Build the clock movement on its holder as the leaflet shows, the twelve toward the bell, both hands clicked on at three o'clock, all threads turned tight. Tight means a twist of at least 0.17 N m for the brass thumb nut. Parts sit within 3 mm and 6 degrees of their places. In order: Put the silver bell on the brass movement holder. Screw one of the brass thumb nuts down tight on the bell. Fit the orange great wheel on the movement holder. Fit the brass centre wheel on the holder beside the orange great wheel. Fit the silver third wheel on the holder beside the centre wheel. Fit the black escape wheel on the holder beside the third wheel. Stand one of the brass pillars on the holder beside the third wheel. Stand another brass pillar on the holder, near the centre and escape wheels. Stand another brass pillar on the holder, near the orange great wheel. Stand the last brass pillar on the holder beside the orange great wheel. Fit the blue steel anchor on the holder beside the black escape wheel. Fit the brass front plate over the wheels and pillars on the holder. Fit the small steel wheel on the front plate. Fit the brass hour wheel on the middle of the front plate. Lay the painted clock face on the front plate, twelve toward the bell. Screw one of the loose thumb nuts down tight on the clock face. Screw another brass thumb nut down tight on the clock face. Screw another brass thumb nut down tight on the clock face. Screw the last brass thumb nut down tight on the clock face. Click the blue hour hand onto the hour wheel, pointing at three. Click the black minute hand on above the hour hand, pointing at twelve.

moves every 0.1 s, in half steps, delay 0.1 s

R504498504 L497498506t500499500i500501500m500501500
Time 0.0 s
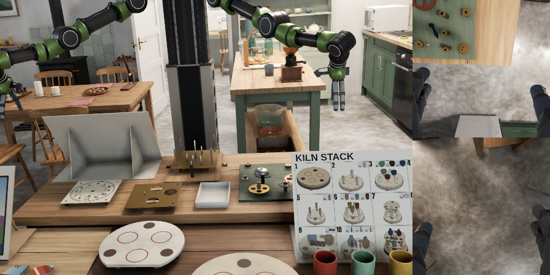C519 R281603674500600500487500401126t500425646i512574647m488574647e343532713 L619603631500600500513500599126t500575645i512426647m488426647e569532684

R501502506498500498500 L494502499498498500500t500491500i500509500m500509500
R501508510495498495500 L489506493494496497500t500488500i500512500m500512500
R500520518489494491500 L477514477491492495500t500489500i500511500m500511500
R499534528484492486500 L464524464485486492500t500489500i500511500m500511500
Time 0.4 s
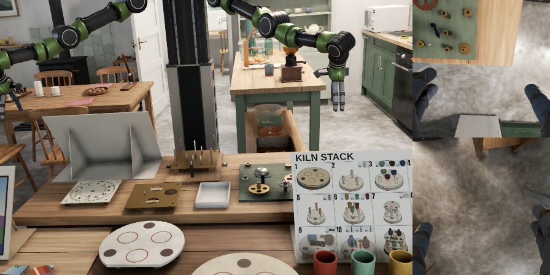C519 R281604674501600499488499401126t500425646i512574647m488574647e343531713 L619604630501600499512501599112t500565646i512436647m488436647e569532684

R497548540476488481500 L448534450479480489500t500489500i500511500m500511500
R498558550468484478500 L433540438473472487500t500489500i500511500m500511500
R503560559462480477500 L417544434469468488500t500489500i500511500m500511500
R509558563460476479500 L407544433467464490500t500489500i500511500m500511500
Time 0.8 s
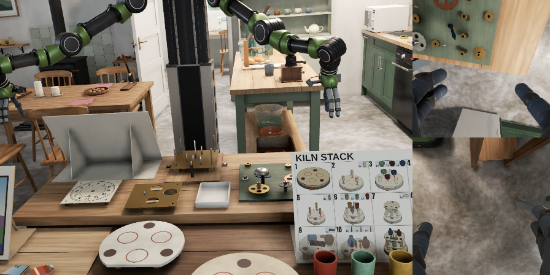C519 R281612680512598486494487401126t500425646i512574647m488574647e342540720 L611610621508599488501512599087t500553646i512449647m488449647e564539684

R514552568460474481500 L400542440469464492500t500496500i500503500m500503500
R520546573460474483500 L395540447468462494500t500483498i500513499m500513499
R525540575459472487500 L390538457470460498500t500496500i500503500m500503500
R533534580459472489500 L385536466471460503500t500484498i500514499m500514499
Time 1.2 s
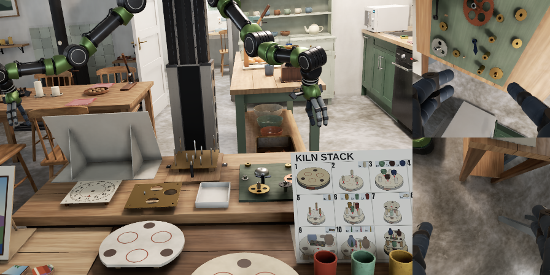C519 R283620690526591468505466406126t500425646i512574647m488574647e344555733 L595616610517595474482529594063t500539645i512459647m488459647e554551686

R541528583461470493500 L380532478473458505500t500505500i500497500m500497500
R546522584460468497500 L375528487475458507500t500506500
R554516585460466501500 L369524501477458511500
R560510588461466503500 L366520512478458516500
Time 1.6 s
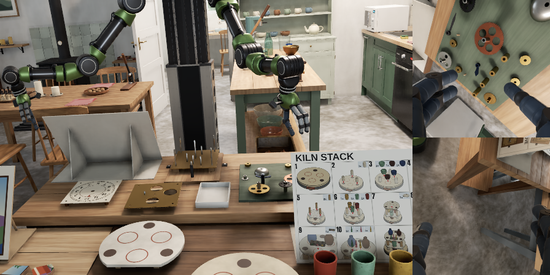C519 R289625702536581454518445418126t500425646i512574647m488574647e351568746 L576622606522591464460542582064t500541645i512460647m488460647e543563692

R566504588463466508500 L366518525482458518500
R572500587465466510500 L365516534486458520500
R579496586466464512500 L368512547489460521500
R585492584468464514500 L369508555493464523500
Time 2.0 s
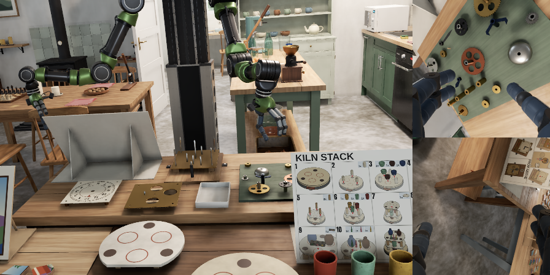C519 R298626714541573446533433434126t500425646i512574647m488574647e363580757 L557624608523589461441545568068t500543645i512458646m488458646e533574702

R589488581470464519500 L374504564497466524500
R591484579469464521500 L377500570499468526500
R596480576473464523500 L382498579503470527500
R598476572475464525500 L387494585505472527500
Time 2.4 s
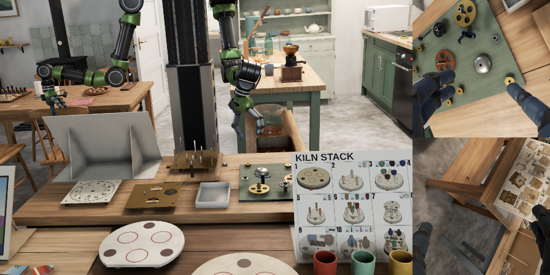C519 R313624728546567442553427457126t500425646i512574647m488574647e379588766 L533625619519591463422537551068t500543645i512458646m488458646e526582713

R601472566477464527500 L391492590507474527500
R602468560478464530500 L396488595509476527500
R602464556482464532500 L400484597511478525500
R601460552484466534500 L403482601513480526500
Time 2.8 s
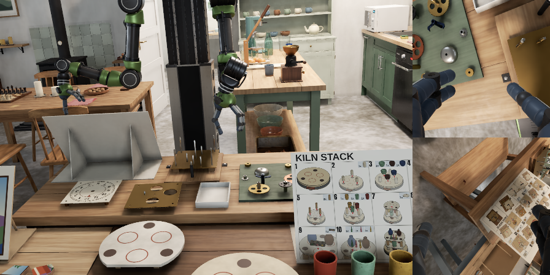C519 R329619739546568443571433478126t500425646i512574647m488574647e397592770 L515624633511594468411523540068t500543645i512458646m488458646e521588726

R595460545486468533500 L414480597515482524500
R584462536489472529500 L427480590514484522500
R569468526491478523500 L443482574512488518500
R550474518494482517500 L459486556509492513500
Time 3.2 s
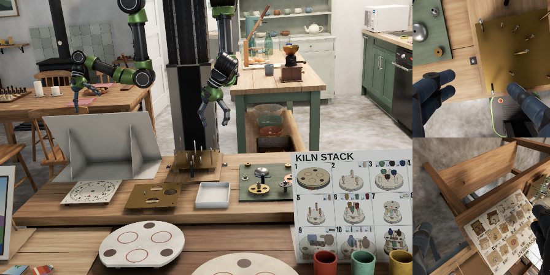C519 R344613746543572445584446496126t500425646i512574647m488574647e414593771 L501621648502597476406509532068t500543645i512458646m488458646e519591737

R531484512497488512500 L474492535507496509500
L488494519
hold
R504498502
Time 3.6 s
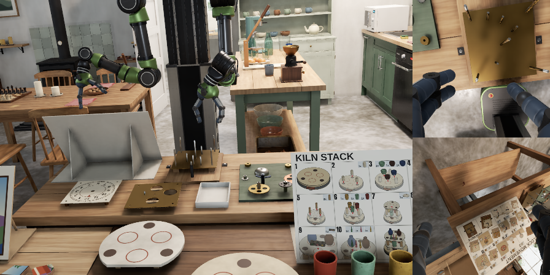C519 R349611748542574447588452502126t500425646i512574647m488574647e421593770 L497620654498598479404504529068t500543645i512458646m488458646e519592742

hold
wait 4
R502498504 L502498502
hold
hold
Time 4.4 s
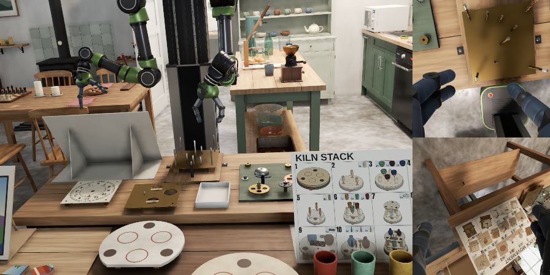C519 R349611748542574447588452502126t500425646i512574647m488574647e421593770 L497619654497598480404504529068t500543645i512458646m488458646e519592742

hold
hold
B503503500
B509509502
B518518503
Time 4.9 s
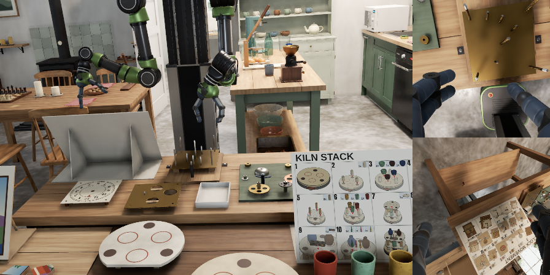C519 R349611748542574447588452502126t500425646i512574647m488574647e421593769 L497619654497598479404504529068t500543645i512458646m488458646e519592742

L506504497 B527527505
B536536506
B541542507
B545545507
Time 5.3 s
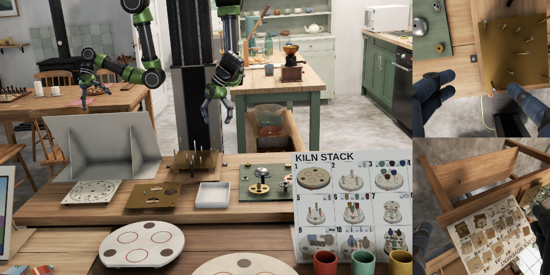C519 R358611735543573447587452504126t500425646i512574647m488574647e431592757 L507619644498598479404504528068t500543645i512458646m488458646e529592731

B546546508
B546546508
B543543507
R499500506 B539539507
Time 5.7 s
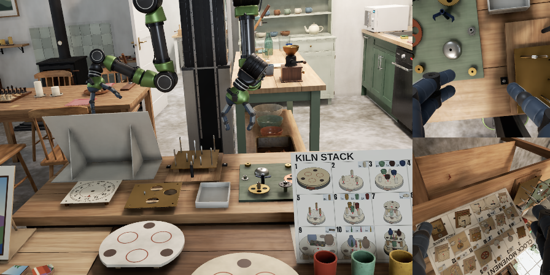C519 R377611710544574448587452505126t500425646i512574647m488574647e448593735 L528620622498598480403503526068t500543645i512458646m488458646e546592711

B533533506
B525525504
B516516503
hold
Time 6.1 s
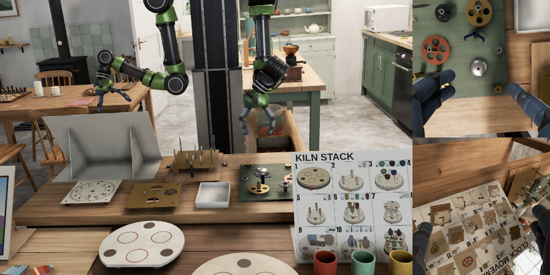C519 R391610693544574449588452507126t500425646i512574647m488574647e461593719 L544620607498598480403503524068t500543645i512458646m488458646e560592697

hold
hold
hold
hold
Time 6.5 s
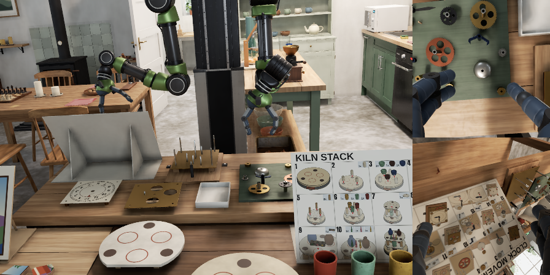C519 R392611692545573449587452507126t500425646i512574647m488574647e462593717 L544619607499598479403504524068t500543645i512458646m488458646e562592695

hold
hold
hold
hold
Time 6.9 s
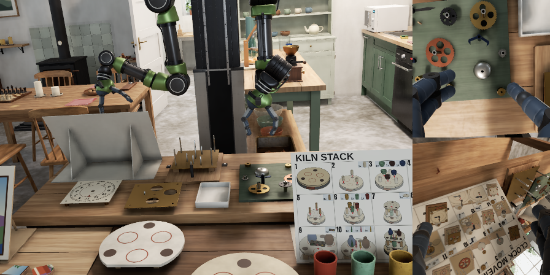C519 R392611691545574449587452507126t500425646i512574647m488574647e462593717 L545620606498598480403503524068t500543645i512458646m488458646e562592695

hold
hold
hold
hold
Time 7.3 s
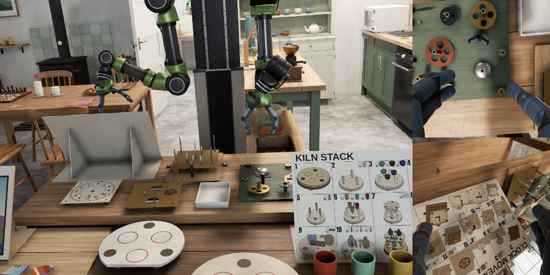C519 R392611692545574449587452507126t500425646i512574647m488574647e462593717 L545619606499598479403504524068t500543645i512458646m488458646e562592695

hold
L502510502502500500500
L499524504504500499500
L499548504510500500500
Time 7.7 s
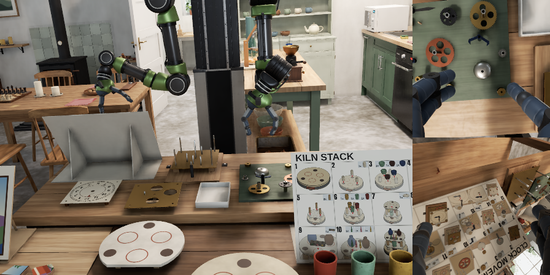C519 R392611691545574449587452507126t500425646i512574647m488574647e462593717 L545620606498598480403504524068t500543645i512458646m488458646e562592695

L500570502514500498500
L500594502518500499500
L498612502520500499500
L497614504520500499500
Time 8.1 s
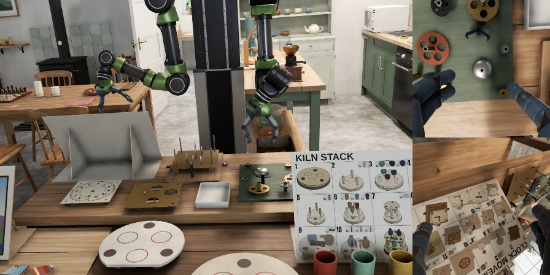C519 R392611691545574449587452507126t500425646i512574647m488574647e462593717 L545630606499599486403502524068t500543645i512458646m488458646e561592694

L499602504518500499500
L499578504514500498500
L499556504
L500532502504500499500
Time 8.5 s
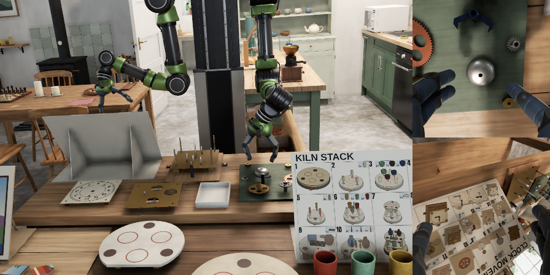C519 R392611691545574449587452507126t500425646i512574647m488574647e462593717 L544647606500600498403500524068t500543645i512458646m488458646e561591690

hold
hold
hold
hold
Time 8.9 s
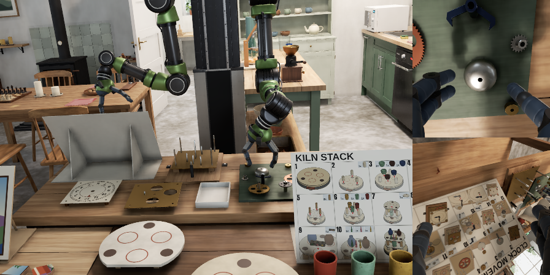C519 R392611691545574449587452507126t500425646i512574647m488574647e462593717 L544651606500600500403500524068t500543645i512458646m488458646e561591689

L500504502
L500512500502500500500
L500522500
L500530500
L502530500
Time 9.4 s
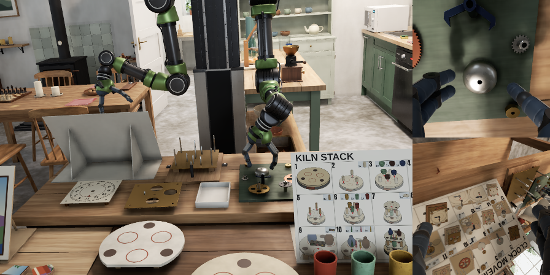C519 R392611691545574449587452507126t500425646i512574647m488574647e462593717 L544653606500600500403500524068t500543645i512458646m488458646e561591688

L502526502
hold
hold
L500502502
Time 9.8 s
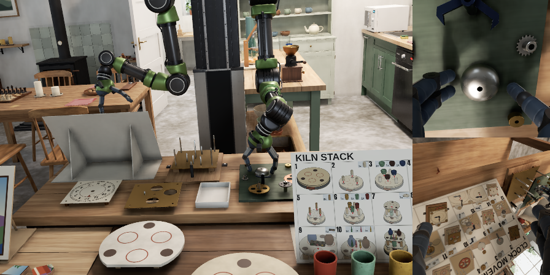C519 R392611691545574449587452507126t500425646i512574647m488574647e462593717 L544657606500600501403500524068t500543645i512458646m488458646e561591687

hold
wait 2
Lt500495500i500505500m500505500
hold
Lt500495500i500505500m500505500
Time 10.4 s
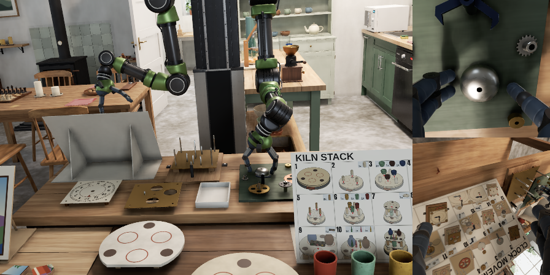C519 R392611691545574449587452507126t500425646i512574647m488574647e462593717 L544657606500600500403500524066t500542645i512459647m488459647e561591687

Lt500495500i500505500m500505500
Lt500495500i500505500m500505500
Lt500495500i500505500m500505500
Lt500495500i500505500m500505500
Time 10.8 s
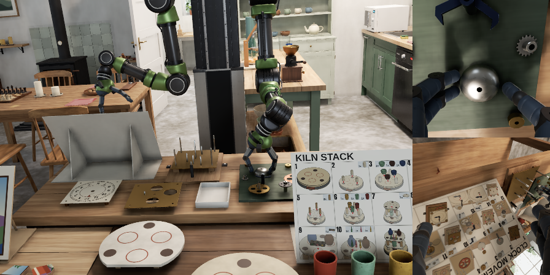C519 R392611691545574449587452507126t500425646i512574647m488574647e462593717 L544657606500600500403500524054t500536645i512465647m488465647e561591687

Lt500495500i500505500m500505500
Lt500495500i500505500m500505500
Lt500501500i500505500m500499500
Lt500497499i500502499m500502499
Lt500493498i500505499m500506499
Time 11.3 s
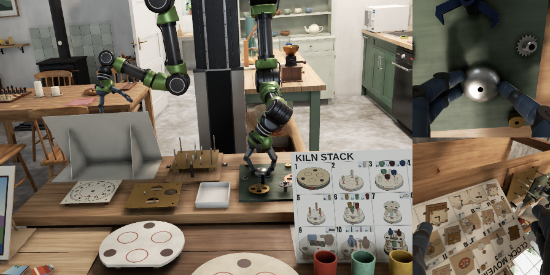C519 R392611691545574449587452507126t500425646i512574647m488574647e462593717 L544657606500600500403500524046t500532646i512470647m488468647e561591687

Lt500488497i500507498m500509498
hold
L502494500t500490498
L502484500t500496500i500504500m500504500
L494474501t500499501
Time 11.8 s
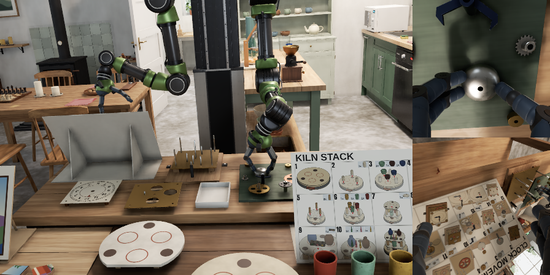C519 R392611691545574449587452507126t500425646i512574647m488574647e462592717 L544657606500600500403500524038t500527644i512473646m488471646e561591687

L479460502t500498500i500503500m500503500
L453448502t500496500i500503500m500504500
L427442501t500495499i500504499m500505499
L419448500t500498502i500504501m500504501
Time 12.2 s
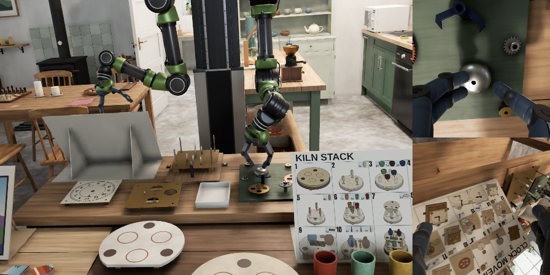C519 R392611691545574449587452507126t500425646i512574647m488574647e462593717 L540650606500600500403500524029t500523644i512477646m488476646e561591688

L441466502t500498502m500503501
Lt500498501i500503501m500503501
Lt500495500i500505500m500505500
Lt500494500i500505500m500505500
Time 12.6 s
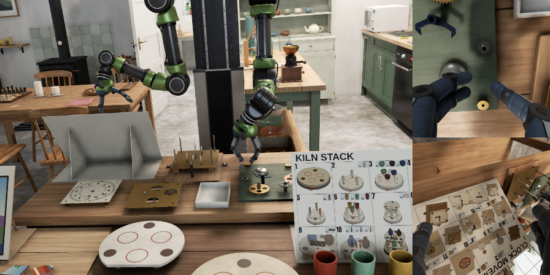C519 R392611691545574449587452507126t500425646i512574647m488574647e463593717 L531645606500600500403500524023t500520646i512480647m488480647e559590687

Lt500495500i500505500m500505500
Lt500495500i500505500m500505500
Lt500494500i500505500m500505500
Li500505500m500505500
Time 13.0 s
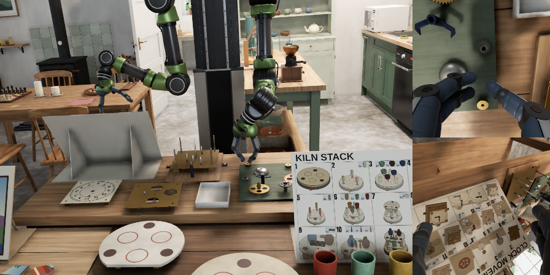C519 R392611691545574449587452507126t500425646i512574647m488574647e462593717 L531645606500600500403500524012t500514646i512485647m488485647e559590687

Lt500495500i500505500m500505500
Lt500494500i500505500m500505500
L504498501t500509500i500493500m500493500
L510494502t500519500i500483500m500483500
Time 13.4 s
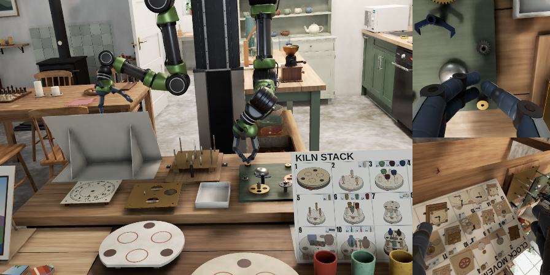C519 R392611691545574449587452507126t500425646i512574647m488574647e462593717 L531645606500600500403500524000t500507646i512492647m488491647e559590687

L522496502t500527500i500475500m500475500
L538502503t500527500i500473500m500473500
L552514503
L560526502498500500500
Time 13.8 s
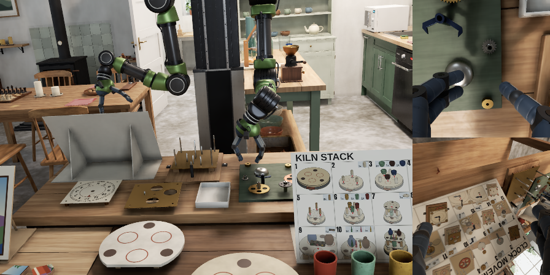C519 R392611691545574449587452507126t500425646i512574647m488574647e462593717 L534645606500600500403500524054t500536646i512465647m488465647e559591688

L558532504
L544532504
L526524502
L512514502
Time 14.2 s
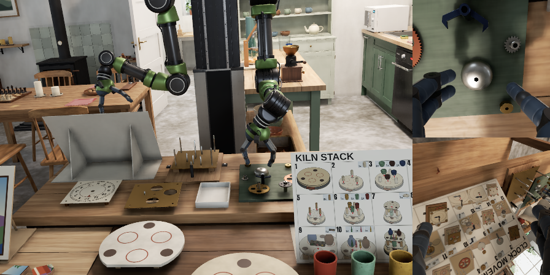C519 R392611691545574449587452507126t500425646i512574647m488574647e462593717 L543650606500600500403500524067t500542646i512459647m488458647e561591688

hold
hold
hold
L501506504
L501514504
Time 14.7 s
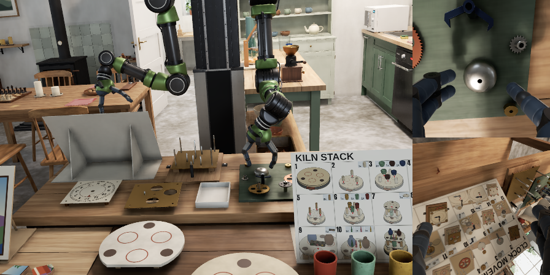C519 R392611691545574449587452507126t500425646i512574647m488574647e462593717 L544651606500600500403500524067t500542646i512459647m488458647e561591688

L501526504
L502532502
L502532502
L502526502
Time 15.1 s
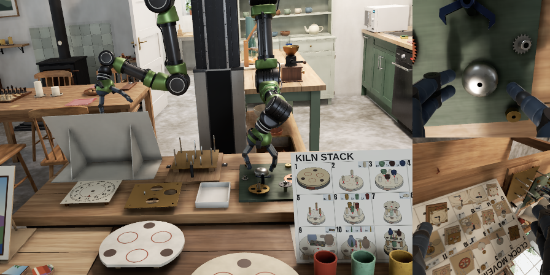C519 R392611691545574449587452507126t500425646i512574647m488574647e462593717 L544655607500600500403500524067t500542646i512459647m488458647e561591688

L502516502500500500500
hold
hold
hold
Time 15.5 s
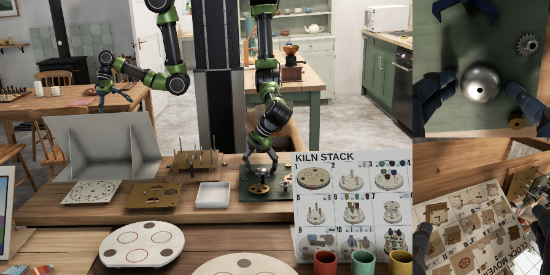C519 R392611691545574449587452507126t500425646i512574647m488574647e462593717 L544658607500600500403500524067t500542646i512459647m488458647e561591688

Lt500496500i500504500m500504500
Lt500495500i500505500m500505500
Lm500505500
Lt500495500i500505500m500505500
L500500502t500495500i500505500m500505500
Lt500495500i500505500m500505500
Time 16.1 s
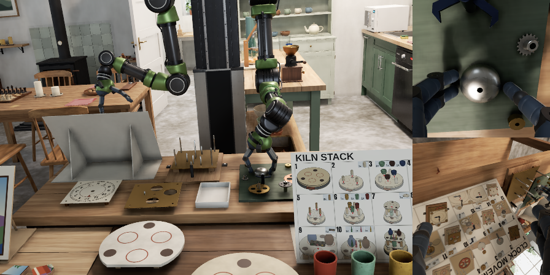C519 R392611691545574449587452507126t500425646i512574647m488574647e462593717 L544658607500600500403500524057t500538646i512463647m488463647e561591688

Lt500494500i500505500m500505500
Lt500494500i500505500m500505500
Lt500494500i500506500m500505500
Lt500497499i500502499m500502499
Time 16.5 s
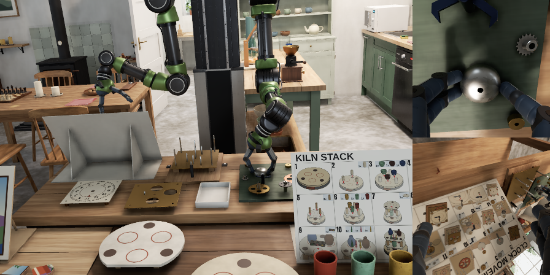C519 R392611691545574449587452507126t500425646i512574647m488574647e462593717 L544658607500600500403500524047t500532646i512468647m488468647e561591688

Lt500493498i500505499m500505499
Lt500489497i500508498m500508498
L502498500t500488497i500509498
L500490500t500488497m500509498
L498478502i500509498
L486462502
L469452503
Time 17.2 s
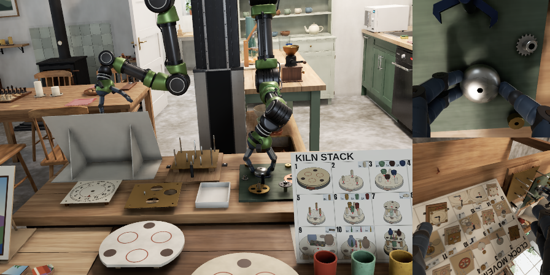C519 R392611691545574449587452507126t500425646i512574647m488574647e462593717 L544657606500600500403500524044t500530645i512469647m488469647e561591688

L439444500
L415440499
L389440499
L374442498
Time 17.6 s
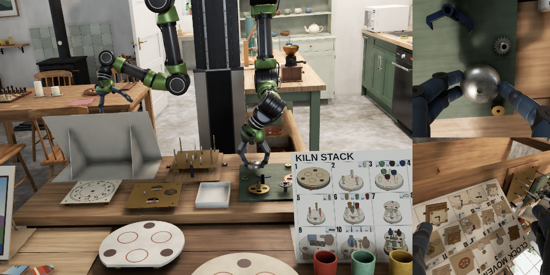C519 R392611691545574449587452507126t500425646i512574647m488574647e462593717 L536649606501600500403501524044t500530645i512469647m488469647e560591688

L364448499
L360454500
L358460500
L358466500
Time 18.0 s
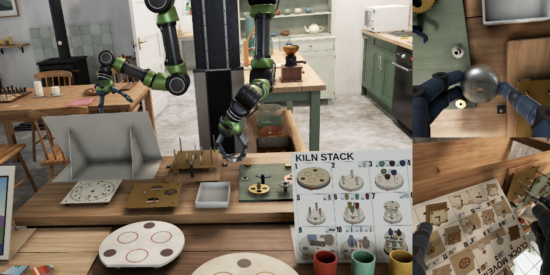C519 R392611691545574449587452507126t500425646i512574647m488574647e463593717 L515641606501600500403501524044t500530645i512469647m488469647e555590685

L360474500
L366482501
L382494500
L404504502
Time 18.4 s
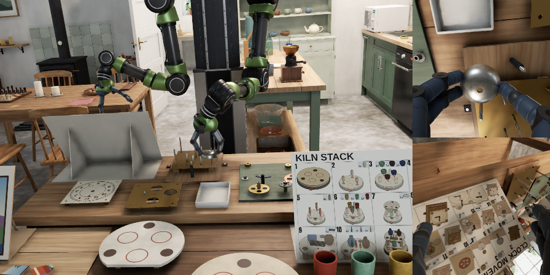C519 R392611691545574449587452507126t500425646i512574647m488574647e463593717 L493637605501600500403501524044t500530645i512469647m488469647e547587679

L435514501
L461518501
L482516501
L493508503
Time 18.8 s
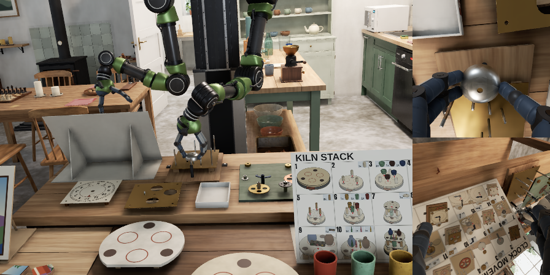C519 R392611691545574449587452507126t500425646i512574647m488574647e462593717 L480638605501600500403501524044t500530645i512469647m488469647e541584675

hold
hold
hold
hold
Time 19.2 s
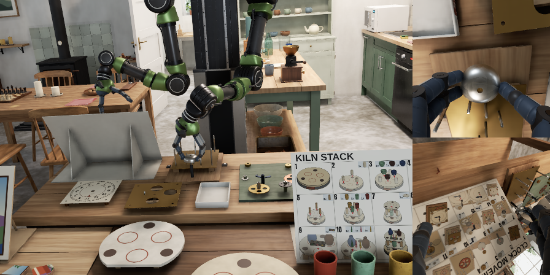C519 R392611691545574449587452507126t500425646i512574647m488574647e462593717 L478640605500600500403500524044t500530645i512469647m488469647e540584675

L502506500
L502516500
L502524500
L502526500
L502524500
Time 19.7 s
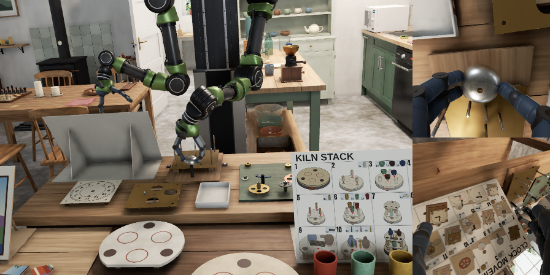C519 R392611691545574449587452507126t500425646i512574647m488574647e462593717 L478642605500600500403500524044t500530645i512469647m488469647e540584675

L502518500
L502514502
L502512502
L502510502
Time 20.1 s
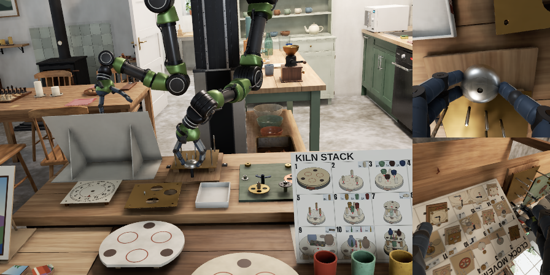C519 R392611691545574449587452507126t500425646i512574647m488574647e462593717 L478645605500600500403500524044t500530645i512469647m488469647e540584675

hold
hold
hold
hold
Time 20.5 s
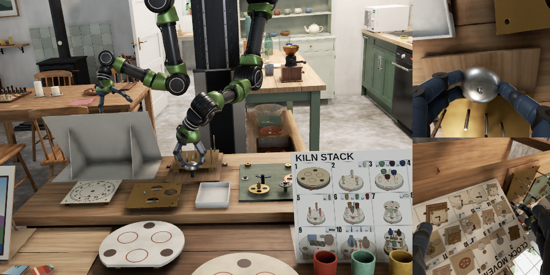C519 R392611691545574449587452507126t500425646i512574647m488574647e462593717 L478647605500600500403500524044t500530645i512469647m488469647e540584675

L502502502
L502506502
L502510502
L502510502
hold
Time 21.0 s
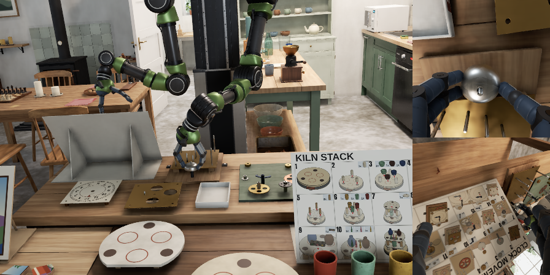C519 R392611691545574449587452507126t500425646i512574647m488574647e462593717 L478648605500600500403500524044t500530645i512469647m488469647e540584674

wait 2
L502500500t500492499i500507499m500507499
Lt500497500i500502500m500502500
Lt500501500i500499500m500499500
Lt500502500i500498500m500498500
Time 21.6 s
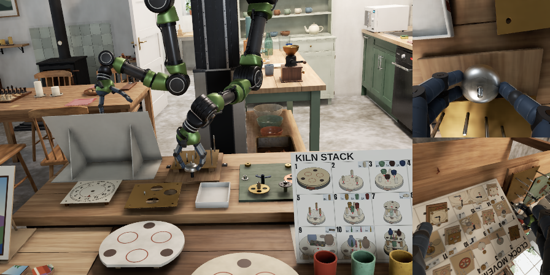C519 R392611691545574449587452507126t500425646i512574647m488574647e462593717 L478649605500600500403500524045t500531645i512469647m488469647e540584674

Lt500503500i500497500m500497500
Lt500504500i500496500m500496500
Lt500508500i500492500m500492500
Li500494500m500494500
hold
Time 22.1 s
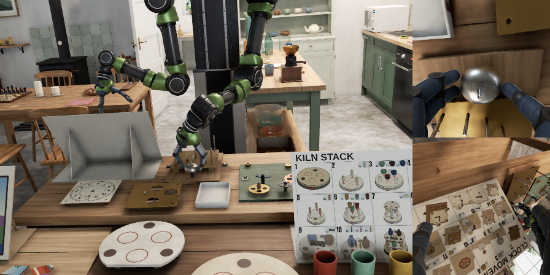C519 R392611691545574449587452507126t500425646i512574647m488574647e462593717 L478649605500600500403500524058t500538646i512462647m488462647e540584674

hold
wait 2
L502486502t500492500i500508500m500508500
L502470502t500488500i500512500m500512500
L504444503t500488500i500512500m500512500
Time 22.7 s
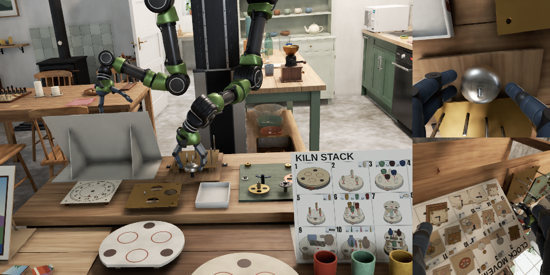C519 R392611691545574449587452507126t500425646i512574647m488574647e462593717 L478649605500600500403500524061t500540646i512461647m488461647e540584674

L504420503t500498500i500502500m500502500
L504396503t500494499i500505499m500505499
L508382503500498500500t500498500i500501500m500501500
L519388507500492500500t500494499i500505499m500505499
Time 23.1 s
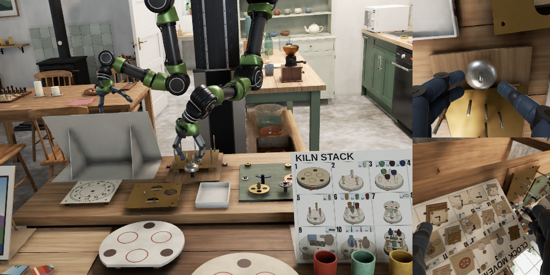C519 R392611691545574449587452507126t500425646i512574647m488574647e462593717 L478638605500600500403500524042t500530645i512471647m488471647e540584675

L536406514500488500500t500499500i500503500m500503500
L557434522502480500500t500497500
L578458530502472500500t500500501
L601488538502464498500t500497500i500502500m500502500
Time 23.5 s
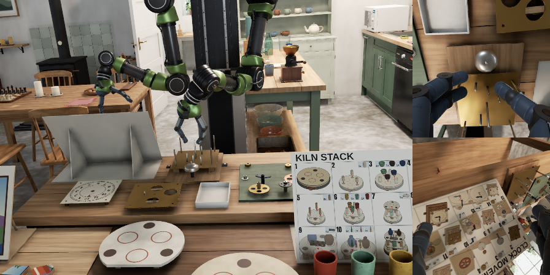C519 R392611691545574449587452507126t500425646i512574647m488574647e462593717 L483622606500600499402500519034t500526645i512475646m488475646e542585677

L616512543500458498500t500501500i500500501m500500501
L626536546500454500500
L626554546500454500500i500499500m500499500
L622568546500454500500
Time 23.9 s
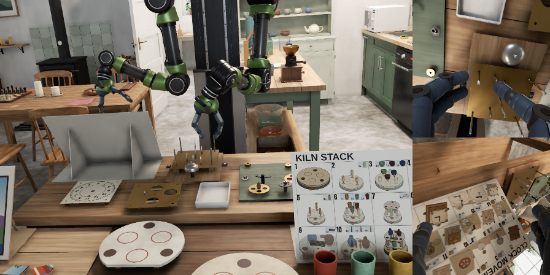C519 R392611691545574449587452507126t500425646i512574647m488574647e462593717 L499622612500600500400500497033t500525645i512475647m488475647e552590688

L618578543500456498500
L612588542500458498500
L605594539498462498500
L590594534498468498500
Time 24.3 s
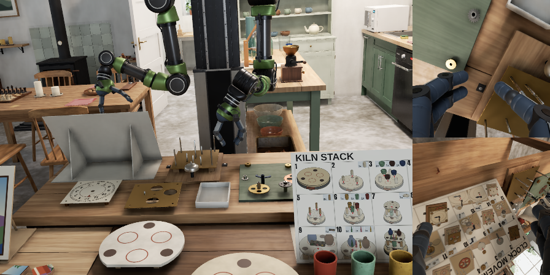C519 R392611691545574449587452507126t500425646i512574647m488574647e462593717 L519634619500600500404500473034t500526645i512475647m488475647e560593705

L570588528498474500500
L548572518498482500500
L527556511
L513534504
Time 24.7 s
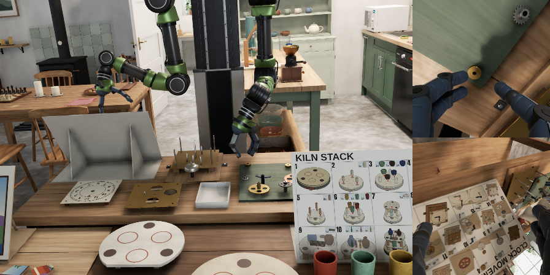C519 R392611691545574449587452507126t500425646i512574647m488574647e462593717 L531648624500600500409500458034t500526645i512475647m488475647e562593716

hold
hold
hold
hold
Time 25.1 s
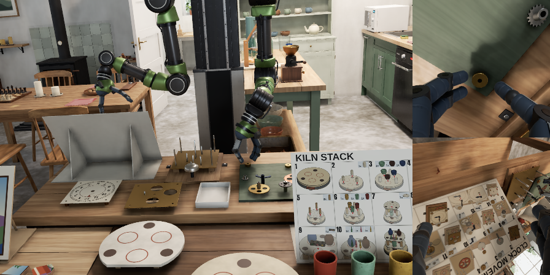C519 R392611691545574449587452507126t500425646i512574647m488574647e462593717 L533653624500600499410500456034t500526645i512475647m488475647e563593717

L499508504502498500500
L499518504
L499526504
L502528502
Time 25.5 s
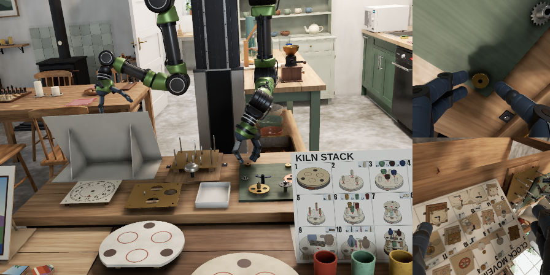C519 R392611691545574449587452507126t500425646i512574647m488574647e463593717 L532654624500600500410500456034t500526645i512475647m488475647e563593717

L502520502
L502512502
hold
hold
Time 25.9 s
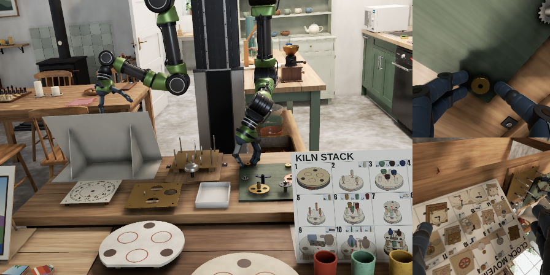C519 R392611691545574449587452507126t500425646i512574647m488574647e462593717 L533658624500600501410500456034t500526645i512475647m488475647e562593717

hold
Lt500496500i500504500m500504500
Lt500495500i500505500m500505500
Li500505500
Lt500495500i500505500m500505500
Lt500495500i500505500m500505500
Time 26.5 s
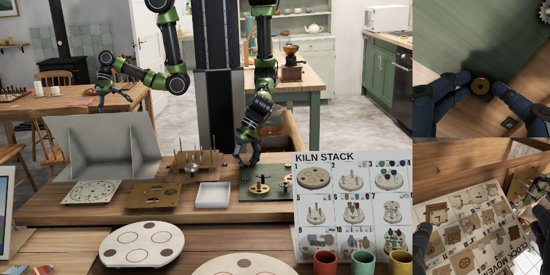C519 R392611691545574449587452507126t500425646i512574647m488574647e462593717 L533658624500600500410500456026t500522645i512479647m488479647e562593717

Li500505500m500505500
Lt500495500i500505500m500505500
Lt500501500i500501500m500505500
Lt500501500m500502500
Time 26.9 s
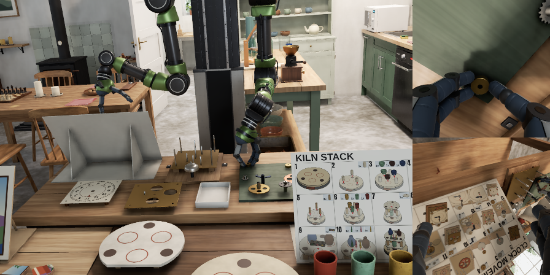C519 R392611691545574449587452507126t500425646i512574647m488574647e462593717 L533658624500600500410500456018t500518646i512483647m488484647e562593717

Lt500494497i500506498m500504498
Lt500486495i500510497m500507497
Lt500489497i500507498m500505498
L500498500t500490496i500508497m500507497
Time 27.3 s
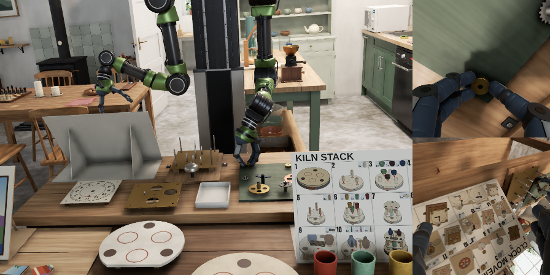C519 R392611691545574449587452507126t500425646i512574647m488574647e462593717 L533658624500600500410500456015t500517645i512484647m488485646e562593717

L500488500t500490497i500509497m500508497
L498478500t500490496
L488462498
L475450494
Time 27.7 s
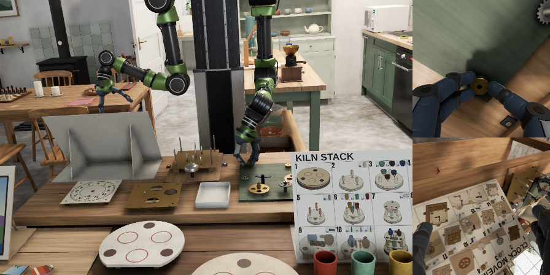C519 R392611691545574449587452507126t500425646i512574647m488574647e462593717 L532657624500600500410500456014t500516645i512484647m488485646e562593717

L454438486
L433428476
L412424470
L396424466
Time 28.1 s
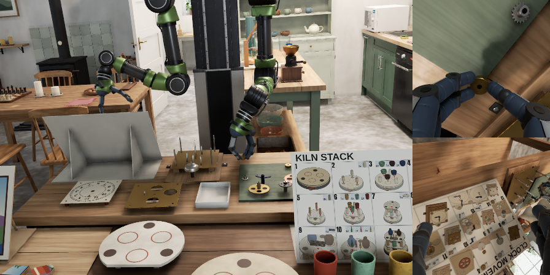C519 R392611691545574449587452507126t500425646i512574647m488574647e462593717 L526648622500600500410500456014t500516645i512484647m488485646e562593714

L387428462500500500500
L383432459
L379440459
L377448458
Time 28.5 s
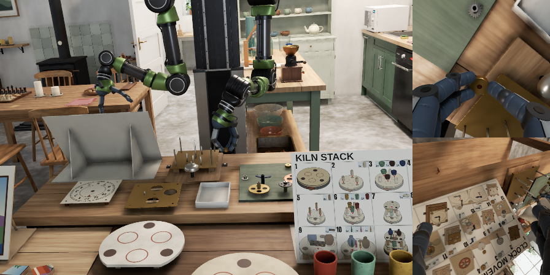C519 R392611691545574449587452507126t500425646i512574647m488574647e463593717 L509636616501600500410501456014t500516645i512484647m488485646e558593702

L379460461
L386476464i500510496m500509496
L404496471t500488495i500511495m500510496
L423514476t500487495i500513495m500511496
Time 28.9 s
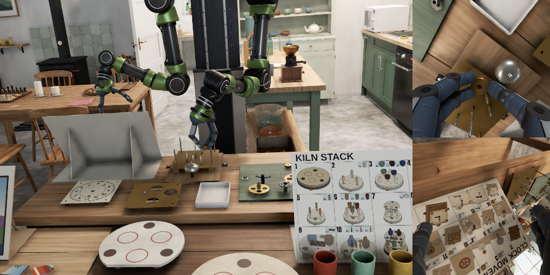C519 R392611691545574449587452507126t500425646i512574647m488574647e463593717 L490630609501600501410501456014t500516645i512484647m488485646e549590689

L448532485t500486494
L467544490m500512495
L485546495
L494538499
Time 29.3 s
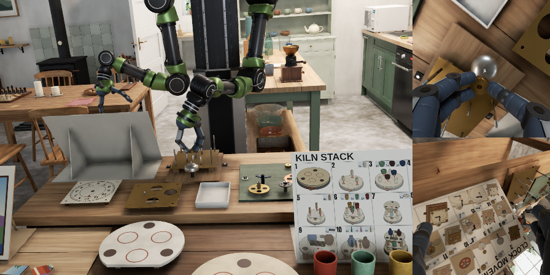C519 R392611691545574449587452507126t500425646i512574647m488574647e463593717 L479634606501600501410501456013t500515644i512485646m488485646e544588684

L500524500
Lt500489496i500511496m500510497
Lt500491497i500509497m500508497
hold
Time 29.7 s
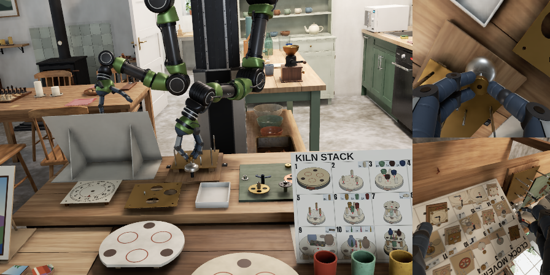C519 R392611691545574449587452507126t500425646i512574647m488574647e463593717 L478639605500600500410500456013t500516644i512485646m488486646e543588684

hold
L502502500
L500506498
L500510498
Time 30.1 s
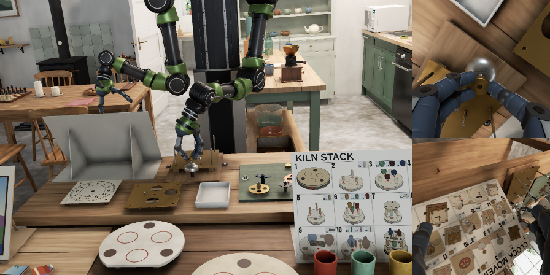C519 R392611691545574449587452507126t500425646i512574647m488574647e462593717 L478639605500600500410500456014t500516645i512484646m488485646e543588684

L500512498
L502514500
L502516502
L504514503t500490496
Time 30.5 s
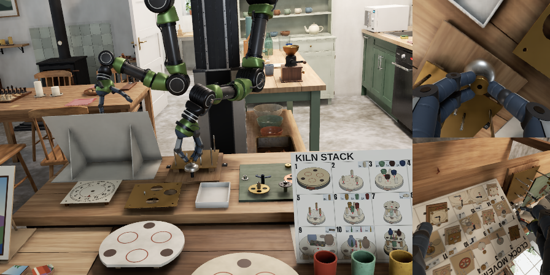C519 R392611691545574449587452507126t500425646i512574647m488574647e462593717 L478641605500600500410500456014t500516645i512484646m488485646e543588683

hold
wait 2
Lt500495498i500505498m500504498
Lt500499500i500501500m500500501
Lt500501500i500498500m500498500
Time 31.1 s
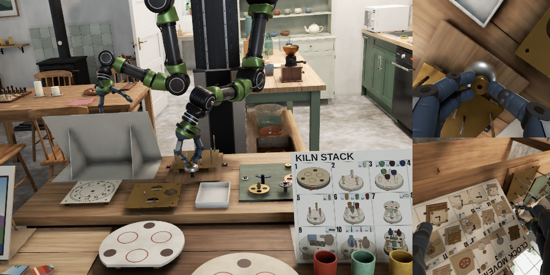C519 R392611691545574449587452507126t500425646i512574647m488574647e462593717 L478643605500600500410500456016t500517645i512484647m488485646e543588684

Lt500503500i500497500m500497500
Lt500504500i500496500m500496500
Li500496500m500496500
hold
Lt500502500i500498500m500497500
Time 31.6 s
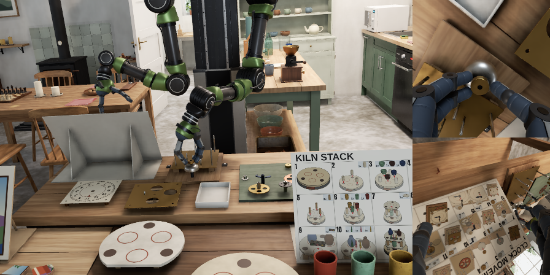C519 R392611691545574449587452507126t500425646i512574647m488574647e462593717 L478643605500600500410500456024t500521645i512479647m488480646e543588684

L510500502
L524504502
L527506507t500501500
L515504519
L507504530498500500500
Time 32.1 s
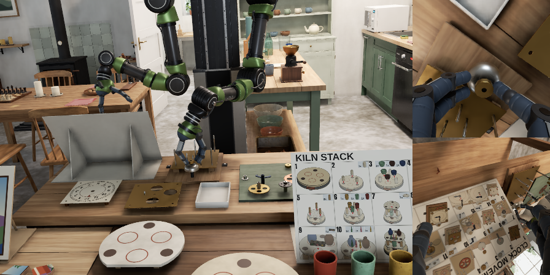C519 R392611691545574449587452507126t500425646i512574647m488574647e462593717 L480643605500600500410500456029t500524646i512478647m488478646e544588684

L509504540t500496500
L488502532t500494499
L447502515t500492499
L434500495t500491498
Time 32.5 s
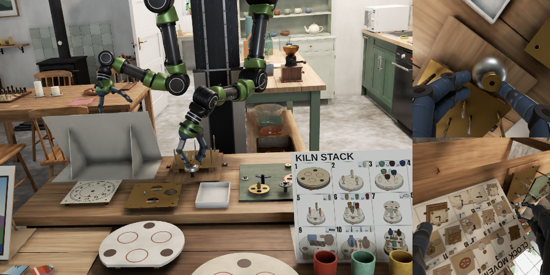C519 R392611691545574449587452507126t500425646i512574647m488574647e462593717 L480644609500600499410500456033t500529647i512478647m488478646e546590688

L458498485t500496499
L496498477t500501500
L512498466i500505499
L520498457i500508498
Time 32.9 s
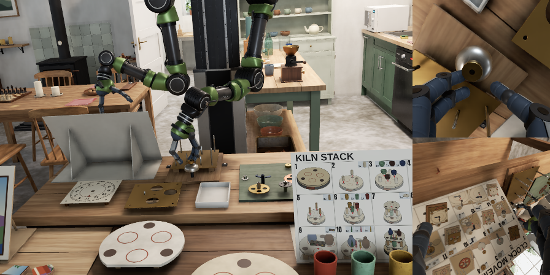C519 R392611691545574449587452507126t500425646i512574647m488574647e463592717 L474644608501600500411500455029t500521645i512472648m488478646e542588684

L524498453i500510498
L522498455t500501500i500513497
L511496451i500511498
L519498473i500503500m500508499
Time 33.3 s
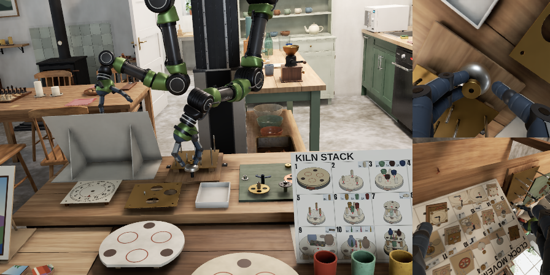C519 R392611692545574449587452507126t500425646i512574647m488574647e463593717 L477644602500600500411500455031t500523645i512478646m488471648e541586681

L546498516i500498501m500511498
L555498544i500496501m500513498
L532498548m500508498
L501496539m500501500
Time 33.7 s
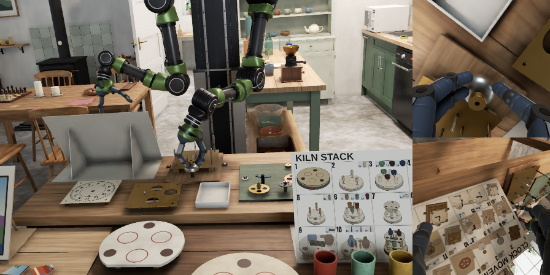C519 R392611691545574449587452507126t500425646i512574647m488574647e462593717 L482644601500600500410500456027t500523645i512480646m488479646e544588682

L484498534m500497500
L485500540i500499500
L498502544t500494499
L484500534t500492499
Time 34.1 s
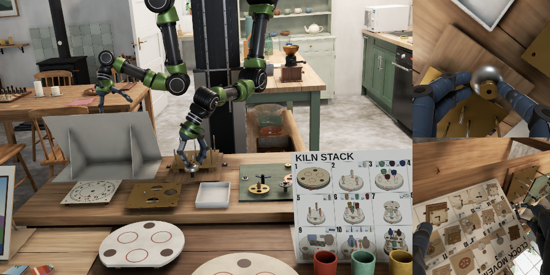C519 R392611691545574449587452507126t500425646i512574647m488574647e462593717 L481644606500600499411499455033t500529646i512479646m488479646e546589686

L447500515t500491498
L434500493t500491498
L460498483t500497499
L496500475t500502500
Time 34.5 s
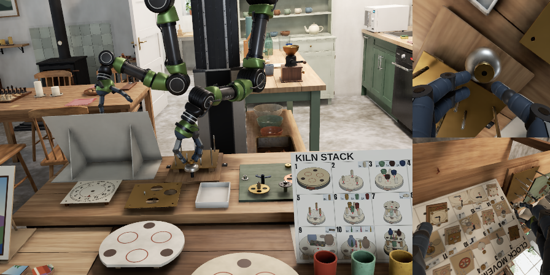C519 R392611692545574449587452507126t500425646i512574647m488574647e463592717 L475644610500600499410500456026t500521645i512478647m488478646e543588686

L514498466t500503501
L520498457i500508499
L524498453i500510498
L522498455i500512498
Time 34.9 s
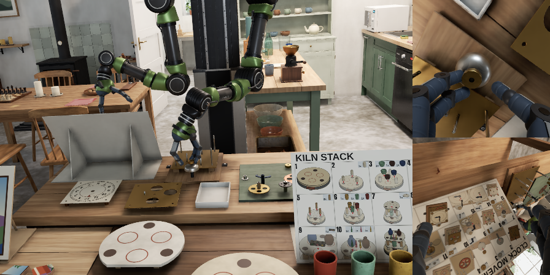C519 R392611691545574449587452507126t500425646i512574647m488574647e463593717 L475644605500600500411500455031t500523645i512470648m488478646e542587683

L511496451i500510498m500503500
L519498473i500503500m500508500
L546498516i500498501m500511499
L553498544m500513498
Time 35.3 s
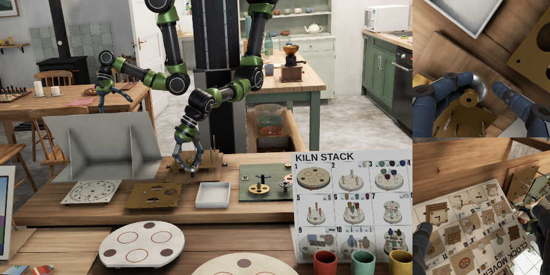C519 R392611691545574449587452507126t500425646i512574647m488574647e463593717 L478644598500600500410500456030t500523646i512482646m488470648e541586678

L532498548i500497500m500508498
L501498539m500500499
L484498534m500497500
L485500538
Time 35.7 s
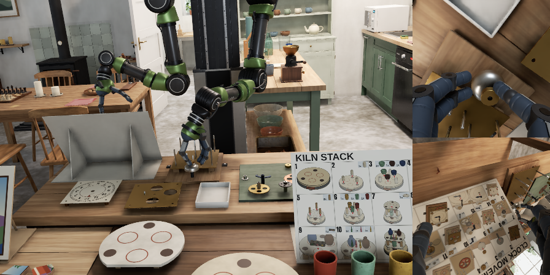C519 R392611691545574449587452507126t500425646i512574647m488574647e462593717 L483644604500600499411499455029t500526646i512479647m488482646e546589685

L499500542t500494498
L484500534t500493498
L447502515t500491498
L436500495t500491498
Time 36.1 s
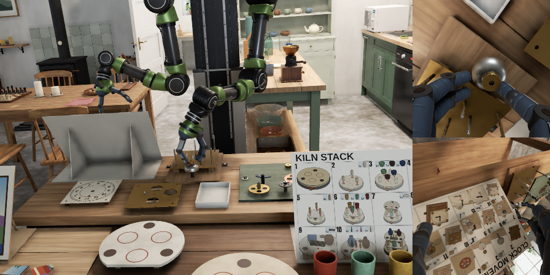C519 R391611691545574449587452507126t500425646i512574647m488574647e462593717 L480644609500600499410500456032t500528646i512478646m488479646e546590688

L460498483t500497499
L495500483t500502500
Lt500503501
Li500507499
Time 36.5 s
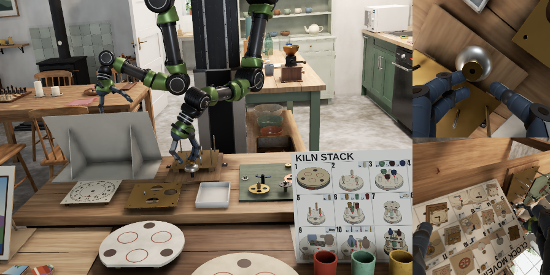C519 R392611691545574449587452507126t500425646i512574647m488574647e463592717 L473644608501600500411500455028t500520644i512472647m488479646e542588685

Li500509499
L505498497i500510498
Li500511498
Li500511498
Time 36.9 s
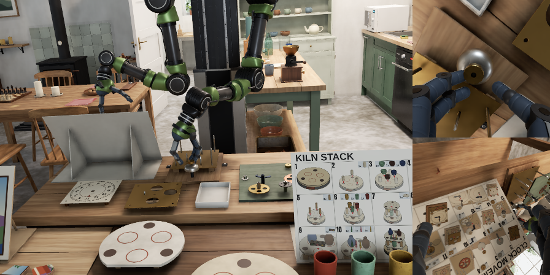C519 R392611691545574449587452507126t500425646i512574647m488574647e463593717 L474644608500600500411500455030t500523645i512473647m488479646e542588684

Li500512498
L502498486
L505498470i500513497
L511498459i500514497
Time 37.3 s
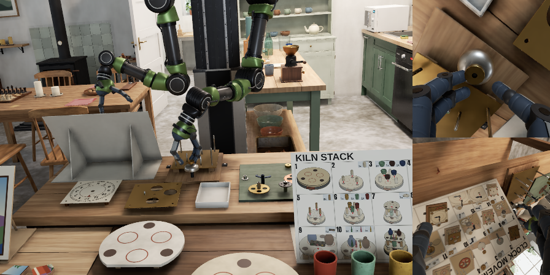C519 R392611691545574449587452507126t500425646i512574647m488574647e463593717 L475644608500600500411500455030t500523645i512474648m488479646e542588684

L520498455i500515496
L516498454i500516496
L506498452i500513496
L522498479i500501500m500508499
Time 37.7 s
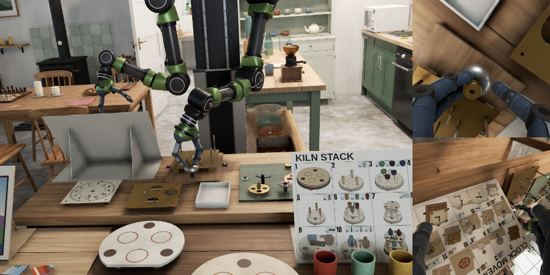C519 R392611691545574449587452507126t500425646i512574647m488574647e463593717 L477644602500600500411500455028t500523645i512484645m488471648e541586681

L551498523i500492502m500511498
L553498548i500490503m500512498
L526498547m500506499
L498498536m500500501
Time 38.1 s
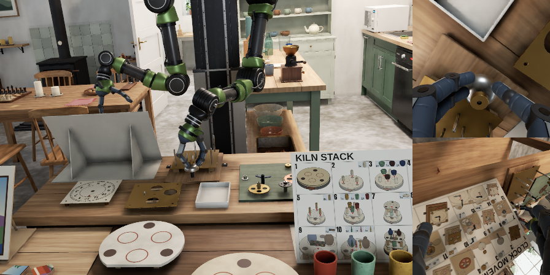C519 R392611691545574449587452507126t500425646i512574647m488574647e462593717 L482644601500600500410500456025t500523645i512482646m488479646e544588683

L482500533m500498500
L487500540
L498500544t500494499m500498500
L478500533t500493498
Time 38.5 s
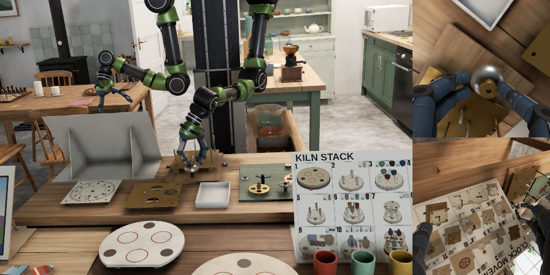C519 R392611691545574449587452507126t500425646i512574647m488574647e462593717 L481644605500600499411499455032t500528646i512479647m488479647e546589686

L439500512t500491498
L437500491t500492498
L467498480t500498500
L503500472t500502501
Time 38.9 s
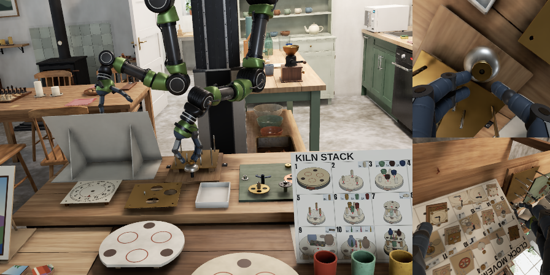C519 R392611692545574449587452507126t500425646i512574647m488574647e463592717 L474644609500600499410500456026t500521645i512478647m488478647e543588686

L515498462i500505499
L522498455i500508498
L526498454t500501500i500511498
L520500455i500513497
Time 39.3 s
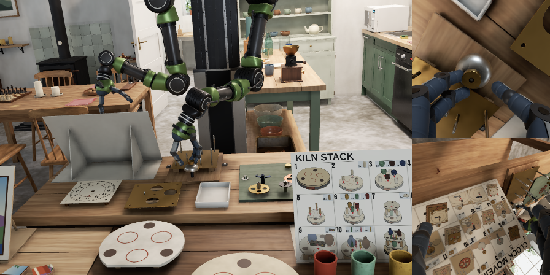C519 R392611692545574449587452507126t500425646i512574647m488574647e463593717 L475644605501600500411500455031t500522646i512470648m488478647e541587682

L509498451i500510498
L524498480i500501500m500508499
L551498523i500497501m500512498
L553498548i500496501m500513497
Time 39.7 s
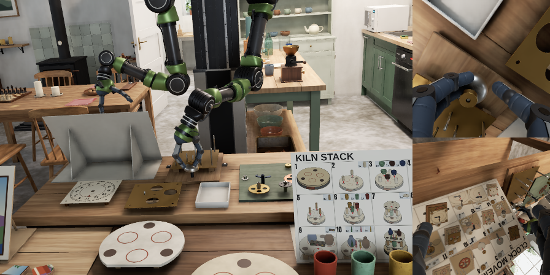C519 R392611691545574449587452507126t500425646i512574647m488574647e463593717 L478644598500600500410500456030t500523646i512482646m488470648e541585678

L526498547m500505499
L497496538m500499500
L482500533i500499500
L487502540
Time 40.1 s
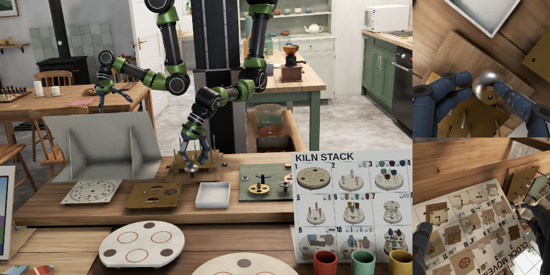C519 R392611691545574449587452507126t500425646i512574647m488574647e462593717 L483644604500600499411499455030t500526646i512479647m488481646e546589685

L498500544t500494498
L478500533t500493498m500499500
L439500510t500491498
L437500489t500491498
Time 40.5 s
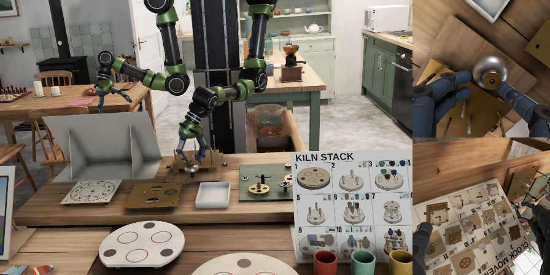C519 R391611691545574449587452507126t500425646i512574647m488574647e462593717 L480644609500600499410500456032t500527646i512478647m488479646e546590689

L467498480t500498500
L502500474t500502501
L514498464i500506499
L520498455i500508498
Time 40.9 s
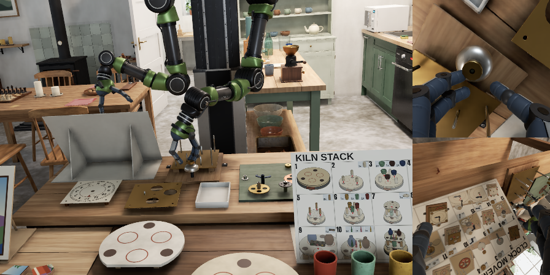C519 R392611691545574449587452507126t500425646i512574647m488574647e463592717 L474644608501600500411500455029t500521645i512471648m488478646e542588684

L526498454i500511498
L520498455i500513497
L511496451i500510498
L524498480i500501500m500508499
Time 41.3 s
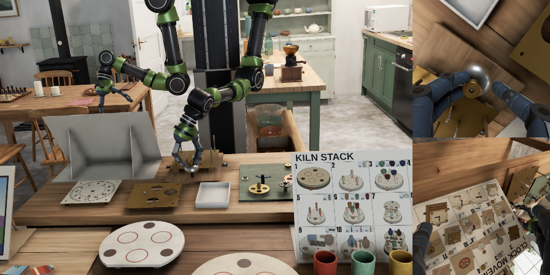C519 R392611692545574449587452507126t500425646i512574647m488574647e463593717 L477644602500600500411500455030t500522646i512479646m488471647e541586681

L551498523i500497501m500511498
L551498547i500496501m500512498
L526498547m500505499
L498496536m500499500
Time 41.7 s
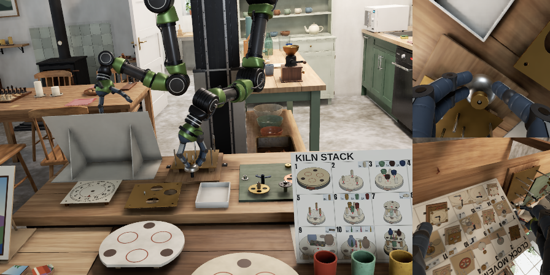C519 R392611691545574449587452507126t500425646i512574647m488574647e462593717 L482644601500600500410500456026t500523646i512480646m488479646e544588683

L482500533
L484502532
L492502525t500494498
Lt500493498
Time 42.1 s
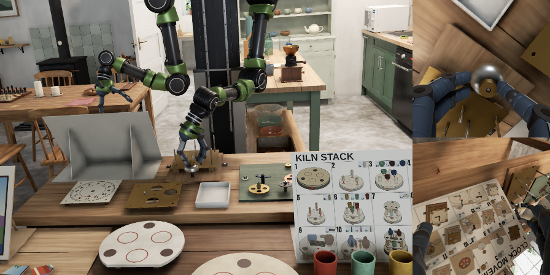C519 R392611691545574449587452507126t500425646i512574647m488574647e462593717 L481644606500600499411499455032t500528647i512479646m488478646e545589686

Lt500493498
Lt500492498
L506500503
Lt500491497
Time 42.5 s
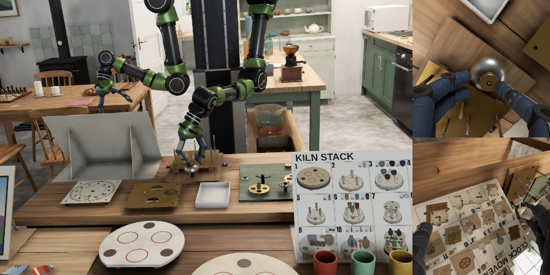C519 R392611691545574449587452507126t500425646i512574647m488574647e463593717 L480644608500600499410499456031t500527646i512479646m488478646e546589687

L507500507
L511500518t500490497
L504500523t500490498
L463500512
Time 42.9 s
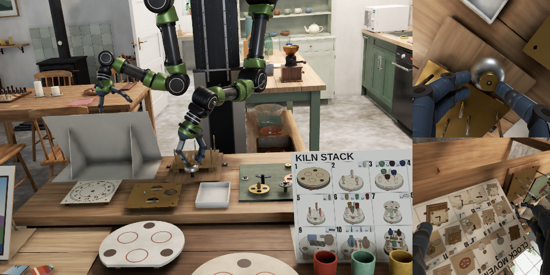C519 R392611691545574449587452507126t500425646i512574647m488574647e463593717 L480644608500600499410499456031t500526646i512479646m488478646e546589687

L436498495t500489497
L450498483t500493498
L486498477t500503501
L509498469t500507502
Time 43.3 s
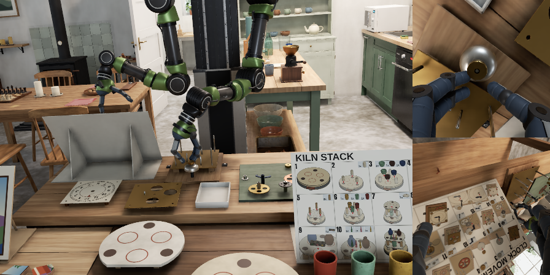C519 R392611692545574449587452507126t500425646i512574647m488574647e463592717 L474644609500600500410500456022t500516643i512475647m488478646e542588685

L519498459i500507499
L524498455i500509498
L524498453i500512498
L515498452i500512498
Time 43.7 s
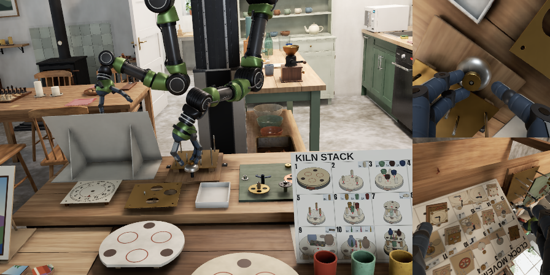C519 R392611692545574449587452507126t500425646i512574647m488574647e463593717 L475644604500600500411500455031t500522645i512472648m488477647e541587682

L515496458m500505499
L539498499i500501500m500510498
L555498536i500497500m500513498
L540498550m500511498
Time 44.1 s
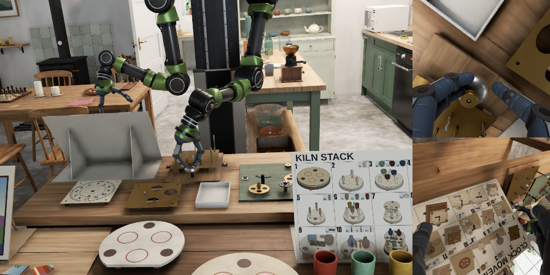C519 R392611691545574449587452507126t500425646i512574647m488574647e462593717 L478644598500600500410500455028t500523645i512482646m488473647e541586679

L511496542i500497501m500502500
L488496534m500498500
L483502538m500497501
L492502543
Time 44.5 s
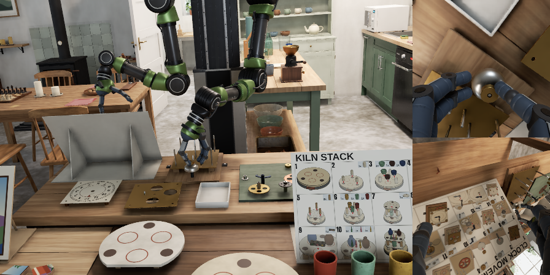C519 R392611691545574449587452507126t500425646i512574647m488574647e462593717 L482643604500600499411499455030t500527646i512478647m488481646e545589685

L491502541t500493499
L458500521t500492499m500499500
L435500501t500490499
L450498485t500495499
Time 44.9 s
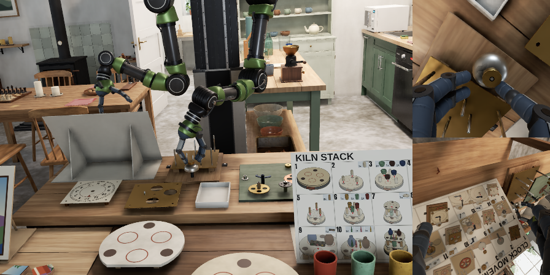C519 R392611691545574449587452507126t500425646i512574647m488574647e462593717 L479644610500600499410500455029t500525646i512478647m488478647e546589688

L486500477t500501500
L509500469
L519498459i500506498
L525498452i500509498
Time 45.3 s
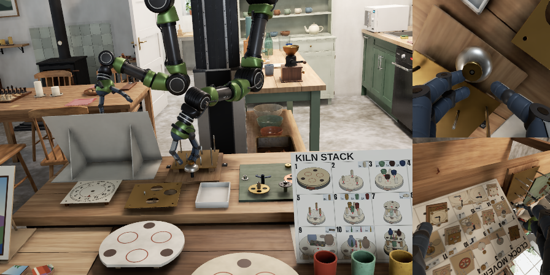C519 R392611691545574449587452507126t500425646i512574647m488574647e463593717 L474644608500600500411501455030t500522645i512471648m488478647e542588684

L525498452t500501500i500512497
L515498450i500513497
L515496460i500506498m500506499
L538498503i500499500m500511498
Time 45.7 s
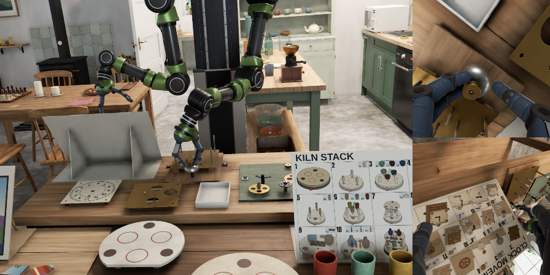C519 R392611692545574449587452507126t500425646i512574647m488574647e463593717 L477644601500600500411500455031t500523645i512480646m488470648e541586680

L556496538i500497501m500513497
L540498550i500496501m500510498
L511496542i500498501m500502500
L486498532m500498501
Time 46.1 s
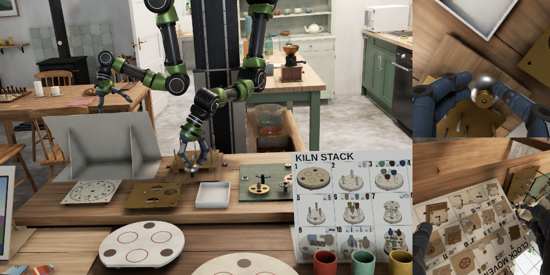C519 R392611691545574449587452507126t500425646i512574647m488574647e462593717 L483644602500600499410500456026t500523645i512479646m488481646e545588684

L483502538
L492502543t500495499
Lt500493499
L495500503t500492498m500499500
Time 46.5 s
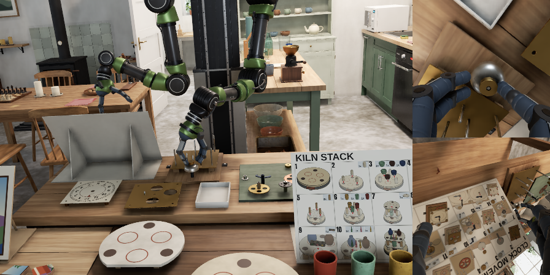C519 R392611691545574449587452507126t500425646i512574647m488574647e462593717 L481644607500600499411499455033t500529646i512478647m488479647e546589687

L488502476t500490498
L487502467t500489498
Lt500491498
hold
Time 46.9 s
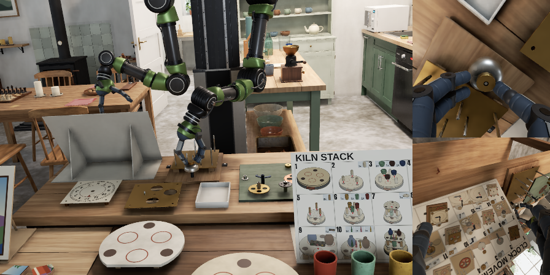C519 R392611692545574449587452507126t500425646i512574647m488574647e463592717 L479644606500600499410500456027t500522645i512478647m488478647e544588685

L500498498t500497499
Lt500499499
Lt500501500
hold
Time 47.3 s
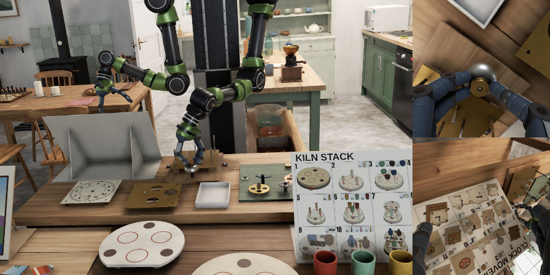C519 R392611691545574449587452507126t500425646i512574647m488574647e463593717 L478644605500600500410500456023t500519644i512478647m488478647e544588684

Lt500501501i500505500m500505500
Lt500502501
Li500505500m500505500
Li500505500m500505500
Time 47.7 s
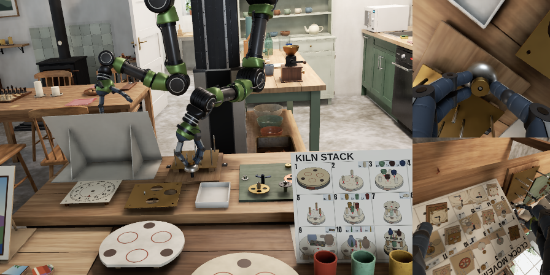C519 R392611691545574449587452507126t500425646i512574647m488574647e463593717 L479644605500600499410500456022t500520645i512481647m488481647e544588684

Li500505500m500505500
Li500505500m500501500
Lt500499499i500501499m500502499
Lt500489497i500508497m500509497
Lt500478490i500516492m500518492
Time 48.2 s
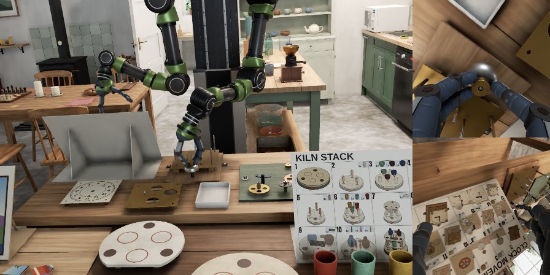C519 R392611691545574449587452507126t500425646i512574647m488574647e462593717 L479644605500600499410500456019t500521645i512486647m488484647e544588684

Lt500473486i500522489m500524489
L502498500500514500500t500473486i500522489m500524488
L502498500500554500500t500472484i500523488m500527486
L502498500500596500500i500523489
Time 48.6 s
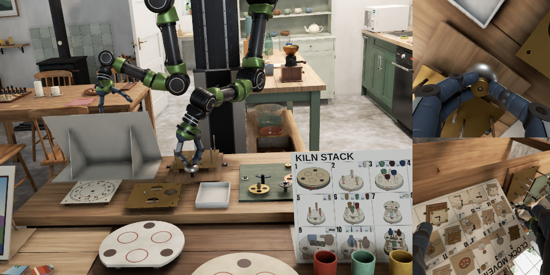C519 R392611691545574449587452507126t500425646i512574647m488574647e462593717 L479644605500600500410500456013t500517644i512488645m488485646e543588684

L502498500500626502500m500525488
L502496500499628504500
L502496500501592504500
L502496498501552504500
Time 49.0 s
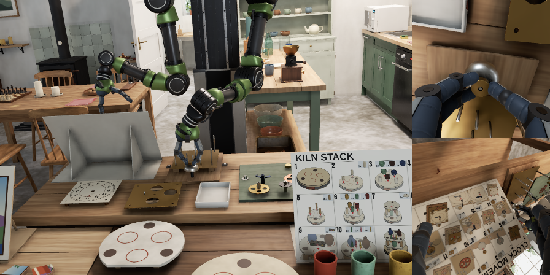C519 R392611691545574449587452507126t500425646i512574647m488574647e462593717 L478644605501600500401501512012t500516643i512488645m488487645e541585676

hold
hold
hold
L502496498498548500500
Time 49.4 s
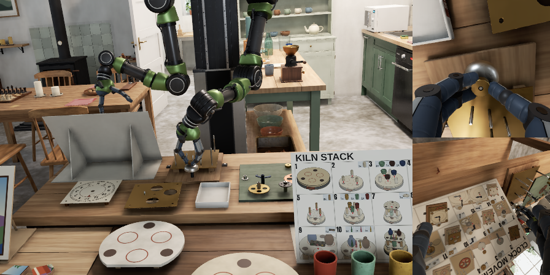C519 R392611691545574449587452507126t500425646i512574647m488574647e463593717 L478644605500600500405500533012t500517643i512488646m488488645e540583673

L502496498500584500500
L502496498500584502500
Li500524488m500522489
L500496498500526502500
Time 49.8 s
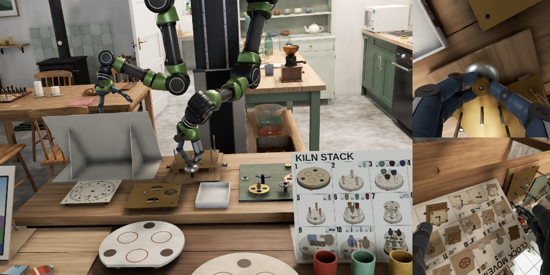C519 R392611692545574449587452507126t500425646i512574647m488574647e462593717 L479644605500600500419500559012t500517643i512488646m488489645e537580668

hold
hold
hold
Lt500484494i500513495m500511496
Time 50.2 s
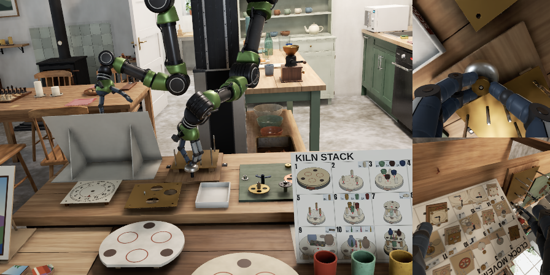C519 R392611691545574449587452507126t500425646i512574647m488574647e463593717 L479644605500600500425500567012t500518643i512487646m488489645e536579667

Lt500501500i500501500m500501500
Lt500502500i500499500m500499500
Lt500502500i500498500m500497500
Lt500502500i500497500m500496500
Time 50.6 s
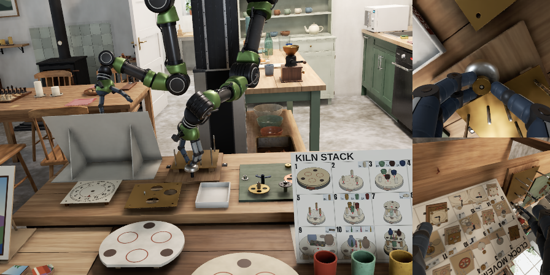C519 R392611691545574449587452507126t500425646i512574647m488574647e463593717 L479644605500600500426500567017t500521644i512485646m488488646e536579667

Lt500506500i500491500m500490500
Lt500508501m500489500
Lt500505501i500493500
Lt500500501m500496500
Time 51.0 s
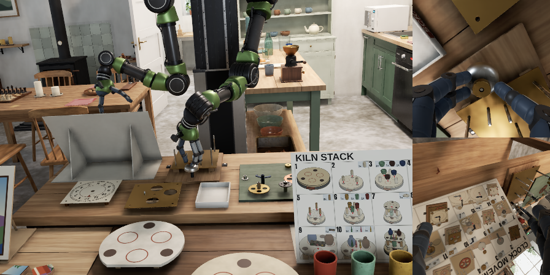C519 R392611691545574449587452507126t500425646i512574647m488574647e462593717 L478644604500600500427500568030t500526644i512479646m488479646e536579667

hold
Li500499500
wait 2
L502486500t500499500
L502470500t500492498i500506499m500506499
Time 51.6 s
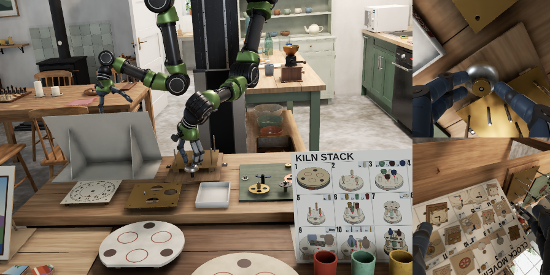C519 R392611691545574449587452507126t500425646i512574647m488574647e462593717 L478644605500600500427500568034t500526645i512475646m488475646e536579667

L504442503t500497500i500503500m500503500
L504418503t500493498i500506499m500505499
L512400502500496500500t500484494i500513496m500513496
L523392498500492500500t500497500i500502500m500502500
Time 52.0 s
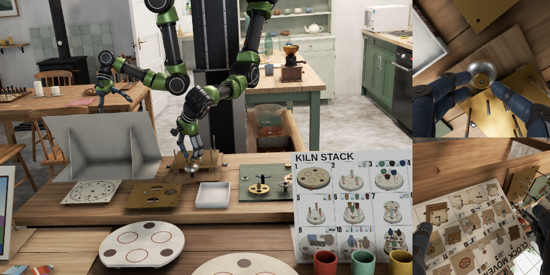C519 R392611691545574449587452507126t500425646i512574647m488574647e462593717 L478637605499600500427500568025t500521645i512479646m488478646e536579667

L543400495500482498500t500506503i500497502m500498502
L566414491500474498500m500494503
L595436488500464498500t500506502i500496501
L618456484498456498500
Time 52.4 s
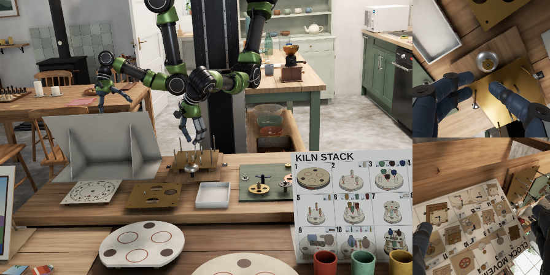C519 R392611691545574449587452507126t500425646i512574647m488574647e462593717 L484621604500600499422500562022t500520645i512481646m488481646e539580668

L637478483498452498500m500499500
L645494481499452496500
L649508481501456496500
L650520479501460496500
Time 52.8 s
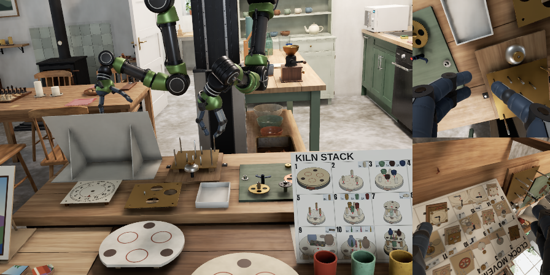C519 R392611691545574449587452507126t500425646i512574647m488574647e462593717 L503616601501600499409501541025t500522646i512479646m488479647e548584672

L647530481499464496500
L645536481499468496500
L643544482499472496500
L643550482499476496500
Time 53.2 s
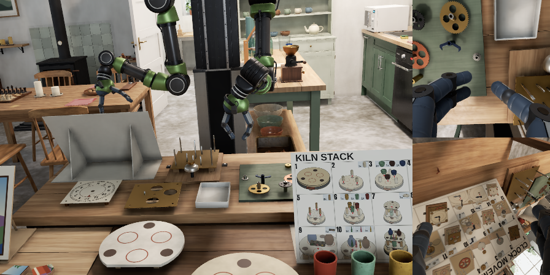C519 R392611691545574449587452507126t500425646i512574647m488574647e462593717 L527620597503600499402503521026t500522646i512479646m488479647e556587676

L639556482499480496500
L637560481499482496500
L633568483499486496500
L629572484499490496500
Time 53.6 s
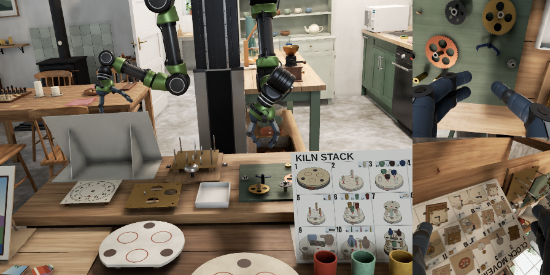C519 R392611691545574449587452507126t500425646i512574647m488574647e462593717 L549628594504600499400504508026t500522646i512479646m488479647e562588677

L612576487
L593574488
L564564493500498498500
L539550497
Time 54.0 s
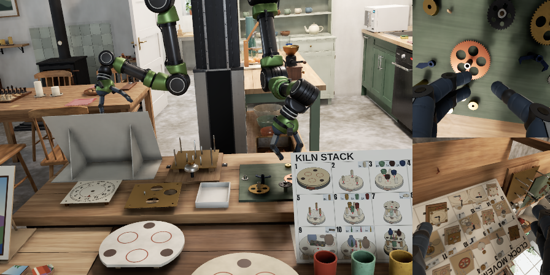C519 R392611691545574449587452507126t500425646i512574647m488574647e462593717 L568640591506600500400506504026t500522646i512479646m488479647e567587676

L518530501
L506514501498500498500
hold
hold
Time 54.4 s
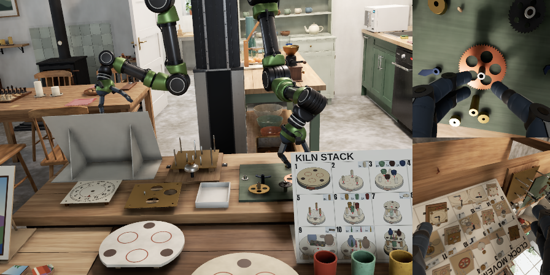C519 R392611691545574449587452507126t500425646i512574647m488574647e462593717 L573647590506600500400506503026t500522646i512479646m488479647e569586674

hold
L502504502
L502512500
L502522500
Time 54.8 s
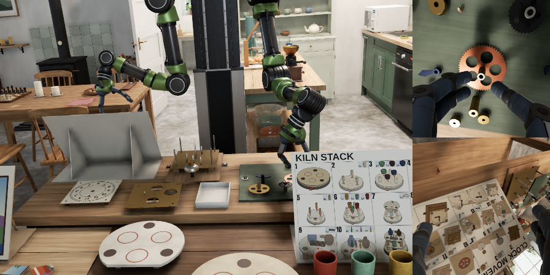C519 R392611691545574449587452507126t500425646i512574647m488574647e462593717 L573647590507600499400507504026t500522646i512479646m488479647e569586674

L502528500
L502526502
L502522502
hold
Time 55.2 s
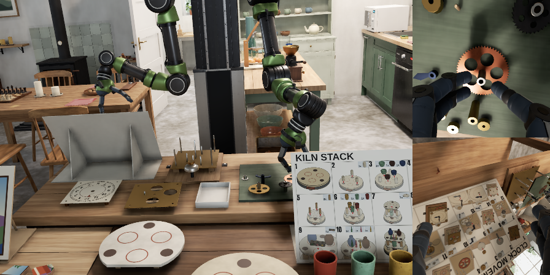C519 R392611691545574449587452507126t500425646i512574647m488574647e462593717 L573651590507600500400507504026t500522646i512479646m488479647e569586674

L500506502
hold
L500500502
hold
hold
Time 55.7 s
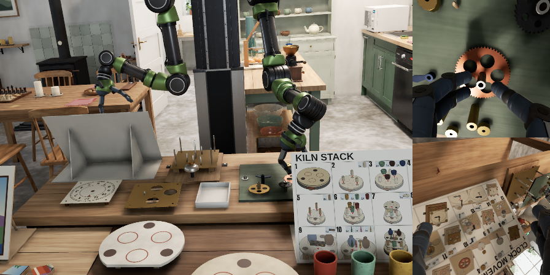C519 R392611691545574449587452507126t500425646i512574647m488574647e462593717 L573653590507600499400507504026t500522646i512479646m488479647e569586674

Lt500494500i500505500m500505500
hold
Lt500494500m500506500
Lt500494500i500505500m500506500
Lt500494500i500505500m500506500
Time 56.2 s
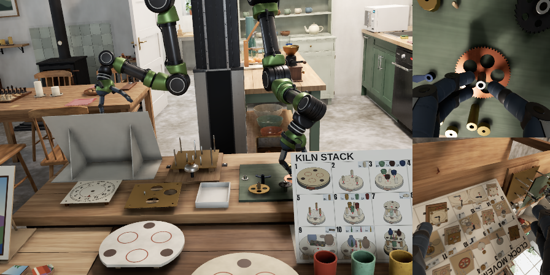C519 R392611691545574449587452507126t500425646i512574647m488574647e462593717 L574653590507600499400507504016t500516646i512484646m488484647e569586674

Lt500494500i500505500m500506500
Lt500494500i500505500m500506500
Lt500499500i500501500m500506500
Lm500506500
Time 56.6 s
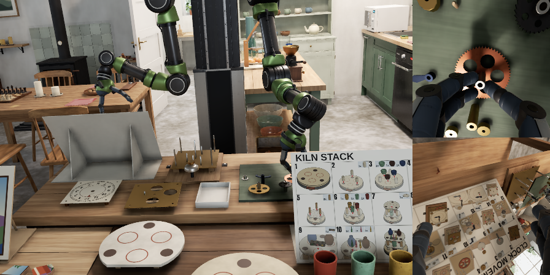C519 R392611691545574449587452507126t500425646i512574647m488574647e462593717 L573653590507600499400507504005t500511646i512488647m488490647e569586674

Lt500495498i500504499m500502499
Lt500492497i500506498m500502498
hold
L500492502i500507498m500501499
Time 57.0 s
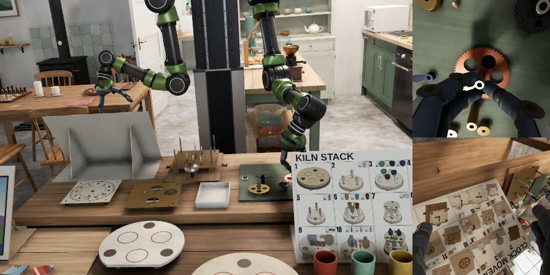C519 R392611691545574449587452507126t500425646i512574647m488574647e462593717 L573653590507600499400507504001t500509646i512487647m488495646e569586674

L500482502i500508497
L497466504
L495448505
L483428513
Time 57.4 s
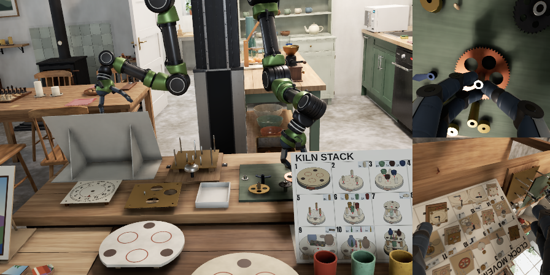C519 R392611691545574449587452507126t500425646i512574647m488574647e462593717 L573651590507600499400507504000t500508645i512487647m488496645e569586674

L465414526500502500500
L444408543
L425406556500506500500
L411410566500508500500
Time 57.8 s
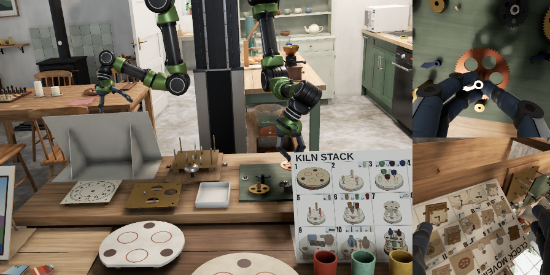C519 R392611691545574449587452507126t500425646i512574647m488574647e462593717 L570641592507600499400507504000t500508645i512487647m488496645e567588678

L404414571496510499500
L400422574492510501500
L397428578487512504500
L395432579487514506500
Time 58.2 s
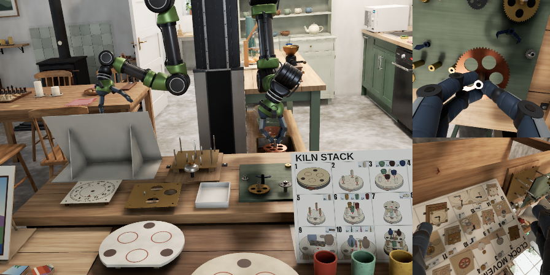C519 R392611691545574449587452507126t500425646i512574647m488574647e463593717 L554625603508600496401508509000t500508645i512487647m488496645e563591687

L395436581489516506500
L393442581491518507500
L390448582495520507500
L388452582497522506500
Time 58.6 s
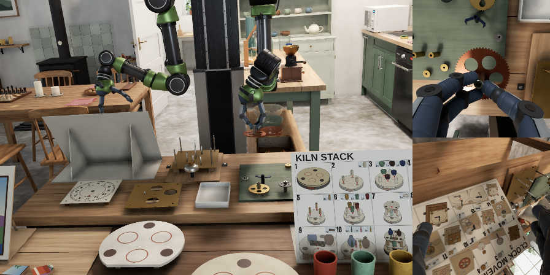C519 R392611691545574449587452507126t500425646i512574647m488574647e463593717 L537615616505599489402506516000t500508645i512487647m488496645e560592698

L388458584499522506500
L388464584501524504500
L386470586506524503500
L384482585509526497500
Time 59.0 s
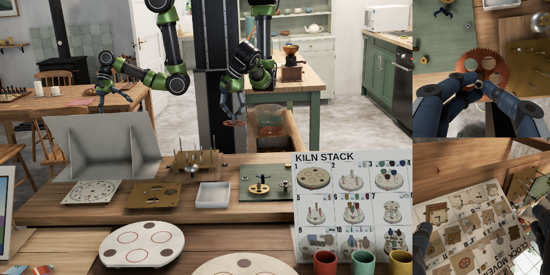C519 R392611691545574449587452507126t500425646i512574647m488574647e463593717 L519608629501599487404504528000t500508645i512487647m488496645e559593703

L382494583511526494500
L389510578514524490500
L399526570514520490500
L417544559512516492500
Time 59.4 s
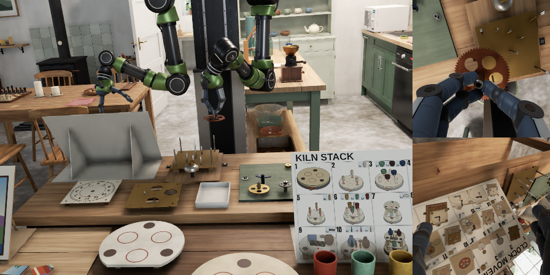C519 R392611691545574449587452507126t500425646i512574647m488574647e463593717 L501606642502600492409506541000t500508645i512487647m488496645e556593702

L437560546507512495500
L458578533502510498500t500496499
L476594520
L490602512
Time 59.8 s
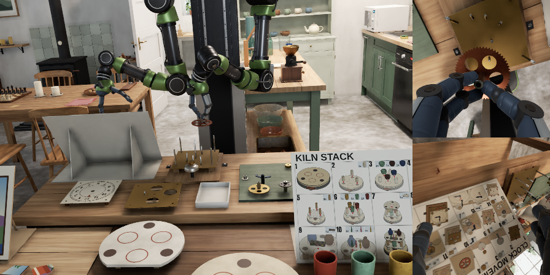C519 R392611691545574449587452507126t500425646i512574647m488574647e463593717 L489615650506600496413507549000t500508646i512487647m488496645e554593702

L497600508
L501584504
L502564502
L504542501500500500500
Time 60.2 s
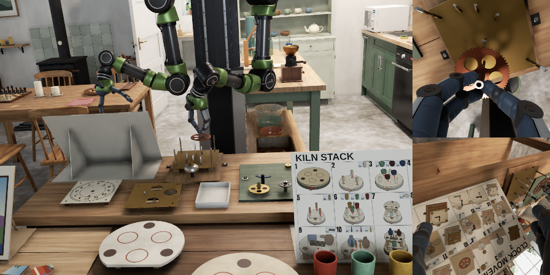C519 R392611691545574449587452507126t500425646i512574647m488574647e463593717 L487630651506600496414507550000t500509646i512487647m488496645e557593705

L502522500
hold
hold
hold
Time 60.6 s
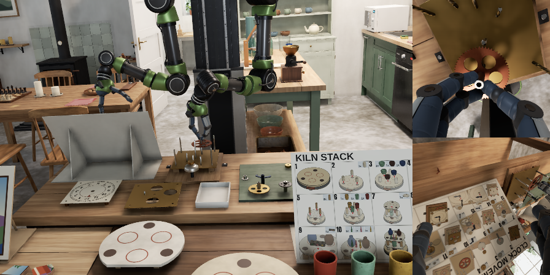C519 R392611691545574449587452507126t500425646i512574647m488574647e462593717 L487636651506600496414507550000t500509646i512487647m488496645e558593706

L500500502
L499504504
L499508504
L502510502
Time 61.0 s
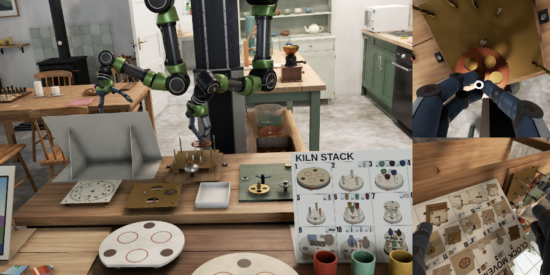C519 R392611691545574449587452507126t500425646i512574647m488574647e462593717 L487636651506600496414507550000t500509646i512487647m488496645e558593706

L502512502
L502512502
hold
L502504502
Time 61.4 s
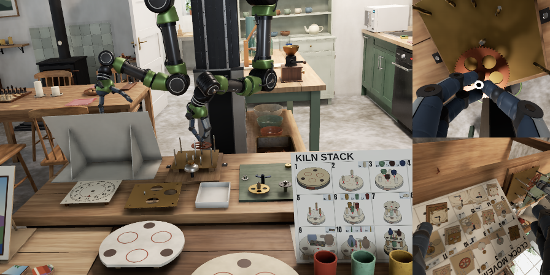C519 R392611691545574449587452507126t500425646i512574647m488574647e462593717 L487638651506600496414507550000t500509646i512487647m488496645e558593706

hold
hold
hold
L502506502
L502516502
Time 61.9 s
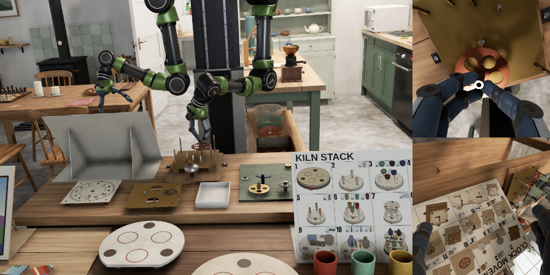C519 R392611691545574449587452507126t500425646i512574647m488574647e462593717 L487639651506600496414507550000t500509646i512487647m488496645e558593706

L502530502
L502538502
L502538502i500509496
L502530502
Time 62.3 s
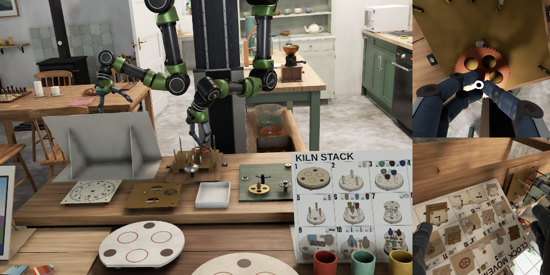C519 R392611691545574449587452507126t500425646i512574647m488574647e462593717 L487643651506600496414507550000t500509646i512487647m488496645e558593707

L502520502
hold
hold
hold
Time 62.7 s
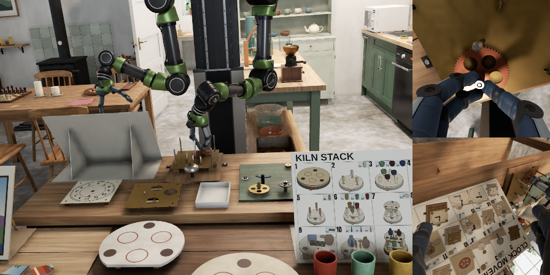C519 R392611691545574449587452507126t500425646i512574647m488574647e462593717 L487647651506600496414507550000t500509646i512488647m488496645e559593707

Lt500496498i500506498
Lt500499499i500502499
Lt500501500i500499500m500499500
Lt500502500i500498500m500497500
Lt500503500i500497500m500496500
Lt500505500i500496500m500495500
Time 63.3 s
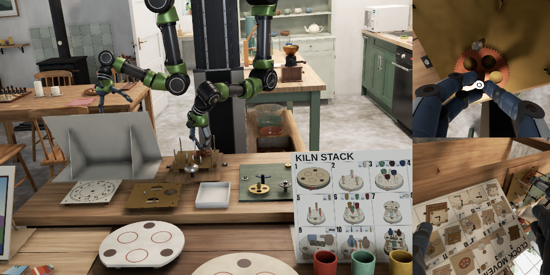C519 R392611691545574449587452507126t500425646i512574647m488574647e462593717 L487647652506600496414507550002t500510646i512486647m488495645e559593707

Lt500510500i500491500m500489501
Li500494499m500490501
Li500498499m500492501
Li500501500
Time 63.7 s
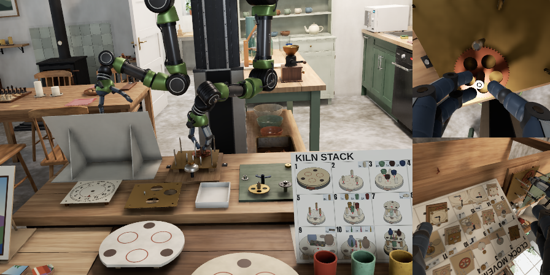C519 R392611691545574449587452507126t500425646i512574647m488574647e462593717 L487647652506600496414507550019t500519646i512479647m488486646e559593707

Lt500500499i500502500m500498500
hold
Li500501500m500499500
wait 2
L502488500t500502500i500498500m500497500
L502476500
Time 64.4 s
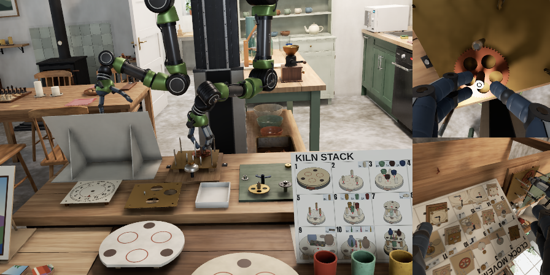C519 R392611691545574449587452507126t500425646i512574647m488574647e462593717 L487647652506600496414507550022t500520645i512481646m488481646e559593707

L505462495
L513454486500498500500
L525450464500496500500
L541452440500494500500
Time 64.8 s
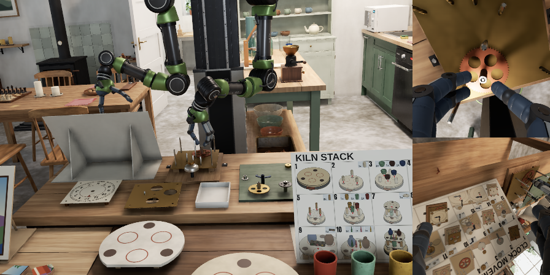C519 R392611691545574449587452507126t500425646i512574647m488574647e462593717 L488642650506600496413507549026t500522645i512479646m488479646e558593707

L556460414500492500500
L567468398500490500500
L574476389500488500500
L577482385500488500500
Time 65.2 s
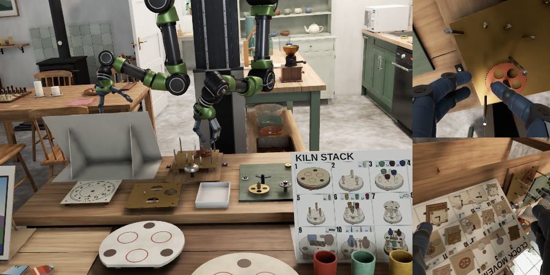C519 R392611691545574449587452507126t500425646i512574647m488574647e462593717 L496635637506600497411507545026t500522645i512479646m488479646e556593702

L579488384500488500500
L579494382498488500500
L579498382498488498500
L579502382498488498500
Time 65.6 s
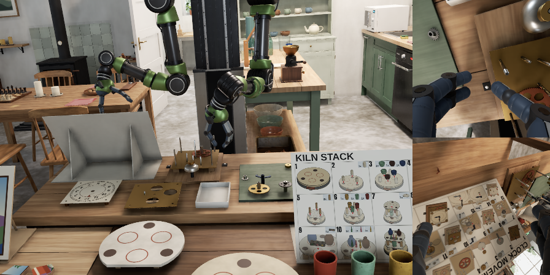C519 R392611691545574449587452507126t500425646i512574647m488574647e462593717 L508634618505600498408506539026t500522645i512479646m488479646e554591693

L579504384498488498500
L579508384498488500500
L577514384498488500500
L577518385498488500500
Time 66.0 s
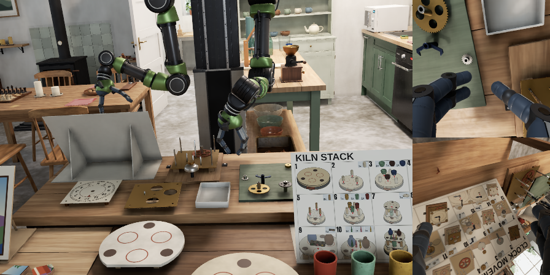C519 R392611691545574449587452507126t500425646i512574647m488574647e462593717 L521635599506600498406507533026t500522645i512479646m488479646e554588679

L576524387498488500500
L574530391498490500500
L565538404498490500500
L555542420498492500500
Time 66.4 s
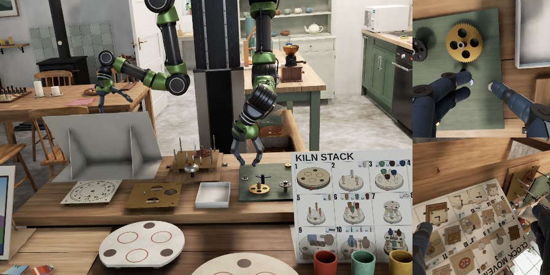C519 R392611691545574449587452507126t500425646i512574647m488574647e462593717 L533639580506600498404507527026t500522645i512479646m488479646e556582665

L538542448
L522536469
L510524488
hold
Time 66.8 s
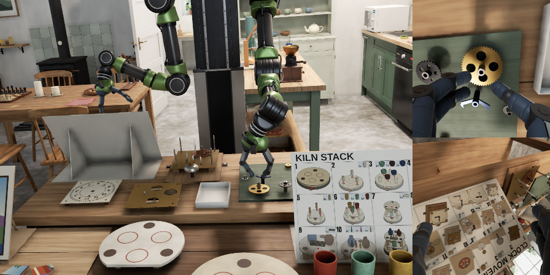C519 R392611691545574449587452507126t500425646i512574647m488574647e462593717 L538646571506600498403507524026t500522645i512479646m488479646e558575654

hold
hold
hold
L500504500
L500510498500498500500
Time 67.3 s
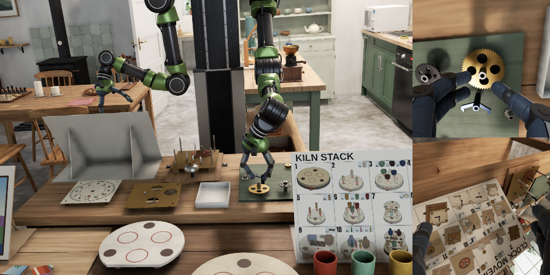C519 R392611691545574449587452507126t500425646i512574647m488574647e462593717 L539647571507600498403507524026t500522645i512479646m488479646e558574653

L500520498
L500528500
L500528500
L500524502
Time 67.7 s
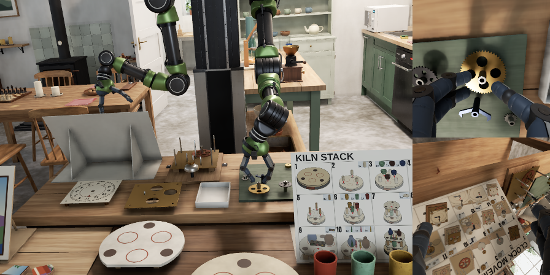C519 R392611691545574449587452507126t500425646i512574647m488574647e462593717 L539650570507600498403507523026t500522645i512479646m488479646e558573652

hold
hold
L502502502500500500500
L502500502
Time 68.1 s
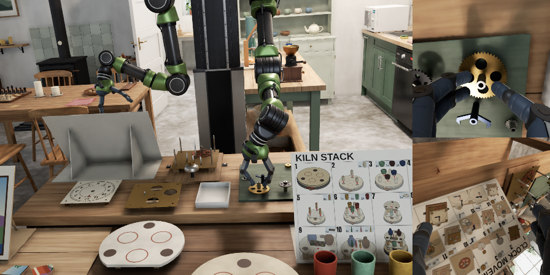C519 R392611691545574449587452507126t500425646i512574647m488574647e462593717 L538653570507600498403507523026t500522645i512479646m488479646e557572651

hold
hold
Lt500496500i500505500m500504500
hold
Lt500496500m500504500
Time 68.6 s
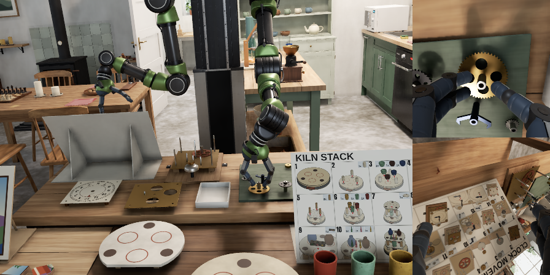C519 R392611691545574449587452507126t500425646i512574647m488574647e462593717 L539653570507600498403507523023t500520645i512481647m488480646e557572650

Lt500496500i500505500m500504500
Lt500496500i500505500m500504500
Lt500496500i500505500m500504500
Lt500496500i500505500m500504500
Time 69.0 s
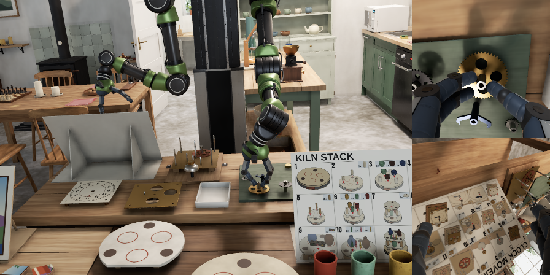C519 R392611691545574449587452507126t500425646i512574647m488574647e462593717 L539653570507600498403507523013t500515645i512487647m488485646e557572650

Lt500496500i500505500m500504500
Lt500496500i500505500m500504500
Lt500501500i500500499m500504500
Lt500501500m500504500
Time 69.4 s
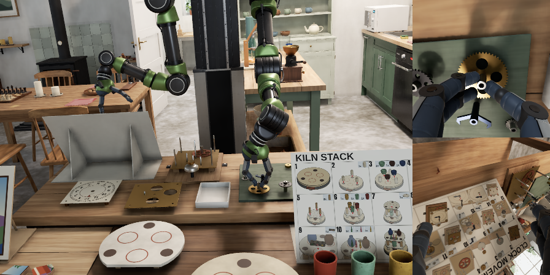C519 R392611691545574449587452507126t500425646i512574647m488574647e462593717 L539653570507600498403507523006t500512646i512489647m488489646e557572650

Lm500504500
Lm500504500
Lt500498499m500500499
Lt500495498i500503499m500501499
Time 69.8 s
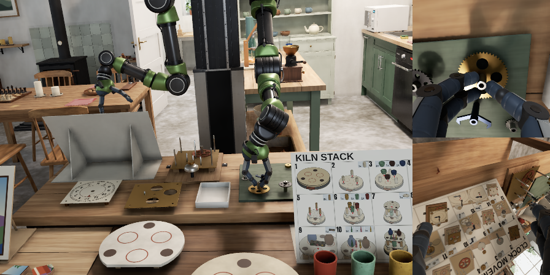C519 R392611691545574449587452507126t500425646i512574647m488574647e462593717 L539653570507600498403507523005t500514646i512488646m488494646e557572650

hold
L500494502
L500484502t500498499i500504499
L500474502
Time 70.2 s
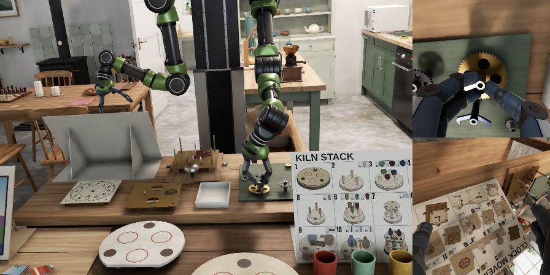C519 R392611691545574449587452507126t500425646i512574647m488574647e462593717 L539653570507600498403507523003t500511645i512489646m488494646e557572650

L500466502
L496458510
L486448520
L471438540
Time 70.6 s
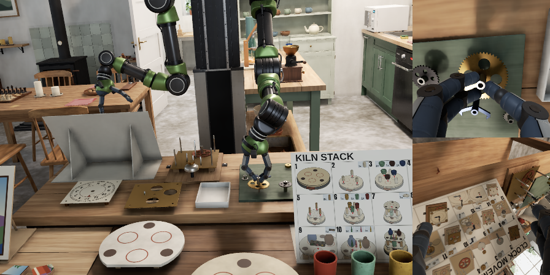C519 R392611691545574449587452507126t500425646i512574647m488574647e462593717 L538648571507600498403507523003t500511645i512489646m488494645e557574652

L453432561
L437432582
L424434596
L417438605
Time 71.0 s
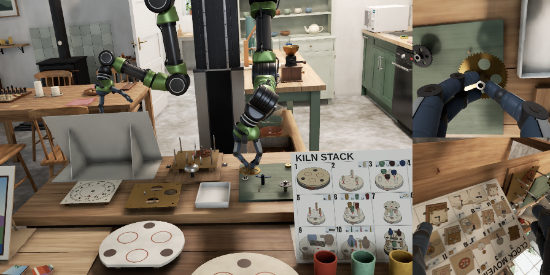C519 R392611691545574449587452507126t500425646i512574647m488574647e462593717 L531637580507600498403507523003t500511645i512489646m488494645e556580661

L412444611
L409450614
L409456614
L409460616
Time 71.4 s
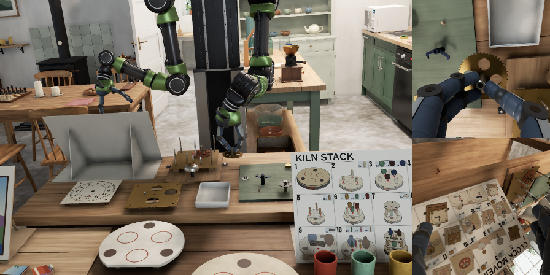C519 R392611691545574449587452507126t500425646i512574647m488574647e462593717 L516629597507600498403507523003t500511645i512489646m488494645e553586675

L409462616
L409466616
L409472616
L409480616
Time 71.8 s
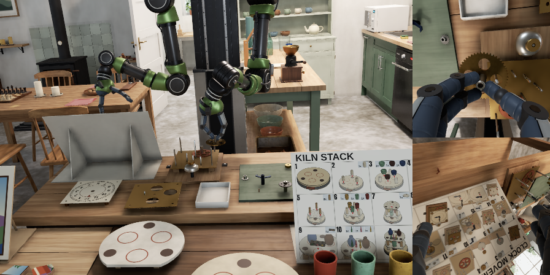C519 R392611691545574449587452507126t500425646i512574647m488574647e462593717 L501623616507600498403507523003t500511645i512489646m488494645e551590686

L409488614
L417496605
L430508589
L450518566
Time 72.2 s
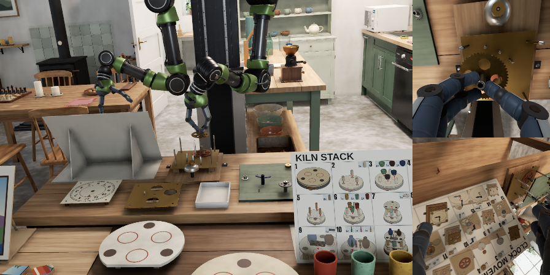C519 R392611691545574449587452507126t500425646i512574647m488574647e462593717 L488621631507600498403508523003t500511645i512489646m488494645e550591694

L470526544
L486522524
L494514513
L499506506
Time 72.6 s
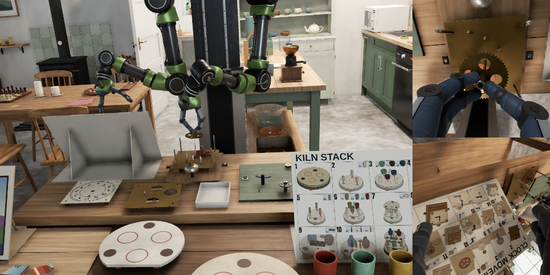C519 R392611691545574449587452507126t500425646i512574647m488574647e463593717 L481625640507600498403507523003t500511645i512489646m488494645e551592698

hold
hold
Lt500499500i500505498
hold
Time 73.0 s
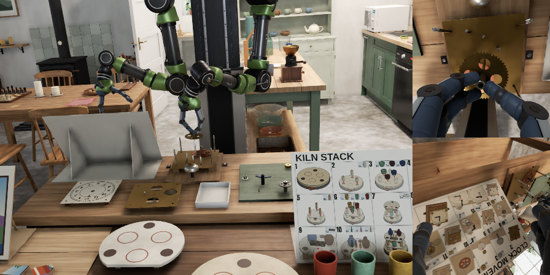C519 R392611691545574449587452507126t500425646i512574647m488574647e463593717 L481626640507600498403507523003t500511645i512489646m488494645e551592698

L504502501
L504504501
L504508501
L502510500
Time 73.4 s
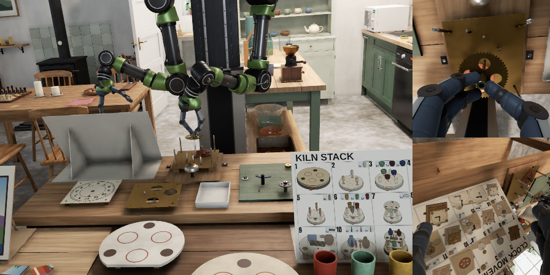C519 R392611691545574449587452507126t500425646i512574647m488574647e462593717 L481626640507600498403507523003t500512645i512490646m488494645e551592698

L502512502
L502512502
hold
L502504502
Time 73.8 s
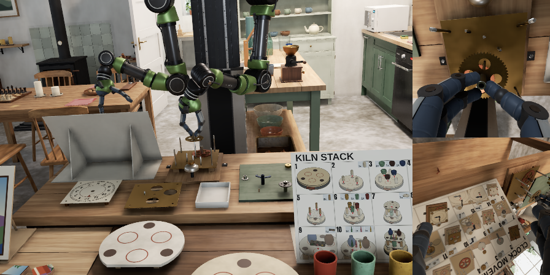C519 R392611691545574449587452507126t500425646i512574647m488574647e462593717 L481628640507600498403507523003t500512645i512490646m488494645e551592699

hold
hold
hold
L502506502
L502514502
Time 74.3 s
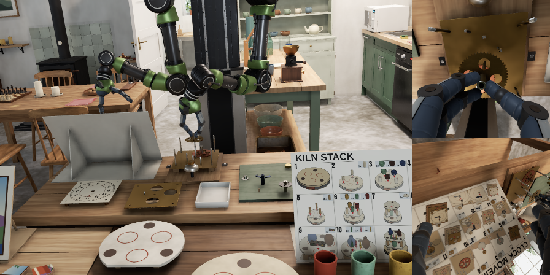C519 R392611691545574449587452507126t500425646i512574647m488574647e462593717 L481629640507600498403507523003t500512645i512490646m488494645e551592699

L501528504
L500540502
L502556502
L502564502
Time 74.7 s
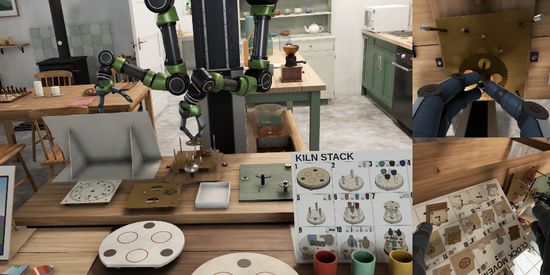C519 R392611691545574449587452507126t500425646i512574647m488574647e462593717 L481634640507600498403507523003t500512645i512490646m488494645e552592699

L502566502
L502560502
L502546502
L502534502
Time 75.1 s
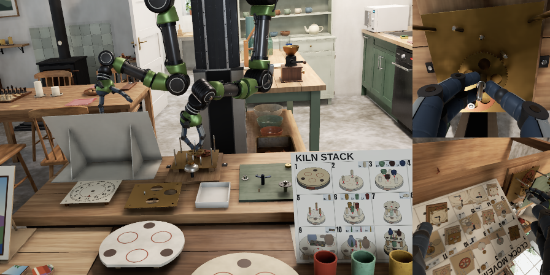C519 R392611691545574449587452507126t500425646i512574647m488574647e462593717 L481644640507600498403507523003t500512645i512490646m488494645e553592700

Lt500497499m500501500
L502510502
hold
hold
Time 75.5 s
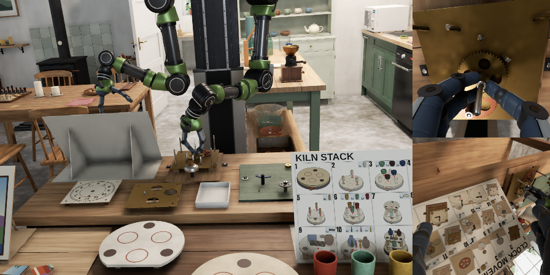C519 R392611691545574449587452507126t500425646i512574647m488574647e463593717 L481647640507600498403507523003t500512645i512490646m488495645e553592700

hold
Lt500499500i500502499
Lt500501500i500500501
Lt500502500i500498500m500498500
Lt500503500i500497500m500497500
Lt500504500i500496499m500495500
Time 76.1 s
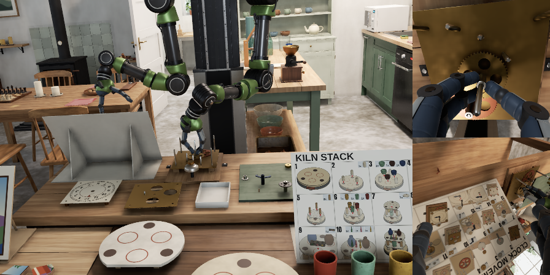C519 R392611691545574449587452507126t500425646i512574647m488574647e462593717 L481647640507600498403507523005t500513645i512488647m488494645e553592701

Lt500506500i500493500m500489501
Lm500490501
Lm500492501
Lt500502500
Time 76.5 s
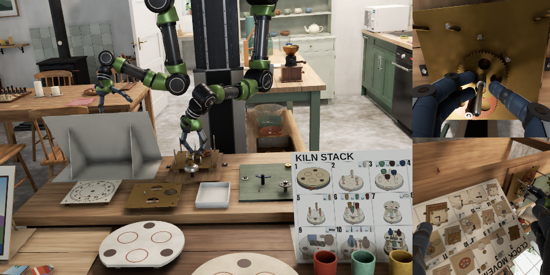C519 R392611691545574449587452507126t500425646i512574647m488574647e462593717 L481647640507600498403507523019t500519645i512482646m488484646e553592701

Lm500498500
hold
Lm500499500
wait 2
L502486502t500502500i500498500m500498500
L502470502
L502446502m500498500
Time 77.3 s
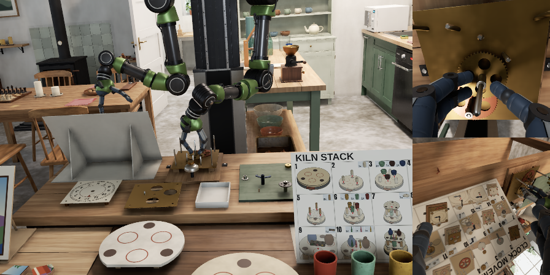C519 R392611691545574449587452507126t500425646i512574647m488574647e462593717 L481647640507600498403507523023t500521645i512481646m488481646e553592701

L502424502
L504410501
L506404499
L520412491500498498500
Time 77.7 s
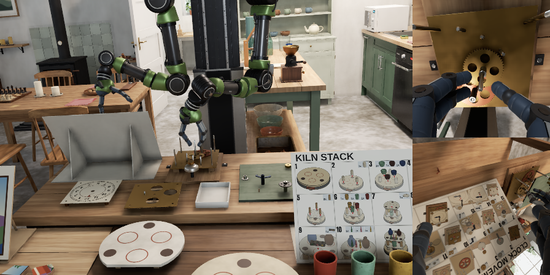C519 R392611691545574449587452507126t500425646i512574647m488574647e462593717 L481639640506600498403507523026t500522645i512479647m488479647e553592700

L538422480500494498500
L565434465500488500500
L588444450500484500500
L608456440500482500500
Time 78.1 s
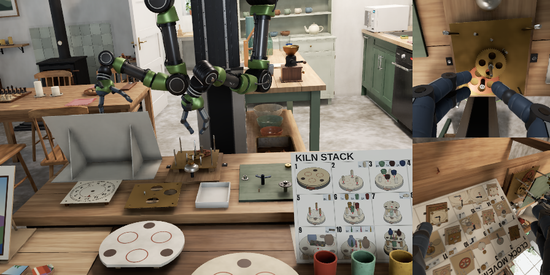C519 R392611691545574449587452507126t500425646i512574647m488574647e462593717 L486624637507600498402507521026t500522645i512479647m488479647e552592698

L619468433500480498500
L624480430500480498500
L626488429500478498500
L626494427500478500500
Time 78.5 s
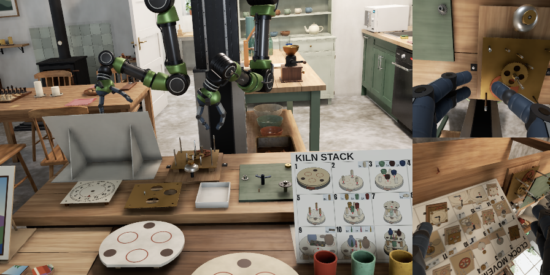C519 R392611691545574449587452507126t500425646i512574647m488574647e462593717 L503618627507600499401507510026t500522645i512479647m488479647e555592697

L626498427500478500500
L628504427500478498500
L628506429498478498500
L626510429498478498500
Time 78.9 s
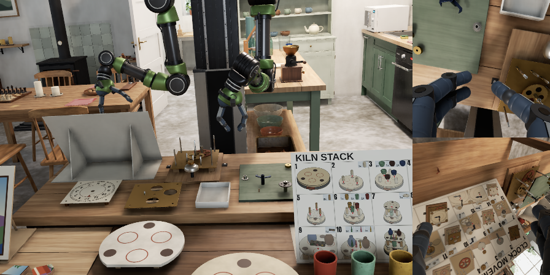C519 R392611691545574449587452507126t500425646i512574647m488574647e462593717 L523618615506600501400506498026t500522645i512479647m488479647e557592693

L626512429498478498500
L626516429498478498500
L626518429500478498500
L626522429498480500500
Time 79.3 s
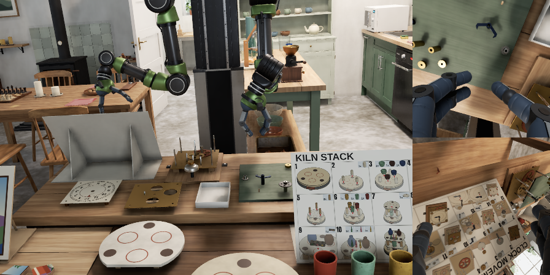C519 R392611691545574449587452507126t500425646i512574647m488574647e462593717 L543619603507600501401507486026t500522645i512479647m488479647e560590687

L624524428498480500500
L624526428498480498500
L624528430500478498500
L624530430500478498500
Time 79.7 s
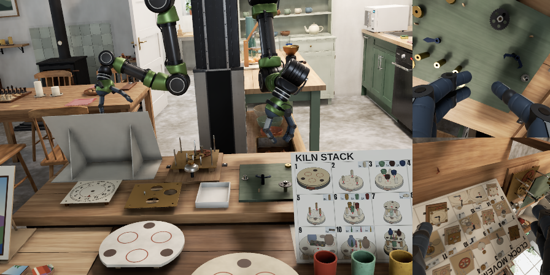C519 R392611691545574449587452507126t500425646i512574647m488574647e462593717 L563623591506600502403506475026t500522645i512479647m488479647e566588678

L621534432498478500500
L621538432498480500500
L620544431498480500500
L617550433498480498500
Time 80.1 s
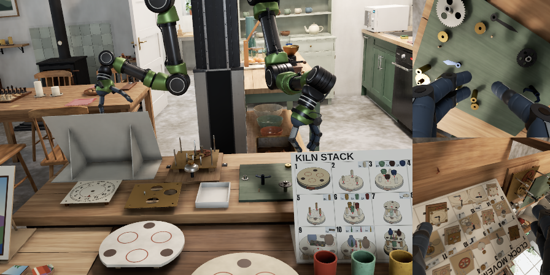C519 R392611691545574449587452507126t500425646i512574647m488574647e462593717 L583629580506600503407507464026t500522645i512479647m488479647e573582667

L610558438498480498500
L594562447498484498500
L577564456498486500500
L550556472
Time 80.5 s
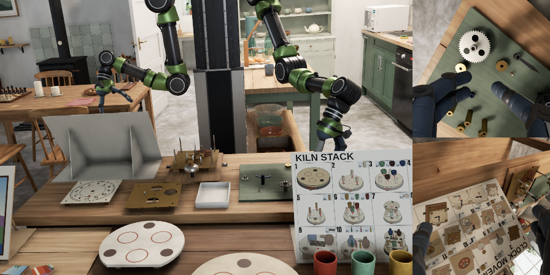C519 R392611691545574449587452507126t500425646i512574647m488574647e462593717 L601638569506600504412507454026t500522645i512479647m488479647e582573656

L527546484
L511528494
hold
hold
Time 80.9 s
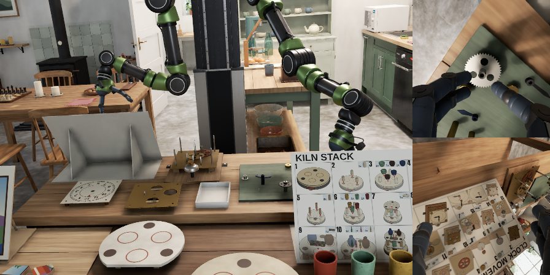C519 R392611691545574449587452507126t500425646i512574647m488574647e462593717 L607646565505600504413507451026t500522645i512479647m488479647e587566649

hold
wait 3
L497498504
hold
hold
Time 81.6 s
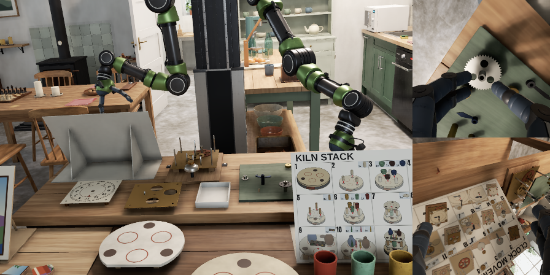C519 R392611691545574449587452507126t500425646i512574647m488574647e462593717 L608647565506600504413507451026t500522645i512479647m488479647e587566649

hold
L497506504500498498500
L499516504
L499526504
L500528502
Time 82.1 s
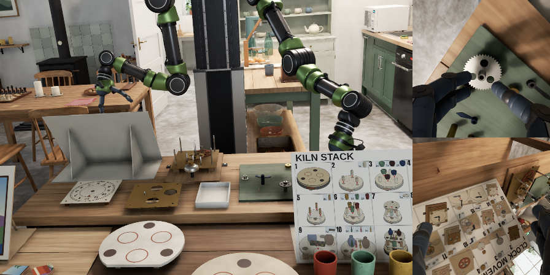C519 R392611691545574449587452507126t500425646i512574647m488574647e462593717 L607648566506600504414507450026t500522645i512479647m488479647e587566649

L500520502
L500510502498500500500
hold
hold
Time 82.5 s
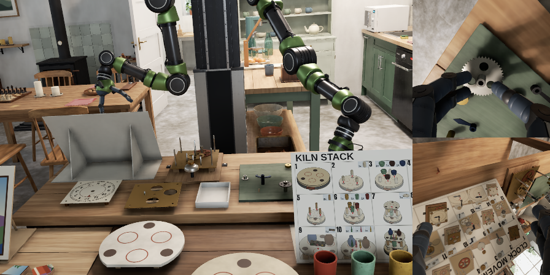C519 R392611691545574449587452507126t500425646i512574647m488574647e462593717 L607652565507600504414508450026t500522645i512479647m488479647e588564647

hold
Lt500496500i500505500m500505500
hold
Lt500496500i500505500m500505500
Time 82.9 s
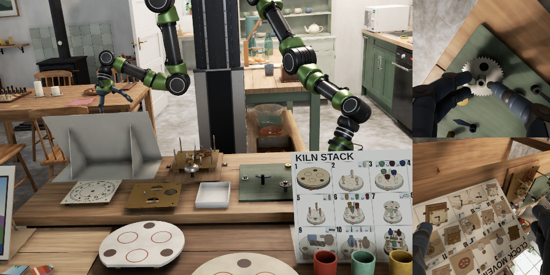C519 R392611691545574449587452507126t500425646i512574647m488574647e462593717 L607652565507600503414507450022t500520645i512481647m488481647e587565647

Lt500496500i500505500m500505500
Lt500496500i500505500m500505500
Lt500496500i500505500m500505500
Lt500496500i500505500m500505500
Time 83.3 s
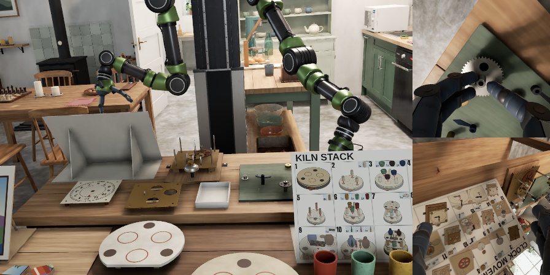C519 R392611691545574449587452507126t500425646i512574647m488574647e462593717 L607652565507600503414507450012t500516645i512487647m488487647e587565647

Lt500496500i500505500m500505500
Lt500496500i500505500m500505500
Lt500501500i500500499m500505500
Lt500498499i500503498m500501499
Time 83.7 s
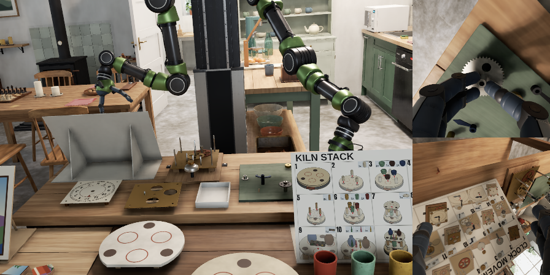C519 R392611691545574449587452507126t500425646i512574647m488574647e462593717 L607652565507600503414507450004t500512646i512490648m488492647e587565647

Lt500496498i500505498m500502499
L498494502t500495498
L500484502
L499474504
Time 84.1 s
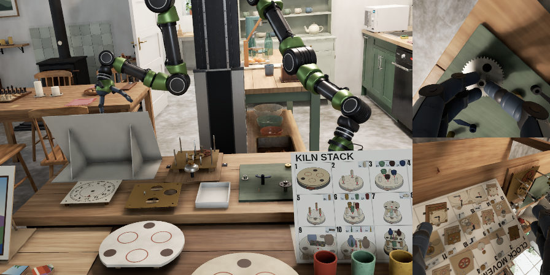C519 R392611691545574449587452507126t500425646i512574647m488574647e462593717 L607652565507600503414507450002t500512645i512490647m488495646e587565647

L499466504
L493456507t500497499
L480442511500502500500
L458432521500506500500
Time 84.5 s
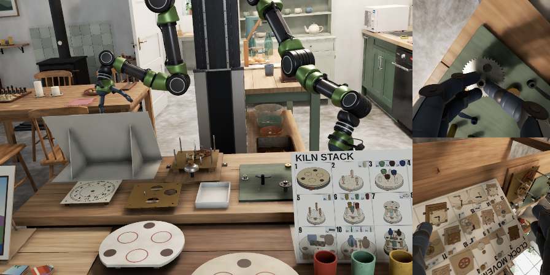C519 R392611691545574449587452507126t500425646i512574647m488574647e462593717 L607647566507600503414507450002t500512645i512490647m488495646e586567650

L433424533500512500500
L411426547500516500500
L393428556502520500500
L383436563502522500500
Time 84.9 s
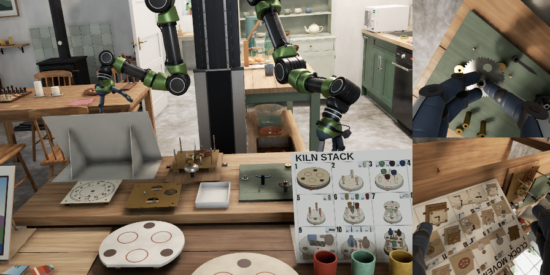C519 R392611691545574449587452507126t500425646i512574647m488574647e462593717 L597635571507600502411507455002t500512645i512490647m488495646e580575658

L377442566502522500500
L373448567502522500500
L371454567502522500500
L368458568502524502500
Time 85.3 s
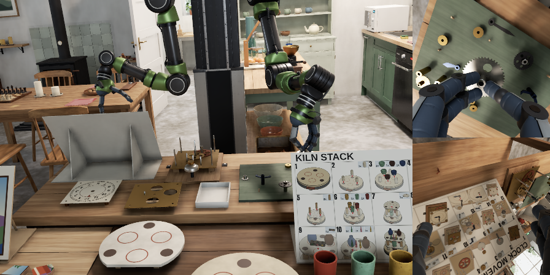C519 R392611691545574449587452507126t500425646i512574647m488574647e462593717 L577626581508600502406508466002t500512645i512490647m488495646e572583668

L368462568500524502500
L368466568500524502500
L368468568502524500500
L368472568502524500500
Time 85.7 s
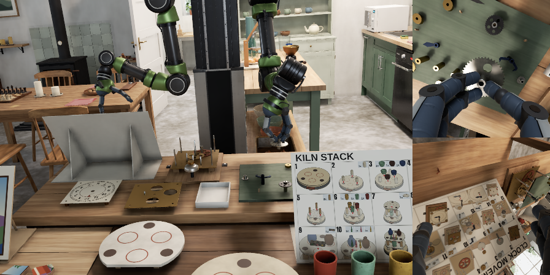C519 R392611691545574449587452507126t500425646i512574647m488574647e462593717 L556620591508600500403508479002t500512645i512490647m488495646e564587676

L368474570502524500500
L368478570500524502500
L366480570500524502500
L366486570502524502500
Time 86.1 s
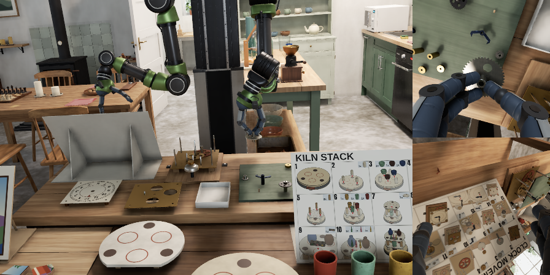C519 R392611691545574449587452507126t500425646i512574647m488574647e463593717 L535616602508600500401508492002t500512645i512490647m488495646e559589683

L366488568502524502500
L368492570502524502500
L368496570500524502500
L368502570500524502500
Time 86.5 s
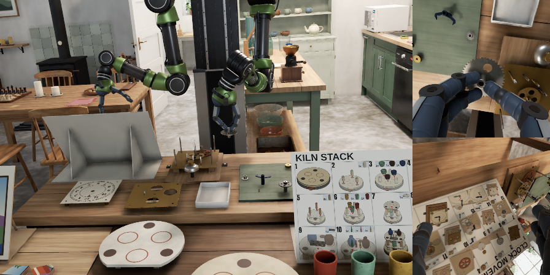C519 R392611691545574449587452507126t500425646i512574647m488574647e463593717 L513615613508600499400508505002t500512645i512490647m488495646e554590687

L368508568500524502500
L368516568500524502500
L371528567500522500500i500506498
L382540563502520500500
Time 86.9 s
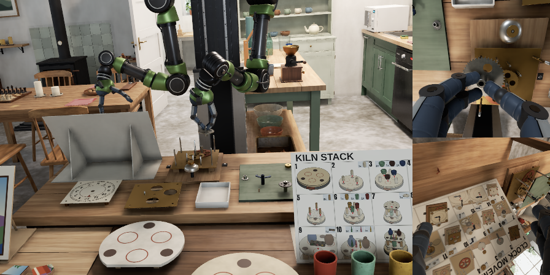C519 R392611691545574449587452507126t500425646i512574647m488574647e463593717 L492616623508600498402508519002t500512645i512490647m488495646e549590689

L397552557502518502500
L419562545502516502500
L446570531
L468568519500506502500
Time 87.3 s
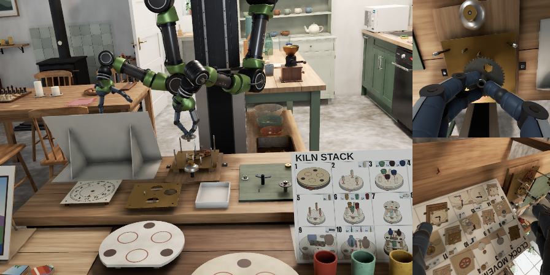C519 R392611691545574449587452507126t500425646i512574647m488574647e463593717 L475625632508600498404508528002t500512645i512490647m488495646e544590690

L486558510
L497540506
L502522502
L502508502
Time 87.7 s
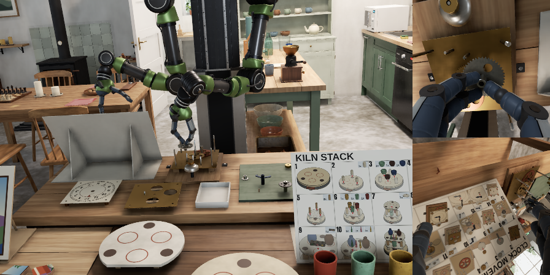C519 R392611691545574449587452507126t500425646i512574647m488574647e463593717 L472634633507600498405508530002t500512645i512490647m488495646e544590691

hold
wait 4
L504498501
hold
hold
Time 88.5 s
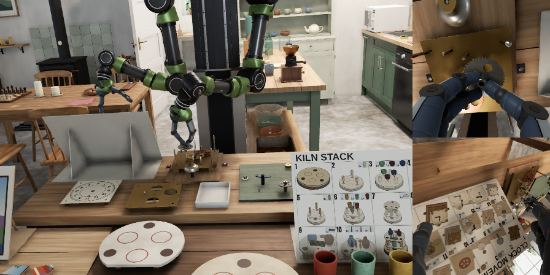C519 R392611691545574449587452507126t500425646i512574647m488574647e462593717 L472635633507600498405507530002t500512645i512490647m488495646e544590691

L504498501
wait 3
L504504503
L504508501
L506512501
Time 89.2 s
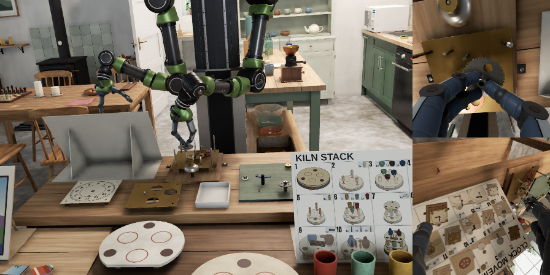C519 R392611691545574449587452507126t500425646i512574647m488574647e462593717 L473635633507600498405507530002t500512645i512490647m488495646e544590691

L504512501
L504512503
L502512502
hold
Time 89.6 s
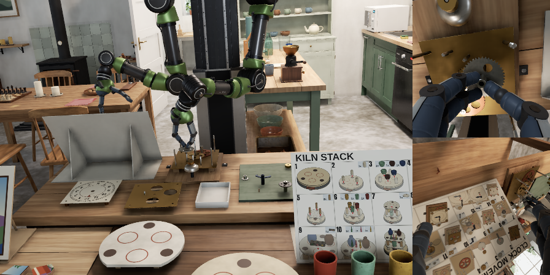C519 R392611691545574449587452507126t500425646i512574647m488574647e462593717 L473637633507600498405507530002t500512645i512490647m488495646e545590692

hold
hold
hold
L502506502
L502516502
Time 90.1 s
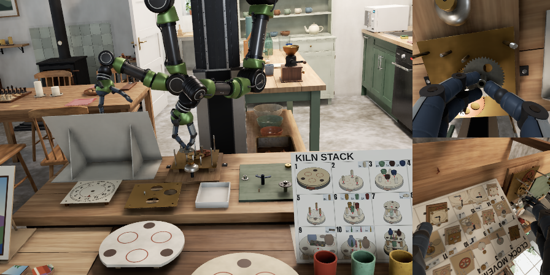C519 R392611691545574449587452507126t500425646i512574647m488574647e462593717 L473638633507600498405507530002t500512645i512490647m488495646e545590692

L501530504
L502538502
L502536502
L502530502
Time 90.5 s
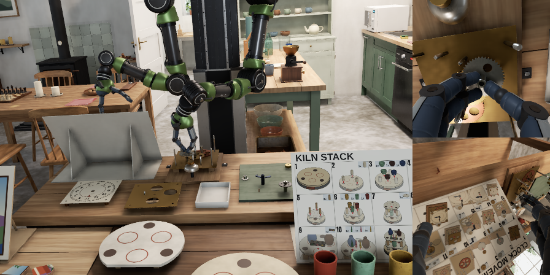C519 R392611691545574449587452507126t500425646i512574647m488574647e462593717 L473643633507600498405507530002t500512645i512490647m488495646e545590692

L502518502
L502510502
hold
hold
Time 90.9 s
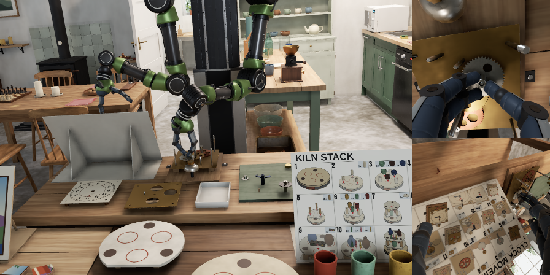C519 R392611691545574449587452507126t500425646i512574647m488574647e462593717 L473646633507600498405507530002t500512645i512490647m488495646e545590692

hold
Lt500499500i500503499
Lt500500501i500500501
Lt500502500i500498500m500498500
Lt500503500i500497500m500497500
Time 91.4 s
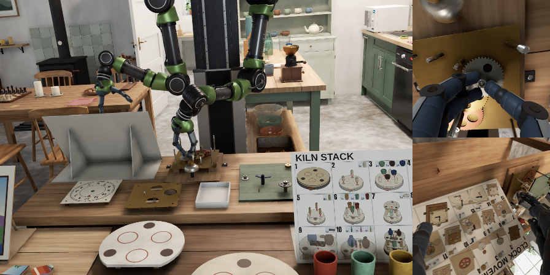C519 R392611691545574449587452507126t500425646i512574647m488574647e463593717 L473646633507600498405507530003t500512645i512490647m488495646e545590692

Lt500504499i500496499m500495500
Lt500508500i500491500m500489501
Lt500505500i500493500m500489501
Li500495500
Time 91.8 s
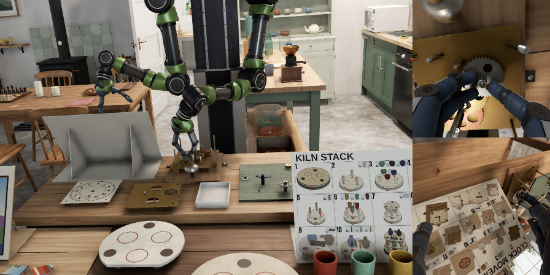C519 R392611691545574449587452507126t500425646i512574647m488574647e462593717 L473646633507600498405507530012t500517645i512485647m488490646e545590692

hold
hold
Lm500499500
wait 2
L502486502t500508500i500492499m500492500
L504474501t500515500i500485499m500485500
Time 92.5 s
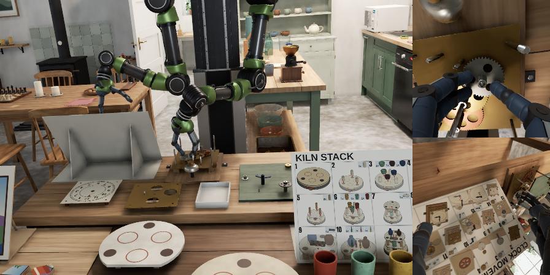C519 R392611691545574449587452507126t500425646i512574647m488574647e462593717 L473646633507600498405507530022t500520645i512481647m488481647e545590692

L511456496500498500500
L523446486500496500500i500491500
L544440469500488502500
L567442453500482502500
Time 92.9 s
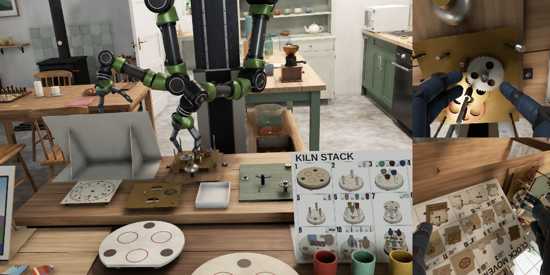C519 R392611691545574449587452507126t500425646i512574647m488574647e462593717 L474641632507600498405507529049t500534645i512467646m488468647e545590692

L590450439500476502500
L604460427500472500500
L611470420500470500500
L616478417500470500500
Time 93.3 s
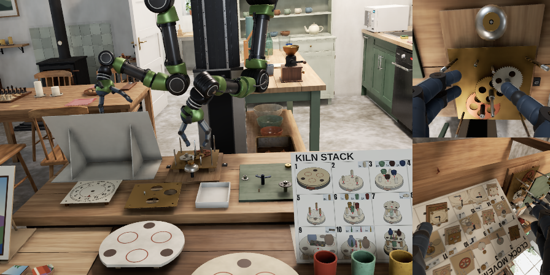C519 R392611691545574449587452507126t500425646i512574647m488574647e462593717 L486633623506600499402506518052t500535645i512466646m488466647e549590691

L616486417500470502500
L618492417500470502500
L618498417500468502500
L618502415500468500500
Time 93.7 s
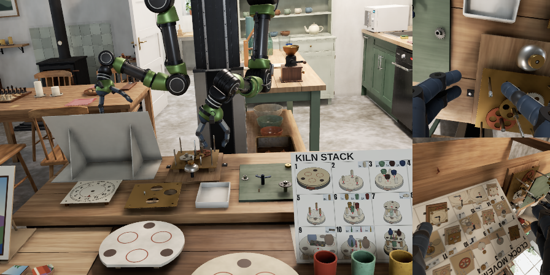C519 R392611691545574449587452507126t500425646i512574647m488574647e462593717 L502630611505600500400505504052t500535645i512466646m488466647e552590688

L618506415498468500500
L616508415498468500500
L616512417498468502500
L616516417498470502500
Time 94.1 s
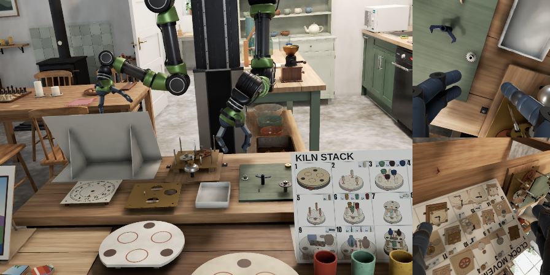C519 R392611691545574449587452507126t500425646i512574647m488574647e462593717 L523631596504600501401504484052t500535645i512466646m488466647e555589682

L616522417498470502500
L614526418498470500500
L611534420498470500500
L609540424498470500500
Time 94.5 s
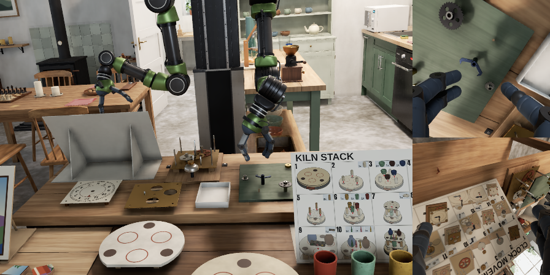C519 R392611691545574449587452507126t500425646i512574647m488574647e462593717 L541634582502600501406503467052t500535645i512466646m488466647e560586673

L597548432498474502500
L579550445498478502500
L553548463498486500500
L532540479498492500500
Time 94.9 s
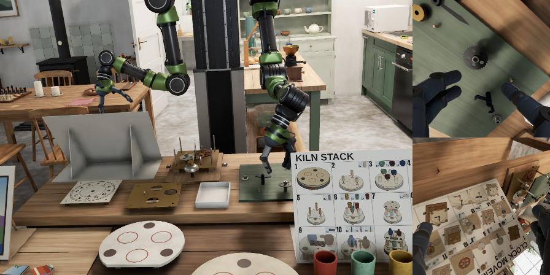C519 R392611691545574449587452507126t500425646i512574647m488574647e462593717 L557642570501600501411502454052t500535645i512466646m488466647e565582664

L516526493
hold
hold
hold
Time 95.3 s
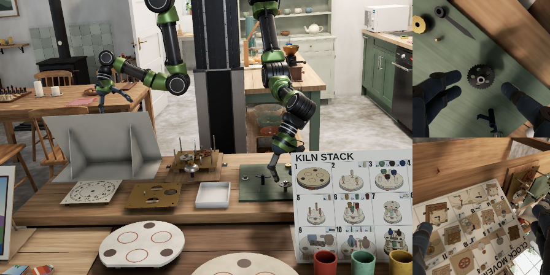C519 R392611691545574449587452507126t500425646i512574647m488574647e462593717 L561647567501600501413502450052t500535645i512466646m488466647e566580661

hold
hold
hold
L498498502
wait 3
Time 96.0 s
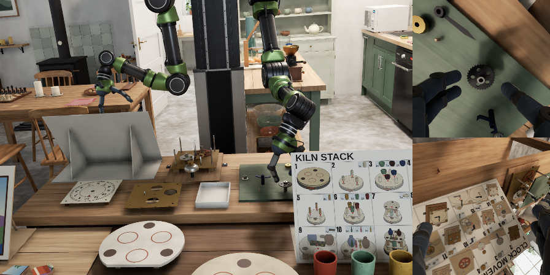C519 R392611691545574449587452507126t500425646i512574647m488574647e462593717 L561647568501600500413502450052t500535645i512466646m488466647e566580661

hold
L500508502500498500500
L502520500
L502538500
L502550500
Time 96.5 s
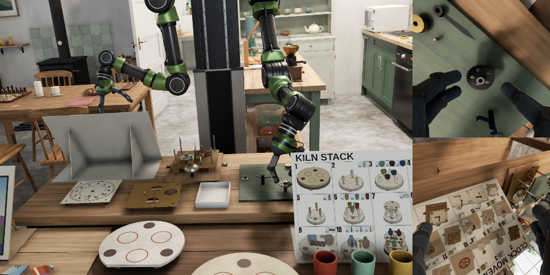C519 R392611691545574449587452507126t500425646i512574647m488574647e462593717 L560648567502600501413502450052t500535645i512466646m488466647e566580661

L500550502
L500540502
L500524502
hold
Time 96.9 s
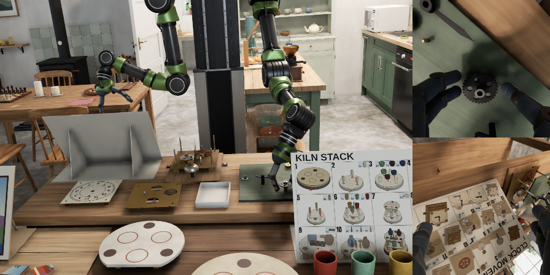C519 R392611691545574449587452507126t500425646i512574647m488574647e462593717 L561656567502600501414502450052t500535645i512466646m488466647e567578659

hold
hold
hold
Lt500492500i500508500m500509500
Lt500488500i500512500m500512500
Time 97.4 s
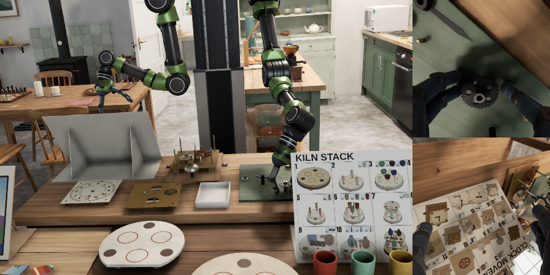C519 R392611691545574449587452507126t500425646i512574647m488574647e462593717 L561658567502600501414502450051t500535645i512466646m488466647e567578659

Lt500489500i500512500m500511500
Lt500497499i500503499m500503499
Lt500498500i500502500m500503500
Lt500497500i500501500m500502500
Lt500494499i500505500m500505499
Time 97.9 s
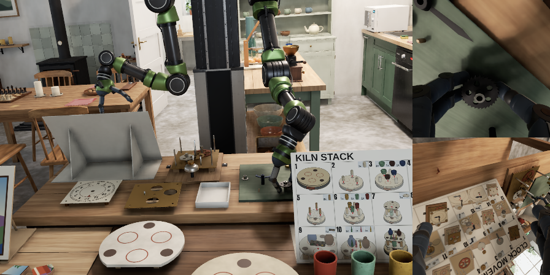C519 R392611691545574449587452507126t500425646i512574647m488574647e462593717 L561658567502600501414502450030t500524645i512477646m488477647e567578659

Lt500499500i500501500m500501500
L500496502i500501500
L500494502
L500490502
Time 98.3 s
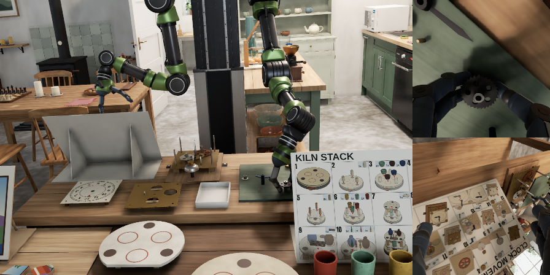C519 R392611691545574449587452507126t500425646i512574647m488574647e462593717 L561657567502600501414502450025t500522645i512479646m488479646e567578659

L500488502
L500486502
L502484502
L502482502
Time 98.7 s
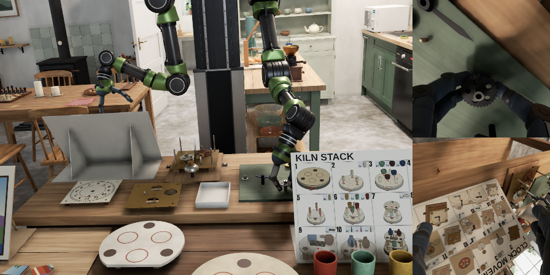C519 R392611691545574449587452507126t500425646i512574647m488574647e462593717 L560656567502600501414502450026t500522645i512479646m488479647e566579660

L502480500
L500480500
L500482502
hold
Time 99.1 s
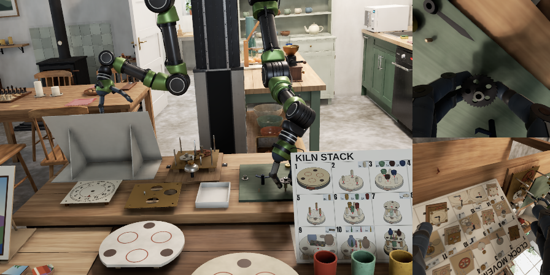C519 R392611691545574449587452507126t500425646i512574647m488574647e462593717 L561653567502600501414502450026t500522645i512479646m488479647e566579660

L500492502
hold
hold
L502490502
L499480504
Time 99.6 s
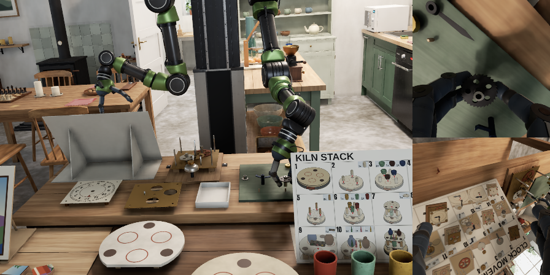C519 R392611691545574449587452507126t500425646i512574647m488574647e462593717 L560652567502600501414502450026t500522645i512479646m488479647e566579660

L492466509
L481456515
L463450528
L444446541
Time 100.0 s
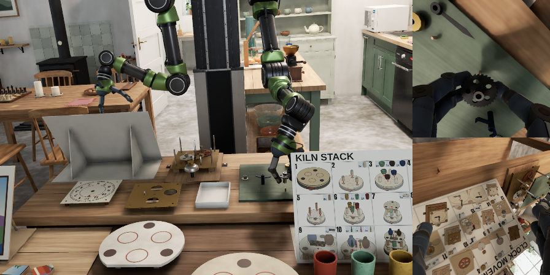C519 R392611691545574449587452507126t500425646i512574647m488574647e462593717 L560648568502600500414502450026t500522645i512479646m488479647e566580662

L423446556
L409448567
L398452576
L391456580
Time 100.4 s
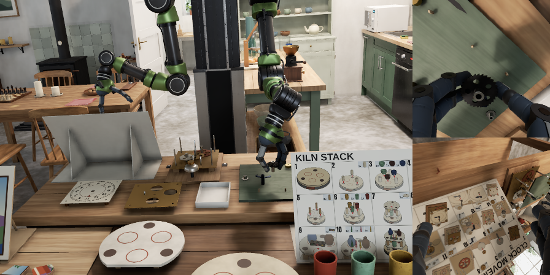C519 R392611691545574449587452507126t500425646i512574647m488574647e462593717 L549640575502600500414502450026t500522645i512479646m488479647e562585671

L386462582
L386466584
L384472583
L384476583
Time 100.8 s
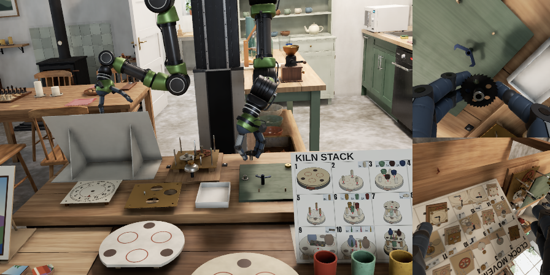C519 R392611691545574449587452507126t500425646i512574647m488574647e462593717 L531633588502600500414502450026t500522645i512479646m488479647e557589682

L384480585
L384484585
L384488585
L384494585
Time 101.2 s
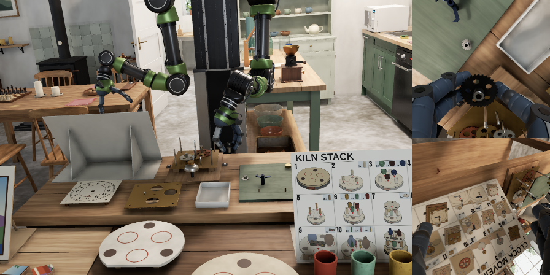C519 R392611691545574449587452507126t500425646i512574647m488574647e463593717 L512630601502600500414502450026t500522645i512479646m488479647e554591690

L386500584
L388508582
L399518576
L411526566
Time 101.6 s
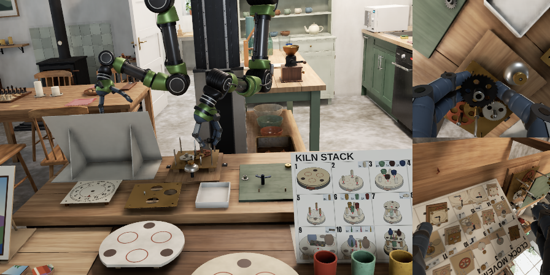C519 R392611691545574449587452507126t500425646i512574647m488574647e463593717 L494630614502600500414502450026t500522645i512479646m488479647e552592695

L432534551
L451540538
L471538525
L485532516
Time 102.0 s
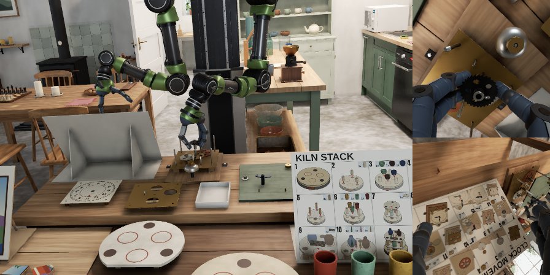C519 R392611691545574449587452507126t500425646i512574647m488574647e463593717 L481635623502600500414502450026t500522645i512479646m488479647e551592697

L495520507
hold
Lt500500501
hold
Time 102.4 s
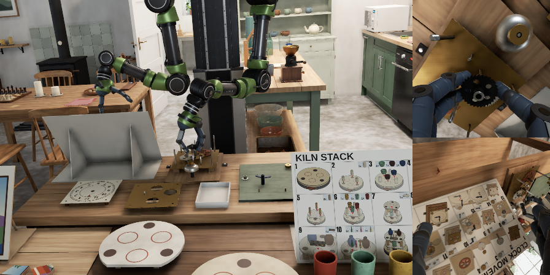C519 R392611691545574449587452507126t500425646i512574647m488574647e463593717 L479639625502600501414502450026t500522645i512479646m488479647e550592697

hold
hold
Lt500500499
hold
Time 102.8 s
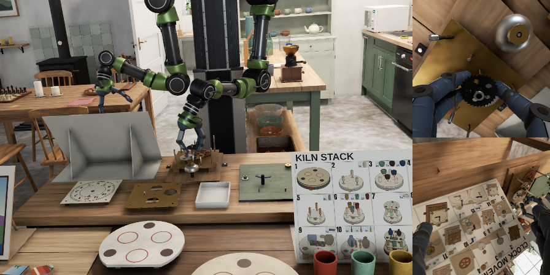C519 R392611691545574449587452507126t500425646i512574647m488574647e462593717 L479639625502600501414502450027t500523646i512479646m488479647e550592697

hold
L504498503
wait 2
L502498502
hold
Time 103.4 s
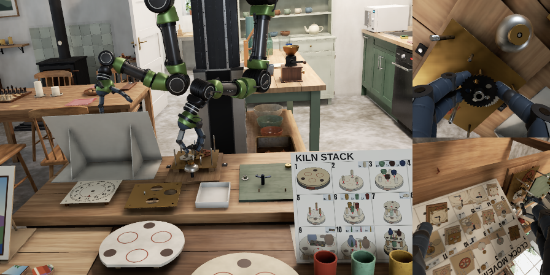C519 R392611691545574449587452507126t500425646i512574647m488574647e462593717 L479639625501600501414502450027t500523645i512479646m488479647e551592698

hold
L500502500
L498506500
hold
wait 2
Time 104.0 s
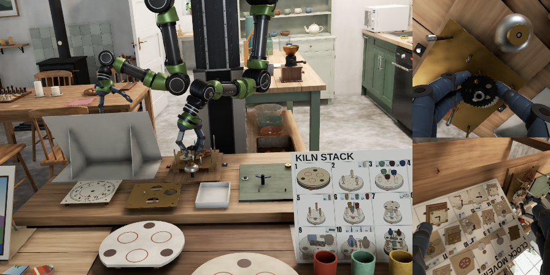C519 R392611691545574449587452507126t500425646i512574647m488574647e462593717 L478640624501600501414502450027t500523645i512479646m488479647e550592697

hold
L502502502
L502504502
L502506502
L502506502
L502506502
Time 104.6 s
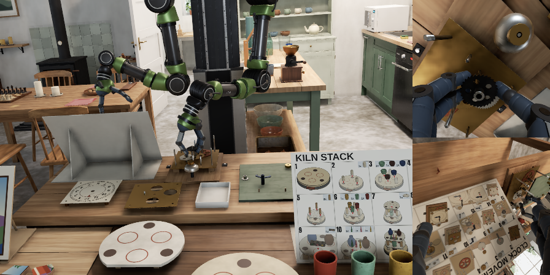C519 R392611691545574449587452507126t500425646i512574647m488574647e462593717 L478641624501600501414502450027t500523645i512479646m488479647e550592697

L502506502
L502504502
hold
hold
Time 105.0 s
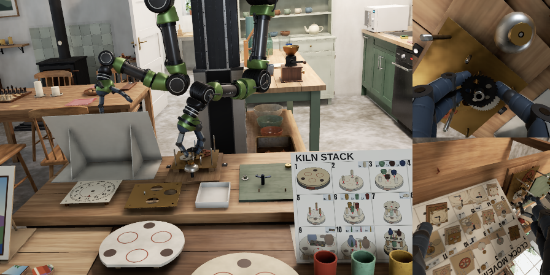C519 R392611691545574449587452507126t500425646i512574647m488574647e462593717 L478642624502600501414502450027t500523645i512479646m488479647e550592697

hold
L504504503
L504508503
L504516503
L504522503t500499500
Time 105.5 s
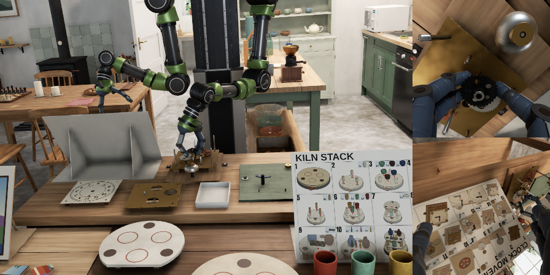C519 R392611691545574449587452507126t500425646i512574647m488574647e462593717 L478643624501600501414502450027t500523645i512479646m488479647e550592697

L504522503
L504518503
L502510502
hold
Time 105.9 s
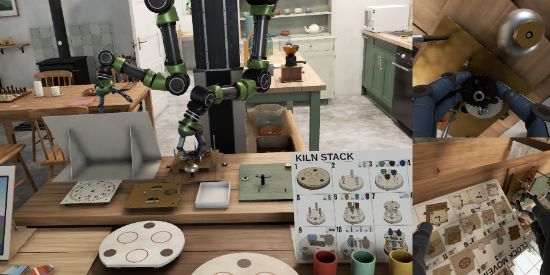C519 R392611691545574449587452507126t500425646i512574647m488574647e462593717 L479647625501600501414502450027t500523645i512479646m488479647e551592698

hold
hold
hold
Lt500509500i500491500m500491500
Lt500512500i500490500m500490500
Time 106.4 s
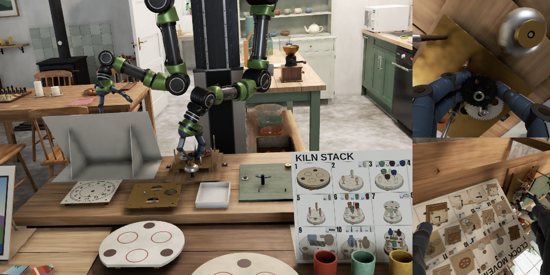C519 R392611691545574449587452507126t500425646i512574647m488574647e462593717 L479647625501600501414502450027t500523645i512479646m488479647e551592698

Li500491500m500491500
Lt500504500
hold
Lt500499500
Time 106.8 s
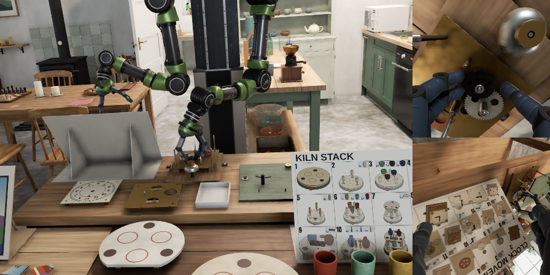C519 R392611691545574449587452507126t500425646i512574647m488574647e462593717 L479647625501600501414502450047t500534645i512469646m488469647e551592698

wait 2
L502486502t500495500i500505500m500505500
L504472503
L506452501t500495500m500505500
L512438500t500495500i500505500m500505500
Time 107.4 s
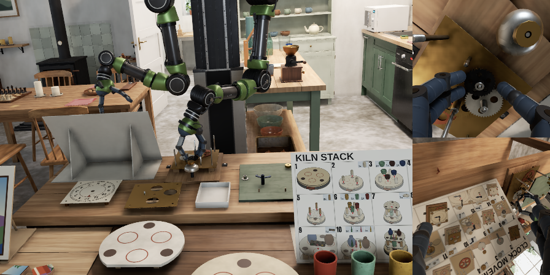C519 R392611691545574449587452507126t500425646i512574647m488574647e462593717 L479645625501600501414502450040t500529646i512473646m488472647e551592698

L531432495500498500500t500495500i500504500m500505500
L556434492t500497499i500502500m500503499
L590444485502494498500t500498500i500502500m500502500
L617456480502492498500t500497500m500502500
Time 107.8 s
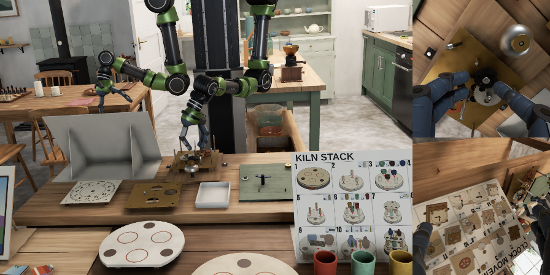C519 R392611691545574449587452507126t500425646i512574647m488574647e462593717 L484635624501600500414501449030t500524645i512476646m488477646e552592698

L636468477502492498500t500500501m500500501
L644480476500492498500
L647488475501492496500t500501500
L648496475501490496500
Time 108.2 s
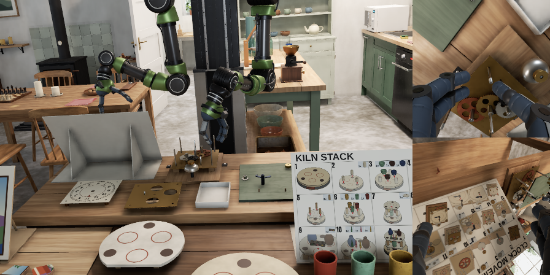C519 R392611691545574449587452507126t500425646i512574647m488574647e462593717 L505630620502600501416502445029t500524646i512477646m488477647e557593702

L648502475501490496500m500500499
L648506475501490496500
L647512473501492496500
L647518473503492496500
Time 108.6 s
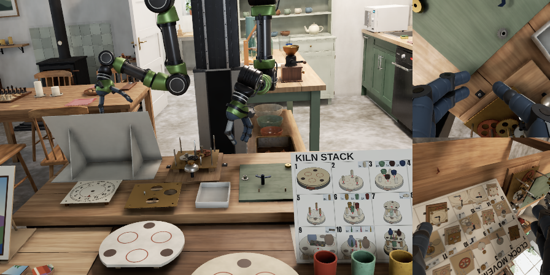C519 R392611691545574449587452507126t500425646i512574647m488574647e462593717 L528630615503600502419504441029t500524646i512477646m488477646e560593706

L646524475503492496500
L645528474503490496500
L644534476501490496500
L638540475501490496500
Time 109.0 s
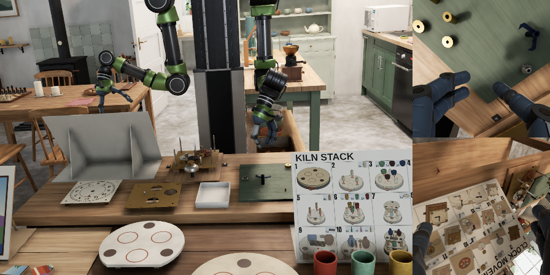C519 R392611691545574449587452507126t500425646i512574647m488574647e462593717 L552634611504600504422505437029t500524646i512477646m488477646e561593705

L623548479
L603552481500494498500
L573550488
L544542493
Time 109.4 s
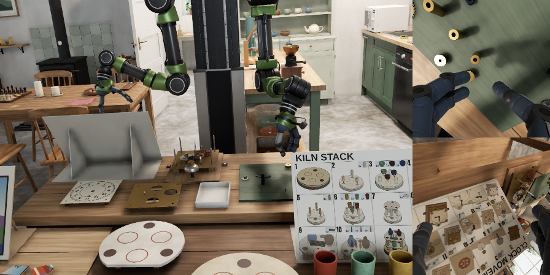C519 R392611691545574449587452507126t500425646i512574647m488574647e462593717 L571642607504600505425506434029t500524646i512477646m488477646e563593701

L520528499
hold
hold
hold
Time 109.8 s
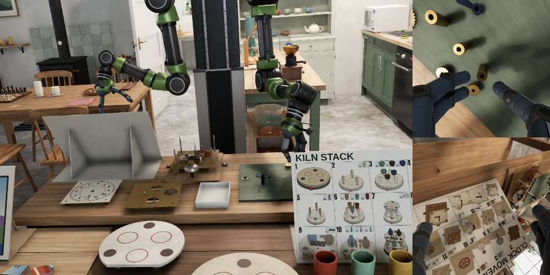C519 R392611691545574449587452507126t500425646i512574647m488574647e462593717 L575646606505600505426507434029t500524646i512477646m488477646e564593699

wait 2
L502504500
L502512500500498498500
L502522500
L500530500
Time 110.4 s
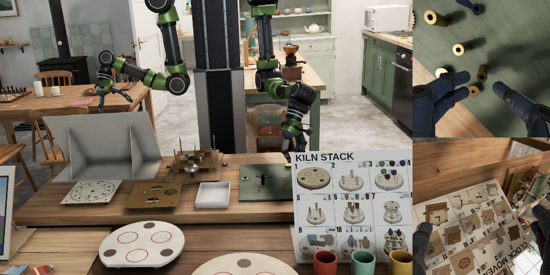C519 R392611691545574449587452507126t500425646i512574647m488574647e462593717 L575647606505600505426507433029t500524646i512477646m488477646e564593699

L500530502
L500526502
hold
L502508502
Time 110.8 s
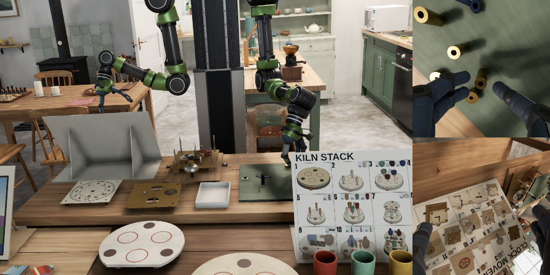C519 R392611691545574449587452507126t500425646i512574647m488574647e462593717 L575652606506600505426508433029t500524646i512477646m488477646e564593699

hold
hold
hold
hold
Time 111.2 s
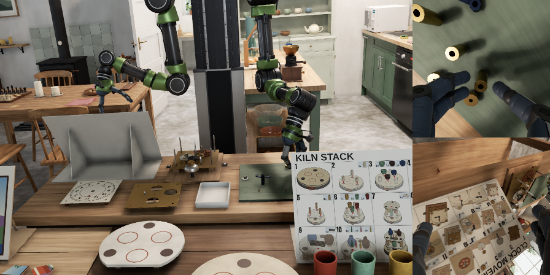C519 R392611691545574449587452507126t500425646i512574647m488574647e462593717 L575653606506600505426507433029t500524646i512477646m488477646e564593699

L500498502t500495500i500504500m500504500
hold
Lt500495500i500504500m500504500
Lt500495500i500504500m500504500
Lt500495500i500504500m500504500
Lt500495500i500504500m500504500
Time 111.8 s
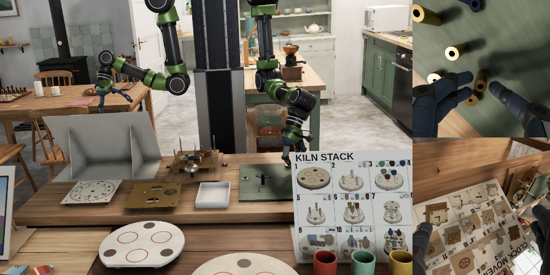C519 R392611691545574449587452507126t500425646i512574647m488574647e462593717 L575653606506600505426507433019t500518646i512482646m488482646e564593699

Lt500495500i500504500m500504500
Lt500495500i500504500m500504500
Lt500499500i500504500m500504500
Li500499500m500504500
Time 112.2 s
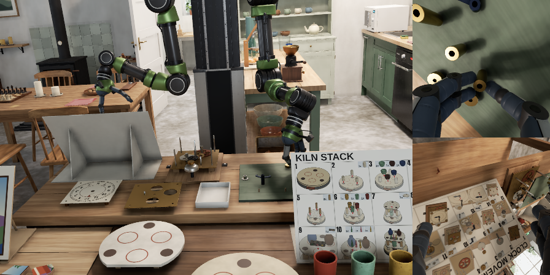C519 R392611691545574449587452507126t500425646i512574647m488574647e462593717 L575653606506600505426507433010t500513646i512485647m488486646e564593699

Lm500504500
Lm500504500
Lm500504501
Li500501500m500504500
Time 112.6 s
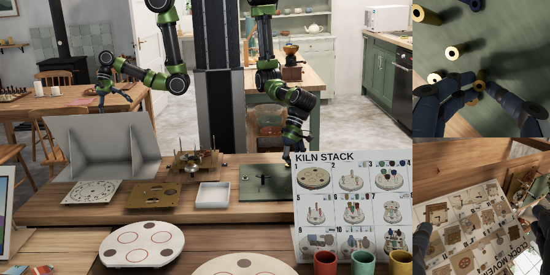C519 R392611691545574449587452507126t500425646i512574647m488574647e462593717 L575653606506600505426507433008t500513646i512484647m488491646e564593699

Lt500498500m500500499
Lt500495498i500504499m500502498
Lt500494497i500505498
Lm500503499
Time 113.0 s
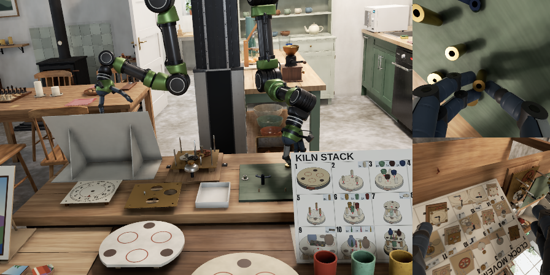C519 R392611691545574449587452507126t500425646i512574647m488574647e462593717 L575653606506600505426507433006t500512646i512485647m488493646e564593699

L500494502t500496499i500506498
L500486502
L500476502
L500466502
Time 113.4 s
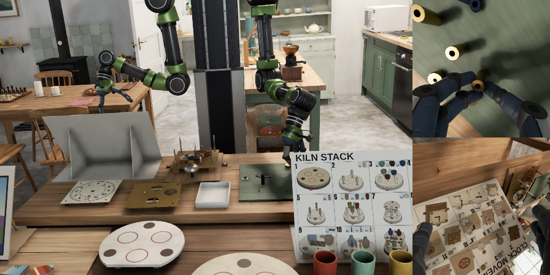C519 R392611691545574449587452507126t500425646i512574647m488574647e462593717 L575652606506600505426507433003t500510645i512485647m488496645e564593699

L493456503
L479446504500502500500
L454438508500504500500
L425432513500506500500
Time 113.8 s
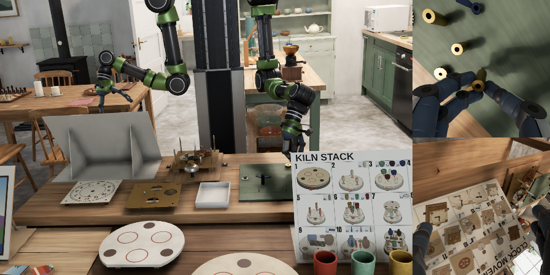C519 R392611691545574449587452507126t500425646i512574647m488574647e462593717 L574646606506600505426507433003t500510645i512485647m488496645e564593699

L397432519500508500500
L377436521500508500500
L366442523500508502500
L360448522500510502500
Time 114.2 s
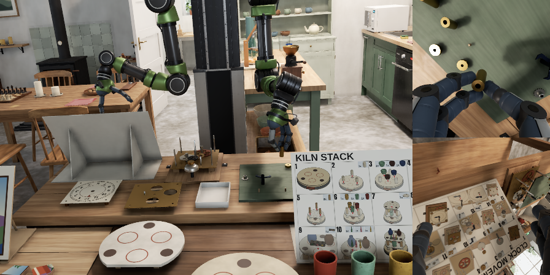C519 R392611691545574449587452507126t500425646i512574647m488574647e463593717 L560636608506600504424508436003t500510645i512485647m488496645e562593702

L358454524500510502500
L356458524500510502500
L353462525502510502500
L353466525502510502500
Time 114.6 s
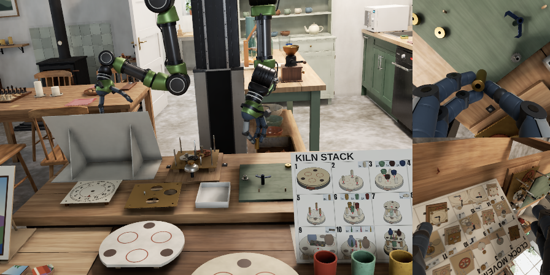C519 R392611691545574449587452507126t500425646i512574647m488574647e463593717 L537628612507600504420507440003t500510645i512485647m488496645e560593703

L353470525500510500500
L352472523500510502500
L352476525500510502500
L352478525500510502500
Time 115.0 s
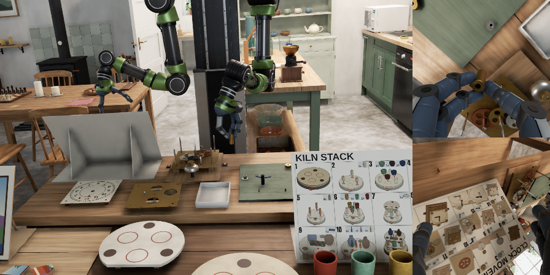C519 R392611691545574449587452507126t500425646i512574647m488574647e463593717 L514623615507600504417508445003t500510645i512485647m488496645e557592699

L352484525500512502500
L352488525500512502500
L352494525500510502500
L356502524500510502500
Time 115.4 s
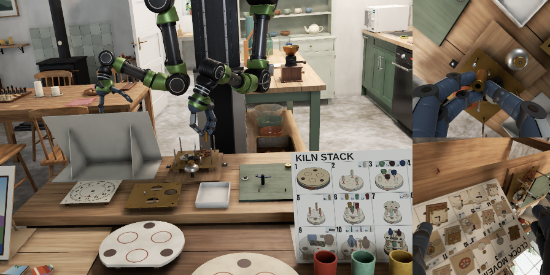C519 R392611691545574449587452507126t500425646i512574647m488574647e463593717 L489621619507600503414508450003t500510645i512485647m488496645e549591692

L368514522500510502500
L391524520
L420530517500506502500
L452532510
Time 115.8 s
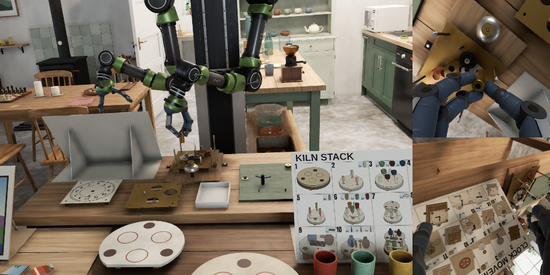C519 R392611691545574449587452507126t500425646i512574647m488574647e463593717 L468622622507600503411508454003t500510645i512485647m488496645e539588687

L477528506
hold
hold
hold
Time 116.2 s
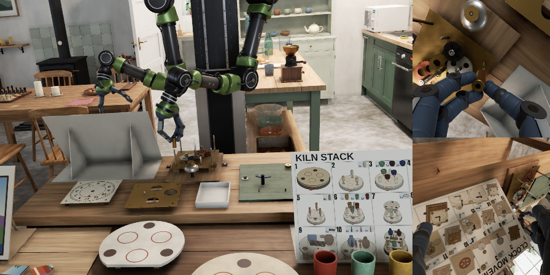C519 R392611691545574449587452507126t500425646i512574647m488574647e463593717 L461627623507600503411507456003t500510645i512485647m488496645e536587686

hold
hold
L500500502
L500504502
L500508502
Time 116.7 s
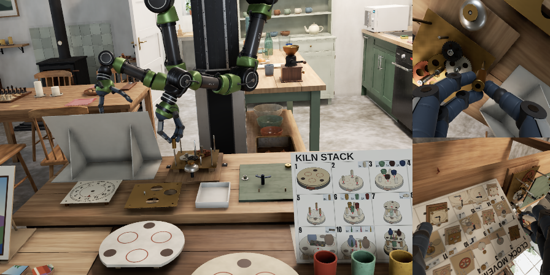C519 R392611691545574449587452507126t500425646i512574647m488574647e463593717 L461628623507600503411507456003t500510645i512485647m488496645e536587686

L500510502
L500514502
L502516502
L502518502
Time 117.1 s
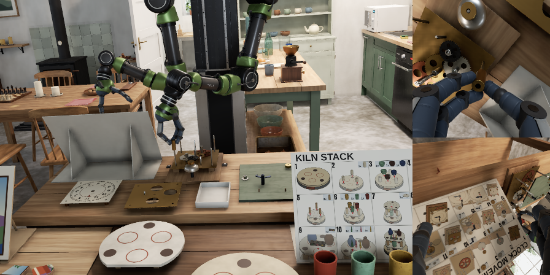C519 R392611691545574449587452507126t500425646i512574647m488574647e463593717 L460630623507600503411507456003t500510645i512485647m488496645e536587686

L504518501
L502514500
hold
hold
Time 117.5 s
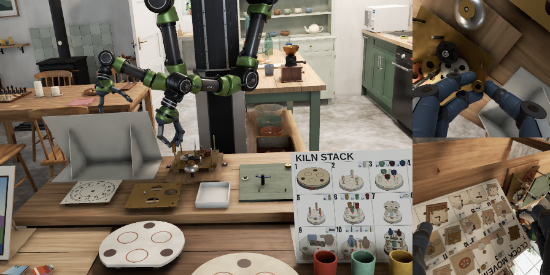C519 R392611691545574449587452507126t500425646i512574647m488574647e463592717 L460632623506600503411507456003t500510645i512485647m488496645e536587687

hold
L504502503
hold
L504498503
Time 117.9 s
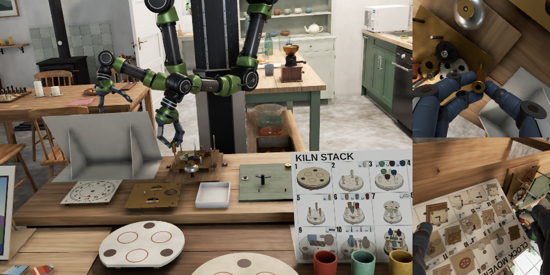C519 R392611691545574449587452507126t500425646i512574647m488574647e463593717 L460632623506600503411507456003t500510645i512485647m488496645e536587687

L504490503
L502482502
L502478502
L502480502
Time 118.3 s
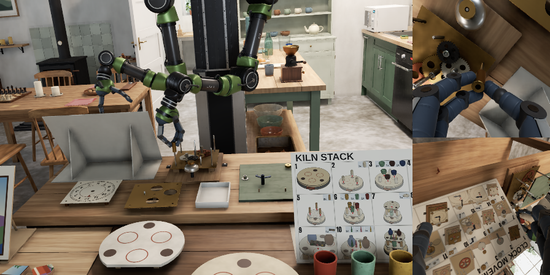C519 R392611691545574449587452507126t500425646i512574647m488574647e463593717 L460631623507600503411507456003t500510645i512485647m488496645e536587687

Li500507498
hold
hold
hold
L502500502
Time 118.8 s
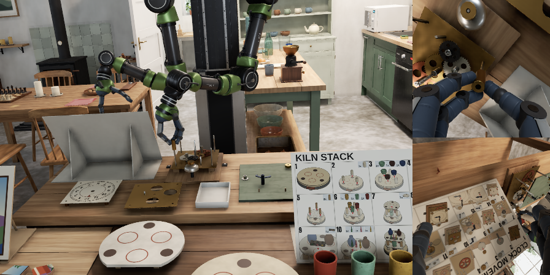C519 R392611691545574449587452507126t500425646i512574647m488574647e463593717 L460629623507600503411507456003t500510645i512485647m488496645e536587687

L501502504
L501506504
L501508504
L501512504
L502516502
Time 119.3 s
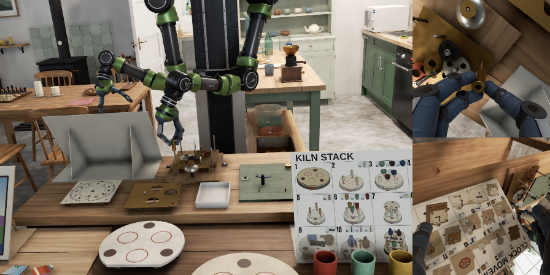C519 R392611691545574449587452507126t500425646i512574647m488574647e463593717 L460631623507600503411507456003t500510645i512485647m488496645e536587687

L502520502
L502520502
hold
hold
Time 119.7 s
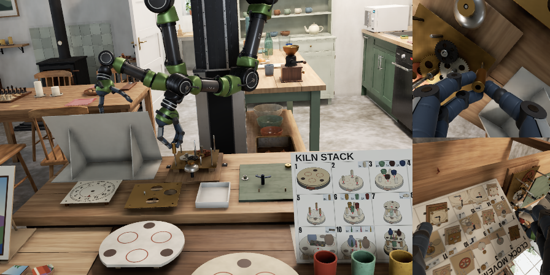C519 R392611691545574449587452507126t500425646i512574647m488574647e463593717 L460634623507600503411507456003t500510645i512485647m488496645e536587687

L504502503
hold
hold
hold
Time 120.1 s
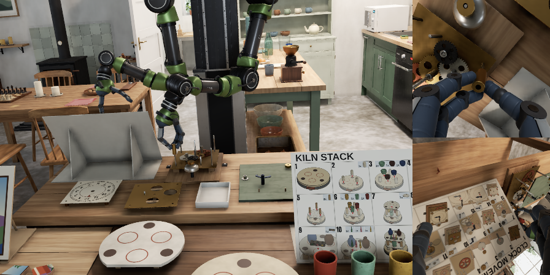C519 R392611691545574449587452507126t500425646i512574647m488574647e463593717 L460634623507600503411507456003t500510645i512485647m488496645e536587687

L502508502
L499516504
L499534504
L501546504
L501556504
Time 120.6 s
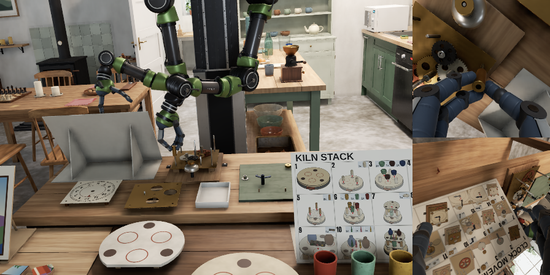C519 R392611691545574449587452507126t500425646i512574647m488574647e463593717 L460636623507600503411507456003t500510645i512485647m488496645e536587687

L501558504
L501552504
L501540504
hold
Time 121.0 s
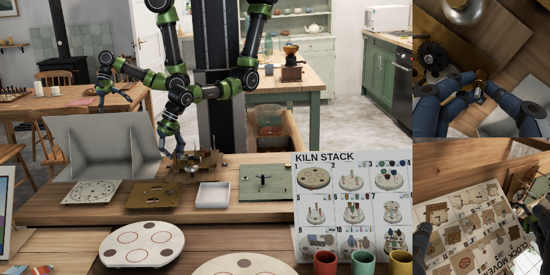C519 R392611691545574449587452507126t500425646i512574647m488574647e462593717 L460646623507600503411507456003t500510645i512485647m488496645e537587687

hold
L502504502
L502504502
hold
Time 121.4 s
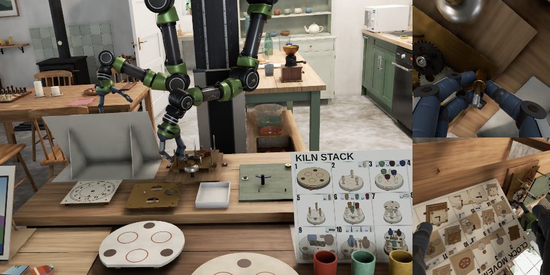C519 R392611691545574449587452507126t500425646i512574647m488574647e463592717 L460648623507600503411507456002t500510645i512485647m488496645e537587687

hold
Lt500499500i500504499
Lt500501500i500501500
Lt500502500i500499500m500498500
Lt500503500i500497500m500497500
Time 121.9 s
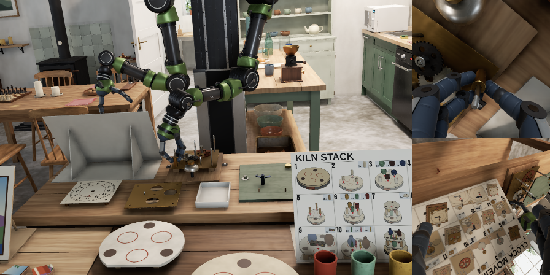C519 R392611691545574449587452507126t500425646i512574647m488574647e463593717 L460648623507600503411507456004t500511645i512484647m488496645e537587687

Lt500504500i500496500m500495500
Lt500508500i500492500m500488501
Lt500508500i500494499m500487501
Li500498499m500489501
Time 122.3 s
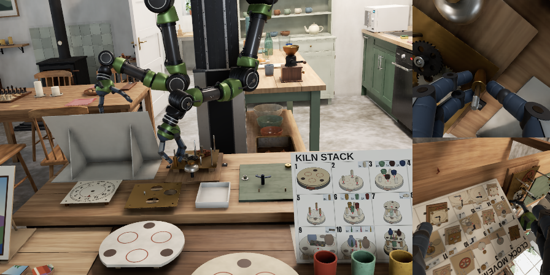C519 R392611691545574449587452507126t500425646i512574647m488574647e462593717 L460649623507600503411507456016t500517645i512479647m488489645e537587687

Li500502500m500494501
Lm500497501
Li500502500
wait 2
L502488502t500503500i500498500m500497500
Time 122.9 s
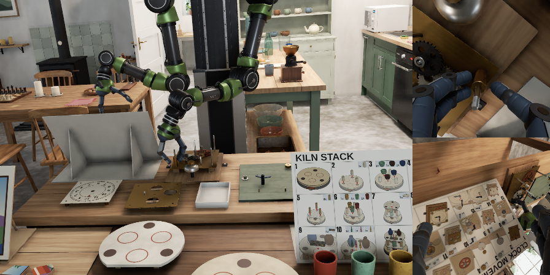C519 R392611691545574449587452507126t500425646i512574647m488574647e463593717 L460649623507600503411507456024t500521645i512479647m488480646e537587687

L502472502
L502448502t500502500m500498500
L502428500
L508420499
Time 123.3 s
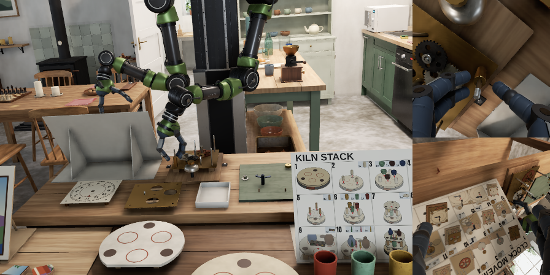C519 R392611691545574449587452507126t500425646i512574647m488574647e463593717 L460644624506600503411507456029t500524645i512478647m488478646e537587688

L518420499
L543426495500496500500
L570434492500494500500
L599444489500492500500
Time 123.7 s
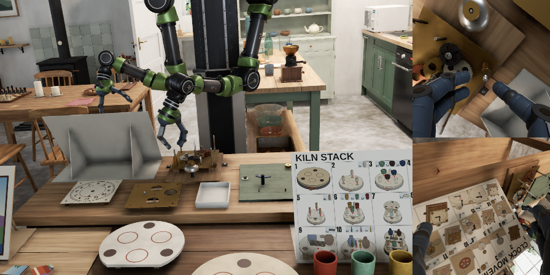C519 R392611691545574449587452507126t500425646i512574647m488574647e463593717 L464632623506600503411507455029t500524645i512477647m488478646e538588688

L620454486500492498500
L635468485500490498500
L641476482502490498500
L643486482500490498500
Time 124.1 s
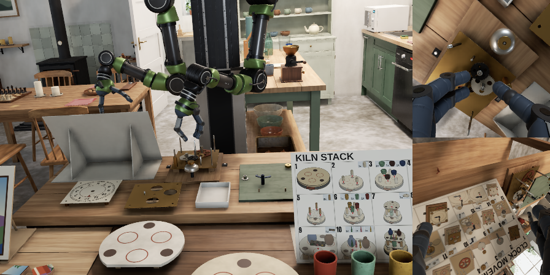C519 R392611691545574449587452507126t500425646i512574647m488574647e463593717 L479625621506600503413507451029t500524645i512477647m488478646e546590691

L644490480500490500500
L643496482500488500500
L643500482500488500500
L643506482500488498500
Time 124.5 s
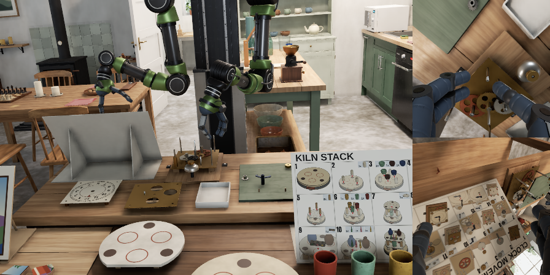C519 R392611691545574449587452507126t500425646i512574647m488574647e462593717 L505623617505600504416506445029t500524645i512477647m488478646e554592697

L643508482500488498500
L643512482500490498500
L643514482500490498500
L643518482500490498500
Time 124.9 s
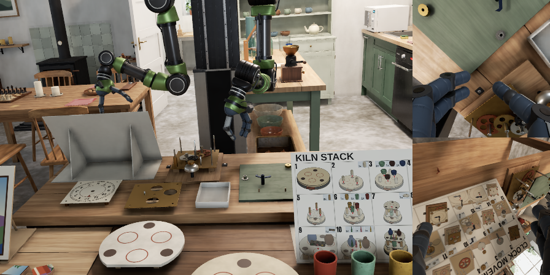C519 R392611691545574449587452507126t500425646i512574647m488574647e462593717 L528625614505600504420507440029t500524645i512477647m488478646e559593702

L643520482500488498500
L641524484500488500500
L641528484500488500500
L639532484498490498500
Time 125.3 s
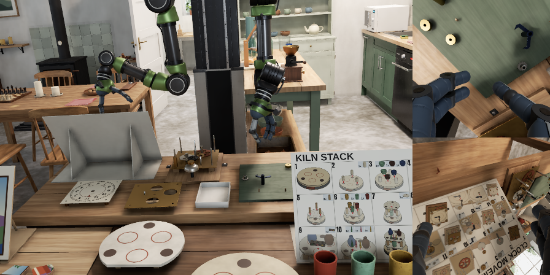C519 R392611691545574449587452507126t500425646i512574647m488574647e462593717 L550628611505600505424507436029t500524645i512477647m488478646e561593703

L639536482498490498500
L635544483498490498500
L629550484500490498500
L612556487500492498500
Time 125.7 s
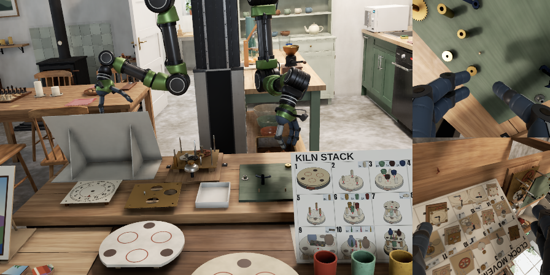C519 R392611691545574449587452507126t500425646i512574647m488574647e462593717 L572635607505600505428507431029t500524645i512477647m488478646e563593700

L591558489500492498500
L562552493
L537544498
L516526501
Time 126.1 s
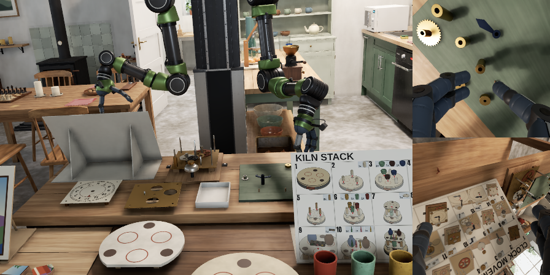C519 R392611691545574449587452507126t500425646i512574647m488574647e462593717 L586644605505600506431507428029t500524645i512477647m488478646e566592696

hold
L502504502
hold
hold
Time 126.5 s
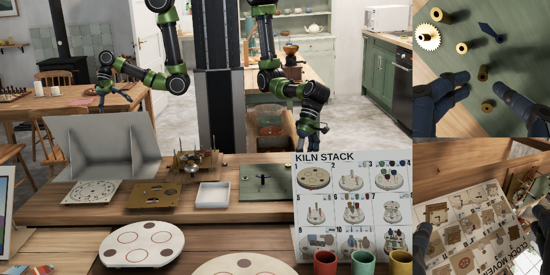C519 R392611691545574449587452507126t500425646i512574647m488574647e462593717 L588646605505600505431508428029t500524645i512477647m488478646e566592696

hold
hold
hold
L500498500
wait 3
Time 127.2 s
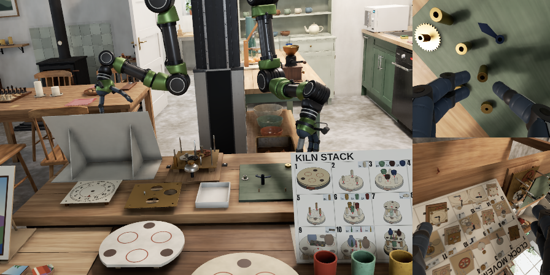C519 R392611691545574449587452507126t500425646i512574647m488574647e462593717 L588646605505600505431508428029t500524645i512477647m488478646e566592696

hold
L497504504
L497512504498500502500
L497524504
L499530504
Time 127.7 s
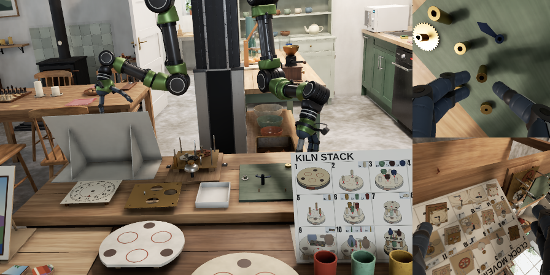C519 R392611691545574449587452507126t500425646i512574647m488574647e462593717 L587647605505600505431507428029t500524645i512477647m488478646e566592696

L500530502
L502524502
L502516502
hold
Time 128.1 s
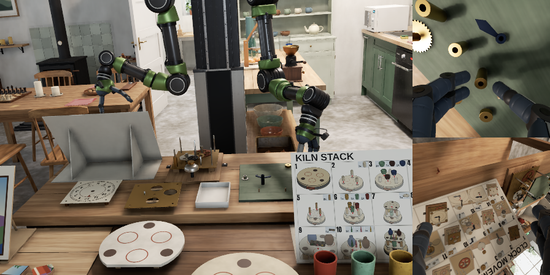C519 R392611691545574449587452507126t500425646i512574647m488574647e462593717 L587652605505600505431507428029t500524645i512477647m488478646e566592696

L500502502
hold
hold
Lt500495500i500505500m500505500
hold
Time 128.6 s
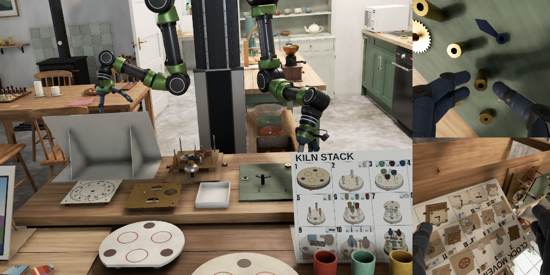C519 R392611691545574449587452507126t500425646i512574647m488574647e462593717 L587653605505600504431506428029t500524645i512477647m488478646e566592696

Li500505500
Lt500495500i500505500m500505500
Lt500495500i500505500m500505500
Li500505500m500505500
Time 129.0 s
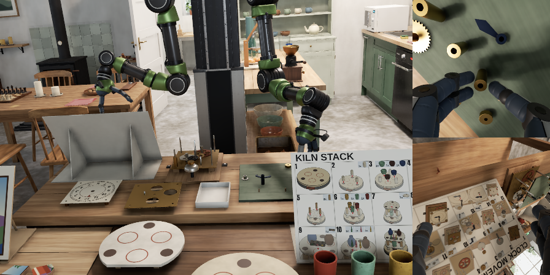C519 R392611691545574449587452507126t500425646i512574647m488574647e462593717 L587653605505600504431506428017t500517645i512484647m488484647e566592696

Lt500495500i500505500m500505500
Lt500495500i500505500m500505500
Lt500501500i500501500m500505500
Lt500501500m500505500
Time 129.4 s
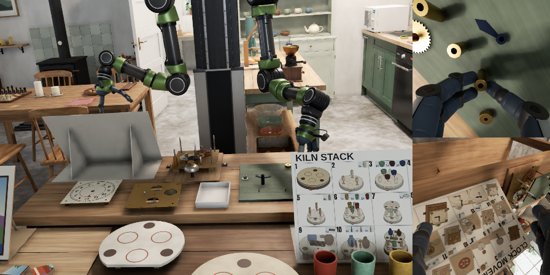C519 R392611691545574449587452507126t500425646i512574647m488574647e462593717 L587653605505600504431506428008t500513646i512487648m488489647e566592696

Lm500505500
Lt500498500i500503499m500501500
Lt500494498i500506498m500502499
Lt500493497m500502498
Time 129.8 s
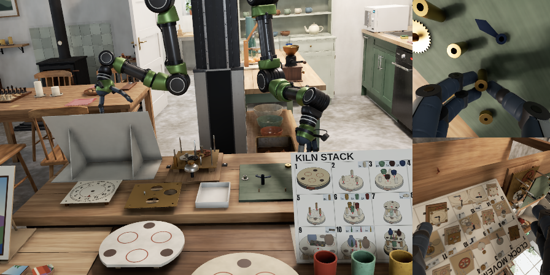C519 R392611691545574449587452507126t500425646i512574647m488574647e462593717 L587653605505600504431506428007t500514646i512487647m488494647e566592696

L500494502i500507498
L500486502t500495498
L500478502t500496499i500508497
L500470502
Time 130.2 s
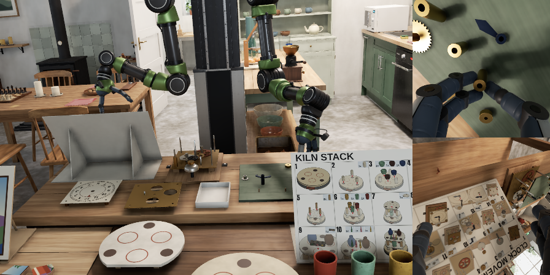C519 R392611691545574449587452507126t500425646i512574647m488574647e462593717 L587652605505600504431506428004t500512645i512486648m488496645e566592696

L495462503
L485454504
L466446508
L441440512500502500500
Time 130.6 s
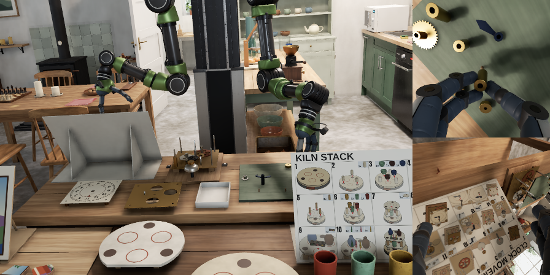C519 R392611691545574449587452507126t500425646i512574647m488574647e462593717 L586646606505600504431506428004t500512645i512487647m488496645e566592697

L416438516500504500500
L395440520
L380442522502506500500
L372448524502506502500
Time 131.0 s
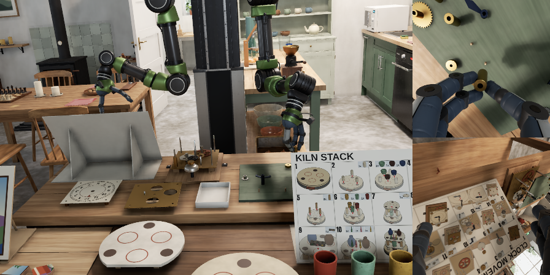C519 R392611691545574449587452507126t500425646i512574647m488574647e463593717 L573636608505600504429507429004t500512645i512487647m488496645e564593700

L370452524500506502500
L368456526500506502500
L368460526500506502500
L366464525500506502500
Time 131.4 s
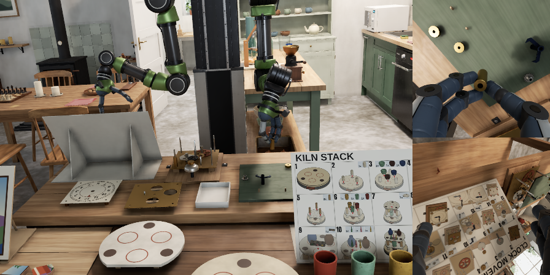C519 R392611691545574449587452507126t500425646i512574647m488574647e463593717 L552629611505600504427507432004t500512645i512487647m488496645e561593704

L364468525500506502500
L363472527500506500500
L364476525500506500500
L364480525500506502500
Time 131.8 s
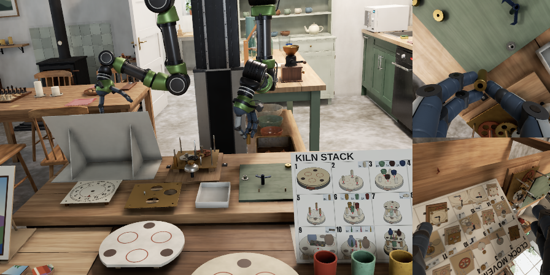C519 R392611691545574449587452507126t500425646i512574647m488574647e463593717 L530624615506600504425507434004t500512645i512487647m488496645e560593705

L366488525500506502500
L370494526500506502500
L382504524
L403514520500504502500
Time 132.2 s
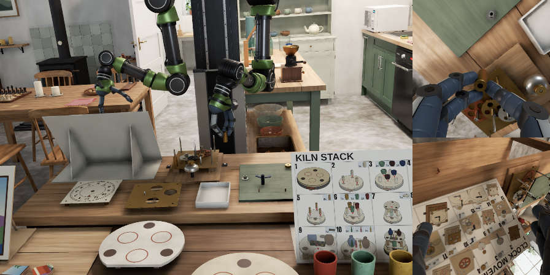C519 R392611691545574449587452507126t500425646i512574647m488574647e463593717 L508622619506600504423507437004t500512645i512487647m488496645e557593701

L429522514
L458526511
L479522506
hold
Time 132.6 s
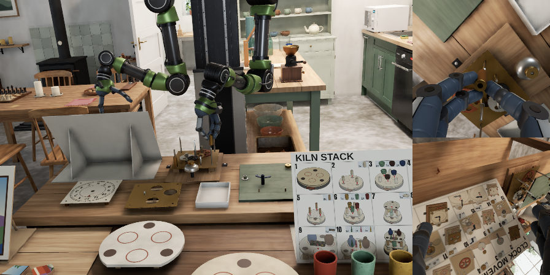C519 R392611691545574449587452507126t500425646i512574647m488574647e463593717 L497626621506600504422507438004t500512645i512487647m488496645e554592699

hold
hold
hold
hold
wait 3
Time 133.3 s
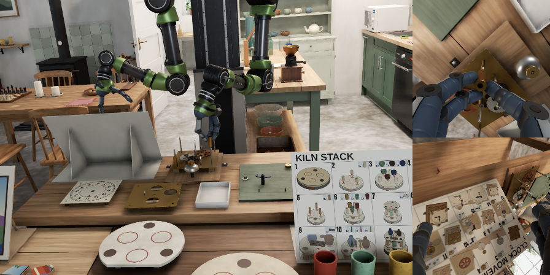C519 R392611691545574449587452507126t500425646i512574647m488574647e462593717 L496627621505600504422506438004t500512645i512487647m488496645e554592699

hold
L504502503
L506506501
L506510501
L504512501
L502514502500502500500
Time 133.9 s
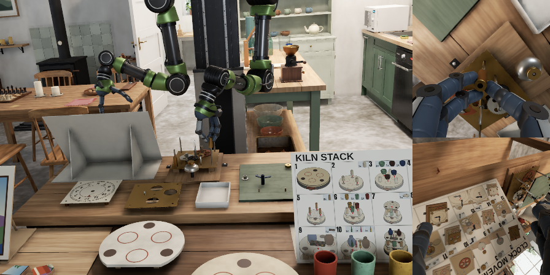C519 R392611691545574449587452507126t500425646i512574647m488574647e462593717 L497628621505600504422506438004t500512645i512487647m488496645e554592699

L502516502
L502518502
L502520502
L502514502
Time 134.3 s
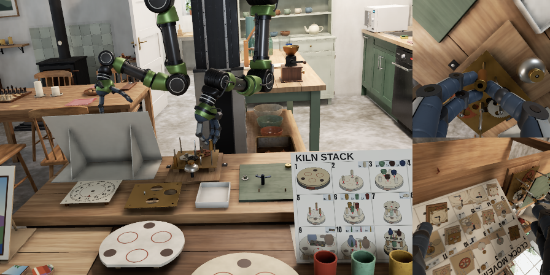C519 R392611691545574449587452507126t500425646i512574647m488574647e462593717 L497631621505600504421507439004t500512645i512487647m488496645e555592699

hold
hold
hold
L502506502
L500516502
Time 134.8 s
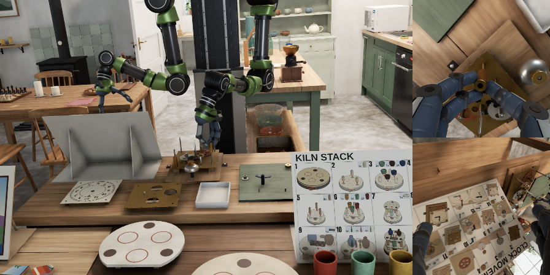C519 R392611691545574449587452507126t500425646i512574647m488574647e462593717 L497633621505600504421506439004t500512645i512487647m488496645e555592700

L500534502
L500548502
L502556502
L502558502
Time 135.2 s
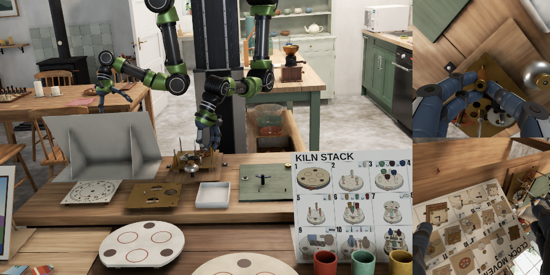C519 R392611691545574449587452507126t500425646i512574647m488574647e462593717 L497638620505600504421507439004t500512645i512487647m488496645e555593700

L502548502
L502538502
L502522502
hold
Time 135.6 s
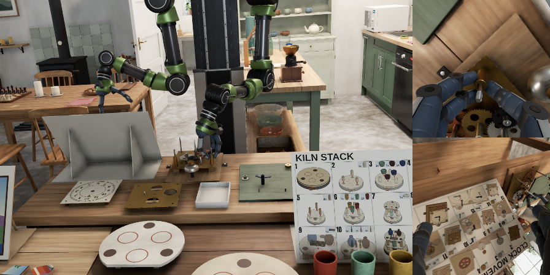C519 R392611691545574449587452507126t500425646i512574647m488574647e462593717 L496646620505600504421507439004t500512645i512487647m488496645e555593701

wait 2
Lt500497499i500506498
Lt500499499i500502499
Lt500501500i500499500m500499500
Lt500502500i500498500m500497500
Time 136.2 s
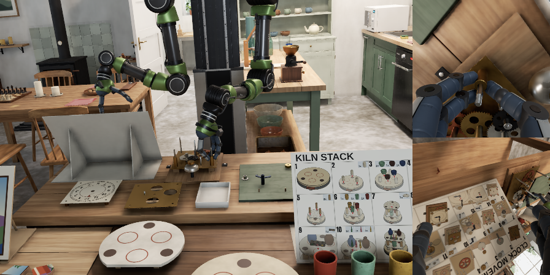C519 R392611691545574449587452507126t500425646i512574647m488574647e462593717 L496647621505600504421506439004t500513645i512487647m488496645e556593701

Lt500503500i500497500m500496500
Lt500504500i500496500m500495500
Lt500508500i500493499m500488501
Lt500506500i500495499m500488501
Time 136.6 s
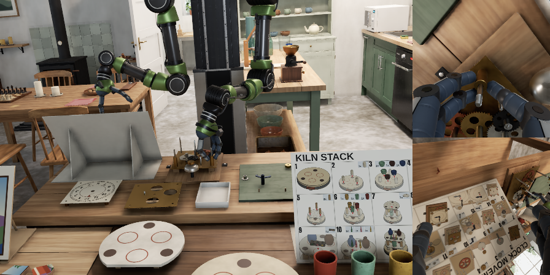C519 R392611691545574449587452507126t500425646i512574647m488574647e462593717 L497647621505600504421507439011t500516645i512484647m488492645e556593701

Lm500490501
Li500499500m500495501
hold
hold
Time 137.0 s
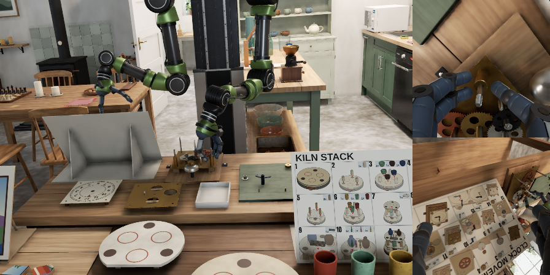C519 R392611691545574449587452507126t500425646i512574647m488574647e462593717 L497647621505600504421507439025t500522645i512479646m488480646e556593701

L502488502t500502500i500498500m500497500
L502474502
L502450502
L504434503
L506426501
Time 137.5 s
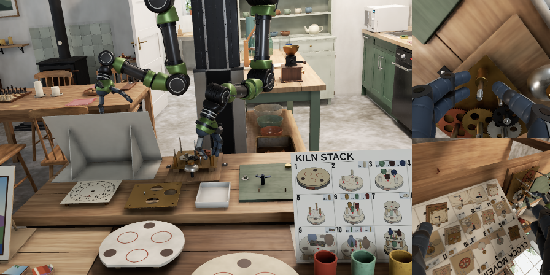C519 R392611691545574449587452507126t500425646i512574647m488574647e462593717 L497644621505600504421506439029t500523645i512478646m488478646e556593701

L514432498
L537440496500498500500
L562450493
L593460488
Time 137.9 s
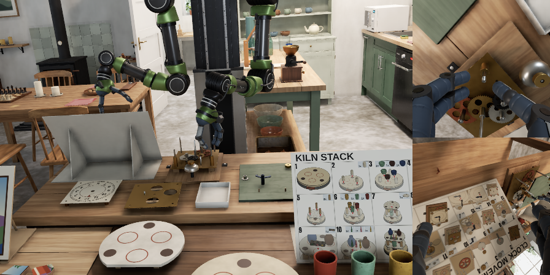C519 R392611691545574449587452507126t500425646i512574647m488574647e462593717 L498633620505600503421506438029t500524645i512477646m488477646e555593700

L617470484502498500500
L633480483
L639488482
L641496482500498498500
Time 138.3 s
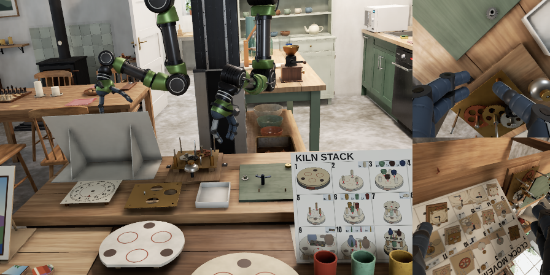C519 R392611691545574449587452507126t500425646i512574647m488574647e462593717 L515628618504600504422506438029t500524645i512477646m488477646e559593703

L641500482
L642504480500496498500
L642510480
L641514482
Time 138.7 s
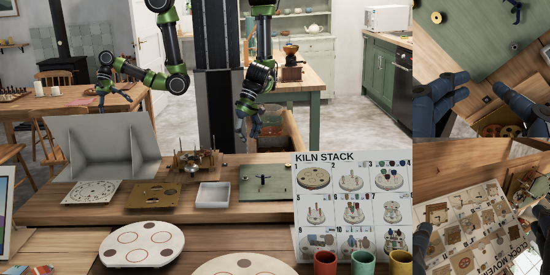C519 R392611691545574449587452507126t500425646i512574647m488574647e462593717 L537627614505600504423506437029t500524645i512477646m488477646e561593705

L642516480500498498500
L641518482498498498500
L640522480498496498500
L639526482
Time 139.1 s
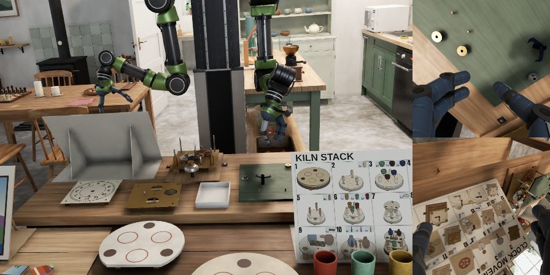C519 R392611691545574449587452507126t500425646i512574647m488574647e462593717 L560630611505600505424507436029t500524645i512477646m488477646e562593703

L637532481
L635538483500498498500
L629544482
L614550485500498498500
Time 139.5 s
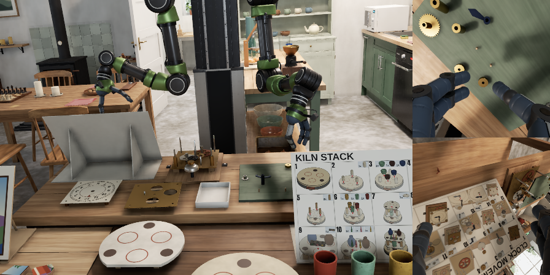C519 R392611691545574449587452507126t500425646i512574647m488574647e462593717 L582635607505600504425507435029t500524645i512477646m488477646e565592697

L593552488
L564548493
L537540498
L518524501
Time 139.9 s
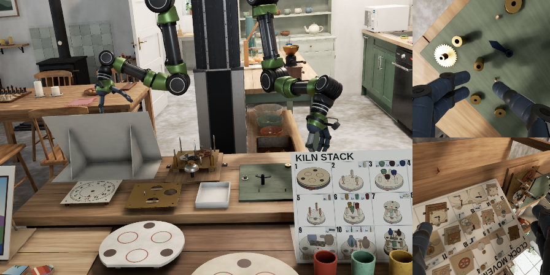C519 R392611691545574449587452507126t500425646i512574647m488574647e462593717 L598643605505600505425507434029t500524645i512477646m488477646e570591691

L506512501
hold
L500500502500498500500
hold
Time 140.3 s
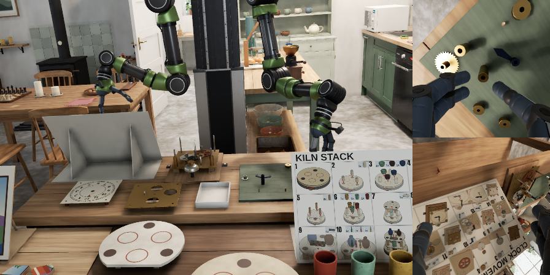C519 R392611691545574449587452507126t500425646i512574647m488574647e462593717 L600646605506600505425507434029t500524645i512477646m488477646e571591691

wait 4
L498500502
hold
hold
hold
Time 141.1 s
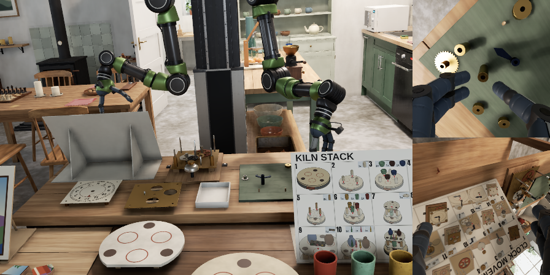C519 R392611691545574449587452507126t500425646i512574647m488574647e462593717 L600647605505600505426507433029t500524645i512477646m488477646e571591691

L498504500
L498510500
L498522500498500500500
L500528500
L500530502
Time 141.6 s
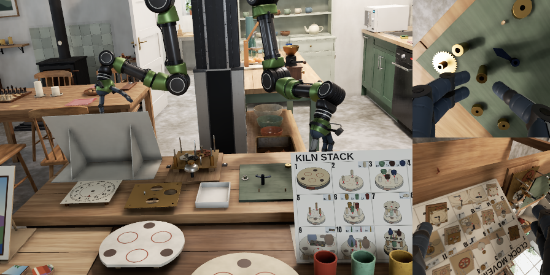C519 R392611691545574449587452507126t500425646i512574647m488574647e462593717 L600648604505600505426507433029t500524645i512477646m488477646e571591691

L500524502
hold
L500506502
hold
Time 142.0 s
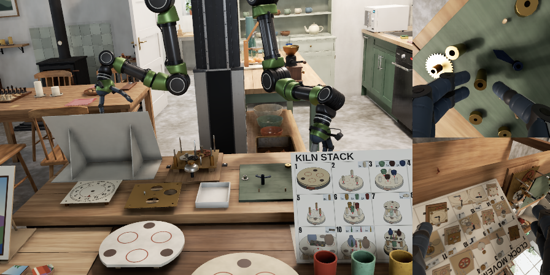C519 R392611691545574449587452507126t500425646i512574647m488574647e462593717 L600652604505600504426507433029t500524645i512477646m488477646e571591691

hold
hold
Lt500496500i500505500m500504500
hold
Lt500496500
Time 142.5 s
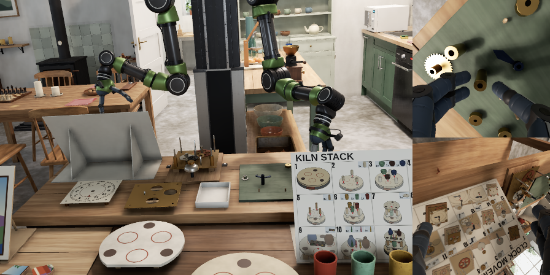C519 R392611691545574449587452507126t500425646i512574647m488574647e462593717 L600653604505600504426507433026t500522645i512479646m488479646e571591691

Lt500496500i500505500m500504500
Lt500496500i500505500m500504500
Lt500496500i500505500m500504500
Lt500496500i500505500m500504500
Lt500496500i500505500m500504500
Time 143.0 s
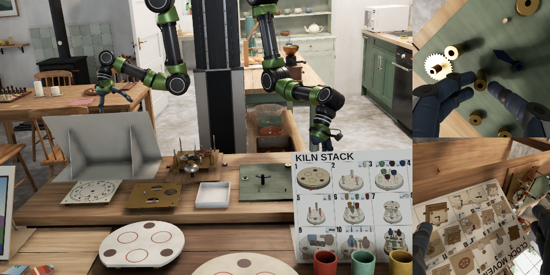C519 R392611691545574449587452507126t500425646i512574647m488574647e462593717 L600653604505600504426507433016t500517645i512485647m488483646e571591691

Lt500496500i500505500m500504500
Lt500501500i500500499m500504500
Lt500501500i500500499m500504500
Lm500504500
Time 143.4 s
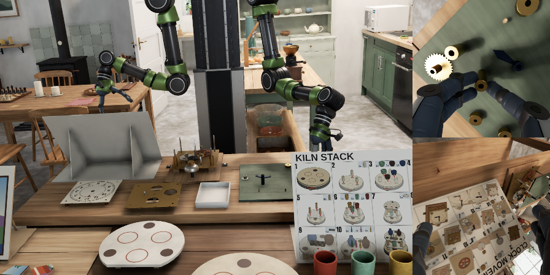C519 R392611691545574449587452507126t500425646i512574647m488574647e462593717 L600653604505600504426507433009t500514646i512487647m488488646e571591691

Lm500504500
Lm500504500
Lt500499500m500502500
Lt500496498i500503499m500501499
Lt500494498i500504499m500502499
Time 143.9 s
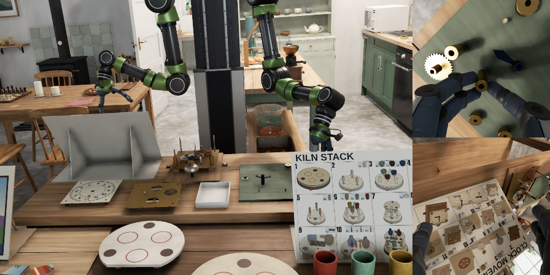C519 R392611691545574449587452507126t500425646i512574647m488574647e462593717 L600653604505600504426507433008t500515646i512487647m488494646e571591691

hold
L500494502i500505498
L500486502i500506498
L500476502i500507498
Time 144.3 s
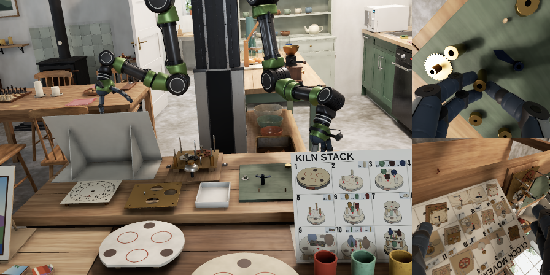C519 R392611691545574449587452507126t500425646i512574647m488574647e462593717 L600653604505600504426507433004t500512645i512486647m488495645e571591691

L500468502
L493456503
L482446509500502500500
L460436517500506500500
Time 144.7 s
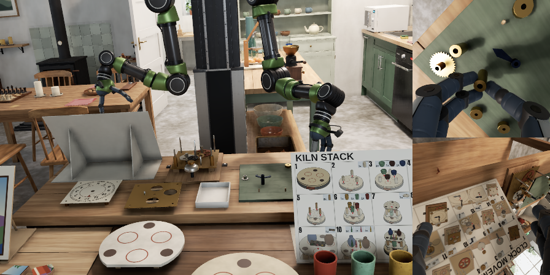C519 R392611691545574449587452507126t500425646i512574647m488574647e462593717 L600648605505600504426507433004t500513645i512487647m488495645e571591691

L434430529500508500500
L408430539500510500500
L388434548500512500500
L377440552502514502500
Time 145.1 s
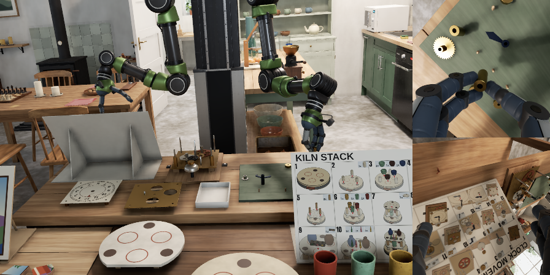C519 R392611691545574449587452507126t500425646i512574647m488574647e463593717 L591638608506600504424507436004t500513645i512487647m488495645e567592696

L373446555502516502500
L371452555502516502500
L368458556500516500500
L366462556500516502500
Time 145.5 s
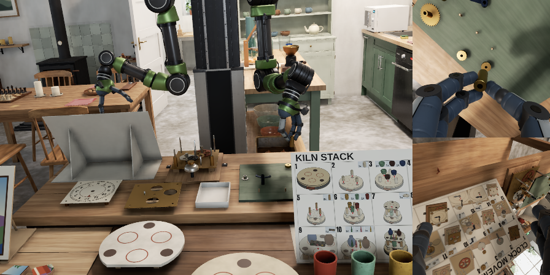C519 R392611691545574449587452507126t500425646i512574647m488574647e463593717 L571629616506600504419507442004t500513645i512487647m488495645e562593705

L364464558500516502500
L364468558502516502500
L364470558502516502500
L364474556500516502500
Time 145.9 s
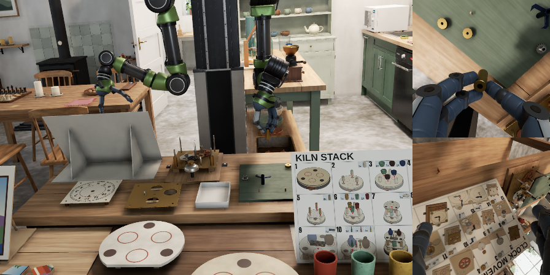C519 R392611691545574449587452507126t500425646i512574647m488574647e463593717 L549623625507600503414507450004t500513645i512487647m488495645e561593714

L364478558500516502500
L362480557500516502500
L362482557500516502500
L360484557502516502500
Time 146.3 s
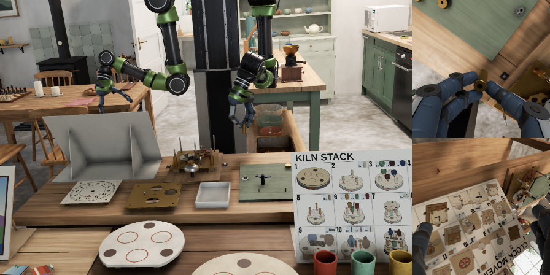C519 R392611691545574449587452507126t500425646i512574647m488574647e463593717 L528619633507600502410507458004t500513645i512487647m488495645e564593717

L360486557502516502500
L360490557502516502500i500507497m500501500
L360494557500518502500
L360500557500518502500
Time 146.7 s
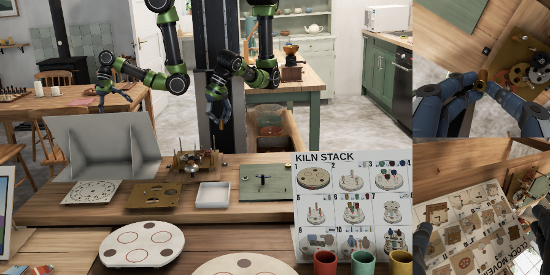C519 R392611691545574449587452507126t500425646i512574647m488574647e463593717 L506617642507600502406508466004t500513645i512487647m488496645e563593713

L360504557500516502500
L362510555502516502500
L367518554502516502500
L380528550502514502500
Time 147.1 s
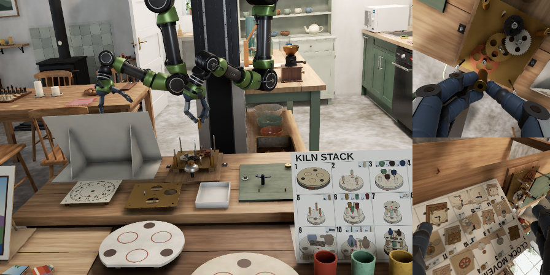C519 R392611691545574449587452507126t500425646i512574647m488574647e463593717 L483618651507600501404507475004t500513645i512487647m488496645e558593706

L401538542500512502500
L428542530500508502500
L456540519
L480532511
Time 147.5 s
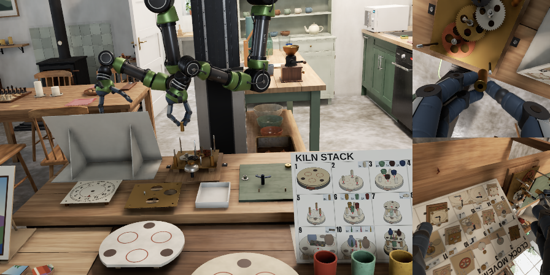C519 R392611691545574449587452507126t500425646i512574647m488574647e463593717 L466623658507600501402508482004t500513645i512487647m488496645e550592703

L493518505
L500508502
hold
hold
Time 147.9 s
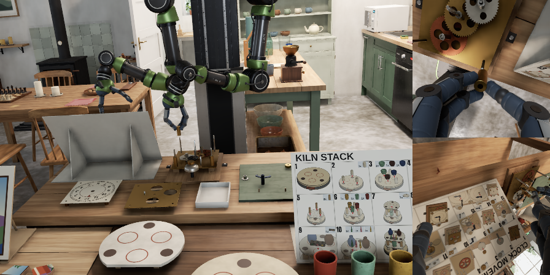C519 R392611691545574449587452507126t500425646i512574647m488574647e463593717 L463627659507600501402507483004t500513645i512487647m488496645e549592703

hold
hold
hold
L504498501
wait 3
L504502503
L506506503
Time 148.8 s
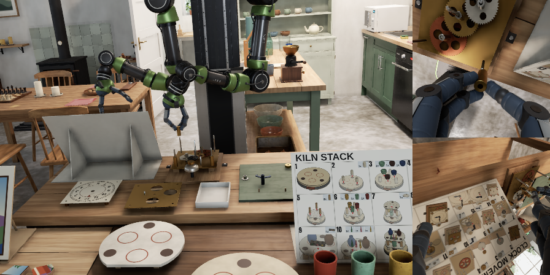C519 R392611691545574449587452507126t500425646i512574647m488574647e462593717 L463627659507600501402507483004t500513645i512487647m488496645e550592703

L506510503
L506512503
L504514503
L504518503
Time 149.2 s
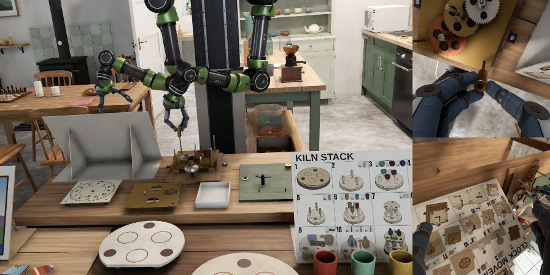C519 R392611691545574449587452507126t500425646i512574647m488574647e462593717 L464628659507600501402507483004t500513645i512487647m488496645e550592703

L502520502
L502520502
L502514500
hold
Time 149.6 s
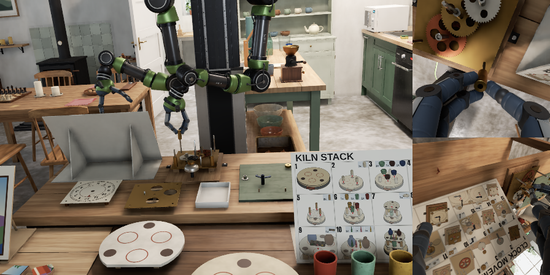C519 R392611691545574449587452507126t500425646i512574647m488574647e462593717 L464632659507600501402507483004t500513645i512487647m488496645e551592704

hold
hold
L502506502
L502516502
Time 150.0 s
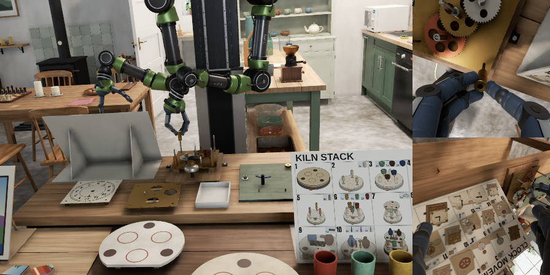C519 R392611691545574449587452507126t500425646i512574647m488574647e462593717 L464633659507600501402507483004t500513645i512487647m488496645e551592704

L502534502
L502548502
L502556500
L502558500
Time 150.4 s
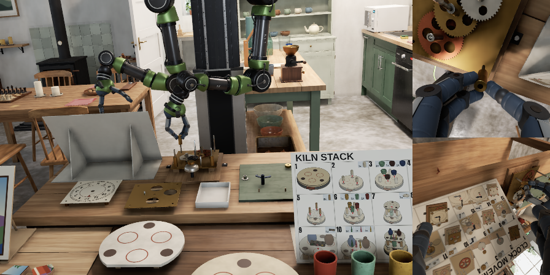C519 R392611691545574449587452507126t500425646i512574647m488574647e462593717 L464638659507600501402507483004t500513645i512487647m488496645e552593704

L502550500
L502538502
L502522502
hold
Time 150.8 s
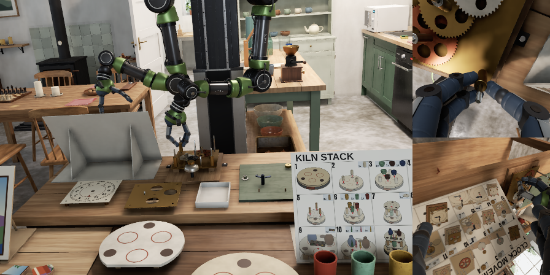C519 R392611691545574449587452507126t500425646i512574647m488574647e462593717 L464646659507600501402507483004t500513645i512487647m488496645e552593704

hold
hold
Lt500498500i500505498
Lt500499500i500502499
Lt500501500i500499500m500499500
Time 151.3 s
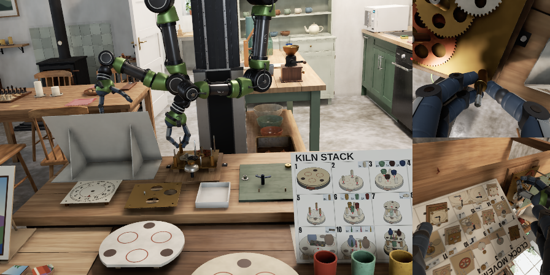C519 R392611691545574449587452507126t500425646i512574647m488574647e462593717 L464647659507600501402507483004t500513645i512488647m488496645e552593704

Lt500502499i500498500m500497500
Lt500503500i500497500m500496500
Lt500504500i500496500m500495500
Lt500507500i500493500m500487501
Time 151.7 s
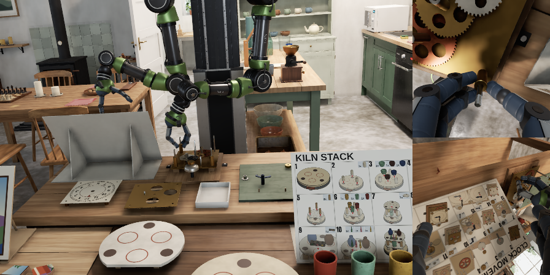C519 R392611691545574449587452507126t500425646i512574647m488574647e462593717 L464647659507600501402507483008t500515645i512485647m488494645e552593704

Lt500505500i500495500m500487501
hold
hold
hold
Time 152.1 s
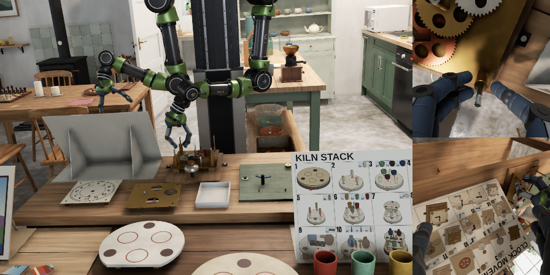C519 R392611691545574449587452507126t500425646i512574647m488574647e462593717 L464647659507600501402507483023t500521645i512480647m488482646e552593704

hold
L502486500t500503500i500498500m500497500
L502472500
L502446500t500502500
L504428501
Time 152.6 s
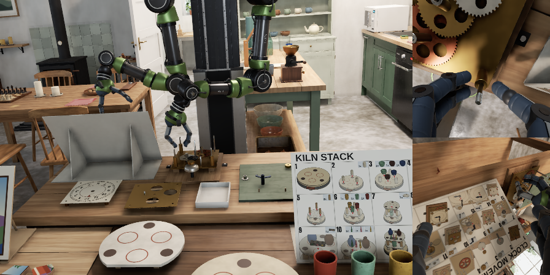C519 R392611691545574449587452507126t500425646i512574647m488574647e462593717 L464645659507600501402507483028t500523645i512478647m488478646e552593704

L510418500
L523422494
L549430484
L575438475500498500500
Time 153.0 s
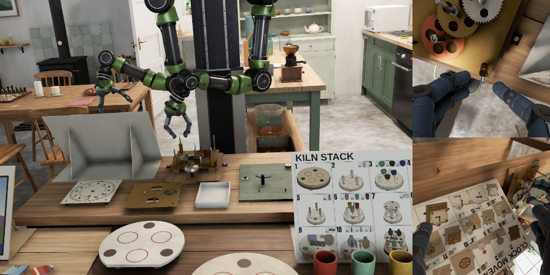C519 R392611691545574449587452507126t500425646i512574647m488574647e462593717 L464635659506600501402506483029t500524645i512478647m488477646e552593704

L603448465
L623456458500496498500
L636466455
L640474451500496498500
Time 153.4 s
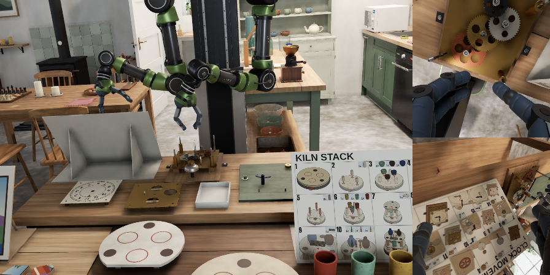C519 R392611691545574449587452507126t500425646i512574647m488574647e462593717 L479625654506600501402506481029t500524645i512478647m488477646e558593707

L641484449
L643490450500496498500
L643494450
L643496450498496498500
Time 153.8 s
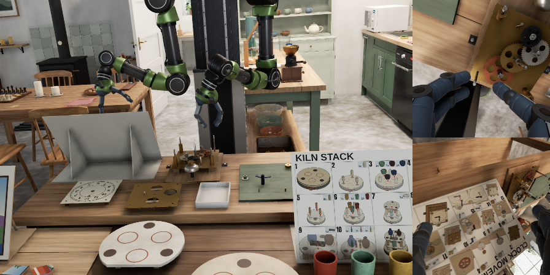C519 R392611691545574449587452507126t500425646i512574647m488574647e462593717 L501621645506600502402506480029t500524645i512478647m488477646e564593713

L643500450
L641502449498496500500
L641506449
L643508450500496498500
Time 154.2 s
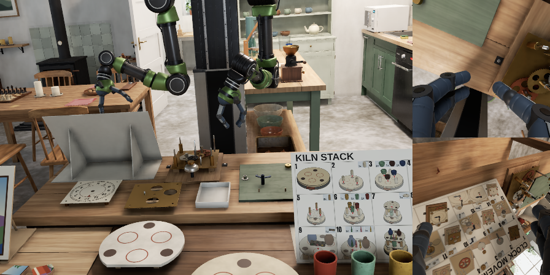C519 R392611691545574449587452507126t500425646i512574647m488574647e462593717 L520621638506600501403506478029t500524645i512478647m488477646e564593717

L643510450500496498500
L643512450500496498500
L641514449498496498500
L641518449498496498500
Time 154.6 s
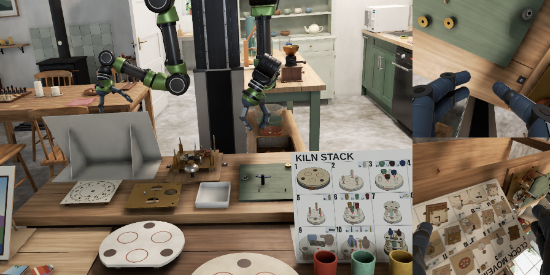C519 R392611691545574449587452507126t500425646i512574647m488574647e462593717 L546622629506600502403506476029t500524645i512478647m488477646e561593714

L641520447500496498500
L643524450500496498500
L641526449500496498500
L641530449
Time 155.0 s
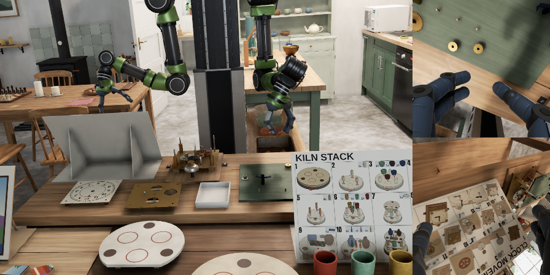C519 R392611691545574449587452507126t500425646i512574647m488574647e462593717 L568625621506600502404506474029t500524645i512478647m488477646e562593705

L639534449498496498500
L638538451500496498500
L636544455500496498500
L630552456500496498500
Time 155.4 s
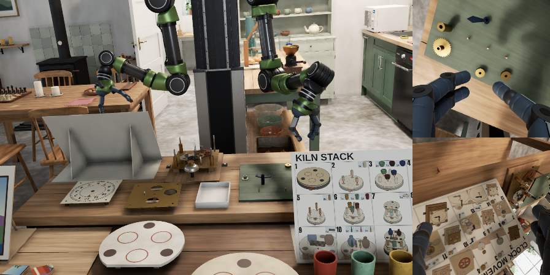C519 R392611691545574449587452507126t500425646i512574647m488574647e462593717 L590631612506600502404506472029t500524645i512478647m488477646e569592694

L612560463
L591562469498498498500
L560558480
L534546490
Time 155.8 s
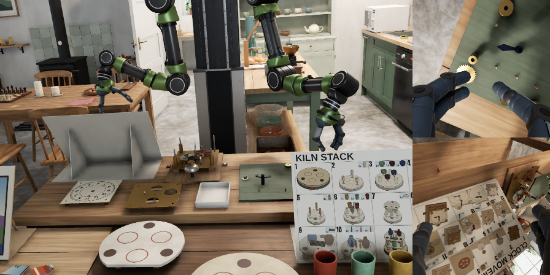C519 R392611691545574449587452507126t500425646i512574647m488574647e462593717 L609640606506600503405506470029t500524645i512478647m488477646e577588683

L515528496
hold
L502504500
hold
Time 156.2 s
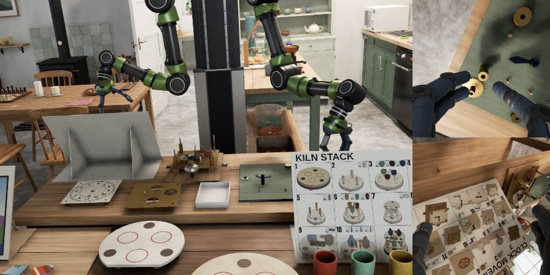C519 R392611691545574449587452507126t500425646i512574647m488574647e462593717 L613646604506600502405507470029t500524645i512478647m488477646e580587681

hold
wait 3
L497498504
hold
hold
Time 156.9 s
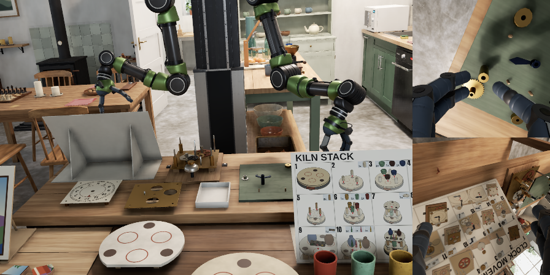C519 R392611691545574449587452507126t500425646i512574647m488574647e462593717 L613646604507600502405507470029t500524645i512478647m488477646e580587681

L498498502
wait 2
L498504502500498500500
L498512502
L498524502
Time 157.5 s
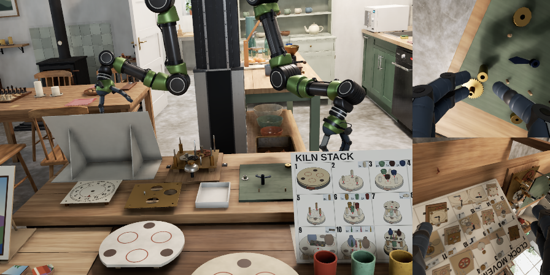C519 R392611691545574449587452507126t500425646i512574647m488574647e462593717 L613646604507600502405507469029t500524645i512478647m488477646e579587681

L498530502
L500530502
L500524500
L500516502
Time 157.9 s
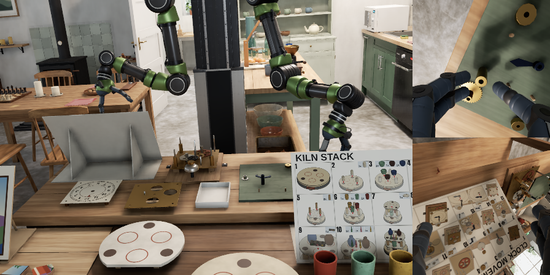C519 R392611691545574449587452507126t500425646i512574647m488574647e462593717 L613651604507600502405507469029t500524645i512478647m488477646e579587681

hold
hold
hold
hold
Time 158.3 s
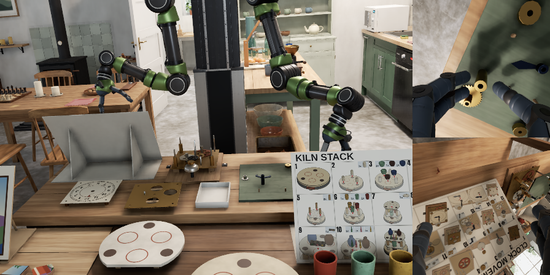C519 R392611691545574449587452507126t500425646i512574647m488574647e462593717 L613653604507600502405507469029t500524645i512478647m488477646e580587681

Lt500496500i500505500m500504500
hold
Lt500496500i500505500m500504500
Lt500496500i500506500m500504500
Lt500496500i500506500m500504500
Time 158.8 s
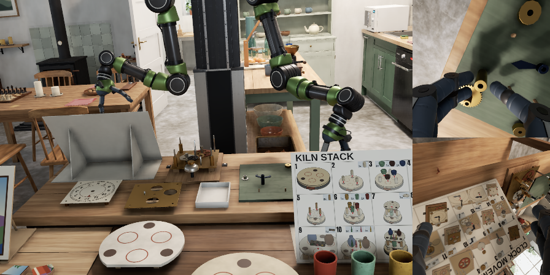C519 R392611691545574449587452507126t500425646i512574647m488574647e462593717 L613653604507600502405507469021t500520645i512482647m488481646e580587681

Lt500496500i500506499m500504500
Lt500496500i500506499m500504500
Lt500496500i500505500m500504500
Lt500501500i500501500m500504500
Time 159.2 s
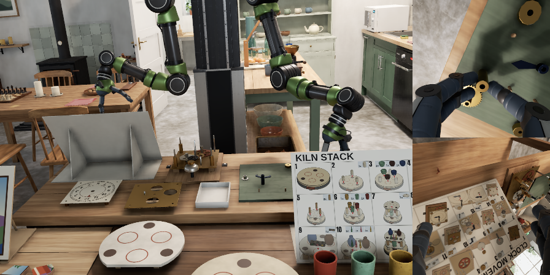C519 R392611691545574449587452507126t500425646i512574647m488574647e462593717 L613653604507600502405507469012t500516645i512488647m488486646e580587681

Li500500499m500504500
Li500500499m500504500
Lm500504500
Lm500505500
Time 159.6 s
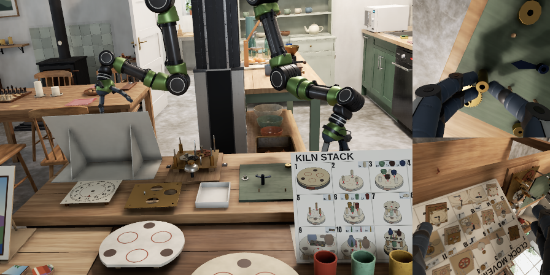C519 R392611691545574449587452507126t500425646i512574647m488574647e462593717 L613653604507600502405507469011t500517645i512487647m488490646e580587681

Lm500505500
Lt500499500i500501500m500500499
Lt500495499i500504499m500501499
L500494502t500497499i500503499m500499499
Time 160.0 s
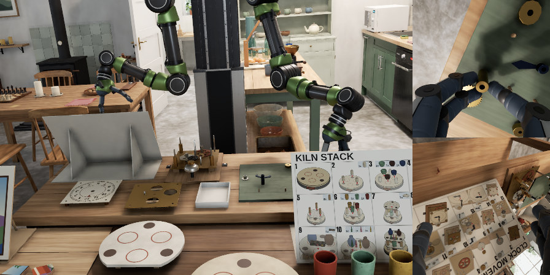C519 R392611691545574449587452507126t500425646i512574647m488574647e462593717 L613653604507600502405507469009t500517645i512487647m488494646e580587681

L500486502t500497499i500503499
L500474502i500504499m500501500
L500466502
L493456505
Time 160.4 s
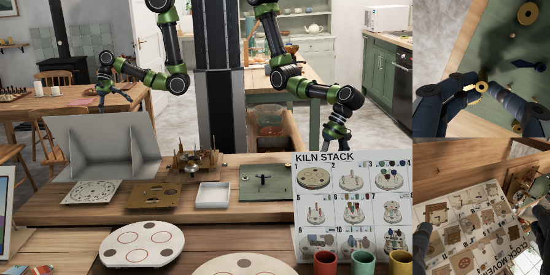C519 R392611691545574449587452507126t500425646i512574647m488574647e462593717 L613651604507600502405507469007t500515645i512488647m488494645e579587681

L480446511
L458438519
L431432533
L407432545
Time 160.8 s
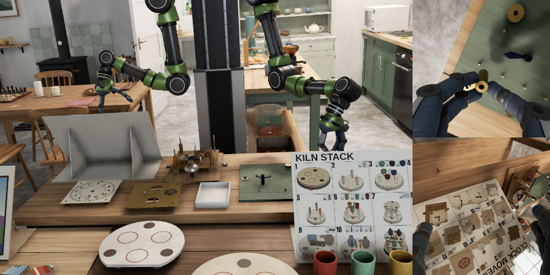C519 R392611691545574449587452507126t500425646i512574647m488574647e462593717 L609642606507600502405507469007t500515645i512488647m488495646e578588683

L389436554t500497499
L378442560i500504498m500501500
L374448561t500496499i500505498
L369454563
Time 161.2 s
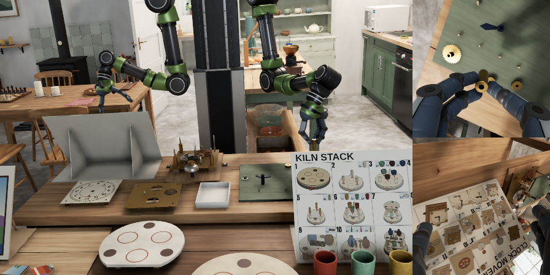C519 R392611691545574449587452507126t500425646i512574647m488574647e463593717 L592632614507600502405507469006t500515645i512488647m488495646e569591693

L369458563m500501499
L367462564i500506498
L367466564
L367470566
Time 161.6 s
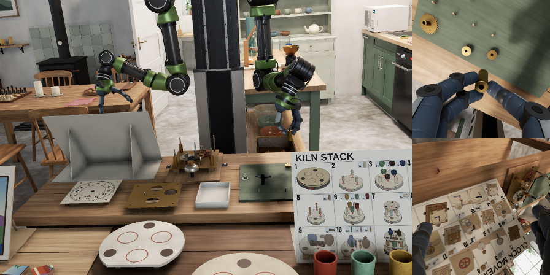C519 R392611691545574449587452507126t500425646i512574647m488574647e463593717 L571626623507600502405508469005t500514645i512488647m488496645e562593706

L367472566
L367476566
L367478566
L365482564
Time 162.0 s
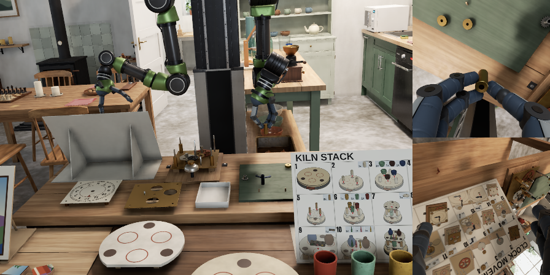C519 R392611691545574449587452507126t500425646i512574647m488574647e463593717 L549622633508600502405508469005t500514645i512488647m488496645e561593718

L365486564
L365490564
L365496566
L365502564
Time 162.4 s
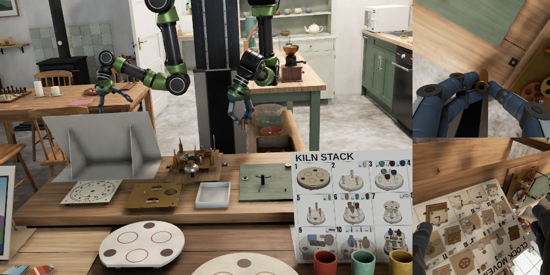C519 R392611691545574449587452507126t500425646i512574647m488574647e463593717 L528619644508600502405508469005t500514645i512488647m488496645e566592724

L367510562
L381520556
L400530548
L427536534
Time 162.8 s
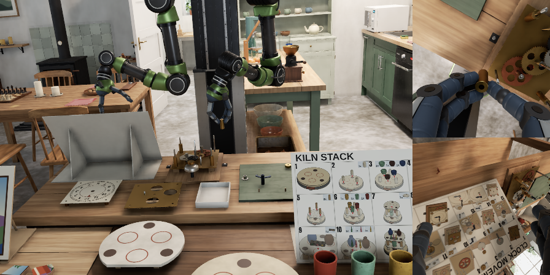C519 R392611691545574449587452507126t500425646i512574647m488574647e463593717 L507621653508600502405508469005t500514645i512488647m488496645e570592722

L454538520
L476532512
hold
Lt500498500i500504499m500499501
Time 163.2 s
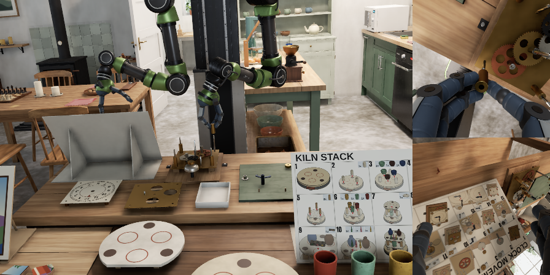C519 R392611691545574449587452507126t500425646i512574647m488574647e463593717 L499627657507600502405507469005t500514645i512488647m488496645e571592720

hold
hold
Lt500498499
hold
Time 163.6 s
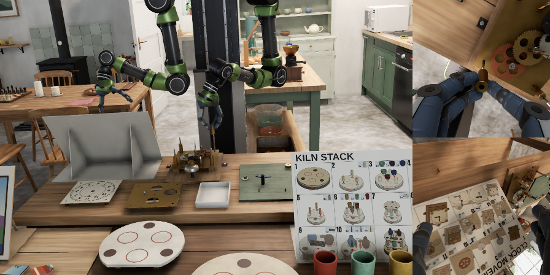C519 R392611691545574449587452507126t500425646i512574647m488574647e462593717 L499627657507600502405507469006t500515646i512488647m488495646e572592720

hold
L502500500
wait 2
L504502501
L506506501
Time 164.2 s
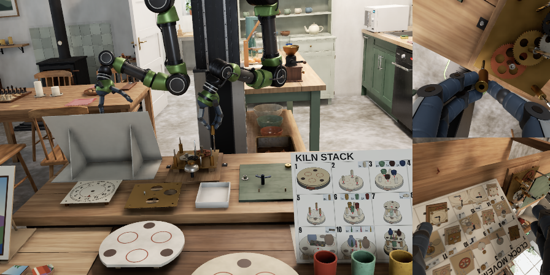C519 R392611691545574449587452507126t500425646i512574647m488574647e462593717 L499627657507600502405507469006t500515645i512488647m488495646e572592720

L506510501
L504512503
L502514502
L502516502
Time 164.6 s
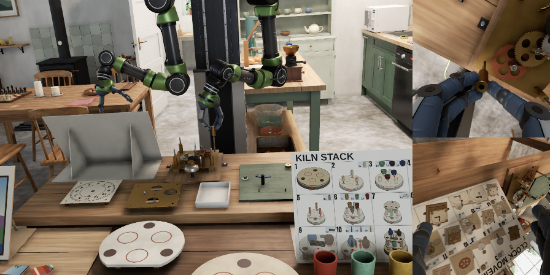C519 R392611691545574449587452507126t500425646i512574647m488574647e462593717 L500629657507600502405507469006t500515645i512488647m488495646e572592720

L502520500
L502520500
L502516500
hold
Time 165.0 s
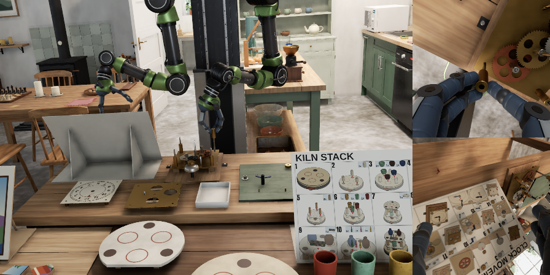C519 R392611691545574449587452507126t500425646i512574647m488574647e462593717 L500632657507600502405507469006t500515645i512488647m488495646e573592721

L502504502
hold
hold
L500506500
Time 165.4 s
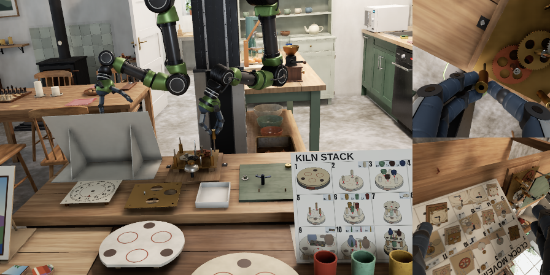C519 R392611691545574449587452507126t500425646i512574647m488574647e462593717 L500633657507600502405507469006t500515645i512488647m488495646e573592721

L502516500
L502534500
L502548502
L502556502
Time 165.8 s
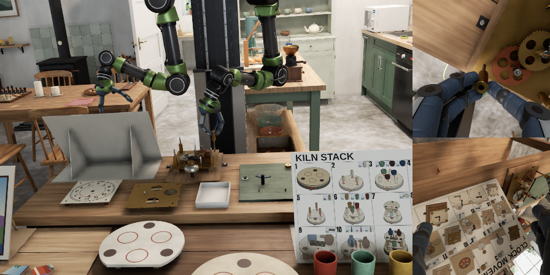C519 R392611691545574449587452507126t500425646i512574647m488574647e462593717 L500635656507600502405507469006t500515645i512488647m488495646e573592721

L502558502
L502550500
L502538500
L502522500
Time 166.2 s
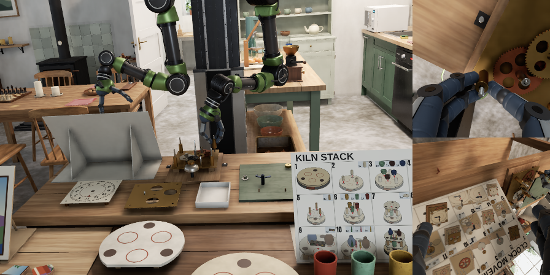C519 R392611691545574449587452507126t500425646i512574647m488574647e462593717 L500644657507600502405507469006t500515645i512488647m488495646e574592722

hold
L500504502
hold
hold
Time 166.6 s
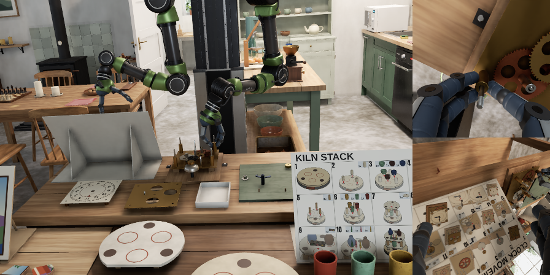C519 R392611691545574449587452507126t500425646i512574647m488574647e462593717 L500647657507600502405507469006t500515645i512488647m488495646e574592722

hold
L502498500t500499500i500502499
Lt500501500i500501500
Lt500502500i500498500m500498500
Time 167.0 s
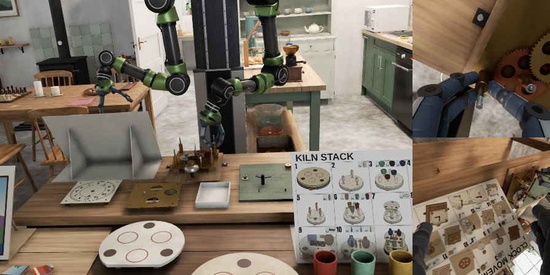C519 R392611691545574449587452507126t500425646i512574647m488574647e462593717 L500647657507600502405507469006t500515645i512488647m488495646e574592722

Lt500503500i500497500m500497500
Lt500504500i500496500m500495500
Lt500507500i500492500m500488501
Lt500504500m500488501
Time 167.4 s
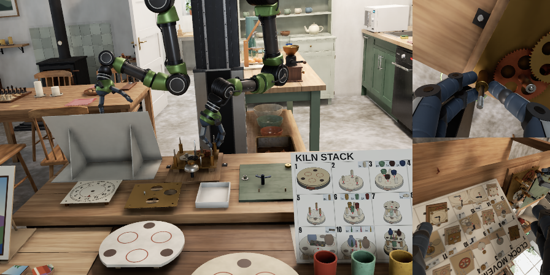C519 R392611691545574449587452507126t500425646i512574647m488574647e462593717 L500647657507600502405507469011t500517645i512486647m488493646e574591722

Lt500501500m500490501
hold
hold
hold
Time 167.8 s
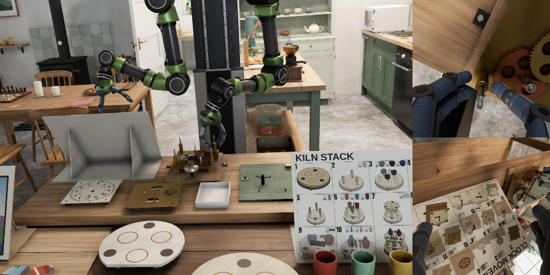C519 R392611691545574449587452507126t500425646i512574647m488574647e462593717 L500647657507600502405507469024t500521646i512479647m488481647e574591722

Lm500499500
Li500501500
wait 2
L500490502
L500478502
L500456500
L502440500
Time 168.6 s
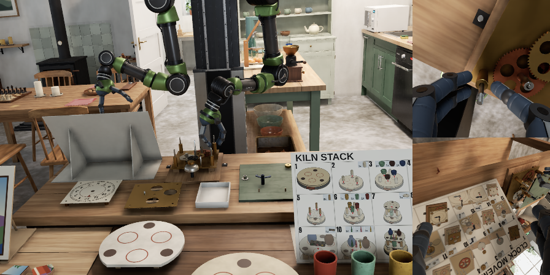C519 R392611691545574449587452507126t500425646i512574647m488574647e462593717 L500645657507600502405507469024t500521646i512480647m488480647e574592722

L502426500
L502424502
L502434502
L502450502
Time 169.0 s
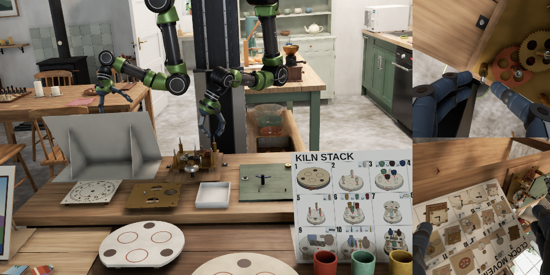C519 R392611691545574449587452507126t500425646i512574647m488574647e462593717 L500634656506600502405507469024t500521646i512480647m488480647e573592722

L502470500
hold
hold
hold
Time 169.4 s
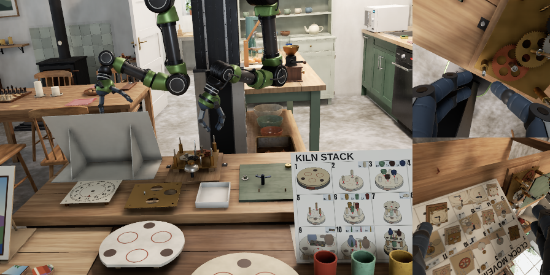C519 R392611691545574449587452507126t500425646i512574647m488574647e462593717 L500629656507600502405507469024t500521646i512480647m488480647e572592721

hold
L503490496t500498499i500503499m500502499
L508480489t500494498i500505498m500505498
L520472469500498500500t500498499i500502499m500502499
L534470445500496500500t500497499i500503499m500503499
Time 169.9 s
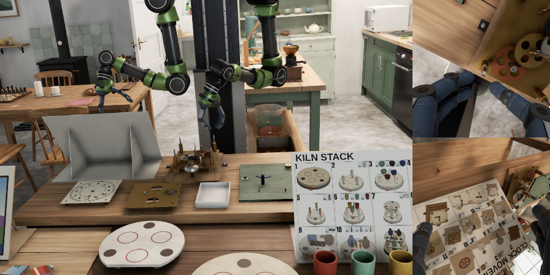C519 R392611691545574449587452507126t500425646i512574647m488574647e462593717 L500628655507600502405507469018t500518644i512483646m488482646e572592720

L551478416500494500500t500502501i500498501m500499501
L565488394500494500500
L572500381500494500500
L577510375500494500500
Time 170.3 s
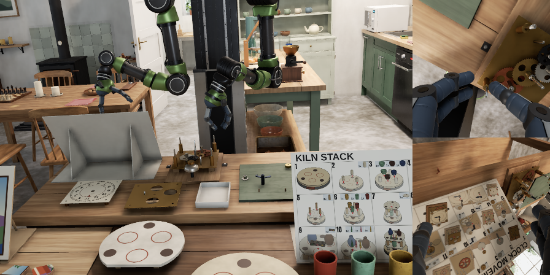C519 R392611691545574449587452507126t500425646i512574647m488574647e462593717 L508624642506600503406507466020t500519645i512482646m488482646e567593717

L577518373500494498500
L577522373498494498500
L577526373498494498500
L577530375498492500500
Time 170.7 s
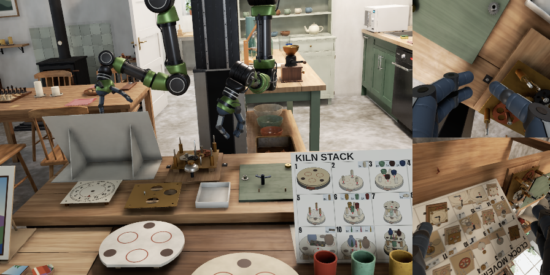C519 R392611691545574449587452507126t500425646i512574647m488574647e462593717 L520627622506600503407507463020t500519645i512482647m488482646e560593707

L576536377498492500500
L576540377498492500500
L574546379498494500500
L571552384498494500500
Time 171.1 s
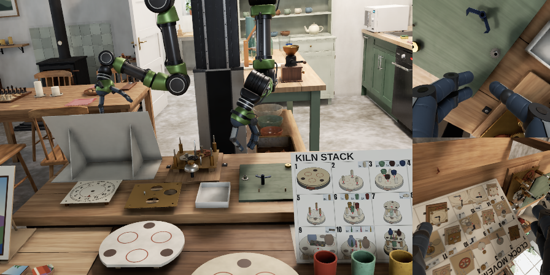C519 R392611691545574449587452507126t500425646i512574647m488574647e462593717 L532633601506600503409507459021t500519645i512482647m488482646e558592693

L563558397
L553558416498496500500
L537552441
L522544465
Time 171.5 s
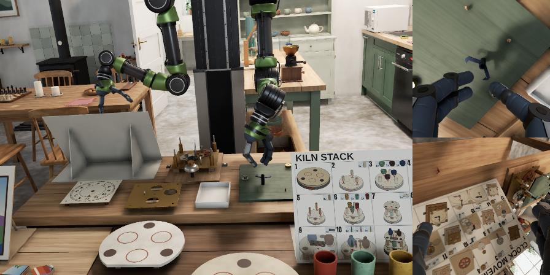C519 R392611691545574449587452507126t500425646i512574647m488574647e462593717 L542643585506600504410507457021t500519645i512482647m488482646e559588678

L511528486
L505514497498498500500
hold
hold
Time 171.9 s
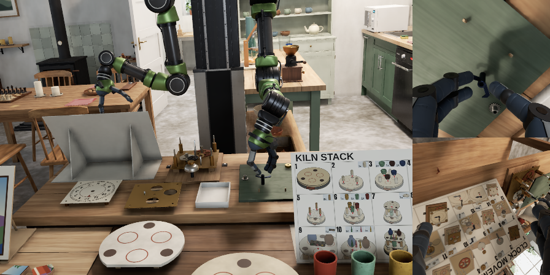C519 R392611691545574449587452507126t500425646i512574647m488574647e462593717 L544647582506600503410507456021t500519645i512482647m488482646e560586674

hold
L500508502
L500516502500502498500
L500524502
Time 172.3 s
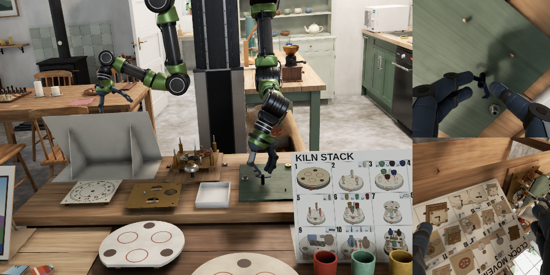C519 R392611691545574449587452507126t500425646i512574647m488574647e462593717 L544648582506600503411507456021t500519645i512482647m488482646e560586674

L500526502
hold
L500510502
hold
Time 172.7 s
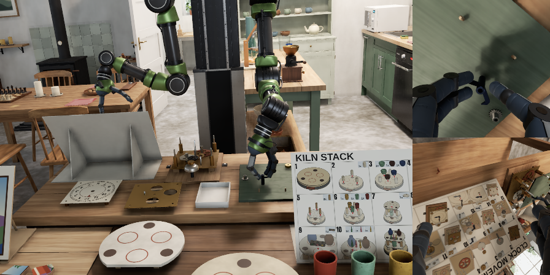C519 R392611691545574449587452507126t500425646i512574647m488574647e462593717 L544652582507600503410508457021t500519645i512482647m488482646e560586674

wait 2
Lt500497500i500504500m500504500
Lt500496500i500505500
Li500505500m500504500
Lt500496500i500505500m500504500
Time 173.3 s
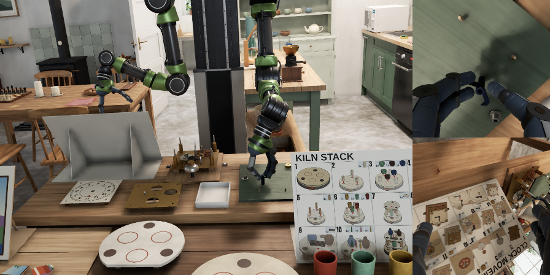C519 R392611691545574449587452507126t500425646i512574647m488574647e462593717 L544652582507600503410508457015t500516645i512485647m488485646e560586674

Lt500496500i500505500m500504500
Lt500496500i500505500m500504500
Lt500496500i500505500m500505500
Lt500501500i500505500m500499500
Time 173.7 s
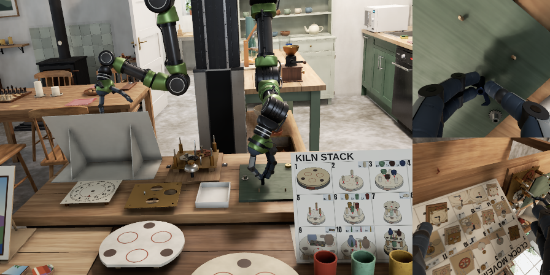C519 R392611691545574449587452507126t500425646i512574647m488574647e462593717 L544652582507600503410508457006t500512645i512490647m488488647e560586674

Lt500499500i500501500m500501500
Lt500497499i500502499m500504499
L502498502t500495498m500505498
L502488502i500502498m500505498
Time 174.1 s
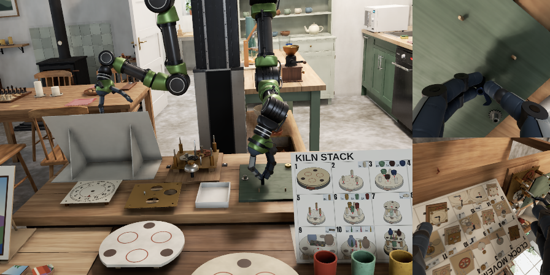C519 R392611691545574449587452507126t500425646i512574647m488574647e462593717 L544652582507600503410508457004t500512645i512493646m488488647e560586674

L500480502i500502499
L497472504500508500500t500497499
L495472507500516500500
L490474508500526502500m500505498
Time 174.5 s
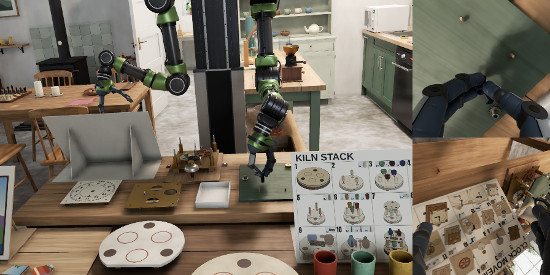C519 R392611691545574449587452507126t500425646i512574647m488574647e462593717 L543649582507600503410508458002t500511645i512495645m488489647e560586674

L488474510500534502500
L483476513500542500500
L481476515500548500500
L481478517500550500500
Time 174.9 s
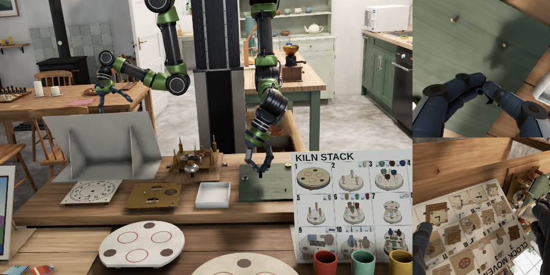C519 R392611691545574449587452507126t500425646i512574647m488574647e462593717 L541645584507600501403507476002t500511645i512495645m488489647e559586674

L481480517500552500500
L481480517500552500500
L479482515500552500500
L479482515500552500500
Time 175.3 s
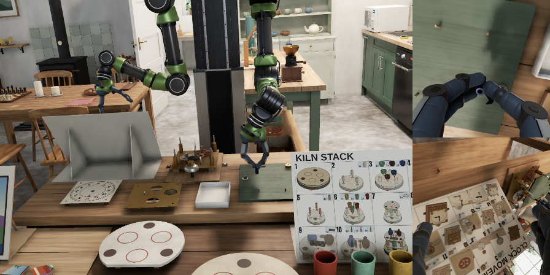C519 R392611691545574449587452507126t500425646i512574647m488574647e462593717 L538642586508600499400508504002t500511645i512496645m488489647e558585672

L481484517500552500500
L481486517500552500500
L481486517496550501500
L481486517494550501500
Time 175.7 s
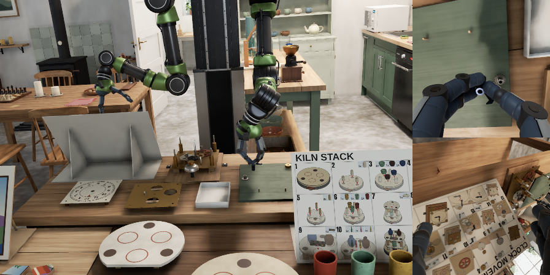C519 R392611691545574449587452507126t500425646i512574647m488574647e462593717 L535640588507600496406508533002t500511645i512496645m488489647e557585671

L483486517488550500500
L482486519484548499500
L482488519480548499500
L482488519478546498500
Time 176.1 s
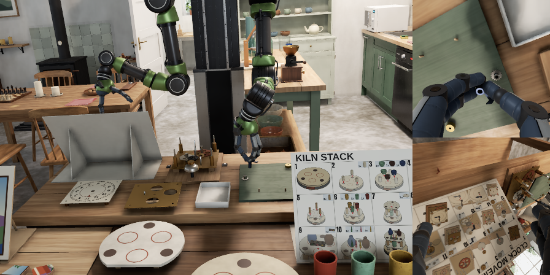C519 R392611691545574449587452507126t500425646i512574647m488574647e462593717 L532638590505599489416510554002t500511645i512496645m488489647e556585672

L483488517476544498500
L483490517474544498500
L485490516474544498500
L485492518474544496500
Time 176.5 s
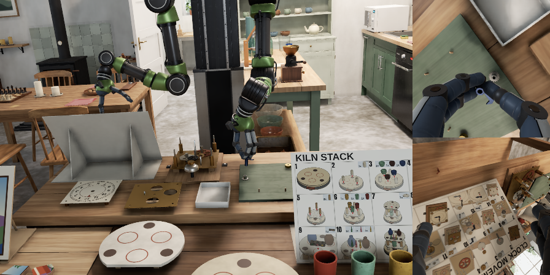C519 R392611691545574449587452507126t500425646i512574647m488574647e462593717 L529636593501596474434521573002t500511645i512496645m488489647e556588678

L485490518474544496500
L485492518474544496500
L485490518474544498500
L483490515474546496500
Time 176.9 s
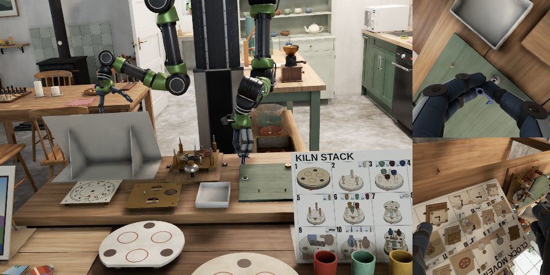C519 R392611691545574449587452507126t500425646i512574647m488574647e462593717 L526635595495592460454533582002t500511645i512496645m488489647e556590685

L483492517476546496500
L483492517479546494500
L485492518479546494500
L483490517481548493500
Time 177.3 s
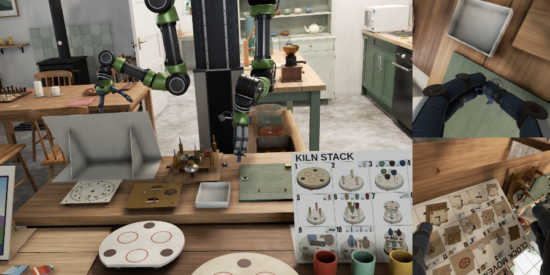C519 R392611691545574449587452507126t500425646i512574647m488574647e462593717 L523634597487587452474544586002t500511645i512496645m488489647e556591691

L483490517483548491500
L481490517486548489500
L483490517486548487500
L483492517486548487500
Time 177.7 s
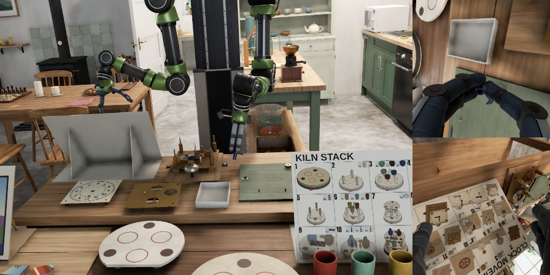C519 R392611691545574449587452507126t500425646i512574647m488574647e462593717 L520632599477582448502554584001t500511645i512496645m488489647e557592694

L483492515486548487500
L481492515486548485500
L481490517486548485500
L481490517485546483500
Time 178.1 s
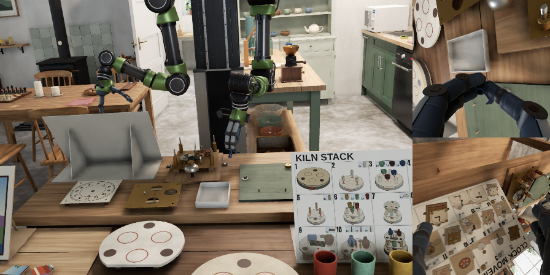C519 R392611691545574449587452507126t500425646i512574647m488574647e462593717 L516631601469580449528559576001t500511645i512496645m488489647e557592696

L481490517487546483500
L481492517487546481500
L481492515489546480500
L481492515491546480500
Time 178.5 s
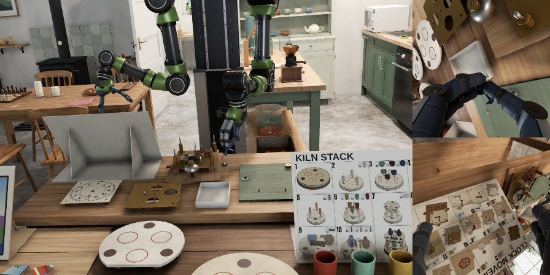C519 R392611691545574449587452507126t500425646i512574647m488574647e462593717 L513630604464580451549560563001t500511645i512496645m488489647e557592698

L483492515493544481500
L488494512495532485500
hold
hold
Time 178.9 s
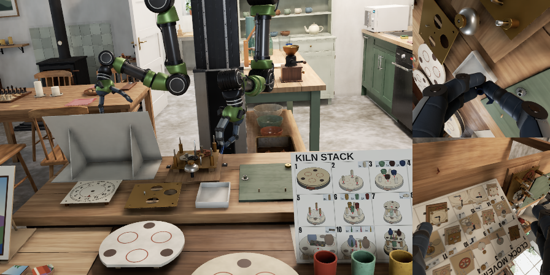C519 R392611691545574449587452507126t500425646i512574647m488574647e462593717 L510629606462582457569556545001t500511645i512496645m488489647e556592698

hold
hold
L495496505499514494500
L488494510498530486500
L483494513499540480500
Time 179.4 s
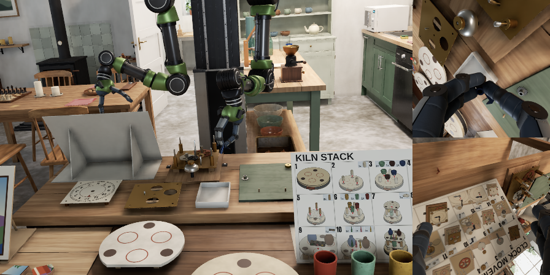C519 R392611691545574449587452507126t500425646i512574647m488574647e462593717 L510629606462582458571555543001t500511645i512496645m488489647e556592698

L481494515498544477500
L481492513498544475500
L481492513498546475500
L481492515501544474500
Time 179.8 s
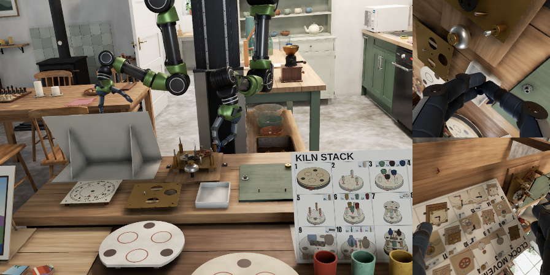C519 R392611691545574449587452507126t500425646i512574647m488574647e462593717 L507628608463586465584548527001t500511645i512496645m488489647e554592696

L481494515501544472500
L481494513503544472500
L481494513503544472500
L481494513505544472500t500498500m500506498
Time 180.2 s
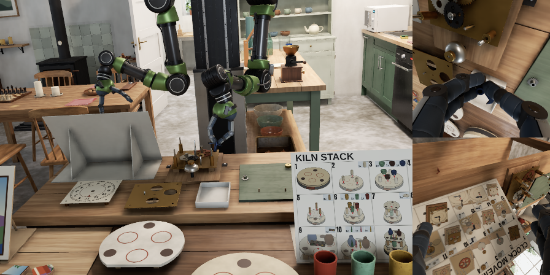C519 R392611691545574449587452507126t500425646i512574647m488574647e463593717 L504627610469592475595532502001t500511645i512496645m488489647e551591694

L481496513507544473500
L481496513508544475500
L482496511512544476500
L482496511514544478500
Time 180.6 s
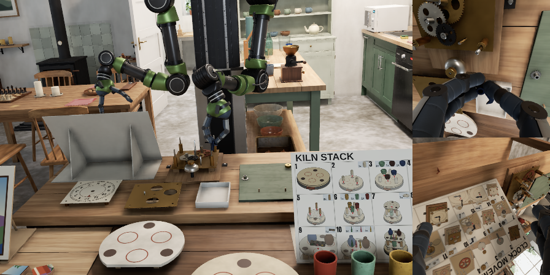C519 R392611691545574449587452507126t500425646i512574647m488574647e463593717 L501627612478596485596518479002t500511645i512496645m488489647e547590691

L482496511514544480500
L481496513513546482500
L481498513513546484500
L481498515510548488500
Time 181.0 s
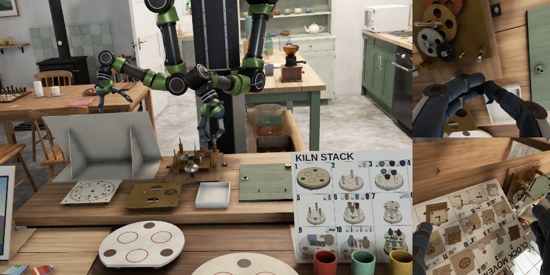C519 R392611691545574449587452507126t500425646i512574647m488574647e463593717 L498627614488599496590510457002t500511646i512496645m488489647e543589688

L481498515508550491500
L483500515505550495500
L483502515503552496500
L483502515502552498500
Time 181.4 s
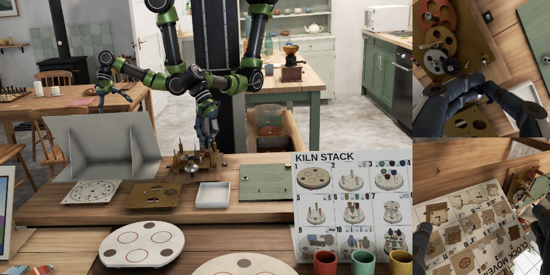C519 R392611691545574449587452507126t500425646i512574647m488574647e463593717 L495626616494600504576507435002t500511646i512496645m488489647e541588688

L481504517500552500500
L481504517500550502500
L481508515500550502500
L483512515500548500500
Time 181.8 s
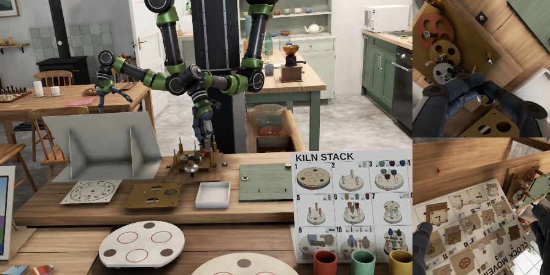C519 R392611691545574449587452507126t500425646i512574647m488574647e462593717 L491627619497600506554507416002t500511646i512496645m488489647e543589690

L483514513500544500500
L488518512500536500500
L490524510500528502500
L495530507500518502500
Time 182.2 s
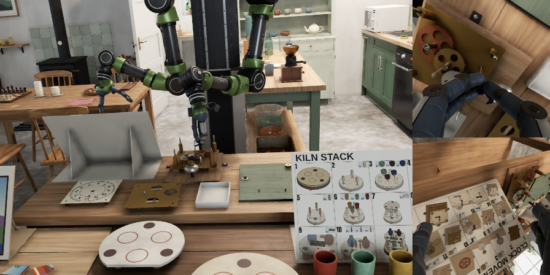C519 R392611691545574449587452507126t500425646i512574647m488574647e462593717 L489629620499600507532507406002t500511646i512496645m488489647e544590693

L499530506
L502522502
hold
hold
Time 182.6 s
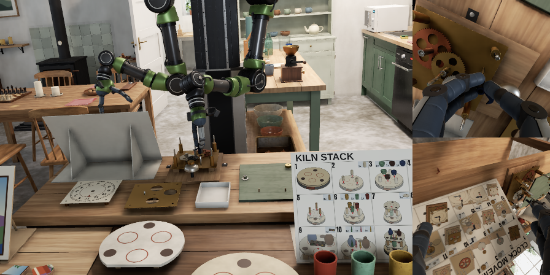C519 R392611691545574449587452507126t500425646i512574647m488574647e462593717 L488634621499600507524508403002t500511646i512496645m488489647e545591694

hold
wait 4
L503498505
hold
hold
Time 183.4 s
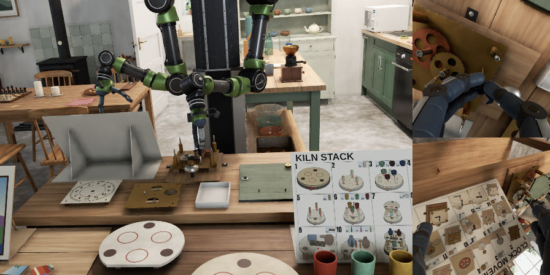C519 R392611691545574449587452507126t500425646i512574647m488574647e462593717 L488635621498600507524507403002t500511646i512496645m488489647e545591694

L502498502
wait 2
L502498500500514500500
L502500500500528500500
L502502498500540500500
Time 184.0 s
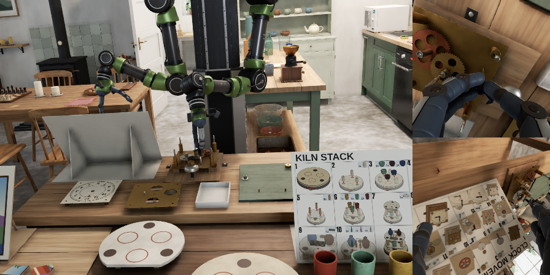C519 R392611691545574449587452507126t500425646i512574647m488574647e462593717 L488635621499600507521508403002t500511646i512496645m488489647e546591694

L500502498498542500500
L500502498498530500500
L502502500t500496498m500504498
L502506500500506502500
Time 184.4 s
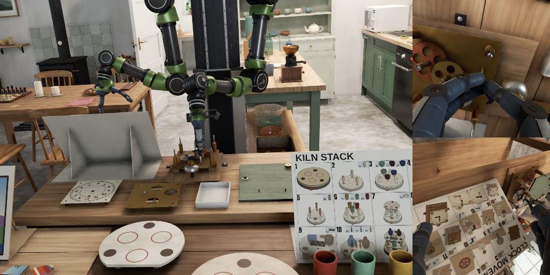C519 R392611691545574449587452507126t500425646i512574647m488574647e462593717 L488635621501600507501507400002t500511646i512496645m488489647e547591695

L502508502
L502512502
L502512502500500500500
hold
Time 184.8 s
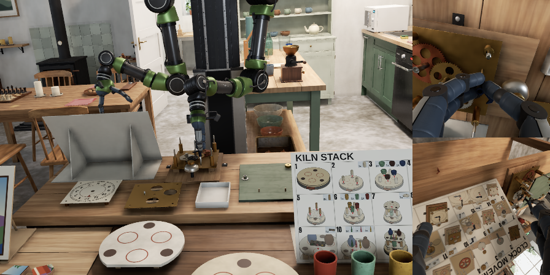C519 R392611691545574449587452507126t500425646i512574647m488574647e462593717 L488637621500600507500507400001t500510645i512496645m488489647e548591696

L502504502
hold
hold
L504504503500504500500
L504510503500508500500
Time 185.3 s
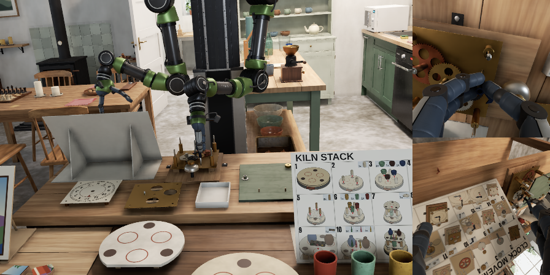C519 R392611691545574449587452507126t500425646i512574647m488574647e462593717 L488638621500600507500507400001t500510645i512496645m488488647e548591696

L504524503498510500500
L503534505498510500500
L503538505
L503534505
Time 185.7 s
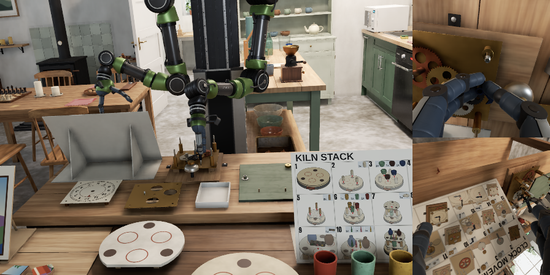C519 R392611691545574449587452507126t500425646i512574647m488574647e462593717 L488641621501600507495507400001t500510645i512496645m488488647e548591696

L504522503500502502500
hold
L502504502
hold
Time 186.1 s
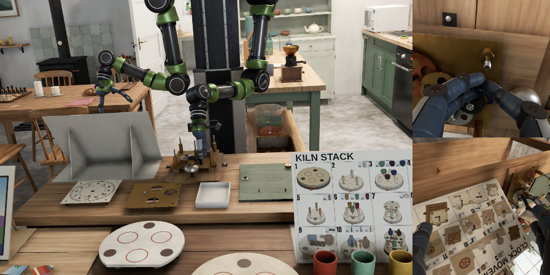C519 R392611691545574449587452507126t500425646i512574647m488574647e462593717 L488645621501600507493507400001t500511645i512496645m488489646e549592697

hold
L502500502500494500500
L502500502500488500500
hold
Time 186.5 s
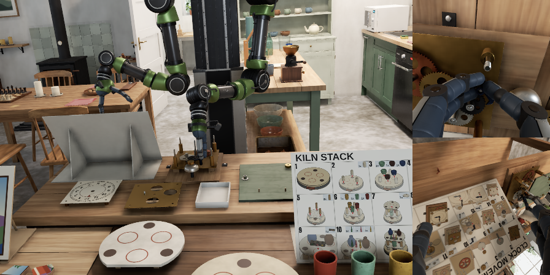C519 R392611691545574449587452507126t500425646i512574647m488574647e463593717 L488646621500600507494507400001t500511645i512496645m488489646e549592697

hold
hold
hold
Lt500498499m500504499
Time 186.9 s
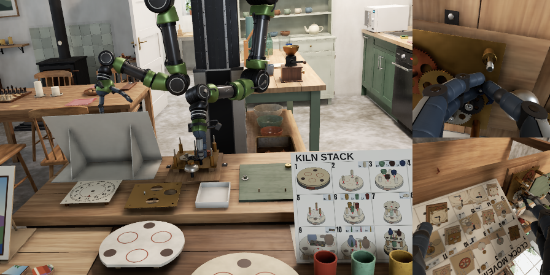C519 R392611691545574449587452507126t500425646i512574647m488574647e463593717 L488646621500600507499507400001t500511645i512496645m488489646e549591697

Lt500499500m500501500
Lt500501500i500499500m500499500
Lt500502500i500497500m500498500
Lt500503500i500496500m500496500
Lt500504500i500495500m500495500
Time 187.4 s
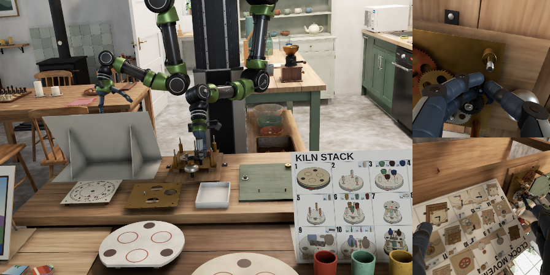C519 R392611691545574449587452507126t500425646i512574647m488574647e462593717 L488646621500600507499507400005t500513645i512494645m488488646e549591697

Lt500505500i500491501m500493500
Li500492501m500493501
Lm500494501
Li500497501m500497501
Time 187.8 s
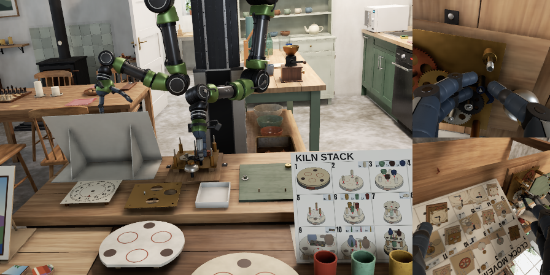C519 R392611691545574449587452507126t500425646i512574647m488574647e462593717 L488646621500600507499507400017t500517645i512486646m488482646e549591697

Li500498501
hold
Li500499500
hold
Lm500500501
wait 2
R496488499500502502500t500508500i500492500m500492500 L502488502t500507500i500493500m500492500
R486474498497502504500t500512500i500488500m500488500 L502478500500498500500m500491500
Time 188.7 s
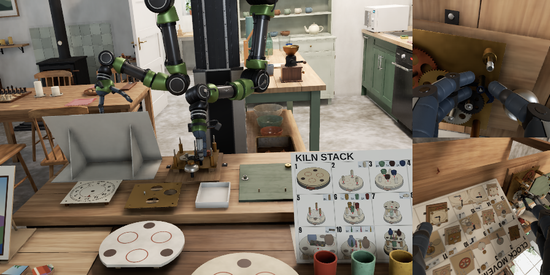C519 R392611691545574449587452507126t500425646i512574647m488574647e462593717 L488645621500600507499507400019t500518645i512483647m488481647e549591697

R473452493494504509500t500511500i500489500m500489500 L505468495502492500500m500493499
R459430489492506513500t500510499i500490499m500490499 L508464487504484499500m500500499
R450404485489508518500t500511500i500489500m500489500 L514464476508474499500
R445384480486508520500t500511500i500489500m500489500 L518466469510464500500m500503500
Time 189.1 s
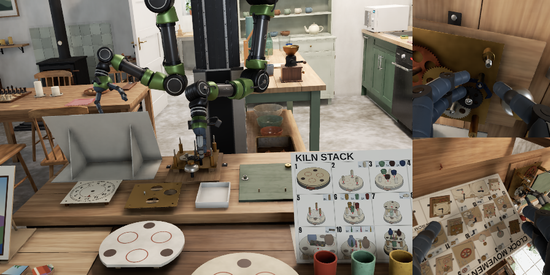C519 R388605690541574447589455506105t500438646i512560647m488560647e459593717 L488642620500600508502508400033t500525645i512477647m488474646e548591696

R449370479486508522500t500512500i500488500m500488500 L521468461512458502500
R453366478484508522500t500511500i500489500m500489500 L524470457514454502500
R465370480486508522500t500511500i500489500m500489500 L524470455513452504500
R473382481486506520500t500511500i500488500m500488500 L526472456513450504500
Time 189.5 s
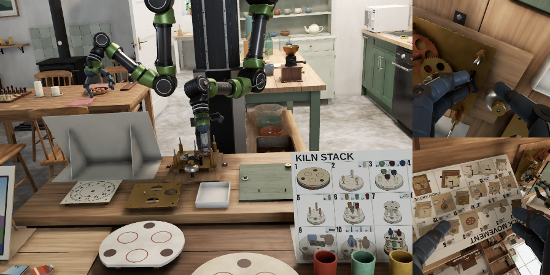C519 R380589687531574441593465505080t500450646i512548647m488548647e446593718 L491637615497599513520513403032t500525645i512476647m488476646e544590690

R480408476488504512500t500512500i500488500m500488500 L526474458513450504500
R481436468t500512500i500488500m500488500 L526476458513450506500
R479470448493498493500t500512500i500488500m500488500 L526478456513450508500
R474494426497496483500t500509500 L526480456513450508500
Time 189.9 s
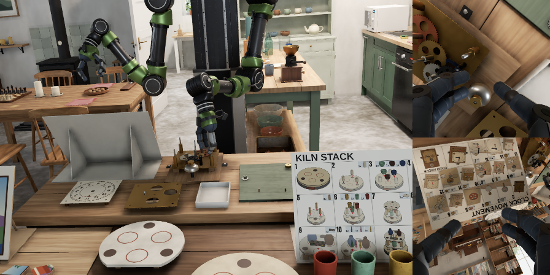C519 R374570682522572435597474504050t500466646i512533647m488533647e434592718 L495633608489598519547522415032t500525645i512476647m488476646e542587682

R473514400498496475500t500510497i500492498m500492498 L526482456513450508500
R474522380501496472500t500503500i500497500m500497500 L526482456510452510500
R481526365505494470500t500507498i500494499m500494499 L528484456510452510500
R490526358507494471500t500517494i500487496m500487496 L528484458508450512500
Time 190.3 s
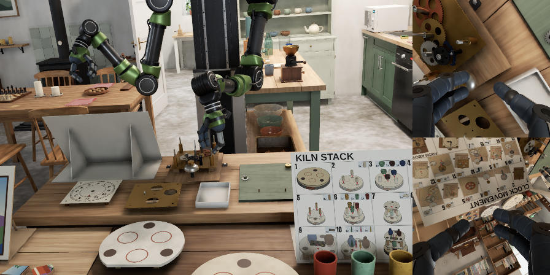C519 R370570668531569434593464506029t500477644i512523646m488523646e426590714 L498630600479595522567530433032t500525645i512476647m488476646e541584674

R503528354509494473500t500503500i500497500m500497500 L528486458508450512500
R513528354511496473500t500509497i500492498m500492498 L528486458508450514500
R525528356512496476500t500491504i500506503m500506503 L528488458508452514500
R535528358514496478500i500505502m500505502 L526490458506452513500
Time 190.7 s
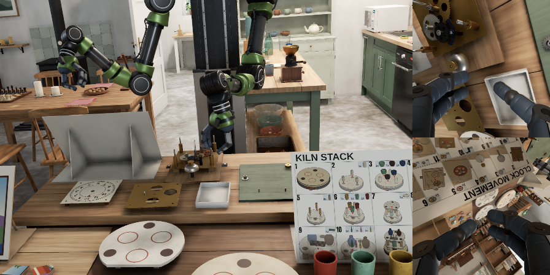C519 R369574648543566438587451508013t500486642i512516645m488516645e419587705 L501628594468593519579537452032t500525645i512476647m488476646e542582669

R545528360515496482500 L527492460506450513500
R554528363517496485500 L525494460504450515500
R564526367517496487500 L525498464502454513500
R571526372519496487500t500499500 L522504469502460513500
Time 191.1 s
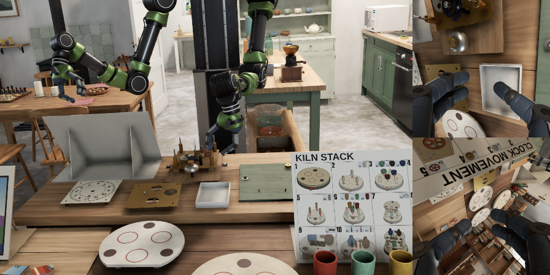C519 R375580622554565446579439505025t500479645i512520647m488520647e417583694 L505626586456589511587546479032t500525645i512476647m488476646e545580664

R580526376518496489500 L518510479501470508500
R586526381518496491500 L513512484501480506500
R593526386517496493500 L507510493499488504500
R600526392519496495500 L505506497
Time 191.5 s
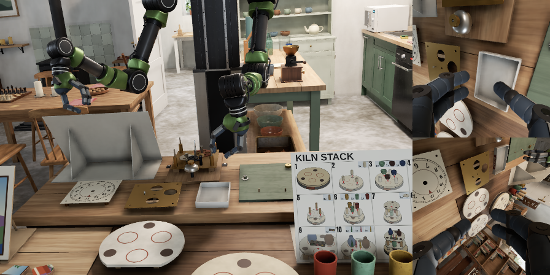C519 R387585602560566454574433500026t500478646i512521647m488521647e418580682 L508628581450586503586550496032t500525645i512476647m488476646e547579663

R607524397519496497500
R614524404519496497500
R619524409518494499500
R624524416518494501500
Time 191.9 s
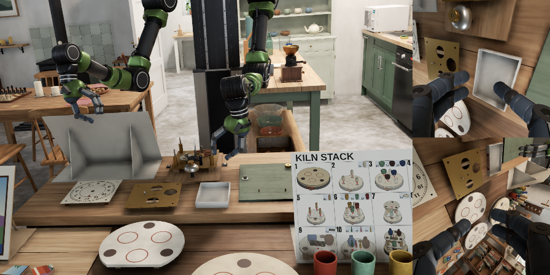C519 R403589584563569463572431495026t500478646i512521647m488521647e422576671 L508628580449586501586551498032t500525645i512476647m488476646e547580663

R629524423520494503500
R632524430517494505500
R637522439517494505500
R639522445517494507500
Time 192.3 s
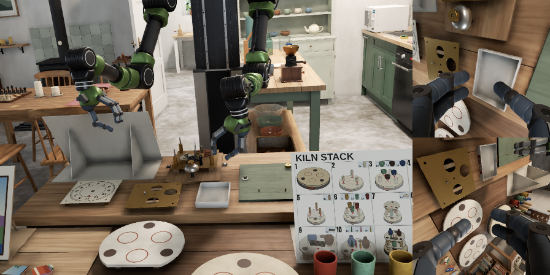C519 R423594571563573473573433490026t500478646i512521647m488521647e430571661 L508628580449586501586551498032t500525645i512476647m488476646e547580663

R642520454517494509500
R645522460514494511500
R639520469512494510500
R630522478512494510500
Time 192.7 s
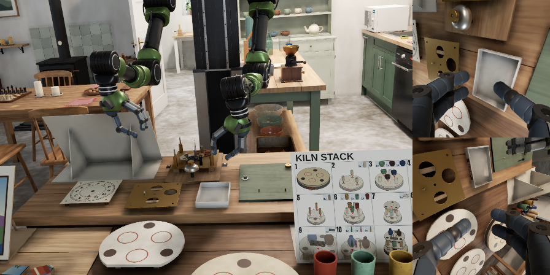C519 R445597563561577482576437487026t500478646i512521647m488521647e440567653 L508628580449586501586551498032t500525645i512476647m488476646e547580663

R604524486509496508500
R577532491507496507500
R547534496
R524536500
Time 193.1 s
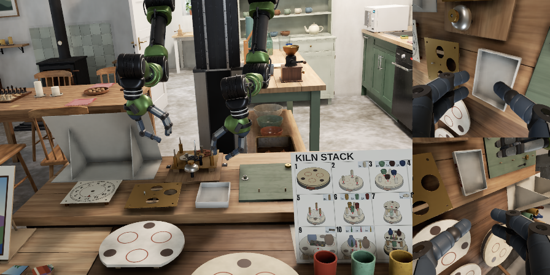C519 R463602560557581489580442485026t500478646i512521647m488521647e449563649 L509628580449586501586551498032t500525645i512476647m488476646e547580663

R510526504
hold
hold
hold
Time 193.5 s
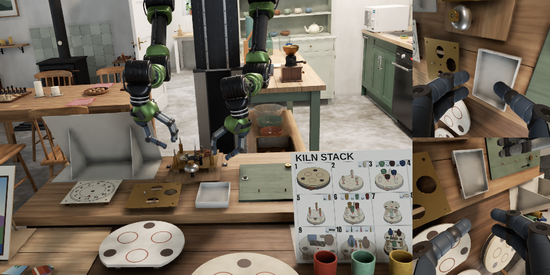C519 R466607559556582490581443485026t500478646i512521647m488521647e450563649 L508628580449586501586551498032t500525645i512476647m488476646e547580663

hold
B500499500
B500492500
B501480500
B501465500
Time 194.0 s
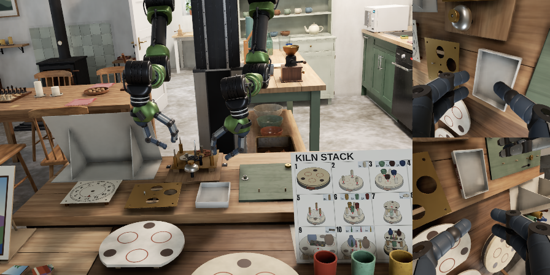C519 R466607559556582489581443485026t500478646i512521647m488521647e449563649 L508628581448586501586552498032t500525645i512476647m488476646e546580663

B502453501
B502446501
B502444500
B501446500
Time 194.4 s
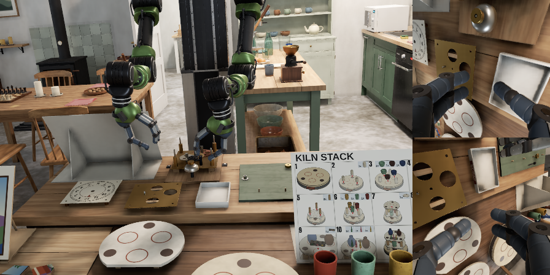C519 R448607560556582490581443486026t500478646i512521647m488521647e431563649 L490628581449586501586551499032t500525645i512476647m488476646e528580664

B501454500
B501465501
B501479500
hold
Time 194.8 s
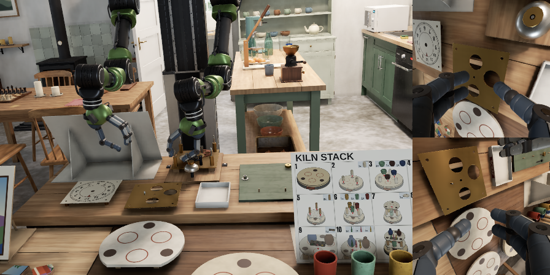C519 R427607561557582490580442486026t500478646i512521647m488521647e412563650 L469628582449586501586551498032t500525645i512476647m488476646e509580665

hold
hold
hold
hold
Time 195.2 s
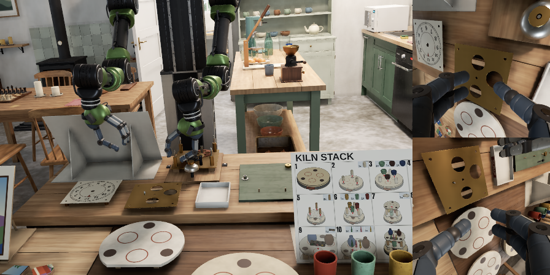C519 R427607561556582490581443486026t500478646i512521647m488521647e410563650 L469629582448586501586552499032t500525645i512476647m488476646e507580665

hold
hold
hold
hold
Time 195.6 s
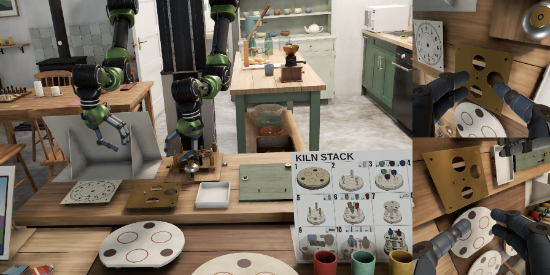C519 R426607561557582490581442486026t500478646i512521647m488521647e410563650 L468628582449586501586551498032t500525645i512476647m488476646e507580665

hold
hold
hold
hold
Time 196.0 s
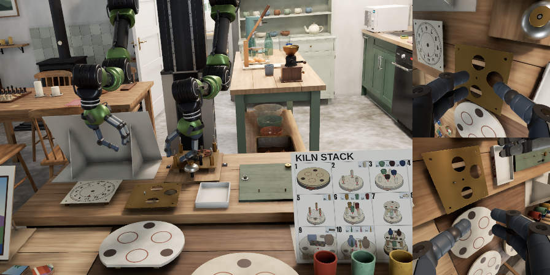C519 R426607561556582490581443486026t500478646i512521647m488521647e410563650 L468628582449586501586551499032t500525645i512476647m488476646e507580665

R500502502 L500502502
R500512502e499508496 L500512502e499510496
R502528502e501526496 L502530502e499528496
R502548502e501544496 L502548502e499544496
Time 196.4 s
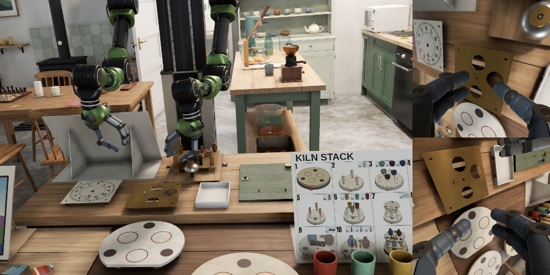C519 R426607561556582490581443486026t500478646i512521647m488521647e410564650 L468629582449586501586551499032t500525645i512476647m488476646e507580665

R502562502e500552498 L502562502e499554496
R500566502e500554498 L500564502e499556496
R500562502e500554498 L500562502e499556496
R499556504e499554496 L500556502e499554496
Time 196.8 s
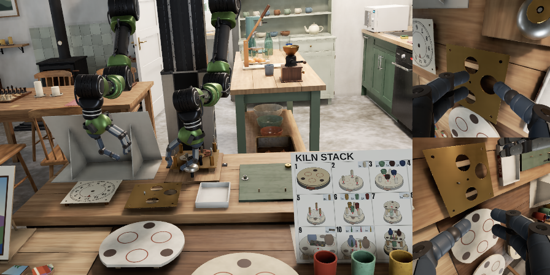C519 R426616561556582490581443486026t500478646i512521647m488521647e410572650 L468638582449586501586551499032t500525645i512476647m488476646e507588665

R501544504e499552496 L502546502e499554496
R501528504e499538494 L502528502e499540494
hold
hold
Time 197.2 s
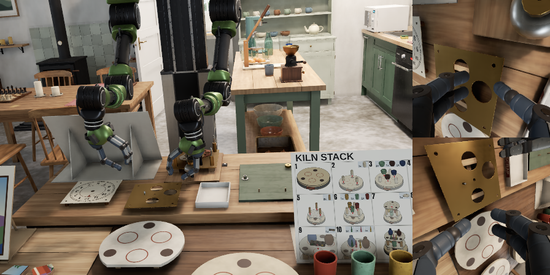C519 R426625561556582490581443485026t500478646i512521647m488521647e410581650 L468646582449586501586551499032t500525645i512476647m488476646e507597665

hold
hold
R500508502 L500512502
R500518502 L500524500
R500536500 L500542500
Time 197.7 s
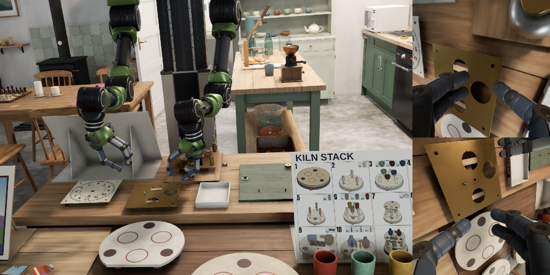C519 R426625561556582490581443486026t500478646i512521647m488521647e410582650 L468647582449586501586551499032t500525645i512476647m488476646e507598665

R500552500 L500554500
R500574500 L500554500
R500590500 L502544502
R500600500 L502526502
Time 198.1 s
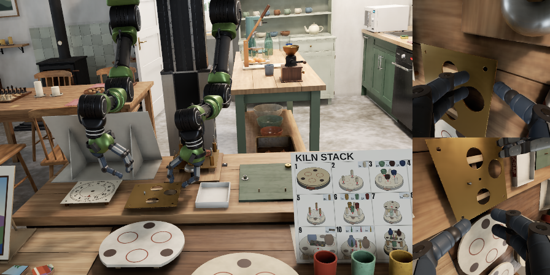C519 R426633560557582490581443486026t500478646i512521647m488521647e410582650 L468654582449586501586551499032t500525645i512476647m488476646e507598664

R500602502
R499596504
R499586508
R499568508
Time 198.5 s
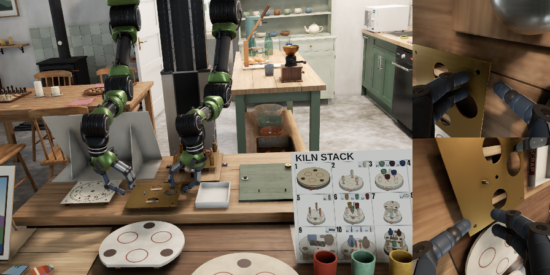C519 R426648559557582490580442486026t500478646i512521647m488521647e410580649 L469658582449586501586551499031t500525645i512476647m488476646e507598664

R500550510 L498500502
R506534511 L491500503t500501501
R512520510 L485498503
R519512509 L479498502
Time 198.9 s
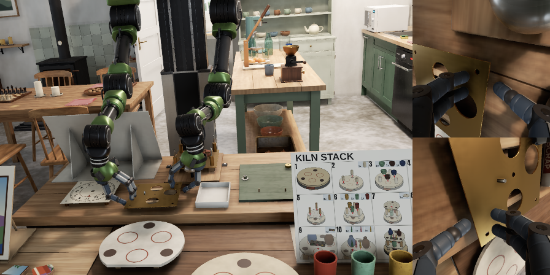C519 R426656559557582489580442486026t500478646i512521647m488521647e410577646 L468658581449586501586551499031t500524645i512476647m488476646e507598664

R521508506 L479500502
L484500501
R513506506
hold
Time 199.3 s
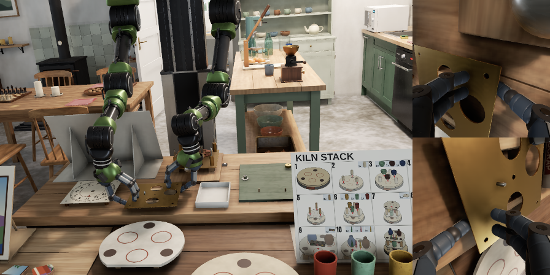C519 R428657559557582489581442486026t500478646i512521647m488521647e411576646 L465658582449586501586551498031t500524646i512476647m488476646e505597664

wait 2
Lt500502500
Rt500505500i500495500m500495500 Lt500501500i500505500m500505500
Lt500499500
Rt500502500i500495500m500495500 L502500500t500500501i500505500
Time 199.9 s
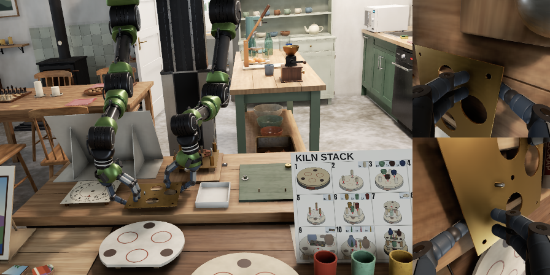C519 R429657559556582489581442486025t500478646i512520647m488520647e411576646 L465658582449586501586551499031t500525645i512477647m488477646e505597664

Rt500503499i500498499m500498499 Lt500497499i500502499m500502499
Rt500508496i500496497m500496497 Lt500494498i500504498m500503498
Rt500512495i500493497m500493497 Lm500503499
Rt500513494i500492497m500493497
Rt500513494m500493497 Lt500495498i500504499m500504499
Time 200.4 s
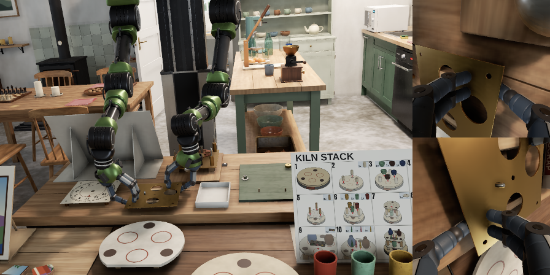C519 R429658559557582489581442486017t500481645i512515645m488515645e411576646 L465658582448586501586552498027t500523645i512479646m488479646e505597664

R501500506t500514494 Lt500494498i500505499
Rm500493498 Lt500493498m500505499
Rt500513495i500492497
Lt500492497i500507498m500506498
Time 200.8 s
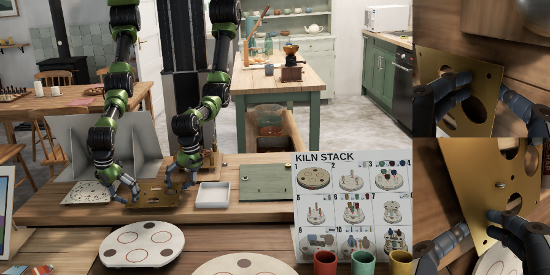C519 R429657559557581489580442486015t500482644i512514645m488514644e411576646 L465658582448585501585552499026t500523645i512479646m488479646e506597664

Lt500491497m500507498
R501492506e503484494 L500490502e498488498
R501476506e503468494 L500474502t500489497i500509498m500508498e496472497
R501454506e503452496 L500454502e497454495
R501432504e503442496 L498434502t500487496m500507498e497442495
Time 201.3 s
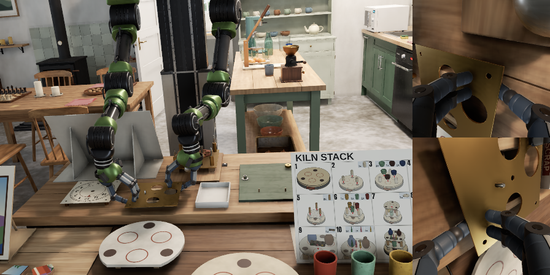C519 R429656559557581490580442485014t500482644i512513644m488513645e411576646 L465656582448585501585552499024t500523645i512481645m488481645e506596664

R501426506e502440498 L499426504e497438495
R501430506i500495498e503438496 L499430504t500485494i500509497m500507498e497438493
R501436506e501434492 L500438502e495438493
R501446504e502428488 L500448500e495436493
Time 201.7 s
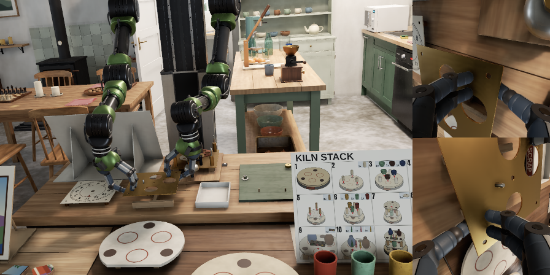C519 R429645559557581489580442486015t500481645i512513644m488513645e411568647 L465645582448585501585552499023t500522645i512482645m488482645e506588664

R501460504e503432484 L500464500e495444493
Re502452486
R501488504
hold
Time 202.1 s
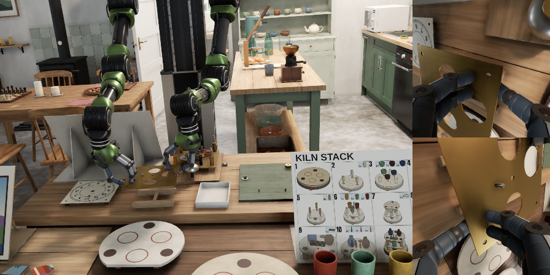C519 R429640559557581489580442486014t500481645i512513644m488513645e411559646 L465640582447585501585553499022t500522644i512482645m488482645e506580664

hold
Rt500514494i500496500
hold
B500501500
B500508500
B500521500
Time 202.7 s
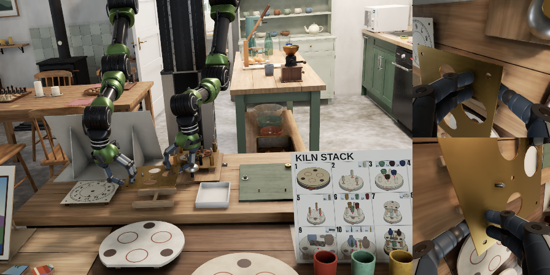C519 R429640559557581490580442486014t500481645i512513644m488513645e411559646 L465640582447585501585553499022t500521644i512482645m488482645e506579664

B500537500
B500549501
B499555501
B499557501
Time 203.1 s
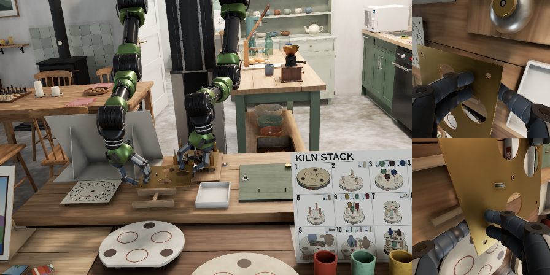C519 R445640558558581490580441486014t500481645i512513644m488513645e425558645 L481640581448585501585553499022t500521644i512482645m488482645e520579664

B499553500
B500544500
L487496502 B500531500
B500516500
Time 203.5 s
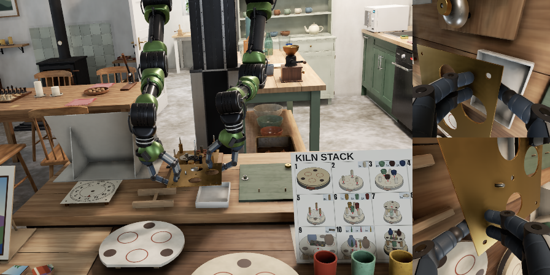C519 R468640557557582490580442486014t500481645i512513644m488513645e447558644 L504640580447585501585553499022t500522644i512482645m488482645e542579662

hold
Li500507499
hold
hold
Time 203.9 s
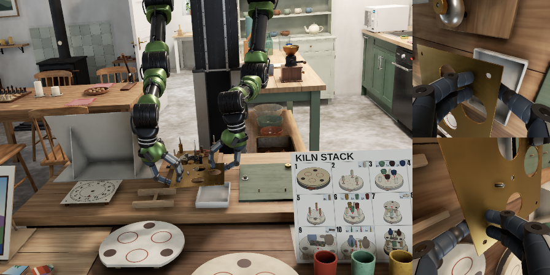C519 R468640557558581490580441486014t500481645i512513644m488513645e450558643 L504640579447585501585553499022t500521644i512482645m488482645e545579662

hold
R507490507501502504500 L506492501498502498500
R502486513501506504500 L504488503498506498500
R496484520500510502500 L501484504499510496500
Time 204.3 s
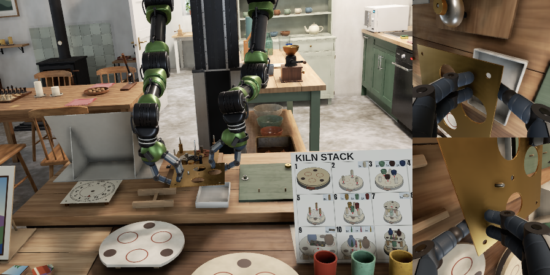C519 R469639557557581489580442485014t500481645i512512644m488513645e451559644 L505640579447585501585553498022t500521644i512482645m488482645e545579662

R493482527500516502500 L501484504499516496500
R491482537500520502500 L503482505499522496500
R492482543502526502500 L505482505499526496500
R495484550502528502500 L507484505499530496500
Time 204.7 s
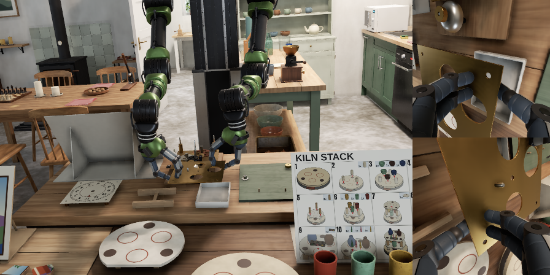C519 R468637561556581484578441479014t500481645i512512644m488513645e450566650 L505638580447585506584553491022t500521644i512482645m488482645e546579662

R496484554502532502500 L509484506499532496500
R496484556502532502500t500515494i500497500m500495499 L507486505499532496500
R496486558502534502500 L505486505499534496500
R496486558502534502500 L503488505498534498500
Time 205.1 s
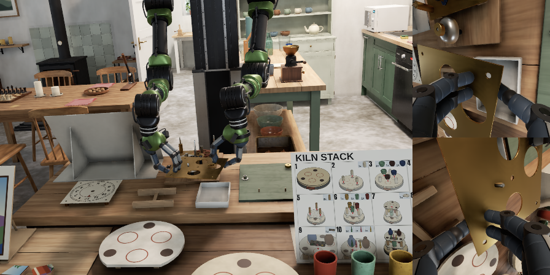C519 R466635568553581475574442466014t500481645i512512644m488513645e450575662 L507636581449585514582553477022t500522644i512482645m488482645e546578661

R498488559502534502500 L503488505498534498500
R500488559502532502500 L501488506498534498500
R502488559502532502500 L501488506497534495500
R502488559502534502500 L499488506497534495500
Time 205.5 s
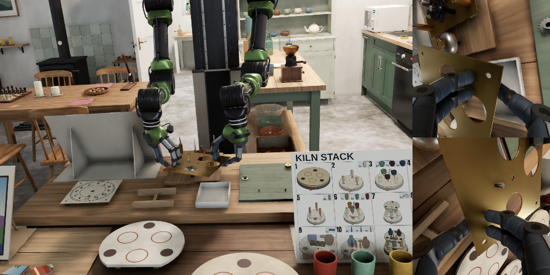C519 R465634577547581466566442453014t500481645i512512645m488513645e450582673 L508634582452585524576553462022t500521644i512482645m488483645e546577659

R503488562502534502500 L499490508496534497500
R503490562502534502500 L496490509496534497500
R505490562502532502500 L496490509496534497500
R505490562502532500500 L494490509496534497500
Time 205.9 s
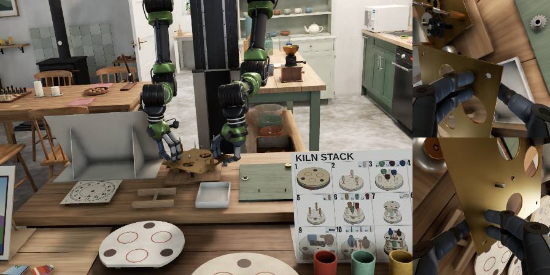C519 R465633586540581457556442441014t500481645i512512645m488513645e451587684 L508633583458585532567553448022t500521644i512482645m488483645e545576657

R507490562502532500500 L492490511496534497500i500507498m500505499
R507490562502534500500 L492490513496534497500
R507490562504534503500 L489490514496534497500
R509490565504534503500 L489490516496532497500
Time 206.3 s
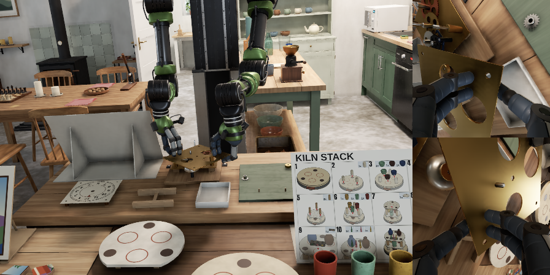C519 R466631595532581451544441432014t500481645i512513645m488513645e451591695 L507632584464585539557553437022t500521644i512482645m488482645e544575657

R511490565502534502500 L487490516496532497500
R511490565502534500500 L487492518496534497500
R513490565502532500500 L486492520496534497500
R512492567504532501500 L484492523496534499500
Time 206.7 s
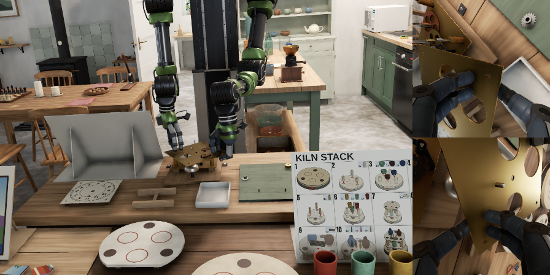C519 R467630605522581446531442425014t500481645i512513645m488513645e451592705 L505631587472585545544553428022t500521644i512482645m488482645e542575657

R514492570504532501500 L483492525496534499500
R514492570502534500500 L483492527496534499500
R516492572502534500500 L482492531496534499500
R515492574502534500500 L480492535496532499500
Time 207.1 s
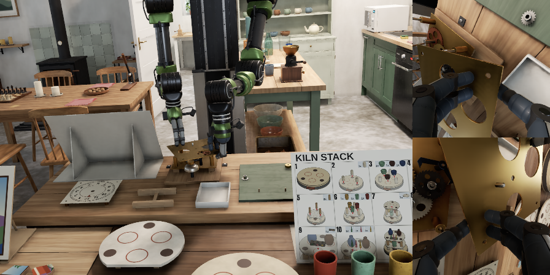C519 R469629615512581443517442421014t500481645i512513645m488513645e450593715 L503630590481585549530553421022t500521644i512482645m488482645e540575658

R515492576502534500500 L479492539496532499500
R516492580502532500500 L478492545496532499500
R517492584504532501500t500516493i500498500 L477494551496534499500
R516492590504532499500 L477494559496532499500
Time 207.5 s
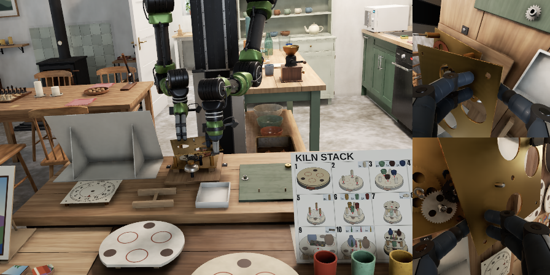C519 R470629627501581441502441419014t500481645i512513645m488513645e448593726 L500629596490585552515553416022t500521644i512482645m488482645e539577661

R516494594504532499500 L476494565496530499500
R513496596502528498500 L477496573496528499500
R511498597502524498500 L478498577496524499500
R508502593502518498500 L484502578496518499500
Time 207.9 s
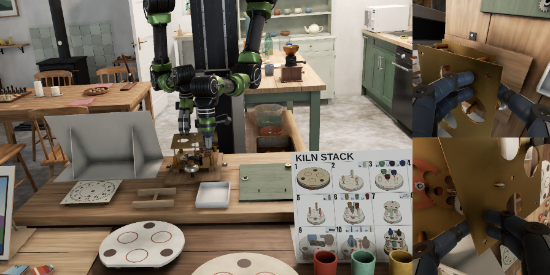C519 R472628642491581442488441420014t500482645i512513645m488513645e442591736 L496628607499585553501553415022t500521644i512482645m488482645e538580667

R505504584504512499500 L487506575496512499500
R502508569504508499500 L490510565496508501500
R500512555 L495514552
R500516536 L498518536
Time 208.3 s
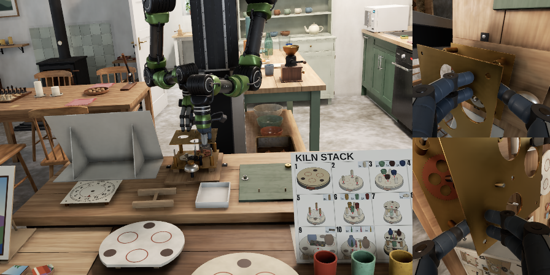C519 R473629655487581443483442421014t500482645i512513645m488513645e433587744 L494629618503585553495553415022t500521644i512482645m488482645e539584675

R500516520 L498520520
R502512511
L501508504
hold
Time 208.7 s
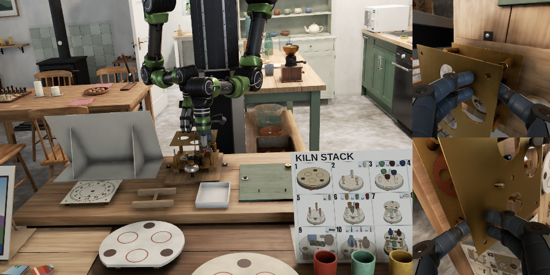C519 R473632658487581443482442421014t500482645i512513645m488513645e430585747 L493632621503585553494553415022t500521644i512482645m488482645e540586678

hold
Lt500485494m500505500
L502498502496500499500
hold
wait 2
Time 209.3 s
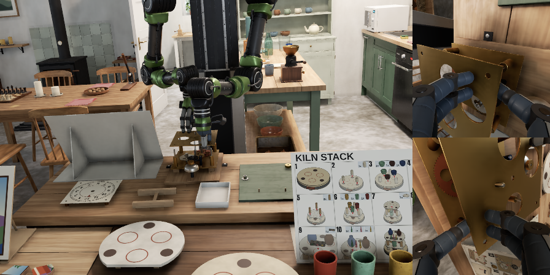C519 R473632658487581443482442421014t500482645i512513645m488513645e429585747 L494633621503585553494553416022t500521644i512482645m488482645e540586678

R500500500502500500500 L498500502
R498502500 L498502502494500501500
R498504500 L496504501
R500506502 L498506502
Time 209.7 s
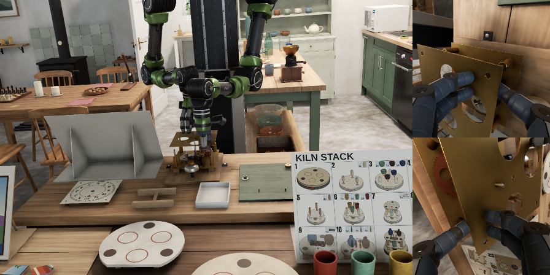C519 R472633658487581443482442421014t500482645i512513645m488513645e429585748 L493633621503585553494553416022t500521644i512482645m488482645e540585678

R502508502 L500508502
R502510502 L500510502
R502512502 L502512502
R502510502 L502512502
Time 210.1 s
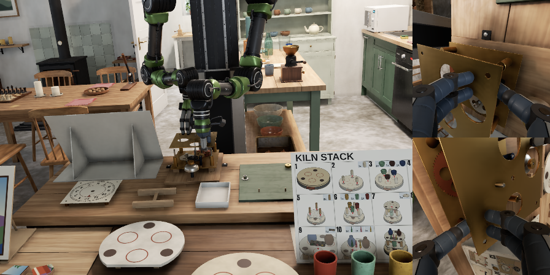C519 R472634658487581443482441421014t500482645i512513645m488513645e429585748 L493634621503585553494553415022t500521644i512482645m488482645e540585678

R502506502 L502510502
hold
hold
hold
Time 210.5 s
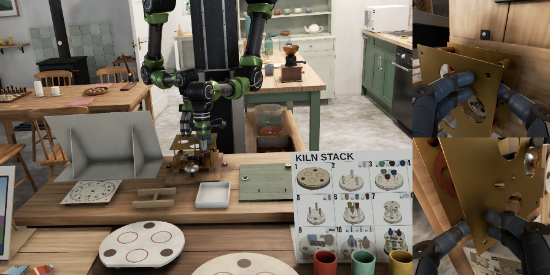C519 R472636658487581443483442421014t500482645i512513645m488513645e429585748 L493636621503585553494553415022t500521644i512482645m488482645e540586678

hold
R502502502500500500500 L502502502
R502508502 L502506502
R502512502 L501512504492500501500
R502514502 L502514502
R502512500 L500512500
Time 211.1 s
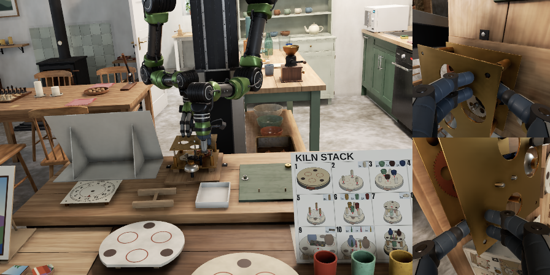C519 R472637658486580442483441421014t500482645i512513645m488513645e429585748 L493637621503585553494553415022t500521644i512482645m488482645e540586678

R502508498 L500510498
R498504498
R496500497502498498500 L500502502496498499500
R502500502502500498500 L502500502496500499500t500488495i500509497m500509497
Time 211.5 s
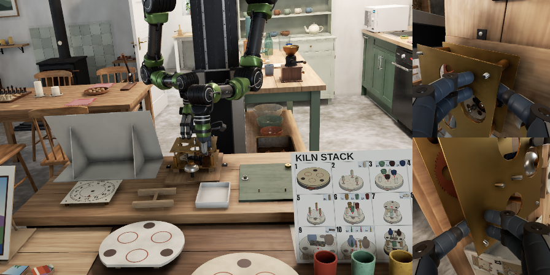C519 R472639658486580442483440421014t500482645i512513645m488513645e429585748 L493639621502585552494552415022t500521644i512482645m488482645e540586679

R507500505502502498500 L505500505496502499500
R507500507504504501500 L503500507494504499500
R505498509 L499500506494504501500
R499498506 L497500506494500501500
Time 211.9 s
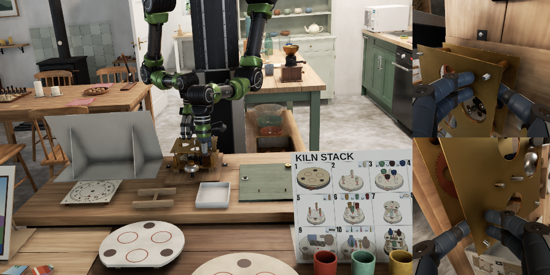C519 R472639658487580442482440422014t500482645i512513645m488513645e429585748 L493639621503585552494553415022t500521644i512483645m488482645e540586679

R496498501502498498500 L497500504496498501500i500507498m500507498
R499498496504496499500 L504500499
R503498494 L507500495496498499500
R505498495504500499500 L503500496496500499500
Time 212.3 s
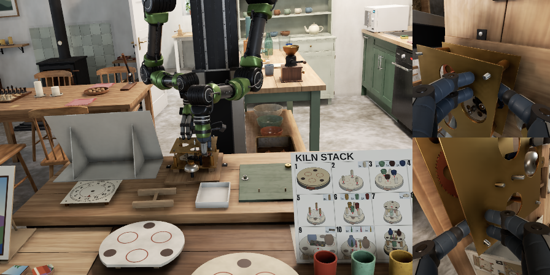C519 R472639658487581442483441421014t500482645i512513645m488513645e429585749 L493639621503585552494552415022t500522644i512483645m488483645e540586679

R504500499502504498500 L498500498496502499500
R502502500 L498502500
R502504502502502500500 L500502502
L502502502494500501500
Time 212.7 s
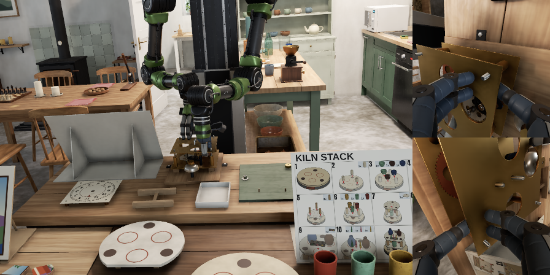C519 R472640658487581443482441421014t500482645i512513645m488513645e429585748 L493640621503585552494553415022t500522644i512483645m488482645e540586678

R502500502
hold
hold
hold
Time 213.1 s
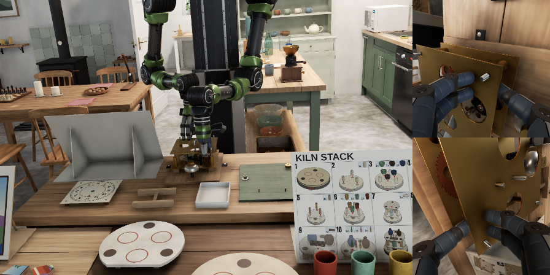C519 R472640658486581443482441421014t500482645i512513645m488513645e429585748 L493640621503585552494552415022t500522644i512483645m488482645e540586679

hold
R502504502 L502504502
R502510502t500516492i500499500 L502510502
R502516502 L502516502
R502518502 L500518502
R502516502504500499500 L500518502
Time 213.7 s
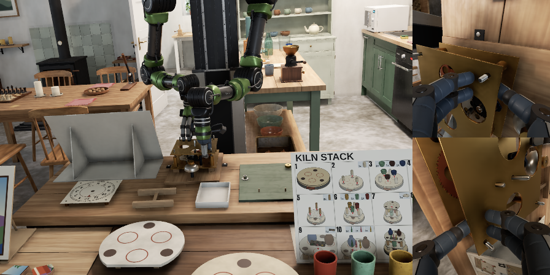C519 R472642658486581442482441421014t500482644i512513645m488513645e429585748 L493642621503585552494552415022t500522644i512483645m488483645e540586679

R502512500 L500512502
L502506502
L502502502
hold
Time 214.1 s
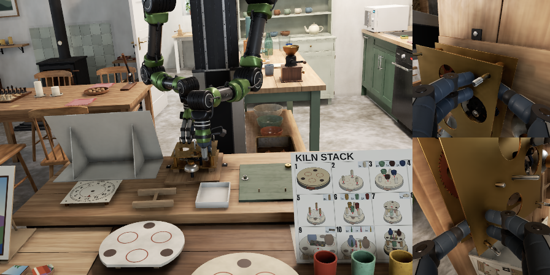C519 R472644658486581443482441421014t500482644i512513645m488513645e429585748 L493644621503585552494552415022t500522644i512483644m488483645e540586679

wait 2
R502500500500500500500t500508496m500497499 Lt500493498i500503500m500503500
Rt500501500i500499500m500499500 Lt500501500i500501500m500501500
Rt500499500i500502500m500502500 Lt500501500i500499500m500499500
R502498502t500498500i500503500m500503500
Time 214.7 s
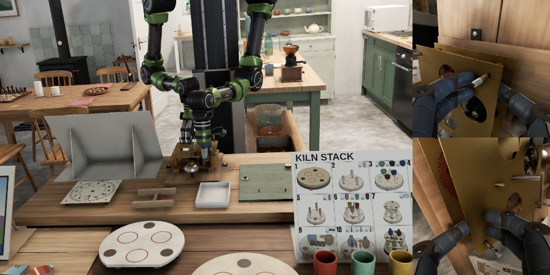C519 R472644658486580442482441422015t500481645i512513644m488513645e429585748 L493644621503586552494552415023t500523645i512483645m488483645e540586679

hold
Li500499500m500499500
R501498506502500500500 L500498498
R504498513 L500498490
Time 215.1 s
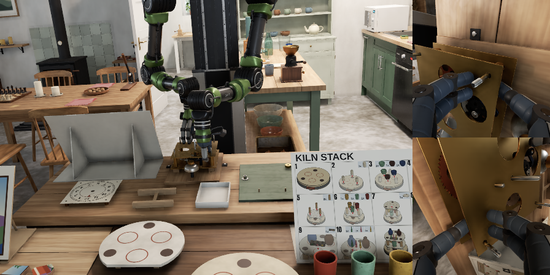C519 R472644658487581443482441421020t500479645i512516644m488516645e429585748 L493645621503586551494551414026t500524645i512482645m488482645e541586680

R505500519t500501499 L499498484t500498499
R506500525 L500498478
R506496523t500501500i500502501m500503501 L500496480i500499500m500499500
R505490519t500499501i500504501m500504501 L501488482t500501501i500497501m500497501
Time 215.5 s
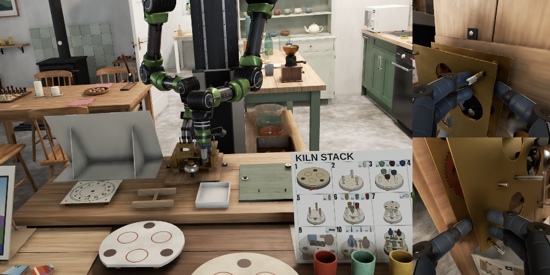C519 R473644660487581443482442421019t500480644i512516645m488516645e428585748 L493645619503586550494551414024t500523644i512482645m488481645e540585678

R504488513i500504501 L502488490i500496501m500496501
Rt500498501i500503501m500503501 Lt500502501
Ri500502501 Li500498501
hold
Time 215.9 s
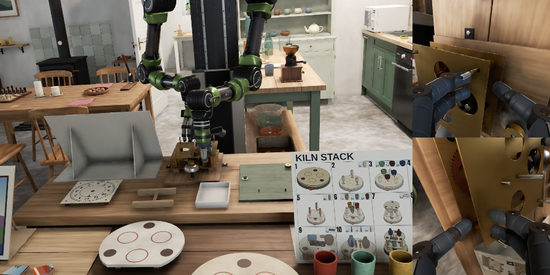C519 R473643662486581443482442421024t500479645i512519646m488519646e426584749 L493643616503586550494550414029t500524645i512478645m488478646e539585676

R502498502 Lm500499501
Li500499500
hold
Lm500499500
Ri500501500 L500498502
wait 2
R502486502 L500488502t500498500i500501500m500501500
R502472500 L500476502t500493498i500505499m500505499
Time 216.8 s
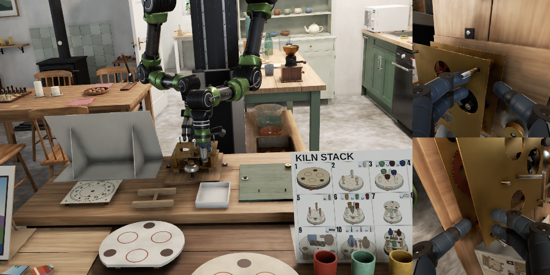C519 R473643663487581443482442421026t500478645i512521646m488520646e425584749 L493643616503586550494550414031t500525645i512476646m488476646e539584676

R506456491496498499500 L502464500t500498500i500501500m500502500
R510444475492494499500 L506460499t500493498i500506499m500506499
R519434451486490500500 L518466491494498501500t500503501i500499501m500499501
R525426427478484498500 L533476484487498502500
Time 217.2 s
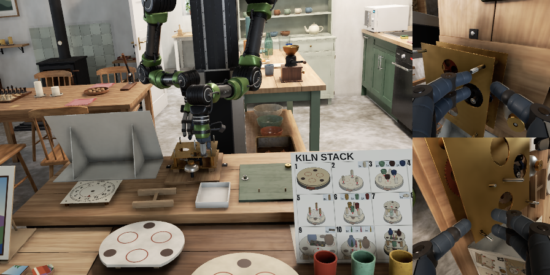C519 R474636660488580441483440422026t500478645i512521646m488520646e426584748 L493638616503587550494550414022t500519644i512480646m488480646e539584676

R529418408472480499500 L556492471480496500500
R528412397469478501500 L576508461471496501500m500499500
R523406392467476502500 L594522452465494502500
R515404393467476504500 L603536445461494501500
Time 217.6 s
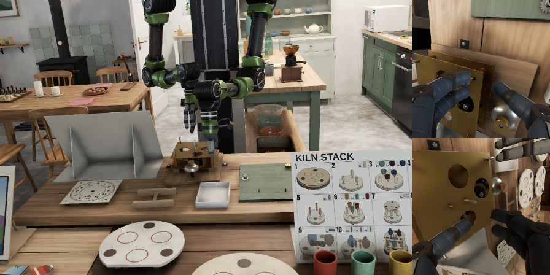C519 R478625648495572431490431428026t500478645i512521646m488520646e432587744 L499636612502591542495542409028t500523645i512478647m488478647e543586679

R504400395466474506500 L608544444459494501500
R496398398468474510500 L603552445460494499500
R481396399469472513500 L592554451464496500500
R467394403471470515500 L574554460470496499500
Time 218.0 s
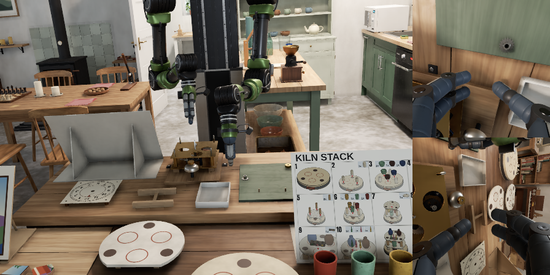C519 R479607628505557418503418443026t500478645i512521646m488520646e439590736 L518644601500598519498519402028t500523645i512478647m488478647e551590686

R447398411472470519500 L552548473478498500500
R429402420476468522500 L533538486486498500500
R408414435479466527500 L516524493
R391428452485464528500
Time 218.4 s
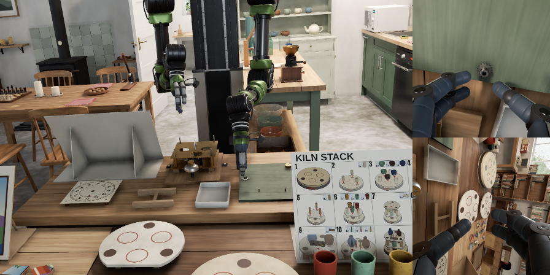C519 R471591613514546413520412457026t500478645i512521646m488520646e447592728 L526652596500600508500508400028t500523645i512478647m488478647e554591691

R376446476489464528500
R366462498493462527500
R362480524497462526500
R361494548500460522500
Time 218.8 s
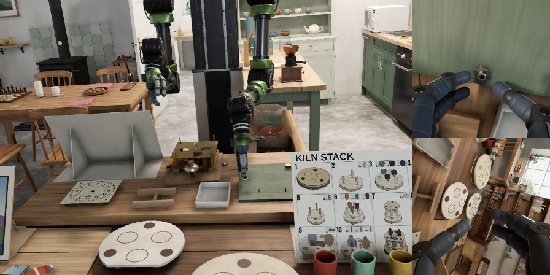C519 R455583608525544414539414467026t500478645i512521646m488520646e450593721 L527653596500600507500507400028t500523645i512478647m488478647e554591691

R369504572503462519500
R380512590501462514500
R396516605500462510500
R411518614497462508500 L502498502
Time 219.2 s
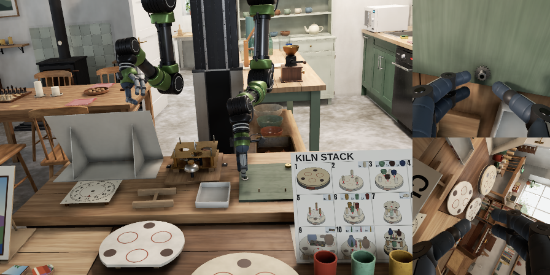C519 R431583619540548422555419479026t500478645i512521646m488520646e452593720 L526653596500600507500507400028t500523645i512478647m488478647e554591691

R431516616493466505500
R448514609491472503500
R466510587490478500500
R481506564492484501500
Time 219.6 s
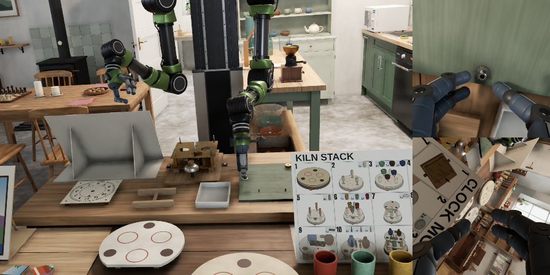C519 R420585637552546428560420492026t500478645i512521646m488520646e456593722 L527653596500600507500507400028t500523645i512478647m488478647e554591691

R491504539
hold
hold
hold
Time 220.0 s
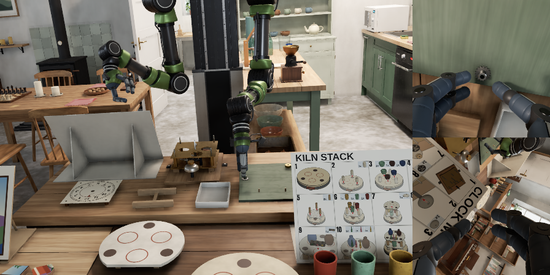C519 R418586643556544430560420498026t500478645i512521646m488520646e459592722 L527653596500600507500507400028t500523645i512478647m488478647e554591691

hold
L502508502
L502518502498500500500
L502528502
L502528502
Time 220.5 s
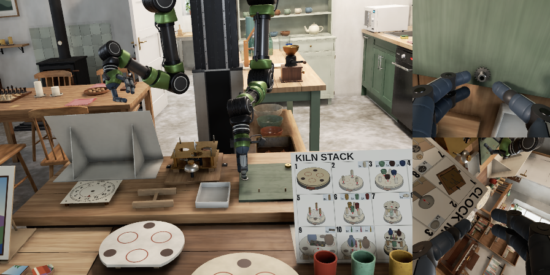C519 R418586643556544430560420498026t500478645i512521646m488520646e459592722 L527654596500600507500507400028t500523645i512478647m488478647e554591691

L502522502
hold
hold
hold
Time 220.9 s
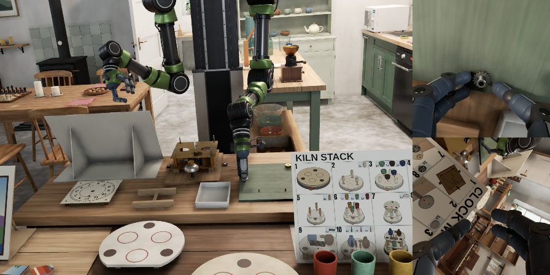C519 R418586643556544430560420498026t500478645i512521646m488520646e459592722 L527658596500600506500506400028t500523645i512478647m488478647e554591691

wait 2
Lt500496500i500505500m500505500
hold
Lt500496500i500505500m500505500
Lt500496500i500505500m500505500
Lt500496500i500505500m500505500
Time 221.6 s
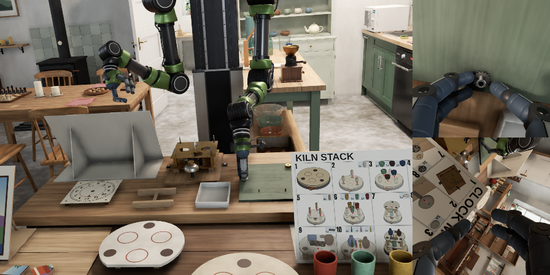C519 R418586643556544430560420497026t500478645i512521646m488520646e459592722 L527658596500600506500506400020t500520645i512483647m488483647e554591691

Lt500496500i500505500m500505500
Lt500496501i500505500m500505500
Lt500496501i500505500m500505500
Lt500496500i500505500m500505500
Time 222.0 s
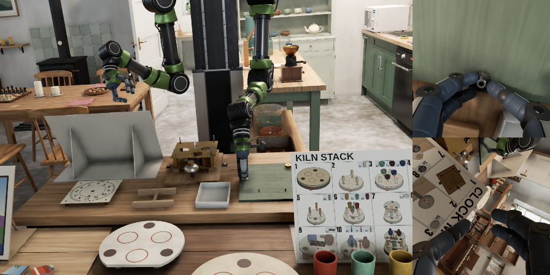C519 R418586643556544430560420497026t500478645i512521646m488520646e459592722 L527658596500600506500506400010t500515645i512488647m488488647e554591691

Lt500494500i500501500m500506500
Lt500498499i500503499m500501500
Lt500496498i500505498m500501499
L500496502i500506497
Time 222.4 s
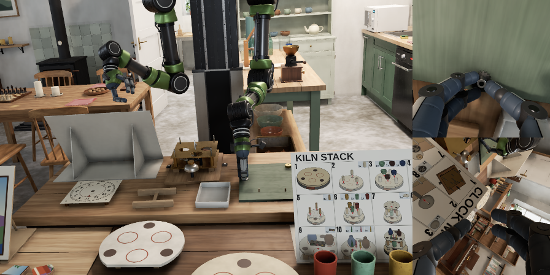C519 R418586643556544430560420497026t500478645i512521646m488520646e459592722 L527658596500600506500506400005t500513646i512488648m488493647e554591691

L500486502t500496499i500507498m500502499
L495470507500502500500
L487454516500504500500
L474440532500510500500
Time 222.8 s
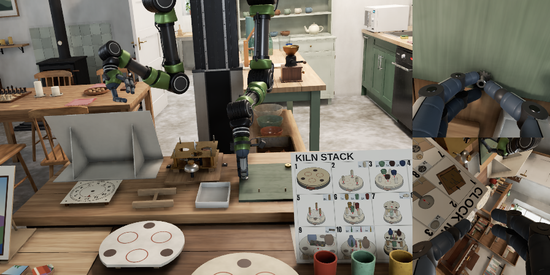C519 R418586643556544430560420497026t500478645i512521646m488520646e459593722 L526656596500600506500506400004t500512646i512489648m488494646e554591691

L459430550500514500500
L443424567500520500500
L431422579500524500500
L423426588500528500500
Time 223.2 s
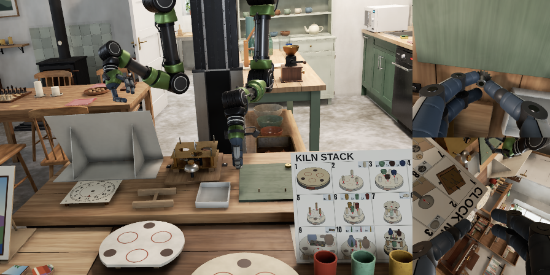C519 R418586643556544430560420498026t500478645i512521646m488520646e459592722 L522648601500600506495506400003t500512646i512489648m488495646e555592696

L418430593502528500500
L416436597502530500500
L415440601502530500500
L413446602502532500500
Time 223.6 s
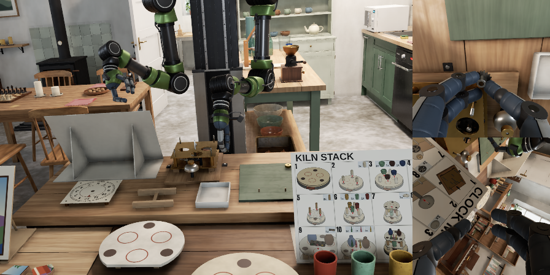C519 R418586643556544430560420498026t500478645i512521646m488520646e459592722 L508635616502600506478506403003t500512646i512489648m488495646e556593702

L410454604502532500500
L410464604502530500500
L413478600502530500500
L423494590502526502500
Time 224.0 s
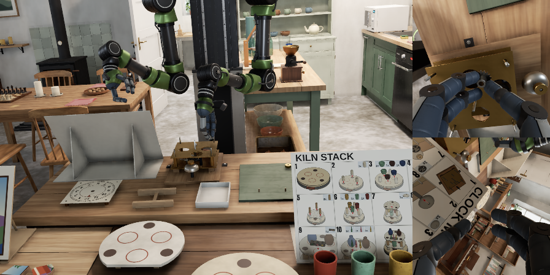C519 R418586643556544430560420497026t500478645i512521646m488520646e459592722 L496628630503600505464506407003t500512646i512489648m488495646e557593705

L436512576502522502500
L453530557502518502500
L469544539
L481550525502508500500
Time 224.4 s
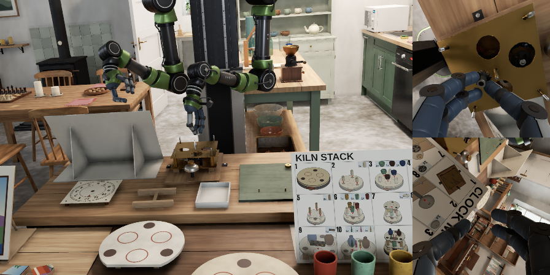C519 R418586643556544430560420497026t500478645i512521646m488520646e459592722 L483628645504600505450506414003t500512646i512489648m488495646e557593706

L492546513
L497534508
L501520504
hold
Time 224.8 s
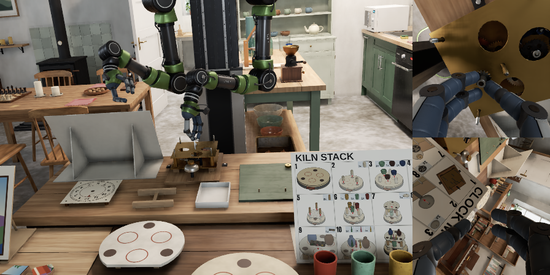C519 R418586643556544430560420497026t500478645i512521646m488520646e459592722 L480635648504600506447507415003t500512646i512489648m488495646e558593707

hold
hold
hold
L500502500
L500504500
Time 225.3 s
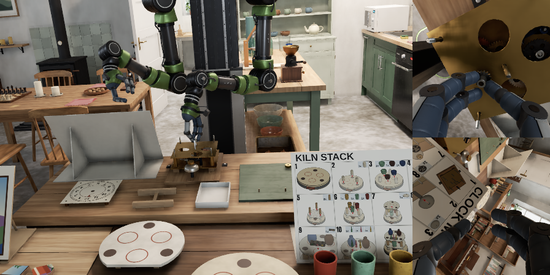C519 R418586643556544430560420497026t500478645i512521646m488520646e459592722 L480636648504600506447507415003t500512646i512489648m488495646e558593707

L500508500
L502510502
L502514502
L502514502
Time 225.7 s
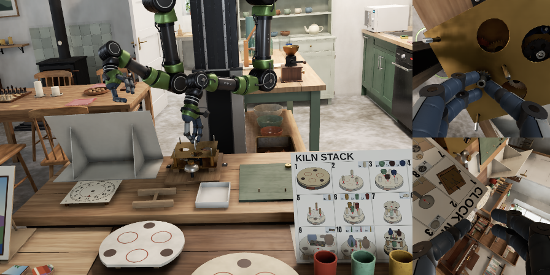C519 R418586643556544430560420497026t500478645i512521646m488520646e459592722 L480638648504600506447507415003t500512646i512489648m488495646e558593707

hold
hold
hold
hold
L502504502
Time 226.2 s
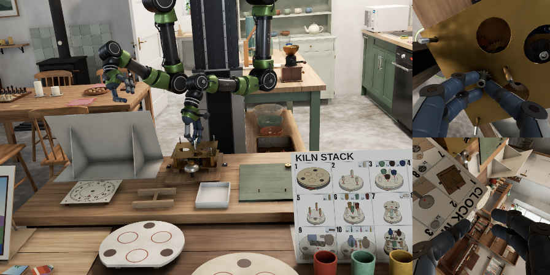C519 R418586643556544430560420497026t500478645i512521646m488520646e459592722 L480639648504600506447507415003t500512646i512489648m488495646e558593708

L502506500
L502510500
L502510500
hold
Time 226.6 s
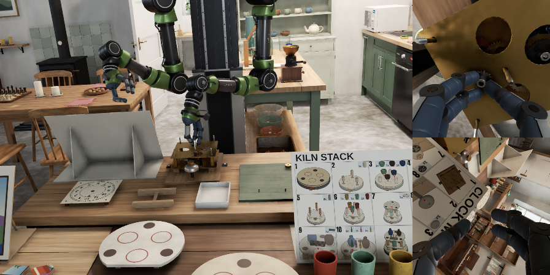C519 R418586643556544430560420497026t500478645i512521646m488520646e459592722 L480641648504600506447507415003t500512646i512489648m488495646e558593708

hold
hold
Lt500499500i500504499
Lt500499500i500500501
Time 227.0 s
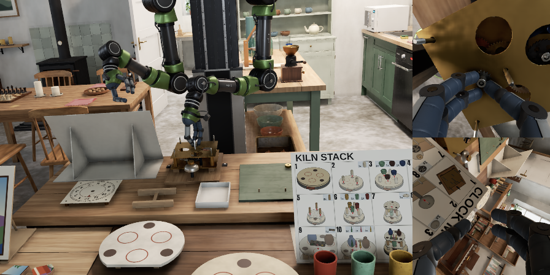C519 R418586643556544430560420498026t500478645i512521646m488520646e459592722 L480641648504600506447507415003t500512646i512489648m488495646e558593708

Lt500502500i500498500m500498500
Lt500503500i500497500m500497500
Lt500505500i500495500m500495500
Lt500508499i500491499m500490500
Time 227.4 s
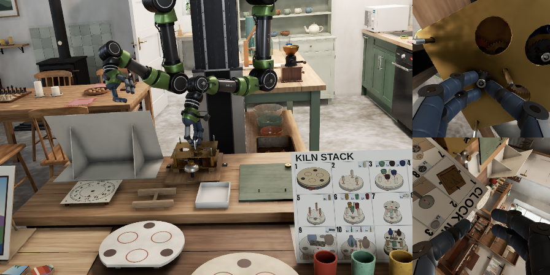C519 R418586643556544430560420497026t500478645i512521646m488520646e459592722 L480641648504600506447507415006t500513646i512487648m488493646e558593708

Lt500510500m500489501
Lt500510500i500496499
Li500499499
Lt500505500i500501499
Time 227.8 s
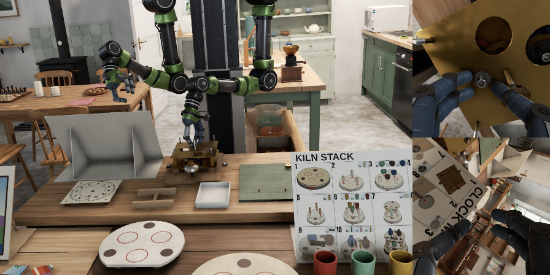C519 R418586643556544430560420498026t500478645i512521646m488520646e459592722 L480641648504600506447507415024t500522645i512480647m488483646e559593708

hold
Lt500502501m500499500
Lt500501501
Lt500500501
Lt500499501
hold
L502500502i500498500m500498500
L502490502t500499500
L504476503t500499500
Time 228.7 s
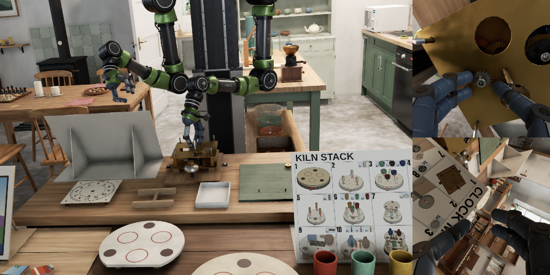C519 R418586643556544430560420497026t500478645i512521646m488520646e459592722 L480641647504600506447507415027t500524646i512480646m488480646e559593708

L506452501500498500500t500498500
L513434498500496500500
L532424493500490500500
L555424489500486500500
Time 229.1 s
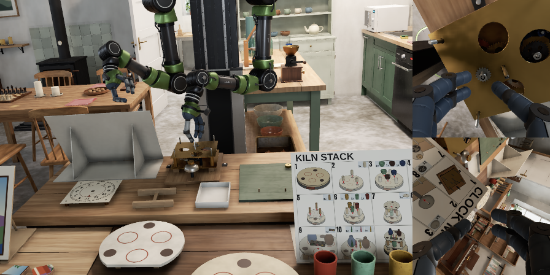C519 R418586643556544430560420497026t500478645i512521646m488520646e459593722 L481634647503600506448507415026t500522646i512479646m488479647e558593707

L585432481500476500500
L610442475500470500500
L629458470500464498500
L638470468500462498500
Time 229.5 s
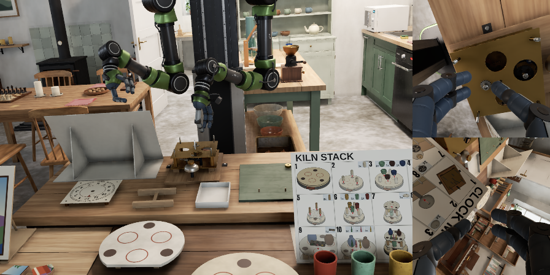C519 R418586643556544430560420498026t500478645i512521646m488520646e459592722 L494623644502600506460507409026t500522646i512479646m488479647e561593710

L642482468498460498500
L642492466498460498500
L642498466498458498500
L642504466500458498500
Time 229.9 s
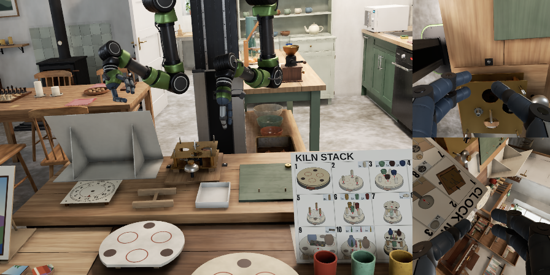C519 R418586643556544430560420498026t500478645i512521646m488520646e459592722 L516620638501600507480507402026t500522646i512479646m488479647e567593717

L644510467500460498500
L644514467498460498500
L642518466498460498500
L642520464498460498500
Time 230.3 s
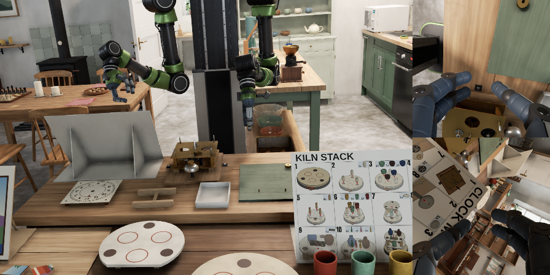C519 R418586643556544430560420498026t500478645i512521646m488520646e459592722 L539622633499600507502507400026t500522646i512479646m488479647e566592723

L642524464498460498500
L642528464498460498500
L640532466498460498500
L640534466498460498500
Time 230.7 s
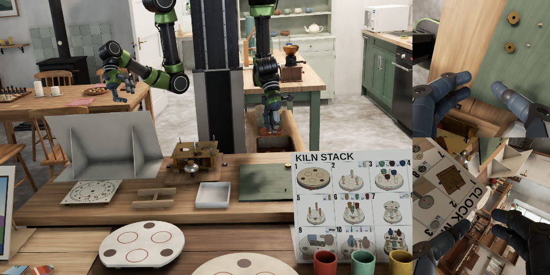C519 R418586643556544430560420498026t500478645i512521646m488520646e459592722 L561625627498600507524507403026t500522646i512479646m488479647e561592724

L640538466500460498500
L638540466500460498500
L638546468500460498500
L636550467498462498500
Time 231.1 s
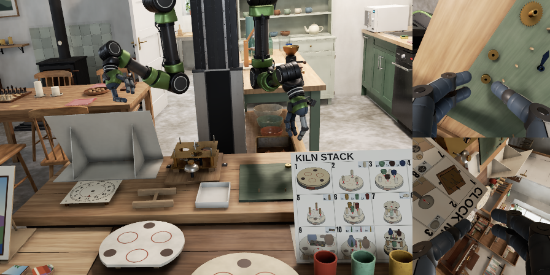C519 R418586643556544430560420498026t500478645i512521646m488520646e459592722 L583631621496600506545507411026t500522646i512479646m488479647e559593717

L632558469498462498500
L625564470498464498500
L608568475500470498500
L589568479500476498500
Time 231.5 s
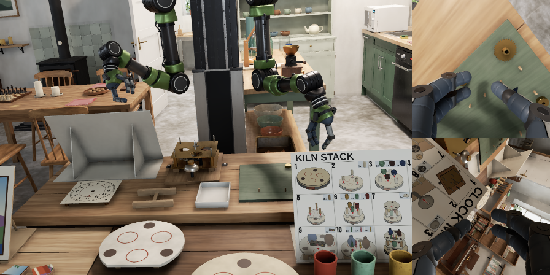C519 R418586643556544430560420497026t500478645i512521646m488520646e459592722 L603641616495600505562507422026t500522646i512479646m488479647e561593707

L559560486498484498500
L536548492498490498500
L516530499
hold
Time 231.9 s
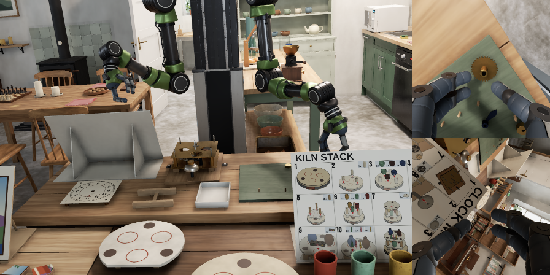C519 R418586643556544430560420497026t500478645i512521646m488520646e459592722 L613650614495600505569507428026t500522646i512479646m488479647e564593701

hold
hold
hold
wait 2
L500510502
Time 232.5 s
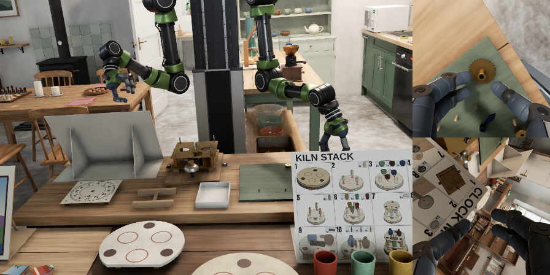C519 R418586643556544430560420497026t500478645i512521646m488520646e459592722 L614651614495600505569507428026t500522646i512479646m488479647e565593701

L500520502
L500528502
L500528502
L500520502
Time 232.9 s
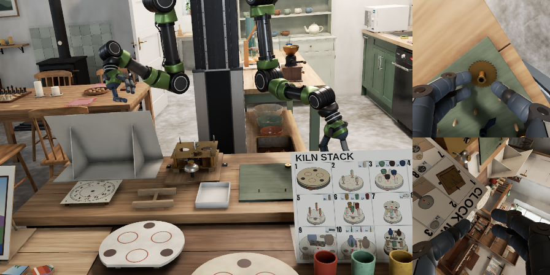C519 R418586643556544430560420497026t500478645i512521646m488520646e459592722 L614654614495600505569507428026t500522646i512479646m488479647e565593701

hold
L500504502
hold
hold
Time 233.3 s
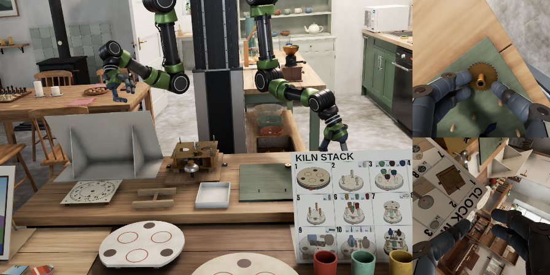C519 R418586643556544430560420497026t500478645i512521646m488520646e459592722 L614656614495600505569507428026t500522646i512479646m488479647e565593700

hold
Lt500494499i500504500m500505500
hold
Lt500494500i500504500m500505500
Lt500495500i500504500m500505500
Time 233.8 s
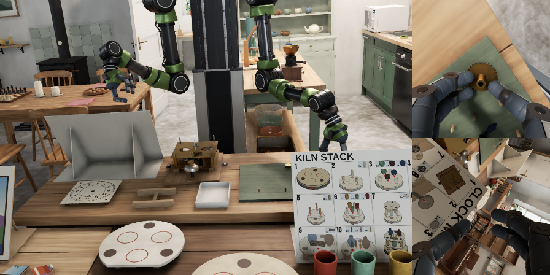C519 R418586643556544430560420497026t500478645i512521646m488520646e459592722 L613657614495600505569507428018t500517645i512482646m488483647e565593701

Lt500496500i500504500m500505500
Lt500495500i500504500m500505500
Lt500495500i500504500m500505500
Lt500495500i500504500m500505500
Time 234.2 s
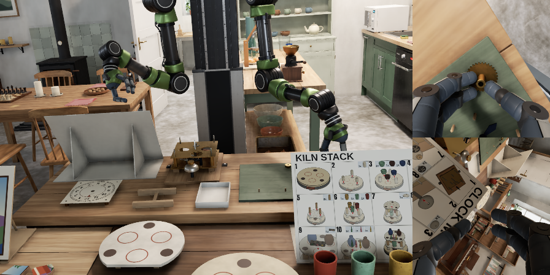C519 R418586643556544430560420497026t500478645i512521646m488520646e459592722 L613657614495600505569507428008t500512645i512486646m488488647e565593701

Lt500499500i500500501m500505500
Lt500501500m500505500
Lt500497499i500503499m500501499
Lt500494498i500505498m500501499
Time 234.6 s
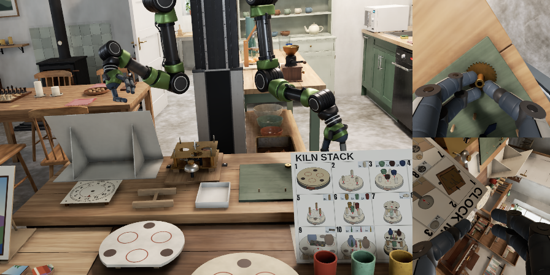C519 R418586643556544430560420497026t500478645i512521646m488520646e459592722 L613657614495600505569507428004t500511646i512486647m488494647e565593701

L500492502
L500482502i500505498m500501499
L491466503
L479448506500504500500i500506498
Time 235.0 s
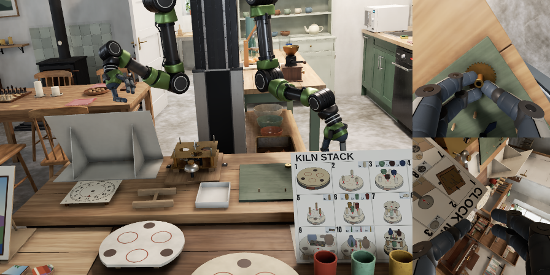C519 R418586643556544430560420497026t500478645i512521646m488520646e459592722 L613655614495600505569507428000t500508645i512486647m488495645e565593701

L454436510500508500500
L426428515500516500500
L399428521500520500500
L380432523502526500500
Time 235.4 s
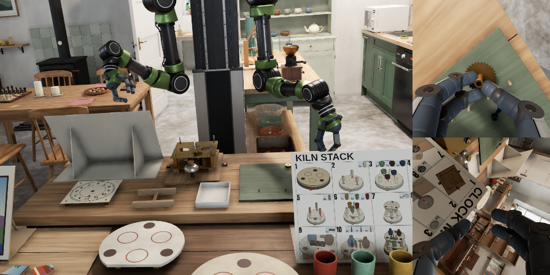C519 R418586643556544430560420497026t500478645i512521646m488520646e459592722 L606646615496600505565506425000t500508645i512487647m488495645e563593704

L369438527502528500500
L363442526502528500500
L361448528500528502500
L359454528500530502500
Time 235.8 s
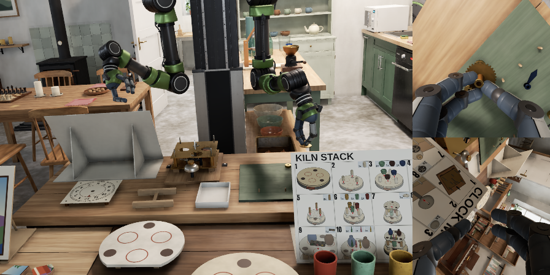C519 R418586643556544430560420497026t500478645i512521646m488520646e459592722 L585636619498600506554506416000t500508645i512487647m488495645e559593713

L359458530500530502500
L357460529500530502500
L355464529502530502500
L355466529502532502500
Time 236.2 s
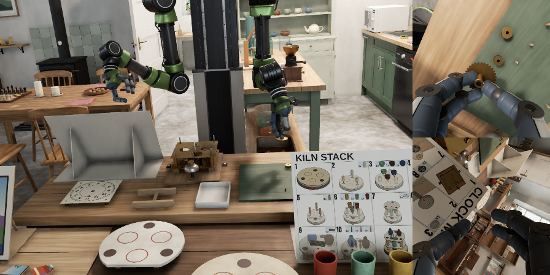C519 R418586643556544430560420497026t500478645i512521646m488520646e459592722 L563629623499600506539506408000t500508645i512487647m488495645e561592719

L353470529502532502500
L352474531502532502500
L352476531502530502500
L352478531502530502500
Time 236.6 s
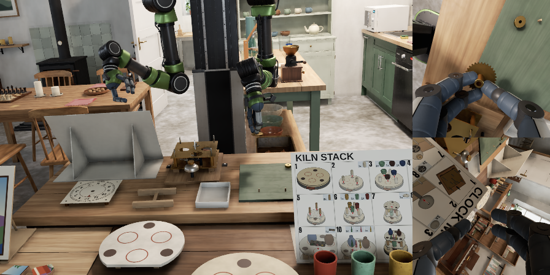C519 R418586643556544430560420497026t500478645i512521646m488520646e459592722 L539624627500600506523506403000t500508645i512487647m488495645e564592719

L351480528500530502500
L351484528500532502500
L351490528500532502500
L350494530502532502500
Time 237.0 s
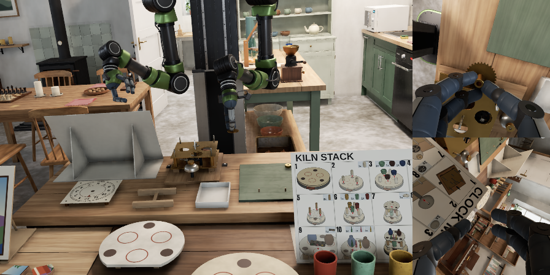C519 R418586643556544430560420497026t500478645i512521646m488520646e459592722 L516621632501600506506506400000t500508645i512487647m488495645e563593713

L350502530502530502500
L355508529502530502500
L370520525502526502500
L393530521502522502500
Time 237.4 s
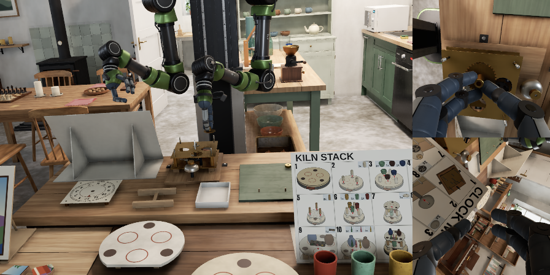C519 R418586643556544430560420497026t500478645i512521646m488520646e459592722 L493622636502600506489507401000t500508645i512487647m488495645e556593705

L422536517500516502500
L451536512500510502500
L477530506500506502500
L491518505
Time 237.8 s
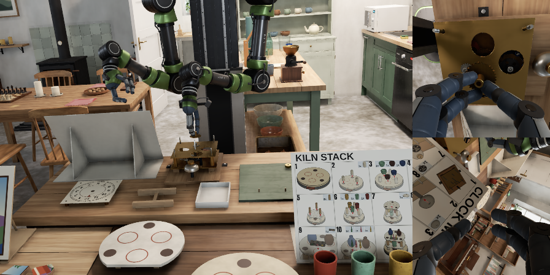C519 R418586643556544430560420497026t500478645i512521646m488520646e459592722 L480627638503600506481507402000t500508645i512487647m488495645e550592701

hold
hold
L502500502500500502500
hold
hold
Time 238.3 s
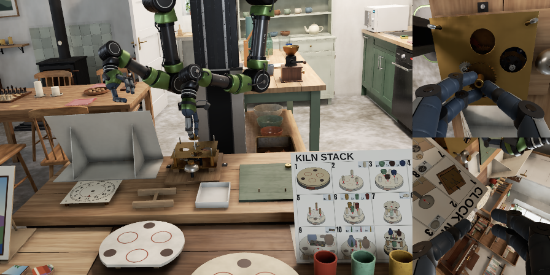C519 R418586643556544430560420497026t500478645i512521646m488520646e459592722 L479629639502600507480507402000t500508645i512487647m488495645e550592701

L502500498
L505502497
hold
L502502500
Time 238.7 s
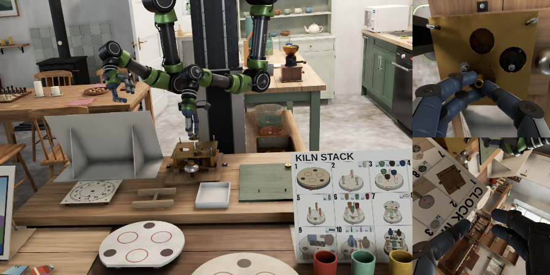C519 R418586643556544430560420497026t500478645i512521646m488520646e459592722 L479629638501600507480507402000t500508645i512487647m488495645e550592701

L502504502
L502508502
L502512502
L502512502
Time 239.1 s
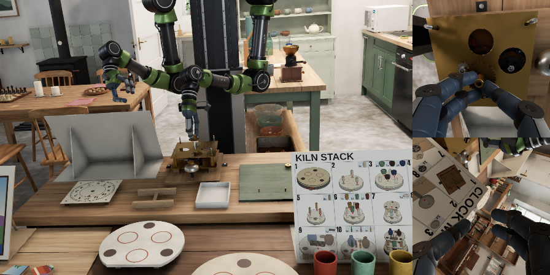C519 R418586643556544430560420497026t500478645i512521646m488520646e459592722 L479630638501600507480507402000t500508645i512487647m488495645e550592701

L502510502
hold
hold
hold
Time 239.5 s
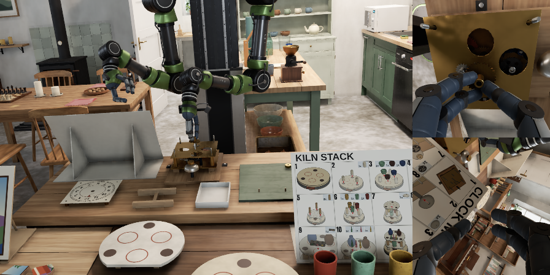C519 R418586643556544430560420497026t500478645i512521646m488520646e459592722 L479632638501600507480507402000t500508645i512487647m488495645e550592702

hold
L502506502
L502514500
L502528500
L502536500
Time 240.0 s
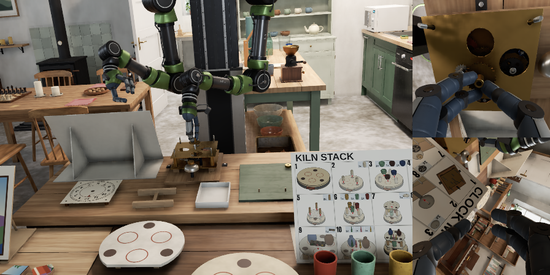C519 R418586643556544430560420497026t500478645i512521646m488520646e459592722 L479634638501600507480507402000t500508645i512487647m488495645e551592702

L502538502
L502532502
L502520502
hold
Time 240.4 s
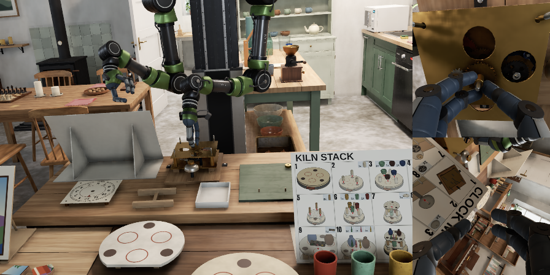C519 R418586643556544430560420497026t500478645i512521646m488520646e459592722 L479639638502600507480507402000t500508645i512486647m488495645e551592702

hold
hold
Lt500498499i500504498
Lt500499500i500502500
Lt500501500i500499500m500499500
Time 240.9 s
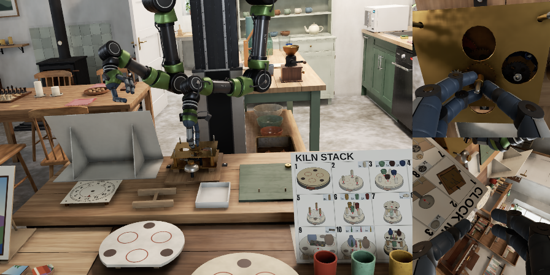C519 R418586643556544430560420497026t500478645i512521646m488520646e459592722 L479640638501600507480507402000t500508645i512486647m488495645e551592702

Lt500502500i500498500m500497500
Lt500504500i500497500m500496500
Lt500505500i500496500m500495500
Lt500510500i500493500m500490501
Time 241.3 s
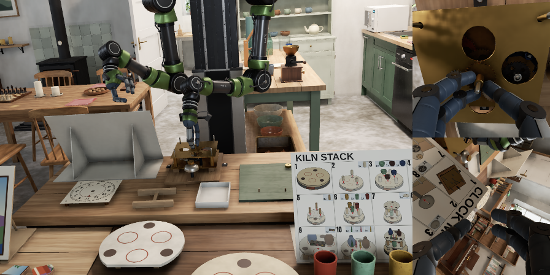C519 R418586643556544430560420497026t500478645i512521646m488520646e459592722 L479640638501600507480507402006t500511645i512484647m488492645e551592702

Li500497499m500490501
Li500499499m500492501
Lm500496501
Li500501500
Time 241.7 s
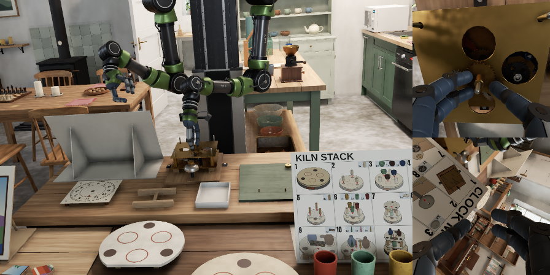C519 R418586643556544430560420497026t500478645i512521646m488520646e459592722 L479640638501600507480507402021t500520645i512480647m488482646e551592702

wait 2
R496488497498500502500t500496500i500504500m500505500 L502486500t500501500i500499500m500499500
R492474490495502503500 L502472500i500499500
R483452479491504505500 L504456501
R475434469487506504500 L507448497500496498500
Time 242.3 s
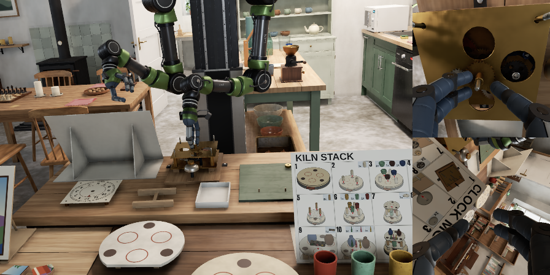C519 R417584642555544429561421498032t500475645i512524646m488524646e458593721 L479638638501600506480507402023t500521645i512480647m488481647e551592702

R471426458485508503500 L512450488504490499500
R472430450488508500500 L521458475506480499500
R478454441492506497500 L534470459510470500500
R484480430499504494500 L544478447513462498500
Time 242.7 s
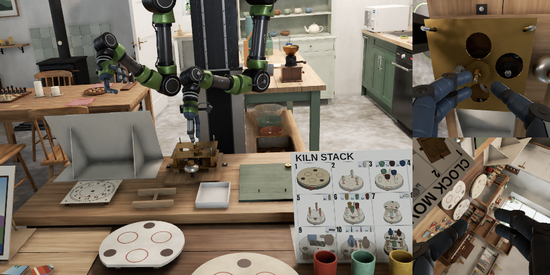C519 R412573635552540424562421501034t500474645i512525646m488525646e450593716 L481630635501600509486509401024t500521645i512480647m488481647e550592701

R493514415508502491500 L550486438514456499500
R503542401514500488500 L554494435516454499500
R517566393521498487500 L555498433516452501500
R528580389522496488500 L557502433516450503500
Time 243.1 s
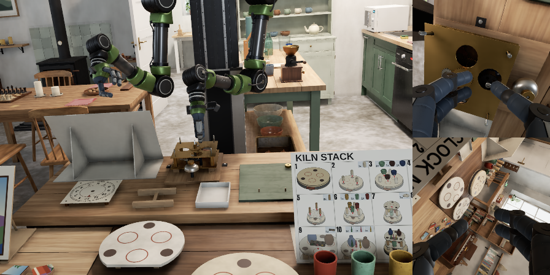C519 R411576621554540426557418497034t500474645i512525646m488525646e442592709 L489628626498599517510517402024t500521645i512480647m488481647e546591695

R542586392526496490500 L557504433516450503500
R551588395528496493500 L559506433515450505500
R562590401527496497500 L559508433515452505500
R569592407529494499500 L559510431513452506500
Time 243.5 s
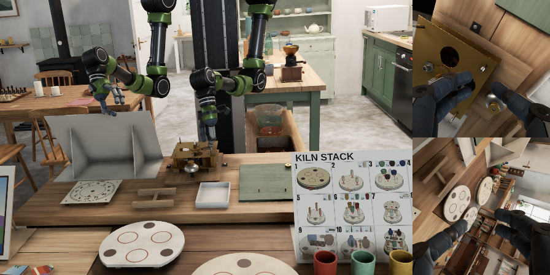C519 R417590604558547433553416487034t500474645i512525646m488525646e438591701 L497629615490596525535526410024t500521645i512480647m488481647e545589687

R578592414528494501500 L557514433513452506500
R585590420528494505500 L557514433513450508500
R594590429527492507500 L557516433512450510500
R599588436525492509500 L559518433512450510500
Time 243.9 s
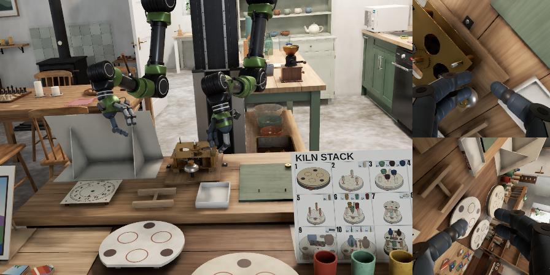C519 R429605590560557443554419476034t500474645i512525646m488525646e438589692 L506632604479594528557535425024t500521645i512480647m488481647e545587679

R606586444525490510500 L559520433510450510500
R608586450524490512500 L558522435510450512500
R615586460524488514500 L558524435508452512500
R617584468523488516500 L558528435508452514500
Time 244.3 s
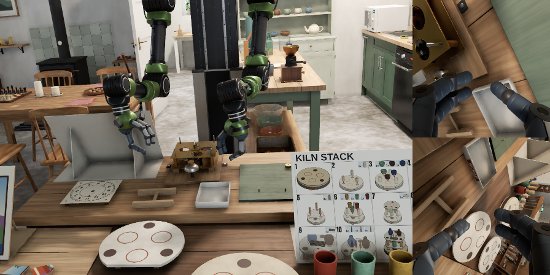C519 R443618581560566454559425469034t500474645i512525646m488525646e442587683 L513635594468591527571542443024t500521645i512480647m488481647e547584671

R622584479521486518500 L558532435506452513500
R624580488521486520500 L556536437505450515500
R625580496518484522500 L551538442504454513500
R625576504516484523500 L545542451504460511500
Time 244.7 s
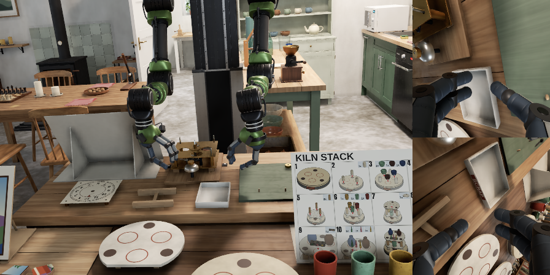C519 R464634577555577469569437465034t500474645i512525646m488525646e448584675 L523640582453586519580551468024t500521645i512480647m488481647e551581663

R616568511514482523500 L533540463503470509500
R603558516512484522500 L522536478501480506500
R578542518509486518500 L512524490
R556528516506490513500
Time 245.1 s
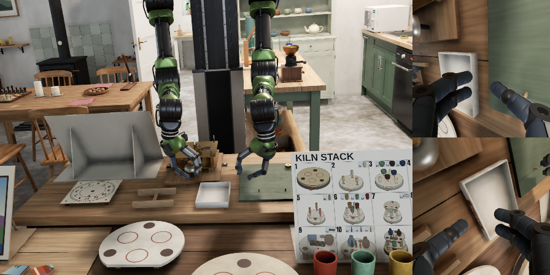C519 R481644578548585479578448466034t500474645i512525646m488525646e456580669 L528646576446583513581556482024t500521645i512480647m488481647e554577657

R530516512
hold
hold
hold
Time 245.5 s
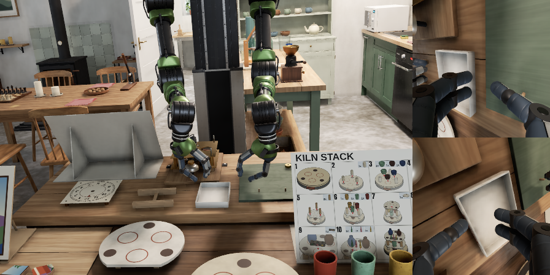C519 R488648580544588484583453469034t500474645i512525646m488525646e460579668 L529648575445583512581556483024t500521645i512480647m488481647e554577657

hold
hold
L500498502
R498498502
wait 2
R498492502 L500494502
R500480502e501480496 L500482502e499478494
R499464504e501464496 L500464502e499462494
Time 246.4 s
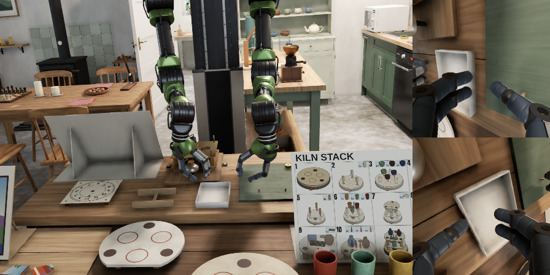C519 R488648579544588484582453469034t500474645i512525646m488525646e460579667 L529648575445583512581556483024t500521645i512480647m488481647e554577657

R500454502e501450496 L500454502e499448494
R499456504e501452494 L499456504e499450494
R500470502e501466494 L499470504e499466494
R500484502
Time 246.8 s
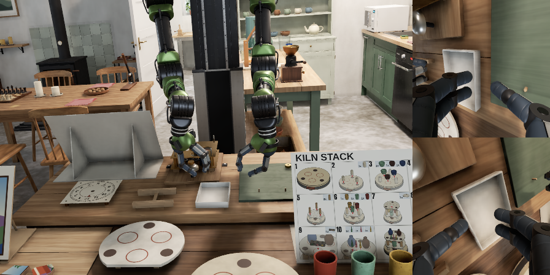C519 R487642579544588484582453469034t500474645i512525646m488525646e460573668 L529642575445583512581556483024t500521645i512480647m488481647e554571657

hold
hold
B500499500
B500496500
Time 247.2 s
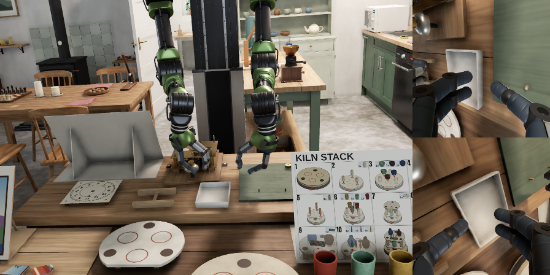C519 R487640579544588484582453469034t500474645i512525646m488525646e460571667 L528640575445583512581556483024t500521645i512480647m488481647e554569657

B500489500
B500481500
B500472500
B500464500
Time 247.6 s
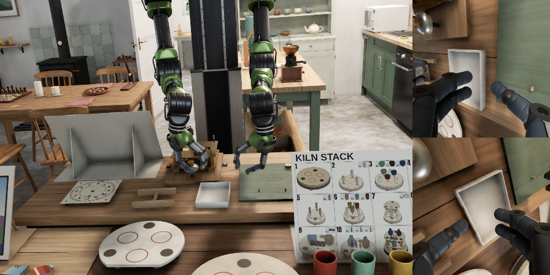C519 R484640580544588484583453469034t500474645i512525646m488525646e456571668 L525640575445583512581556483024t500521645i512480647m488481647e550570657

B500457500
B500450500
B501444500
B501439501
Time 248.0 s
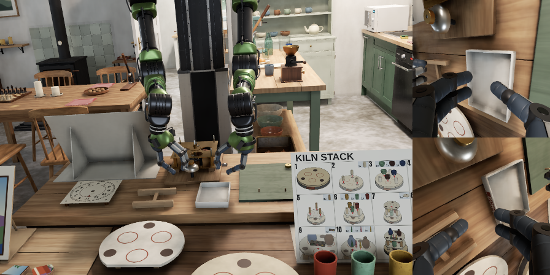C519 R466640581544588484582453469034t500474645i512525646m488525646e439571669 L507640577445583512581556483024t500521645i512480647m488481647e533569658

B500436501
B500433500
B500430500
B501429500
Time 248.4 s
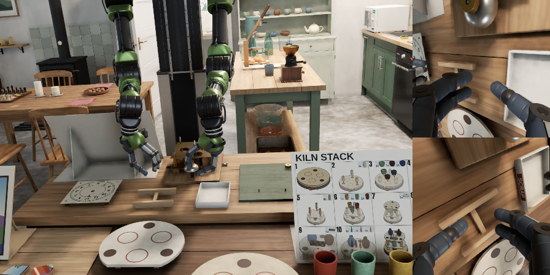C519 R440640582544588484583453469034t500474645i512525646m488525646e412571670 L481640578445583512581556483024t500521645i512480647m488481647e506569660

B500429500
B500430500
B500432501
B501436501
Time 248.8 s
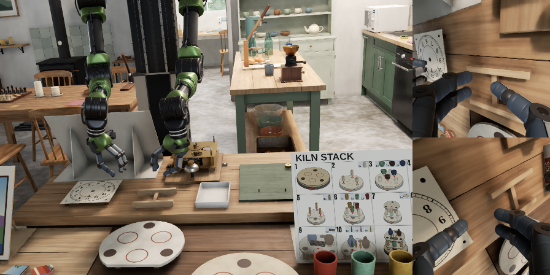C519 R410640584544588484583453469034t500474645i512525646m488525646e383571672 L451640580445583512581556483024t500521645i512480647m488481647e477569662

B501440500
B500445500
B500450500
B500457500
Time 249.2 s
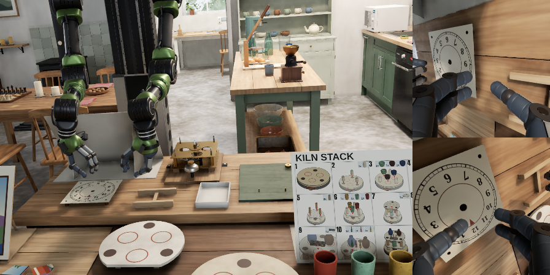C519 R384640586544588484582453469034t500474645i512525646m488525646e357571674 L425640582446583512581556483024t500521645i512480647m488481647e451569663

B500464500
B500473500
B500481500
B500489500
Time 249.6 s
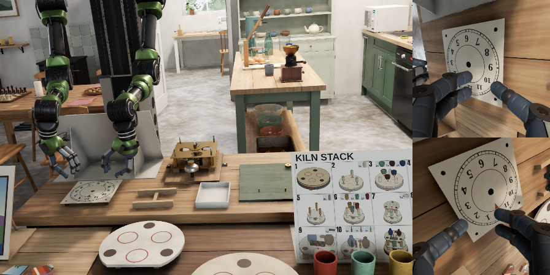C519 R368640587544588484582453469034t500474645i512525646m488525646e342571675 L409640583446583511581556483024t500521645i512480647m488481647e436569664

hold
hold
hold
hold
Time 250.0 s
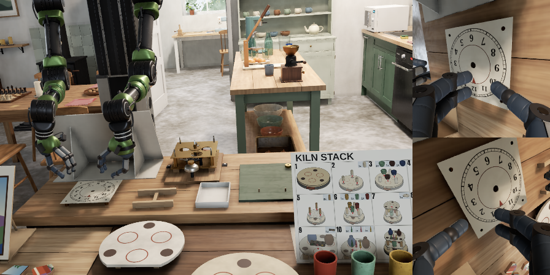C519 R366640587544588484583453469034t500474645i512525646m488525646e339571675 L407640583445583511581556483024t500521645i512480647m488481647e433569665

hold
hold
R500508502 L500508502
R504520501 L504520501
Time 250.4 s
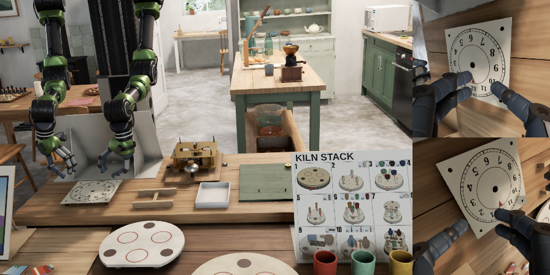C519 R366640587544588484583453469034t500474645i512525646m488525646e339571675 L407640583445583511581556483024t500521645i512480647m488481647e433569665

R508542501 L506542501
R508562499 L508560499
R506576501 L506574501
R504578501 L504578503
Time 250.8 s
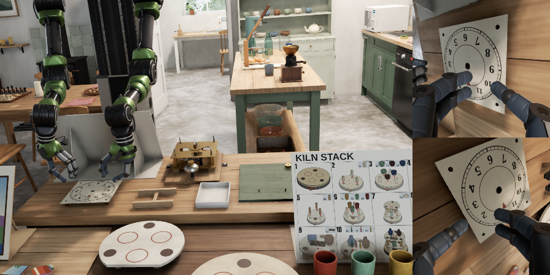C519 R367646587544588484583453469034t500474645i512525646m488525646e339570673 L408646583445583512581556483024t500521645i512480647m488481647e433568663

R502566502 L502566502
R501548504 L499550504
R508528501 L491526504
R516512499 L482510507
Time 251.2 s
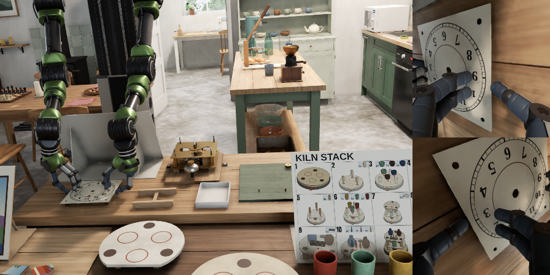C519 R368657586544588484583453469034t500474645i512525646m488525646e341566668 L408657582445583512581556483024t500521645i512480647m488481647e433564657

R523504496 L476504510
R525504494t500497501 L474502509
R521504496 L478502508
Lt500502501
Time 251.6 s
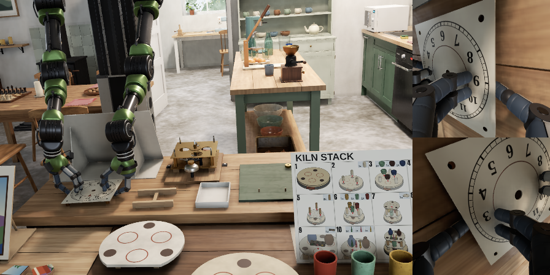C519 R370658586544588484583453469032t500476645i512525646m488525646e343563665 L406659583446583511581556483022t500520645i512480647m488481647e431563656

Rt500497501 L491502504500500500500
R508504501498500498500t500498502 Lt500501501
Rt500498502 L495504505
hold
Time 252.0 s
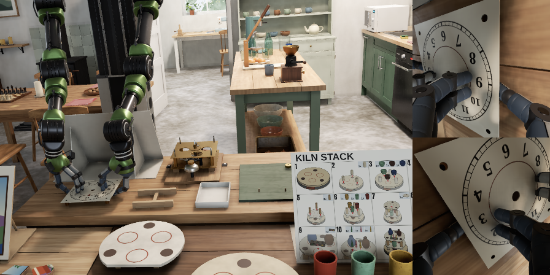C519 R371658585543589484583454469034t500474645i512525646m488525646e343562664 L405658583446583511581555483024t500521645i512480647m488480646e431563656

Li500501500
Rt500501500i500499500 Lt500498500i500502500m500501500
Rt500506499i500495499m500496499 Lt500492497i500507498m500506498
Rt500512497i500491498m500491498 Lt500486495i500511496m500511497
Rt500515495i500489497m500488497 Lt500484494i500513496m500512496
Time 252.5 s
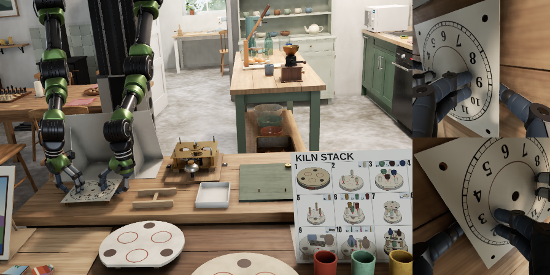C519 R371658585543589484583454469033t500475645i512524646m488525646e343562664 L405658583446583511581555483023t500521645i512480647m488481646e431563656

Li500512496
hold
R506498503 L495498505t500486495
R506490503 L495490505
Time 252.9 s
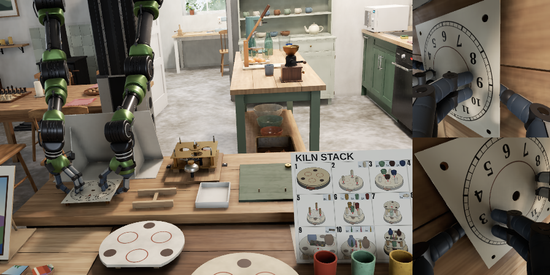C519 R371659585544588483583453469026t500477644i512520645m488520645e343563664 L405659583444582511581557483021t500520644i512481646m488482645e431563656

R506478503 L495478505
R506464503 L493464505
R504446503 L493448505
R504430503 L493434507i500508498m500507498
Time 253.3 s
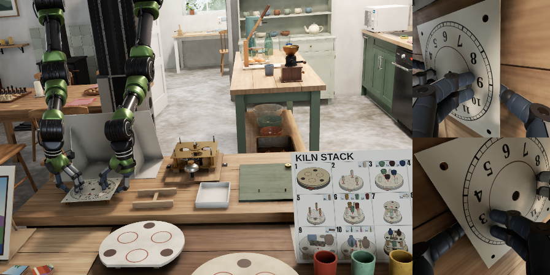C519 R372657585545588483582452469025t500476644i512519644m488518644e342565667 L405656583444582511581557484019t500520645i512484645m488484645e431565659

R504420503 L493424505
R504414503 L493418505
R504418501 L493422503
R504426501 L493430505
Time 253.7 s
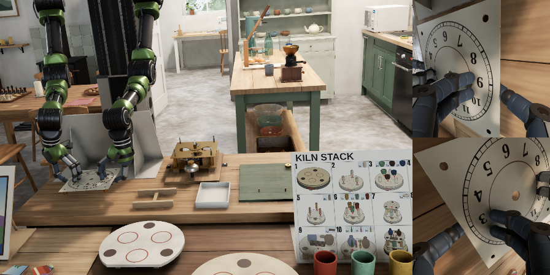C519 R371646585545588483582452469025t500476644i512519644m488518644e341568671 L405645583444582511581557484019t500520645i512484645m488484645e432569664

R504440501 L493442505
R504454503 L493456505
R504468503 L493470505
hold
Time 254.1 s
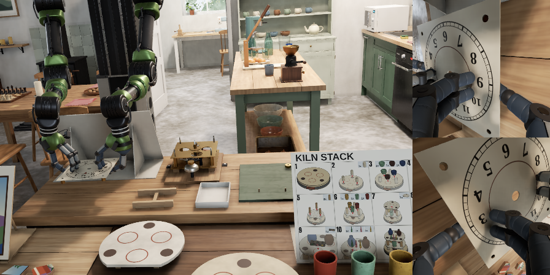C519 R371636585545588483582452469025t500476644i512518644m488518644e341570673 L405636583444582511581557484019t500520645i512484645m488484645e432570666

hold
hold
R506494501
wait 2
B500504500
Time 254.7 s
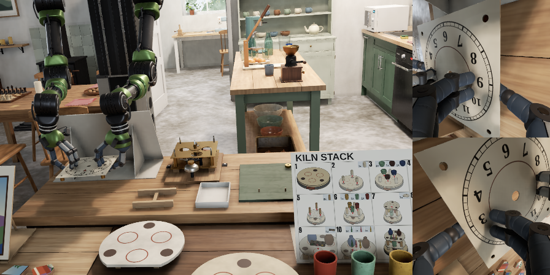C519 R371634585545588483582452469025t500476644i512518644m488518644e341570673 L405634583444582511581557484019t500520645i512484645m488484645e432570666

B500510500
B500518500
B500525500
B500532500
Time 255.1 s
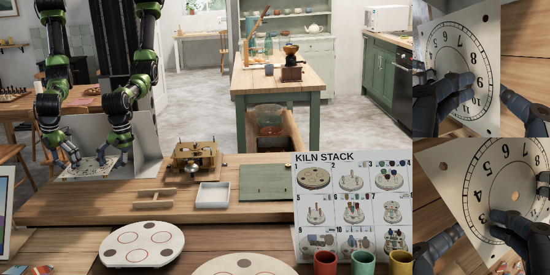C519 R374634585545587483582452469025t500476644i512518644m488518644e344570673 L407634583445583511581556484019t500520645i512484645m488484645e436570666

L501500504 B500538500
B500544500
Lt500485494 B500549500
B500554501
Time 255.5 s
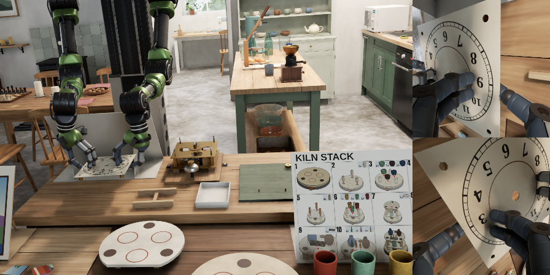C519 R390634584545588483582452469025t500476644i512518644m488518644e360570672 L424634582444582511581557484019t500520645i512484645m488484645e451570665

B499559501
B499563500
B500565500
B500567501
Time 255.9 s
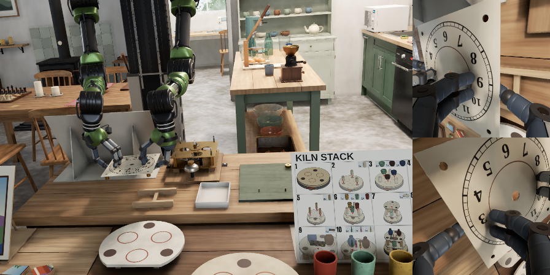C519 R415634582545588483582452469025t500476644i512518644m488518644e384570671 L448634581444582511581557484019t500520644i512484645m488484645e476570663

B500569501
B500569500
B500568500
B499567500
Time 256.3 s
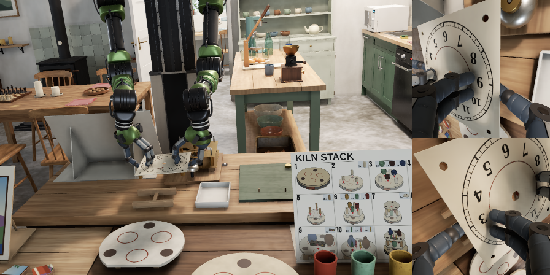C519 R440634581545588483582452469025t500476644i512518644m488518644e413570669 L473634579444582511581557484019t500520644i512484645m488484645e504570661

B500566500
B500563500
B500559501
B499555501
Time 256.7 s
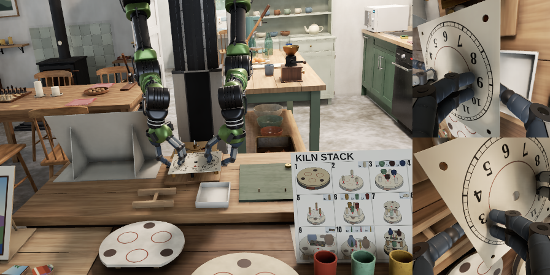C519 R472634579545588483582452469025t500476644i512518644m488518644e440570667 L505634577444582511581557484019t500520644i512484645m488484645e532570660

B500550500
B500544500
B500538500
B500532500
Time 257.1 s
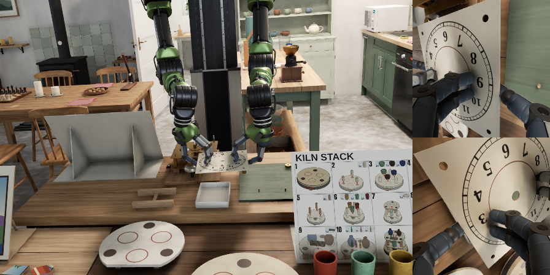C519 R493634578545588483582452470025t500476644i512518644m488518644e462570666 L527634576444582511581557484019t500520644i512484645m488484645e553570659

B500526500
B500518500
L491498504t500484494i500507498m500506499 B500511500
hold
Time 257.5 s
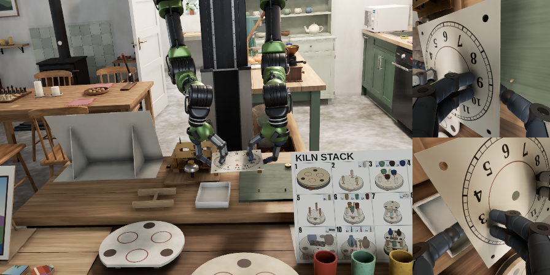C519 R505634577545588483582452470025t500476644i512518644m488518644e473570665 L538634575444582511581557484019t500520644i512484645m488484645e565570658

hold
hold
hold
hold
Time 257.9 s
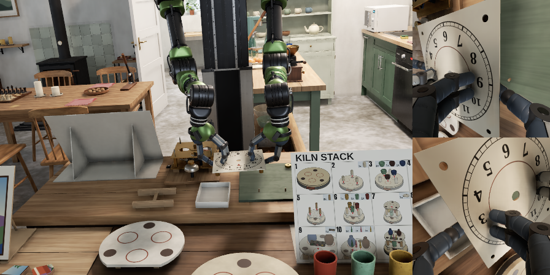C519 R505634577545588483582452469025t500476644i512518644m488518644e474570665 L538634575444582511581557484019t500520644i512483645m488484645e566570658

hold
R503490505 L494494509
R498484510 L487488514
R490478522 L479482525
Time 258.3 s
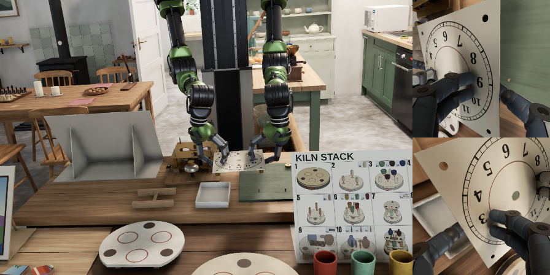C519 R505634577545588483582452470025t500476644i512518644m488518644e474570665 L539634575444582511581557484019t500520644i512483645m488484645e566570658

R482476533 L471478535
R473476548 L462478550
R464476560 L454480563
R459478570 L448480572
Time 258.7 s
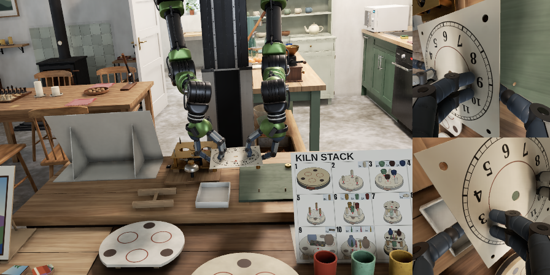C519 R502632581545588483582452470025t500476644i512518644m488518644e472573670 L536631579444582511581557484019t500520644i512483645m488484645e565573662

R455478577 L445482579
R453480579 L442484581
R450482580 L440486582
R450484580502502502500 L440488582498502498500
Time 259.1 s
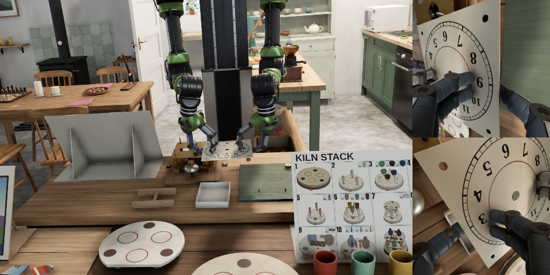C519 R495629592545588483582452469025t500476644i512518644m488517644e468579681 L528628590444582511581557484019t500520644i512483645m488484645e564577672

R450486582 L440490582
R452488583 L442492583
R452490583 L442494583500504498500
R452490583499502504500 L442494583
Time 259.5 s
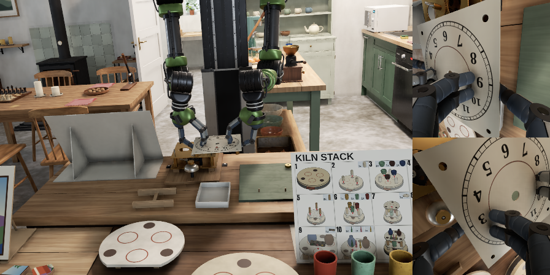C519 R486627605545588483582452469025t500475644i512518644m488517644e465583694 L520627603444582510581557483019t500520644i512483645m488484645e563581682

R452492583 L442496583
R452492583 L442496583
R452494583 L442498583498502498500
R452496583501502504500 L442500583498504498500
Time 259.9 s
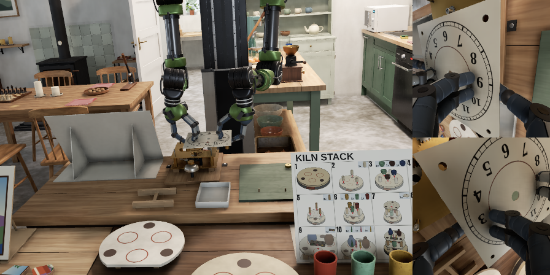C519 R478626617544588482582452468025t500475644i512518644m488517644e462585707 L511626615444582511580557483019t500520644i512483645m488484645e563583690

R452498583 L442504581
R455502579 L445506577
R460506572502502502500 L450510570500502500500
R469510559 L458514559
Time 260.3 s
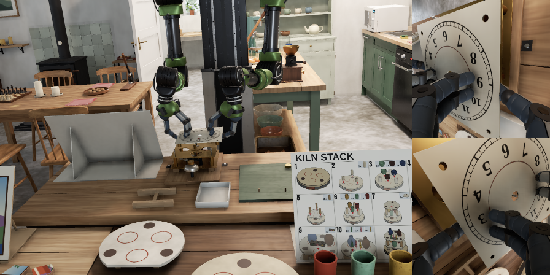C519 R470626630543588481582453468025t500475644i512518644m488517644e462585719 L503626627444582512580557481019t500520644i512483645m488484645e565584697

R477514547499502504500 L467518547498502498500
R486516532 L478520532
R495516517 L487520518
R501512508502500502500 L492514511
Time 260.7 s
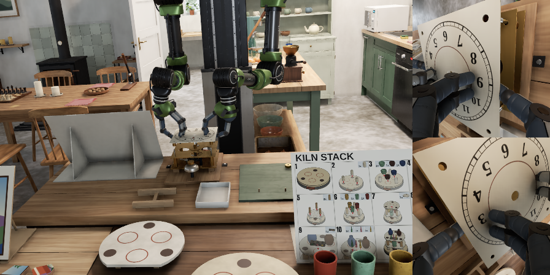C519 R465629638543588480582453467025t500475644i512518644m488517644e463585728 L498629635443581512579558481019t500520644i512484645m488484645e566585701

hold
hold
hold
hold
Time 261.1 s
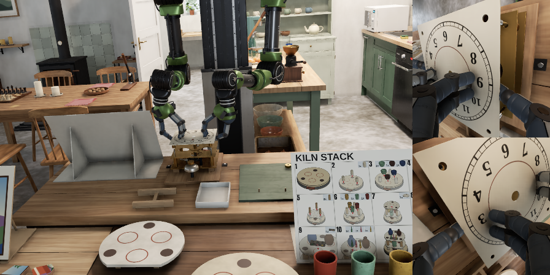C519 R464631638543588481582453467025t500475644i512518644m488517644e463584729 L497631636443581512579558481019t500520644i512483645m488484645e566585701

R506500503 L495504503498502498500
R504504503500502502500 L495508503
R504508503 L495512503
R504510503 L495512503
R506510503 L495512505
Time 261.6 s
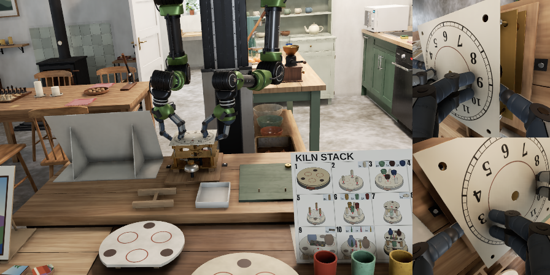C519 R464632639543588480582453466025t500475644i512518644m488517644e463584729 L497632635443581512579558480019t500520644i512483645m488484645e566585701

R506508503 L497512506
R506508503 Lt500485495i500509498m500508498
hold
hold
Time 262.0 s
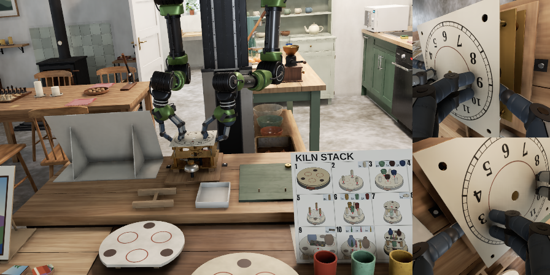C519 R464633639543588480582453466025t500475644i512517644m488517644e463584729 L497634636443581512578559480019t500520644i512484645m488484645e566585701

hold
L495498503
hold
R504498503 L495500503
R504500503 L495502503499502496500
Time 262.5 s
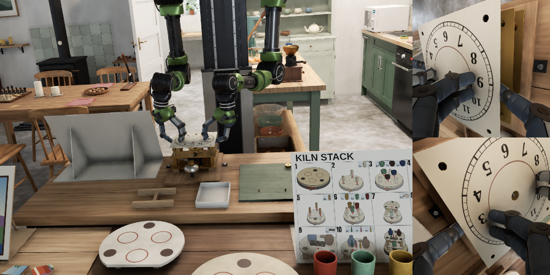C519 R464634639542588480582453466024t500475644i512517644m488517644e463584729 L497634636443581512579558480019t500520645i512484645m488484645e566585702

R504504501 L496504501
R504504499 L494504499
R503502496 L494504499499500496500
R501500496500498502500 L492502501499498496500
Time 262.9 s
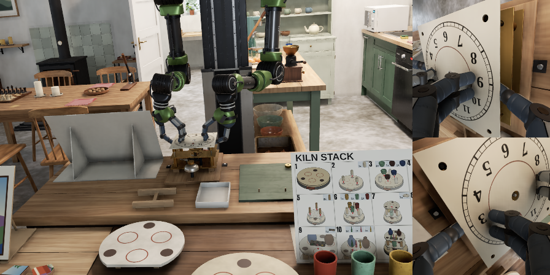C519 R464635639543588480582453466025t500475644i512517644m488517644e463584729 L497635636443581513579558480019t500520645i512484645m488484645e566585701

R502500498 L493502503
R506498503500500502500 L497502504499500496500
R507498507502504502500 L499502506498504498500
R506498509 L497500507
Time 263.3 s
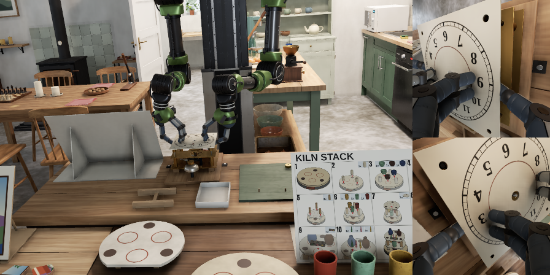C519 R464635639543588480582453467024t500475644i512517644m488516644e463584729 L497635636443581513579558480019t500520645i512484645m488484645e566585701

R502498509 L493500507
R500498502500498502500 L491498504497500495500
R500498498 L494500501497498495500
R505498493500496502500 L498500498
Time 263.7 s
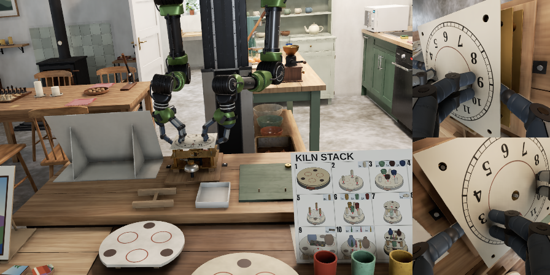C519 R464636639543588480582453466025t500475644i512517644m488517644e463584730 L497636636443581513579558480019t500521645i512484645m488485645e566585701

R507498495
R504498499502502502500 L496500497499502496500
R502498502 L494500499
R504500503 L494502501
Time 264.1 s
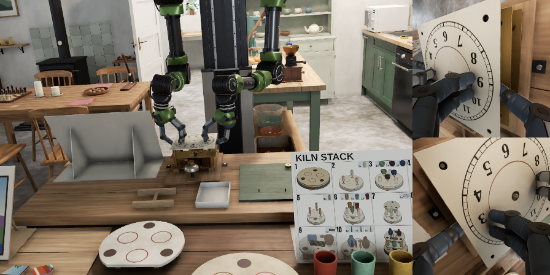C519 R464636639543588480582453467024t500475644i512517644m488517644e463584729 L497636636444582513579558480019t500521645i512484645m488484645e566585701

R504502503 L493504503498500498500
hold
hold
L495500503
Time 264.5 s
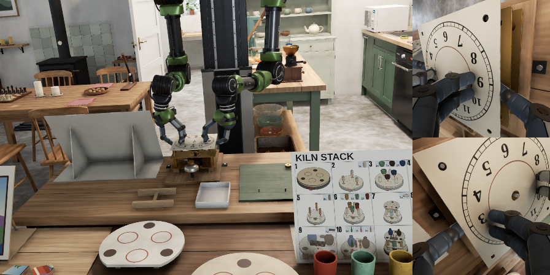C519 R464636639543588480581453466024t500475644i512517644m488517644e463584729 L497636636443581513579558480019t500520645i512484645m488485645e566585701

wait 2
R504502503 L495504503
R504508503 L495510503
R504508503 L495512503
R504506503
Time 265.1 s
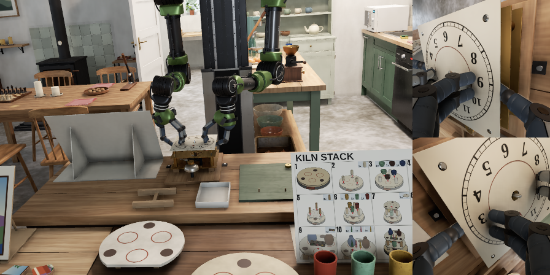C519 R464637639543588480582453466024t500475644i512517644m488517644e463584730 L497638636443581513579558480019t500520645i512484645m488485645e566585701

R504504503 L495506503
R504504503 L495506503
hold
hold
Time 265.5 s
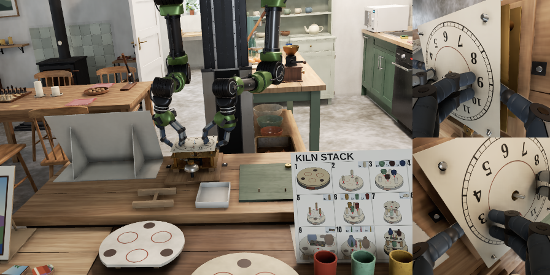C519 R464639639543588480582453466024t500475644i512517644m488517644e463584730 L497639636443581512579558480019t500520645i512484645m488485645e566585701

hold
R504498501
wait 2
Rt500513496i500497499m500498499 Lt500492497i500504499m500503499
Rt500507499i500501501m500502501 Lt500499500i500501500m500501500
R499496504t500501500i500506502m500507502 L500500502t500499500i500500501m500500501
R495496505t500499501i500508503m500508503 L510500500t500499500i500499500m500499500
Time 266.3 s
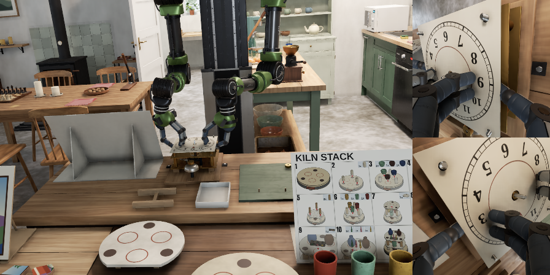C519 R464639639543588480582453466025t500475645i512518644m488517644e463584730 L497639636443582512579558480020t500521645i512484645m488485645e566585701

R488498508t500499501i500508503m500508503 L521500496t500499500i500499500m500499500
R484498511i500504501m500504501 L529500495i500501500m500501500
R482496511500500500500 L531496496
R486490510t500499500 L525490497i500501500m500501500
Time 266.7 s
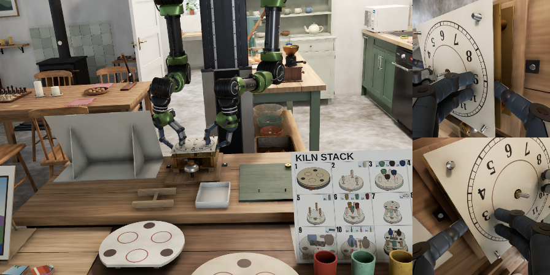C519 R462639640542589481582454466034t500474646i512525647m488525647e463584730 L500639635444582512580557479019t500520645i512484646m488484645e567585702

R491486506 L516488499
L510490500i500499500m500499500
Li500497500m500497500
Li500497501m500497501
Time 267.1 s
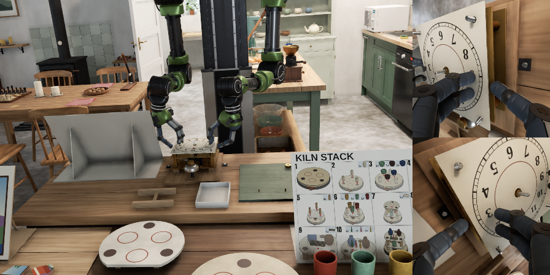C519 R460637640542588480582453466034t500474646i512525647m488525647e464584731 L502638634444582512580557479020t500521645i512484646m488484645e568585703

Lm500497501
Li500498501
L500498502
hold
R502500500
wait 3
R502486502 L502486502t500505500i500495500m500495500
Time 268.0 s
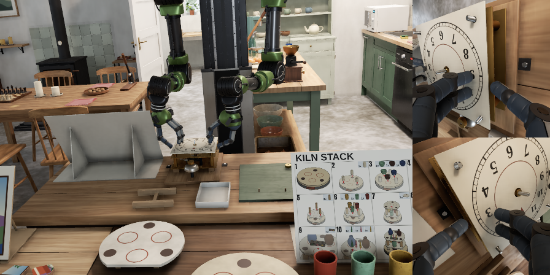C519 R460637640542589480582454466034t500474646i512525647m488525647e464584730 L502638634445582512580557479023t500521645i512481647m488481646e568585703

R502472502 L502472502i500494500m500494500
R497454506500498500500 L506458501t500505500i500495500
R490444510500496498500 L512452500498502498500
R473444524499490496500 L533454496499504494500
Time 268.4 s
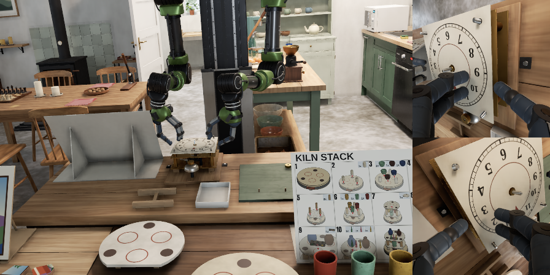C519 R460633640542589481582454466035t500474646i512525647m488525647e464584730 L503633634445582512580557479033t500526645i512475647m488476646e568585703

R454448538498484491500 L559462491496508487500
R430450560496478489500 L592476485495512481500
R413448573492474486500 L619488482494514477500
R401448585488474486500 L636502481493516472500
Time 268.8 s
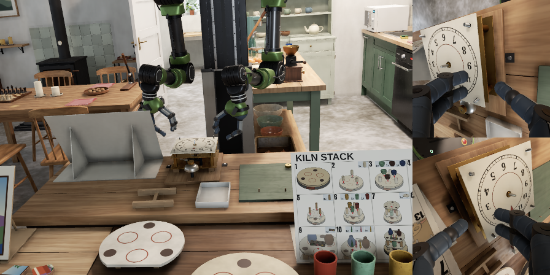C519 R452625647548586483582449474035t500474646i512525647m488525647e466584732 L513628632451586513582551475034t500526645i512475647m488475646e568585703

R394448588482476487500 L644512480491516470500
R391448592478480490500 L644520478489518470500
R389450591471486495500 L646526478489518470500
R387452593467490500500 L644532478489518472500
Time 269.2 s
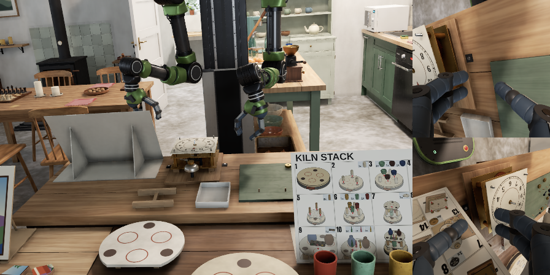C519 R436616660557580481580441490035t500474646i512525647m488525647e474583730 L536630629466593513586536465034t500526645i512475647m488475646e571585706

R387454593465496504500 L644536480487516471500
R387456595462502509500 L644542480487516471500
R390460598463506515500 L642546480485516471500
R403464594466508518500 L640554481485518471500
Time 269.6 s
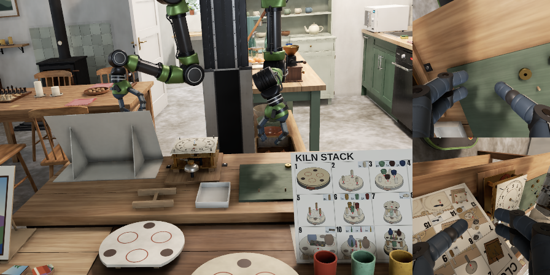C519 R418609674556576467581441503035t500474646i512525647m488525647e478584722 L559636625481598509587521455034t500526645i512475647m488475646e572585711

R417470586470510519500 L634560482485516473500
R439476568477508516500 L619564483486514477500
R456484551484506511500 L600564486487512481500
R476490530 L571558491490510486500
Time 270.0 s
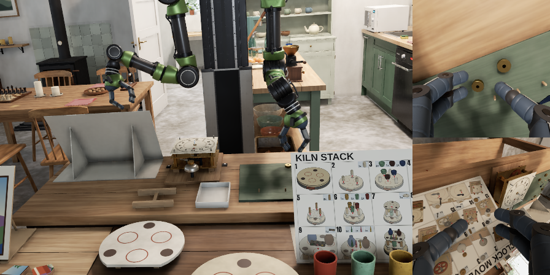C519 R405604687547574452586450508035t500474646i512525647m488525647e475584716 L580645621495600503585506447034t500526645i512475647m488475646e572585715

R489494516497502504500 L544548494
R497498506 L521532498
hold
L502506500498500498500
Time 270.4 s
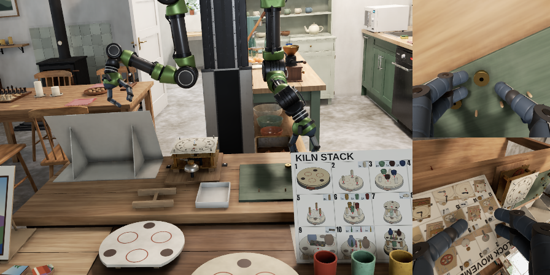C519 R403603689545574450587452508035t500474646i512525647m488525647e473585715 L587652620499600500583501444034t500526645i512475647m488475646e572585716

hold
hold
hold
L502508502
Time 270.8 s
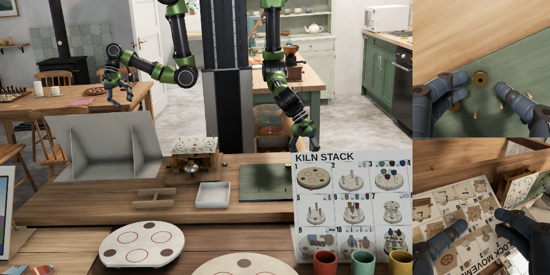C519 R402603689545574450587452508035t500474646i512525647m488525647e473585715 L587653620500600500583500444034t500526645i512475647m488475646e572585716

L502518502
L502528502
L502528500
L502522502
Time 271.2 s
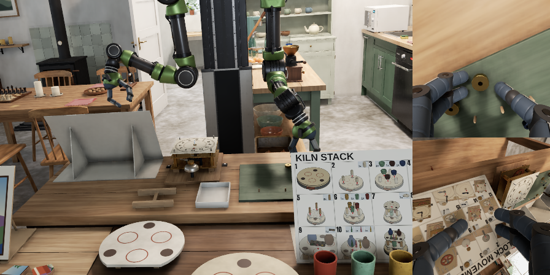C519 R403603689545574450587452508035t500474646i512525647m488525647e473585715 L587656620500600500583500444034t500526645i512475647m488475646e572585715

hold
L500504502
hold
hold
Lt500496500i500505500m500504500
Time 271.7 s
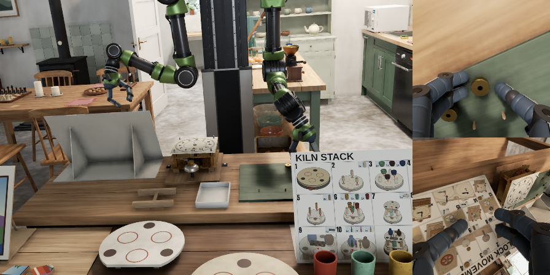C519 R403603689545574450587452508035t500474646i512525647m488525647e473585715 L587658620500600500583500444034t500526645i512475647m488475646e572585715

hold
Lt500496500i500505500m500504500
Lt500496500i500505500m500504500
Lt500496500i500505500m500504500
Lt500496500i500505500m500504500
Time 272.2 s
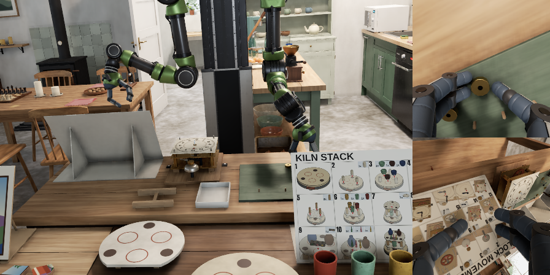C519 R403603689545574450587452508035t500474646i512525647m488525647e473585715 L587658620500600500583500444025t500522645i512480647m488479646e572585715

Lt500496500i500505500m500504500
Lt500501500i500501500m500504500
Lt500501500m500504500
Lt500497499i500504499m500501500
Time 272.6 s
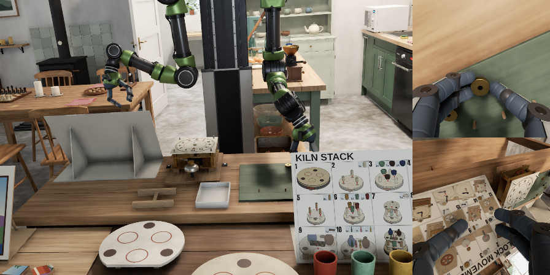C519 R402603689545574450587452508035t500474646i512525647m488525647e473585715 L587658620500600500583500444019t500519646i512484647m488483647e572585715

Lt500489496i500508497m500504498
Lt500486495i500510496m500506497
L502494502t500488496m500507497
L500482502i500509497m500508497
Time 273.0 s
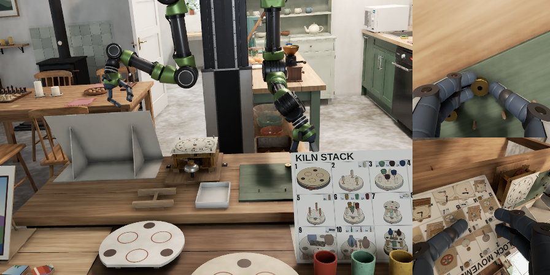C519 R403603689545574450587452508035t500474646i512525647m488525647e473585715 L587658620500600500583500444015t500517644i512485646m488484646e572585715

L492466501m500509497
L477450502i500510497
L453438501
L426432503t500489496i500510496
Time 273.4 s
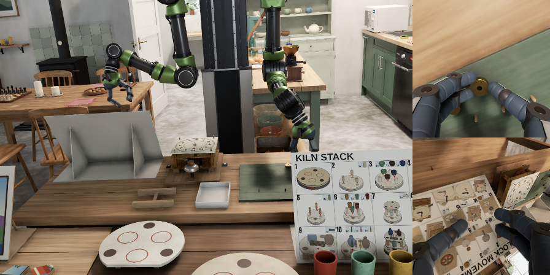C519 R403603689545574450588452508035t500474646i512525647m488525647e473585715 L586654620500600500583500444014t500516644i512485647m488484646e572585716

L398432503t500488496i500511496m500510497
L379434504t500487495i500512495m500511496
L367440504t500486494
L361446503
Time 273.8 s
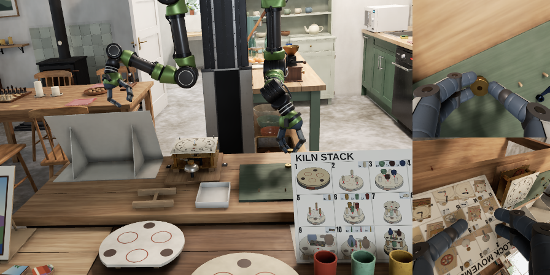C519 R403603689545574450588452508035t500474646i512525647m488525647e473585715 L572643620501600500583499444014t500516645i512486647m488485646e573585715

L357450504
L355456504
L353460505
L353462503
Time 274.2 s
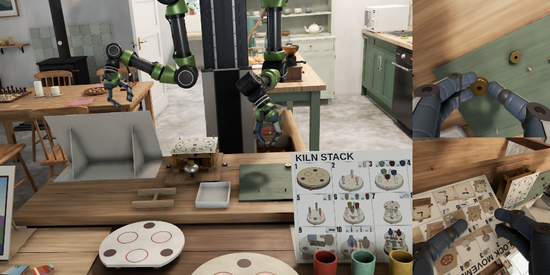C519 R402603689545574450588452508035t500474646i512525647m488525647e473585715 L550635621501600499583499444014t500516644i512486646m488485646e572585709

L353466505
L351468503
L351472505
R502498502 L351474505
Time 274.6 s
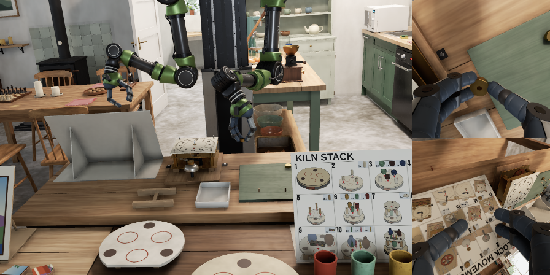C519 R402603689545574450588452508035t500474646i512525647m488525647e473585715 L526630621501600500583499444014t500516644i512486646m488485646e564585699

L351478505t500487495m500512495
L351480505
L351484505
L353488505
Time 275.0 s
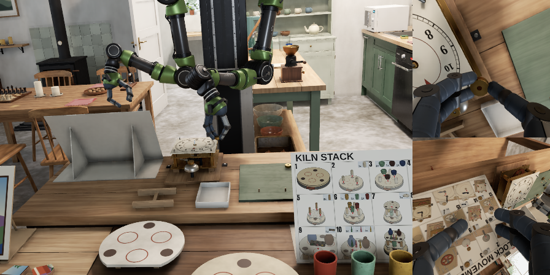C519 R402603689545574450587452508035t500474646i512525647m488525647e473585715 L502626621501600500583499444014t500516644i512486646m488485646e550581689

L355496505
L357504504
L371514504
L394524503
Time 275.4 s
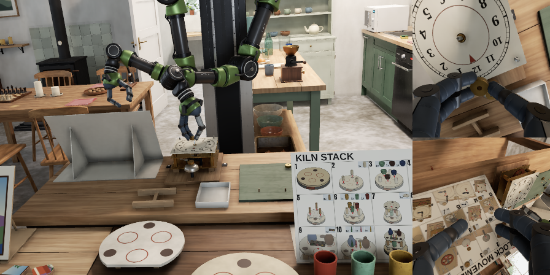C519 R402603689545574450587452508035t500474646i512525647m488525647e473585715 L478626622501600500583499444014t500516644i512486646m488485646e534573682

L424532504
L455534504
L477526504
hold
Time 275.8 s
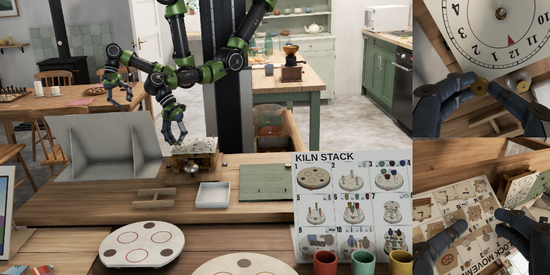C519 R402603689545574450587452508035t500474646i512525647m488525647e473585715 L464630622501600500583499444014t500516644i512486646m488485646e521564677

hold
L502502502
hold
hold
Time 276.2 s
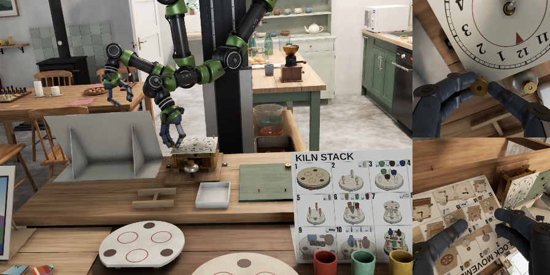C519 R402603689545574450587452508035t500474646i512525647m488525647e473585715 L462633622500600500583500444014t500516644i512486646m488485646e520563677

L504500501
L506502499
L506506499
L504510501
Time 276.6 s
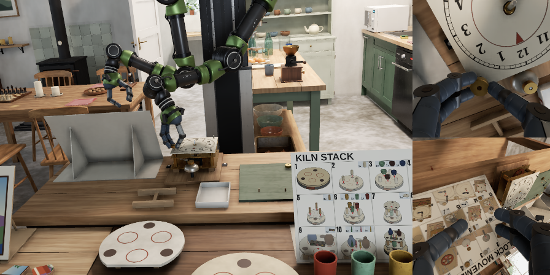C519 R402603689545574450587452508035t500474646i512525647m488525647e473585715 L462633622500600500583500444014t500516644i512486646m488485646e520563677

L502514502
L502514502
L504512503
hold
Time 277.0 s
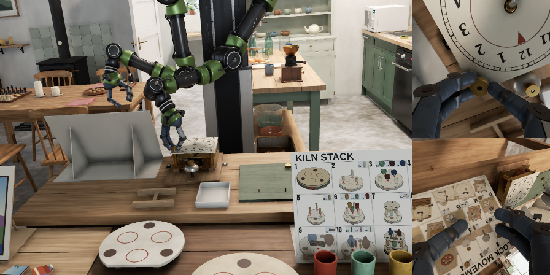C519 R402603689545574450587452508035t500474646i512525647m488525647e473585715 L462635622500600500583500444014t500516644i512486646m488485646e520563677

Lt500488496i500513495m500512495
hold
hold
Lt500493498i500506498m500506498
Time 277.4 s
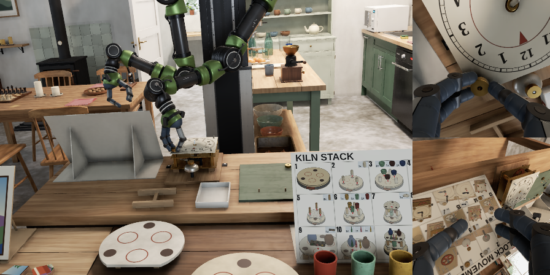C519 R402603689545574450587452508035t500474646i512525647m488525647e473585715 L462636622500600500583500444015t500517645i512486646m488485646e520563677

Lt500500499i500499500m500500501
Lt500501499i500498500m500498500
Lt500502500i500497500m500497500
Lt500503500i500497500m500497500
Lt500503500i500497500m500497500
Lt500501500i500497500
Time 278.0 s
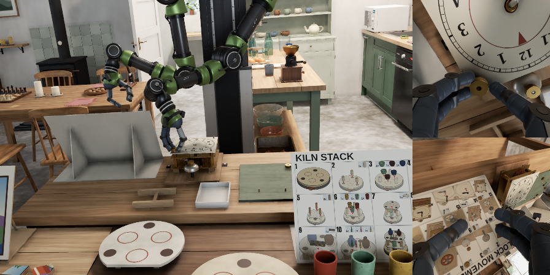C519 R402603689545574450587452508035t500474646i512525647m488525647e473585715 L463636622500600500583500444021t500520645i512482647m488481647e520563677

hold
Lt500501500i500497500
Lm500499500
L497500507t500502501
L488502520m500499500
L482504519
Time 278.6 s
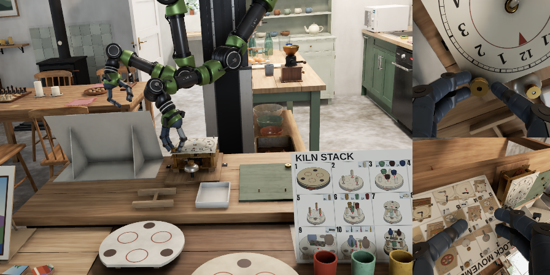C519 R402603689545574450587452508035t500474646i512525647m488525647e473585715 L462636622500600500583500444026t500522645i512478647m488479647e520563677

L479502504t500501500
L473500491
L466500488t500496499
L482498474t500494499
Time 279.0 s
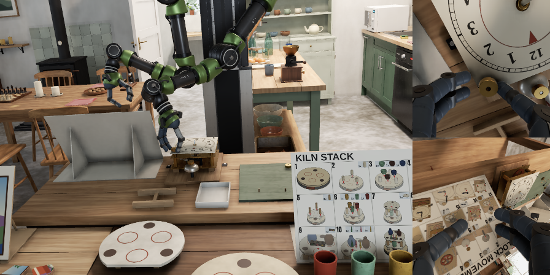C519 R403603689545574450588452508035t500474646i512525647m488525647e473585715 L459637623501600500583499444033t500528646i512478647m488478647e517560676

L518498446t500492499
L542500447t500491498
L539500475t500497499
L528498511t500501500
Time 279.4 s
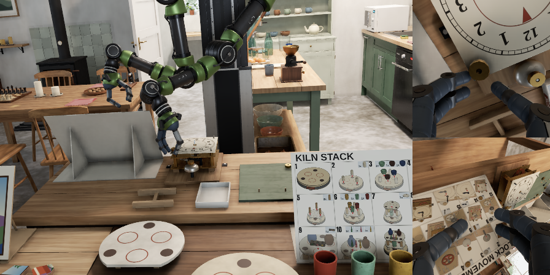C519 R402603689545574450587452508035t500474646i512525647m488525647e473585715 L460637616500600500583500444026t500521645i512477647m488478647e514556672

L531498532498500500500
L533500541t500502501i500506499
L534500547i500509498
L535500543i500512497
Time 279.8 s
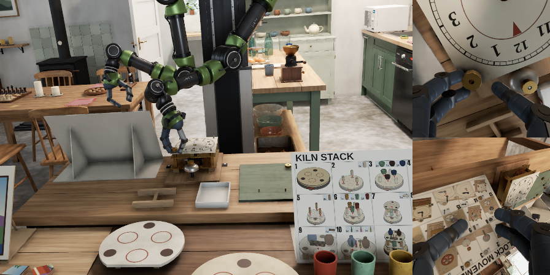C519 R402603689545574450587452508035t500474646i512525647m488525647e473585715 L464637619500600499583500444031t500522645i512471648m488478647e520562675

L542502534i500510497
L519502530i500503500m500507499
L467502533i500498501m500511498
L440500527i500497501m500513497
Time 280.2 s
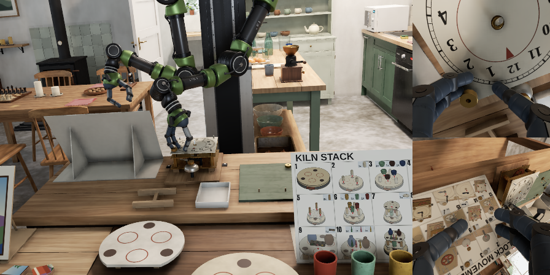C519 R402603689545574450587452508035t500474646i512525647m488525647e473585715 L468637625500600499583500444030t500523646i512481646m488471648e526568680

L448500507m500509498
L470498484m500501500
L483498470i500499500m500497501
L477498469t500498499
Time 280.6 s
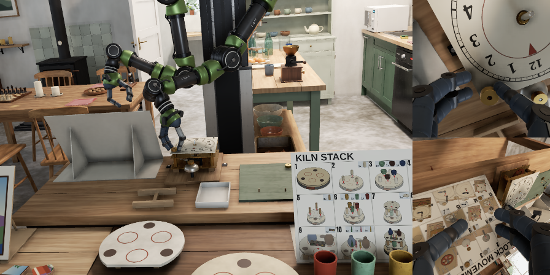C519 R402603689545574450587452508035t500474646i512525647m488525647e473585715 L461637626501600500583499444029t500526646i512479646m488482646e519563678

L466498475t500495499
L482500468
L518498446t500492498
L542498447t500491498
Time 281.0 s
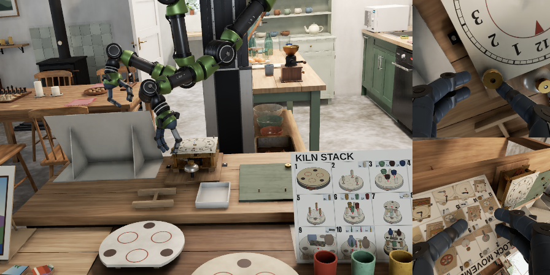C519 R402603689545574450587452508035t500474646i512525647m488525647e473585715 L457637620501600500583499444030t500526646i512478646m488479647e513556674

L539498477t500497499
L531498510t500501500
L529498532
L533500541t500502501i500506499
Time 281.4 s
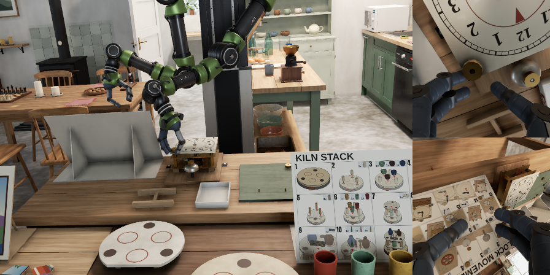C519 R402603689545574450587452508035t500474646i512525647m488525647e473585715 L462637616500600499583500444029t500521645i512472648m488479647e517558672

L532500547i500509498
L533500543i500512498
L542502534i500511498
L521502530i500503500m500507499
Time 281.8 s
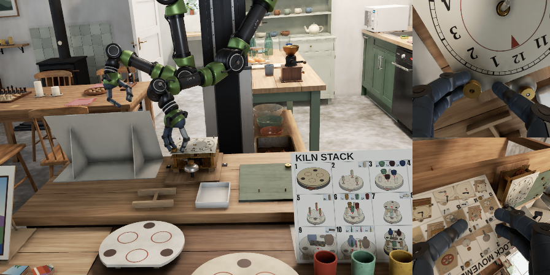C519 R402603689545574450587452508035t500474646i512525647m488525647e473585715 L466636623500600499583500444031t500523646i512479646m488471648e523565678

L469502533i500498500m500510498
L440500528m500512498
L448500507m500509498
L470498484m500502500
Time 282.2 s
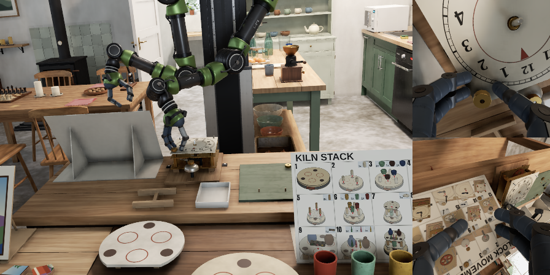C519 R403603689545574450588452508035t500474646i512525647m488525647e473585715 L462637627500600499583500444027t500523646i512479646m488479646e522566680

L483498470m500498500
L477498469
L466498475
L482498468t500494498
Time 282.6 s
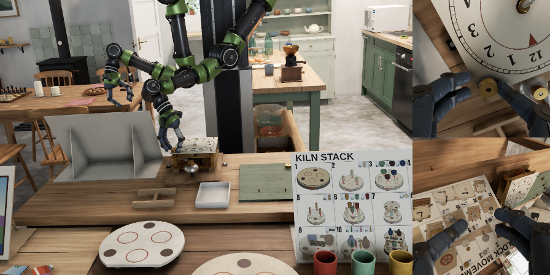C519 R403603689545574450588452508035t500474646i512525647m488525647e473585715 L459637623501600499583499445032t500528647i512478646m488479646e517560676

L518500446t500492498
L542500447t500491498
L539498477t500497499
L523496506t500501500
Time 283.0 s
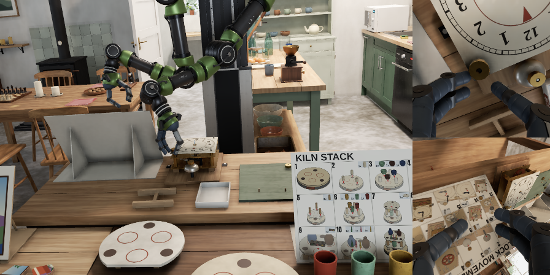C519 R402603689545574450587452508035t500474646i512525647m488525647e473585715 L460637616500600500583499444026t500521645i512477647m488479646e514556672

L511498516t500503501
Li500506499
Li500508499
hold
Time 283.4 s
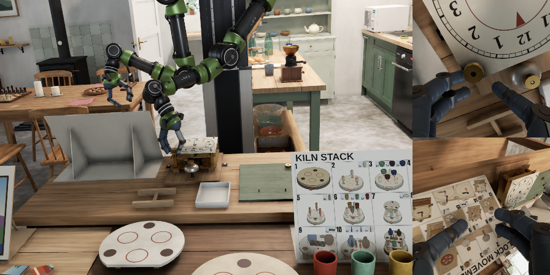C519 R402603689545574450587452508035t500474646i512525647m488525647e473585715 L461637617500600499583500444030t500523645i512473647m488479646e517559673

Li500509498
L509500506i500510498
L520500514i500511498
L530500524
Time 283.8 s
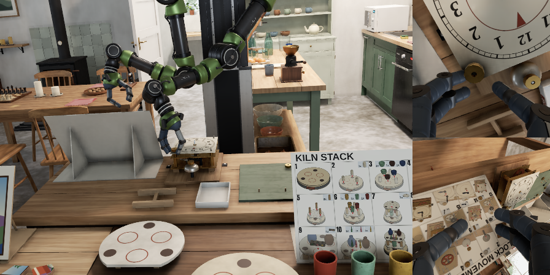C519 R402603689545574450587452508035t500474646i512525647m488525647e473585715 L461637617500600499583500444030t500523646i512473648m488479646e517559673

L534500537i500513497
L535502543i500515496
L538502538i500516496
L537502531i500511496
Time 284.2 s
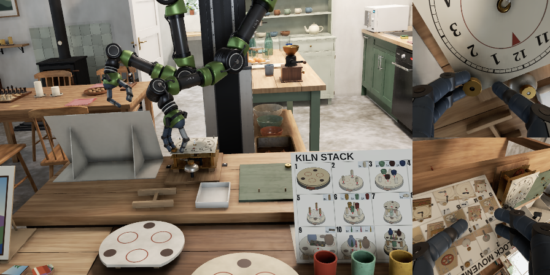C519 R402603689545574450587452508035t500474646i512525647m488525647e473585715 L464637621499600499583500444030t500523646i512477647m488474647e522565677

L496500532i500499500m500509499
L449500533i500493502m500512498
L440500517i500491503m500511498
L458498494m500504499
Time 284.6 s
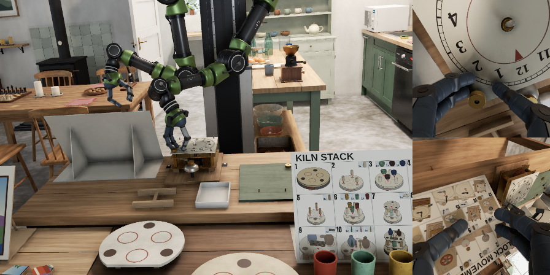C519 R403603689545574450588452508035t500474646i512525647m488525647e473585715 L464637627500600499583500444025t500523646i512483645m488479646e524567680

L480498476m500499500
L482498468m500497501
L473498473t500496499
L470498476t500494499
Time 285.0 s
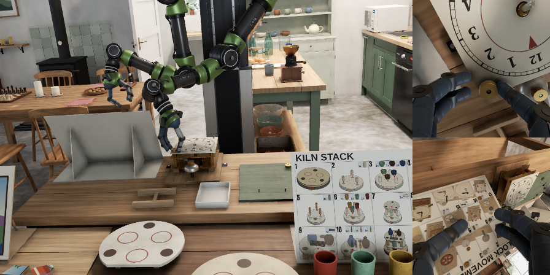C519 R403603689545574450588452508035t500474646i512525647m488525647e473585715 L460637624501600500583499445032t500528646i512478647m488479646e517561677

L498498457t500492499
L533500441t500491498
L543498457t500492498
L536498494t500499500
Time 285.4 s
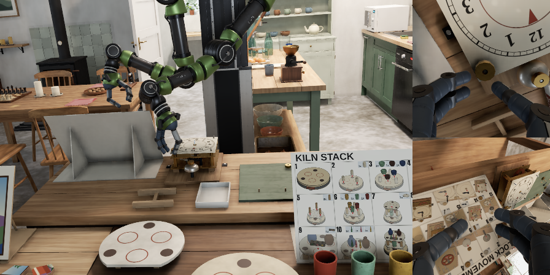C519 R402603689545574450587452508035t500474646i512525647m488525647e473585715 L459637616501600500583499444026t500521645i512478647m488478647e513555672

L528496524t500502501
L532500536t500503501i500505499
L532500545i500508498
L532502547i500511497
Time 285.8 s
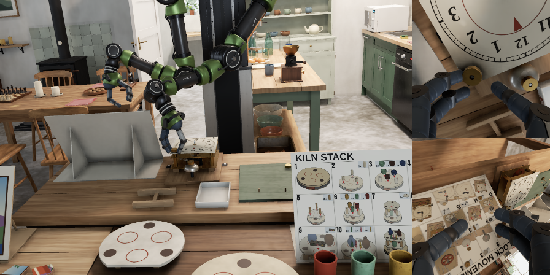C519 R402603689545574450587452508035t500474646i512525647m488525647e473585715 L463637618500600499583500444031t500522646i512470648m488478647e519561674

L537502539t500501500i500512497
L537502531i500509498
L496502532i500501500m500508498
L449502533i500497501m500512497
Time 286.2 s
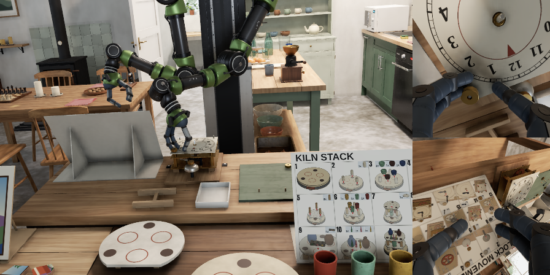C519 R402603689545574450587452508035t500474646i512525647m488525647e473585715 L468637624500600499583500444030t500523646i512482645m488469648e525568680

L440500517m500512497
L458498496m500505499
L480498476m500499501
L482498468m500497501
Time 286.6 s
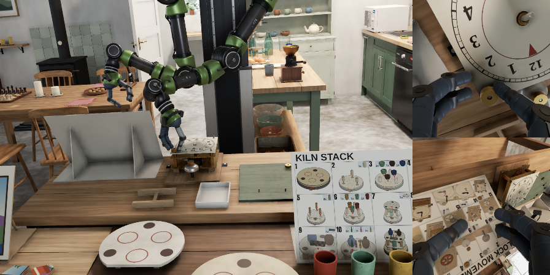C519 R402603689545574450587452508035t500474646i512525647m488525647e473585715 L461637626501600500583499444029t500526646i512479646m488482645e519563679

L471498472t500496499m500497501
L470498476t500494499
L499498459t500492498
L533498441t500491498
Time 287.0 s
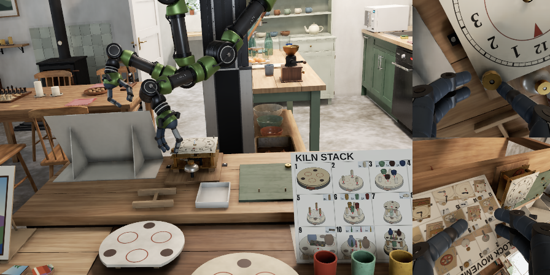C519 R403603689545574450588452508035t500474646i512525647m488525647e473585715 L457637621501600500583499444032t500528646i512479646m488479646e514556674

L545498457t500493498
L534498494t500499500
L528498524t500502501
L532500538t500503501
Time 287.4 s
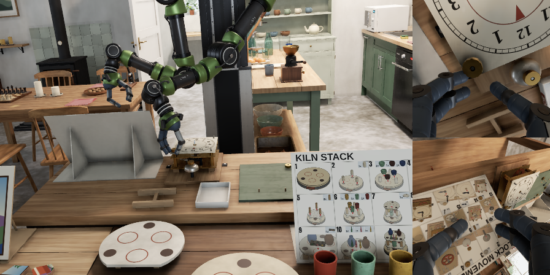C519 R402603689545574450587452508035t500474646i512525647m488525647e473585715 L461637616500600499583500444027t500520645i512474647m488479647e516558672

L532500545i500507499
L532500547i500510498
L536500537i500511498
L537502531i500507498
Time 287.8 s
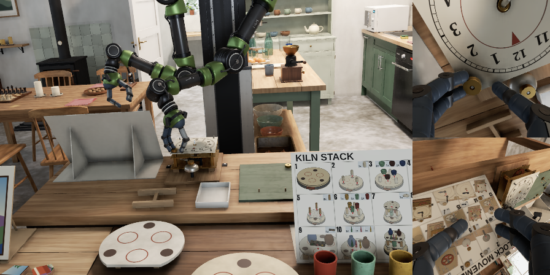C519 R402603689545574450587452508035t500474646i512525647m488525647e473585715 L465636622500600499583500444031t500523645i512477647m488472648e522565677

L496502532i500501500m500508498
L449502533i500498500m500512497
L440500517m500512497
L458498494m500504499
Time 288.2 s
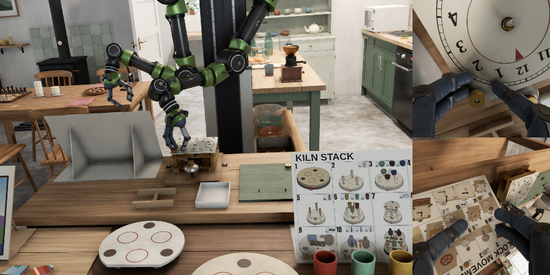C519 R403603689545574450588452508035t500474646i512525647m488525647e473585715 L465637626500600499583500444027t500523645i512480646m488477646e524567680

L480498476m500499501
L484498468
L483498472m500497501
Lt500494499
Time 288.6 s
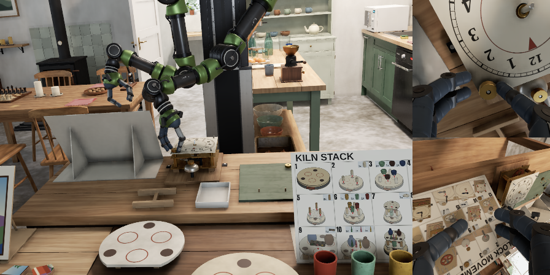C519 R403603689545574450588452508035t500474646i512525647m488525647e473585715 L460637624501600500583499445032t500528646i512479646m488479646e517561677

Lt500492499
hold
Lt500492498
Lt500491498
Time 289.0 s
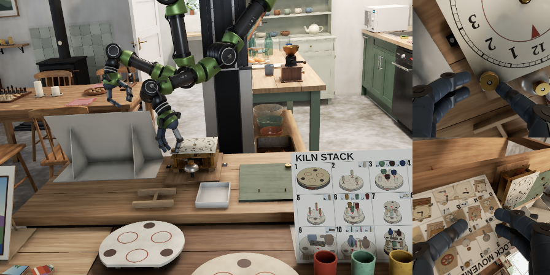C519 R402603689545574450587452508035t500474646i512525647m488525647e473585715 L459637622501600499583499444032t500527646i512479646m488478646e515558675

L493498503
L479498502t500490498
L489498484
L519498451t500489497
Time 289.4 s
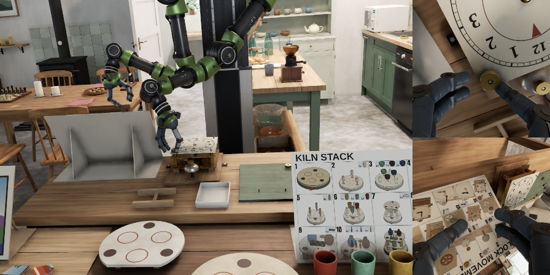C519 R403603689545574450588452508035t500474646i512525647m488525647e473585715 L458637622501600499583499444032t500527646i512479646m488478646e514557675

L538498448t500488497
L537500474t500497499
L529498509t500504501
L531498530t500506502i500502500
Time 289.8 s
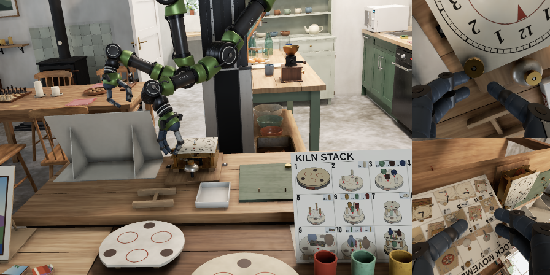C519 R402603689545574450587452508035t500474646i512525647m488525647e473585715 L461637615500600500583500444023t500517644i512475647m488478646e515557672

L535500541t500506501
L534502547i500508499
L534502545i500512498
L540502536i500511498
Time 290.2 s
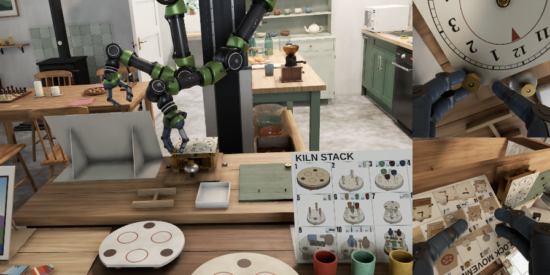C519 R402603689545574450587452508035t500474646i512525647m488525647e473585715 L464636620499600499583500444032t500523645i512474648m488475647e521564676

L522502535m500506499
L471500535i500499500m500510498
L442500528m500513497
L448500507m500509498
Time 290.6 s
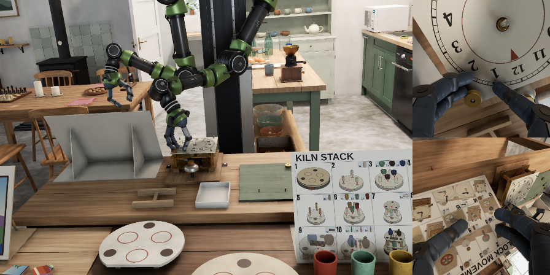C519 R403603689545574450588452508035t500474646i512525647m488525647e473585715 L465637626500600499583500444028t500523645i512481646m488476647e525568680

L470498484m500501500
L483498470i500499500m500498501
L477496469t500497500
L464496473t500496499i500501500m500501500
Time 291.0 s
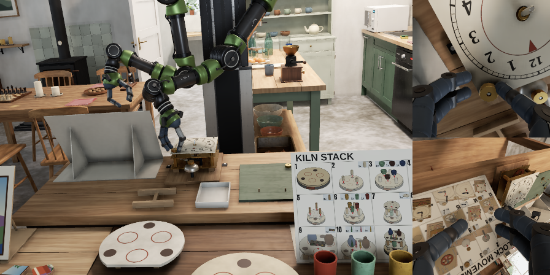C519 R403603689545574450587452508035t500474646i512525647m488525647e473585715 L460637625501600500583499445031t500527646i512479646m488480646e518562677

L478498465t500490498i500505499m500505499
L517498444t500484495i500509497m500509497
L542498447t500482494i500510497m500510497
L541498477t500502501i500495501m500495501
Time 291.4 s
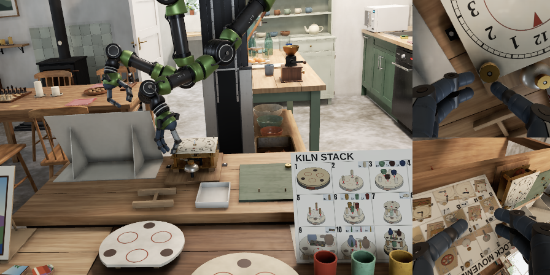C519 R402603689545574450587452508035t500474646i512525647m488525647e473585715 L458637618501600500583499444016t500518643i512485645m488485645e513555673

L532498512
L533500531i500497501
L535502541
L534502547i500506499
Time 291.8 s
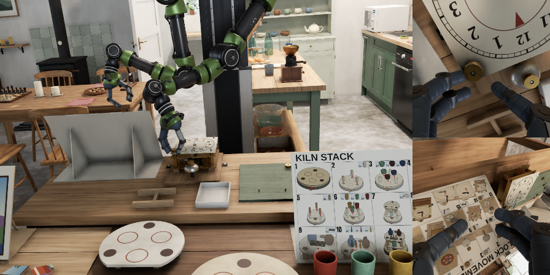C519 R402603689545574450587452508035t500474646i512525647m488525647e473585715 L462637617500600499583500444030t500522645i512470648m488479646e518560673

L533500543i500510498
L542502538i500511498
L520502534i500505499
L471500537i500501500m500510498
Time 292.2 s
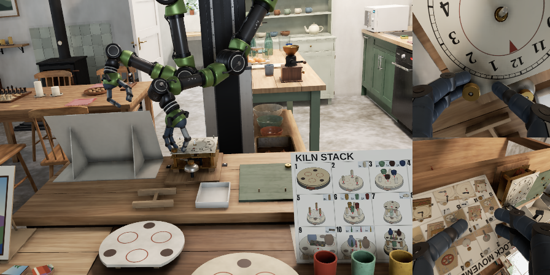C519 R402603689545574450587452508035t500474646i512525647m488525647e473585715 L467637623500600499583500444032t500523645i512479646m488469648e524567679

L445500520i500499500m500513498
L459500488
L488500467m500501500
L506500469i500499500m500498500
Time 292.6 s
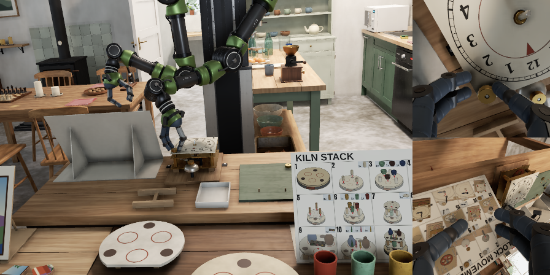C519 R403603689545574450587452508035t500474646i512525647m488525647e473585715 L461637625501600499583499444027t500524645i512479646m488481646e520563679

hold
hold
hold
hold
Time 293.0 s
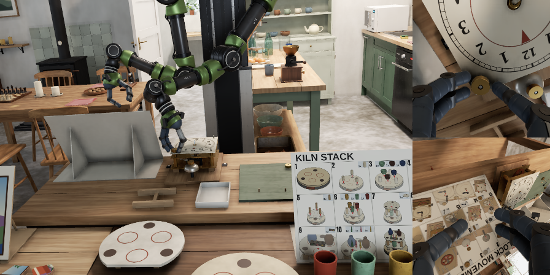C519 R402603689545574450587452508035t500474646i512525647m488525647e473585715 L462637622500600500583499444027t500523645i512478646m488479646e519562676

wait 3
L504500503
Li500500501
hold
hold
Lt500496500i500505500m500504500
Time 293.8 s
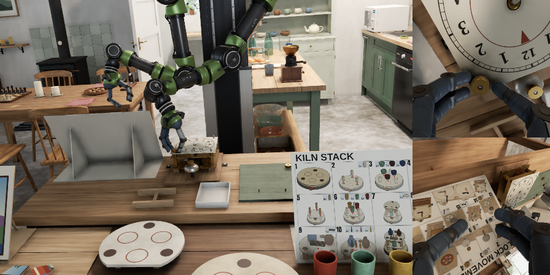C519 R402603689545574450587452508035t500474646i512525647m488525647e473585715 L462637622500600499583500444027t500523645i512478647m488478646e519562676

hold
Lt500495500i500505500m500504500
Lt500496500i500505500m500504500
Lt500501500i500505500m500504500
Lt500501500i500505500m500504500
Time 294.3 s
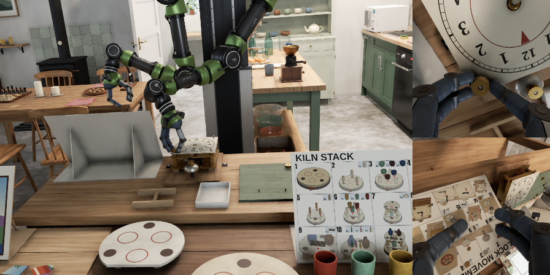C519 R402603689545574450587452508035t500474646i512525647m488525647e473585715 L462637622500600500583500444020t500519645i512482647m488482646e519562676

Lt500499500i500501500m500499500
Lt500485495i500510496m500509497
Lt500474487i500519491m500518492
Lt500467481i500526487m500525488
L502500502500524500500t500470482
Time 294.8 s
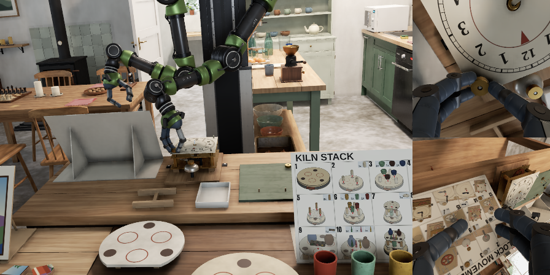C519 R402603689545574450587452508035t500474646i512525647m488525647e473585715 L462637622500600500583500444015t500517645i512485646m488485646e519562676

L502498502500566502500t500471483m500525488
L502498502500606502500
L501498504500632502500
L504498503498620500500
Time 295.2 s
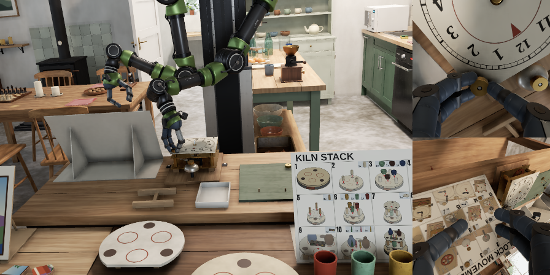C519 R402603689545574450587452508035t500474646i512525647m488525647e473585715 L462637622499600500565501424012t500515644i512486645m488486645e524567680

L504498503496580499500
hold
L503498505498516500500
hold
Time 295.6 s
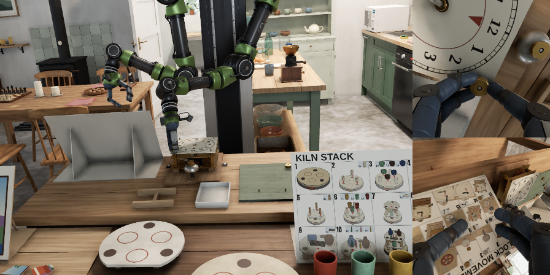C519 R402603689545574450587452508035t500474646i512525647m488525647e473585715 L462637622500600500520500402012t500515644i512487645m488486645e532573684

hold
hold
L503498505500546500500
L503498505500584500500
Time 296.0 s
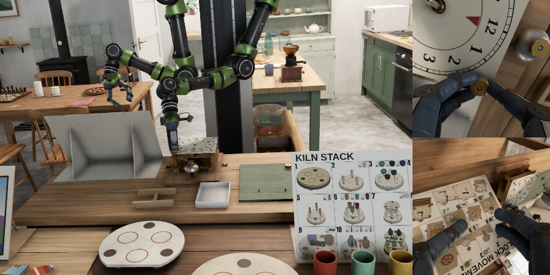C519 R402603689545574450587452508035t500474646i512525647m488525647e473585715 L462637622500600500518500402012t500515644i512487645m488486645e532573685

L503498505500582500500
L506498503498554502500
hold
hold
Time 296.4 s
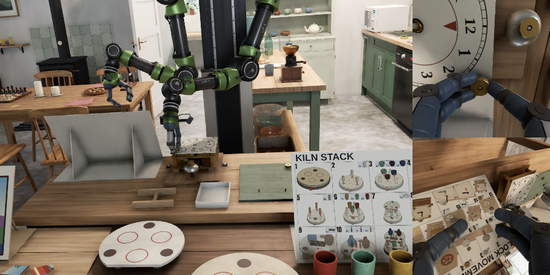C519 R402603689545574450587452508035t500474646i512525647m488525647e473585715 L462637622500600500482500402012t500515644i512487645m488487645e538576686

hold
hold
Lt500484493i500513495m500512495
Lt500501500i500501500m500501500
L506498503t500501500i500499500m500499500
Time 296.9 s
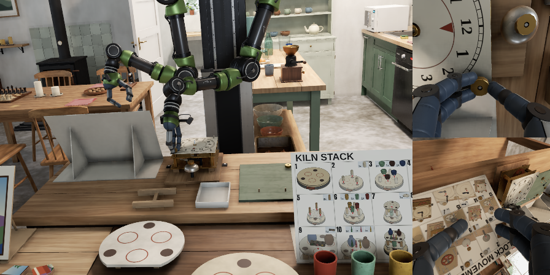C519 R402603689545574450587452508035t500474646i512525647m488525647e473585715 L462637622499600500478500402013t500516644i512486646m488487645e538576687

Lt500502500i500497500m500497500
Lt500502500i500496500m500496500
Lt500506500i500492500m500491500
Lt500508500i500492500m500490500
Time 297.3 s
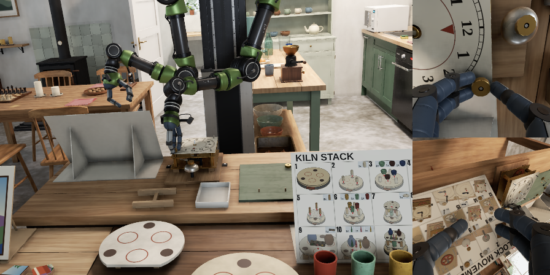C519 R402603689545574450587452508035t500474646i512525647m488525647e473585715 L462637622499600500478499403020t500520645i512483646m488483646e539576687

Lt500506501i500492501m500491501
Lt500502501i500494501m500496501
Li500495501m500498501
Li500496501
hold
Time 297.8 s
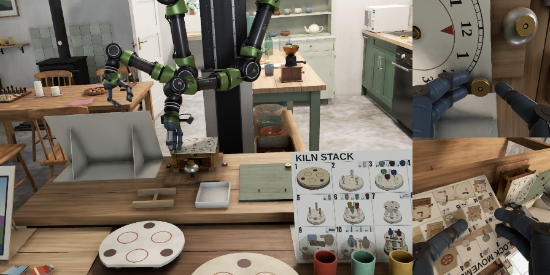C519 R402603689545574450587452508035t500474646i512525647m488525647e473585715 L462637622499600500478500403034t500526646i512475646m488475646e539576687

hold
L502488502
L506476503
L514460503500496500500i500499500
L530452502500492500500i500502500m500501500
L557450498500484500500
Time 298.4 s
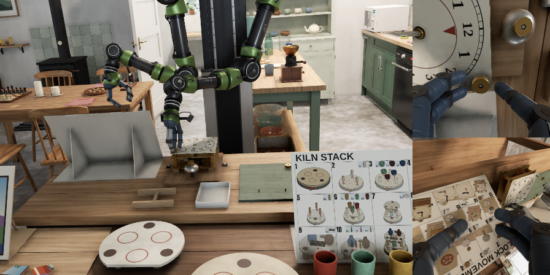C519 R402603689545574450587452508035t500474646i512525647m488525647e473585715 L463634622499600500478500402036t500526646i512473647m488474647e539577687

L588454496500478500500
L615462495500470500500
L631472494500466498500
L640482493500464498500
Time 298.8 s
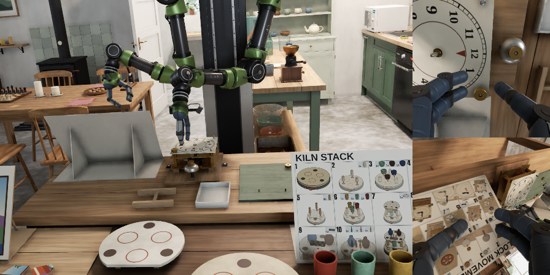C519 R402603689545574450587452508035t500474646i512525647m488525647e473585715 L474627621499600500488499401034t500526646i512474647m488475647e546580690

L643488494500462498500
L643494494500462498500
L645500495500462500500
L645504495500462500500
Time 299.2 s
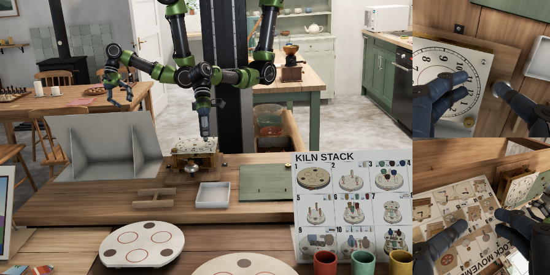C519 R402603689545574450587452508035t500474646i512525647m488525647e473585715 L496625620499600500509500400034t500526646i512475647m488475647e557583696

L645508494500462498500
L644510492500462498500
L643512494500462498500
L643514494500462498500
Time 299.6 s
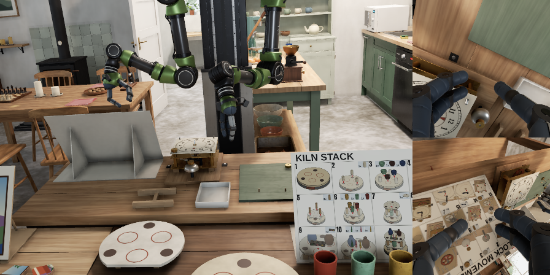C519 R402603689545574450587452508035t500474646i512525647m488525647e473585715 L519626618499600500529500404034t500526646i512475647m488475647e567585702

L643518494500462498500
L642520494498462498500
L642524494498462498500
L642526494498462498500
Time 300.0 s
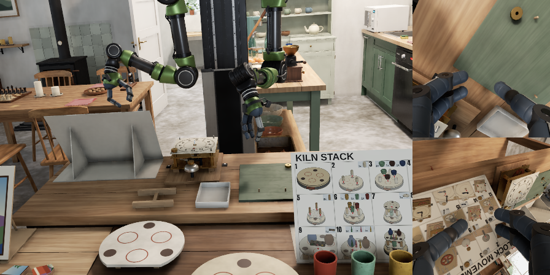C519 R402603689545574450587452508035t500474646i512525647m488525647e473585715 L542628617499600500549500413034t500526646i512475647m488475647e572585709

L642530494500462500500
L640534493500462500500
L638540493500464498500
L636546493498464498500
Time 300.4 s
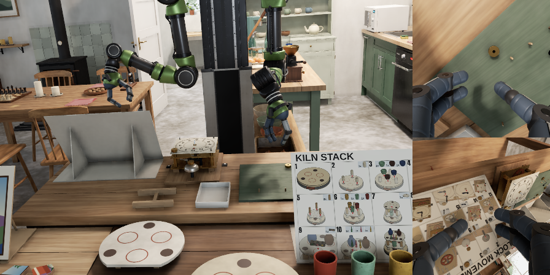C519 R402603689545574450587452508035t500474646i512525647m488525647e473585715 L564633616499600500566501425034t500526646i512475647m488475647e573585713

L629552494498466498500
L613558495498470498500
L590560496498476498500
L562554497500484498500
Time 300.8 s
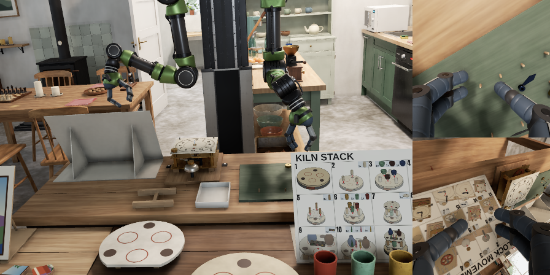C519 R403603689545574450587452508035t500474646i512525647m488525647e473585715 L585641614499600500579501439034t500526646i512475647m488475647e572585712

L535544498
L516528499
L506514501
hold
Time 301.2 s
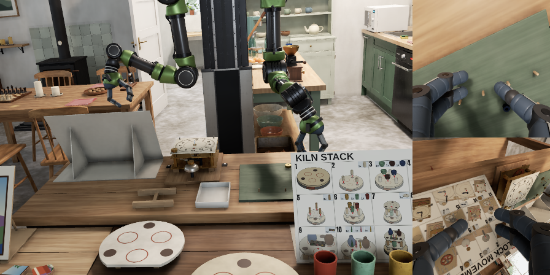C519 R403603689545574450588452508035t500474646i512525647m488525647e473585715 L593649614499600500583501445034t500526646i512475647m488475647e572585709

hold
hold
hold
B500496500
B499484499
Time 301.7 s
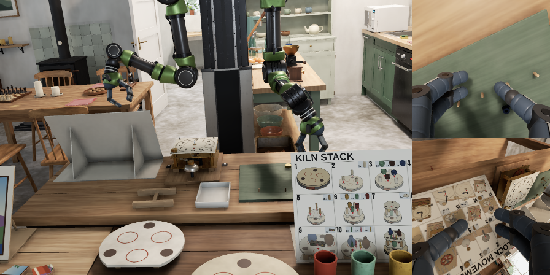C519 R403603689545574450588452508035t500474646i512525647m488525647e473585715 L593650614500600500583500445034t500526646i512475647m488475647e572585709

B498469498
B498459498
B498457498
B498464498
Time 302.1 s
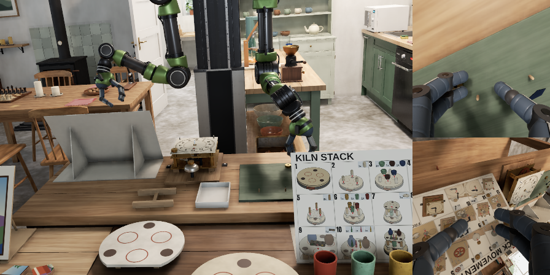C519 R390603691545574449588452508035t500474646i512525647m488525647e462585717 L580650615500600500583500444034t500526646i512475647m488475647e561585711

B499479499
hold
hold
hold
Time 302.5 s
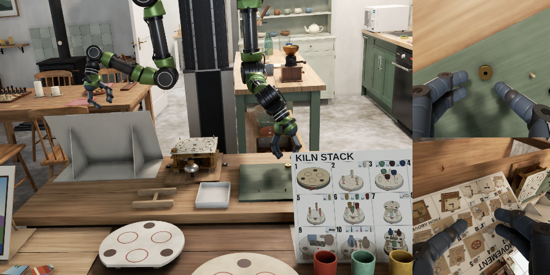C519 R380604692545574449587452508035t500474646i512525647m488525647e452585718 L570649616500600500583500444034t500526646i512475647m488475647e551585711

hold
hold
hold
hold
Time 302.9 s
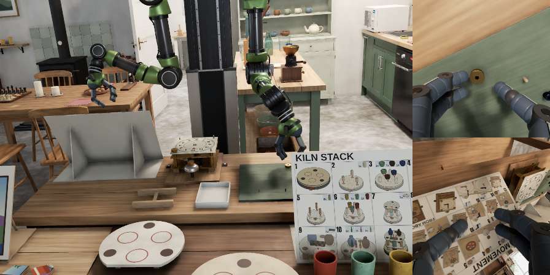C519 R383603692544574449588452508035t500474646i512525647m488525647e453585718 L572650615500600500583500444034t500526646i512475647m488475647e552585711

hold
hold
hold
hold
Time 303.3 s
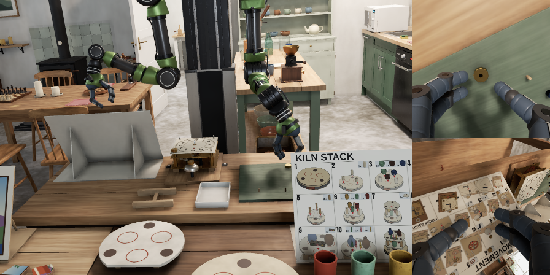C519 R382603692545574449588452508035t500474646i512525647m488525647e452585718 L572650616500600500583500444034t500526646i512475647m488475647e551585711

hold
hold
L497506504
L497516504
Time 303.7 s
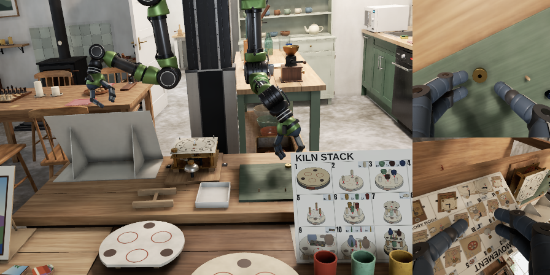C519 R382603692545574449588452508035t500474646i512525647m488525647e453585718 L572650616500600500583500444034t500526646i512475647m488475647e551585711

L499530504
L500540502
L500540502
L500532502
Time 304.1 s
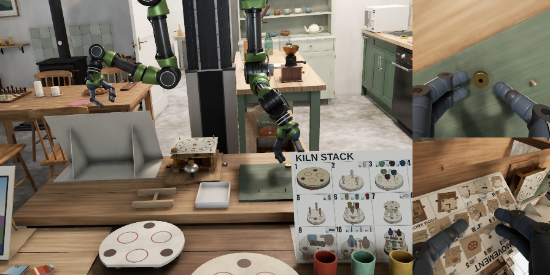C519 R382603692545574449588452508035t500474646i512525647m488525647e452585718 L571653616500600500583500444034t500526646i512475647m488475647e551585711

L500520502
hold
hold
hold
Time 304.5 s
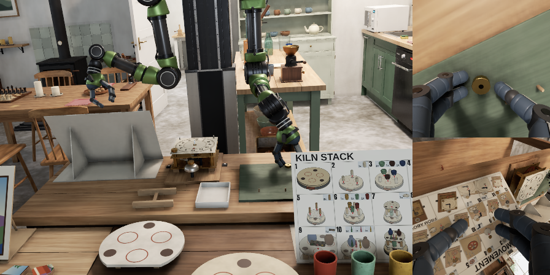C519 R382603692545574449588452508035t500474646i512525647m488525647e452585718 L571658616500600500583500444034t500526646i512475647m488475647e551585710

hold
Lt500495500i500506500m500505500
hold
Lt500495500i500506500m500506500
Lt500495500i500506500m500506500
Lt500495500i500506500m500506500
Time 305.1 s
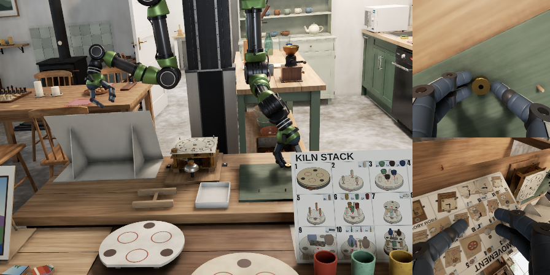C519 R382603692545574449588452508035t500474646i512525647m488525647e452585718 L571658616500600500583500444025t500521646i512480647m488480647e551585710

Lt500495500i500506500m500506500
Lt500499500i500501500m500506500
Lt500497499i500503499m500503499
L500500502t500491496i500508497m500506497
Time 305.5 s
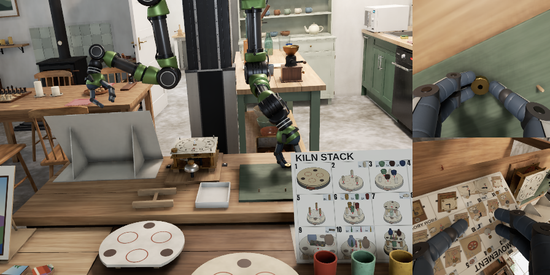C519 R382603692545574449588452508035t500474646i512525647m488525647e452585718 L571658616500600500583500444017t500518646i512484648m488485647e551585710

Lt500487495i500510496m500508496
L500494502
L500484502m500509497
L491468503
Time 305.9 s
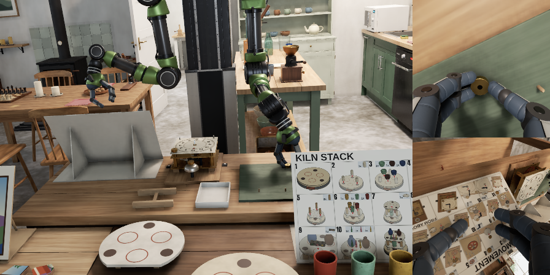C519 R382603692545574449588452508035t500474646i512525647m488525647e452585718 L571658616500600500583500444014t500516645i512485647m488485646e551585710

L479456502500498500500i500510497
L457444504
L430436504
L406432505500498500500
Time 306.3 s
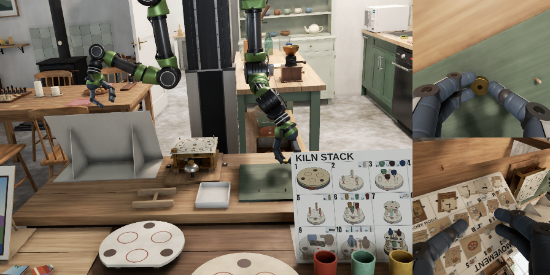C519 R382603692545574449588452508035t500474646i512525647m488525647e452585718 L568652616500600500583500444014t500516645i512485647m488485647e551585712

L387434508500496500500t500488496i500510496
L375438508t500487495i500511495m500511496
L366442509500496500500t500485494i500513495m500512495
L362446508
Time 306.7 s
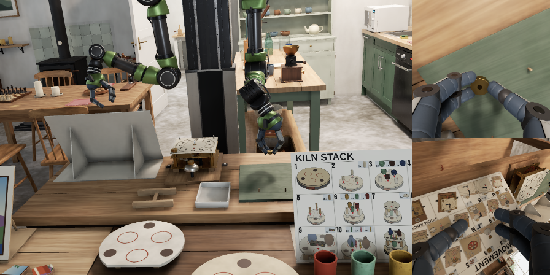C519 R382603692545574449588452508035t500474646i512525647m488525647e452585718 L552642617501600499584499446014t500516645i512485647m488485647e552585712

L360450508502496502500i500513495
L360456510502496502500
L359460507502496502500
L360468510502496500500
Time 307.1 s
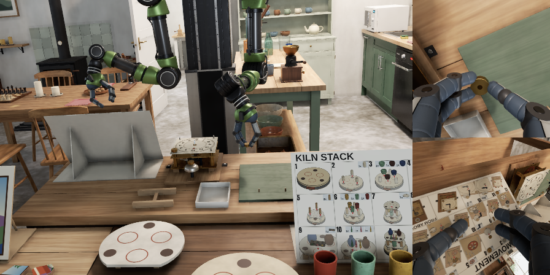C519 R382603692545574449588452508035t500474646i512525647m488525647e453585718 L530633618501600499585499447013t500516645i512485647m488486646e549585706

L364474508
L377486508502496502500
L395498508
L422508506
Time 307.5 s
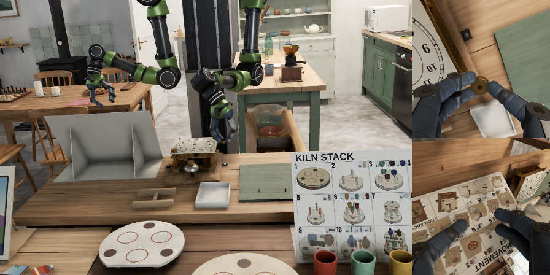C519 R382603692545574449588452507035t500474646i512525647m488525647e453585718 L508629619501600500586499449013t500516645i512485647m488486646e542584698

L451516503500498502500t500487495i500511496m500510496
L473518503t500490496i500509496m500508497
hold
hold
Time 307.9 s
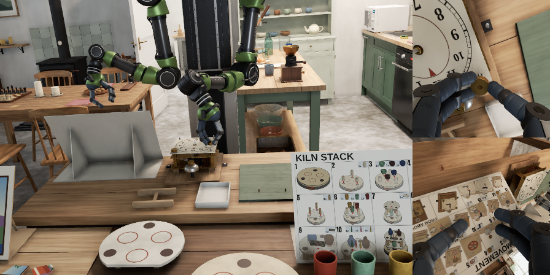C519 R382603692545574449588452508035t500474646i512525647m488525647e452585718 L498631619500600500587500450014t500516645i512485647m488486646e538583694

hold
hold
L506502501
L510504502
L510506502
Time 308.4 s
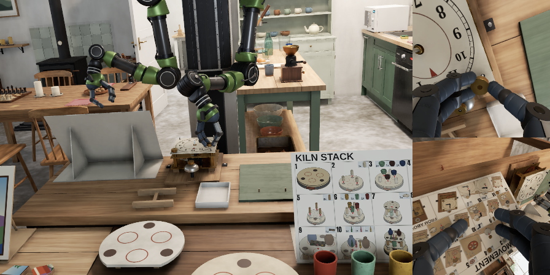C519 R382603692545574449588452508035t500474646i512525647m488525647e452585718 L497632619500600500587500450014t500516645i512485646m488486646e537583694

hold
L504506503
L502508502
L502514502
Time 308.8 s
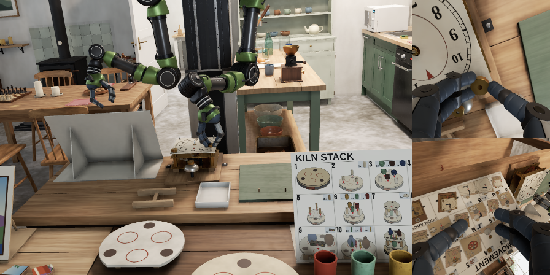C519 R382603692545574449588452508035t500474646i512525647m488525647e452585718 L498633619500600500587500450014t500516645i512485646m488486646e538583695

L502514502
L502512502
hold
hold
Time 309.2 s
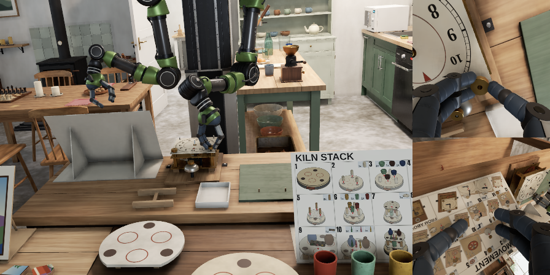C519 R382603692545574449588452508035t500474646i512525647m488525647e452585718 L498635619500600500587500450014t500516645i512485646m488486646e538583695

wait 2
Li500509497
hold
Lt500492497i500507498m500507497
Lt500497499i500502499m500502499
Lt500501500i500499500m500499500
Lt500502500i500498500m500498500
Lt500503500i500497500m500497500
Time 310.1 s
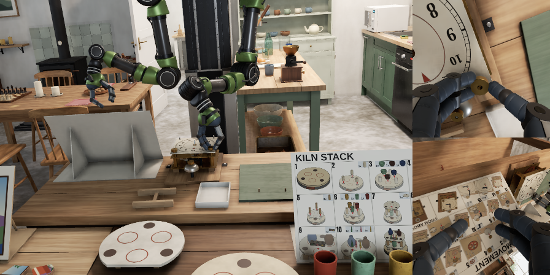C519 R382603692545574449588452508035t500474646i512525647m488525647e452585718 L498636619500600500587500450015t500517645i512485647m488485646e538583695

Lt500504500i500496500m500496500
Lt500504500i500495500m500494500
Lm500496500
hold
hold
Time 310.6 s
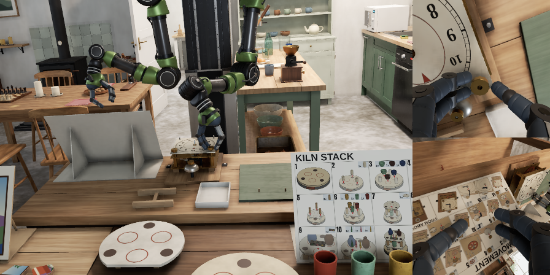C519 R382603692545574449588452508035t500474646i512525647m488525647e452585718 L498636619500600500587500450027t500522645i512479647m488479647e538583695

hold
L494502513
L486506522
L479506513
L479504494
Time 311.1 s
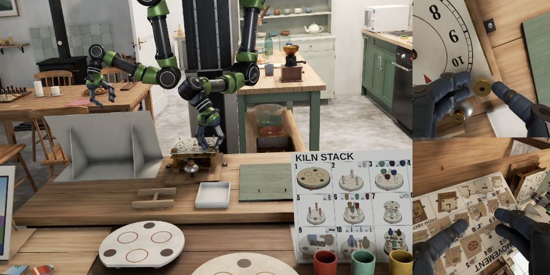C519 R382603692545574449588452508035t500474646i512525647m488525647e452585718 L497636621500600500587500450028t500523645i512478647m488478647e538583695

L472502487
L471500481t500495500
L501500462t500494499
L537500444t500492499
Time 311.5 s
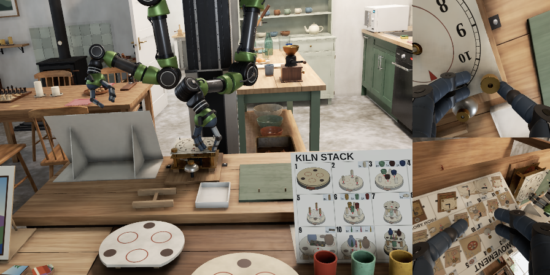C519 R382603692545574449588452508035t500474646i512525647m488525647e453585718 L494637619500600500587500450033t500529646i512478647m488478647e535582693

L546500461t500493499
L534498494t500499500
L524498525t500501500
L528500539t500503500i500505499
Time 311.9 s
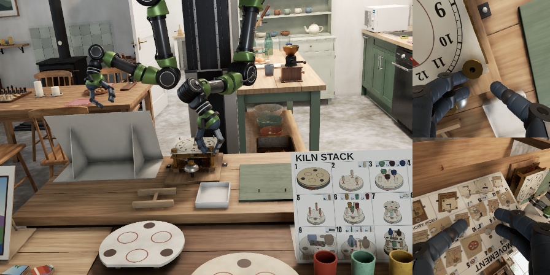C519 R381603692545574449587452507035t500474646i512525647m488525647e452585718 L498637613500600500587500450028t500521645i512473647m488478647e535582690

L530500546t500502500i500508498
L530500548i500511498
L533500540i500512498
L532502534i500509498m500506499
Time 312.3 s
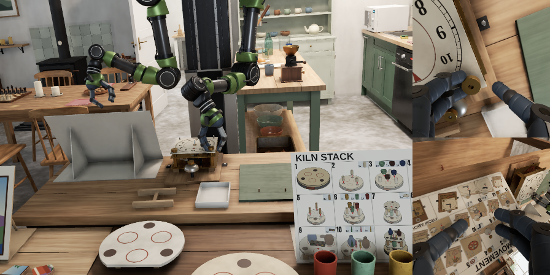C519 R381603692545574449587452508035t500474646i512525647m488525647e453585718 L501637619499600499587500450032t500523645i512475647m488473648e539583696

L492502531i500501500m500510498
L446502529i500497501m500512498
L439500513i500496501m500512498
L461500493m500503499
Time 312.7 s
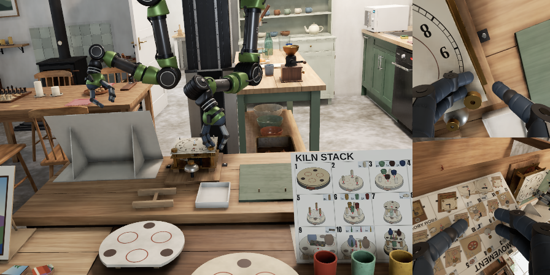C519 R382603692545574449588452508035t500474646i512525647m488525647e453585718 L501637624500600500587500450027t500523645i512481646m488477647e541584699

L482498474m500499500
L484498467m500497501
L473498471t500496499i500499500
L470498474t500494499
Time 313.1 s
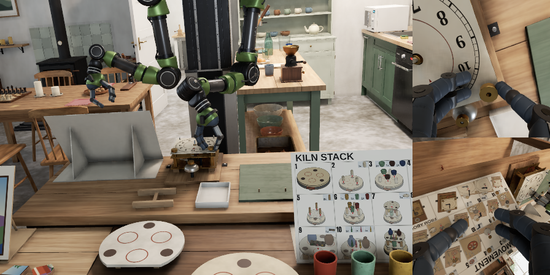C519 R382603692545574449588452508035t500474646i512525647m488525647e453585718 L496637622500600500587500451031t500528646i512479646m488480646e537583695

L502498458t500491498m500499500
L537498444t500491497i500503499m500503499
L544498461t500488496i500507498m500507498
L531498495t500500501i500499500m500499500
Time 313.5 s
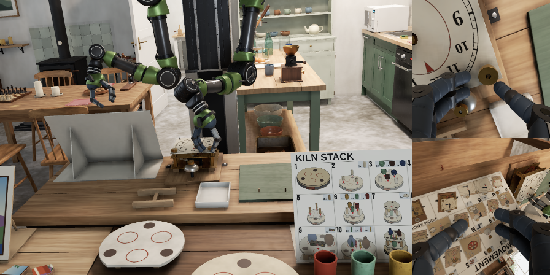C519 R382603692545574449588452507035t500474646i512525647m488525647e453585718 L495637615500600500587500450027t500523645i512478646m488479647e535582691

L524500525
L529500540i500502500
L532502548t500501500
L530500550i500509499
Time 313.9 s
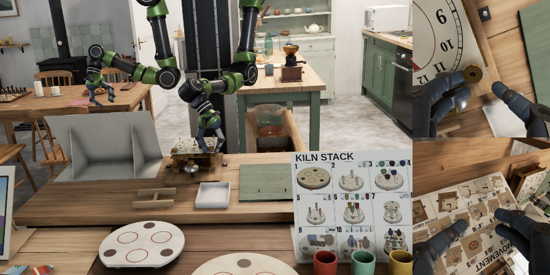C519 R381603692545574449587452507035t500474646i512525647m488525647e452585718 L499637615500600500587500450031t500523646i512471648m488479646e537582692

L533502540i500511498
L534502535m500506499
L492502531i500501499m500509498
L448500529i500498500m500512498
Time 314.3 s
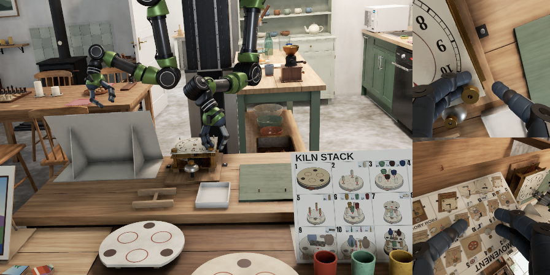C519 R382603692545574449587452508035t500474646i512525647m488525647e453585718 L503637621499600500587500450031t500523645i512480646m488469648e542584698

L439500513m500512498
L461500493m500503500
L482500474m500499500
L484498467
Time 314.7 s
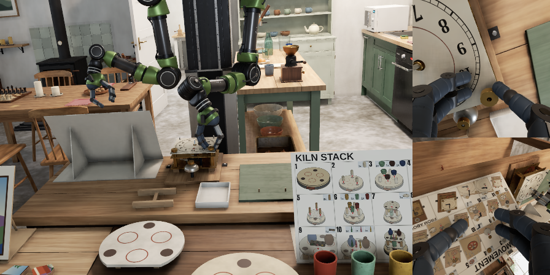C519 R382603692545574449588452508035t500474646i512525647m488525647e453585718 L497637624500600500587500450027t500523645i512479646m488481646e539584697

L473498471m500497501
L470498474t500495499m500498500
L501500460t500493499
L538500444t500491499
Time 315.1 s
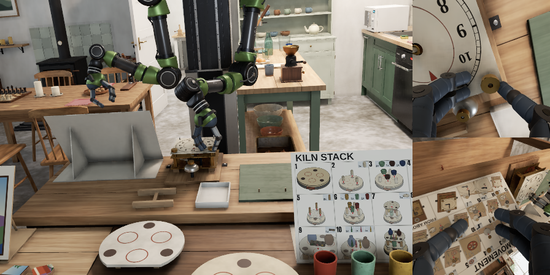C519 R382603692545574449588452508035t500474646i512525647m488525647e453585718 L494637619500600500587500451033t500529646i512478646m488478647e535582693

L546500461t500492499
L532498493t500499500
L514498515t500502500
hold
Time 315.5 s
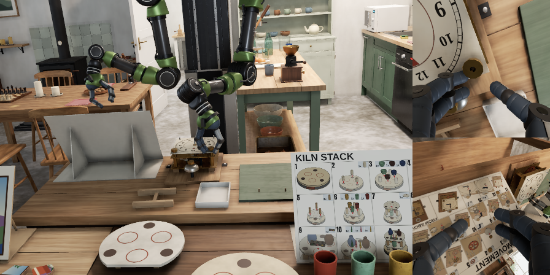C519 R381603692545574449587452507035t500474646i512525647m488525647e452585718 L497637613500600500587500450027t500520645i512474647m488478646e535582690

Lt500502500i500506499
Li500508499
Li500509498
Li500510498
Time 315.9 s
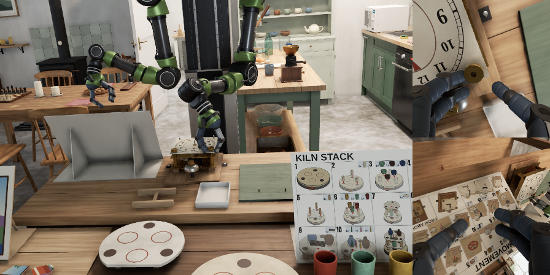C519 R382603692545574449588452508035t500474646i512525647m488525647e452585718 L498637614500600500587500451031t500523645i512473647m488478646e536582691

Li500511498
L512500510i500511498
L523500520i500512497
L531502534i500513497
L531502544i500515496
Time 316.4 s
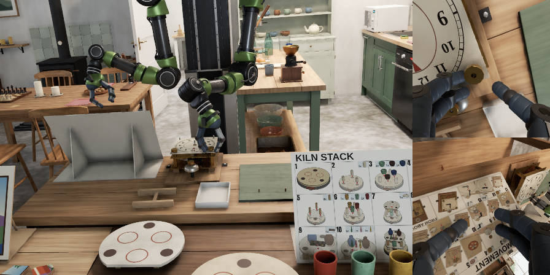C519 R381603692545574449587452508035t500474646i512525647m488525647e453585718 L498637615500600500587500451031t500523645i512472648m488478646e537582692

L533500542i500516496
L540500536i500514496m500503500
L517502531i500503499m500507499
L464500530i500494502m500511499
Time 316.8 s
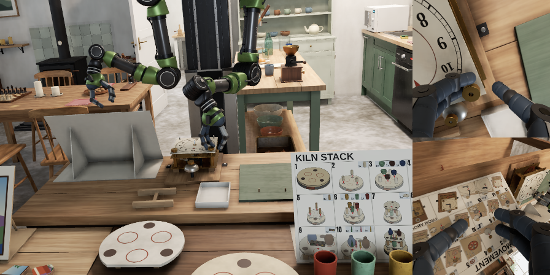C519 R382603692545574449588452508035t500474646i512525647m488525647e453585718 L503637621499600500587500450028t500523645i512486644m488469648e541584698

L437500521i500491503m500513498
L447500503m500509498
L473500483m500501500
L485498471m500497500
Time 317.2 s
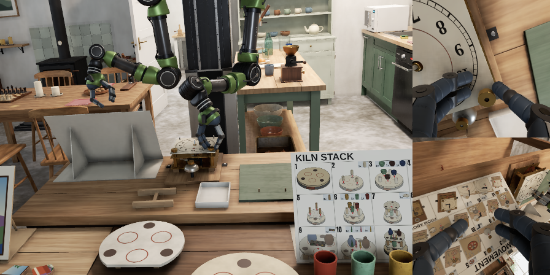C519 R382603692545574449588452508035t500474646i512525647m488525647e453585718 L497637624500600500587500450026t500524645i512480647m488481646e539584697

L479498468i500498500
L468500474t500495499
L484500467t500493499
L522500447t500491499
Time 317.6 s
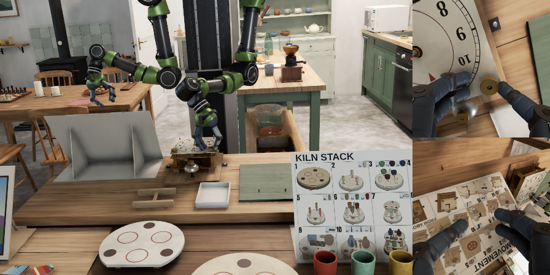C519 R382603692545574449588452508035t500474646i512525647m488525647e453585718 L495637620500600500587500451034t500529646i512478647m488478646e536582693

L546500449t500490498
L540498479t500497499
L526498513t500501500i500501500
L527500533
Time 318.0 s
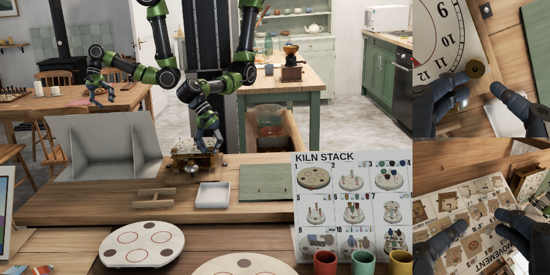C519 R381603692545574449587452507035t500474646i512525647m488525647e452585718 L497637613500600500587500450026t500520645i512475647m488478646e535582690

L529500544t500503501i500506499
L530500550i500509498
L530502546t500501500i500512497
L538502537i500510498
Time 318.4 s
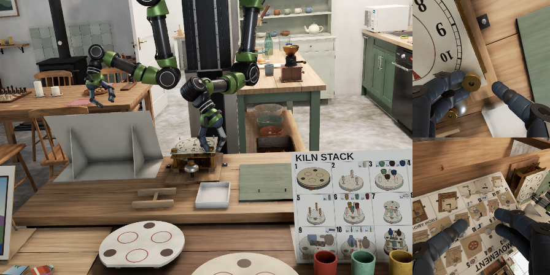C519 R381603692545574449587452508035t500474646i512525647m488525647e452585718 L500637618499600499587500450032t500523646i512473648m488476647e539583695

L517502531i500502500m500507499
L466500531i500498501m500510499
L439500522i500497501m500512498
L447500503
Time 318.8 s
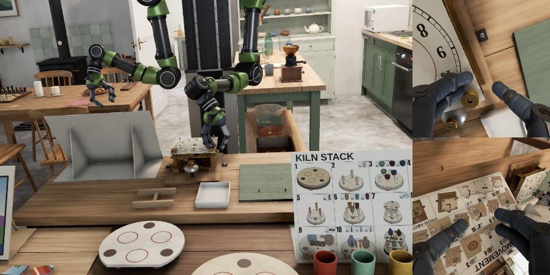C519 R382603692545574449588452508035t500474646i512525647m488525647e453585718 L502637623500600500587500450028t500523645i512480646m488475647e542584699

L473498483m500501500
L485498471i500499500m500498500
L479498468m500497501
L468498474t500495499
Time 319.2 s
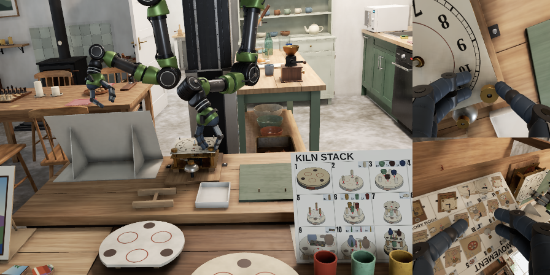C519 R382603692545574449588452508035t500474646i512525647m488525647e453585718 L496637623501600500587499451031t500527646i512479647m488480646e538583696

L484500467t500493499
L522500447t500491499
L546500449t500491498
L540498479t500497499
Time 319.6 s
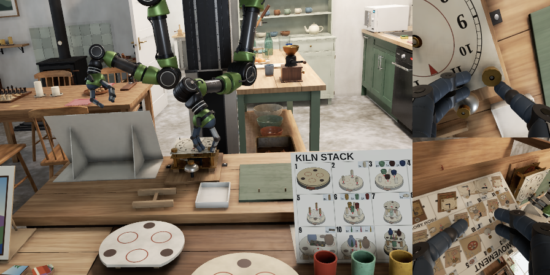C519 R382603692545574449588452507035t500474646i512525647m488525647e453585718 L494637617500600500587500450029t500524646i512478647m488478647e534582691

L526500513t500501500
L527500533t500503501
L529500544i500506499
L530500550i500509498
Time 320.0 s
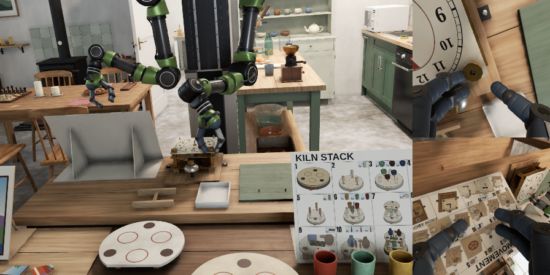C519 R381603692545574449587452507035t500474646i512525647m488525647e452585718 L498637614500600500587500450029t500521645i512472648m488478647e537582692

L530500546i500512498
L538502537i500510498m500503499
L517502531i500502500m500507498
L466502531i500498501m500511498
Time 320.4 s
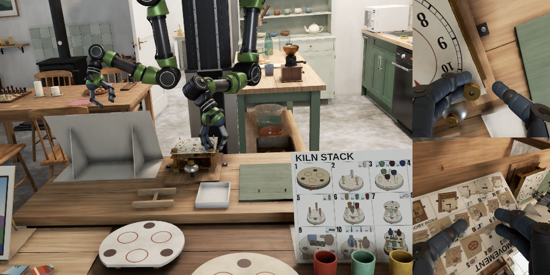C519 R381603692545574449587452508035t500474646i512525647m488525647e453585718 L502637621499600500587500450031t500523646i512480646m488470648e541584698

L437502521m500512498
L447500503m500508498
L473498483i500498500m500501500
L485498471m500498501
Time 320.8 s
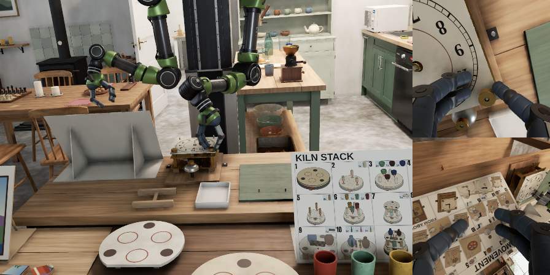C519 R382603692545574449588452508035t500474646i512525647m488525647e453585718 L497637624500600500587500450027t500524646i512480647m488481646e539584697

L485498469t500497499m500497501
L488498477t500495498
Lt500493498
Lt500491498m500499500
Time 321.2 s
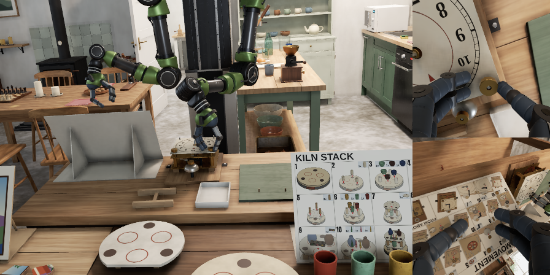C519 R382603692545574449588452508035t500474646i512525647m488525647e453585718 L495637621500600500587500451033t500529647i512478647m488479647e536583694

Lt500490498
Lt500489498m500499500
L494498501t500488497
L482498499t500487497
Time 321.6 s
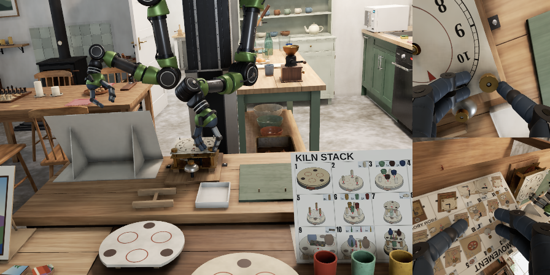C519 R382603692545574449588452508035t500474646i512525647m488525647e452585718 L495637619500600500587500451033t500528646i512478647m488478647e536583693

L477498494t500486497
L502498466t500485496
L534498445t500483495
L539498462t500483495
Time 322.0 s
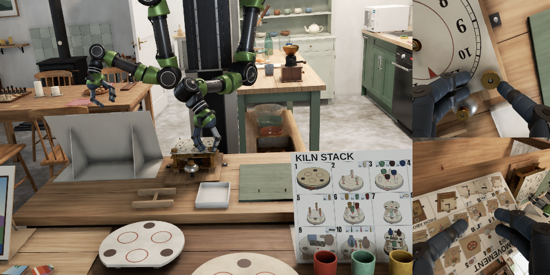C519 R382603692544574449588452508035t500474646i512525647m488525647e453585718 L494637618501600500587499451033t500528647i512478647m488478647e535582692

L529500495t500502501
L524500527t500508503i500501500
L528500539t500509503i500504499
L532500548
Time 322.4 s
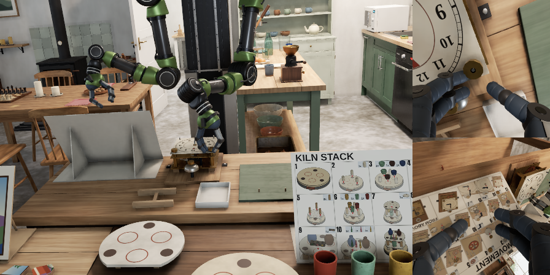C519 R381603692545574449587452507035t500474646i512525647m488525647e452585718 L498637614500600500587500450025t500518644i512474647m488478647e536582691

L532500550i500509498
L533500540i500510498
L534502537i500508498
L494502533i500501500m500509498
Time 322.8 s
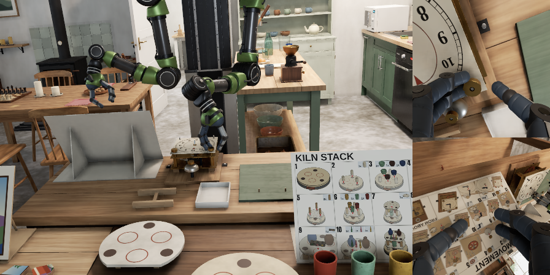C519 R381603692545574449587452507035t500474646i512525647m488525647e453585718 L501637620499600499587500450031t500522646i512478646m488470648e540584697

L448502529i500498501m500512498
L439500511m500511498
L459500491m500503500
L480498474m500499500
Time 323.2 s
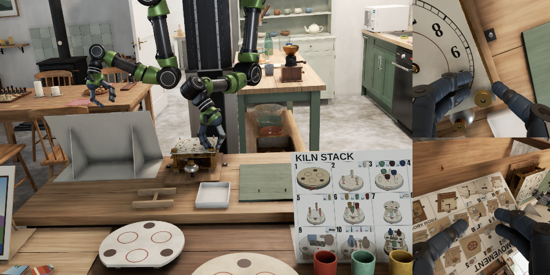C519 R382603692545574449588452508035t500474646i512525647m488525647e453585718 L498637625500600499587500450026t500523646i512479647m488480646e540584698

L484498467
L473498469i500499500m500498500
L469498470t500494498
L502500458t500492498
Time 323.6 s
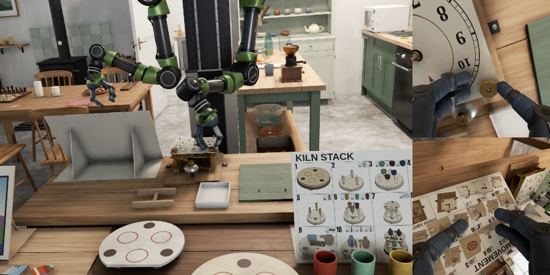C519 R382603692545574449588452508035t500474646i512525647m488525647e453585718 L495637621500600500587500451033t500529647i512479647m488479646e536583694

L537500444t500490498
L546498461t500493498
L533498496t500499500
L524498527t500502501
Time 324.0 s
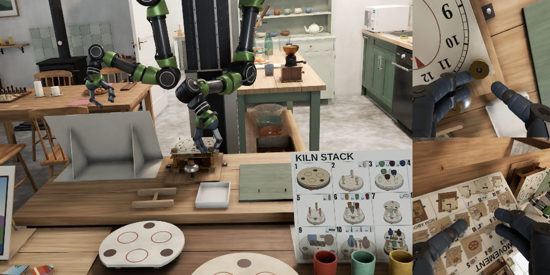C519 R381603692545574449587452507035t500474646i512525647m488525647e452585718 L497637613500600500587500450026t500521645i512478647m488479646e535582690

L528500539i500504499
L530502548i500506498
L530500548i500510498
L533500540i500511498
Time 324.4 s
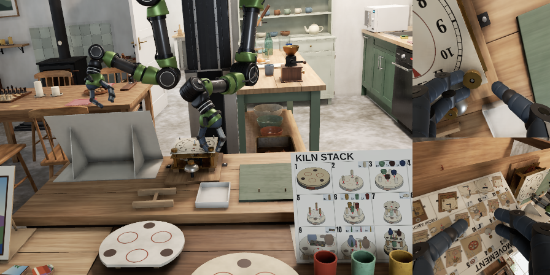C519 R381603692545574449587452508035t500474646i512525647m488525647e452585718 L500637617500600500587500450031t500522646i512471648m488478646e538583694

L534502535i500506499
L492502531i500501500m500509499
L448500527i500498501m500512498
L447502501m500511498
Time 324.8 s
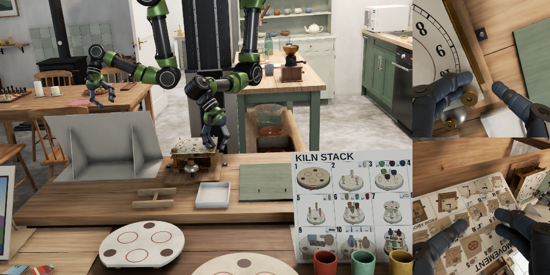C519 R382603692545574449588452508035t500474646i512525647m488525647e453585718 L503637623500600500587500450030t500523646i512481646m488471648e542584699

L476500473m500504499
L502500466i500499500m500499500
Lm500497501
Li500499500
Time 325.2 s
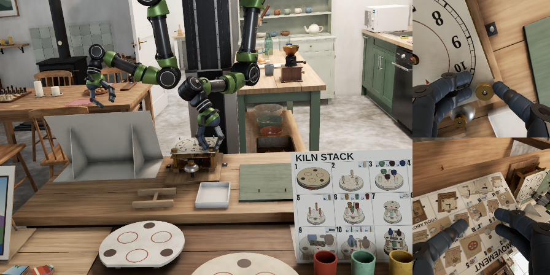C519 R382603692545574449588452508035t500474646i512525647m488525647e453585718 L497637622500600500587500450027t500524646i512479647m488481646e538583696

hold
Li500499500m500499500
hold
Lt500494500i500505500m500505500
hold
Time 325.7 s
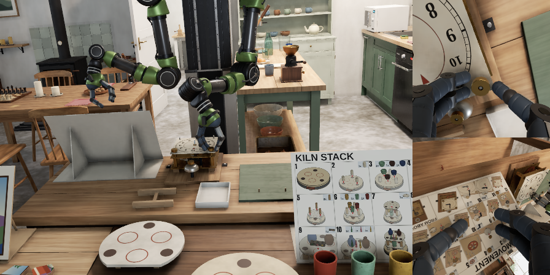C519 R382603692545574449588452508035t500474646i512525647m488525647e452585718 L498637620500600500587500450028t500523646i512478647m488478647e538583695

Lt500494500m500505500
Lt500499500i500505500m500505500
Li500505500m500505500
Li500505500m500505500
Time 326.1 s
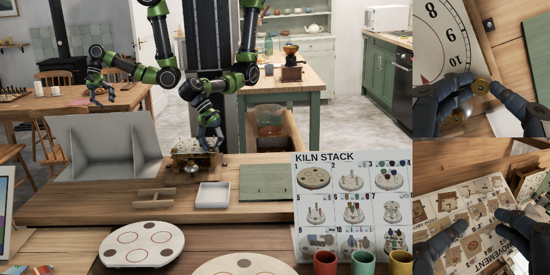C519 R382603692545574449588452508035t500474646i512525647m488525647e452585718 L498637620500600500587500450018t500519646i512483647m488483647e538583695

Li500502500m500500499
Lt500485494i500509496m500509496
Lt500473487i500517492m500518492
Lt500465479i500524487m500526487
L502500502500524500500t500466480i500523488
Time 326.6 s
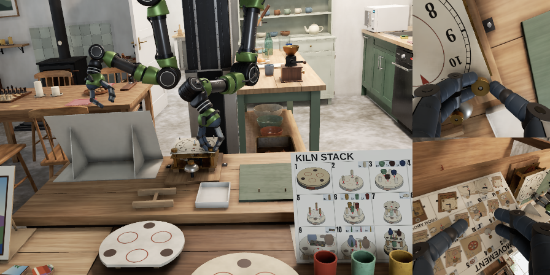C519 R382603692545574449588452508035t500474646i512525647m488525647e452585718 L498637620500600500587500450015t500518645i512487646m488485646e538583695

L500500502500568500500i500523489
L500498502500608500500
L498500502500634502500i500520491
L494498497499622504500i500516491
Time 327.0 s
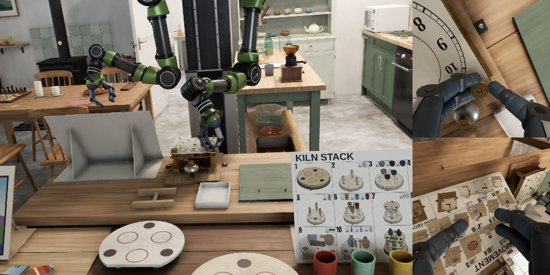C519 R382603692545574449588452508035t500474646i512525647m488525647e453585718 L499637620501600501572500430012t500518645i512494644m488483646e541584698

L494500499498584502500t500470483i500504498
hold
Lt500471483m500531486
L497500508500508500500
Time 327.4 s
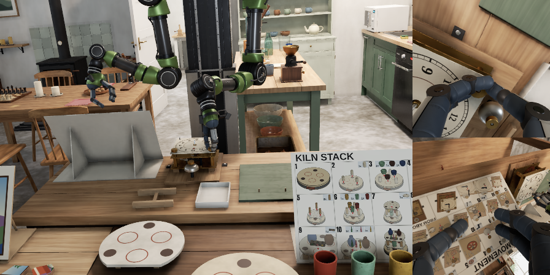C519 R382603692544574449588452507035t500474646i512525647m488525647e453585718 L499637619500600500528500404002t500513644i512506637m488481647e546585704

L496500509
hold
L496500509500508500500
L496500509500546500500
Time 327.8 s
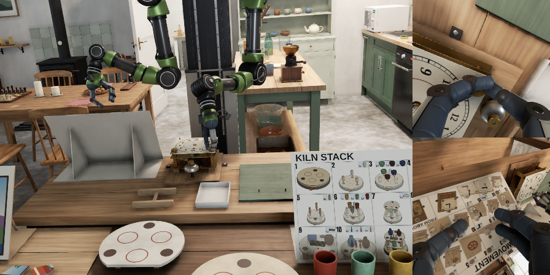C519 R382603692545574449588452507035t500474646i512525647m488525647e452585718 L499637619500600500525500403002t500513643i512506637m488482647e547585705

L496500509500582500500
L496500509500580500500
hold
L496500509
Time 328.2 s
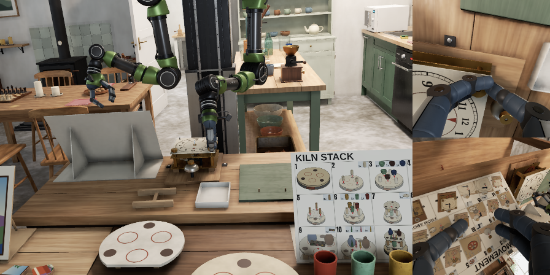C519 R382603692545574449588452508035t500474646i512525647m488525647e452585718 L499637619500600500495500400002t500513644i512506638m488482647e549585707

hold
hold
hold
Lt500485493i500501499m500516494
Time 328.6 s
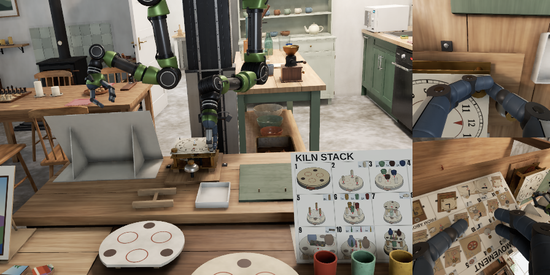C519 R382603692545574449588452507035t500474646i512525647m488525647e452585718 L499637618500600500486500401002t500513644i512506638m488482647e549585708

Lt500501500i500501500m500501500
Lt500501500i500498500m500499500
Lt500502500i500497501m500497500
Lt500501499i500494501m500495500
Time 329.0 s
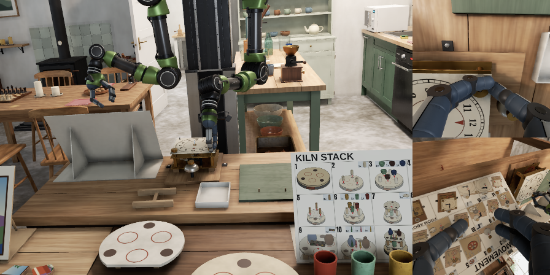C519 R382603692545574449588452508035t500474646i512525647m488525647e452585718 L499637619500600500485500401006t500517644i512507637m488482647e550585708

Lt500506500i500481505m500491500
Lt500509500i500471508m500490500
Lt500510501i500463510m500490500
Lt500504501i500461510m500499500
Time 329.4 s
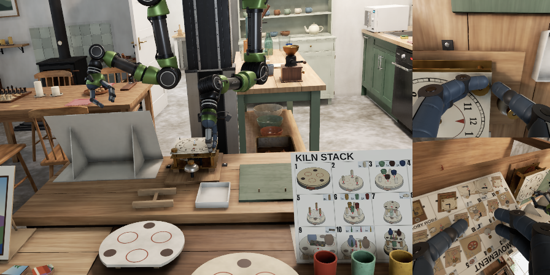C519 R382603692545574449588452508035t500474646i512525647m488525647e452585718 L498636619500600499485499401022t500524644i512496638m488473647e550585708

Li500462509m500503500
Li500463508
Li500470506
Li500504501
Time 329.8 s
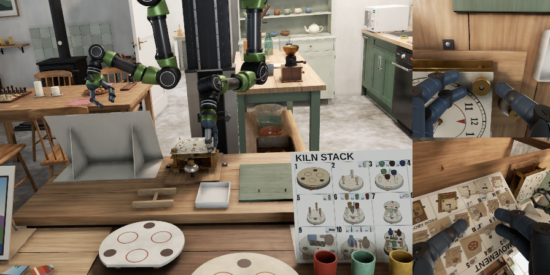C519 R382603692545574449588452508035t500474646i512525647m488525647e452585718 L498637619500600500485500401042t500527645i512461647m488474647e549585708

Li500512500
Li500516500
Li500516499
Li500513498
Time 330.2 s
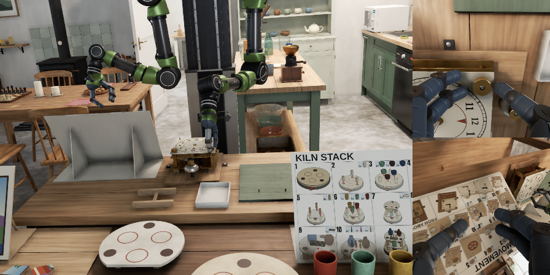C519 R382603692545574449588452508035t500474646i512525647m488525647e452585718 L498637620500600500485500401038t500527645i512468648m488475646e549585708

L502500500i500511498
L502490500
L504476501i500501500
L513462498500498500500i500497501
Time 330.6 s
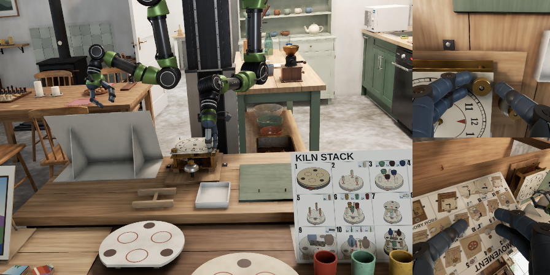C519 R382603692545574449588452508035t500474646i512525647m488525647e452585718 L498637620500600500485500401033t500527645i512479646m488475646e550585708

L528456493500492500500i500496501
L554456483500484500500
L580460474500476500500i500498500
L604470464500468500500
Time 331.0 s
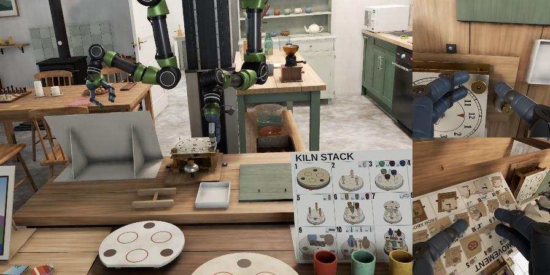C519 R382603692545574449588452508035t500474646i512525647m488525647e452585718 L503630618500600500490500401034t500527645i512476647m488475646e550585708

L622480457500462500500
L630490454500460500500
L634496453500458498500
L636502453498458498500
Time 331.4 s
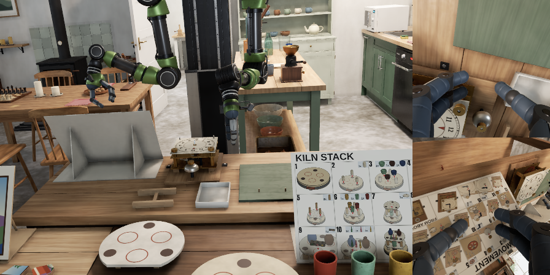C519 R382603692545574449588452508035t500474646i512525647m488525647e452585718 L522627611499600500510500400034t500527645i512475647m488475646e550585708

L636508453498458498500
L636512453498458498500
L634514453500458498500
L634518453500458498500
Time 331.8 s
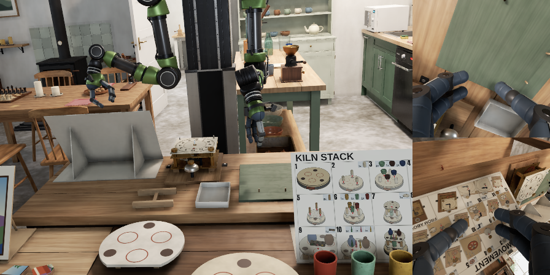C519 R382603692545574449588452508035t500474646i512525647m488525647e452585718 L543628603499600500533500405034t500527645i512475647m488475646e550585705

L634520453500458498500
L634524453498460498500
L632526453498460498500
L632530455498460498500
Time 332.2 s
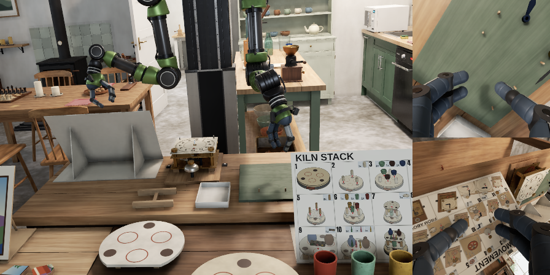C519 R382603692545574449588452508035t500474646i512525647m488525647e452585718 L564632595500600500553501415034t500527645i512475647m488475646e552584697

L630532454498460500500
L630536454498460500500
L628540456498460498500
L625548457500460498500
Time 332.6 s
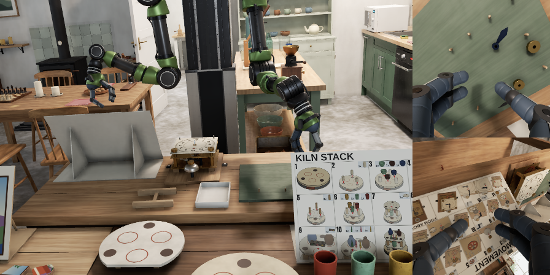C519 R382603692545574449588452508035t500474646i512525647m488525647e452585718 L585637587499600500571501429034t500527645i512475647m488475646e556582686

L619554458500462498500
L604558464500468498500
L585558470498474498500
L556552482498482498500
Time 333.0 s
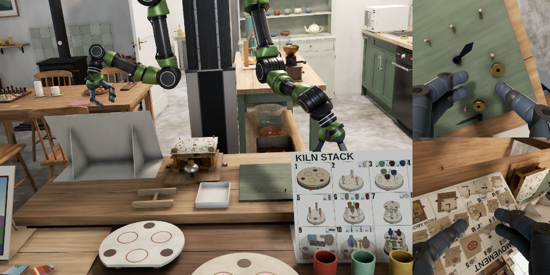C519 R382603692545574449588452508035t500474646i512525647m488525647e452585718 L604646581500600501583501445034t500527645i512475647m488475646e563577673

L532542491
L513526498
hold
hold
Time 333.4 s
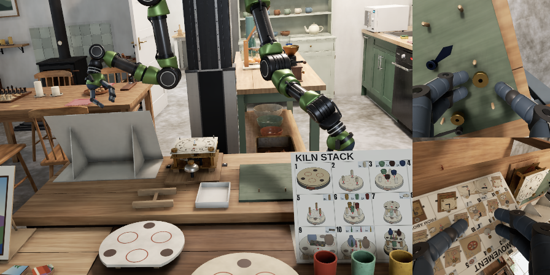C519 R382603692545574449588452508035t500474646i512525647m488525647e452585718 L609653579500600500587500450034t500527645i512475647m488475646e567573666

hold
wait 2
L500508500
L500518500500500502500
L500526500
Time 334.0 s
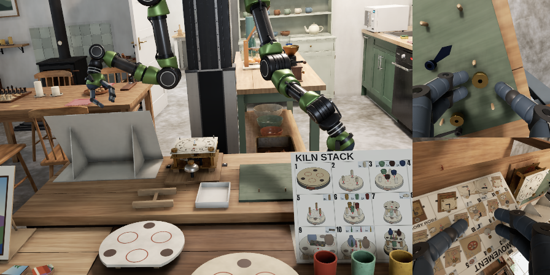C519 R382603692545574449588452508035t500474646i512525647m488525647e452585718 L609653579500600500587500450034t500527645i512475647m488475646e567572666

L500526502
L500518502
hold
L500502502
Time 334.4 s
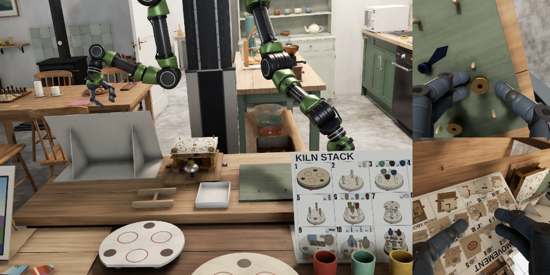C519 R382603692545574449588452508035t500474646i512525647m488525647e452585718 L609657578499600500587501450034t500527645i512475647m488475646e568571664

hold
hold
Lt500496500i500505500m500505500
hold
Lt500496500i500505500m500505500
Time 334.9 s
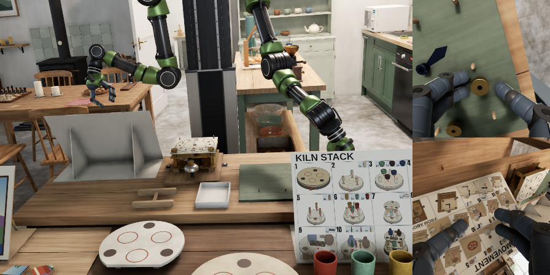C519 R382603692545574449588452508035t500474646i512525647m488525647e452585718 L609658578500600500587500450031t500525645i512477647m488477647e568571664

Lt500496500i500505500m500505500
Lt500496500i500505500m500505500
Lt500496500i500505500m500505500
Lt500496500i500505500m500505500
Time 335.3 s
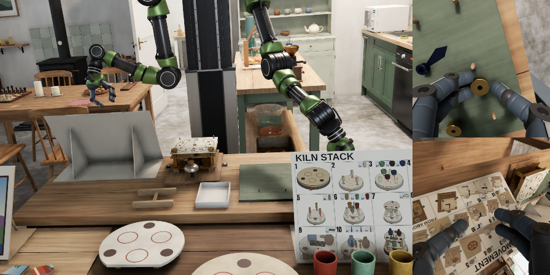C519 R382603692545574449588452508035t500474646i512525647m488525647e452585718 L609658578500600500587500450020t500520645i512483647m488483647e568571664

Lt500501500i500501500m500505500
Lt500497499i500503499m500502499
Lt500490496i500507497m500506497
Lt500485494i500510496m500509496
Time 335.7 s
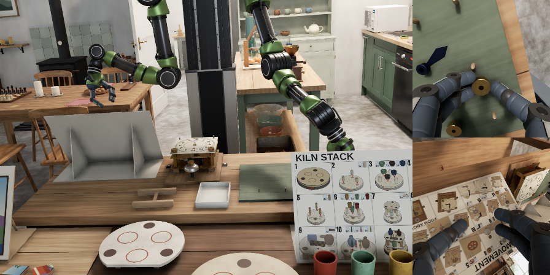C519 R382603692545574449588452508035t500474646i512525647m488525647e452585718 L609658579500600500587500450018t500520645i512484647m488485647e568571664

Lt500489496i500508497m500507497
L500492502i500509497m500508497
L500482502
L493466505m500509497
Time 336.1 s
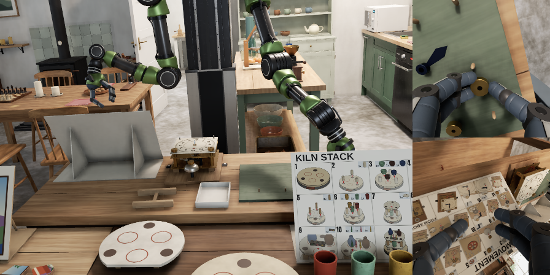C519 R382603692545574449588452508035t500474646i512525647m488525647e452585718 L609658578500600500587500450015t500517644i512486646m488485646e568571664

L482450511
L464436522500502500500t500490497
L439428534500504500500m500510497
L416428548500508500500t500488496i500510496m500511496
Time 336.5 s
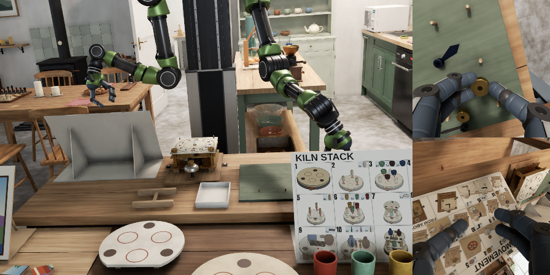C519 R382603692545574449588452508035t500474646i512525647m488525647e452585718 L606650580500600500586500450015t500517644i512486646m488485646e566574668

L398432557500508500500t500486495i500511496m500512496
L387438563500510500500
L382444568500510500500m500512495
L380450570502510500500t500487495
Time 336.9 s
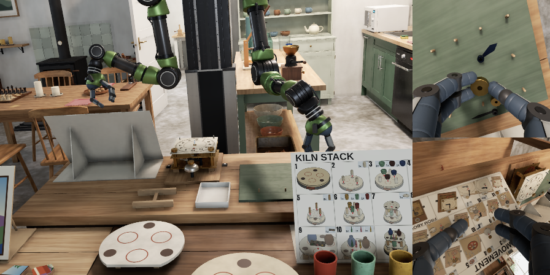C519 R382603692545574449588452508035t500474646i512525647m488525647e452585718 L590639588500600499584499446014t500517644i512486646m488485647e558580681

L378456570502510500500
L376460569502510502500
L376464569502510502500
L376466571502510502500
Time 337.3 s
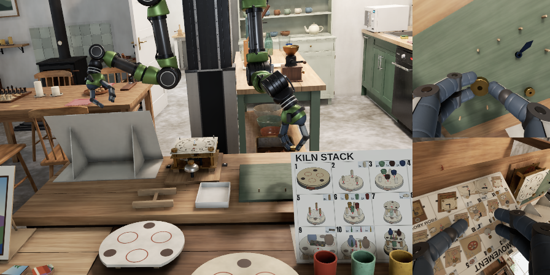C519 R382603692545574449588452508035t500474646i512525647m488525647e452585718 L571632599500600499581499441014t500517644i512486646m488486646e553584695

L376468571502510500500
L374472571500510500500
L374474571500512500500
L374476571502512502500
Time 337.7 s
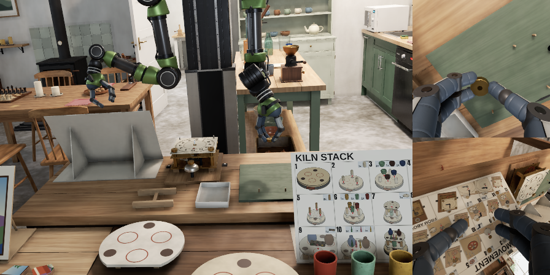C519 R382603692545574449588452508035t500474646i512525647m488525647e452585718 L551627610501600499577499437014t500517644i512486646m488486646e551585705

L374478571502512502500
L374480571502510502500
L373482573502510502500
L371484572502510502500
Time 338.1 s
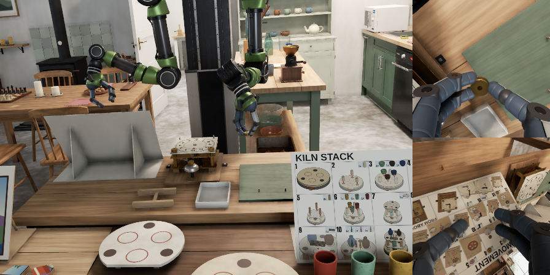C519 R382603692545574449588452508035t500474646i512525647m488525647e452585718 L531624621500600499573499432014t500517644i512486646m488486646e551585711

L371486572502510502500
L372490571500510500500
L372492571500510500500
L372496571500512500500
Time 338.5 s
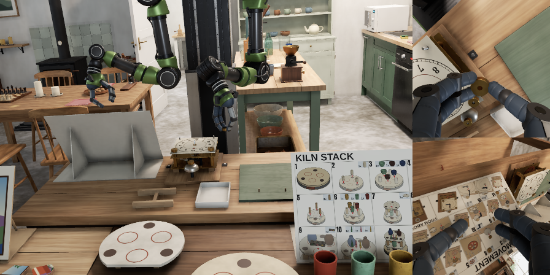C519 R382603692545574449588452508035t500474646i512525647m488525647e452585718 L510622632500600499569499428014t500517644i512486646m488486646e552585711

L371500572502512502500
L371504572502512502500
L369508572502510502500
L374516571502510502500
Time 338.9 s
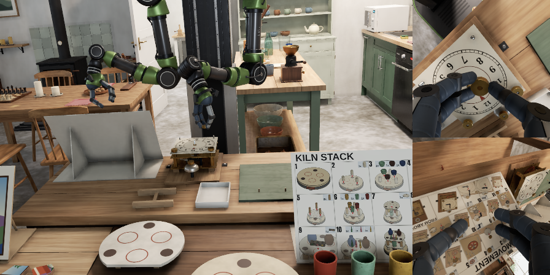C519 R382603692545574449588452508035t500474646i512525647m488525647e453585718 L490622644500600499565499424014t500517644i512486646m488486646e547585708

L378524568502510500500
L392534560502508500500
L412542549500508502500
L439544536
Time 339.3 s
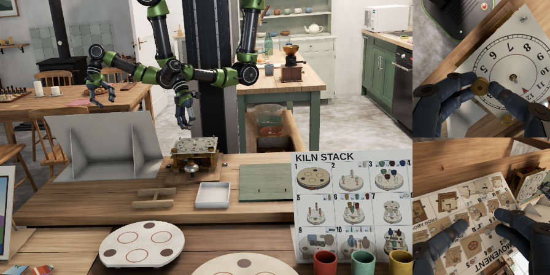C519 R382603692545574449588452508035t500474646i512525647m488525647e453585718 L471626654501600500561499421014t500517644i512486646m488486646e538584705

L464540522500504502500
L483530513
L495518507
hold
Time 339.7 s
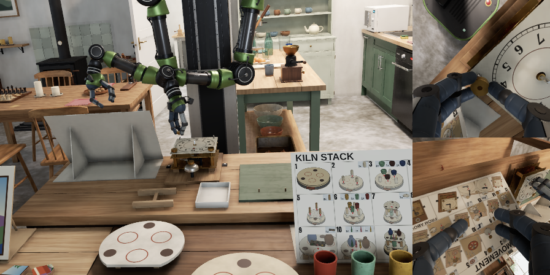C519 R382603692545574449588452508035t500474646i512525647m488525647e453585718 L465632657500600499559499419014t500517644i512486646m488486646e534584704

hold
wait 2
L504502501
L506506503
L506510503
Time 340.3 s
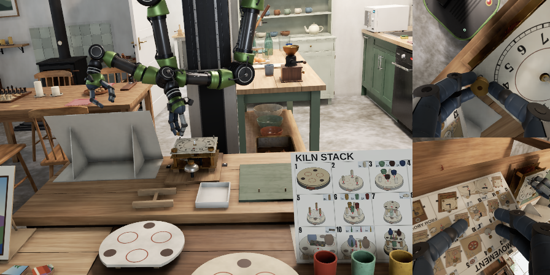C519 R382603692545574449587452508035t500474646i512525647m488525647e452585718 L464633658500600499559500419014t500517644i512486646m488486646e534584704

L504512503
L502514502
L502514500
L502512500
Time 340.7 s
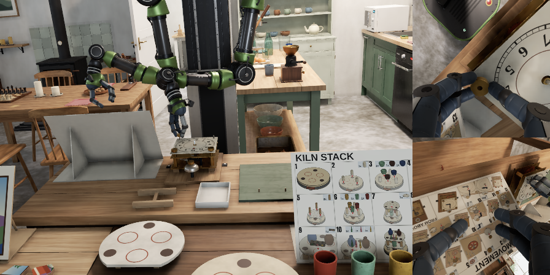C519 R382603692545574449588452508035t500474646i512525647m488525647e452585718 L465634658500600500559500419014t500517644i512486646m488486646e535584704

hold
hold
hold
hold
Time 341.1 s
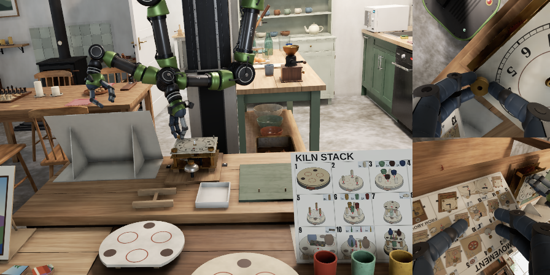C519 R382603692545574449588452508035t500474646i512525647m488525647e452585718 L465636658500600500559500419014t500516644i512486646m488485646e535584704

L504498501
Lt500491497i500509497m500510496
Lt500497499i500503499m500503499
Lt500501500i500499500m500499500
Lt500502500i500498500m500498500
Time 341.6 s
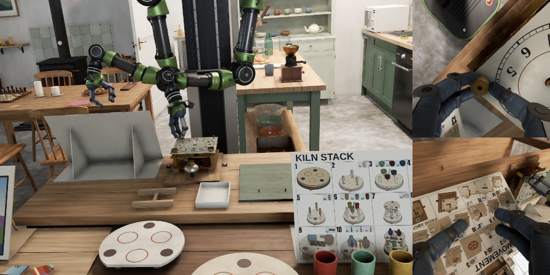C519 R382603692545574449587452508035t500474646i512525647m488525647e452585718 L465636658500600500559500419015t500517645i512485646m488485646e535584704

Lt500503500i500497500m500497500
Lt500504500i500497500m500497500
Lt500502500
Li500498500
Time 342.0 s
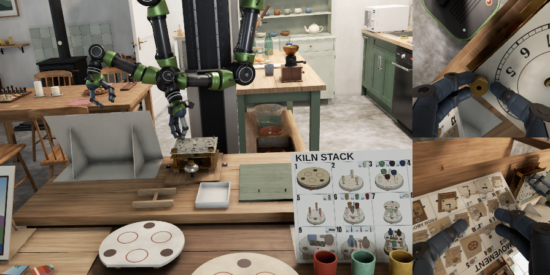C519 R382603692545574449588452508035t500474646i512525647m488525647e453585718 L465636658500600500559500419023t500521645i512482647m488481647e535584704

L501500504i500497500m500498500
L499504516t500501501
L493506525502500500500m500498500
L487506518
L477502504
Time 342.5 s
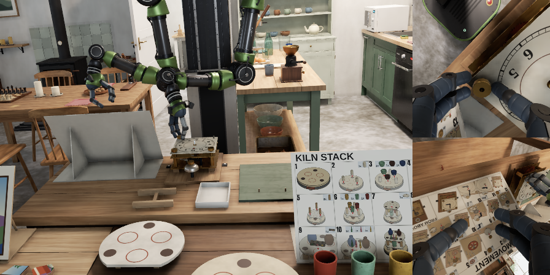C519 R382603692545574449588452508035t500474646i512525647m488525647e452585718 L464636659500600500559500419027t500523646i512479647m488479647e535584705

L467502500t500497499
L464500496
L484500463t500494498
L510500433t500491498
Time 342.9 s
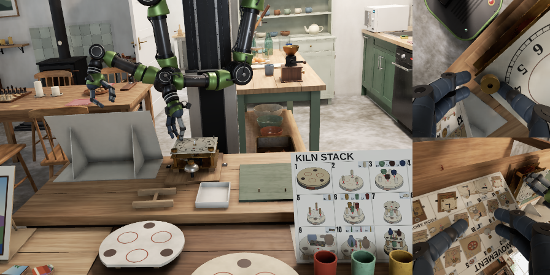C519 R382603692545574449588452508035t500474646i512525647m488525647e453585718 L462637659500600500559500419033t500528647i512478647m488478647e531583703

L524500445t500492498
L527498483t500499500
L534498514t500502501
L542500526i500505499
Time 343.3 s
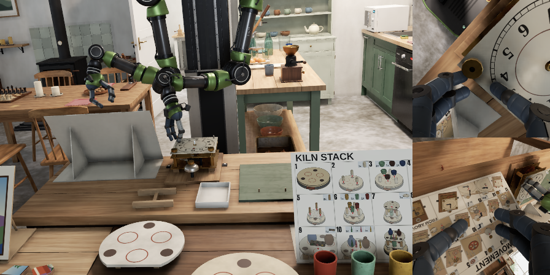C519 R381603692545574449587452507035t500474646i512525647m488525647e452585718 L461637652499600501559501419027t500520645i512474648m488478647e530583701

L547500531i500509498
L545502532i500512497
L546502525i500513497
L544502518i500509498m500506499
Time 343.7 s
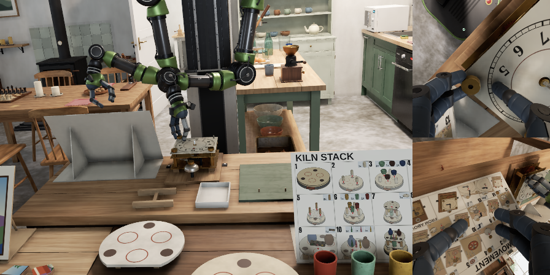C519 R382603692545574449588452508035t500474646i512525647m488525647e453585718 L467637656499600500559501419032t500522646i512475647m488472648e536584704

L506502534i500501500m500510498
L463500550i500497501m500513497
L449500538i500496501m500513497
L460500509i500497501m500504499
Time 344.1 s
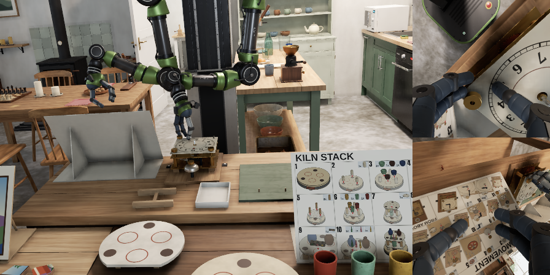C519 R382603692545574449588452508035t500474646i512525647m488525647e453585718 L469637660499600500559501419026t500523646i512481646m488477647e539584706

L472500485m500498501
L472498477
L462500483
L462500487t500495499
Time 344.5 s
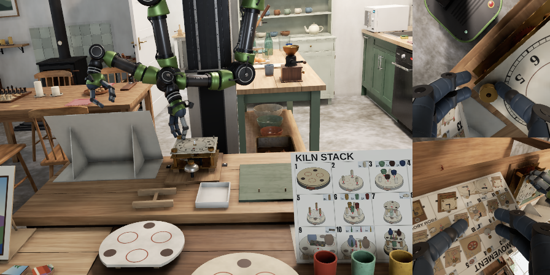C519 R382603692545574449588452508035t500474646i512525647m488525647e453585718 L464637661500600500560500420031t500527646i512479647m488480646e534583704

L483500460t500493498
L510500433t500491498
L526500446t500493498
L527498483t500499500
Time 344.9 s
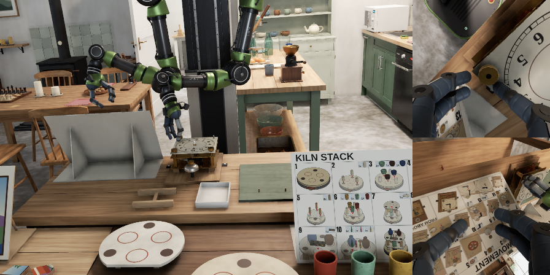C519 R381603692545574449587452507035t500474646i512525647m488525647e452585718 L460637655500600500559500419027t500523645i512479647m488479647e530582702

L534498514t500502500
L542500526t500503501
L547500531i500508498
L547502533i500512497
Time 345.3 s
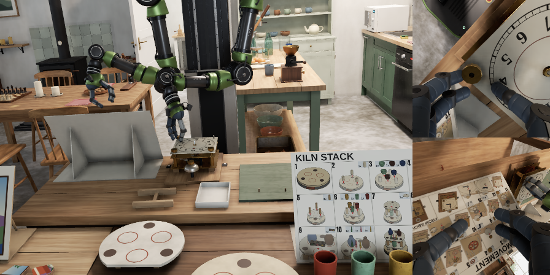C519 R381603692545574449587452507035t500474646i512525647m488525647e453585718 L464637653499600501559501419031t500522645i512470648m488479647e533583703

L546502525i500513497
L545502520i500510498
L506502534i500501500m500510498
L463500550i500497501m500513497
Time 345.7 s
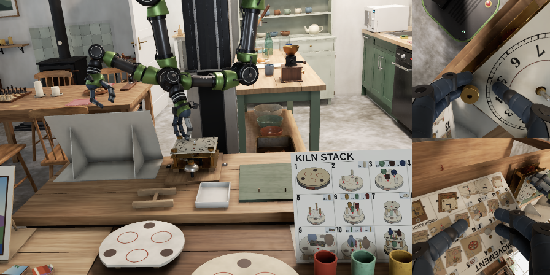C519 R381603692545574449587452508035t500474646i512525647m488525647e453585718 L470637657499600500559501419031t500523646i512482646m488469648e540584706

L449500536m500512497
L460500509i500497501m500503499
L472500485m500499501
L472498477m500497501
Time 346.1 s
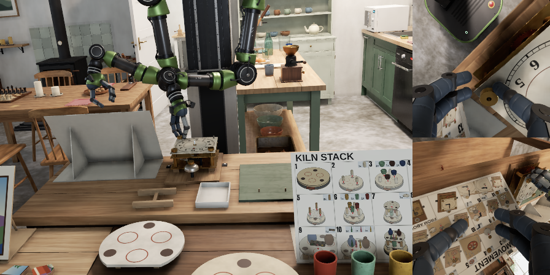C519 R382603692545574449588452508035t500474646i512525647m488525647e453585718 L465637662500600500559500419027t500524646i512479647m488481645e536584705

L464500483t500496499
L463500489t500494499
L485500461t500492499
L512500433t500491498
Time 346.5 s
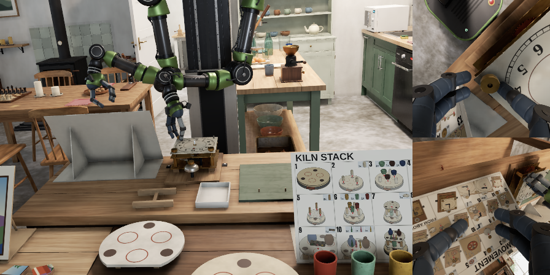C519 R382603692545574449588452508035t500474646i512525647m488525647e453585718 L461637659500600500559500420033t500528646i512479647m488479646e531583703

L526500446t500493498
L526498482t500499500
L519500509t500502500
L514500515t500503501
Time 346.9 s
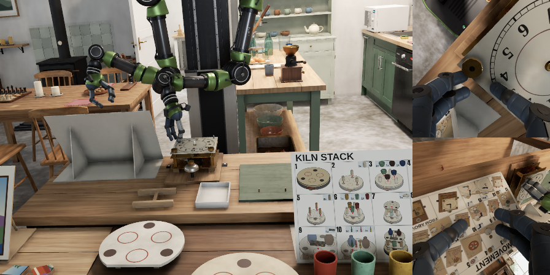C519 R381603692545574449587452507035t500474646i512525647m488525647e452585718 L461637652499600501559501419027t500520645i512474648m488478646e530583701

Li500507498
Li500508497
Li500510497
Li500511497
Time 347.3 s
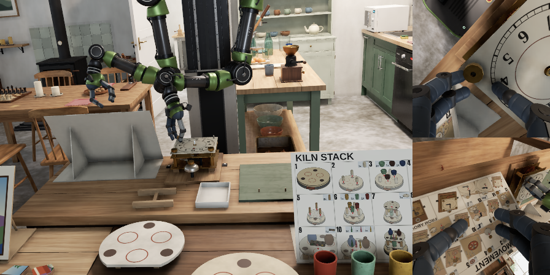C519 R382603692545574449588452508035t500474646i512525647m488525647e453585718 L462637653499600500559501419030t500523645i512472648m488478646e531583702

Li500512497
L515500505
L529500509i500513497
L542500518i500514497
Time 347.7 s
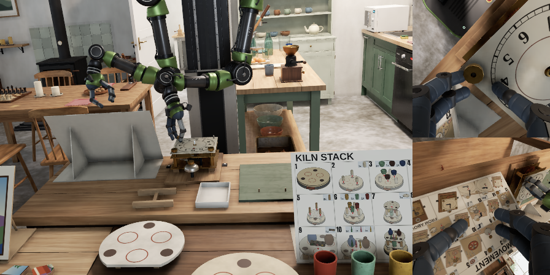C519 R381603692545574449587452508035t500474646i512525647m488525647e453585718 L463637653499600500559501419030t500523645i512472647m488478646e532583702

L546500528i500516496
L546500527i500518495
L550500517i500517495
L527502521i500504499m500508499
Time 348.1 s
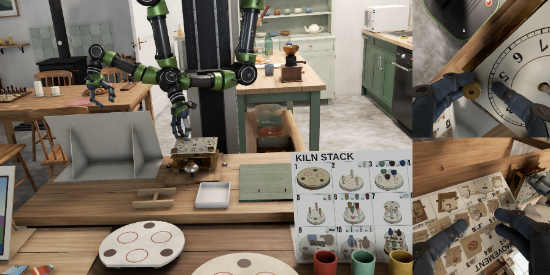C519 R382603692545574449587452508035t500474646i512525647m488525647e453585718 L468637657499600500559501419028t500523645i512485644m488470648e537584705

L480500543i500493503m500512498
L451500546i500490503m500514497
L453500524
L469498494m500501500
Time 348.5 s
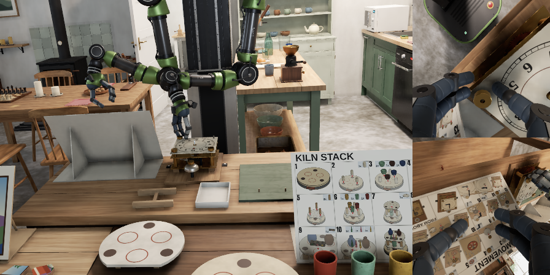C519 R382603692545574449588452508035t500474646i512525647m488525647e453585718 L468637662500600500559500419025t500523645i512483646m488479646e538584706

L475500479i500498501m500497501
L467498480
L459500491t500496499
L472500477t500494499
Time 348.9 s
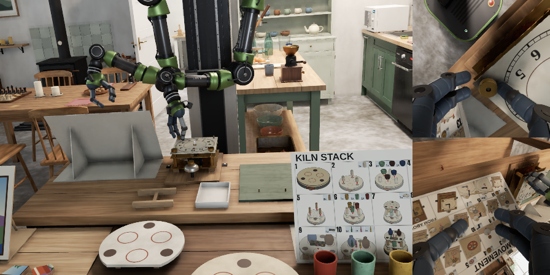C519 R382603692545574449588452508035t500474646i512525647m488525647e453585718 L462637660500600500559500420033t500528646i512478647m488479646e533583704

L498500443t500492498
L522500435t500491498
L527498464t500496499
L530498501t500501500
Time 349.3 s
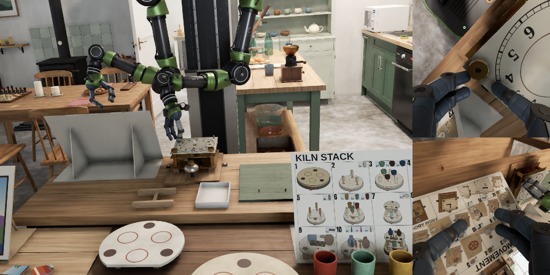C519 R381603692545574449587452508035t500474646i512525647m488525647e452585718 L461637652500600501559501419026t500521645i512476647m488479646e530582701

L537500521i500504499
L546500528
L547502533i500510497
L547502531t500501501i500513497
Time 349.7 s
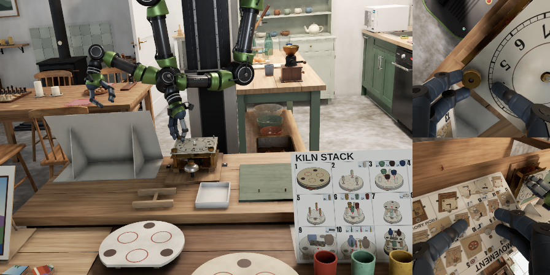C519 R381603692545574449587452508035t500474646i512525647m488525647e453585718 L465637655499600501559501419031t500522645i512470648m488478647e534583703

L551502521i500512497
L528502525i500505499m500508499
L482500544i500499501m500511498
L451500546i500496501m500513497
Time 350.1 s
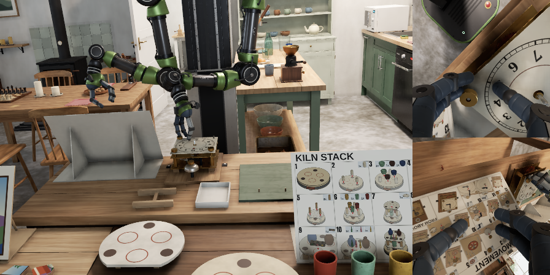C519 R382603692545574449588452508035t500474646i512525647m488525647e453585718 L471637658499600500559501419029t500523646i512482645m488471648e540585706

L453500522
L467500494m500501500
L475500479m500498501
L467500480m500497501
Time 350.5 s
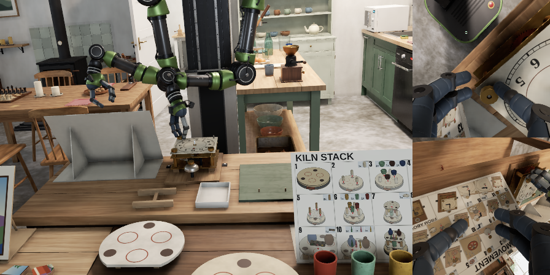C519 R382603692545574449588452508035t500474646i512525647m488525647e453585718 L465637662500600500559500419028t500525646i512479646m488481646e536584705

L461500491t500496499
L472500477t500493498
L498500443t500491498
L520500434t500491498
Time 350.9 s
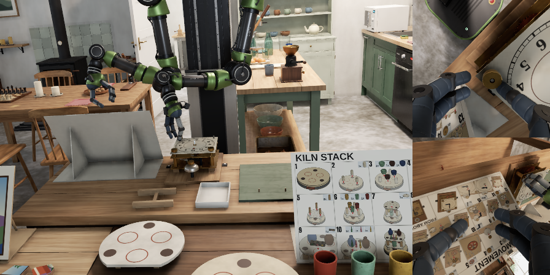C519 R382603692545574449588452507035t500474646i512525647m488525647e453585718 L460637658500600500559500419031t500526646i512478646m488479646e530583703

L527498464t500497499
L530498501t500501500
L539500521t500502501
L546500528t500502501i500507499
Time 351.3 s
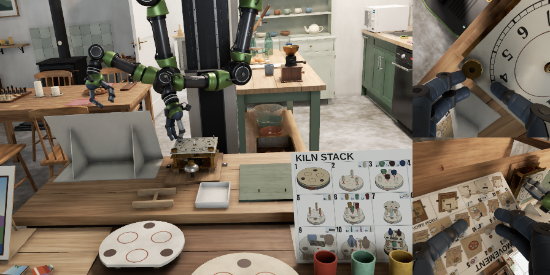C519 R381603692545574449587452507035t500474646i512525647m488525647e452585718 L462637652499600501559501419029t500521645i512472648m488479646e531583702

L547500533i500510498
L546500528t500501500i500513498
L549502519i500512497
L528502525i500504499m500508498
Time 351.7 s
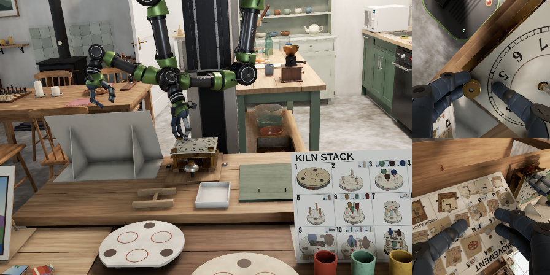C519 R381603692545574449587452508035t500474646i512525647m488525647e453585718 L468637657499600500559501419031t500523645i512479646m488470648e537584705

L482500544i500498500m500512498
L453500546i500496501m500514497
L453500522
L467500494m500501500
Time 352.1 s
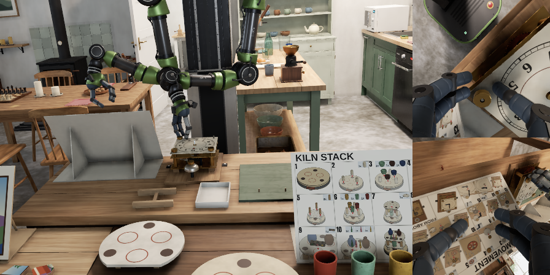C519 R382603692545574449588452508035t500474646i512525647m488525647e453585718 L467637662500600500559500419026t500523645i512479646m488480646e538584706

L473500479m500497501
L474498477
Lt500495499
hold
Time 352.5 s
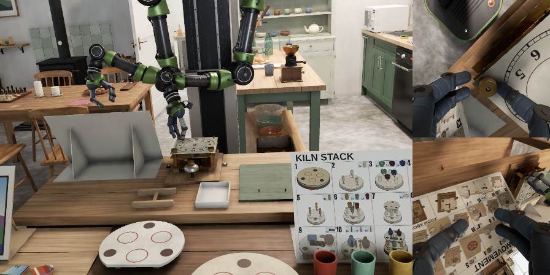C519 R382603692545574449588452508035t500474646i512525647m488525647e453585718 L463637660500600500559500420032t500528646i512479646m488479646e533583704

Lt500493499
Lt500492499
L499500504t500491499
L497500506
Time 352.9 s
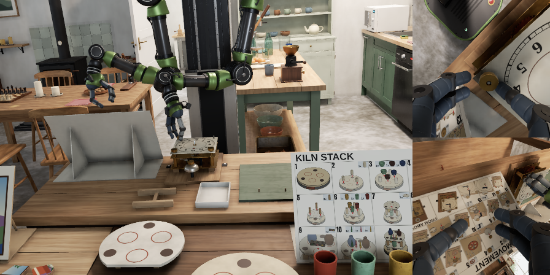C519 R382603692545574449588452507035t500474646i512525647m488525647e452585718 L461637659500600500559500419031t500527646i512479646m488478646e532583704

L488500508t500491498
L479500504t500490497
L493500470
L515500438t500489497
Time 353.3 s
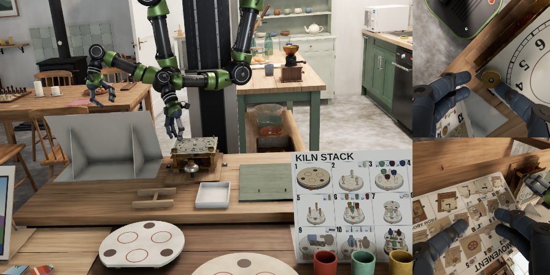C519 R382603692545574449588452508035t500474646i512525647m488525647e452585718 L460637658500600500559500419030t500525646i512479646m488478646e531583703

L526498448
L527498483t500502500
L532500514t500506502
L542500524i500505499
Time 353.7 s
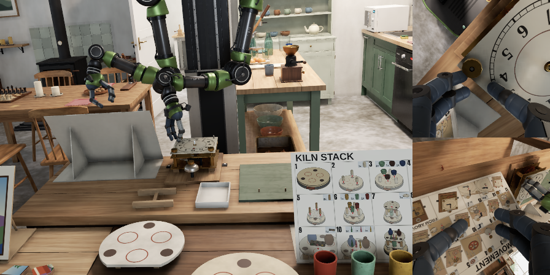C519 R381603692545574449587452507035t500474646i512525647m488525647e452585718 L462637652499600500559501419025t500518644i512473647m488478646e530583701

L547502531t500504501i500507498
L549502535i500511498
L548500527i500513497
L549502523i500511498
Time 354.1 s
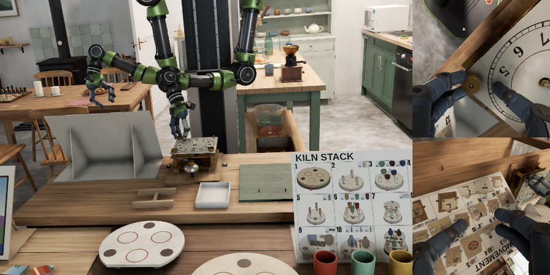C519 R381603692545574449587452508035t500474646i512525647m488525647e453585718 L467637656499600500559501420032t500523645i512475647m488472648e536584704

L512502537i500504499m500509498
L465500551i500498501m500513498
L449500536i500496501m500512497
L458500509m500503499
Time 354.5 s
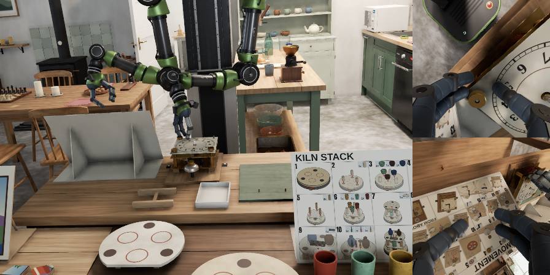C519 R382603692545574449588452508035t500474646i512525647m488525647e453585718 L468637662499600500559501419026t500523645i512481646m488478647e539584706

L470500485m500499500
L472498477m500497501
L464498483
L460498487t500495499
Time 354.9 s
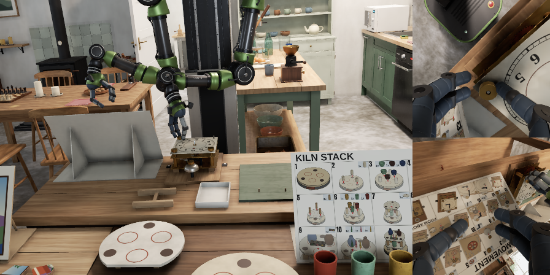C519 R382603692545574449588452508035t500474646i512525647m488525647e453585718 L463637660500600500560500420033t500528646i512479646m488479646e534583704

L483500460t500492499
L508500432t500490498
L526500446
L529498483t500499500
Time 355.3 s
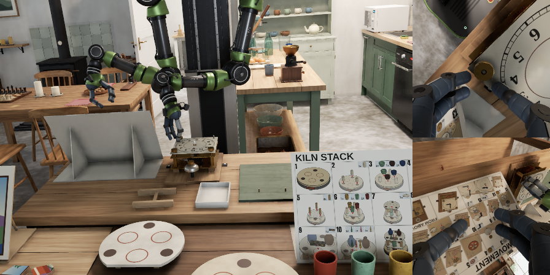C519 R381603692545574449587452507035t500474646i512525647m488525647e452585718 L460637653500600501559500419026t500521645i512479646m488478646e529582702

L534498514t500502501
L542500526t500503501
L547502533i500507499
L549502535i500512498
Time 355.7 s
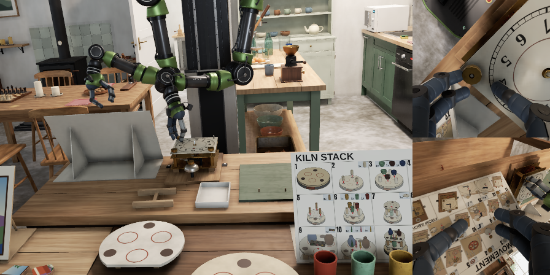C519 R381603692545574449587452507035t500474646i512525647m488525647e453585718 L464637654499600501559501419031t500522646i512469648m488478646e533583703

L548500525i500513498
L545500518i500510498m500505499
L508502534i500501500m500510498
L463502548i500497500m500513497
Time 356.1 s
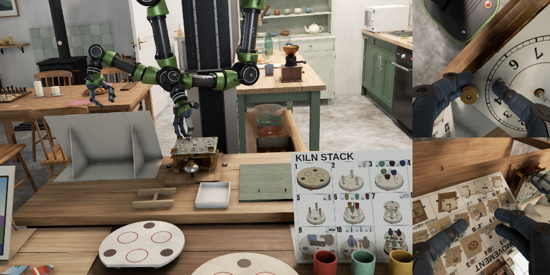C519 R382603692545574449587452508035t500474646i512525647m488525647e453585718 L471637658499600500559501419031t500523646i512482646m488468648e540584706

L451500524m500513498
L466500486m500504500
L488500467m500499501
hold
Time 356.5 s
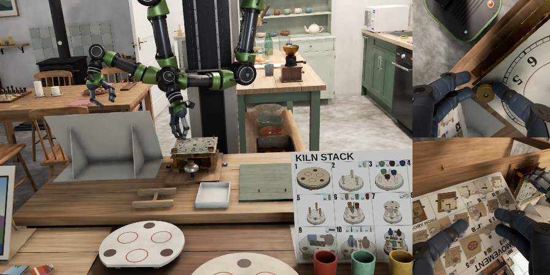C519 R382603692545574449588452508035t500474646i512525647m488525647e453585718 L465637660500600500559500419026t500523646i512478646m488481646e536584705

Lm500497500
hold
hold
hold
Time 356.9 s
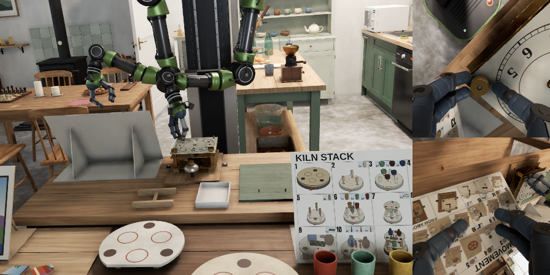C519 R382603692545574449588452508035t500474646i512525647m488525647e453585718 L465637658500600500559501419028t500523646i512478646m488478647e534584704

Lt500495500i500504500m500505500
hold
Lt500495500i500504500
Lt500495500i500504500m500505500
Lt500495500i500504500m500505500
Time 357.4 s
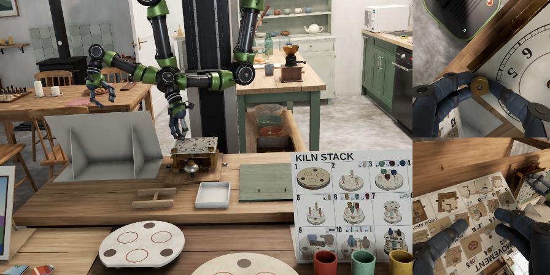C519 R382603692545574449588452508035t500474646i512525647m488525647e452585718 L465637658500600500559500419019t500518646i512482646m488482647e534584704

Lt500499500i500504500m500501500
Lt500498499i500499500m500502499
Lt500486494i500509497m500511496
Lt500474487i500518492m500521491
Lt500466480i500525488m500527487
L502500502500524500500t500468481
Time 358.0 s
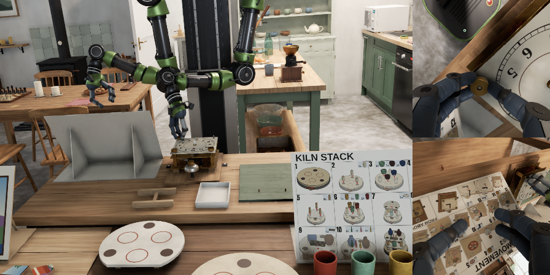C519 R382603692545574449588452508035t500474646i512525647m488525647e452585718 L465637658500600500559500419013t500515645i512486646m488484646e535584704

L502500502500566500500
L501500504500606500500
L501498504500632500500
L503498505498620502500
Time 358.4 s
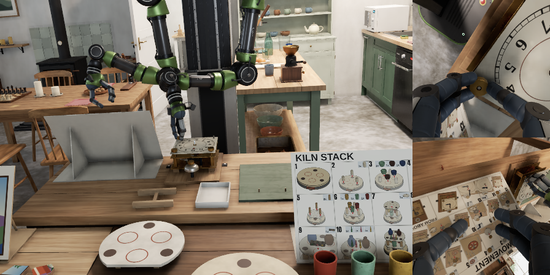C519 R382603692545574449587452508035t500474646i512525647m488525647e452585718 L465637657500600501536501407012t500514644i512486646m488485646e538584706

L503498505498580502500
hold
L505498505498516500500
hold
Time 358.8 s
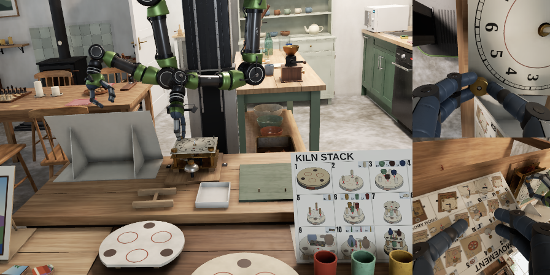C519 R382603692545574449587452508035t500474646i512525647m488525647e452585718 L464637657500600501486501401012t500515644i512486646m488485646e546585709

hold
hold
L505498505500548500500
L505498505500584500500
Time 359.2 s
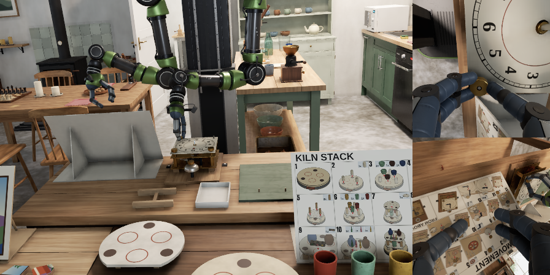C519 R381603692545574449587452507035t500474646i512525647m488525647e453585718 L464637657500600500484500401012t500515644i512486645m488485646e547585709

L505498505500584502500
hold
hold
hold
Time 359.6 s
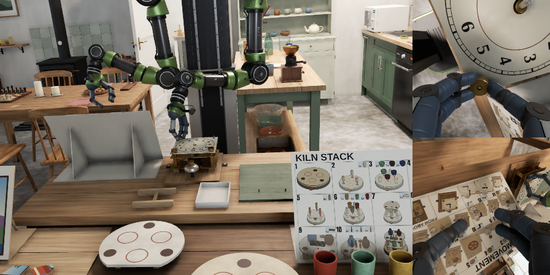C519 R381603692545574449587452508035t500474646i512525647m488525647e453585718 L464637657500600500450500414012t500515644i512486646m488486646e551585711

hold
hold
Lt500483493i500512495m500513495
Lt500501500i500501500m500501500
Lt500501500i500499500m500499500
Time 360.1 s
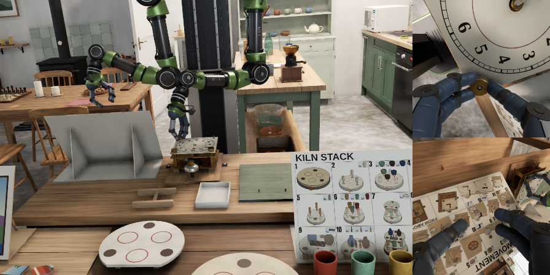C519 R381603692545574449587452508035t500474646i512525647m488525647e453585718 L464637657500600500447500415012t500515645i512486646m488486646e551585711

Lt500502500i500497500m500497500
Lt500502499i500496500m500496500
Lt500506500i500492501m500491500
Lt500507500i500492501m500491500
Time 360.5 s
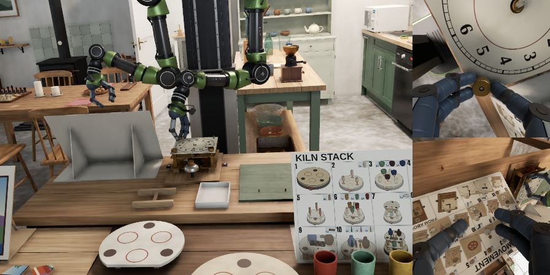C519 R382603692545574449588452508035t500474646i512525647m488525647e453585718 L465637658500600500446500416020t500520645i512484646m488483646e552585711

Lt500507500m500494500
Lt500505500
Li500498500
Lt500499500
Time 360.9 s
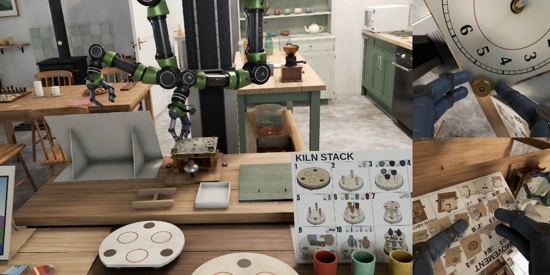C519 R382603692545574449588452508035t500474646i512525647m488525647e453585718 L465637658500600500446500416034t500527645i512476647m488475646e552585711

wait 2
L502488500i500498500
L504474501
L511458494500498500500i500499500
L525448484500494500500
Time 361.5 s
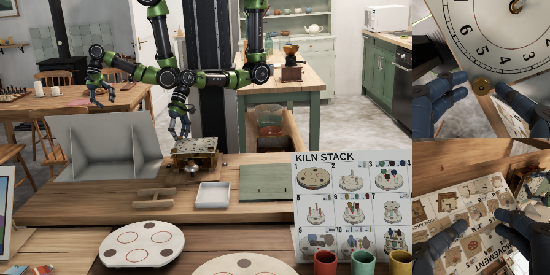C519 R382603692545574449588452508035t500474646i512525647m488525647e452585718 L465636658500600500446500416034t500527645i512475647m488475646e552585711

L549446466500490500500i500501500
L574448448500484500500
L595458434500478498500
L609468424500474498500
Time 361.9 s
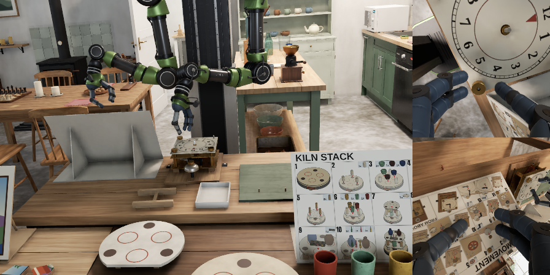C519 R382603692545574449588452508035t500474646i512525647m488525647e452585718 L469629654500600500449500414035t500527645i512474647m488475646e553585712

L616478419498472498500
L619484416498472500500
L621492414498472500500
L621496414498472500500
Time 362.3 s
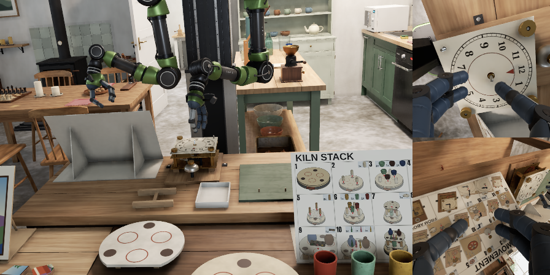C519 R382603692545574449588452508035t500474646i512525647m488525647e452585718 L488623640500600501463501407034t500527645i512475646m488475646e556585715

L621502414498470498500
L621504416498470498500
L621508414498470498500
L619510414498472498500
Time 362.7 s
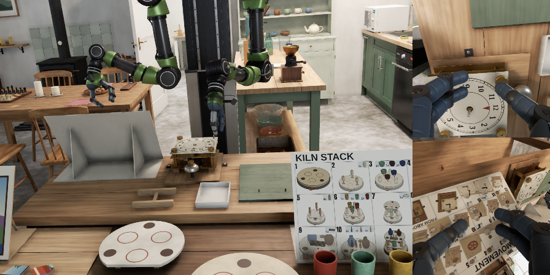C519 R382603692545574449588452508035t500474646i512525647m488525647e452585718 L507623627500600501479500402034t500527645i512475646m488475646e554585716

L619512414498472498500
L619514414500472500500
L621516414500472500500
L621518414498470500500
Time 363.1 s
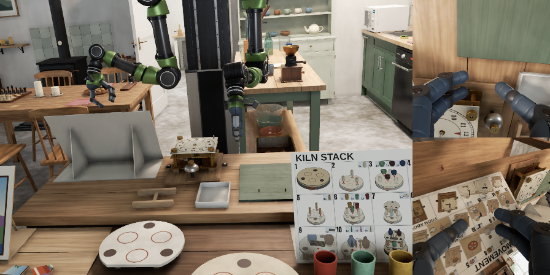C519 R382603692545574449588452508035t500474646i512525647m488525647e452585718 L526625613500600501494501400034t500527645i512475646m488475646e551585711

L621522416498470498500
L619524416498472498500
L619526416498472498500
L617528415498472498500
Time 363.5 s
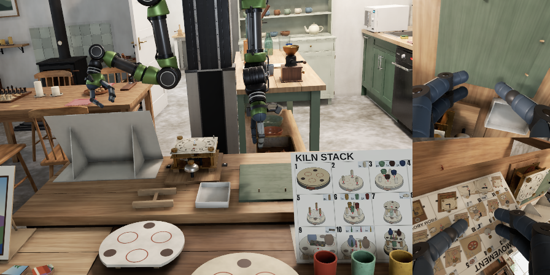C519 R382603692545574449588452508035t500474646i512525647m488525647e452585718 L545628599499600501510501401034t500527645i512475646m488475646e551585701

L617532415498472498500
L616534417498472498500
L614538419498472500500
L614544419498472500500
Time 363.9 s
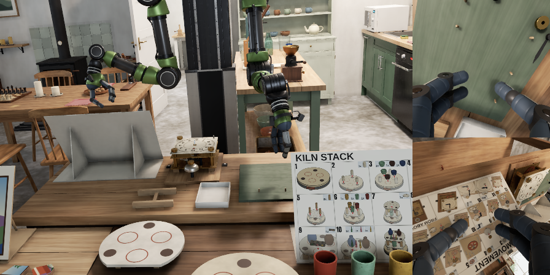C519 R382603692545574449588452508035t500474646i512525647m488525647e452585718 L563633585500600501525501403034t500527645i512475646m488475646e553583688

L612550420498474500500
L605558425498474498500
L591562435498478498500
L572564448498482498500
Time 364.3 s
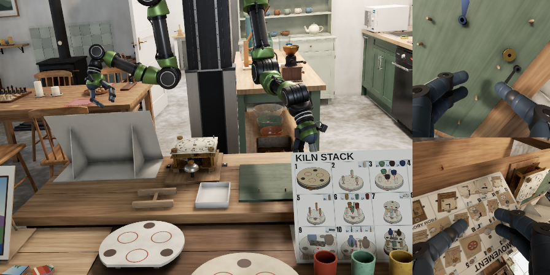C519 R382603692545574449588452508035t500474646i512525647m488525647e452585718 L581641572499600501539501408034t500527645i512475646m488475646e559577673

L549558466
L528548481498494500500
L511530494
hold
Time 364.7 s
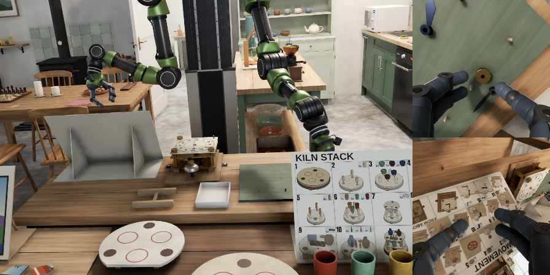C519 R382603692545574449588452508035t500474646i512525647m488525647e452585718 L591651565500600501546501411034t500527645i512475646m488475646e563570661

hold
hold
hold
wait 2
L498498500
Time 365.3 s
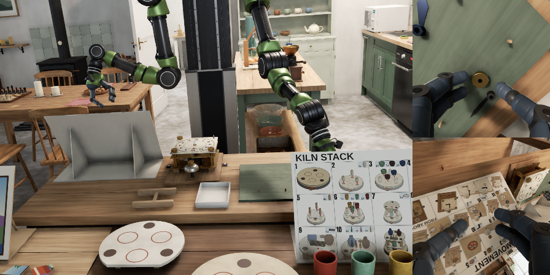C519 R382603692545574449588452508035t500474646i512525647m488525647e452585718 L592653565500600500547500412034t500527645i512475646m488475646e564569660

hold
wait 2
L499506504500500498500
L499516504
L499524506
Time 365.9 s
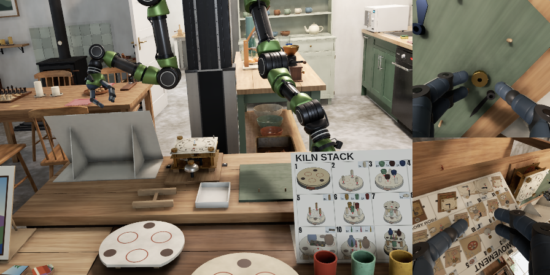C519 R382603692545574449588452508035t500474646i512525647m488525647e452585718 L591653565500600500547500412034t500527645i512475646m488475646e564569660

L501526504
hold
L501510504
L500502502
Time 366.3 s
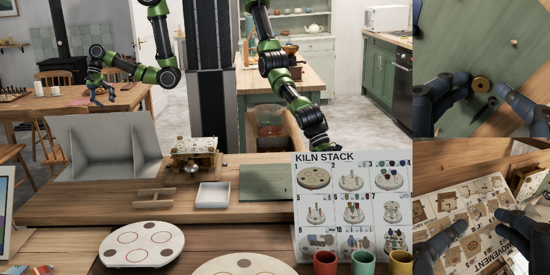C519 R382603692545574449588452508035t500474646i512525647m488525647e452585718 L591657565500600500547500412034t500527645i512475646m488475646e564568658

hold
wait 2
Lt500496500i500505500m500504500
hold
Li500505500m500504500
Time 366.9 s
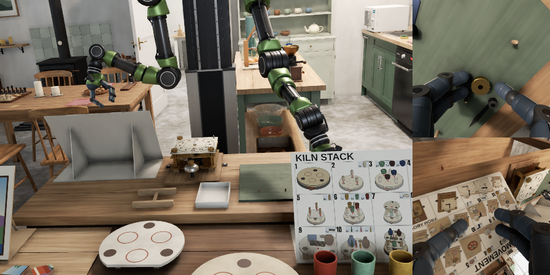C519 R382603692545574449588452508035t500474646i512525647m488525647e452585718 L591658565500600500547500412033t500526645i512476647m488476646e564568658

Lt500496500i500505500m500504500
Li500505500m500504500
Lt500496500i500505500m500504500
Lt500496500i500505500m500504500
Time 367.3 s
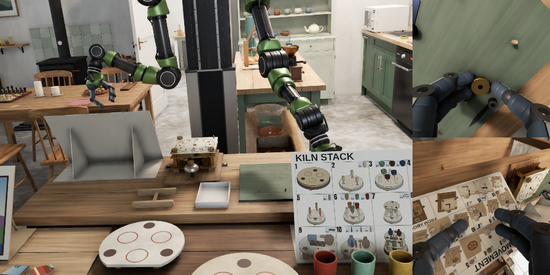C519 R382603692545574449588452508035t500474646i512525647m488525647e452585718 L591658565500600500547500412022t500521645i512482647m488481646e564568658

Li500505500m500504500
Lt500501500i500501500m500504500
Lt500500501i500501499m500501500
Lt500494498i500505498m500504499
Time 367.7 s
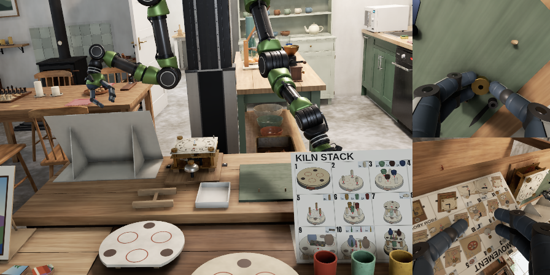C519 R382603692545574449588452508035t500474646i512525647m488525647e452585718 L591658565500600500547500412017t500519645i512485647m488484647e564568658

Lt500487495i500509496m500507497
Li500509497
Li500509497m500508497
L500492502t500491497
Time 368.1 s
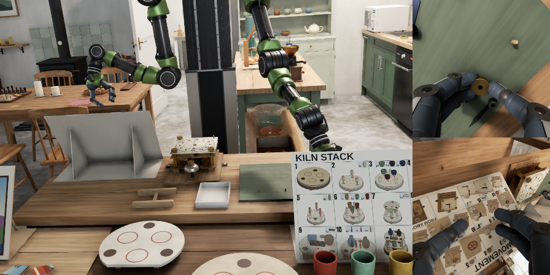C519 R382603692545574449588452508035t500474646i512525647m488525647e452585718 L591658565500600500547500412014t500517644i512486646m488485646e564568658

L500482502i500510497
L495468507500498500500
L487454516
L472442532500496500500
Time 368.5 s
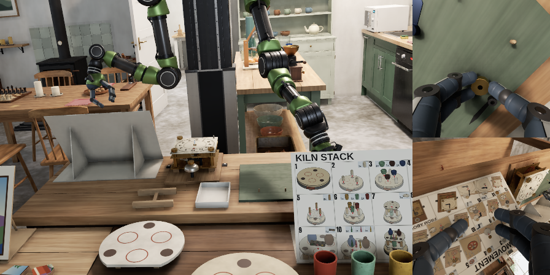C519 R382603692545574449588452508035t500474646i512525647m488525647e452585718 L591656565500600500547500412014t500517644i512486647m488485646e564569659

L452434550500494500500
L433432567500492500500t500489496i500510496m500509496
L418434583500492500500t500487495i500512495m500510496
L410438592500490500500t500486495i500513495m500511496
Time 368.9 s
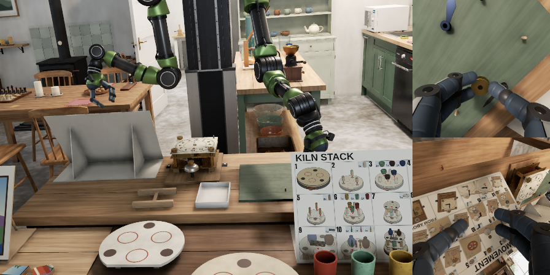C519 R382603692545574449588452508035t500474646i512525647m488525647e452585718 L585646571501600500550500413014t500517644i512486647m488486646e559576670

L405446597502490500500
L403452599502490500500m500511496
L403456599502490500500
L403460599502490500500
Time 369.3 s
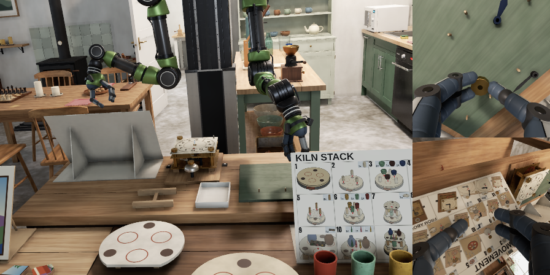C519 R382603692545574449588452508035t500474646i512525647m488525647e452585718 L571637586501600500554499416013t500517644i512486647m488486646e553582687

L403462600502488502500
L401466600502488502500
L400468602500488500500
L400472602500488500500
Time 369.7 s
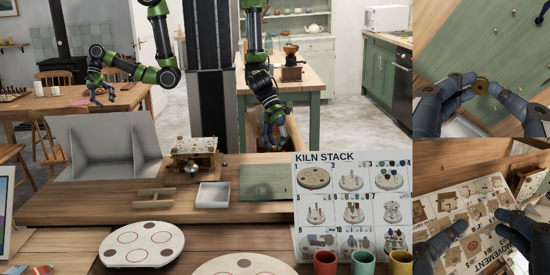C519 R382603692545574449588452508035t500474646i512525647m488525647e452585718 L555631601500600500559500419013t500517644i512486647m488486646e551585701

L400474602502488500500
L400478602502490500500
L399480602502490500500
L399484602502490500500
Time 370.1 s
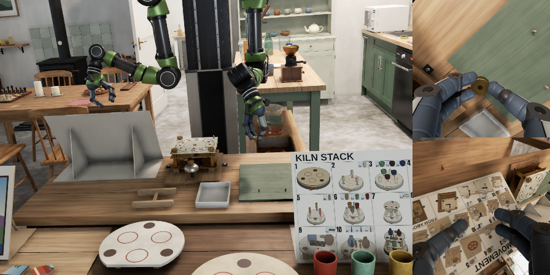C519 R382603692545574449588452508035t500474646i512525647m488525647e452585718 L541627615501600499564499423013t500517644i512486647m488486646e552585712

L399488602502488502500
L400492604502488502500
L398496604502488502500
L400502602502488500500
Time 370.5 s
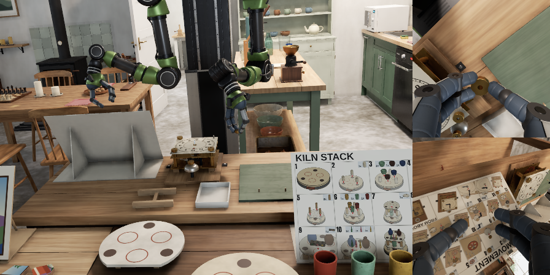C519 R382603692545574449588452508035t500474646i512525647m488525647e452585718 L523624633501600500569499427013t500517644i512486647m488486646e556585718

L404512597502490500500
L415522586502490500500
L430530571
L450536552502494500500
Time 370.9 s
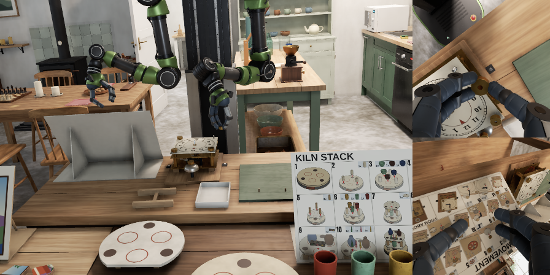C519 R382603692545574449588452508035t500474646i512525647m488525647e452585718 L507626649501600500573499431013t500517644i512486647m488486646e558585717

L468536533
L482530519
Lt500491497i500509497m500508497
L497508504500500502500
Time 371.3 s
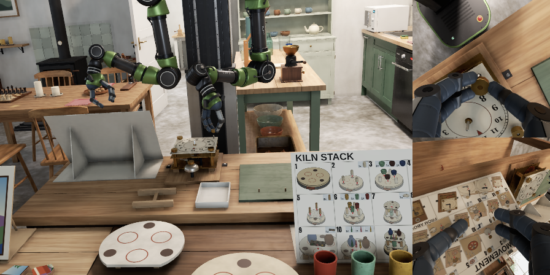C519 R382603692545574449588452508035t500474646i512525647m488525647e452585718 L501631655501600500574499433013t500517644i512486647m488486646e558585715

hold
L502500502
hold
hold
hold
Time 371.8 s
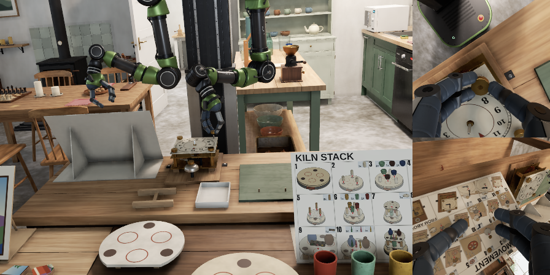C519 R382603692545574449588452508035t500474646i512525647m488525647e452585718 L500632656500600500575500433014t500517645i512486647m488486646e558585715

L502500500
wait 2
L504504501
L504506499
L504510499
L502512500
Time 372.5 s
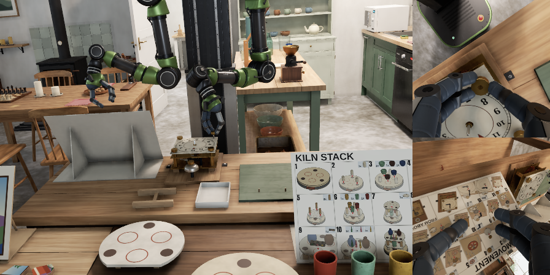C519 R382603692545574449588452508035t500474646i512525647m488525647e452585718 L501633655500600500575500433014t500517645i512486647m488486646e558585715

L502514500
L502516502
Lt500490496i500510496
L502512502t500488496i500511496m500509497
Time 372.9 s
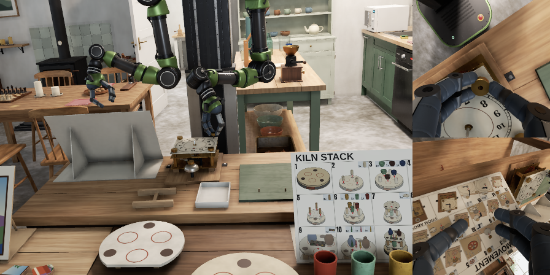C519 R382603692545574449588452508035t500474646i512525647m488525647e452585718 L501634655500600500574500433014t500517645i512487646m488486646e558585716

Lt500486495i500511496m500509497
Lt500485494i500511496m500510497
hold
Lm500509497
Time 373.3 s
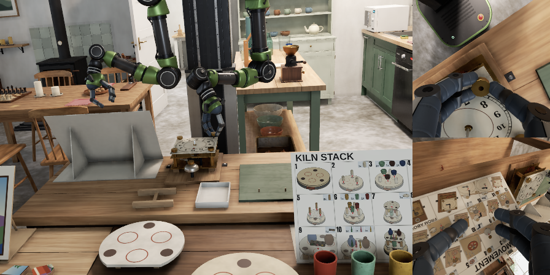C519 R382603692545574449588452508035t500474646i512525647m488525647e453585718 L501635655500600500575500433013t500517644i512487646m488487645e558585716

L502504500
L502492500t500491497i500509496m500507497
L502486500
L502484500
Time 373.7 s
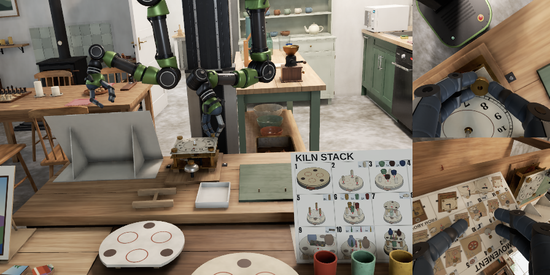C519 R382603692545574449588452508035t500474646i512525647m488525647e452585718 L500635655500600500574500433014t500517644i512486646m488486646e558585716

L502486500
hold
hold
L502498502
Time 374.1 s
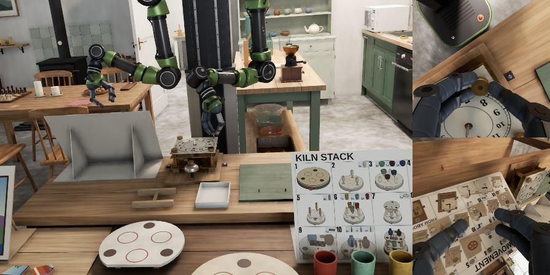C519 R382603692545574449588452508035t500474646i512525647m488525647e452585718 L501633655500600500574500433014t500517644i512486646m488486646e558585716

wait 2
L500500502
L498502502
L498506502
L500510502
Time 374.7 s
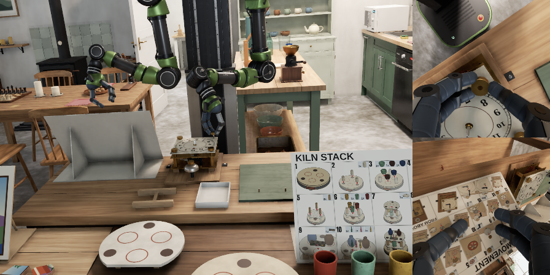C519 R382603692545574449588452508035t500474646i512525647m488525647e452585718 L500634655500600500575500433014t500517644i512486646m488486646e558585716

L502514500
L502516500
L502512500
hold
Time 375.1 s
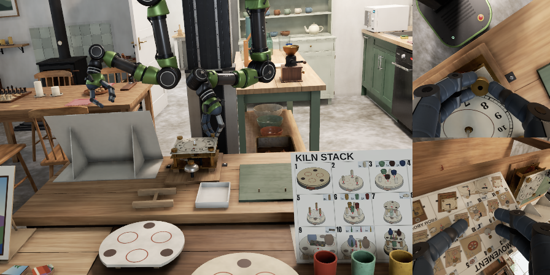C519 R382603692545574449588452508035t500474646i512525647m488525647e452585718 L500636655500600500575500433014t500517644i512486646m488486646e558585715

L502502502
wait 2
Lt500495499i500505499m500504499
Lt500499500i500500501m500500501
Lt500501500i500498500m500498500
Lt500503500i500497500m500497500
Lt500504499i500496499m500496499
hold
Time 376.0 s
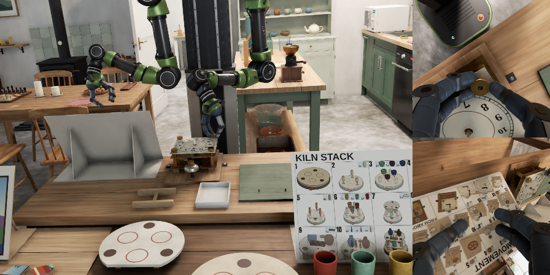C519 R382603692545574449588452508035t500474646i512525647m488525647e452585718 L500636655500600500575500433018t500519645i512484646m488484646e558585716

Lt500501500
Li500496500m500497500
L499500508t500501501m500498501
L494502521i500497501m500498501
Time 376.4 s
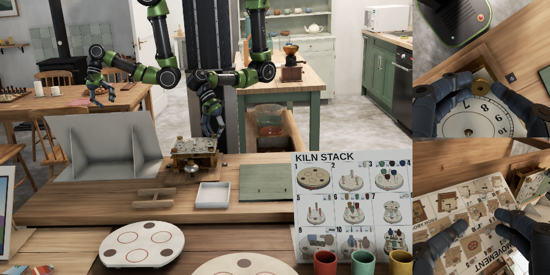C519 R382603692545574449588452508035t500474646i512525647m488525647e452585718 L500636655500600500574500433024t500521645i512480646m488480646e558585716

L488502522
L481502507
L472500495
L465500494
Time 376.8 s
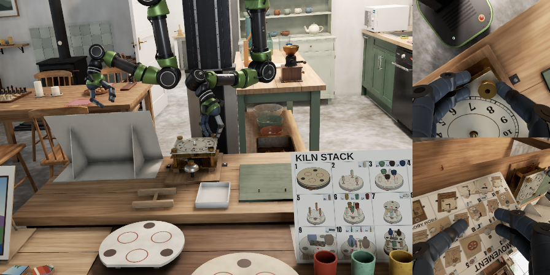C519 R382603692545574449588452508035t500474646i512525647m488525647e452585718 L499637657501600500575500433032t500527646i512478647m488479647e558585715

L478500476t500494499
L510500443t500491498
L533500441t500490498
L532498469t500496499
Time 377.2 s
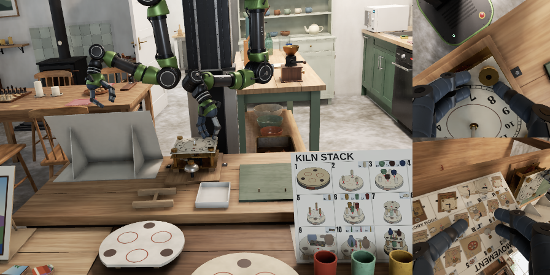C519 R382603692545574449588452508035t500474646i512525647m488525647e453585718 L497637652500600500574500433028t500523645i512478647m488479647e554585713

L527498507t500501500
L532500526i500505499
L536500535i500507498
L538500539i500510498
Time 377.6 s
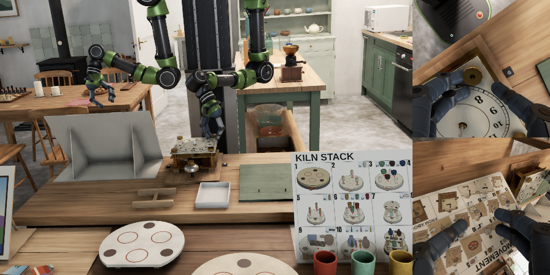C519 R381603692545574449587452508035t500474646i512525647m488525647e452585718 L501637651500600500575500433031t500522645i512470648m488479647e556585714

L538500537i500512497
L546500528i500510497
L523502529i500502499m500507498
L473500538i500498501m500511498
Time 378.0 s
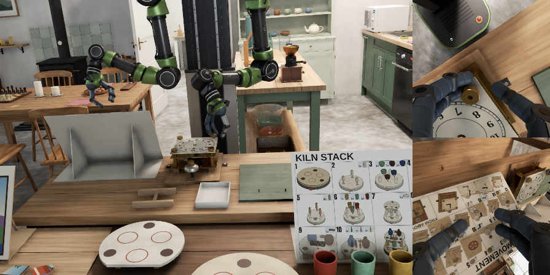C519 R381603692545574449587452508035t500474646i512525647m488525647e452585718 L506637656500600500575500433030t500522645i512482645m488470648e562584719

L443500535i500496501m500512497
L449500511i500497501m500506499
L468500488500500500500m500500501
L478500474m500498501
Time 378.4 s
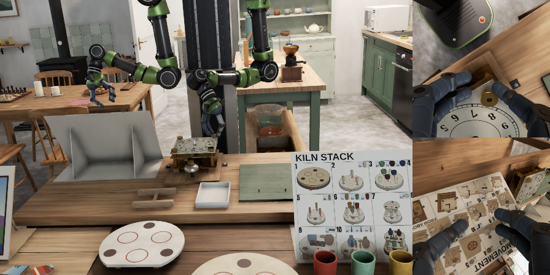C519 R382603692545574449588452508035t500474646i512525647m488525647e453585718 L500637660501600500575499433027t500523645i512479646m488481646e561585717

L470498472t500499500
L461500481t500496500m500499500
L477500471t500493499m500499500
L508500443t500491499
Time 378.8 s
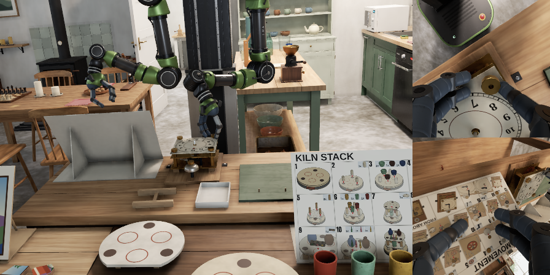C519 R382603692544574449588452508035t500474646i512525647m488525647e453585718 L496637656501600500575499434035t500530647i512478646m488479647e556585714

L533500441t500490498
L534498471t500496499
L529498507t500501500
L532498526
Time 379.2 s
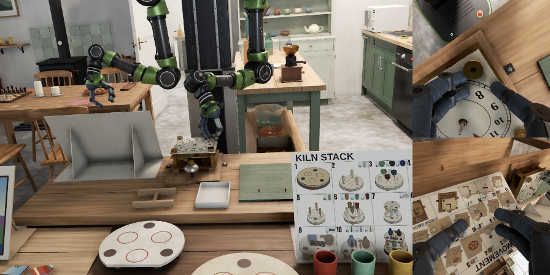C519 R381603692545574449587452508035t500474646i512525647m488525647e452585718 L499637649500600500575500433028t500521645i512474647m488478647e554585713

L538500535i500506499
L538500539i500509498
L538500537i500511498
L544502528i500510498
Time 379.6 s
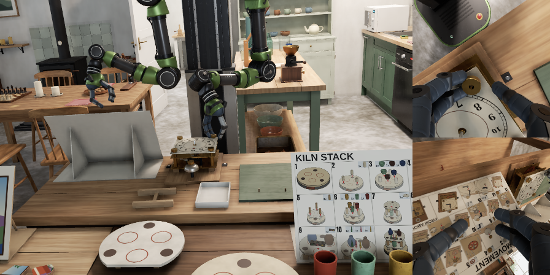C519 R381603692545574449587452508035t500474646i512525647m488525647e452585718 L503637654500600500575500433031t500523645i512476647m488473648e559585717

L523502531i500502499m500508498
L473502538i500498500m500511498
L445500535i500497501m500512497
L449500511m500506499
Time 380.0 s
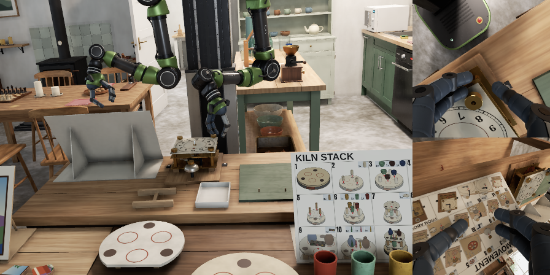C519 R382603692545574449588452508035t500474646i512525647m488525647e452585718 L504637659500600500575500433027t500523645i512480646m488478647e563584719

L470500488m500500501
L478498474m500498501
L470498472
L461498481t500496499m500498500
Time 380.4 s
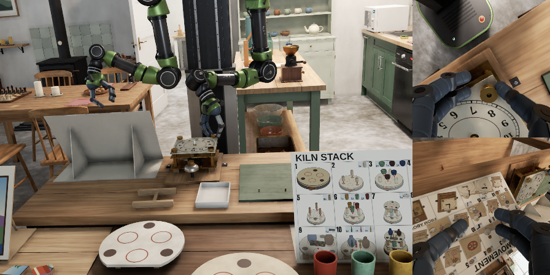C519 R382603692545574449588452508035t500474646i512525647m488525647e453585718 L499637658501600500575499434032t500528646i512478647m488479647e559585716

L477500471t500493499
L510500443t500490498m500499500
L533500441t500490498
L534498471t500496499
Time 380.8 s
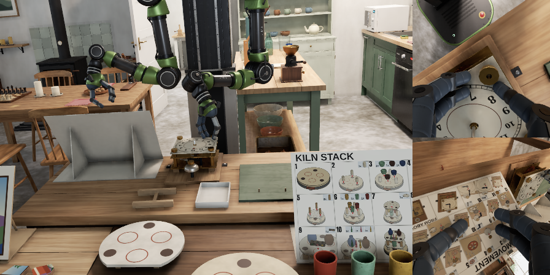C519 R382603692545574449588452507035t500474646i512525647m488525647e453585718 L497637652500600500574500433027t500523645i512478647m488478647e554585713

L520498502t500501500
L512500514i500504499
Lt500502501i500506499
Li500507498
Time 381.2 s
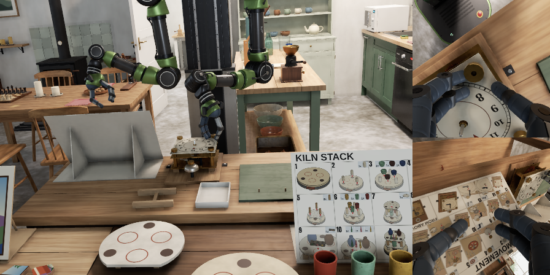C519 R382603692545574449588452508035t500474646i512525647m488525647e452585718 L499637650500600500575500433029t500522645i512473648m488478647e555585714

Lt500501500i500508498
Li500509498
L507500505i500510497
L520500512i500510497
L533500520i500511497
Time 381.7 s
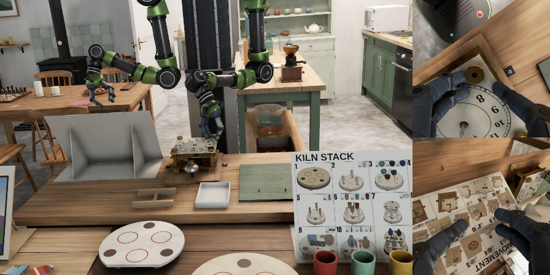C519 R381603692545574449587452508035t500474646i512525647m488525647e452585718 L499637651500600500575500433030t500523645i512474647m488478647e555585714

L539500531i500512497
L538500537i500514496
L541500532i500514496
L540500525i500509497m500506499
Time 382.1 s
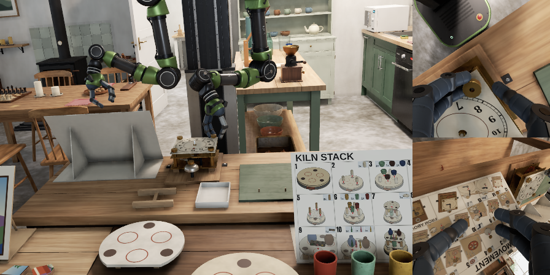C519 R382603692545574449588452508035t500474646i512525647m488525647e453585718 L504637655500600500575500433029t500523645i512482645m488472648e560585717

L498500532i500497501m500509498
L452500540i500493502m500512497
L441500524i500492502m500511497
L460500499i500495502m500502500
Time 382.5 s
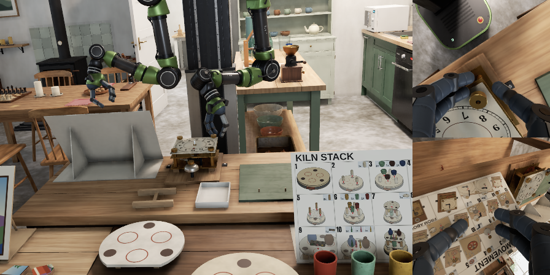C519 R382603692545574449588452508035t500474646i512525647m488525647e452585718 L503637660500600500574500433026t500523645i512481645m488479646e563584718

L478500478m500498501
L477498471
L466498476
L465498480t500494499
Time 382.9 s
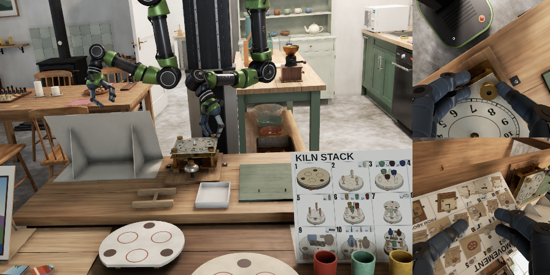C519 R382603692545574449588452508035t500474646i512525647m488525647e453585718 L499637658501600500575499434033t500529646i512478647m488479646e559585715

L491500458t500491499m500499500
L524500435t500489498
L537500454t500491498
L530498489t500499500
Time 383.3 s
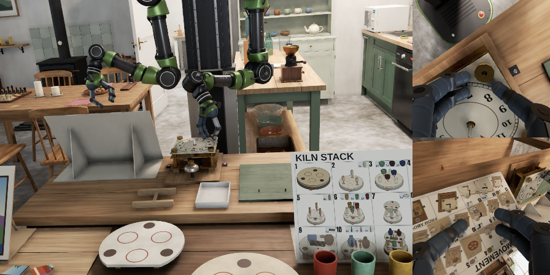C519 R381603692545574449587452507035t500474646i512525647m488525647e453585718 L497637650500600500574500433026t500521645i512478647m488478647e554585713

L529498521t500503500
L535500533t500504501i500506499
L538500537i500508498
L538500539i500510497
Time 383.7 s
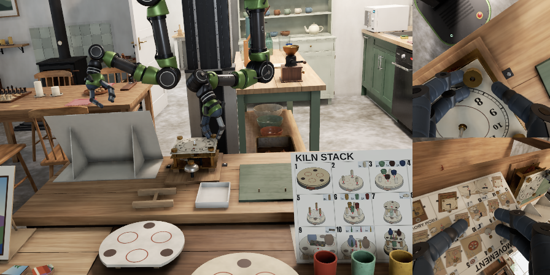C519 R381603692545574449587452508035t500474646i512525647m488525647e452585718 L501637652500600500575500433031t500522645i512471648m488478647e557585715

L541500534i500511497
L540502527m500506499
L498502532i500500501m500509499
L454500541i500497501m500511498
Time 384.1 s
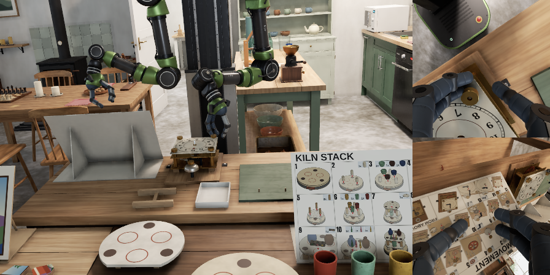C519 R382603692545574449587452508035t500474646i512525647m488525647e452585718 L506637657500600500575500433030t500523646i512482645m488470648e563584719

L443500524m500511498
L460500499m500503499
L476500477m500499500
L477498471m500497500
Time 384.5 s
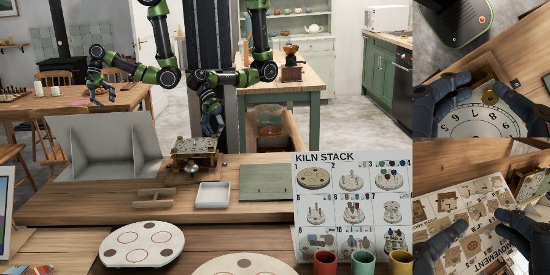C519 R382603692545574449588452508035t500474646i512525647m488525647e453585718 L500637660501600500575499434028t500525646i512478646m488481646e561585716

L467498478t500496499
L465500481
L491500458t500491498
L524500435t500489497
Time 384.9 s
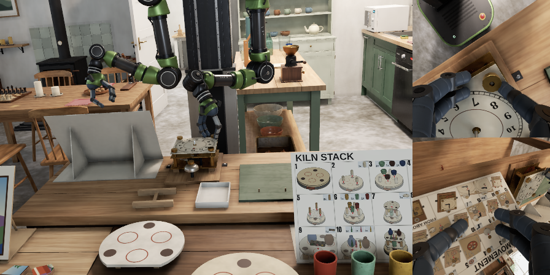C519 R382603692545574449588452508035t500474646i512525647m488525647e453585718 L496637656500600500575500433034t500530647i512478646m488478646e556585714

L537498452t500491498
L530498489t500499500
L529498521t500503501
L535500533i500506499
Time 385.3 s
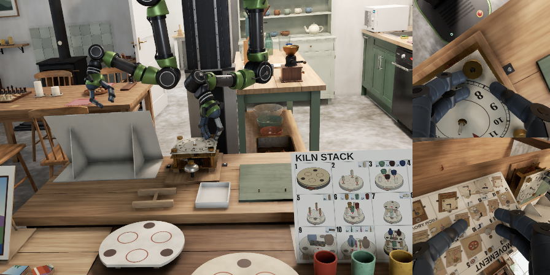C519 R381603692545574449587452508035t500474646i512525647m488525647e452585718 L499637649500600500575500433027t500520645i512473647m488478646e554585713

L538500537i500508499
L538500539i500510498
L541500534i500511497
L540502527i500507498
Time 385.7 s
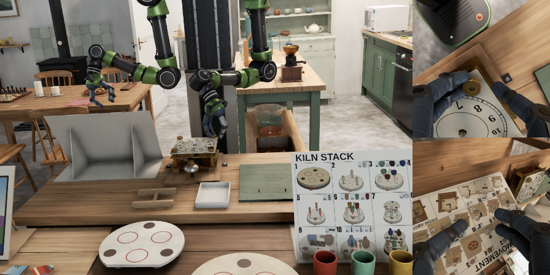C519 R381603692545574449587452508035t500474646i512525647m488525647e452585718 L503636655500600500575500433031t500523645i512478647m488472647e560585717

L500502535i500500501m500509499
L454500541i500497501m500511498
L443500524m500511498
L460500499m500502500
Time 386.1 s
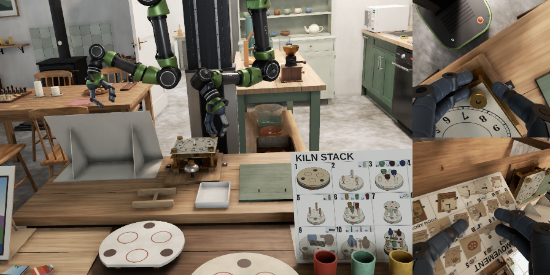C519 R382603692545574449588452508035t500474646i512525647m488525647e452585718 L503637660500600500574500433027t500523645i512480646m488479646e563584719

L476500477i500499500m500499500
L479498470m500497501
L480498476
Lt500494499
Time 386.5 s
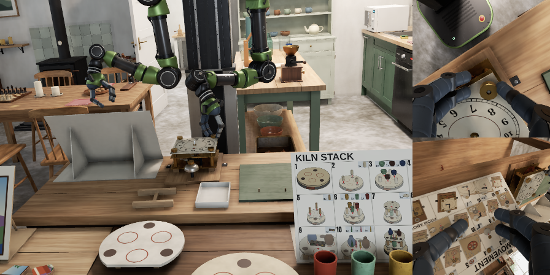C519 R382603692545574449588452508035t500474646i512525647m488525647e453585718 L499637658501600500575499434033t500528646i512478646m488479646e559585715

Lt500492499
hold
Lt500491498
Lt500490498
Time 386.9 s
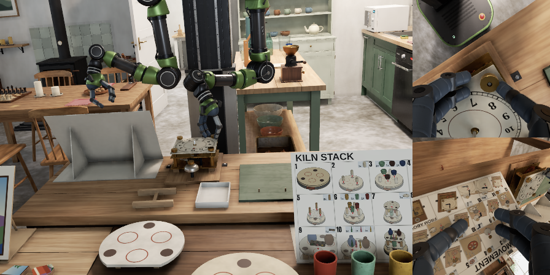C519 R382603692545574449588452508035t500474646i512525647m488525647e453585718 L497637656501600500575499433032t500528647i512478646m488478647e557585714

hold
L491500504t500489497
L477500504t500488497
L484498485
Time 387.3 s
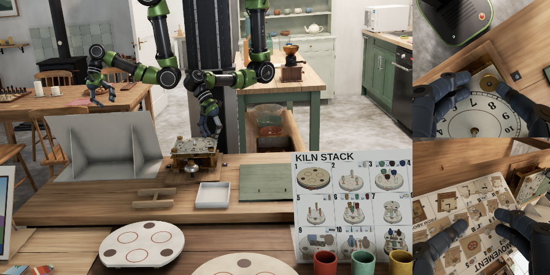C519 R382603692545574449588452508035t500474646i512525647m488525647e452585718 L497637656500600500575499433032t500527646i512478646m488478647e557585714

L513498450t500487496
L534500445t500487496
L534498471t500497499
L529500507t500506502
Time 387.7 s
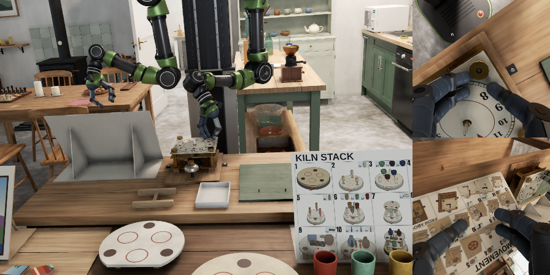C519 R381603692545574449587452508035t500474646i512525647m488525647e452585718 L498637650500600500574500433020t500515643i512477647m488478647e554585713

L532500526t500508503
L538502535i500505499
L539500542i500508499
L538500537t500502500i500511498
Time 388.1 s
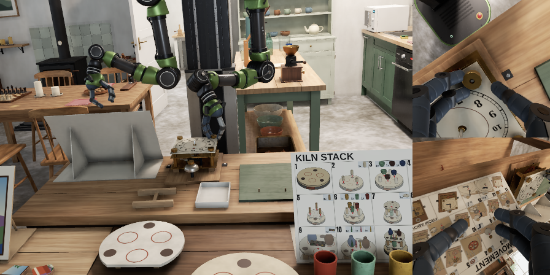C519 R381603692545574449587452508035t500474646i512525647m488525647e452585718 L502637653500600500575500433030t500522646i512471648m488478647e557585715

L545500530t500501500i500510498m500503499
L523502529i500502499m500507498
L473500540i500498500m500511498
L443500535m500512498
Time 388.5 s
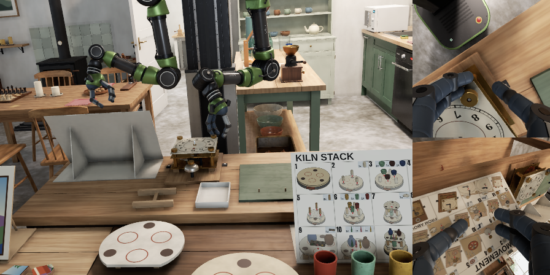C519 R382603692545574449588452508035t500474646i512525647m488525647e452585718 L506637658500600500575500433029t500523646i512481646m488472648e563584720

L449500511m500506499
L470500486m500500499
L478500474m500498501
L472498473m500497501
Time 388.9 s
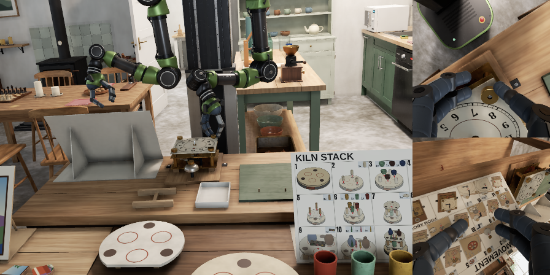C519 R382603692545574449588452508035t500474646i512525647m488525647e453585718 L500637660501600500575499434028t500525646i512479646m488481646e560585716

L461498479t500496499
L473498467
L507500440t500490498
L529500440t500488498
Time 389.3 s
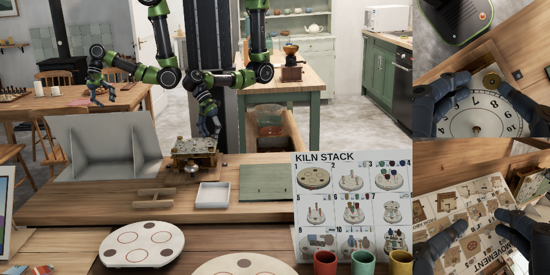C519 R382603692545574449588452508035t500474646i512525647m488525647e453585718 L496637655500600500575500433032t500528646i512479646m488478647e555585713

L534498471t500496499
L529498509t500501500
L532498528
L538500535
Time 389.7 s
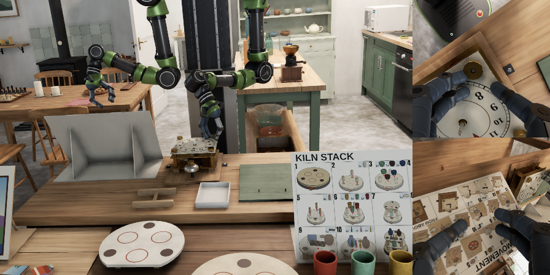C519 R381603692545574449587452507035t500474646i512525647m488525647e452585718 L499637650500600500575500433029t500521645i512473647m488478647e555585714

L539502542i500508499
L538500537t500501500i500510498
L545502530i500510498m500503499
L525502531i500502499m500508498
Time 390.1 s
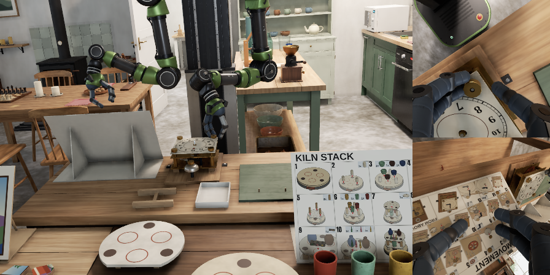C519 R381603692545574449587452508035t500474646i512525647m488525647e452585718 L504637656500600500575500433031t500523645i512478646m488471648e560585717

L473500538i500499500m500510497
L446500527m500512497
L457500492i500498501m500505499
L483502469m500500501
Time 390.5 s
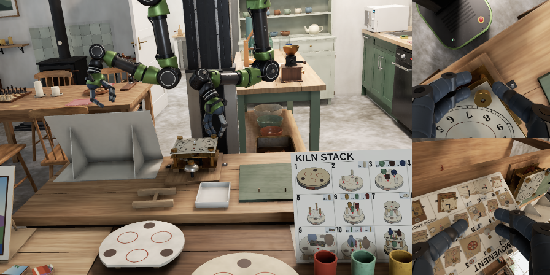C519 R382603692545574449588452508035t500474646i512525647m488525647e453585718 L502637660500600499574500433026t500523645i512479646m488480646e562584718

Lm500498501
L503500484
hold
Lm500499500
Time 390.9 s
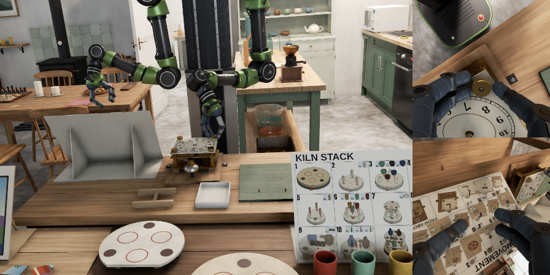C519 R382603692545574449588452508035t500474646i512525647m488525647e453585718 L500637656500600500574500433028t500523645i512478647m488479646e559585716

hold
Lt500496500i500505500m500504500
hold
Lt500496500i500505500m500505500
Lt500496500i500505500m500505500
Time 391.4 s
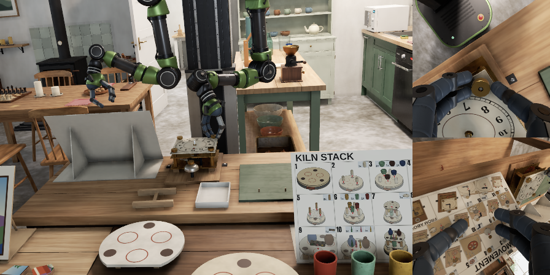C519 R382603692545574449588452508035t500474646i512525647m488525647e452585718 L501637656500600500574500433023t500521645i512481647m488481647e559585716

Lt500501500i500505500m500505500
Lt500501500i500505500m500501500
Li500506500
L502500500i500506500m500499500
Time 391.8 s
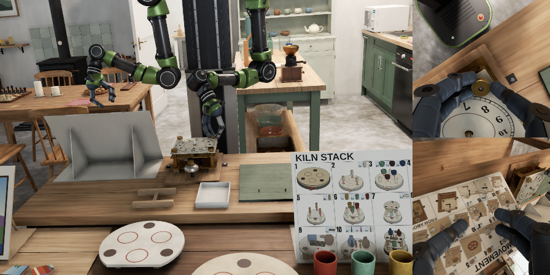C519 R382603692545574449588452508035t500474646i512525647m488525647e452585718 L500637656500600500574500433018t500521645i512487647m488484647e559585716

Lt500499499i500501499m500502499
Lt500487495i500510495m500511496
Lt500475488i500519490m500521491
Lt500472487i500522489m500523490
L502498500500506500500t500474487
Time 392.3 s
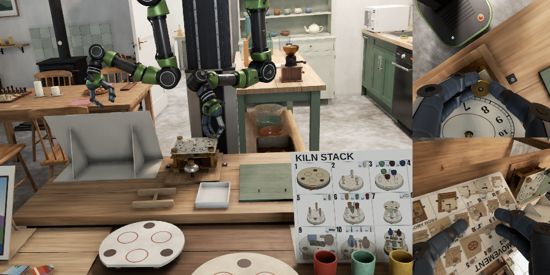C519 R382603692545574449588452508035t500474646i512525647m488525647e452585718 L501637656500600500574500433013t500517644i512490646m488485646e559585716

L502498502500544500500t500475488m500522490
L502498502500588500500
L502498502500622500500
L502498502498632500500t500473486i500523488m500524489
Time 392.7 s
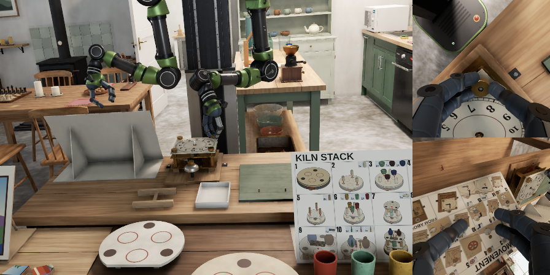C519 R382603692545574449588452508035t500474646i512525647m488525647e452585718 L501637656500600501554501416012t500517644i512490646m488486646e561585718

L502498502498600502500t500471484i500525487m500525488
hold
L502498502498524502500
hold
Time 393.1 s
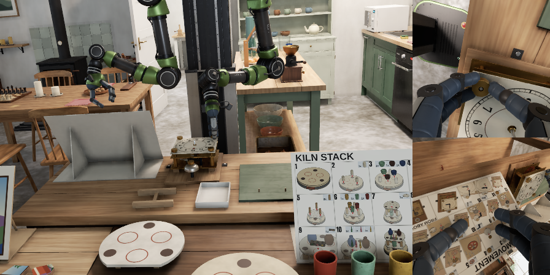C519 R382603692545574449588452508035t500474646i512525647m488525647e452585718 L501637655500600500507500400012t500517644i512490646m488487646e569583724

hold
hold
L501498504500548500500
L501498504500586500500
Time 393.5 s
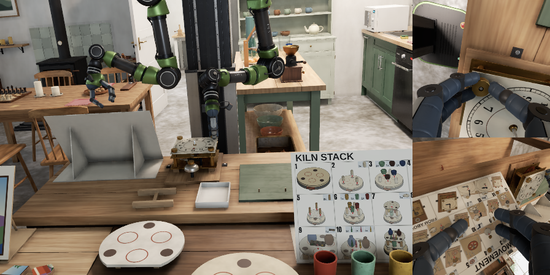C519 R382603692545574449588452508035t500474646i512525647m488525647e452585718 L500637655500600500505500400012t500517644i512489646m488487646e570583724

L502498502500584500500
L502498502498554502500
hold
hold
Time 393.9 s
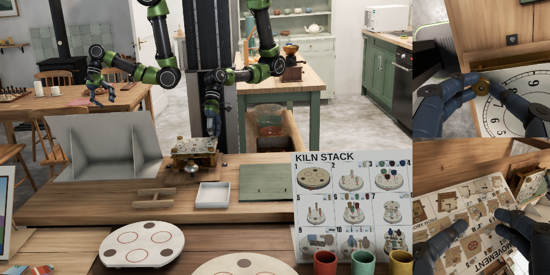C519 R382603692545574449588452508035t500474646i512525647m488525647e452585718 L500637655500600500468500405012t500517644i512489646m488488646e572582728

hold
hold
Lt500484493i500514494m500512495
Lt500501500i500501500m500501500
Lt500501500i500499500m500499500
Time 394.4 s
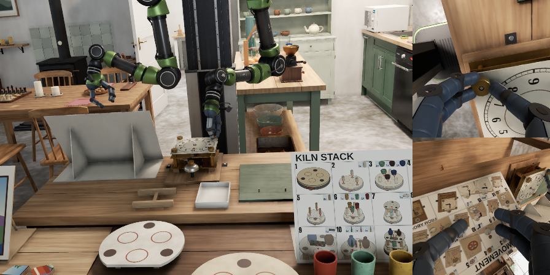C519 R382603692545574449588452508035t500474646i512525647m488525647e452585718 L500637655499600500466500406013t500518644i512489646m488487646e572581729

Lt500502500i500497500m500497500
Lt500502500i500496500m500496500
Lt500507500i500488500m500490500
Lt500509501m500489500
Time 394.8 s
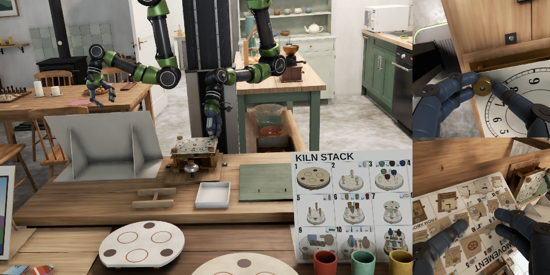C519 R382603692545574449588452508035t500474646i512525647m488525647e452585718 L501637656499600500465500406020t500522644i512485647m488484646e572581729

Lt500506501m500492500
Lt500500501i500496500m500497500
hold
hold
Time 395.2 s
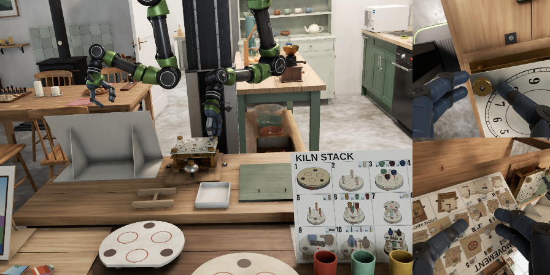C519 R382603692545574449588452508035t500474646i512525647m488525647e452585718 L501637656499600500465500406036t500528645i512476647m488475646e572581729

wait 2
L502494502
L502490502
L502486502
L502486502
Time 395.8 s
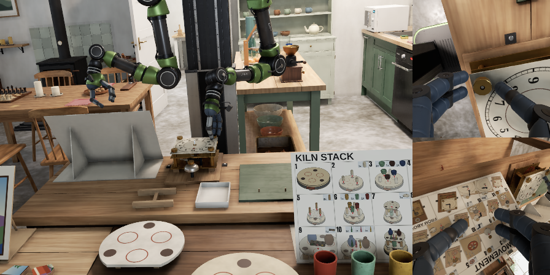C519 R382603692545574449588452508035t500474646i512525647m488525647e452585718 L501636656499600500465500406034t500526646i512475647m488475646e572581729

L502488500
hold
hold
hold
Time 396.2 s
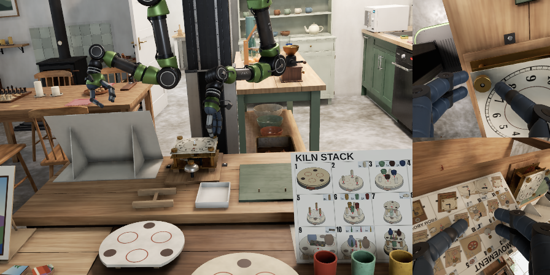C519 R382603692545574449588452508035t500474646i512525647m488525647e452585718 L501635656499600500465500406034t500526646i512475647m488475646e572581729

L500500502
hold
Lt500502501i500497501m500498501
Lt500514504i500486504m500486504
Lt500529504i500469504m500473504
Lt500538500i500458499m500460500
Lt500534497m500464497
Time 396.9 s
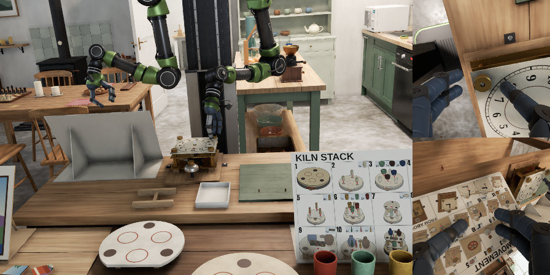C519 R382603692545574449588452508035t500474646i512525647m488525647e452585718 L501635656499600500465500406060t500539649i512462651m488463650e572581729

Lt500523496i500478496m500476496
hold
hold
Lt500501499i500499499
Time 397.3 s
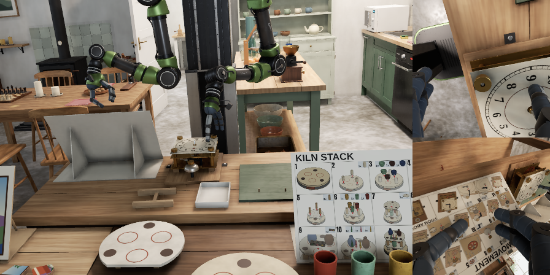C519 R382603692545574449588452508035t500474646i512525647m488525647e452585718 L501635656499600500465500406126t500574646i512427647m488427647e572581729

L500492500t500492500i500509500m500508500
L502482500t500488500i500512500m500511500
L507464497500498500500t500489499i500511499m500510499
L516446491500492500500t500490499i500510499m500509499
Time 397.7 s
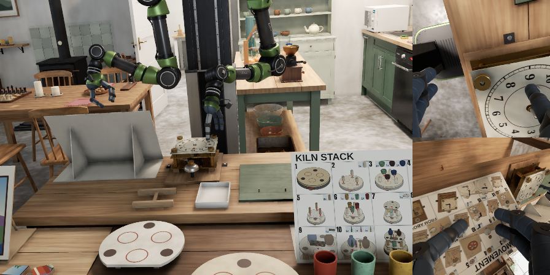C519 R382603692545574449588452508035t500474646i512525647m488525647e452585718 L501633656499600500465500406113t500566646i512436647m488436647e572581729

L534432478500484498500t500490499i500510499m500510499
L558424462500472500500t500488500i500512500m500511500
L579426447498462500500t500488500i500512500m500512500
L592434437498454500500t500487497i500513496m500512497
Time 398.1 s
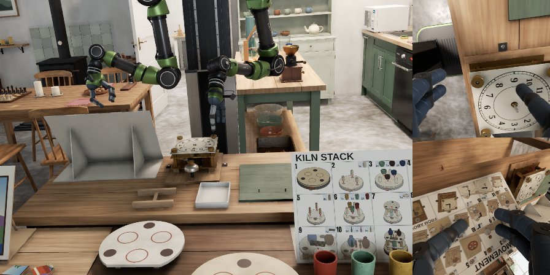C519 R382603692545574449588452508035t500474646i512525647m488525647e452585718 L506623652499600500474500403088t500553645i512448646m488447647e571581730

L599444432498452498500t500488492i500512491m500512493
L602452431498450498500t500487486i500513485m500513487
L602460431498450498500t500488487i500512488m500512487
L602468431498450498500t500489492i500511493m500511491
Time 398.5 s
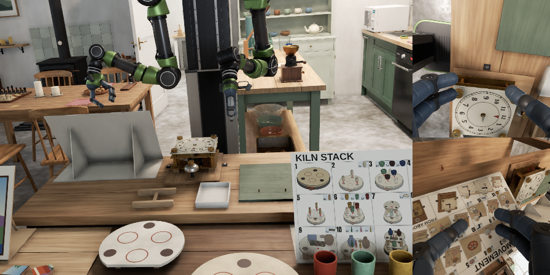C519 R382603692545574449588452508035t500474646i512525647m488525647e452585718 L522614641499600499500499400054t500537635i512466635m488464637e564582731

L602474431498450498500t500489497i500510498m500510496
L602478431498450498500t500491499i500506499m500509499
L602484431498448498500t500494499i500506499m500506499
L602488431496448497500i500502499m500501499
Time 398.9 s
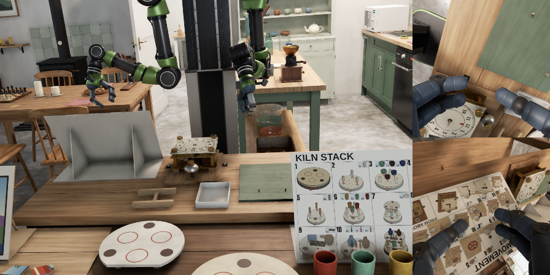C519 R382603692545574449588452508035t500474646i512525647m488525647e452585718 L538609630500600499527499404031t500524630i512476631m488476631e556584726

L604492429496448497500t500494497i500505498m500504498
L604498429498450498500t500498499i500501500m500501500
L604502429498450498500t500496498i500503499m500504499
L602508431498450498500t500502501i500499501m500500501
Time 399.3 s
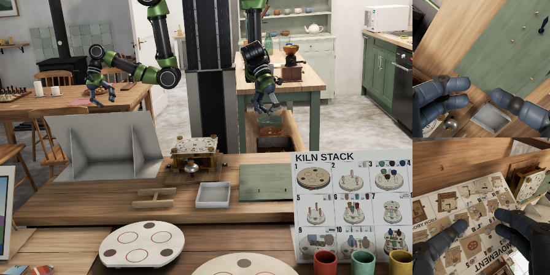C519 R382603692545574449588452508035t500474646i512525647m488525647e452585718 L554608618501600498553498415024t500520628i512480630m488479630e552585716

L602514431499450496500
L602522431499450496500i500499501
L602530431499450496500
L602542431498450498500
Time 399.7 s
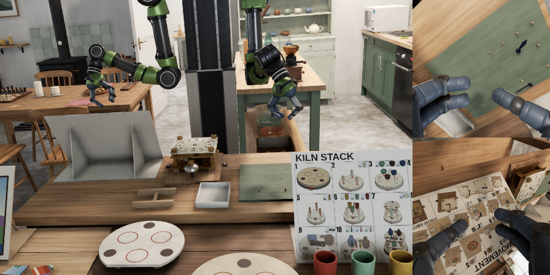C519 R382603692545574449588452508035t500474646i512525647m488525647e452585718 L568610609502600498572497430025t500521629i512479630m488479630e552585703

L599556432498450498500
L597572436498452498500
L585590444499458496500
L571606454499464496500
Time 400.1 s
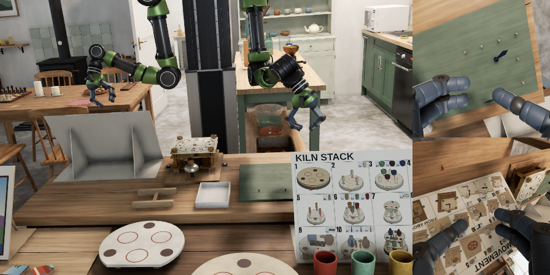C519 R382603692545574449588452508035t500474646i512525647m488525647e452585718 L586620596503600499589497455026t500522629i512479631m488479630e554583690

L553622467498474498500
L534632480498484498500
L516632491
L505622497498496500500
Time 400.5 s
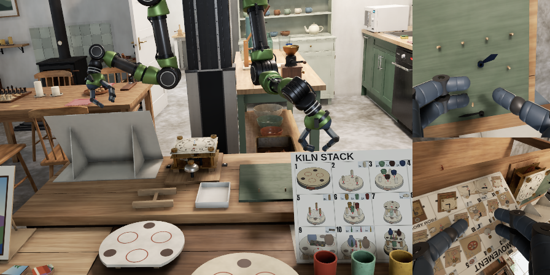C519 R382603692545574449588452508035t500474646i512525647m488525647e452585718 L594639590504600499595496468026t500522629i512479631m488479630e557581682

L500600500
L500574502
L499548504498500500500
hold
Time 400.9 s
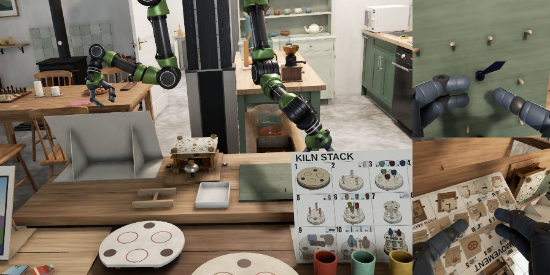C519 R382603692545574449588452508035t500474646i512525647m488525647e452585718 L595655590504600499595496470026t500522629i512479631m488479630e558579678

hold
hold
hold
hold
L498510500
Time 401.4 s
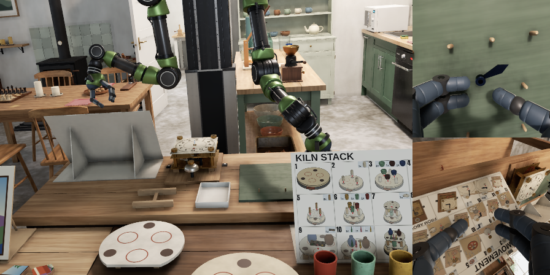C519 R382603692545574449588452508035t500474646i512525647m488525647e452585718 L595657590505600499595495469026t500522629i512479631m488479630e558579678

L498520500
L498528500
L500528500
L500520500
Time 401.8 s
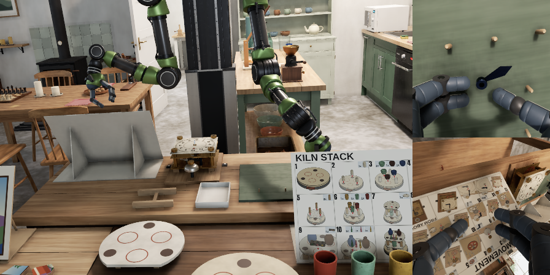C519 R382603692545574449588452508035t500474646i512525647m488525647e452585718 L594660590505600499595495469026t500522629i512479631m488479630e558579677

hold
hold
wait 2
Lt500496500i500505500m500505500
hold
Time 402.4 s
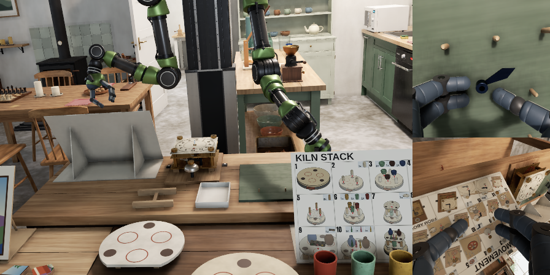C519 R382603692545574449588452508035t500474646i512525647m488525647e452585718 L594662590505600499595495469025t500522629i512479630m488479630e559578676

Lt500496500
Lt500496500i500505500m500505500
Lt500496500i500505500m500505500
Lt500496500
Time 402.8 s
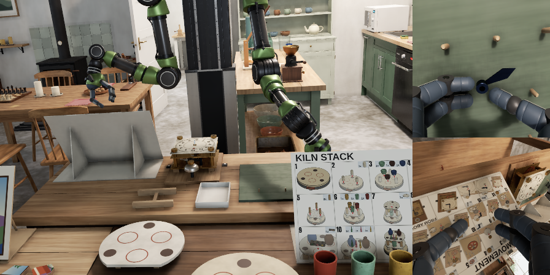C519 R382603692545574449588452508035t500474646i512525647m488525647e452585718 L594662590505600499595495469016t500517629i512484630m488484630e559578676

Lt500496500i500505500m500505500
Lt500496500i500505500m500505500
Lt500501500i500499500
Li500499500m500505500
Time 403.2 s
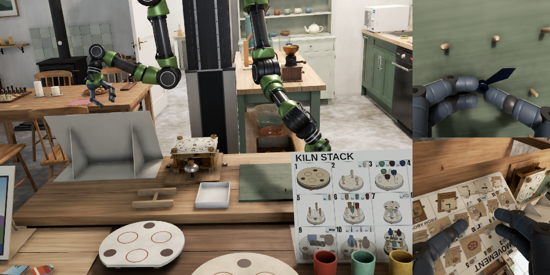C519 R382603692545574449588452508035t500474646i512525647m488525647e452585718 L594662590505600499595495469007t500513629i512488631m488490630e559578676

Lm500505500
Lt500498500i500502500m500499500
L500494502m500498500
L500482502
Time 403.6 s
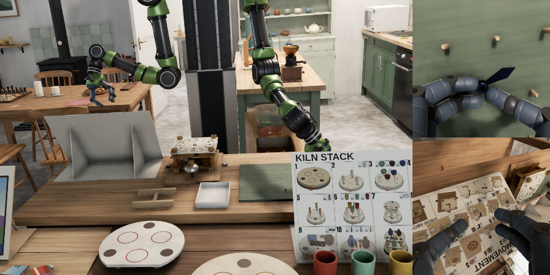C519 R382603692545574449588452508035t500474646i512525647m488525647e452585718 L594662590505600499595495469006t500514629i512488631m488495630e559578676

L493468505498496500500i500502499
L484454509498488498500
L469446517500478498500i500503499
L453442522500468500500
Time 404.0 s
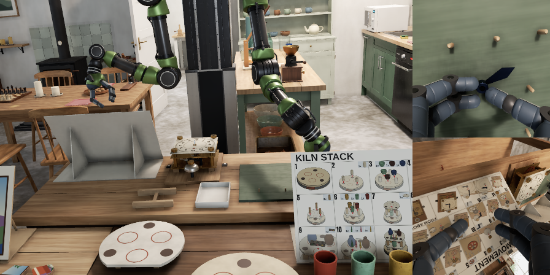C519 R382603692545574449588452508035t500474646i512525647m488525647e452585718 L593659590505600498596495471006t500513630i512488631m488492630e558579678

L440446528500458500500
L434450531500452500500
L429456532500448500500
L427460534502448500500
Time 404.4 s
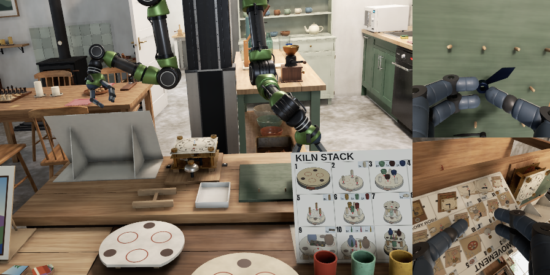C519 R382603692545574449588452508035t500474646i512525647m488525647e452585718 L585650594506600499599494491006t500513630i512489631m488492630e555580681

L427464534500448502500
L427466534498448502500
L429470534493448505500
L431472534488450508500
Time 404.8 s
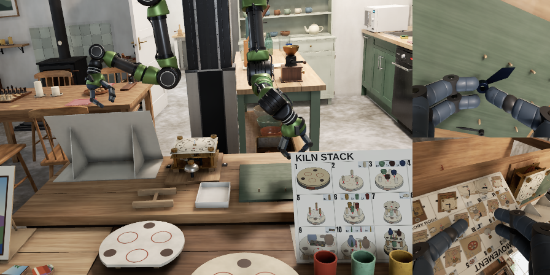C519 R382603692545574449588452508035t500474646i512525647m488525647e452585718 L574644599506600499598495520006t500513630i512489631m488492630e552581682

L435474533482452511500
L441476532477456514500
L446480531473460517500
L448482529470462519500
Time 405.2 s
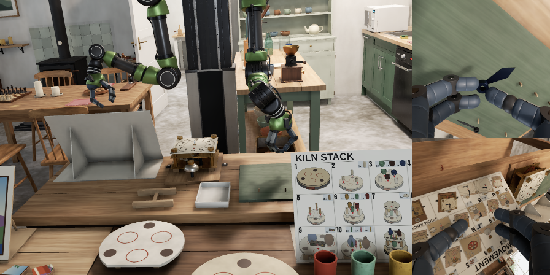C519 R382603692545574449588452508035t500474646i512525647m488525647e452585718 L563640604502600491589502545006t500513630i512489631m488492630e550582687

L448484529470464521500
L448484529469464523500
L448484529471464525500
L446484529475462528500
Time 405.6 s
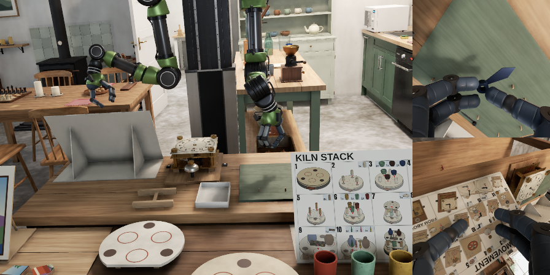C519 R382603692545574449588452508035t500474646i512525647m488525647e452585718 L555637607496597477579517559006t500513630i512489631m488492630e550584697

L444484531477462528500
L441484532481460529500
L437484533485460530500
L435482533488458530500
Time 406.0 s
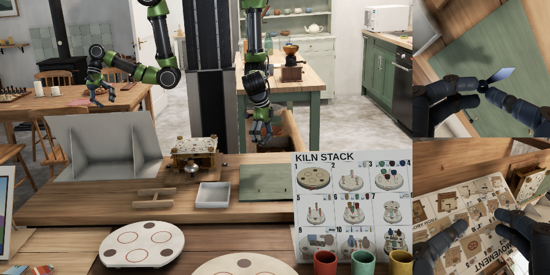C519 R382603692545574449588452508035t500474646i512525647m488525647e452585718 L545635612488591460558539571006t500513630i512489631m488492630e551585707

L433482535492458531500
L433484535496458532500
L431486536500458533500
L431486534504458533500
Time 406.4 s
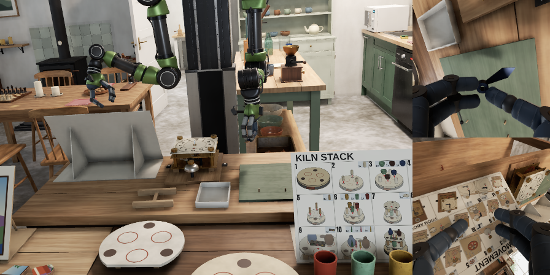C519 R382603692545574449588452508035t500474646i512525647m488525647e452585718 L534632617484586451533551580006t500513630i512489631m488492630e552585714

L429486534509460532500
L431488534513460531500
L431488532517460529500
L432488530521460528500
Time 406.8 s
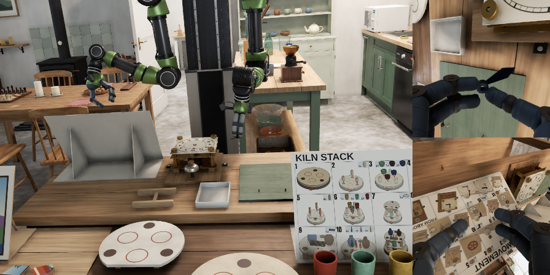C519 R382603692545574449588452508035t500474646i512525647m488525647e452585718 L523630622481585450505551586006t500513630i512489631m488492630e553585718

L434490531524460525500
L434492529526462523500
L436494529529462519500
L436494527532462516500
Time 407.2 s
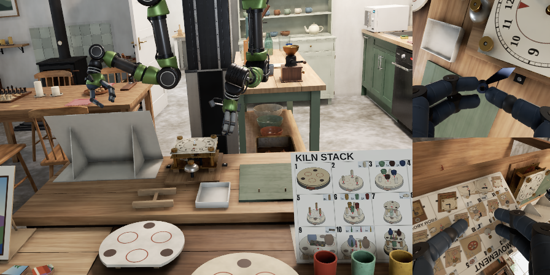C519 R382603692545574449588452508035t500474646i512525647m488525647e452585718 L513628626480587455482542589006t500513630i512489631m488492630e553585717

L441494526535462510500
L443496524538464505500
L445496523538464501500
L447498523539466497500
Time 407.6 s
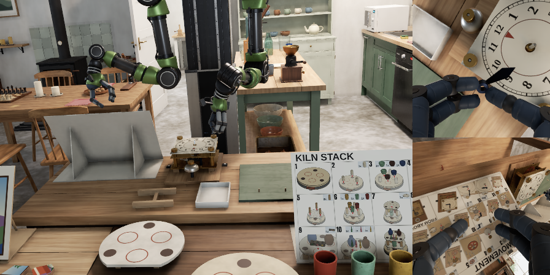C519 R382603692545574449588452508035t500474646i512525647m488525647e452585718 L502628631482593469457521588006t500513630i512489631m488492630e552585712

L449500521540466493500
L452502520538466491500
L452506520536466490500
L449508521534464490500
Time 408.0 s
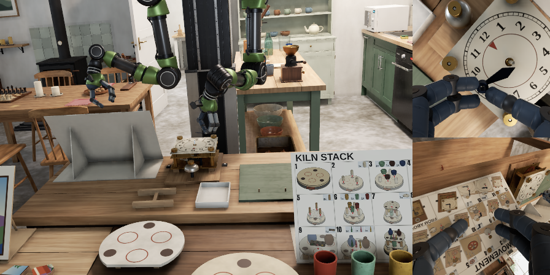C519 R382603692545574449588452508035t500474646i512525647m488525647e452585718 L493628635490599487441505581006t500513630i512489631m488492630e548585704

L458508519526470492500
L473506513517480495500
hold
hold
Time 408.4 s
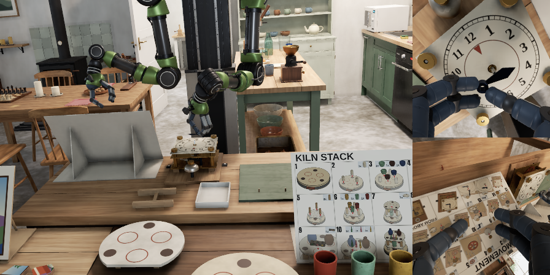C519 R382603692545574449588452508035t500474646i512525647m488525647e452585718 L486630638496600502428496570006t500513630i512489631m488492630e544584699

hold
L502498502
L500500502
L489508506500492500500
L479518513502484500500
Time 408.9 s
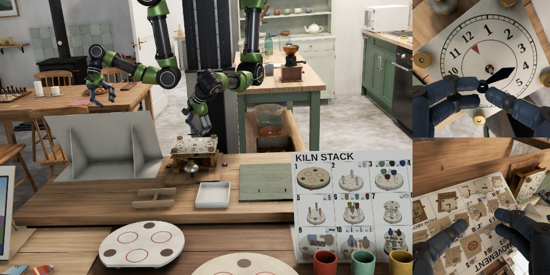C519 R382603692545574449588452508035t500474646i512525647m488525647e452585718 L486630638496600503427495569006t500513630i512489631m488492630e544584699

L477526514502482500500
L482528511502486500500
L491520506500492500500
hold
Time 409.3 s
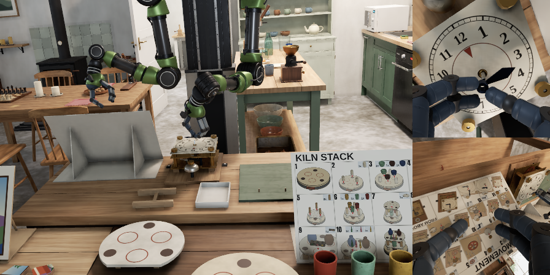C519 R382603692545574449588452508035t500474646i512525647m488525647e452585718 L482633640496600504422494563006t500513630i512489631m488492630e544584700

hold
hold
hold
L504502503500502500500
L504506503500504500500
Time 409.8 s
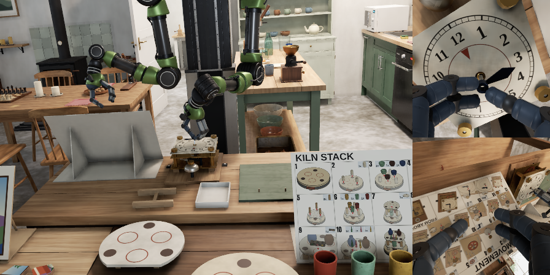C519 R382603692545574449588452508035t500474646i512525647m488525647e452585718 L482635640496600504421495561006t500513630i512489631m488492630e544584700

L504508503
L504510503
L502512502
L502514502
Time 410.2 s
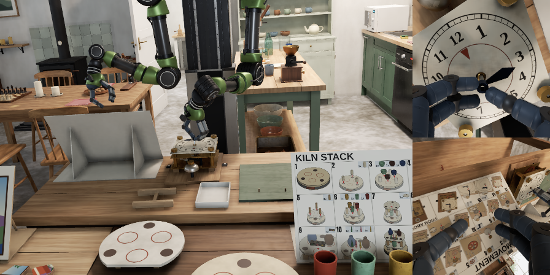C519 R382603692545574449588452508035t500474646i512525647m488525647e452585718 L482636640496600504422495563006t500513630i512489631m488492630e544584700

hold
hold
hold
hold
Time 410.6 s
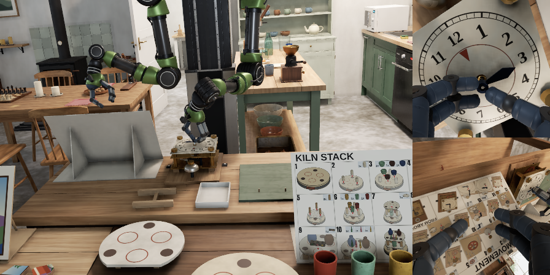C519 R382603692545574449588452508035t500474646i512525647m488525647e452585718 L482638640496600504422495563006t500513630i512489631m488492630e544584700

L502504502
L502508502
L502510502
L502510502
L502508502
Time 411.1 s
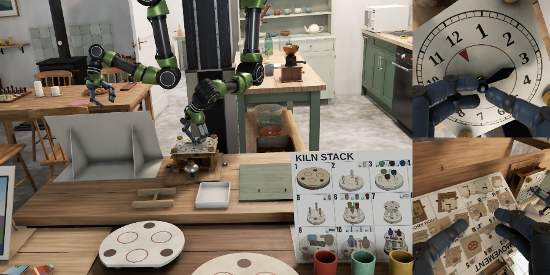C519 R382603692545574449588452508035t500474646i512525647m488525647e452585718 L482639640496600504422495563006t500513630i512489631m488492630e544584700

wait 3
Li500501500
Lt500500501i500501500
Lt500502500i500498500m500498500
Lt500503500i500497500m500497500
Lt500504499i500495500m500495500
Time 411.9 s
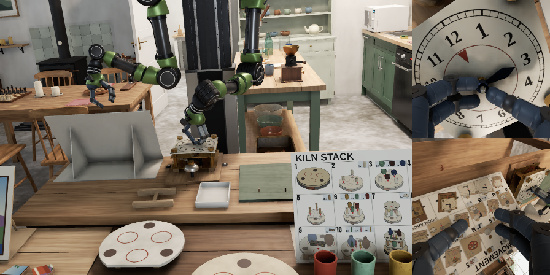C519 R382603692545574449588452508035t500474646i512525647m488525647e452585718 L482640640496600504422495563007t500514630i512488631m488492630e544584700

Lt500505500i500495500m500492500
Lt500503500
Lt500501500i500498499
hold
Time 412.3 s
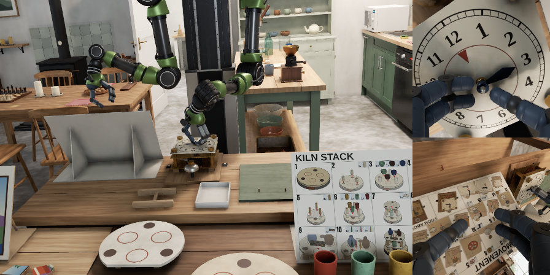C519 R382603692545574449588452508035t500474646i512525647m488525647e452585718 L482640640496600504422495563018t500519630i512483631m488485630e544584700

hold
L502494502498500498500
L502484502493500495500
L500480502491500492500
L500482502
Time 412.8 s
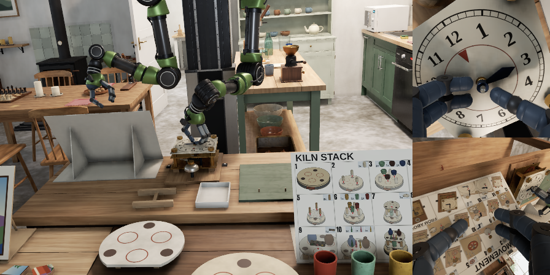C519 R382603692545574449588452508035t500474646i512525647m488525647e452585718 L482639640497600503422496563019t500519630i512482630m488483631e544584700

L500488502
hold
hold
hold
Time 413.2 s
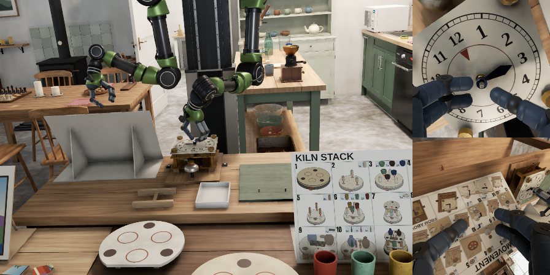C519 R382603692545574449588452508035t500474646i512525647m488525647e452585718 L482637640500600500422500563019t500519630i512482630m488483631e544585700

Lt500495500i500504500m500504500
Li500505500m500505500
Lt500495500m500505500
Lt500495500i500505500m500505500
Lt500498499i500501500m500501500
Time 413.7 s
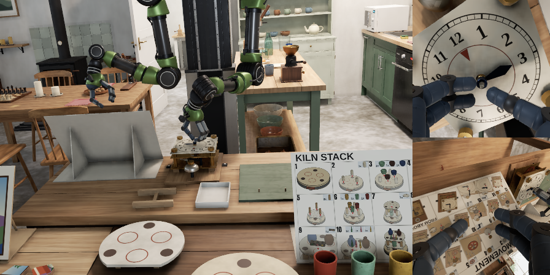C519 R382603692545574449588452508035t500474646i512525647m488525647e452585718 L482637640500600500422500563011t500514630i512486630m488487631e544585700

Lt500496498i500503499m500503499
Lt500499500i500501500m500501500
L504502501t500496498i500503499m500503499
L504502501500500498500t500500501i500501501m500501501
L504504501t500498499i500501499m500502499
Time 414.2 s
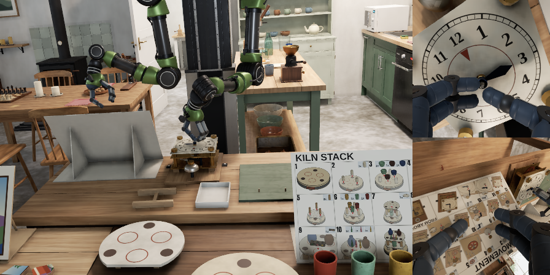C519 R382603692545574449588452508035t500474646i512525647m488525647e452585718 L482637640500600500422500563002t500509628i512490630m488491630e544585700

L502504500t500502501i500500501m500500501
L502504502t500501501
L502504502
L502508502
L502512502
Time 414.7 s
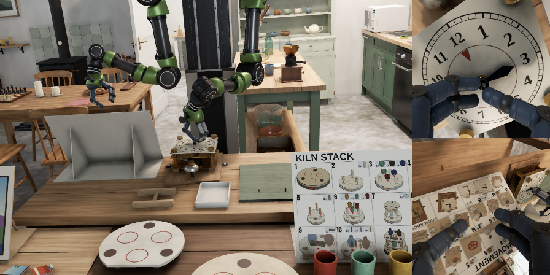C519 R382603692545574449588452508035t500474646i512525647m488525647e452585718 L482638640501600500422500563002t500509628i512490631m488491631e544584700

L502518502t500502502
L502522500
L502526500t500503503
L504528501t500504504
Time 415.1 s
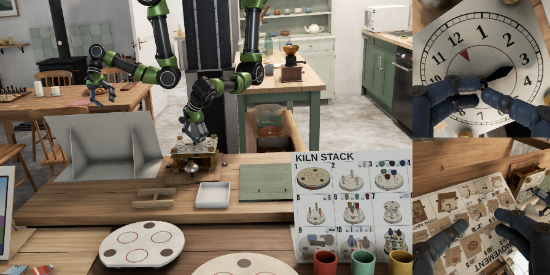C519 R382603692545574449588452508035t500474646i512525647m488525647e453585718 L482638640500600500422500563001t500508627i512490630m488491631e544584700

Lt500505505
L504526501
Lt500506506
L504524501t500507507
L504516501t500504504i500500501m500502499
L504508501t500501502i500501500m500503498
L504498501
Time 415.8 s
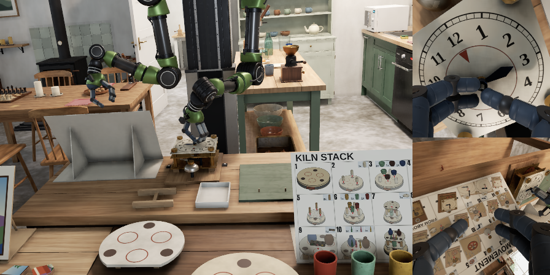C519 R382603693545574449588452508035t500474646i512525647m488525647e453585718 L482639640500600499422500563000t500508626i512490629m488491631e544584700

L504490501
L504488501
Lt500503503i500500502m500497502
Lm500497501
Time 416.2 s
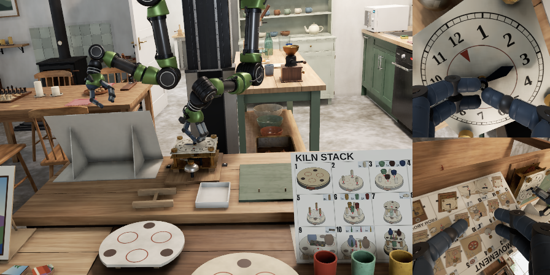C519 R382603692545574449588452508035t500474646i512525647m488525647e452585718 L482638640501600500422500563000t500509628i512491629m488493629e544585700

Li500500501
Lt500500501
Lt500499500
Lt500507499i500492500m500492500
hold
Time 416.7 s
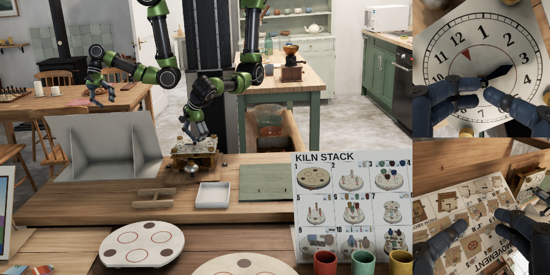C519 R382603692545574449588452508035t500474646i512525647m488525647e452585718 L482637640501600500422500563003t500511630i512491631m488491630e544584700

hold
Lt500503500
hold
hold
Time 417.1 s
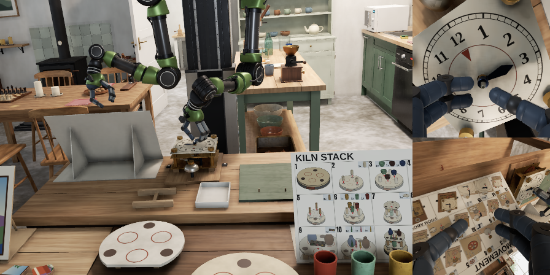C519 R382603692545574449588452508035t500474646i512525647m488525647e452585718 L482637640501600500422500563018t500518629i512483631m488483630e544584700

L502502502
L502510502
L502514502
L502514502
L502510502
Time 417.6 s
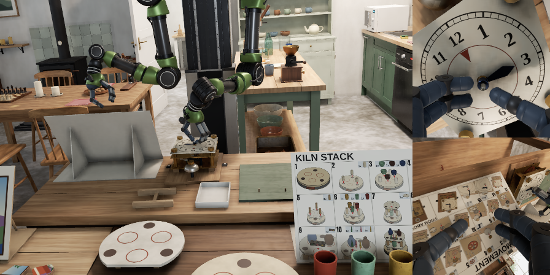C519 R382603692545574449588452508035t500474646i512525647m488525647e452585718 L482639640501600500422500563019t500518629i512483631m488483630e544584700

L502506502
hold
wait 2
Lt500496500i500504500m500504500
Lt500495500i500505500m500505500
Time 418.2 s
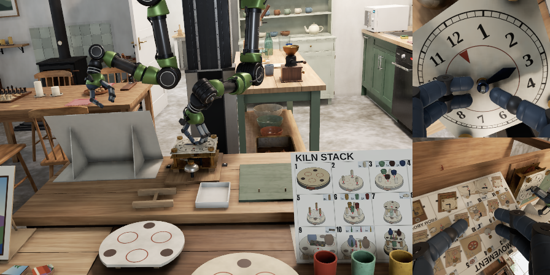C519 R382603692545574449588452508035t500474646i512525647m488525647e452585718 L482640640501600500422500563019t500518629i512483631m488483630e544584700

Li500505500
Lt500495500i500505500m500505500
Lt500501500i500505500m500505500
L502500500t500501500i500505500m500505500
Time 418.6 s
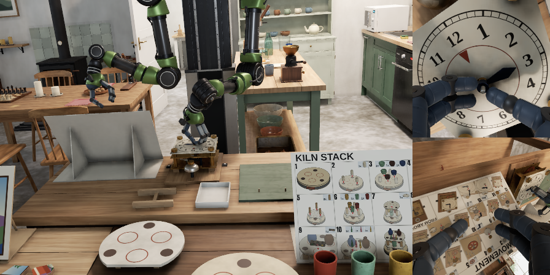C519 R382603692545574449588452508035t500474646i512525647m488525647e452585718 L482640640501600500422500563009t500514630i512488631m488488630e544584700

Li500500499m500505500
Lm500505500
Lt500496498i500503498m500501499
Lt500490494i500509496m500504496
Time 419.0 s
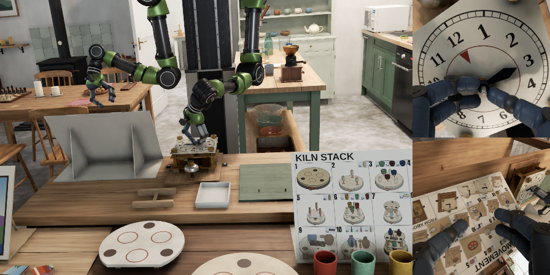C519 R382603692545574449588452508035t500474646i512525647m488525647e452585718 L482640640501600500422500563007t500515630i512489631m488494631e544584700

L502498502t500490494m500504496
L502494502t500494497i500508497m500502499
L502492502t500495498i500509495m500501500
L502492500t500497499m500499501
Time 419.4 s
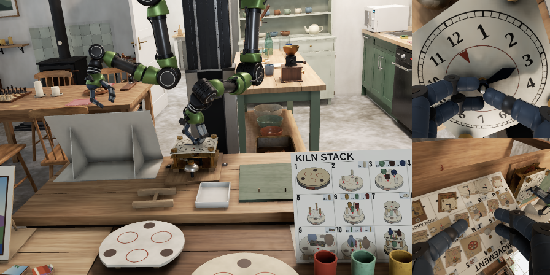C519 R382603692545574449588452508035t500474646i512525647m488525647e452585718 L482640640501600500422501563001t500511627i512489631m488497627e544584700

Lt500496498i500510494m500501500
Lt500494497i500511493m500502499
Lt500492495i500512492m500503498
Lt500490494i500513492m500504498
Lt500489493i500514491m500504498
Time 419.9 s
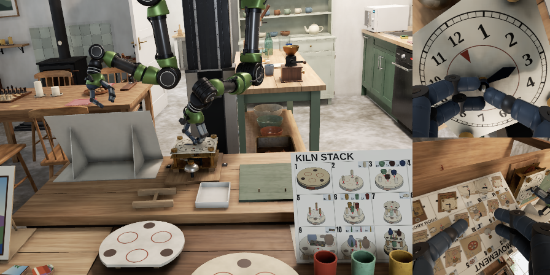C519 R382603692545574449588452508035t500474646i512525647m488525647e452585718 L482639640501600500422500563000t500511628i512490632m488499627e544584700

Lt500494497i500508496m500501500
Lt500501500i500501500m500498501
Lt500502500i500499500m500496501
Lt500503500i500497500m500495501
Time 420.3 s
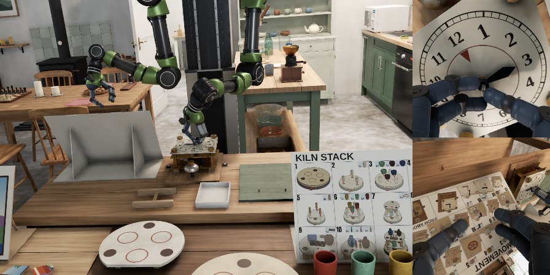C519 R382603692545574449588452508035t500474646i512525647m488525647e452585718 L482639640501600500422500563000t500512628i512490632m488500627e544584700

L502498502t500504500i500495499m500495500
Lt500508500i500491499m500487501
Lt500506500m500487502
Lt500504501i500495500m500489503
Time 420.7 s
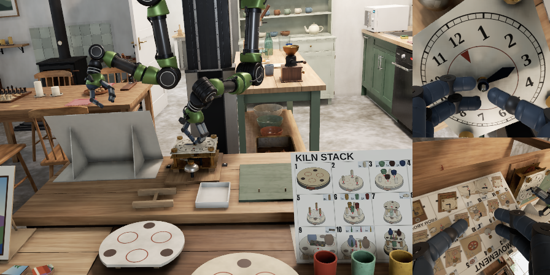C519 R382603692545574449588452508035t500474646i512525647m488525647e452585718 L482639639501600500422500563013t500518628i512484631m488491627e544584700

Lm500493502
hold
Lm500498501
hold
hold
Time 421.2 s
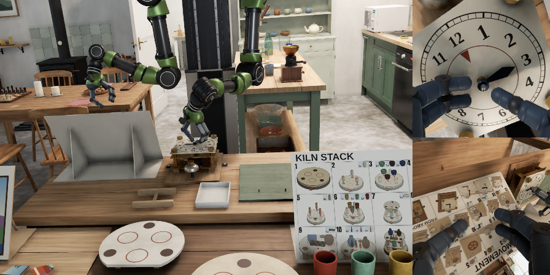C519 R382603692545574449588452508035t500474646i512525647m488525647e452585718 L482639640501600500422500563022t500520629i512481631m488481630e544584700

L502488502t500502500i500498499m500498500
L504476503
L509464497500498500500i500499500m500498500
L518460489500494500500
L540458471500488500500
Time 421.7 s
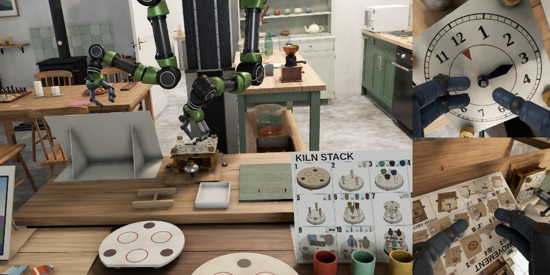C519 R382603692545574449588452508035t500474646i512525647m488525647e452585718 L482636639501600500422500563025t500522629i512479630m488480630e544584700

L561460454500480502500
L585462436500472502500
L599466424500466502500
L608468418500464500500
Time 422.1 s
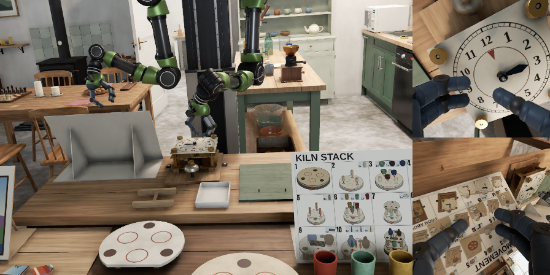C519 R382603692545574449588452508035t500474646i512525647m488525647e452585718 L490630633500600500417500555026t500522629i512479631m488479630e545584699

L611472414500462500500
L613476413500462500500
L615480413500460500500
L615482413500460500500
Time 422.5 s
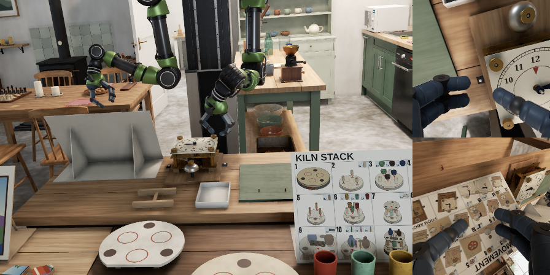C519 R382603692545574449588452508035t500474646i512525647m488525647e452585718 L507625619499600501407498537026t500522629i512479631m488479630e547584695

L615482413500460500500
L615484413500460500500
L615486413500462500500
L613488413500462500500
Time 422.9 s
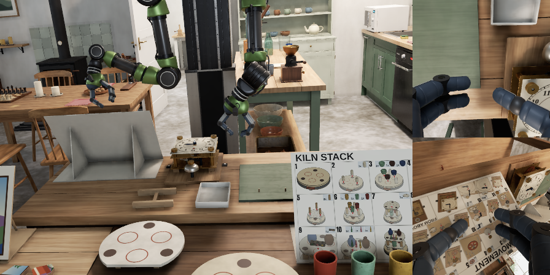C519 R382603692545574449588452508035t500474646i512525647m488525647e452585718 L525623605498600501401498516026t500522629i512479631m488479630e550582687

L613488413498462500500
L613490413498460500500
L615492411498460500500
L615494413498460500500
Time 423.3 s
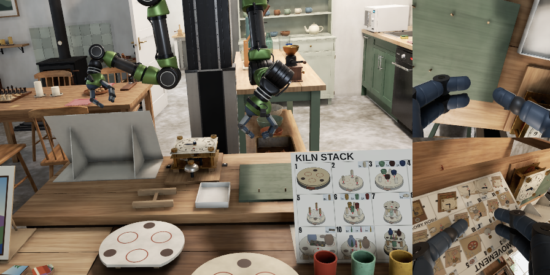C519 R382603692545574449588452508035t500474646i512525647m488525647e452585718 L543621591497600501400497494026t500522629i512479631m488479630e555579677

L615496413498460500500
L615498413498460500500
L615500413498460500500
L613504413498462502500
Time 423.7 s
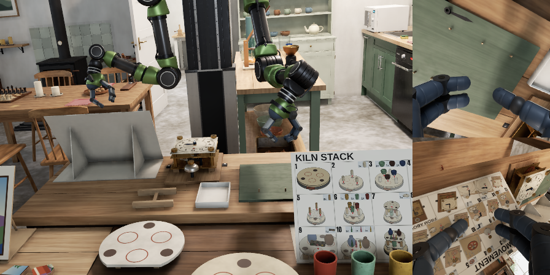C519 R382603692545574449588452508035t500474646i512525647m488525647e452585718 L559621578497600500403497475026t500522629i512479631m488479630e562573665

L611508414498462502500
L601512423498466500500
L587518434498470500500
L561522454498478500500
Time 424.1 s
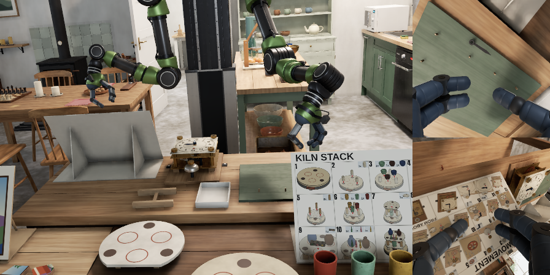C519 R382603692545574449588452508035t500474646i512525647m488525647e452585718 L577622564495600499411495455026t500522629i512479631m488479630e571563653

L540522471498486500500
L519516487
hold
hold
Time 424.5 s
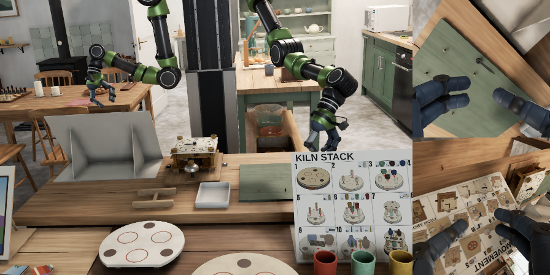C519 R382603692545574449588452508035t500474646i512525647m488525647e452585718 L588626556495600498417495445026t500522629i512479631m488479630e575556646

hold
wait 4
L497496504
hold
hold
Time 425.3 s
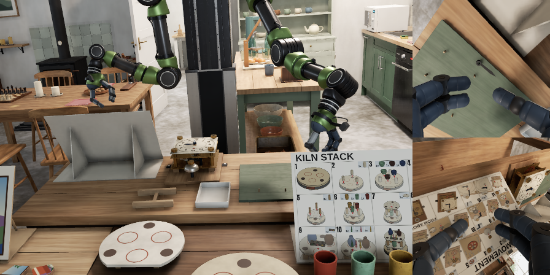C519 R382603692545574449588452508035t500474646i512525647m488525647e452585718 L588626555496600498417495444026t500522629i512479631m488479630e575555646

hold
L500498502
R500508502e500508500 L500506502e500506498
R500520502e500520500 L500518502e500520498
R500538502e500538500 L500536502e500536498
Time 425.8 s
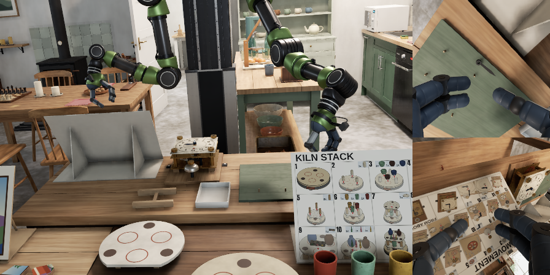C519 R382603692545574449588452508035t500474646i512525647m488525647e452585718 L588626555496600498417495444026t500522629i512479631m488479630e575556647

R500554502e502550500 L500552502e500548498
R500568502e504556501 L500566502e501552496
R500570502e504558501 L500568502e501554496
R500564502e502558500 L500564502e500556498
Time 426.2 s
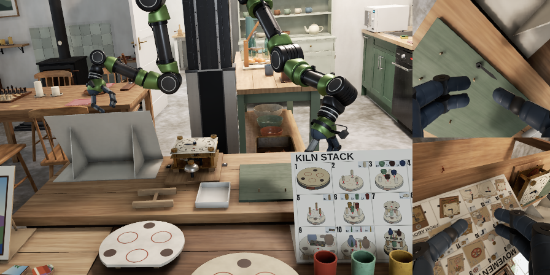C519 R382611692545574449588452508035t500474646i512525647m488525647e453592718 L588634555496600498417495444026t500522629i512479631m488479630e575562646

R500560502e502558500 L500560502e500558498
R499556504e500558500 L500556502e500558500
R499556504e500558500 L500554502e500558500
R500558502e500558500 L498556502e500558500
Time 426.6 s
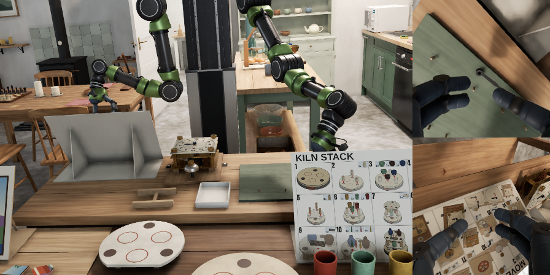C519 R382620692545574449588452508035t500474646i512525647m488525647e453601718 L588643555496600498417495444026t500522629i512479631m488479630e576572646

R500558502e500558500 L498556502e500558500
R500554502e498558500 L500554502e498558500
R500544502e494558501 L500544502e500560502
R498530502e494542501 L500528502e500544502
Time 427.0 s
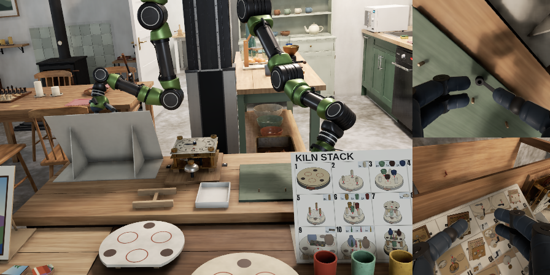C519 R382630692545574449588452508035t500474646i512525647m488525647e453611718 L588653555496600498417495444026t500522629i512479631m488479630e575581646

hold
hold
hold
hold
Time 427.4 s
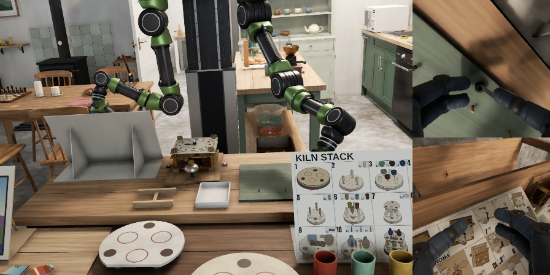C519 R382634692544574449588452508035t500474646i512525647m488525647e452616718 L588657555496600498417495444026t500522629i512479631m488479630e575587647

L500500502
L500508502498498500500
L499518504
L499528506
L499530504
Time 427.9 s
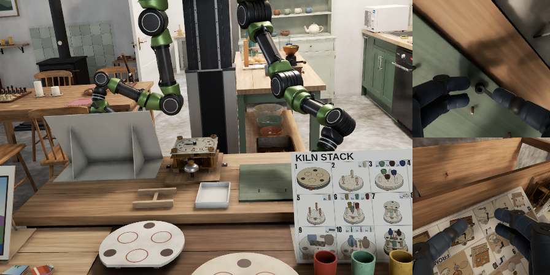C519 R382634692545574449588452508035t500474646i512525647m488525647e452616718 L588658555496600497417495444026t500522629i512479631m488479630e575587647

L499522504
hold
hold
hold
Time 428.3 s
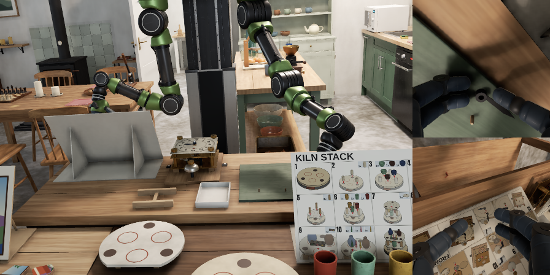C519 R382634692545574449588452508035t500474646i512525647m488525647e452616718 L588662556496600497418495444026t500522629i512479631m488479630e575586646

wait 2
Lt500495500i500505500m500505500
hold
Lt500495500i500505500
Lt500495500i500505500m500505500
Lt500495500i500505500m500505500
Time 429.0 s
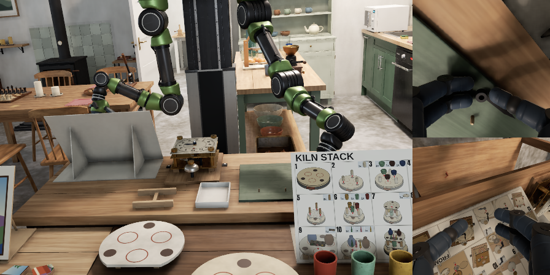C519 R382634692545574449588452508035t500474646i512525647m488525647e452616718 L588662556496600497418495444017t500518629i512484630m488483630e575587646

Lt500495500i500505500m500505500
Lt500495500i500505500m500505500
Lt500501500i500505500m500500501
L500500502t500501500i500505500
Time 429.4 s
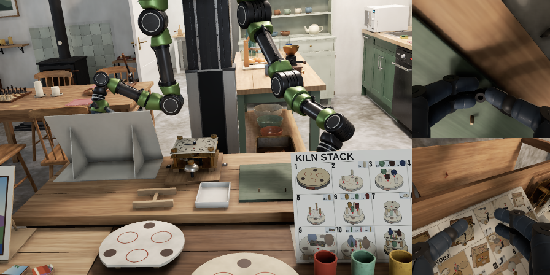C519 R382634692545574449588452508035t500474646i512525647m488525647e452616718 L588662556496600497418495444007t500513629i512489630m488487631e575587646

Li500505500
Lt500498499i500500499m500502499
hold
L500496502t500497499
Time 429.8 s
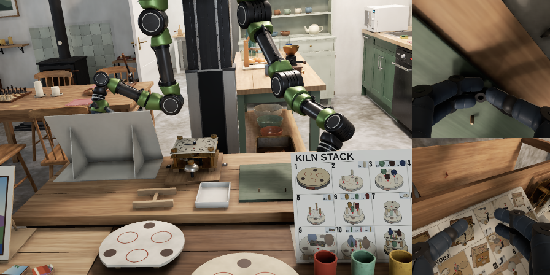C519 R382634692545574449588452508035t500474646i512525647m488525647e452616718 L588662556496600497418495444006t500514629i512494630m488488631e575586646

L500492502i500499500
L500486500
L500480500
L500478502
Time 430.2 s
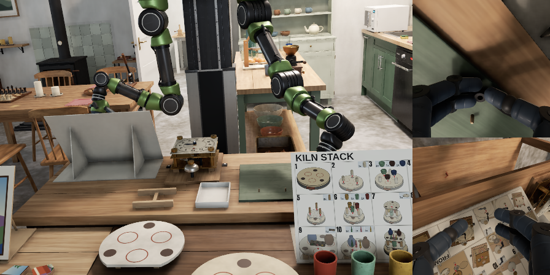C519 R382634692545574449588452508035t500474646i512525647m488525647e452616718 L588662556496600497418495444005t500512629i512492630m488488631e575587646

hold
hold
hold
hold
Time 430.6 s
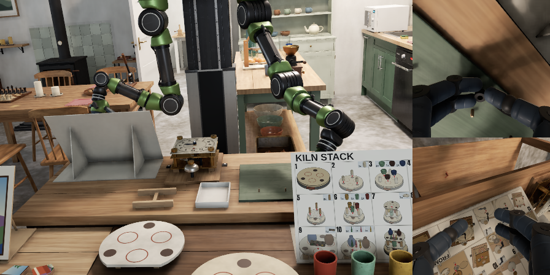C519 R382634692545574449588452508035t500474646i512525647m488525647e452616718 L588659556496600497418495444005t500512629i512492630m488487631e575588647

R500498502 L500496502
R500492502e502492500 L500490502e501488496
R500478502e502478500 L500476502e501474496
R500462502e502460500 L500460502e501456496
R500446502e500448500 L500444502e500446498
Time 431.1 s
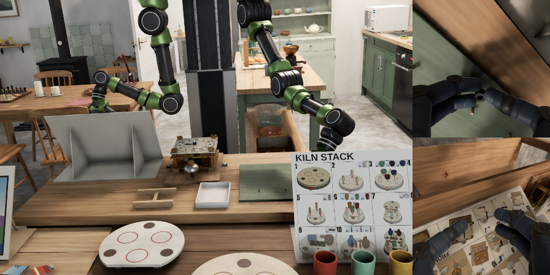C519 R382632692545574449588452508035t500474646i512525647m488525647e452615718 L588657556496600497418495444005t500512629i512492630m488487631e575587647

R499432504e496444501 L500430502e500442500
R499430504e496442501 L500428502e500442500
R500434502e498442500 L500432502e500442498
R500442502e500442500 L500440502e500440498
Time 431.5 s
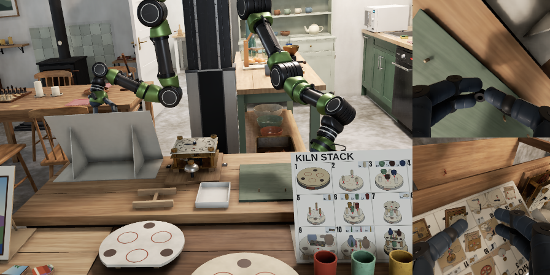C519 R382622692545574449588452508035t500474646i512525647m488525647e452606718 L588647556496600497418495444005t500512629i512492630m488487631e575578647

R500442502e500442500 L498442502e500440498
R500442502e500442500 L500440502e500440498
R500442502e500442500 L500440502e500440498
R500442502e500442500 L499440504e500440498
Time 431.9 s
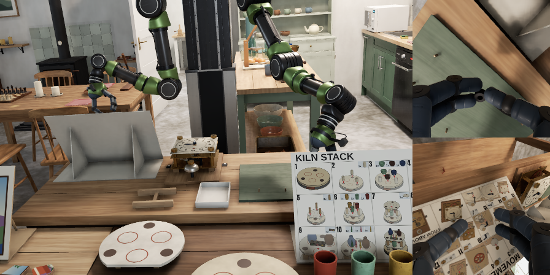C519 R382613692545574449588452508035t500474646i512525647m488525647e452597718 L588638555496600497418495444005t500512629i512492630m488487631e575569647

R500446502e502442500 L499444504e501440496
R500454502e504442501 L499452504e501438494
R500468502e506454501 L500466502t500499500e501448494
hold
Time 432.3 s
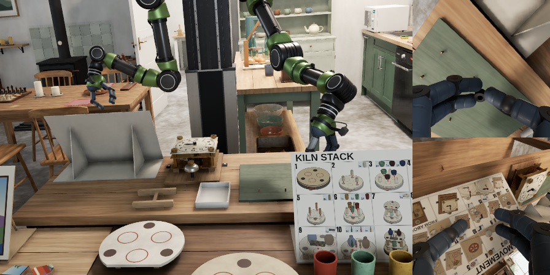C519 R382604692545574449588452508035t500474646i512525647m488525647e452588718 L588629556496600497417495444005t500512629i512492630m488487631e575560647

hold
hold
hold
L495494505500504500500
L492494509500508500500
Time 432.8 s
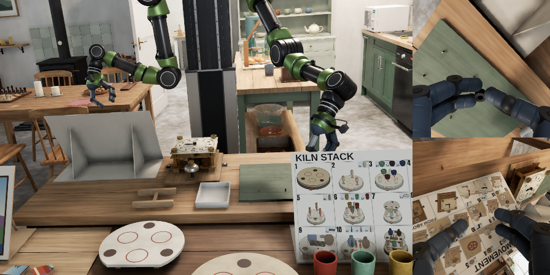C519 R382603692545574449588452508035t500474646i512525647m488525647e453585718 L588628556496600497418495444005t500512629i512492630m488487631e575556647

L485492514500518500500
L481492517500526500500
L471492523500534500500
L467494527500542500500
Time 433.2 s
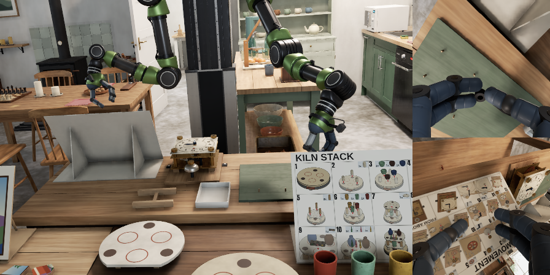C519 R382603692545574449588452508035t500474646i512525647m488525647e453585718 L586627557496600497413495450005t500512629i512492630m488487631e575557647

L462496532500546500500
L461494534500550500500
L461496534500552500500
L459496533500552500500
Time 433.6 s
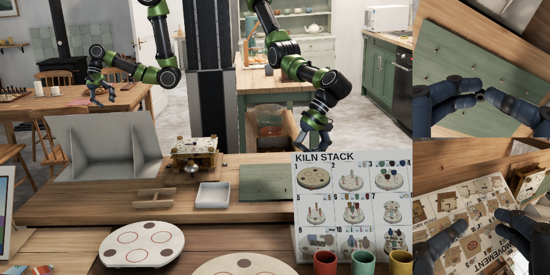C519 R382603692545574449588452508035t500474646i512525647m488525647e453585718 L581627561496600498404495472005t500512629i512492630m488487631e573558648

L459496533500552500500
L459498533500552500500
L459498533496550497500
L459498533493550495500
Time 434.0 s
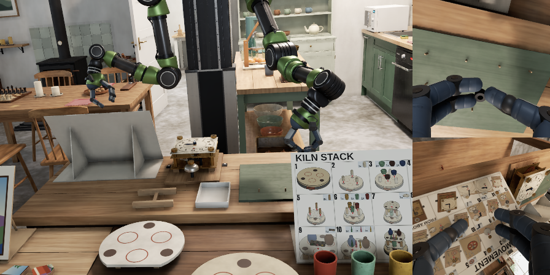C519 R382603692545574449588452508035t500474646i512525647m488525647e453585718 L574627566496600499400496501005t500512629i512492630m488487631e570560649

L459498533490548490500
L461498534488548488500
L464498532485546483500
L466498532481544480500
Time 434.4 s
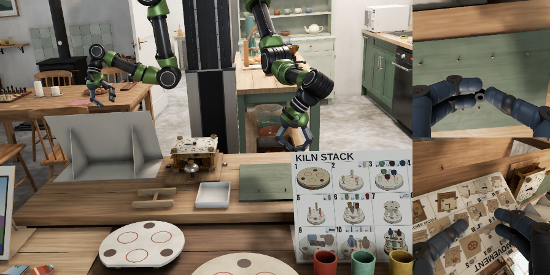C519 R382603692545574449588452508035t500474646i512525647m488525647e453585718 L568627571499600495404501528005t500512629i512492630m488488631e565564653

L466500532480542478500
L466500531478540478500
L466500531478538476500
L466500531478538476500
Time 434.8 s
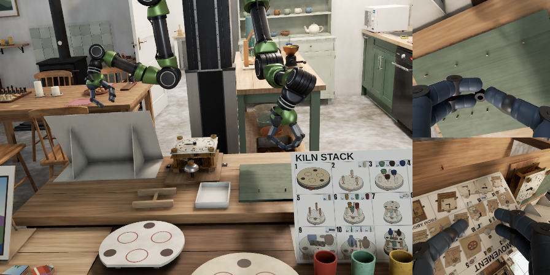C519 R382603692545574449588452508035t500474646i512525647m488525647e453585718 L563627575508598483414515549005t500512629i512492630m488488631e560571662

L466500531480540476500
L466500531482542476500
L466500531482542476500
L464500532484544477500
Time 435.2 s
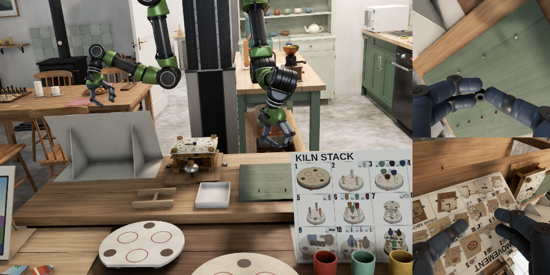C519 R382603692545574449588452508035t500474646i512525647m488525647e453585718 L558627580515594469430533563005t500512629i512492630m488488631e555577672

L463502534485546481500
L463500536487546483500
L463502536488548486500
L463500536490548488500
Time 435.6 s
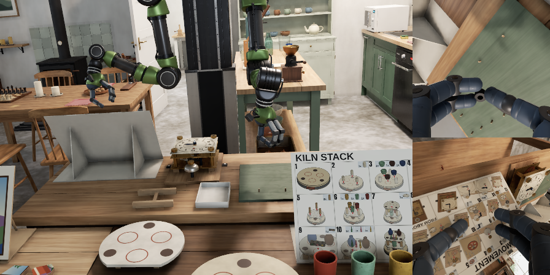C519 R382603692545574449588452508035t500474646i512525647m488525647e453585718 L552627584516589457452545575005t500512629i512492630m488488631e551580681

L463502534492550490500
L463502534493550493500
L463502534495550495500
L463500534494550497500
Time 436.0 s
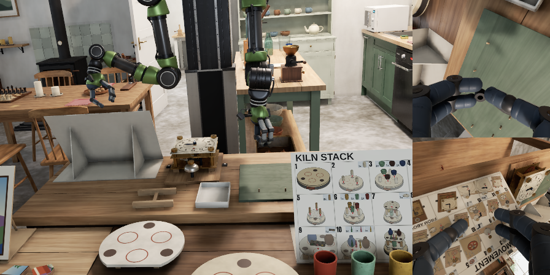C519 R382603692545574449588452508035t500474646i512525647m488525647e453585718 L546627589509585449476552582005t500512629i512492630m488488631e550583689

L463500534494552497500
L463502534496552497500
L461502534497552495500
L461502534497550493500
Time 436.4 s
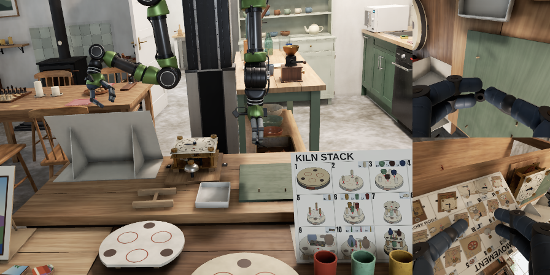C519 R382603692545574449588452508035t500474646i512525647m488525647e453585718 L539628594495584446501554584005t500512629i512492630m488488631e550584695

L461500536497550491500
L461500534499550492500
L461500536500550490500
L461502534500550488500
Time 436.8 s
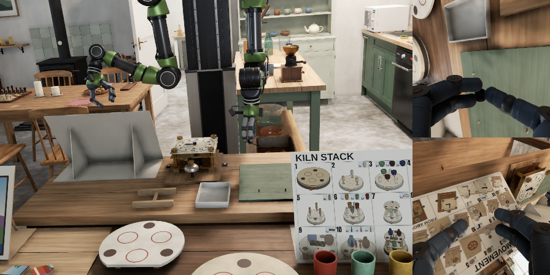C519 R382603692545574449588452508035t500474646i512525647m488525647e453585718 L533628600484584448527555579005t500512629i512492630m488488631e550585699

L461502534500550486500
L461502534501550484500
L461502534501550484500
L459502533501548482500
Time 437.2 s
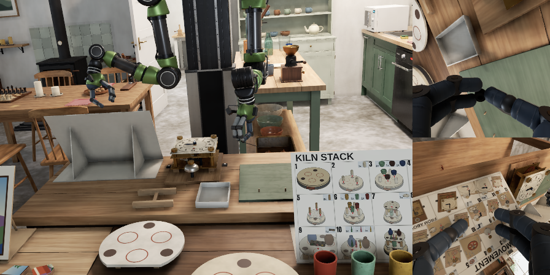C519 R382603692545574449588452508035t500474646i512525647m488525647e453585718 L526628605476585454551552569005t500512629i512492630m488488631e549585702

L460500531501548482500
L462500530501546482500
L473500524500534488500
hold
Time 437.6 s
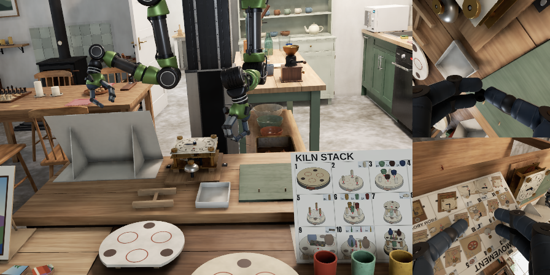C519 R382603692545574449588452508035t500474646i512525647m488525647e453585718 L519629610473588461572545552005t500512629i512492630m488488631e549585703

hold
hold
hold
hold
hold
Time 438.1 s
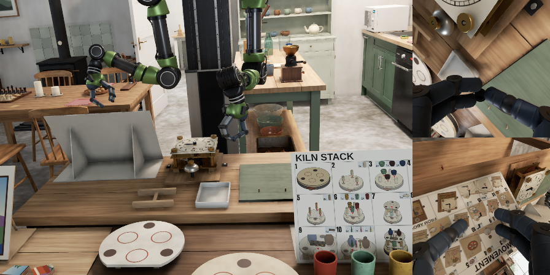C519 R382603692545574449588452508035t500474646i512525647m488525647e453585718 L518629611473589463578543546005t500512629i512492630m488488631e549585704

hold
L504498501
hold
hold
L502500502
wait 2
L488500512501514492500
L476500520502528486500
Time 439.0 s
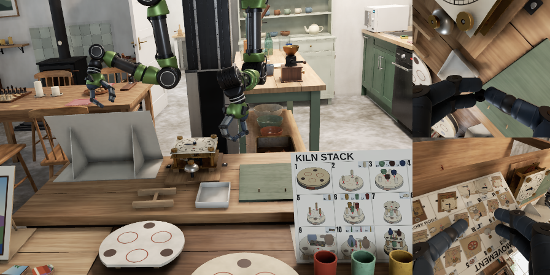C519 R382603692545574449588452508035t500474646i512525647m488525647e453585718 L518629611473589463578543546005t500512629i512492630m488488631e549585704

L467500527504540480500
L462500530504546478500
L462500530504546476500
L462502530504546476500
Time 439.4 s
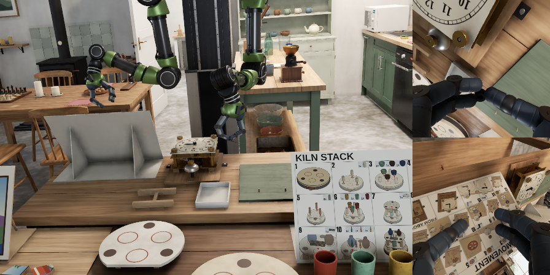C519 R382603692545574449588452508035t500474646i512525647m488525647e453585718 L513629615475592470588535532005t500512629i512492630m488488631e548585704

L464502530504546476500
L464502530504546476500
L464500530504544476500
L464502528507544475500
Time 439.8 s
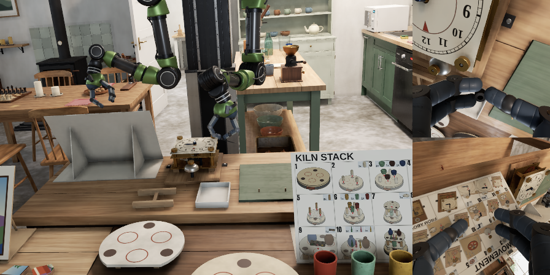C519 R382603692545574449588452508035t500474646i512525647m488525647e453585718 L508630619480595477597523512005t500512629i512492630m488488631e546585703

L464502528509544475500
L464502528509544475500
L464502528510544477500
L464502528512546478500
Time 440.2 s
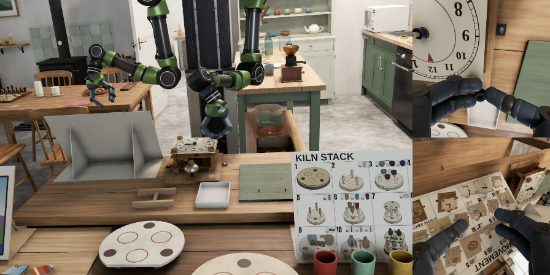C519 R382603692545574449588452508035t500474646i512525647m488525647e453585718 L502630624490598485599508485005t500512629i512492630m488488631e544585702

L464502528512546480500
L464504530511546482500
L464504530509548485500
L464504532508548487500
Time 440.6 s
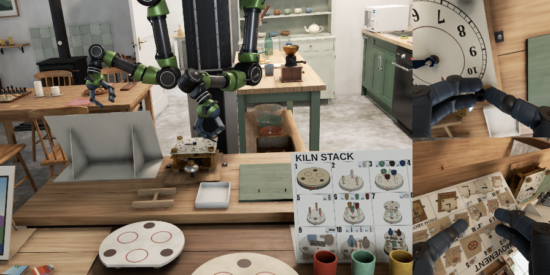C519 R382603692545574449588452508035t500474646i512525647m488525647e453585718 L496631628499600493592498461005t500512629i512492630m488488631e541584700

L464504532506550491500
L461504534505550495500
L464506532502550498500
L464506532500550500500
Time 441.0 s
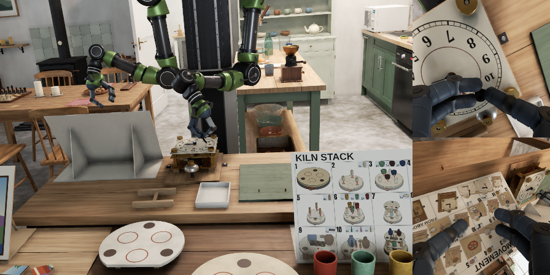C519 R382603692545574449588452508035t500474646i512525647m488525647e453585718 L490632633504600497578495437005t500512629i512492630m488488631e540584701

L468506529500544500500
L473506526500538500500
L480508519500528502500
L487506514500520502500
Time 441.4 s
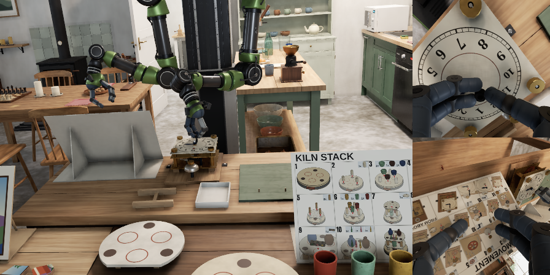C519 R382603692545574449588452508035t500474646i512525647m488525647e453585718 L484633638504600496560495420005t500512629i512492630m488488631e542585704

L492504509500512502500
L497502506
hold
hold
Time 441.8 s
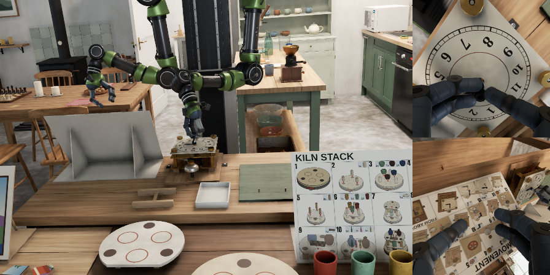C519 R382603692545574449588452508035t500474646i512525647m488525647e453585718 L482634639503600496552495415005t500512629i512492630m488488631e543585705

hold
L504504501500502500500
L504508501500504500500
L504512501
L504512501
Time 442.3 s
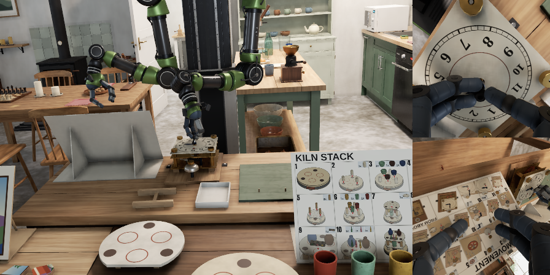C519 R382603692545574449588452508035t500474646i512525647m488525647e453585718 L482634639503600496551495414005t500512629i512492630m488488631e543585705

L504512501500502500500
L502512502
hold
hold
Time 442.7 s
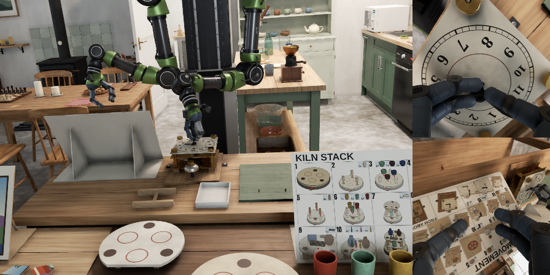C519 R382603692545574449588452508035t500474646i512525647m488525647e453585718 L482636639503600496550495414005t500512629i512492630m488487631e543585705

hold
hold
L502500502500496500500
L502500502500492500500
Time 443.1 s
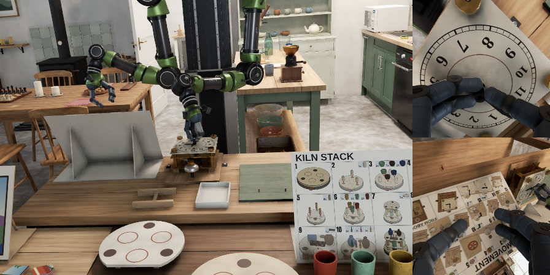C519 R382603692545574449588452508035t500474646i512525647m488525647e453585718 L482637639503600496550495413005t500512629i512492630m488487631e543585705

L502500502500484500500
L502498502500480500500
L502498502500480500500
L502498502500484500500
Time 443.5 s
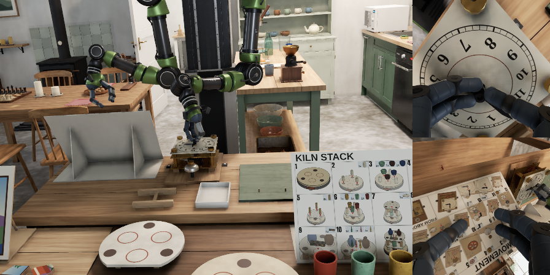C519 R382603692545574449588452508035t500474646i512525647m488525647e453585718 L482638639503600496556495417005t500512629i512492630m488487631e542585705

hold
hold
hold
hold
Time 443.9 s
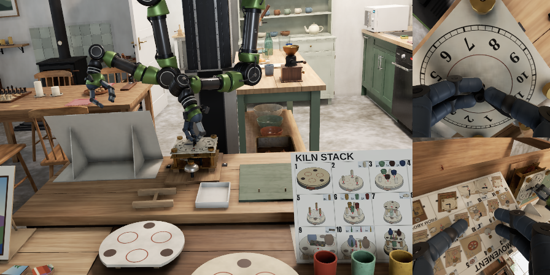C519 R382603692545574449588452508035t500474646i512525647m488525647e453585718 L482637639503600497561495421005t500512629i512492630m488487631e541584704

Lt500499500m500501499
Lt500500499m500501500
Lt500502500i500498500m500498500
Lt500503500i500497500m500497500
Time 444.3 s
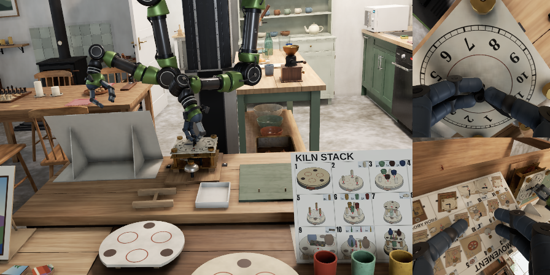C519 R382603692545574449588452508035t500474646i512525647m488525647e453585718 L482637639503600497561495421006t500513629i512492630m488487631e541584704

Lt500504500i500495500m500495500
Lt500505500i500492500m500495500
Li500493501m500498500
L502500500t500502500
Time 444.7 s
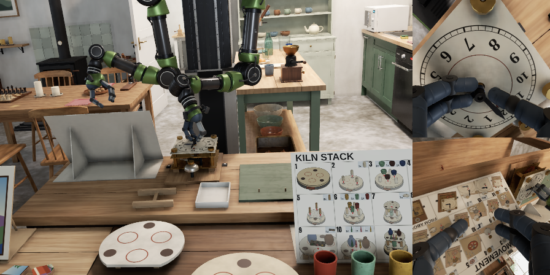C519 R382603692545574449588452508035t500474646i512525647m488525647e453585718 L482637639503600497561495421016t500517629i512486630m488482631e541584704

hold
hold
L502494502502500502500i500499500
L502486502505500505500
L502482502507494507500
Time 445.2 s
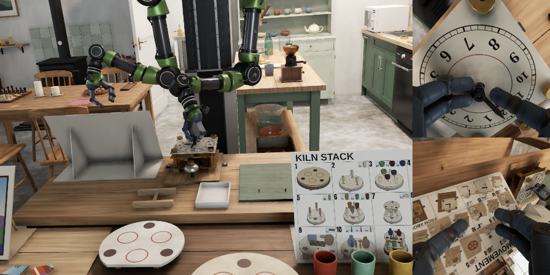C519 R382603692545574449588452508035t500474646i512525647m488525647e453585718 L482637639503600497561496421019t500519630i512483630m488482631e541584704

L502486502505484505500
L502490502504474503500
L499494504502468500500
L499494504500470500500
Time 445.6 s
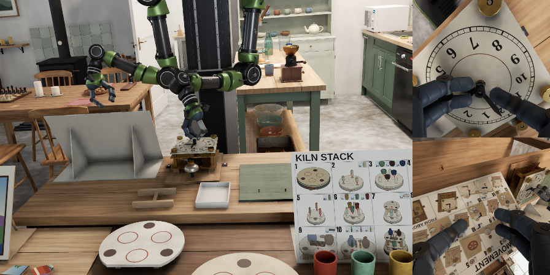C519 R382603692545574449588452508035t500474646i512525647m488525647e453585718 L482635640500600500568500427019t500519630i512483630m488482631e541584703

hold
hold
hold
hold
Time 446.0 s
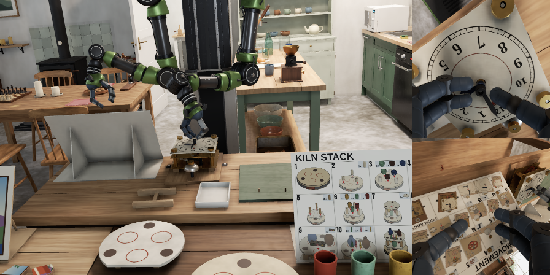C519 R382603692545574449588452508035t500474646i512525647m488525647e453585718 L482635640500600500575500434019t500519630i512483630m488482631e539584702

L500500500498498500500t500502500i500498500m500499500
L499502496498496498500
L495504493497492495500i500499500
L494506491497490495500
L492506490495490495500
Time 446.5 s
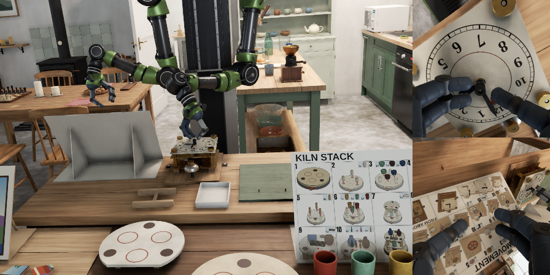C519 R382603692545574449588452508035t500474646i512525647m488525647e453585718 L482635639502600499577498436022t500520630i512481631m488482631e538584701

L494504491
L497506495496496497500
L500508498
L502508500
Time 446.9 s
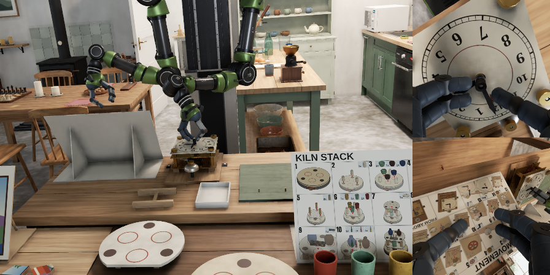C519 R382603692545574449588452508035t500474646i512525647m488525647e453585718 L480636637504600497579495439022t500520630i512481631m488482631e535583699

hold
hold
L502500502
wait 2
Lt500495500i500505500m500506499
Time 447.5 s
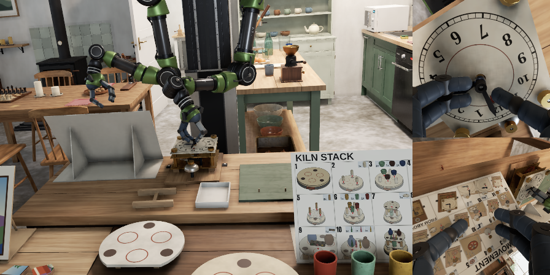C519 R382603692545574449588452508035t500474646i512525647m488525647e453585718 L480637637504600497580495440022t500520630i512481631m488482631e535583699

hold
Lt500495500i500505500
Lt500495500i500505500m500505500
Lt500495500i500505500m500505500
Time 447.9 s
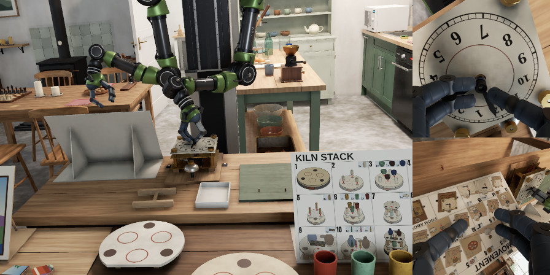C519 R382603692545574449588452508035t500474646i512525647m488525647e453585718 L480637637504600497580495440012t500515630i512486631m488487630e535583699

Lt500495500i500505500
Lt500500499i500500499m500505500
Lt500501499m500505500
Lt500499499i500502499m500499500
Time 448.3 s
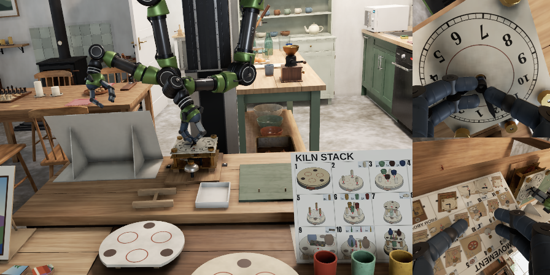C519 R382603692545574449588452508035t500474646i512525647m488525647e453585718 L480637637504600497580495440006t500513630i512487631m488492630e535583699

Lt500497499m500499499
Lm500498500
Li500503499
hold
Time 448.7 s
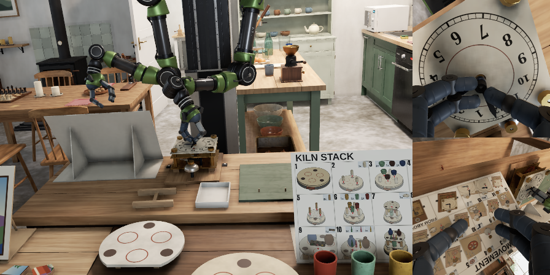C519 R382603692545574449588452508035t500474646i512525647m488525647e453585718 L480637637504600497580495440005t500512629i512487631m488492630e535583699

hold
Lt500499500i500502499
Lt500500499i500500501
Lt500502500i500498500m500498500
Lt500503500i500497500m500497500
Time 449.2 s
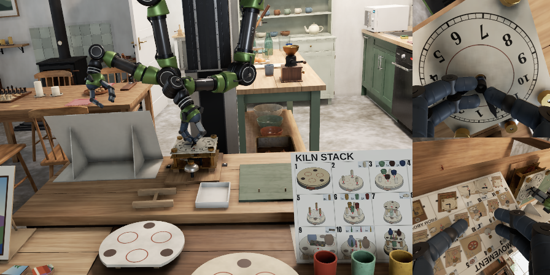C519 R382603692545574449588452508035t500474646i512525647m488525647e453585718 L480637637504600497580495440006t500512629i512487632m488492630e535583699

Lt500504500i500496499m500495500
Lt500505500i500495499m500492500
Li500498499
hold
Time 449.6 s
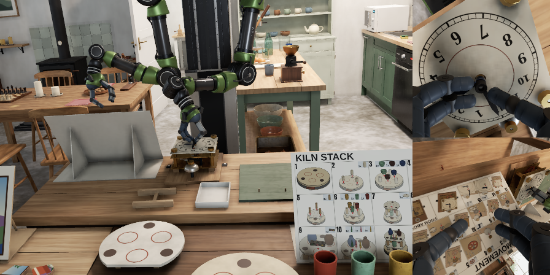C519 R382603692545574449588452508035t500474646i512525647m488525647e453585718 L480637637504600497580495440016t500517629i512482631m488486630e535583699

hold
hold
L502494502502500502500
L504486501505500507500
L504482501506500509500
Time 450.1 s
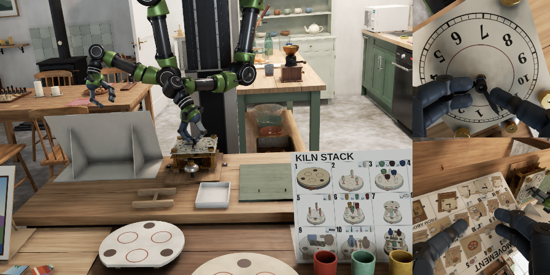C519 R382603692545574449588452508035t500474646i512525647m488525647e453585718 L480637637504600497580495440019t500519629i512482631m488483630e535583699

L502484502
hold
hold
hold
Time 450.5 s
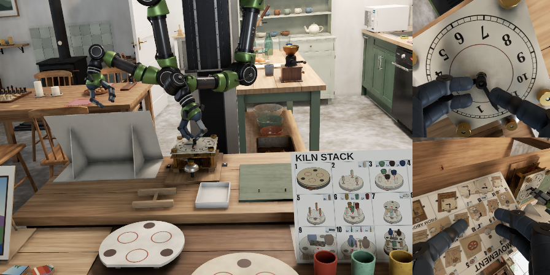C519 R382603692545574449588452508035t500474646i512525647m488525647e453585718 L480635638500600500580500440019t500519629i512482631m488483630e536583699

hold
Lt500495500i500505500m500505500
hold
Lt500495500i500505500
Lt500495500i500505500m500505500
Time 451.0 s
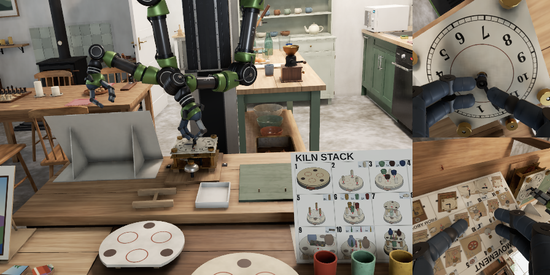C519 R382603692545574449588452508035t500474646i512525647m488525647e453585718 L480635638500600500580500440011t500515629i512486631m488487630e536583699

Lt500498499i500502499m500501499
Lt500498500i500503500m500503500
Lt500498499i500502499m500502499
Lt500499501i500501501m500501501
Lt500498499i500502499m500501499
Lt500500501i500500501m500500501
L502502502
L502504502
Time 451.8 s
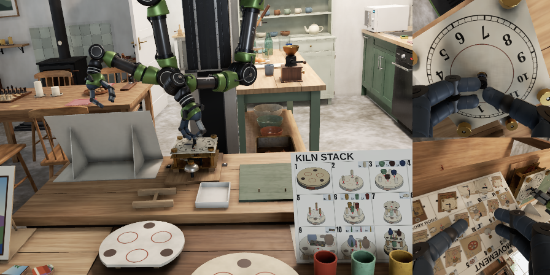C519 R382603692545574449588452508035t500474646i512525647m488525647e453585718 L480635638500600500580500440002t500510629i512491630m488491630e536583699

L502504502
L502504502
L502506502
L502510500
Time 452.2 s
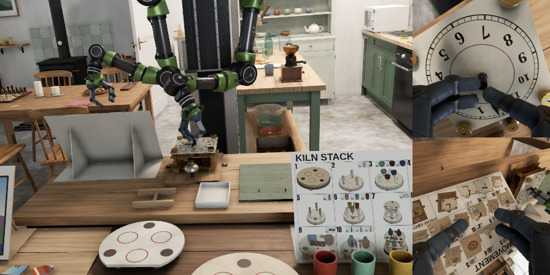C519 R382603692545574449588452508035t500474646i512525647m488525647e453585718 L480636638500600500580500440003t500511630i512490631m488490631e536583699

L502512500
L504516501
L504520501
L504524501
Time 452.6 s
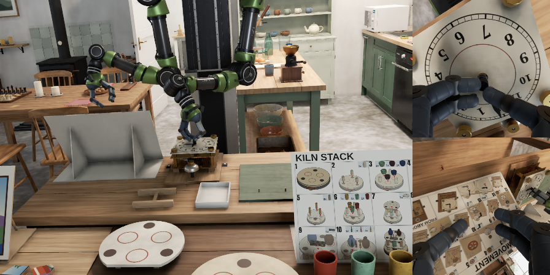C519 R382603692545574449588452508035t500474646i512525647m488525647e453585718 L480636638500600500580500440003t500511629i512491629m488490631e535583699

L504522501
Li500499504
L504520501
Li500497504m500501499
L504514501t500498499i500499503m500503499
L506506501t500497499
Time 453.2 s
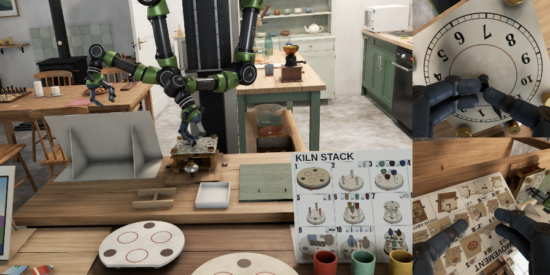C519 R382603692545574449588452508035t500474646i512525647m488525647e453585718 L480637638500600500580500440003t500511629i512491627m488490631e535583699

L504496501i500499503m500502499
L504486501
L504484503t500498499
Lt500497499i500501501m500501500
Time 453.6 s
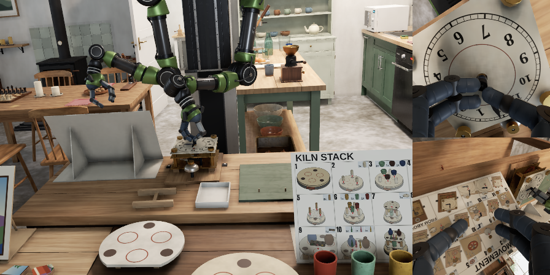C519 R382603692545574449588452508035t500474646i512525647m488525647e453585718 L480636637500600500580500440001t500509629i512490629m488493630e536583699

L502490502t500502501i500501501m500497501
hold
Li500500501
hold
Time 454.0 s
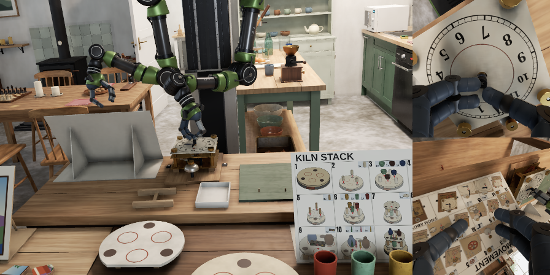C519 R382603692545574449588452508035t500474646i512525647m488525647e452585718 L480635638500600500580500440003t500511629i512491630m488491630e536583699

Lt500505500i500495500m500495500
Lt500508500i500492500m500492500
hold
hold
hold
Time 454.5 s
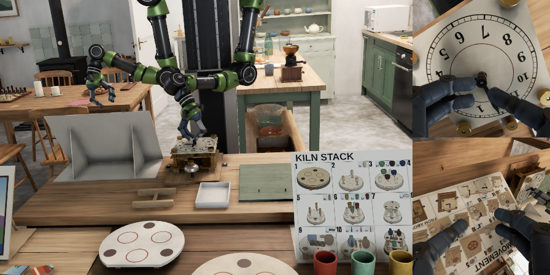C519 R382603692545574449588452508035t500474646i512525647m488525647e453585718 L480635637500600500580500440016t500517629i512484630m488484630e535583699

hold
L502500502
L502506502
L502512502
L504514503
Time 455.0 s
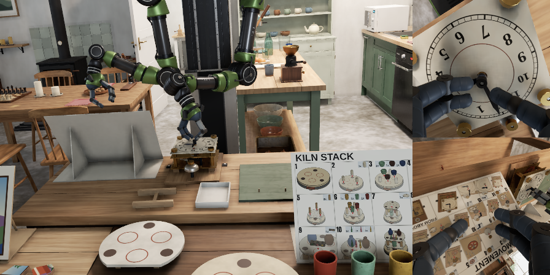C519 R382603692545574449588452508035t500474646i512525647m488525647e453585718 L480635637500600500580500440019t500519629i512483631m488483630e535583699

L504514503
hold
hold
hold
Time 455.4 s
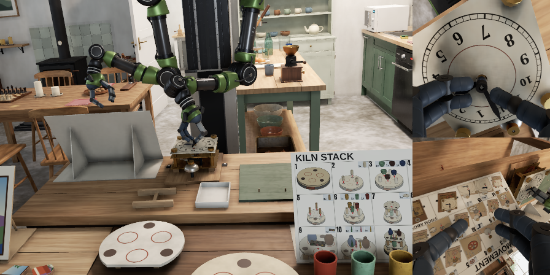C519 R382603692545574449588452508035t500474646i512525647m488525647e453585718 L480637638500600500580500440019t500519629i512483631m488483630e536583699

hold
Lt500496500i500504500m500504500
Lt500495500i500505500m500505500
Lt500495500i500505500
Lt500495500i500505500m500505500
Lt500495500i500505500m500505500
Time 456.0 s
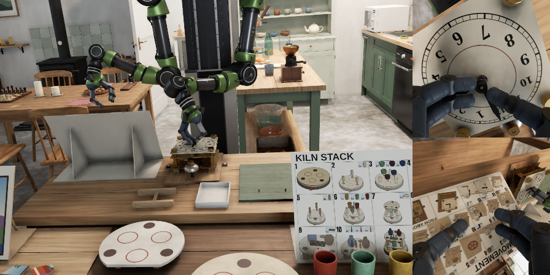C519 R382603692545574449588452508035t500474646i512525647m488525647e453585718 L480638638500600500580500440011t500514629i512487631m488486630e536583699

Lt500501500i500500499m500505500
Li500500499m500505500
Lt500501499m500505500
Lt500496498i500503499m500501499
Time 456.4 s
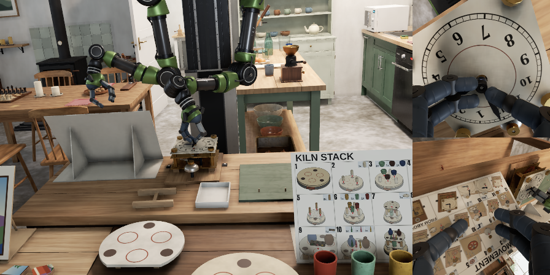C519 R382603692545574449588452508035t500474646i512525647m488525647e453585718 L480638638500600500580500440007t500514630i512487631m488492631e536583699

Lt500490495i500507497m500504497
hold
L502494502t500493497i500507497
L502490502i500509496m500502499
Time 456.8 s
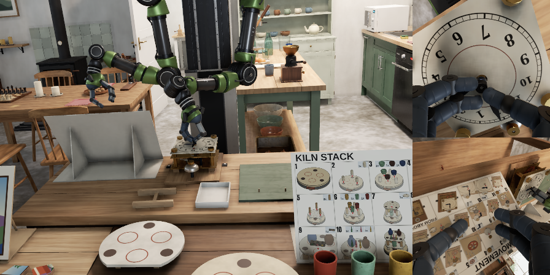C519 R382603692545574449588452508035t500474646i512525647m488525647e453585718 L480638637500600500580500440000t500509627i512488631m488496628e536583699

Lt500496499m500501500
Lt500496497i500509494m500501499
Lt500494496i500510493m500502499
Lt500492494i500511492m500503498
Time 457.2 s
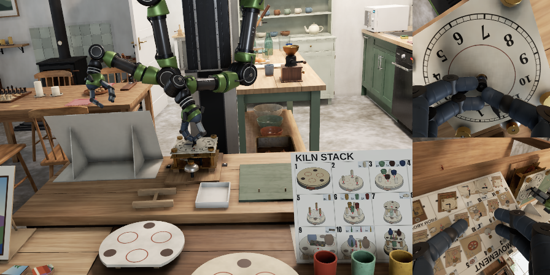C519 R382603692545574449588452508035t500474646i512525647m488525647e453585718 L480637638500600500580500440000t500509628i512488632m488497628e536583699

Lt500490494i500513492m500504498
Lt500489492i500514491m500504497
Lt500494497i500507496m500501499
Lt500501500i500501500m500499501
Lt500502500i500499500m500497501
Lt500503500i500497500m500496501
Lt500504500i500495500m500495500
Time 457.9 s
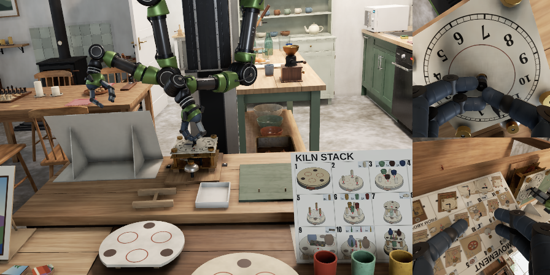C519 R382603692545574449588452508035t500474646i512525647m488525647e453585718 L480636638500600500580500440000t500510628i512488632m488498627e536583699

Lt500508501i500492500m500486502
Lt500508501i500495499m500486502
Lm500489502
hold
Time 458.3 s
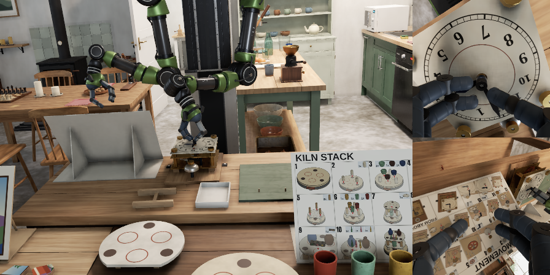C519 R382603692545574449588452508035t500474646i512525647m488525647e453585718 L480636638500600500580500440016t500517629i512481632m488487629e536583699

Lm500497501
hold
hold
L502488502t500509500i500492500m500491501
L504476503t500514501i500486501m500486501
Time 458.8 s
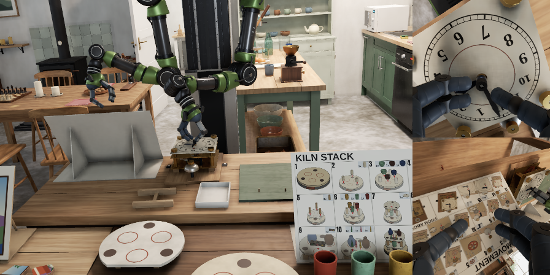C519 R382603692545574449588452508035t500474646i512525647m488525647e453585718 L480636638500600500580500440022t500520629i512481631m488481630e536583699

L511468504m500487501
L525464507m500492501
L549460509
L574454515
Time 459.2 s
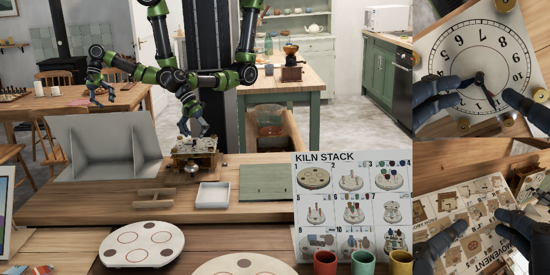C519 R382603692545574449587452508035t500474646i512525647m488525647e453585718 L482632638500600500580500439048t500533630i512468632m488468632e536583700

L598448520
L614446522
L614450522
L604456521
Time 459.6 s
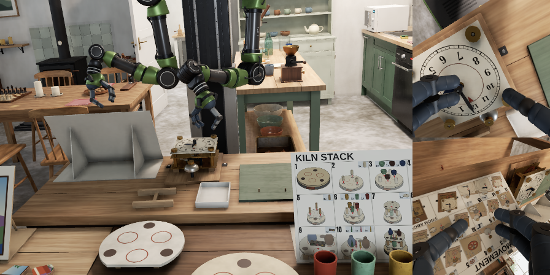C519 R382603692545574449587452508035t500474646i512525647m488525647e453585718 L497624640500600500580500439049t500534630i512467632m488467632e545585706

L580470516
L557482512
L533492508
hold
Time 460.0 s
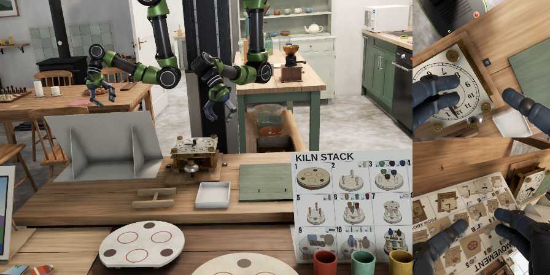C519 R382603692545574449588452508035t500474646i512525647m488525647e453585718 L509619643500600500580500440049t500534630i512467632m488467632e553585713

hold
hold
hold
hold
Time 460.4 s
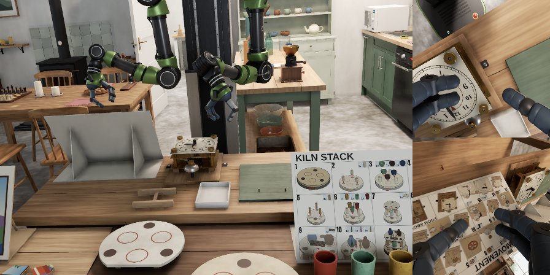C519 R382603692545574449588452508035t500474646i512525647m488525647e453585718 L511619643500600500580500440049t500534630i512467632m488467632e554585714

hold
hold
hold
hold
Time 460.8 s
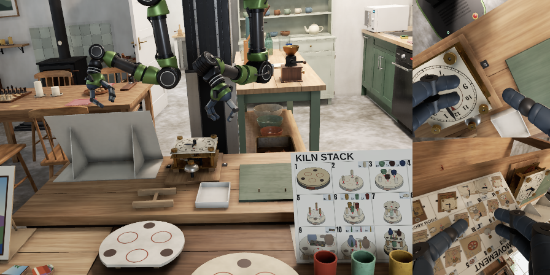C519 R382603692545574449588452508035t500474646i512525647m488525647e453585718 L511619643500600500580500440049t500534630i512467632m488467632e554585714

done
